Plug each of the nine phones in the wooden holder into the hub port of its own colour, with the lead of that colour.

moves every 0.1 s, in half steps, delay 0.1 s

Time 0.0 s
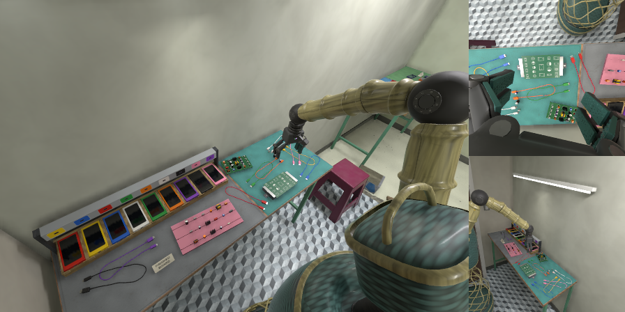C545 R574682441500600500405500468112e612553351

hold
R500496500
R500488500e500488500
R499474498e498474501
R499462498e498462501
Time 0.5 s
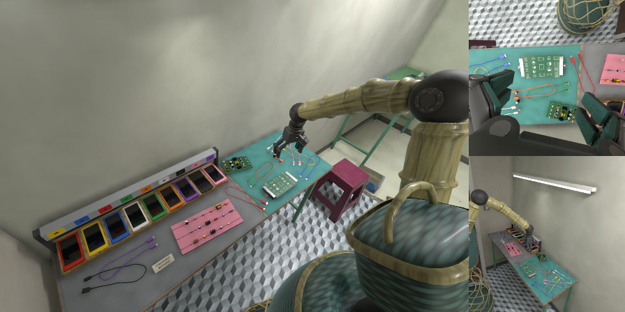C545 R574679441500600500405500468112e612551351

R499454498e502458499
R500448500e502456496
R500450500e502456496
R500456500e502458499
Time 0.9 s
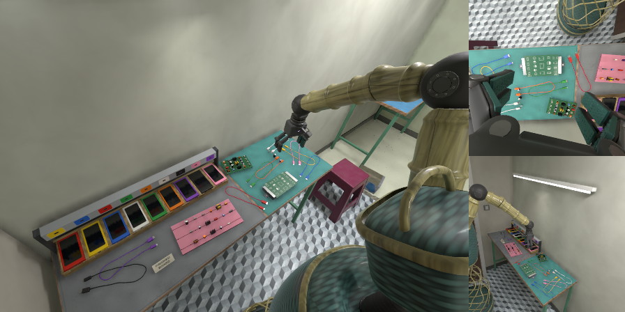C545 R574668441500600500405500468112e612541350

R500458500e500460500
R500462500e498460501
R499460498e498458501
R499458498e500458500
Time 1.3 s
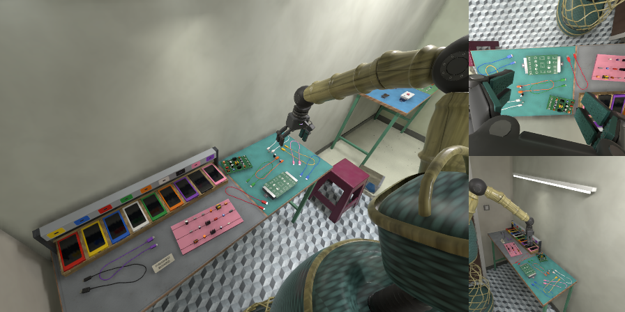C545 R574660441500600500405500468112e612532350

R500458500e500458500
R500460500e500460500
R500460500e500460500
R499460498e500460500
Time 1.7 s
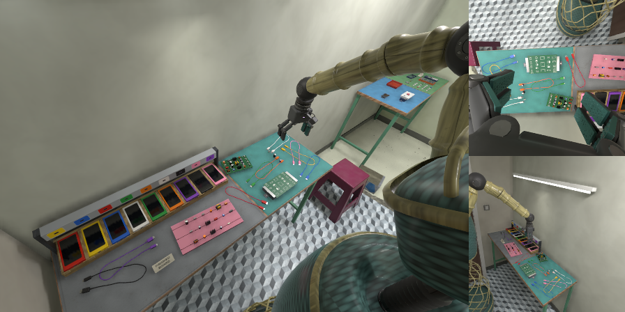C545 R574651441500600500405500468112e612524350

R499460498e500458500
R499458498e500458500
R500460500e500460503
R500466500e498460504
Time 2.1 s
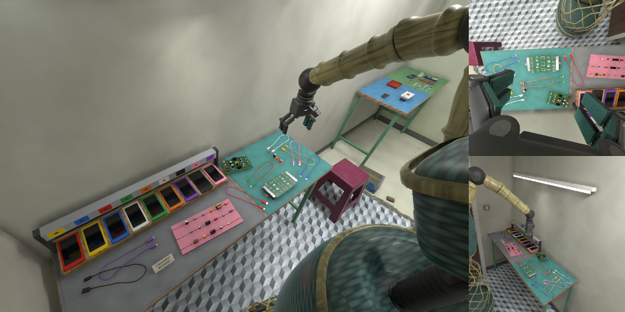C545 R574642441500600500405500468112e612515350

R500480500e498470507
R499492498
hold
R500498500
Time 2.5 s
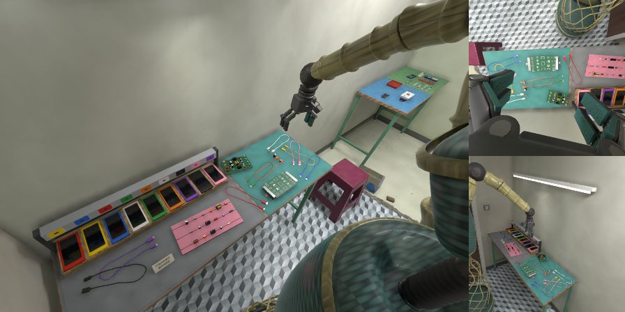C545 R574639441500600500405500468112e612511351

hold
hold
hold
B501500505
B502500515
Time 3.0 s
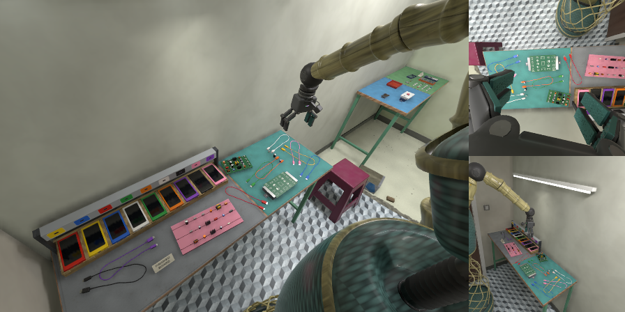C545 R574639441500600500405500468112e611511351

B502500526
R494500500 B503500537
R494500500 B505500546
R494500500 B506500555
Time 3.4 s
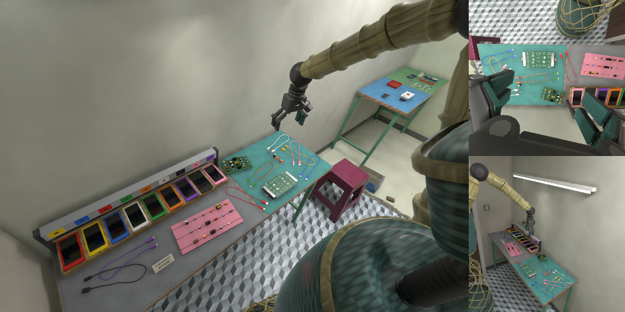C545 R557639441500600500408500460112e601511356

B506500563
B507500570
R497498497 B507501574
B507501577
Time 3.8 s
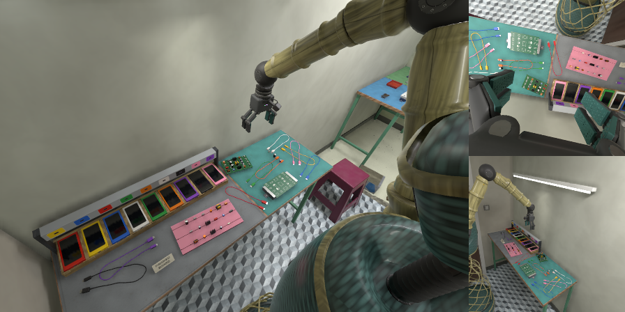C545 R521639436500600500418500443112e579511361

B508501580
B508501580
B508501580
B508501576
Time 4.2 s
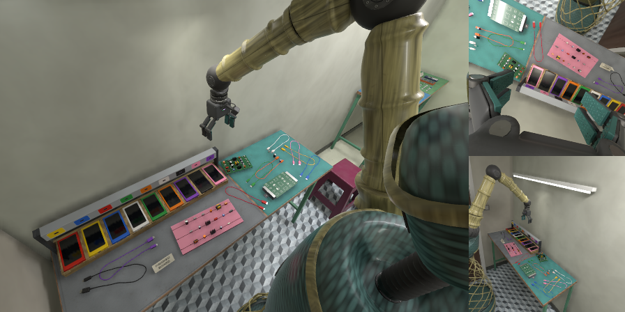C545 R479639421500600500434500425112e553511361

B508501572
B507501567
B506500560
B505500552
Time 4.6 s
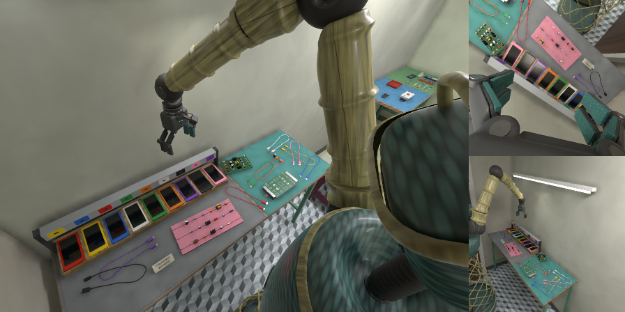C545 R445639399500600500451500413112e531511357

R503498500 B504500544
B503500535
B502500524
R504498502 B502500513
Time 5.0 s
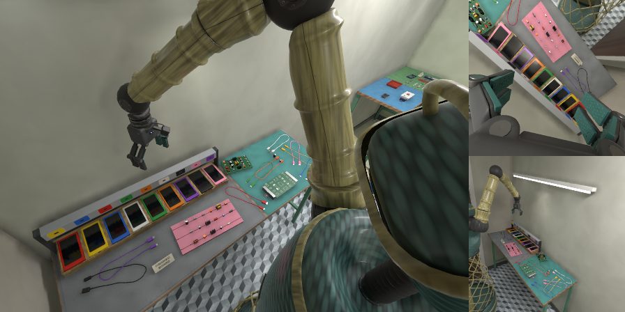C545 R429639383500600500462500407112e521511353

R505498503
hold
hold
R499500498
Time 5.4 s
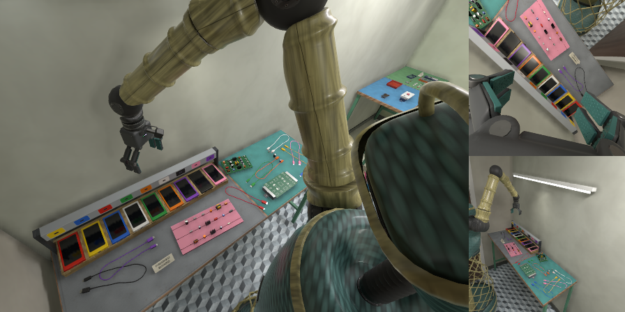C545 R427639382500600500464500407112e520511353

hold
hold
hold
R492516488500496500460
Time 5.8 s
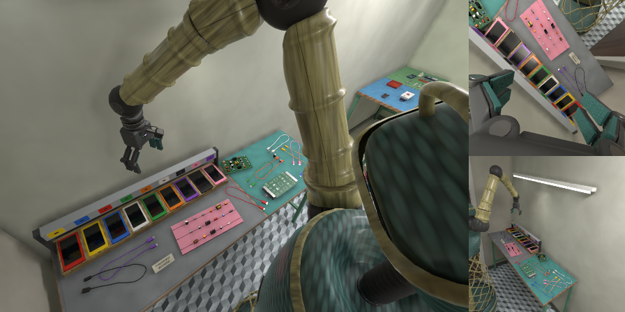C545 R427639382500600500463500407112e520511353

R482534473500492500460
R467556459500486500460
R458568449500482500461
R456578443500482500500
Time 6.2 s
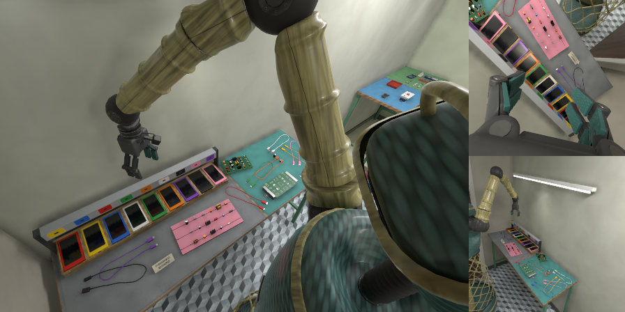C545 R422648376500600500471500404063e511516353

R456578440500482500500
R458580439500480500500
R458580439500480503500
R457580442500480503500
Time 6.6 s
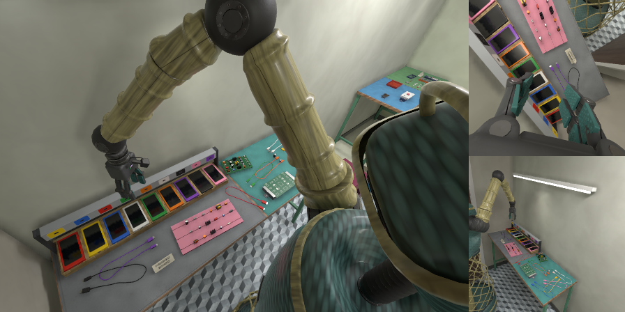C545 R412665363501600500485500401060e495525350

R455578441498480501500
R455578441500480500500
R456580440500482500500
R456580440500482503500
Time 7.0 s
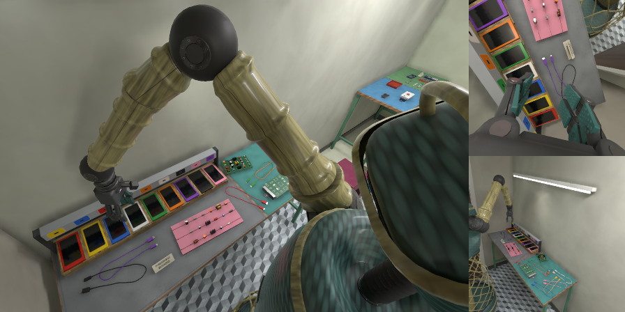C545 R402682351501600500499500400060e481537346

R456580440500480503500
R457580442500480500500
R456580440500480500500
R453580440500480503500
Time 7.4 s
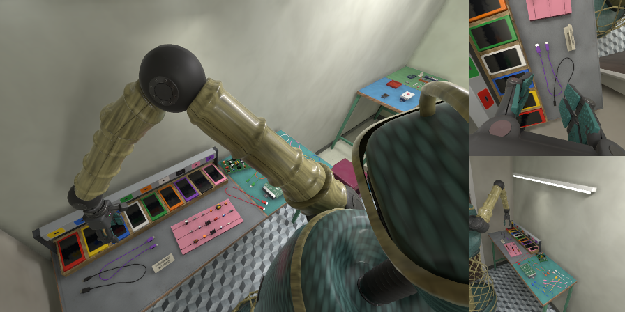C545 R393700338501600500514500401060e467552341

R455578441500482503500
R455574439498482501500
R452572436498482501500
R451570434501484502500
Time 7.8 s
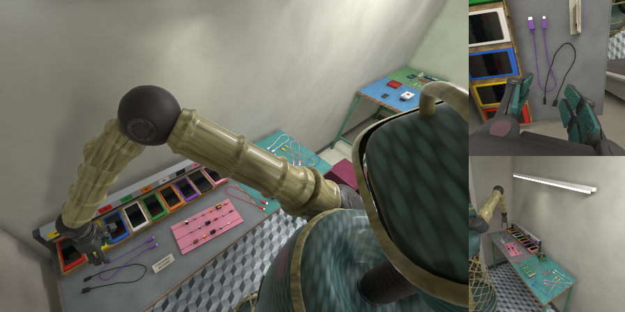C545 R382717325501600500527499404060e457569335

R448566431501486502500e462584480
R448560431500488503500e464588502
R452554441498490501500e471584506
R462544453498492501500e477572504
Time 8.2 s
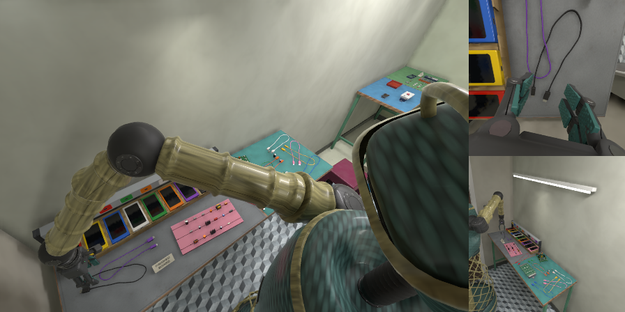C545 R371731311501600500537500407060e449587332

R474528467500494503500e485550507
R487512482e494524508
hold
hold
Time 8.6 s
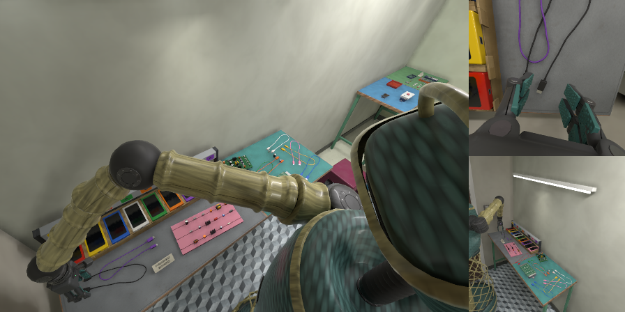C545 R366736305500600500540500408060e447594333

R500498503500500500500
hold
hold
hold
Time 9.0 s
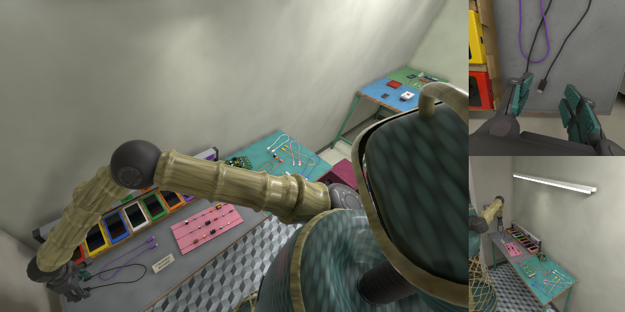C545 R366736305500600500540500408060e447594334

hold
hold
R503516503500506500467
R505532509500512500500
R506542510500516500500
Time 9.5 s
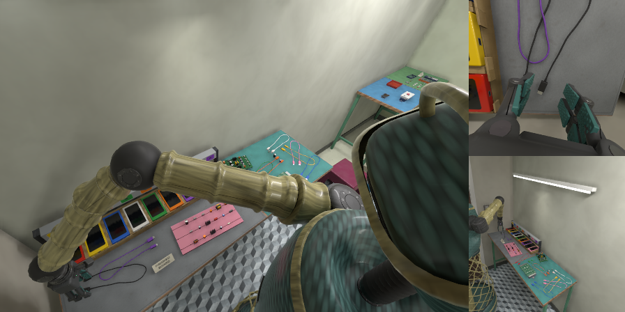C545 R367739306500600500536500407036e447596333

R504544510500514500500
R502540506500508500500
R503530500
R502516499
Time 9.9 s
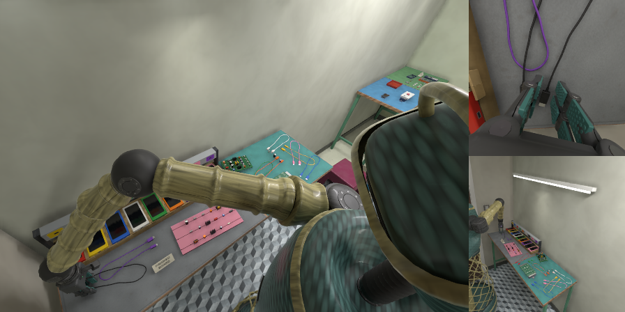C545 R367748307500600500530500405027e445602333

R500504500
hold
hold
R500502500
R500506500
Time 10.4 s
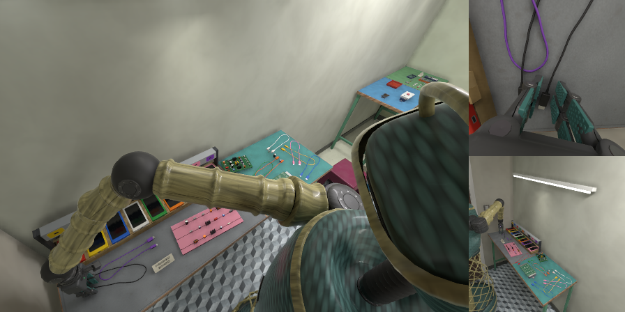C545 R367749307500600500530500405027e445603333

R501508502
R501510502
R500500500
hold
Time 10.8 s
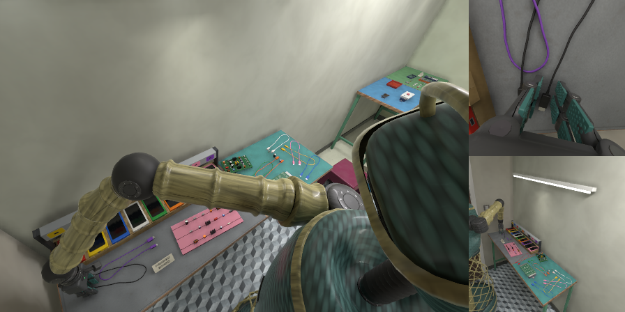C545 R367749308500600500530500405027e445604332

hold
hold
hold
hold
R500500500500500500473
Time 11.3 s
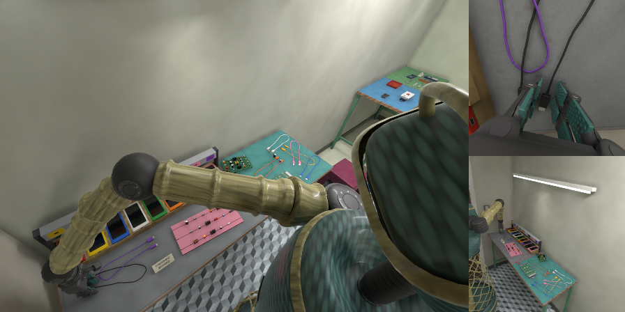C545 R367749308500600500530500405027e445604332

R502502499
R502502499500502500500
R502502499
hold
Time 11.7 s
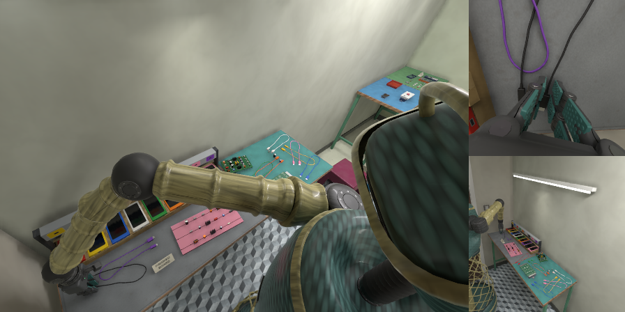C545 R367750308500600500529500404015e445604332

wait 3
R503480500
R508456503500504500500
R520428514500512500500
R535414522500520500500
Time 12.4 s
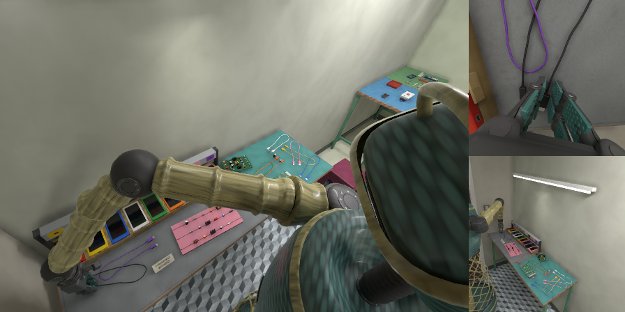C545 R369744308500600500527500404015e447595333

R542404527500526500500
R546402529500528497500
R545402527500528497500
R543402529500528497500
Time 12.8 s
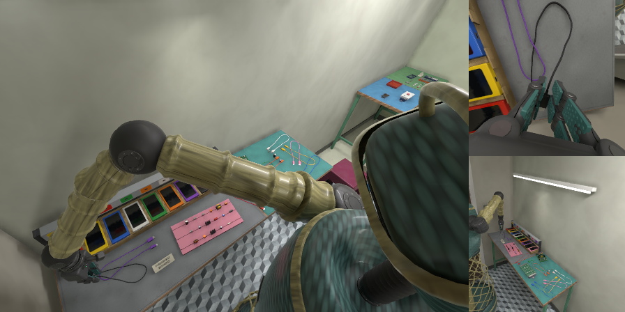C545 R378723314499600500509500400015e455572334

R541400526500528497500
R537396524500528500500e553410512
R534396521500528500500
R530394519500528497500
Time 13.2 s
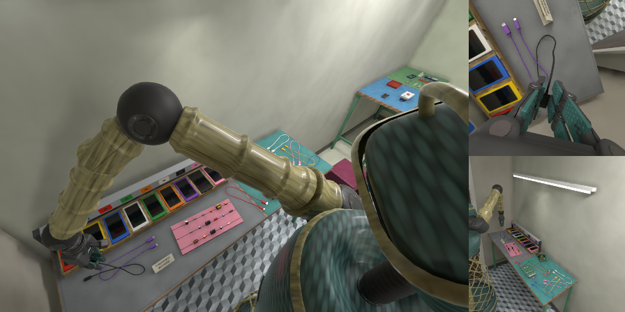C545 R386702319499600500488500401015e467552335

R526394517500528497500
R523392514500528497500
R523392514499526498500
R523392514500526500500
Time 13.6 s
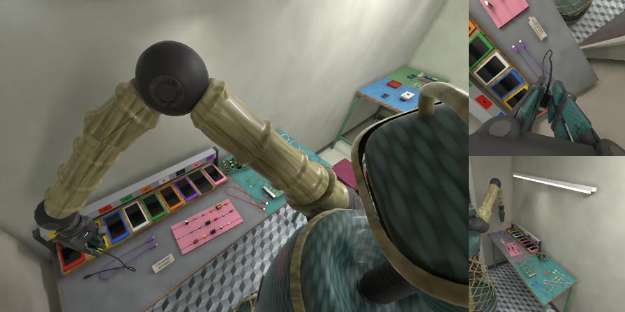C545 R392679322500600500468500405015e480536334

R520390514500528500500
R522392513500528497500
R522392513500528497500
R520394514500528497500e563452493
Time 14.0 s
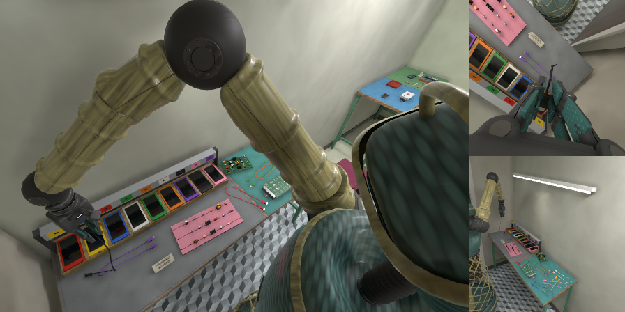C545 R397656325500600500450500414015e494524331

R519394513500526500500
R519402513500524500500
R518412511500522500500
R515424508500518497500
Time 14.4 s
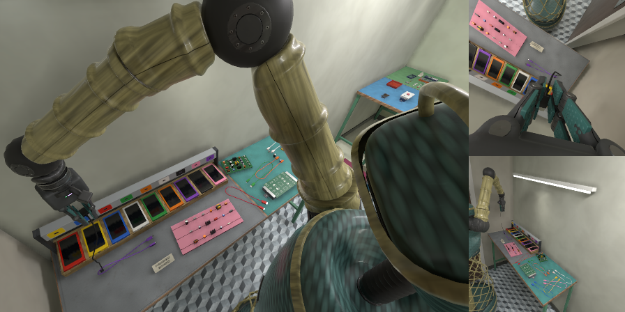C545 R401634328499600500434500425015e506515328

R512436508500516497500
R511444506500514500500
R510448505500514500500
R510452505500512500500
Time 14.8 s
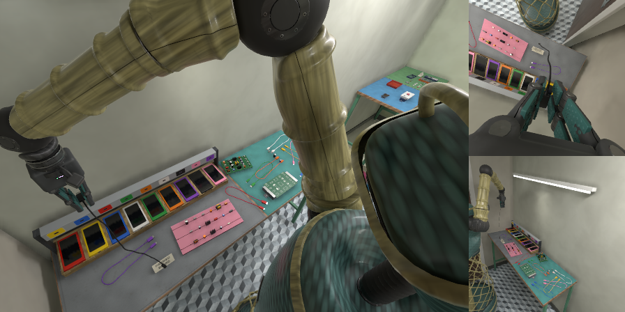C545 R404621329500600500426500433015e513511326

R507462505500508500500
R504476505500506500500
R503488503
hold
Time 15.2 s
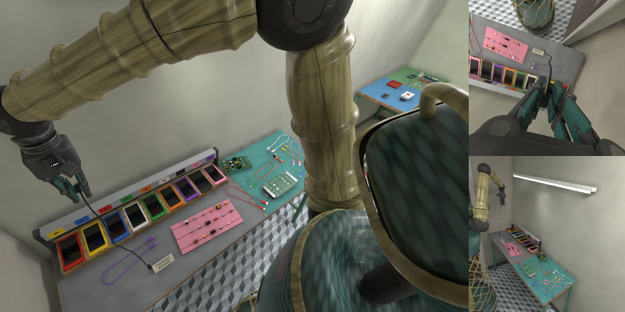C545 R406614330500600500422500438015e517509325

hold
hold
hold
hold
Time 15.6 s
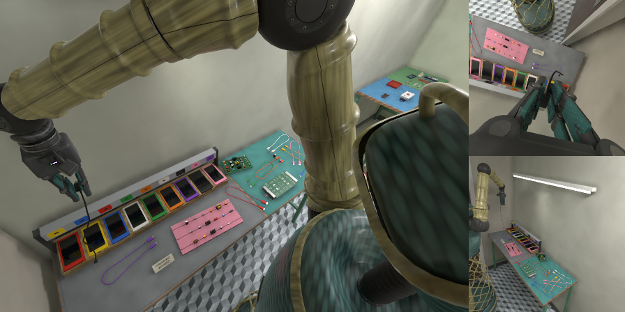C545 R406613330500600500422500438015e517509325

hold
hold
hold
hold
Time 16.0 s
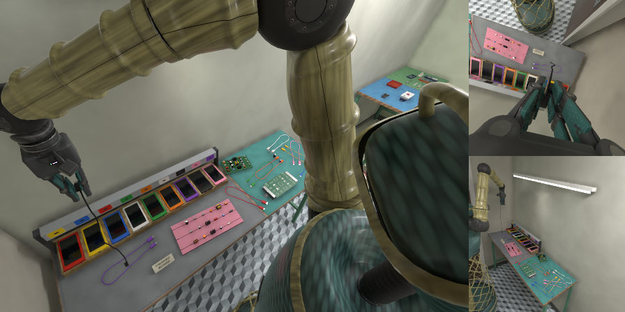C545 R406613330500600500422500438015e517509325

hold
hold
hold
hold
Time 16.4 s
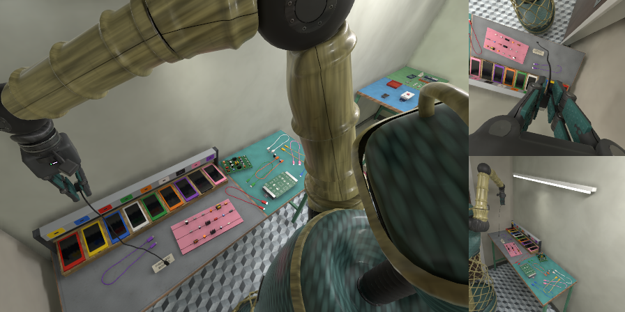C545 R406613330500600500422500438015e517509325

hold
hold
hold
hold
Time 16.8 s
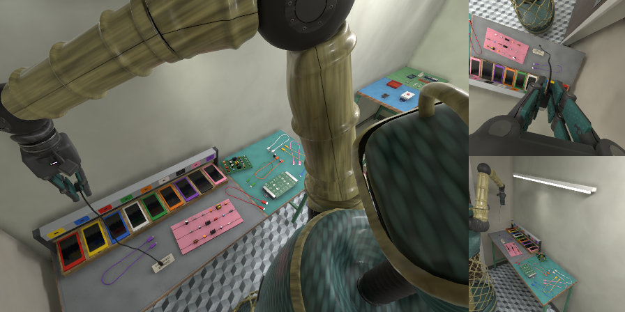C545 R406613330500600500422500438015e517509325

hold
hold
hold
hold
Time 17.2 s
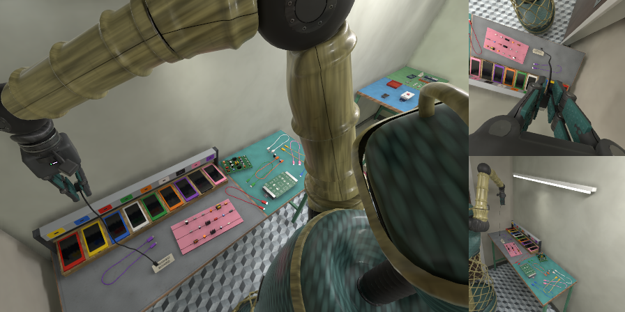C545 R406613330500600500422500438015e517509325

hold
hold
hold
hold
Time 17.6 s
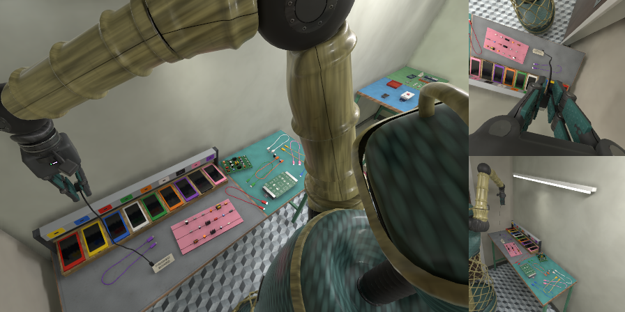C545 R406613330500600500422500438015e517509325

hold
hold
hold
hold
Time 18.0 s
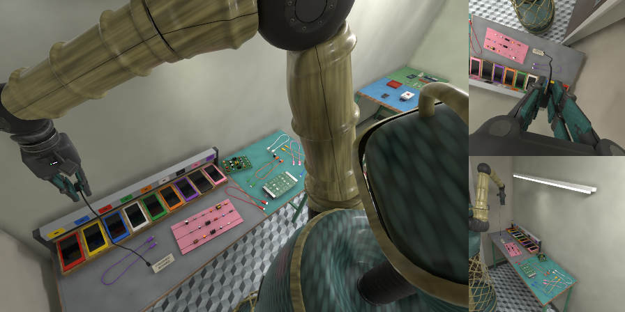C545 R406613330500600500422500438015e517509325

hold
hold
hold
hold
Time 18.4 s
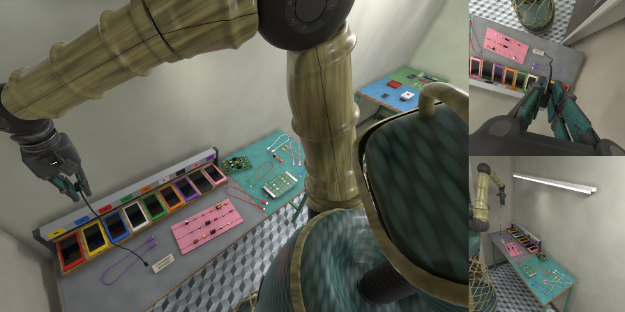C545 R406613330500600500422500438015e517509325

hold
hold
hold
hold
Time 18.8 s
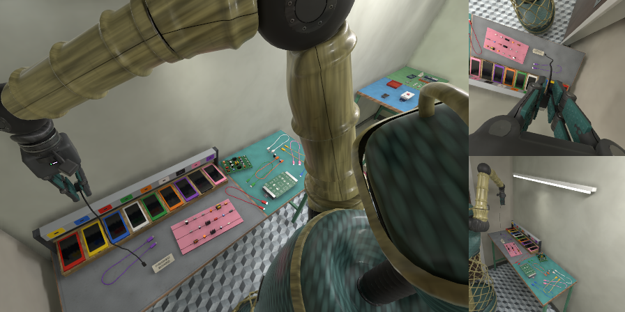C545 R406613330500600500422500438015e517509325

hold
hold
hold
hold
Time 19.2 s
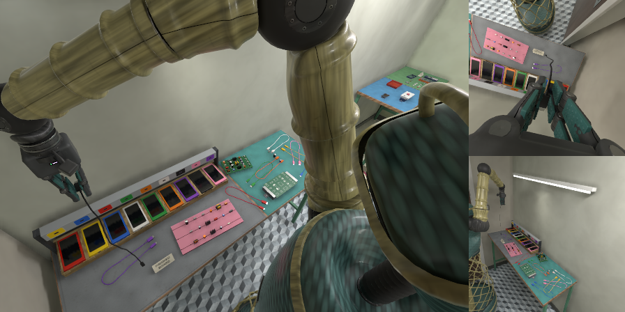C545 R406613330500600500422500438015e517509325

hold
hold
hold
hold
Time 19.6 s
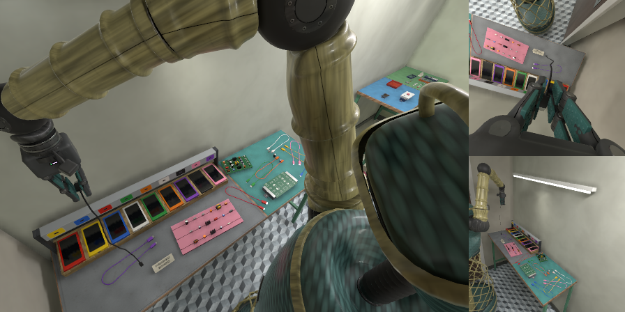C545 R406613330500600500422500438015e517509325

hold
R500502497500506500500
R500506497500514500500
R502508496500518500500
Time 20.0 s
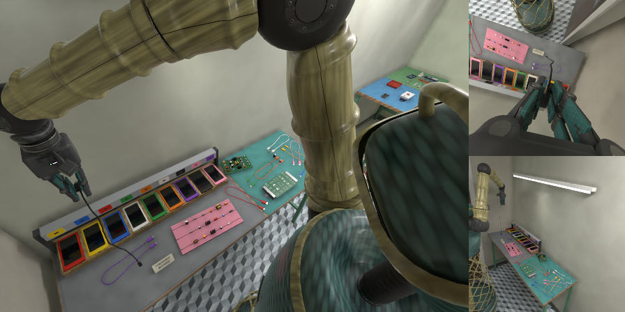C545 R406614330500600500420500440015e516510323

R502508496500520500500e497502487
R502508496500520500500e497502503
R502510496500522500500e496500514
R502512496500526500500e495502504
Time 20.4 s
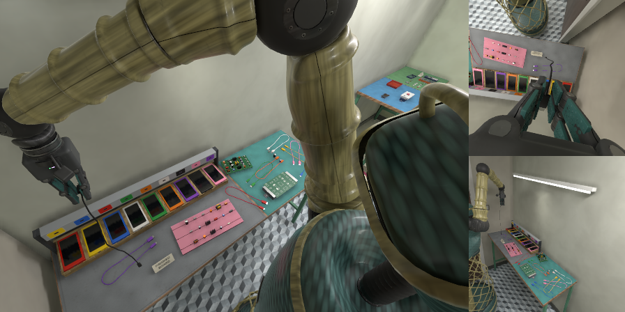C545 R406616329500600500412500453015e516510323

R502514493500532500500e496502501
R502516490500536500500e494502500
R503518492500540500500e495502488
R505520493500542500500e495504497
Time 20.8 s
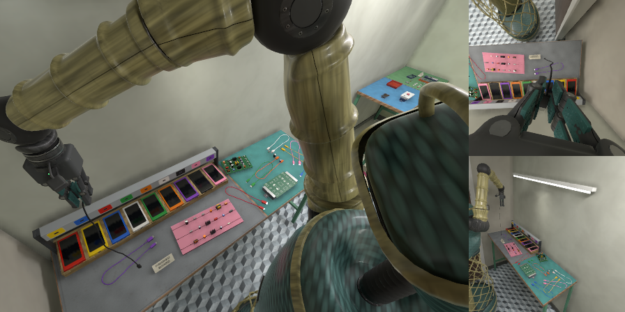C545 R406619328500600500403500476015e515510322

R505520493500542500500e496504501
R505520496500542500500e494502508
R506524498500540500500e494502502
R508532506500536500500e493504495
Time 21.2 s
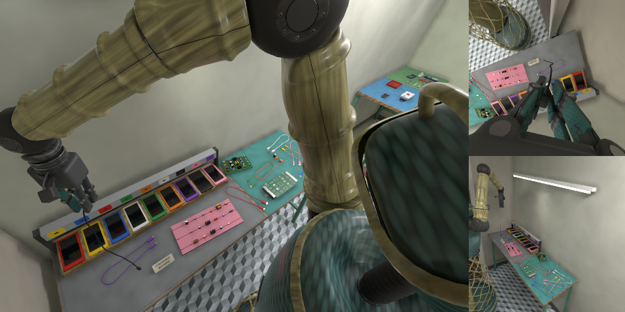C545 R407624327500600500400500507015e514511323

R513540515500532500500e492504507
R517544525500526500500e493504525
R519546531500524500500e491504521
R519550534500522500500
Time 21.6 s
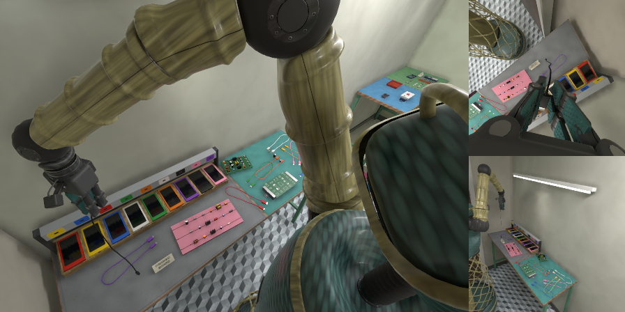C545 R410633331500600500404501529015e512512326

R520552533500520500500
R524558540501518502500
R529566555501512502500
R532572568500506500500
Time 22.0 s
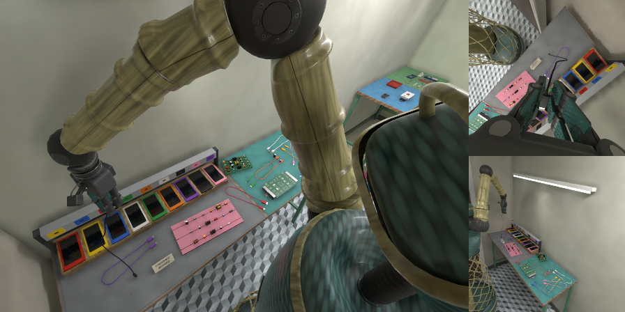C545 R415645339500600500410500543015e509514328

R533574572
R533576572e475518554
R535576568e475522554
R535576568e474524552
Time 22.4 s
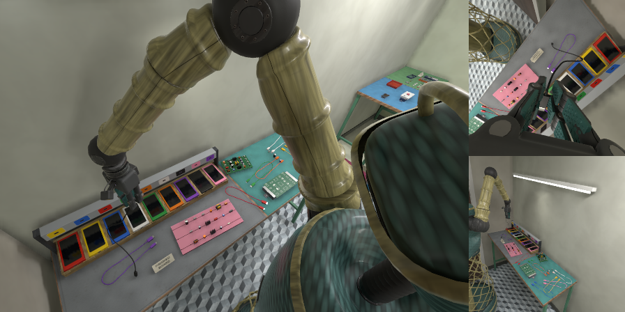C545 R422661354500600499410501544015e503518340

R535576571e469528543
R533574569
R533574569
R533574569
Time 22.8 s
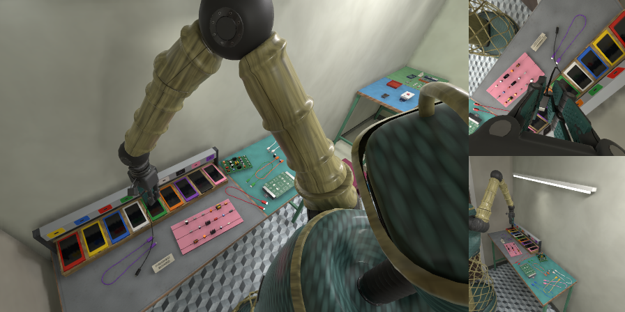C545 R430678369500600499410501544015e497524351

R533576569
R535576571
R535574571501496502500
R534566573501484502500
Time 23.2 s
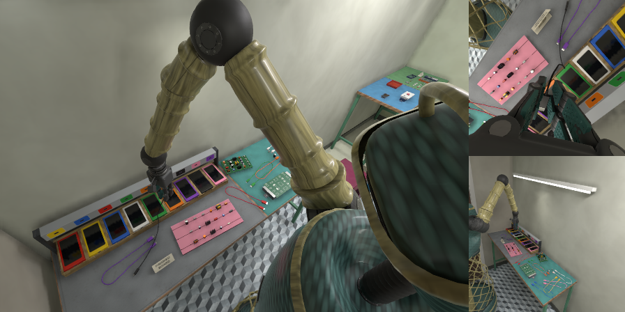C545 R437695385500600499410501544015e492533365

R536558572502472499500
R531538563502458499500e513530579
R525520553500446500500e529518576
R522504544500440500500e535510565
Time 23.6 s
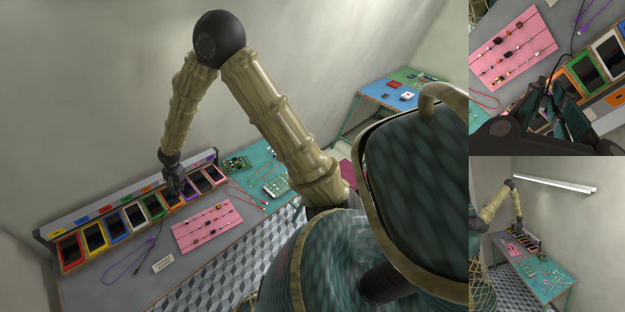C545 R444706399500600500402501520015e495540382

R520498538500440500500
R516496537501440502500
R516498537500440500500
R516500537500440500500
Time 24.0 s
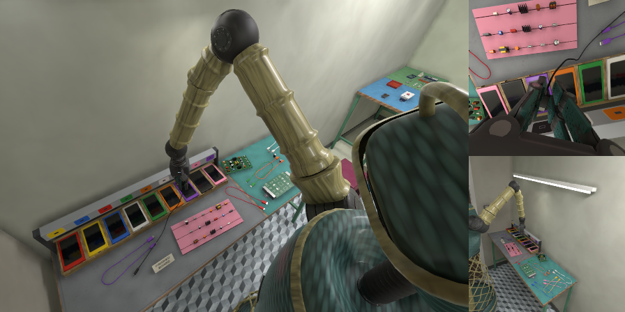C545 R449706408500600500403500475015e503542395

R514502538500444500500
R506518537500456500500
R493532535500472500500
R485536532503486500500e493538532
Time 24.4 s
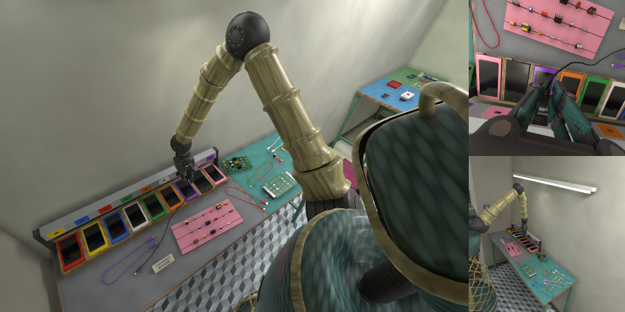C545 R451708416500600499419500442015e508547405

R481526527e491530523
R488512513e492516509
Re497504500
R500498497500500500500e499500498
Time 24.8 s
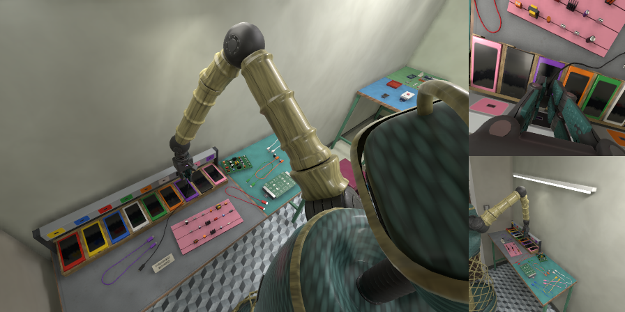C545 R448713421500600500421501439015e507551409

hold
hold
hold
hold
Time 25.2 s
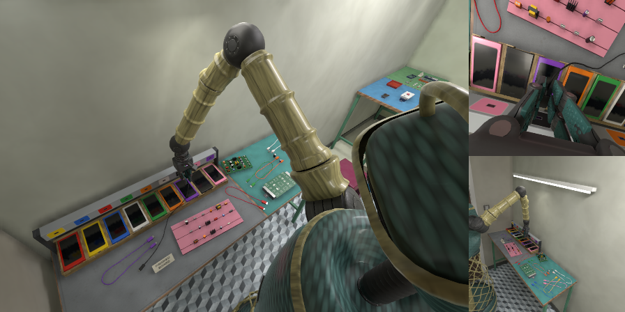C545 R448713421501600500421501438015e507551409

hold
hold
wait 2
R497500503
R494498505
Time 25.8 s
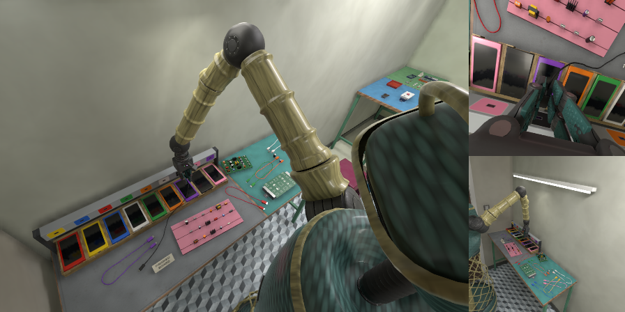C545 R448713421501600500421501439015e507552409

R491498508
R492500509
R494500508
R494498505
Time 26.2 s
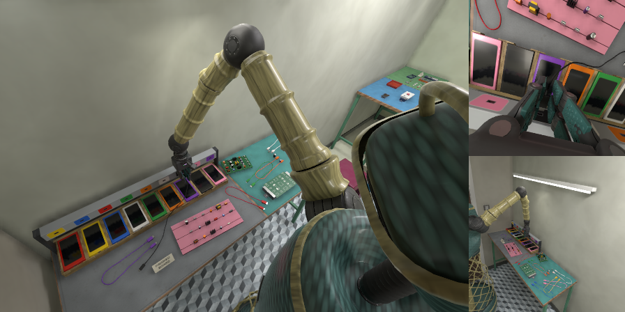C545 R447713423501600500421501439015e507553410

R494498505
R492500507
R494500508
R494500508
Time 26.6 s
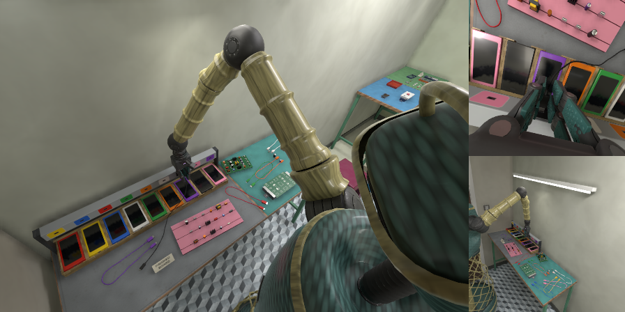C545 R445713424501600500421501439015e507553410

R492500509
R489500512
R488500513
R486500515
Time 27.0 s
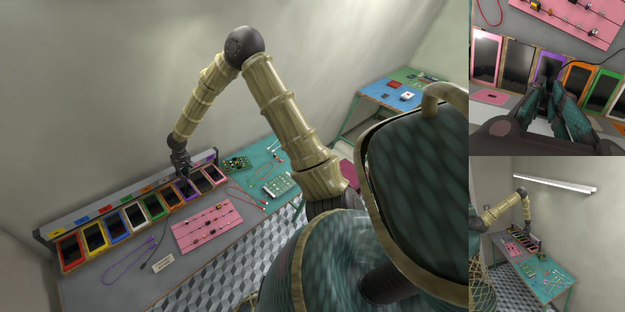C545 R445713425502600499421501439015e508554412

R483502517
R498502501500500500500
R503502495501500502500
hold
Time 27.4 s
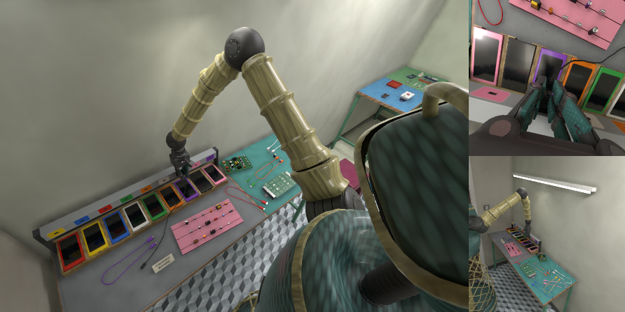C545 R444713426501600499421501439015e507554411

hold
hold
hold
R500498500500500500500
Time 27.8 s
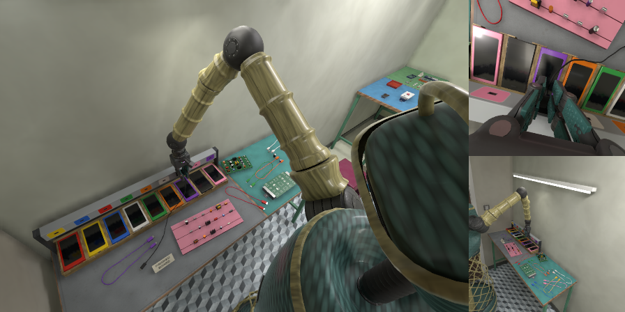C545 R444713426501600500421501439015e507554411

hold
hold
hold
R500500497500500500513
hold
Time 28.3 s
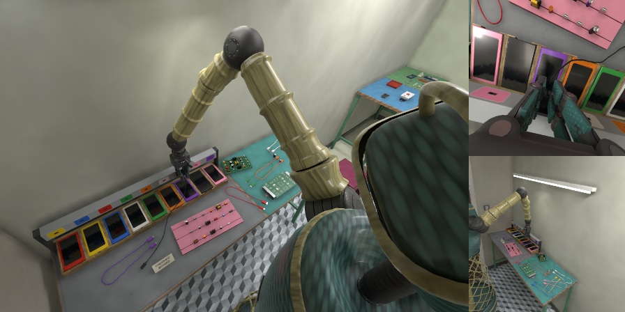C545 R444713426501600500421501439015e507554411

hold
R500498500
hold
hold
R502480496500500500517
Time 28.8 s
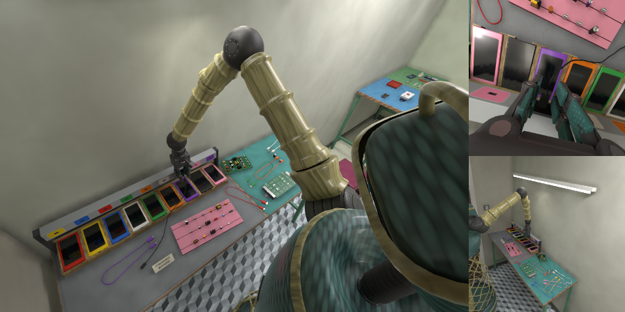C545 R444713426501600500421501439028e507554411

R504460489500498500532
R499456472500488500500
R492466454500474500500
R479488433500460500500
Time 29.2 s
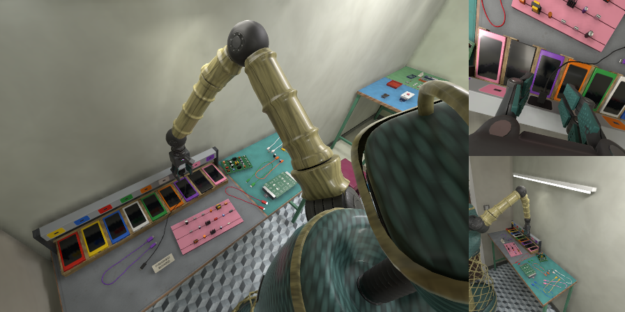C545 R444706422500600500425500434060e510548408

R471510414500448500500e475506487
R471522406500444500500e467516486
R471520406498442501500e463516482
R471518406497442500500e460516479
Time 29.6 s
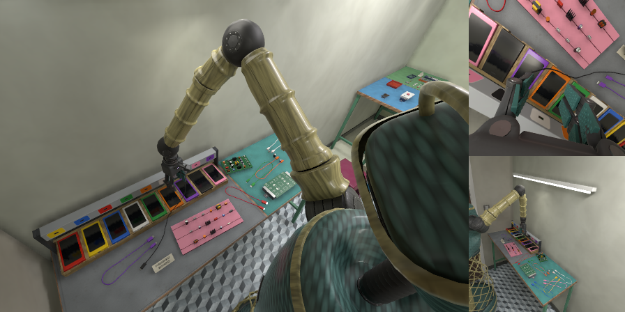C545 R438708404500600501455501411060e503550404

R470518407497444500500e459518480
R470520407498444501500e458522479
R470520407498442501500e458522476
R471520406500442500500e456524474
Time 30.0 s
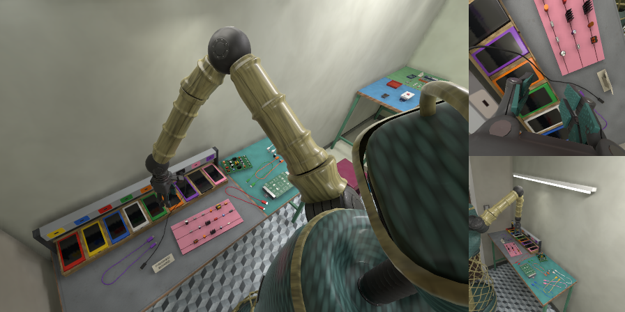C545 R431712384500600500497500400060e493554398

R471520406500444500500
R471522406498444501500
R470524407498444501500
R470530407498446501500e451538471
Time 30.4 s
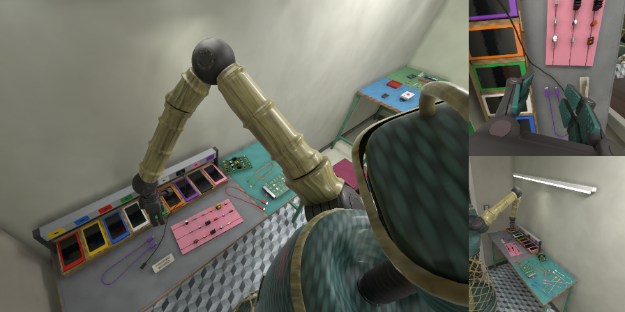C545 R424717364500600500539500408060e483560391

R471538409498450501500e450546469
R474546412498454501500e447550464
R473552414498458501500
R473552420500462500500
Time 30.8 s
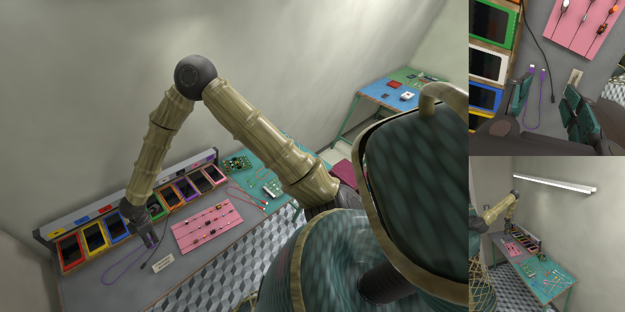C545 R418725345500600500570500428060e471570383

R477550427500466500500
R484540445498476501500
R489528462498484501500
R494512481498492501500
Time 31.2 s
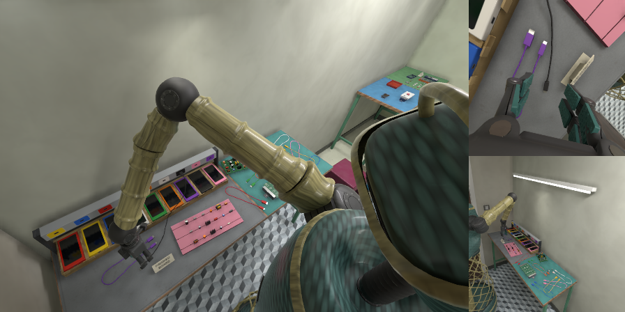C545 R413735331501600500584500445060e463579375

hold
hold
R501498502500500500500
hold
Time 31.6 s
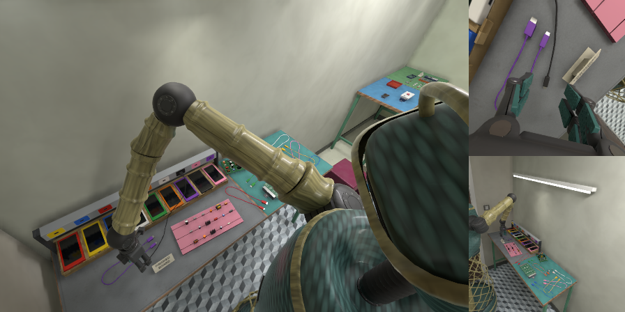C545 R412736329500600500585500447060e463579375

R500500500
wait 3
R501502502500496500463
R501506504500494500500
R501508504500496500500
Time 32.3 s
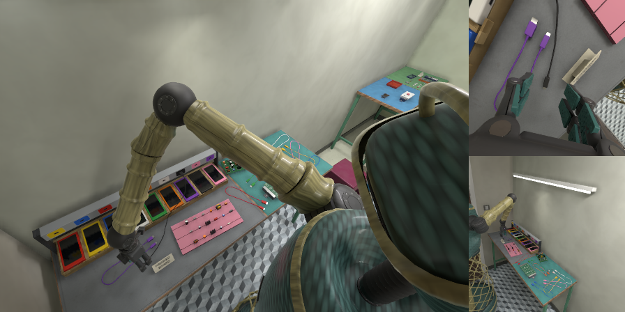C545 R413737330500600500586499449044e463580376

R501510504e498508504
R502512506e498510507
R505518509500498500500e497512505
R506530516501496502500e494520502
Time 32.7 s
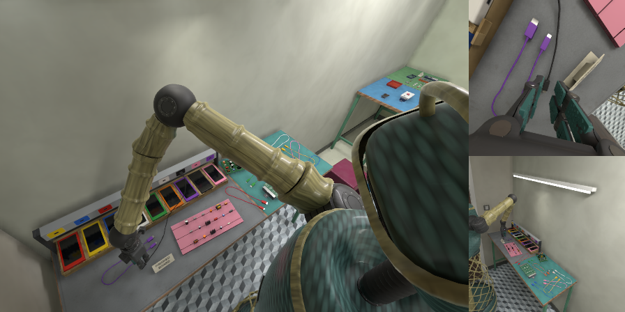C545 R413740331500600500587499450023e462582377

R507540518501494502500e493526504
R504538510500494500500e490526501
R501530504e489522494
R502524499e491518492
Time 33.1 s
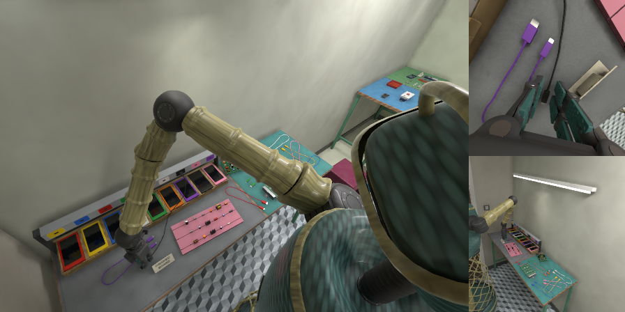C545 R414747334500600500588500453023e460588377

R502518499
R500510500
hold
hold
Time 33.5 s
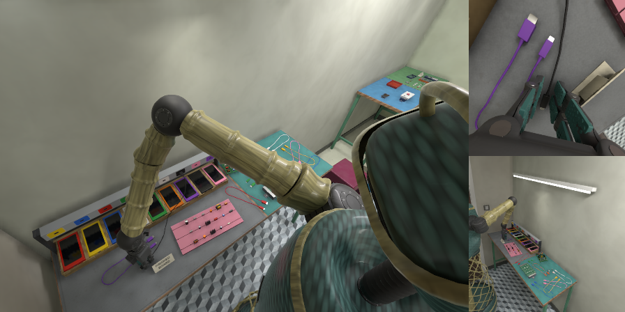C545 R414750334500600500588500453023e459589376

R500502500500500500477
hold
hold
hold
hold
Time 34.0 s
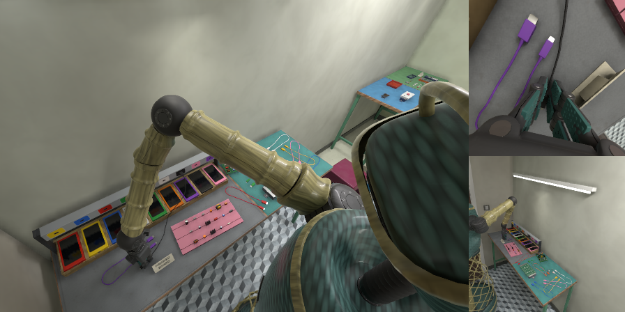C545 R414750334500600500588500453011e459589376

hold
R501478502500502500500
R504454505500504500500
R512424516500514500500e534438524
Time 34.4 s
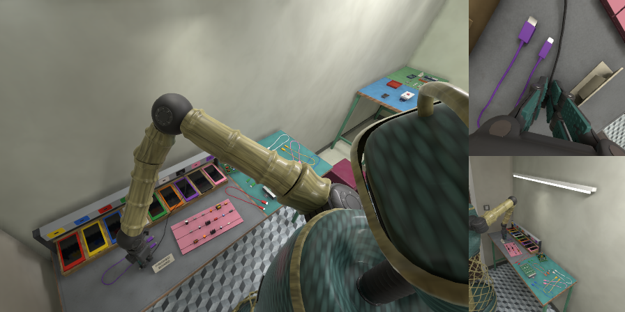C545 R414745335500600500588500452011e461585377

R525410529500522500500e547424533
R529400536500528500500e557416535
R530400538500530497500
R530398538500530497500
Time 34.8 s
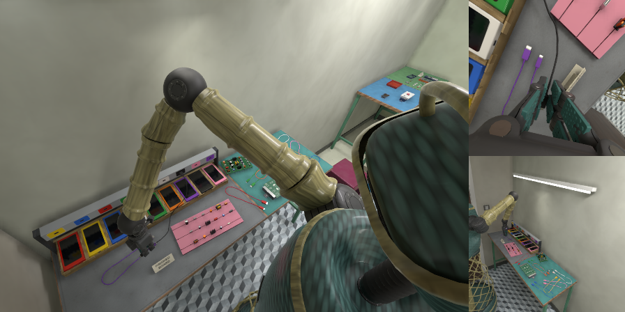C545 R420725341499600500577501436011e473568383

R530398538500530497500
R531400539502530499500e577426534
R532402543500532500500e581430536
R540410552499538498500e584432533
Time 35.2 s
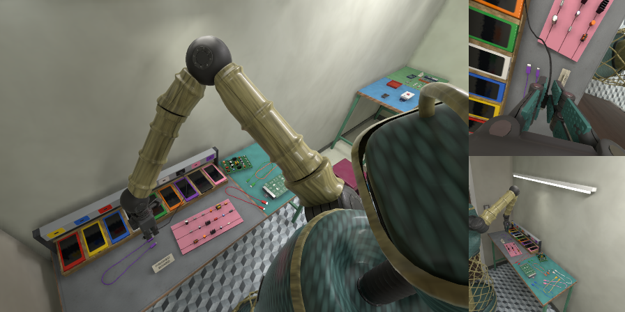C545 R427704350499600500561501421011e489551390

R547418560500542497500e587436530
R555432569502548499500e589442526
R560444578502552499500
R564460583500554497500
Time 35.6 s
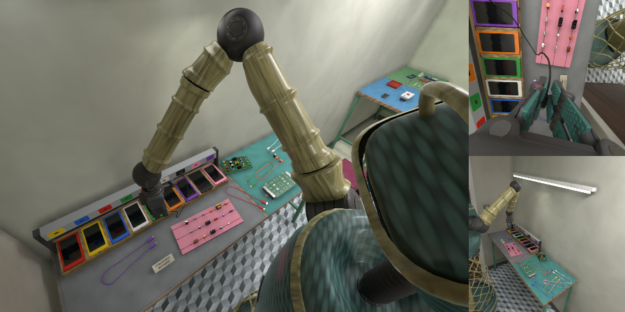C545 R438688364499600500530500405011e508538395

R566474586500554497500
R569484589502554499500e573468517
R569486589502556499500e570472513
R569484589502556499500e567472510
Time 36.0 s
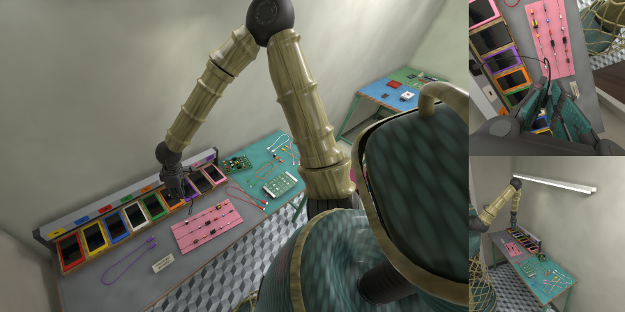C545 R453684382499600499490499400011e525531399

R569484589502556499500e565474507
R569486589502556499500e563476506
R569488589502554499500e561480503
R569496589502556499500e552484502
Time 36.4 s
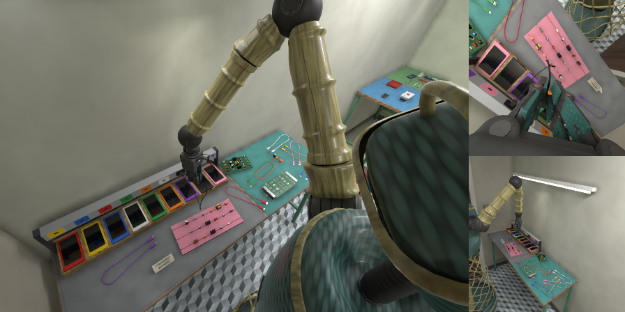C545 R468681401499600499452499413011e540526401

R568508584502554499500e535492504
R559542568502546499500e497506505
R545574549502536499500e455522510
R528598526503522497500e418538510
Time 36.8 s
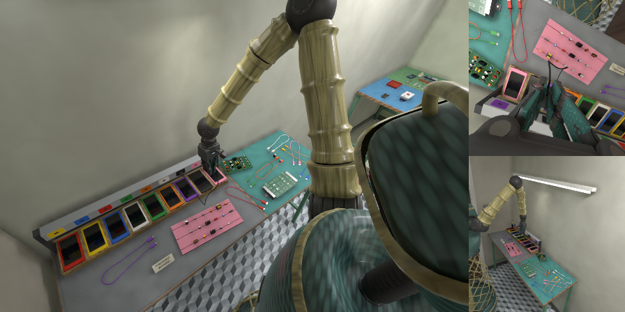C545 R481689415499600499425499434011e541528404

R514606507502510499500e400550510
R510604494502504499500e396556505
R511598491501502502500
R509588489501502502500
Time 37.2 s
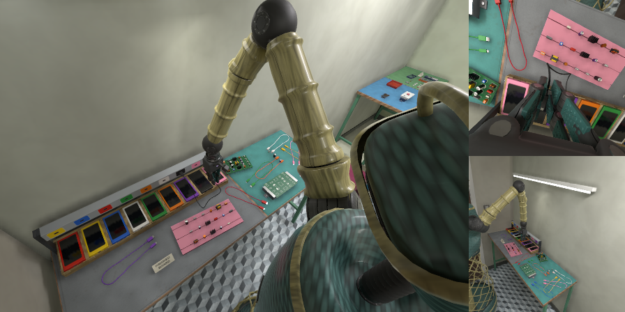C545 R484712415500600500422500438011e520540406

R509580489
R508574491
R506566492
R505552493
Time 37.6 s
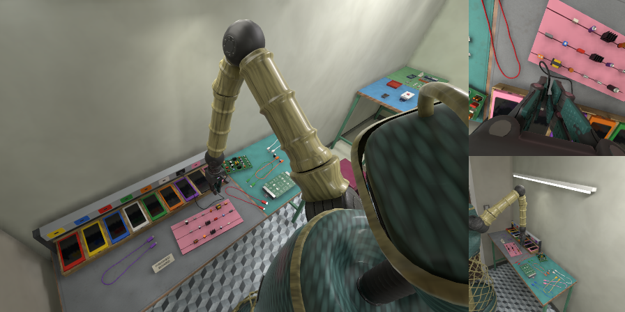C545 R486728413500600500421500438011e503552406

R502538496
R502520499
R500506500
hold
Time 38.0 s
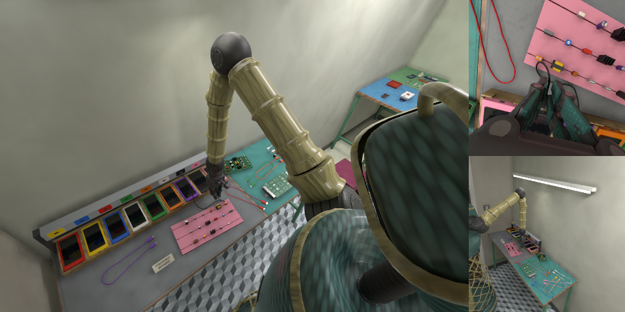C545 R486734413500600500421500438011e499557406

hold
hold
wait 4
R487502506
R475508514
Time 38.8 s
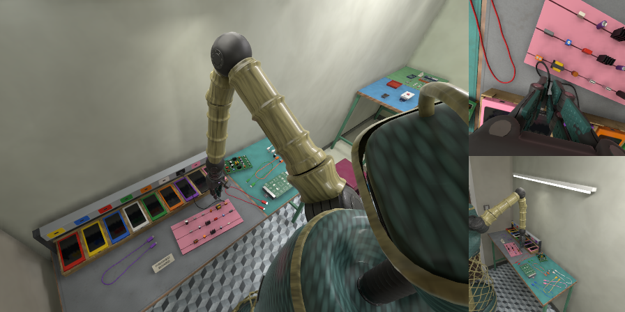C545 R486734413500600500421500438011e499557406

R475516514
R484522509
R491524502
R499524498
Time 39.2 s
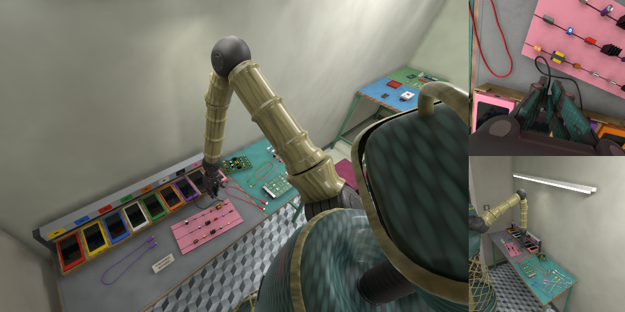C545 R481738416500600500421500438011e497562409

R502514499
hold
hold
hold
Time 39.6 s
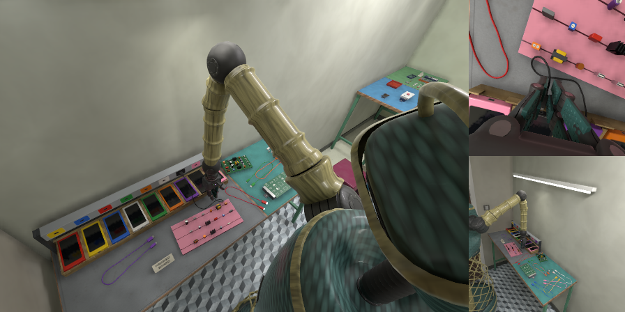C545 R481740416500600500421500438011e496563408

hold
R499500498
R499500498
R499500498
R499498498
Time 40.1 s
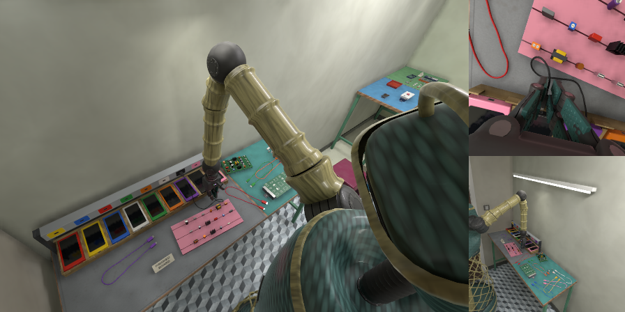C545 R481740416500600500421500438011e495564408

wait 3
R500500500
R498500501
R500500503
R498500504
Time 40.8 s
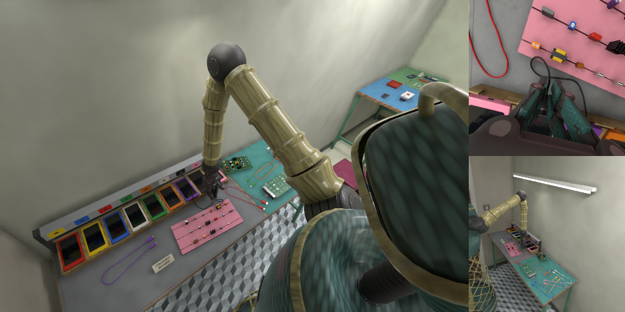C545 R481740416500600500421500438011e496564409

R495500504
R494500505
R492500507
R494500508
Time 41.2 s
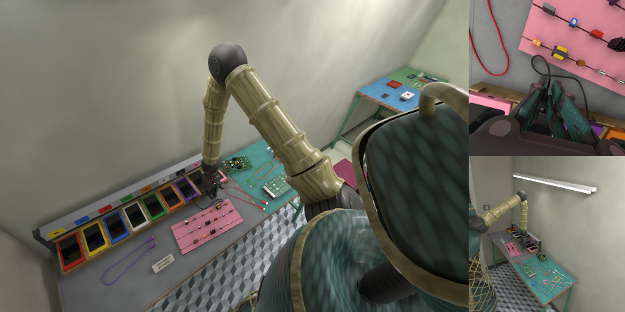C545 R480740417500600500421500438011e496564410

R492500509
R491500511
R489500512
R488500513
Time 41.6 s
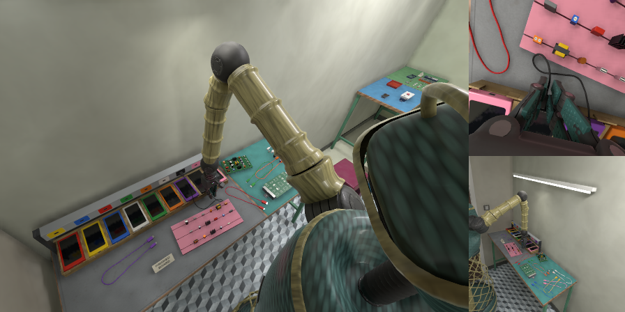C545 R479740418501600499421500438011e498564412

R486500515
R483502517
R498502501501500502500
hold
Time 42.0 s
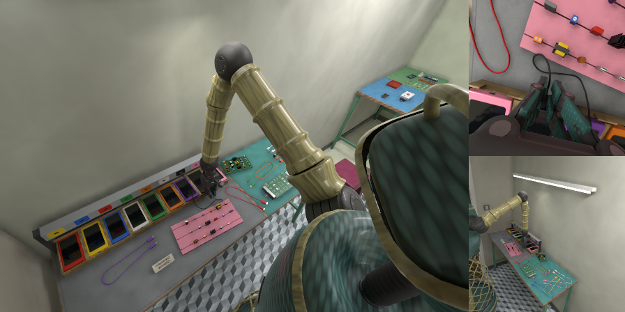C545 R479740418501600498421500438011e500565413

hold
hold
hold
hold
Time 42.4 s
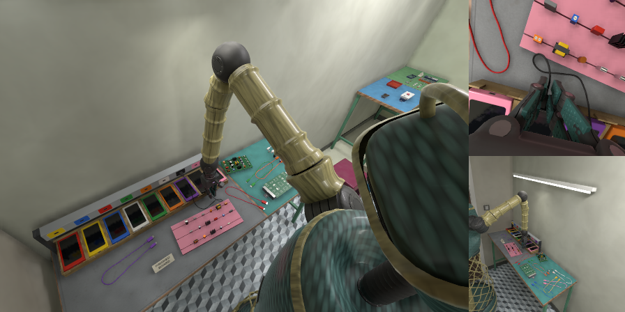C545 R479740418501600499421500438011e499564412

R500500497503500503500
R503500495
R503500495
hold
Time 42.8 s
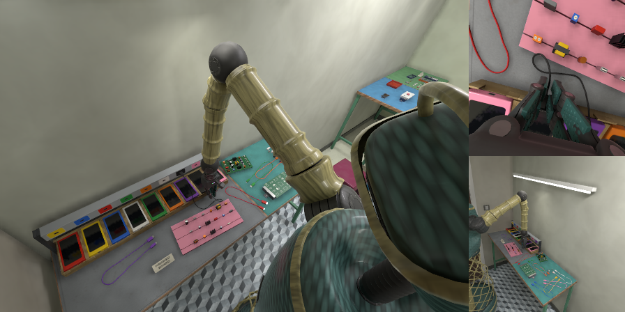C545 R479740418500600500421500438011e496564410

hold
hold
R502500499500500500513
hold
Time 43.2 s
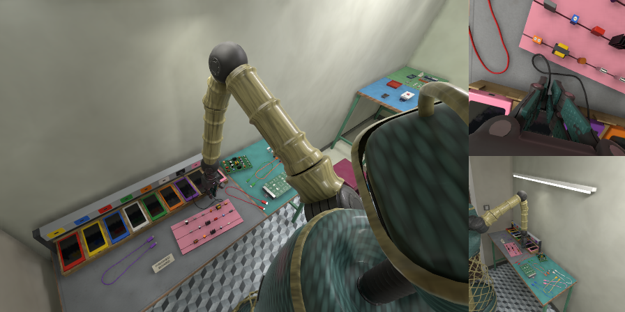C545 R480740418500600500421500438016e497564410

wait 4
R499498498
hold
hold
hold
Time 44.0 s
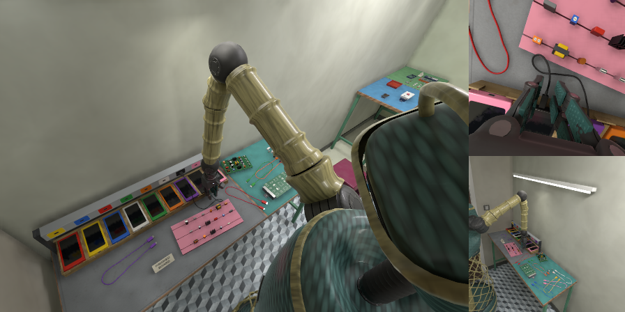C545 R480740418500600500421500438024e497564410

R503476497500500500521
R505454496500502500536
R509440495500514500500
R515440493500528500500
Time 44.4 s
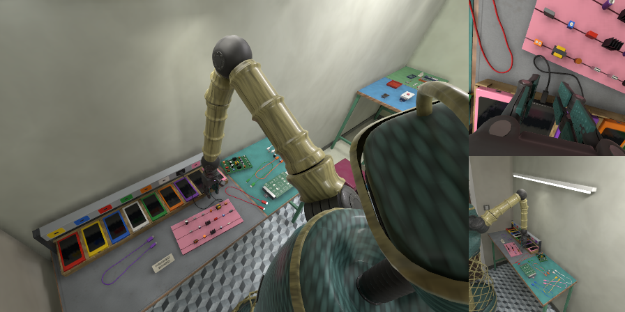C545 R481732417499600500419500442060e502556408

R518446493499542498500
R522454494499554498500
R527462495500558500500
R532468494500560500500
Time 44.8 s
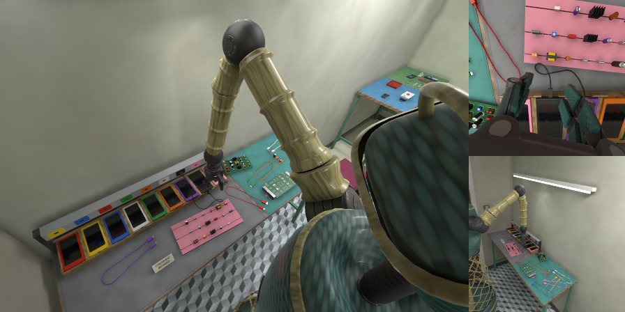C545 R485722416499600500403499475060e508547404

R536476493502560499500
R542484490499560498500
R549492492499560498500
R552496492500558500500
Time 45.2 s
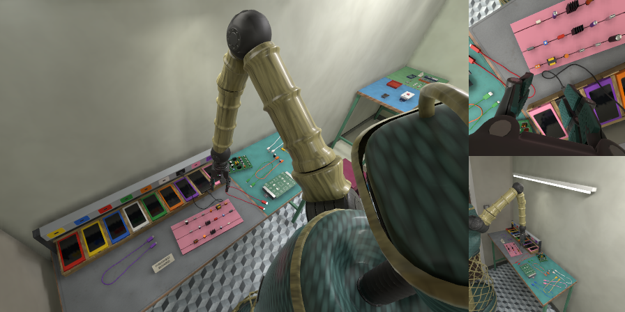C545 R494718414500600500402500520060e510542402

R553498491500558500500
R553500488500558500500
R553500488500560497500
R553500491502560499500
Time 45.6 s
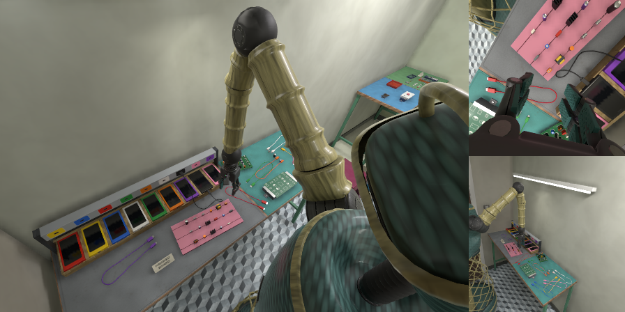C545 R506718412500600500420500560060e513541403

R552498490500558500500
R555500490500558500500
R555502490500560500500
R555506490499560498500
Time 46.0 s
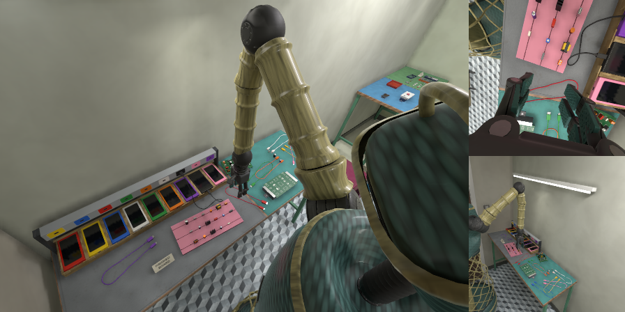C545 R517719410499600500454500589060e520541407

R555514490500558500500e530514535
R559524489500558500500e534526545
R559536489500560500500e544542563
R562546489499560498500e556554573
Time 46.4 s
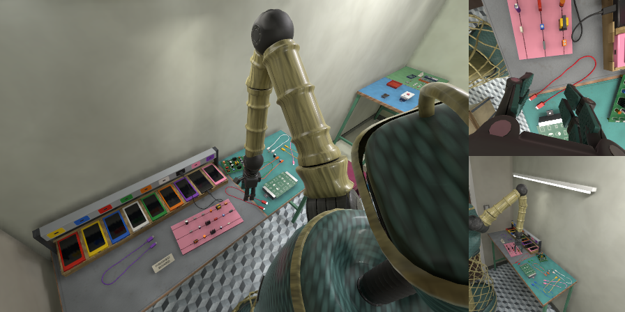C545 R530724407499600500498500600060e529546418

R559550489502556499500e564564577
R556550488502552499500e570566574
R545540490500540500500e560554557
R530528492500528500500e544538539
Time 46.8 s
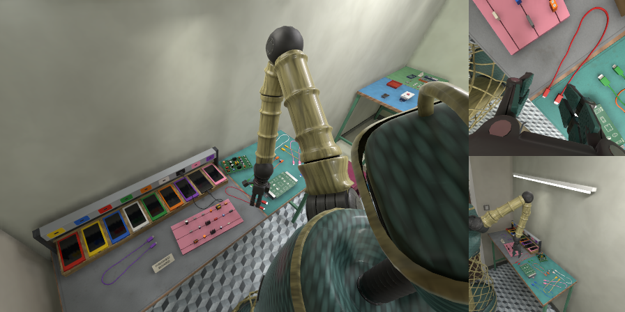C545 R541734405499600500534500594060e544559433

R515512495500514500500
hold
hold
hold
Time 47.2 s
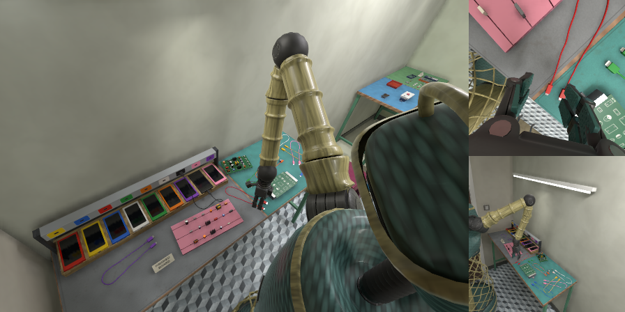C545 R543736405499600500540500591060e547562435

hold
hold
hold
R501516504502504499463
R501532510502506499500
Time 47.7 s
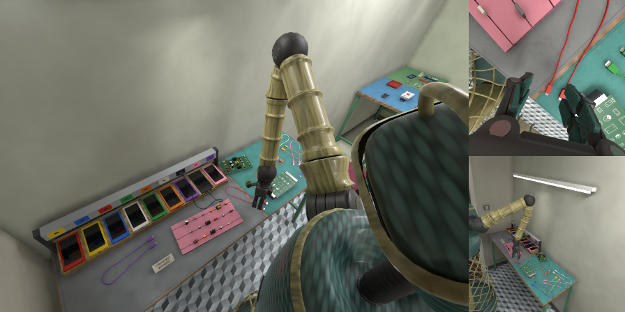C545 R543737405500600500541500591060e547563436

R501542513500506500500
R502544511500506500500
R502538506
R498528501
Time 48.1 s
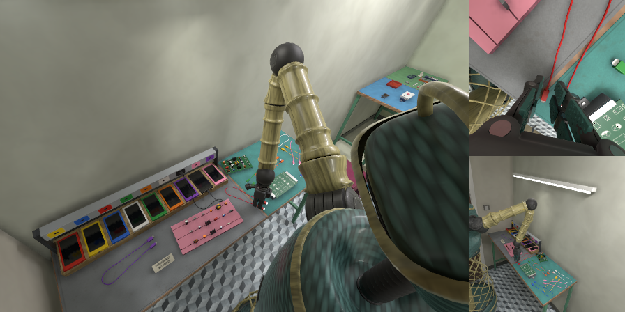C545 R544746407500600500545500589023e548573441

R499516498500500500500
hold
hold
hold
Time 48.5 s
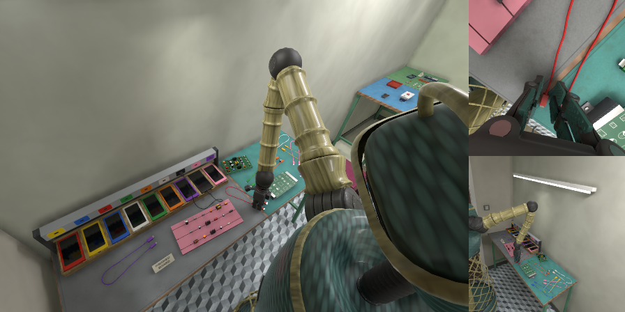C545 R544748407500600500545500589023e548576442

hold
R500502497
R502506499
R500508500
R500508500
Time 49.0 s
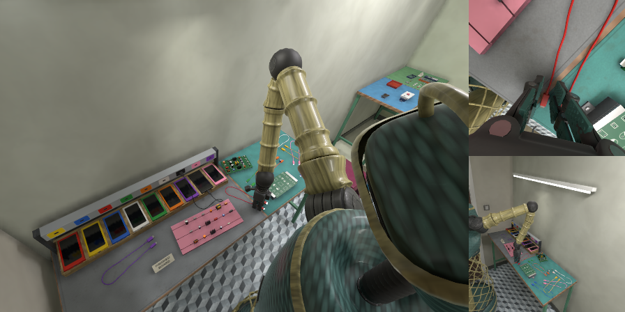C545 R544749407500600500545500589023e548577443

R499508498
R499508498
R500498500
R500498500
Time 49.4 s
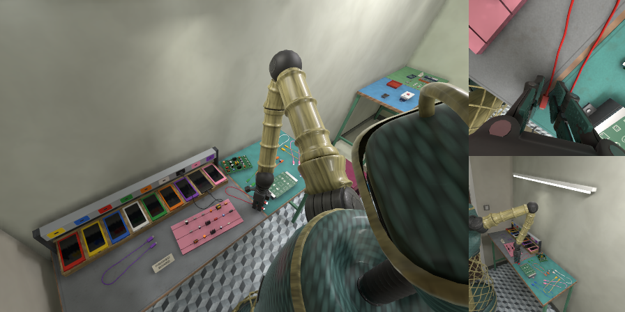C545 R544750407500600500545500589023e549578443

hold
R500500497
hold
hold
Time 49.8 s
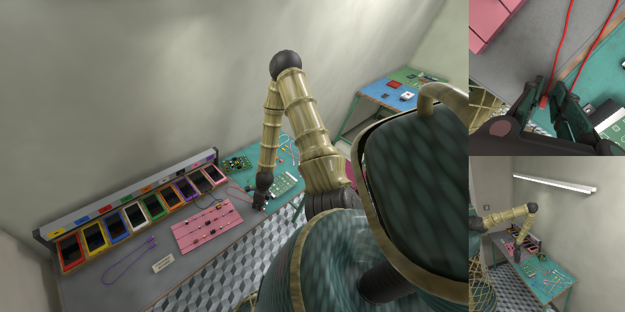C545 R544750407500600500545500589023e548578443

R499502498500500500477
hold
hold
R499502498
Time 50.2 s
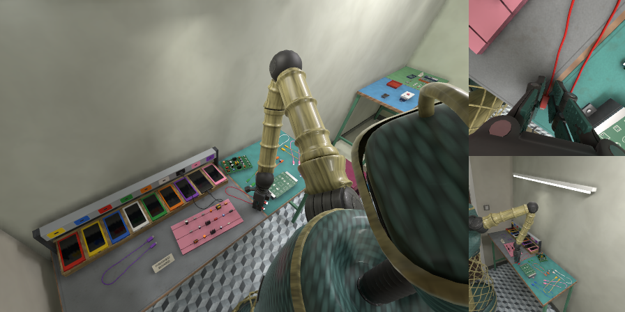C545 R544750407500600500545500589011e548578443

hold
R500502500498500501500
hold
hold
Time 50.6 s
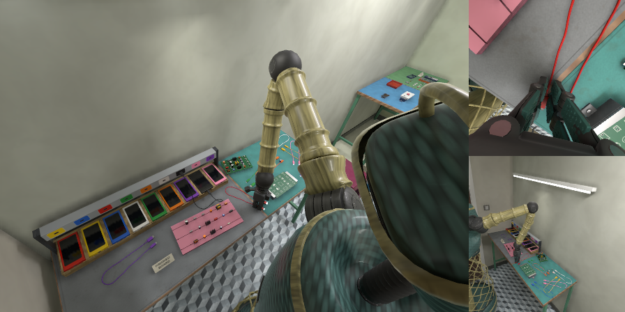C545 R544750407500600499545501589011e549578444

R498480501500498500500
R495454504500494500500
R488424510502484499500
R482406519502472499500
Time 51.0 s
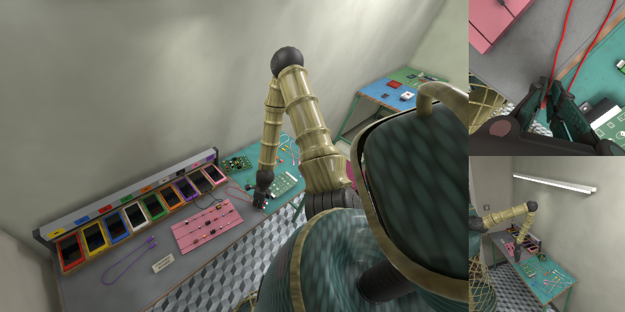C545 R543744408499600499542501591011e547567438

R476396524500464500500
R475394527500462500500
R477392528500462500500
R480394525500464497500
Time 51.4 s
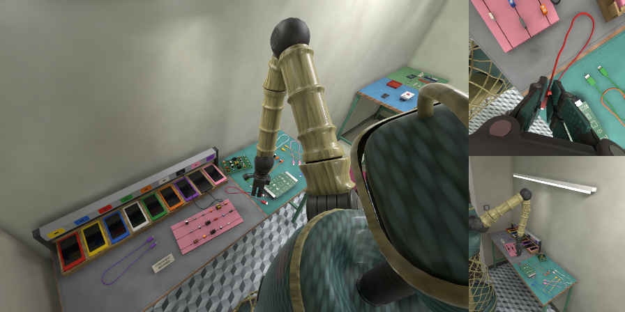C545 R538722414499600500517500599011e541541418

R480392523500462497500
R480390520500462500500
R483390520500462500500e532414393
R486390517500464500500e539424395
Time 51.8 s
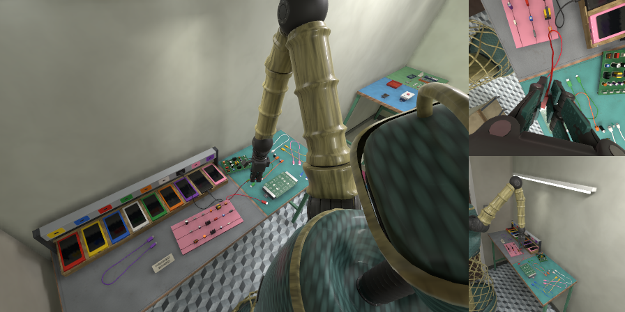C545 R534698419499600500489500599011e543520394

R488390516500464500500e546430397
R488390513499462498500e554438400
R486388512499462498500e561448405
R488388513500462500500e544456401
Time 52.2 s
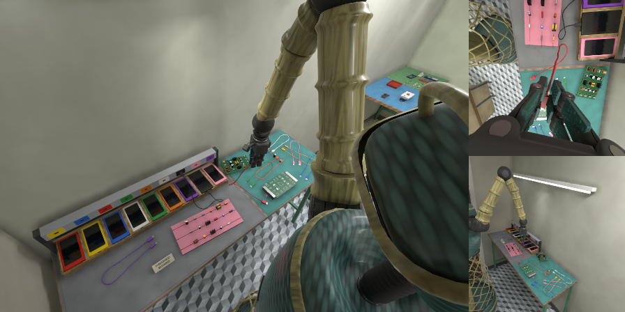C545 R532675422500600500463500593011e554507372

R491390514500464500500e501464388
R488390513500464500500e465474380
R478390508499462498500e453482382
R474390507499460498500e453490390
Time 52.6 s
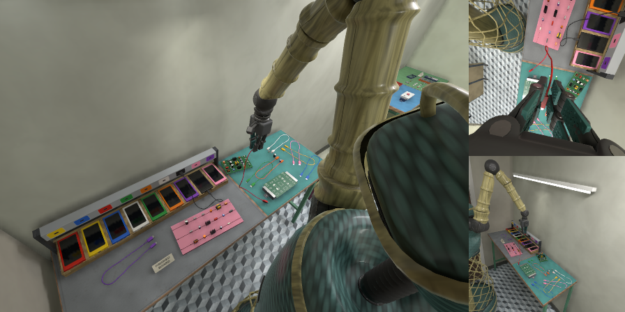C545 R530651425499600500439500579011e551500347

R469398501500458500500e457496402
R462408496500458500500e465500414
R451420489500458500500e470504428
R444428485500458500500e473506439
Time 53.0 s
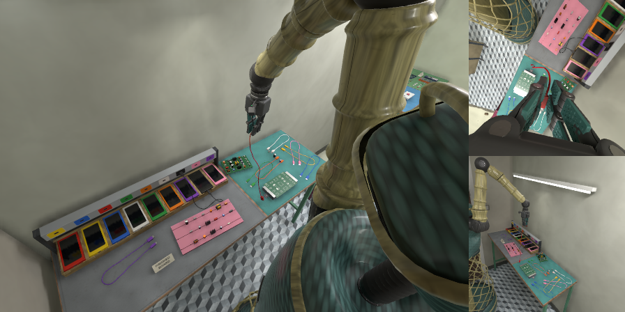C545 R523629425500600500418500557011e543500328

R438436480500458500500e476506444
R435446474498460501500e479508452
R427456468498460501500e482508458
R418462463500458500500e484508461
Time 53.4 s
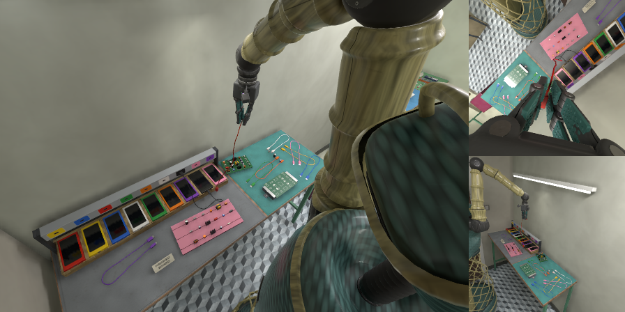C545 R509616420500600500405500530011e538502316

R411474455500460500500e487506469
R403484449498460501500e490506477
R402492448498462501500
R403498446498462501500
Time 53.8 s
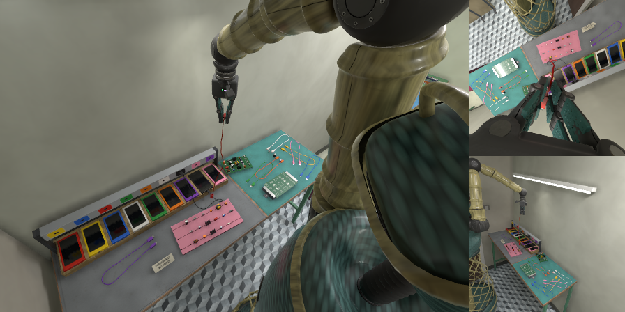C545 R489611410501600500400501500011e534503310

R403502443498462501500
R406502441498464501500
R408504440498464501500
R412504438500464503500
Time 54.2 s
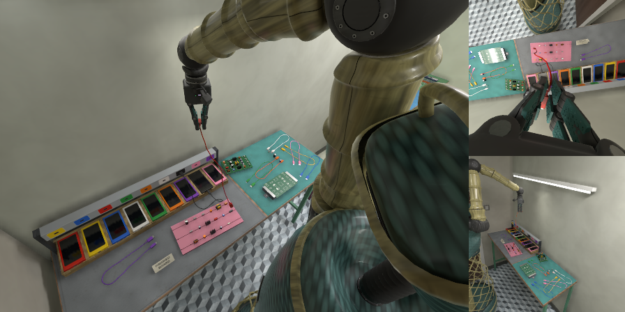C545 R469611398501600500404501472011e531505308

R419506438500466503500
R425506438498466501500
R429506437498466501500e504496526
R434508436498468501500e506494529
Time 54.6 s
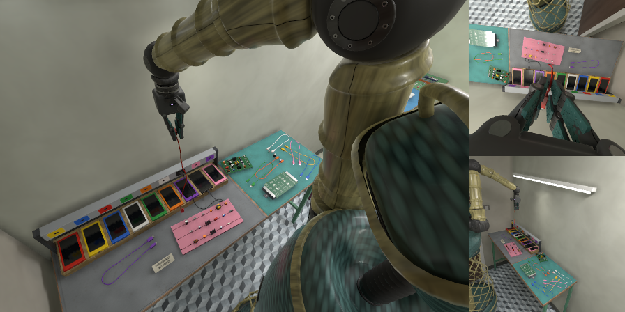C545 R451612385501600500414501448011e530505309

R441510435498470501500e501496520
R448512431498470501500e506494532
R453512427498470501500e508494530
R461512431498472501500
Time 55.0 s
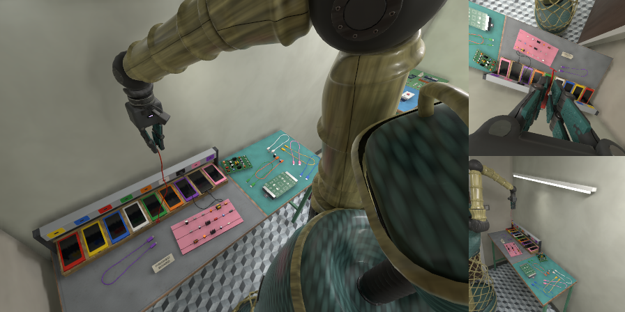C545 R439615371501600500429501430011e530504314

R465514432498474501500e498500510
R468516430498474501500e501496528
R471516430498474501500e498498525
R472514431498474501500
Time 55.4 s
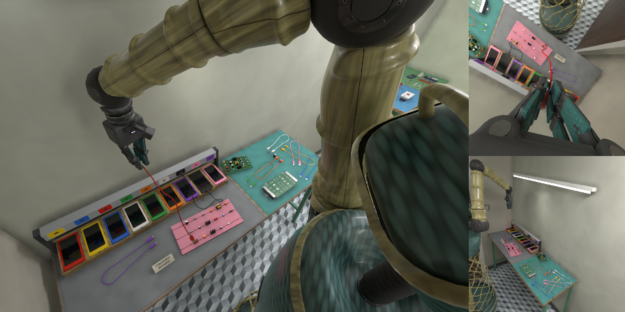C545 R431618356500600500444500417011e530504317

R474516430498474501500e490504506
R476516426500474500500e491502526
R476516426500474500500e490502525
R477516430498476501500e485506510
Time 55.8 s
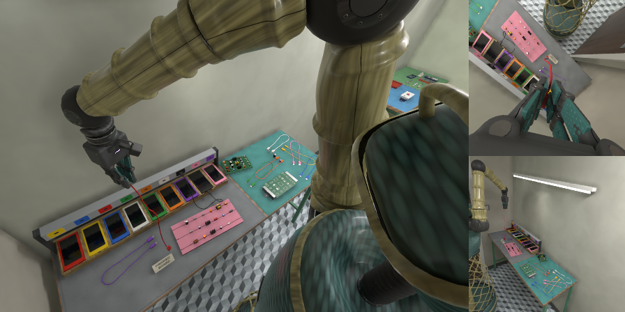C545 R425621340500600501461501408011e527505319

R477518430497476500500e480508523
R474520430499476498500e474510528
R468526435500478500500
R463534442498480501500
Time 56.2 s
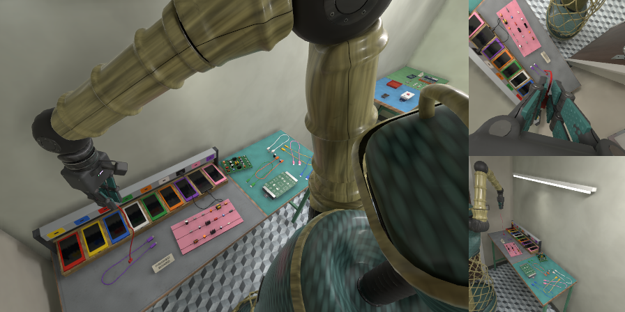C545 R419625326501600500478500402011e521508322

R458540449498482501500
R454544456498484501500e442528513
R449548462500486500500e434532528
R446552468498488501500e432538519
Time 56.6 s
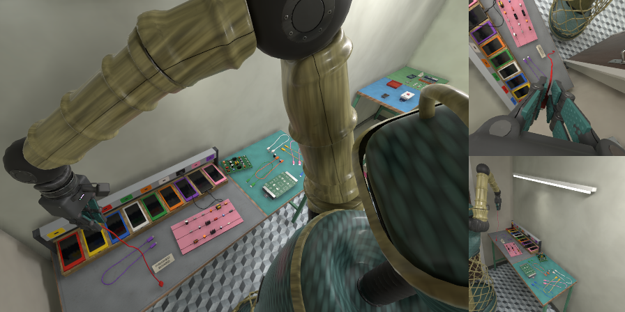C545 R410634315500600500491500400011e509514324

R441558472498490501500e432544501
R437564476498492501500e427550492
R430570484e421556492
R427578495501498502500e420564493
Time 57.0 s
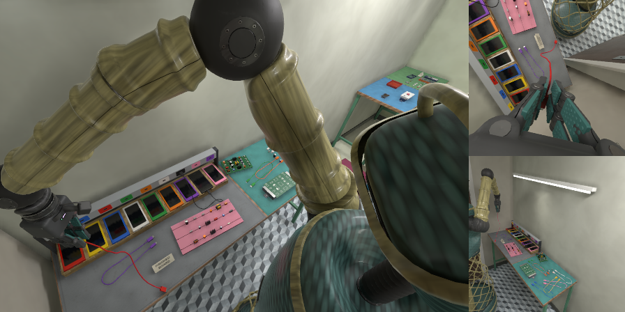C545 R396647310501600499498499400011e493524324

R423582500e419572501
R422582502e419578523
R423580500e423580524
R423580500500502503500e428584515
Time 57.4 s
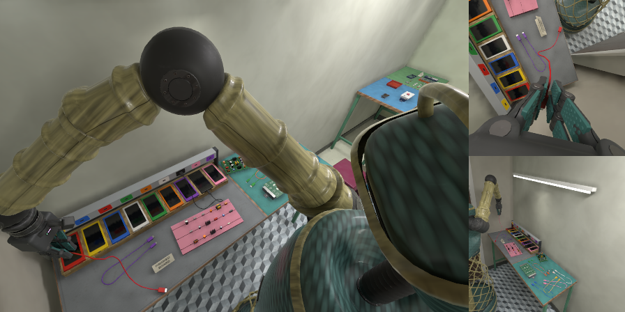C545 R380664310501600500499500400011e475541327

R428586499500506503500e430590521
R436590500500514503500e436590518
R452600502500528503500e443588517
R467606502501540502500e451584505
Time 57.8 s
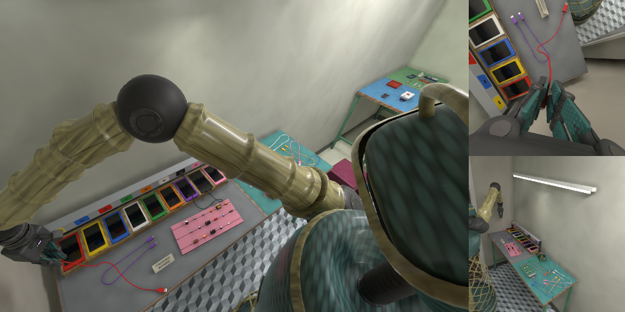C545 R365683310501600500491500400011e461561331

R484608500501550502500e462574502
R496608498501558502500e467570505
R500608500500562503500e470568505
R500608503500562503500e470572505
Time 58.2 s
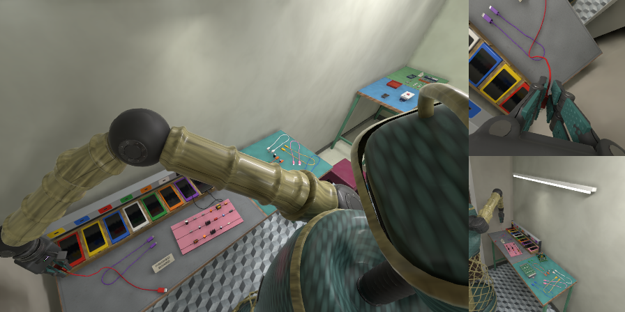C545 R362707310500600500454500411011e453577332

R498606504500558500500e473574502
R497602505500550500500e474578507
R492592509501532502500e479574510
R489574518501514502500
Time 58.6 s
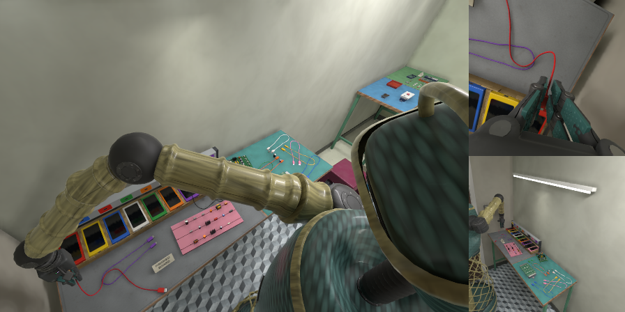C545 R361730311501600500424500435011e447594334

R492542515
R497514505
hold
hold
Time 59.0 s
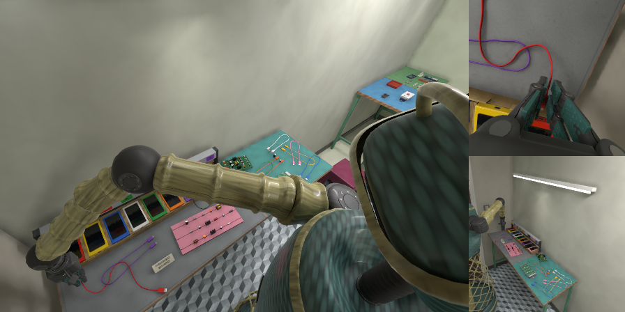C545 R359738313500600500422500438011e446599334

hold
hold
R501500502
hold
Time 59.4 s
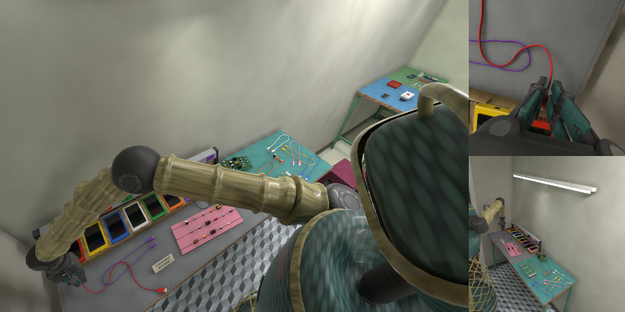C545 R359738313500600500422500438011e446599334

hold
hold
R492510509500502500500
R484518519
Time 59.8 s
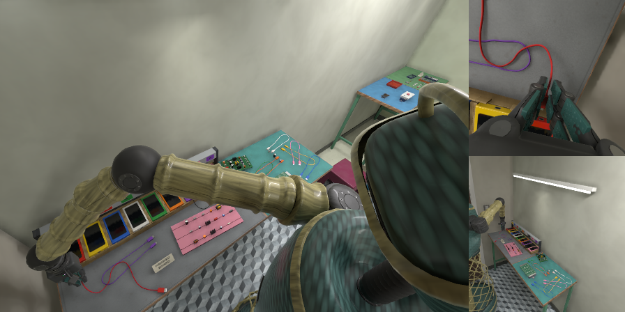C545 R359738314500600500421500438011e446600334

R489516515
hold
hold
R502498499
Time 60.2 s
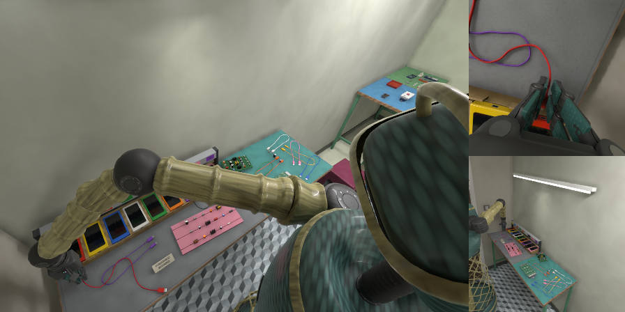C545 R357740316500600500421500439011e446603335

hold
hold
hold
hold
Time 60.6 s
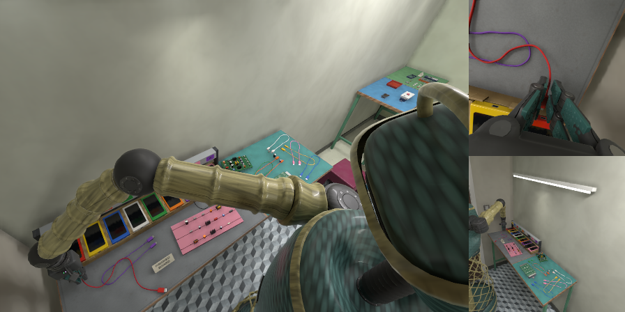C545 R357740316500600500421500438011e446603335

hold
hold
hold
R496498498
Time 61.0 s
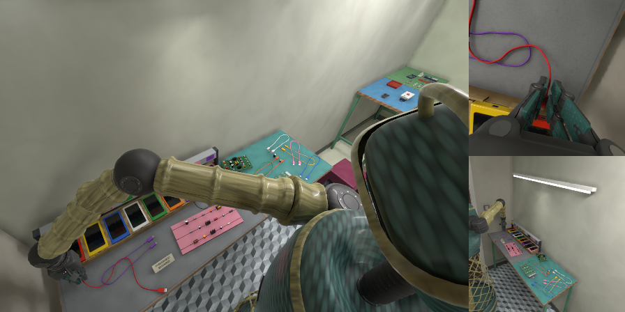C545 R357740316500600500421500438011e446603335

R492496497
R489496496
R489496499
R490498504
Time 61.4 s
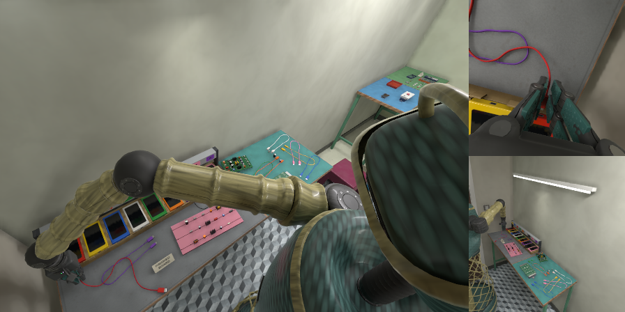C545 R355740316500600500421500438011e445604335

R492498507
R492498507
R492498507
R494500508
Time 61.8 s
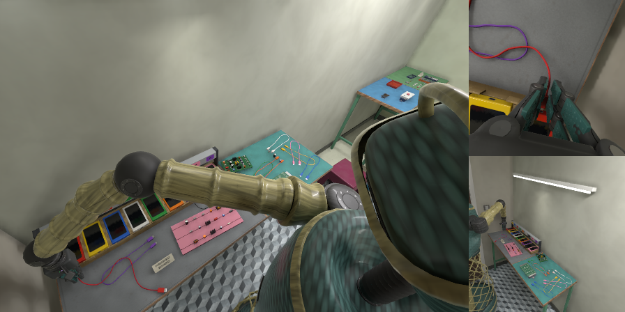C545 R354739317500600500421500438011e445606335

R494500508
R494500508
R494498508
R492498509
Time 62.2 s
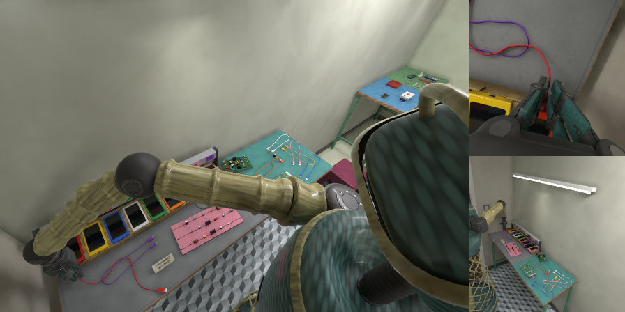C545 R353740318500600500421500438011e445607336

R489500512
R488500513
R489500512
R488500516
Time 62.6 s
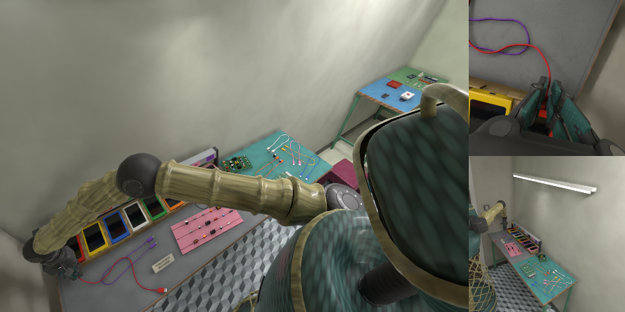C545 R352739319501600499421500439011e445609337

R484500519
R498502501500500500500
R498500501501500502500
hold
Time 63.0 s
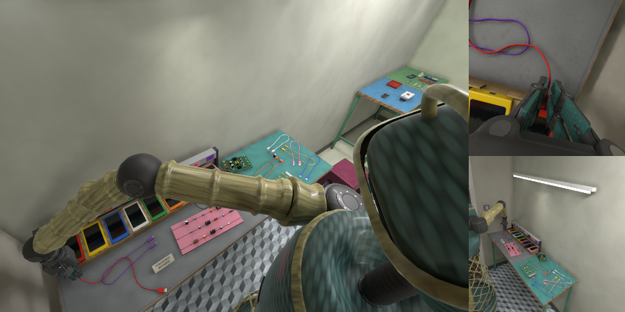C545 R352740319501600499421500438011e445608337

R500500503501500502500
hold
R498500501
R498498501501500502500
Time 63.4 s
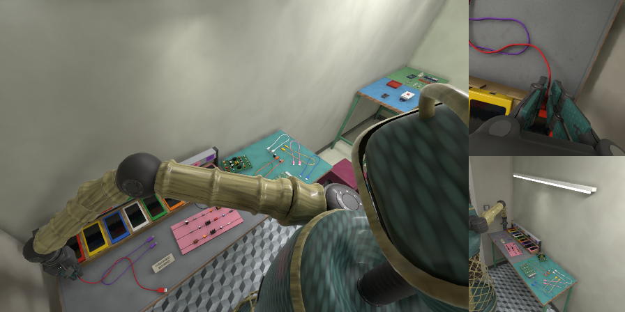C545 R352740319501600499421500438011e445608337

R502498499
R505498496
hold
hold
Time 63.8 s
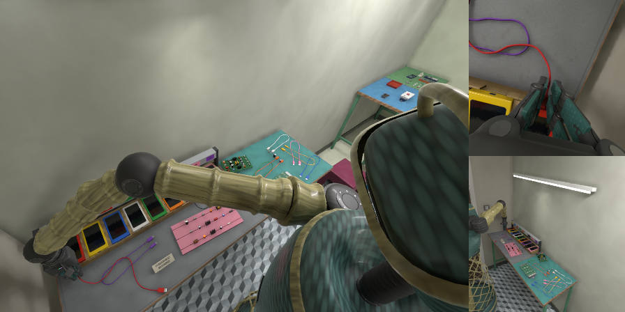C545 R352740319500600500421500438011e445607336

R500498497
hold
R502500499500500500513
hold
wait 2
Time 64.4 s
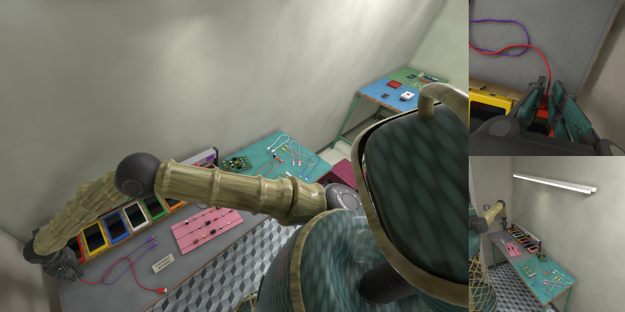C545 R353740319500600500421500439024e445607336

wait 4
R502498499
hold
hold
hold
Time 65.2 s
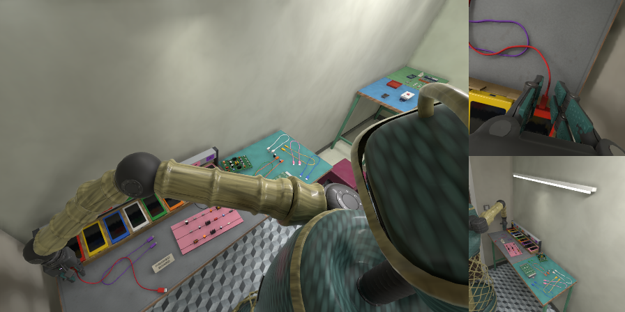C545 R353739318500600500421500438024e445607336

R502478499500500500521
R503456497500498500536
R507440496501486502500
R516440494500472500500
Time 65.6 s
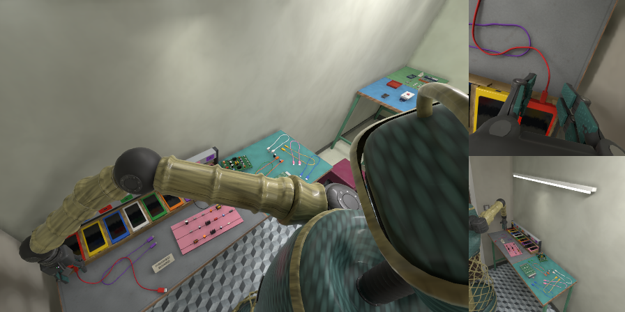C545 R354732318500600500424500435060e446600336

R517448496500458500500
R519458497500446500500
R523466496499440498500e513468536
R526468496499440498500e513472539
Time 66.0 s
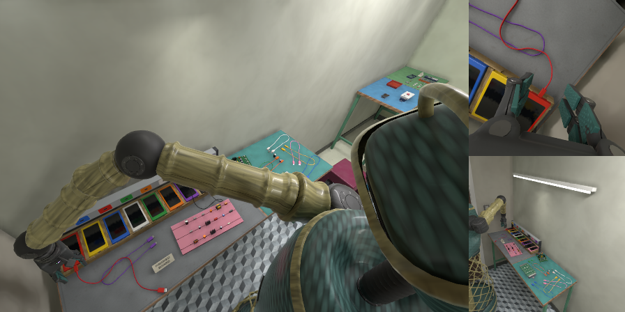C545 R358722317499600500453500412060e449590341

R533476495500440500500e513472536
R537482494500440500500
R543492495499440498500
R547498493499440498500
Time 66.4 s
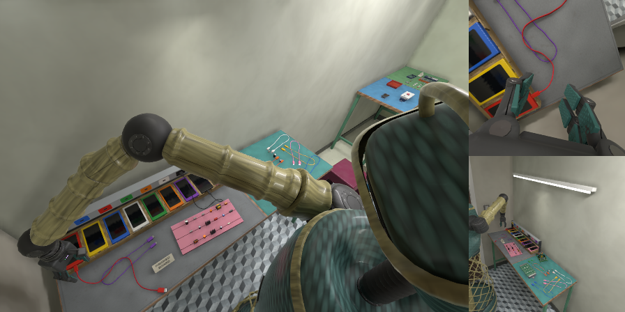C545 R366718316500600500496500400060e452584349

R549498495500440500500
R549498492500440500500
R549500492500440500500
R549500492500440500500e512490535
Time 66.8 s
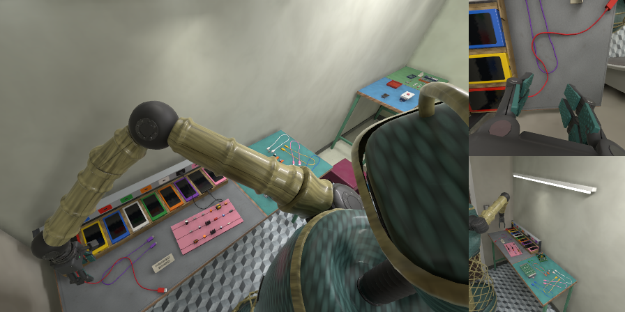C545 R376718314499600500540500409060e455580354

R547498493499440498500e513492536
R549500495500440497500e512496535
R549500492500442500500
R549500492500442500500
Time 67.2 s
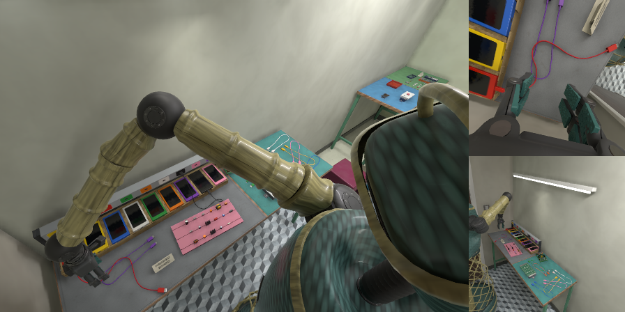C545 R386718313500600500576500435060e458578362

R549498492500440500500
R549500495500440500500
R547500493499442498500e510502533
R549500492499442498500e510504533
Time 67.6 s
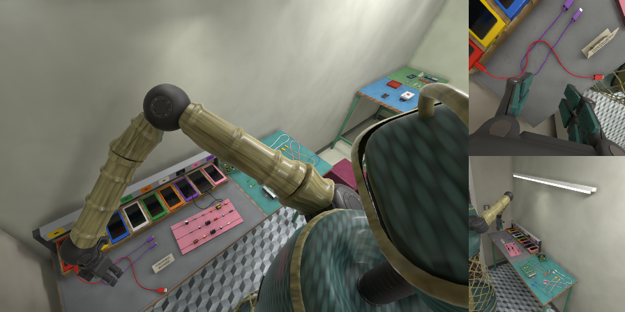C545 R397718311500600500597500475060e461576367

R552506492500440500500e508504528
R554514493500440500500
R554522493500440500500
R557532493502440499500
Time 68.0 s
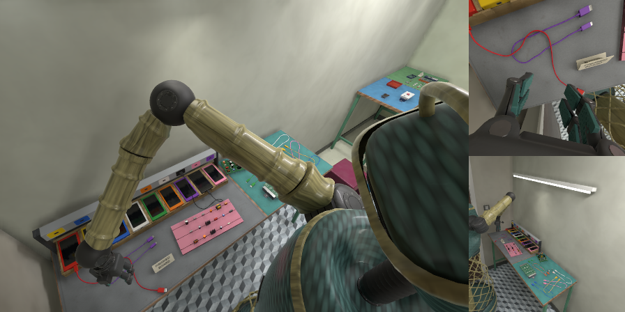C545 R408721309500600500598500520060e462577372

R559540491500440497500e496522514
R560546490499442498500e493530514
R559546491500444500500e492524507
R557542493500448500500
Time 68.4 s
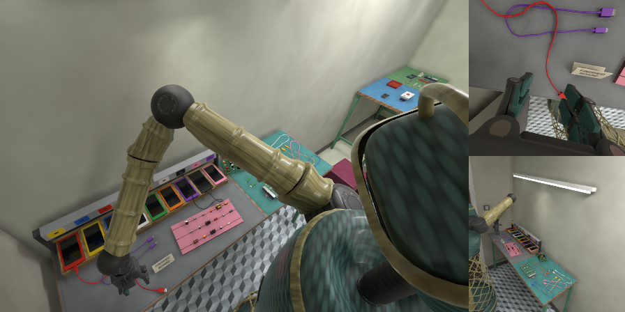C545 R421731307500600500580500560060e461582374

R544532493500458500500
R530522495500472500500
R514510498500486500500
hold
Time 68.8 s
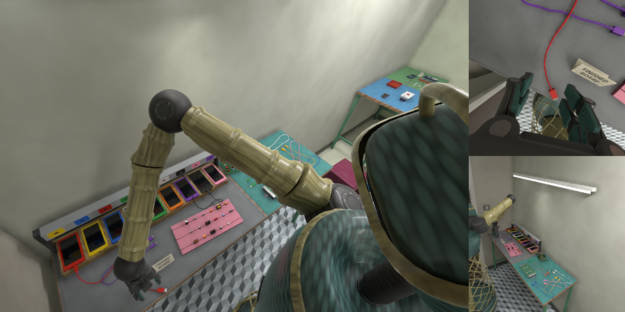C545 R428736306500600500564500577060e460584373

hold
hold
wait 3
R503504500500490500467
R506510500501476504500
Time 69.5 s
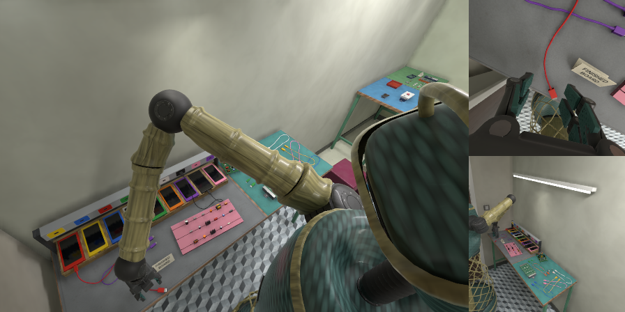C545 R428736306500600500564500577060e460584373

R508516501501464507500e496502493
R511518501502454509500e495504491
R513520502504448510500e494502487
R513522502504446510500e493500482
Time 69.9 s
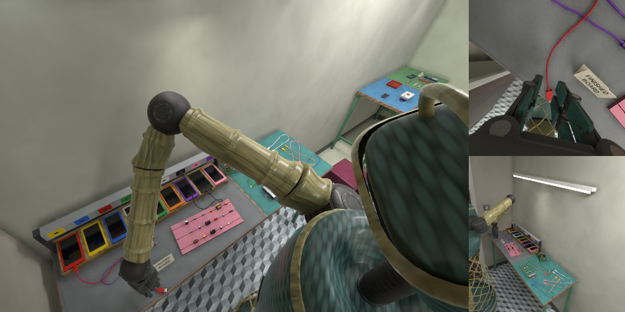C545 R430739306495600501539501592027e459584370

R511520501502450509500e494502484
R508518501502458506500e494504487
R506524500501474504500
R500530500500490503500
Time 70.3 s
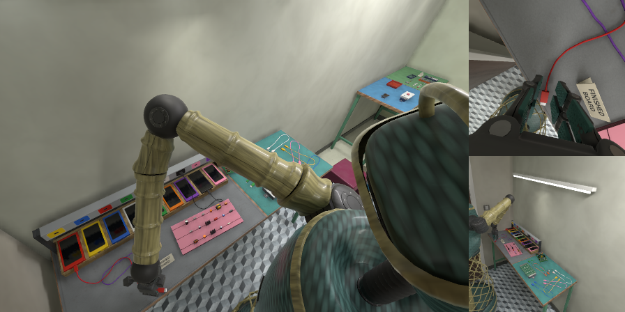C545 R432744307489599500505500600027e457586367

R497530500
R497522500500500500500
R500512500
R500504500500500500473
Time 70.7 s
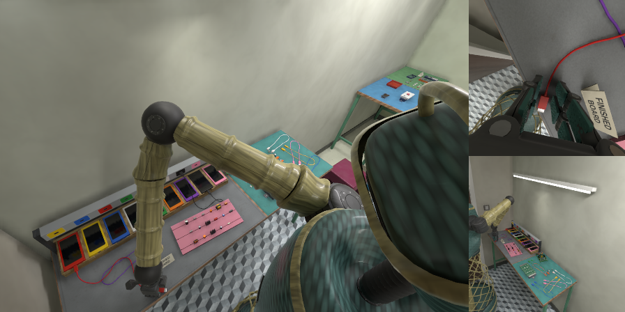C545 R431749307488599500503500600027e455589367

hold
hold
hold
hold
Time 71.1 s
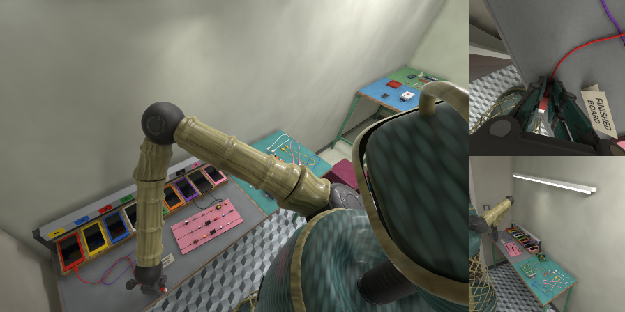C545 R431749307488599500503500600015e455589367

hold
R499482498500504500500
R496462501500512500500e514472509
R489454509500530500500e518472521
R485460516499548498500e517480525
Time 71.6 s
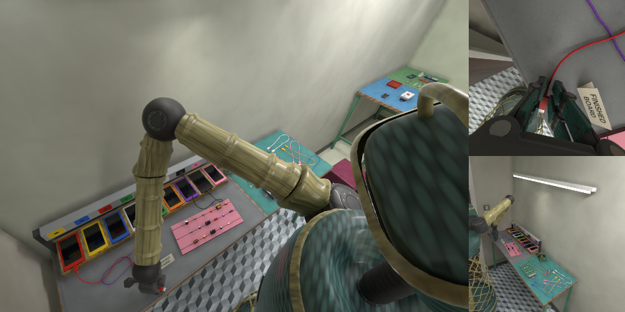C545 R430743308488599502514500599015e458585369

R480466520499558498500e515482524
R479466521499562498500e515484524
R479466521499562498500e516482521
R479464521499562498500e513482515
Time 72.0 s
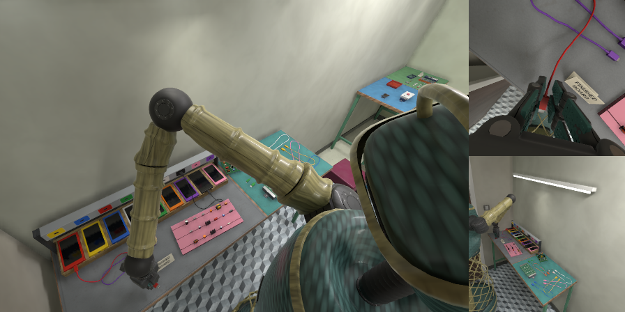C545 R426735313491599505555501583015e461581374

R479466521499560498500e514482517
R479466521500560497500e513482512
R480468520500560497500e513482512
R480466520499560498500e513482512
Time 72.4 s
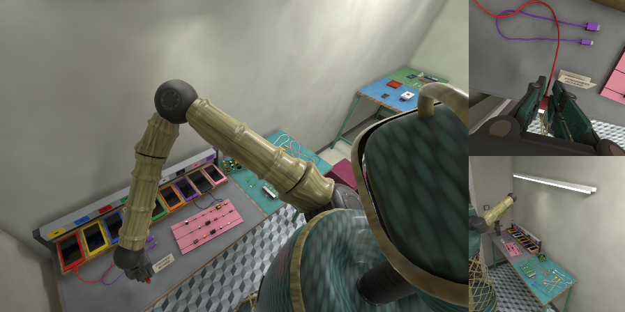C545 R422728317495600507586501550015e464577377

R480466520499560498500e515482514
R479466521500560500500e514482509
R477470522500562500500
R476474524499562498500
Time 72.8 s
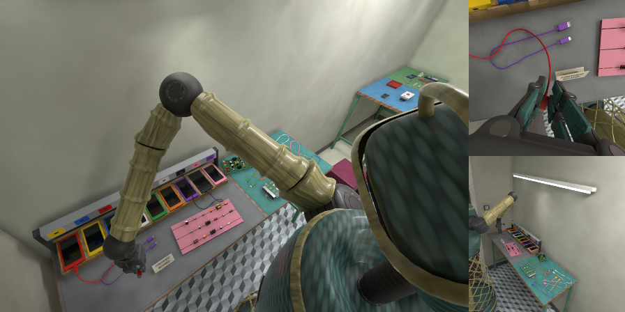C545 R417721322499600508600501507015e467573379

R474478525499560498500
R471480528500560500500e508488503
R471484528500560503500e507490505
R471486531500560503500e505492503
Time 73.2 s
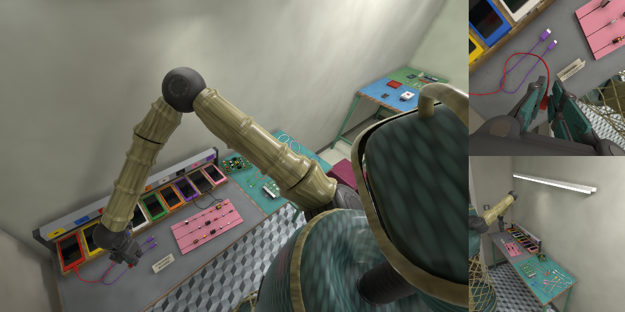C545 R411717328502600506592501462015e469571380

R469488532500560503500e504492499
R468488530500560503500e503494497
R468488530500562503500e502494496
R468488530501560502500
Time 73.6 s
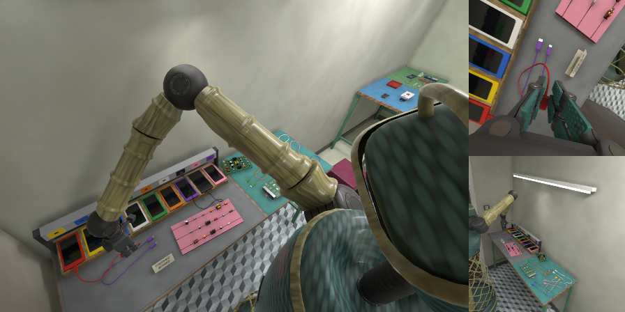C545 R405714335503600505566502425015e470569380

R468488530500560503500
R468488530500560503500
R468488530500560503500e500496497
R469488532500560503500
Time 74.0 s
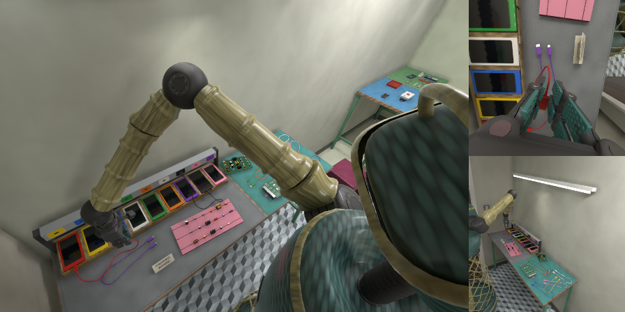C545 R398712342503600504526503404015e470568378

R469490532498562501500
R468488530498562501500
R468488530500560503500
R468488530500560503500e498496489
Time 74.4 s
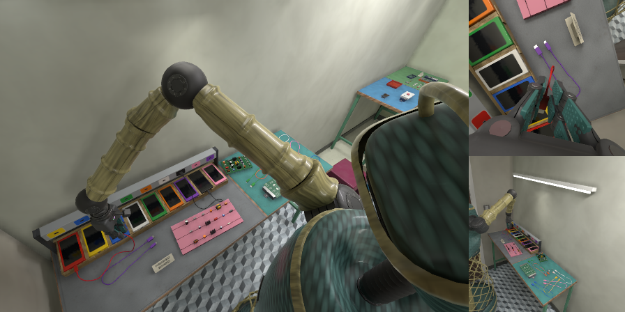C545 R391709349502600501480502402015e470566376

R469488532501560502500e496498490
R469488532501560502500
R468488533500562503500
R468492530500558503500
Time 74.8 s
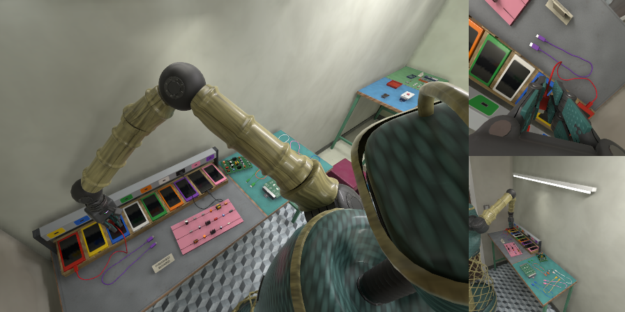C545 R385707356501600500439501421015e469566374

R468510533500546503500
R469530535501530502500
R472536532501514502500
R477526525
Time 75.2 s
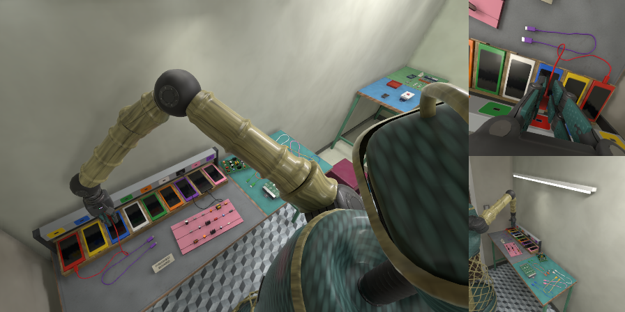C545 R378711363501600500422500438015e465572373

R489512515
Re501508510
R500498500500500500500
hold
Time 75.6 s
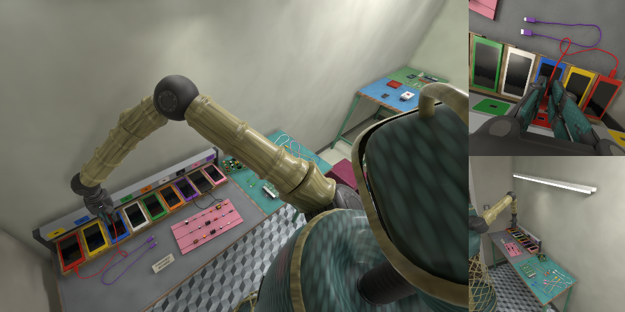C545 R377713365500600500422500438015e465574375

hold
hold
hold
hold
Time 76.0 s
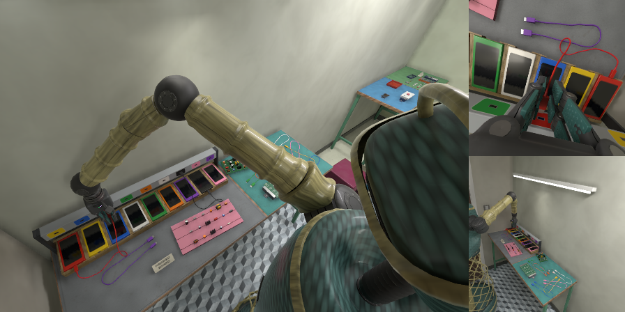C545 R377713365500600500422500438015e465574375

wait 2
R496498498496502498500
R492496499492502494500
R492496499492500494500
hold
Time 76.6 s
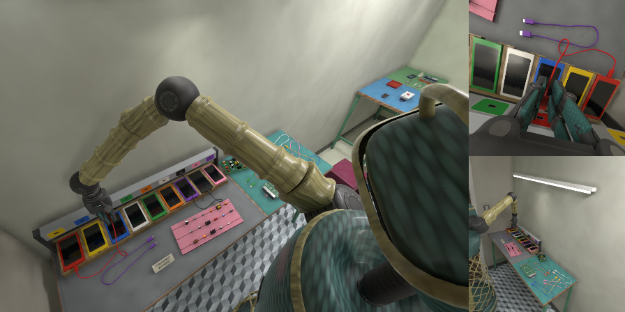C545 R375712365503600496421500439015e465577377

R497498500
R497498503
R494498505
R492500507
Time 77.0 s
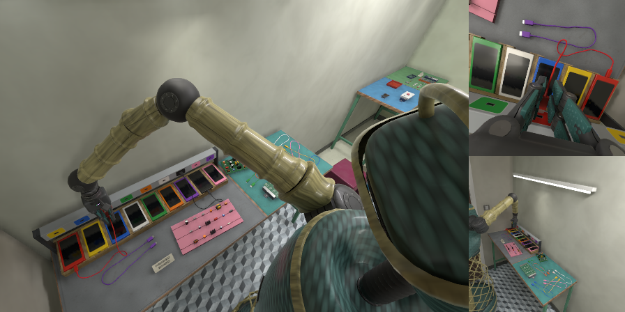C545 R375712366503600495421500438015e465578378

R494500508
R494500508
R494500505
R494500505500500500500
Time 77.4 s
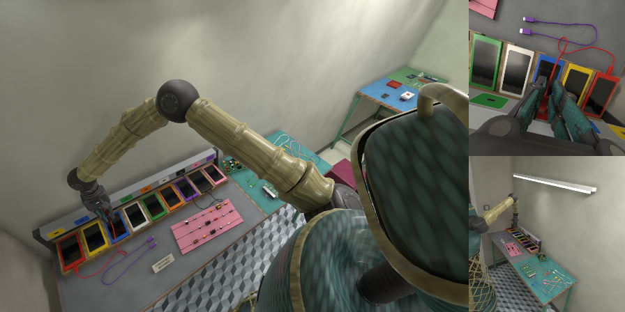C545 R373712367504600495421500438015e464579378

R494500508
hold
R499500498
hold
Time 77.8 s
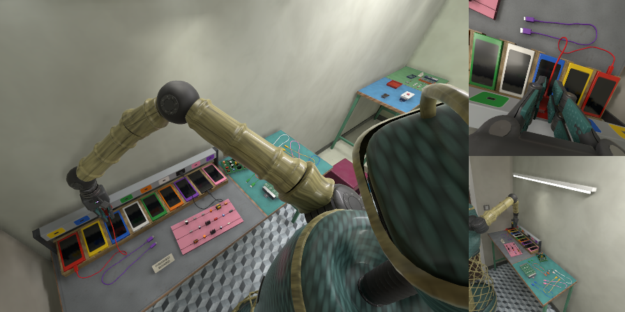C545 R373712368504600495421500438015e464580378

hold
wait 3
R500500500
R497500503
R495500507
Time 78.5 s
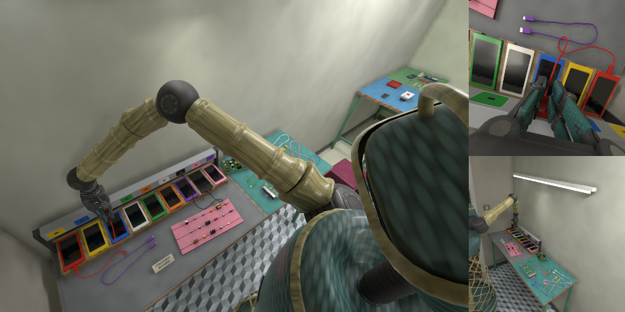C545 R373712368504600495421500439015e464580378

R492500509
R489500512
R488500513
R486500515
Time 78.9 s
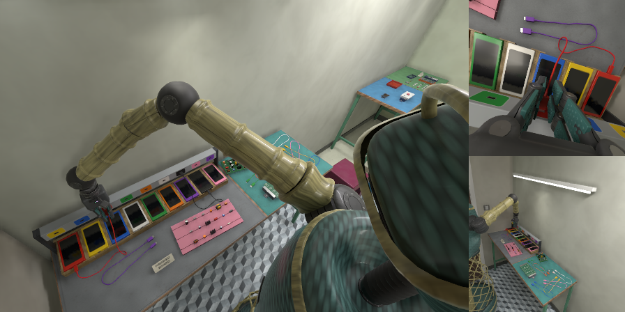C545 R373712368505600494421500438015e464581379

R483500517
R484500519
R484502519
R483502520
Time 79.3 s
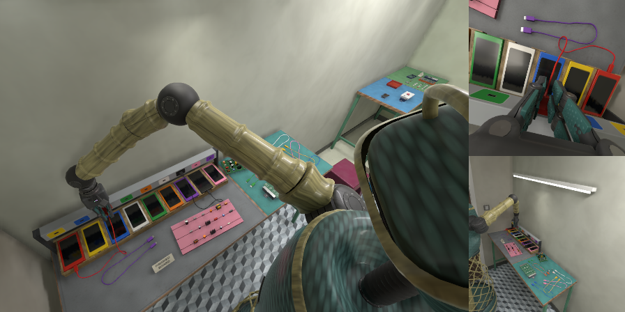C545 R372712369505600494421500438015e464582379

R498502501501500502500
hold
hold
hold
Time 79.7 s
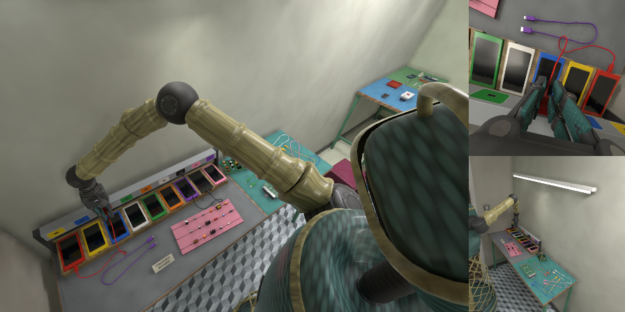C545 R372712369505600494421500438015e464581379

hold
hold
R500502500503500503500
R502502499
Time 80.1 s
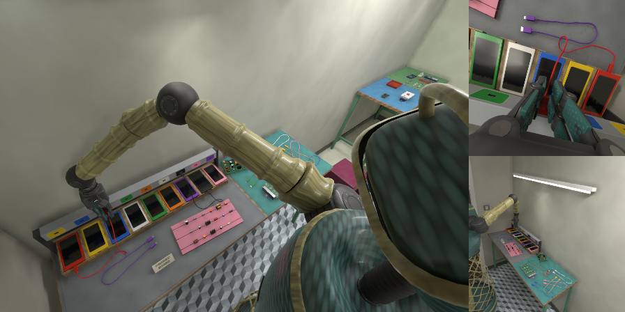C545 R372712369504600495421500438015e464580379

hold
R502500499
hold
hold
R502500499500500500513
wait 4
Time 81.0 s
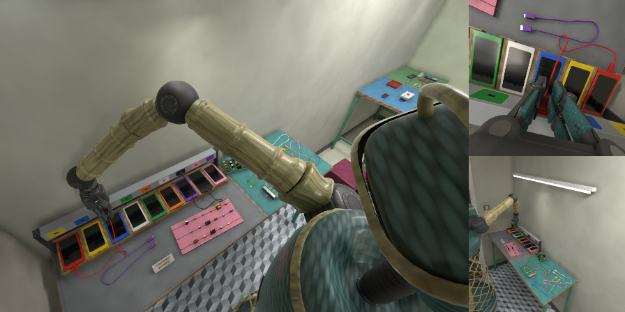C545 R372712369503600495421500438015e464580378

hold
hold
hold
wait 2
R502480499500500500517
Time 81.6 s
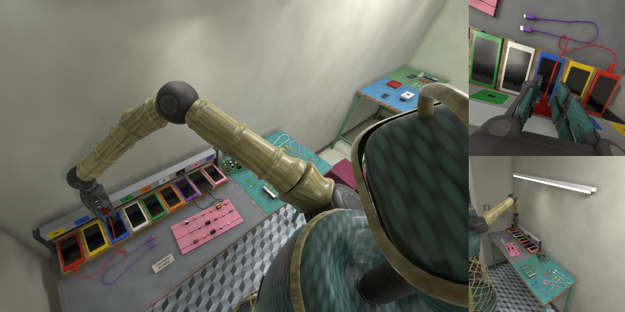C545 R372712369503600495421500438028e464580378

R505460496500502500532
R513456491500512500500
R526470488502524499500
R536496487502538499500
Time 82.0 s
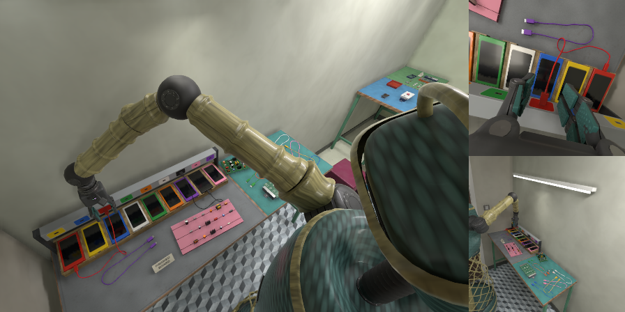C545 R374705367503600495418500443060e467572376

R544518483503550500500e506468476
R548530482503556500500e502472469
R549528484503556500500
R549530484502556499500
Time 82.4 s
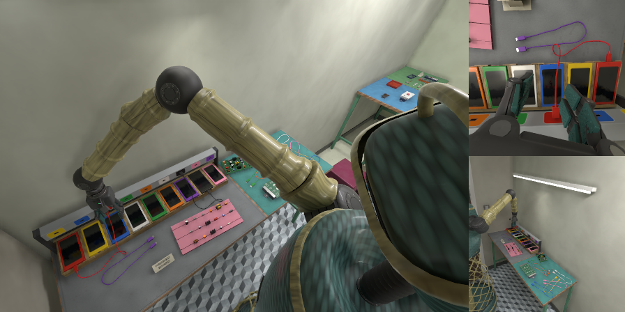C545 R383709364501600496403500477060e467566370

R548530482503556500500
R549536484503556500500
R549540484502556499500
R551548482502556499500
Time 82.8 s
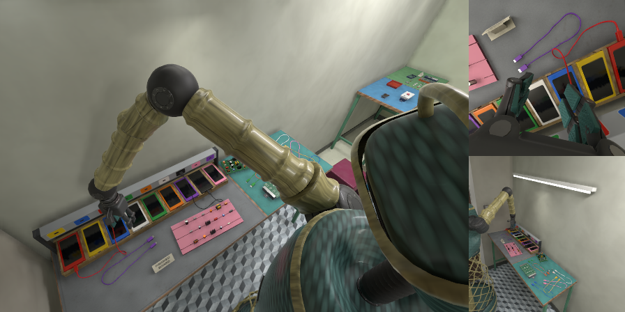C545 R394717360500600497402500520060e465562359

R549556484503556500500
R547562483504552499500e476522454
R542562485503548497500e476528463
R535550488502538499500e481526472
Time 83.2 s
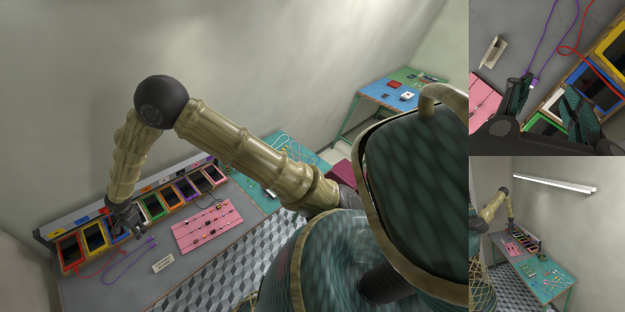C545 R404729356500600499418500557060e460566349

R525536492500526500500e487518479
R513516497500512500500e494510490
R503504497
hold
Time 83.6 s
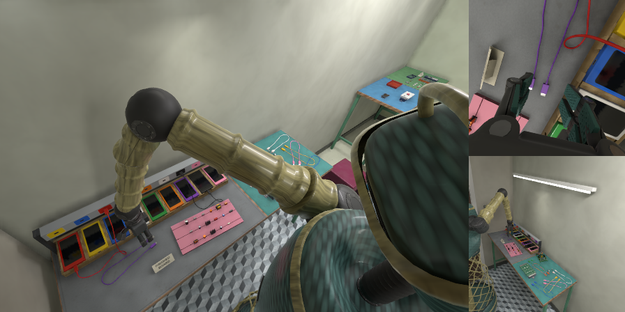C545 R408736355500600500428500570060e459569346

hold
hold
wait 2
R502516499500500500467
R500534497500498500500
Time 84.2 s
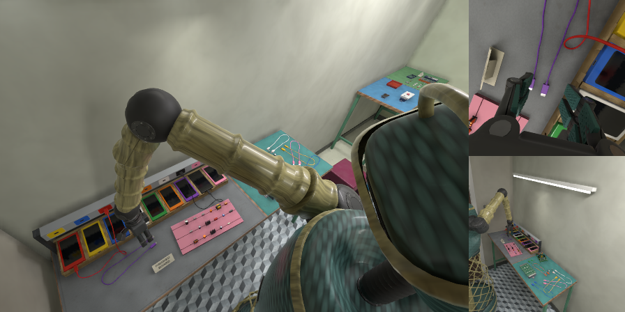C545 R408736355500600500428500569060e458570346

R499546498
R497546500502498499500
R502540499
R500530497
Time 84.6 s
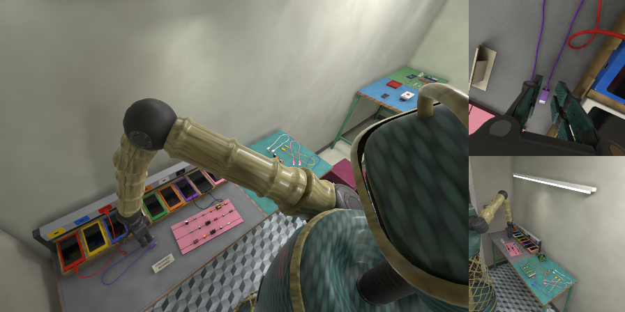C545 R408745354501600500427501568027e454578346

R500524500
R500518500
R500510500
R502506499500500500473
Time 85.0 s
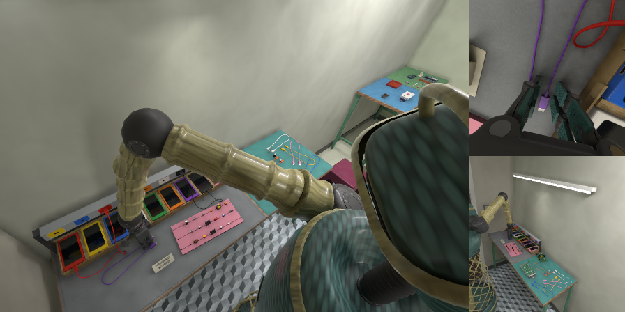C545 R408750354500600500427500568027e453581346

R502506499500500500500
hold
hold
hold
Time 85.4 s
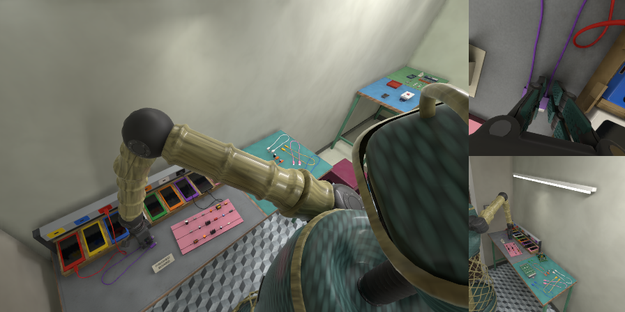C545 R408750354500600500427500568015e453581346

hold
R502484499
R500460497
R500430494e524442500
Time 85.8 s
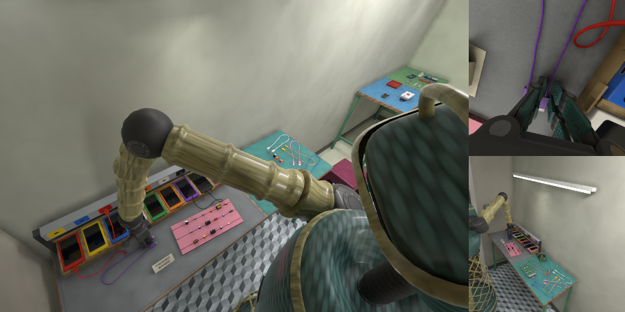C545 R408748354500600500427500568015e454578345

R505410490
R506400489
R505398488
R504396489
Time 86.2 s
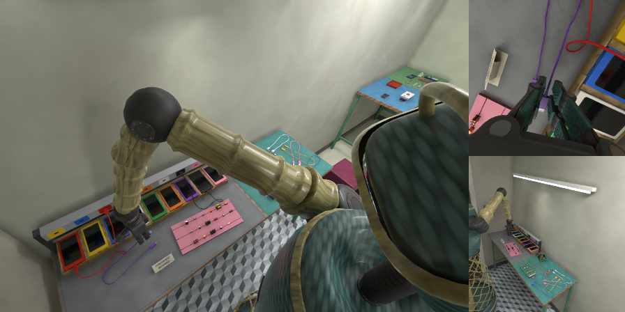C545 R409728352500600500427499568015e462560343

R504396489e550422491
R504396489
R505396490
R503398492
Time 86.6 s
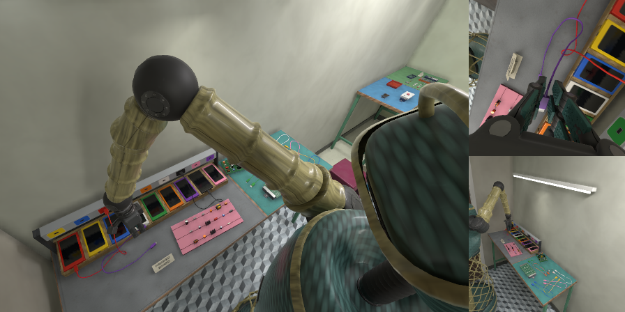C545 R410706350500600500427500568015e474544339

R501396492e557436490
R502396493e559440491
R503396495e559442491
R502396493e557446490
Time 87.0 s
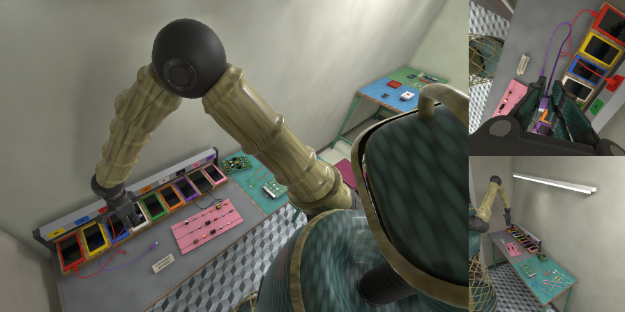C545 R410683348500600500427500568015e487530337

R502396493e559450489
R502398493e559454489
R502398493e557458490
R502396493e557460490
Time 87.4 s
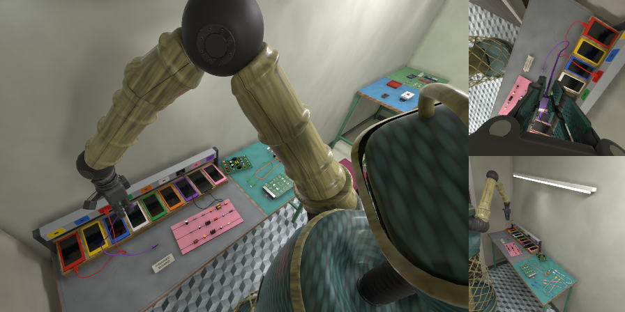C545 R411661347500600500427500568015e499520334

R506398492e557462490
R516402488e560464487
R527410482e565464483
R537418479e566466482
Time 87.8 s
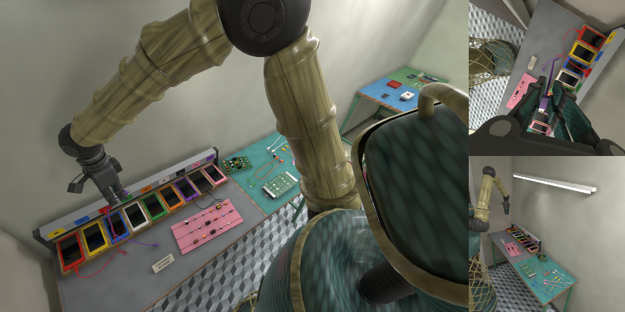C545 R414639345500600500427500568015e513512330

R541424477e566468482
R543430476e565470483
R544438478e563474485
R543444479e559478486
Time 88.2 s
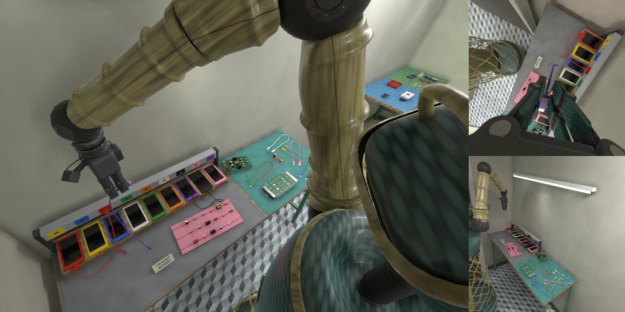C545 R423623340500600500427500568015e528505326

R541452477e556482486
R541464477e550484496
R541474480e548486543
R540482482e545490588
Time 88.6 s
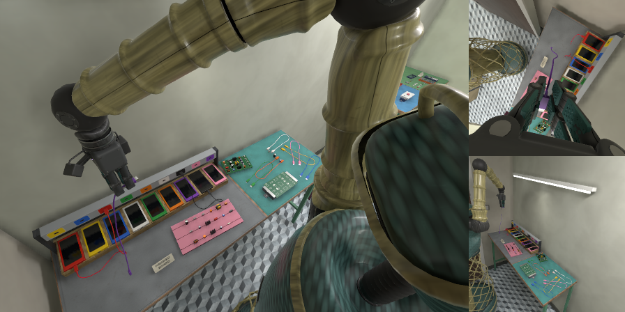C545 R432614335500600500427500568015e540501328

R538486486e538496599
R531488489e527500577
R521492487e519502552
R509496489e508502525
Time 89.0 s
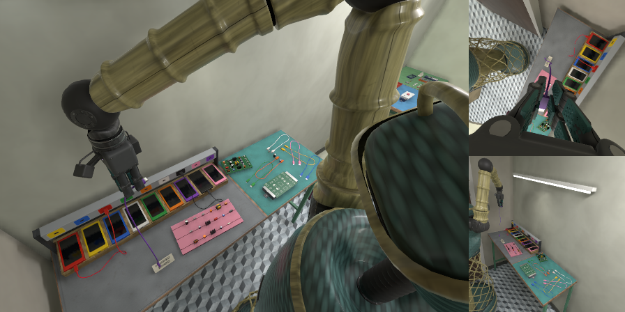C545 R439611332500600500427500568015e547501344

Re502502509
hold
hold
hold
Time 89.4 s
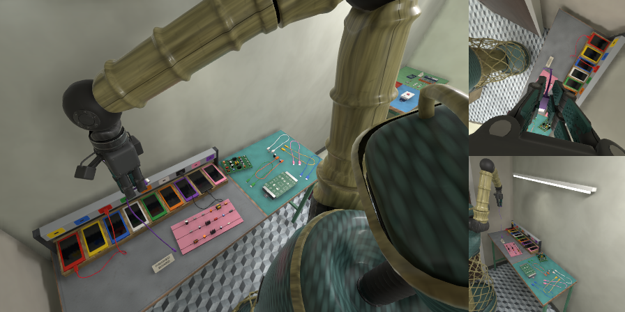C545 R440611331500600500427500568015e547501345

hold
R499500496
hold
hold
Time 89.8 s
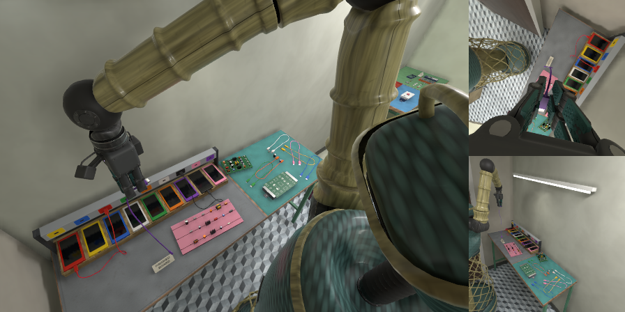C545 R440611331500600500427500568015e547501345

R502500499
hold
hold
hold
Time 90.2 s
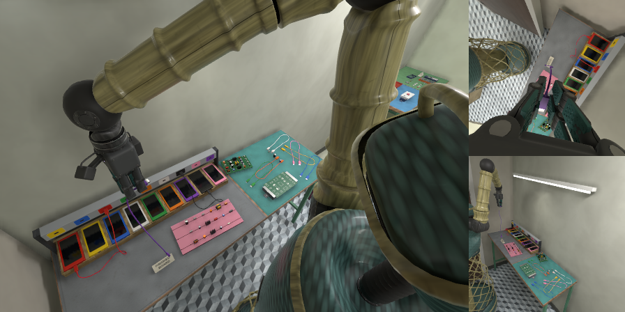C545 R440611331500600500427500568015e547501345

hold
B500500499
B500500491
B500500478
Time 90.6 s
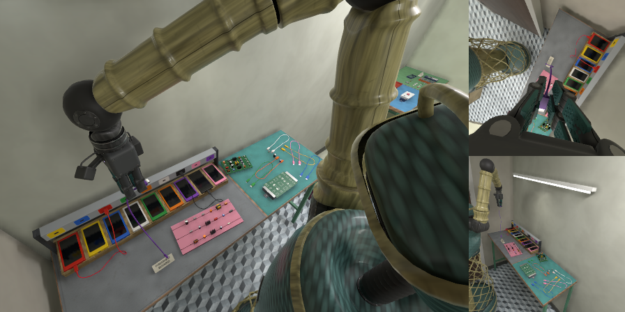C545 R440611331500600500427500568015e548501345

R501500502 B500500463
R504500505 B500500450
B500500439
B500500432
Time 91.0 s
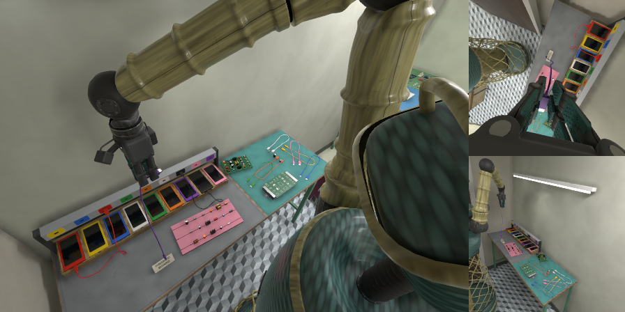C545 R449611347500600500436500577015e559501347

B500500428
R500498500 B500500427
B500500429
B500500436
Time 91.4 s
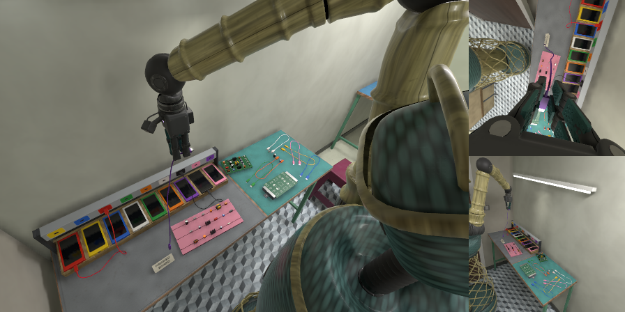C545 R468611371500600500454500589015e576501348

R500500497 B500500445
B500500457
B500500472
R496500498 B500500487
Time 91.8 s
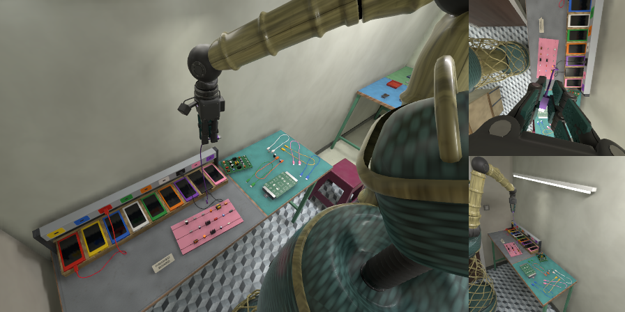C545 R485611385500600500468500595015e587501346

R495500497
hold
hold
hold
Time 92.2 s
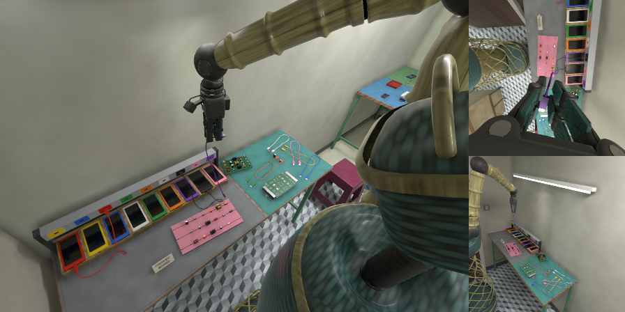C545 R486611385500600500469500595015e587501346

hold
hold
hold
hold
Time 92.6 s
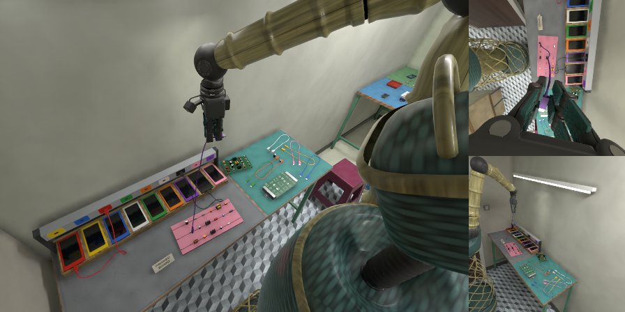C545 R486611385500600500469500595015e587501346

hold
hold
hold
hold
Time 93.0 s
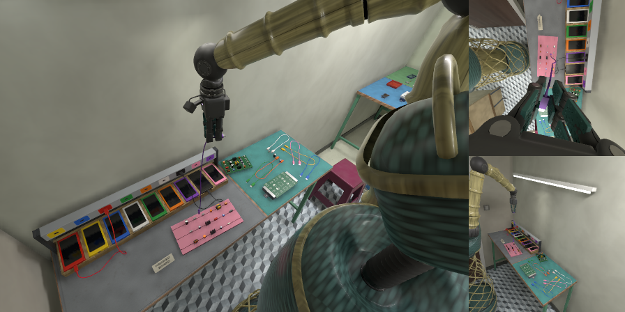C545 R486611385500600500469500595015e587501346

hold
hold
hold
hold
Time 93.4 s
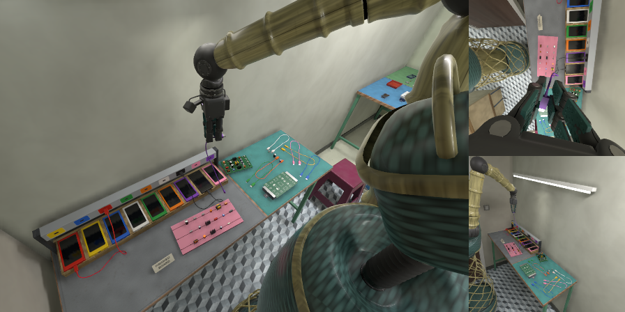C545 R486611385500600500469500595015e587501346

R504500502500494500500
R511500506500486500500
R518500511500480500500
R522498516500474500500
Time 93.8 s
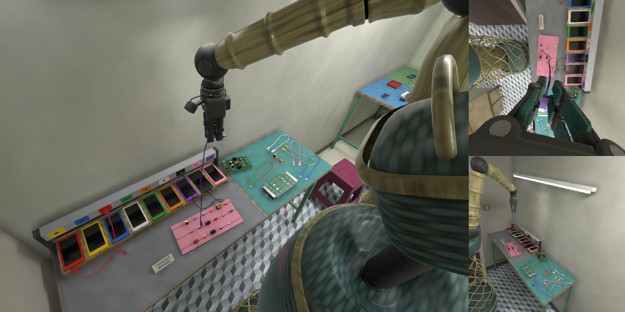C545 R488611386500600500462500593015e590501348

R524498516500470500500
R524498516500470500500e538510541
R529500518500466500500
R535500522500458500500
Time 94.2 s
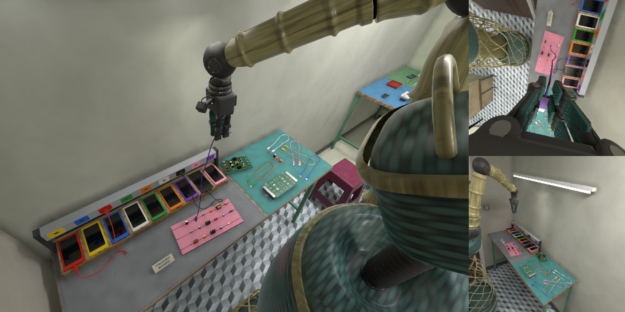C545 R493611390500600500443500582015e598503357

R541500526500450500500
R543500529500446500500e562526565
R545502530499444498500e566532570
R545504530499444498500e565538568
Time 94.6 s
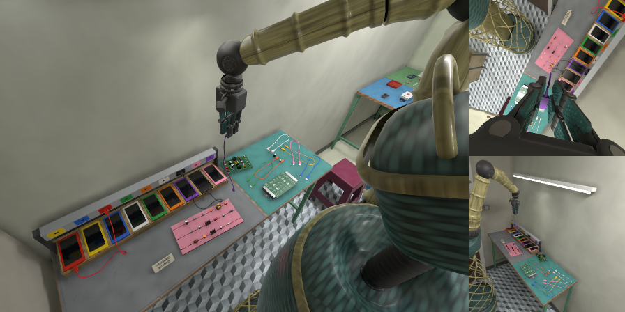C545 R502611395500600500417500555015e611508369

R542506527500444500500e569554586
R539506524502448499500e573572606
R539508527502450499500e571586613
R539512527499448498500e567596608
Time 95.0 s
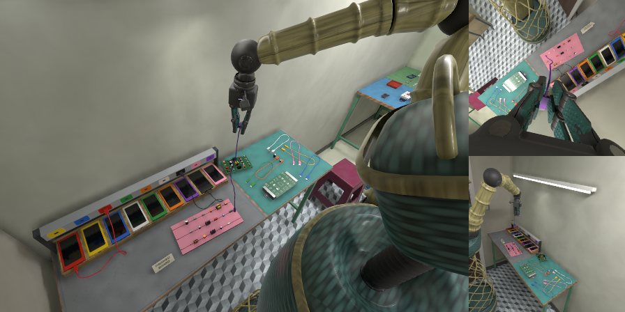C545 R511612401500600501402500518015e627523390

R535514525499450498500e560598599
R532516522500452500500e549584574
R530518519500454500500e541560547
R530518516500456500500e533546529
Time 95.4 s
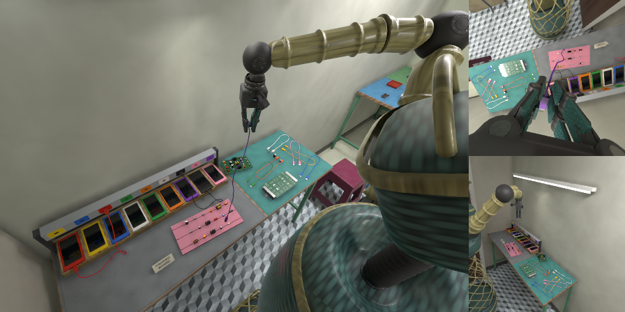C545 R519616407500600500402500481015e639541406

R527518516500458500500e531540523
R526520517500460500500e530540522
R527522519502460499500e527540522
R524526519500458497500
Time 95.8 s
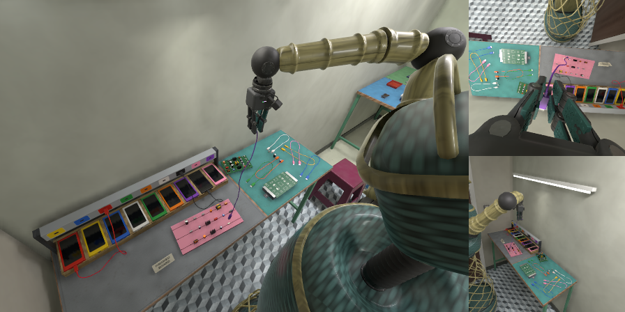C545 R525620411500600500413500452015e646550411

R516532521500460500500
R504538523500464500500
R494544526500470500500
R485546529500476500500
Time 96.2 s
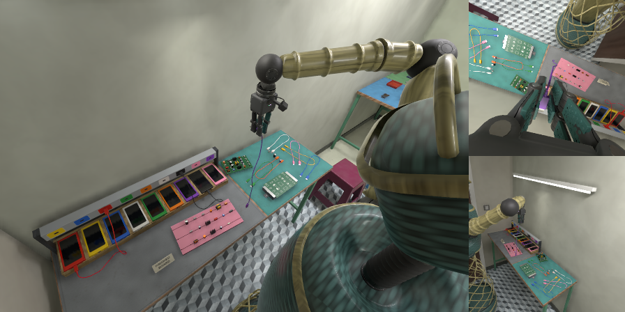C545 R529627416500600500430500429015e647556416

R481548527500478500500e481524524
R478550527501478502500e477524525
R471558531501480502500e465512520
R462564536500484500500e449500518
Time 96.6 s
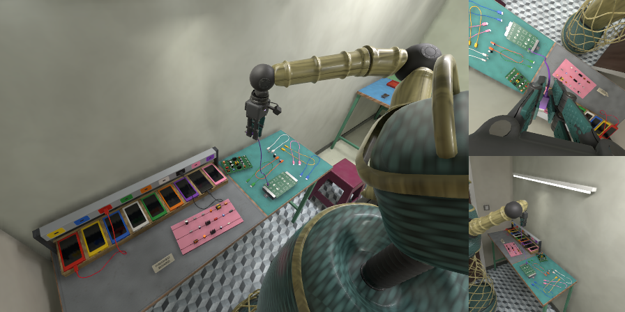C545 R524638422500600500443500418015e641560421

R446570536500490500500e435502522
R435574538e423508527
R432576538e419514528
R432576538e419520528
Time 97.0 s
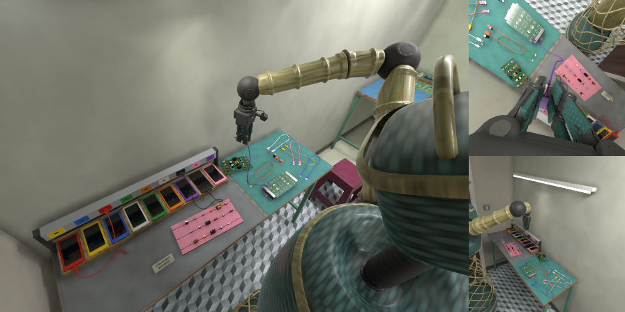C545 R513654431501600499448500414015e625562426

R431576539e416524528
R431576539e416528525
R434580536501504502500e419532523
R438584532501508502500e422536520
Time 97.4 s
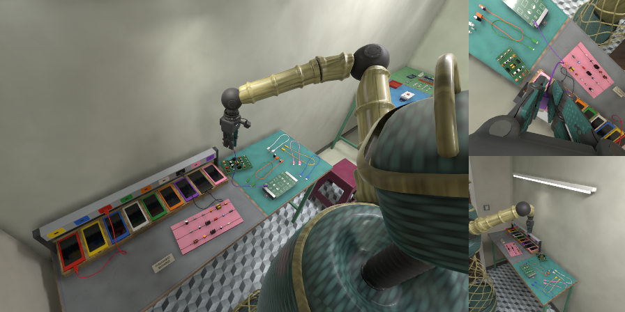C545 R499671440501600499448500415015e606568432

R451590526503518503500e431536518
R466598519501528502500e439538516
R481604509501536502500e448538513
R491602505501542502500e454536511
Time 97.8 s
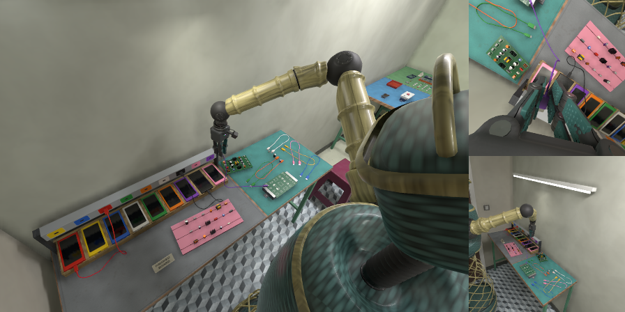C545 R490691445501600499436500423015e592576436

R489592509501534502500e458536510
R484576519501520502500e461538510
R480552523e467534508
R480530523500504500500
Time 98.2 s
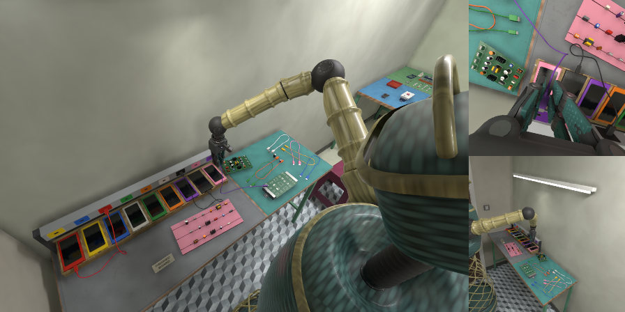C545 R487710448500600500422500438015e584584438

R488512513
hold
R502498499501500502500
hold
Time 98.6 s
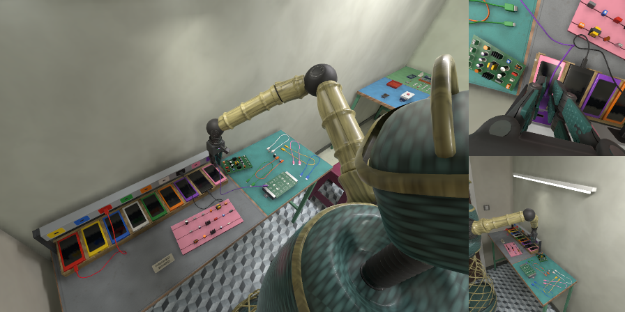C545 R485713451500600500421500438015e582586439

hold
hold
hold
R499498498
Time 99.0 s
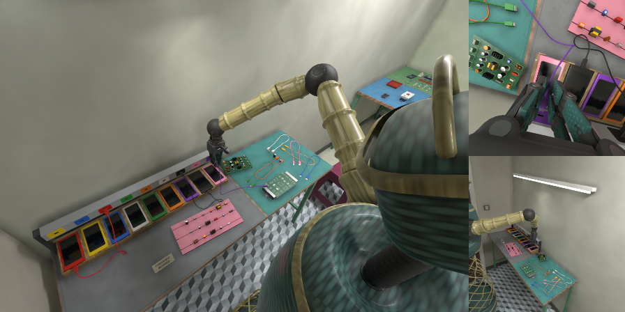C545 R485712451500600500421500438015e583586439

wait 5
R500498500
hold
hold
R500500500
hold
hold
R496500501
R491500502
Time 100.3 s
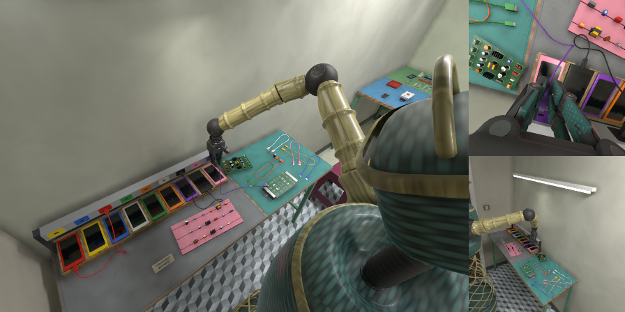C545 R485712451500600500421500438015e582586439

R490500504
R492500507
R494498508
R492498507
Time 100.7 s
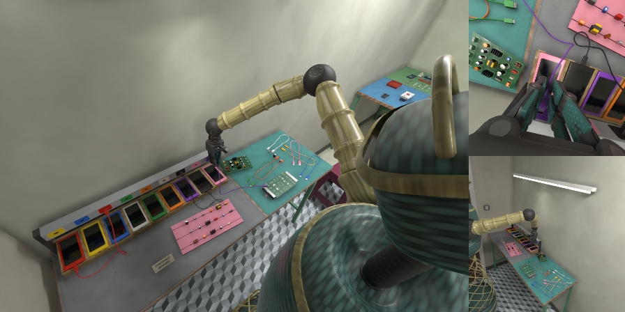C545 R483713452500600500421500438015e581587439

R492500507
R492500509
R491500511
R491500514
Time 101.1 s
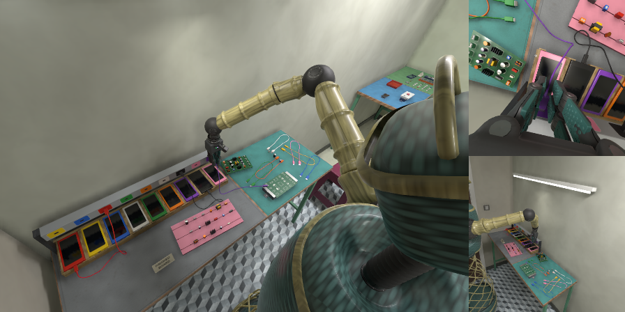C545 R482713453500600499421500438015e580587439

R489500515
R488500516
R488500516
R498502501500500500500
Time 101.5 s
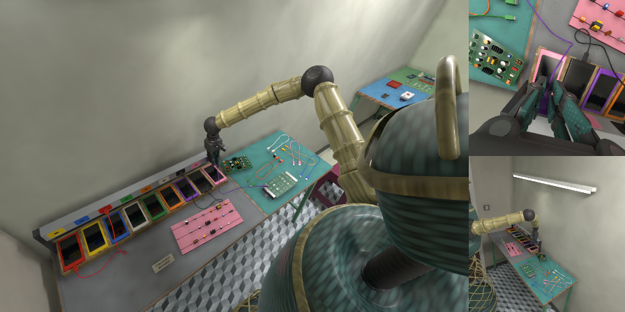C545 R482712454501600499421500438015e579588439

R498500501501500502500
hold
R498500501
hold
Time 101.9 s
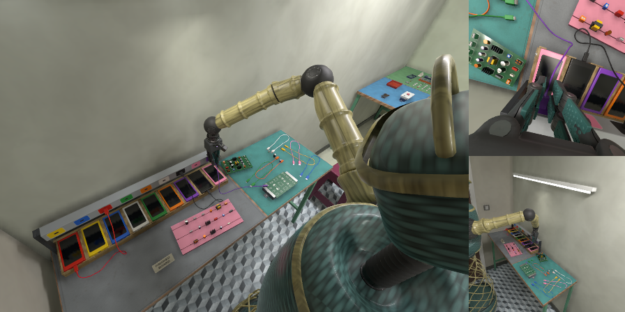C545 R482712454501600499421500438015e579587438

hold
R498500501501500502500
R500500500
R503500497503500500500
hold
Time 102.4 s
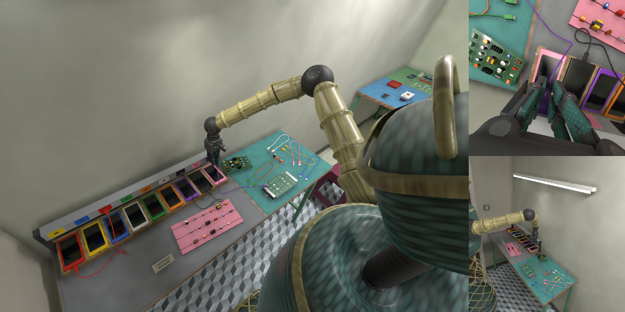C545 R482713454500600499421500438015e579587438

hold
R503498497500500500513
hold
hold
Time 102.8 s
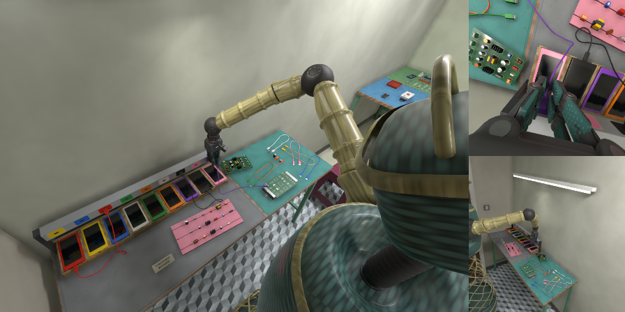C545 R482713454500600500421500438025e580586438

hold
hold
hold
hold
R500476497500500500517
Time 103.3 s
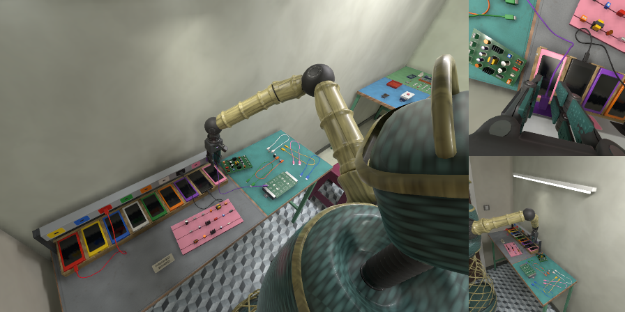C545 R482712454500600500421500438028e580586438

R503456495500498500532
R511452491500484500500e527480498
R521468487500468500500e535494504
R525486489500452500500e538504507
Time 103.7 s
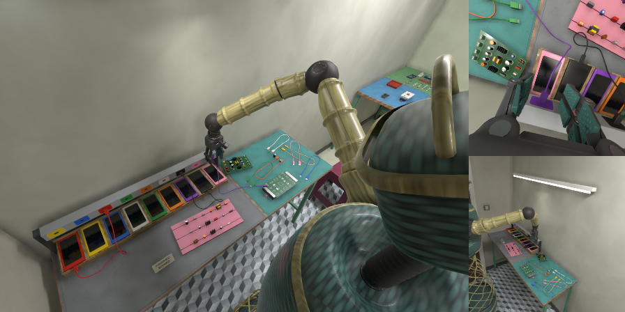C545 R484705452500600500427500432060e585582438

R528504489499442498500e533510508
R531512487499438498500e535516510
R529510485500438500500e533514508
R531510484500440500500e535512507
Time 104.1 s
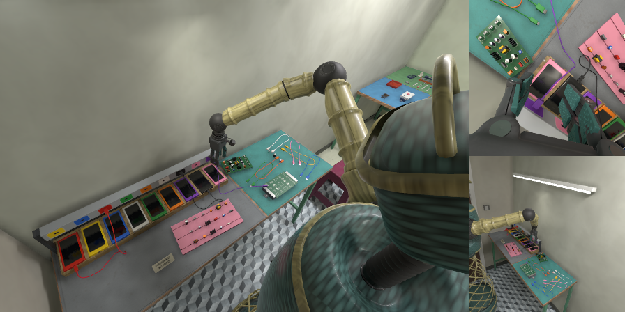C545 R490705450500600500461500408060e592585439

R529510485500440500500e532514507
R531512487500438500500e532514507
R529512485500438500500e532516507
R531510487500438500500
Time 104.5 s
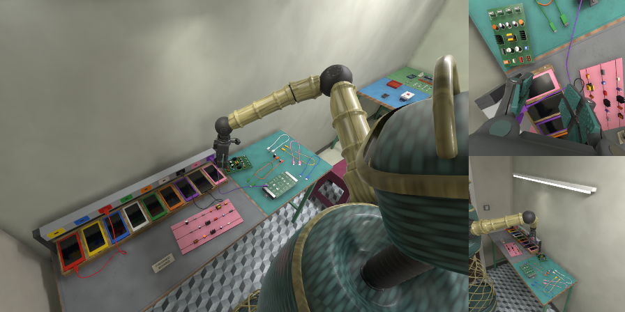C545 R496708447500600500507500400060e600588441

R531510487500440500500
R531510487500440500500e530512504
R529512485499438498500e530514504
R531512487500438500500e528512502
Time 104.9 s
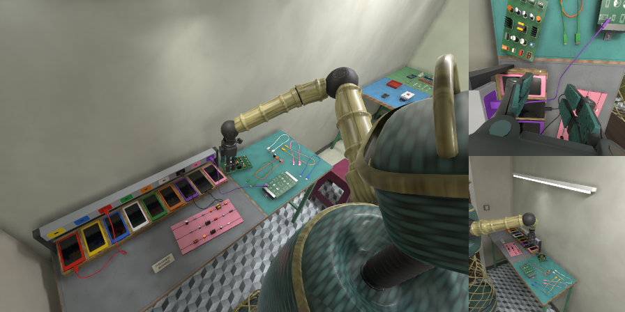C545 R503710444500600500550500414060e606590441

R529512485500438500500e531514502
R531510487500438500500e531514502
R531510487500438500500e530512501
R529510485500438500500e530510501
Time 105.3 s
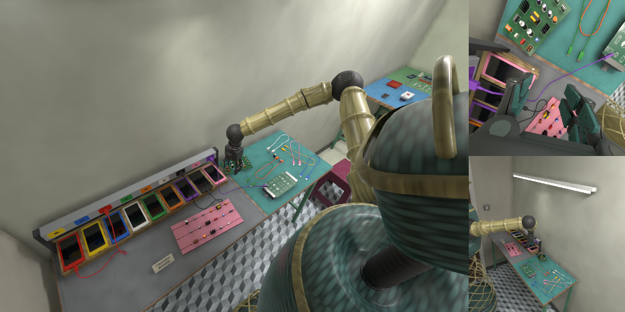C545 R510713441500600500584500445060e613593441

R529512485500440500500e530512501
R531512487500440500500e526508499
R531510487500438500500e527506498
R529510485500438500500e528510499
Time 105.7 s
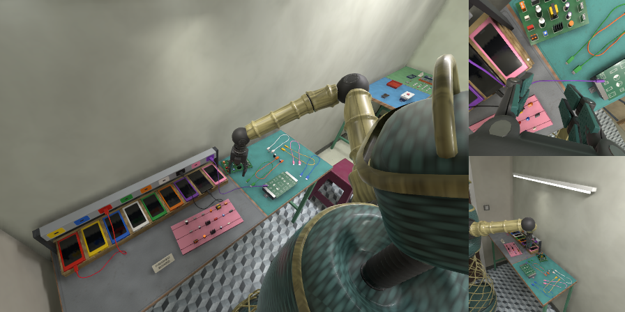C545 R516715438500600500599500488060e619595441

R529510485500438500500e528512499
R531514487500438500500e527510498
R531516487500438500500e527510498
R534520484500440500500e527512498
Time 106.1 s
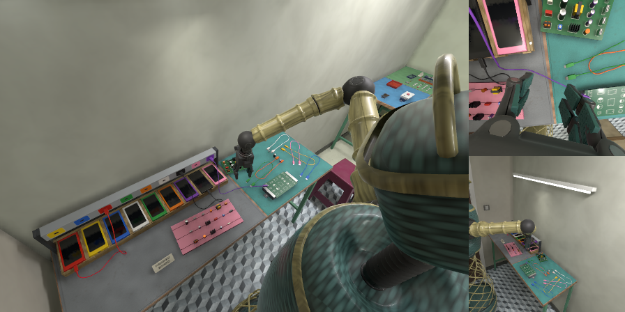C545 R523718435500600500594500534060e625597441

R537524484500440500500e527512498
R538530483500440500500e527514498
R540534482500438500500e524516497
R540536482500438500500e524516497
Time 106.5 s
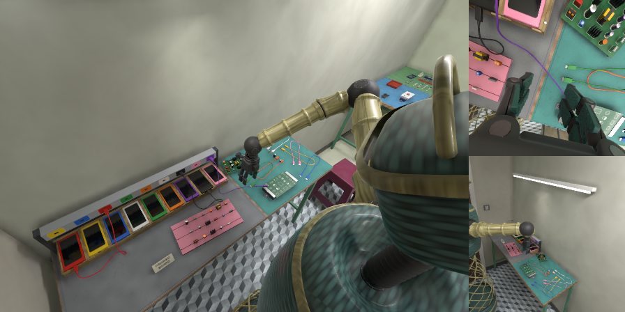C545 R531724432500600500569500572060e631600440

R538532483500438500500e524516497
R538532483502440499500e520514499
R534530484500446500500e517512498
R528524486500458500500e516508497
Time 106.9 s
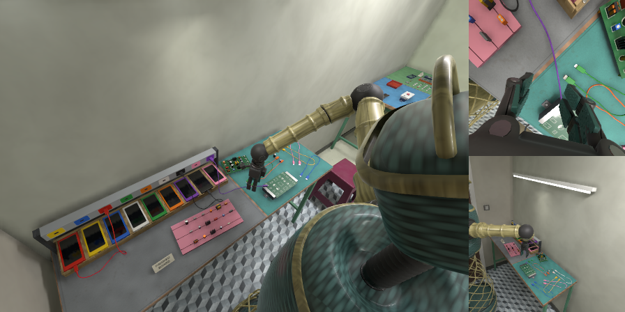C545 R539731428500600500530500595060e636603440

R519516491500470500500e511506498
R509508495500484500500
hold
hold
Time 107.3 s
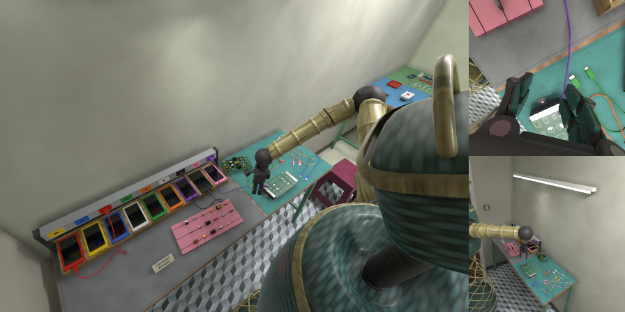C545 R543735426500600500511500599060e637604439

hold
hold
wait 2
R508494512
R516490528
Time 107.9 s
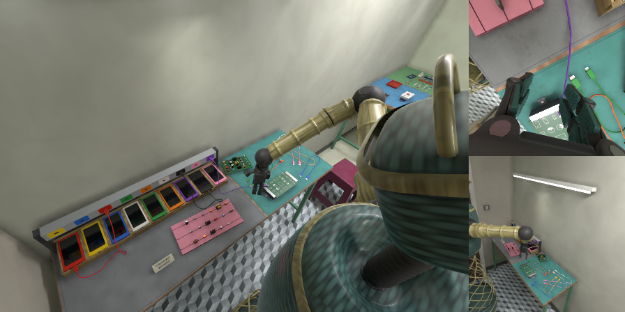C545 R543735427500600500512500599060e638604439

R525486542
R528484547e541500486
R524486540e536504487
R518490530e526504491
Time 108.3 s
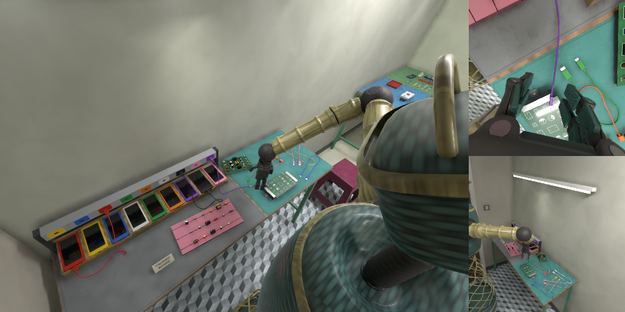C545 R548732435500600500512500599060e647604436

R509494516e512502495
hold
hold
hold
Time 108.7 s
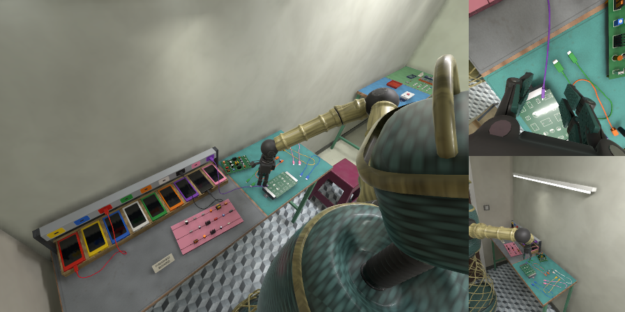C545 R550731438500600500512500599060e648604435

hold
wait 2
R500504497502502499468
R502508499502504499500
R502510499
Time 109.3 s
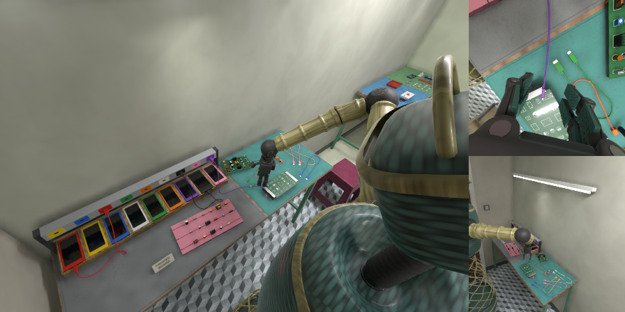C545 R550731438500600500513500599050e648604436

R503514497
R502518496
R502522496
R503528497
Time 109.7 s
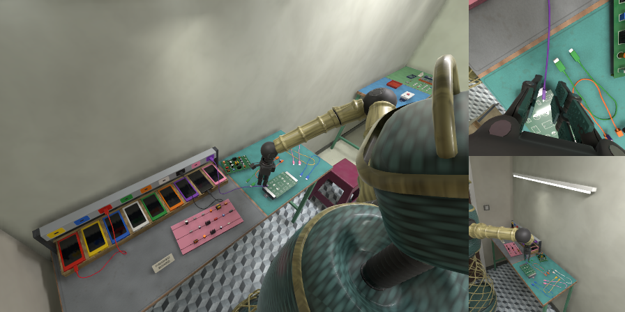C545 R551735438500600500514500599028e646605436

R502534499e492518507
R500532497
R499524498
R500514500
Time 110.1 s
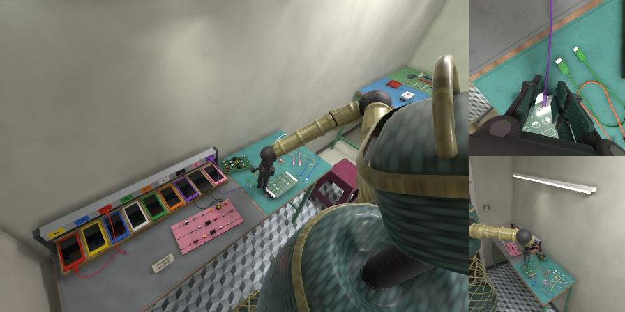C545 R551742437500600500513500599028e643608438

hold
hold
R499498498500502500472
R499498498
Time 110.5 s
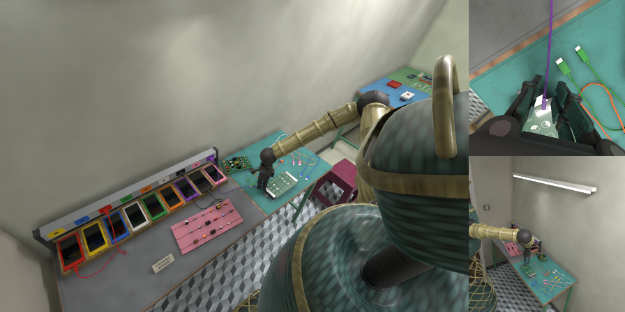C545 R551743438500600501514499599027e643608438

R499498498500500500500
hold
hold
hold
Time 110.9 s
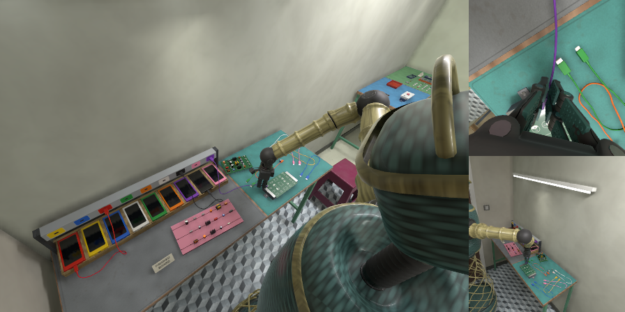C545 R551743438500600500514500599007e643608438

R495482491500510500500
R490466479500520500500
R478466453500530500500e493490501
R468478427499538498500e475496508
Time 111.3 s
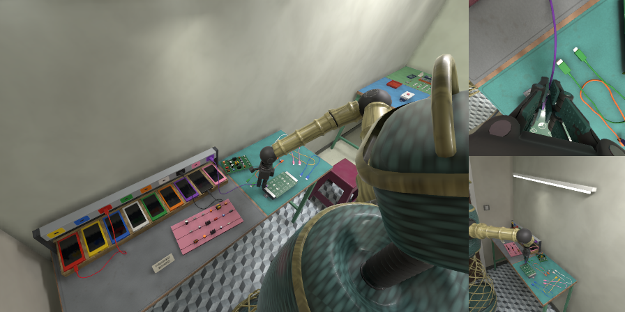C545 R549738433500600500527500596007e643606438

R462492411499540498500e456504514
R462504404500538500500
R463514405498538501500
R462522411498538501500e432524519
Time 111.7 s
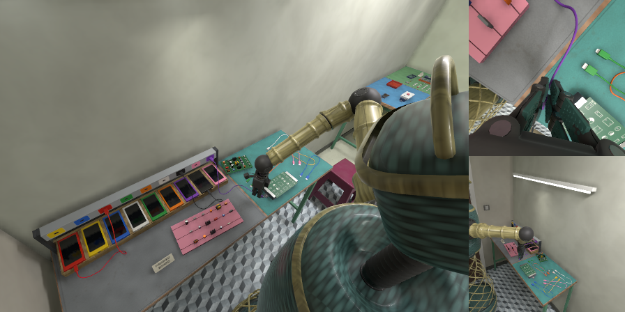C545 R540738413500600501554499584007e631607441

R470530428498532501500e439536516
R477534449498524501500e452536512
R487534469498516501500
R494530487
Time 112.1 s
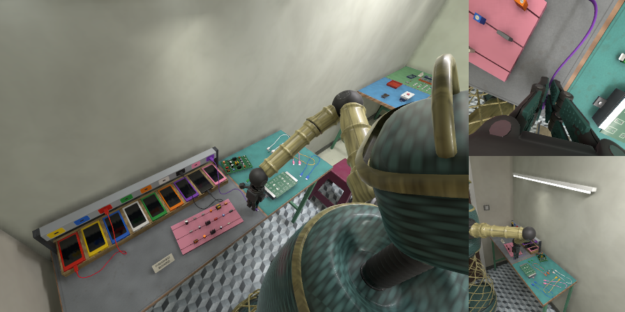C545 R535745402500600500569500573007e620614445

R499526496
R502524499
R500514500
hold
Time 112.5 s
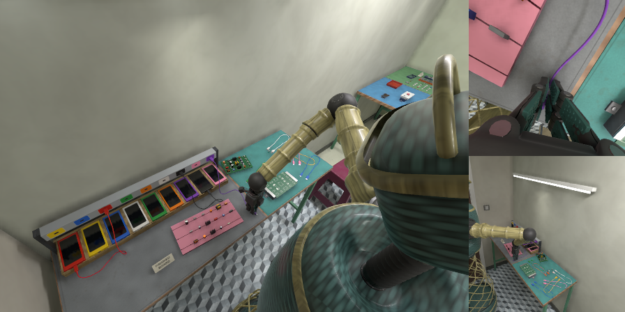C545 R535750401500600500569500572007e617617445

hold
R500502500500502500510
R500502500500502500515
hold
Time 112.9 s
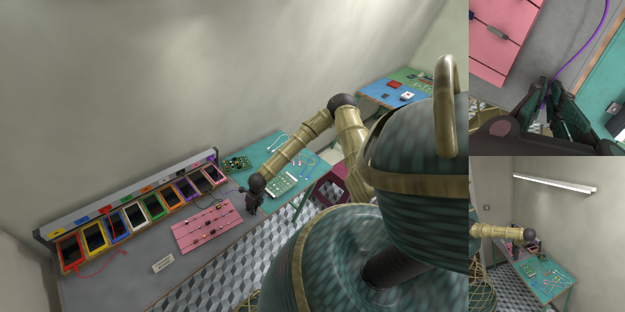C545 R535750401500600500570500572022e617617445

R500496500
R500480500
R499464498500500500538e519480497
R499458498e520480496
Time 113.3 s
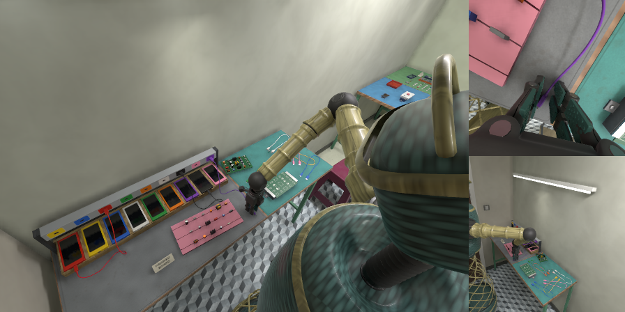C545 R535746401500600500570500572034e619615445

R500460500e517478496
R500462500e515476495
R498466501e515482495
R500480500
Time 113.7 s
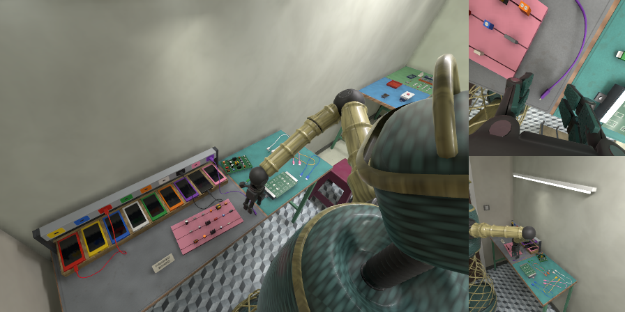C545 R535738402500600500570500572060e623610444

hold
R499500498
hold
hold
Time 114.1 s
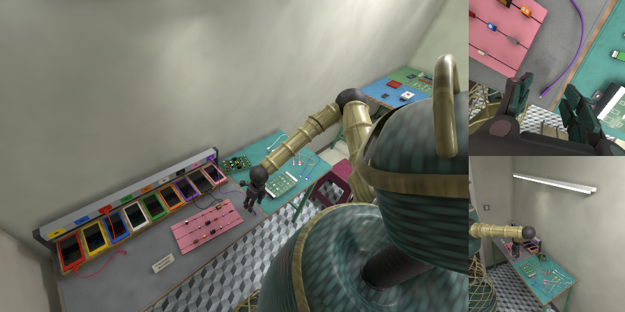C545 R535737402500600500570500572060e623610443

hold
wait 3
R504506499500512500474
R508514501500524500500
R515522503500538500500
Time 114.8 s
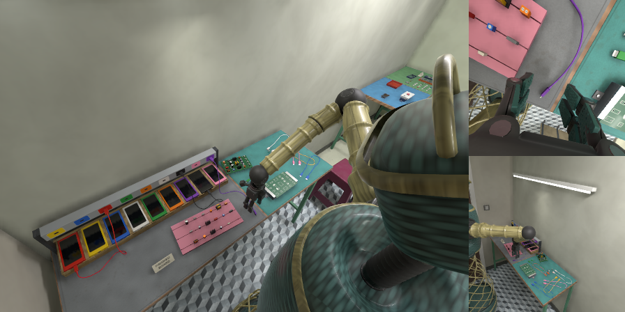C545 R535738401500600500574500568054e624611443

R518526503502548499500e521530500
R518526503502546499500e520534499
R514526501500538500500e517530498
R508528501500524500500
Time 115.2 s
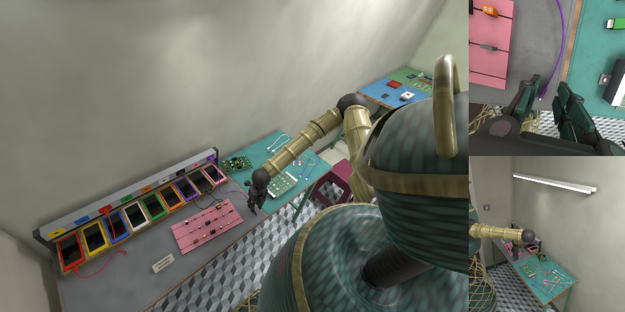C545 R539744402500600500591500541034e628617443

R503526500
R502516499500502500500
R503506500
R508500503
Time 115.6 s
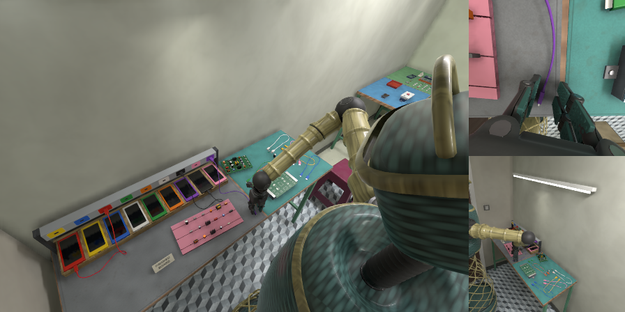C545 R540748402500600500594500534034e628620444

R511498504
R512498505
R512500505
R511500504
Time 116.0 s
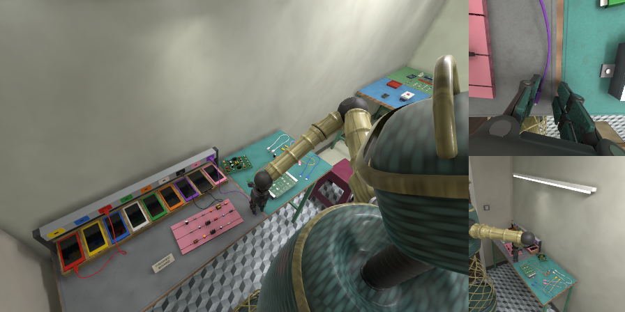C545 R543748403500600500594500534034e631619443

R508500501
R506500500
R503498500
R500490500
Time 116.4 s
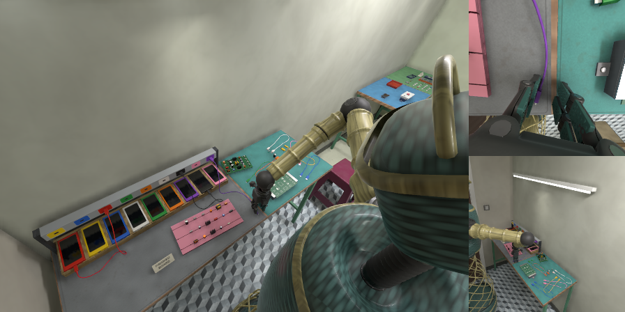C545 R544748404500600500594500534034e632619442

R496482498500500500526e506496498
R490472498e503492497
R487468498e502486499
R483468496e494486500
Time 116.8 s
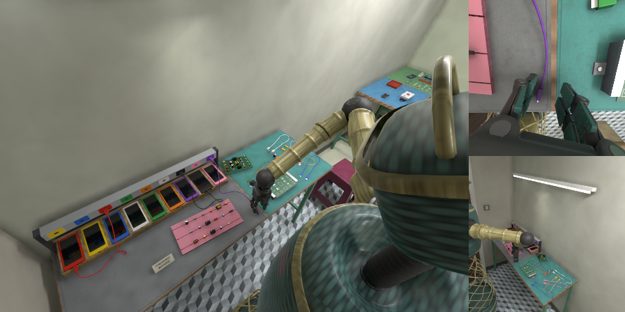C545 R543744404500600500594500534060e634617442

R483474496
R489486496
hold
hold
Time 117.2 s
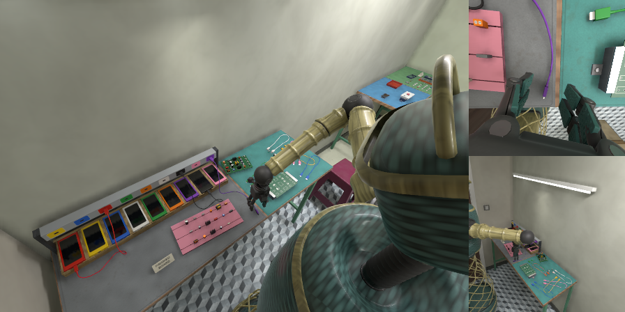C545 R540740403500600500594500534060e632615442

hold
hold
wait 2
R503512503500492500460
R507526505501486502460
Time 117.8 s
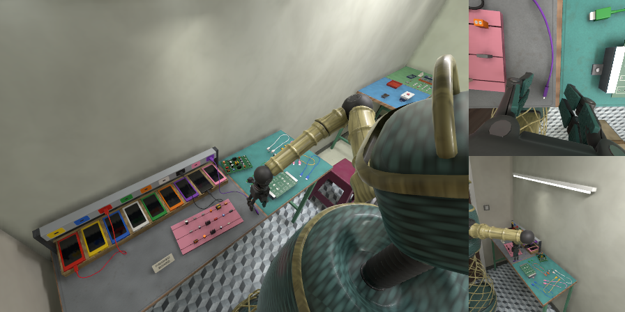C545 R541741403500600500593500536059e632615442

R505528503501488502460
R503522500500494500460
R500518500500498500481
R499516498
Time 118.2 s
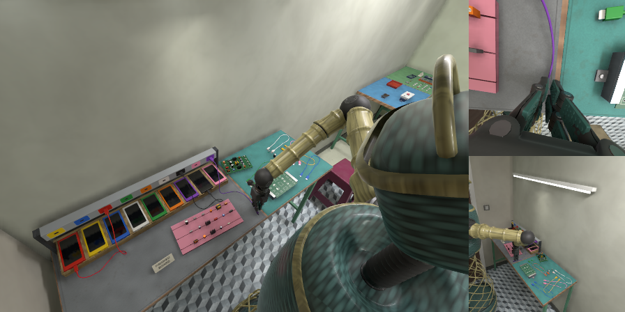C545 R542746404500600500591500541000e630617443

R499510498
hold
hold
hold
R500500500
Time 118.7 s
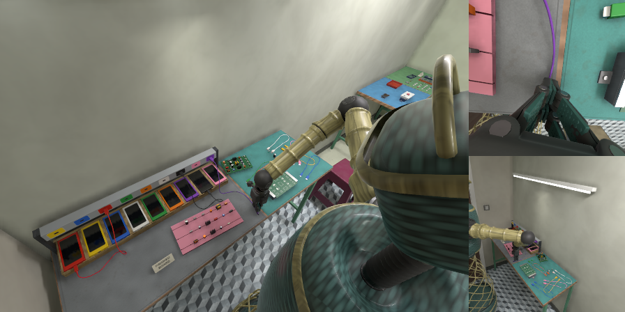C545 R541747404500600500591500541000e630618443

R500502500499500498500
hold
R497502497
R495504494
R493504495
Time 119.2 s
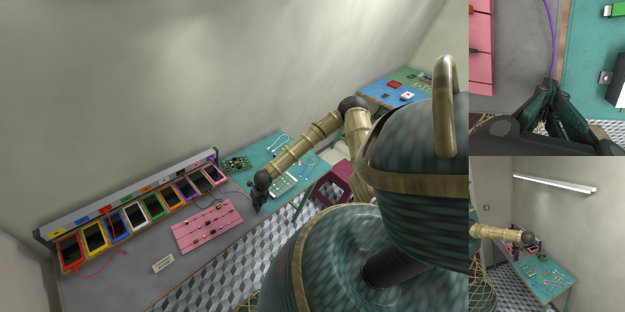C545 R541748404500600500591500541000e628618443

R493504495
R492504497
R492504497
R490504495
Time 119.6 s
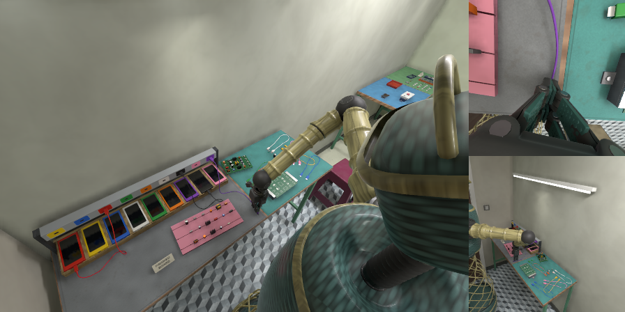C545 R540748403501600500591500541000e626618444

R490504495
R490504495
R493504495
R493504495
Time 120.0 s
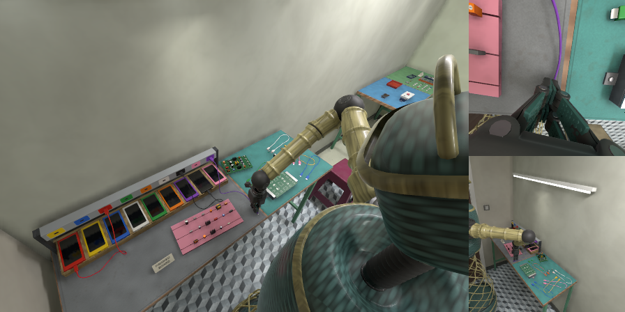C545 R538747402501600500591499541000e624618444

R493504495
R493504495
hold
hold
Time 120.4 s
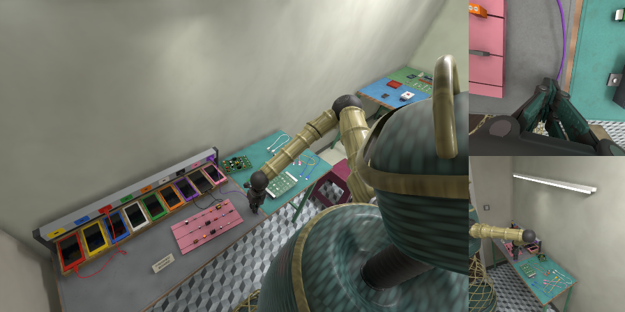C545 R537748402500600500591500542000e623618444

R500502500
hold
hold
hold
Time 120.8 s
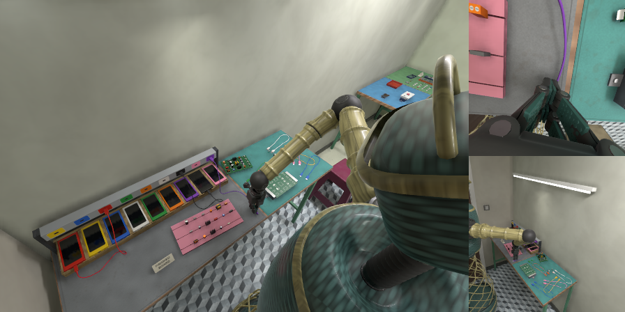C545 R537748402500600500591500541000e623618444

R500484500
R501466502500500500540
R504460505500500500540
R507466505500500500540e526484493
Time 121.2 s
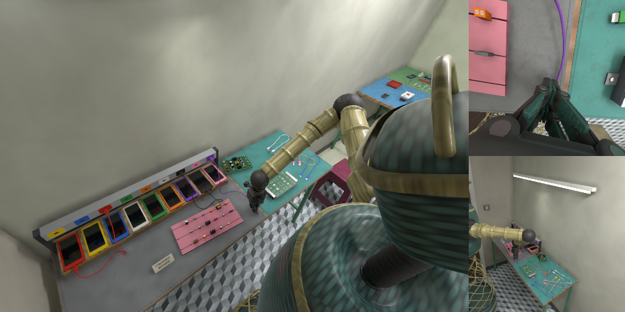C545 R537743402500600500591500541004e625614444

R504480505502500499540e519494497
R501494502500500500521e503502497
R499500498500500500500
hold
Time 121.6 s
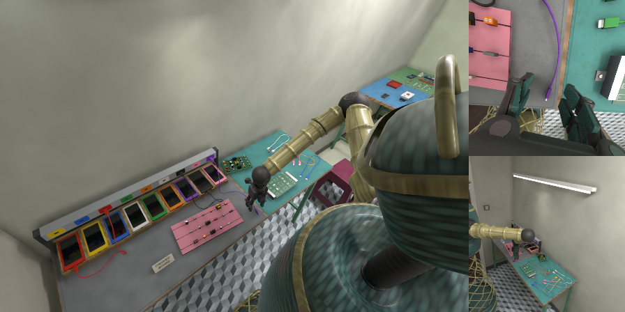C545 R538740403500600500591500541060e628613443

hold
hold
hold
hold
hold
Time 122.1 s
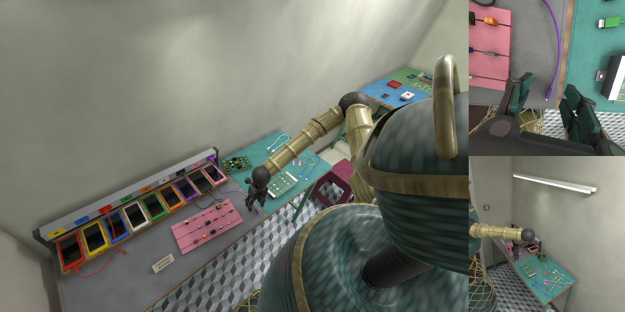C545 R538740403500600500591500541060e628613443

hold
R499480511500512500500
R498458525500526500500
R496434541500540500500e546474486
R495422552500552500500e554474483
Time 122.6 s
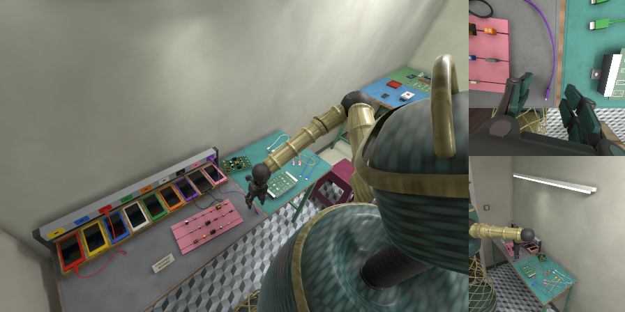C545 R538734406500600500596500529060e634610441

R492426568502558499500e549480484
R491442582502560499500
R490466596500562500500
R490492604500560500500
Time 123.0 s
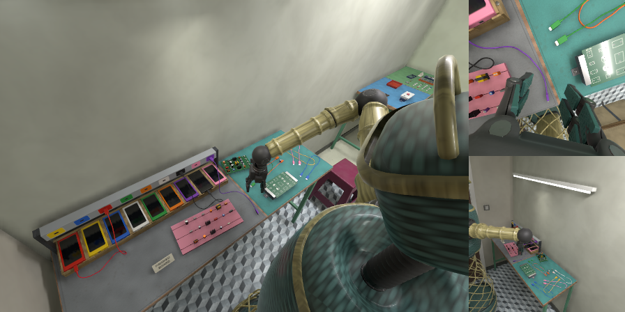C545 R537719422500600500599500486060e643606438

R490520604500556500500e493510504
R491540600502552499500e481520509
R492560589502544499500e474526512
R492566573502534499500e469528513
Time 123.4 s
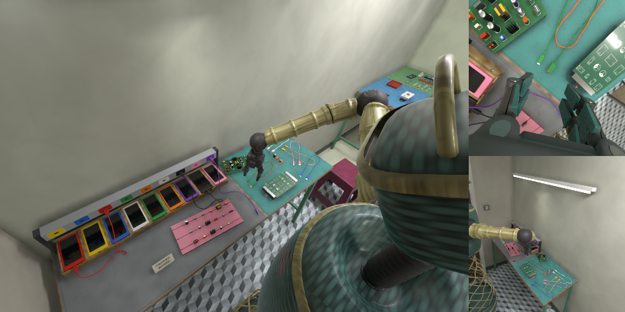C545 R535725444500600499585499448060e639610439

R495558552501526502500e469522511
R496540532501516502500e484516506
R499520514503508500500
hold
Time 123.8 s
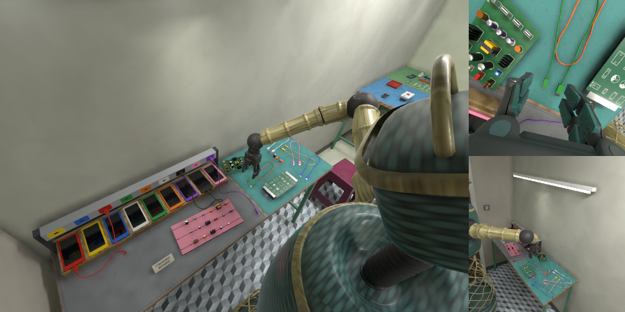C545 R535736454500600499575499434060e635614441

hold
hold
R499500498
hold
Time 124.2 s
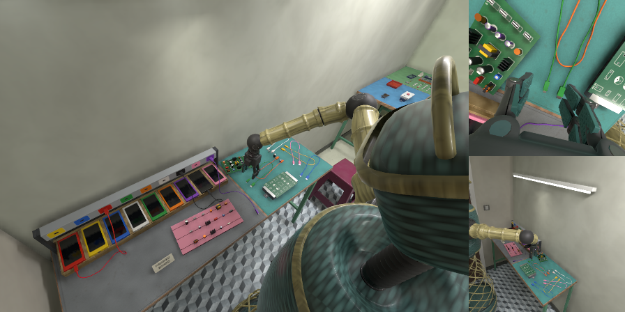C545 R535736455500600500575500434060e635613441

hold
R497500500
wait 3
R500498497
hold
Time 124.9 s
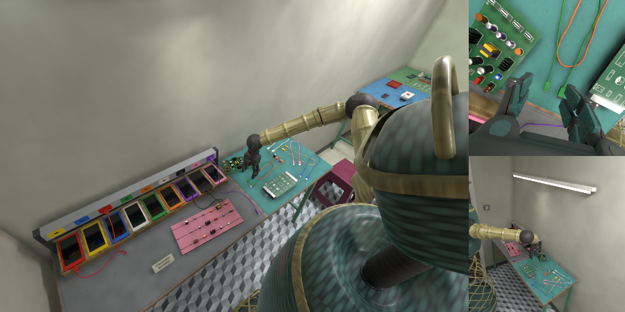C545 R535736455500600500575500434060e635613441

hold
hold
R501516502500498500463
R505532503
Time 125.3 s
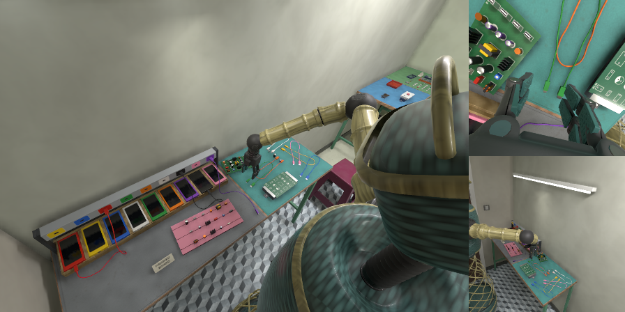C545 R535737455500600500575500434058e634614441

R508544506500498500500
R508546506498496501500
R505540503e493520504
R502530499e490520504
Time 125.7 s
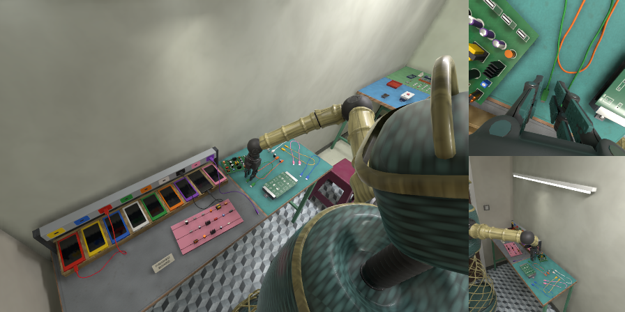C545 R536747456500600499577500436023e632618442

R499524498e494514502
R499520498
hold
R499506498500500500490
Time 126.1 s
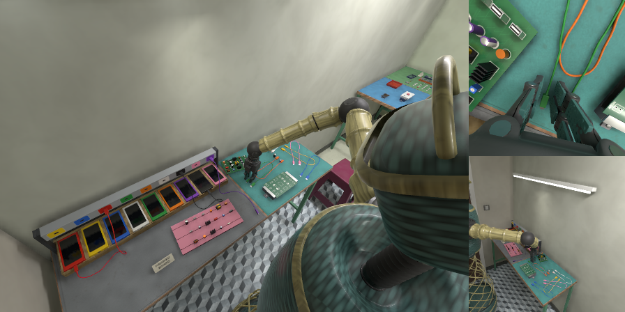C545 R536750456500600500577500436023e631619443

R500506500500500500490
R500506500500500500490
R502504499498500501487
hold
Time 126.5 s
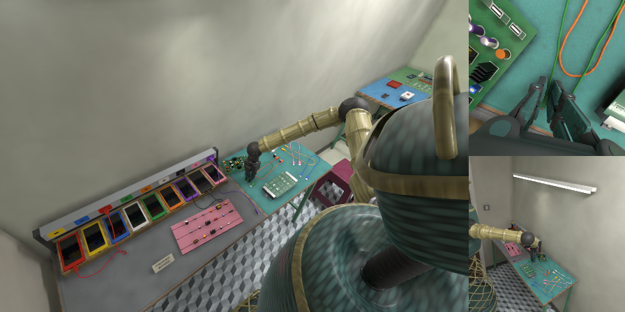C545 R536750456500600500577500436012e631619443

hold
R499504498500500500500
hold
hold
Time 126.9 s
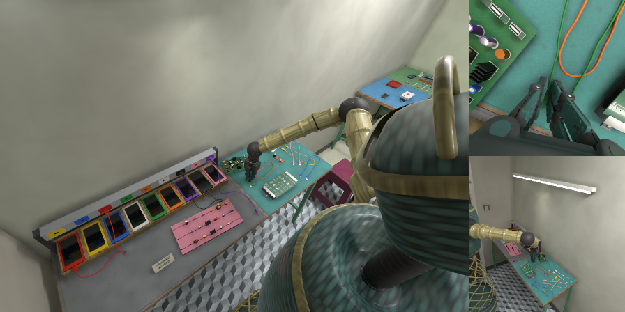C545 R536750456500600500577500436011e630619443

R501484502
R502460506
R511434519e533476490
R522420534e551478485
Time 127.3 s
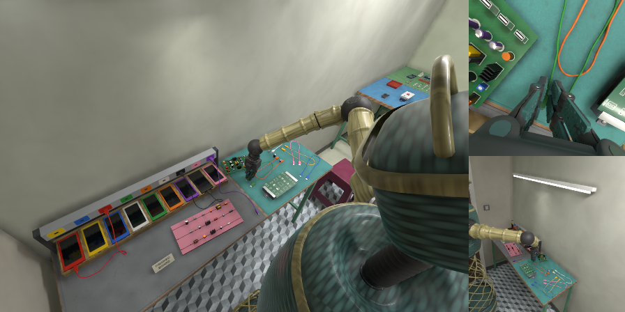C545 R537743458500600500577500436011e635616442

R528414542
R529414546
R528412547
R527410546e542482482
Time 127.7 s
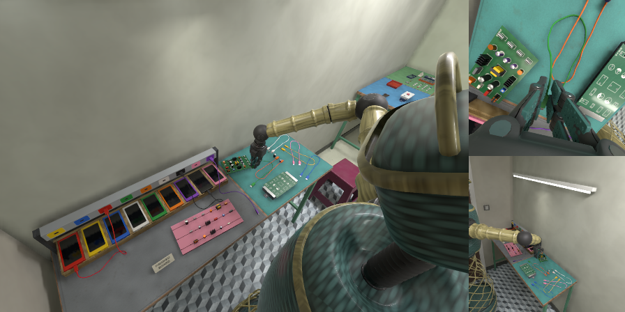C545 R544724467499600500577500436011e646610437

R528408545e544484480
R527408543e535484483
R523406538e531480484
R520404533e527480485
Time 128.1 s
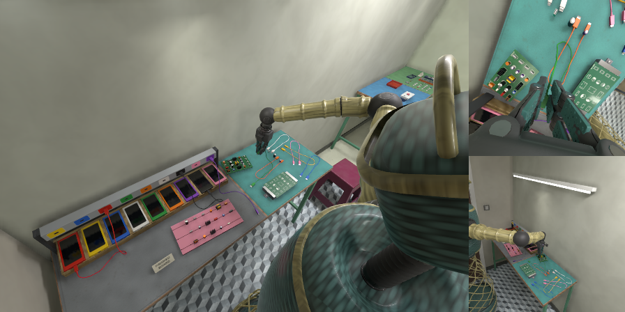C545 R550704476499600499577500436011e655607433

R518402530e522480486
R518400527e518480487
R515400527e514476488
R512400524e512478490
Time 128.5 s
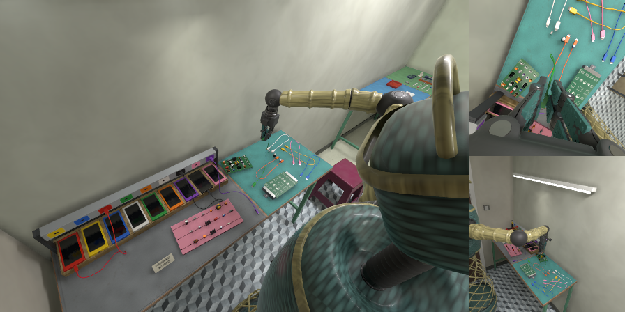C545 R554683483499600499577500436011e660602430

R512398524e508478491
R513398521e508478491
R514398522
R514398522
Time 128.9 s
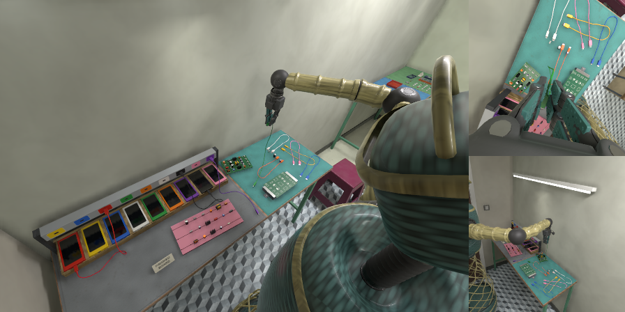C545 R558661488499600499577500436011e662598428

R512400524
R511400522
R513402521e492474497
R513408521e490478498
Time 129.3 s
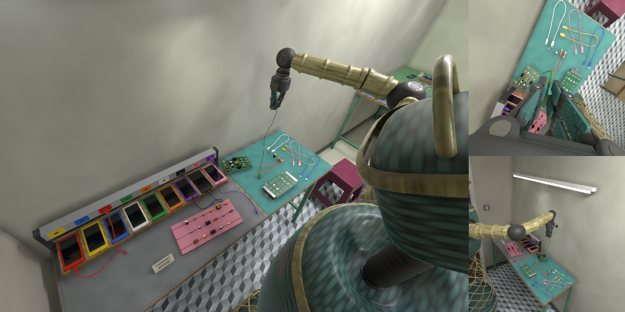C545 R561640493499600499577500436011e661591426

R510418518e487474498
R507428515e487476498
R508438512502500499500
R506446510
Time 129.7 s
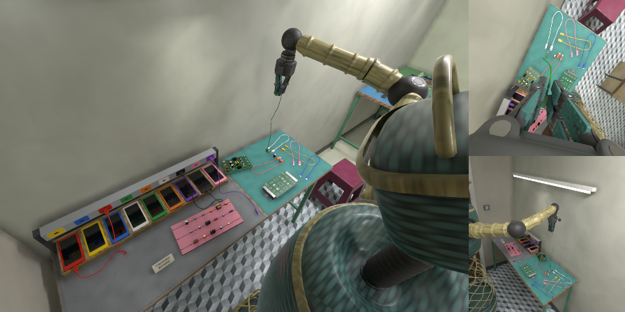C545 R563624496499600499577500436011e658587426

R506452510
R505456509
R504466507
R503476503
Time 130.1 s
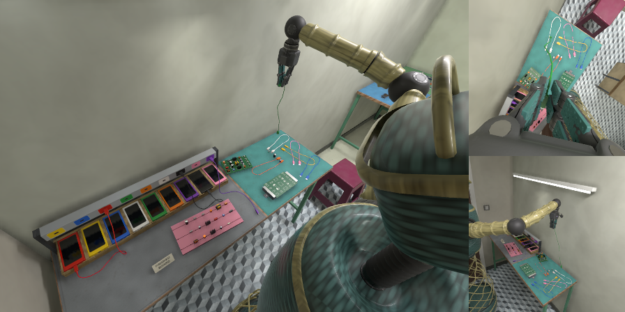C545 R565615498499600499577500436011e656583425

R500486500
hold
hold
R499500498
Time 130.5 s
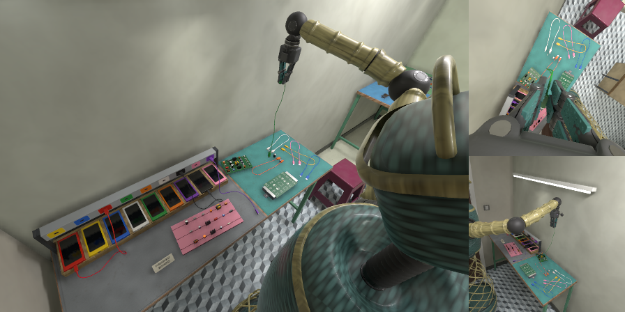C545 R565613499500600499577500436011e656582425

hold
hold
hold
hold
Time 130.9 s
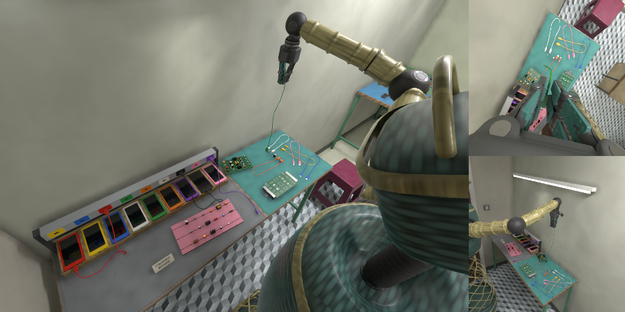C545 R565613499500600500577500436011e656582425

hold
hold
hold
hold
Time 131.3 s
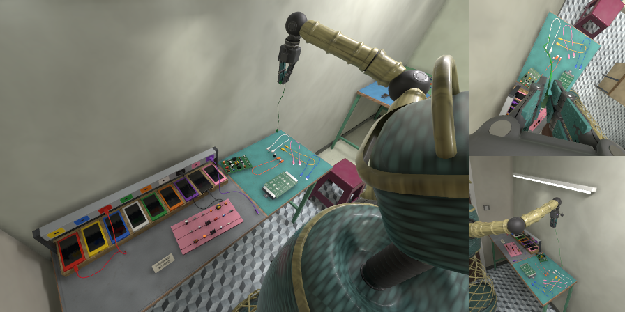C545 R565613499500600500577500436011e656582425

hold
hold
hold
hold
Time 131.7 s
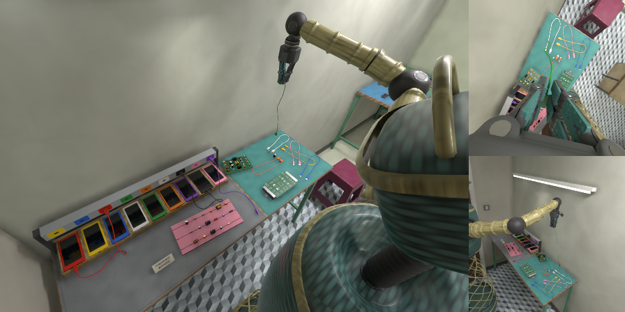C545 R565613499500600500577500436011e656582425

R499498496
R499498487
R500498476
R501496462
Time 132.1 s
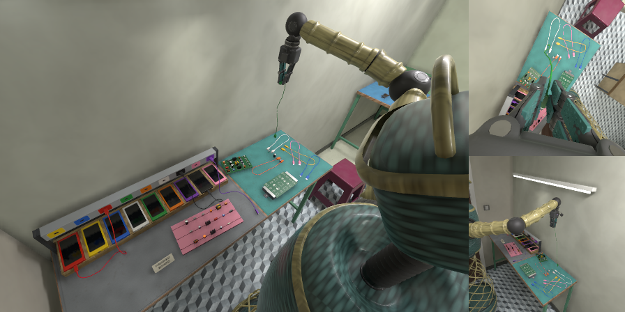C545 R565614497500600500577500436011e657582425

R501496452e522512494
R501496446e526516493
R501498443
R503496434
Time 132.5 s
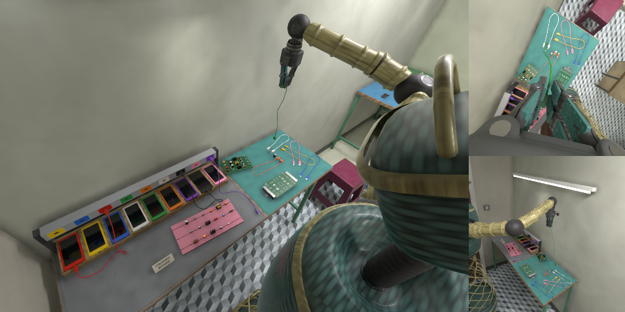C545 R565613486500600500577500436011e663585423

R504496422
R502494408
R502494398
R502494392
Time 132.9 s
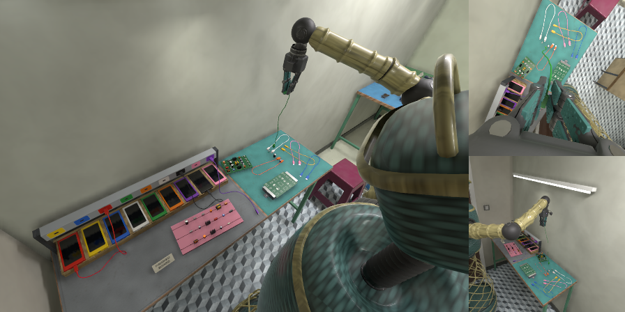C545 R565612467500600501577501436011e671588419

R504496391e529522488
R505496393
R503496397
R502494408
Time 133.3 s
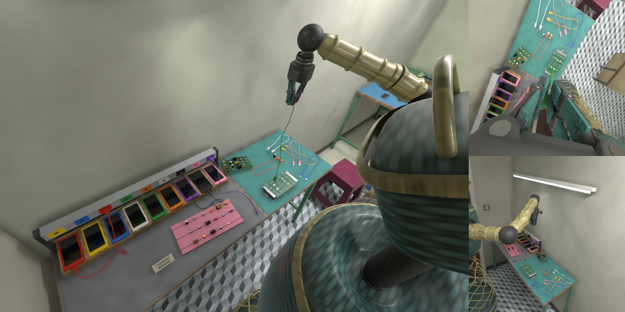C545 R566612445499600501577501436011e676591416

R502496419
R502498432
R501498441
R499498448
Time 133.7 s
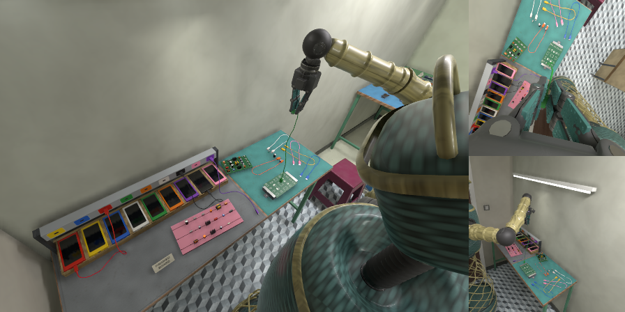C545 R566611430500600500577501436011e679592414

R501496452
R501496462
R501498473
hold
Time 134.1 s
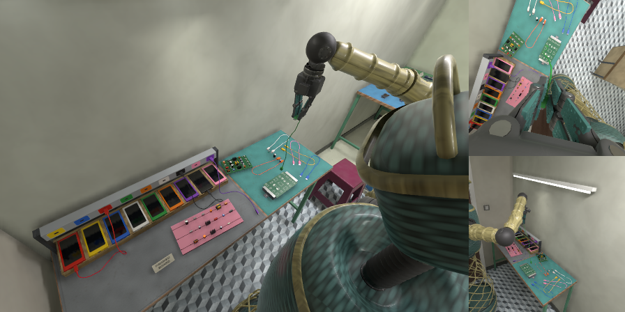C545 R566611422500600500577500436011e680592413

hold
hold
hold
hold
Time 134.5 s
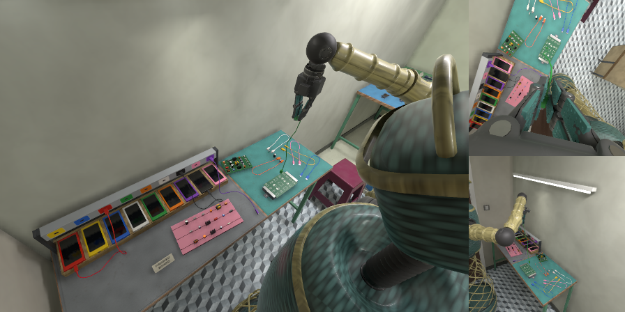C545 R566611422500600500577500436011e680592413

B500500502
B500500511
B500500528
R493500498 B500500545
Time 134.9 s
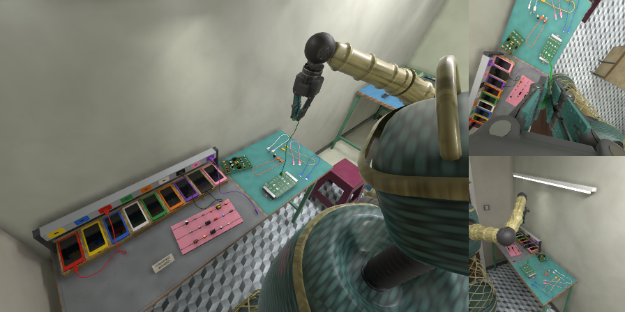C545 R561611421499600500579501439011e675592417

B500500557
B500500563
R496498495 B500500563
B500500556
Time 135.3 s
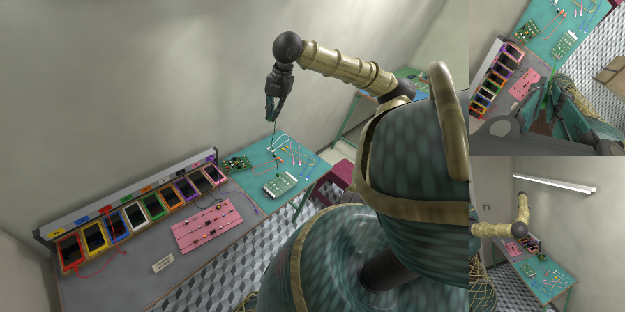C545 R533611417500600499589500454011e646591434

B500500543
B500500525
R504498499
R507498499
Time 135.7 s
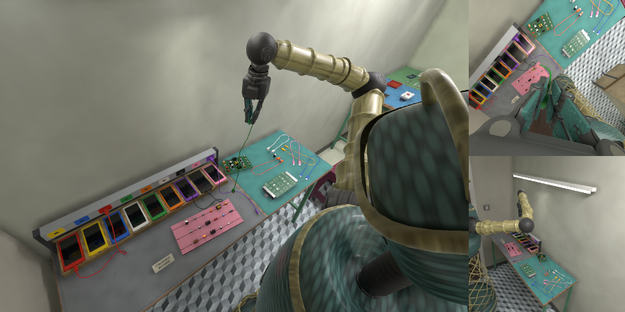C545 R520611413500600500592500462011e631591440

hold
hold
hold
hold
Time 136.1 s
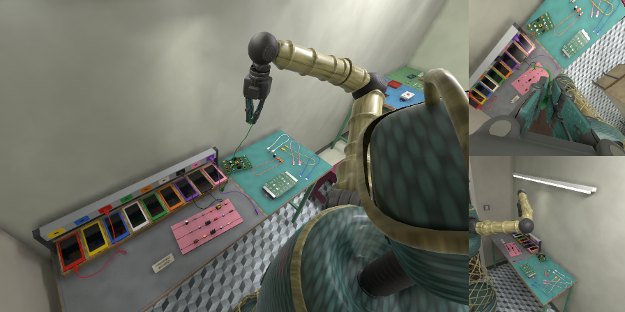C545 R521611414500600499592500461011e632592440

hold
hold
hold
hold
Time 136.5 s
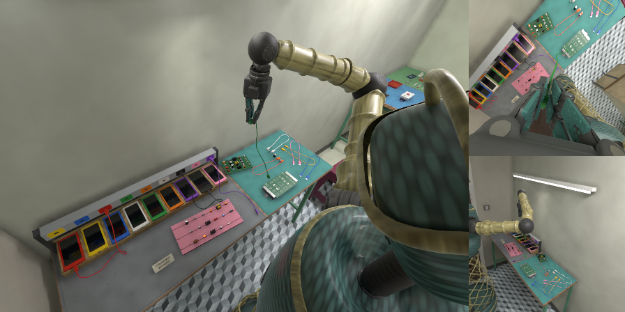C545 R521611414500600499592500461011e632592440

hold
hold
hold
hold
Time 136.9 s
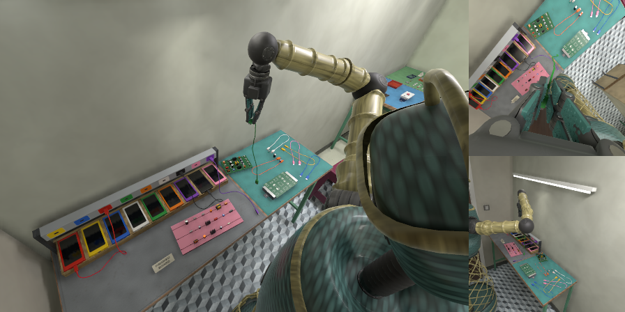C545 R521611414500600499592500461011e632592440

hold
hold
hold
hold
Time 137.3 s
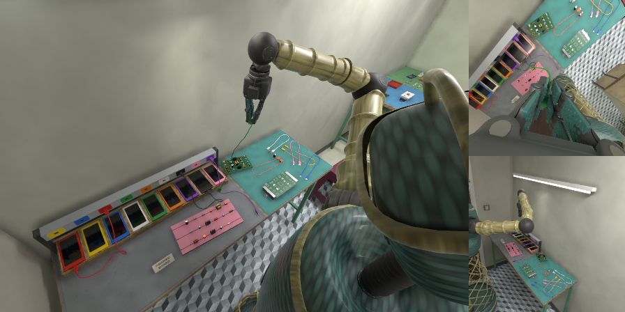C545 R521611414500600499592500461011e632592440

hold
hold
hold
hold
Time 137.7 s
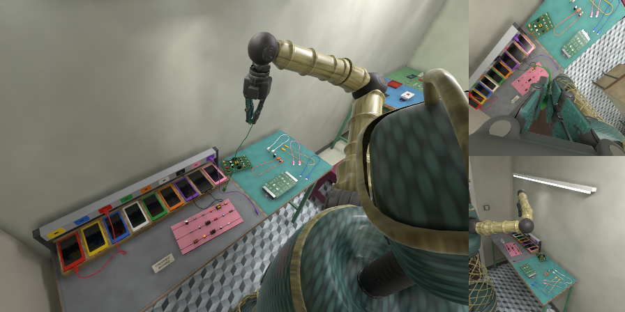C545 R521611414500600499592500461011e632592440

R489500494500506500500
R478500490500512500500
R464498483500520500500
R456498480500526500500
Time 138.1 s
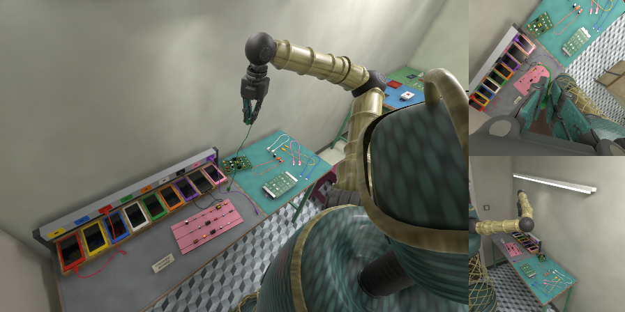C545 R517611412500600499589500454011e629588440

R452500478500528500500
R449500478500530500500
R441498475500536500500
R430498468501542502500
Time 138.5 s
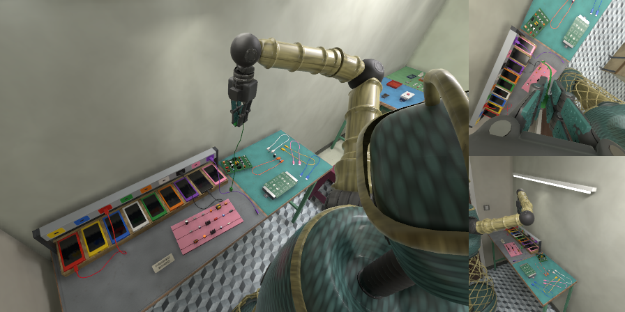C545 R506611408500600499575499434011e619577439

R418500463501550502500e426436488
R406500459500554503500
R402500458498556501500
R401498459498560501500
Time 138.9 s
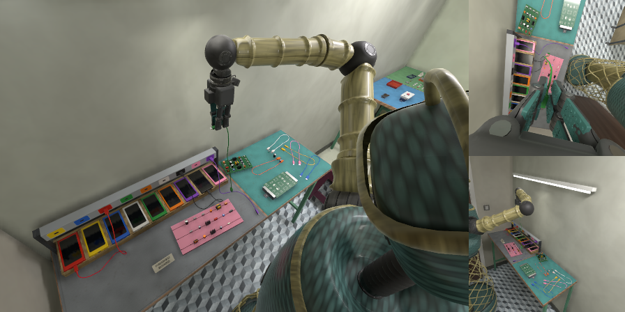C545 R486611400500600500545500410011e601561435

R401498456501562502500e403434465
R403500455501560502500
R403502452500560503500
R406502452500560503500e407446451
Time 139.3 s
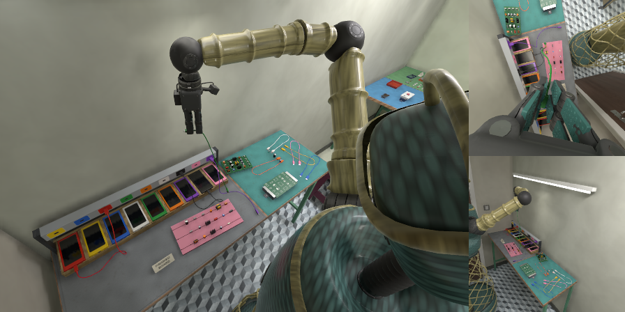C545 R465611391500600500501500400011e580547426

R411502450501558502500e410454451
R416504451500556500500
R421506452498554501500
R426506451500552503500
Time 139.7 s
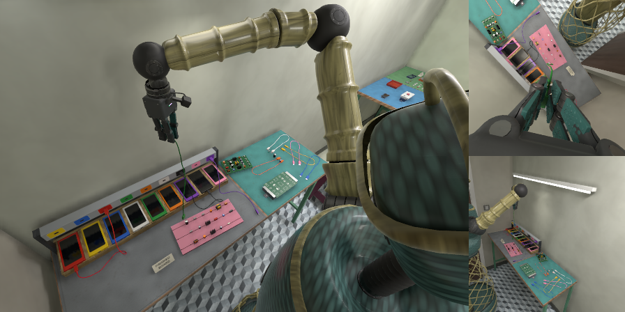C545 R447612381501600500460500408011e560537415

R430506450501552502500e429470442
R434506446501550502500e430476444
R439510445498548501500e437478443
R446512444498546501500e442478442
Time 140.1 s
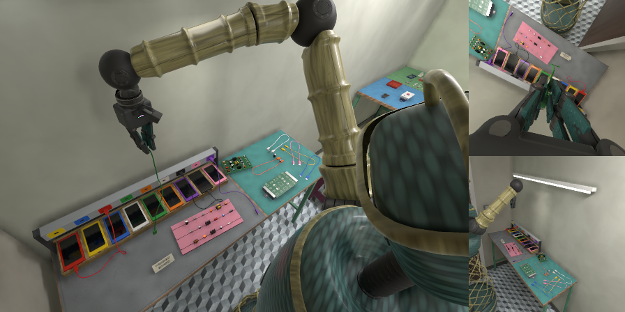C545 R432614370500600500429500429011e545531402

R453512443501544502500e447480442
R457512442501542502500
R457512442500542500500
R460514442498542501500
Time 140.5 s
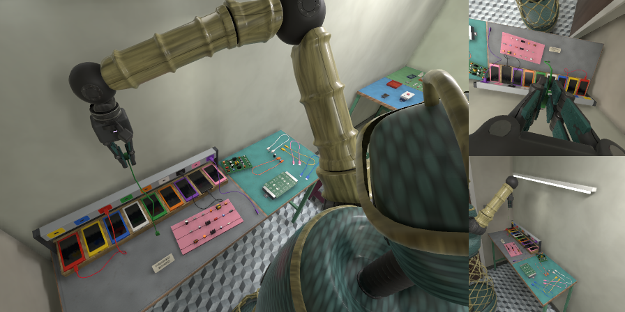C545 R422617358500600500410501456011e533527389

R462516441498542501500e456488443
R463516439498542501500e456492443
R465516438500540500500e456492437
R465516438501540502500e459492435
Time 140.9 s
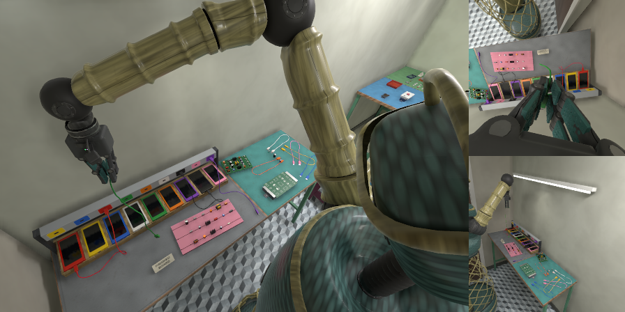C545 R413620345500600500401500486011e523525376

R466516437501540502500e461494433
R468518438500542500500e462496432
R471524445498540501500e465500438
R476530454498538501500e468502445
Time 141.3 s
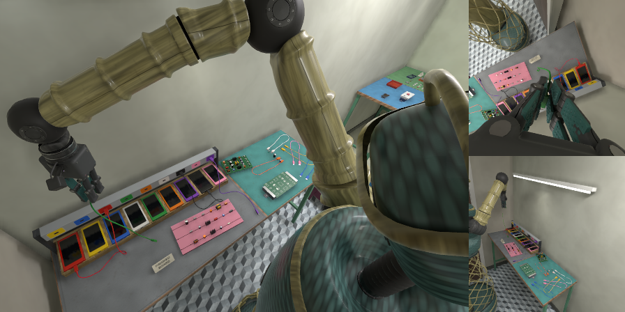C545 R406625332500600500401500516011e514524362

R485536471500534500500e475504458
R493542485500528500500e481504472
R499546496501524502500e486506481
R501546502501522502500e488506486
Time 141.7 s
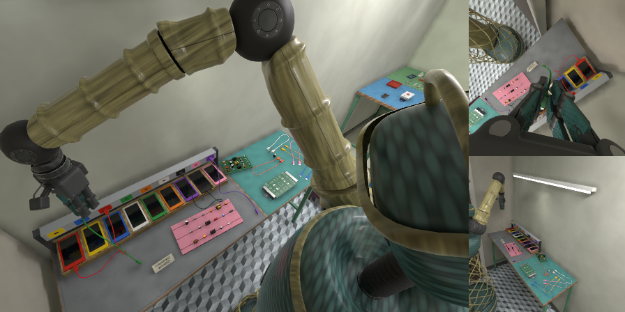C545 R404633328500600500407500538011e509525355

R505552506498520501500e488506489
R510558515498518501500e489506496
R520566533500512500500e492510512
R530570553500508500500e497512527
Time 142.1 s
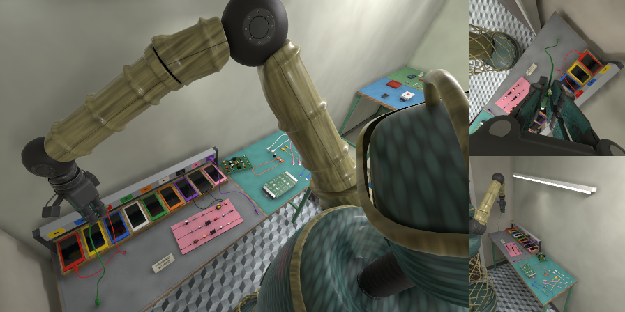C545 R406646331500600500413500549011e507527354

R537574564e500512537
R541574568e498514541
R539574567e498516541
R538574565e497520539
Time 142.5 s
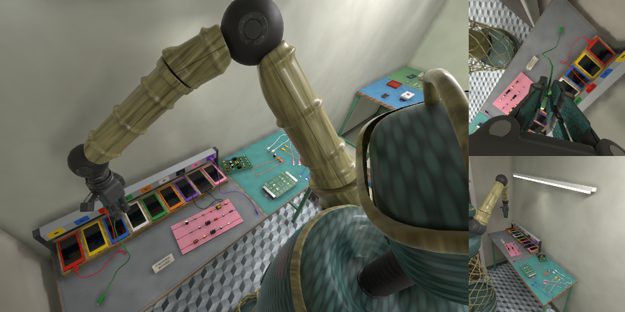C545 R414662346500600499414500551011e507530363

R539576567e494522539
R538574568e494522539
R539574567e493524541
R539576567502496499500e493528541
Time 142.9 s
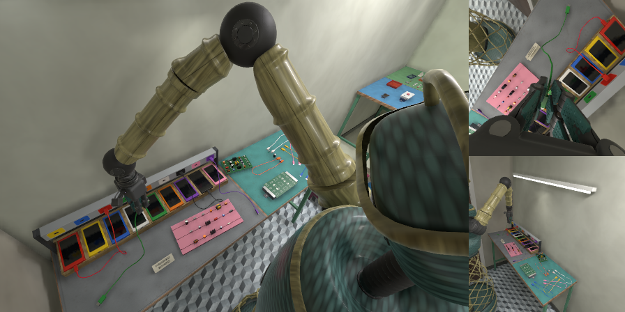C545 R423679360500600499414500551011e506535372

R537574564502488499500e490534543
R533574556500478500500e491538548
R524564540501462502500e492538549
R517554525501448502500
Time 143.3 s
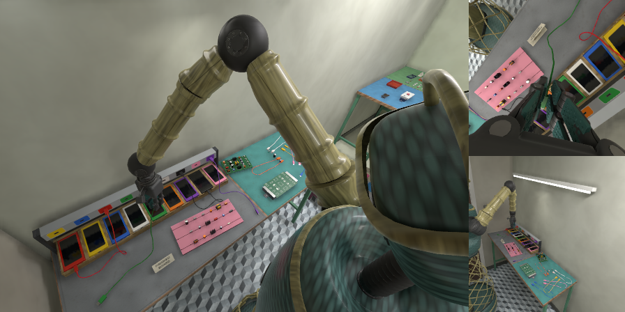C545 R430695372500600500406500535011e504544383

R506540510500442500500
R501532502500442500500
R499530498500440500500e497536537
R499528498500440500500e500538540
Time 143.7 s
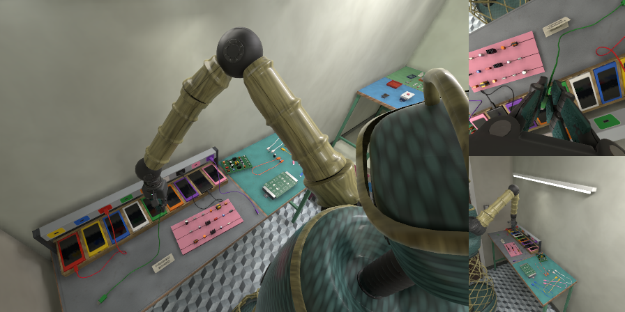C545 R430703373500600500400500492011e504551392

R500530500500442500500e499538538
R499530498498442501500e496538535
R502540496500446500500e491540529
R503552495500452500500
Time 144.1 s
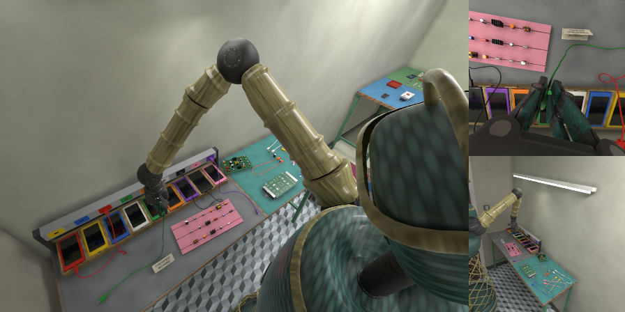C545 R431710373500600500413500451011e503560399

R506566492500468500500
R508572491501486502500e465542493
R508570488501496502500e464540489
R506562492e468536488
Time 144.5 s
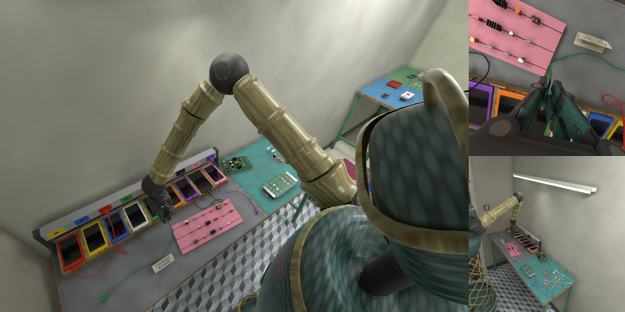C545 R432725371500600500421500439011e496570400

R505552496e472530490
R502538499498500501500e481524493
R500520500e490514498
R502506499500500500500e496504498
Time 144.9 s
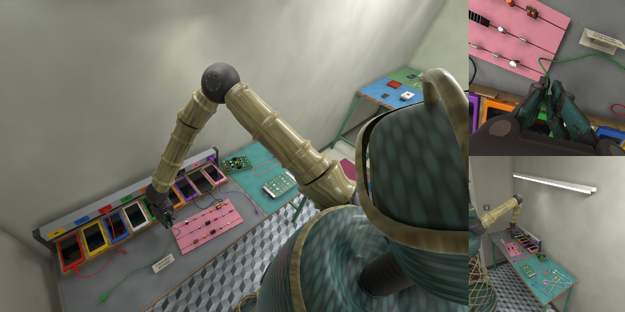C545 R432734371500600500421500438011e492575398

hold
hold
hold
hold
hold
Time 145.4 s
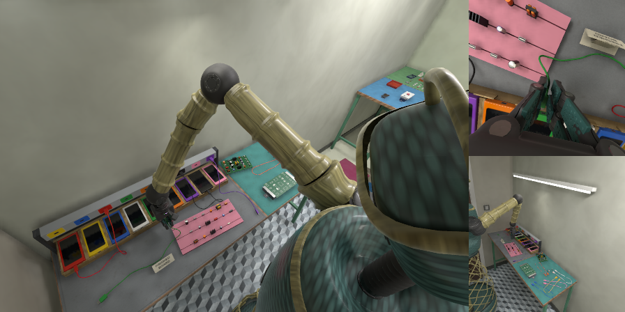C545 R432734371500600500421500438011e491575398

R484502506
R468506512
R468514512
R477520510
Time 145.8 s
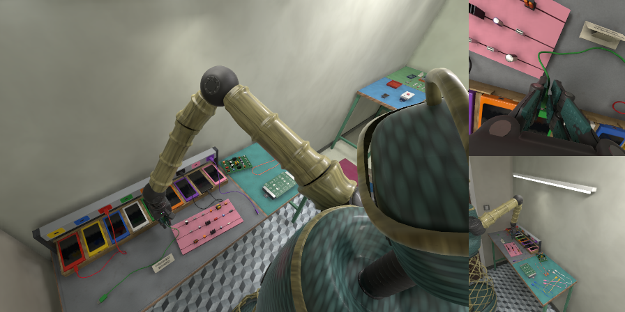C545 R428735373501600500421500438011e490578399

R488526505
R497526500e490524501
hold
R502504499
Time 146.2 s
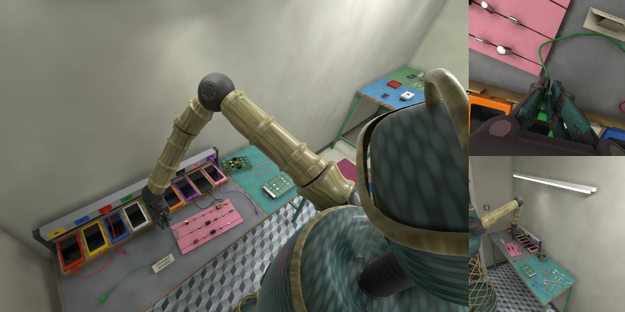C545 R426740374500600500421500438011e489583399

hold
hold
hold
R498500501
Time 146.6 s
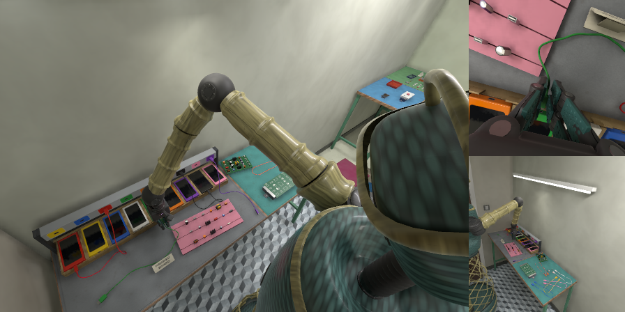C545 R426740374500600500421500438011e489583399

R497500503
R497500503
R497500503
R495500504
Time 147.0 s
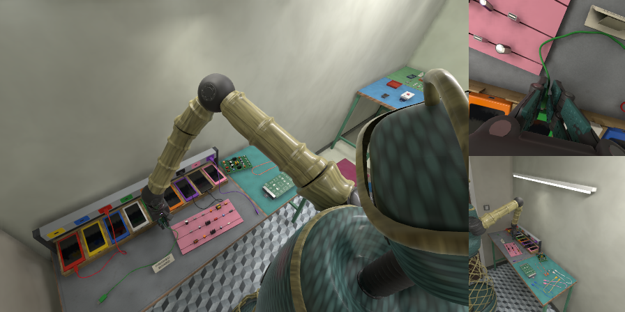C545 R426740374500600500421500438011e489583400

R495500507
R494500508
R492500509
R489500509
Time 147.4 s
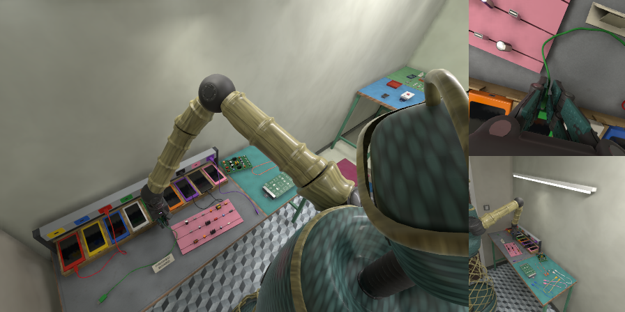C545 R425740375501600500421500439011e489584401

R488500510
R488500513
R488500513
R485500516
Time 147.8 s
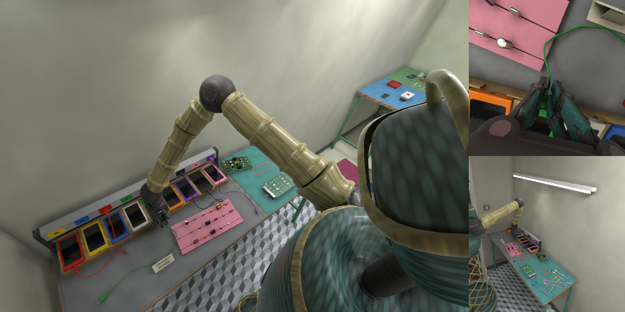C545 R425740376501600499421501439011e489585402

R498502501500500500500
R497502500501500502500
hold
hold
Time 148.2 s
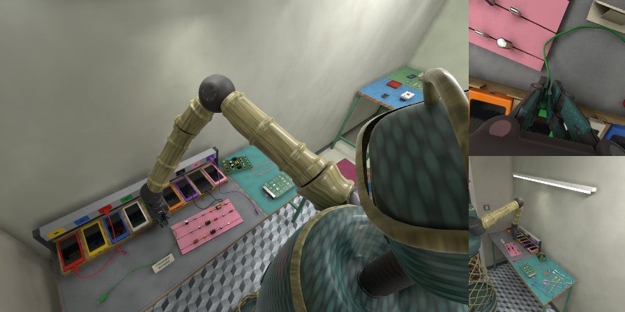C545 R424740376501600500421501439011e489584401

hold
hold
hold
R500500497501498502500
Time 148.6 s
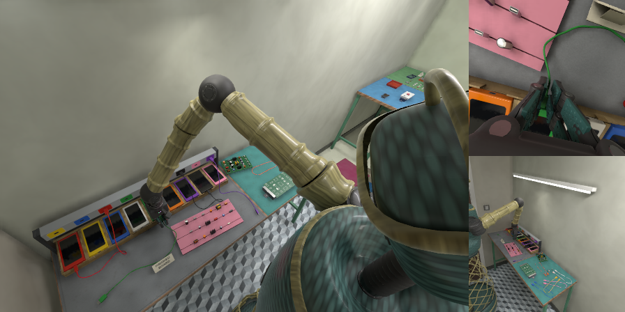C545 R424740376501600500421501439011e489584401

R502500496
R502500496
R502500496498500501500
hold
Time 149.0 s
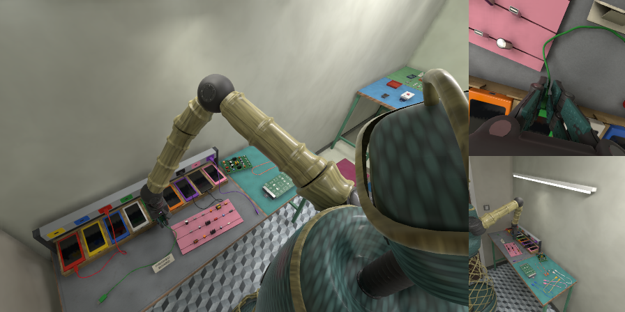C545 R425740376500600500421500438011e489583400

hold
hold
R500500497500500500513
hold
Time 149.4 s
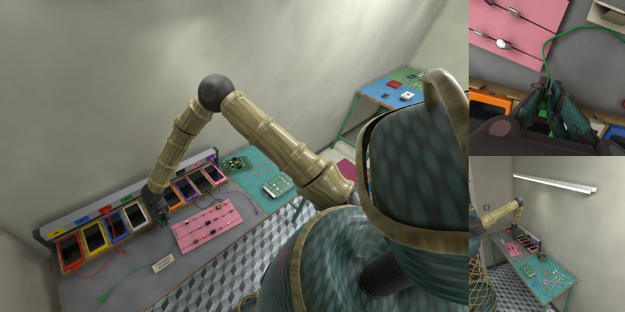C545 R425740376500600500421500438016e489583400

hold
hold
hold
hold
R500478497500500500521
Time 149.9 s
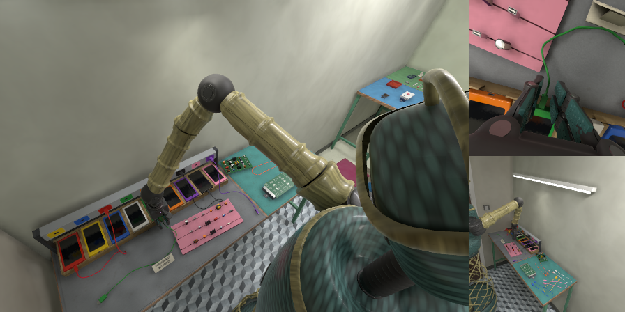C545 R425740375500600500421500438024e489583400

R502454496500498500536
R499434487500488500500e526460509
R494428478500474500500e528464510
R484432466502458499500e521474509
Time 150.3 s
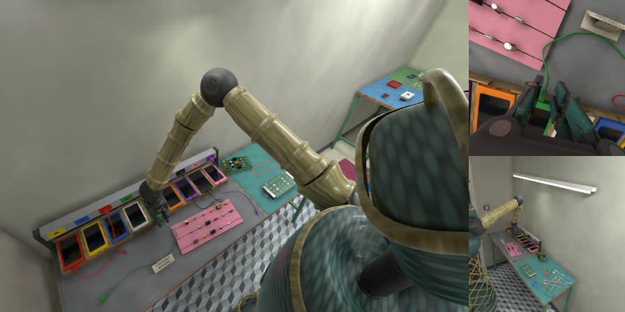C545 R425730374499600500425500434024e493576401

R473440454502446499500e511486504
R465460438499440498500
R459480425499440498500
R455494415500440500500
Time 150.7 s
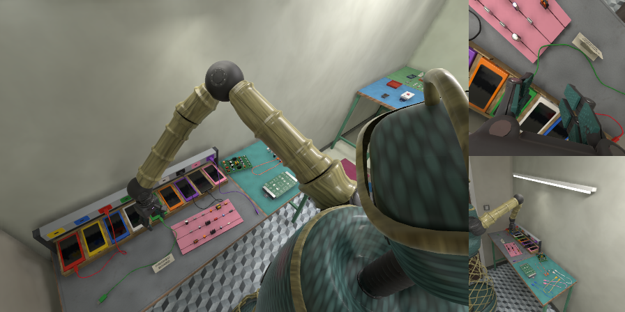C545 R418719363500600500457500410060e492576399

R454500413500440500500e460534469
R452500412500440500500e459542472
R452500414498442501500
R452500414498440501500
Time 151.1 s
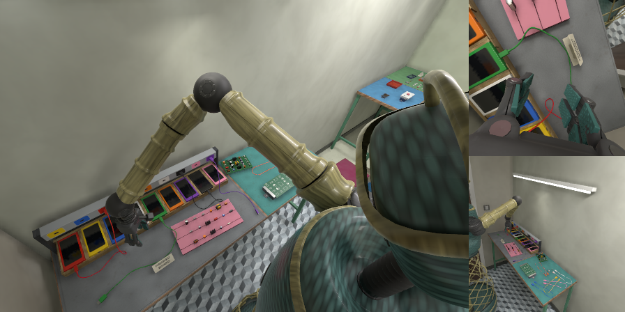C545 R408718344501600501501501400060e483583392

R452504412498440501500e458540457
R451512410498442501500e455550454
R450524409501442502500e454556447
R452538412501446502500e453566443
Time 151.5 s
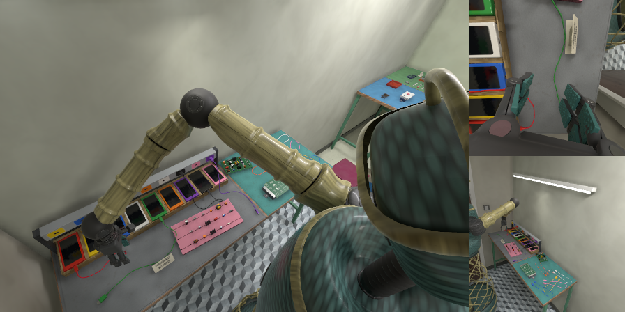C545 R397720326501600500544500410060e473593382

R455548415498452501500
R457554420498458501500
R461554431500464503500
R471544445500472503500
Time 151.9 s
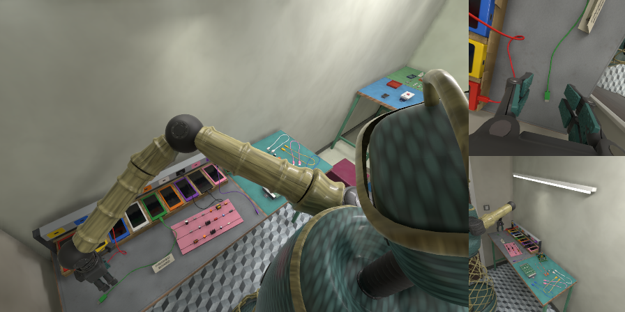C545 R387730308501600500572500431060e464608368

R480530465500480503500e484538469
R490514485e494522490
hold
R500500500500500500500
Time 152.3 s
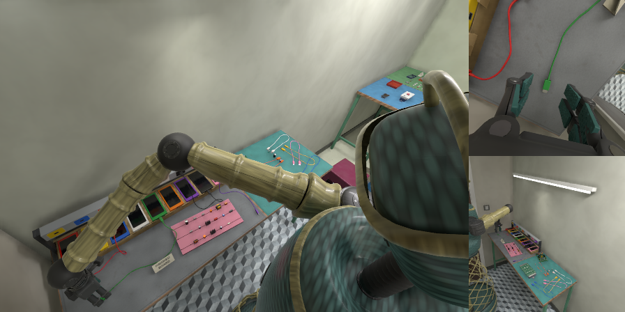C545 R383736301500600501580500440060e462613364

R502500499
hold
hold
hold
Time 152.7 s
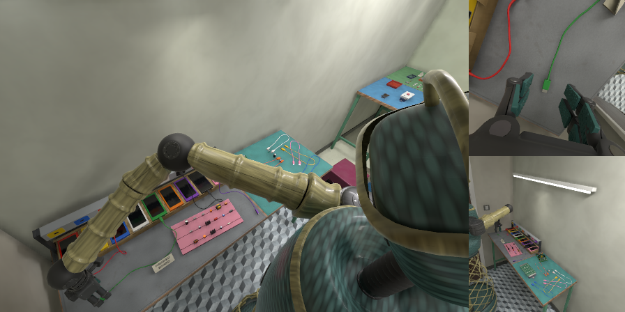C545 R383736301500600501580500440060e462613364

R501498502
R501498502
hold
hold
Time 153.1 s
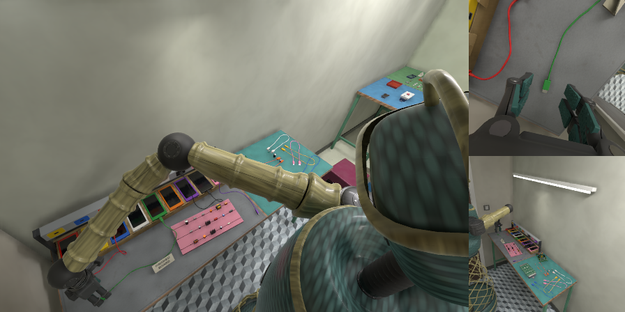C545 R383736302500600501580500440060e462613365

hold
hold
R500500500
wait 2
R504516505500498500467
R508532509
R508542512498496501500
R506544510498496501500
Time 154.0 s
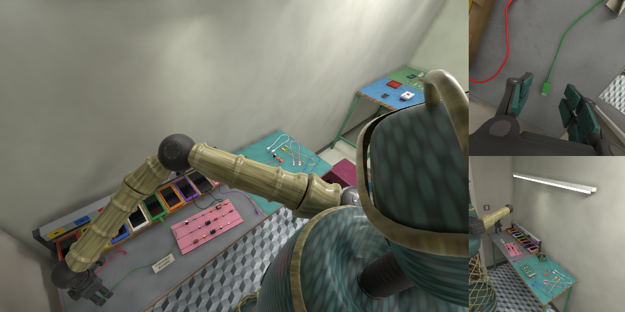C545 R384740303500600500581500441060e462616365

R505540506e498532504
R501530502
R500524500
R502520499
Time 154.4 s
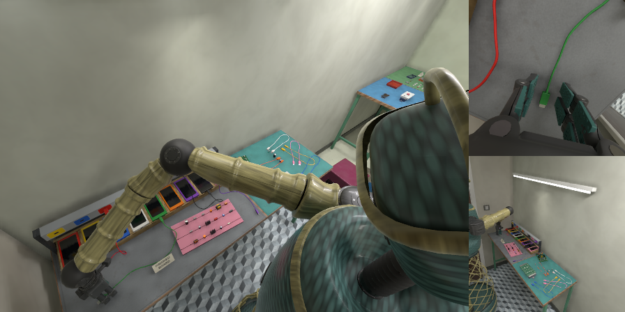C545 R385748304500600500582500442026e462622365

R500510500
R500504500
hold
R500504500500498500490
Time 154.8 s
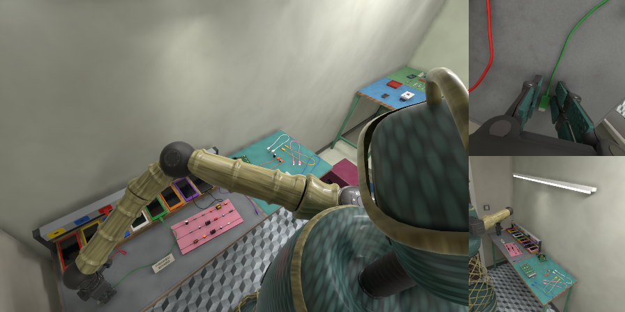C545 R385750304500600500582500442027e461622365

R500504500500498500490
R500504500500500500477
hold
hold
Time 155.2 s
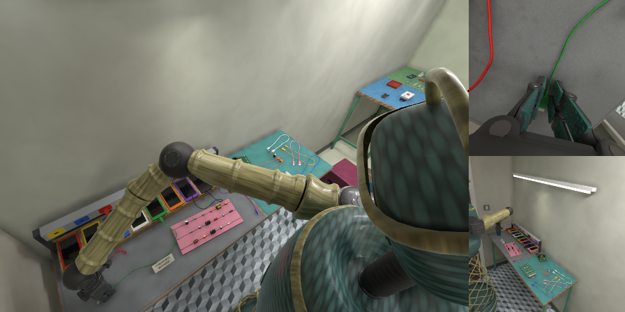C545 R385750304500600500582500443015e461622364

hold
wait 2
R501482504500502500500
R505458509500508500500
R512434524500528500500e516446534
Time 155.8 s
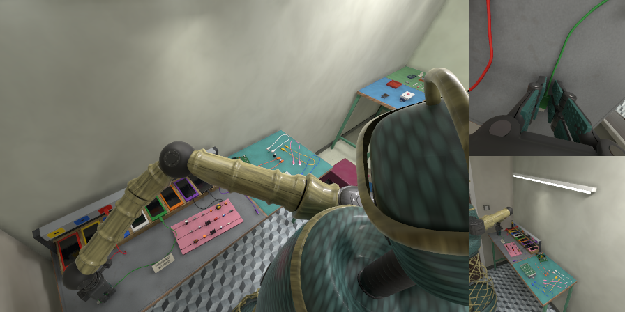C545 R385747304500600500581501442015e462618366

R523424541499546498500e523428541
R526418551499556498500e529418546
R527416553499560498500
R530416553500560497500
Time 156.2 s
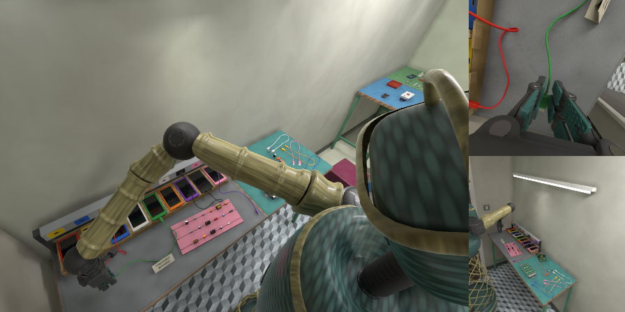C545 R390731313499600500557500418015e468601375

R527418556500560497500
R524428561500560497500e540428537
R521438570499560498500e540440540
R516452579499562498500e540450540
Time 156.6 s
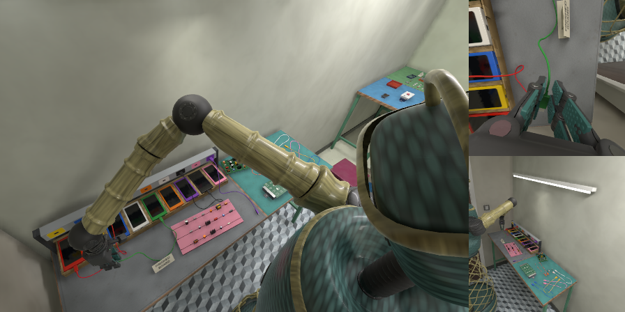C545 R396715325499600500516500401015e476585382

R511464586502560499500e536460535
R506478590502560499500
R502486597500560500500
R500490601500560500500e530484535
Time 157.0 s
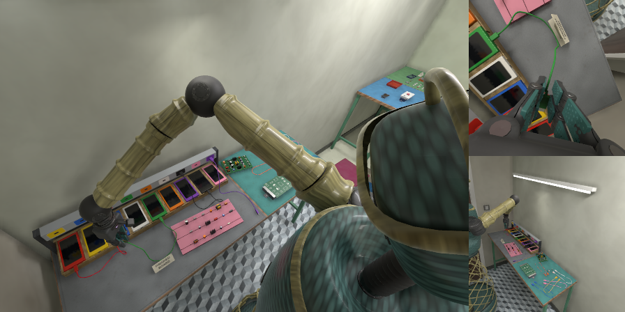C545 R398708344500600500471500404015e484577389

R501490605502560499500e530488535
R503492604502558499500
R499494599500556500500
R490512580500542500500
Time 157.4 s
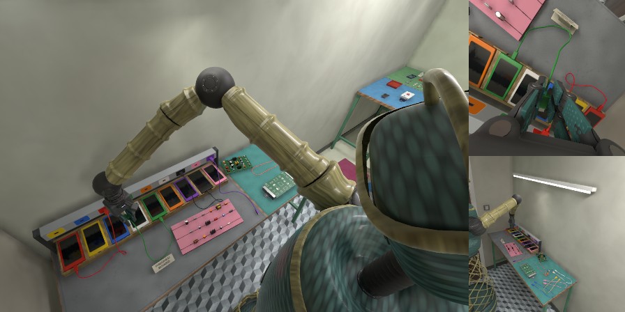C545 R399706366500600500433500426015e490575396

R484532561503524500500
R479536542503510500500e489536509
R478526527
R489512512
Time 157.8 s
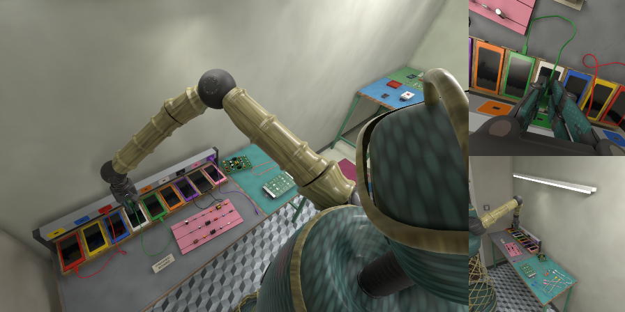C545 R396712379500600500421500438015e489582399

hold
hold
R499500498500500500500
R500500500
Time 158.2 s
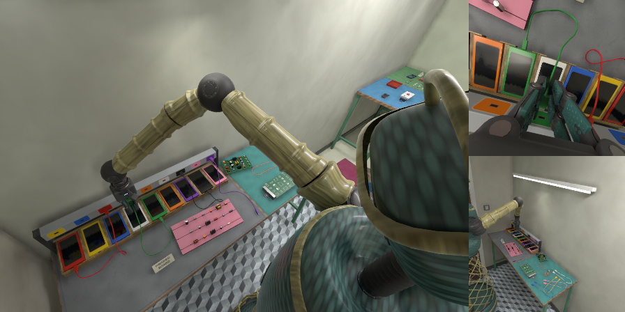C545 R395713380500600500422500438015e488582399

hold
hold
hold
hold
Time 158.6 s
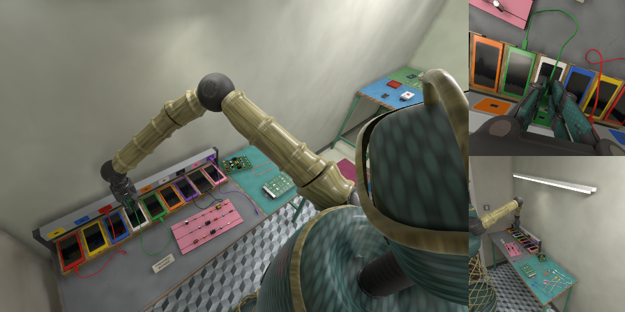C545 R395713380500600500421500438015e489582399

hold
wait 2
R500500497
hold
R499500498
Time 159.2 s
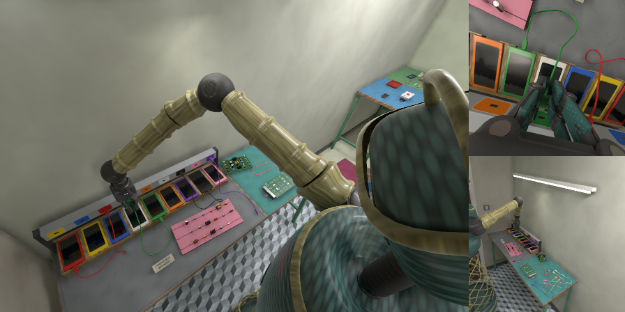C545 R395713380500600500421500438015e488582399

hold
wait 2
R496498498
R492498499
R489500502
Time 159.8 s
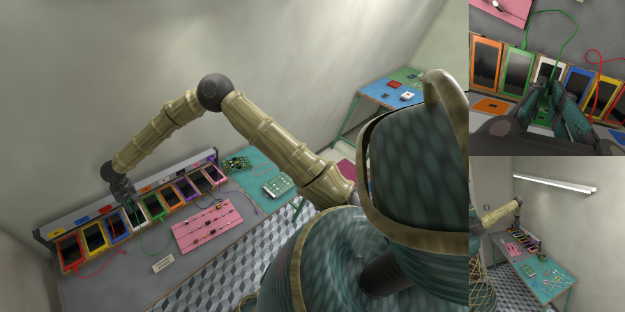C545 R394713380500600500422500438015e488583398

R488500505
R491498508
R494498508
R495498507
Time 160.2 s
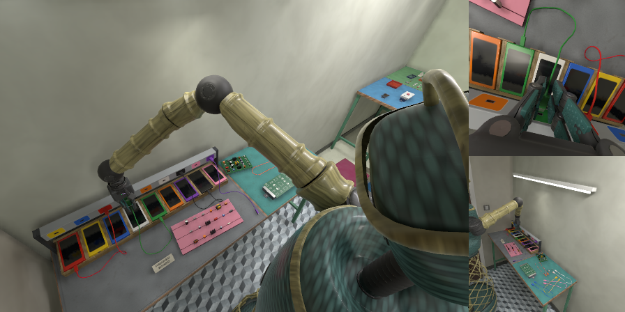C545 R392713381500600500422500438015e487584398

R494500505
R492500507
R494500508
R491500511
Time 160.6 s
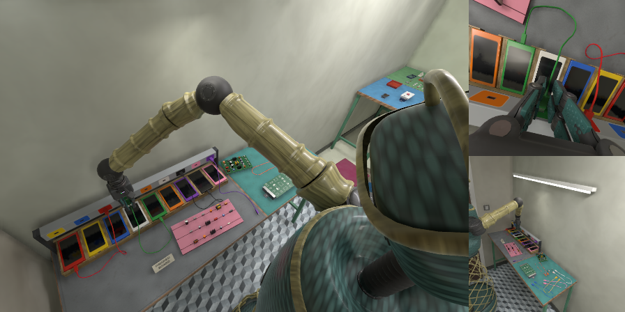C545 R391713382500600500421500438015e487585398

R489502512
R488502513
R485502516
R483502517
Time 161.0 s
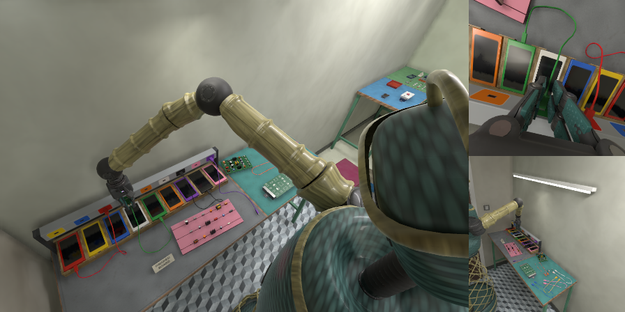C545 R391712383501600499421500438015e487586399

R483502517
R498502501500500500500
R498502501501500502500
hold
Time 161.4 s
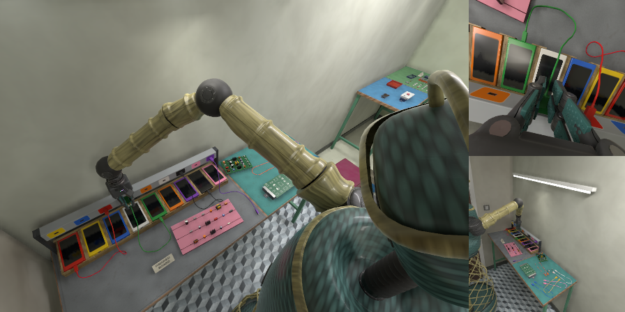C545 R390712383501600499421500439015e487586398

hold
hold
hold
R499502498501500504500
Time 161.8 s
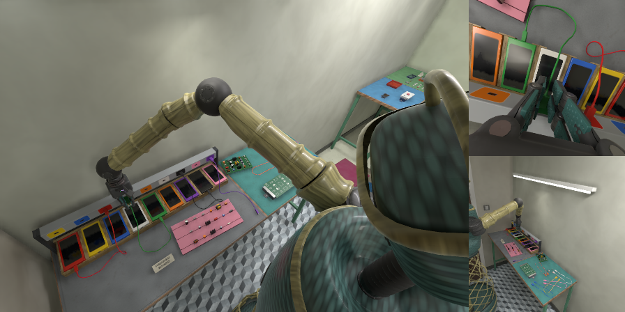C545 R390712383501600499421500439015e487586398

R502502496
hold
hold
R502500496499500498513
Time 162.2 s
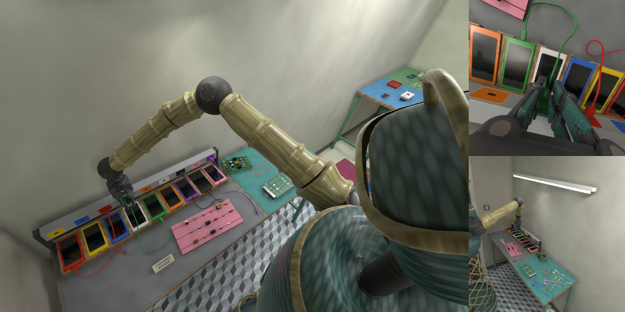C545 R390713383499600500421499439015e487585398

hold
hold
R500500500
hold
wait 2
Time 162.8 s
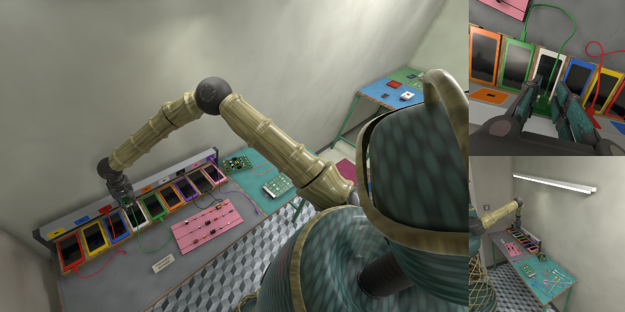C545 R390713383499600500421499439028e487585398

R502482499500500500517
R505464496
R516450488
R533454477e524452500
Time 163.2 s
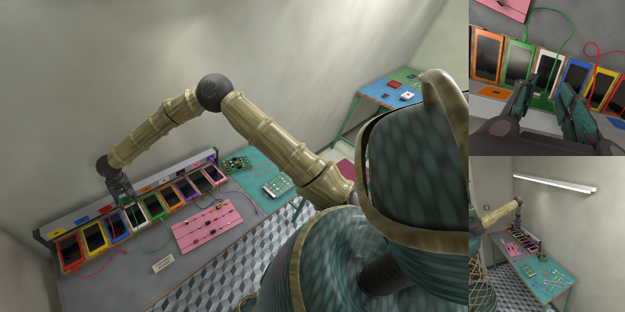C545 R392706382499600500421499439045e489580398

R554470464e527450501
R573490456e527450498
R577498454e524452495
R571498457e520458493
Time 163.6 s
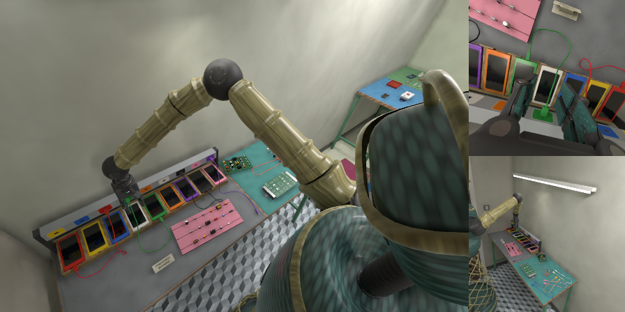C545 R405703373499600500421499439045e495568397

R553500467e515470493
R536502477e509482495
R516500488e504492499
R505500496e501500502
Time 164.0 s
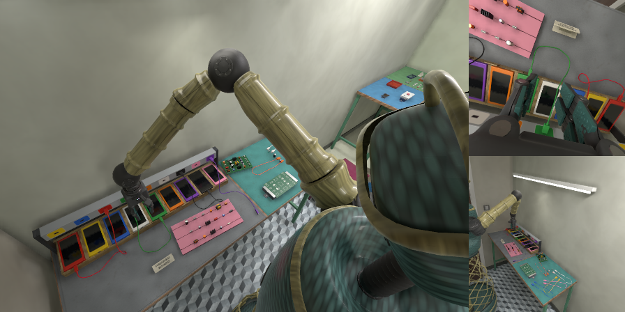C545 R413703368499600500421499439045e497563396

R502500499e500502503
Re498502501
hold
hold
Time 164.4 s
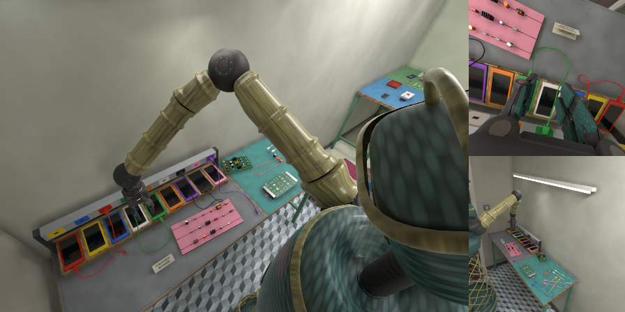C545 R414703367499600500421499439045e497563396

hold
B500500493
B500500482
B500500469
R504498505 B500500457
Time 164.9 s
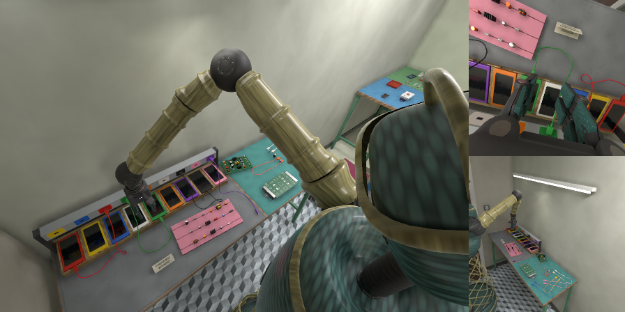C545 R417703373500600500419500441045e504563399

B500500445
B500500437
B500500430
R503500500 B500500426
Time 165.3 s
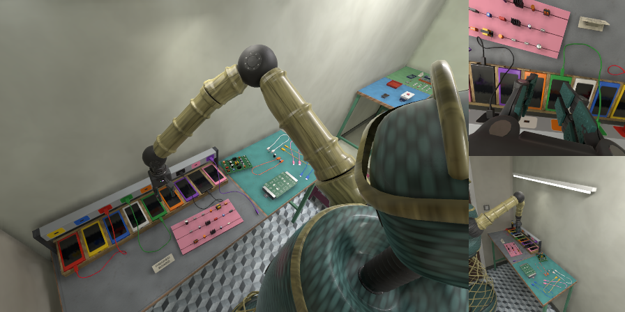C545 R437703397499600500410499456045e529563409

B500500422
B500500423
B500500426
R499498498502500499500 B500500431
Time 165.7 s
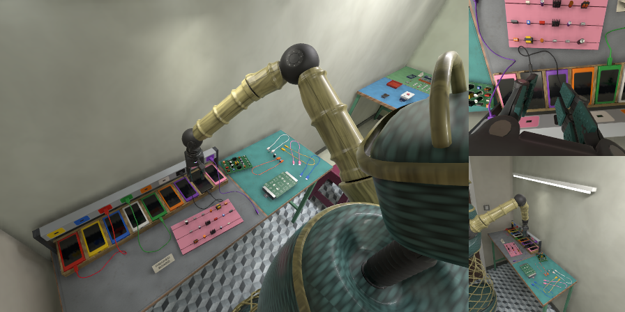C545 R471703424499600500403499477045e563563415

B500500438
B500500447
R497500497 B500500458
R496500498 B500500470
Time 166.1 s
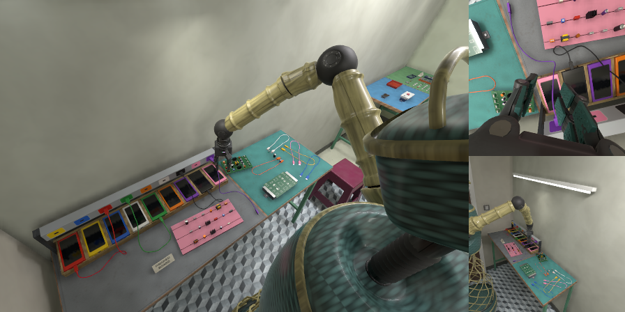C545 R500703439500600500400500495045e586563414

B500500483
R493500498
hold
hold
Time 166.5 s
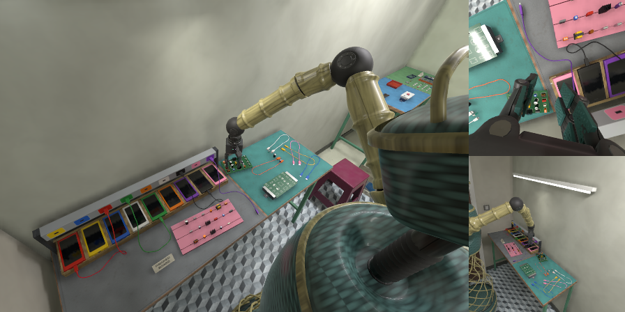C545 R507703442500600500400500499045e590563413

hold
hold
R516504512500508500515
R535510528500518500500
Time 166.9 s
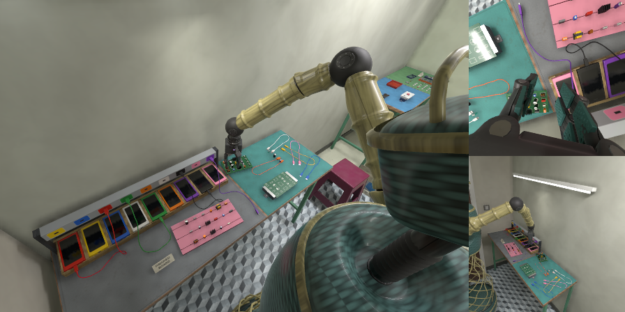C545 R507703442500600500400500500045e590563413

R556516544500526500500
R573520556500534500500e542508514
R579522564500538500500e548512516
R580522565500538500500e544512515
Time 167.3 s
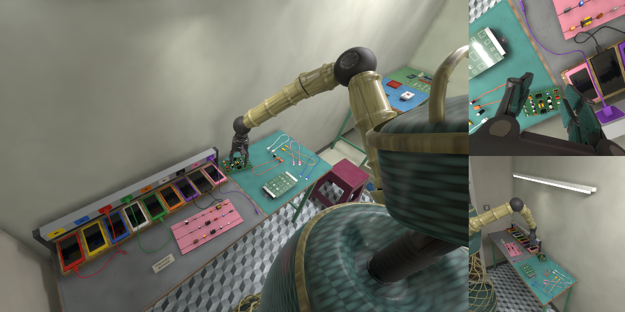C545 R520706452500600500402500521060e598565416

R583524565500540500500e542512511
R582522564500540500500e540514513
R582522564502540499500e540516513
R583522565502540499500
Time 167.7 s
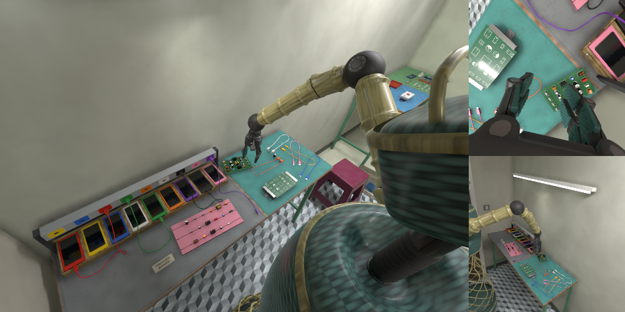C545 R538712466499600500413500549060e608568418

R585524567500540500500
R582526564500538500500
R579532564502536499500e534532515
R575538562502534499500
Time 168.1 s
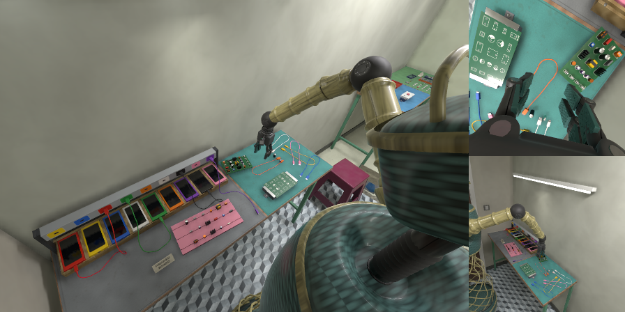C545 R556717479500600500431500572060e616574421

R575546559500532500500
R571552558500528500500
R567554553502524499500e523554520
R560552548502522499500e521554519
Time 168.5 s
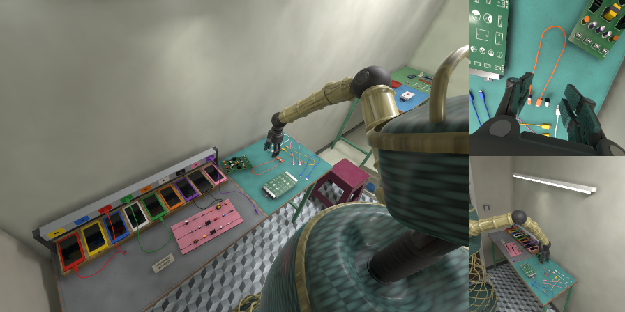C545 R573728492500600499449500586060e622585426

R547542536502516499500e519544513
R531528523502512499500e509530508
R512512511e500512503
R503502503e496502501
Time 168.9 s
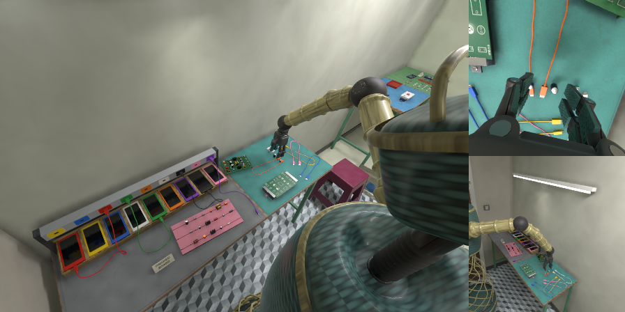C545 R582736499500600500459500591060e625592428

hold
hold
hold
hold
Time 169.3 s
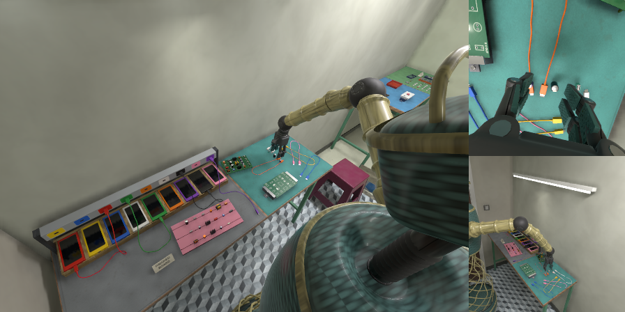C545 R582736499500600500459500591060e624592428

hold
R482502489500498500460
R468506478500496500460
R453510470500494500460
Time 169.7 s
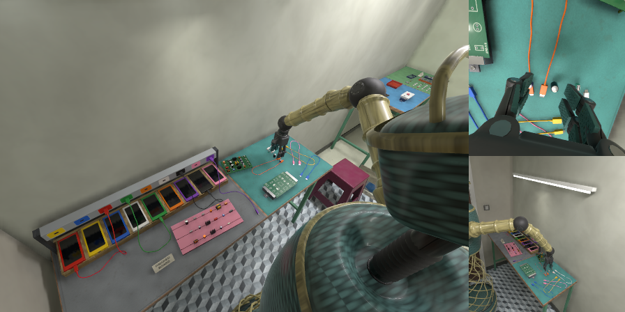C545 R580736498500600500458500591048e622591428

R448514468501492502477
R463528476
R486540491500498500500e491530508
R499544498e497534508
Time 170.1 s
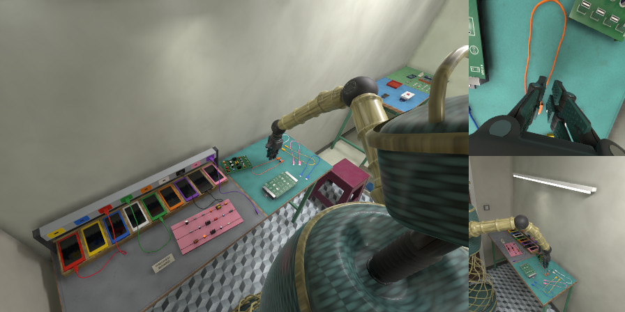C545 R571741493500600501454500589014e616594428

R500540500
R499530498
R497522497
R497510500
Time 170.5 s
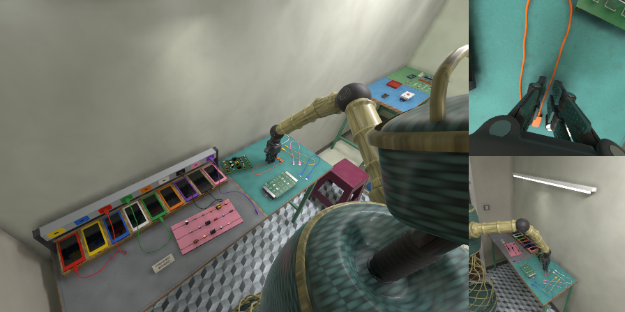C545 R571749493500600500454500589014e615599430

R500504500
R500504500500500500486
hold
hold
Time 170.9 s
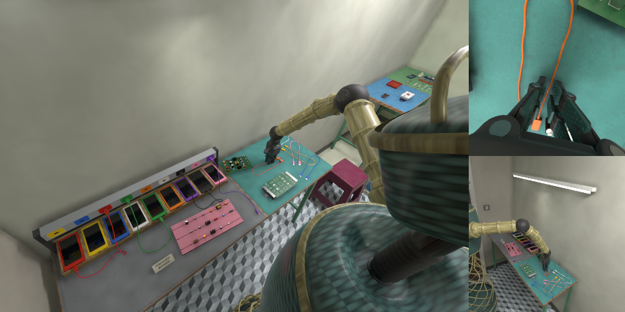C545 R571750493500600500454500589004e614599430

hold
hold
hold
R488502492
R476502484
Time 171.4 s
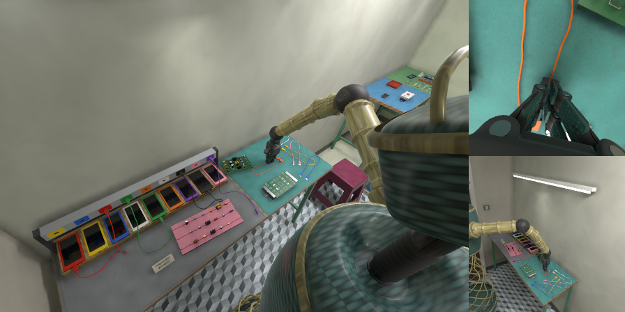C545 R571750493500600500454500589003e614599430

R466502476498498501500
R465500475
R465500475
R469500479e479494497
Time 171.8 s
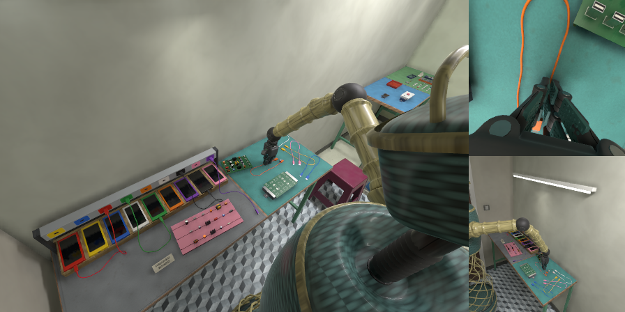C545 R565750489500600500454500589003e609597429

R478498487e492498499
R493498495500500500517e503500500
Re503500500
R503500500
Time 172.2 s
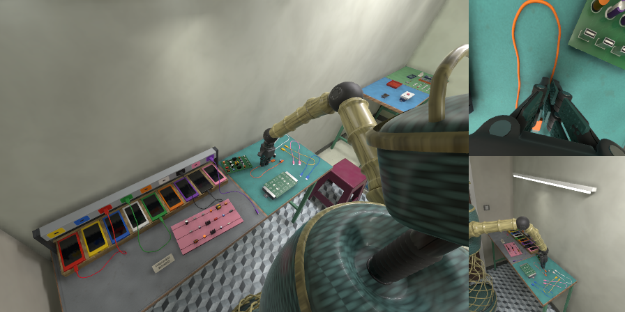C545 R561750487500600500454500589014e608597429

hold
R502500499
R504490502
R510478505500500500540
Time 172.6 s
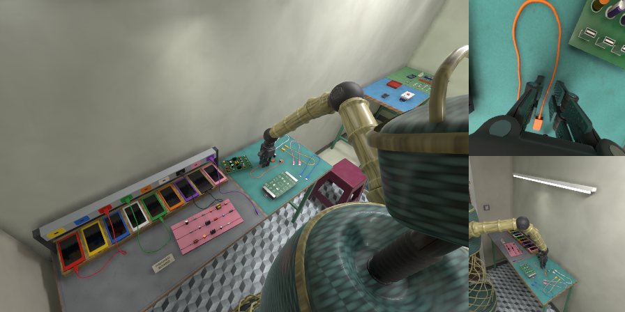C545 R562750486500600500454500589020e608596429

R523464512
R537458518
R545458524
R545468524
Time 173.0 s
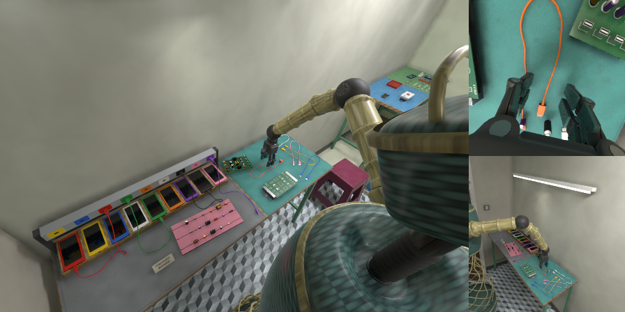C545 R568742490500600500454500589060e614591428

R531482518
hold
hold
R500498497
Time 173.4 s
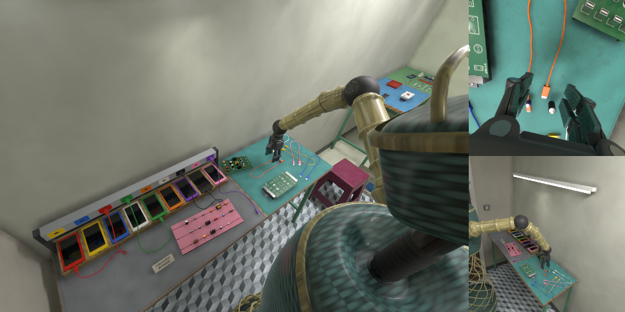C545 R573739492500600500454500589060e618590427

R502498499e508502501
hold
hold
hold
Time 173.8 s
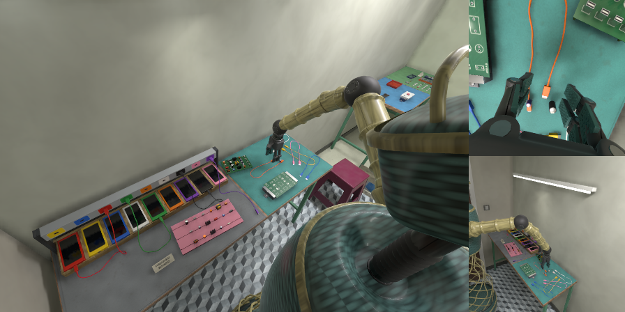C545 R574739492500600500454500589060e619590428

R496498498
hold
hold
hold
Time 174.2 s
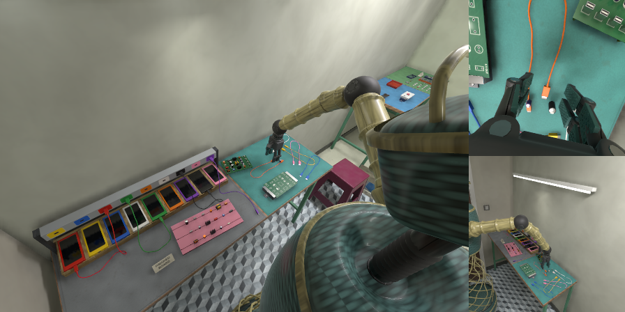C545 R573739492500600500454500589060e619590428

hold
R496520501500496500467
R496540501500492500500
R496548501500492500500
R500540503
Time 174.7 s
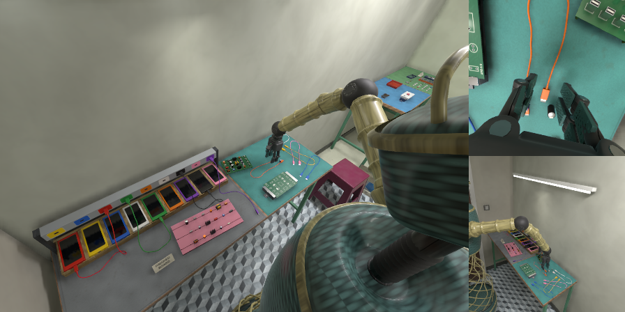C545 R572744492500600500450500587027e617596429

R500530500500498500500
R500524497
hold
R500508500500500500473
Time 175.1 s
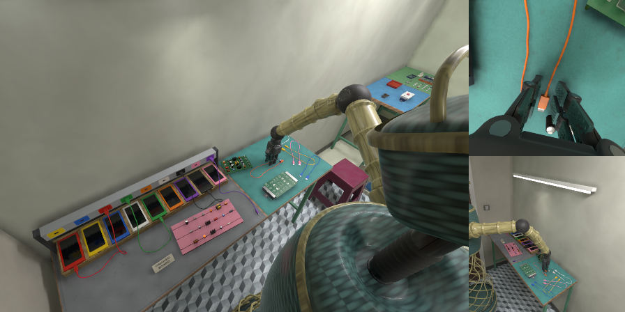C545 R572750493500600500449500586027e616599430

hold
hold
hold
hold
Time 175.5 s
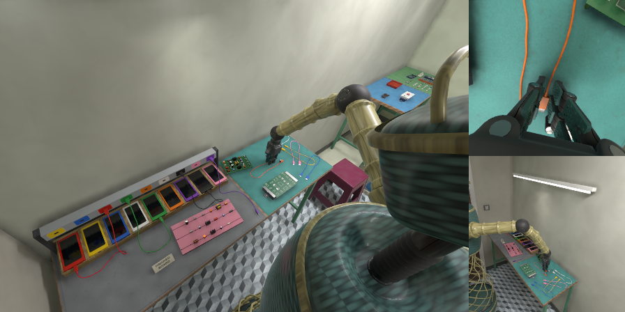C545 R572750493500600500449500586015e616599430

hold
R503486497
R505460496e520470493
R510424496
R516402491
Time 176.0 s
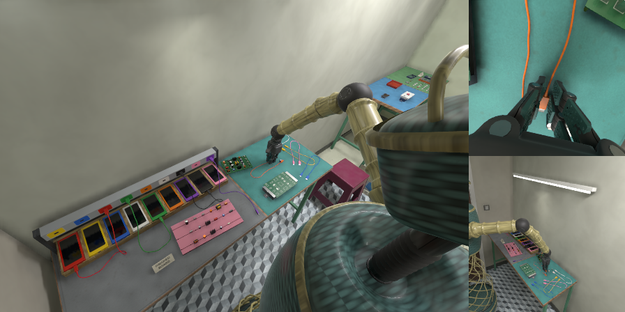C545 R573744493500600500449500586015e619593428

R521392490e539420474
R522392492e543422470
R523392493e541424467
R522390492e538426464
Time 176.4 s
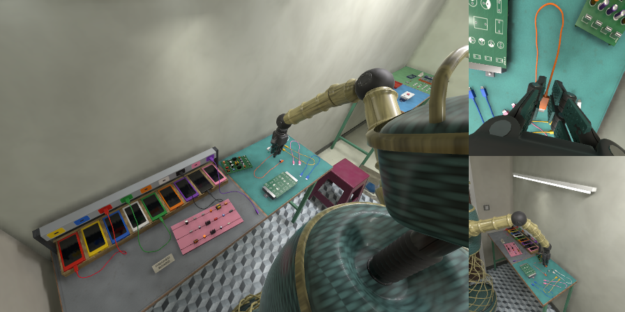C545 R578722491500600500449499586015e627575422

R519390491e537430463
R518390493e535434461
R516390494e534438460
R515390495e534442460
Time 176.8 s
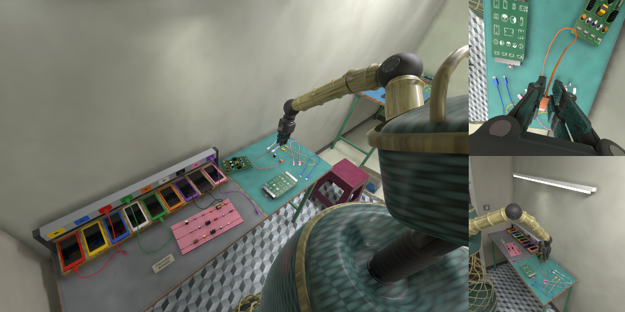C545 R582698489500600500449499586015e635561413

R513388494e531444460
R512388495e527448458
R510390496e523452459
R507390496e521454460
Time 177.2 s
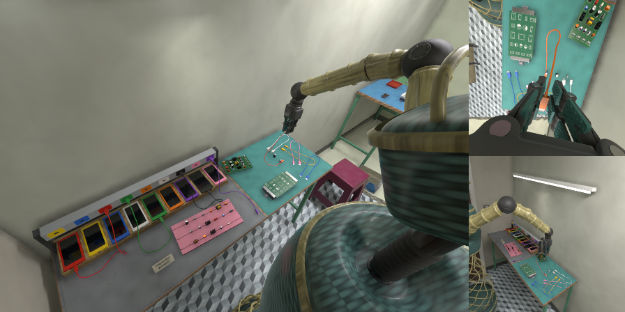C545 R585675488500600500449500586015e641549404

R509390495e521456460
R510392494e521460460
R511394488e521460458
R507398478e519460455
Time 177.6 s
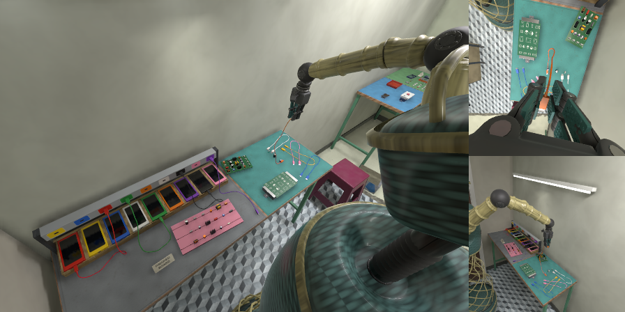C545 R587651487499600500449500586015e646540395

R504408462e521458450
R504420449e522458449
R501428443e522460446
R500432439e522462446
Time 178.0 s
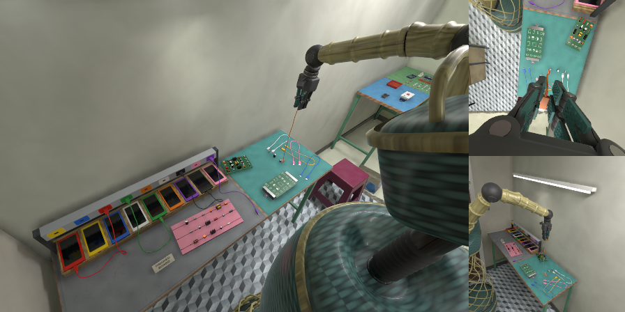C545 R588633478500600500449500586015e651531383

R499440432e522464443
R498446425e524464439
R496456413e526466435
R494464402e528466431
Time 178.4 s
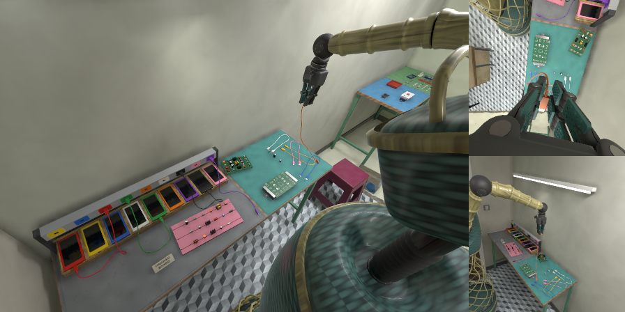C545 R588620463500600500449500586015e656523369

R492474393e528470431
R491482392e526472432
R492486396e523476435
R490488400e546498455
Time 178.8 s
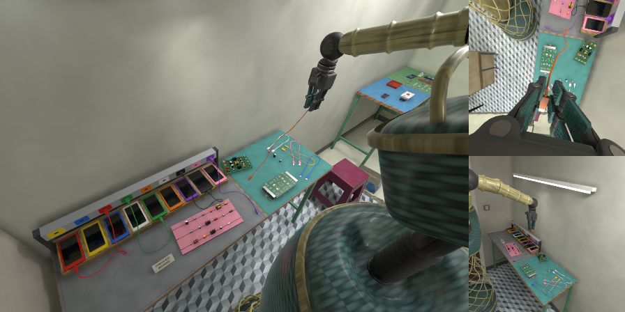C545 R586615441500600501449499586015e662516354

R491490410e583536492
R494490420e598558516
R499492435e582558521
R496494443e563546517
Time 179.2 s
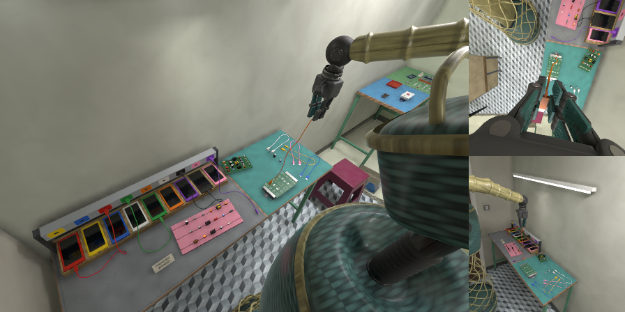C545 R584612422500600501449499586015e679525353

R493494446e547538515
R491494447e536530511
R494494460e526526509
R498498473e518520508
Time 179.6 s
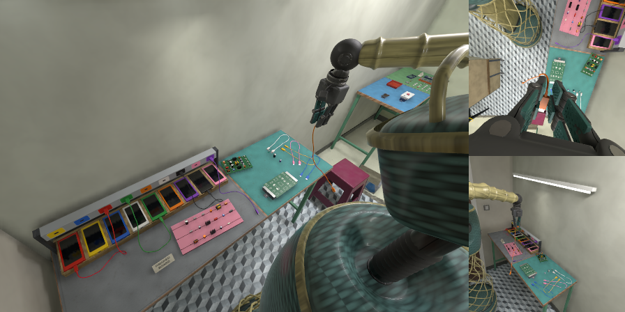C545 R583611411500600500449500586015e687531355

R497500487e509512508
Re502504506
hold
hold
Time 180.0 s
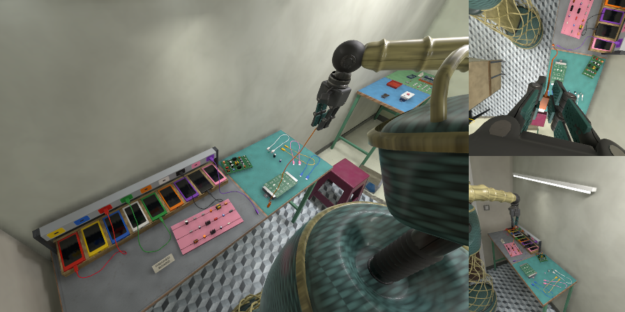C545 R583611409500600500449500586015e689533356

hold
hold
hold
R499498498 B500500503
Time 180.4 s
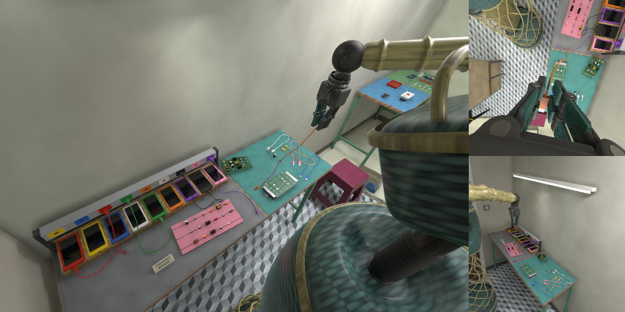C545 R583611409500600500449500586015e689533356

B500500512
B500500526
R496500501 B500500539
B500500551
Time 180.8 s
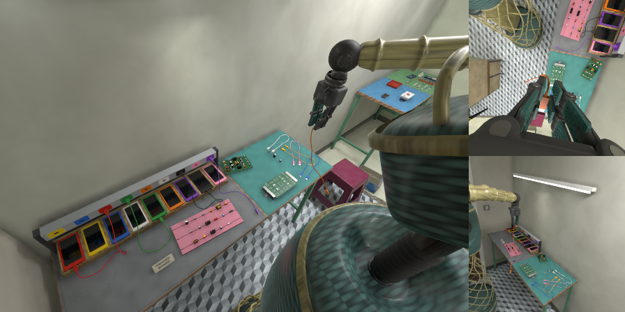C545 R576611409499600500445500583015e682533364

R493500501 B500500560
B500500567
B500500573
B500500576
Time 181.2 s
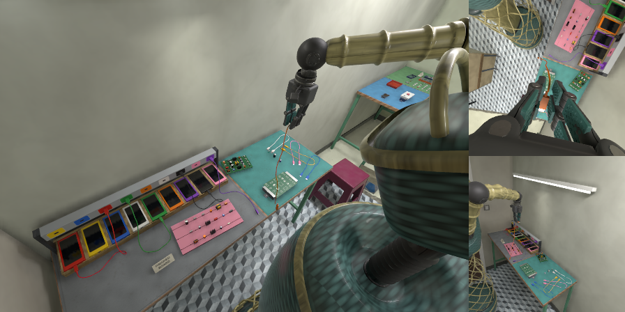C545 R549611408500600499430500572015e661533384

B500500576
B500500575
B500500571
B500500564
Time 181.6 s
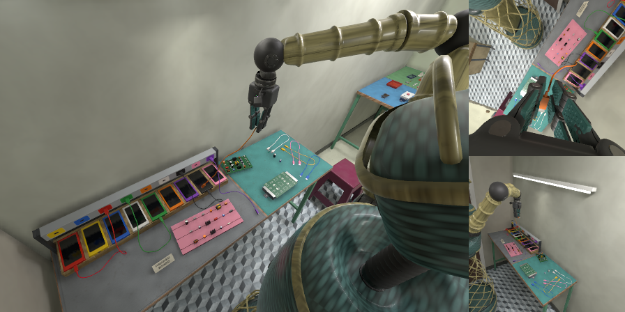C545 R518611400500600499416500554015e633533401

B500500556
B500500545
B500500533
R504500499 B500500521
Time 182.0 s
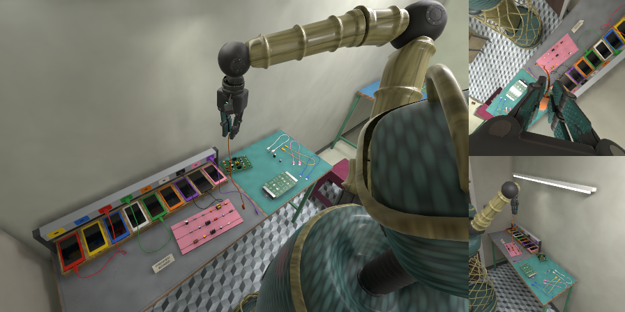C545 R498611390500600500409500541015e613533409

hold
R504498502
R503498500
hold
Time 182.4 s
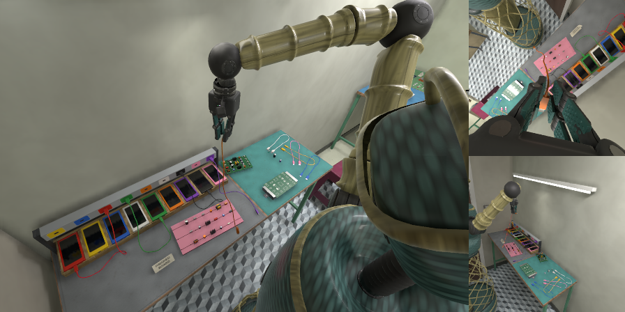C545 R495611389500600499408500538015e612533410

hold
hold
hold
hold
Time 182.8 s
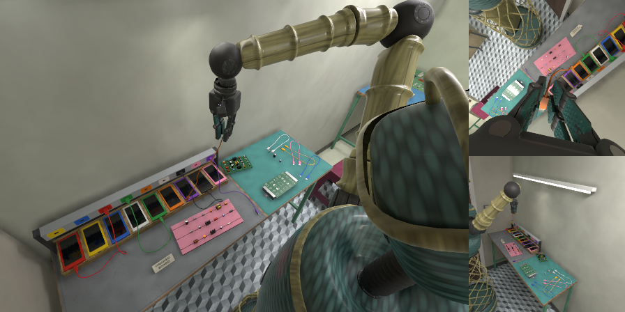C545 R495611388500600499408500538015e612533410

hold
hold
hold
hold
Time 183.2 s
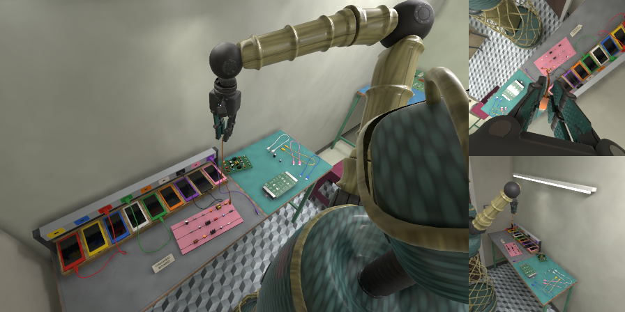C545 R495611388500600499408500538015e612533410

hold
hold
hold
hold
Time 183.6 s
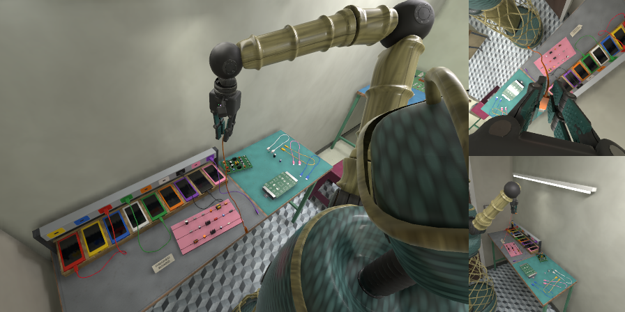C545 R495611389500600499408500538015e612533410

hold
hold
hold
R489500494e488502505
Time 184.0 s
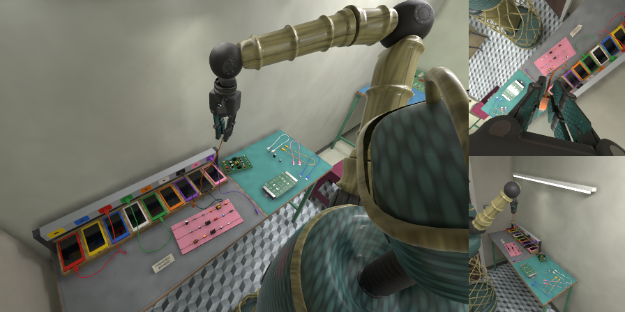C545 R495611389500600499408500538015e612533410

R478500490e474506512
R464500486e459510520
R453500482e449510523
R449500481e445500510
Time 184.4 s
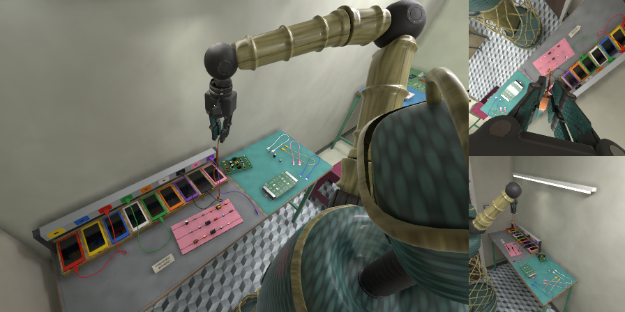C545 R490611386500600500408500538015e604534413

R448500476498498501500e445486495
R440498473e436478484
R428498469e424476479
R415502466e410478475
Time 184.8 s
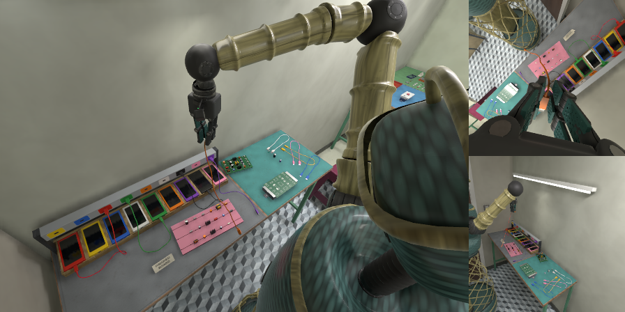C545 R478611382500600499407500538015e589530411

R405502461501498502500e403480470
R404502456e399482466
R404502451e399486466
R410504451e405490466
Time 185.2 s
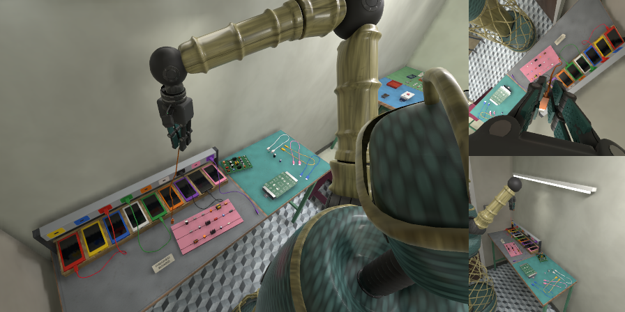C545 R457611374501600500407501537015e567526404

R414506453498498501500e410496464
R418506454e415500463
R421506452e419502464
R424508446e422502462
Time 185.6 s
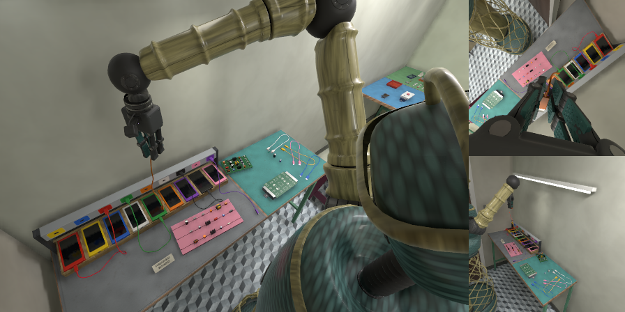C545 R439613364501600499407501536015e548526396

R429510442501498502500e423504461
R435512443e431506460
R442514445e438508462
R449514444e442508463
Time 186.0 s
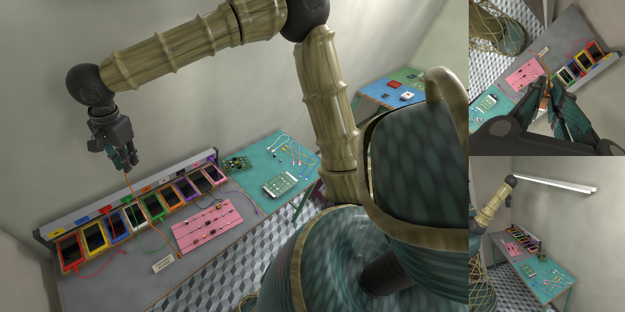C545 R423615352501600500406501535015e532527388

R453514443e446508462
R453514443498498501500e448510461
R455516441e448512461
R456516440e449512459
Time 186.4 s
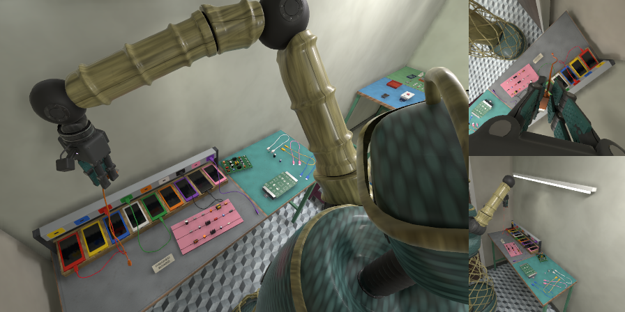C545 R413618340500600500406501534015e520529379

R459518440e451512458
R460518439e451516458
R459518440501498502500e452516457
R460524445e453520461
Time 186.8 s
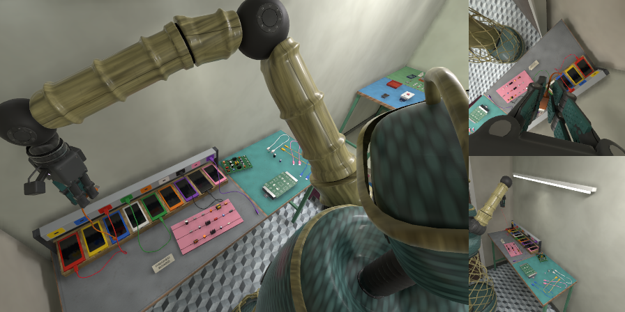C545 R403622327500600500406501534015e509532370

R465532454
R474538473
R482542489
R489546499
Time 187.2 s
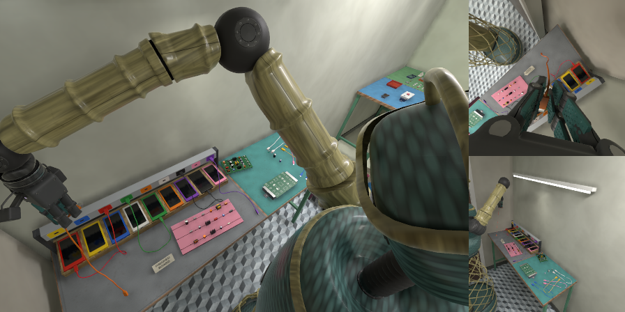C545 R396629319500600500406500533015e501537365

R491548505e481522506
R492552509500498500500e482524513
R497560518e483524514
R506566537e493520525
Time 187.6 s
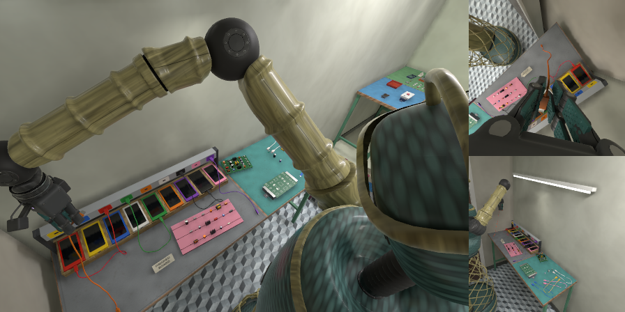C545 R394640321500600500405500533015e497542367

R516572555e499522538
R522574568e504520547
R523574573e505522549
R524574574e507524547
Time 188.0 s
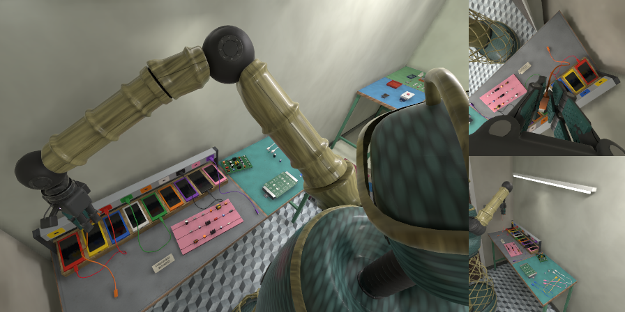C545 R398656333500600500405500533015e497546376

R524576574e507526547
R523574573e505528546
R524576574e504528544
R524576574e505530543
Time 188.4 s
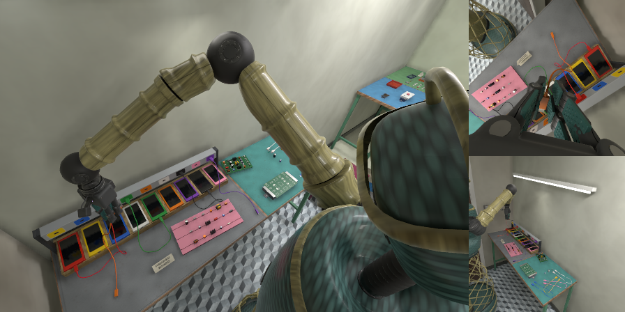C545 R403673349500600500405500532015e498553386

R525574571e505532543
R525574571e505534543
R524574574e505536543
R524574574500496500500
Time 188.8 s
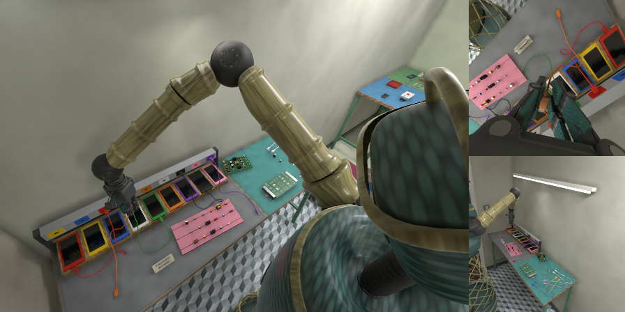C545 R409689365500600500405500532015e500560396

R523572573500488500500
R522560565500472500500e514544549
R519544555501458502500e519542552
R513524539501448502500e521534545
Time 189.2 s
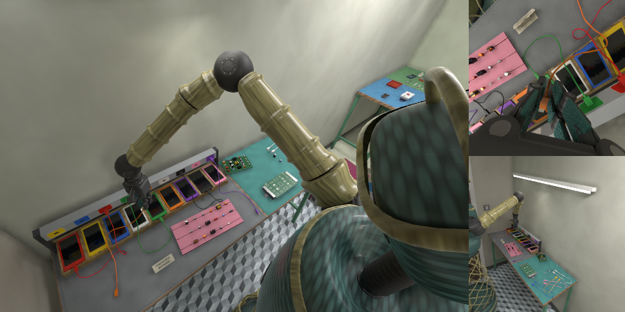C545 R414704380500600500402500518015e503570406

R508506525500442500500
R506498516500440500500
R505498515500440500500e518522530
R505498515500440500500e519524531
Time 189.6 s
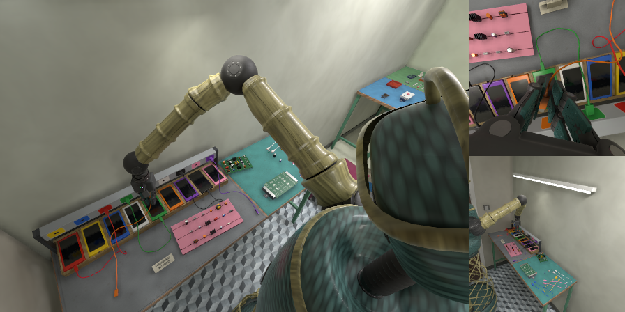C545 R416705385500600500403500475015e507575414

R504502517500444500500e516524528
R496518522500456500500e506532522
R487534527500470500500
R481536527500484500500
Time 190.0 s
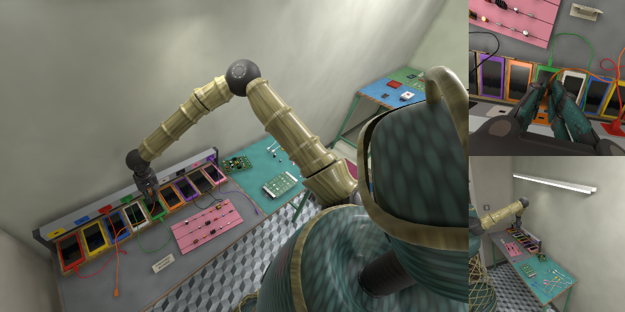C545 R416708390500600500419500442015e509582418

R478526524
R488512513
hold
hold
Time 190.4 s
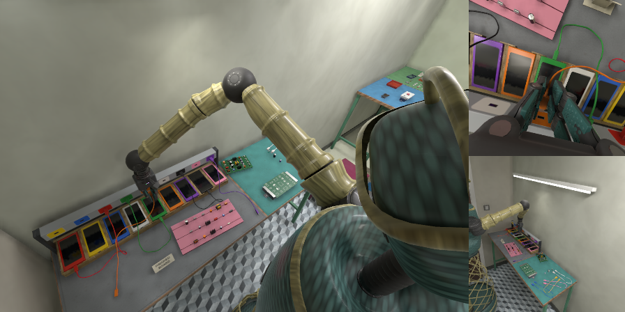C545 R413713394501600500421500438015e507585419

hold
hold
hold
hold
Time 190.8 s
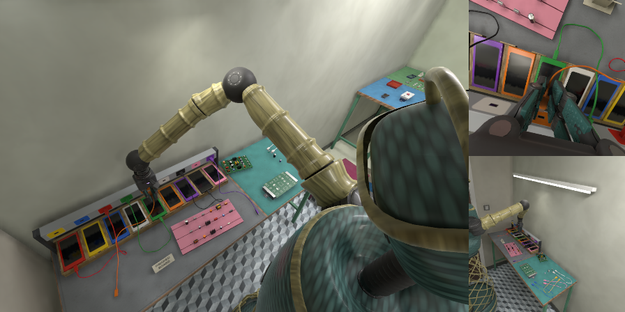C545 R413713394500600500421500438015e507585419

R497500500
R497500500
hold
hold
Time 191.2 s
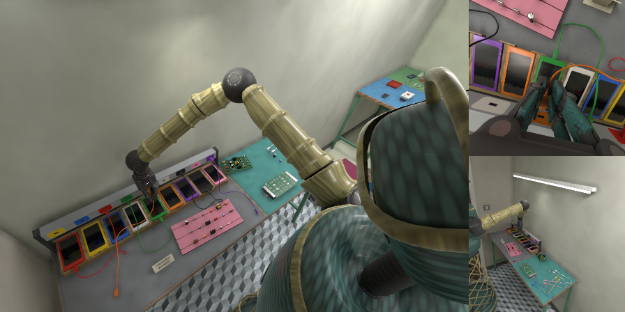C545 R412713394500600500421500438015e507585419

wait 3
R499498498
R494498500
R493496501
R493498501
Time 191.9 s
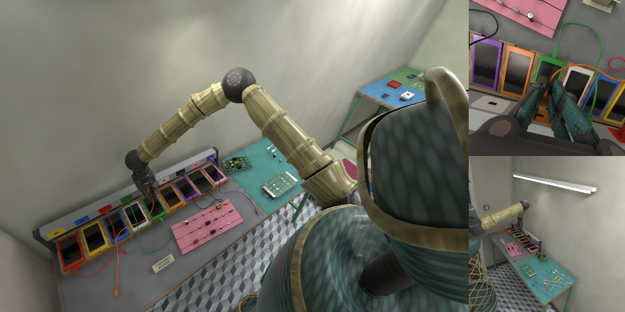C545 R411712394500600500421500438015e506585418

R493498504
R494500505
R495500507
R494500508
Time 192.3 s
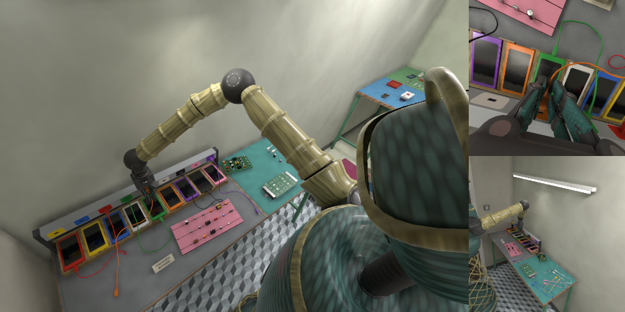C545 R410712395500600500421500438015e506586418

R494500508
R494500508501500502500e502508506
R492500509
R491500514
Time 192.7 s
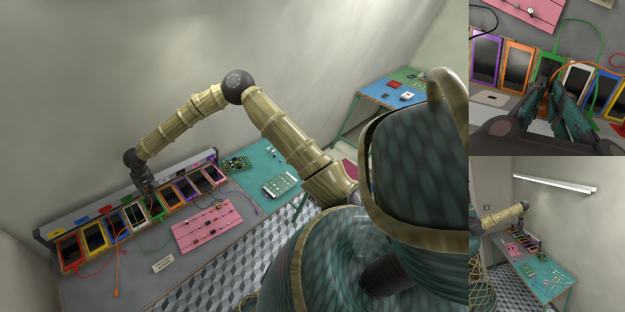C545 R409712396501600500421500438015e506588419

R489500515
R486500517
R484500519
R483500520
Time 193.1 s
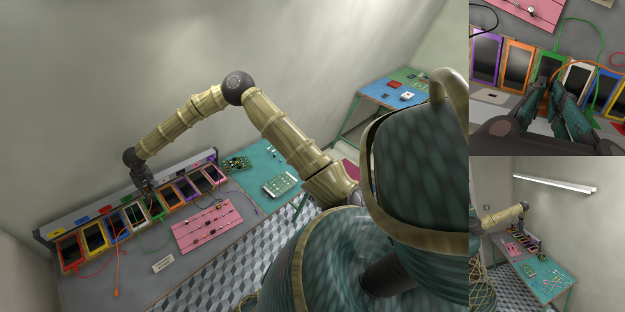C545 R408712397501600499421500438015e505589419

R498502501500500500500
R498500501501500502500
hold
hold
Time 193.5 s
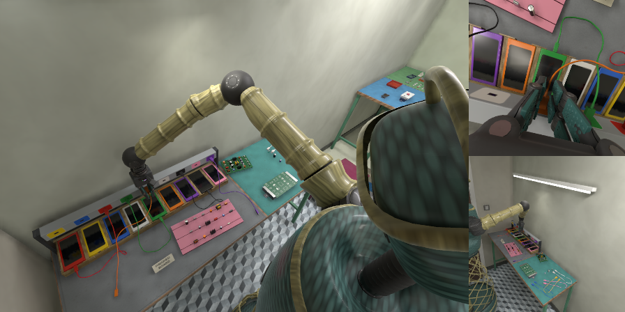C545 R408712397501600499421500439015e505588419

hold
hold
R500500500503500503500
R503500497
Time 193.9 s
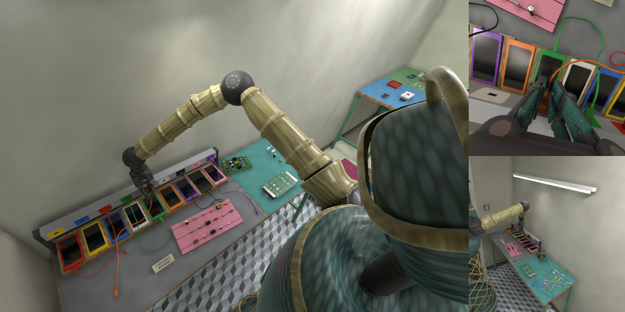C545 R408712397500600500421500439015e506588419

hold
hold
R500500500500500500500
hold
hold
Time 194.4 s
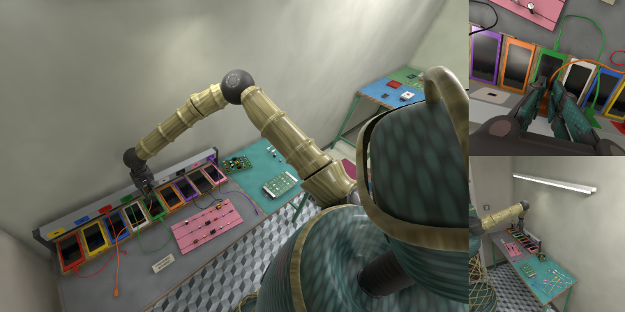C545 R409713397499600500421500438015e506587418

hold
R500500500500500500513
hold
hold
hold
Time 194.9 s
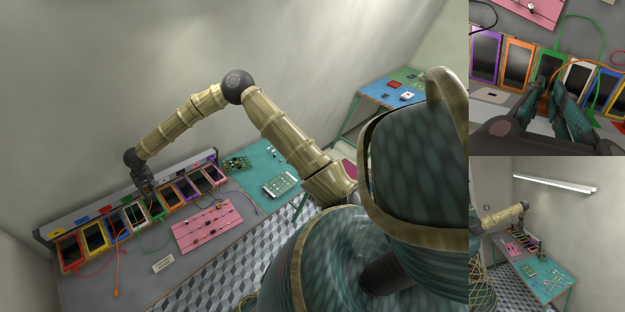C545 R409713397499600500421500438028e506587418

R500498497
hold
hold
R500500500
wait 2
R502476496499500498517
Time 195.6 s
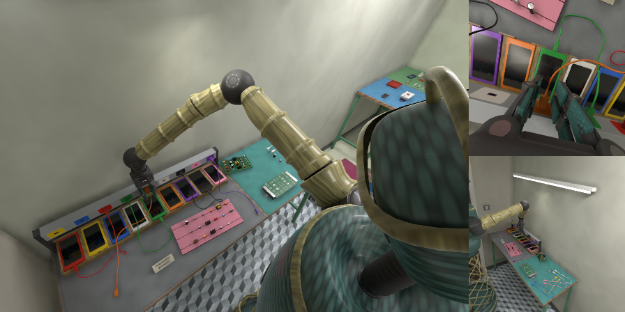C545 R409713397499600500421500438028e506587418

R505454490499498498532
R502450477500484500500
R498462462500470500500e502486496
R493482446500456500500e491502492
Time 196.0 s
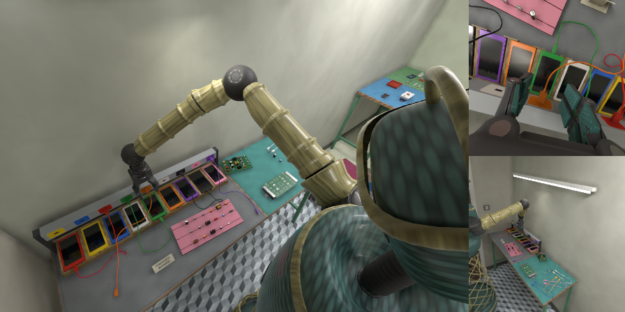C545 R409704394500600500426500432060e507582418

R488500437500444500500e480514489
R489508433500440500500e474516485
R489504430500438500500e473516484
R489504430500438500500e474516483
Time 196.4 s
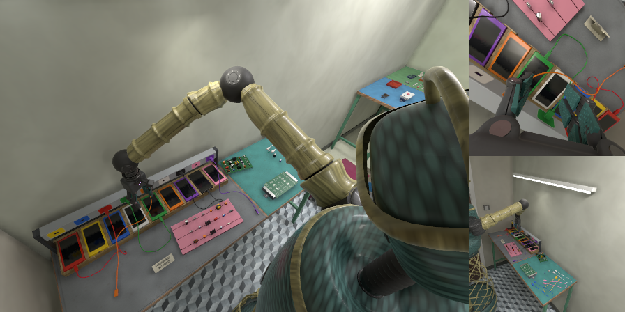C545 R406704381500600500459500409060e503585415

R489506433500440500500e473518481
R488506434500440500500e473518481
R489506433500440500500e473518481
R488506431500440500500e472520480
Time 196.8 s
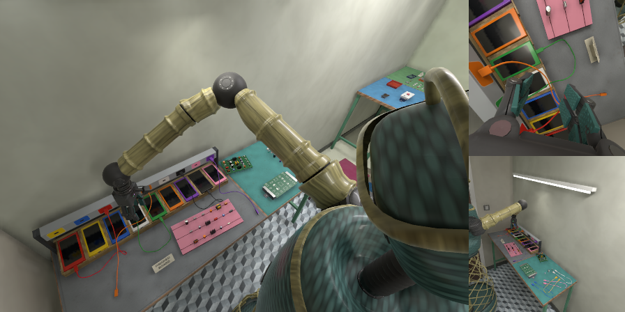C545 R404705366500600500504500400060e497588411

R489506430500440500500
R489506433498440501500
R489506433498440501500e472520477
R489506433500440500500e471524475
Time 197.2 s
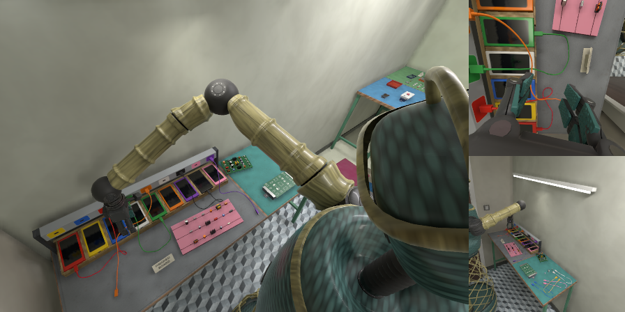C545 R401706351500600500548500412060e490592406

R489508433500440500500e469522471
R488512431500440500500e468526469
R488520428500440500500
R488534428498440501500
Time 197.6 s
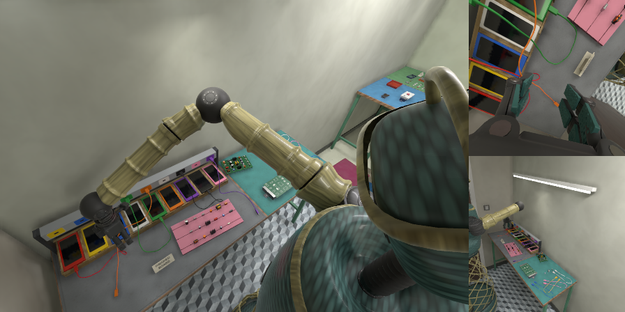C545 R398709337500600501581500442060e483598399

R488550428498440501500e463544461
R488564428500440500500e460558457
R488572428500440500500e458566452
R488576428498442501500e461562449
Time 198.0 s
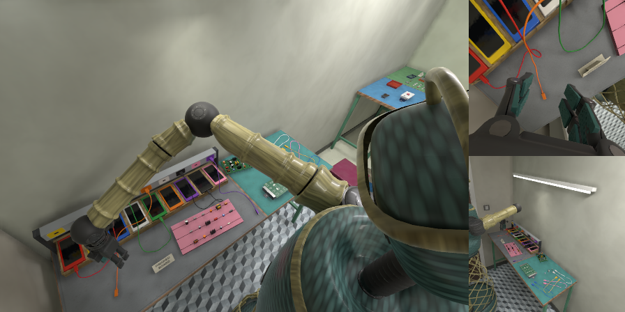C545 R395720321501600501599499484060e474609389

R489572433500446503500e468560454
R492556448500458503500
R495538467500472503500
R497518484500486500500
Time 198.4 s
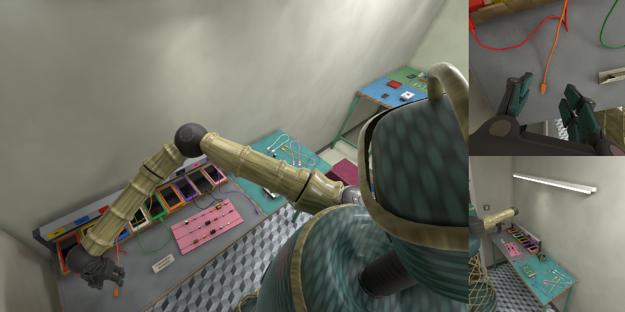C545 R393734309500600501598500519060e469619381

R500504494500496500500
R500498500
hold
hold
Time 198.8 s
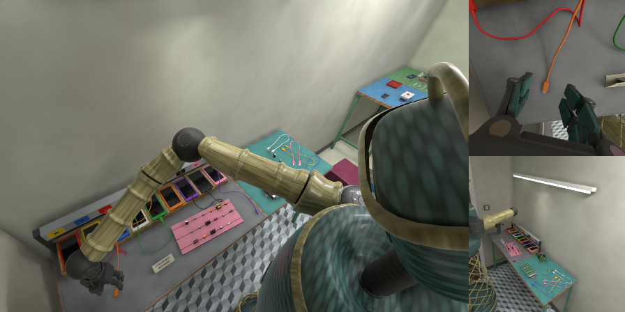C545 R392736307500600501597500523060e468620380

R500500500
hold
R501500502
hold
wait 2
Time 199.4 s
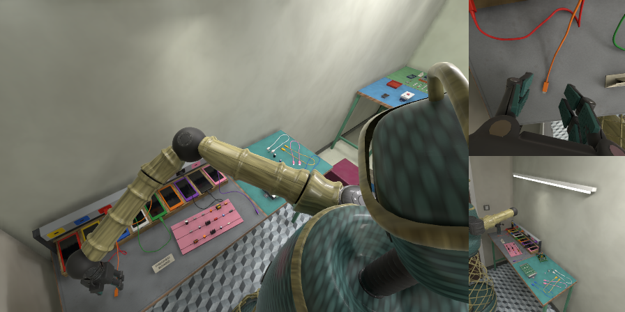C545 R393736308500600501597500523060e468620380

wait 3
R498516501500494500463
R495532504500490500500
R497544505500488500500
R497546505498488501500e497538500
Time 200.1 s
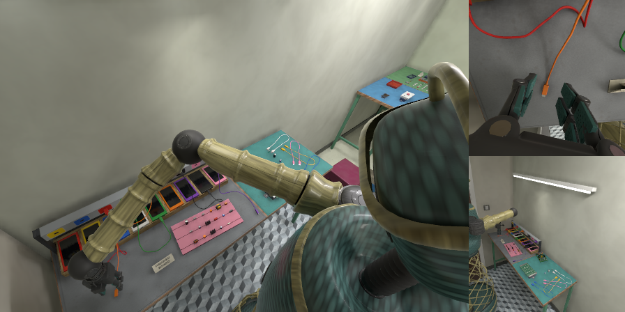C545 R392741309500600501596500529024e468623379

R497540503e500536500
R498530501500498500500e497528500
R500522500e499514496
R502520499
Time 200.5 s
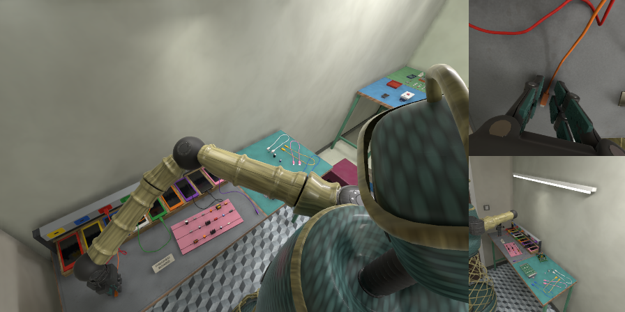C545 R392749309500600500595500532023e467630379

R500510500
hold
hold
R500502500500500500477
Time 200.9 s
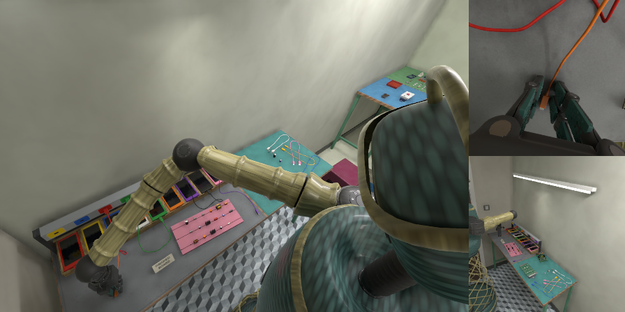C545 R392750309500600500595500532023e467630378

hold
hold
hold
hold
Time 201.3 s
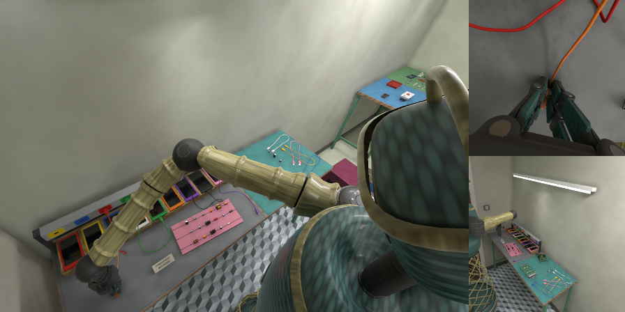C545 R392750309500600500595500532011e467630378

hold
R501480502500502500500
R504456505500506500500
R510428515500518500500e514448528
R518412527500532500500e523436541
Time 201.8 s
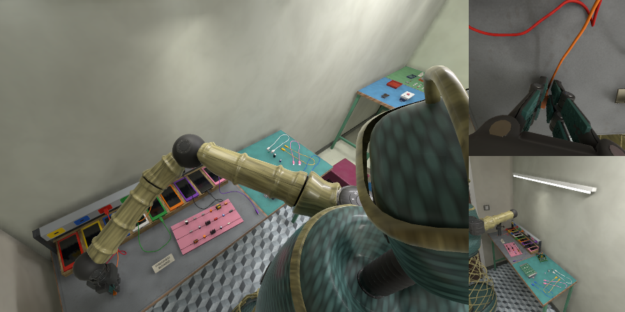C545 R393742310499600500597501526011e469623381

R522402534499540498500e527426543
R521400537499542498500e531426545
R523400536500544497500e534428542
R523398536500544497500e537426539
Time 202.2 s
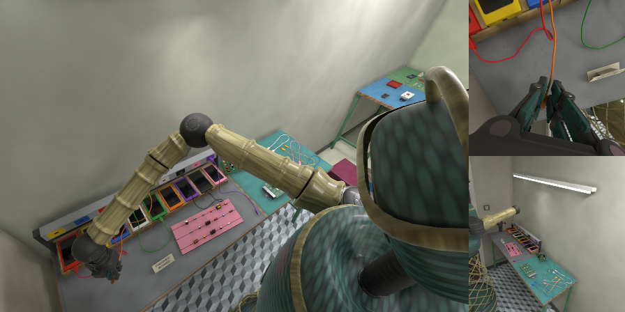C545 R397720318499600500600501495011e475607391

R524402537500544497500e540426537
R524402540500546500500e542424533
R529408546502552499500e547428536
R535414552500556497500
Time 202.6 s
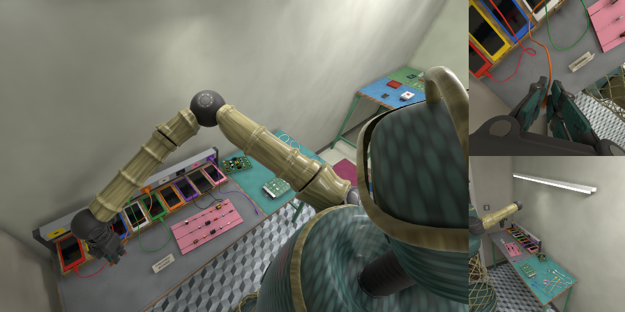C545 R403700326499600500592501461011e485591398

R537430558499558498500
R537444561499560498500
R541462562500560497500e556454537
R542474564500560497500e554464538
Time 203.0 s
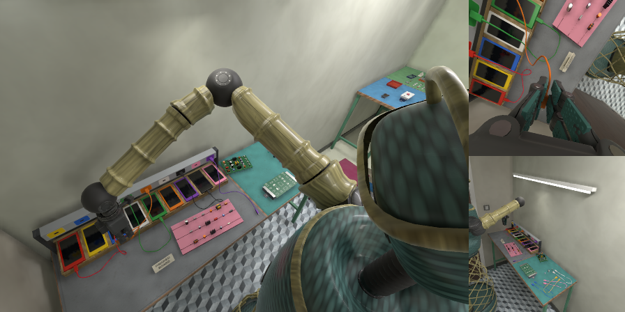C545 R412687339499600500567500426011e497579406

R542484567502560499500e554468538
R543486568502558499500e556466534
R545490567502560499500e556470531
R542488567500560500500e557468530
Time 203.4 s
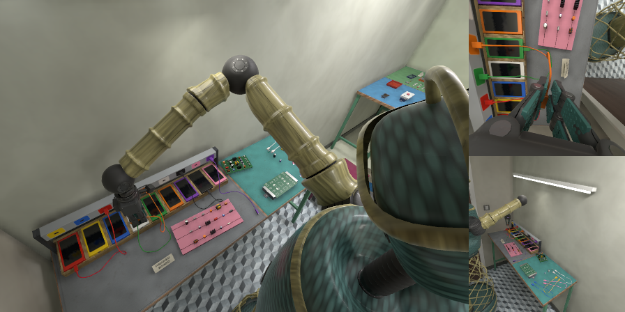C545 R421684353499600500528500404011e509572414

R542488567500558500500e556470528
R544488565502558499500e556472525
R542488567502560499500e555476524
R544488565500560497500
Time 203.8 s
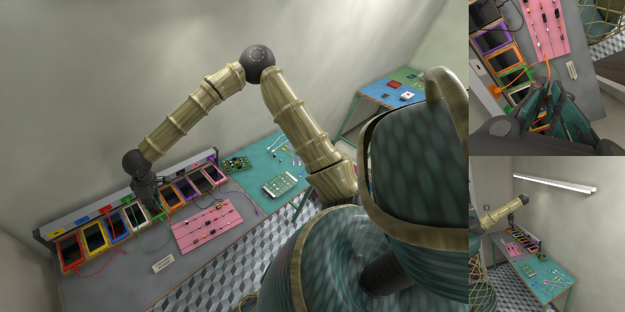C545 R431682368499600501484500401011e522566420

R542488567499558498500
R544490565500558500500e558476518
R544502565502560499500e553484518
R541520560502558499500e540492516
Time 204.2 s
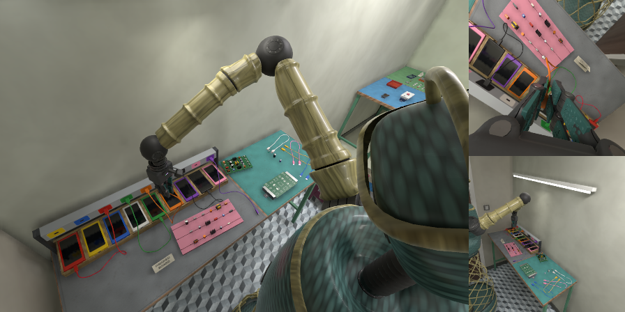C545 R441681382500600500443500418011e535561424

R536556545502546499500e516506512
R528584526500534500500e488522508
R516602510500520500500e467534505
R510604499500510500500e453544501
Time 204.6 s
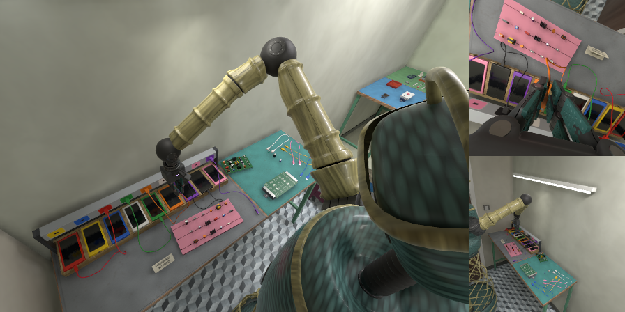C545 R447697389500600500423500436011e534565426

R509600492500506500500e452544499
R508590491e456542498
R509584489e459540496
R509578489501500502500e461540494
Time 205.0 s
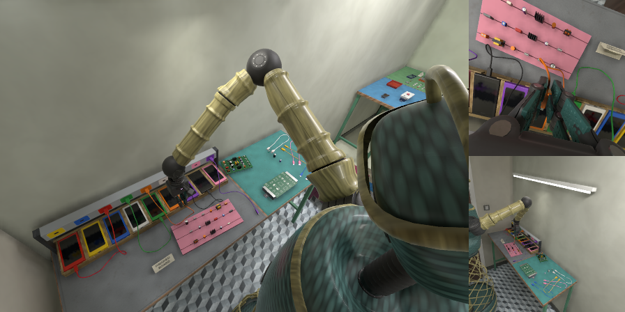C545 R449717387500600500421500438011e524575426

R508570491e464538495
R506562492e470532496
R503548495
R502536499
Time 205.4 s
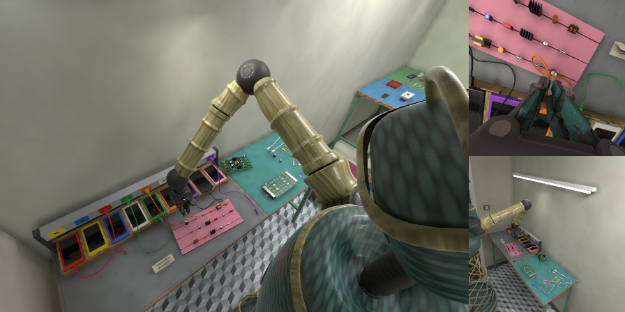C545 R450731386500600500421500438011e517582425

R502520499
hold
hold
hold
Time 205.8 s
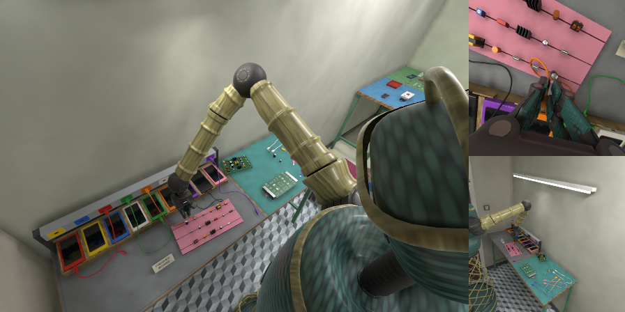C545 R450734385500600500421500438011e516583425

hold
hold
R499500498
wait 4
R487502506
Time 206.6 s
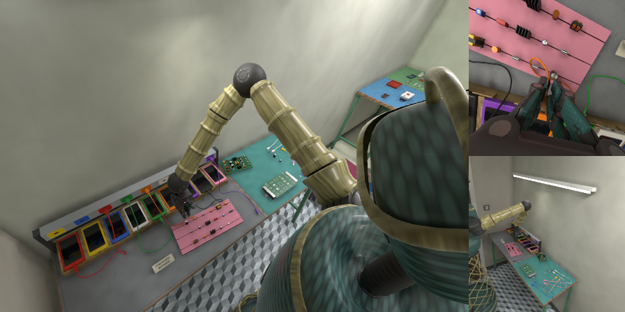C545 R450734385500600500421500438011e516583424

R472506511
R472514511e489526502
R482522507
R493526504
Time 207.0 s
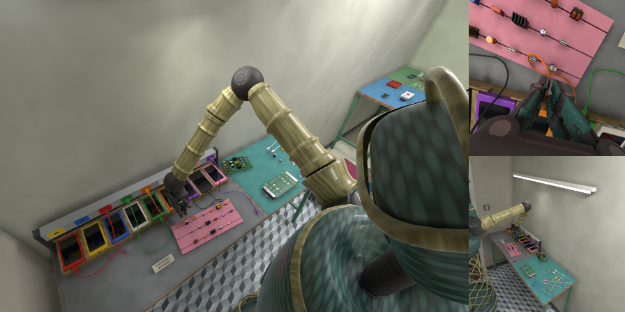C545 R445737388500600500421501438011e513588425

R497524500
R500514497
hold
hold
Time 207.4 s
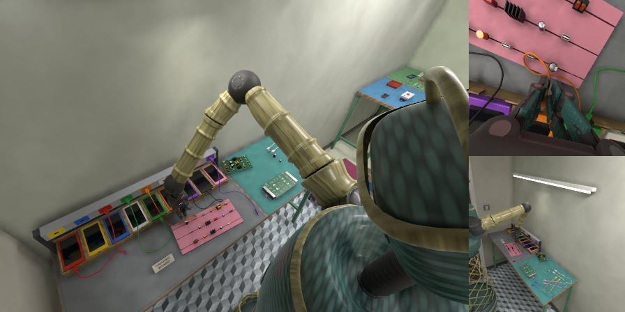C545 R445740388500600500421500438011e512590424

R500500500
hold
hold
R498500501
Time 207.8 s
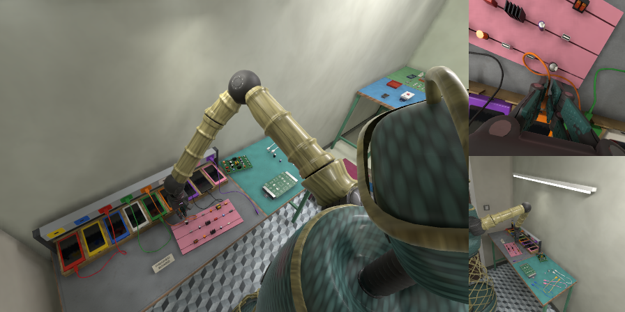C545 R445740388500600500421500438011e512590424

hold
R497500503
R494500505
R492500507
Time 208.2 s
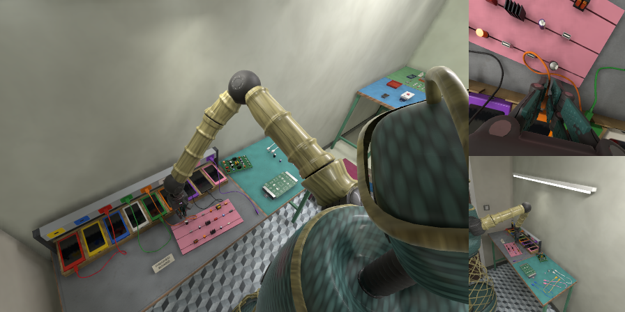C545 R444740389500600501421500438011e512590424

R494500508
R492500509
R489498512
R488500516
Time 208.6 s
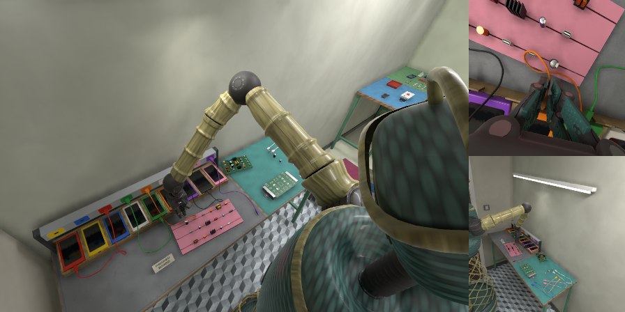C545 R444740389501600499422500438011e512591425

R484500519
R498502501501500502500
hold
hold
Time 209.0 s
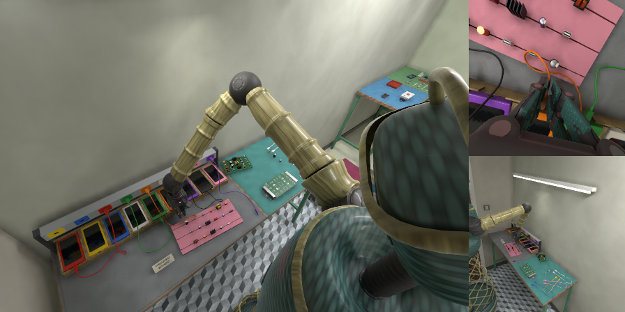C545 R444741389501600499422500438011e512591425

hold
R498496501
hold
hold
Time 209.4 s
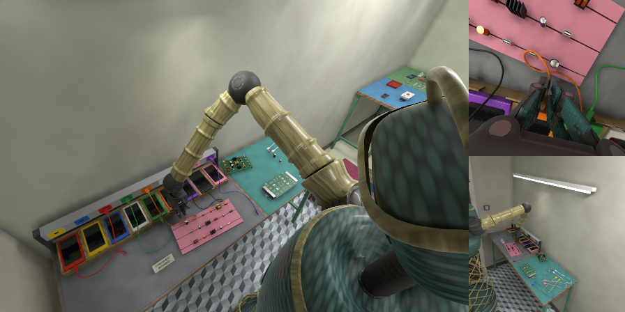C545 R444740389501600499422500438011e512590425

R498500501501502502500
R495500504
R492498507
R491498511
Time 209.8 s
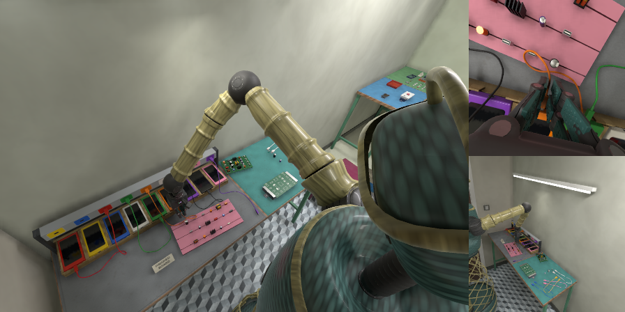C545 R443740389501600500421500439011e512590424

R491500511
R488500510
R489500509
R488500513
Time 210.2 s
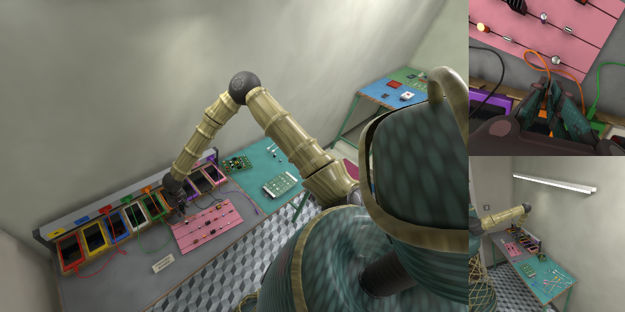C545 R443740390501600499421501439011e512591425

R485500516
R482500519
R498502501501500502500
R498502501503500503500
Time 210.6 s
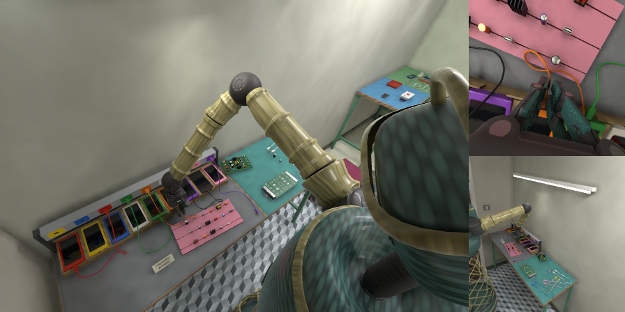C545 R443740390502600498421500439011e512592425

hold
hold
hold
hold
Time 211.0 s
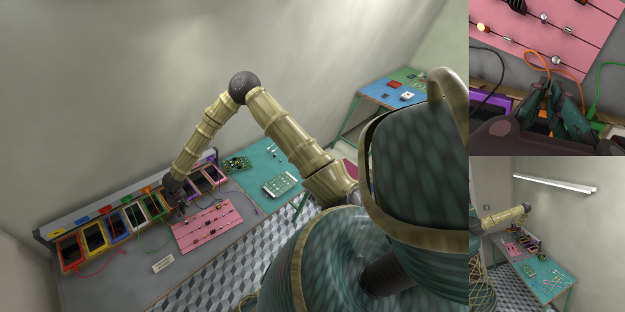C545 R443740390501600499421500439011e512591425

R500500497503500503500
R502500493
hold
R502498496
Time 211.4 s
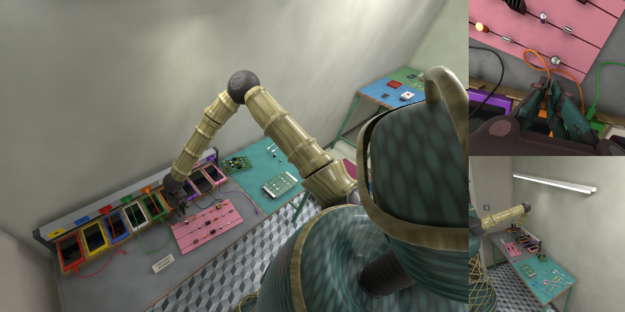C545 R443740390500600500421500439011e511589423

hold
hold
R500498497500500500513
hold
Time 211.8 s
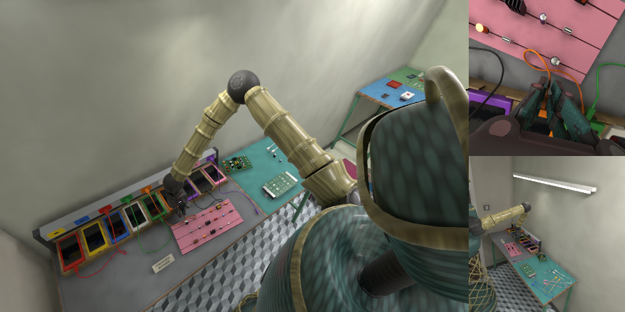C545 R443740390500600500421500439017e511589423

hold
hold
hold
hold
R502482499500500500521
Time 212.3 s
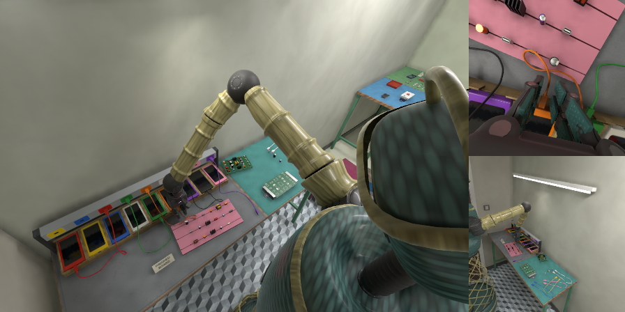C545 R443740390500600500421500439024e511589423

R503462497e515478503
R503442495e525464505
R505428496e532456504
R502414499e539446503
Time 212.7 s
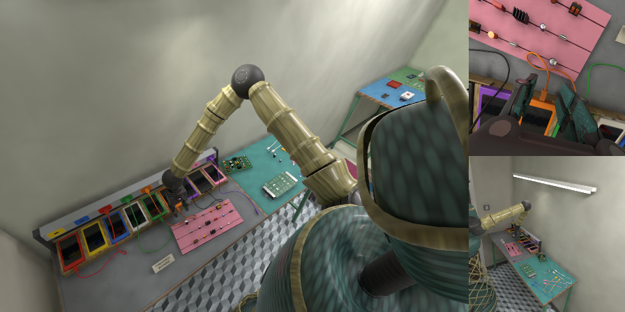C545 R444729389500600500421500439045e516582424

R500406497e542446503
R499408498e541450502
R500418500e538458501
R500436500e530470501
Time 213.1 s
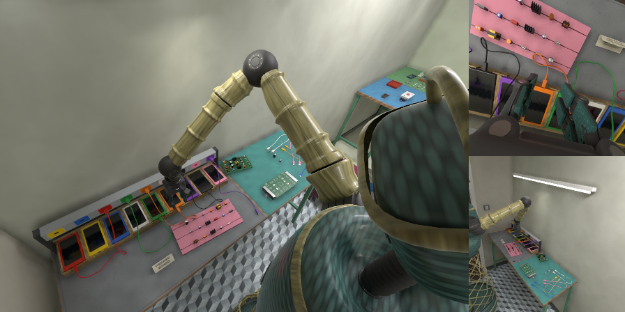C545 R444709389499600500421500439045e525571424

R500458500e518480500
R500480500e508492501
hold
hold
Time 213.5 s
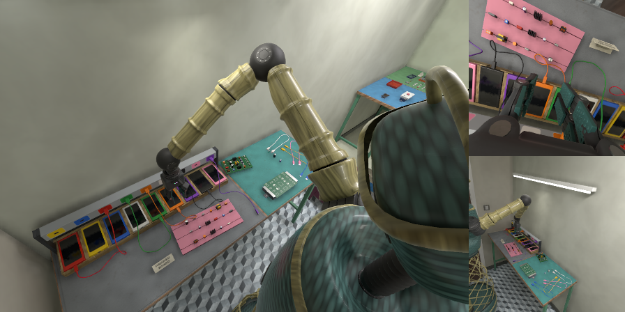C545 R444704389500600500421500439045e528568424

hold
B500500499
B500500491
B500500477
B500500461
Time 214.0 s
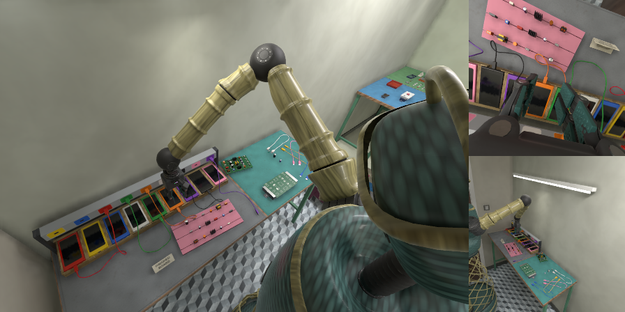C545 R446704391500600500420500440045e533568425

R505498503500500500500 B500500448
B500500437
B500500431
R502500499 B500500430
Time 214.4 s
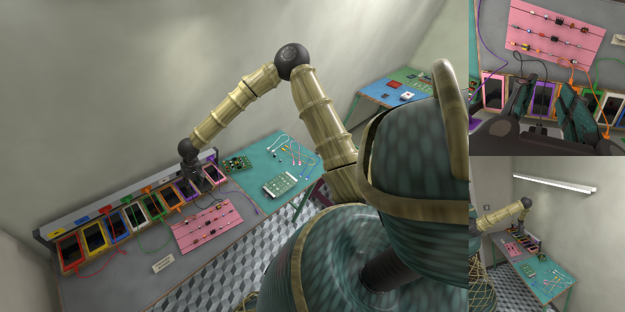C545 R468704410500600500411500454045e561568430

B500500432
B500500439
B500500450
B500500464
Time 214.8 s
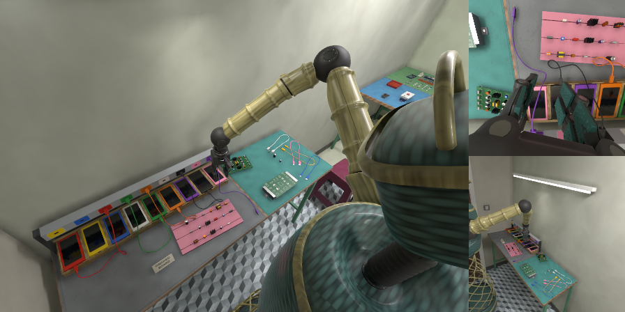C545 R498704427500600500404500472045e591568428

R496500498 B500500480
R493500498
R493500498
hold
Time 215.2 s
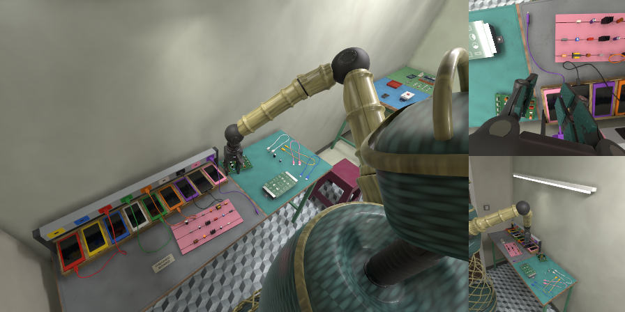C545 R505704430500600500403500477045e596568427

hold
hold
hold
hold
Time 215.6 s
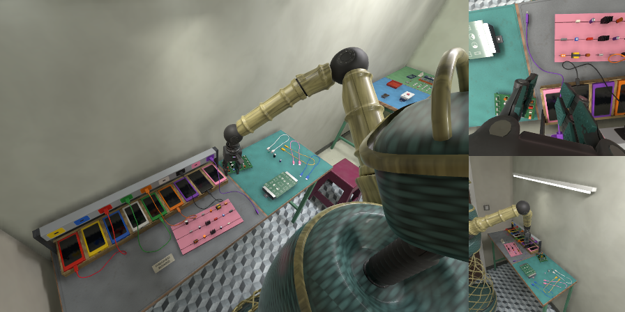C545 R505704430500600500403500477045e596568427

R515508487500498500515
R533520474500494500500
R554532461500490500500e523500502
R569540451500488500500e527502503
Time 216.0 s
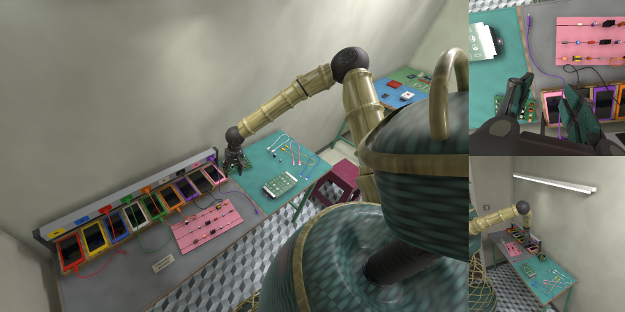C545 R510707426500600500403500474060e598567427

R575546446500486500500e524502503
R575550443500486500500e517506504
R572560446499488498500e511514509
R567566450499488498500e501524513
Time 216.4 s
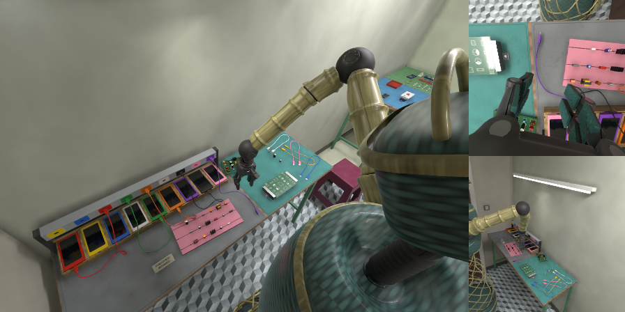C545 R525717414500600501407500464060e602569428

R560570456500490500500
R549570462500492500500
R536556471499494498500
R525538481499496498500
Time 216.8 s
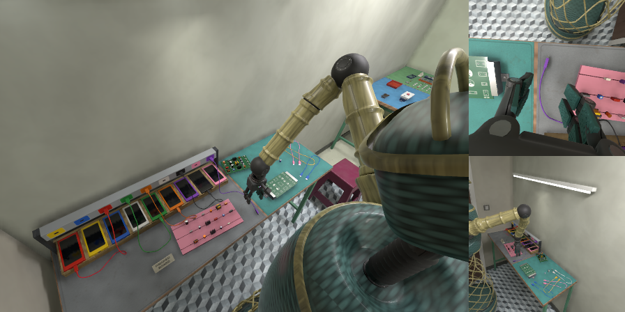C545 R537732405500600500409500458060e599576432

R513518491500498500500
R505506496
hold
hold
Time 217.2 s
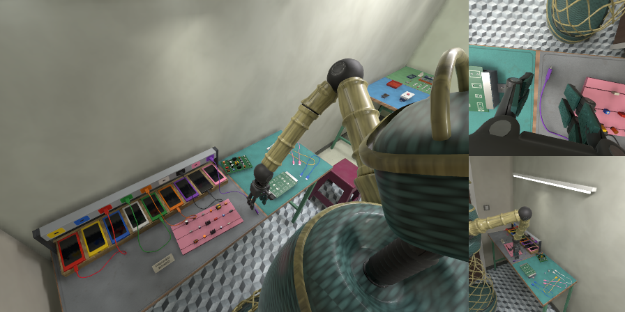C545 R540736404500600500410500457060e599578432

hold
R500500500
hold
hold
R502514499500502500462e504518507
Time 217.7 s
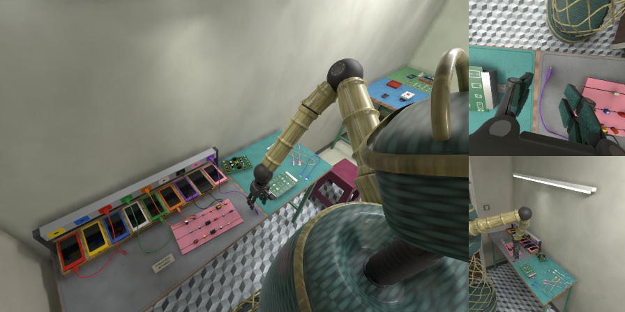C545 R540736404500600500410500457060e599578432

R504530499500504500500
R506542498500506500500
R506544498500506500500
R503536497
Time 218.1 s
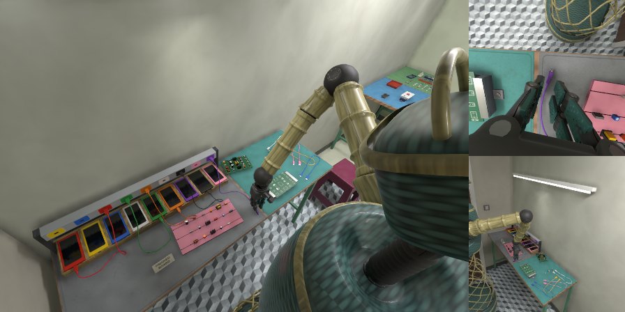C545 R541744403500600500408500460022e599586435

R500530497
R499524498
R500518500
R500510500
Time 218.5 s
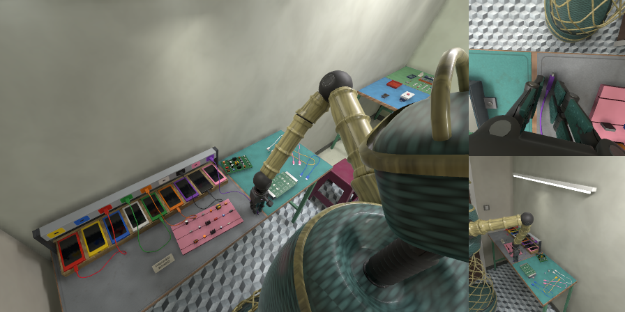C545 R541750403500600500408500460022e597591437

hold
R499500498500500500490
R499500498500500500478
hold
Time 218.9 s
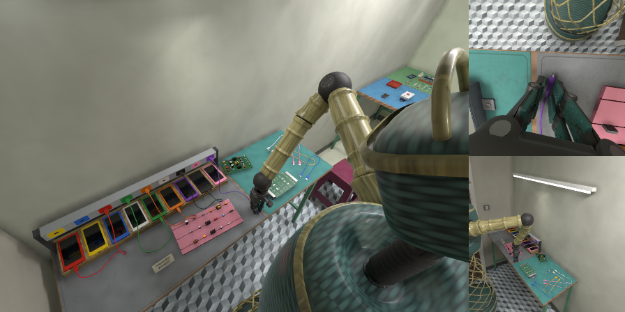C545 R541750403500600500408500460007e597592437

R500500500
hold
hold
R500478500
R504458505500496500500
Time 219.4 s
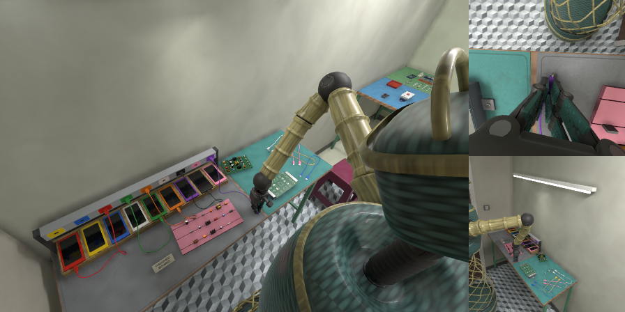C545 R541749403500600500408500460007e598590437

R516450531500480500500
R530454562500462500500e529432478
R535464581500452500500e529438478
R538474586500450500500e512444477
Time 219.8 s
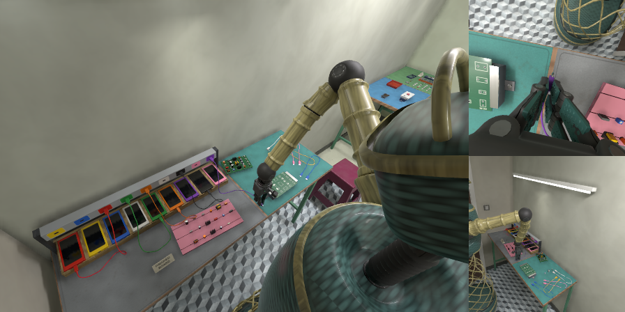C545 R547739414499600500420499440007e603577432

R536484588500448500500e518464484
R532490589502448499500e544490496
R533496593502446499500e565514505
R534500600502444499500e577530510
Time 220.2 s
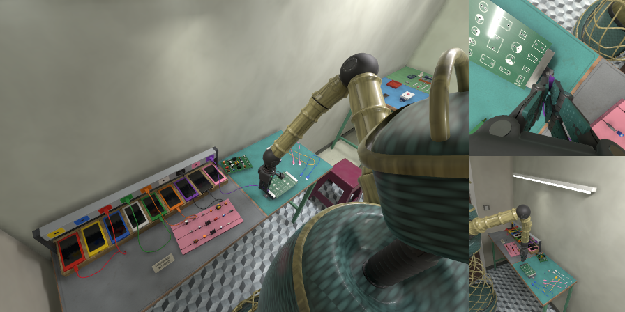C545 R554736433500600499449499414007e613574431

R535504602501444502500
R535508599501444502500
R538510596503442500500e553536507
R541512597503442500500
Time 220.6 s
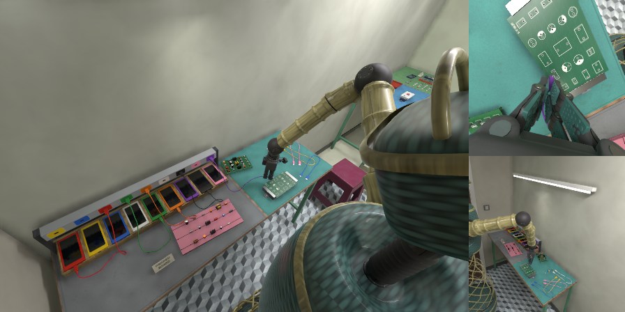C545 R563738455500600499488499401007e629582432

R547514594503444500500
R549518590500444500500
R543518580501450502500e545548503
R532520562503460500500e532544504
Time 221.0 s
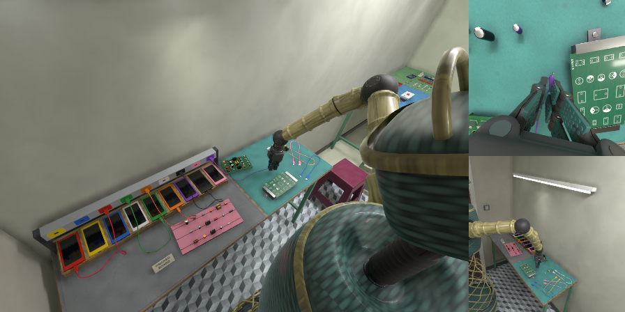C545 R574742474500600499527499404007e640593433

R520520538503474500500
R509522519502488499500
R502526506502496499500
R498526501
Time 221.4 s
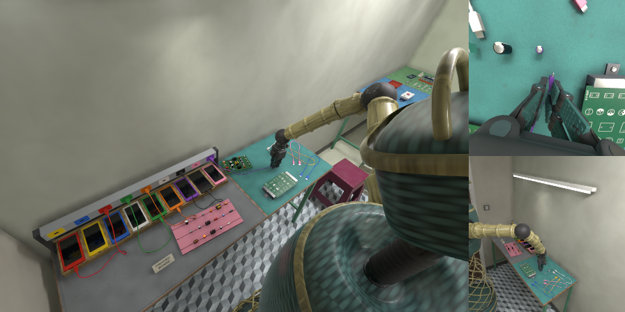C545 R577747480500600500539500408007e641599434

R500520497
R500508497
hold
hold
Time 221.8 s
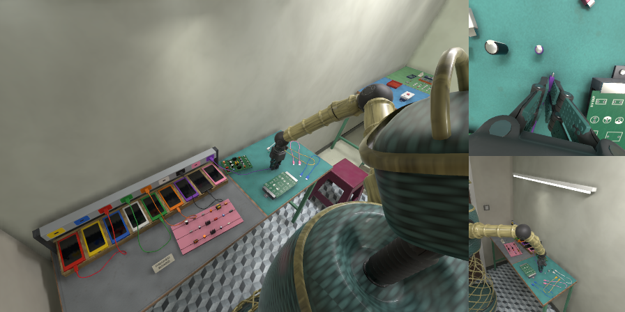C545 R577750479500600500539500408007e640600435

hold
hold
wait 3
R499498498500500500513
hold
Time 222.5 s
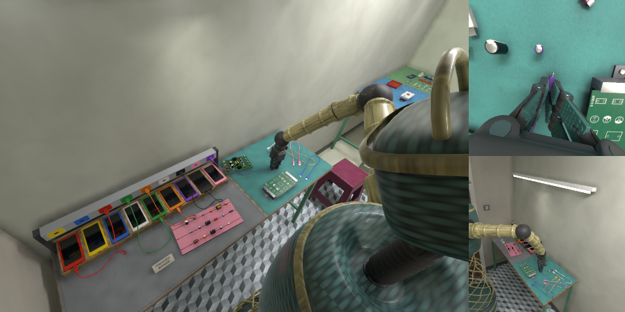C545 R577750479500600500539500408012e640600435

hold
hold
R500494500500500500510
R500474500
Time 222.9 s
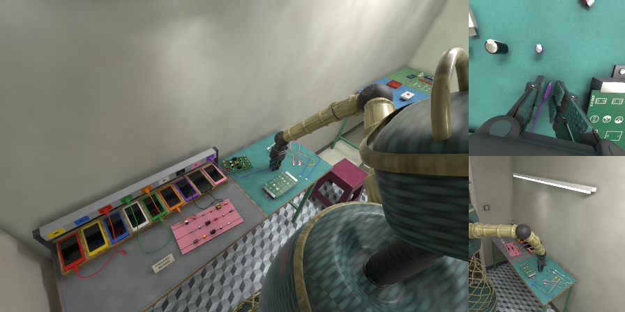C545 R577749480500600500539500408030e640600435

R500458497500504500530
R500456497500520500500e515474490
R499466498500538500500e506476492
R497480500500550500500e495482497
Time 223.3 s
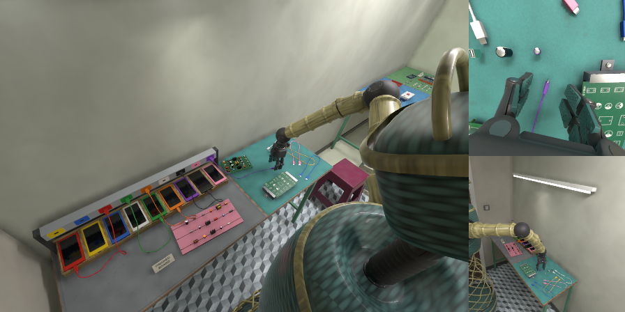C545 R577741479500600500525500403060e643594433

R497490500500556500500
R500496500499560498500
R499496498499560498500
R499496498500558500500e482484500
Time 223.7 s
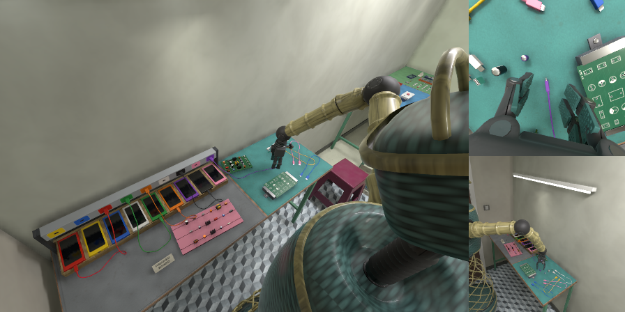C545 R577740479500600500482500402060e638590433

R499496498500558500500
R502496499500560500500
R500496500500560500500e476482500
R499496498499560498500
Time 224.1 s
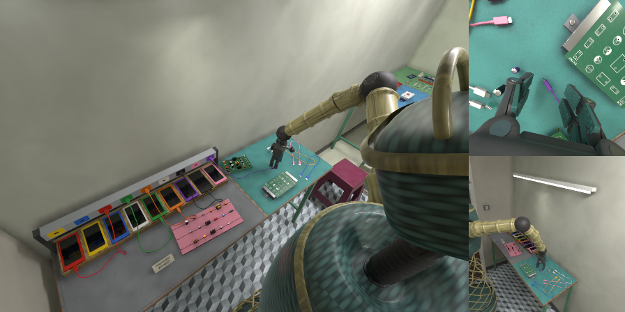C545 R577739479499600500441500419060e634586433

R499494498499558498500e475482498
R500494500502558499500
R499496498502558499500e472482498
R499496498500560500500
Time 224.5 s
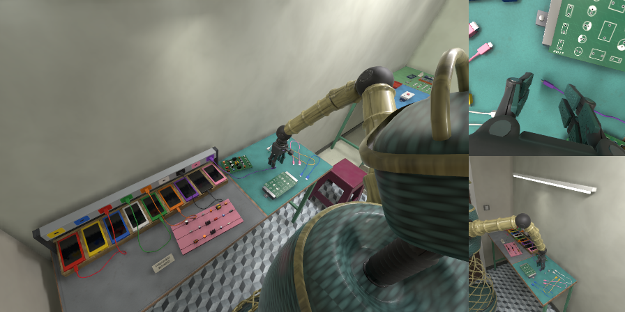C545 R577738479500600500412500452060e628582432

R500496500500560500500
R500496500500560500500
R499496498500558500500
R499494498499558498500
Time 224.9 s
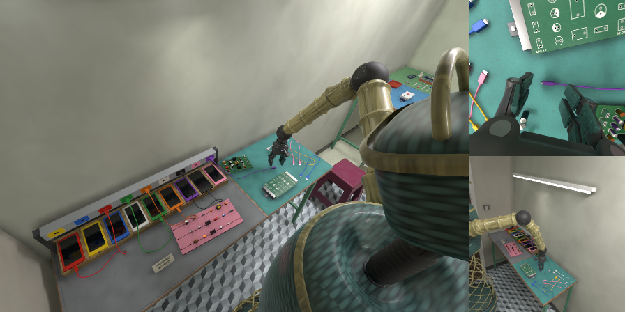C545 R577738479500600500400500495060e620578432

R500494500499558498500e468486496
R500496500500560500500
R502498499500560500500
R499496498500558500500e465486496
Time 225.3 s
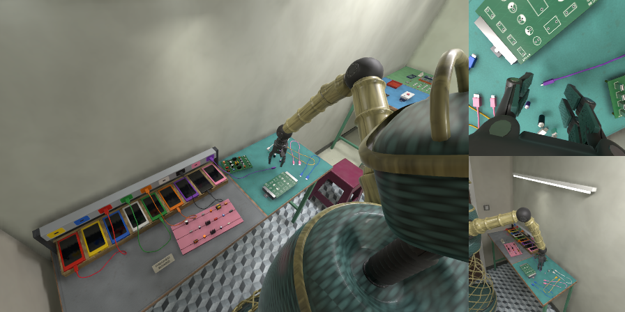C545 R577737480500600500408500539060e613575431

R499496498502558499500
R499496498502558499500e466488495
R499496498499558498500
R502496499499556498500
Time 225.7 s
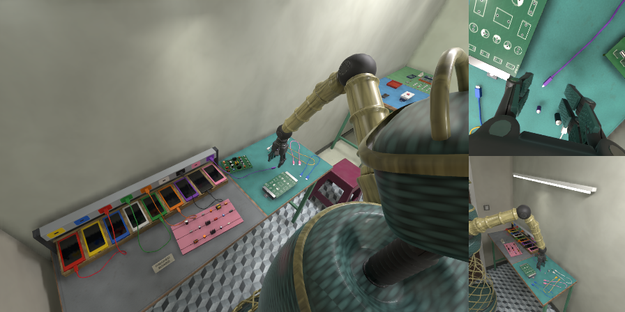C545 R577736479500600500433500574060e606573430

R500496500500552500500
R499496498500540500500
R500496500500526500500
R500498500500512500500
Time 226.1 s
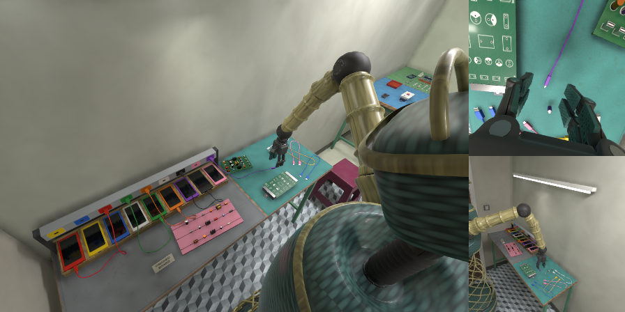C545 R577736479500600500459500591060e600571429

hold
hold
hold
hold
hold
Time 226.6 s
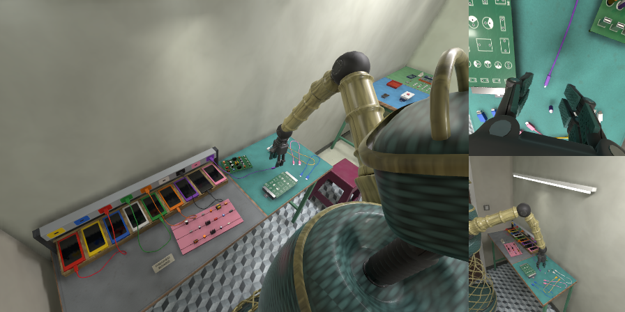C545 R577736479500600500460500592060e600571429

hold
R492512491500502500460
R484524485500504500460
R479532481500504500460
R478532484502504499465
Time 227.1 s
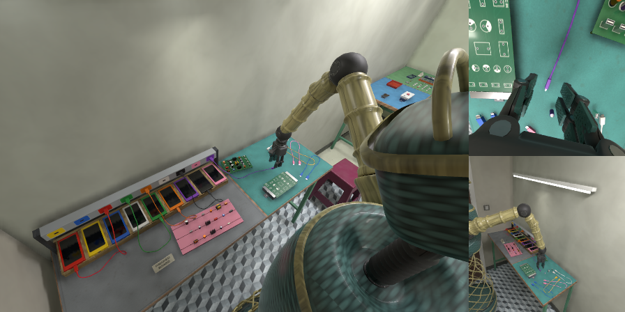C545 R575739478500600500462500592021e596574430

R487528488
R492520494
R496518498
R500516500
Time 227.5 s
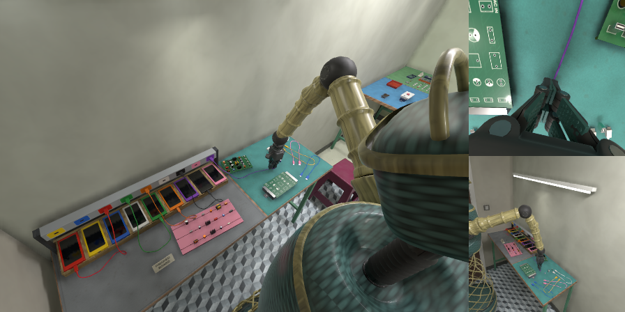C545 R572745476501600500463500593000e592578432

R502510499
hold
hold
hold
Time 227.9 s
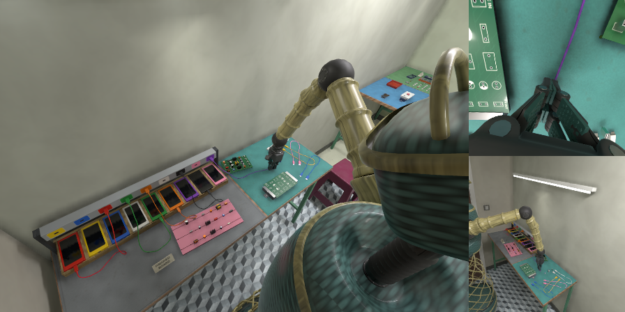C545 R572747476501600500463500593000e592579432

hold
R498500501498500501500
R498502501
R498504504
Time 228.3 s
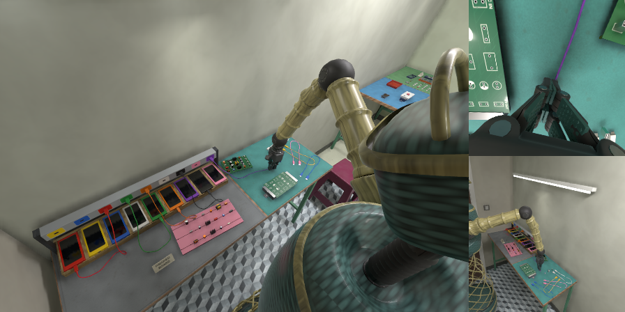C545 R572747476500600500463500593000e593579432

R497504505
R497504505
R495504507
R495506507
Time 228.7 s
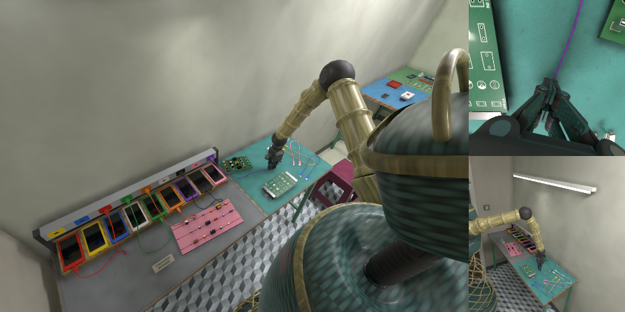C545 R572747477500600500463500593000e592580432

R495506507
R497506505
R497504505
R497502505
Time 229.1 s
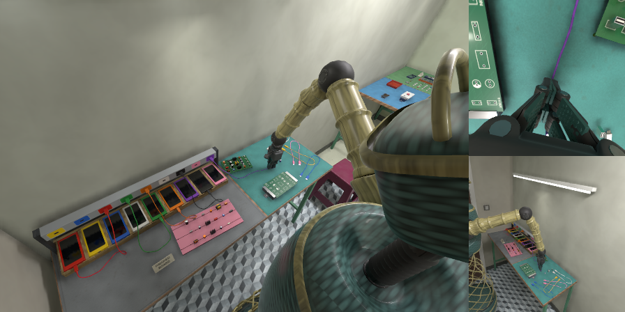C545 R571748478500600500463500593000e592581433

R497500505
R495502504
R497502505
R495502507
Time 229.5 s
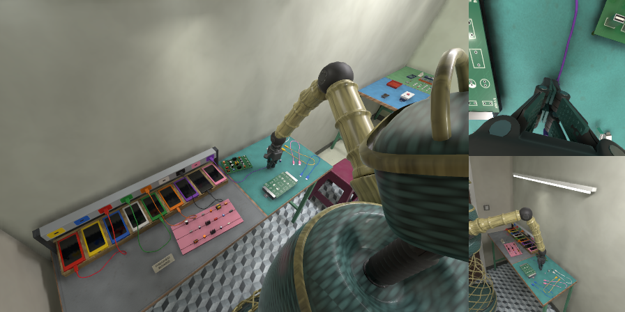C545 R570748480500600499463501593000e592582433

R497504505501500502500
R498504504
hold
R498504501
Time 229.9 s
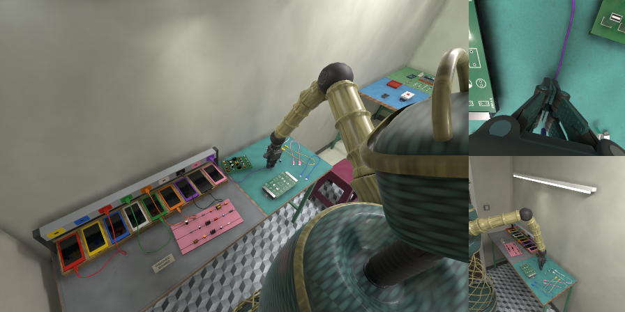C545 R570748481499600500463500593000e593582433

hold
hold
R500486500
R499468498500500500540
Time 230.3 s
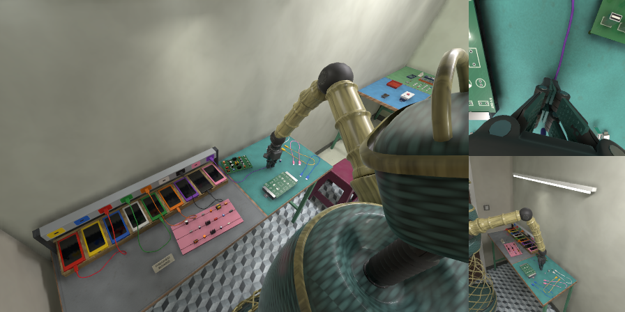C545 R570747481500600500463500593000e593582433

R500458494500500500540
R501462489500500500540
R499478493500500500539
R500494497
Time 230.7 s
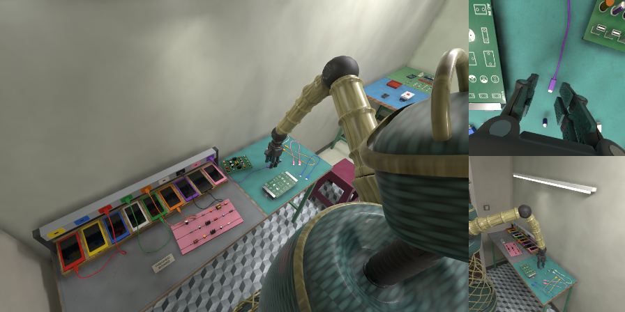C545 R570740479499600500463500593054e593575431

hold
hold
hold
hold
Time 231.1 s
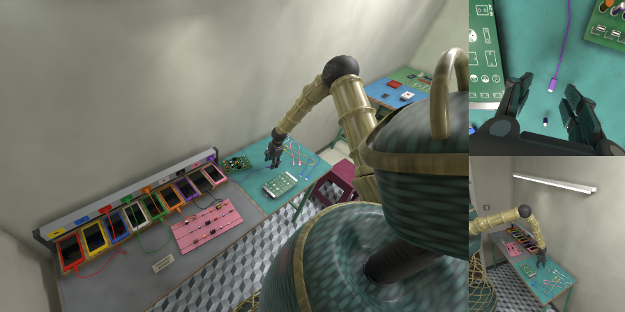C545 R570740479499600500463500593060e594575431

hold
hold
R487508501500498500463
R473516499
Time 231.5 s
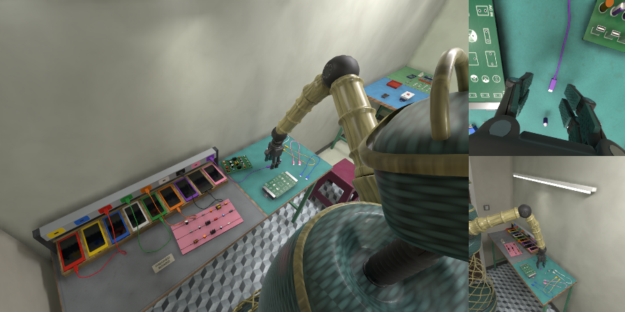C545 R569741479499600500463500593060e593576431

R466522500502498499500
R469528501
R482526500
R494524500500500500500
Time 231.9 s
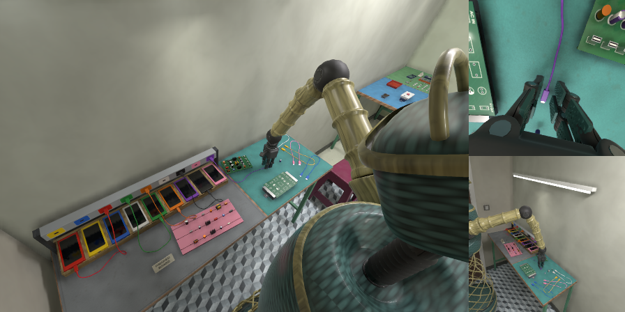C545 R563747480500600500462500592023e587581432

R502522499
R502518499
R499510498
R499504498
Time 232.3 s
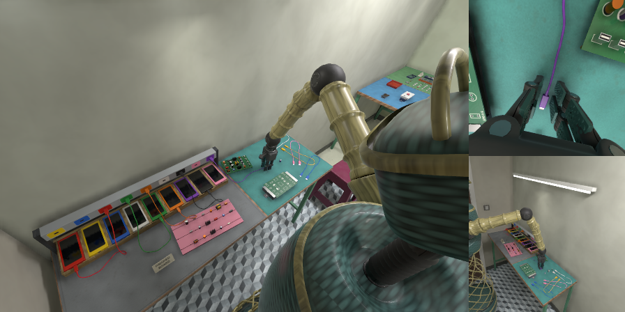C545 R564750480500600500462500592023e586584433

hold
R499504498500500500490
R499504498500500500490
R499504498500500500490
R500504500500500500486
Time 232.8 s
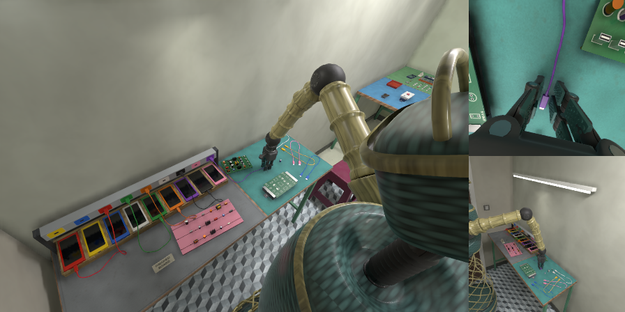C545 R563750480500600500462500592013e586584433

hold
hold
hold
hold
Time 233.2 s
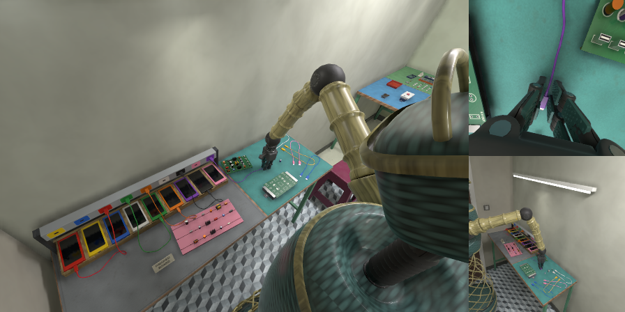C545 R563750480500600500462500592011e586584433

hold
hold
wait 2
R499482498
R495458494500496500500e509466489
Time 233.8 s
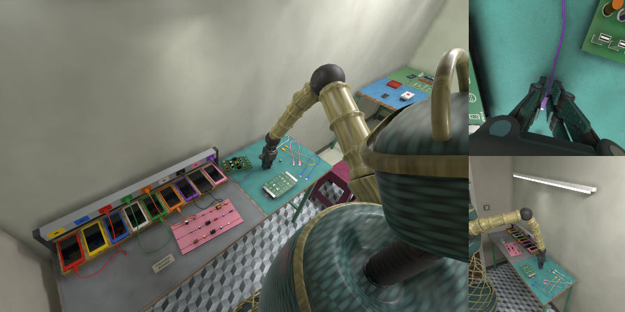C545 R563750480500600500462500592011e586583433

R481430484500490500500e507440478
R469412474500482500500e499428469
R461404467499478498500e496422461
R458404467499478498500e497424460
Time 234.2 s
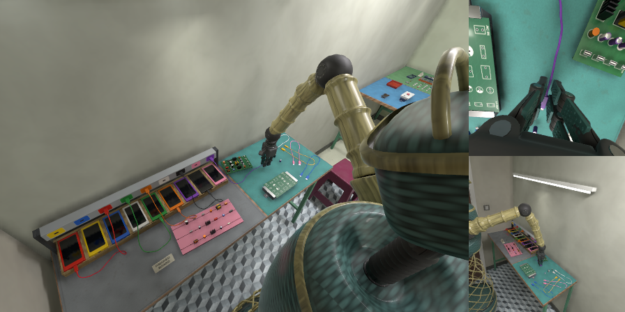C545 R559734476500600501453499588011e586568426

R457406469499476498500e502424459
R458406467500476500500e506428458
R457406466500476500500e509432455
R456404464499476498500
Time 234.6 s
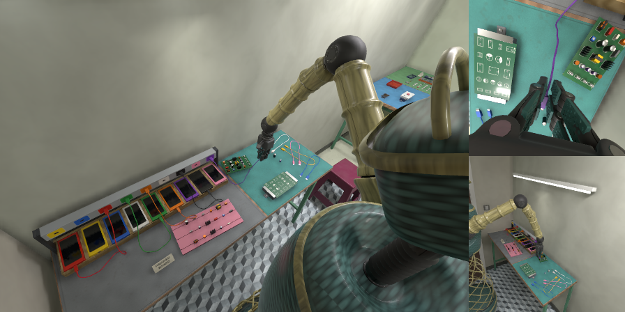C545 R550714469500600501438499579011e587552417

R450410461497474500500
R444418456498470501500
R437430452500466500500
R430440444499462498500e492466467
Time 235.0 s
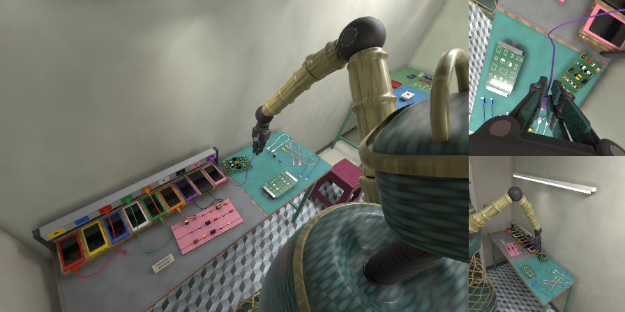C545 R538695461500600501423499564011e586540407

R424456439499460498500e488478476
R419468438498458501500
R417480435498458501500
R415484433498458501500
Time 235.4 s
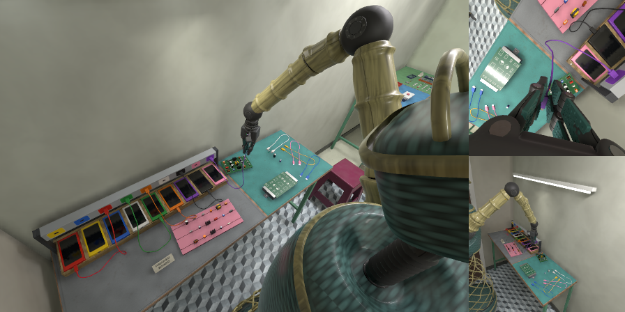C545 R522686448500600501408500538011e581536402

R414488431498456501500e467500489
R415488433498456501500e468504493
R417490435500458500500e465506493
R417490435500458500500
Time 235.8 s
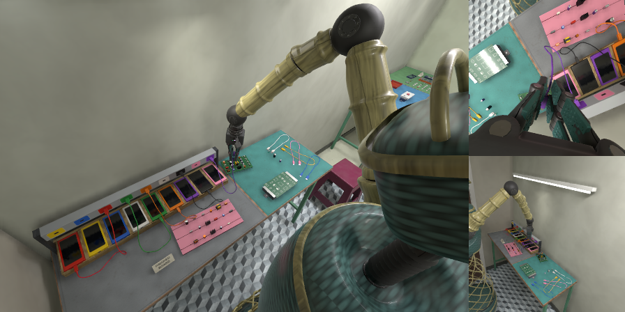C545 R503684434500600500400500507011e573536399

R414490431498456501500
R414488431498456501500
R417488432498458501500e461512494
R417490432498458501500e459518496
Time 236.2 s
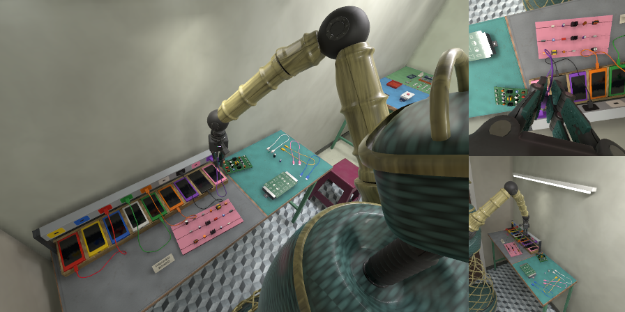C545 R484681420501600500403501474011e563538397

R420504435498458501500e452524497
R424522436500458500500e443532499
R443554449500466500500
R466584464500476503500
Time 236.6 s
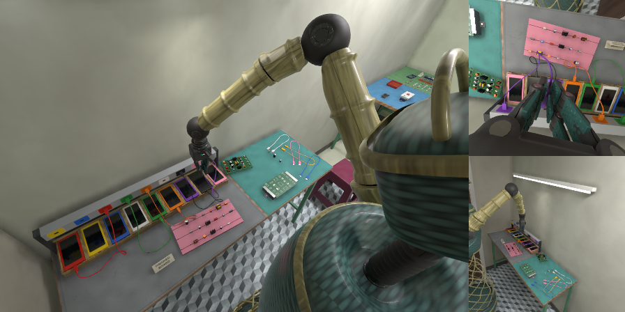C545 R467684406501600500416501446011e551544396

R490602479500488503500
R505606490498494501500e451556514
R510602494e458556515
R509594492e460550508
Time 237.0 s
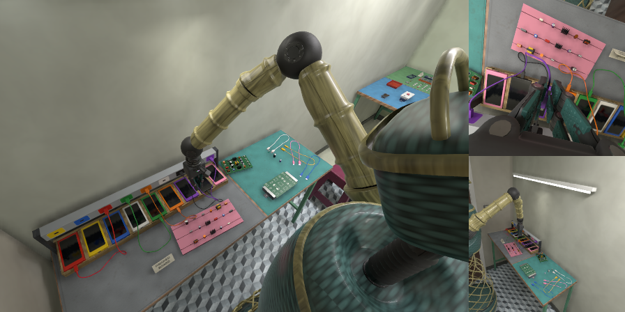C545 R465705402500600499421500439011e540557399

R509584492e457544500
R509576489501500502500e461542497
R508570491e462540496
R506564492e466540498
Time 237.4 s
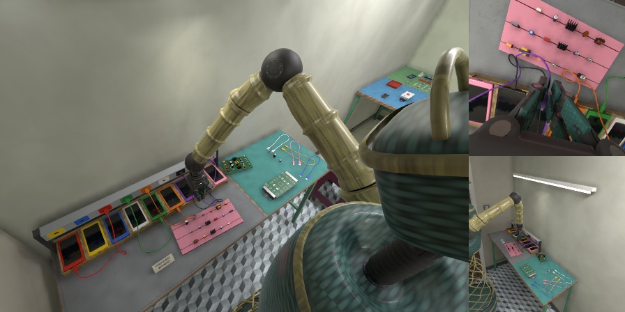C545 R467724400500600500421500438011e532566399

R505550496e473532497
R503538497e480526499
R500518500e490510498
Re496504498
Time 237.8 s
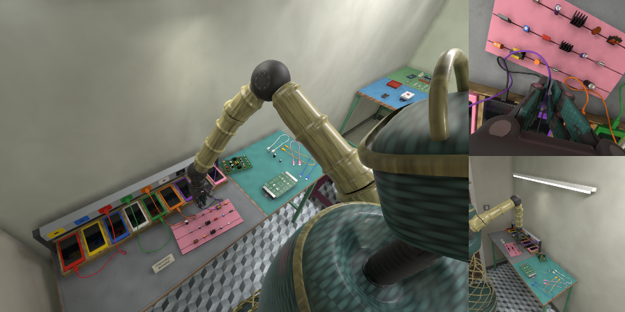C545 R468734399500600500421500439011e527572399

hold
hold
hold
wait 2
R496502514
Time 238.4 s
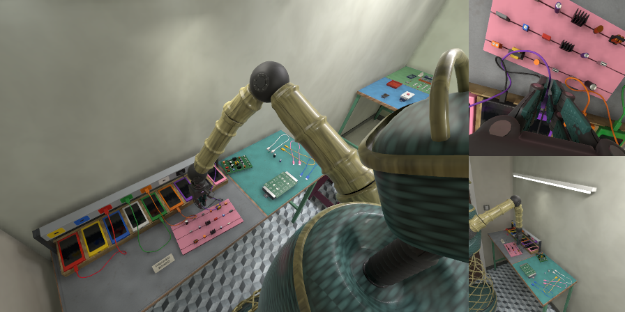C545 R468734400500600500421500439011e527572399

R490506528
R490514525
R492522515
R493524504
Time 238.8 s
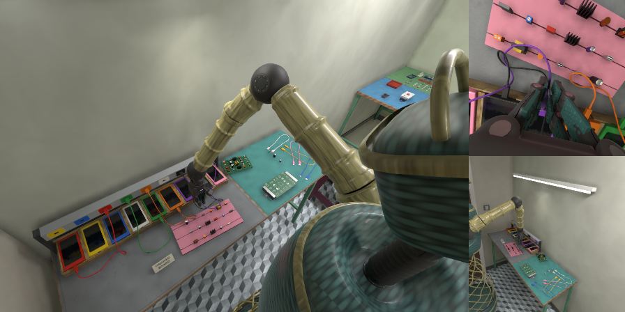C545 R466736404500600500421500439011e528576402

R492520494
R488512489
R484504488e489506494
R489500491e496504498
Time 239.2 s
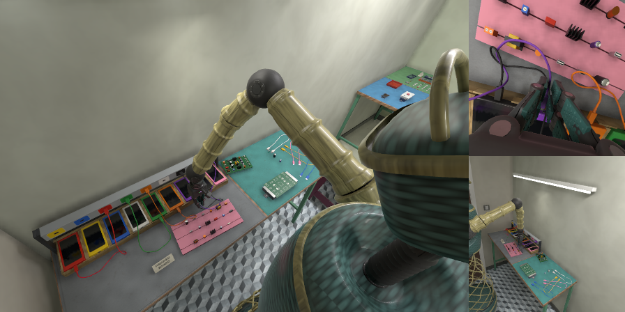C545 R464740403500600500421500438011e525579401

Re498504501
hold
R500500500
hold
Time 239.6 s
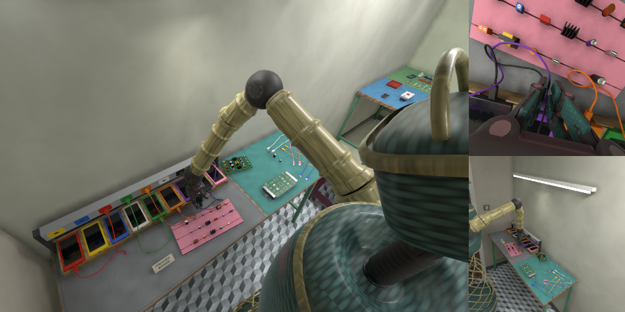C545 R463740402500600500421500439011e525579401

hold
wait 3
R500498500
R498498501
hold
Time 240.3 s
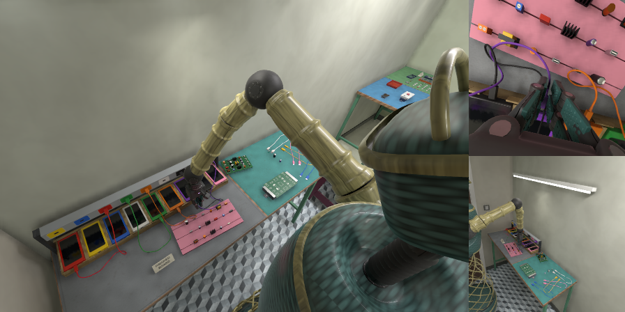C545 R463740402500600500421500439011e525579401

R498500501
R497500503
R494500505
R494500508
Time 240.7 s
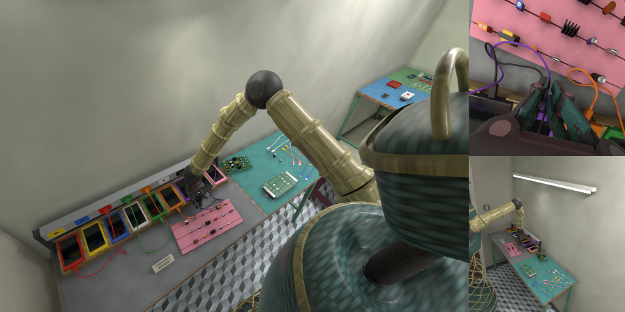C545 R462740403500600500421500439011e525580401

R492498509
R492498509
R489498512
R488498513
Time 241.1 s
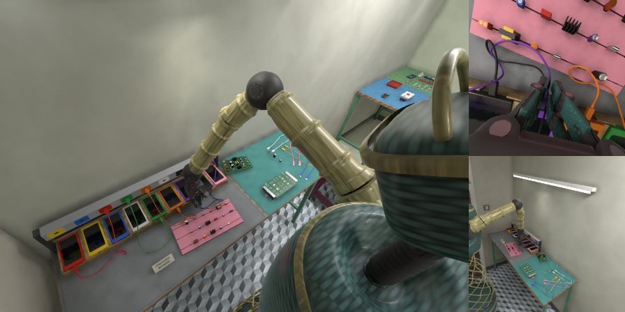C545 R461740404500600499421500439011e526581403

R489498512
R486498515
R484498519
R498502501500500500500
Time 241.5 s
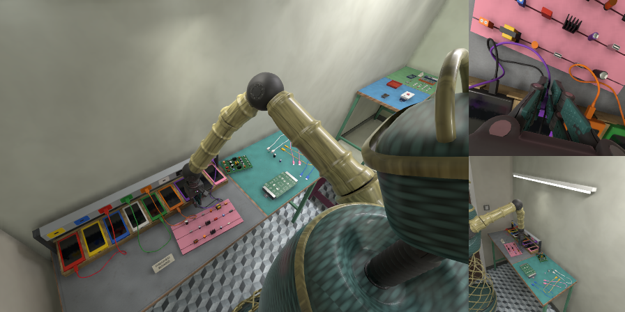C545 R461740404502600498421500439011e526582404

R498500501503500503500
hold
hold
R498500501500500500500
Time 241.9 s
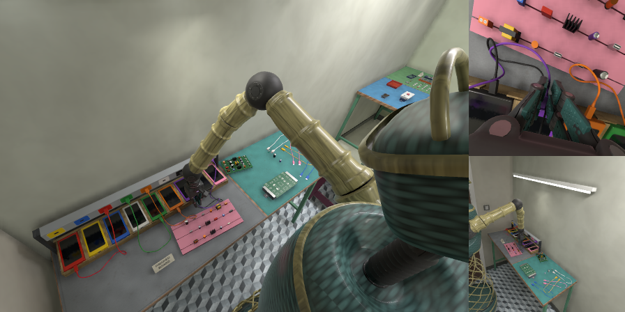C545 R461740404501600499421500439011e525581403

hold
hold
R500498500501500502500
R503498497
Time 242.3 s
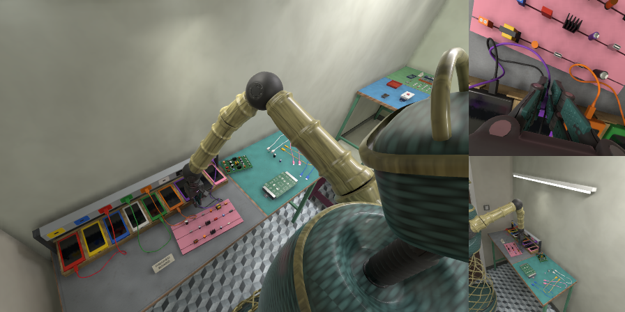C545 R461740404500600499421500438011e525581402

R503498495
hold
hold
R500498500500500500513
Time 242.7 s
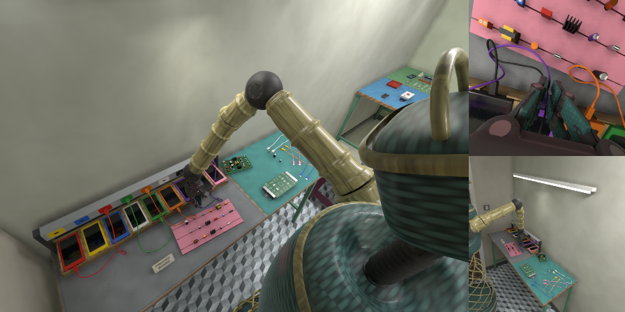C545 R462740404500600500421500439011e525580402

hold
hold
hold
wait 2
R502478496500500500521
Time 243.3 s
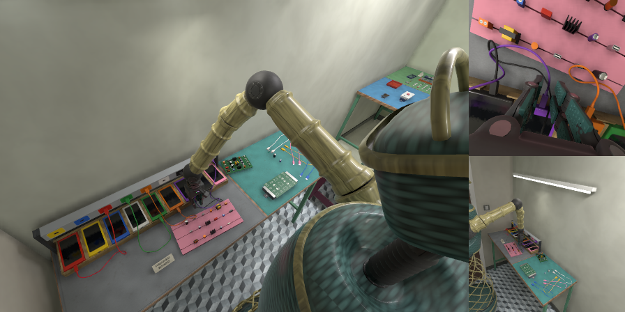C545 R462740404500600500421500439024e525580402

R505452496500498500536
R513430502500490500500
R528422510500480500500e557444517
R548428528500466500500e580450534
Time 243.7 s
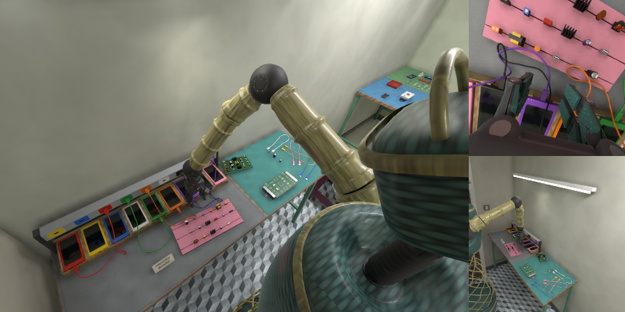C545 R463728404500600500424500434060e532569402

R569444543500456500500e594462548
R586468553499456498500e598480555
R594488556499458498500e597492554
R594500556500460500500e594502551
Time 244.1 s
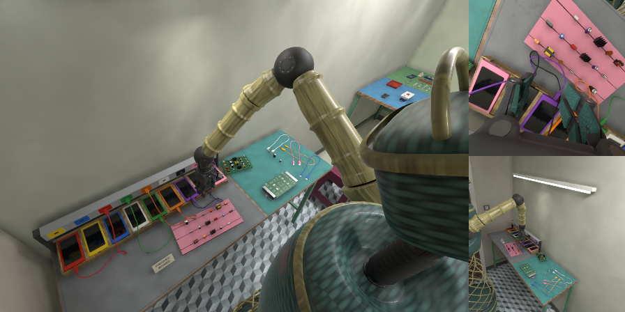C545 R479718413500600500448500415060e553564412

R595500558500460500500e599502550
R596500559500460500500e600506545
R596500559500460500500e602508541
R595500558502460499500e604510537
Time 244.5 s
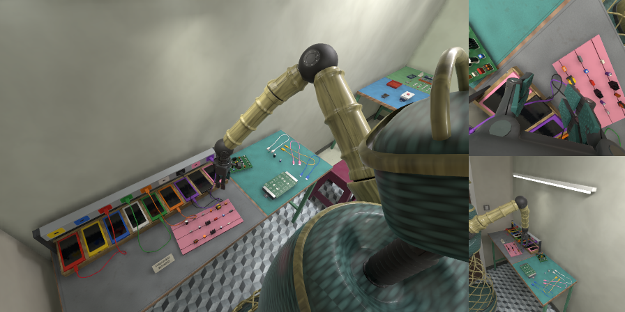C545 R500718426499600500476500403060e575565422

R595500558502460499500
R595500558500460500500
R596498559500460500500e612516522
R596500559502458499500e614520518
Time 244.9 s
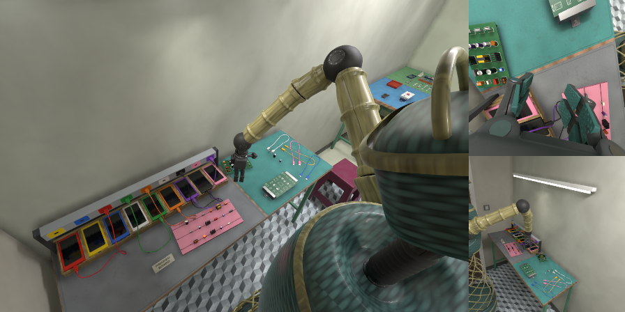C545 R521718438499600500506500400060e600567428

R594500556502460499500e611520512
R594500556502460499500e607522508
R594500559500460500500
R594498559500460500500
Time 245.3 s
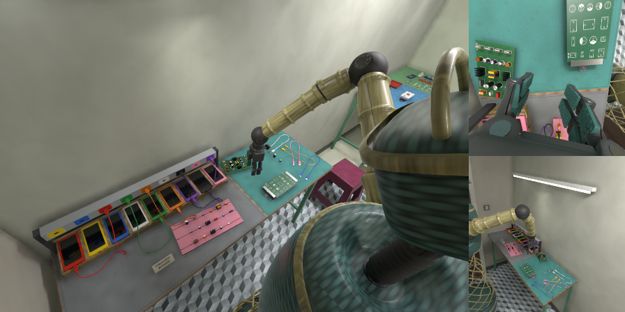C545 R542719450499600500536500407060e624573429

R596498559502460499500e601526492
R594500559502458499500e597530490
R595500558502458499500e595532487
R594498559502460499500e593530483
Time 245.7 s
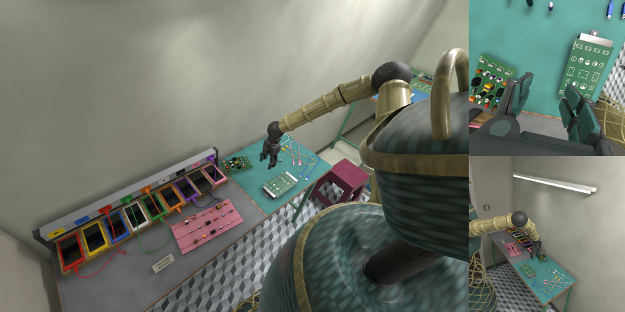C545 R563719463499600500562500422060e646579427

R594498559500460500500
R595500558500460500500
R595502558502460499500e574534478
R592510558502460499500e565538481
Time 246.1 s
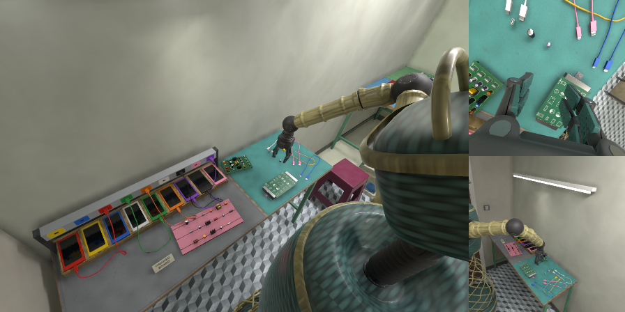C545 R585719475499600500583501444060e664586422

R592520558502462499500e555540484
R588534556502466499500e542542490
R583546553502470499500e533548495
R576554548502472499500e520546501
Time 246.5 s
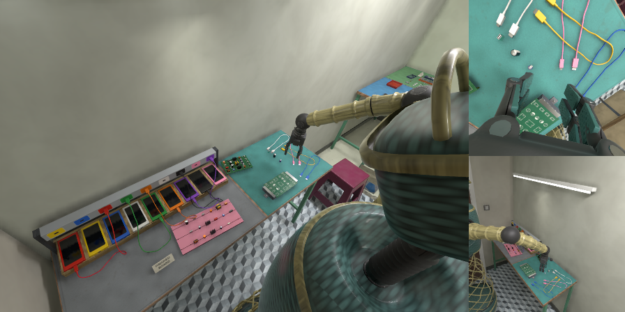C545 R605724487499600500595501468060e674596419

R569554543502476499500
R554544532502482499500
R537530521502488499500
R515512511503494500500
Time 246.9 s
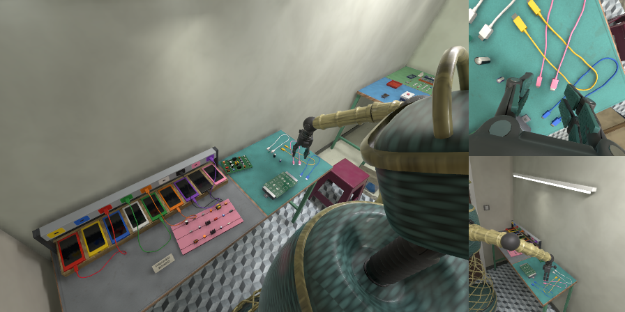C545 R619735495500600499599500483060e676603420

hold
hold
hold
hold
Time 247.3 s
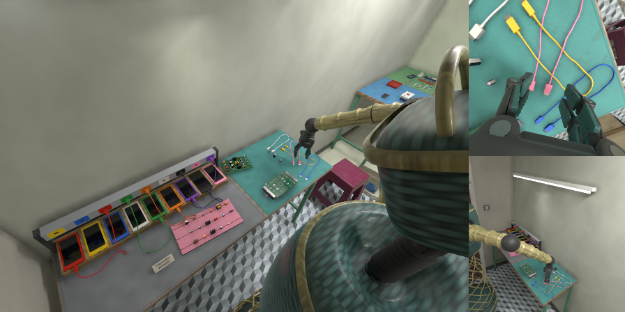C545 R620736496499600500599501485060e676603420

hold
R497498497
hold
hold
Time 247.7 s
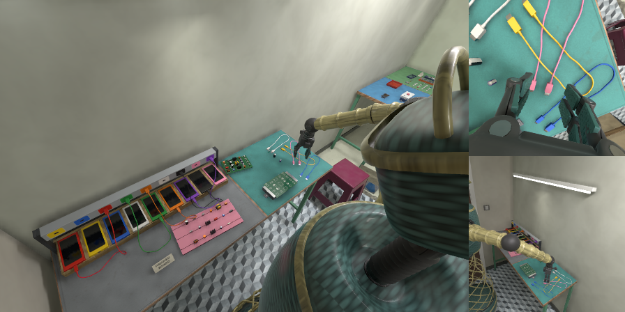C545 R620736496500600500599500485060e676603420

hold
hold
hold
hold
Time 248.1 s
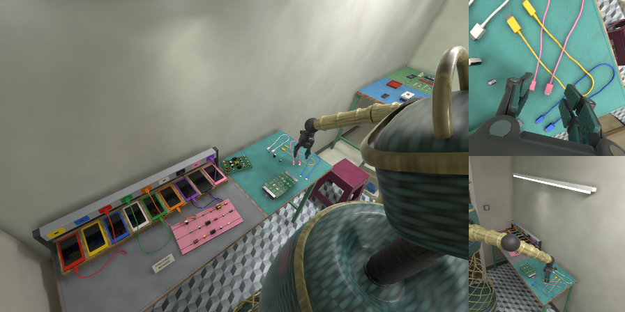C545 R620736496500600500599500485060e676604420

R501512502500498500467
R507526505
R510538505499500498500
R510540505
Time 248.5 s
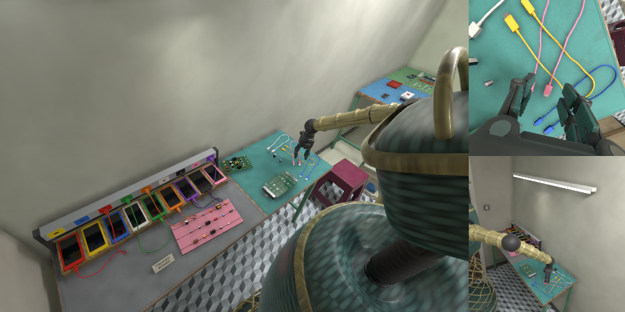C545 R621740497500600500599500486029e674606422

R507534502
R502526499
R499518498e495512504
R497514500e495512504
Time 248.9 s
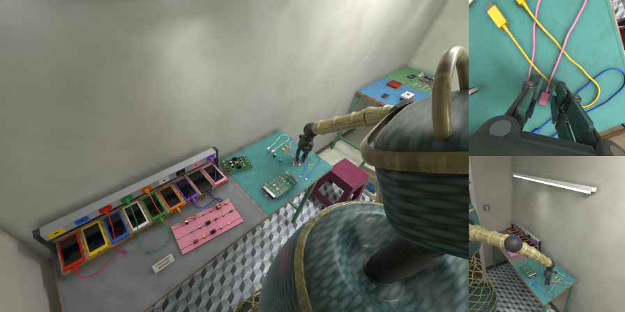C545 R622747497500600499599500485027e671609424

R497508500e500506500
hold
hold
hold
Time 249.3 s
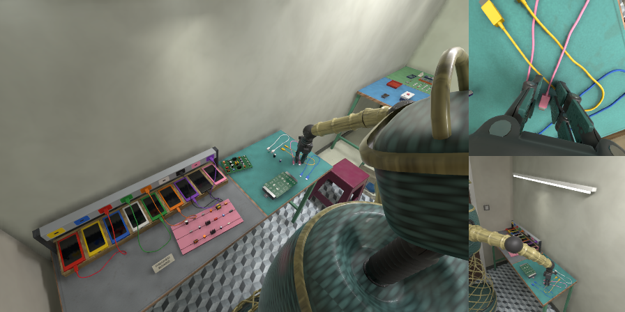C545 R622749497500600500599500486027e671610424

hold
R499500498500500500473
hold
hold
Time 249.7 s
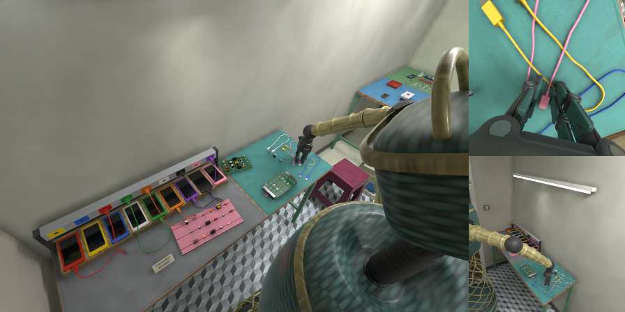C545 R622749497500600500599500486023e671610424

hold
hold
hold
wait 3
R500476500
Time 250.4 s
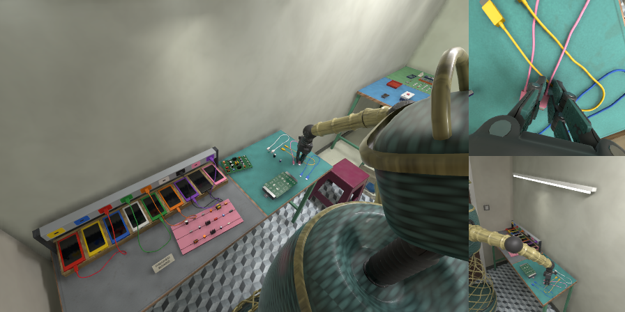C545 R622749497500600500599500485015e671610424

R498452504500502500500
R496428517500508500500
R493414532500514500500
R490402540499516498500e503470492
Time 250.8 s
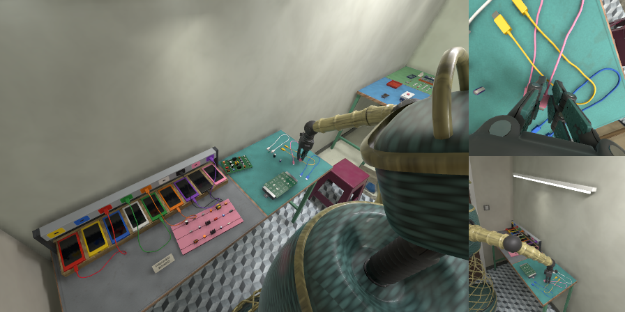C545 R622738500500600500598500482015e673604421

R490400540499516498500
R492400539500518500500
R493398541502518499500
R493398538502518499500
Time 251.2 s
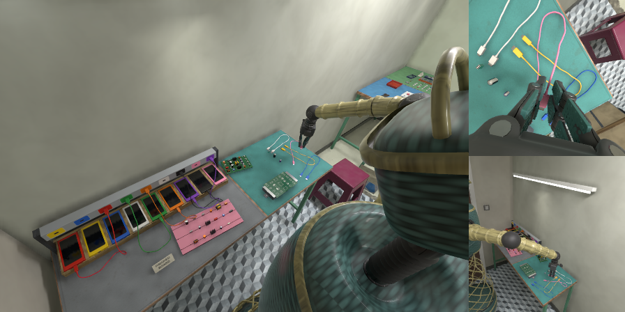C545 R620717509499600500595500469015e673597420

R492398533499518498500e492466494
R495398528499516498500e495470494
R494396526500516500500e493466492
R494394524500518500500e491464492
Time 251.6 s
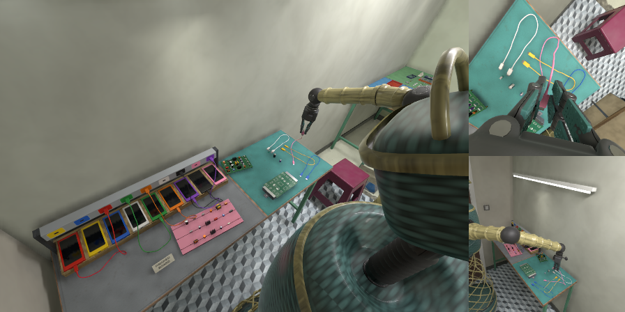C545 R620695516500600500590500457015e672589418

R494394521500518497500e489462491
R494394518500516497500
R494392518500516500500
R493394517500516500500
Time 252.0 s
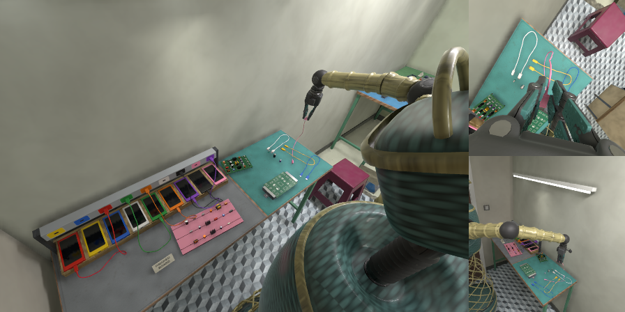C545 R619672521500600500584500446015e669581417

R494394518500518500500
R494394518499518498500e476468497
R496396520499516498500e475470498
R496398520502516499500e470468499
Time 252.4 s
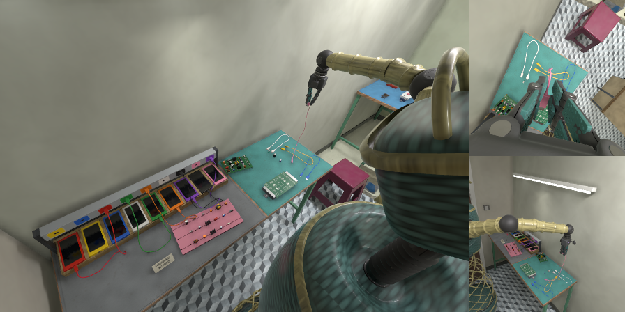C545 R618649525500600499576500435015e664573416

R496404517502516499500e467466499
R496414514500514500500e469474501
R495422512500512500500e470478502
R495436510502510499500e474480504
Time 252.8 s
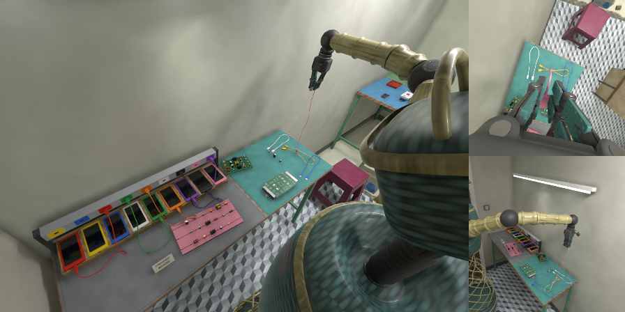C545 R618630529499600500569500427015e658568416

R497444508502508499500
R497448508500508500500
R497452508499508498500
R497464505499506498500
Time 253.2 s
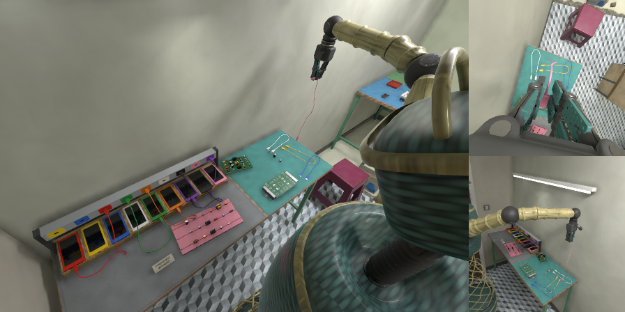C545 R617618531500600500564500423015e652564417

R497476503500504500500
R500486500
hold
hold
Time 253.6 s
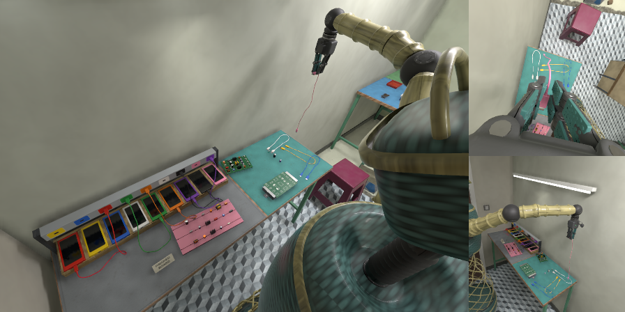C545 R617613532500600500562500421015e651563417

hold
hold
hold
hold
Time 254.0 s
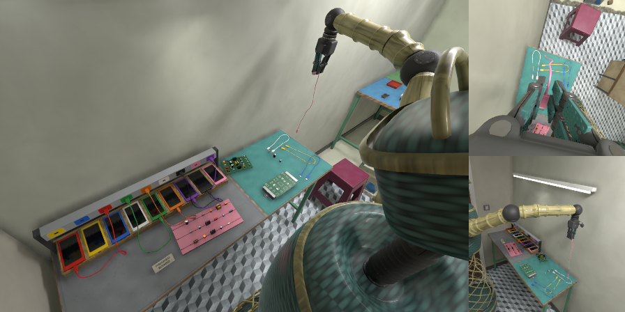C545 R617613532500600500562500421015e651563417

hold
hold
hold
hold
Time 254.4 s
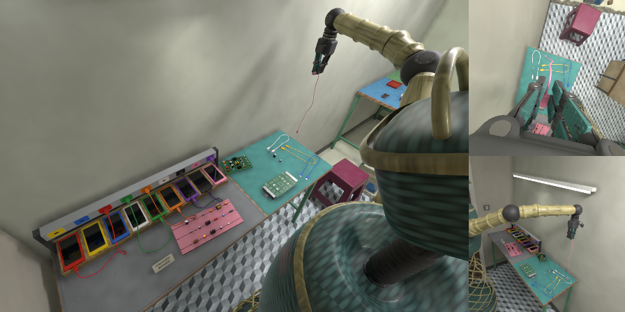C545 R617613532500600500562500421015e651563417

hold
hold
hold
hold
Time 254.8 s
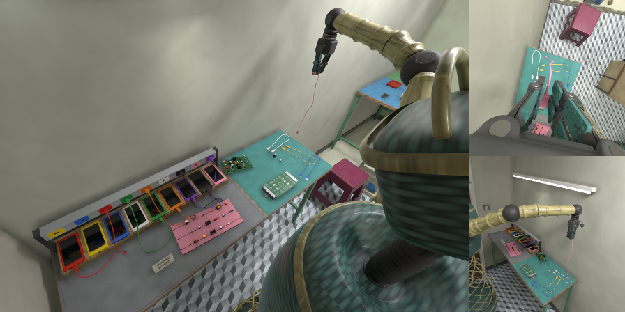C545 R617613532500600500562500421015e651563417

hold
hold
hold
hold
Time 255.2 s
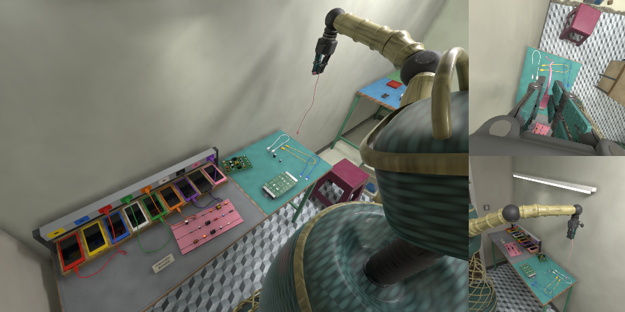C545 R617613532500600500562500421015e651563417

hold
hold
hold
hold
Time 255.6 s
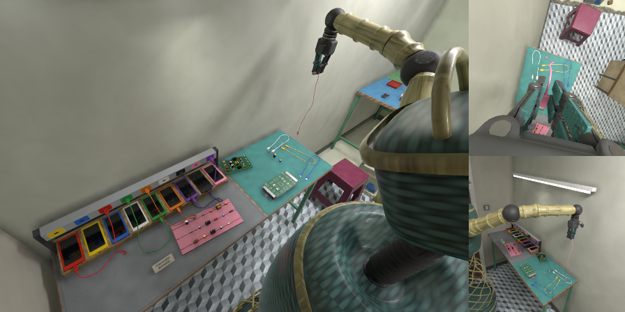C545 R617613532500600500562500421015e651563417

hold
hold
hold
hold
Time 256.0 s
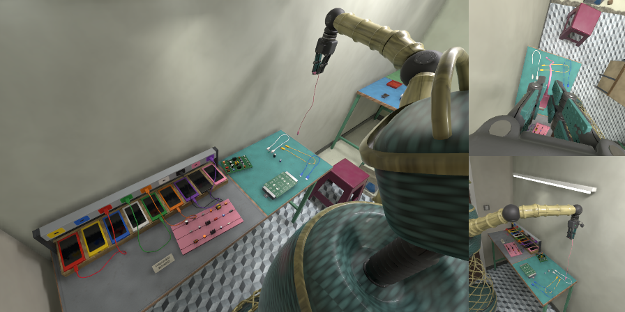C545 R617613532500600500562500421015e651563417

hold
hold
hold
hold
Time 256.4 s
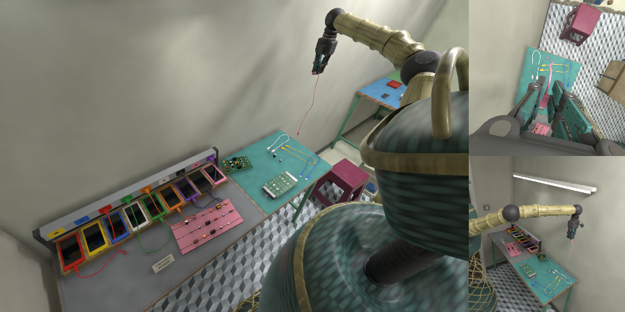C545 R617613532500600500562500421015e651563417

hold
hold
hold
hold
R491498489
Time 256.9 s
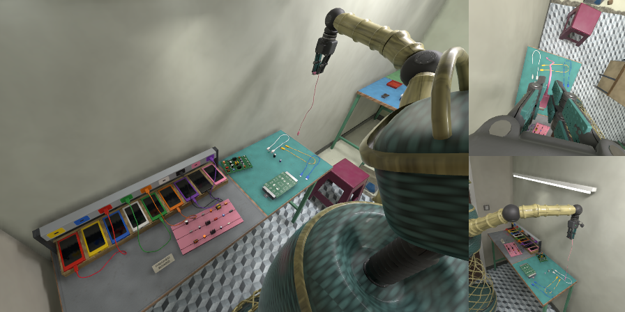C545 R617613532500600500562500421015e651563417

R483498480500502500500
R474496470
R467494462500504500500
R462494459500504500500e517486483
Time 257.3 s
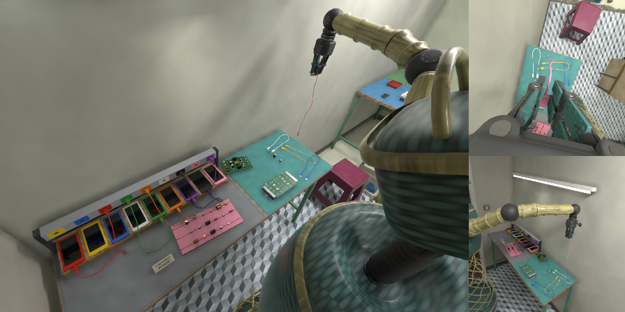C545 R612613527500600500560500420015e653560414

R459494456500504500500e517486483
R454496450500504500500e517484480
R447496442500506500500e516478478
R437494430498508501500e513476475
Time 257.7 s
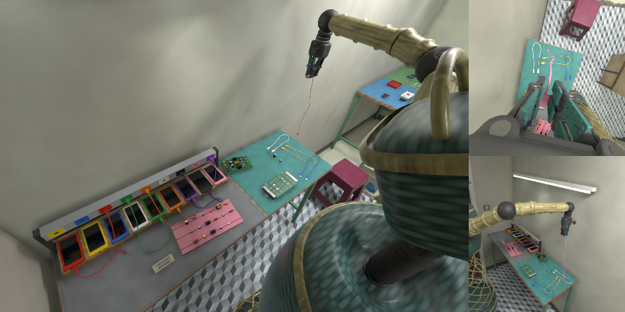C545 R602613517501600500557500418015e657557410

R429496424498508501500e510474475
R429500424500506500500e507476478
R430504426500508500500e504476480
R436510429498508501500
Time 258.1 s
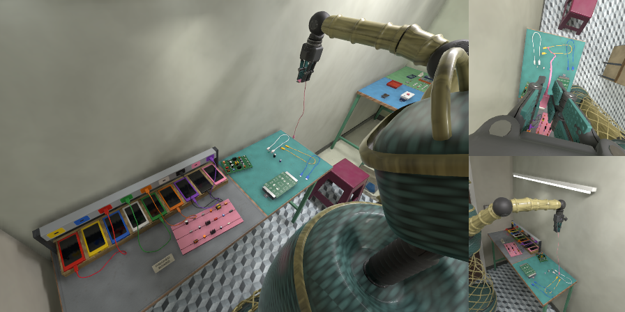C545 R587613501501600501553500415015e659551404

R438512432498506501500
R440516433498506501500
R441518435498508501500
R443526438498508501500e489488496
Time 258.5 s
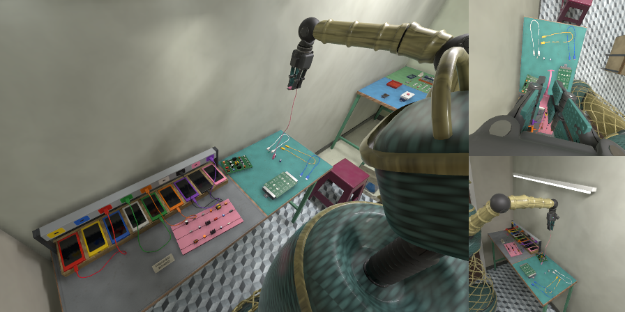C545 R574617487500600501548500412015e657546401

R446530444498506501500e487492501
R447538451500504500500e481494503
R448544455500504500500
R445552455498504501500
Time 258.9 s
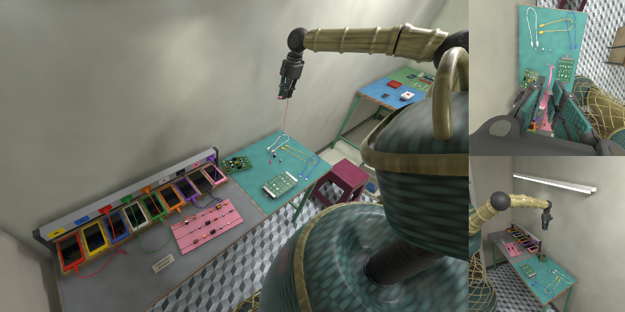C545 R563625477501600501545500411015e653544401

R444554456498504501500
R443558459
R445560461500502500500e462502517
R443564462
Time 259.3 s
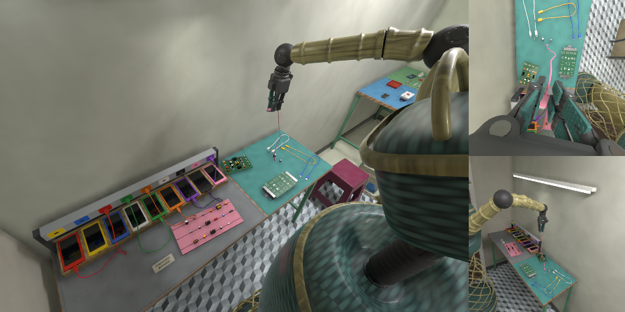C545 R550637468501600500543500410015e645543404

R440568462
R436572466500502503500
R433576465
R431576467e431514528
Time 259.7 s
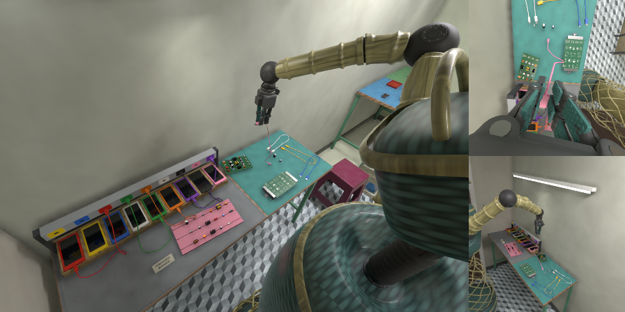C545 R537653461500600500542500409015e632544409

R431578467500500500500e427518529
R431578467e423518527
R431578467e420520524
R430576465e418522521
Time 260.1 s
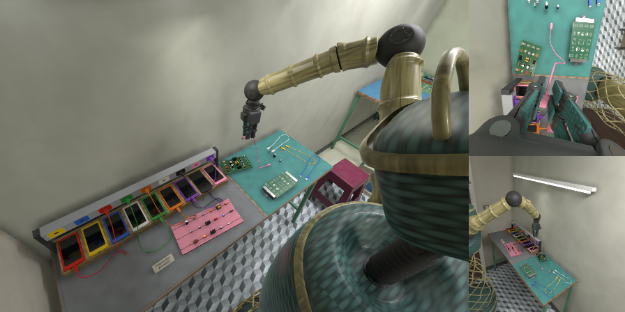C545 R522670454501600500541499409015e615548415

R431576467e416526520
R431578467e414530517
R431580467e412532515
R431578467e413534512
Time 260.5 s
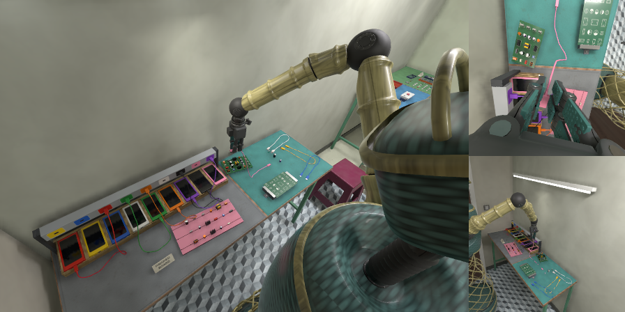C545 R507687447501600500541499409015e596554419

R431574467501504502500e410536509
R430570465501514502500
R431562467501526502500
R440542473500542500500
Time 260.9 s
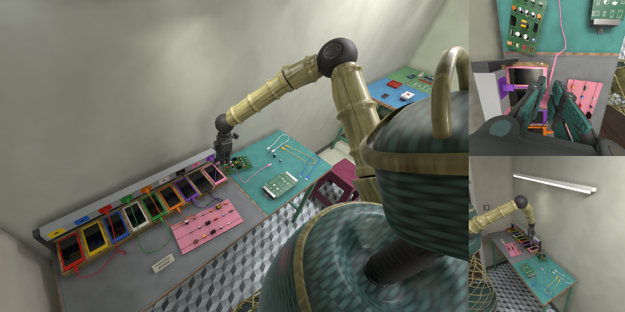C545 R492703440501600500532500405015e575561420

R451520477500554500500
R463504482501558502500
R470500484501560502500e453486470
R471496485500560500500e457488471
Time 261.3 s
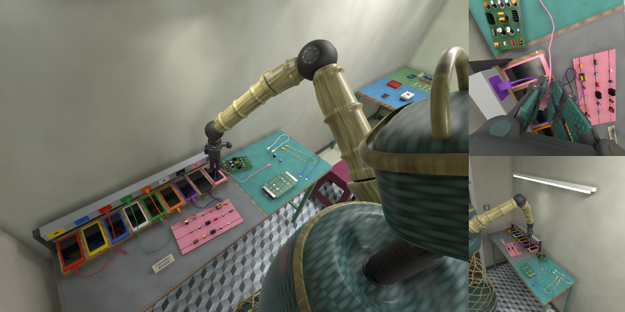C545 R483705436500600500490500400015e561560414

R470498487500560500500e453488467
R470496487500560500500e451488465
R470496484500560500500e453488464
R470496487500558500500e453490464
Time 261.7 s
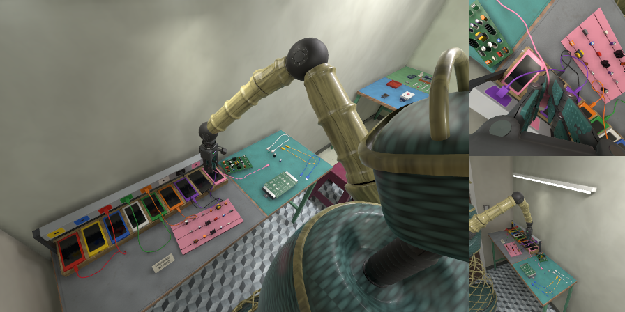C545 R476705433500600500448500415015e551557407

R470502489500556500500e453496467
R469518501500544500500e456514480
R471534512500530500500e461532494
R473536521500514500500e471538506
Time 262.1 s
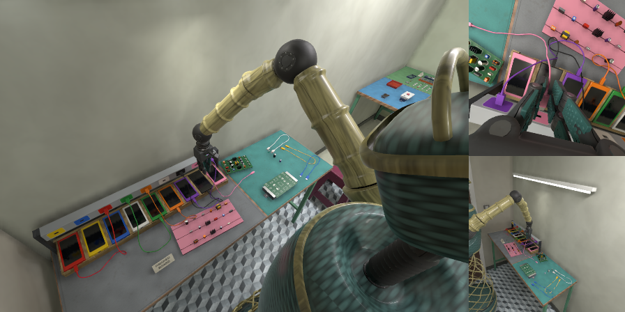C545 R470708433500600499423500437015e542560403

R477526522e482532510
R488512513e492518507
R497502503e498504501
Re500498500
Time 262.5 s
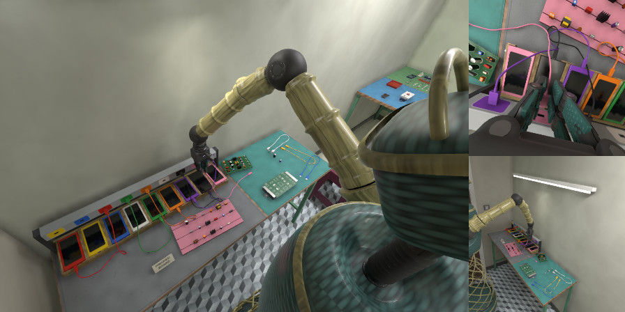C545 R467712437500600499422500438015e539564404

hold
hold
hold
R503500500
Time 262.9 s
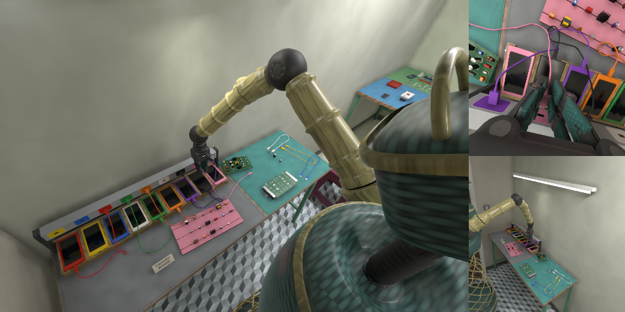C545 R467712436500600500422500438015e539564404

R503502500
R501502502500502500500
R500500500
hold
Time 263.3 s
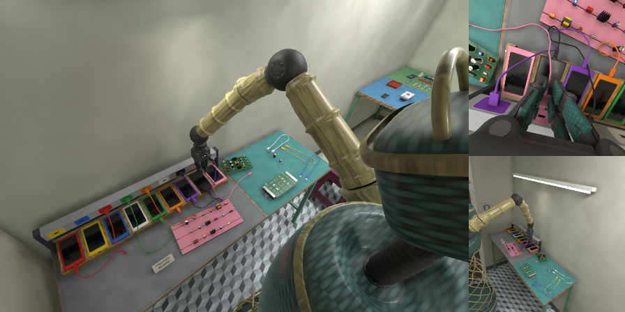C545 R467712437500600499421500438015e539564404

hold
hold
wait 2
R497498500
R493496498
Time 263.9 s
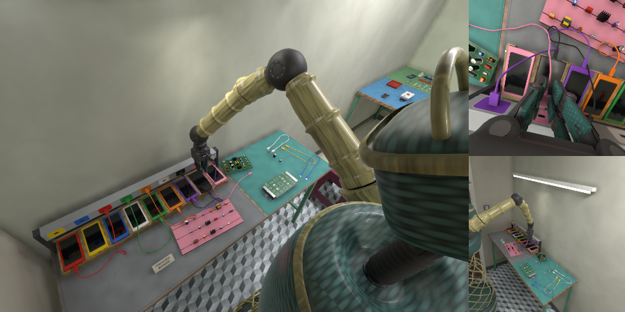C545 R467712437500600500421500438015e539564404

R492496499
R491496502
R491498505
R492498507
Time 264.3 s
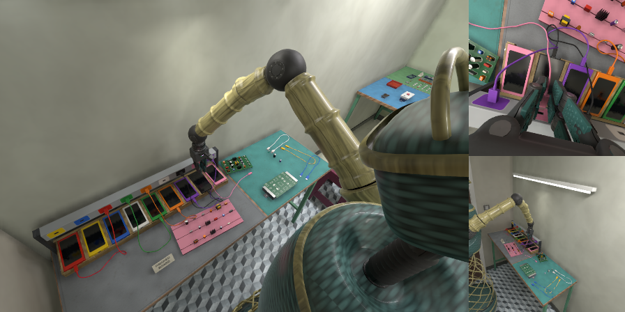C545 R465711437500600499421500438015e539565404

R495500507
R495500507
R494500505
R492500507
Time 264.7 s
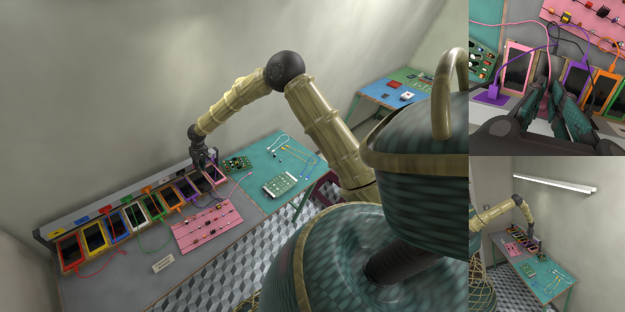C545 R464711438500600499421500438015e538566405

R492500507
hold
R500500500500500500500
R500500500
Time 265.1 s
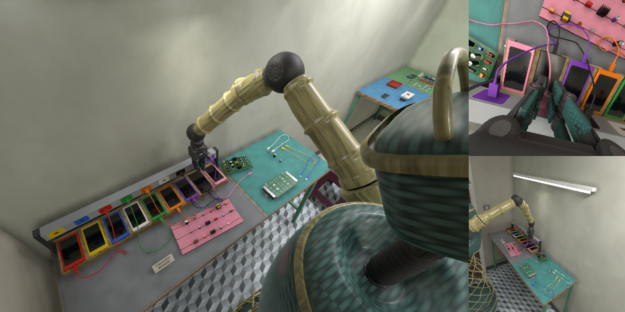C545 R464711439501600499421500438015e538566405

hold
hold
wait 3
R498500501501500502500
R497500505
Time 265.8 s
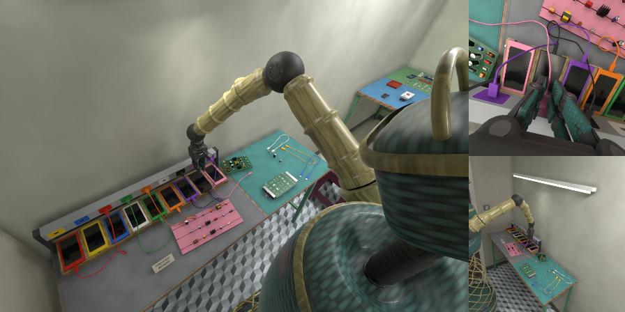C545 R464711439501600499421500438015e538566405

R494500508
R491500511
R489500512
R489500512
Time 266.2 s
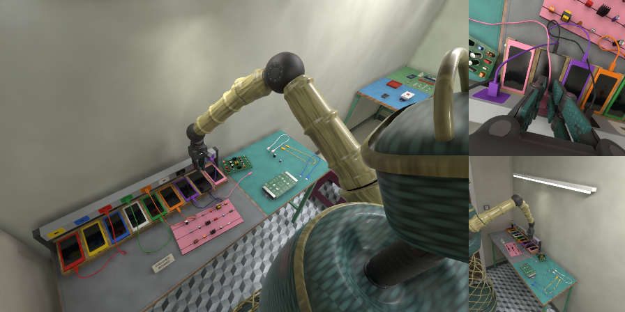C545 R463711440501600499421500438015e538567405

R489500512
R488500516
R486500517
R498502501501500502500
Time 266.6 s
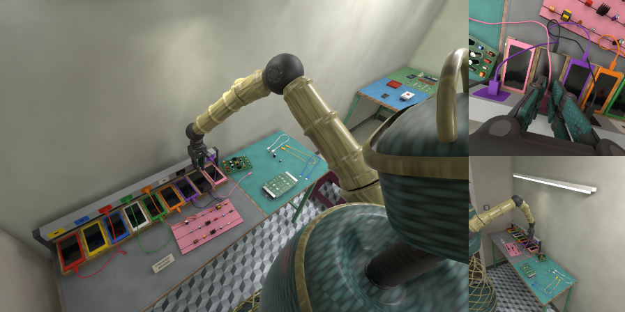C545 R463711440501600498421500438015e538568406

hold
hold
R497500503
hold
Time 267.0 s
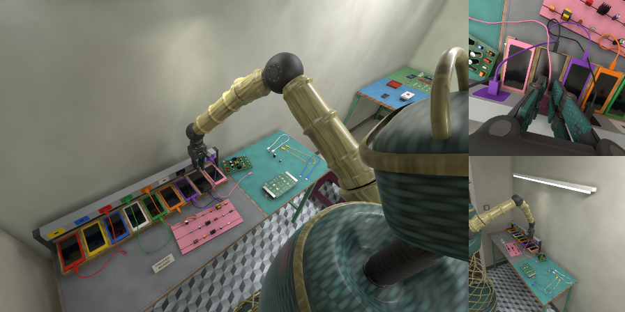C545 R463711440501600499421500439015e538567405

hold
R500500500501498502500
R503500497
R502498496501500502500
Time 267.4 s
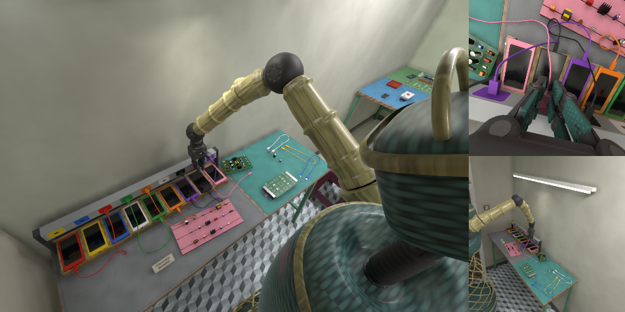C545 R463712440500600499422500438015e538567405

R502498496
hold
hold
R502498499
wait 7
R500500500500500500513
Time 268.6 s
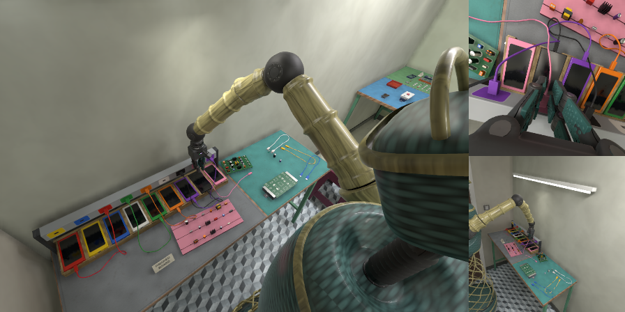C545 R463712440500600500421500438015e538567405

hold
hold
hold
hold
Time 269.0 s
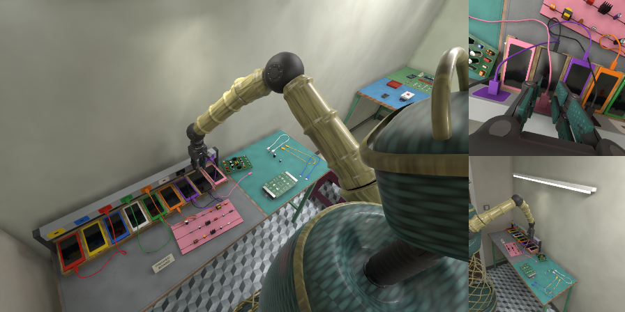C545 R463712440500600499421500438028e538567405

hold
R503476495500500500517
R509456495502502499532
R525450502502514499500
R548460509500528500500
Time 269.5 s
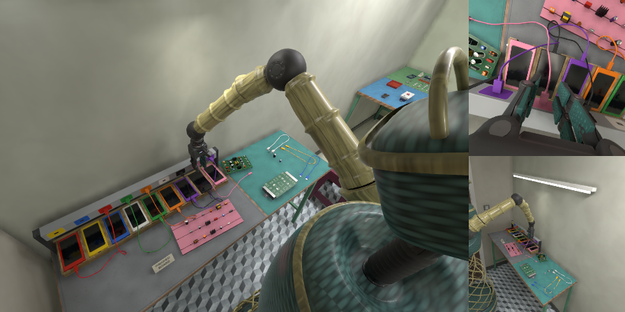C545 R464706439500600500420500439056e540561402

R569482522500544500500
R586500532499554498500
R593508534499558498500
R593506534500560500500e532478504
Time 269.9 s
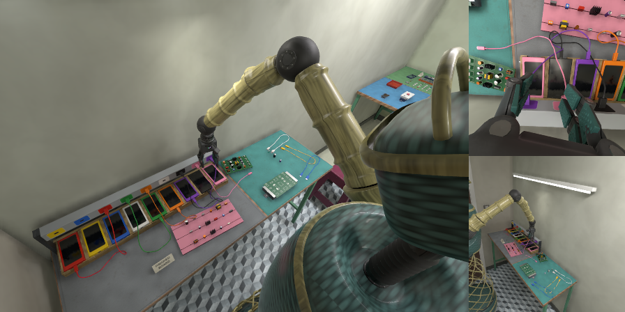C545 R480703444500600500405500470060e547554401

R591506532500560500500e531480505
R594508532502560499500e527484503
R594512535500560497500e521488503
R590522533500558497500e516498510
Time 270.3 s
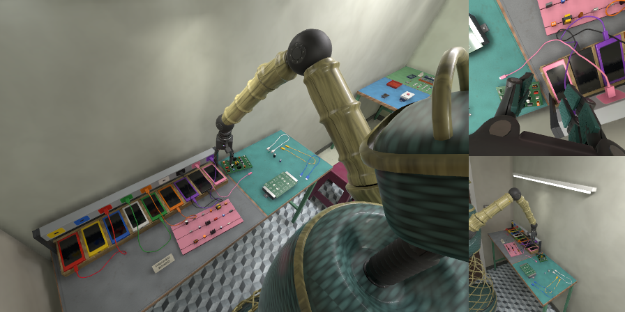C545 R500705451500600500401500515060e553550402

R587540530502556499500e510512518
R583558529500554500500e505528524
R573572526500548500500e499544533
R566580525502542499500e497552537
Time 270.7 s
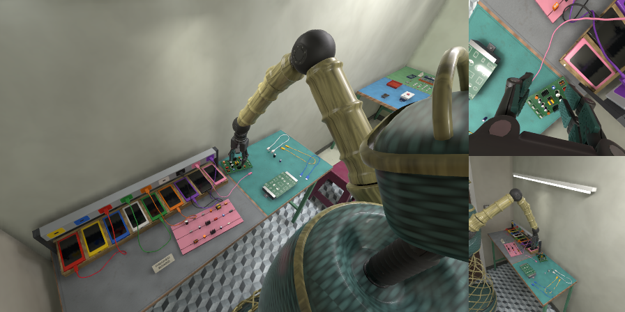C545 R519715457500600499416500554060e555555408

R560582520500538497500
R553576518500534500500
R542560514500528500500
R529540509502520499500
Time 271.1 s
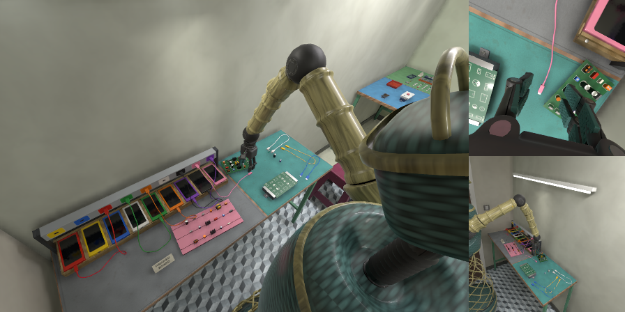C545 R531732462500600499433501575060e556567416

R512518505
hold
R499498498500500500500
hold
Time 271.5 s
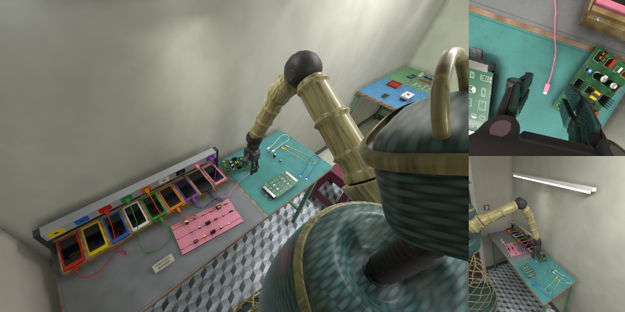C545 R534735462500600500438501579060e556569417

hold
hold
hold
hold
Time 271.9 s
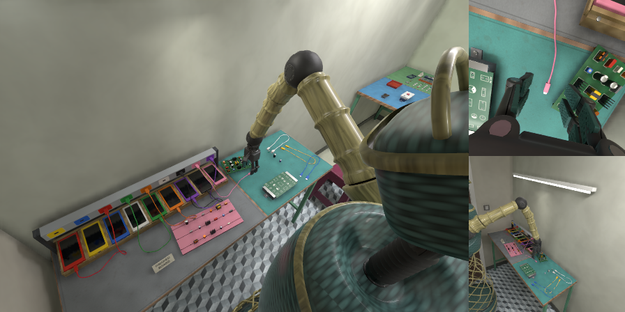C545 R534735463500600499438501579060e556569417

hold
hold
R499502498500500500463
R499506498
R497510500
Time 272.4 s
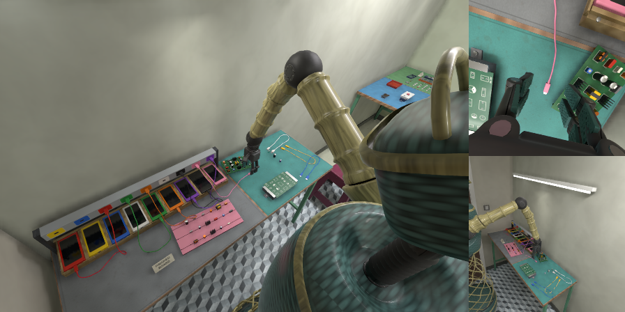C545 R534736462500600499438501579052e555569417

R497512500
R497514500
R496520498
R496532498501500502500
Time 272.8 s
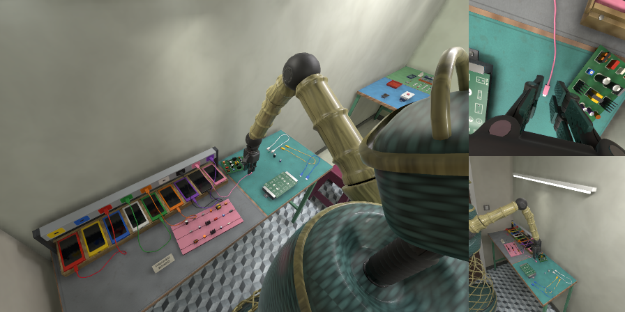C545 R533739463500600499438501579023e554572418

R494544500
R496540501
R497532500
R499524498
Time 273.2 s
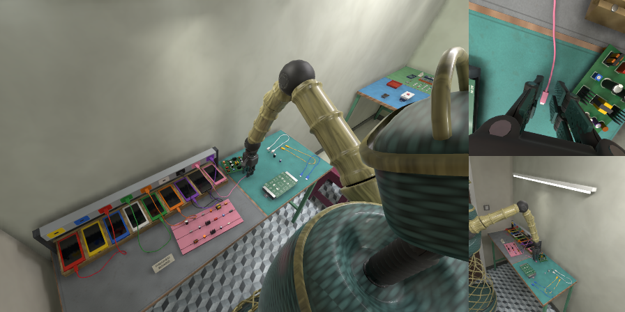C545 R532747463500600500438500579023e553579420

R500520497
R500510500
R500506500500500500490
R500506500500500500490
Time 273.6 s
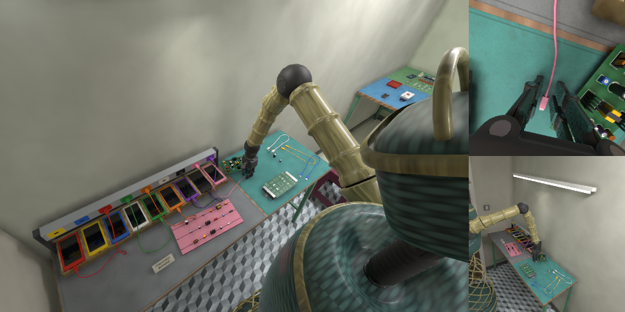C545 R532750462500600500438500579023e552581421

R500506500500500500490
R500504500500500500488
hold
hold
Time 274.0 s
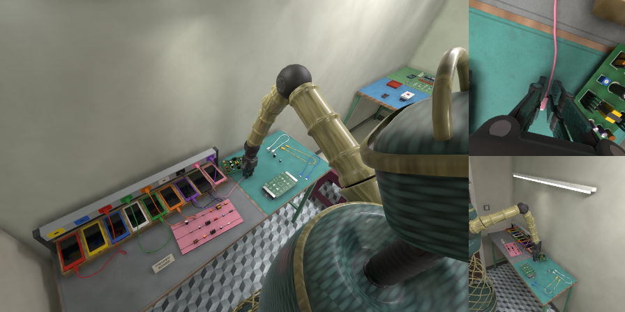C545 R532750462500600500438500579011e552581421

hold
hold
R500482500500496500500
R498458494500490500500
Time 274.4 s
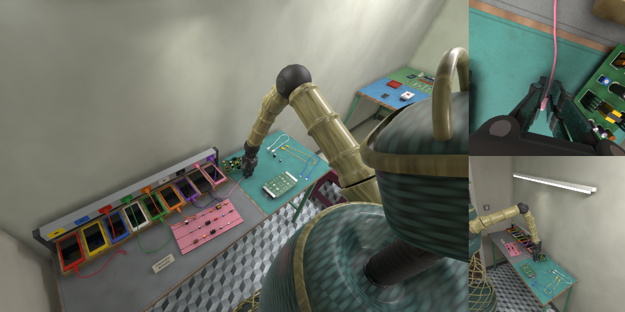C545 R532749462500600500437500578011e552580420

R490426482500474500500
R484408466500456500500
R479400460500446500500
R475402458499442498500e530416464
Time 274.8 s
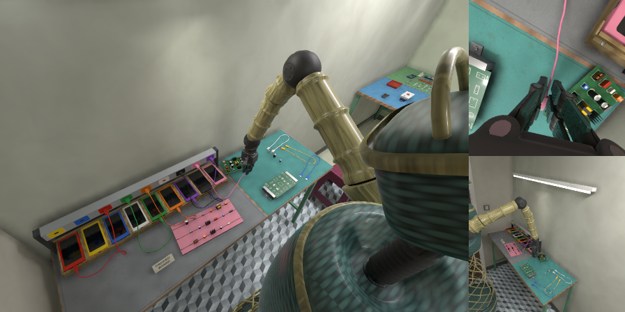C545 R529731457499600501418499557011e555564414

R466408455499440498500
R457418453499438498500
R443432446499438498500
R432448443497440500500
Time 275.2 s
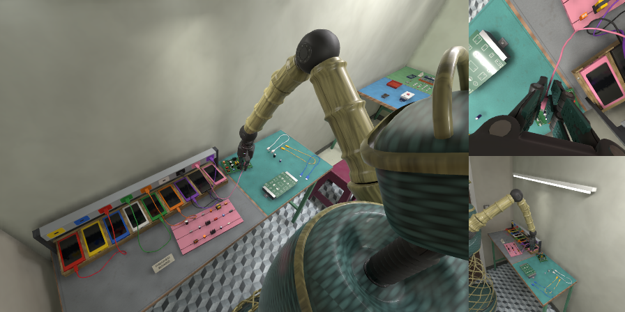C545 R520713446500600501401500515011e558549405

R435476443497440500500
R445504442498438501500
R465538441498440501500
R480564443500442500500
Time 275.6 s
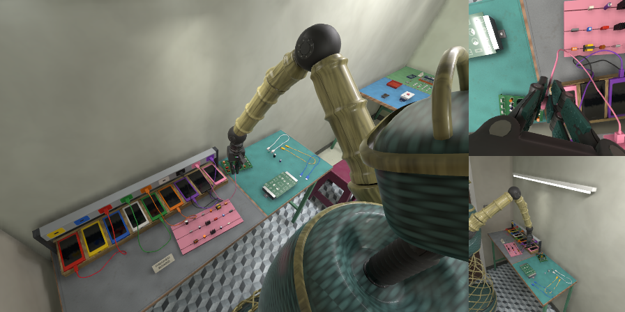C545 R508713434500600500405500470011e554549403

R489582451500444500500
R492590460498452501500e463564524
R490584482498470501500e467568526
R487574506501486502500e470564523
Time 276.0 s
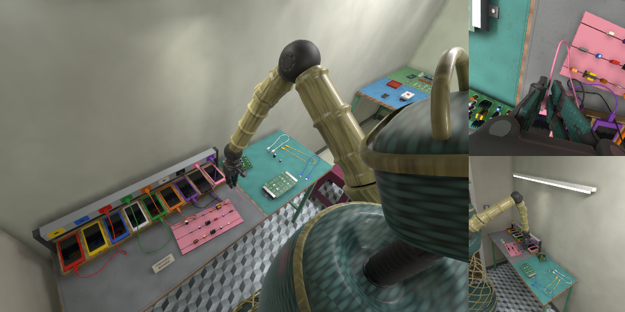C545 R506732426500600499420500440011e546562407

R482552519e481552521
R482534519e489536515
R489514512500500500500e495518507
R497502505
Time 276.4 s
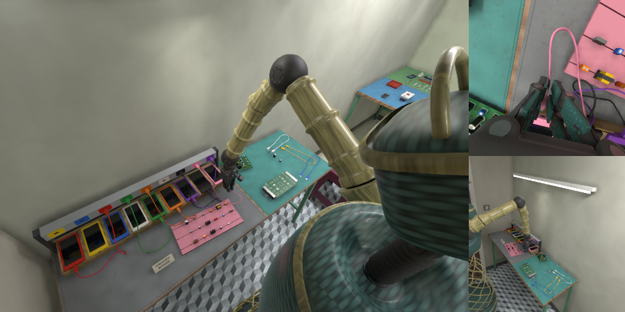C545 R502740430500600500422500438011e543571411

hold
hold
hold
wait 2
R499500498
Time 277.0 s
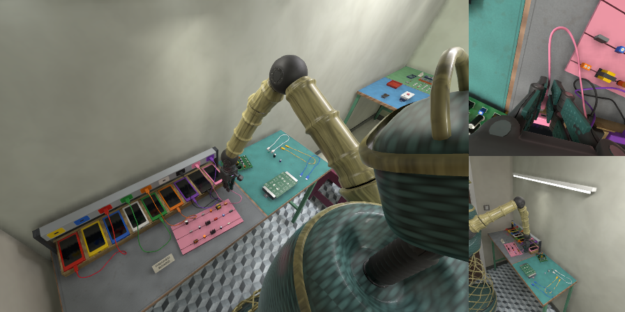C545 R502740430500600500422500438011e543571411

R495500497
R490500495
R489498496
R492498499
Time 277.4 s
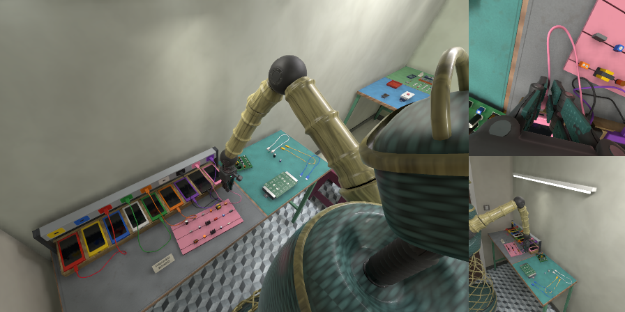C545 R501740430500600500422500438011e542571410

R494500502
R494500505
R492500507
R492498507
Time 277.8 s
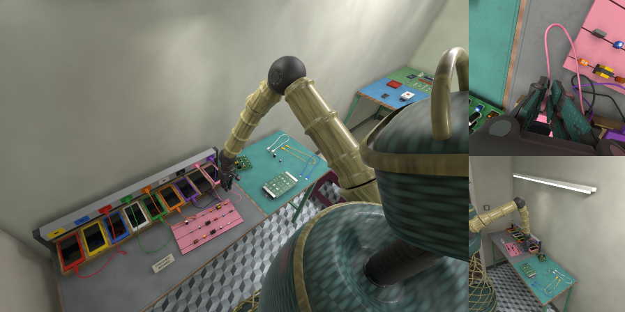C545 R499740431500600500422500438011e542572411

R494500508
R494498508
R494498508
R491498511
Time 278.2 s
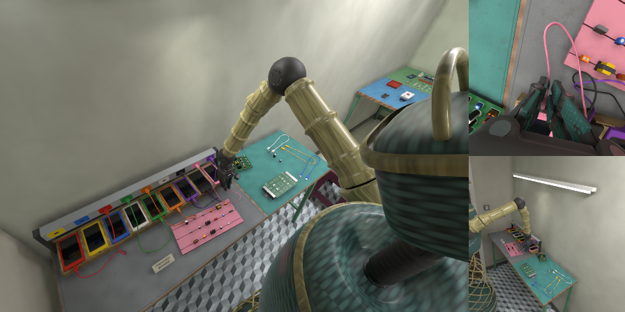C545 R499740432501600499422500438011e543573412

R489498512
R488498513
R488498513
R486498517
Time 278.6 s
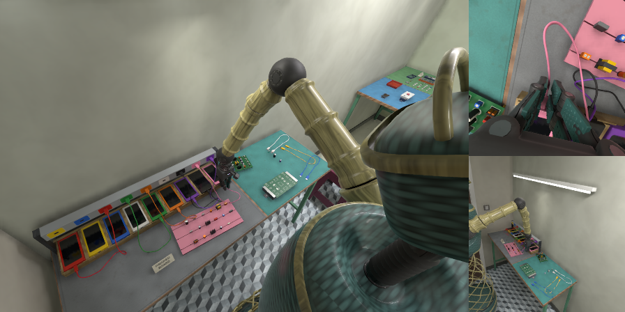C545 R498740432501600499421500438011e543573412

hold
R498502501501500502500
R498500501
hold
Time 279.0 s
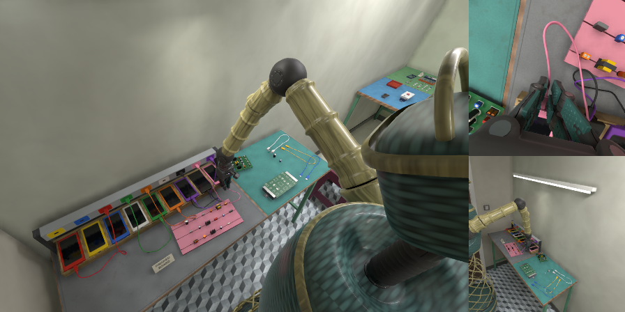C545 R498740433501600499421500438011e543573412

hold
hold
hold
R500498497503500503500
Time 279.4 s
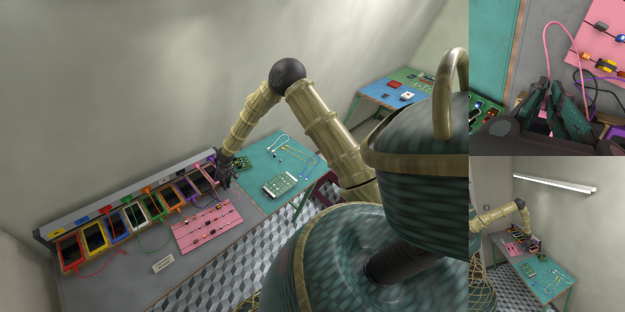C545 R498740433501600499421500438011e543573412

R503498495
hold
hold
hold
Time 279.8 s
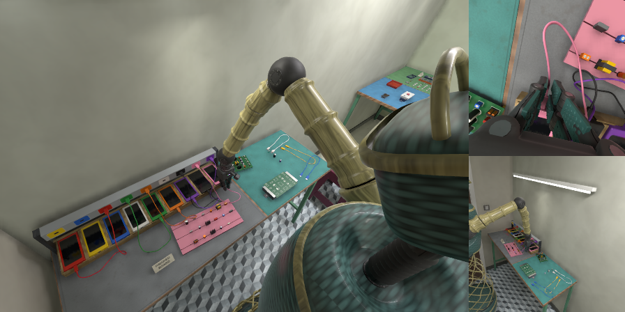C545 R498740432500600500421500438011e542572411

hold
hold
R502498499500500500513
hold
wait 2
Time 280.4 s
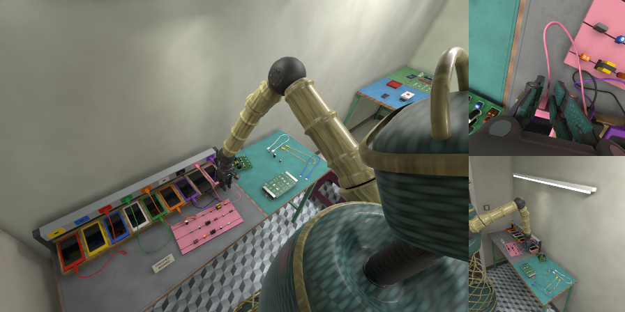C545 R498740432500600500421500438024e543572411

hold
hold
R500478497500500500521
R503456497500498500536
R508434503500492500500
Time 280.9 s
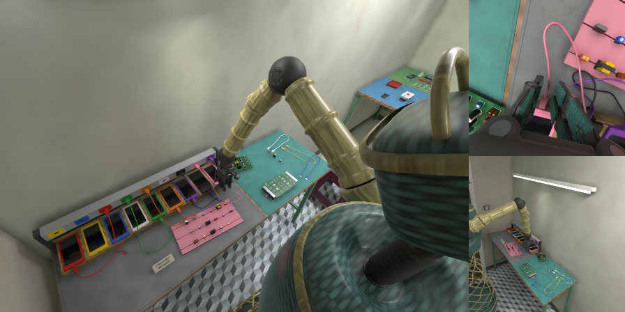C545 R498737432500600500422500438034e544568410

R516426512500482500500
R526422533500468500500
R539426551500458500500
R550448567500454500500e613488545
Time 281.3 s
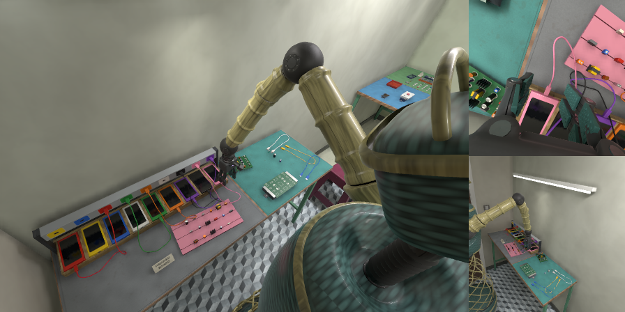C545 R503721436500600500434500425060e560558412

R558474579500454500500
R565494587500456500500
R565500587500458500500
R562500584500460500500
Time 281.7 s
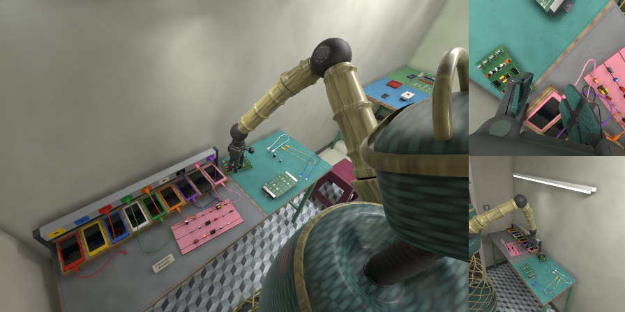C545 R516716453500600500462500408060e583562423

R562500584500460500500
R563500585500458500500e590542533
R565502587502458499500e587544530
R562500584503458500500
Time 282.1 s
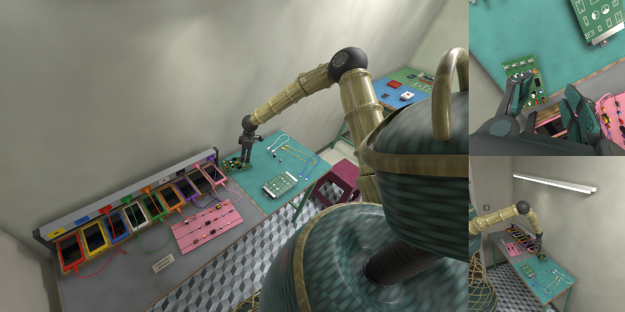C545 R530716471500600499492499400060e603571430

R562500584501458502500
R562498584500460500500
R562500584502460499500
R561502585503458500500
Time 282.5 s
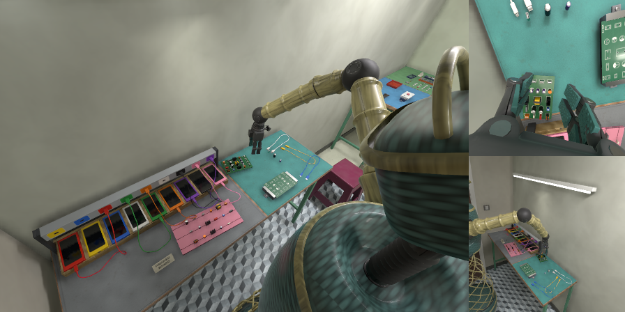C545 R545716489500600499523499403060e617581433

R561506585501458502500e551554514
R561518582500462500500e543560513
R561530579503464500500e529562515
R554544575503468500500e515562514
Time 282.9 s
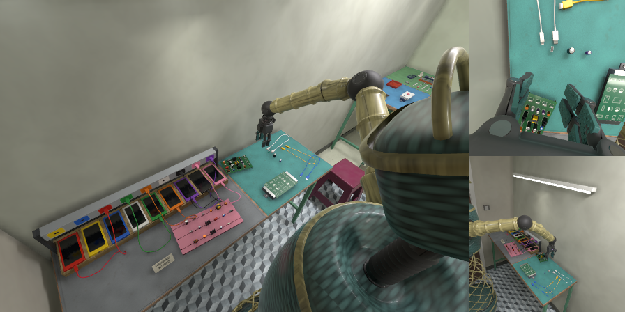C545 R558718508500600499550499414060e626593436

R550554570503470500500e503568516
R546558566502474499500e499574514
R543556558503476500500e493568514
R532546543501482502500e492554509
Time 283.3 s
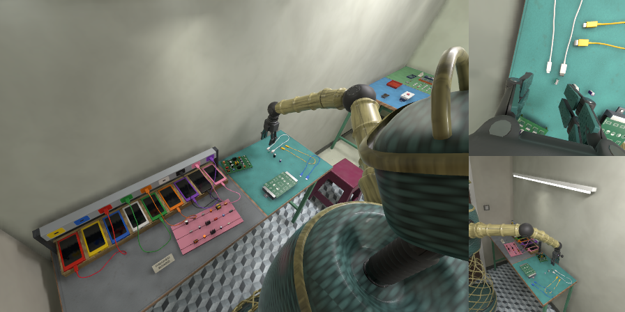C545 R570730522500600499568499426060e626609439

R519530528501488502500e495536504
R506514513e497520503
hold
R499498498502500499500
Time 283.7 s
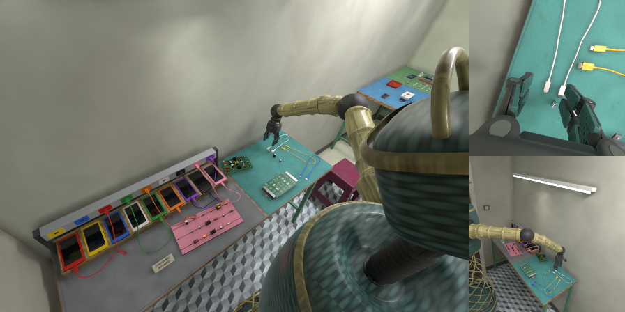C545 R574736528499600499573500432060e626614440

R499498498
hold
hold
R497496497
hold
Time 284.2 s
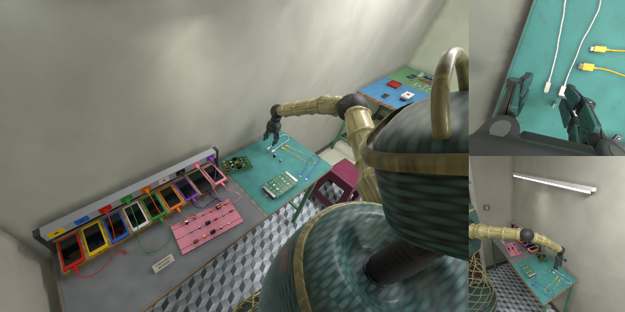C545 R574736528500600500573500432060e625614440

hold
hold
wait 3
R503514500500498500463
R507532505500494500500
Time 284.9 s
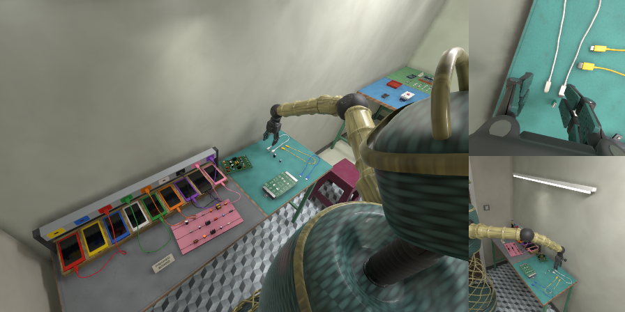C545 R574736528500600500573500432060e625615440

R510544505502494499500
R508544506502494499500
R504538502
R502530499
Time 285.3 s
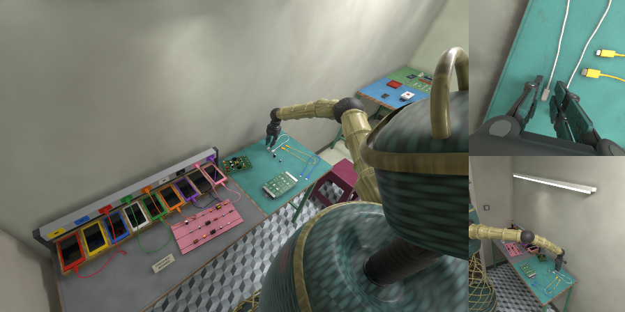C545 R576745529500600500576500435023e623621441

R497522497
R499516498
R497510500
hold
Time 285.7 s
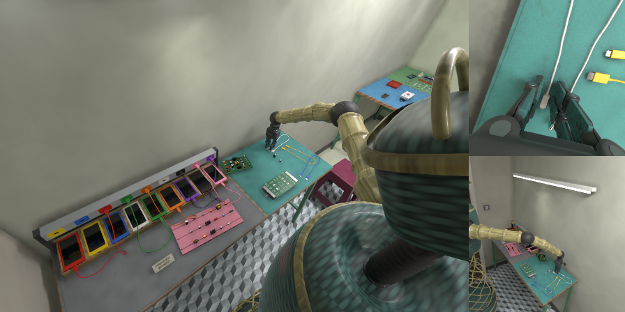C545 R576750529500600500576500435023e622624441

R500504500500500500490
R500504500500500500490
R502504499500500500490
R499502498500500500488
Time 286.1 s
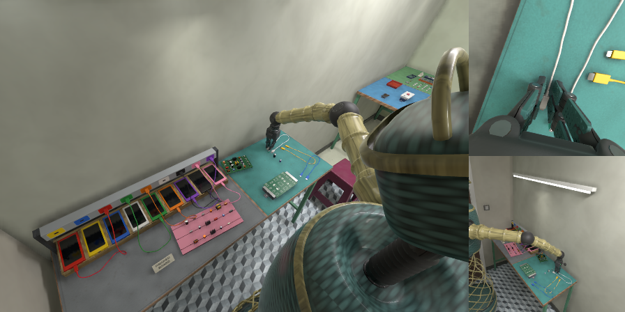C545 R576750529500600500576500435012e622624441

hold
hold
hold
hold
R500480497
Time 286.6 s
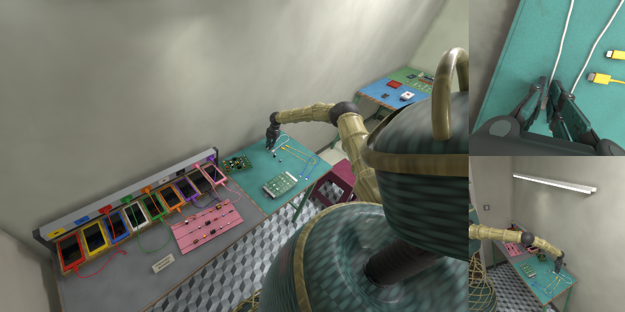C545 R576750529500600500576500435011e622624441

R503454497
R507422496e532448494
R512402492e543438489
R515390493e545430485
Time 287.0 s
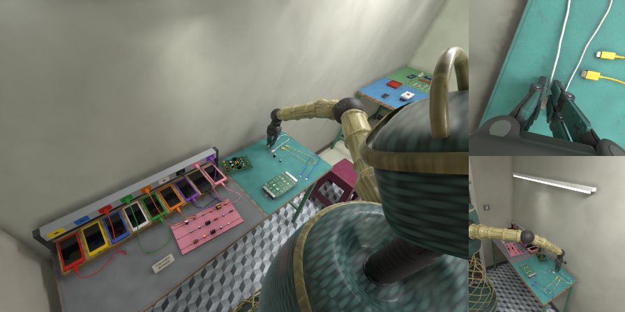C545 R577739529500600501576500435011e628613440

R513390491e545434482
R515390493e543434479
R513390491
R513388491
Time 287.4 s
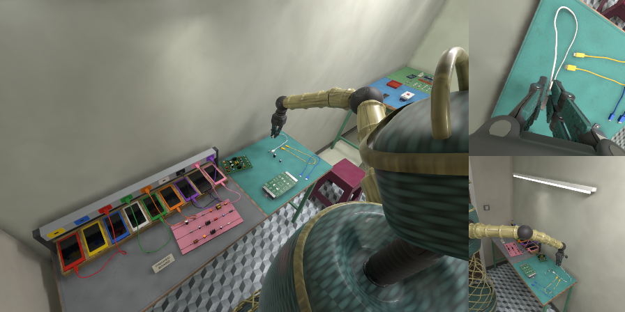C545 R580715527500600501576501435011e637599436

R512388492
R510388494e530452479
R510388496
R509388495
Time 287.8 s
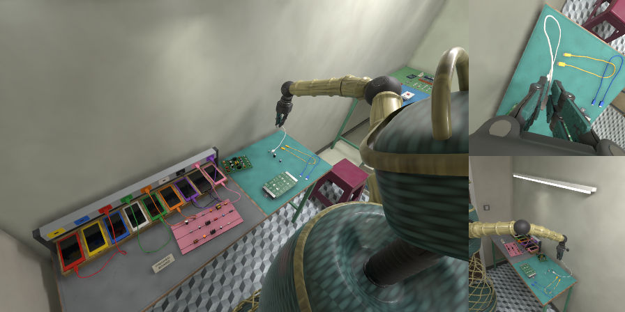C545 R583692526500600500576500435011e644588431

R506388495
R505388496
R505386496e514462480
R506388495
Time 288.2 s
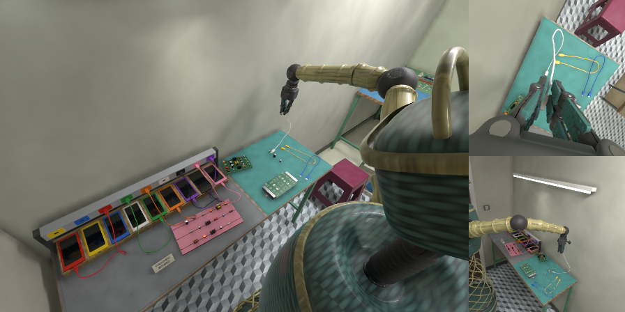C545 R585668525500600500576500435011e647578426

R508392493
R507394486
R505398475
R502408459e528464471
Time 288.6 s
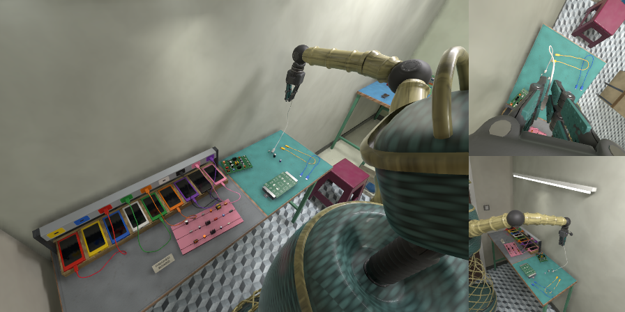C545 R587645523500600500576500435011e650569420

R499420448e535468467
R501432443500500500500e536470466
R501440441e536472466
R499444432e541476465
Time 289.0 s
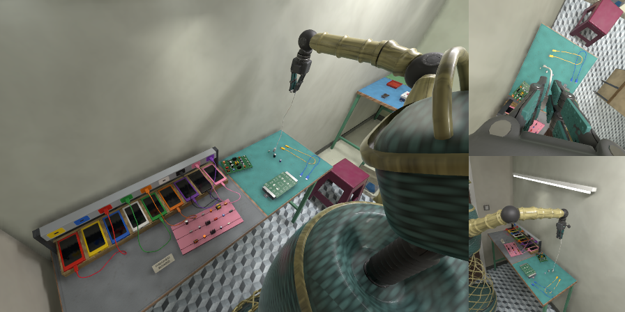C545 R587629512500600501576501435011e658562413

R498448422
R498458409
R494470399
R494480392e555494460
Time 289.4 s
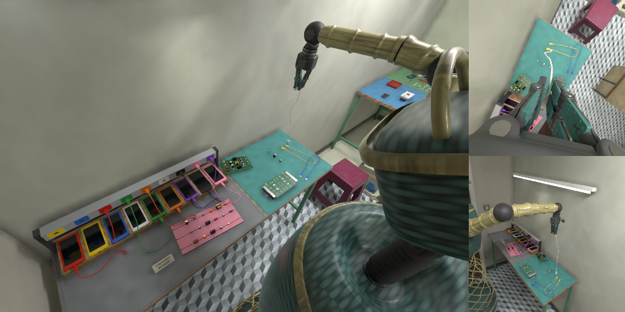C545 R586619495500600501576501435011e668558404

R494486389e557502462
R494490389e551504464
R492492387e554522474
R491492386e557554493
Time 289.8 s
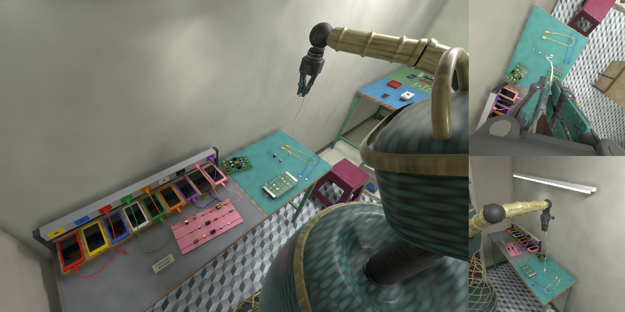C545 R584616471500600501576501435011e681560396

R494492389e555578508
R494492392e546582513
R494492392e535566510
R494492392e525550505
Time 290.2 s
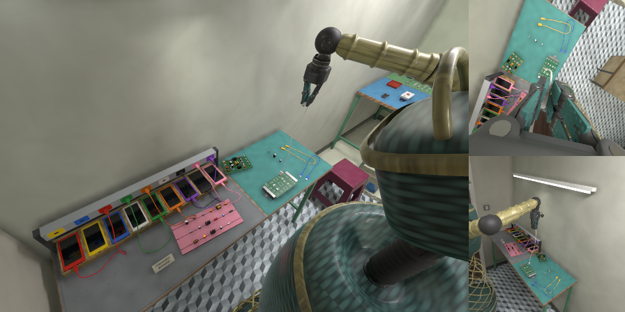C545 R583614448500600502576501435011e691575397

R492490393e520536501
R493492406e513520497
R494494420e506516500
R496496432e504520505
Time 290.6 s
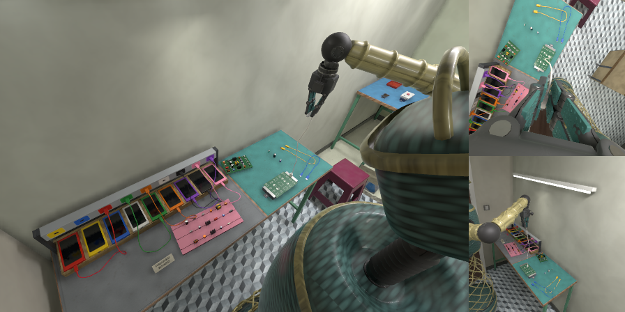C545 R581612427500600501576501435011e695581396

R496496440e503512503
R494496444
R494496450
R496498459
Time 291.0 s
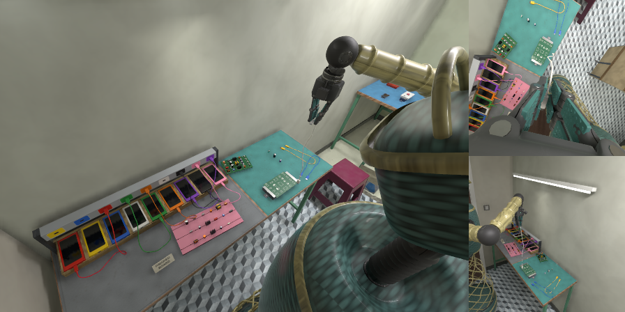C545 R580611414500600501576501435011e696582396

R498498473
R499498487
hold
hold
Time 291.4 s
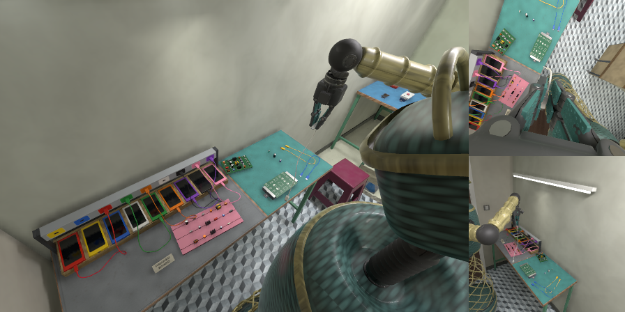C545 R580610410500600500576501435011e696581395

hold
hold
hold
B500500501
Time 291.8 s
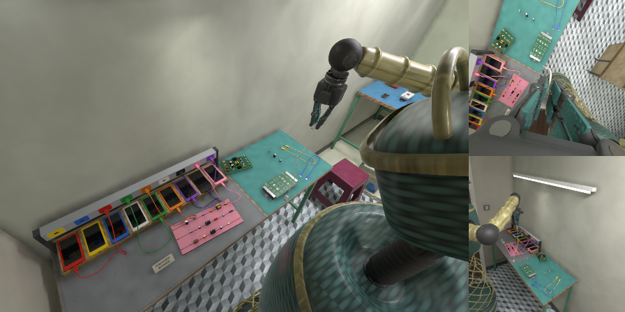C545 R580610410500600500576500435011e696581395

B500500509
B500500523
R494500500 B500500538
B500500551
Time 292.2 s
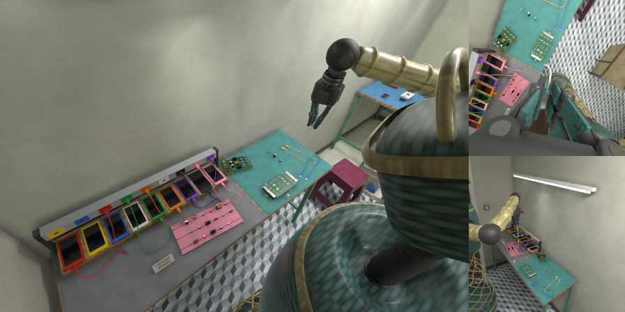C545 R574610410499600500579501439011e688581403

R492500499 B500500561
B500500568
B500500572
B500500573
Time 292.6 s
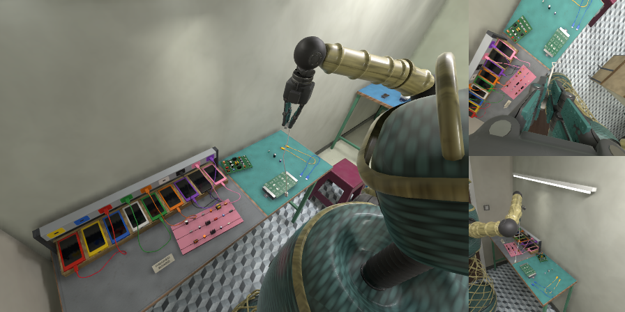C545 R546611408500600500589500455011e658581424

B500500572
B500500567
B500500559
B500500549
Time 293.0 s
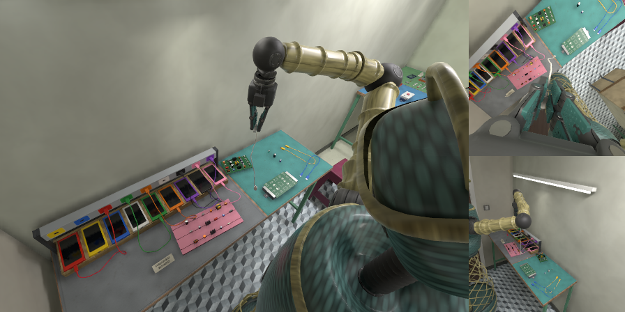C545 R518611401500600500597500474011e625580438

B500500537
R503498500 B500500522
hold
R506500500
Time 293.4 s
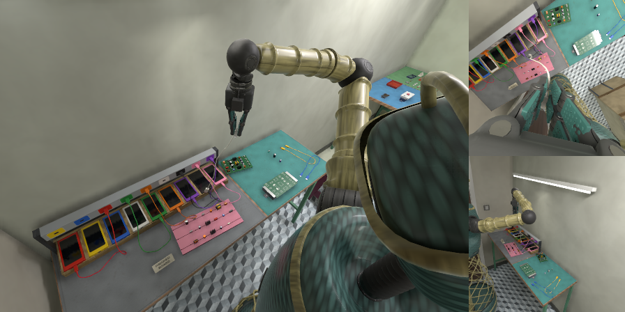C545 R505610395500600500599500483011e613581442

R504500499
hold
hold
hold
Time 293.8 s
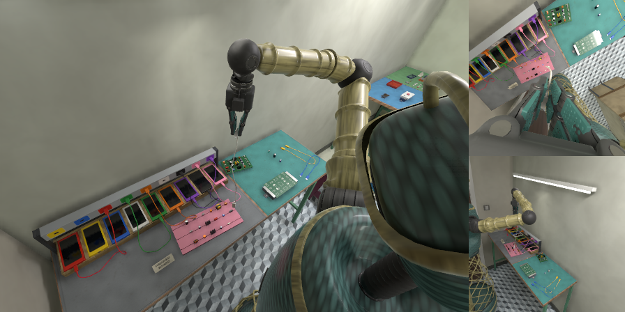C545 R506611395499600500599501483011e613581442

hold
hold
hold
hold
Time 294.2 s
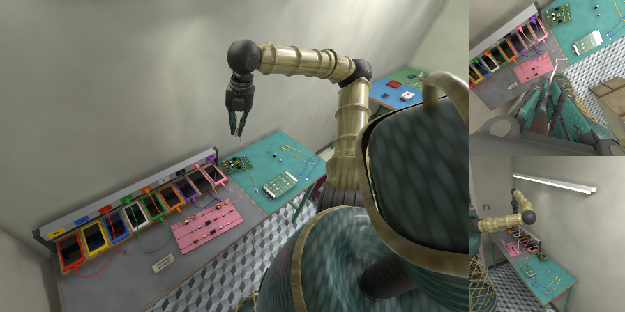C545 R506611395500600500599500483011e613581442

hold
hold
hold
hold
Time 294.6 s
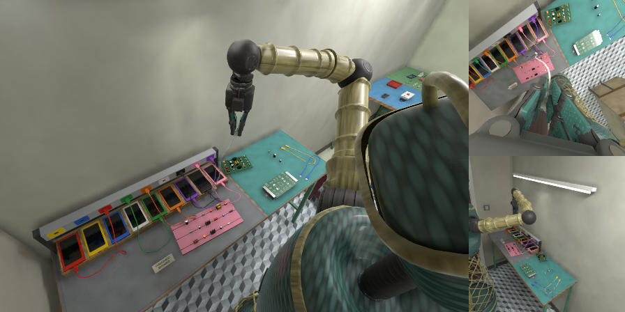C545 R506611395500600500599500483011e613581442

hold
hold
hold
hold
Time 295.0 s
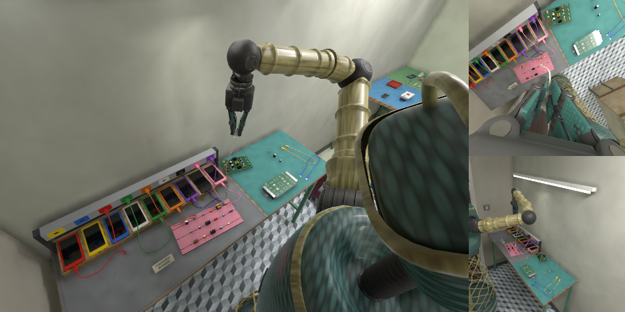C545 R506611395500600500599500483011e613581442

hold
hold
R490500495500506500500
R479500491500512500500
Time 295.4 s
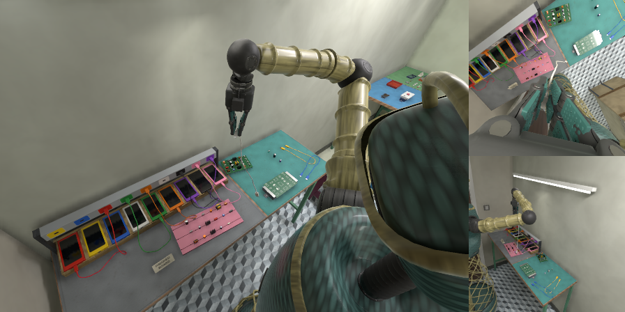C545 R506611395499600500598501483011e613580442

R467500489500520500500
R458498486500526500500
R454498484500528500500
R452500484501530502500
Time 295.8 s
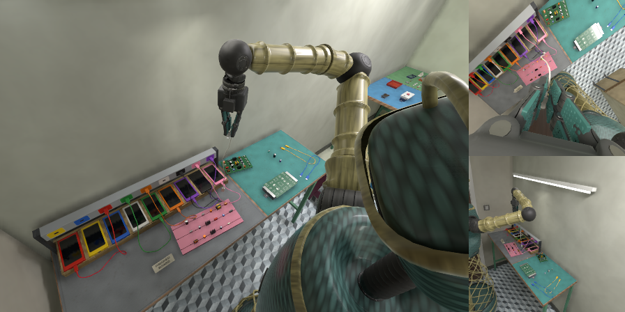C545 R499611393500600500594500467011e606572440

R443500483501536502500
R432500480498542501500
R420498474498548501500e430438474
R411500471501554502500e420434469
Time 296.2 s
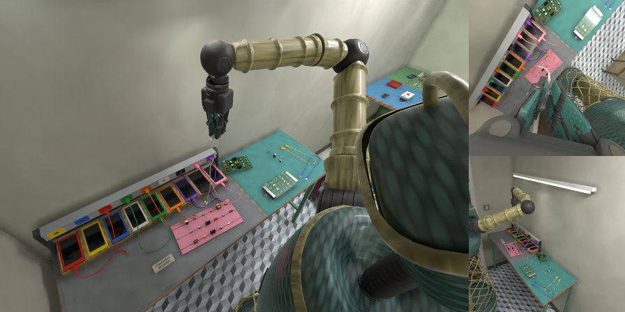C545 R485611390500600500581500442011e593559435

R406500471501558502500e413432461
R406498471500558503500e414436456
R406500468500560503500e416440451
R407500466500560503500e414444447
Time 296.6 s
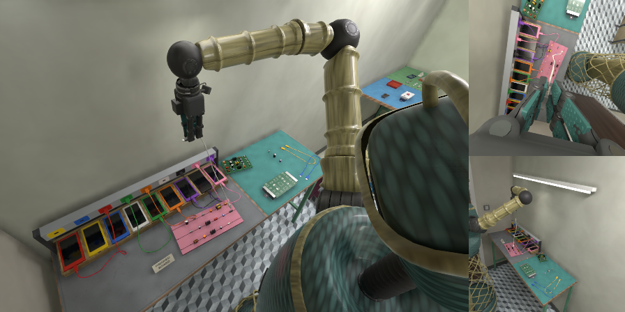C545 R465611384500600500550500413011e574545426

R410502464500558500500e416450446
R413502461500558500500e416454443
R419504462500556503500e425460444
R425504462500554503500e430464444
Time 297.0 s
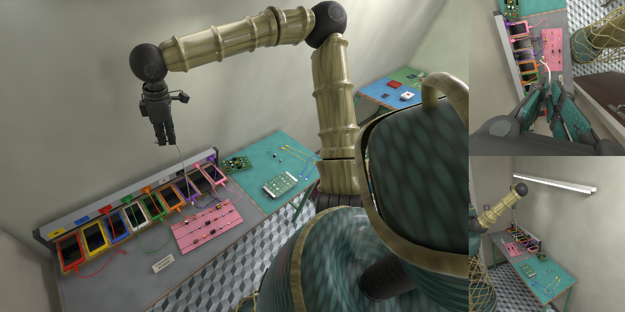C545 R446611377501600500509500400011e556535414

R430504462500554503500e432468443
R433504460500552500500e435472443
R438506453500550500500e438474440
R443510449501550502500e441476438
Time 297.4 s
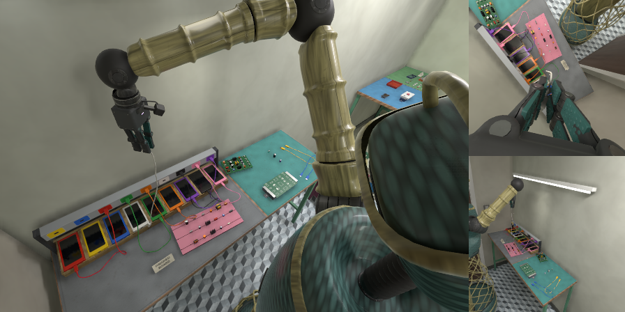C545 R431612369501600500470500405011e541528402

R451510450500548503500
R457510450498544501500
R461510449498542501500
R464512446500542500500
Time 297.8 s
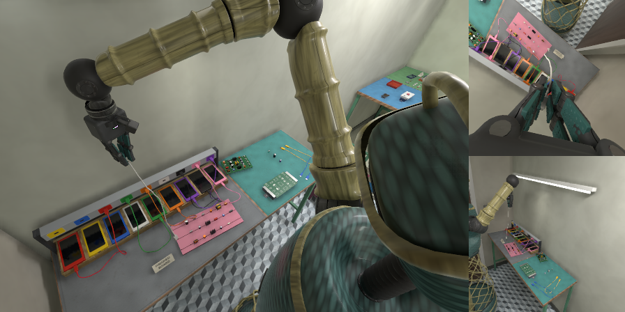C545 R420615358500600500439500421011e530524389

R464512444501542502500e460486442
R467512441501540502500e460490442
R471514443500540500500
R471514443498542501500
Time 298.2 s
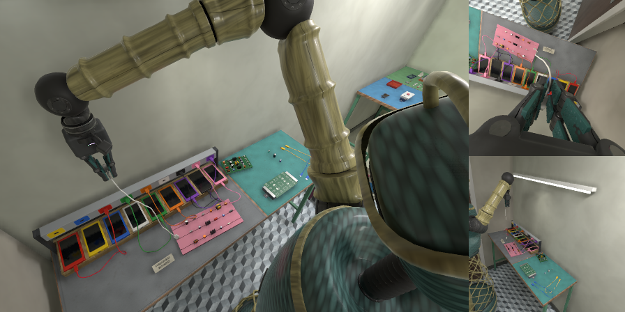C545 R413618346500600500418500443011e521521375

R470514441498540501500
R472516440500540500500e466496437
R472516440500542500500e466498434
R472516440500542500500e468498432
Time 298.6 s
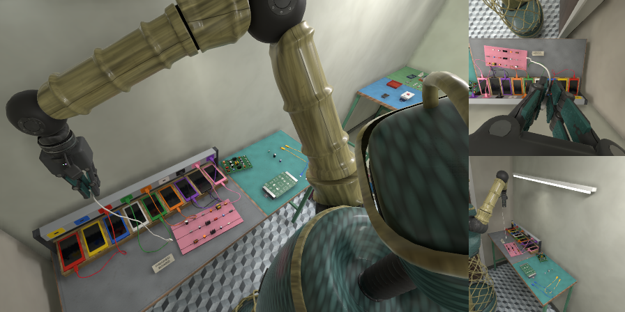C545 R406621333500600500404500471011e513520361

R475516440501540502500e471498433
R474518443501540502500
R479526455498538501500
R482534468498534501500
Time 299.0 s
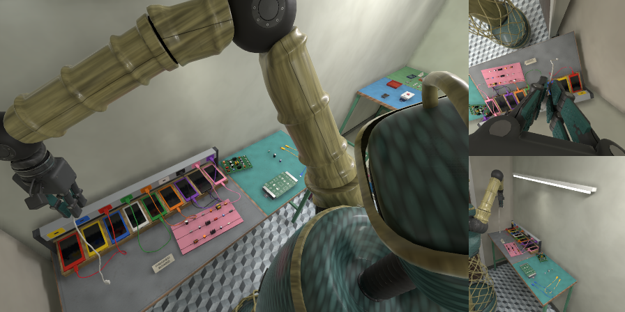C545 R400625321500600500400500501011e506520347

R490540485498530501500
R496542495500526500500
R500544503500522500500
R501548507501520502500e486510491
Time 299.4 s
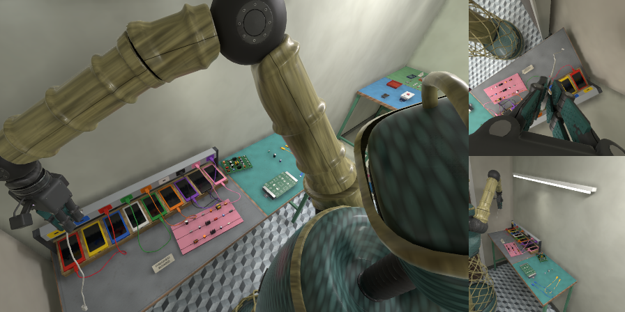C545 R398634318500600500403500523011e502522340

R504556517500520500500
R512562532500516500500
R516568549500510500500
R524572564
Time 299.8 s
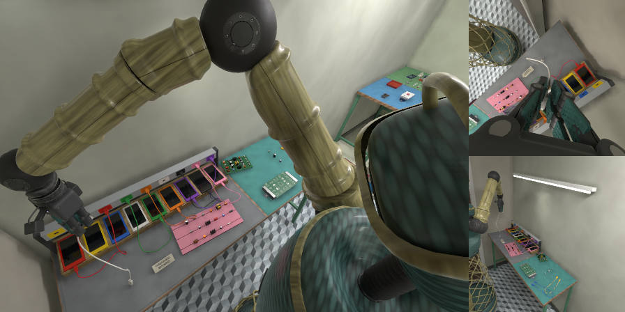C545 R399646323500600500406500535011e499525342

R526574570e490516546
R526576570500496500500e488520550
R525582566500490500500e482526547
R523586557501486502500e479530542
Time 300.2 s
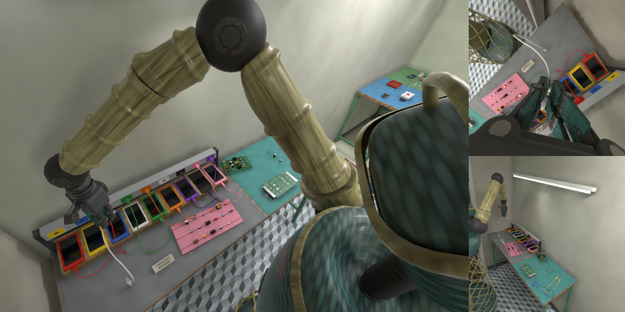C545 R405663338500600499406500534011e496530352

R517592544501476502500e471540543
R512598529500464500500e463550543
R506602516500454500500e456560538
R502604506500448500500e452566536
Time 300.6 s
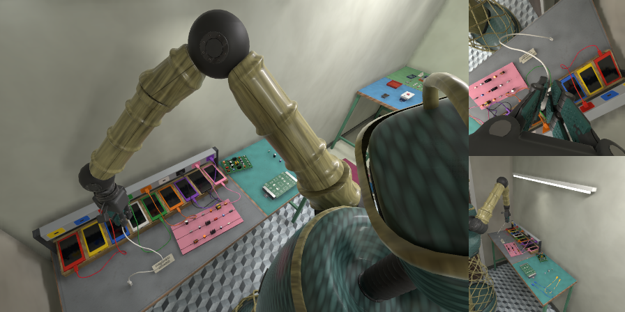C545 R409684346500600499401500514011e488540361

R502606499501444502500e451572535
R500606497500442503500e452574531
R502608499498442501500e454578527
R500606500500444500500e457580524
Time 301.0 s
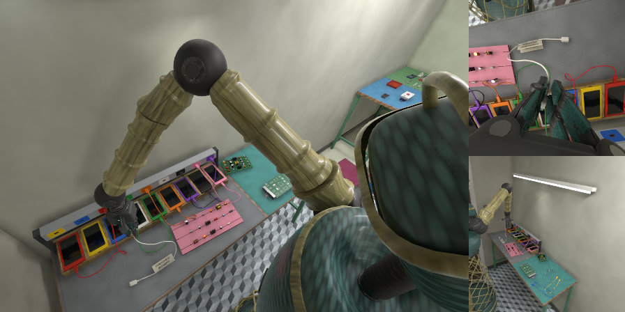C545 R409707347500600500404500472011e478557369

R500600503501450502500e460578521
R498594507500458503500
R497584515498474501500
R497572524500488500500
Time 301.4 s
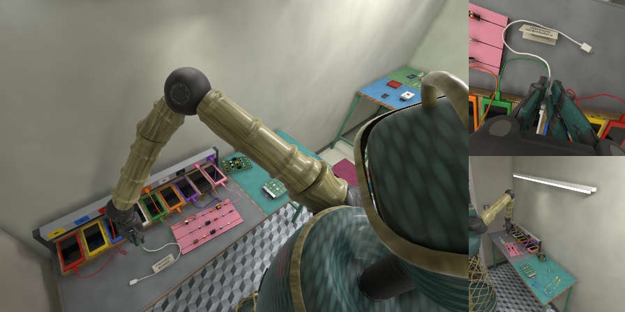C545 R408729348500600500420500440011e470574374

R502552533
R513534539
R520516538
R520506533e511502525
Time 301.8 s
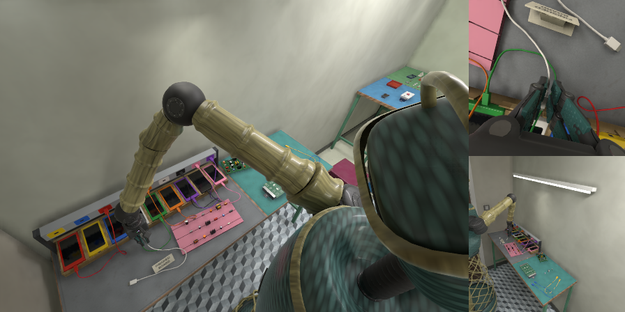C545 R410739355500600500421500438011e470579377

R511500519
hold
hold
hold
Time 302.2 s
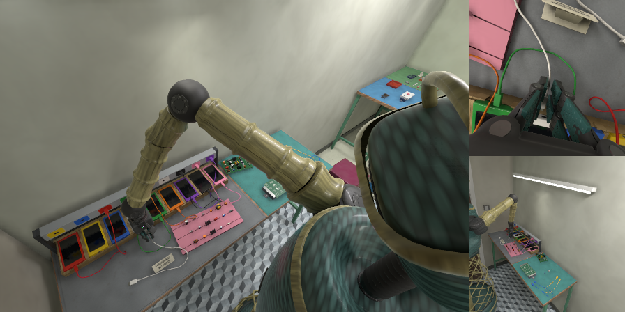C545 R412740359500600500421500438011e471579380

hold
hold
hold
hold
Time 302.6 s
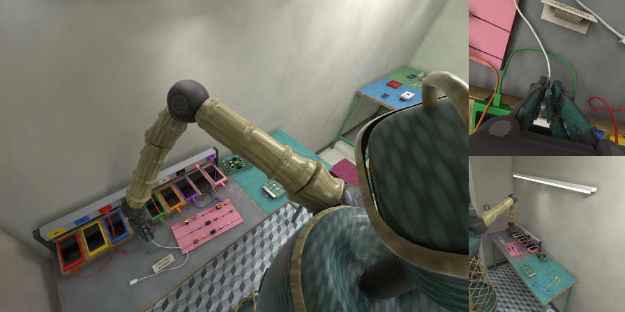C545 R412740359500600500421500438011e471579380

hold
R496500498
R490500498
R489500496
R489500499
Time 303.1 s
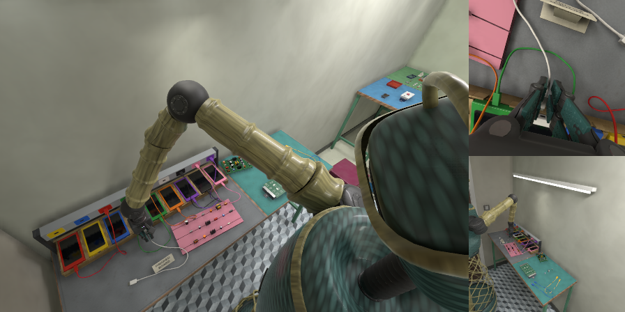C545 R411740359500600500421500438011e470580380

R490500504
R491500505
R492500507
R494500508
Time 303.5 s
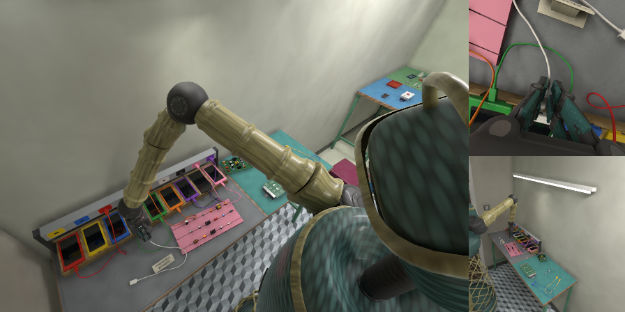C545 R409740359500600500421500438011e470581380

R494500508
R495500507
R494500508
R492500509
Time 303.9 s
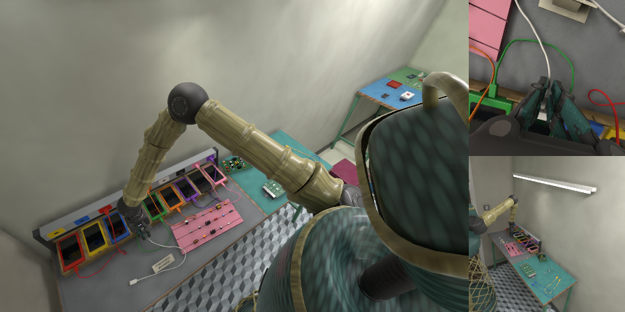C545 R407740361500600500421500438011e471582382

R491500511
R489500512
R489500512
R488500513
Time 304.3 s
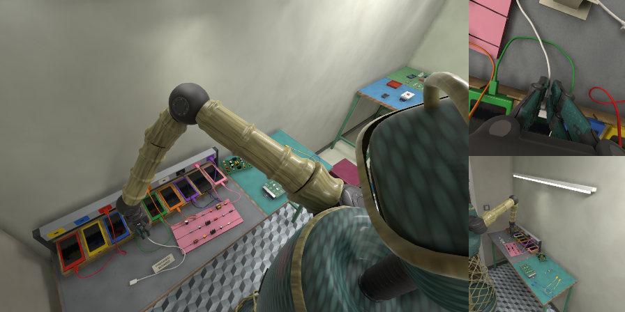C545 R407740362501600499421500438011e471583383

R486500517
R483500520
R498502501501500502500
hold
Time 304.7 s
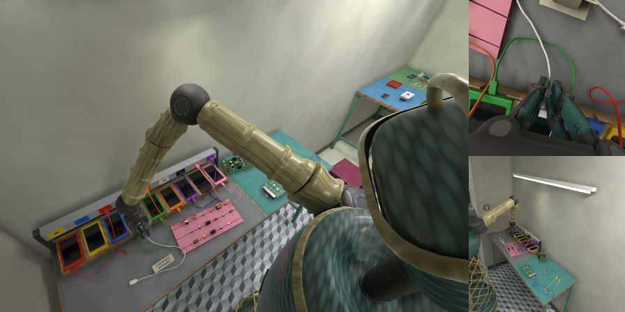C545 R406740362502600498421501438011e471584383

hold
R498500501
hold
hold
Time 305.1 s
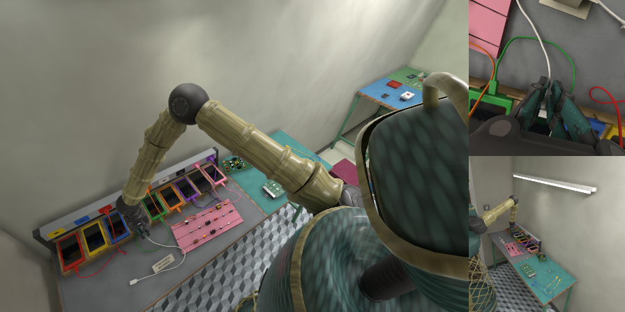C545 R406740362501600499421500438011e471583382

R502498499501500502500
R503498497
R503498495501500502500
hold
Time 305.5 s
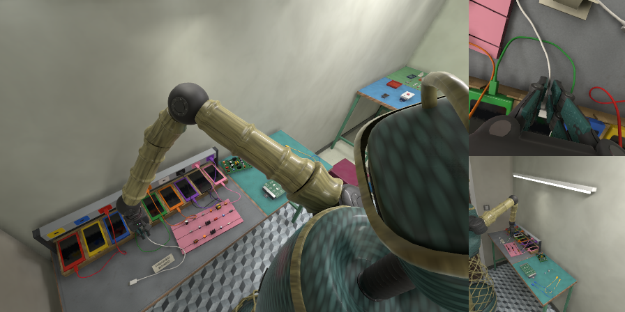C545 R407740362501600500421500438011e470582381

hold
hold
R502500499500500500513
hold
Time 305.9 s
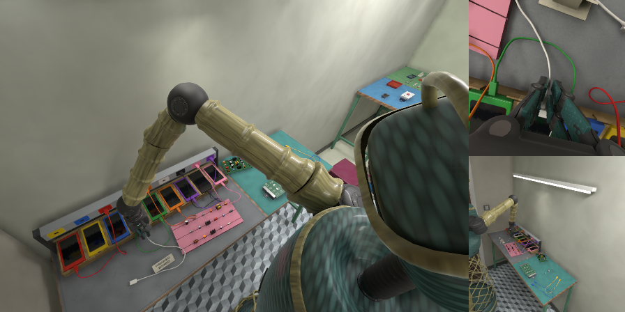C545 R407740361500600500421500438012e470582381

hold
hold
hold
hold
R502478499500500500521
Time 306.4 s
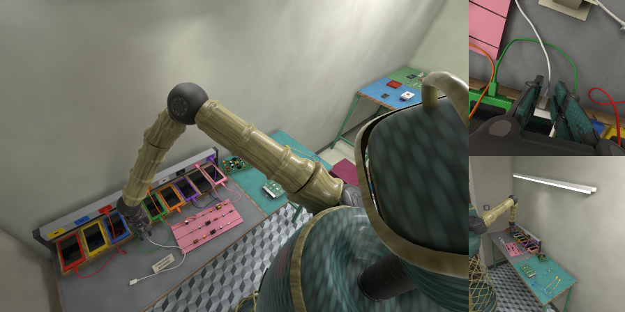C545 R407740361500600500421500438024e470582381

R502454496500498500536
R502436487500486500500
R503434479500474500500e526458512
R501446462500458500500e519472510
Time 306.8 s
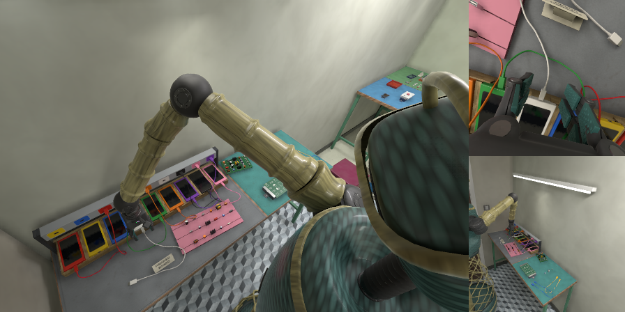C545 R408728359500600500428500431060e475573381

R501464446500446500500e508486503
R501482428500442500500
R500494418500442500500
R501502412500440500500
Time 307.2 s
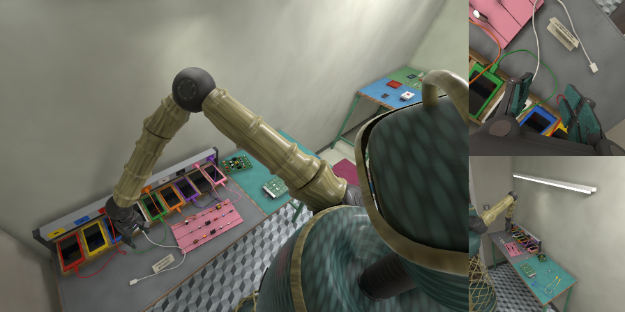C545 R407723344500600500462500407060e474572379

R502504414500440500500e482518479
R502514411499442498500
R502528411499442498500
R502542411498446501500
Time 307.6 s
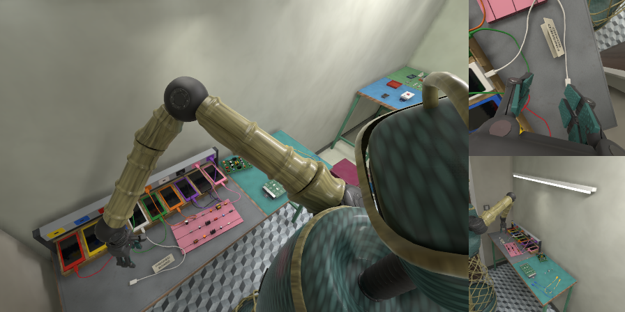C545 R407726326501600500506500400060e469577373

R500548418498452501500
R500542436498464501500e474544473
R501530462500478500500
R501516483500488500500
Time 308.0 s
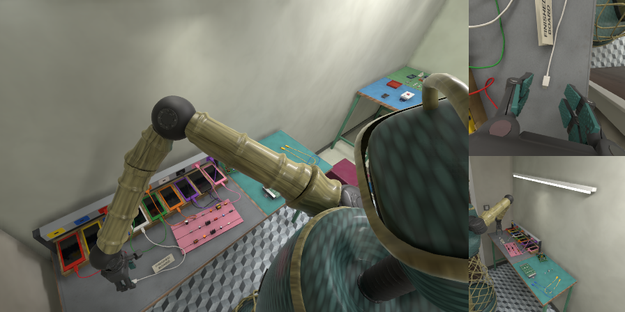C545 R407735312500600500533500406060e463586366

R502504493
R500498497498500501500
hold
hold
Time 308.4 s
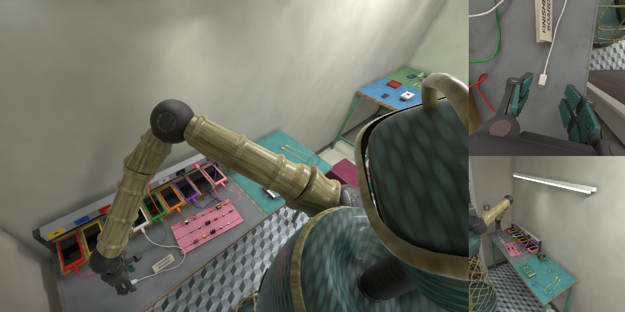C545 R407736311500600500535500406060e462586366

hold
R500500500
hold
R501502502
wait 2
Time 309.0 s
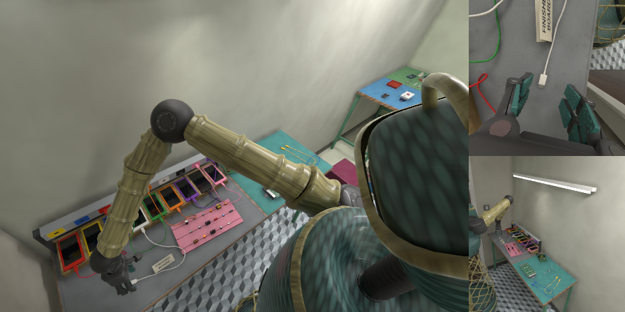C545 R407736311500600500535500406060e462586366

hold
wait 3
R507514508500498500467
R513528515500496500500
R517540522502496499500
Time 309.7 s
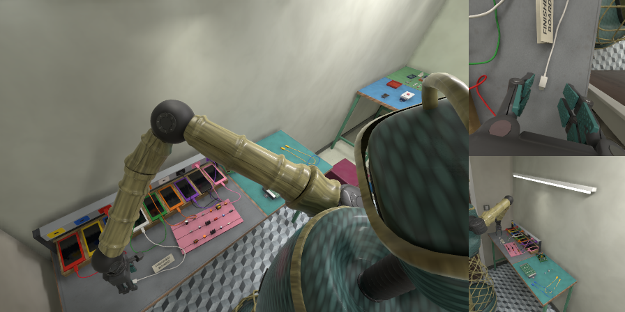C545 R409739313500600500536500407034e462588366

R518542524502496499500
R513540512500496500500e494524505
R505534503e493524501
R500526500e493518495
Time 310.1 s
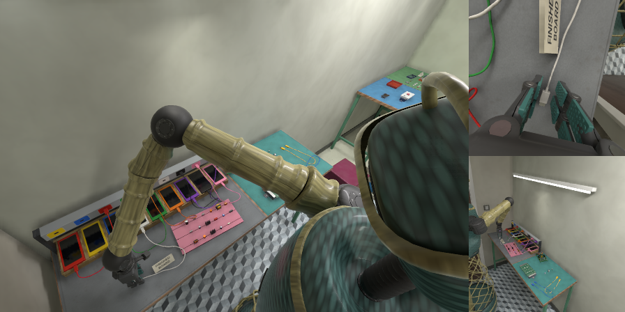C545 R411747316500600500538500408027e460593367

R500520500e495514494
R500510500e497508497
Re499502498
R500504500
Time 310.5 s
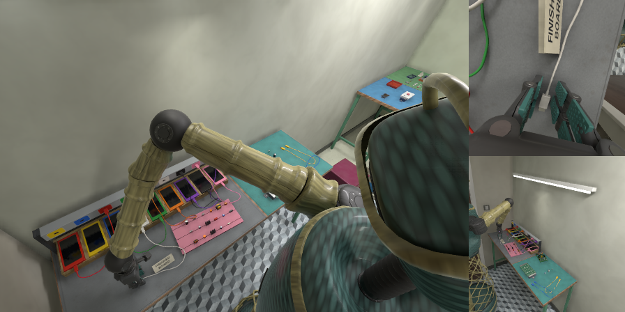C545 R411750316500600500538500408027e460594366

hold
R500504500500500500473
hold
hold
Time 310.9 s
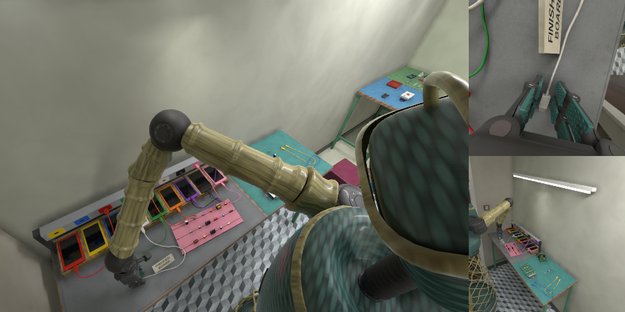C545 R411750316500600500538501408015e460594365

hold
hold
hold
R502482499
R506458500500504500500
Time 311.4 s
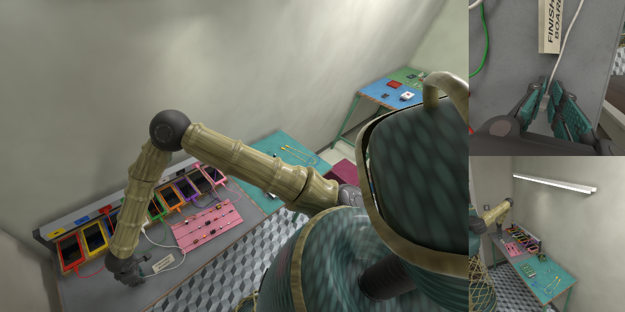C545 R411749316500600500538500408015e460593366

R516428500500512500500e522440510
R528410499500520500500e532422512
R535402501500526497500e538412510
R538400504500528497500e545410512
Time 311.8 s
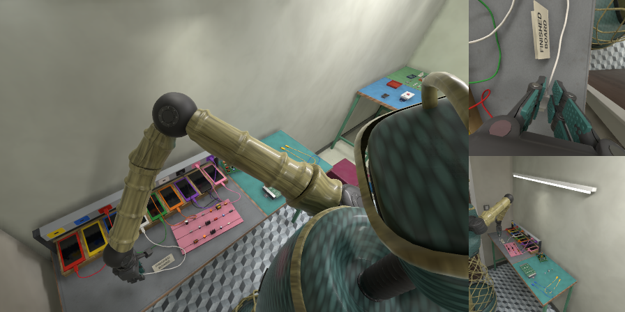C545 R416731316499600500526500403015e466577367

R539400511500528497500e551410516
R542404521499528498500e557414522
R543406534499530498500e564418532
R544410544500530500500e568424536
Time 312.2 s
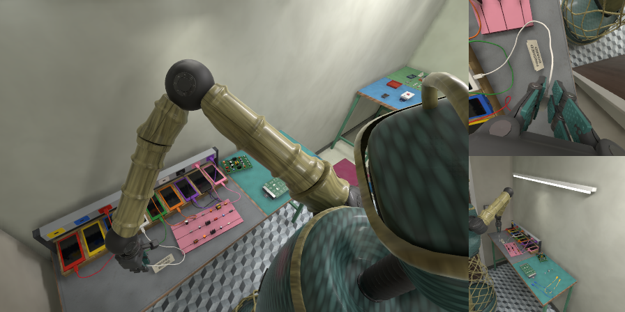C545 R425710320500600500505500400015e479557371

R542414551502528499500
R543418556500528497500
R542424564500528497500
R540430571499530498500e583450550
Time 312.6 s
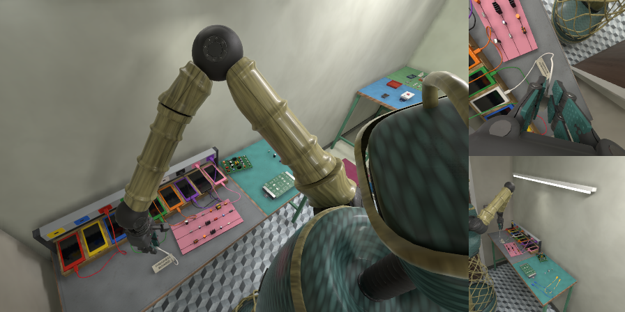C545 R435693332500600500484500401015e495542378

R534446585500532500500e577464555
R527464596502532499500e568478555
R515486603502530499500
R508504604500528497500
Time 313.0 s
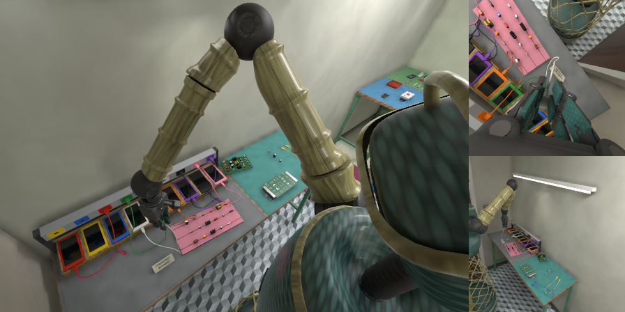C545 R441685351500600500462500408015e510537390

R501516605502528499500
R495524605501528502500e518520542
R489532600501528502500e508528543
R486540597500528500500e497534537
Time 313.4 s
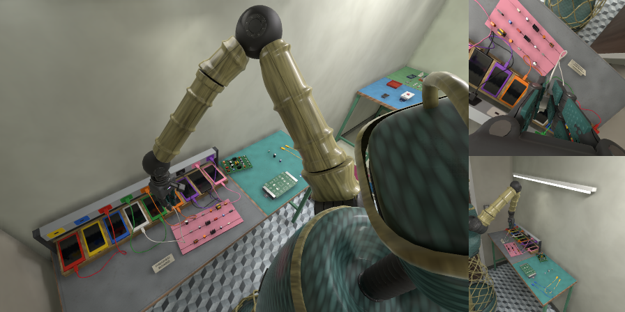C545 R441689374500600499443499418015e515541400

R481548594502528499500e489538530
R478550591503528500500e485542529
R477552589501528502500
R477552586501526502500
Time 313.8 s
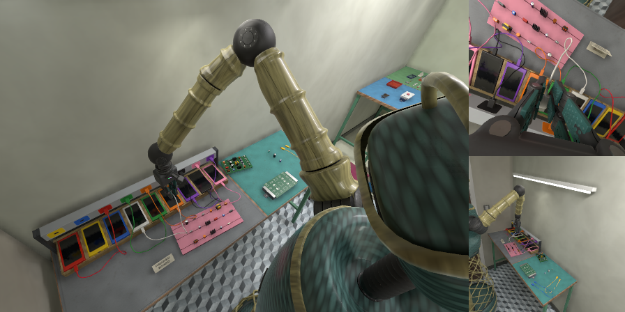C545 R437700394500600499427500431015e513551408

R478554572501518502500
R476554552501508502500
R476542534
R480526523
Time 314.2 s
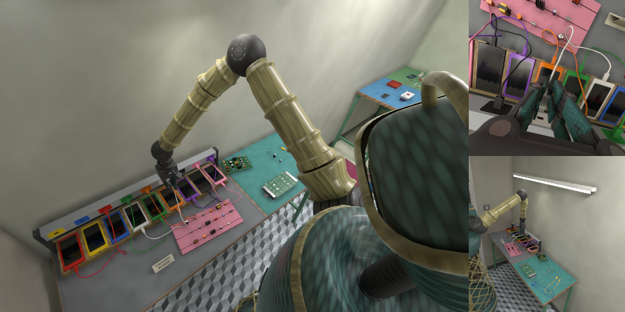C545 R432711407500600499422500438015e509561412

R488510510
hold
hold
hold
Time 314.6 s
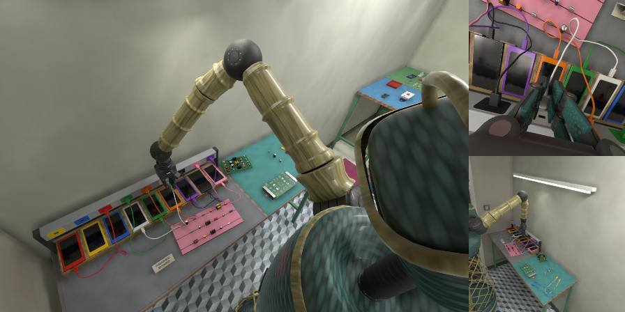C545 R431713408500600500422499438015e507562413

hold
hold
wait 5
R494498500e501506504
R490496498
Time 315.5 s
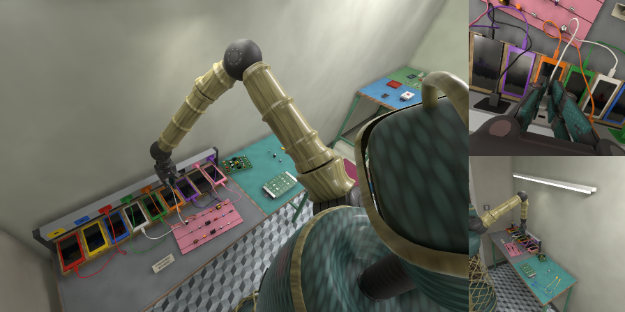C545 R430712408500600500422499438015e508563413

R490498501
R491498502
R493498504
R494498505500502500500
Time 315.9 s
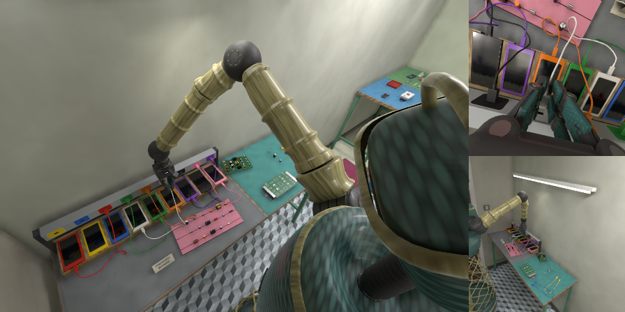C545 R429712409500600500422500438015e507564413

R494500508
R494500508
R492500507
R494498508
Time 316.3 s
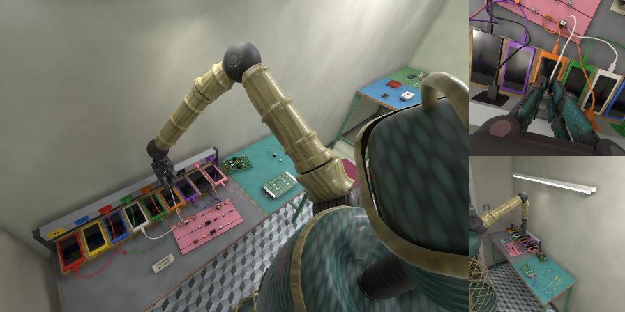C545 R427712410500600499421500439015e507565414

R492498509
R491500511
R489500512
R488500516
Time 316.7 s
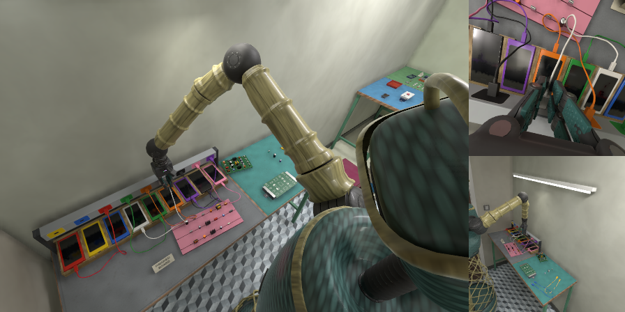C545 R427712411501600499421500438015e507566414

R488498516
R486500517
R498500501501500502500
hold
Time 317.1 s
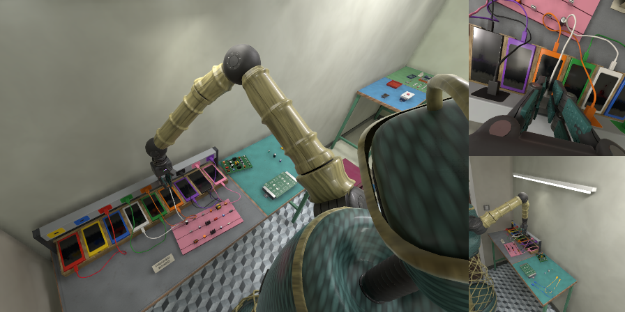C545 R426712412501600498421500439015e507566415

hold
hold
hold
hold
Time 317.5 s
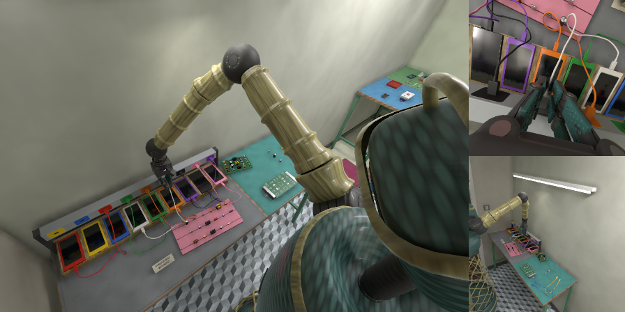C545 R426712412501600499421500439015e506566414

R502498499501500502500
R503498497
hold
hold
R502498499
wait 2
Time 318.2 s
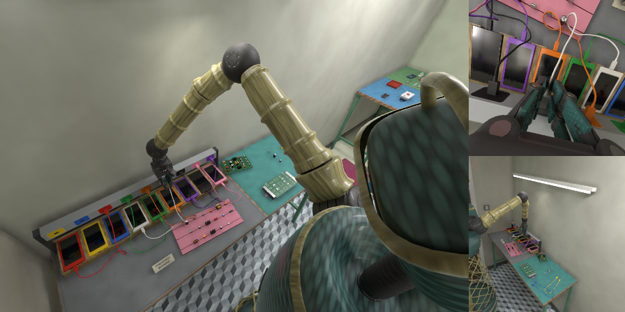C545 R426712412500600499421500438015e506565414

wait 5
R502498499500500500513
hold
hold
hold
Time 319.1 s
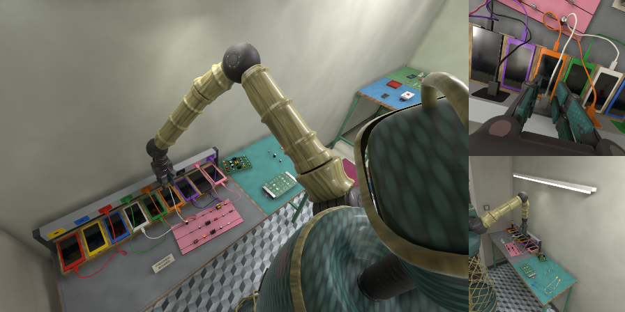C545 R427712412500600499421500438028e507565414

hold
hold
R514490485
R531478468
R546466455
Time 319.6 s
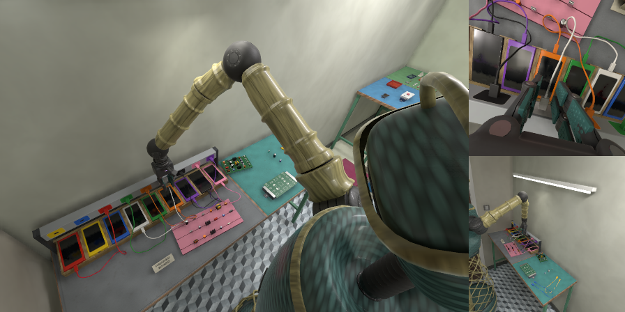C545 R429710409500600499421499438028e508561412

R552462450e526446478
R543468458e522456483
R530478471e515470487
R514490485e508486493
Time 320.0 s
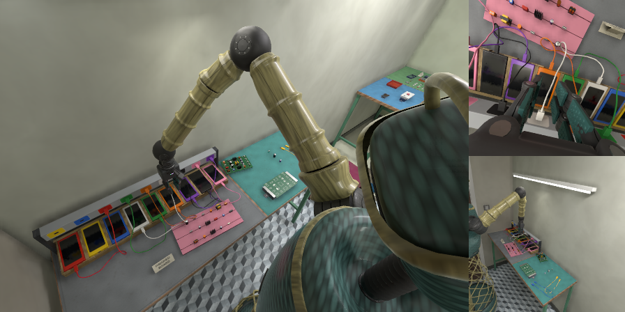C545 R438704400499600500421499438028e512551408

R503498495e503498500
Re501502502
hold
hold
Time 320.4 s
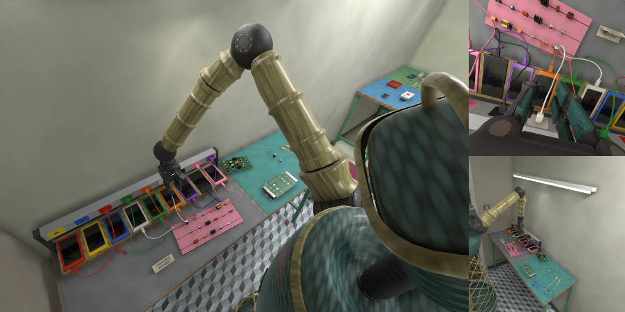C545 R439703399500600499421499438028e513551407

B500500493
B500500481
R504498502 B500500467
B500500455
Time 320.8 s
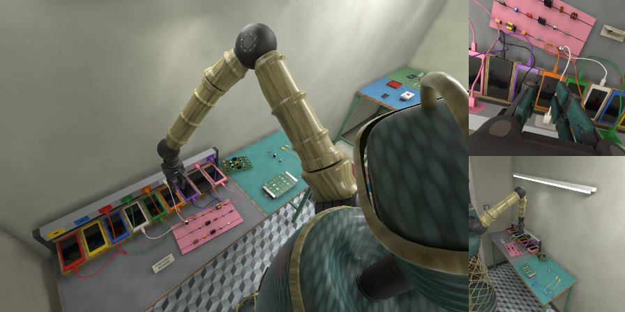C545 R446703406500600499418500443028e520551410

B500500444
R503500500 B500500435
B500500429
B500500425
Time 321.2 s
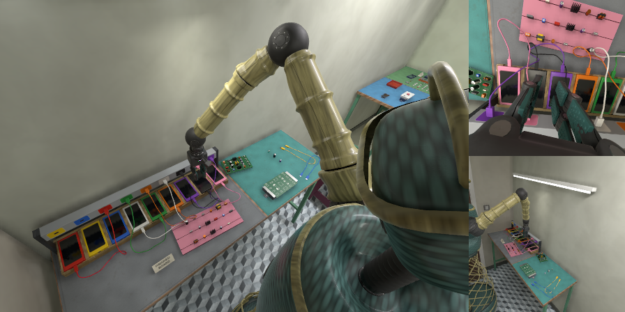C545 R474703426500600499409500459028e548551417

R503498500 B500500424
B500500425
B500500431
B500500438
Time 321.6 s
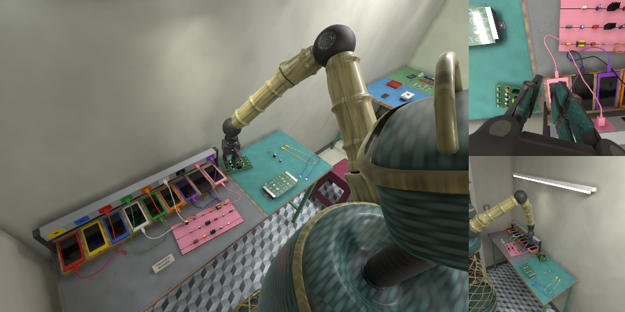C545 R512703444499600499402499480028e582551418

R496500498 B500500446
R496500498 B500500457
B500500471
R496500498 B500500484
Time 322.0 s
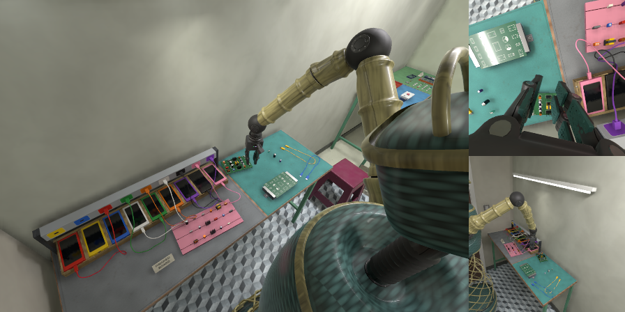C545 R535703450499600499400499493028e601551415

R493500498
hold
hold
hold
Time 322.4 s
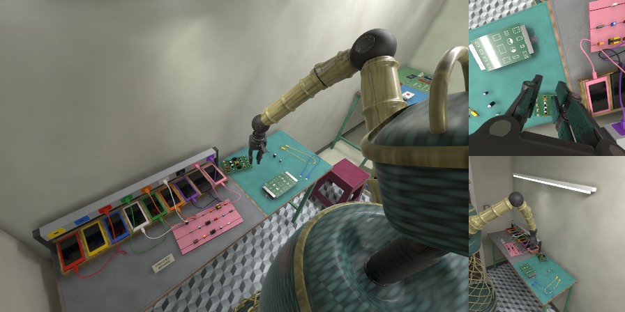C545 R536703450500600499400500494028e602551415

hold
R508484509500494500532
R518468521500488500500
R537462542500482500500
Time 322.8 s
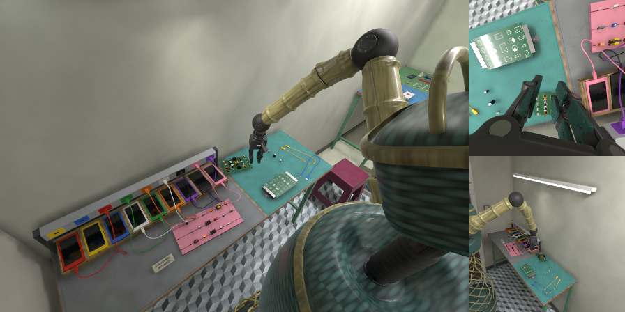C545 R538700452500600499401500490042e606550415

R554468559500478500500e580512510
R564482571500476500500e585526516
R567496577500476500500e578534517
R567500577500478500500e570538516
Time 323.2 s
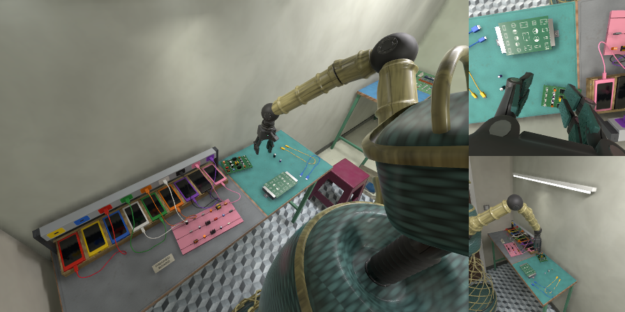C545 R552696466499600499404499473060e623555417

R567500577502478499500e566538515
R567498577502478499500
R570500577502478499500
R571500579503478500500
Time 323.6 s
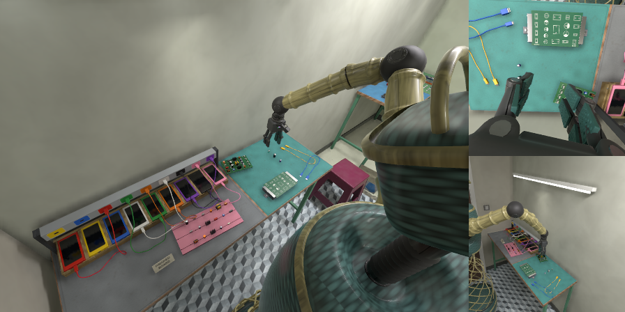C545 R567696483500600499410500457060e637564420

R570500577501478502500e553542509
R568498576500478500500e546544510
R570500577502478499500e536544511
R564508577502478499500e526544512
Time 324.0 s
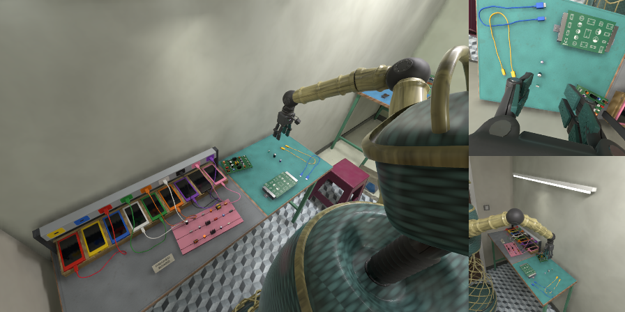C545 R583696500499600499418499442060e647573422

R564518574502478499500e522550516
R560536570503480500500
R557556562503480500500
R546572553502482499500
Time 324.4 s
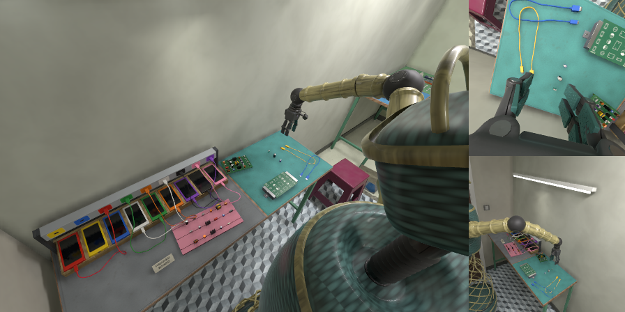C545 R597703515499600499428499430060e650585426

R538582547502486499500
R534588542503486500500e491576523
R533588538503486500500
R531584536503488500500
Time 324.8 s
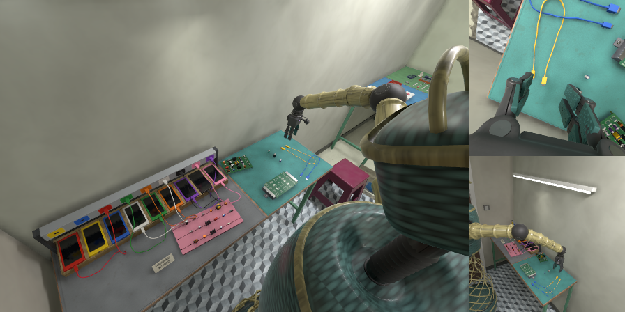C545 R606722524500600499437499423060e648601431

R526578536503488500500
R518560527503490500500
R512540516
R505518506
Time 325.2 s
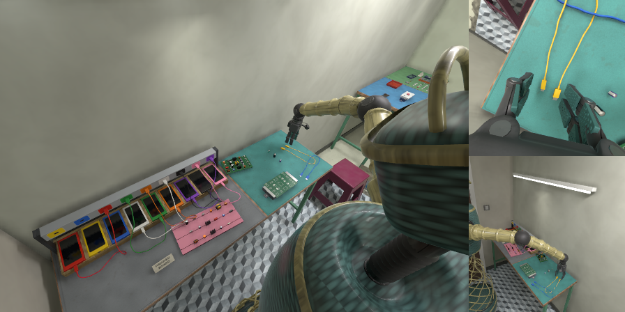C545 R611735530500600500442500419060e644613434

R500504500
R497498500500498500500
hold
hold
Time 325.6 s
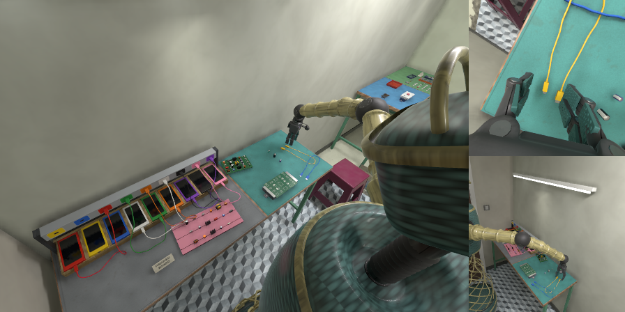C545 R611736531500600500443500418060e644614434

hold
hold
R499496496
hold
hold
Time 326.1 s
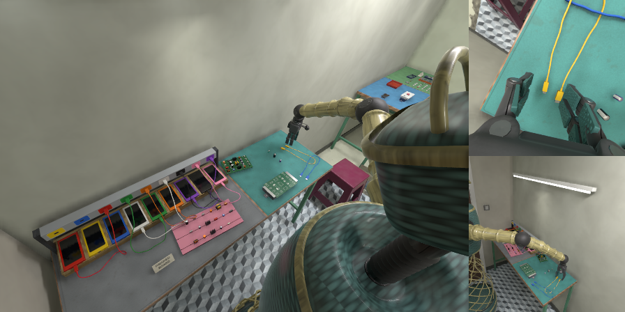C545 R611736530500600500443500418060e644614434

hold
hold
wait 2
R502514499500496500463
R504530499502492499500
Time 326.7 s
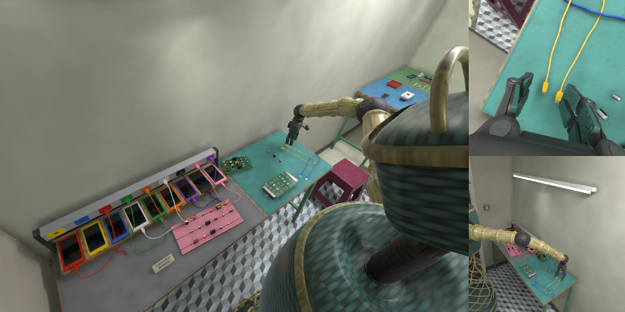C545 R611736530500600500443500418060e644614434

R506544498502490499500
R506544498500490500500e500536503
R505538496500494500500
R502530499
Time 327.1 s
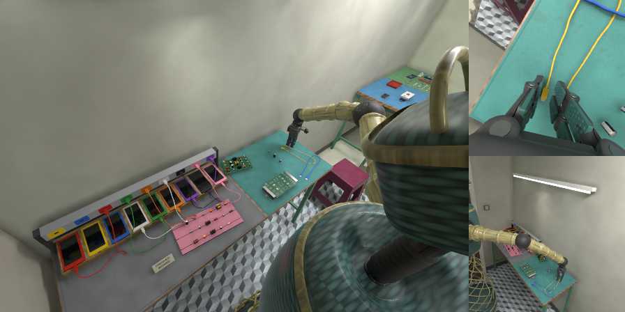C545 R612745530500600500449500414023e643621435

R497522497
R497518497
hold
R500502500
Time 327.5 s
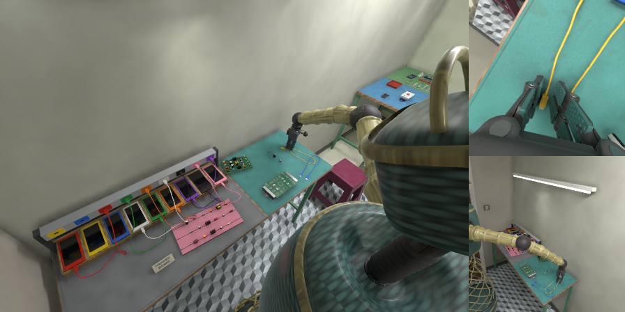C545 R612750530500600500449500414023e642624435

hold
R500502500500500500490
R500502500500500500490
R500502500500500500490
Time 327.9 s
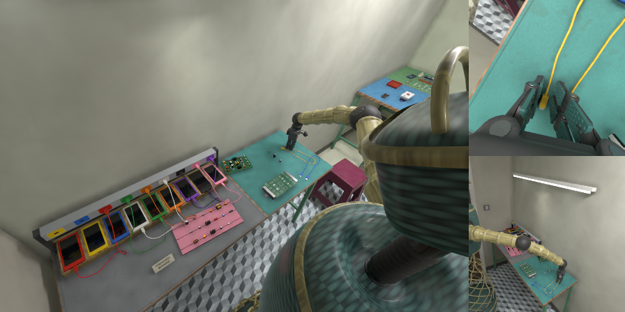C545 R612750530500600500449500414013e642624435

R499502498500500500487
hold
hold
hold
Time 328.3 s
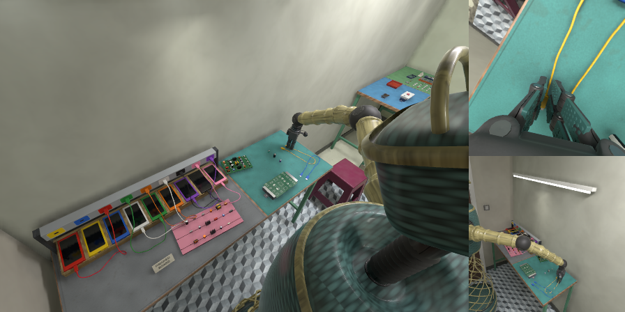C545 R612750530500600500449500414011e642624435

hold
R500482497
R503458495
R514432483
R525418465
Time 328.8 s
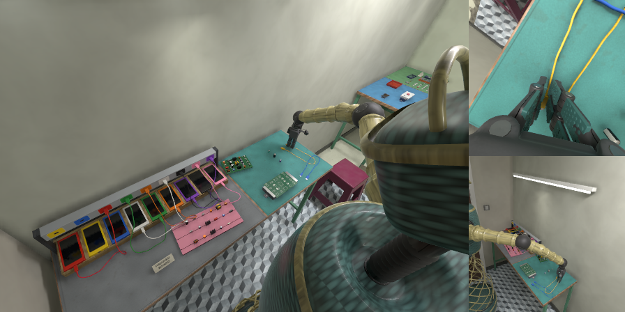C545 R614743529500600500449501414011e646617434

R531410457e573426468
R533410456
R533410456
R533408456
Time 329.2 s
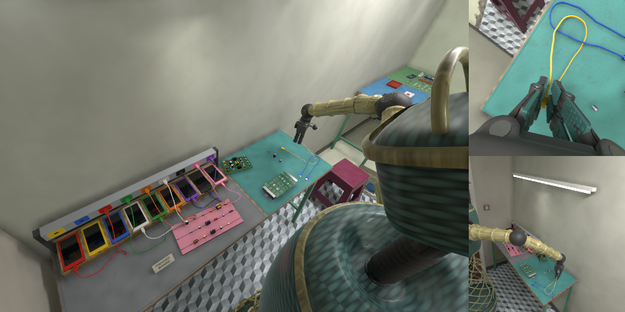C545 R621724519500600501449501414011e661600426

R531406457
R531404460e566452454
R530402464
R526404466
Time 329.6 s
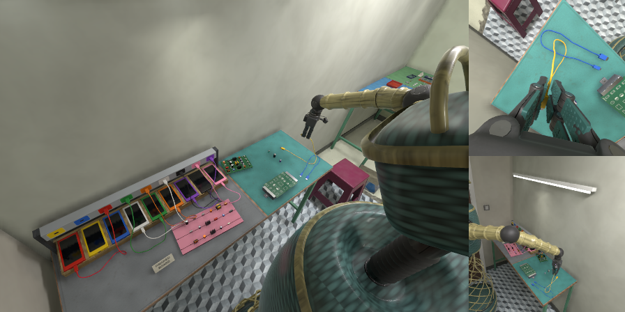C545 R627704511500600501449501414011e675589416

R522400470
R519398473e544468456
R517396474
R516396476
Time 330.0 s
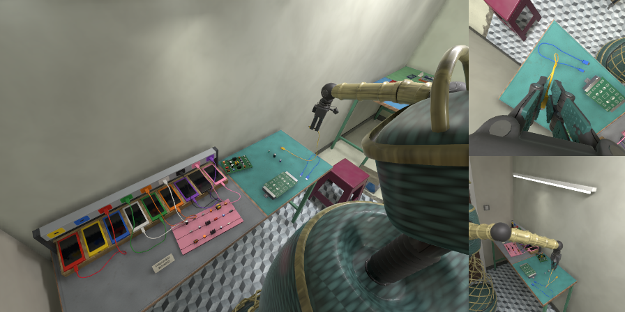C545 R632683505500600501449500414011e685581406

R513394478e530470461
R514396480e530474461
R516398478e525474465
R517396477e522472465
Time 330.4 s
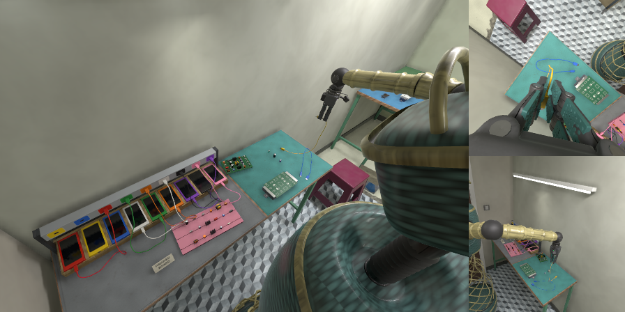C545 R635661500500600501449500414011e691575397

R517396477e520474465
R516396478e517474467
R513400478e512474471
R513404478e510474472
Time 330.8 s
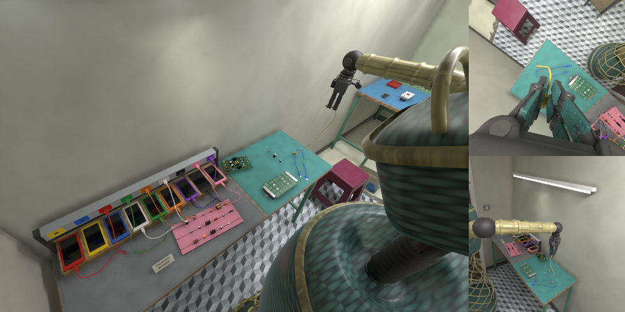C545 R638640496500600501449500414011e695570390

R513416481e506478476
R511424485
R509438486
R508444488
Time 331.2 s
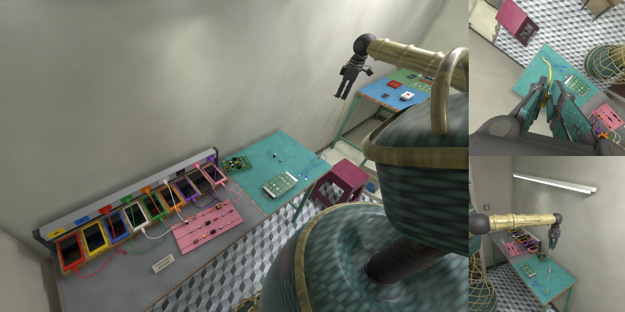C545 R641624492500600500449500414011e696566385

R505450488
R504454489e502490490
R503466492
R503478495
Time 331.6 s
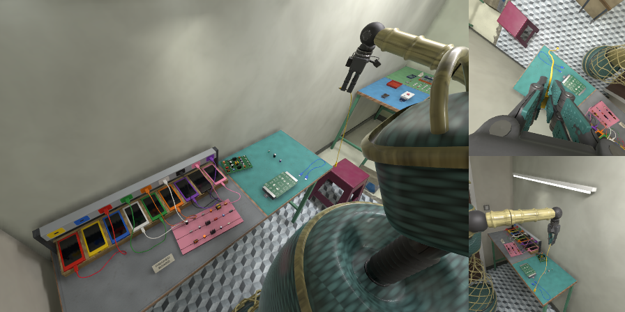C545 R642615490500600500449500414011e697563383

R500488497
R499494498
hold
hold
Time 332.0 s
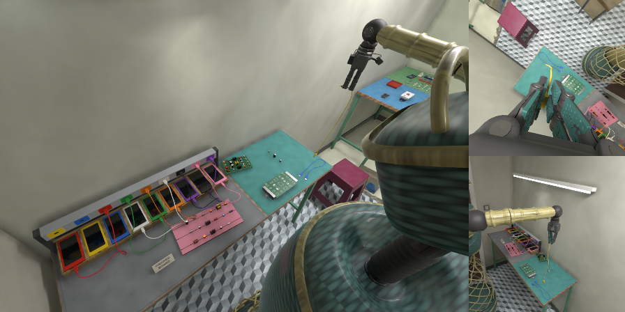C545 R643613490500600500449500414011e696563383

hold
hold
hold
hold
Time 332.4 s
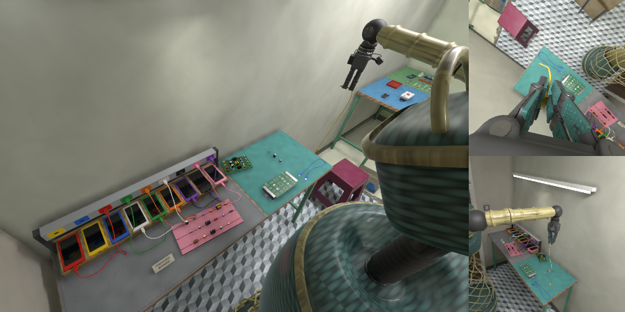C545 R643613490500600500449500414011e696563383

hold
hold
hold
hold
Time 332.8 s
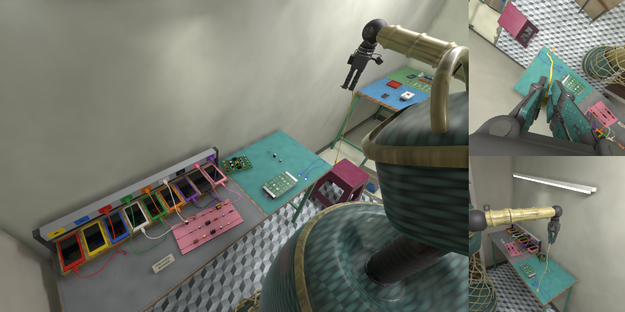C545 R643613490500600500449500414011e696563383

hold
hold
hold
hold
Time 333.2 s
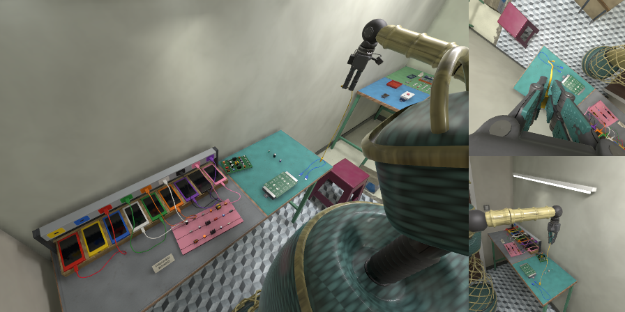C545 R643613490500600500449500414011e696563383

hold
R495498488
R492498478
R488496465e525522489
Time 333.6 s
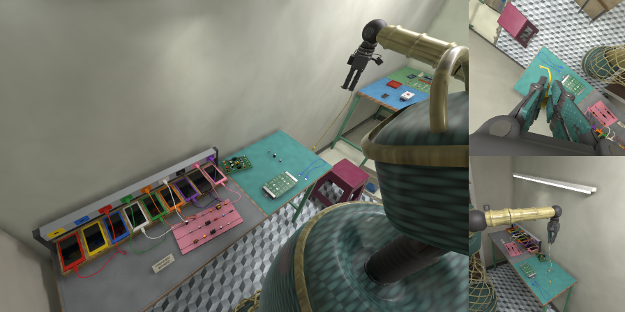C545 R642613488500600500449500414011e697563381

R485496455e543560497
R485498452e547578502
R486500451e541576504
R481498442e537576503
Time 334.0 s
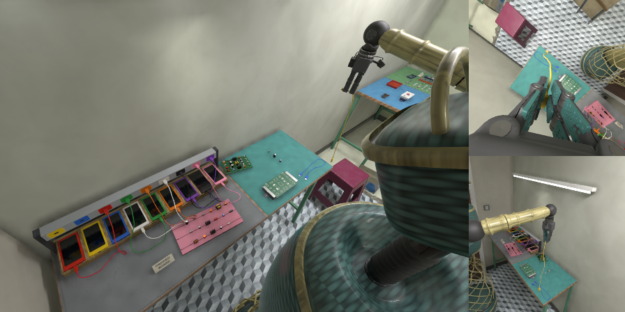C545 R639613478500600501449500414011e706577381

R475496429e534578502
R472496413e533578498
R467494401e530578498
R463494400e524580503
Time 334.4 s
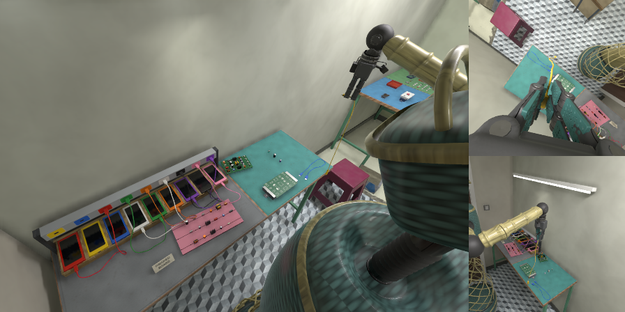C545 R634612462500600501449501414011e714593381

R462496398e518578506
R465498398e514568504
R466498397e513550497
R468496398e513532491
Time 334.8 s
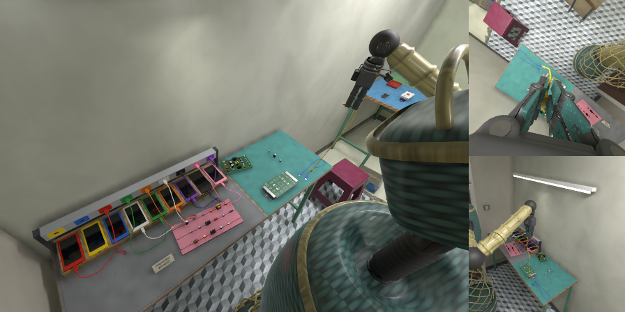C545 R627612441500600501449501414011e716606381

R469496403e512514487
R472498416e511508488
R478500429e506506492
R484502442e503502495
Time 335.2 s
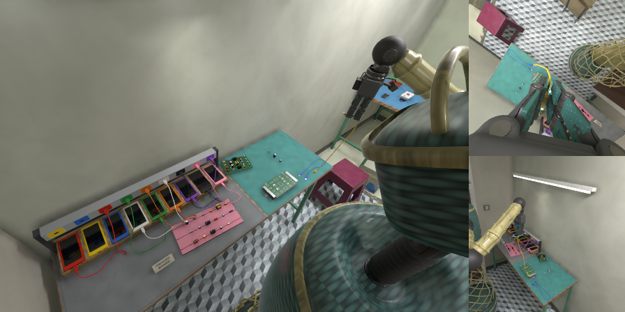C545 R620611422500600501449501414011e718608379

R485500449
R482498452
R481496453
R484498463
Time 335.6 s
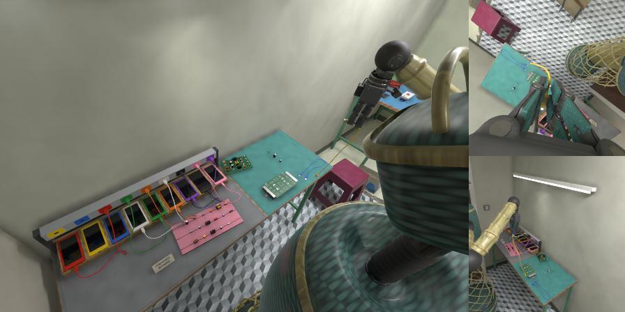C545 R617611412500600500449500414011e719607378

R490498477e497506505
R497498487e498506504
hold
R500500500
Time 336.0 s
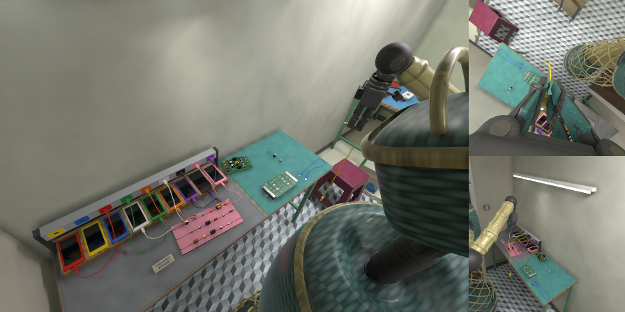C545 R616611409500600500449500414011e718608379

hold
hold
hold
hold
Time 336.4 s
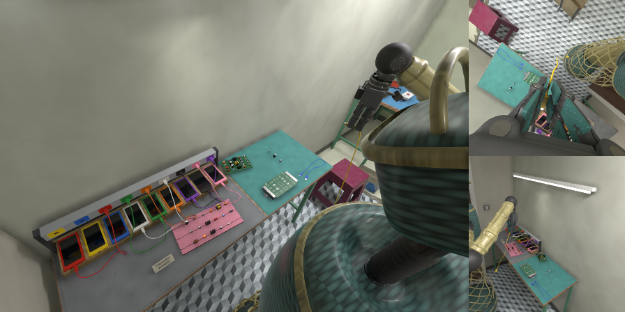C545 R616611409500600500449500414011e718608379

R497500500
hold
hold
hold
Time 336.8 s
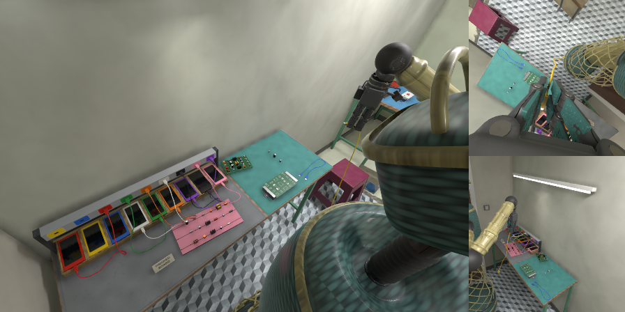C545 R616611409500600500449500414011e718608379

hold
hold
hold
B500500501
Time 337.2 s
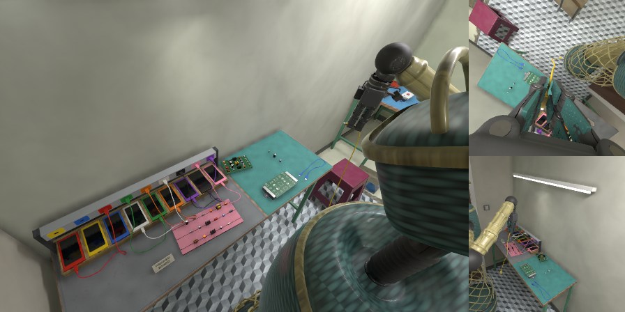C545 R616611409500600500449500414011e718608379

B500500508
B500500520
B500500533
R494500502 B500500545
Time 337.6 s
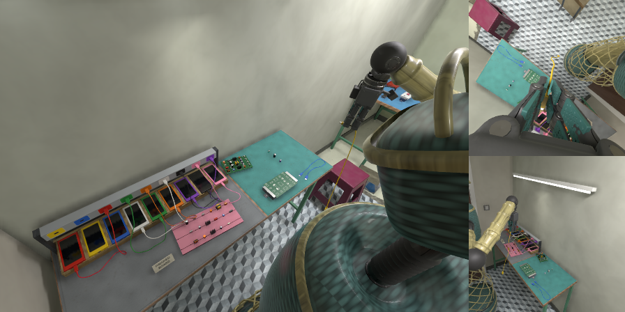C545 R608611411500600500454500411011e712608387

B500500555
R496498498500498500500 B500500563
R496498498 B500500569
B500500574
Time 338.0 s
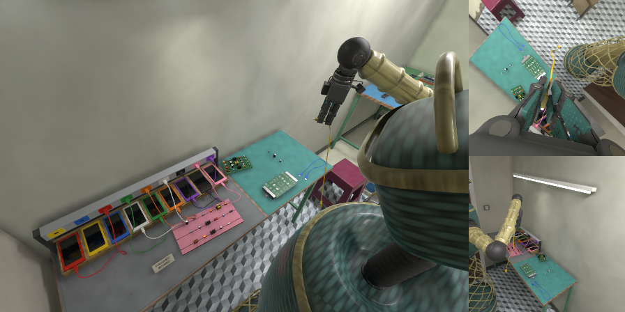C545 R581611416500600500472500404011e688608411

R496500498 B500500577
B500500578
B500500577
B500500574
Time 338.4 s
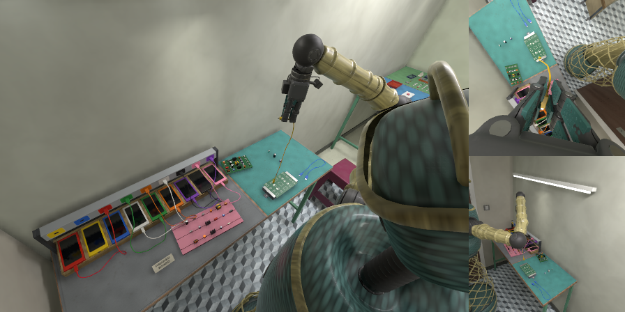C545 R546611415500600500494500400011e652607434

B500500569
B500500561
B500500552
R503498497 B500500541
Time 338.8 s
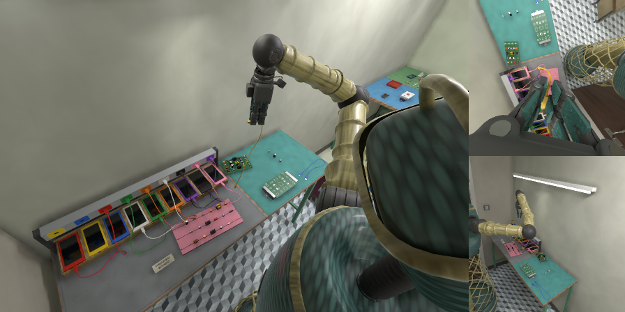C545 R519611408500600500513500401011e619607447

R504498499 B500500530
B500500518
hold
R504498499
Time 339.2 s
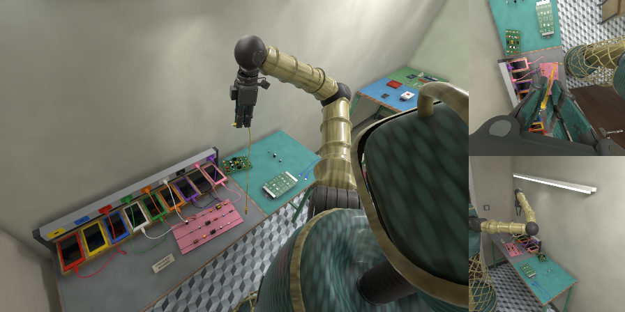C545 R511611405500600500519500402011e608608449

hold
hold
hold
hold
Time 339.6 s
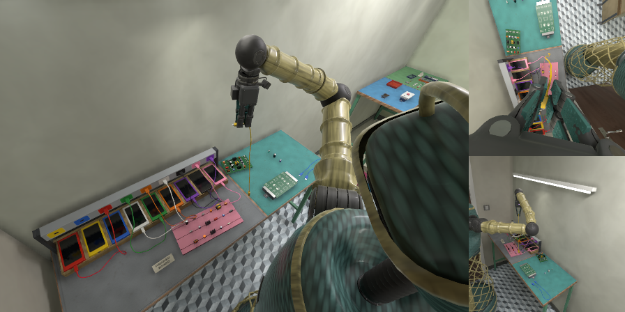C545 R512611405500600499519500402011e609608449

hold
hold
hold
hold
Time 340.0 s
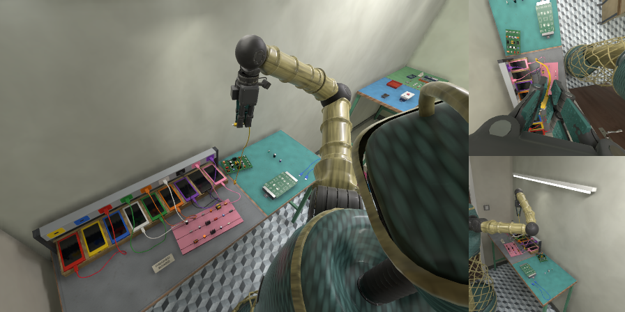C545 R512611405500600499519500402011e609608449

hold
hold
hold
hold
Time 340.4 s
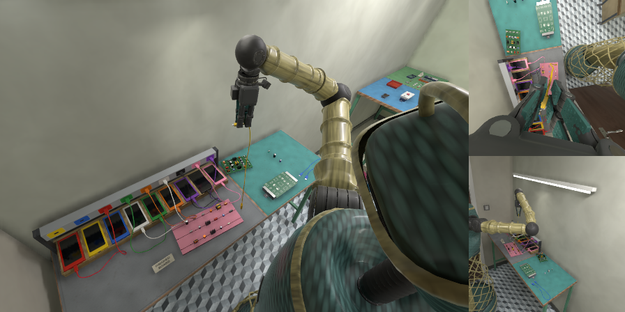C545 R512611405500600499519500402011e609608449

hold
hold
hold
hold
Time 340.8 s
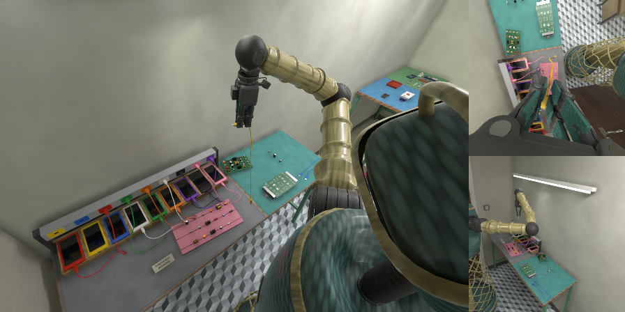C545 R512611405500600499519500402011e609608449

hold
R492500491
R481500482500498500500
R472498471e479466500
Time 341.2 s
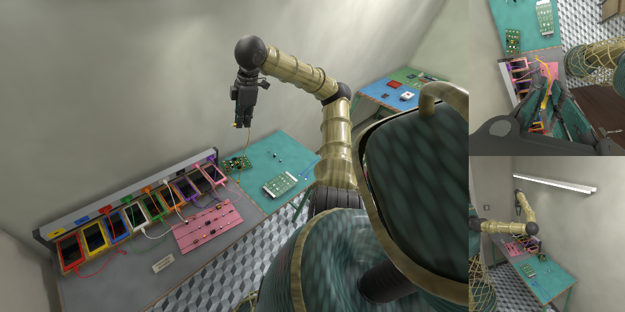C545 R510611403500600500519500402011e608605449

R464498465500496500500e470464502
R462500462500496500500e462464502
R459500462498496501500
R452500454498494501500
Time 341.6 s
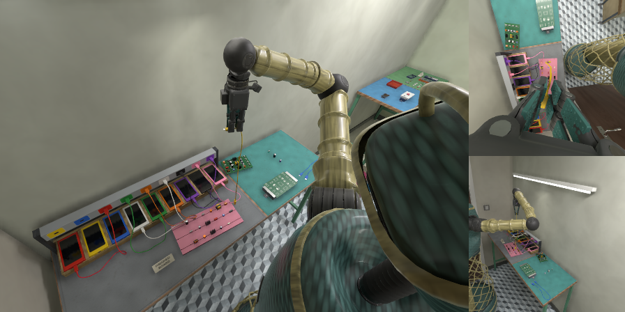C545 R502611396500600500522500402011e600597449

R446498447500494500500
R434498436500494500500
R424498428498494501500
R422498425500492503500
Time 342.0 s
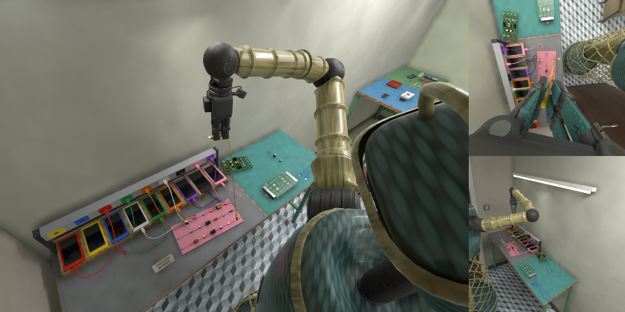C545 R488611383501600500527500404011e587579446

R422500425500492503500e411422471
R420500426498492501500e407432469
R419500425498492501500e406434462
R419500425498492501500e407438456
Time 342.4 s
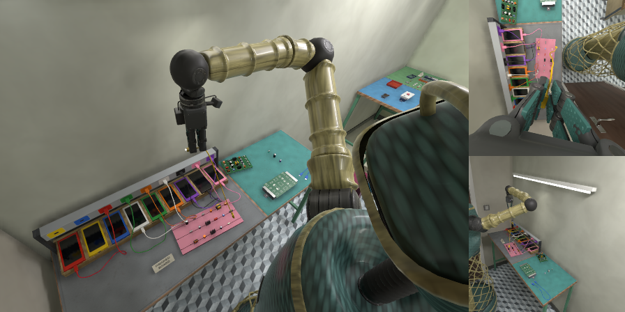C545 R471611368501600500532500405011e566562439

R418498423498492501500e404444453
R419498422500492503500e409440444
R419500425500492503500e412444438
R420502426498492501500e412456441
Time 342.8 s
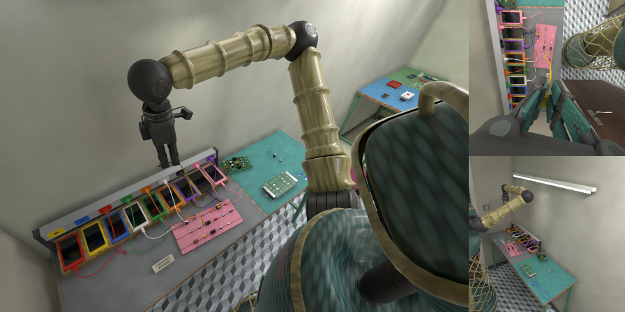C545 R453611352500600500538500408011e546550427

R420504426498492501500e411468443
R424506431500492503500e415478444
R430510434500494503500e420486448
R432512437498494501500e421490449
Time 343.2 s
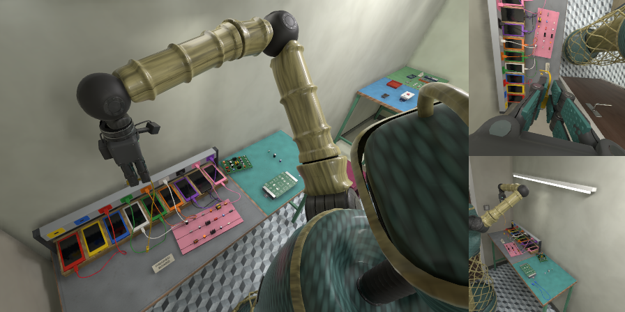C545 R436613337500600500543500410011e526544415

R435516440500492500500e426494451
R436520442501492502500e427498449
R436524442500494503500e431504451
R441528448498494501500e437508454
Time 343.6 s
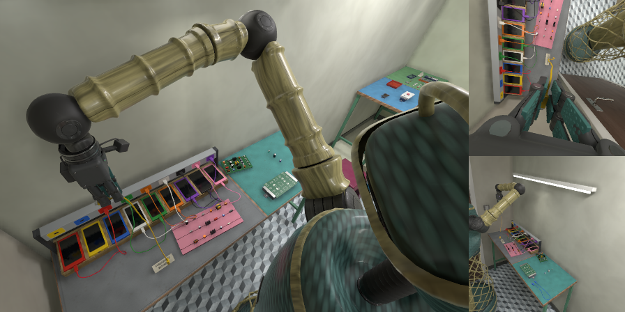C545 R422617324501600500548500412011e510544404

R445534452498494501500e439512457
R446540456500496503500e442516460
R448548458500496503500e442518460
R448554458e441522459
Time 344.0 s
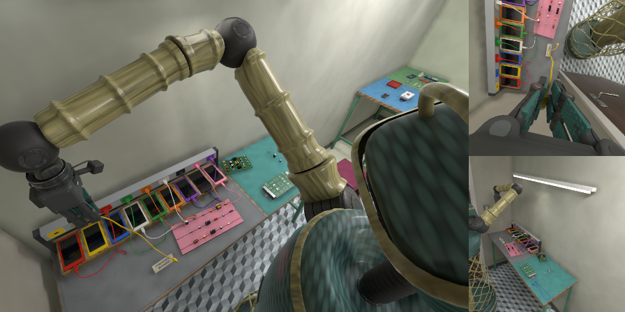C545 R411626315500600500552500414011e496547395

R446558459501498502500e441528459
R448562461501498502500
R446564462
R446568465
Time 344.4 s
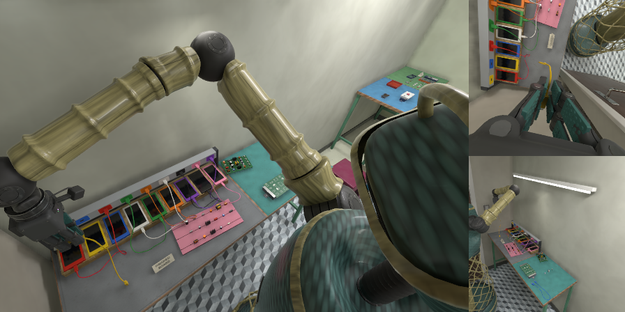C545 R399639306501600500553500415011e483554386

R446574468498504501500e444542463
R445582471498508501500e444548463
R446588475500510503500e448550461
R452590484501518502500e454548466
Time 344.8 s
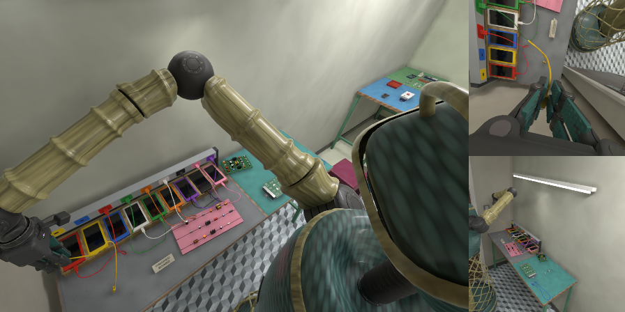C545 R387657299501600500549499413011e471564377

R459592496501528502500e462544472
R473596515500540503500e474536485
R485598532500552503500e483530496
R491594545501558502500e488526505
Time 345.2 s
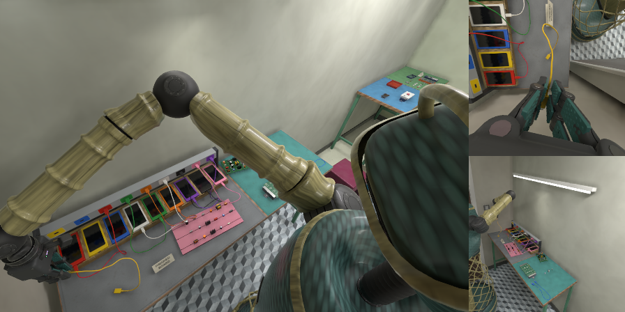C545 R381677301500600500523500403011e464572373

R497594548500560500500e488526505
R497592545500560500500e489526502
R498592544501560502500e489526499
R498592544501560502500e486528496
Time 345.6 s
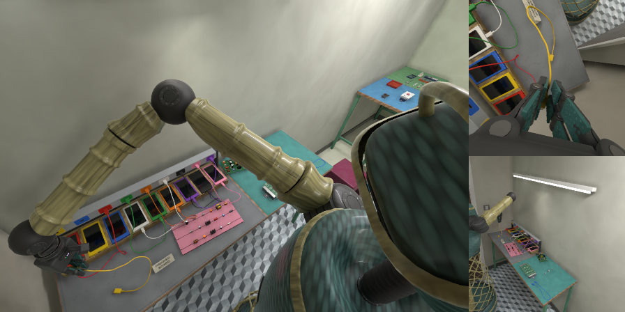C545 R380698311500600500478500402011e462578374

R498592544500560500500e486530496
R498592544500560500500e485534495
R497592542500558500500e483538493
R496588541501554502500e483540493
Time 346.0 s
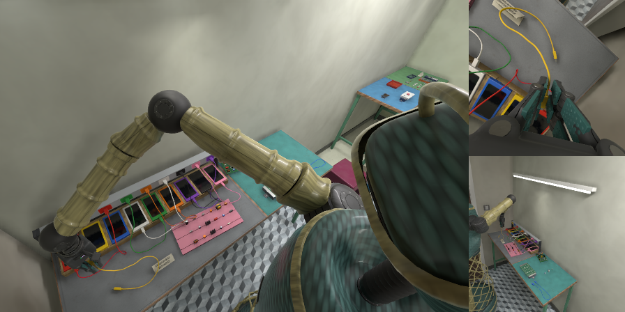C545 R380718320500600500438500421011e458586373

R494586539501546502500e483546496
R491580532500528500500
R485570526500514500500
R483550523
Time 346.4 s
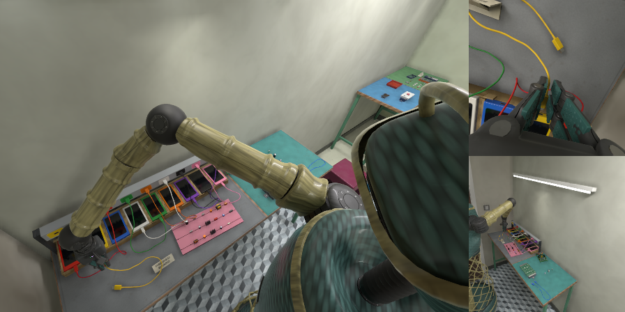C545 R378736328501600500421500438011e455597372

R481530521
R489514515
R498504504
hold
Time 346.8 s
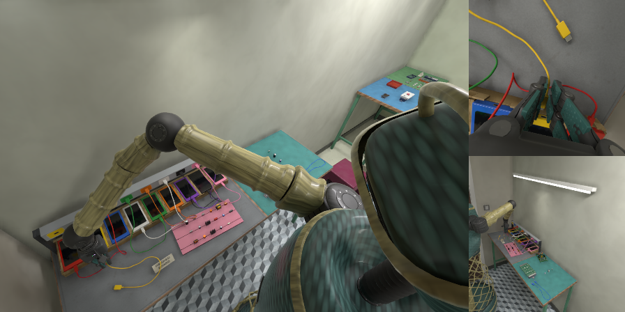C545 R376740331500600500421500439011e454601372

hold
hold
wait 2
R497498500
R493498498
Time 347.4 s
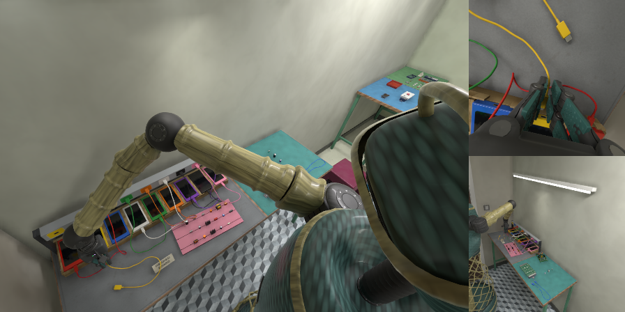C545 R376740331500600500421500438011e454601372

R490498495
R489498496
R489498499
R490500504
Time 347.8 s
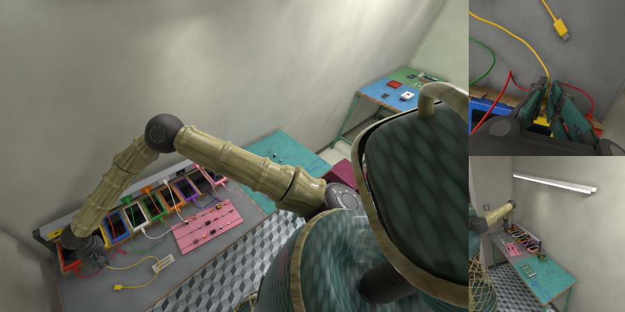C545 R373739330500600500421500438011e453602371

R491500508e500510506
R492498509e504506510
R494498508
R495500507
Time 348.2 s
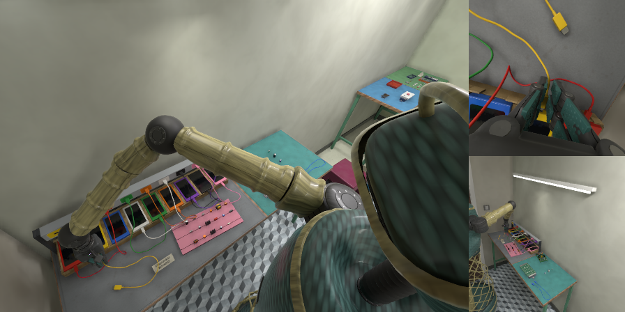C545 R371739332500600500421500438011e453604373

R495500507
R494500508
R492500509
R491498511
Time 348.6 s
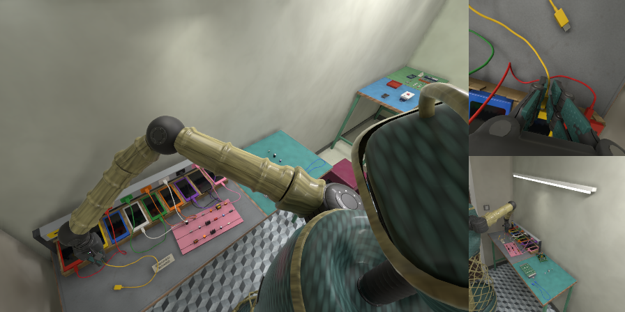C545 R371740333501600499421500438011e453605373

R489498512
R488498513
R488498513
R485498516
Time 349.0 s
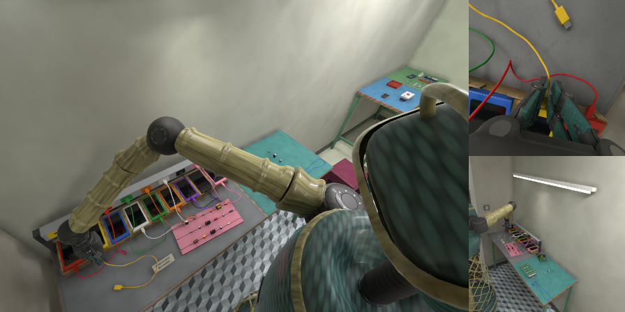C545 R370740334502600499421501439011e453606373

R483500517
R498502501500500500500
R498500501503500503500
hold
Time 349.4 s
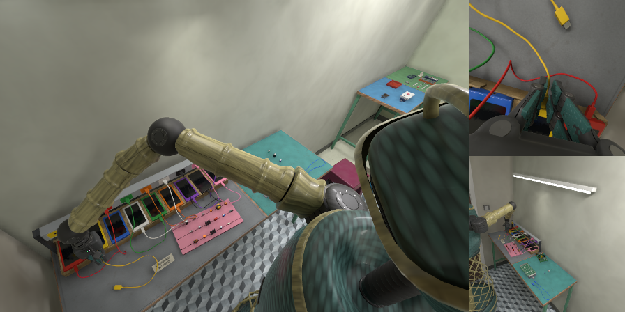C545 R370740334502600499421501439011e453605373

hold
R497500503500500500500
hold
hold
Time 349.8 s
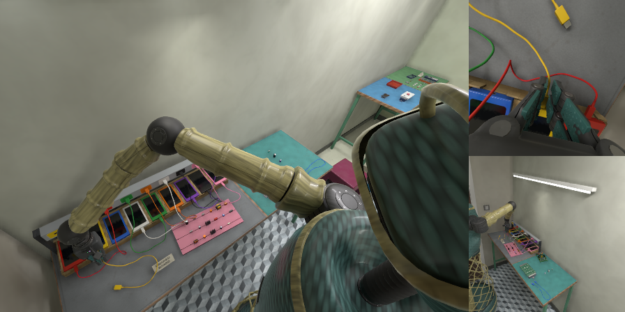C545 R370740334501600499421501439011e453605373

R500498497503500503500
R503498495
hold
hold
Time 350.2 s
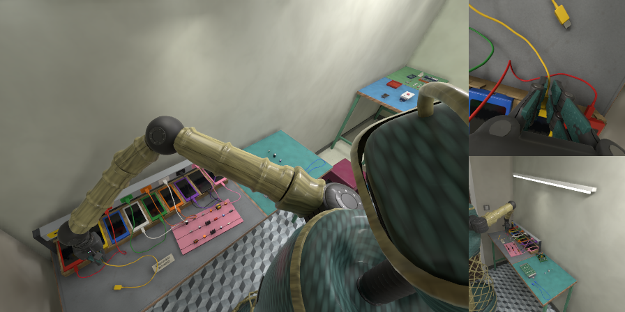C545 R370740333500600500421500439011e453604372

hold
R500498497500500500513
hold
hold
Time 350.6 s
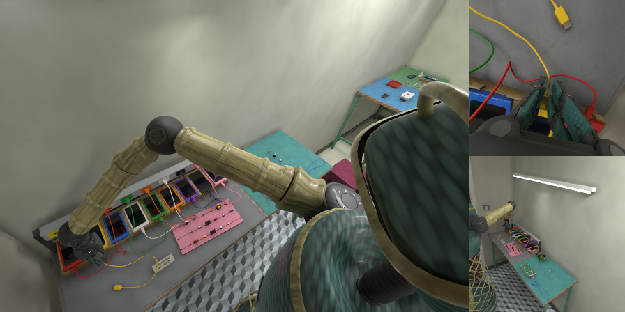C545 R370739333500600500421500439024e453604372

R500500503
hold
hold
hold
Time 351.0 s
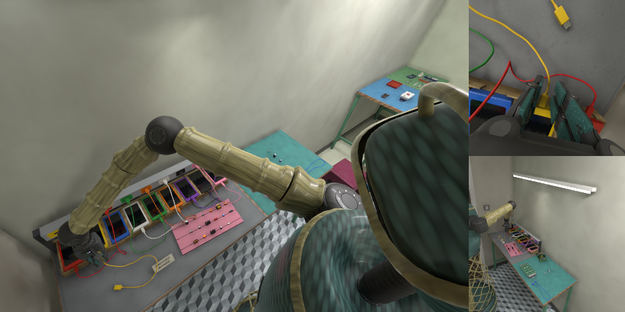C545 R370739333500600500421500439024e453604372

R503478497500500500521
R506456495500498500536
R517448483500486500500e513462512
R532458470500470500500e513464512
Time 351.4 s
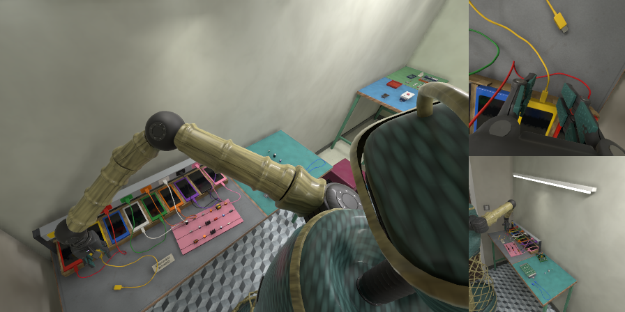C545 R372732331500600500424500435060e455598373

R546474458500454500500e511468506
R555488450499444498500
R560498448499440498500
R560500448500440500500e503488500
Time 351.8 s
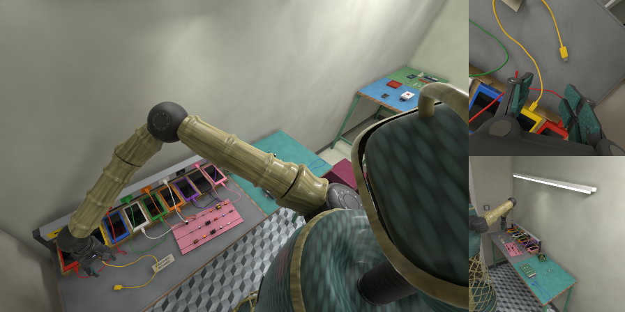C545 R383729321500600500454500411060e457592374

R562510443500442500500e500496497
R561518445499446498500e495504491
R550520454499460498500e495502488
R536516469499474498500e495504491
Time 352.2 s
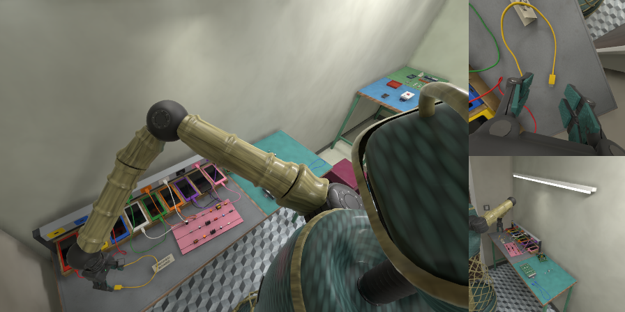C545 R395732310500600500491500400060e456591372

R520510483500486500500e496506495
Re499504498
hold
hold
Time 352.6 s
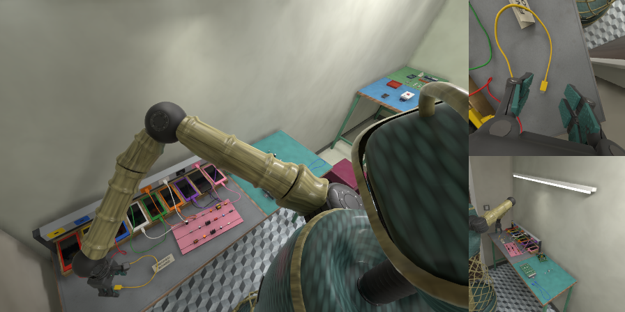C545 R397733308500600500497500400060e456592371

hold
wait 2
R501518502500496500467
R504538505502494499500
R504552505500494497500
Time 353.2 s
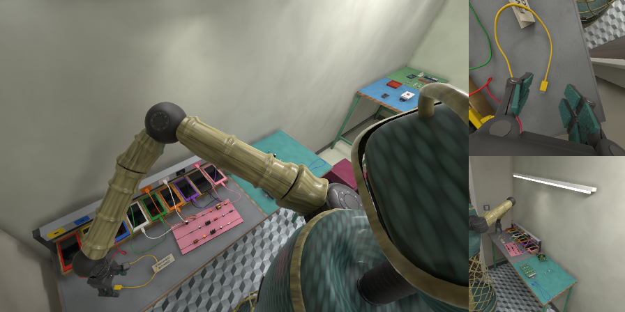C545 R397736308500600500499500400052e455595371

R502554506500494500500e489542499
R504550505
R503536503500498500500
R500526500
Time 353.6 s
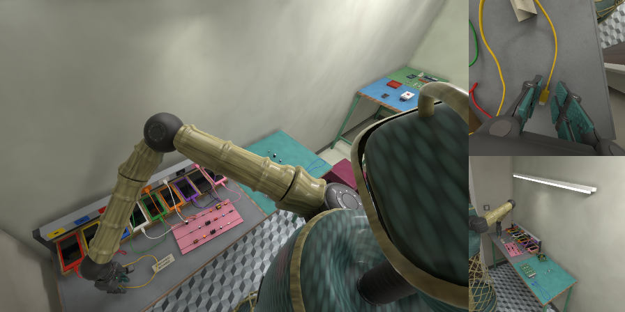C545 R398747309501600500502500400027e453602370

R499520498
R502512499
hold
hold
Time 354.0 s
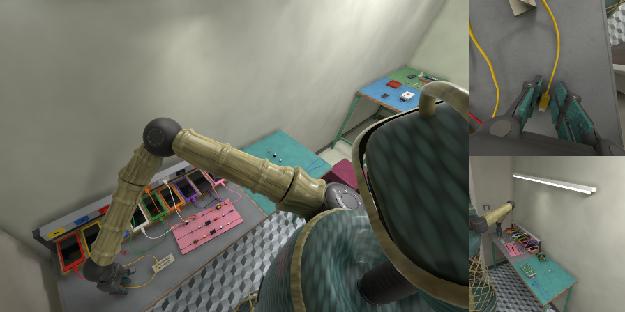C545 R398750309500600500502500400027e452604369

hold
hold
R502506499500500500490
R502506499499500498490
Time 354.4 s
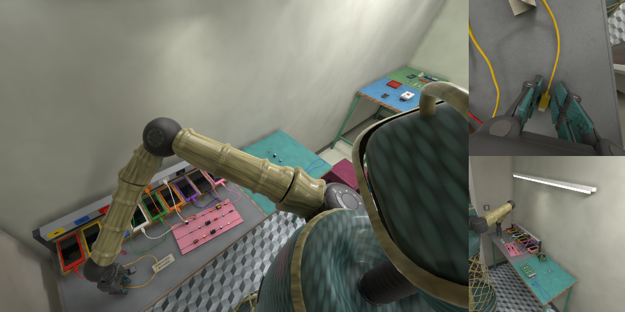C545 R398750309500600500502500400024e452603369

R502504499499500498476
hold
R500504500
hold
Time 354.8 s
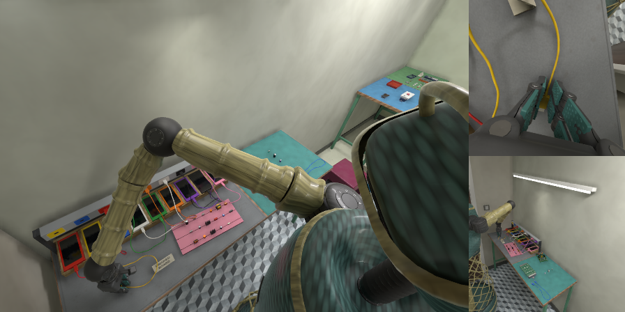C545 R398750309500600500502500400015e452603369

hold
hold
R497484500
R490464498502504499500e507482508
R468444493502514499500
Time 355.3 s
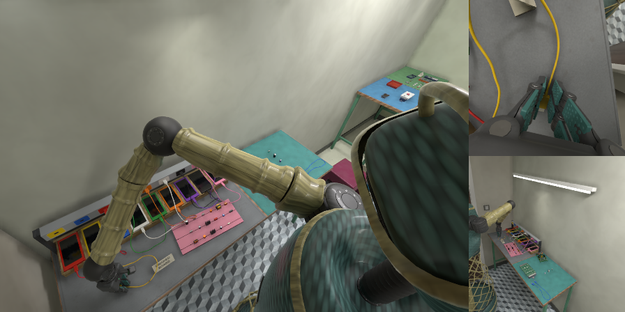C545 R397746309500600500501500400015e453602370

R447436488500524500500
R432432485500530500500
R427432486500532500500e497484481
R424428489500534500500e497486481
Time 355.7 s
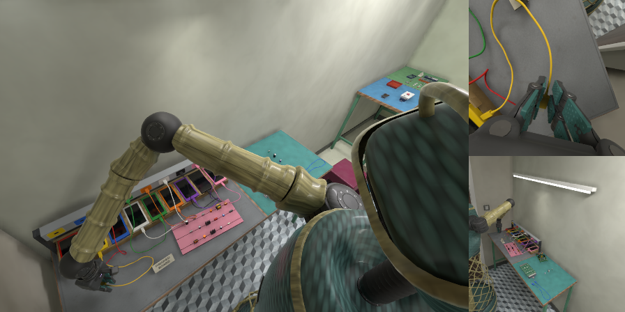C545 R384732307501600500480500402015e453597367

R425430496500534500500e498488483
R427432508501534502500e498488483
R428434520501534502500
R429434535500534500500
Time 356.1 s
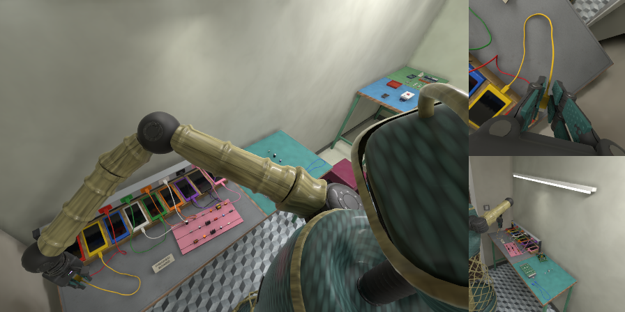C545 R368717309501600500456501410015e452595363

R433438545500534500500
R434450555501536502500e500504503
R433462563501536502500
R434482570500534500500
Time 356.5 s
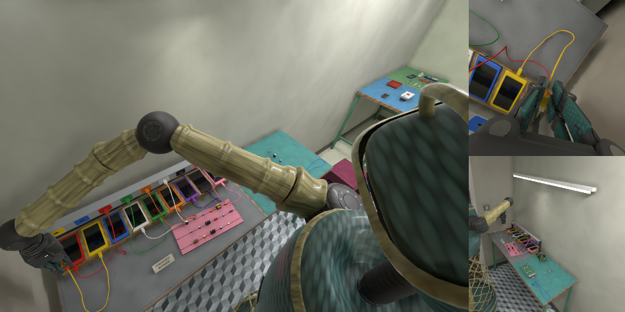C545 R354706320501600500434501425015e452595363

R437498573501532502500
R452524560501522502500
R464538547501512502500
R474538534
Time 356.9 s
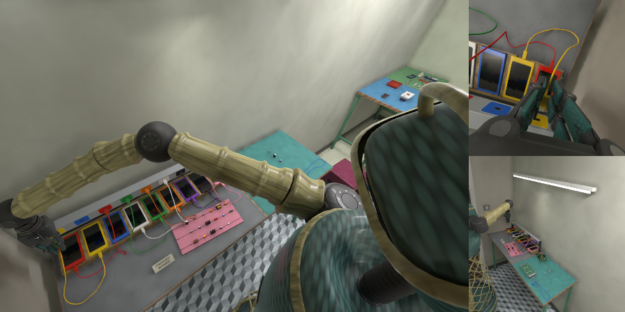C545 R343709334501600499422501438015e449605362

R480524523
R491512511
hold
hold
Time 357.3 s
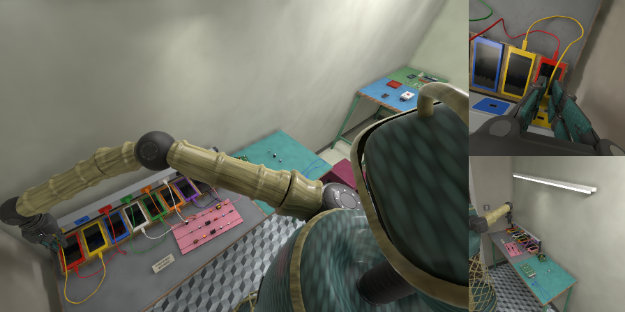C545 R340713337501600500422501438015e448609361

R500498500
hold
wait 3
R497500500
R493500501e498514501
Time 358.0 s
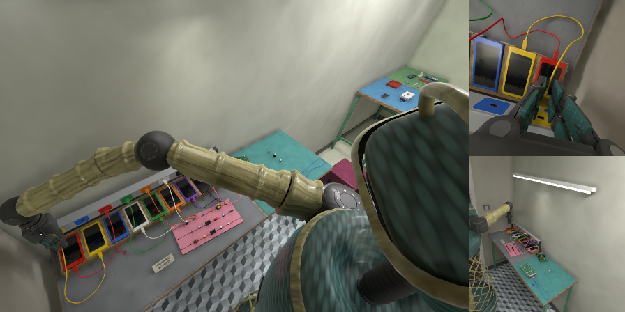C545 R340713337501600500422501438015e448610361

R490498501
R491498505
R492498507
R494500508
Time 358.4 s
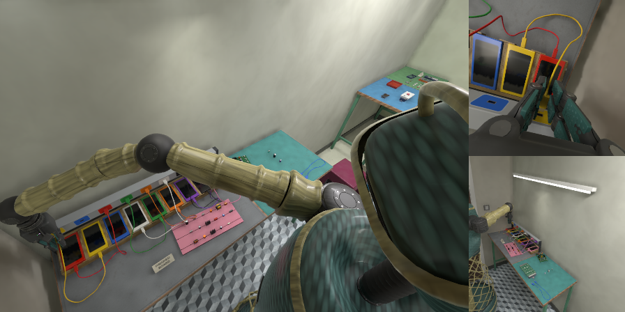C545 R338712338501600500422501438015e448612360

R494500508
R494500508
R494500505
R494500508
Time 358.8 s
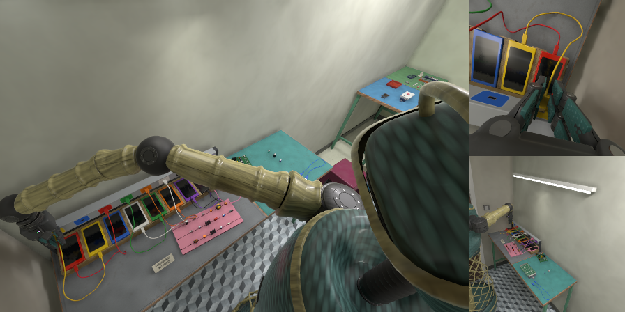C545 R337712340501600500422501438015e448614360

R492500509
R489500512
R488500513
R486500515
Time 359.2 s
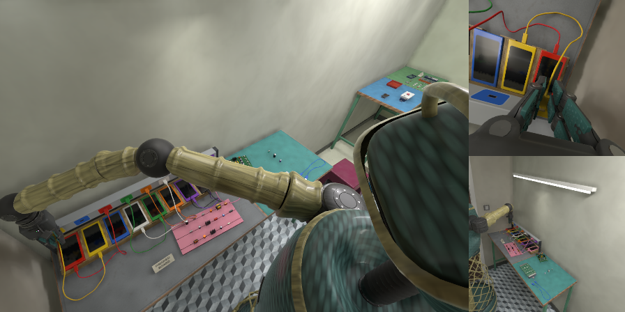C545 R336712340502600499422501438015e447616359

R484500519501500504500
R483500520
R484500519
R498502501501500502500
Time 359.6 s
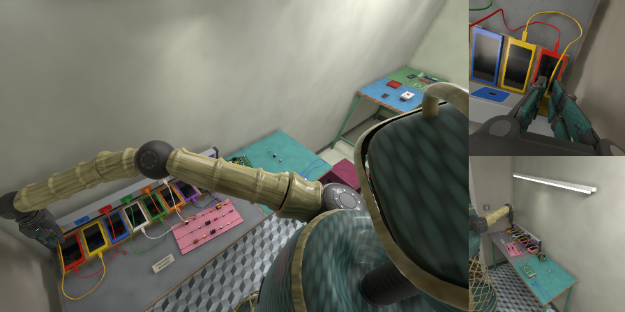C545 R336712341502600499421501438015e447617358

hold
hold
hold
hold
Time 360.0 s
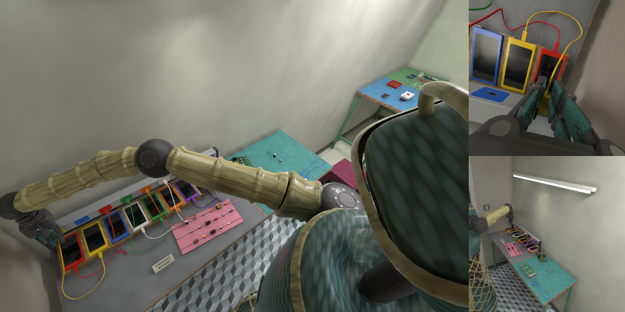C545 R336712341501600499421500438015e447616359

hold
R500500500501498502500
R502500499
hold
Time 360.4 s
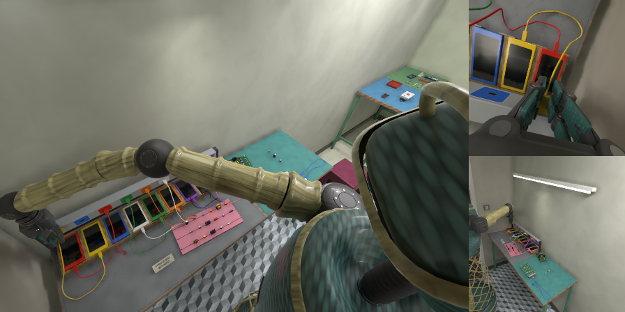C545 R336712341501600500422500438015e447615359

hold
R503500497500500500513
hold
hold
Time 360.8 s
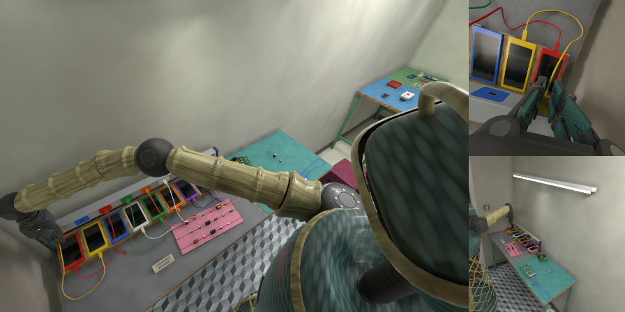C545 R336713341500600500422500438020e447614359

R500498500
hold
hold
hold
R519496494
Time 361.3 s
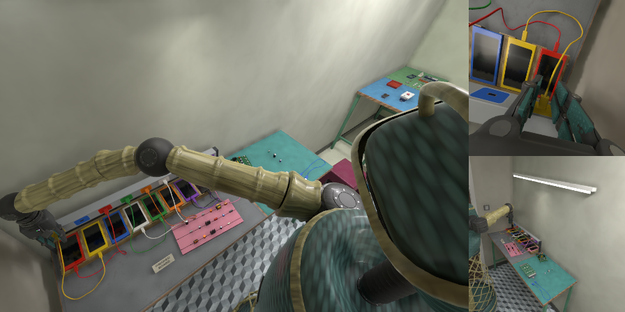C545 R336712341500600500422500438028e447614359

R542492487
R566486482
R587484475e529420549
R601482473e535416549
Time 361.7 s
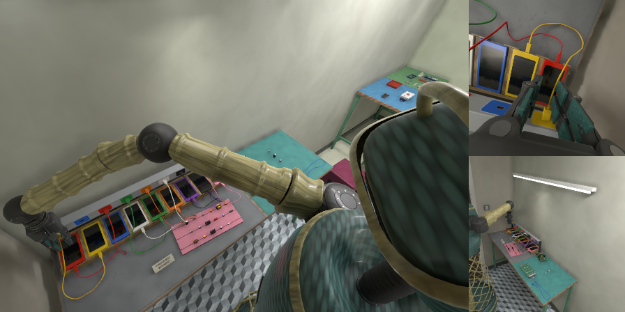C545 R348711337500600500422500438028e452600367

R604482471e534418536
R601484470e536422530
R601484470e534430524
R603484469e533432517
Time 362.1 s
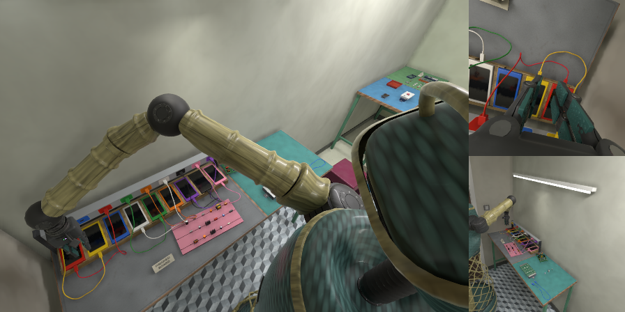C545 R370707330499600500422499438028e460583374

R601484470e532436512
R597484471e529442506
R588486474e527450503
R567490479e521464503
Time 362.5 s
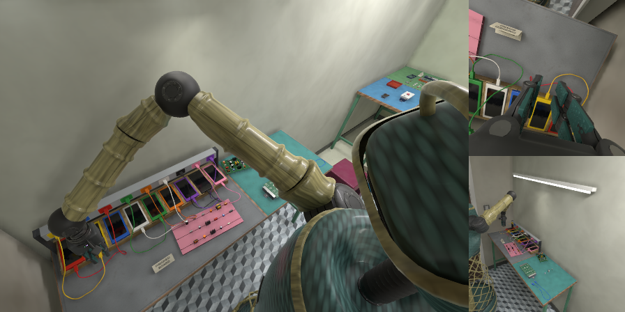C545 R390704324499600500422500438028e467569375

R546492486
R523496493
hold
hold
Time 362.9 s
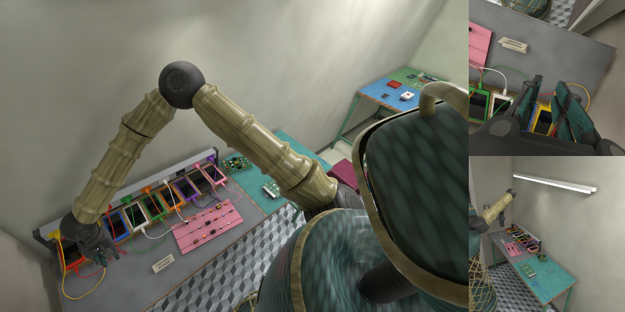C545 R396703322500600500422500438028e469566375

hold
R500500500
hold
R500500500
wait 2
R501500502 B500500497
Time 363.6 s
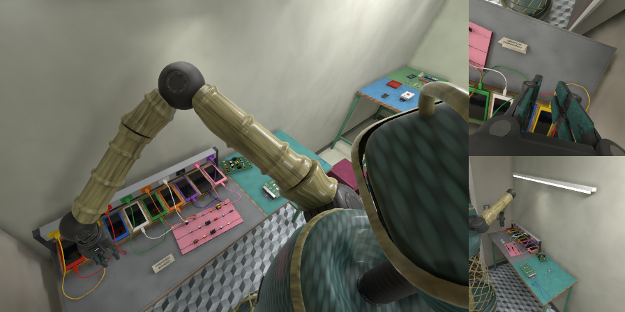C545 R396703322500600500422500438028e469566375

B500500488
R500500500 B500500474
R501500502 B500500460
R504500505 B500500448
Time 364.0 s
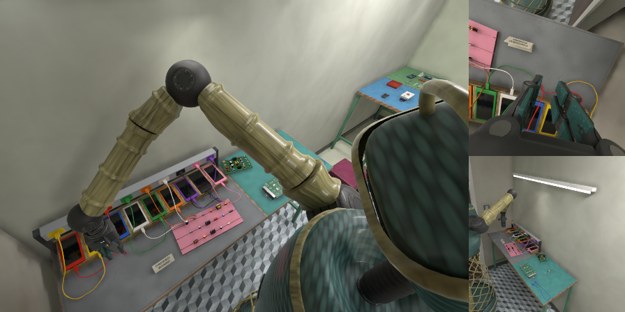C545 R400703334500600500418500443028e476566382

R504498505500502500500 B500500439
R501498502 B500500432
B500500426
B500500424
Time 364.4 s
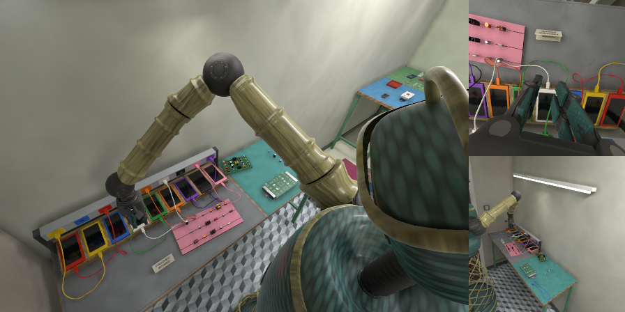C545 R417703367500600500408500462028e501566398

B500500425
B500500429
B500500436
B500500444
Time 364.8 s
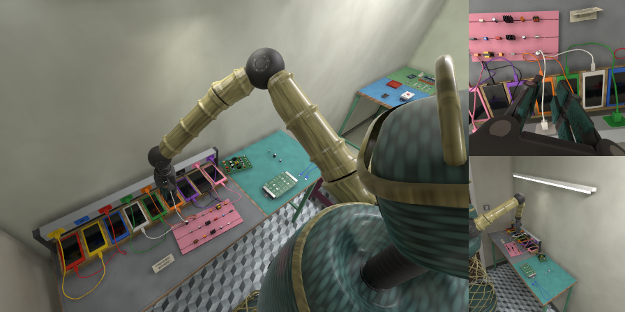C545 R442703397500600500402500482028e530566410

B500500454
R499500498 B500500467
R497500497 B500500481
hold
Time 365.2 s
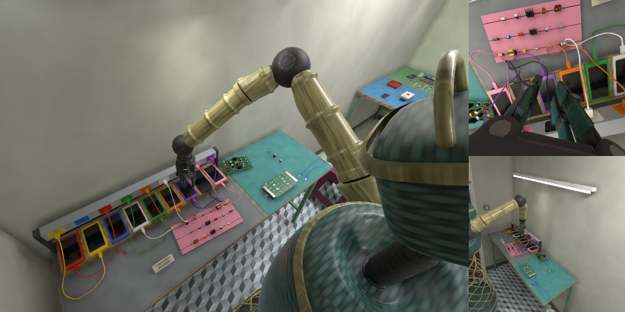C545 R456703409500600500400500492028e546566413

R495500497
R496500498500498500500
hold
R503500500500500500500
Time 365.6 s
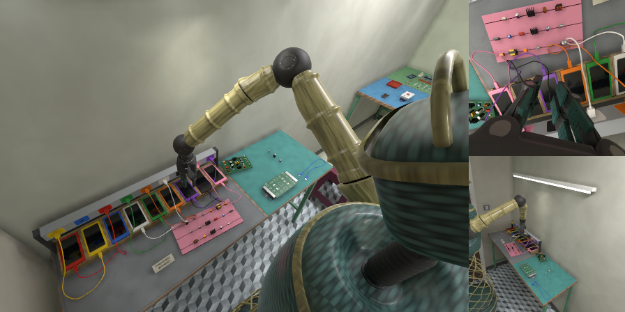C545 R456703409500600500400500492028e545566413

hold
hold
R511480504500490500532
R528460510500480500500
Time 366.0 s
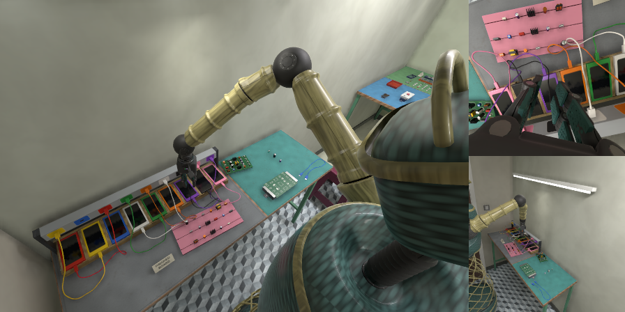C545 R456702409500600500401500489033e547565413

R552446521500470500500
R573444529500460500500e596474531
R588460535500458500500e608484539
R599480538500460500500e608492536
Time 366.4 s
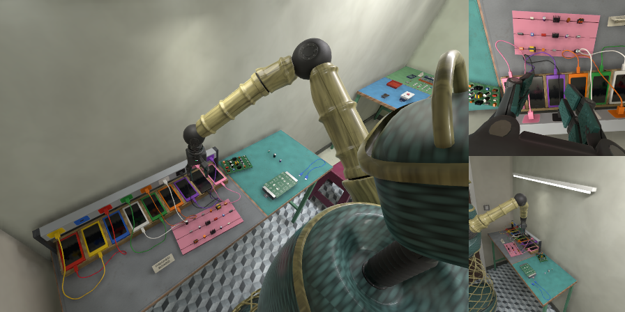C545 R471691415500600500407500463060e565559419

R603494540499460498500e607500535
R603498540499462498500e608504530
R605500542500462500500e609508528
R605500542500462500500e612510522
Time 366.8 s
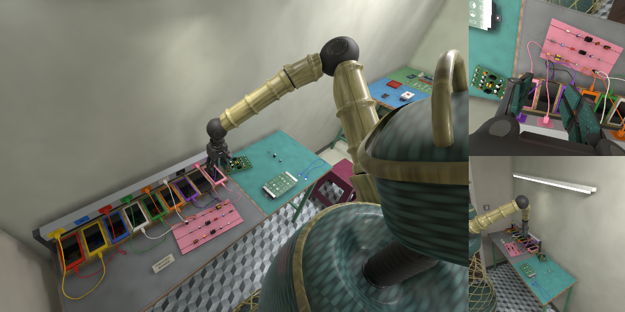C545 R494691423499600500422499438060e589560425

R603498540502462499500e609512516
R603500540500462497500e611516512
R602498541500462497500e616520508
R605498542500462500500e616522503
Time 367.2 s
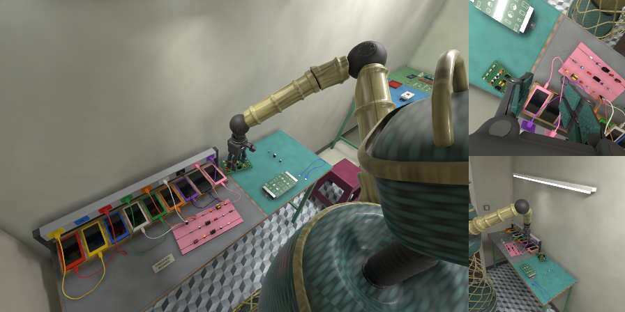C545 R516691432500600500442500418060e614564427

R605500542500462500500e616524497
R605500542502464499500e615528493
R602500541502464499500e616532487
R601498540502462499500e613534481
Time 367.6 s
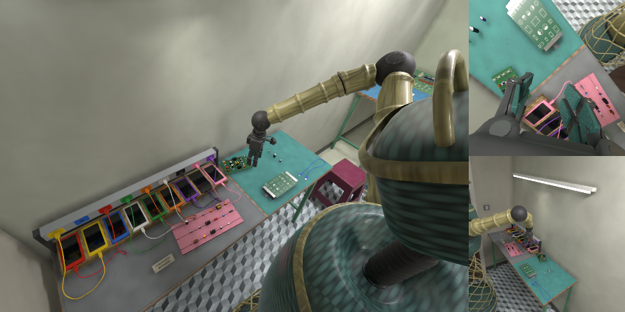C545 R539691440499600500468500405060e641570425

R602500541500462497500e612538477
R602498541500462497500e608540472
R603498543502462499500e612548467
R603498543502462499500e608554462
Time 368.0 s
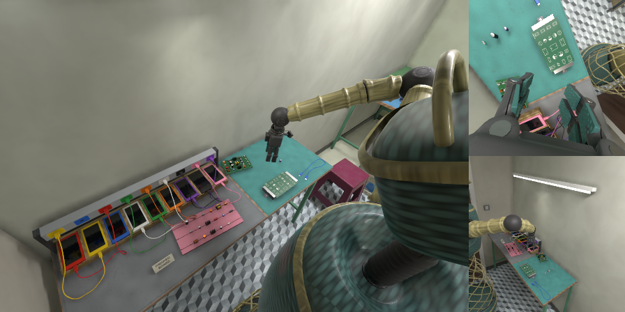C545 R562691449499600500496500400060e666580419

R603498543502462499500e604560458
R603500543500464497500e600568456
R603506543500464497500e591576455
R602518541502462499500e583588455
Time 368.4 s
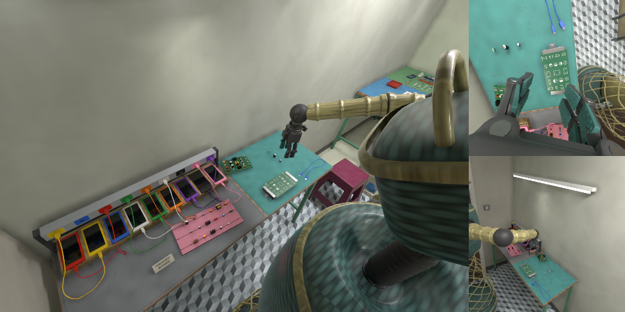C545 R585691457499600499524500403060e688595409

R592538539502464499500e571594460
R583560534502468499500e552592468
R567580529502472496500e533576480
R558592524502474496500e522558486
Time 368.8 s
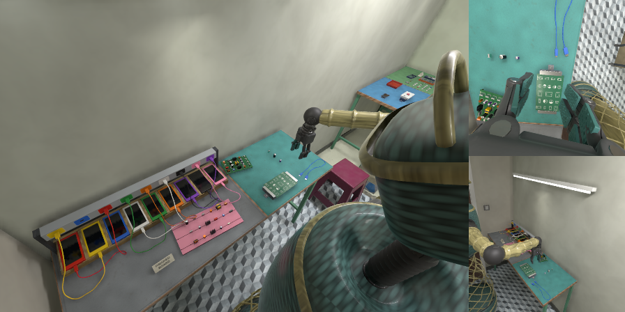C545 R602704464499600499548500412060e701616401

R551596522502476499500e509538492
R550596521502478499500e506522498
R548592519502478499500e498512501
R545586519502480499500
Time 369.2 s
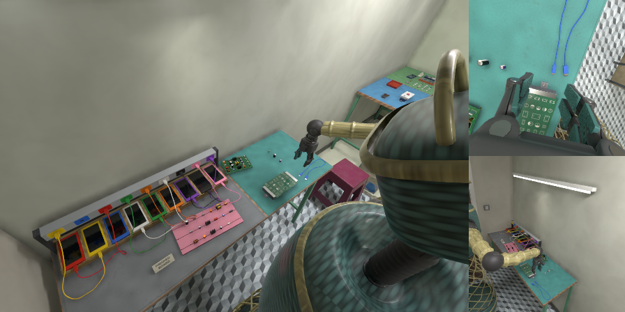C545 R614725468500600499562500422060e701620401

R536570514502484499500
R522544510503490500500
R511522504
R502504499500498500500
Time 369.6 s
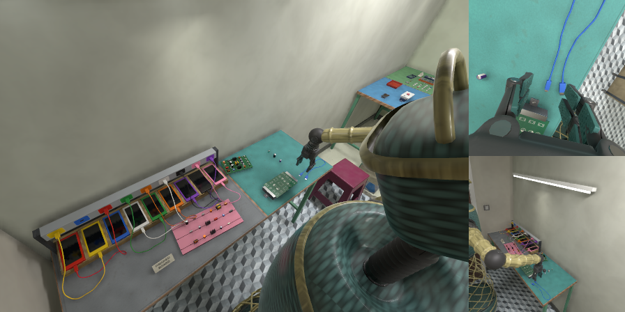C545 R620736470500600500569500427060e700619402

hold
hold
hold
hold
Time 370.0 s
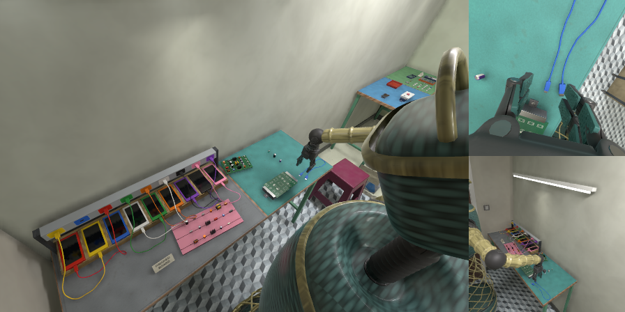C545 R620736470500600499569500428060e699618403

hold
R497498497
hold
hold
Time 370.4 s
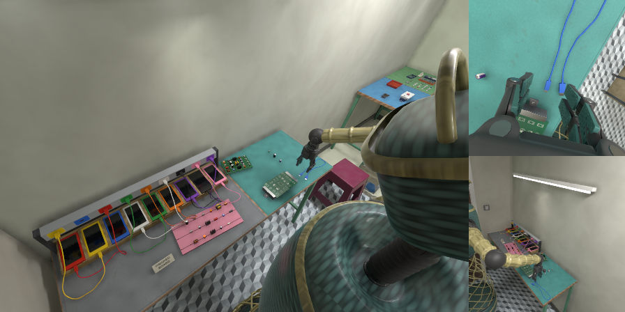C545 R619735470500600499569500428060e699618403

hold
hold
hold
hold
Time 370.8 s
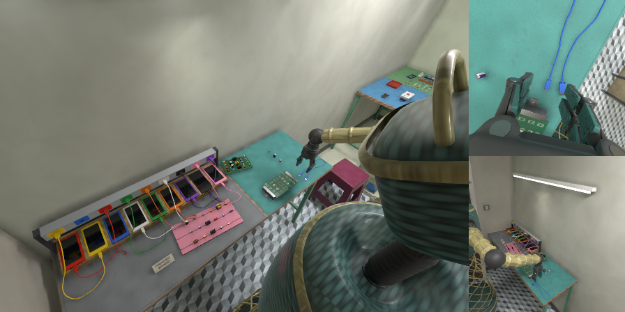C545 R619735470500600499569500428060e699618403

hold
hold
R500500500
R500498500
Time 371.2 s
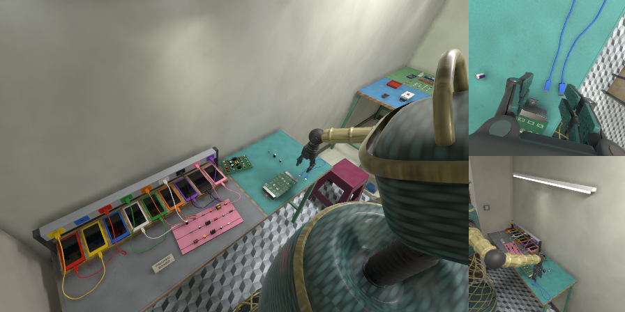C545 R620736470500600499569500428060e699618403

R500498500
hold
hold
R502514499502498499461
R504530502
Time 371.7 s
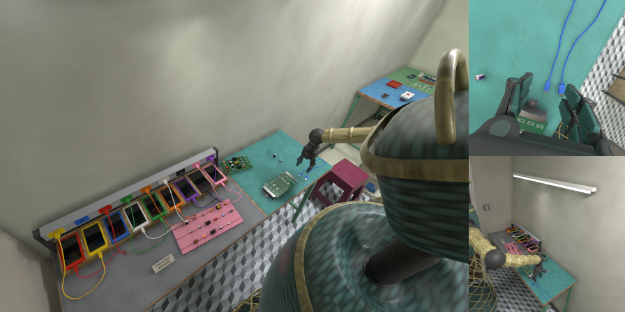C545 R620736471500600500569500428060e698618403

R507542505501498502500
R507544505501498502500
R506540500
R502530499
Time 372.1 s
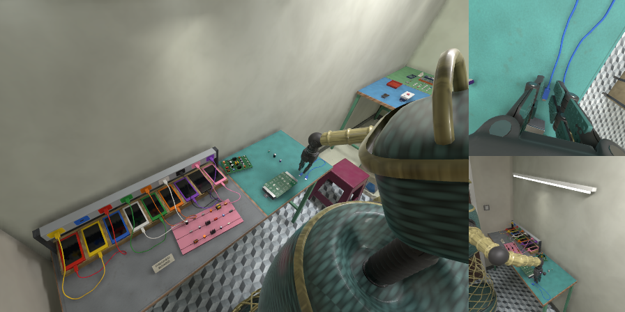C545 R621745471500600500570500429021e693614409

R500522500e485500513
R499518498e488500510
R499510498500498500500e494500505
Re497500503
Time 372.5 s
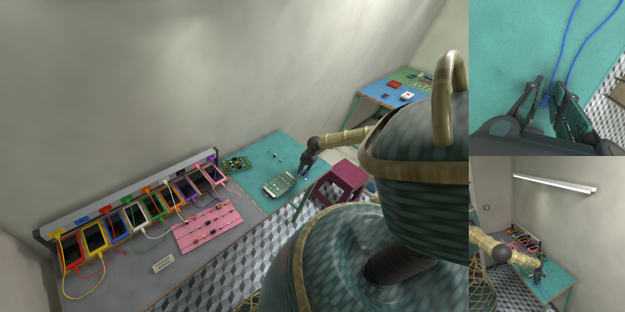C545 R622750471500600500571500429021e690614411

hold
R499500498500500500479
hold
hold
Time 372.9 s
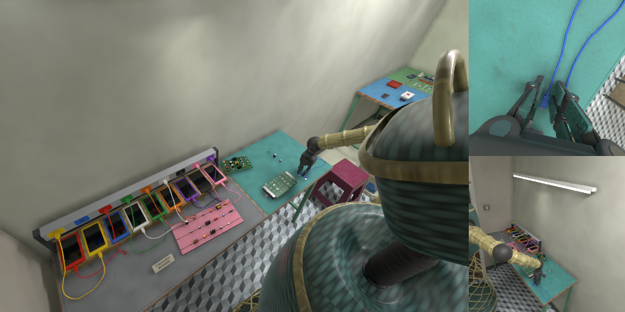C545 R622750471500600500571500430013e690614411

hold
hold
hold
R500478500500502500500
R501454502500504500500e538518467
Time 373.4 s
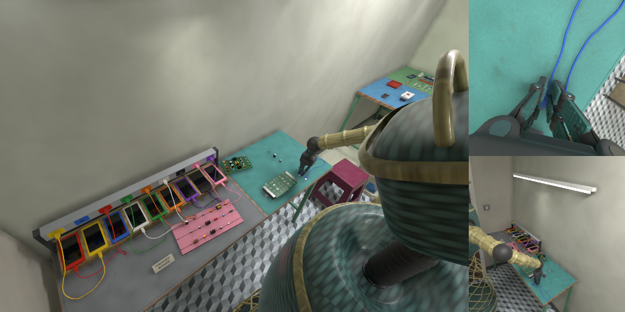C545 R622750471500600500571500429011e691614410

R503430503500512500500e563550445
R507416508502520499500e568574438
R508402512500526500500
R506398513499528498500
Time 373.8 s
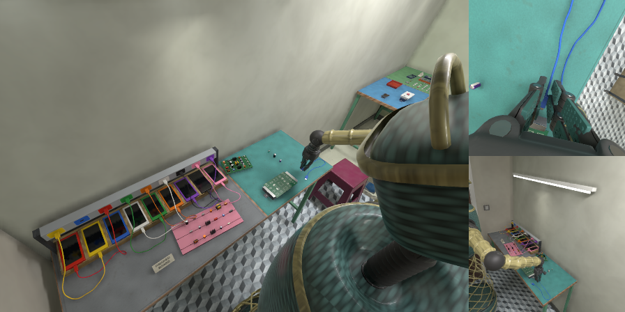C545 R623734473500600501563501422012e705629397

R506396513499530498500
R505394512500530497500
R504392507500530497500
R501388507500530497500
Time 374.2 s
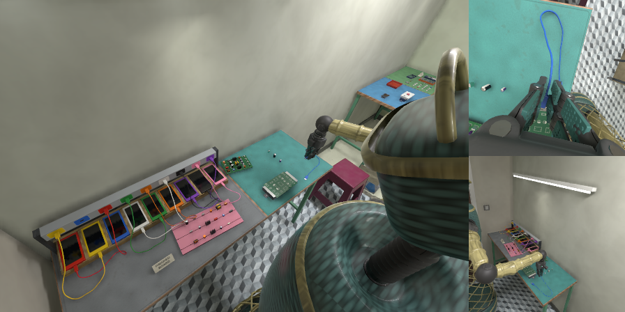C545 R624713476499600501545501411011e709640391

R501390504499532498500
R498390504499530498500e500482503
R498390504499530498500e498474507
R497390503499530498500e497474508
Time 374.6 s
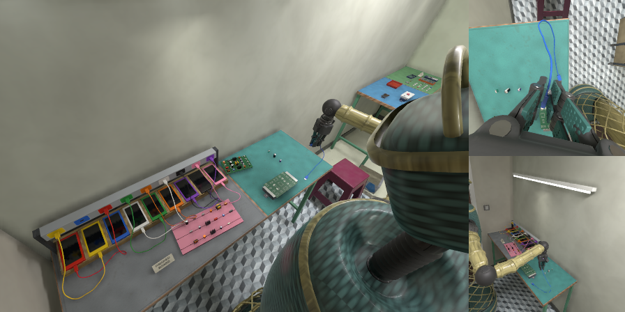C545 R626689478500600501524501403011e708636392

R498392501499530498500e494478511
R498390504500530500500e495472510
R498392504500530500500e495470510
R500394503500528497500
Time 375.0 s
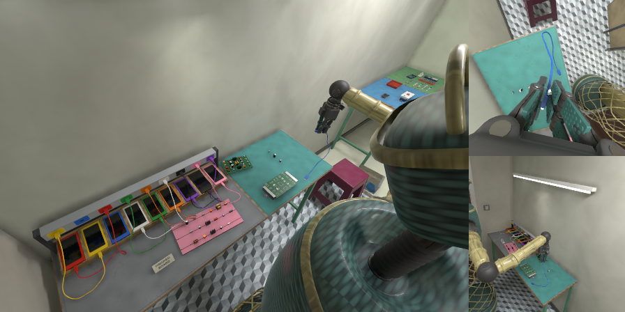C545 R626666479499600500501500400011e707629394

R500396503499528498500
R500394506500530500500
R501398504500528500500
R501404504499526498500
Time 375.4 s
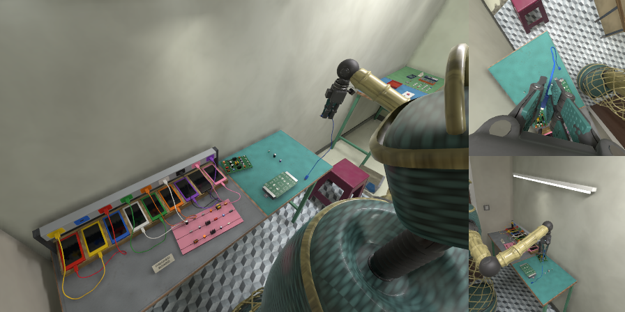C545 R627643480500600500480500402011e704620398

R501414504499524498500
R501424504500522500500
R503436503500518500500
R503444503502516499500
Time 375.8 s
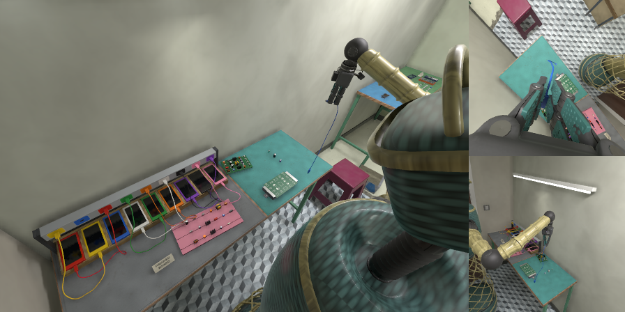C545 R627625481500600500463500407011e701611400

R503452503502514499500
R503456503500512500500
R503464503500510500500
R503474503500508500500
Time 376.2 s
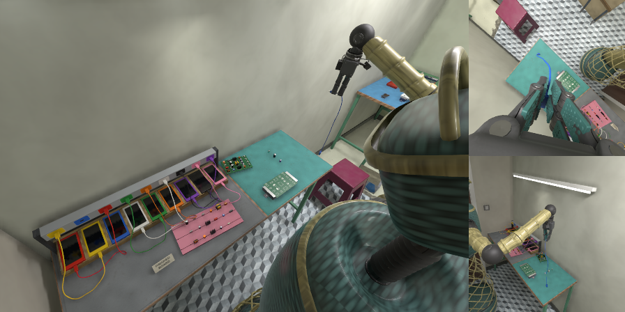C545 R627614482500600500454500411011e699606401

R501486502
hold
hold
hold
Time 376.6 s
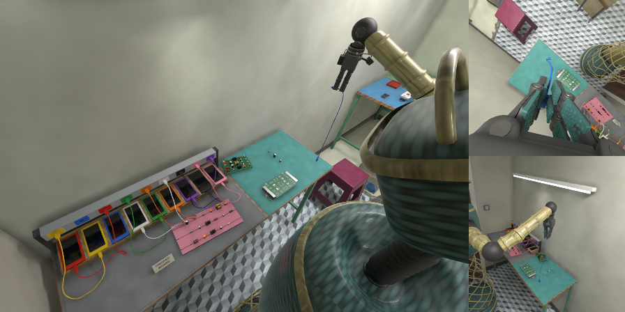C545 R627611482500600500452500413011e699605401

hold
hold
hold
hold
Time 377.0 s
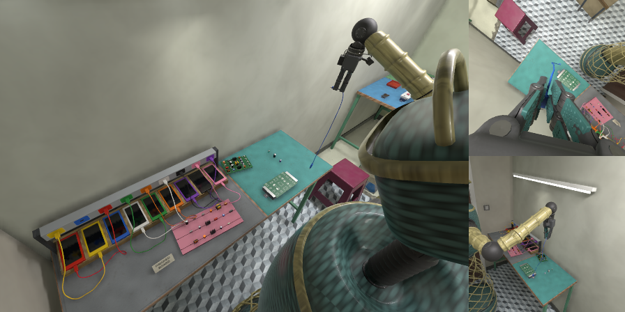C545 R628612482500600500452500412011e699606401

hold
hold
hold
hold
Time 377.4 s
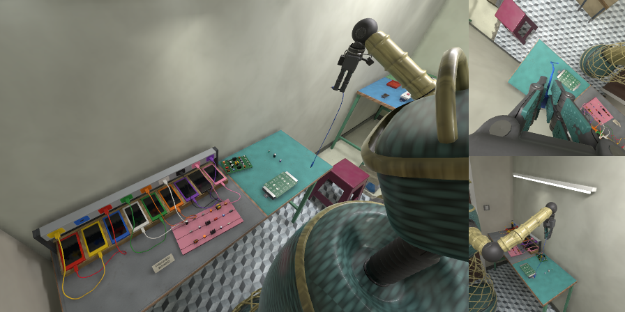C545 R628612483500600500452500412011e699605401

hold
hold
hold
hold
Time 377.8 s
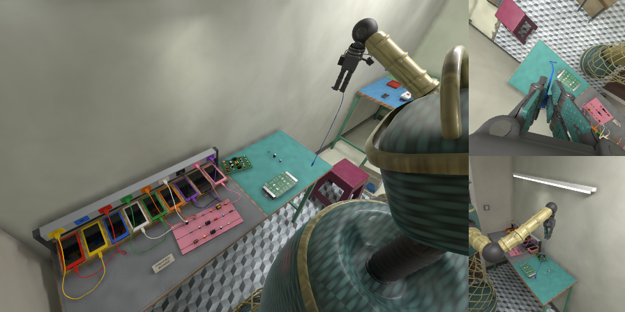C545 R628612483500600500452500412011e699605401

hold
hold
R487498488
R477500480
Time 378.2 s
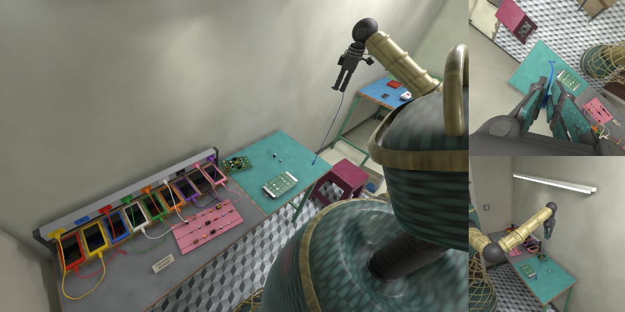C545 R628612482500600500452500412011e699604401

R466500474
R458498467
R454498463
R453498461
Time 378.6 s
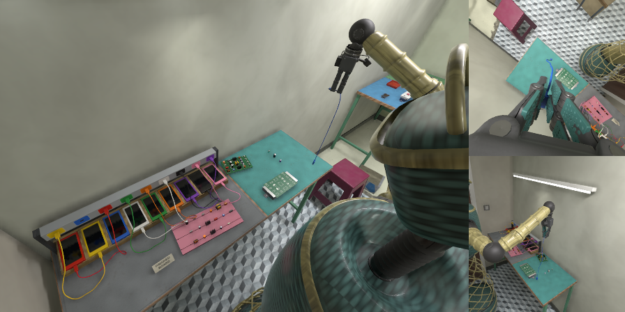C545 R621612477501600500452501413011e698602401

R445500455
R437500449
R426500439
R420500435e490490506
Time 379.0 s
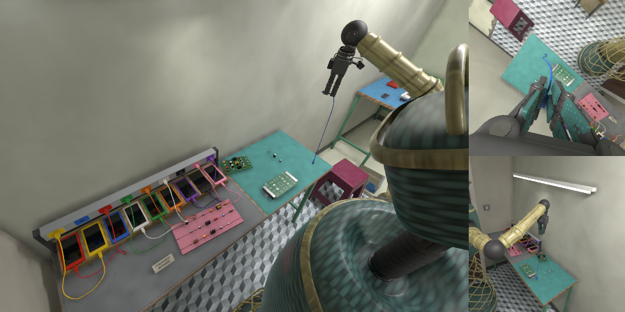C545 R609612467501600501452501413011e696598402

R417500432e487488509
R417500432e484482509
R417500432e481472509
R418502433e477468510
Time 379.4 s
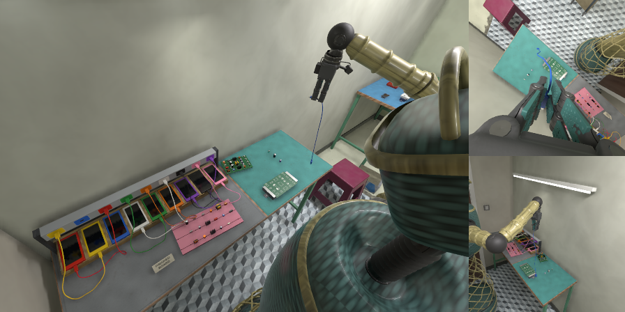C545 R590611452501600501452501412011e691591405

R421502433
R424502436
R424502436
R417500432e450446512
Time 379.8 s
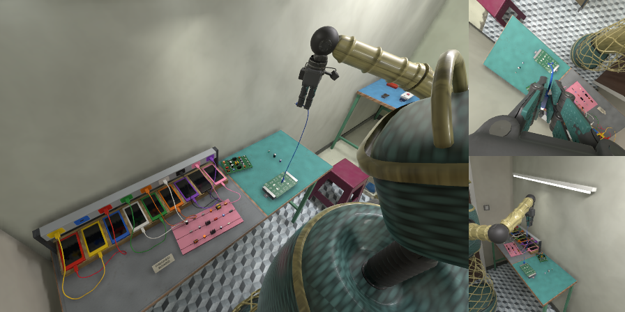C545 R572611438501600501452501412011e683579407

R412496428498500501500e445446513
R413496430e441444511
R424498439e447450509
R437498449e451456505
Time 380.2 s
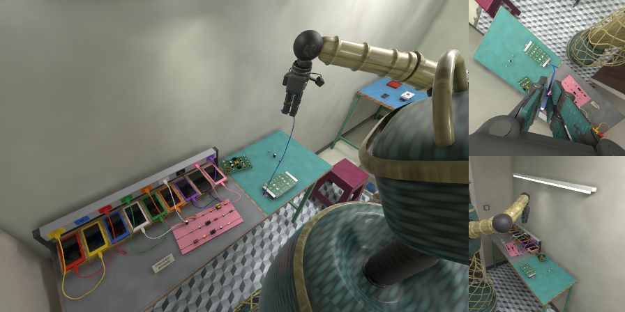C545 R554611424501600500452501413011e670567410

R451498458e457462503
R456498464e460468503
R456498464e463472503
R458498467e466476503
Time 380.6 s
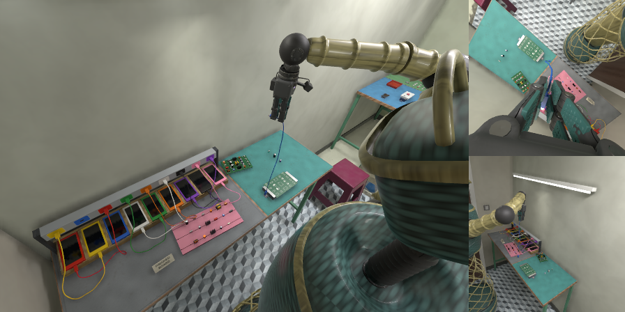C545 R543611416501600500452500413011e661560410

R471498475
R481500484
R491500492
hold
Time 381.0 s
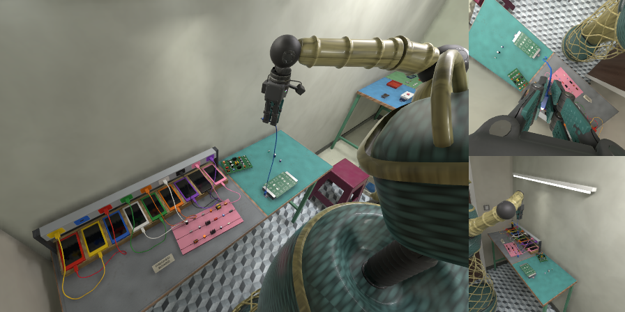C545 R537611411500600500452500412011e657557410

hold
hold
hold
hold
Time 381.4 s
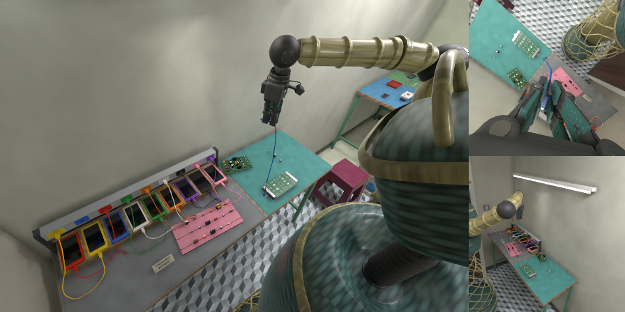C545 R537611411500600500452500412011e657557411

B500500502
B500500512
B500500527
R494500500 B500500542
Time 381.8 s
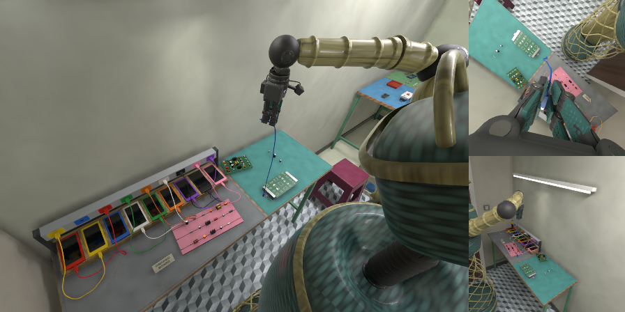C545 R534611410500600500454500411011e651557414

R493500498 B500500555
R495500497 B500500564
B500500569
R497498497 B500500571
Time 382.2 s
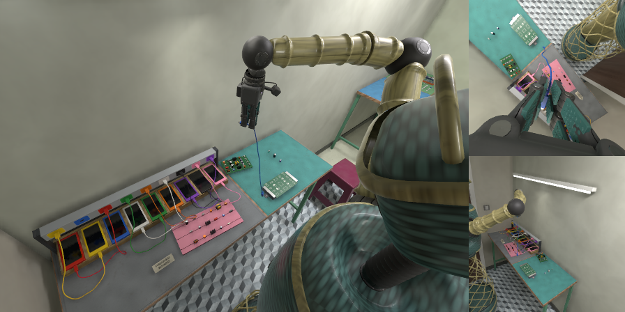C545 R510611402500600500469500405011e623556426

B500500569
R499500498 B500500562
B500500552
B500500540
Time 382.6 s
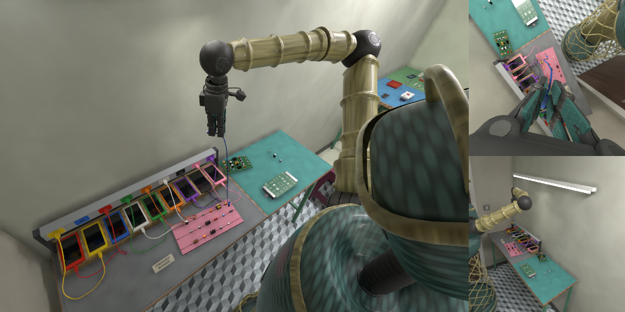C545 R484611388501600500488500401011e593556433

B500500524
R503498500
R504498502
hold
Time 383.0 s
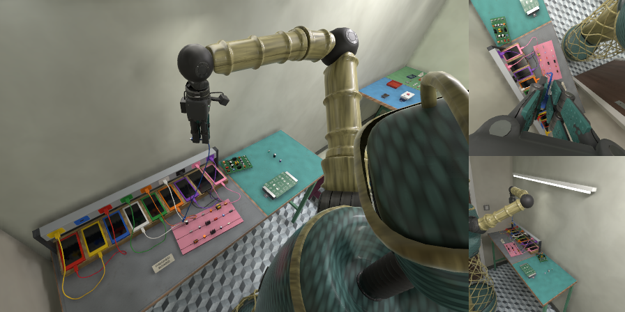C545 R477611382500600500494500400011e586556434

hold
R499500498
hold
hold
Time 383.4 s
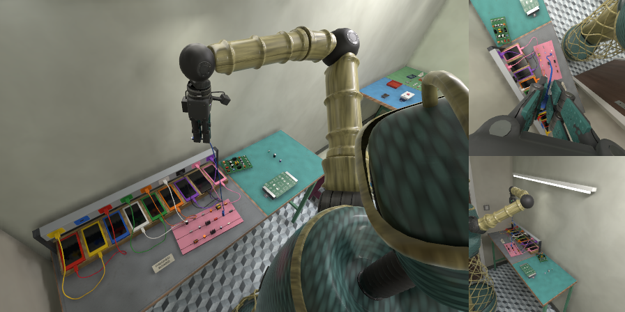C545 R478611383500600500494500400011e586556434

hold
hold
hold
hold
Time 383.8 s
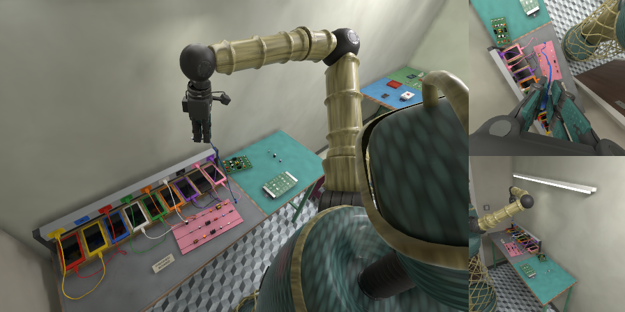C545 R478611383500600500494500400011e586557434

hold
hold
hold
hold
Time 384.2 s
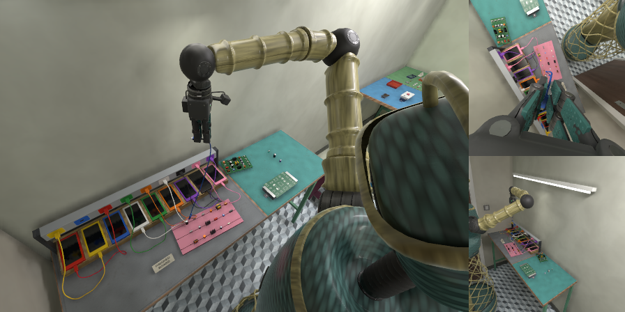C545 R478611383500600500494500400011e586556434

hold
hold
hold
hold
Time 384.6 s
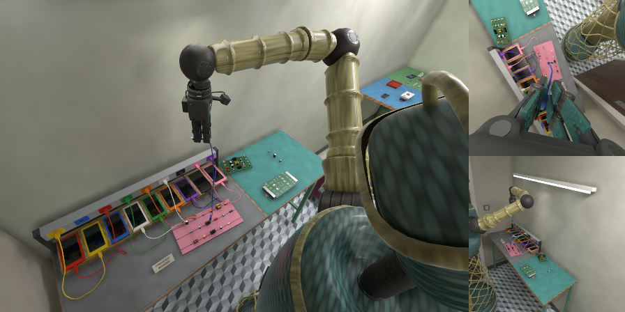C545 R478611383500600500494500400011e586556434

hold
hold
hold
R492500491500504500500
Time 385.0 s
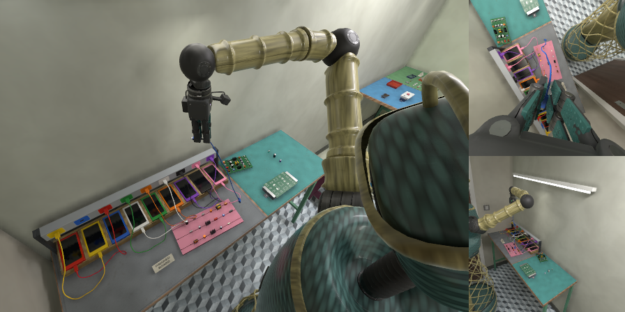C545 R478611383500600500494500400011e586556434

R484500482500508500500
R472500471500512500500
R466498464500516500500
R464498462500518500500
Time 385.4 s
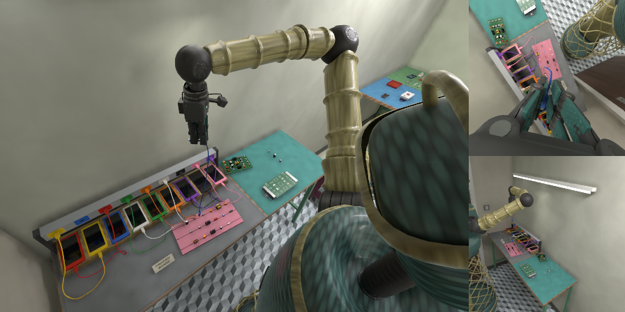C545 R474611379500600500487500401011e580551431

R462500459500520500500e456470477
R457500453500524500500e447468472
R447500445498528501500e439462463
R438500435500532500500e430456452
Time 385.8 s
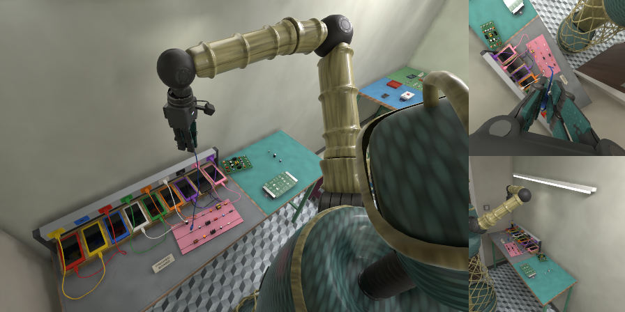C545 R465611370501600500471500404011e568543424

R430498428501536502500e422452441
R426498424501536502500e420454435
R428500423498538501500e420458432
R426500424498538501500e422462428
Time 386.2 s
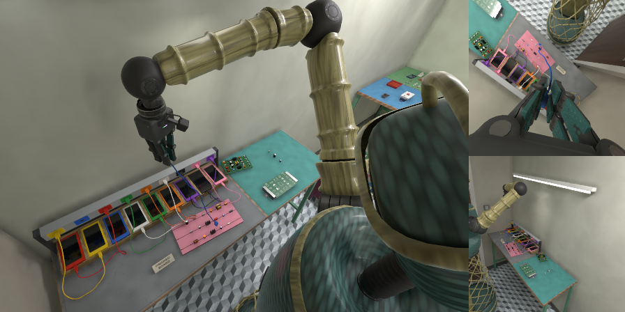C545 R449611354501600501447501415011e550533410

R426500424500538503500e422466425
R426504424500540503500e425470422
R429508424498538501500e428476423
R434510430498536501500e433484426
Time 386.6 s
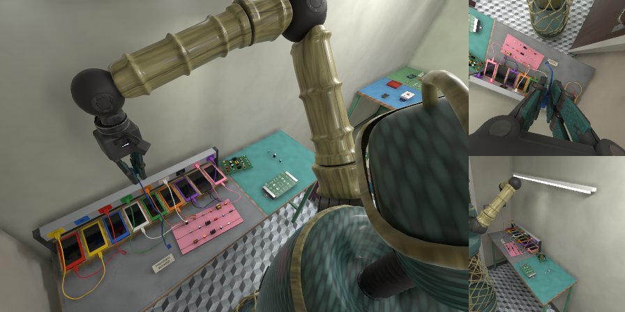C545 R433611339501600500425501434011e533527394

R435512434500536503500e437488427
R438516437500536503500e438492429
R440518440501534502500e440496430
R442524442500532500500
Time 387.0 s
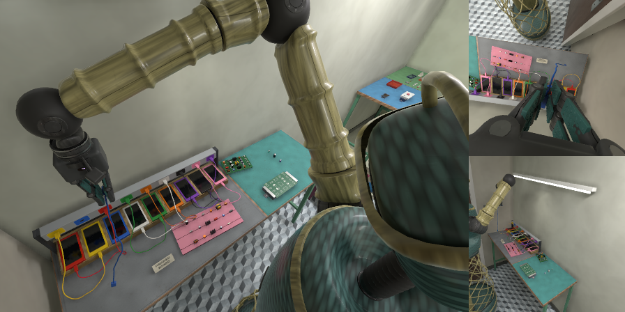C545 R419614325500600500410500456011e519525378

R446530447498532501500
R453538461500530503500
R459544477500526503500e457514463
R465550493498522501500e462520480
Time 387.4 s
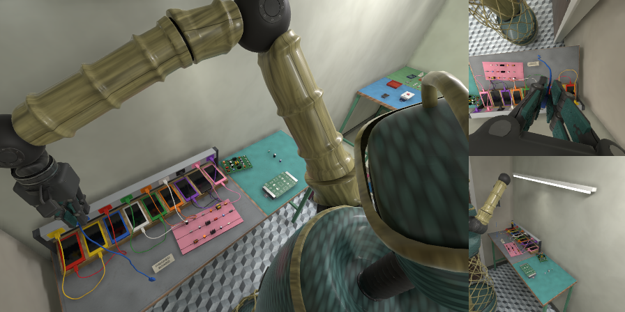C545 R408622315500600500402500478011e508527366

R472556508500518500500e467522489
R475558514500514500500
R478558517498514501500
R480564525500512503500
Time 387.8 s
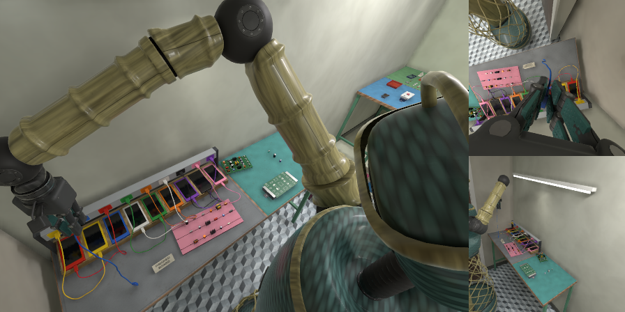C545 R401634316501600500400501491011e501532364

R483570536501510502500e475526511
R489574552e477532528
R493576565500500500500e483534536
R497580566500496500500e483536538
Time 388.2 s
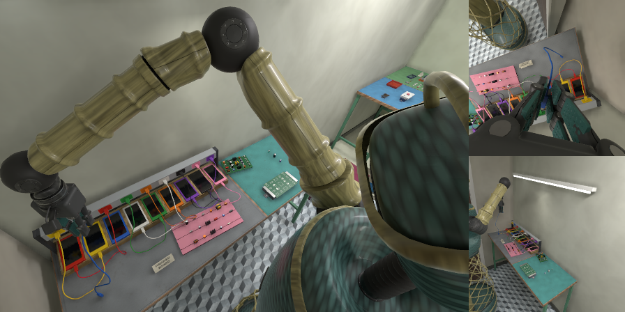C545 R398649325500600500400500497011e496538369

R500582561500494500500e482538537
R498588549501488502500e479542534
R499596538501484502500e472548529
R500600521500478500500e467552520
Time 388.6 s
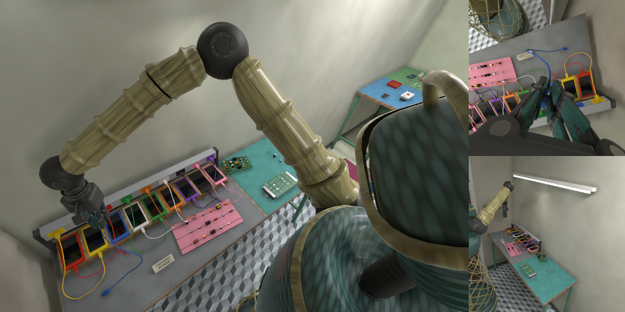C545 R398668338500600500401500490011e491548377

R501602510500474500500e463556516
R501606502501470502500e461562513
R500606497501470502500
R500606497498470501500
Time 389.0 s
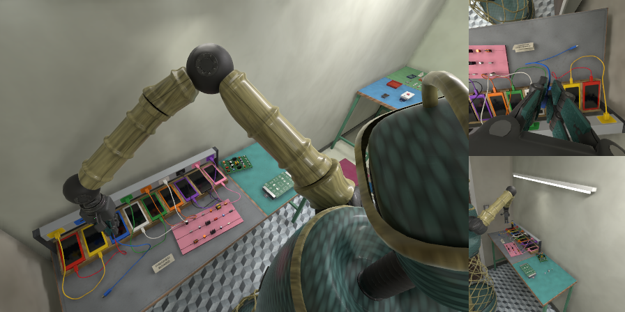C545 R398691340500600500405500470011e483561380

R500606500498470501500e463570509
R501606502500470500500e464574510
R501604502500472500500e467572505
R498600501500474503500e469570501
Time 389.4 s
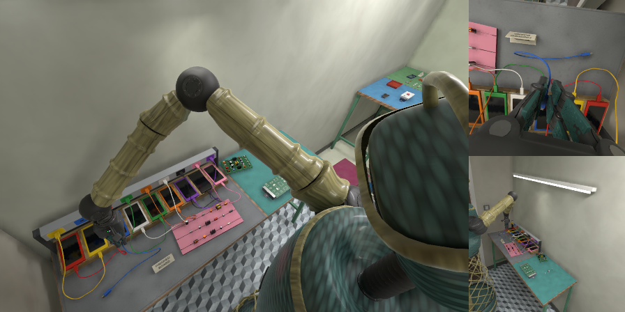C545 R398714340501600500413501450011e475577381

R497594503500478503500e472570501
R491584511501486502500e474566501
R484572519500494500500
R481550521
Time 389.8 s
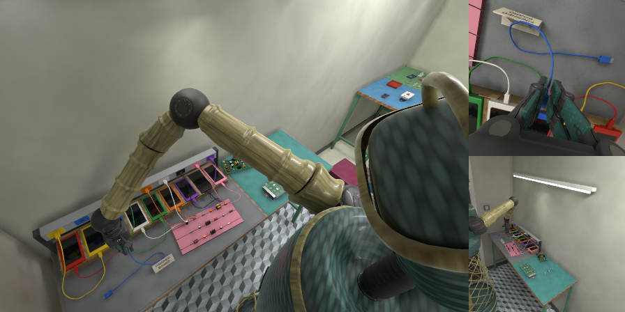C545 R397734342501600500421501438011e469592382

R483530520
R489510512
R498502504501500502500
hold
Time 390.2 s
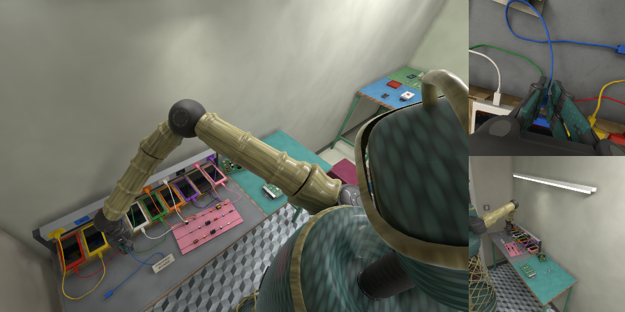C545 R394740345500600500421500438011e468596383

hold
hold
hold
R497498500
hold
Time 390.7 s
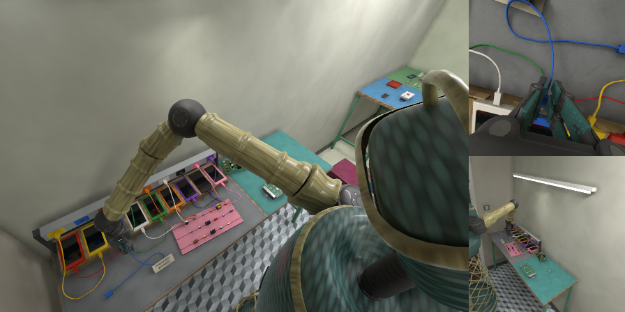C545 R394740345500600500421500438011e468596383

hold
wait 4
R497500500
R493500498
R490500495
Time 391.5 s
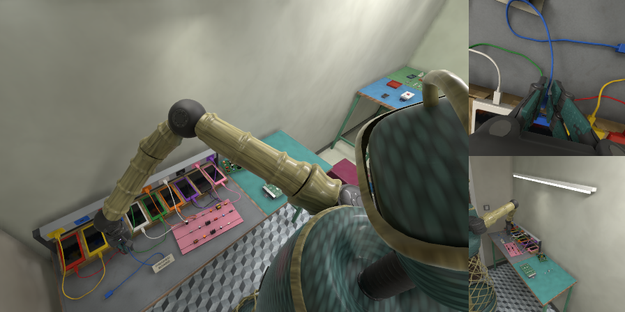C545 R393740345500600500421500438011e468596382

R490498495
R490498501
R491500505
R492500507
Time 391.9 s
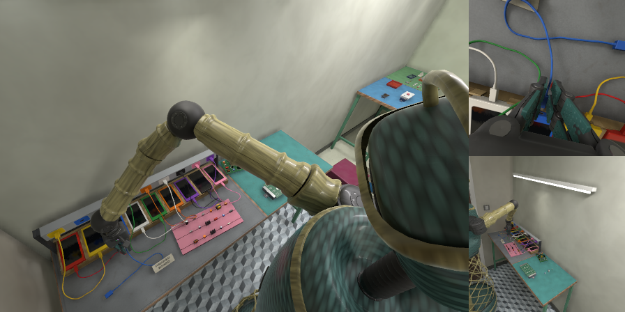C545 R391739345500600500421500438011e468597382

R494500505
R494498505
R494498508
R492498509
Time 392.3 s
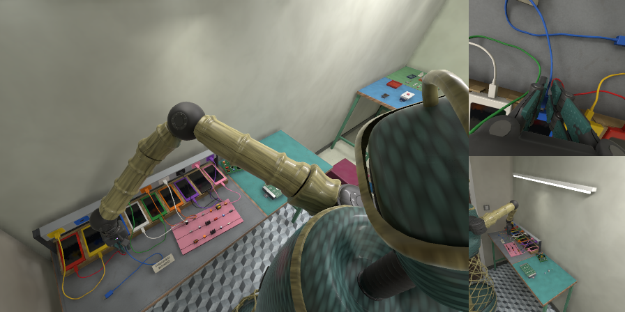C545 R390740347500600500421500438011e468598382

R492500509
R491498511
R489498512e504504507
R489498512e504504507
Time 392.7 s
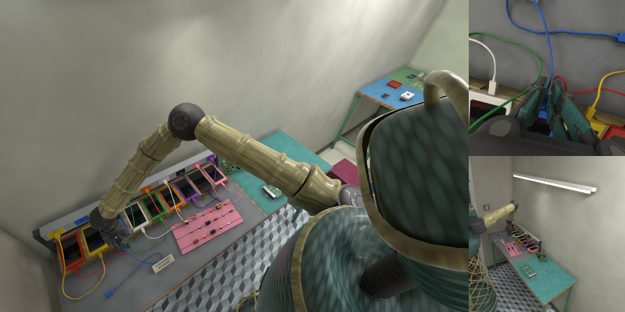C545 R388740348501600500421500438011e468600384

R489498515
R486498517
R484498519
R498500501501500502500
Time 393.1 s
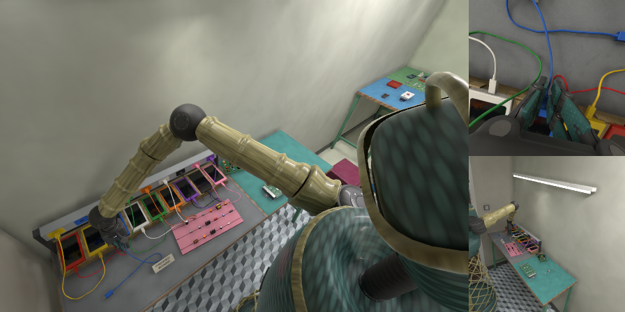C545 R388740348502600499421500438011e468601385

hold
hold
hold
R500500503501500502500
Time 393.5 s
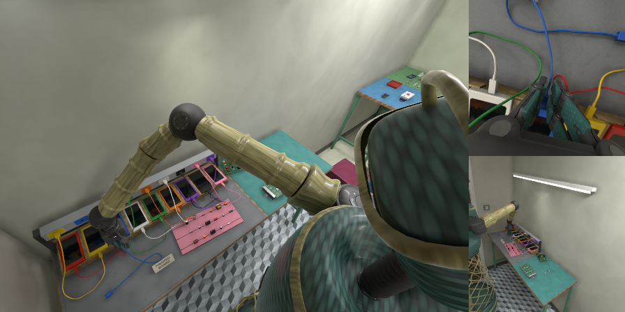C545 R388740348501600499421500438011e468600384

hold
R500498500501500502500
R503498500
R505498496
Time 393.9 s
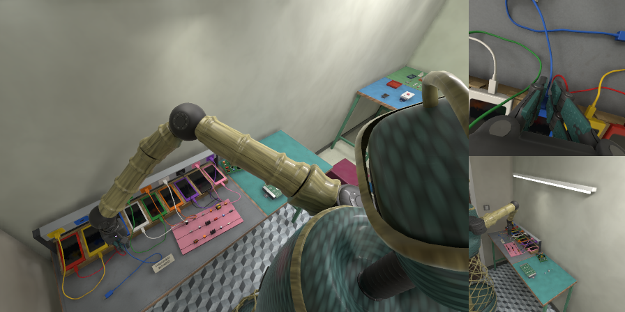C545 R388740348500600499421500439011e468599384

R505498496501500502500
hold
hold
R502498499502500499513
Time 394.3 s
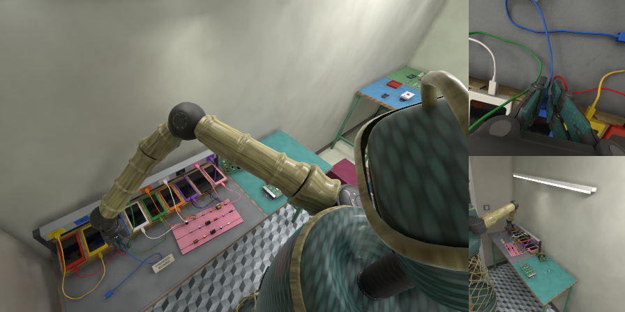C545 R389740348500600500421499438011e468599383

hold
hold
hold
hold
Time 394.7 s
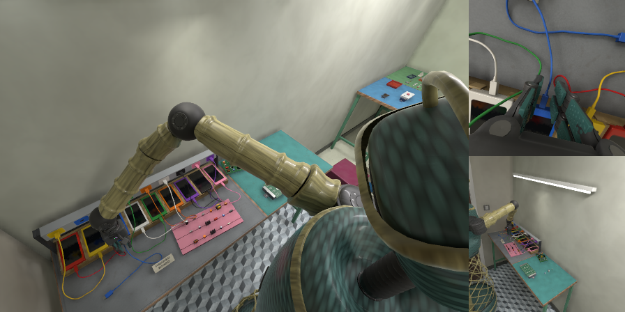C545 R389740347500600500421500438024e468598383

hold
hold
R502478499500500500521
R502458496500498500536
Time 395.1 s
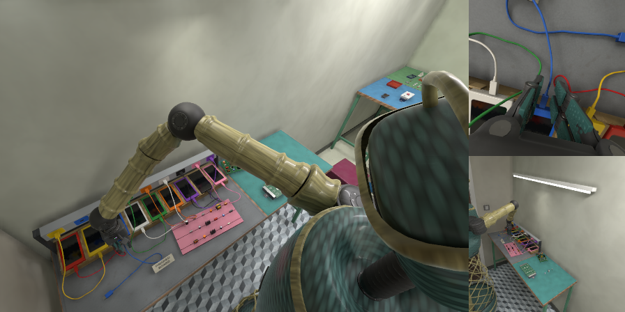C545 R389738347500600500421500438026e468597383

R504448486500488500500e511470506
R506456474500474500500
R501472465500460500500
R499488456500448500500
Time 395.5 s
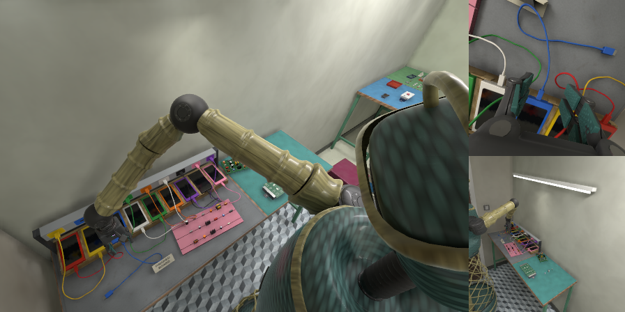C545 R389729343500600500433500425060e470592383

R502494453500442500500e494516500
R502494453500442500500e496516501
R502494456499442498500
R501494452499442498500
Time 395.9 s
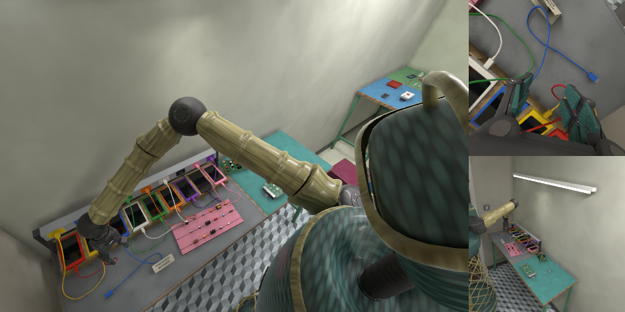C545 R390728333500600500471500404060e468595382

R498494452498442501500
R502494453498442501500e492512491
R502498453500442500500e493520495
R501504452500442500500
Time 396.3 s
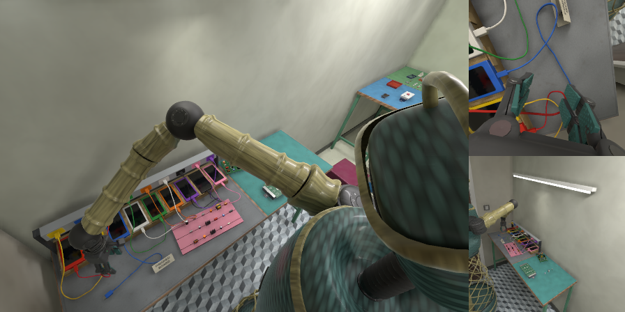C545 R389727323500600500515500401060e467597380

R499514450500444500500
R501522446500444500500
R501530446498444501500e483540480
R501532452498448501500e484542482
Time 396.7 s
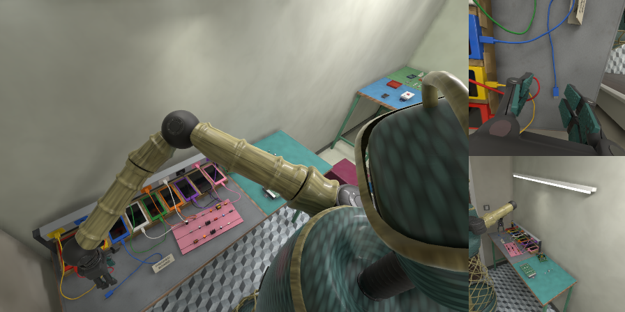C545 R389731312500600500554500416060e463604376

R503530463500462500500e487534482
R501520473500474500500
R501510486500486500500
hold
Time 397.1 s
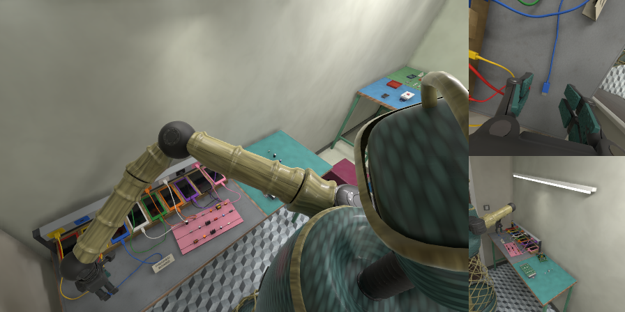C545 R389736306501600500571500429060e461609372

hold
hold
hold
hold
hold
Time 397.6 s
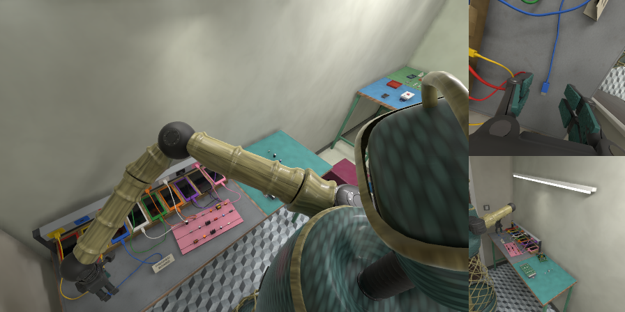C545 R389736306500600500571500429060e461609372

hold
R501516502498498501467
R503532503
R504542505500496500500
R503544503
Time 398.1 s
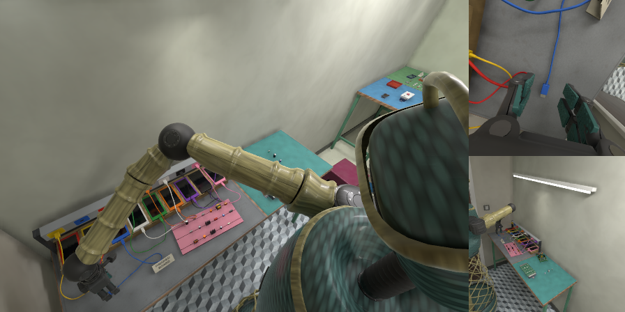C545 R390740306500600500572500430034e460612372

R503540503e497530500
R500530503
R500524500
R502520499
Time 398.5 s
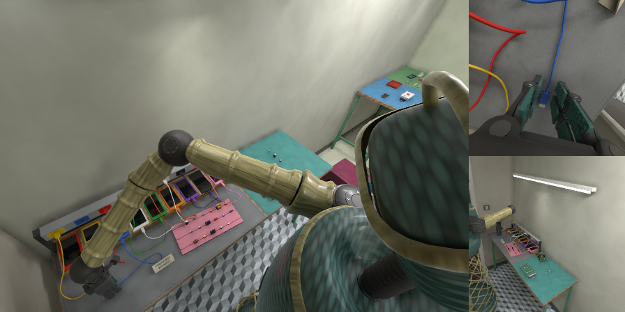C545 R390748307500600500572500431027e460618371

hold
R500504500
hold
R500504500500500500473
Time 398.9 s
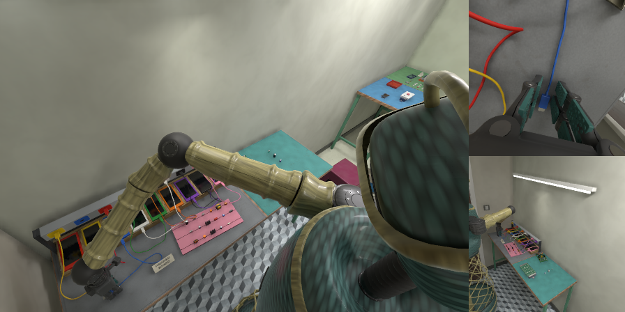C545 R390750307500600500572500431027e459618371

hold
hold
hold
hold
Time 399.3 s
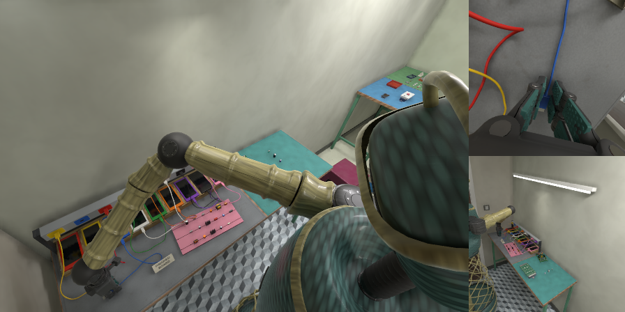C545 R390750307500600500572500431015e459618371

hold
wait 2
R499480498500502500500
R497454500500508500500
R490426501500528500500e509452511
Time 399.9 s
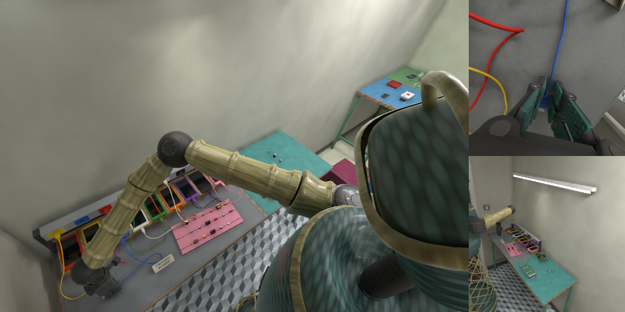C545 R389745307500600500571500429015e460614371

R486414502499548498500
R480408504499558498500
R477408507500562500500e510434496
R475414514500562500500e513440499
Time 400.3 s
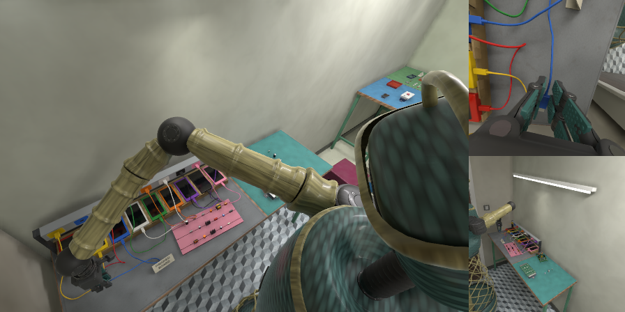C545 R386726308499600500537500407015e462601372

R473422526500562500500e513450502
R469434543499562498500
R465444557499560498500
R461450568500560500500e513474515
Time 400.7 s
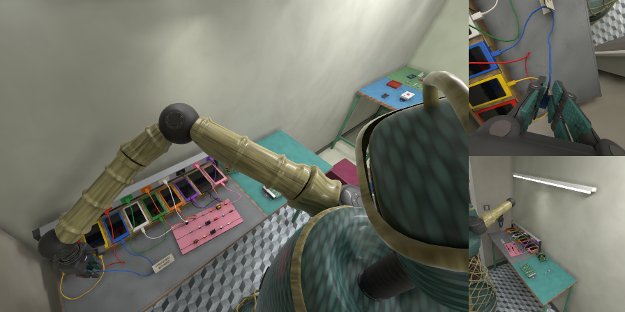C545 R379711316500600499492499400015e465591373

R459458575502562499500e512482514
R456470578502562499500e506494510
R453480577500562500500
R453494577501560502500
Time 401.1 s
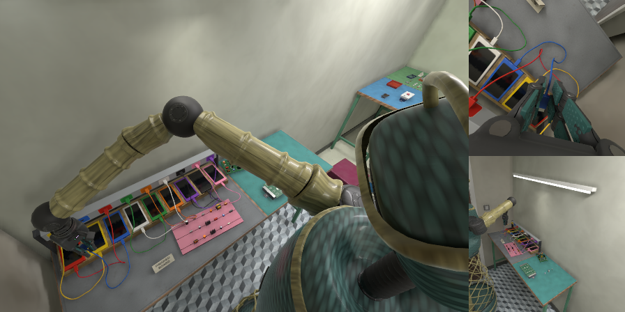C545 R370704333500600499448499415015e467589376

R454506575501558502500
R457524564501544502500e489536499
R462540554501528502500e486552502
R470540542500514500500
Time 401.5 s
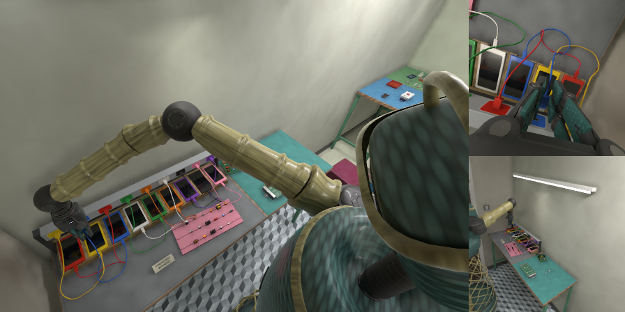C545 R361709348500600500423500437015e465597376

R477528528
R489512512
R498504501
R500498500
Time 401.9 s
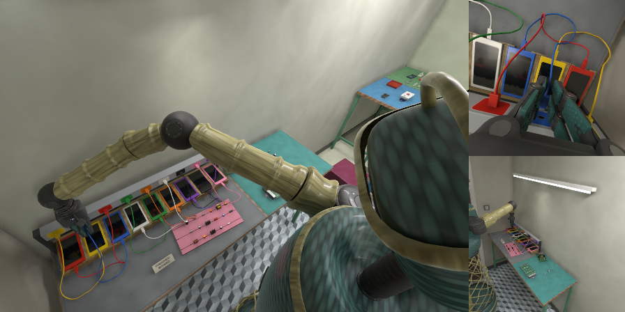C545 R358713352500600499421499438015e464602376

hold
hold
hold
hold
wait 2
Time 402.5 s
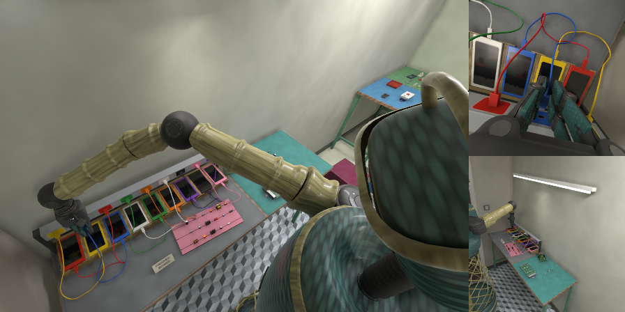C545 R358713352500600500421499438015e464602376

hold
R496498498
R492498499
R490498501
R491500505
R491500508
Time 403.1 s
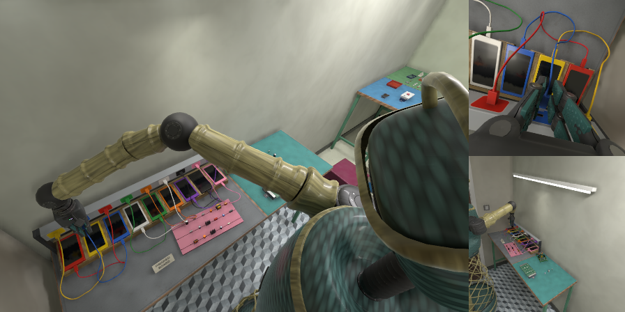C545 R357712352500600499421499438015e463603375

R494500508
R494500505
R494500508
R494500508
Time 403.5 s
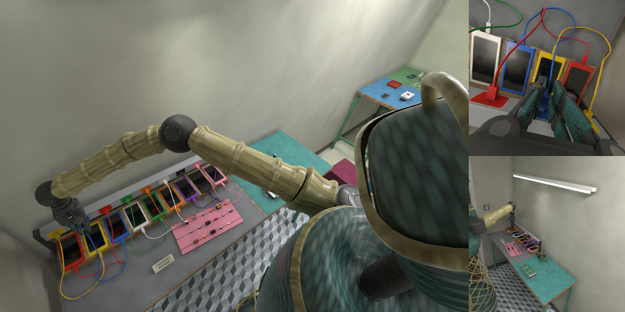C545 R355712353500600499421499438015e462605374

R492498509501500502500
R491498511
R488498513
R486498515
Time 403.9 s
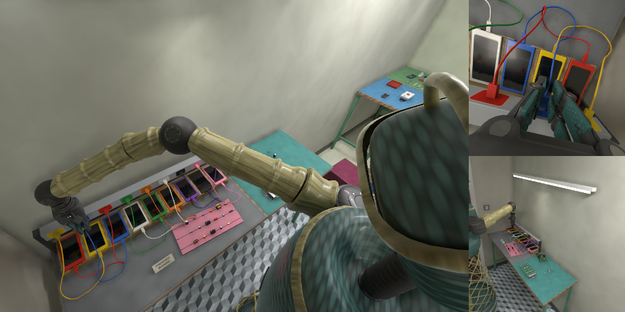C545 R355712354500600499421500438015e462606374

R485498516
R483498520
R500500497501500502500
hold
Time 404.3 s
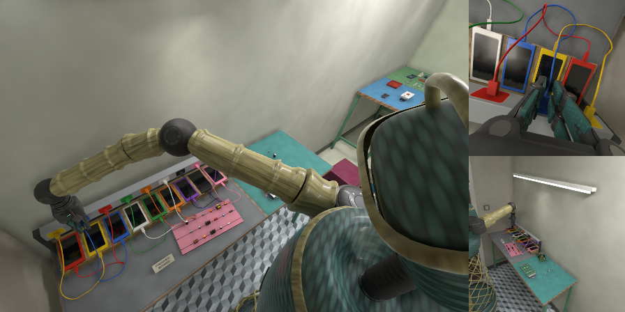C545 R354712355501600499421500439015e462606374

hold
R503500497
hold
hold
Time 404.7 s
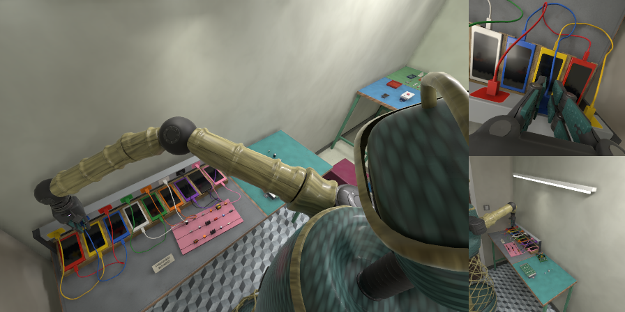C545 R354712355500600500421500438015e462605374

R503498497501498502500
hold
R503498495500500500500
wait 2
R502498499500500500500
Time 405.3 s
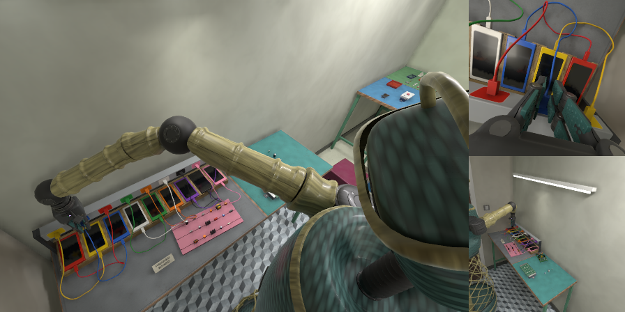C545 R354712355499600500422500438015e462605374

hold
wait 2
R500500500
hold
hold
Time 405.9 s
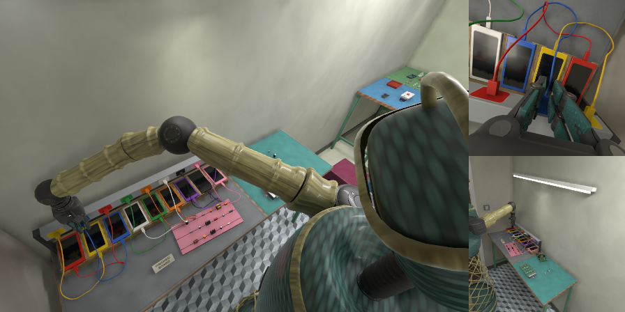C545 R354712355499600500422500438015e462605374

hold
R500500500500500500513
hold
hold
hold
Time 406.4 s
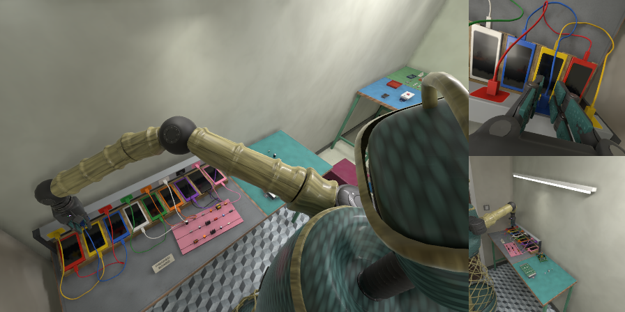C545 R354713355499600500422500438028e462605374

R502498499
hold
hold
hold
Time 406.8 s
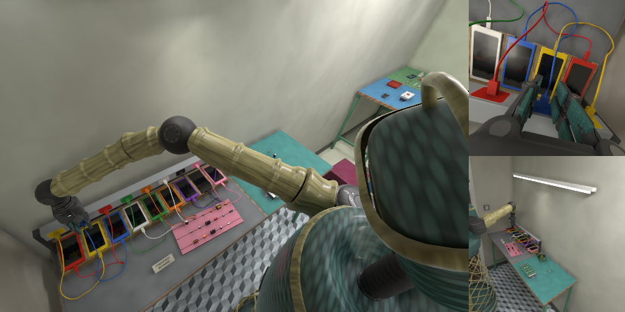C545 R354712355499600500422500438028e462605374

R502478496500500500517
R505454490
R511432485
R520426480e518442508
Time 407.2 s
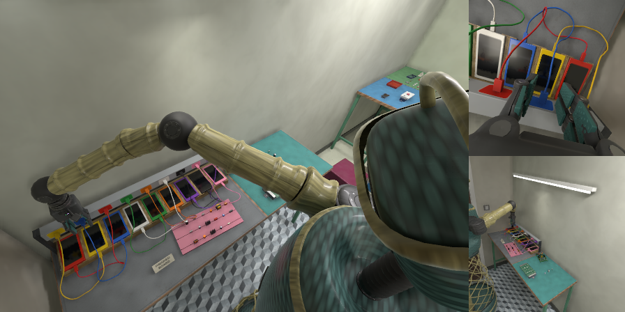C545 R355704353499600500422499438045e464598374

R538422483499500498500e528430520
R559428491499500498540e540418531
R579440508499500498540e552416545
R592454526500500497540e561422555
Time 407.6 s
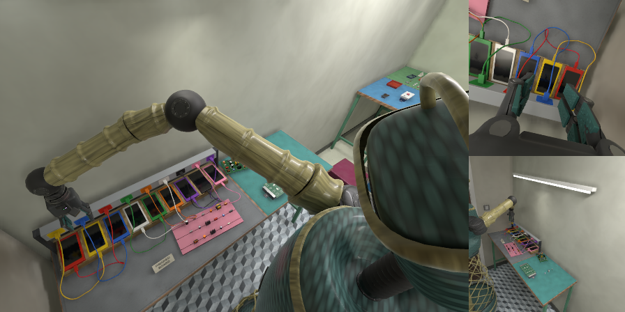C545 R367689351499600500422499438081e472581380

R595462537500500497531e565428557
R594464538e570432556
R595464537e571438555
R595462537
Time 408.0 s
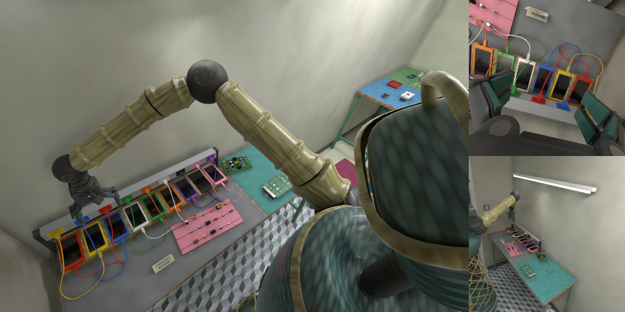C545 R387681359499600500422500438112e487566392

R595462537
R595464537e579450545
R595464537e582456548
R592464536
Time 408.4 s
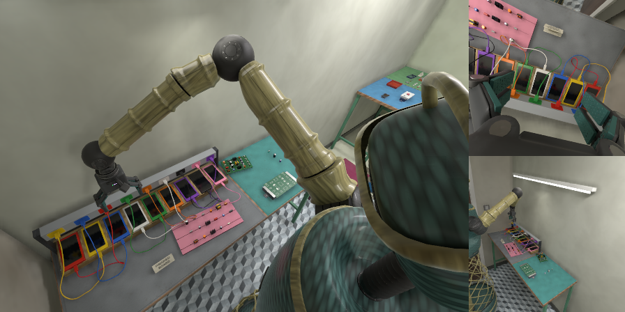C545 R407673366499600500422499438112e504554401

R590464536
R583468531
R565474523e562480529
R544484517
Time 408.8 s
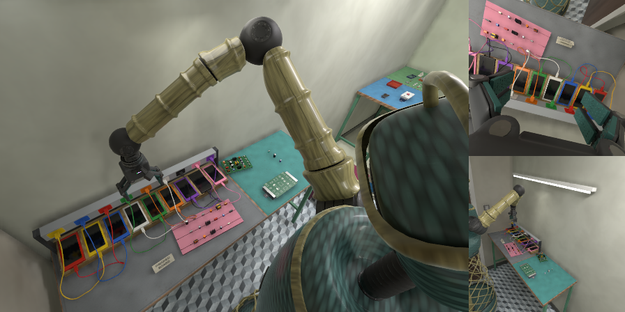C545 R425666372499600500422499438112e521546407

R522494510
hold
R499500498500500497500
R499500498
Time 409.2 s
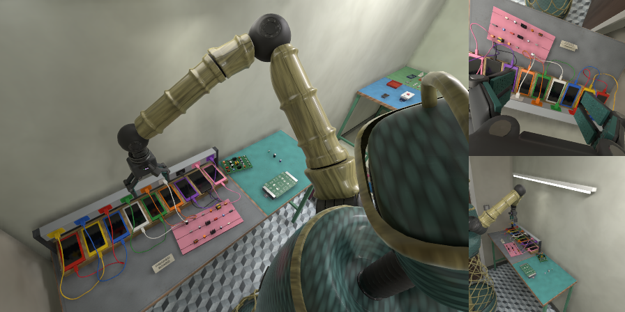C545 R427665373500600500422500438112e523546409

hold
hold
hold
hold
hold
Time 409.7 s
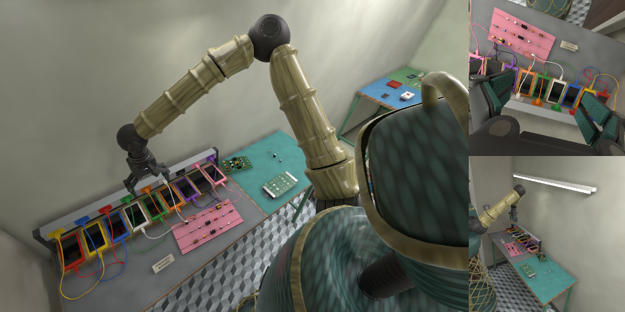C545 R427666373501600500422500438112e523546409

hold
hold
hold
hold
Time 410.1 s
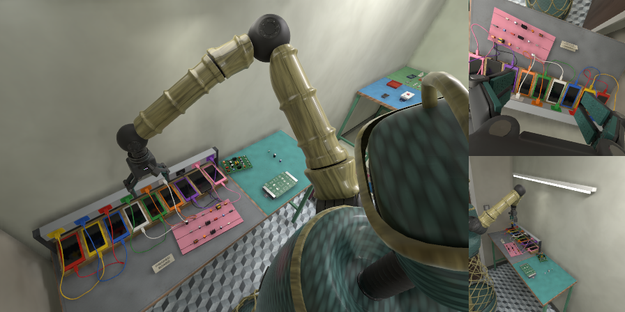C545 R427666373501600500422500438112e523546409

hold
hold
hold
hold
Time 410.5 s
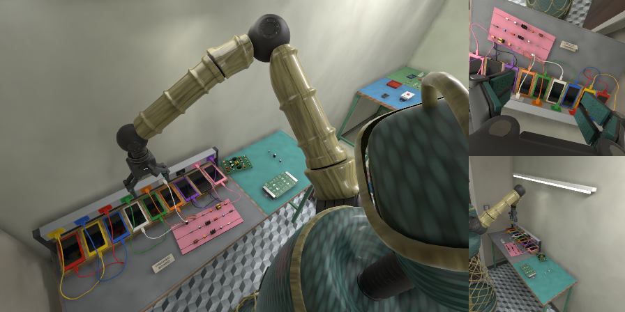C545 R427666373501600500422500438112e523546409

done
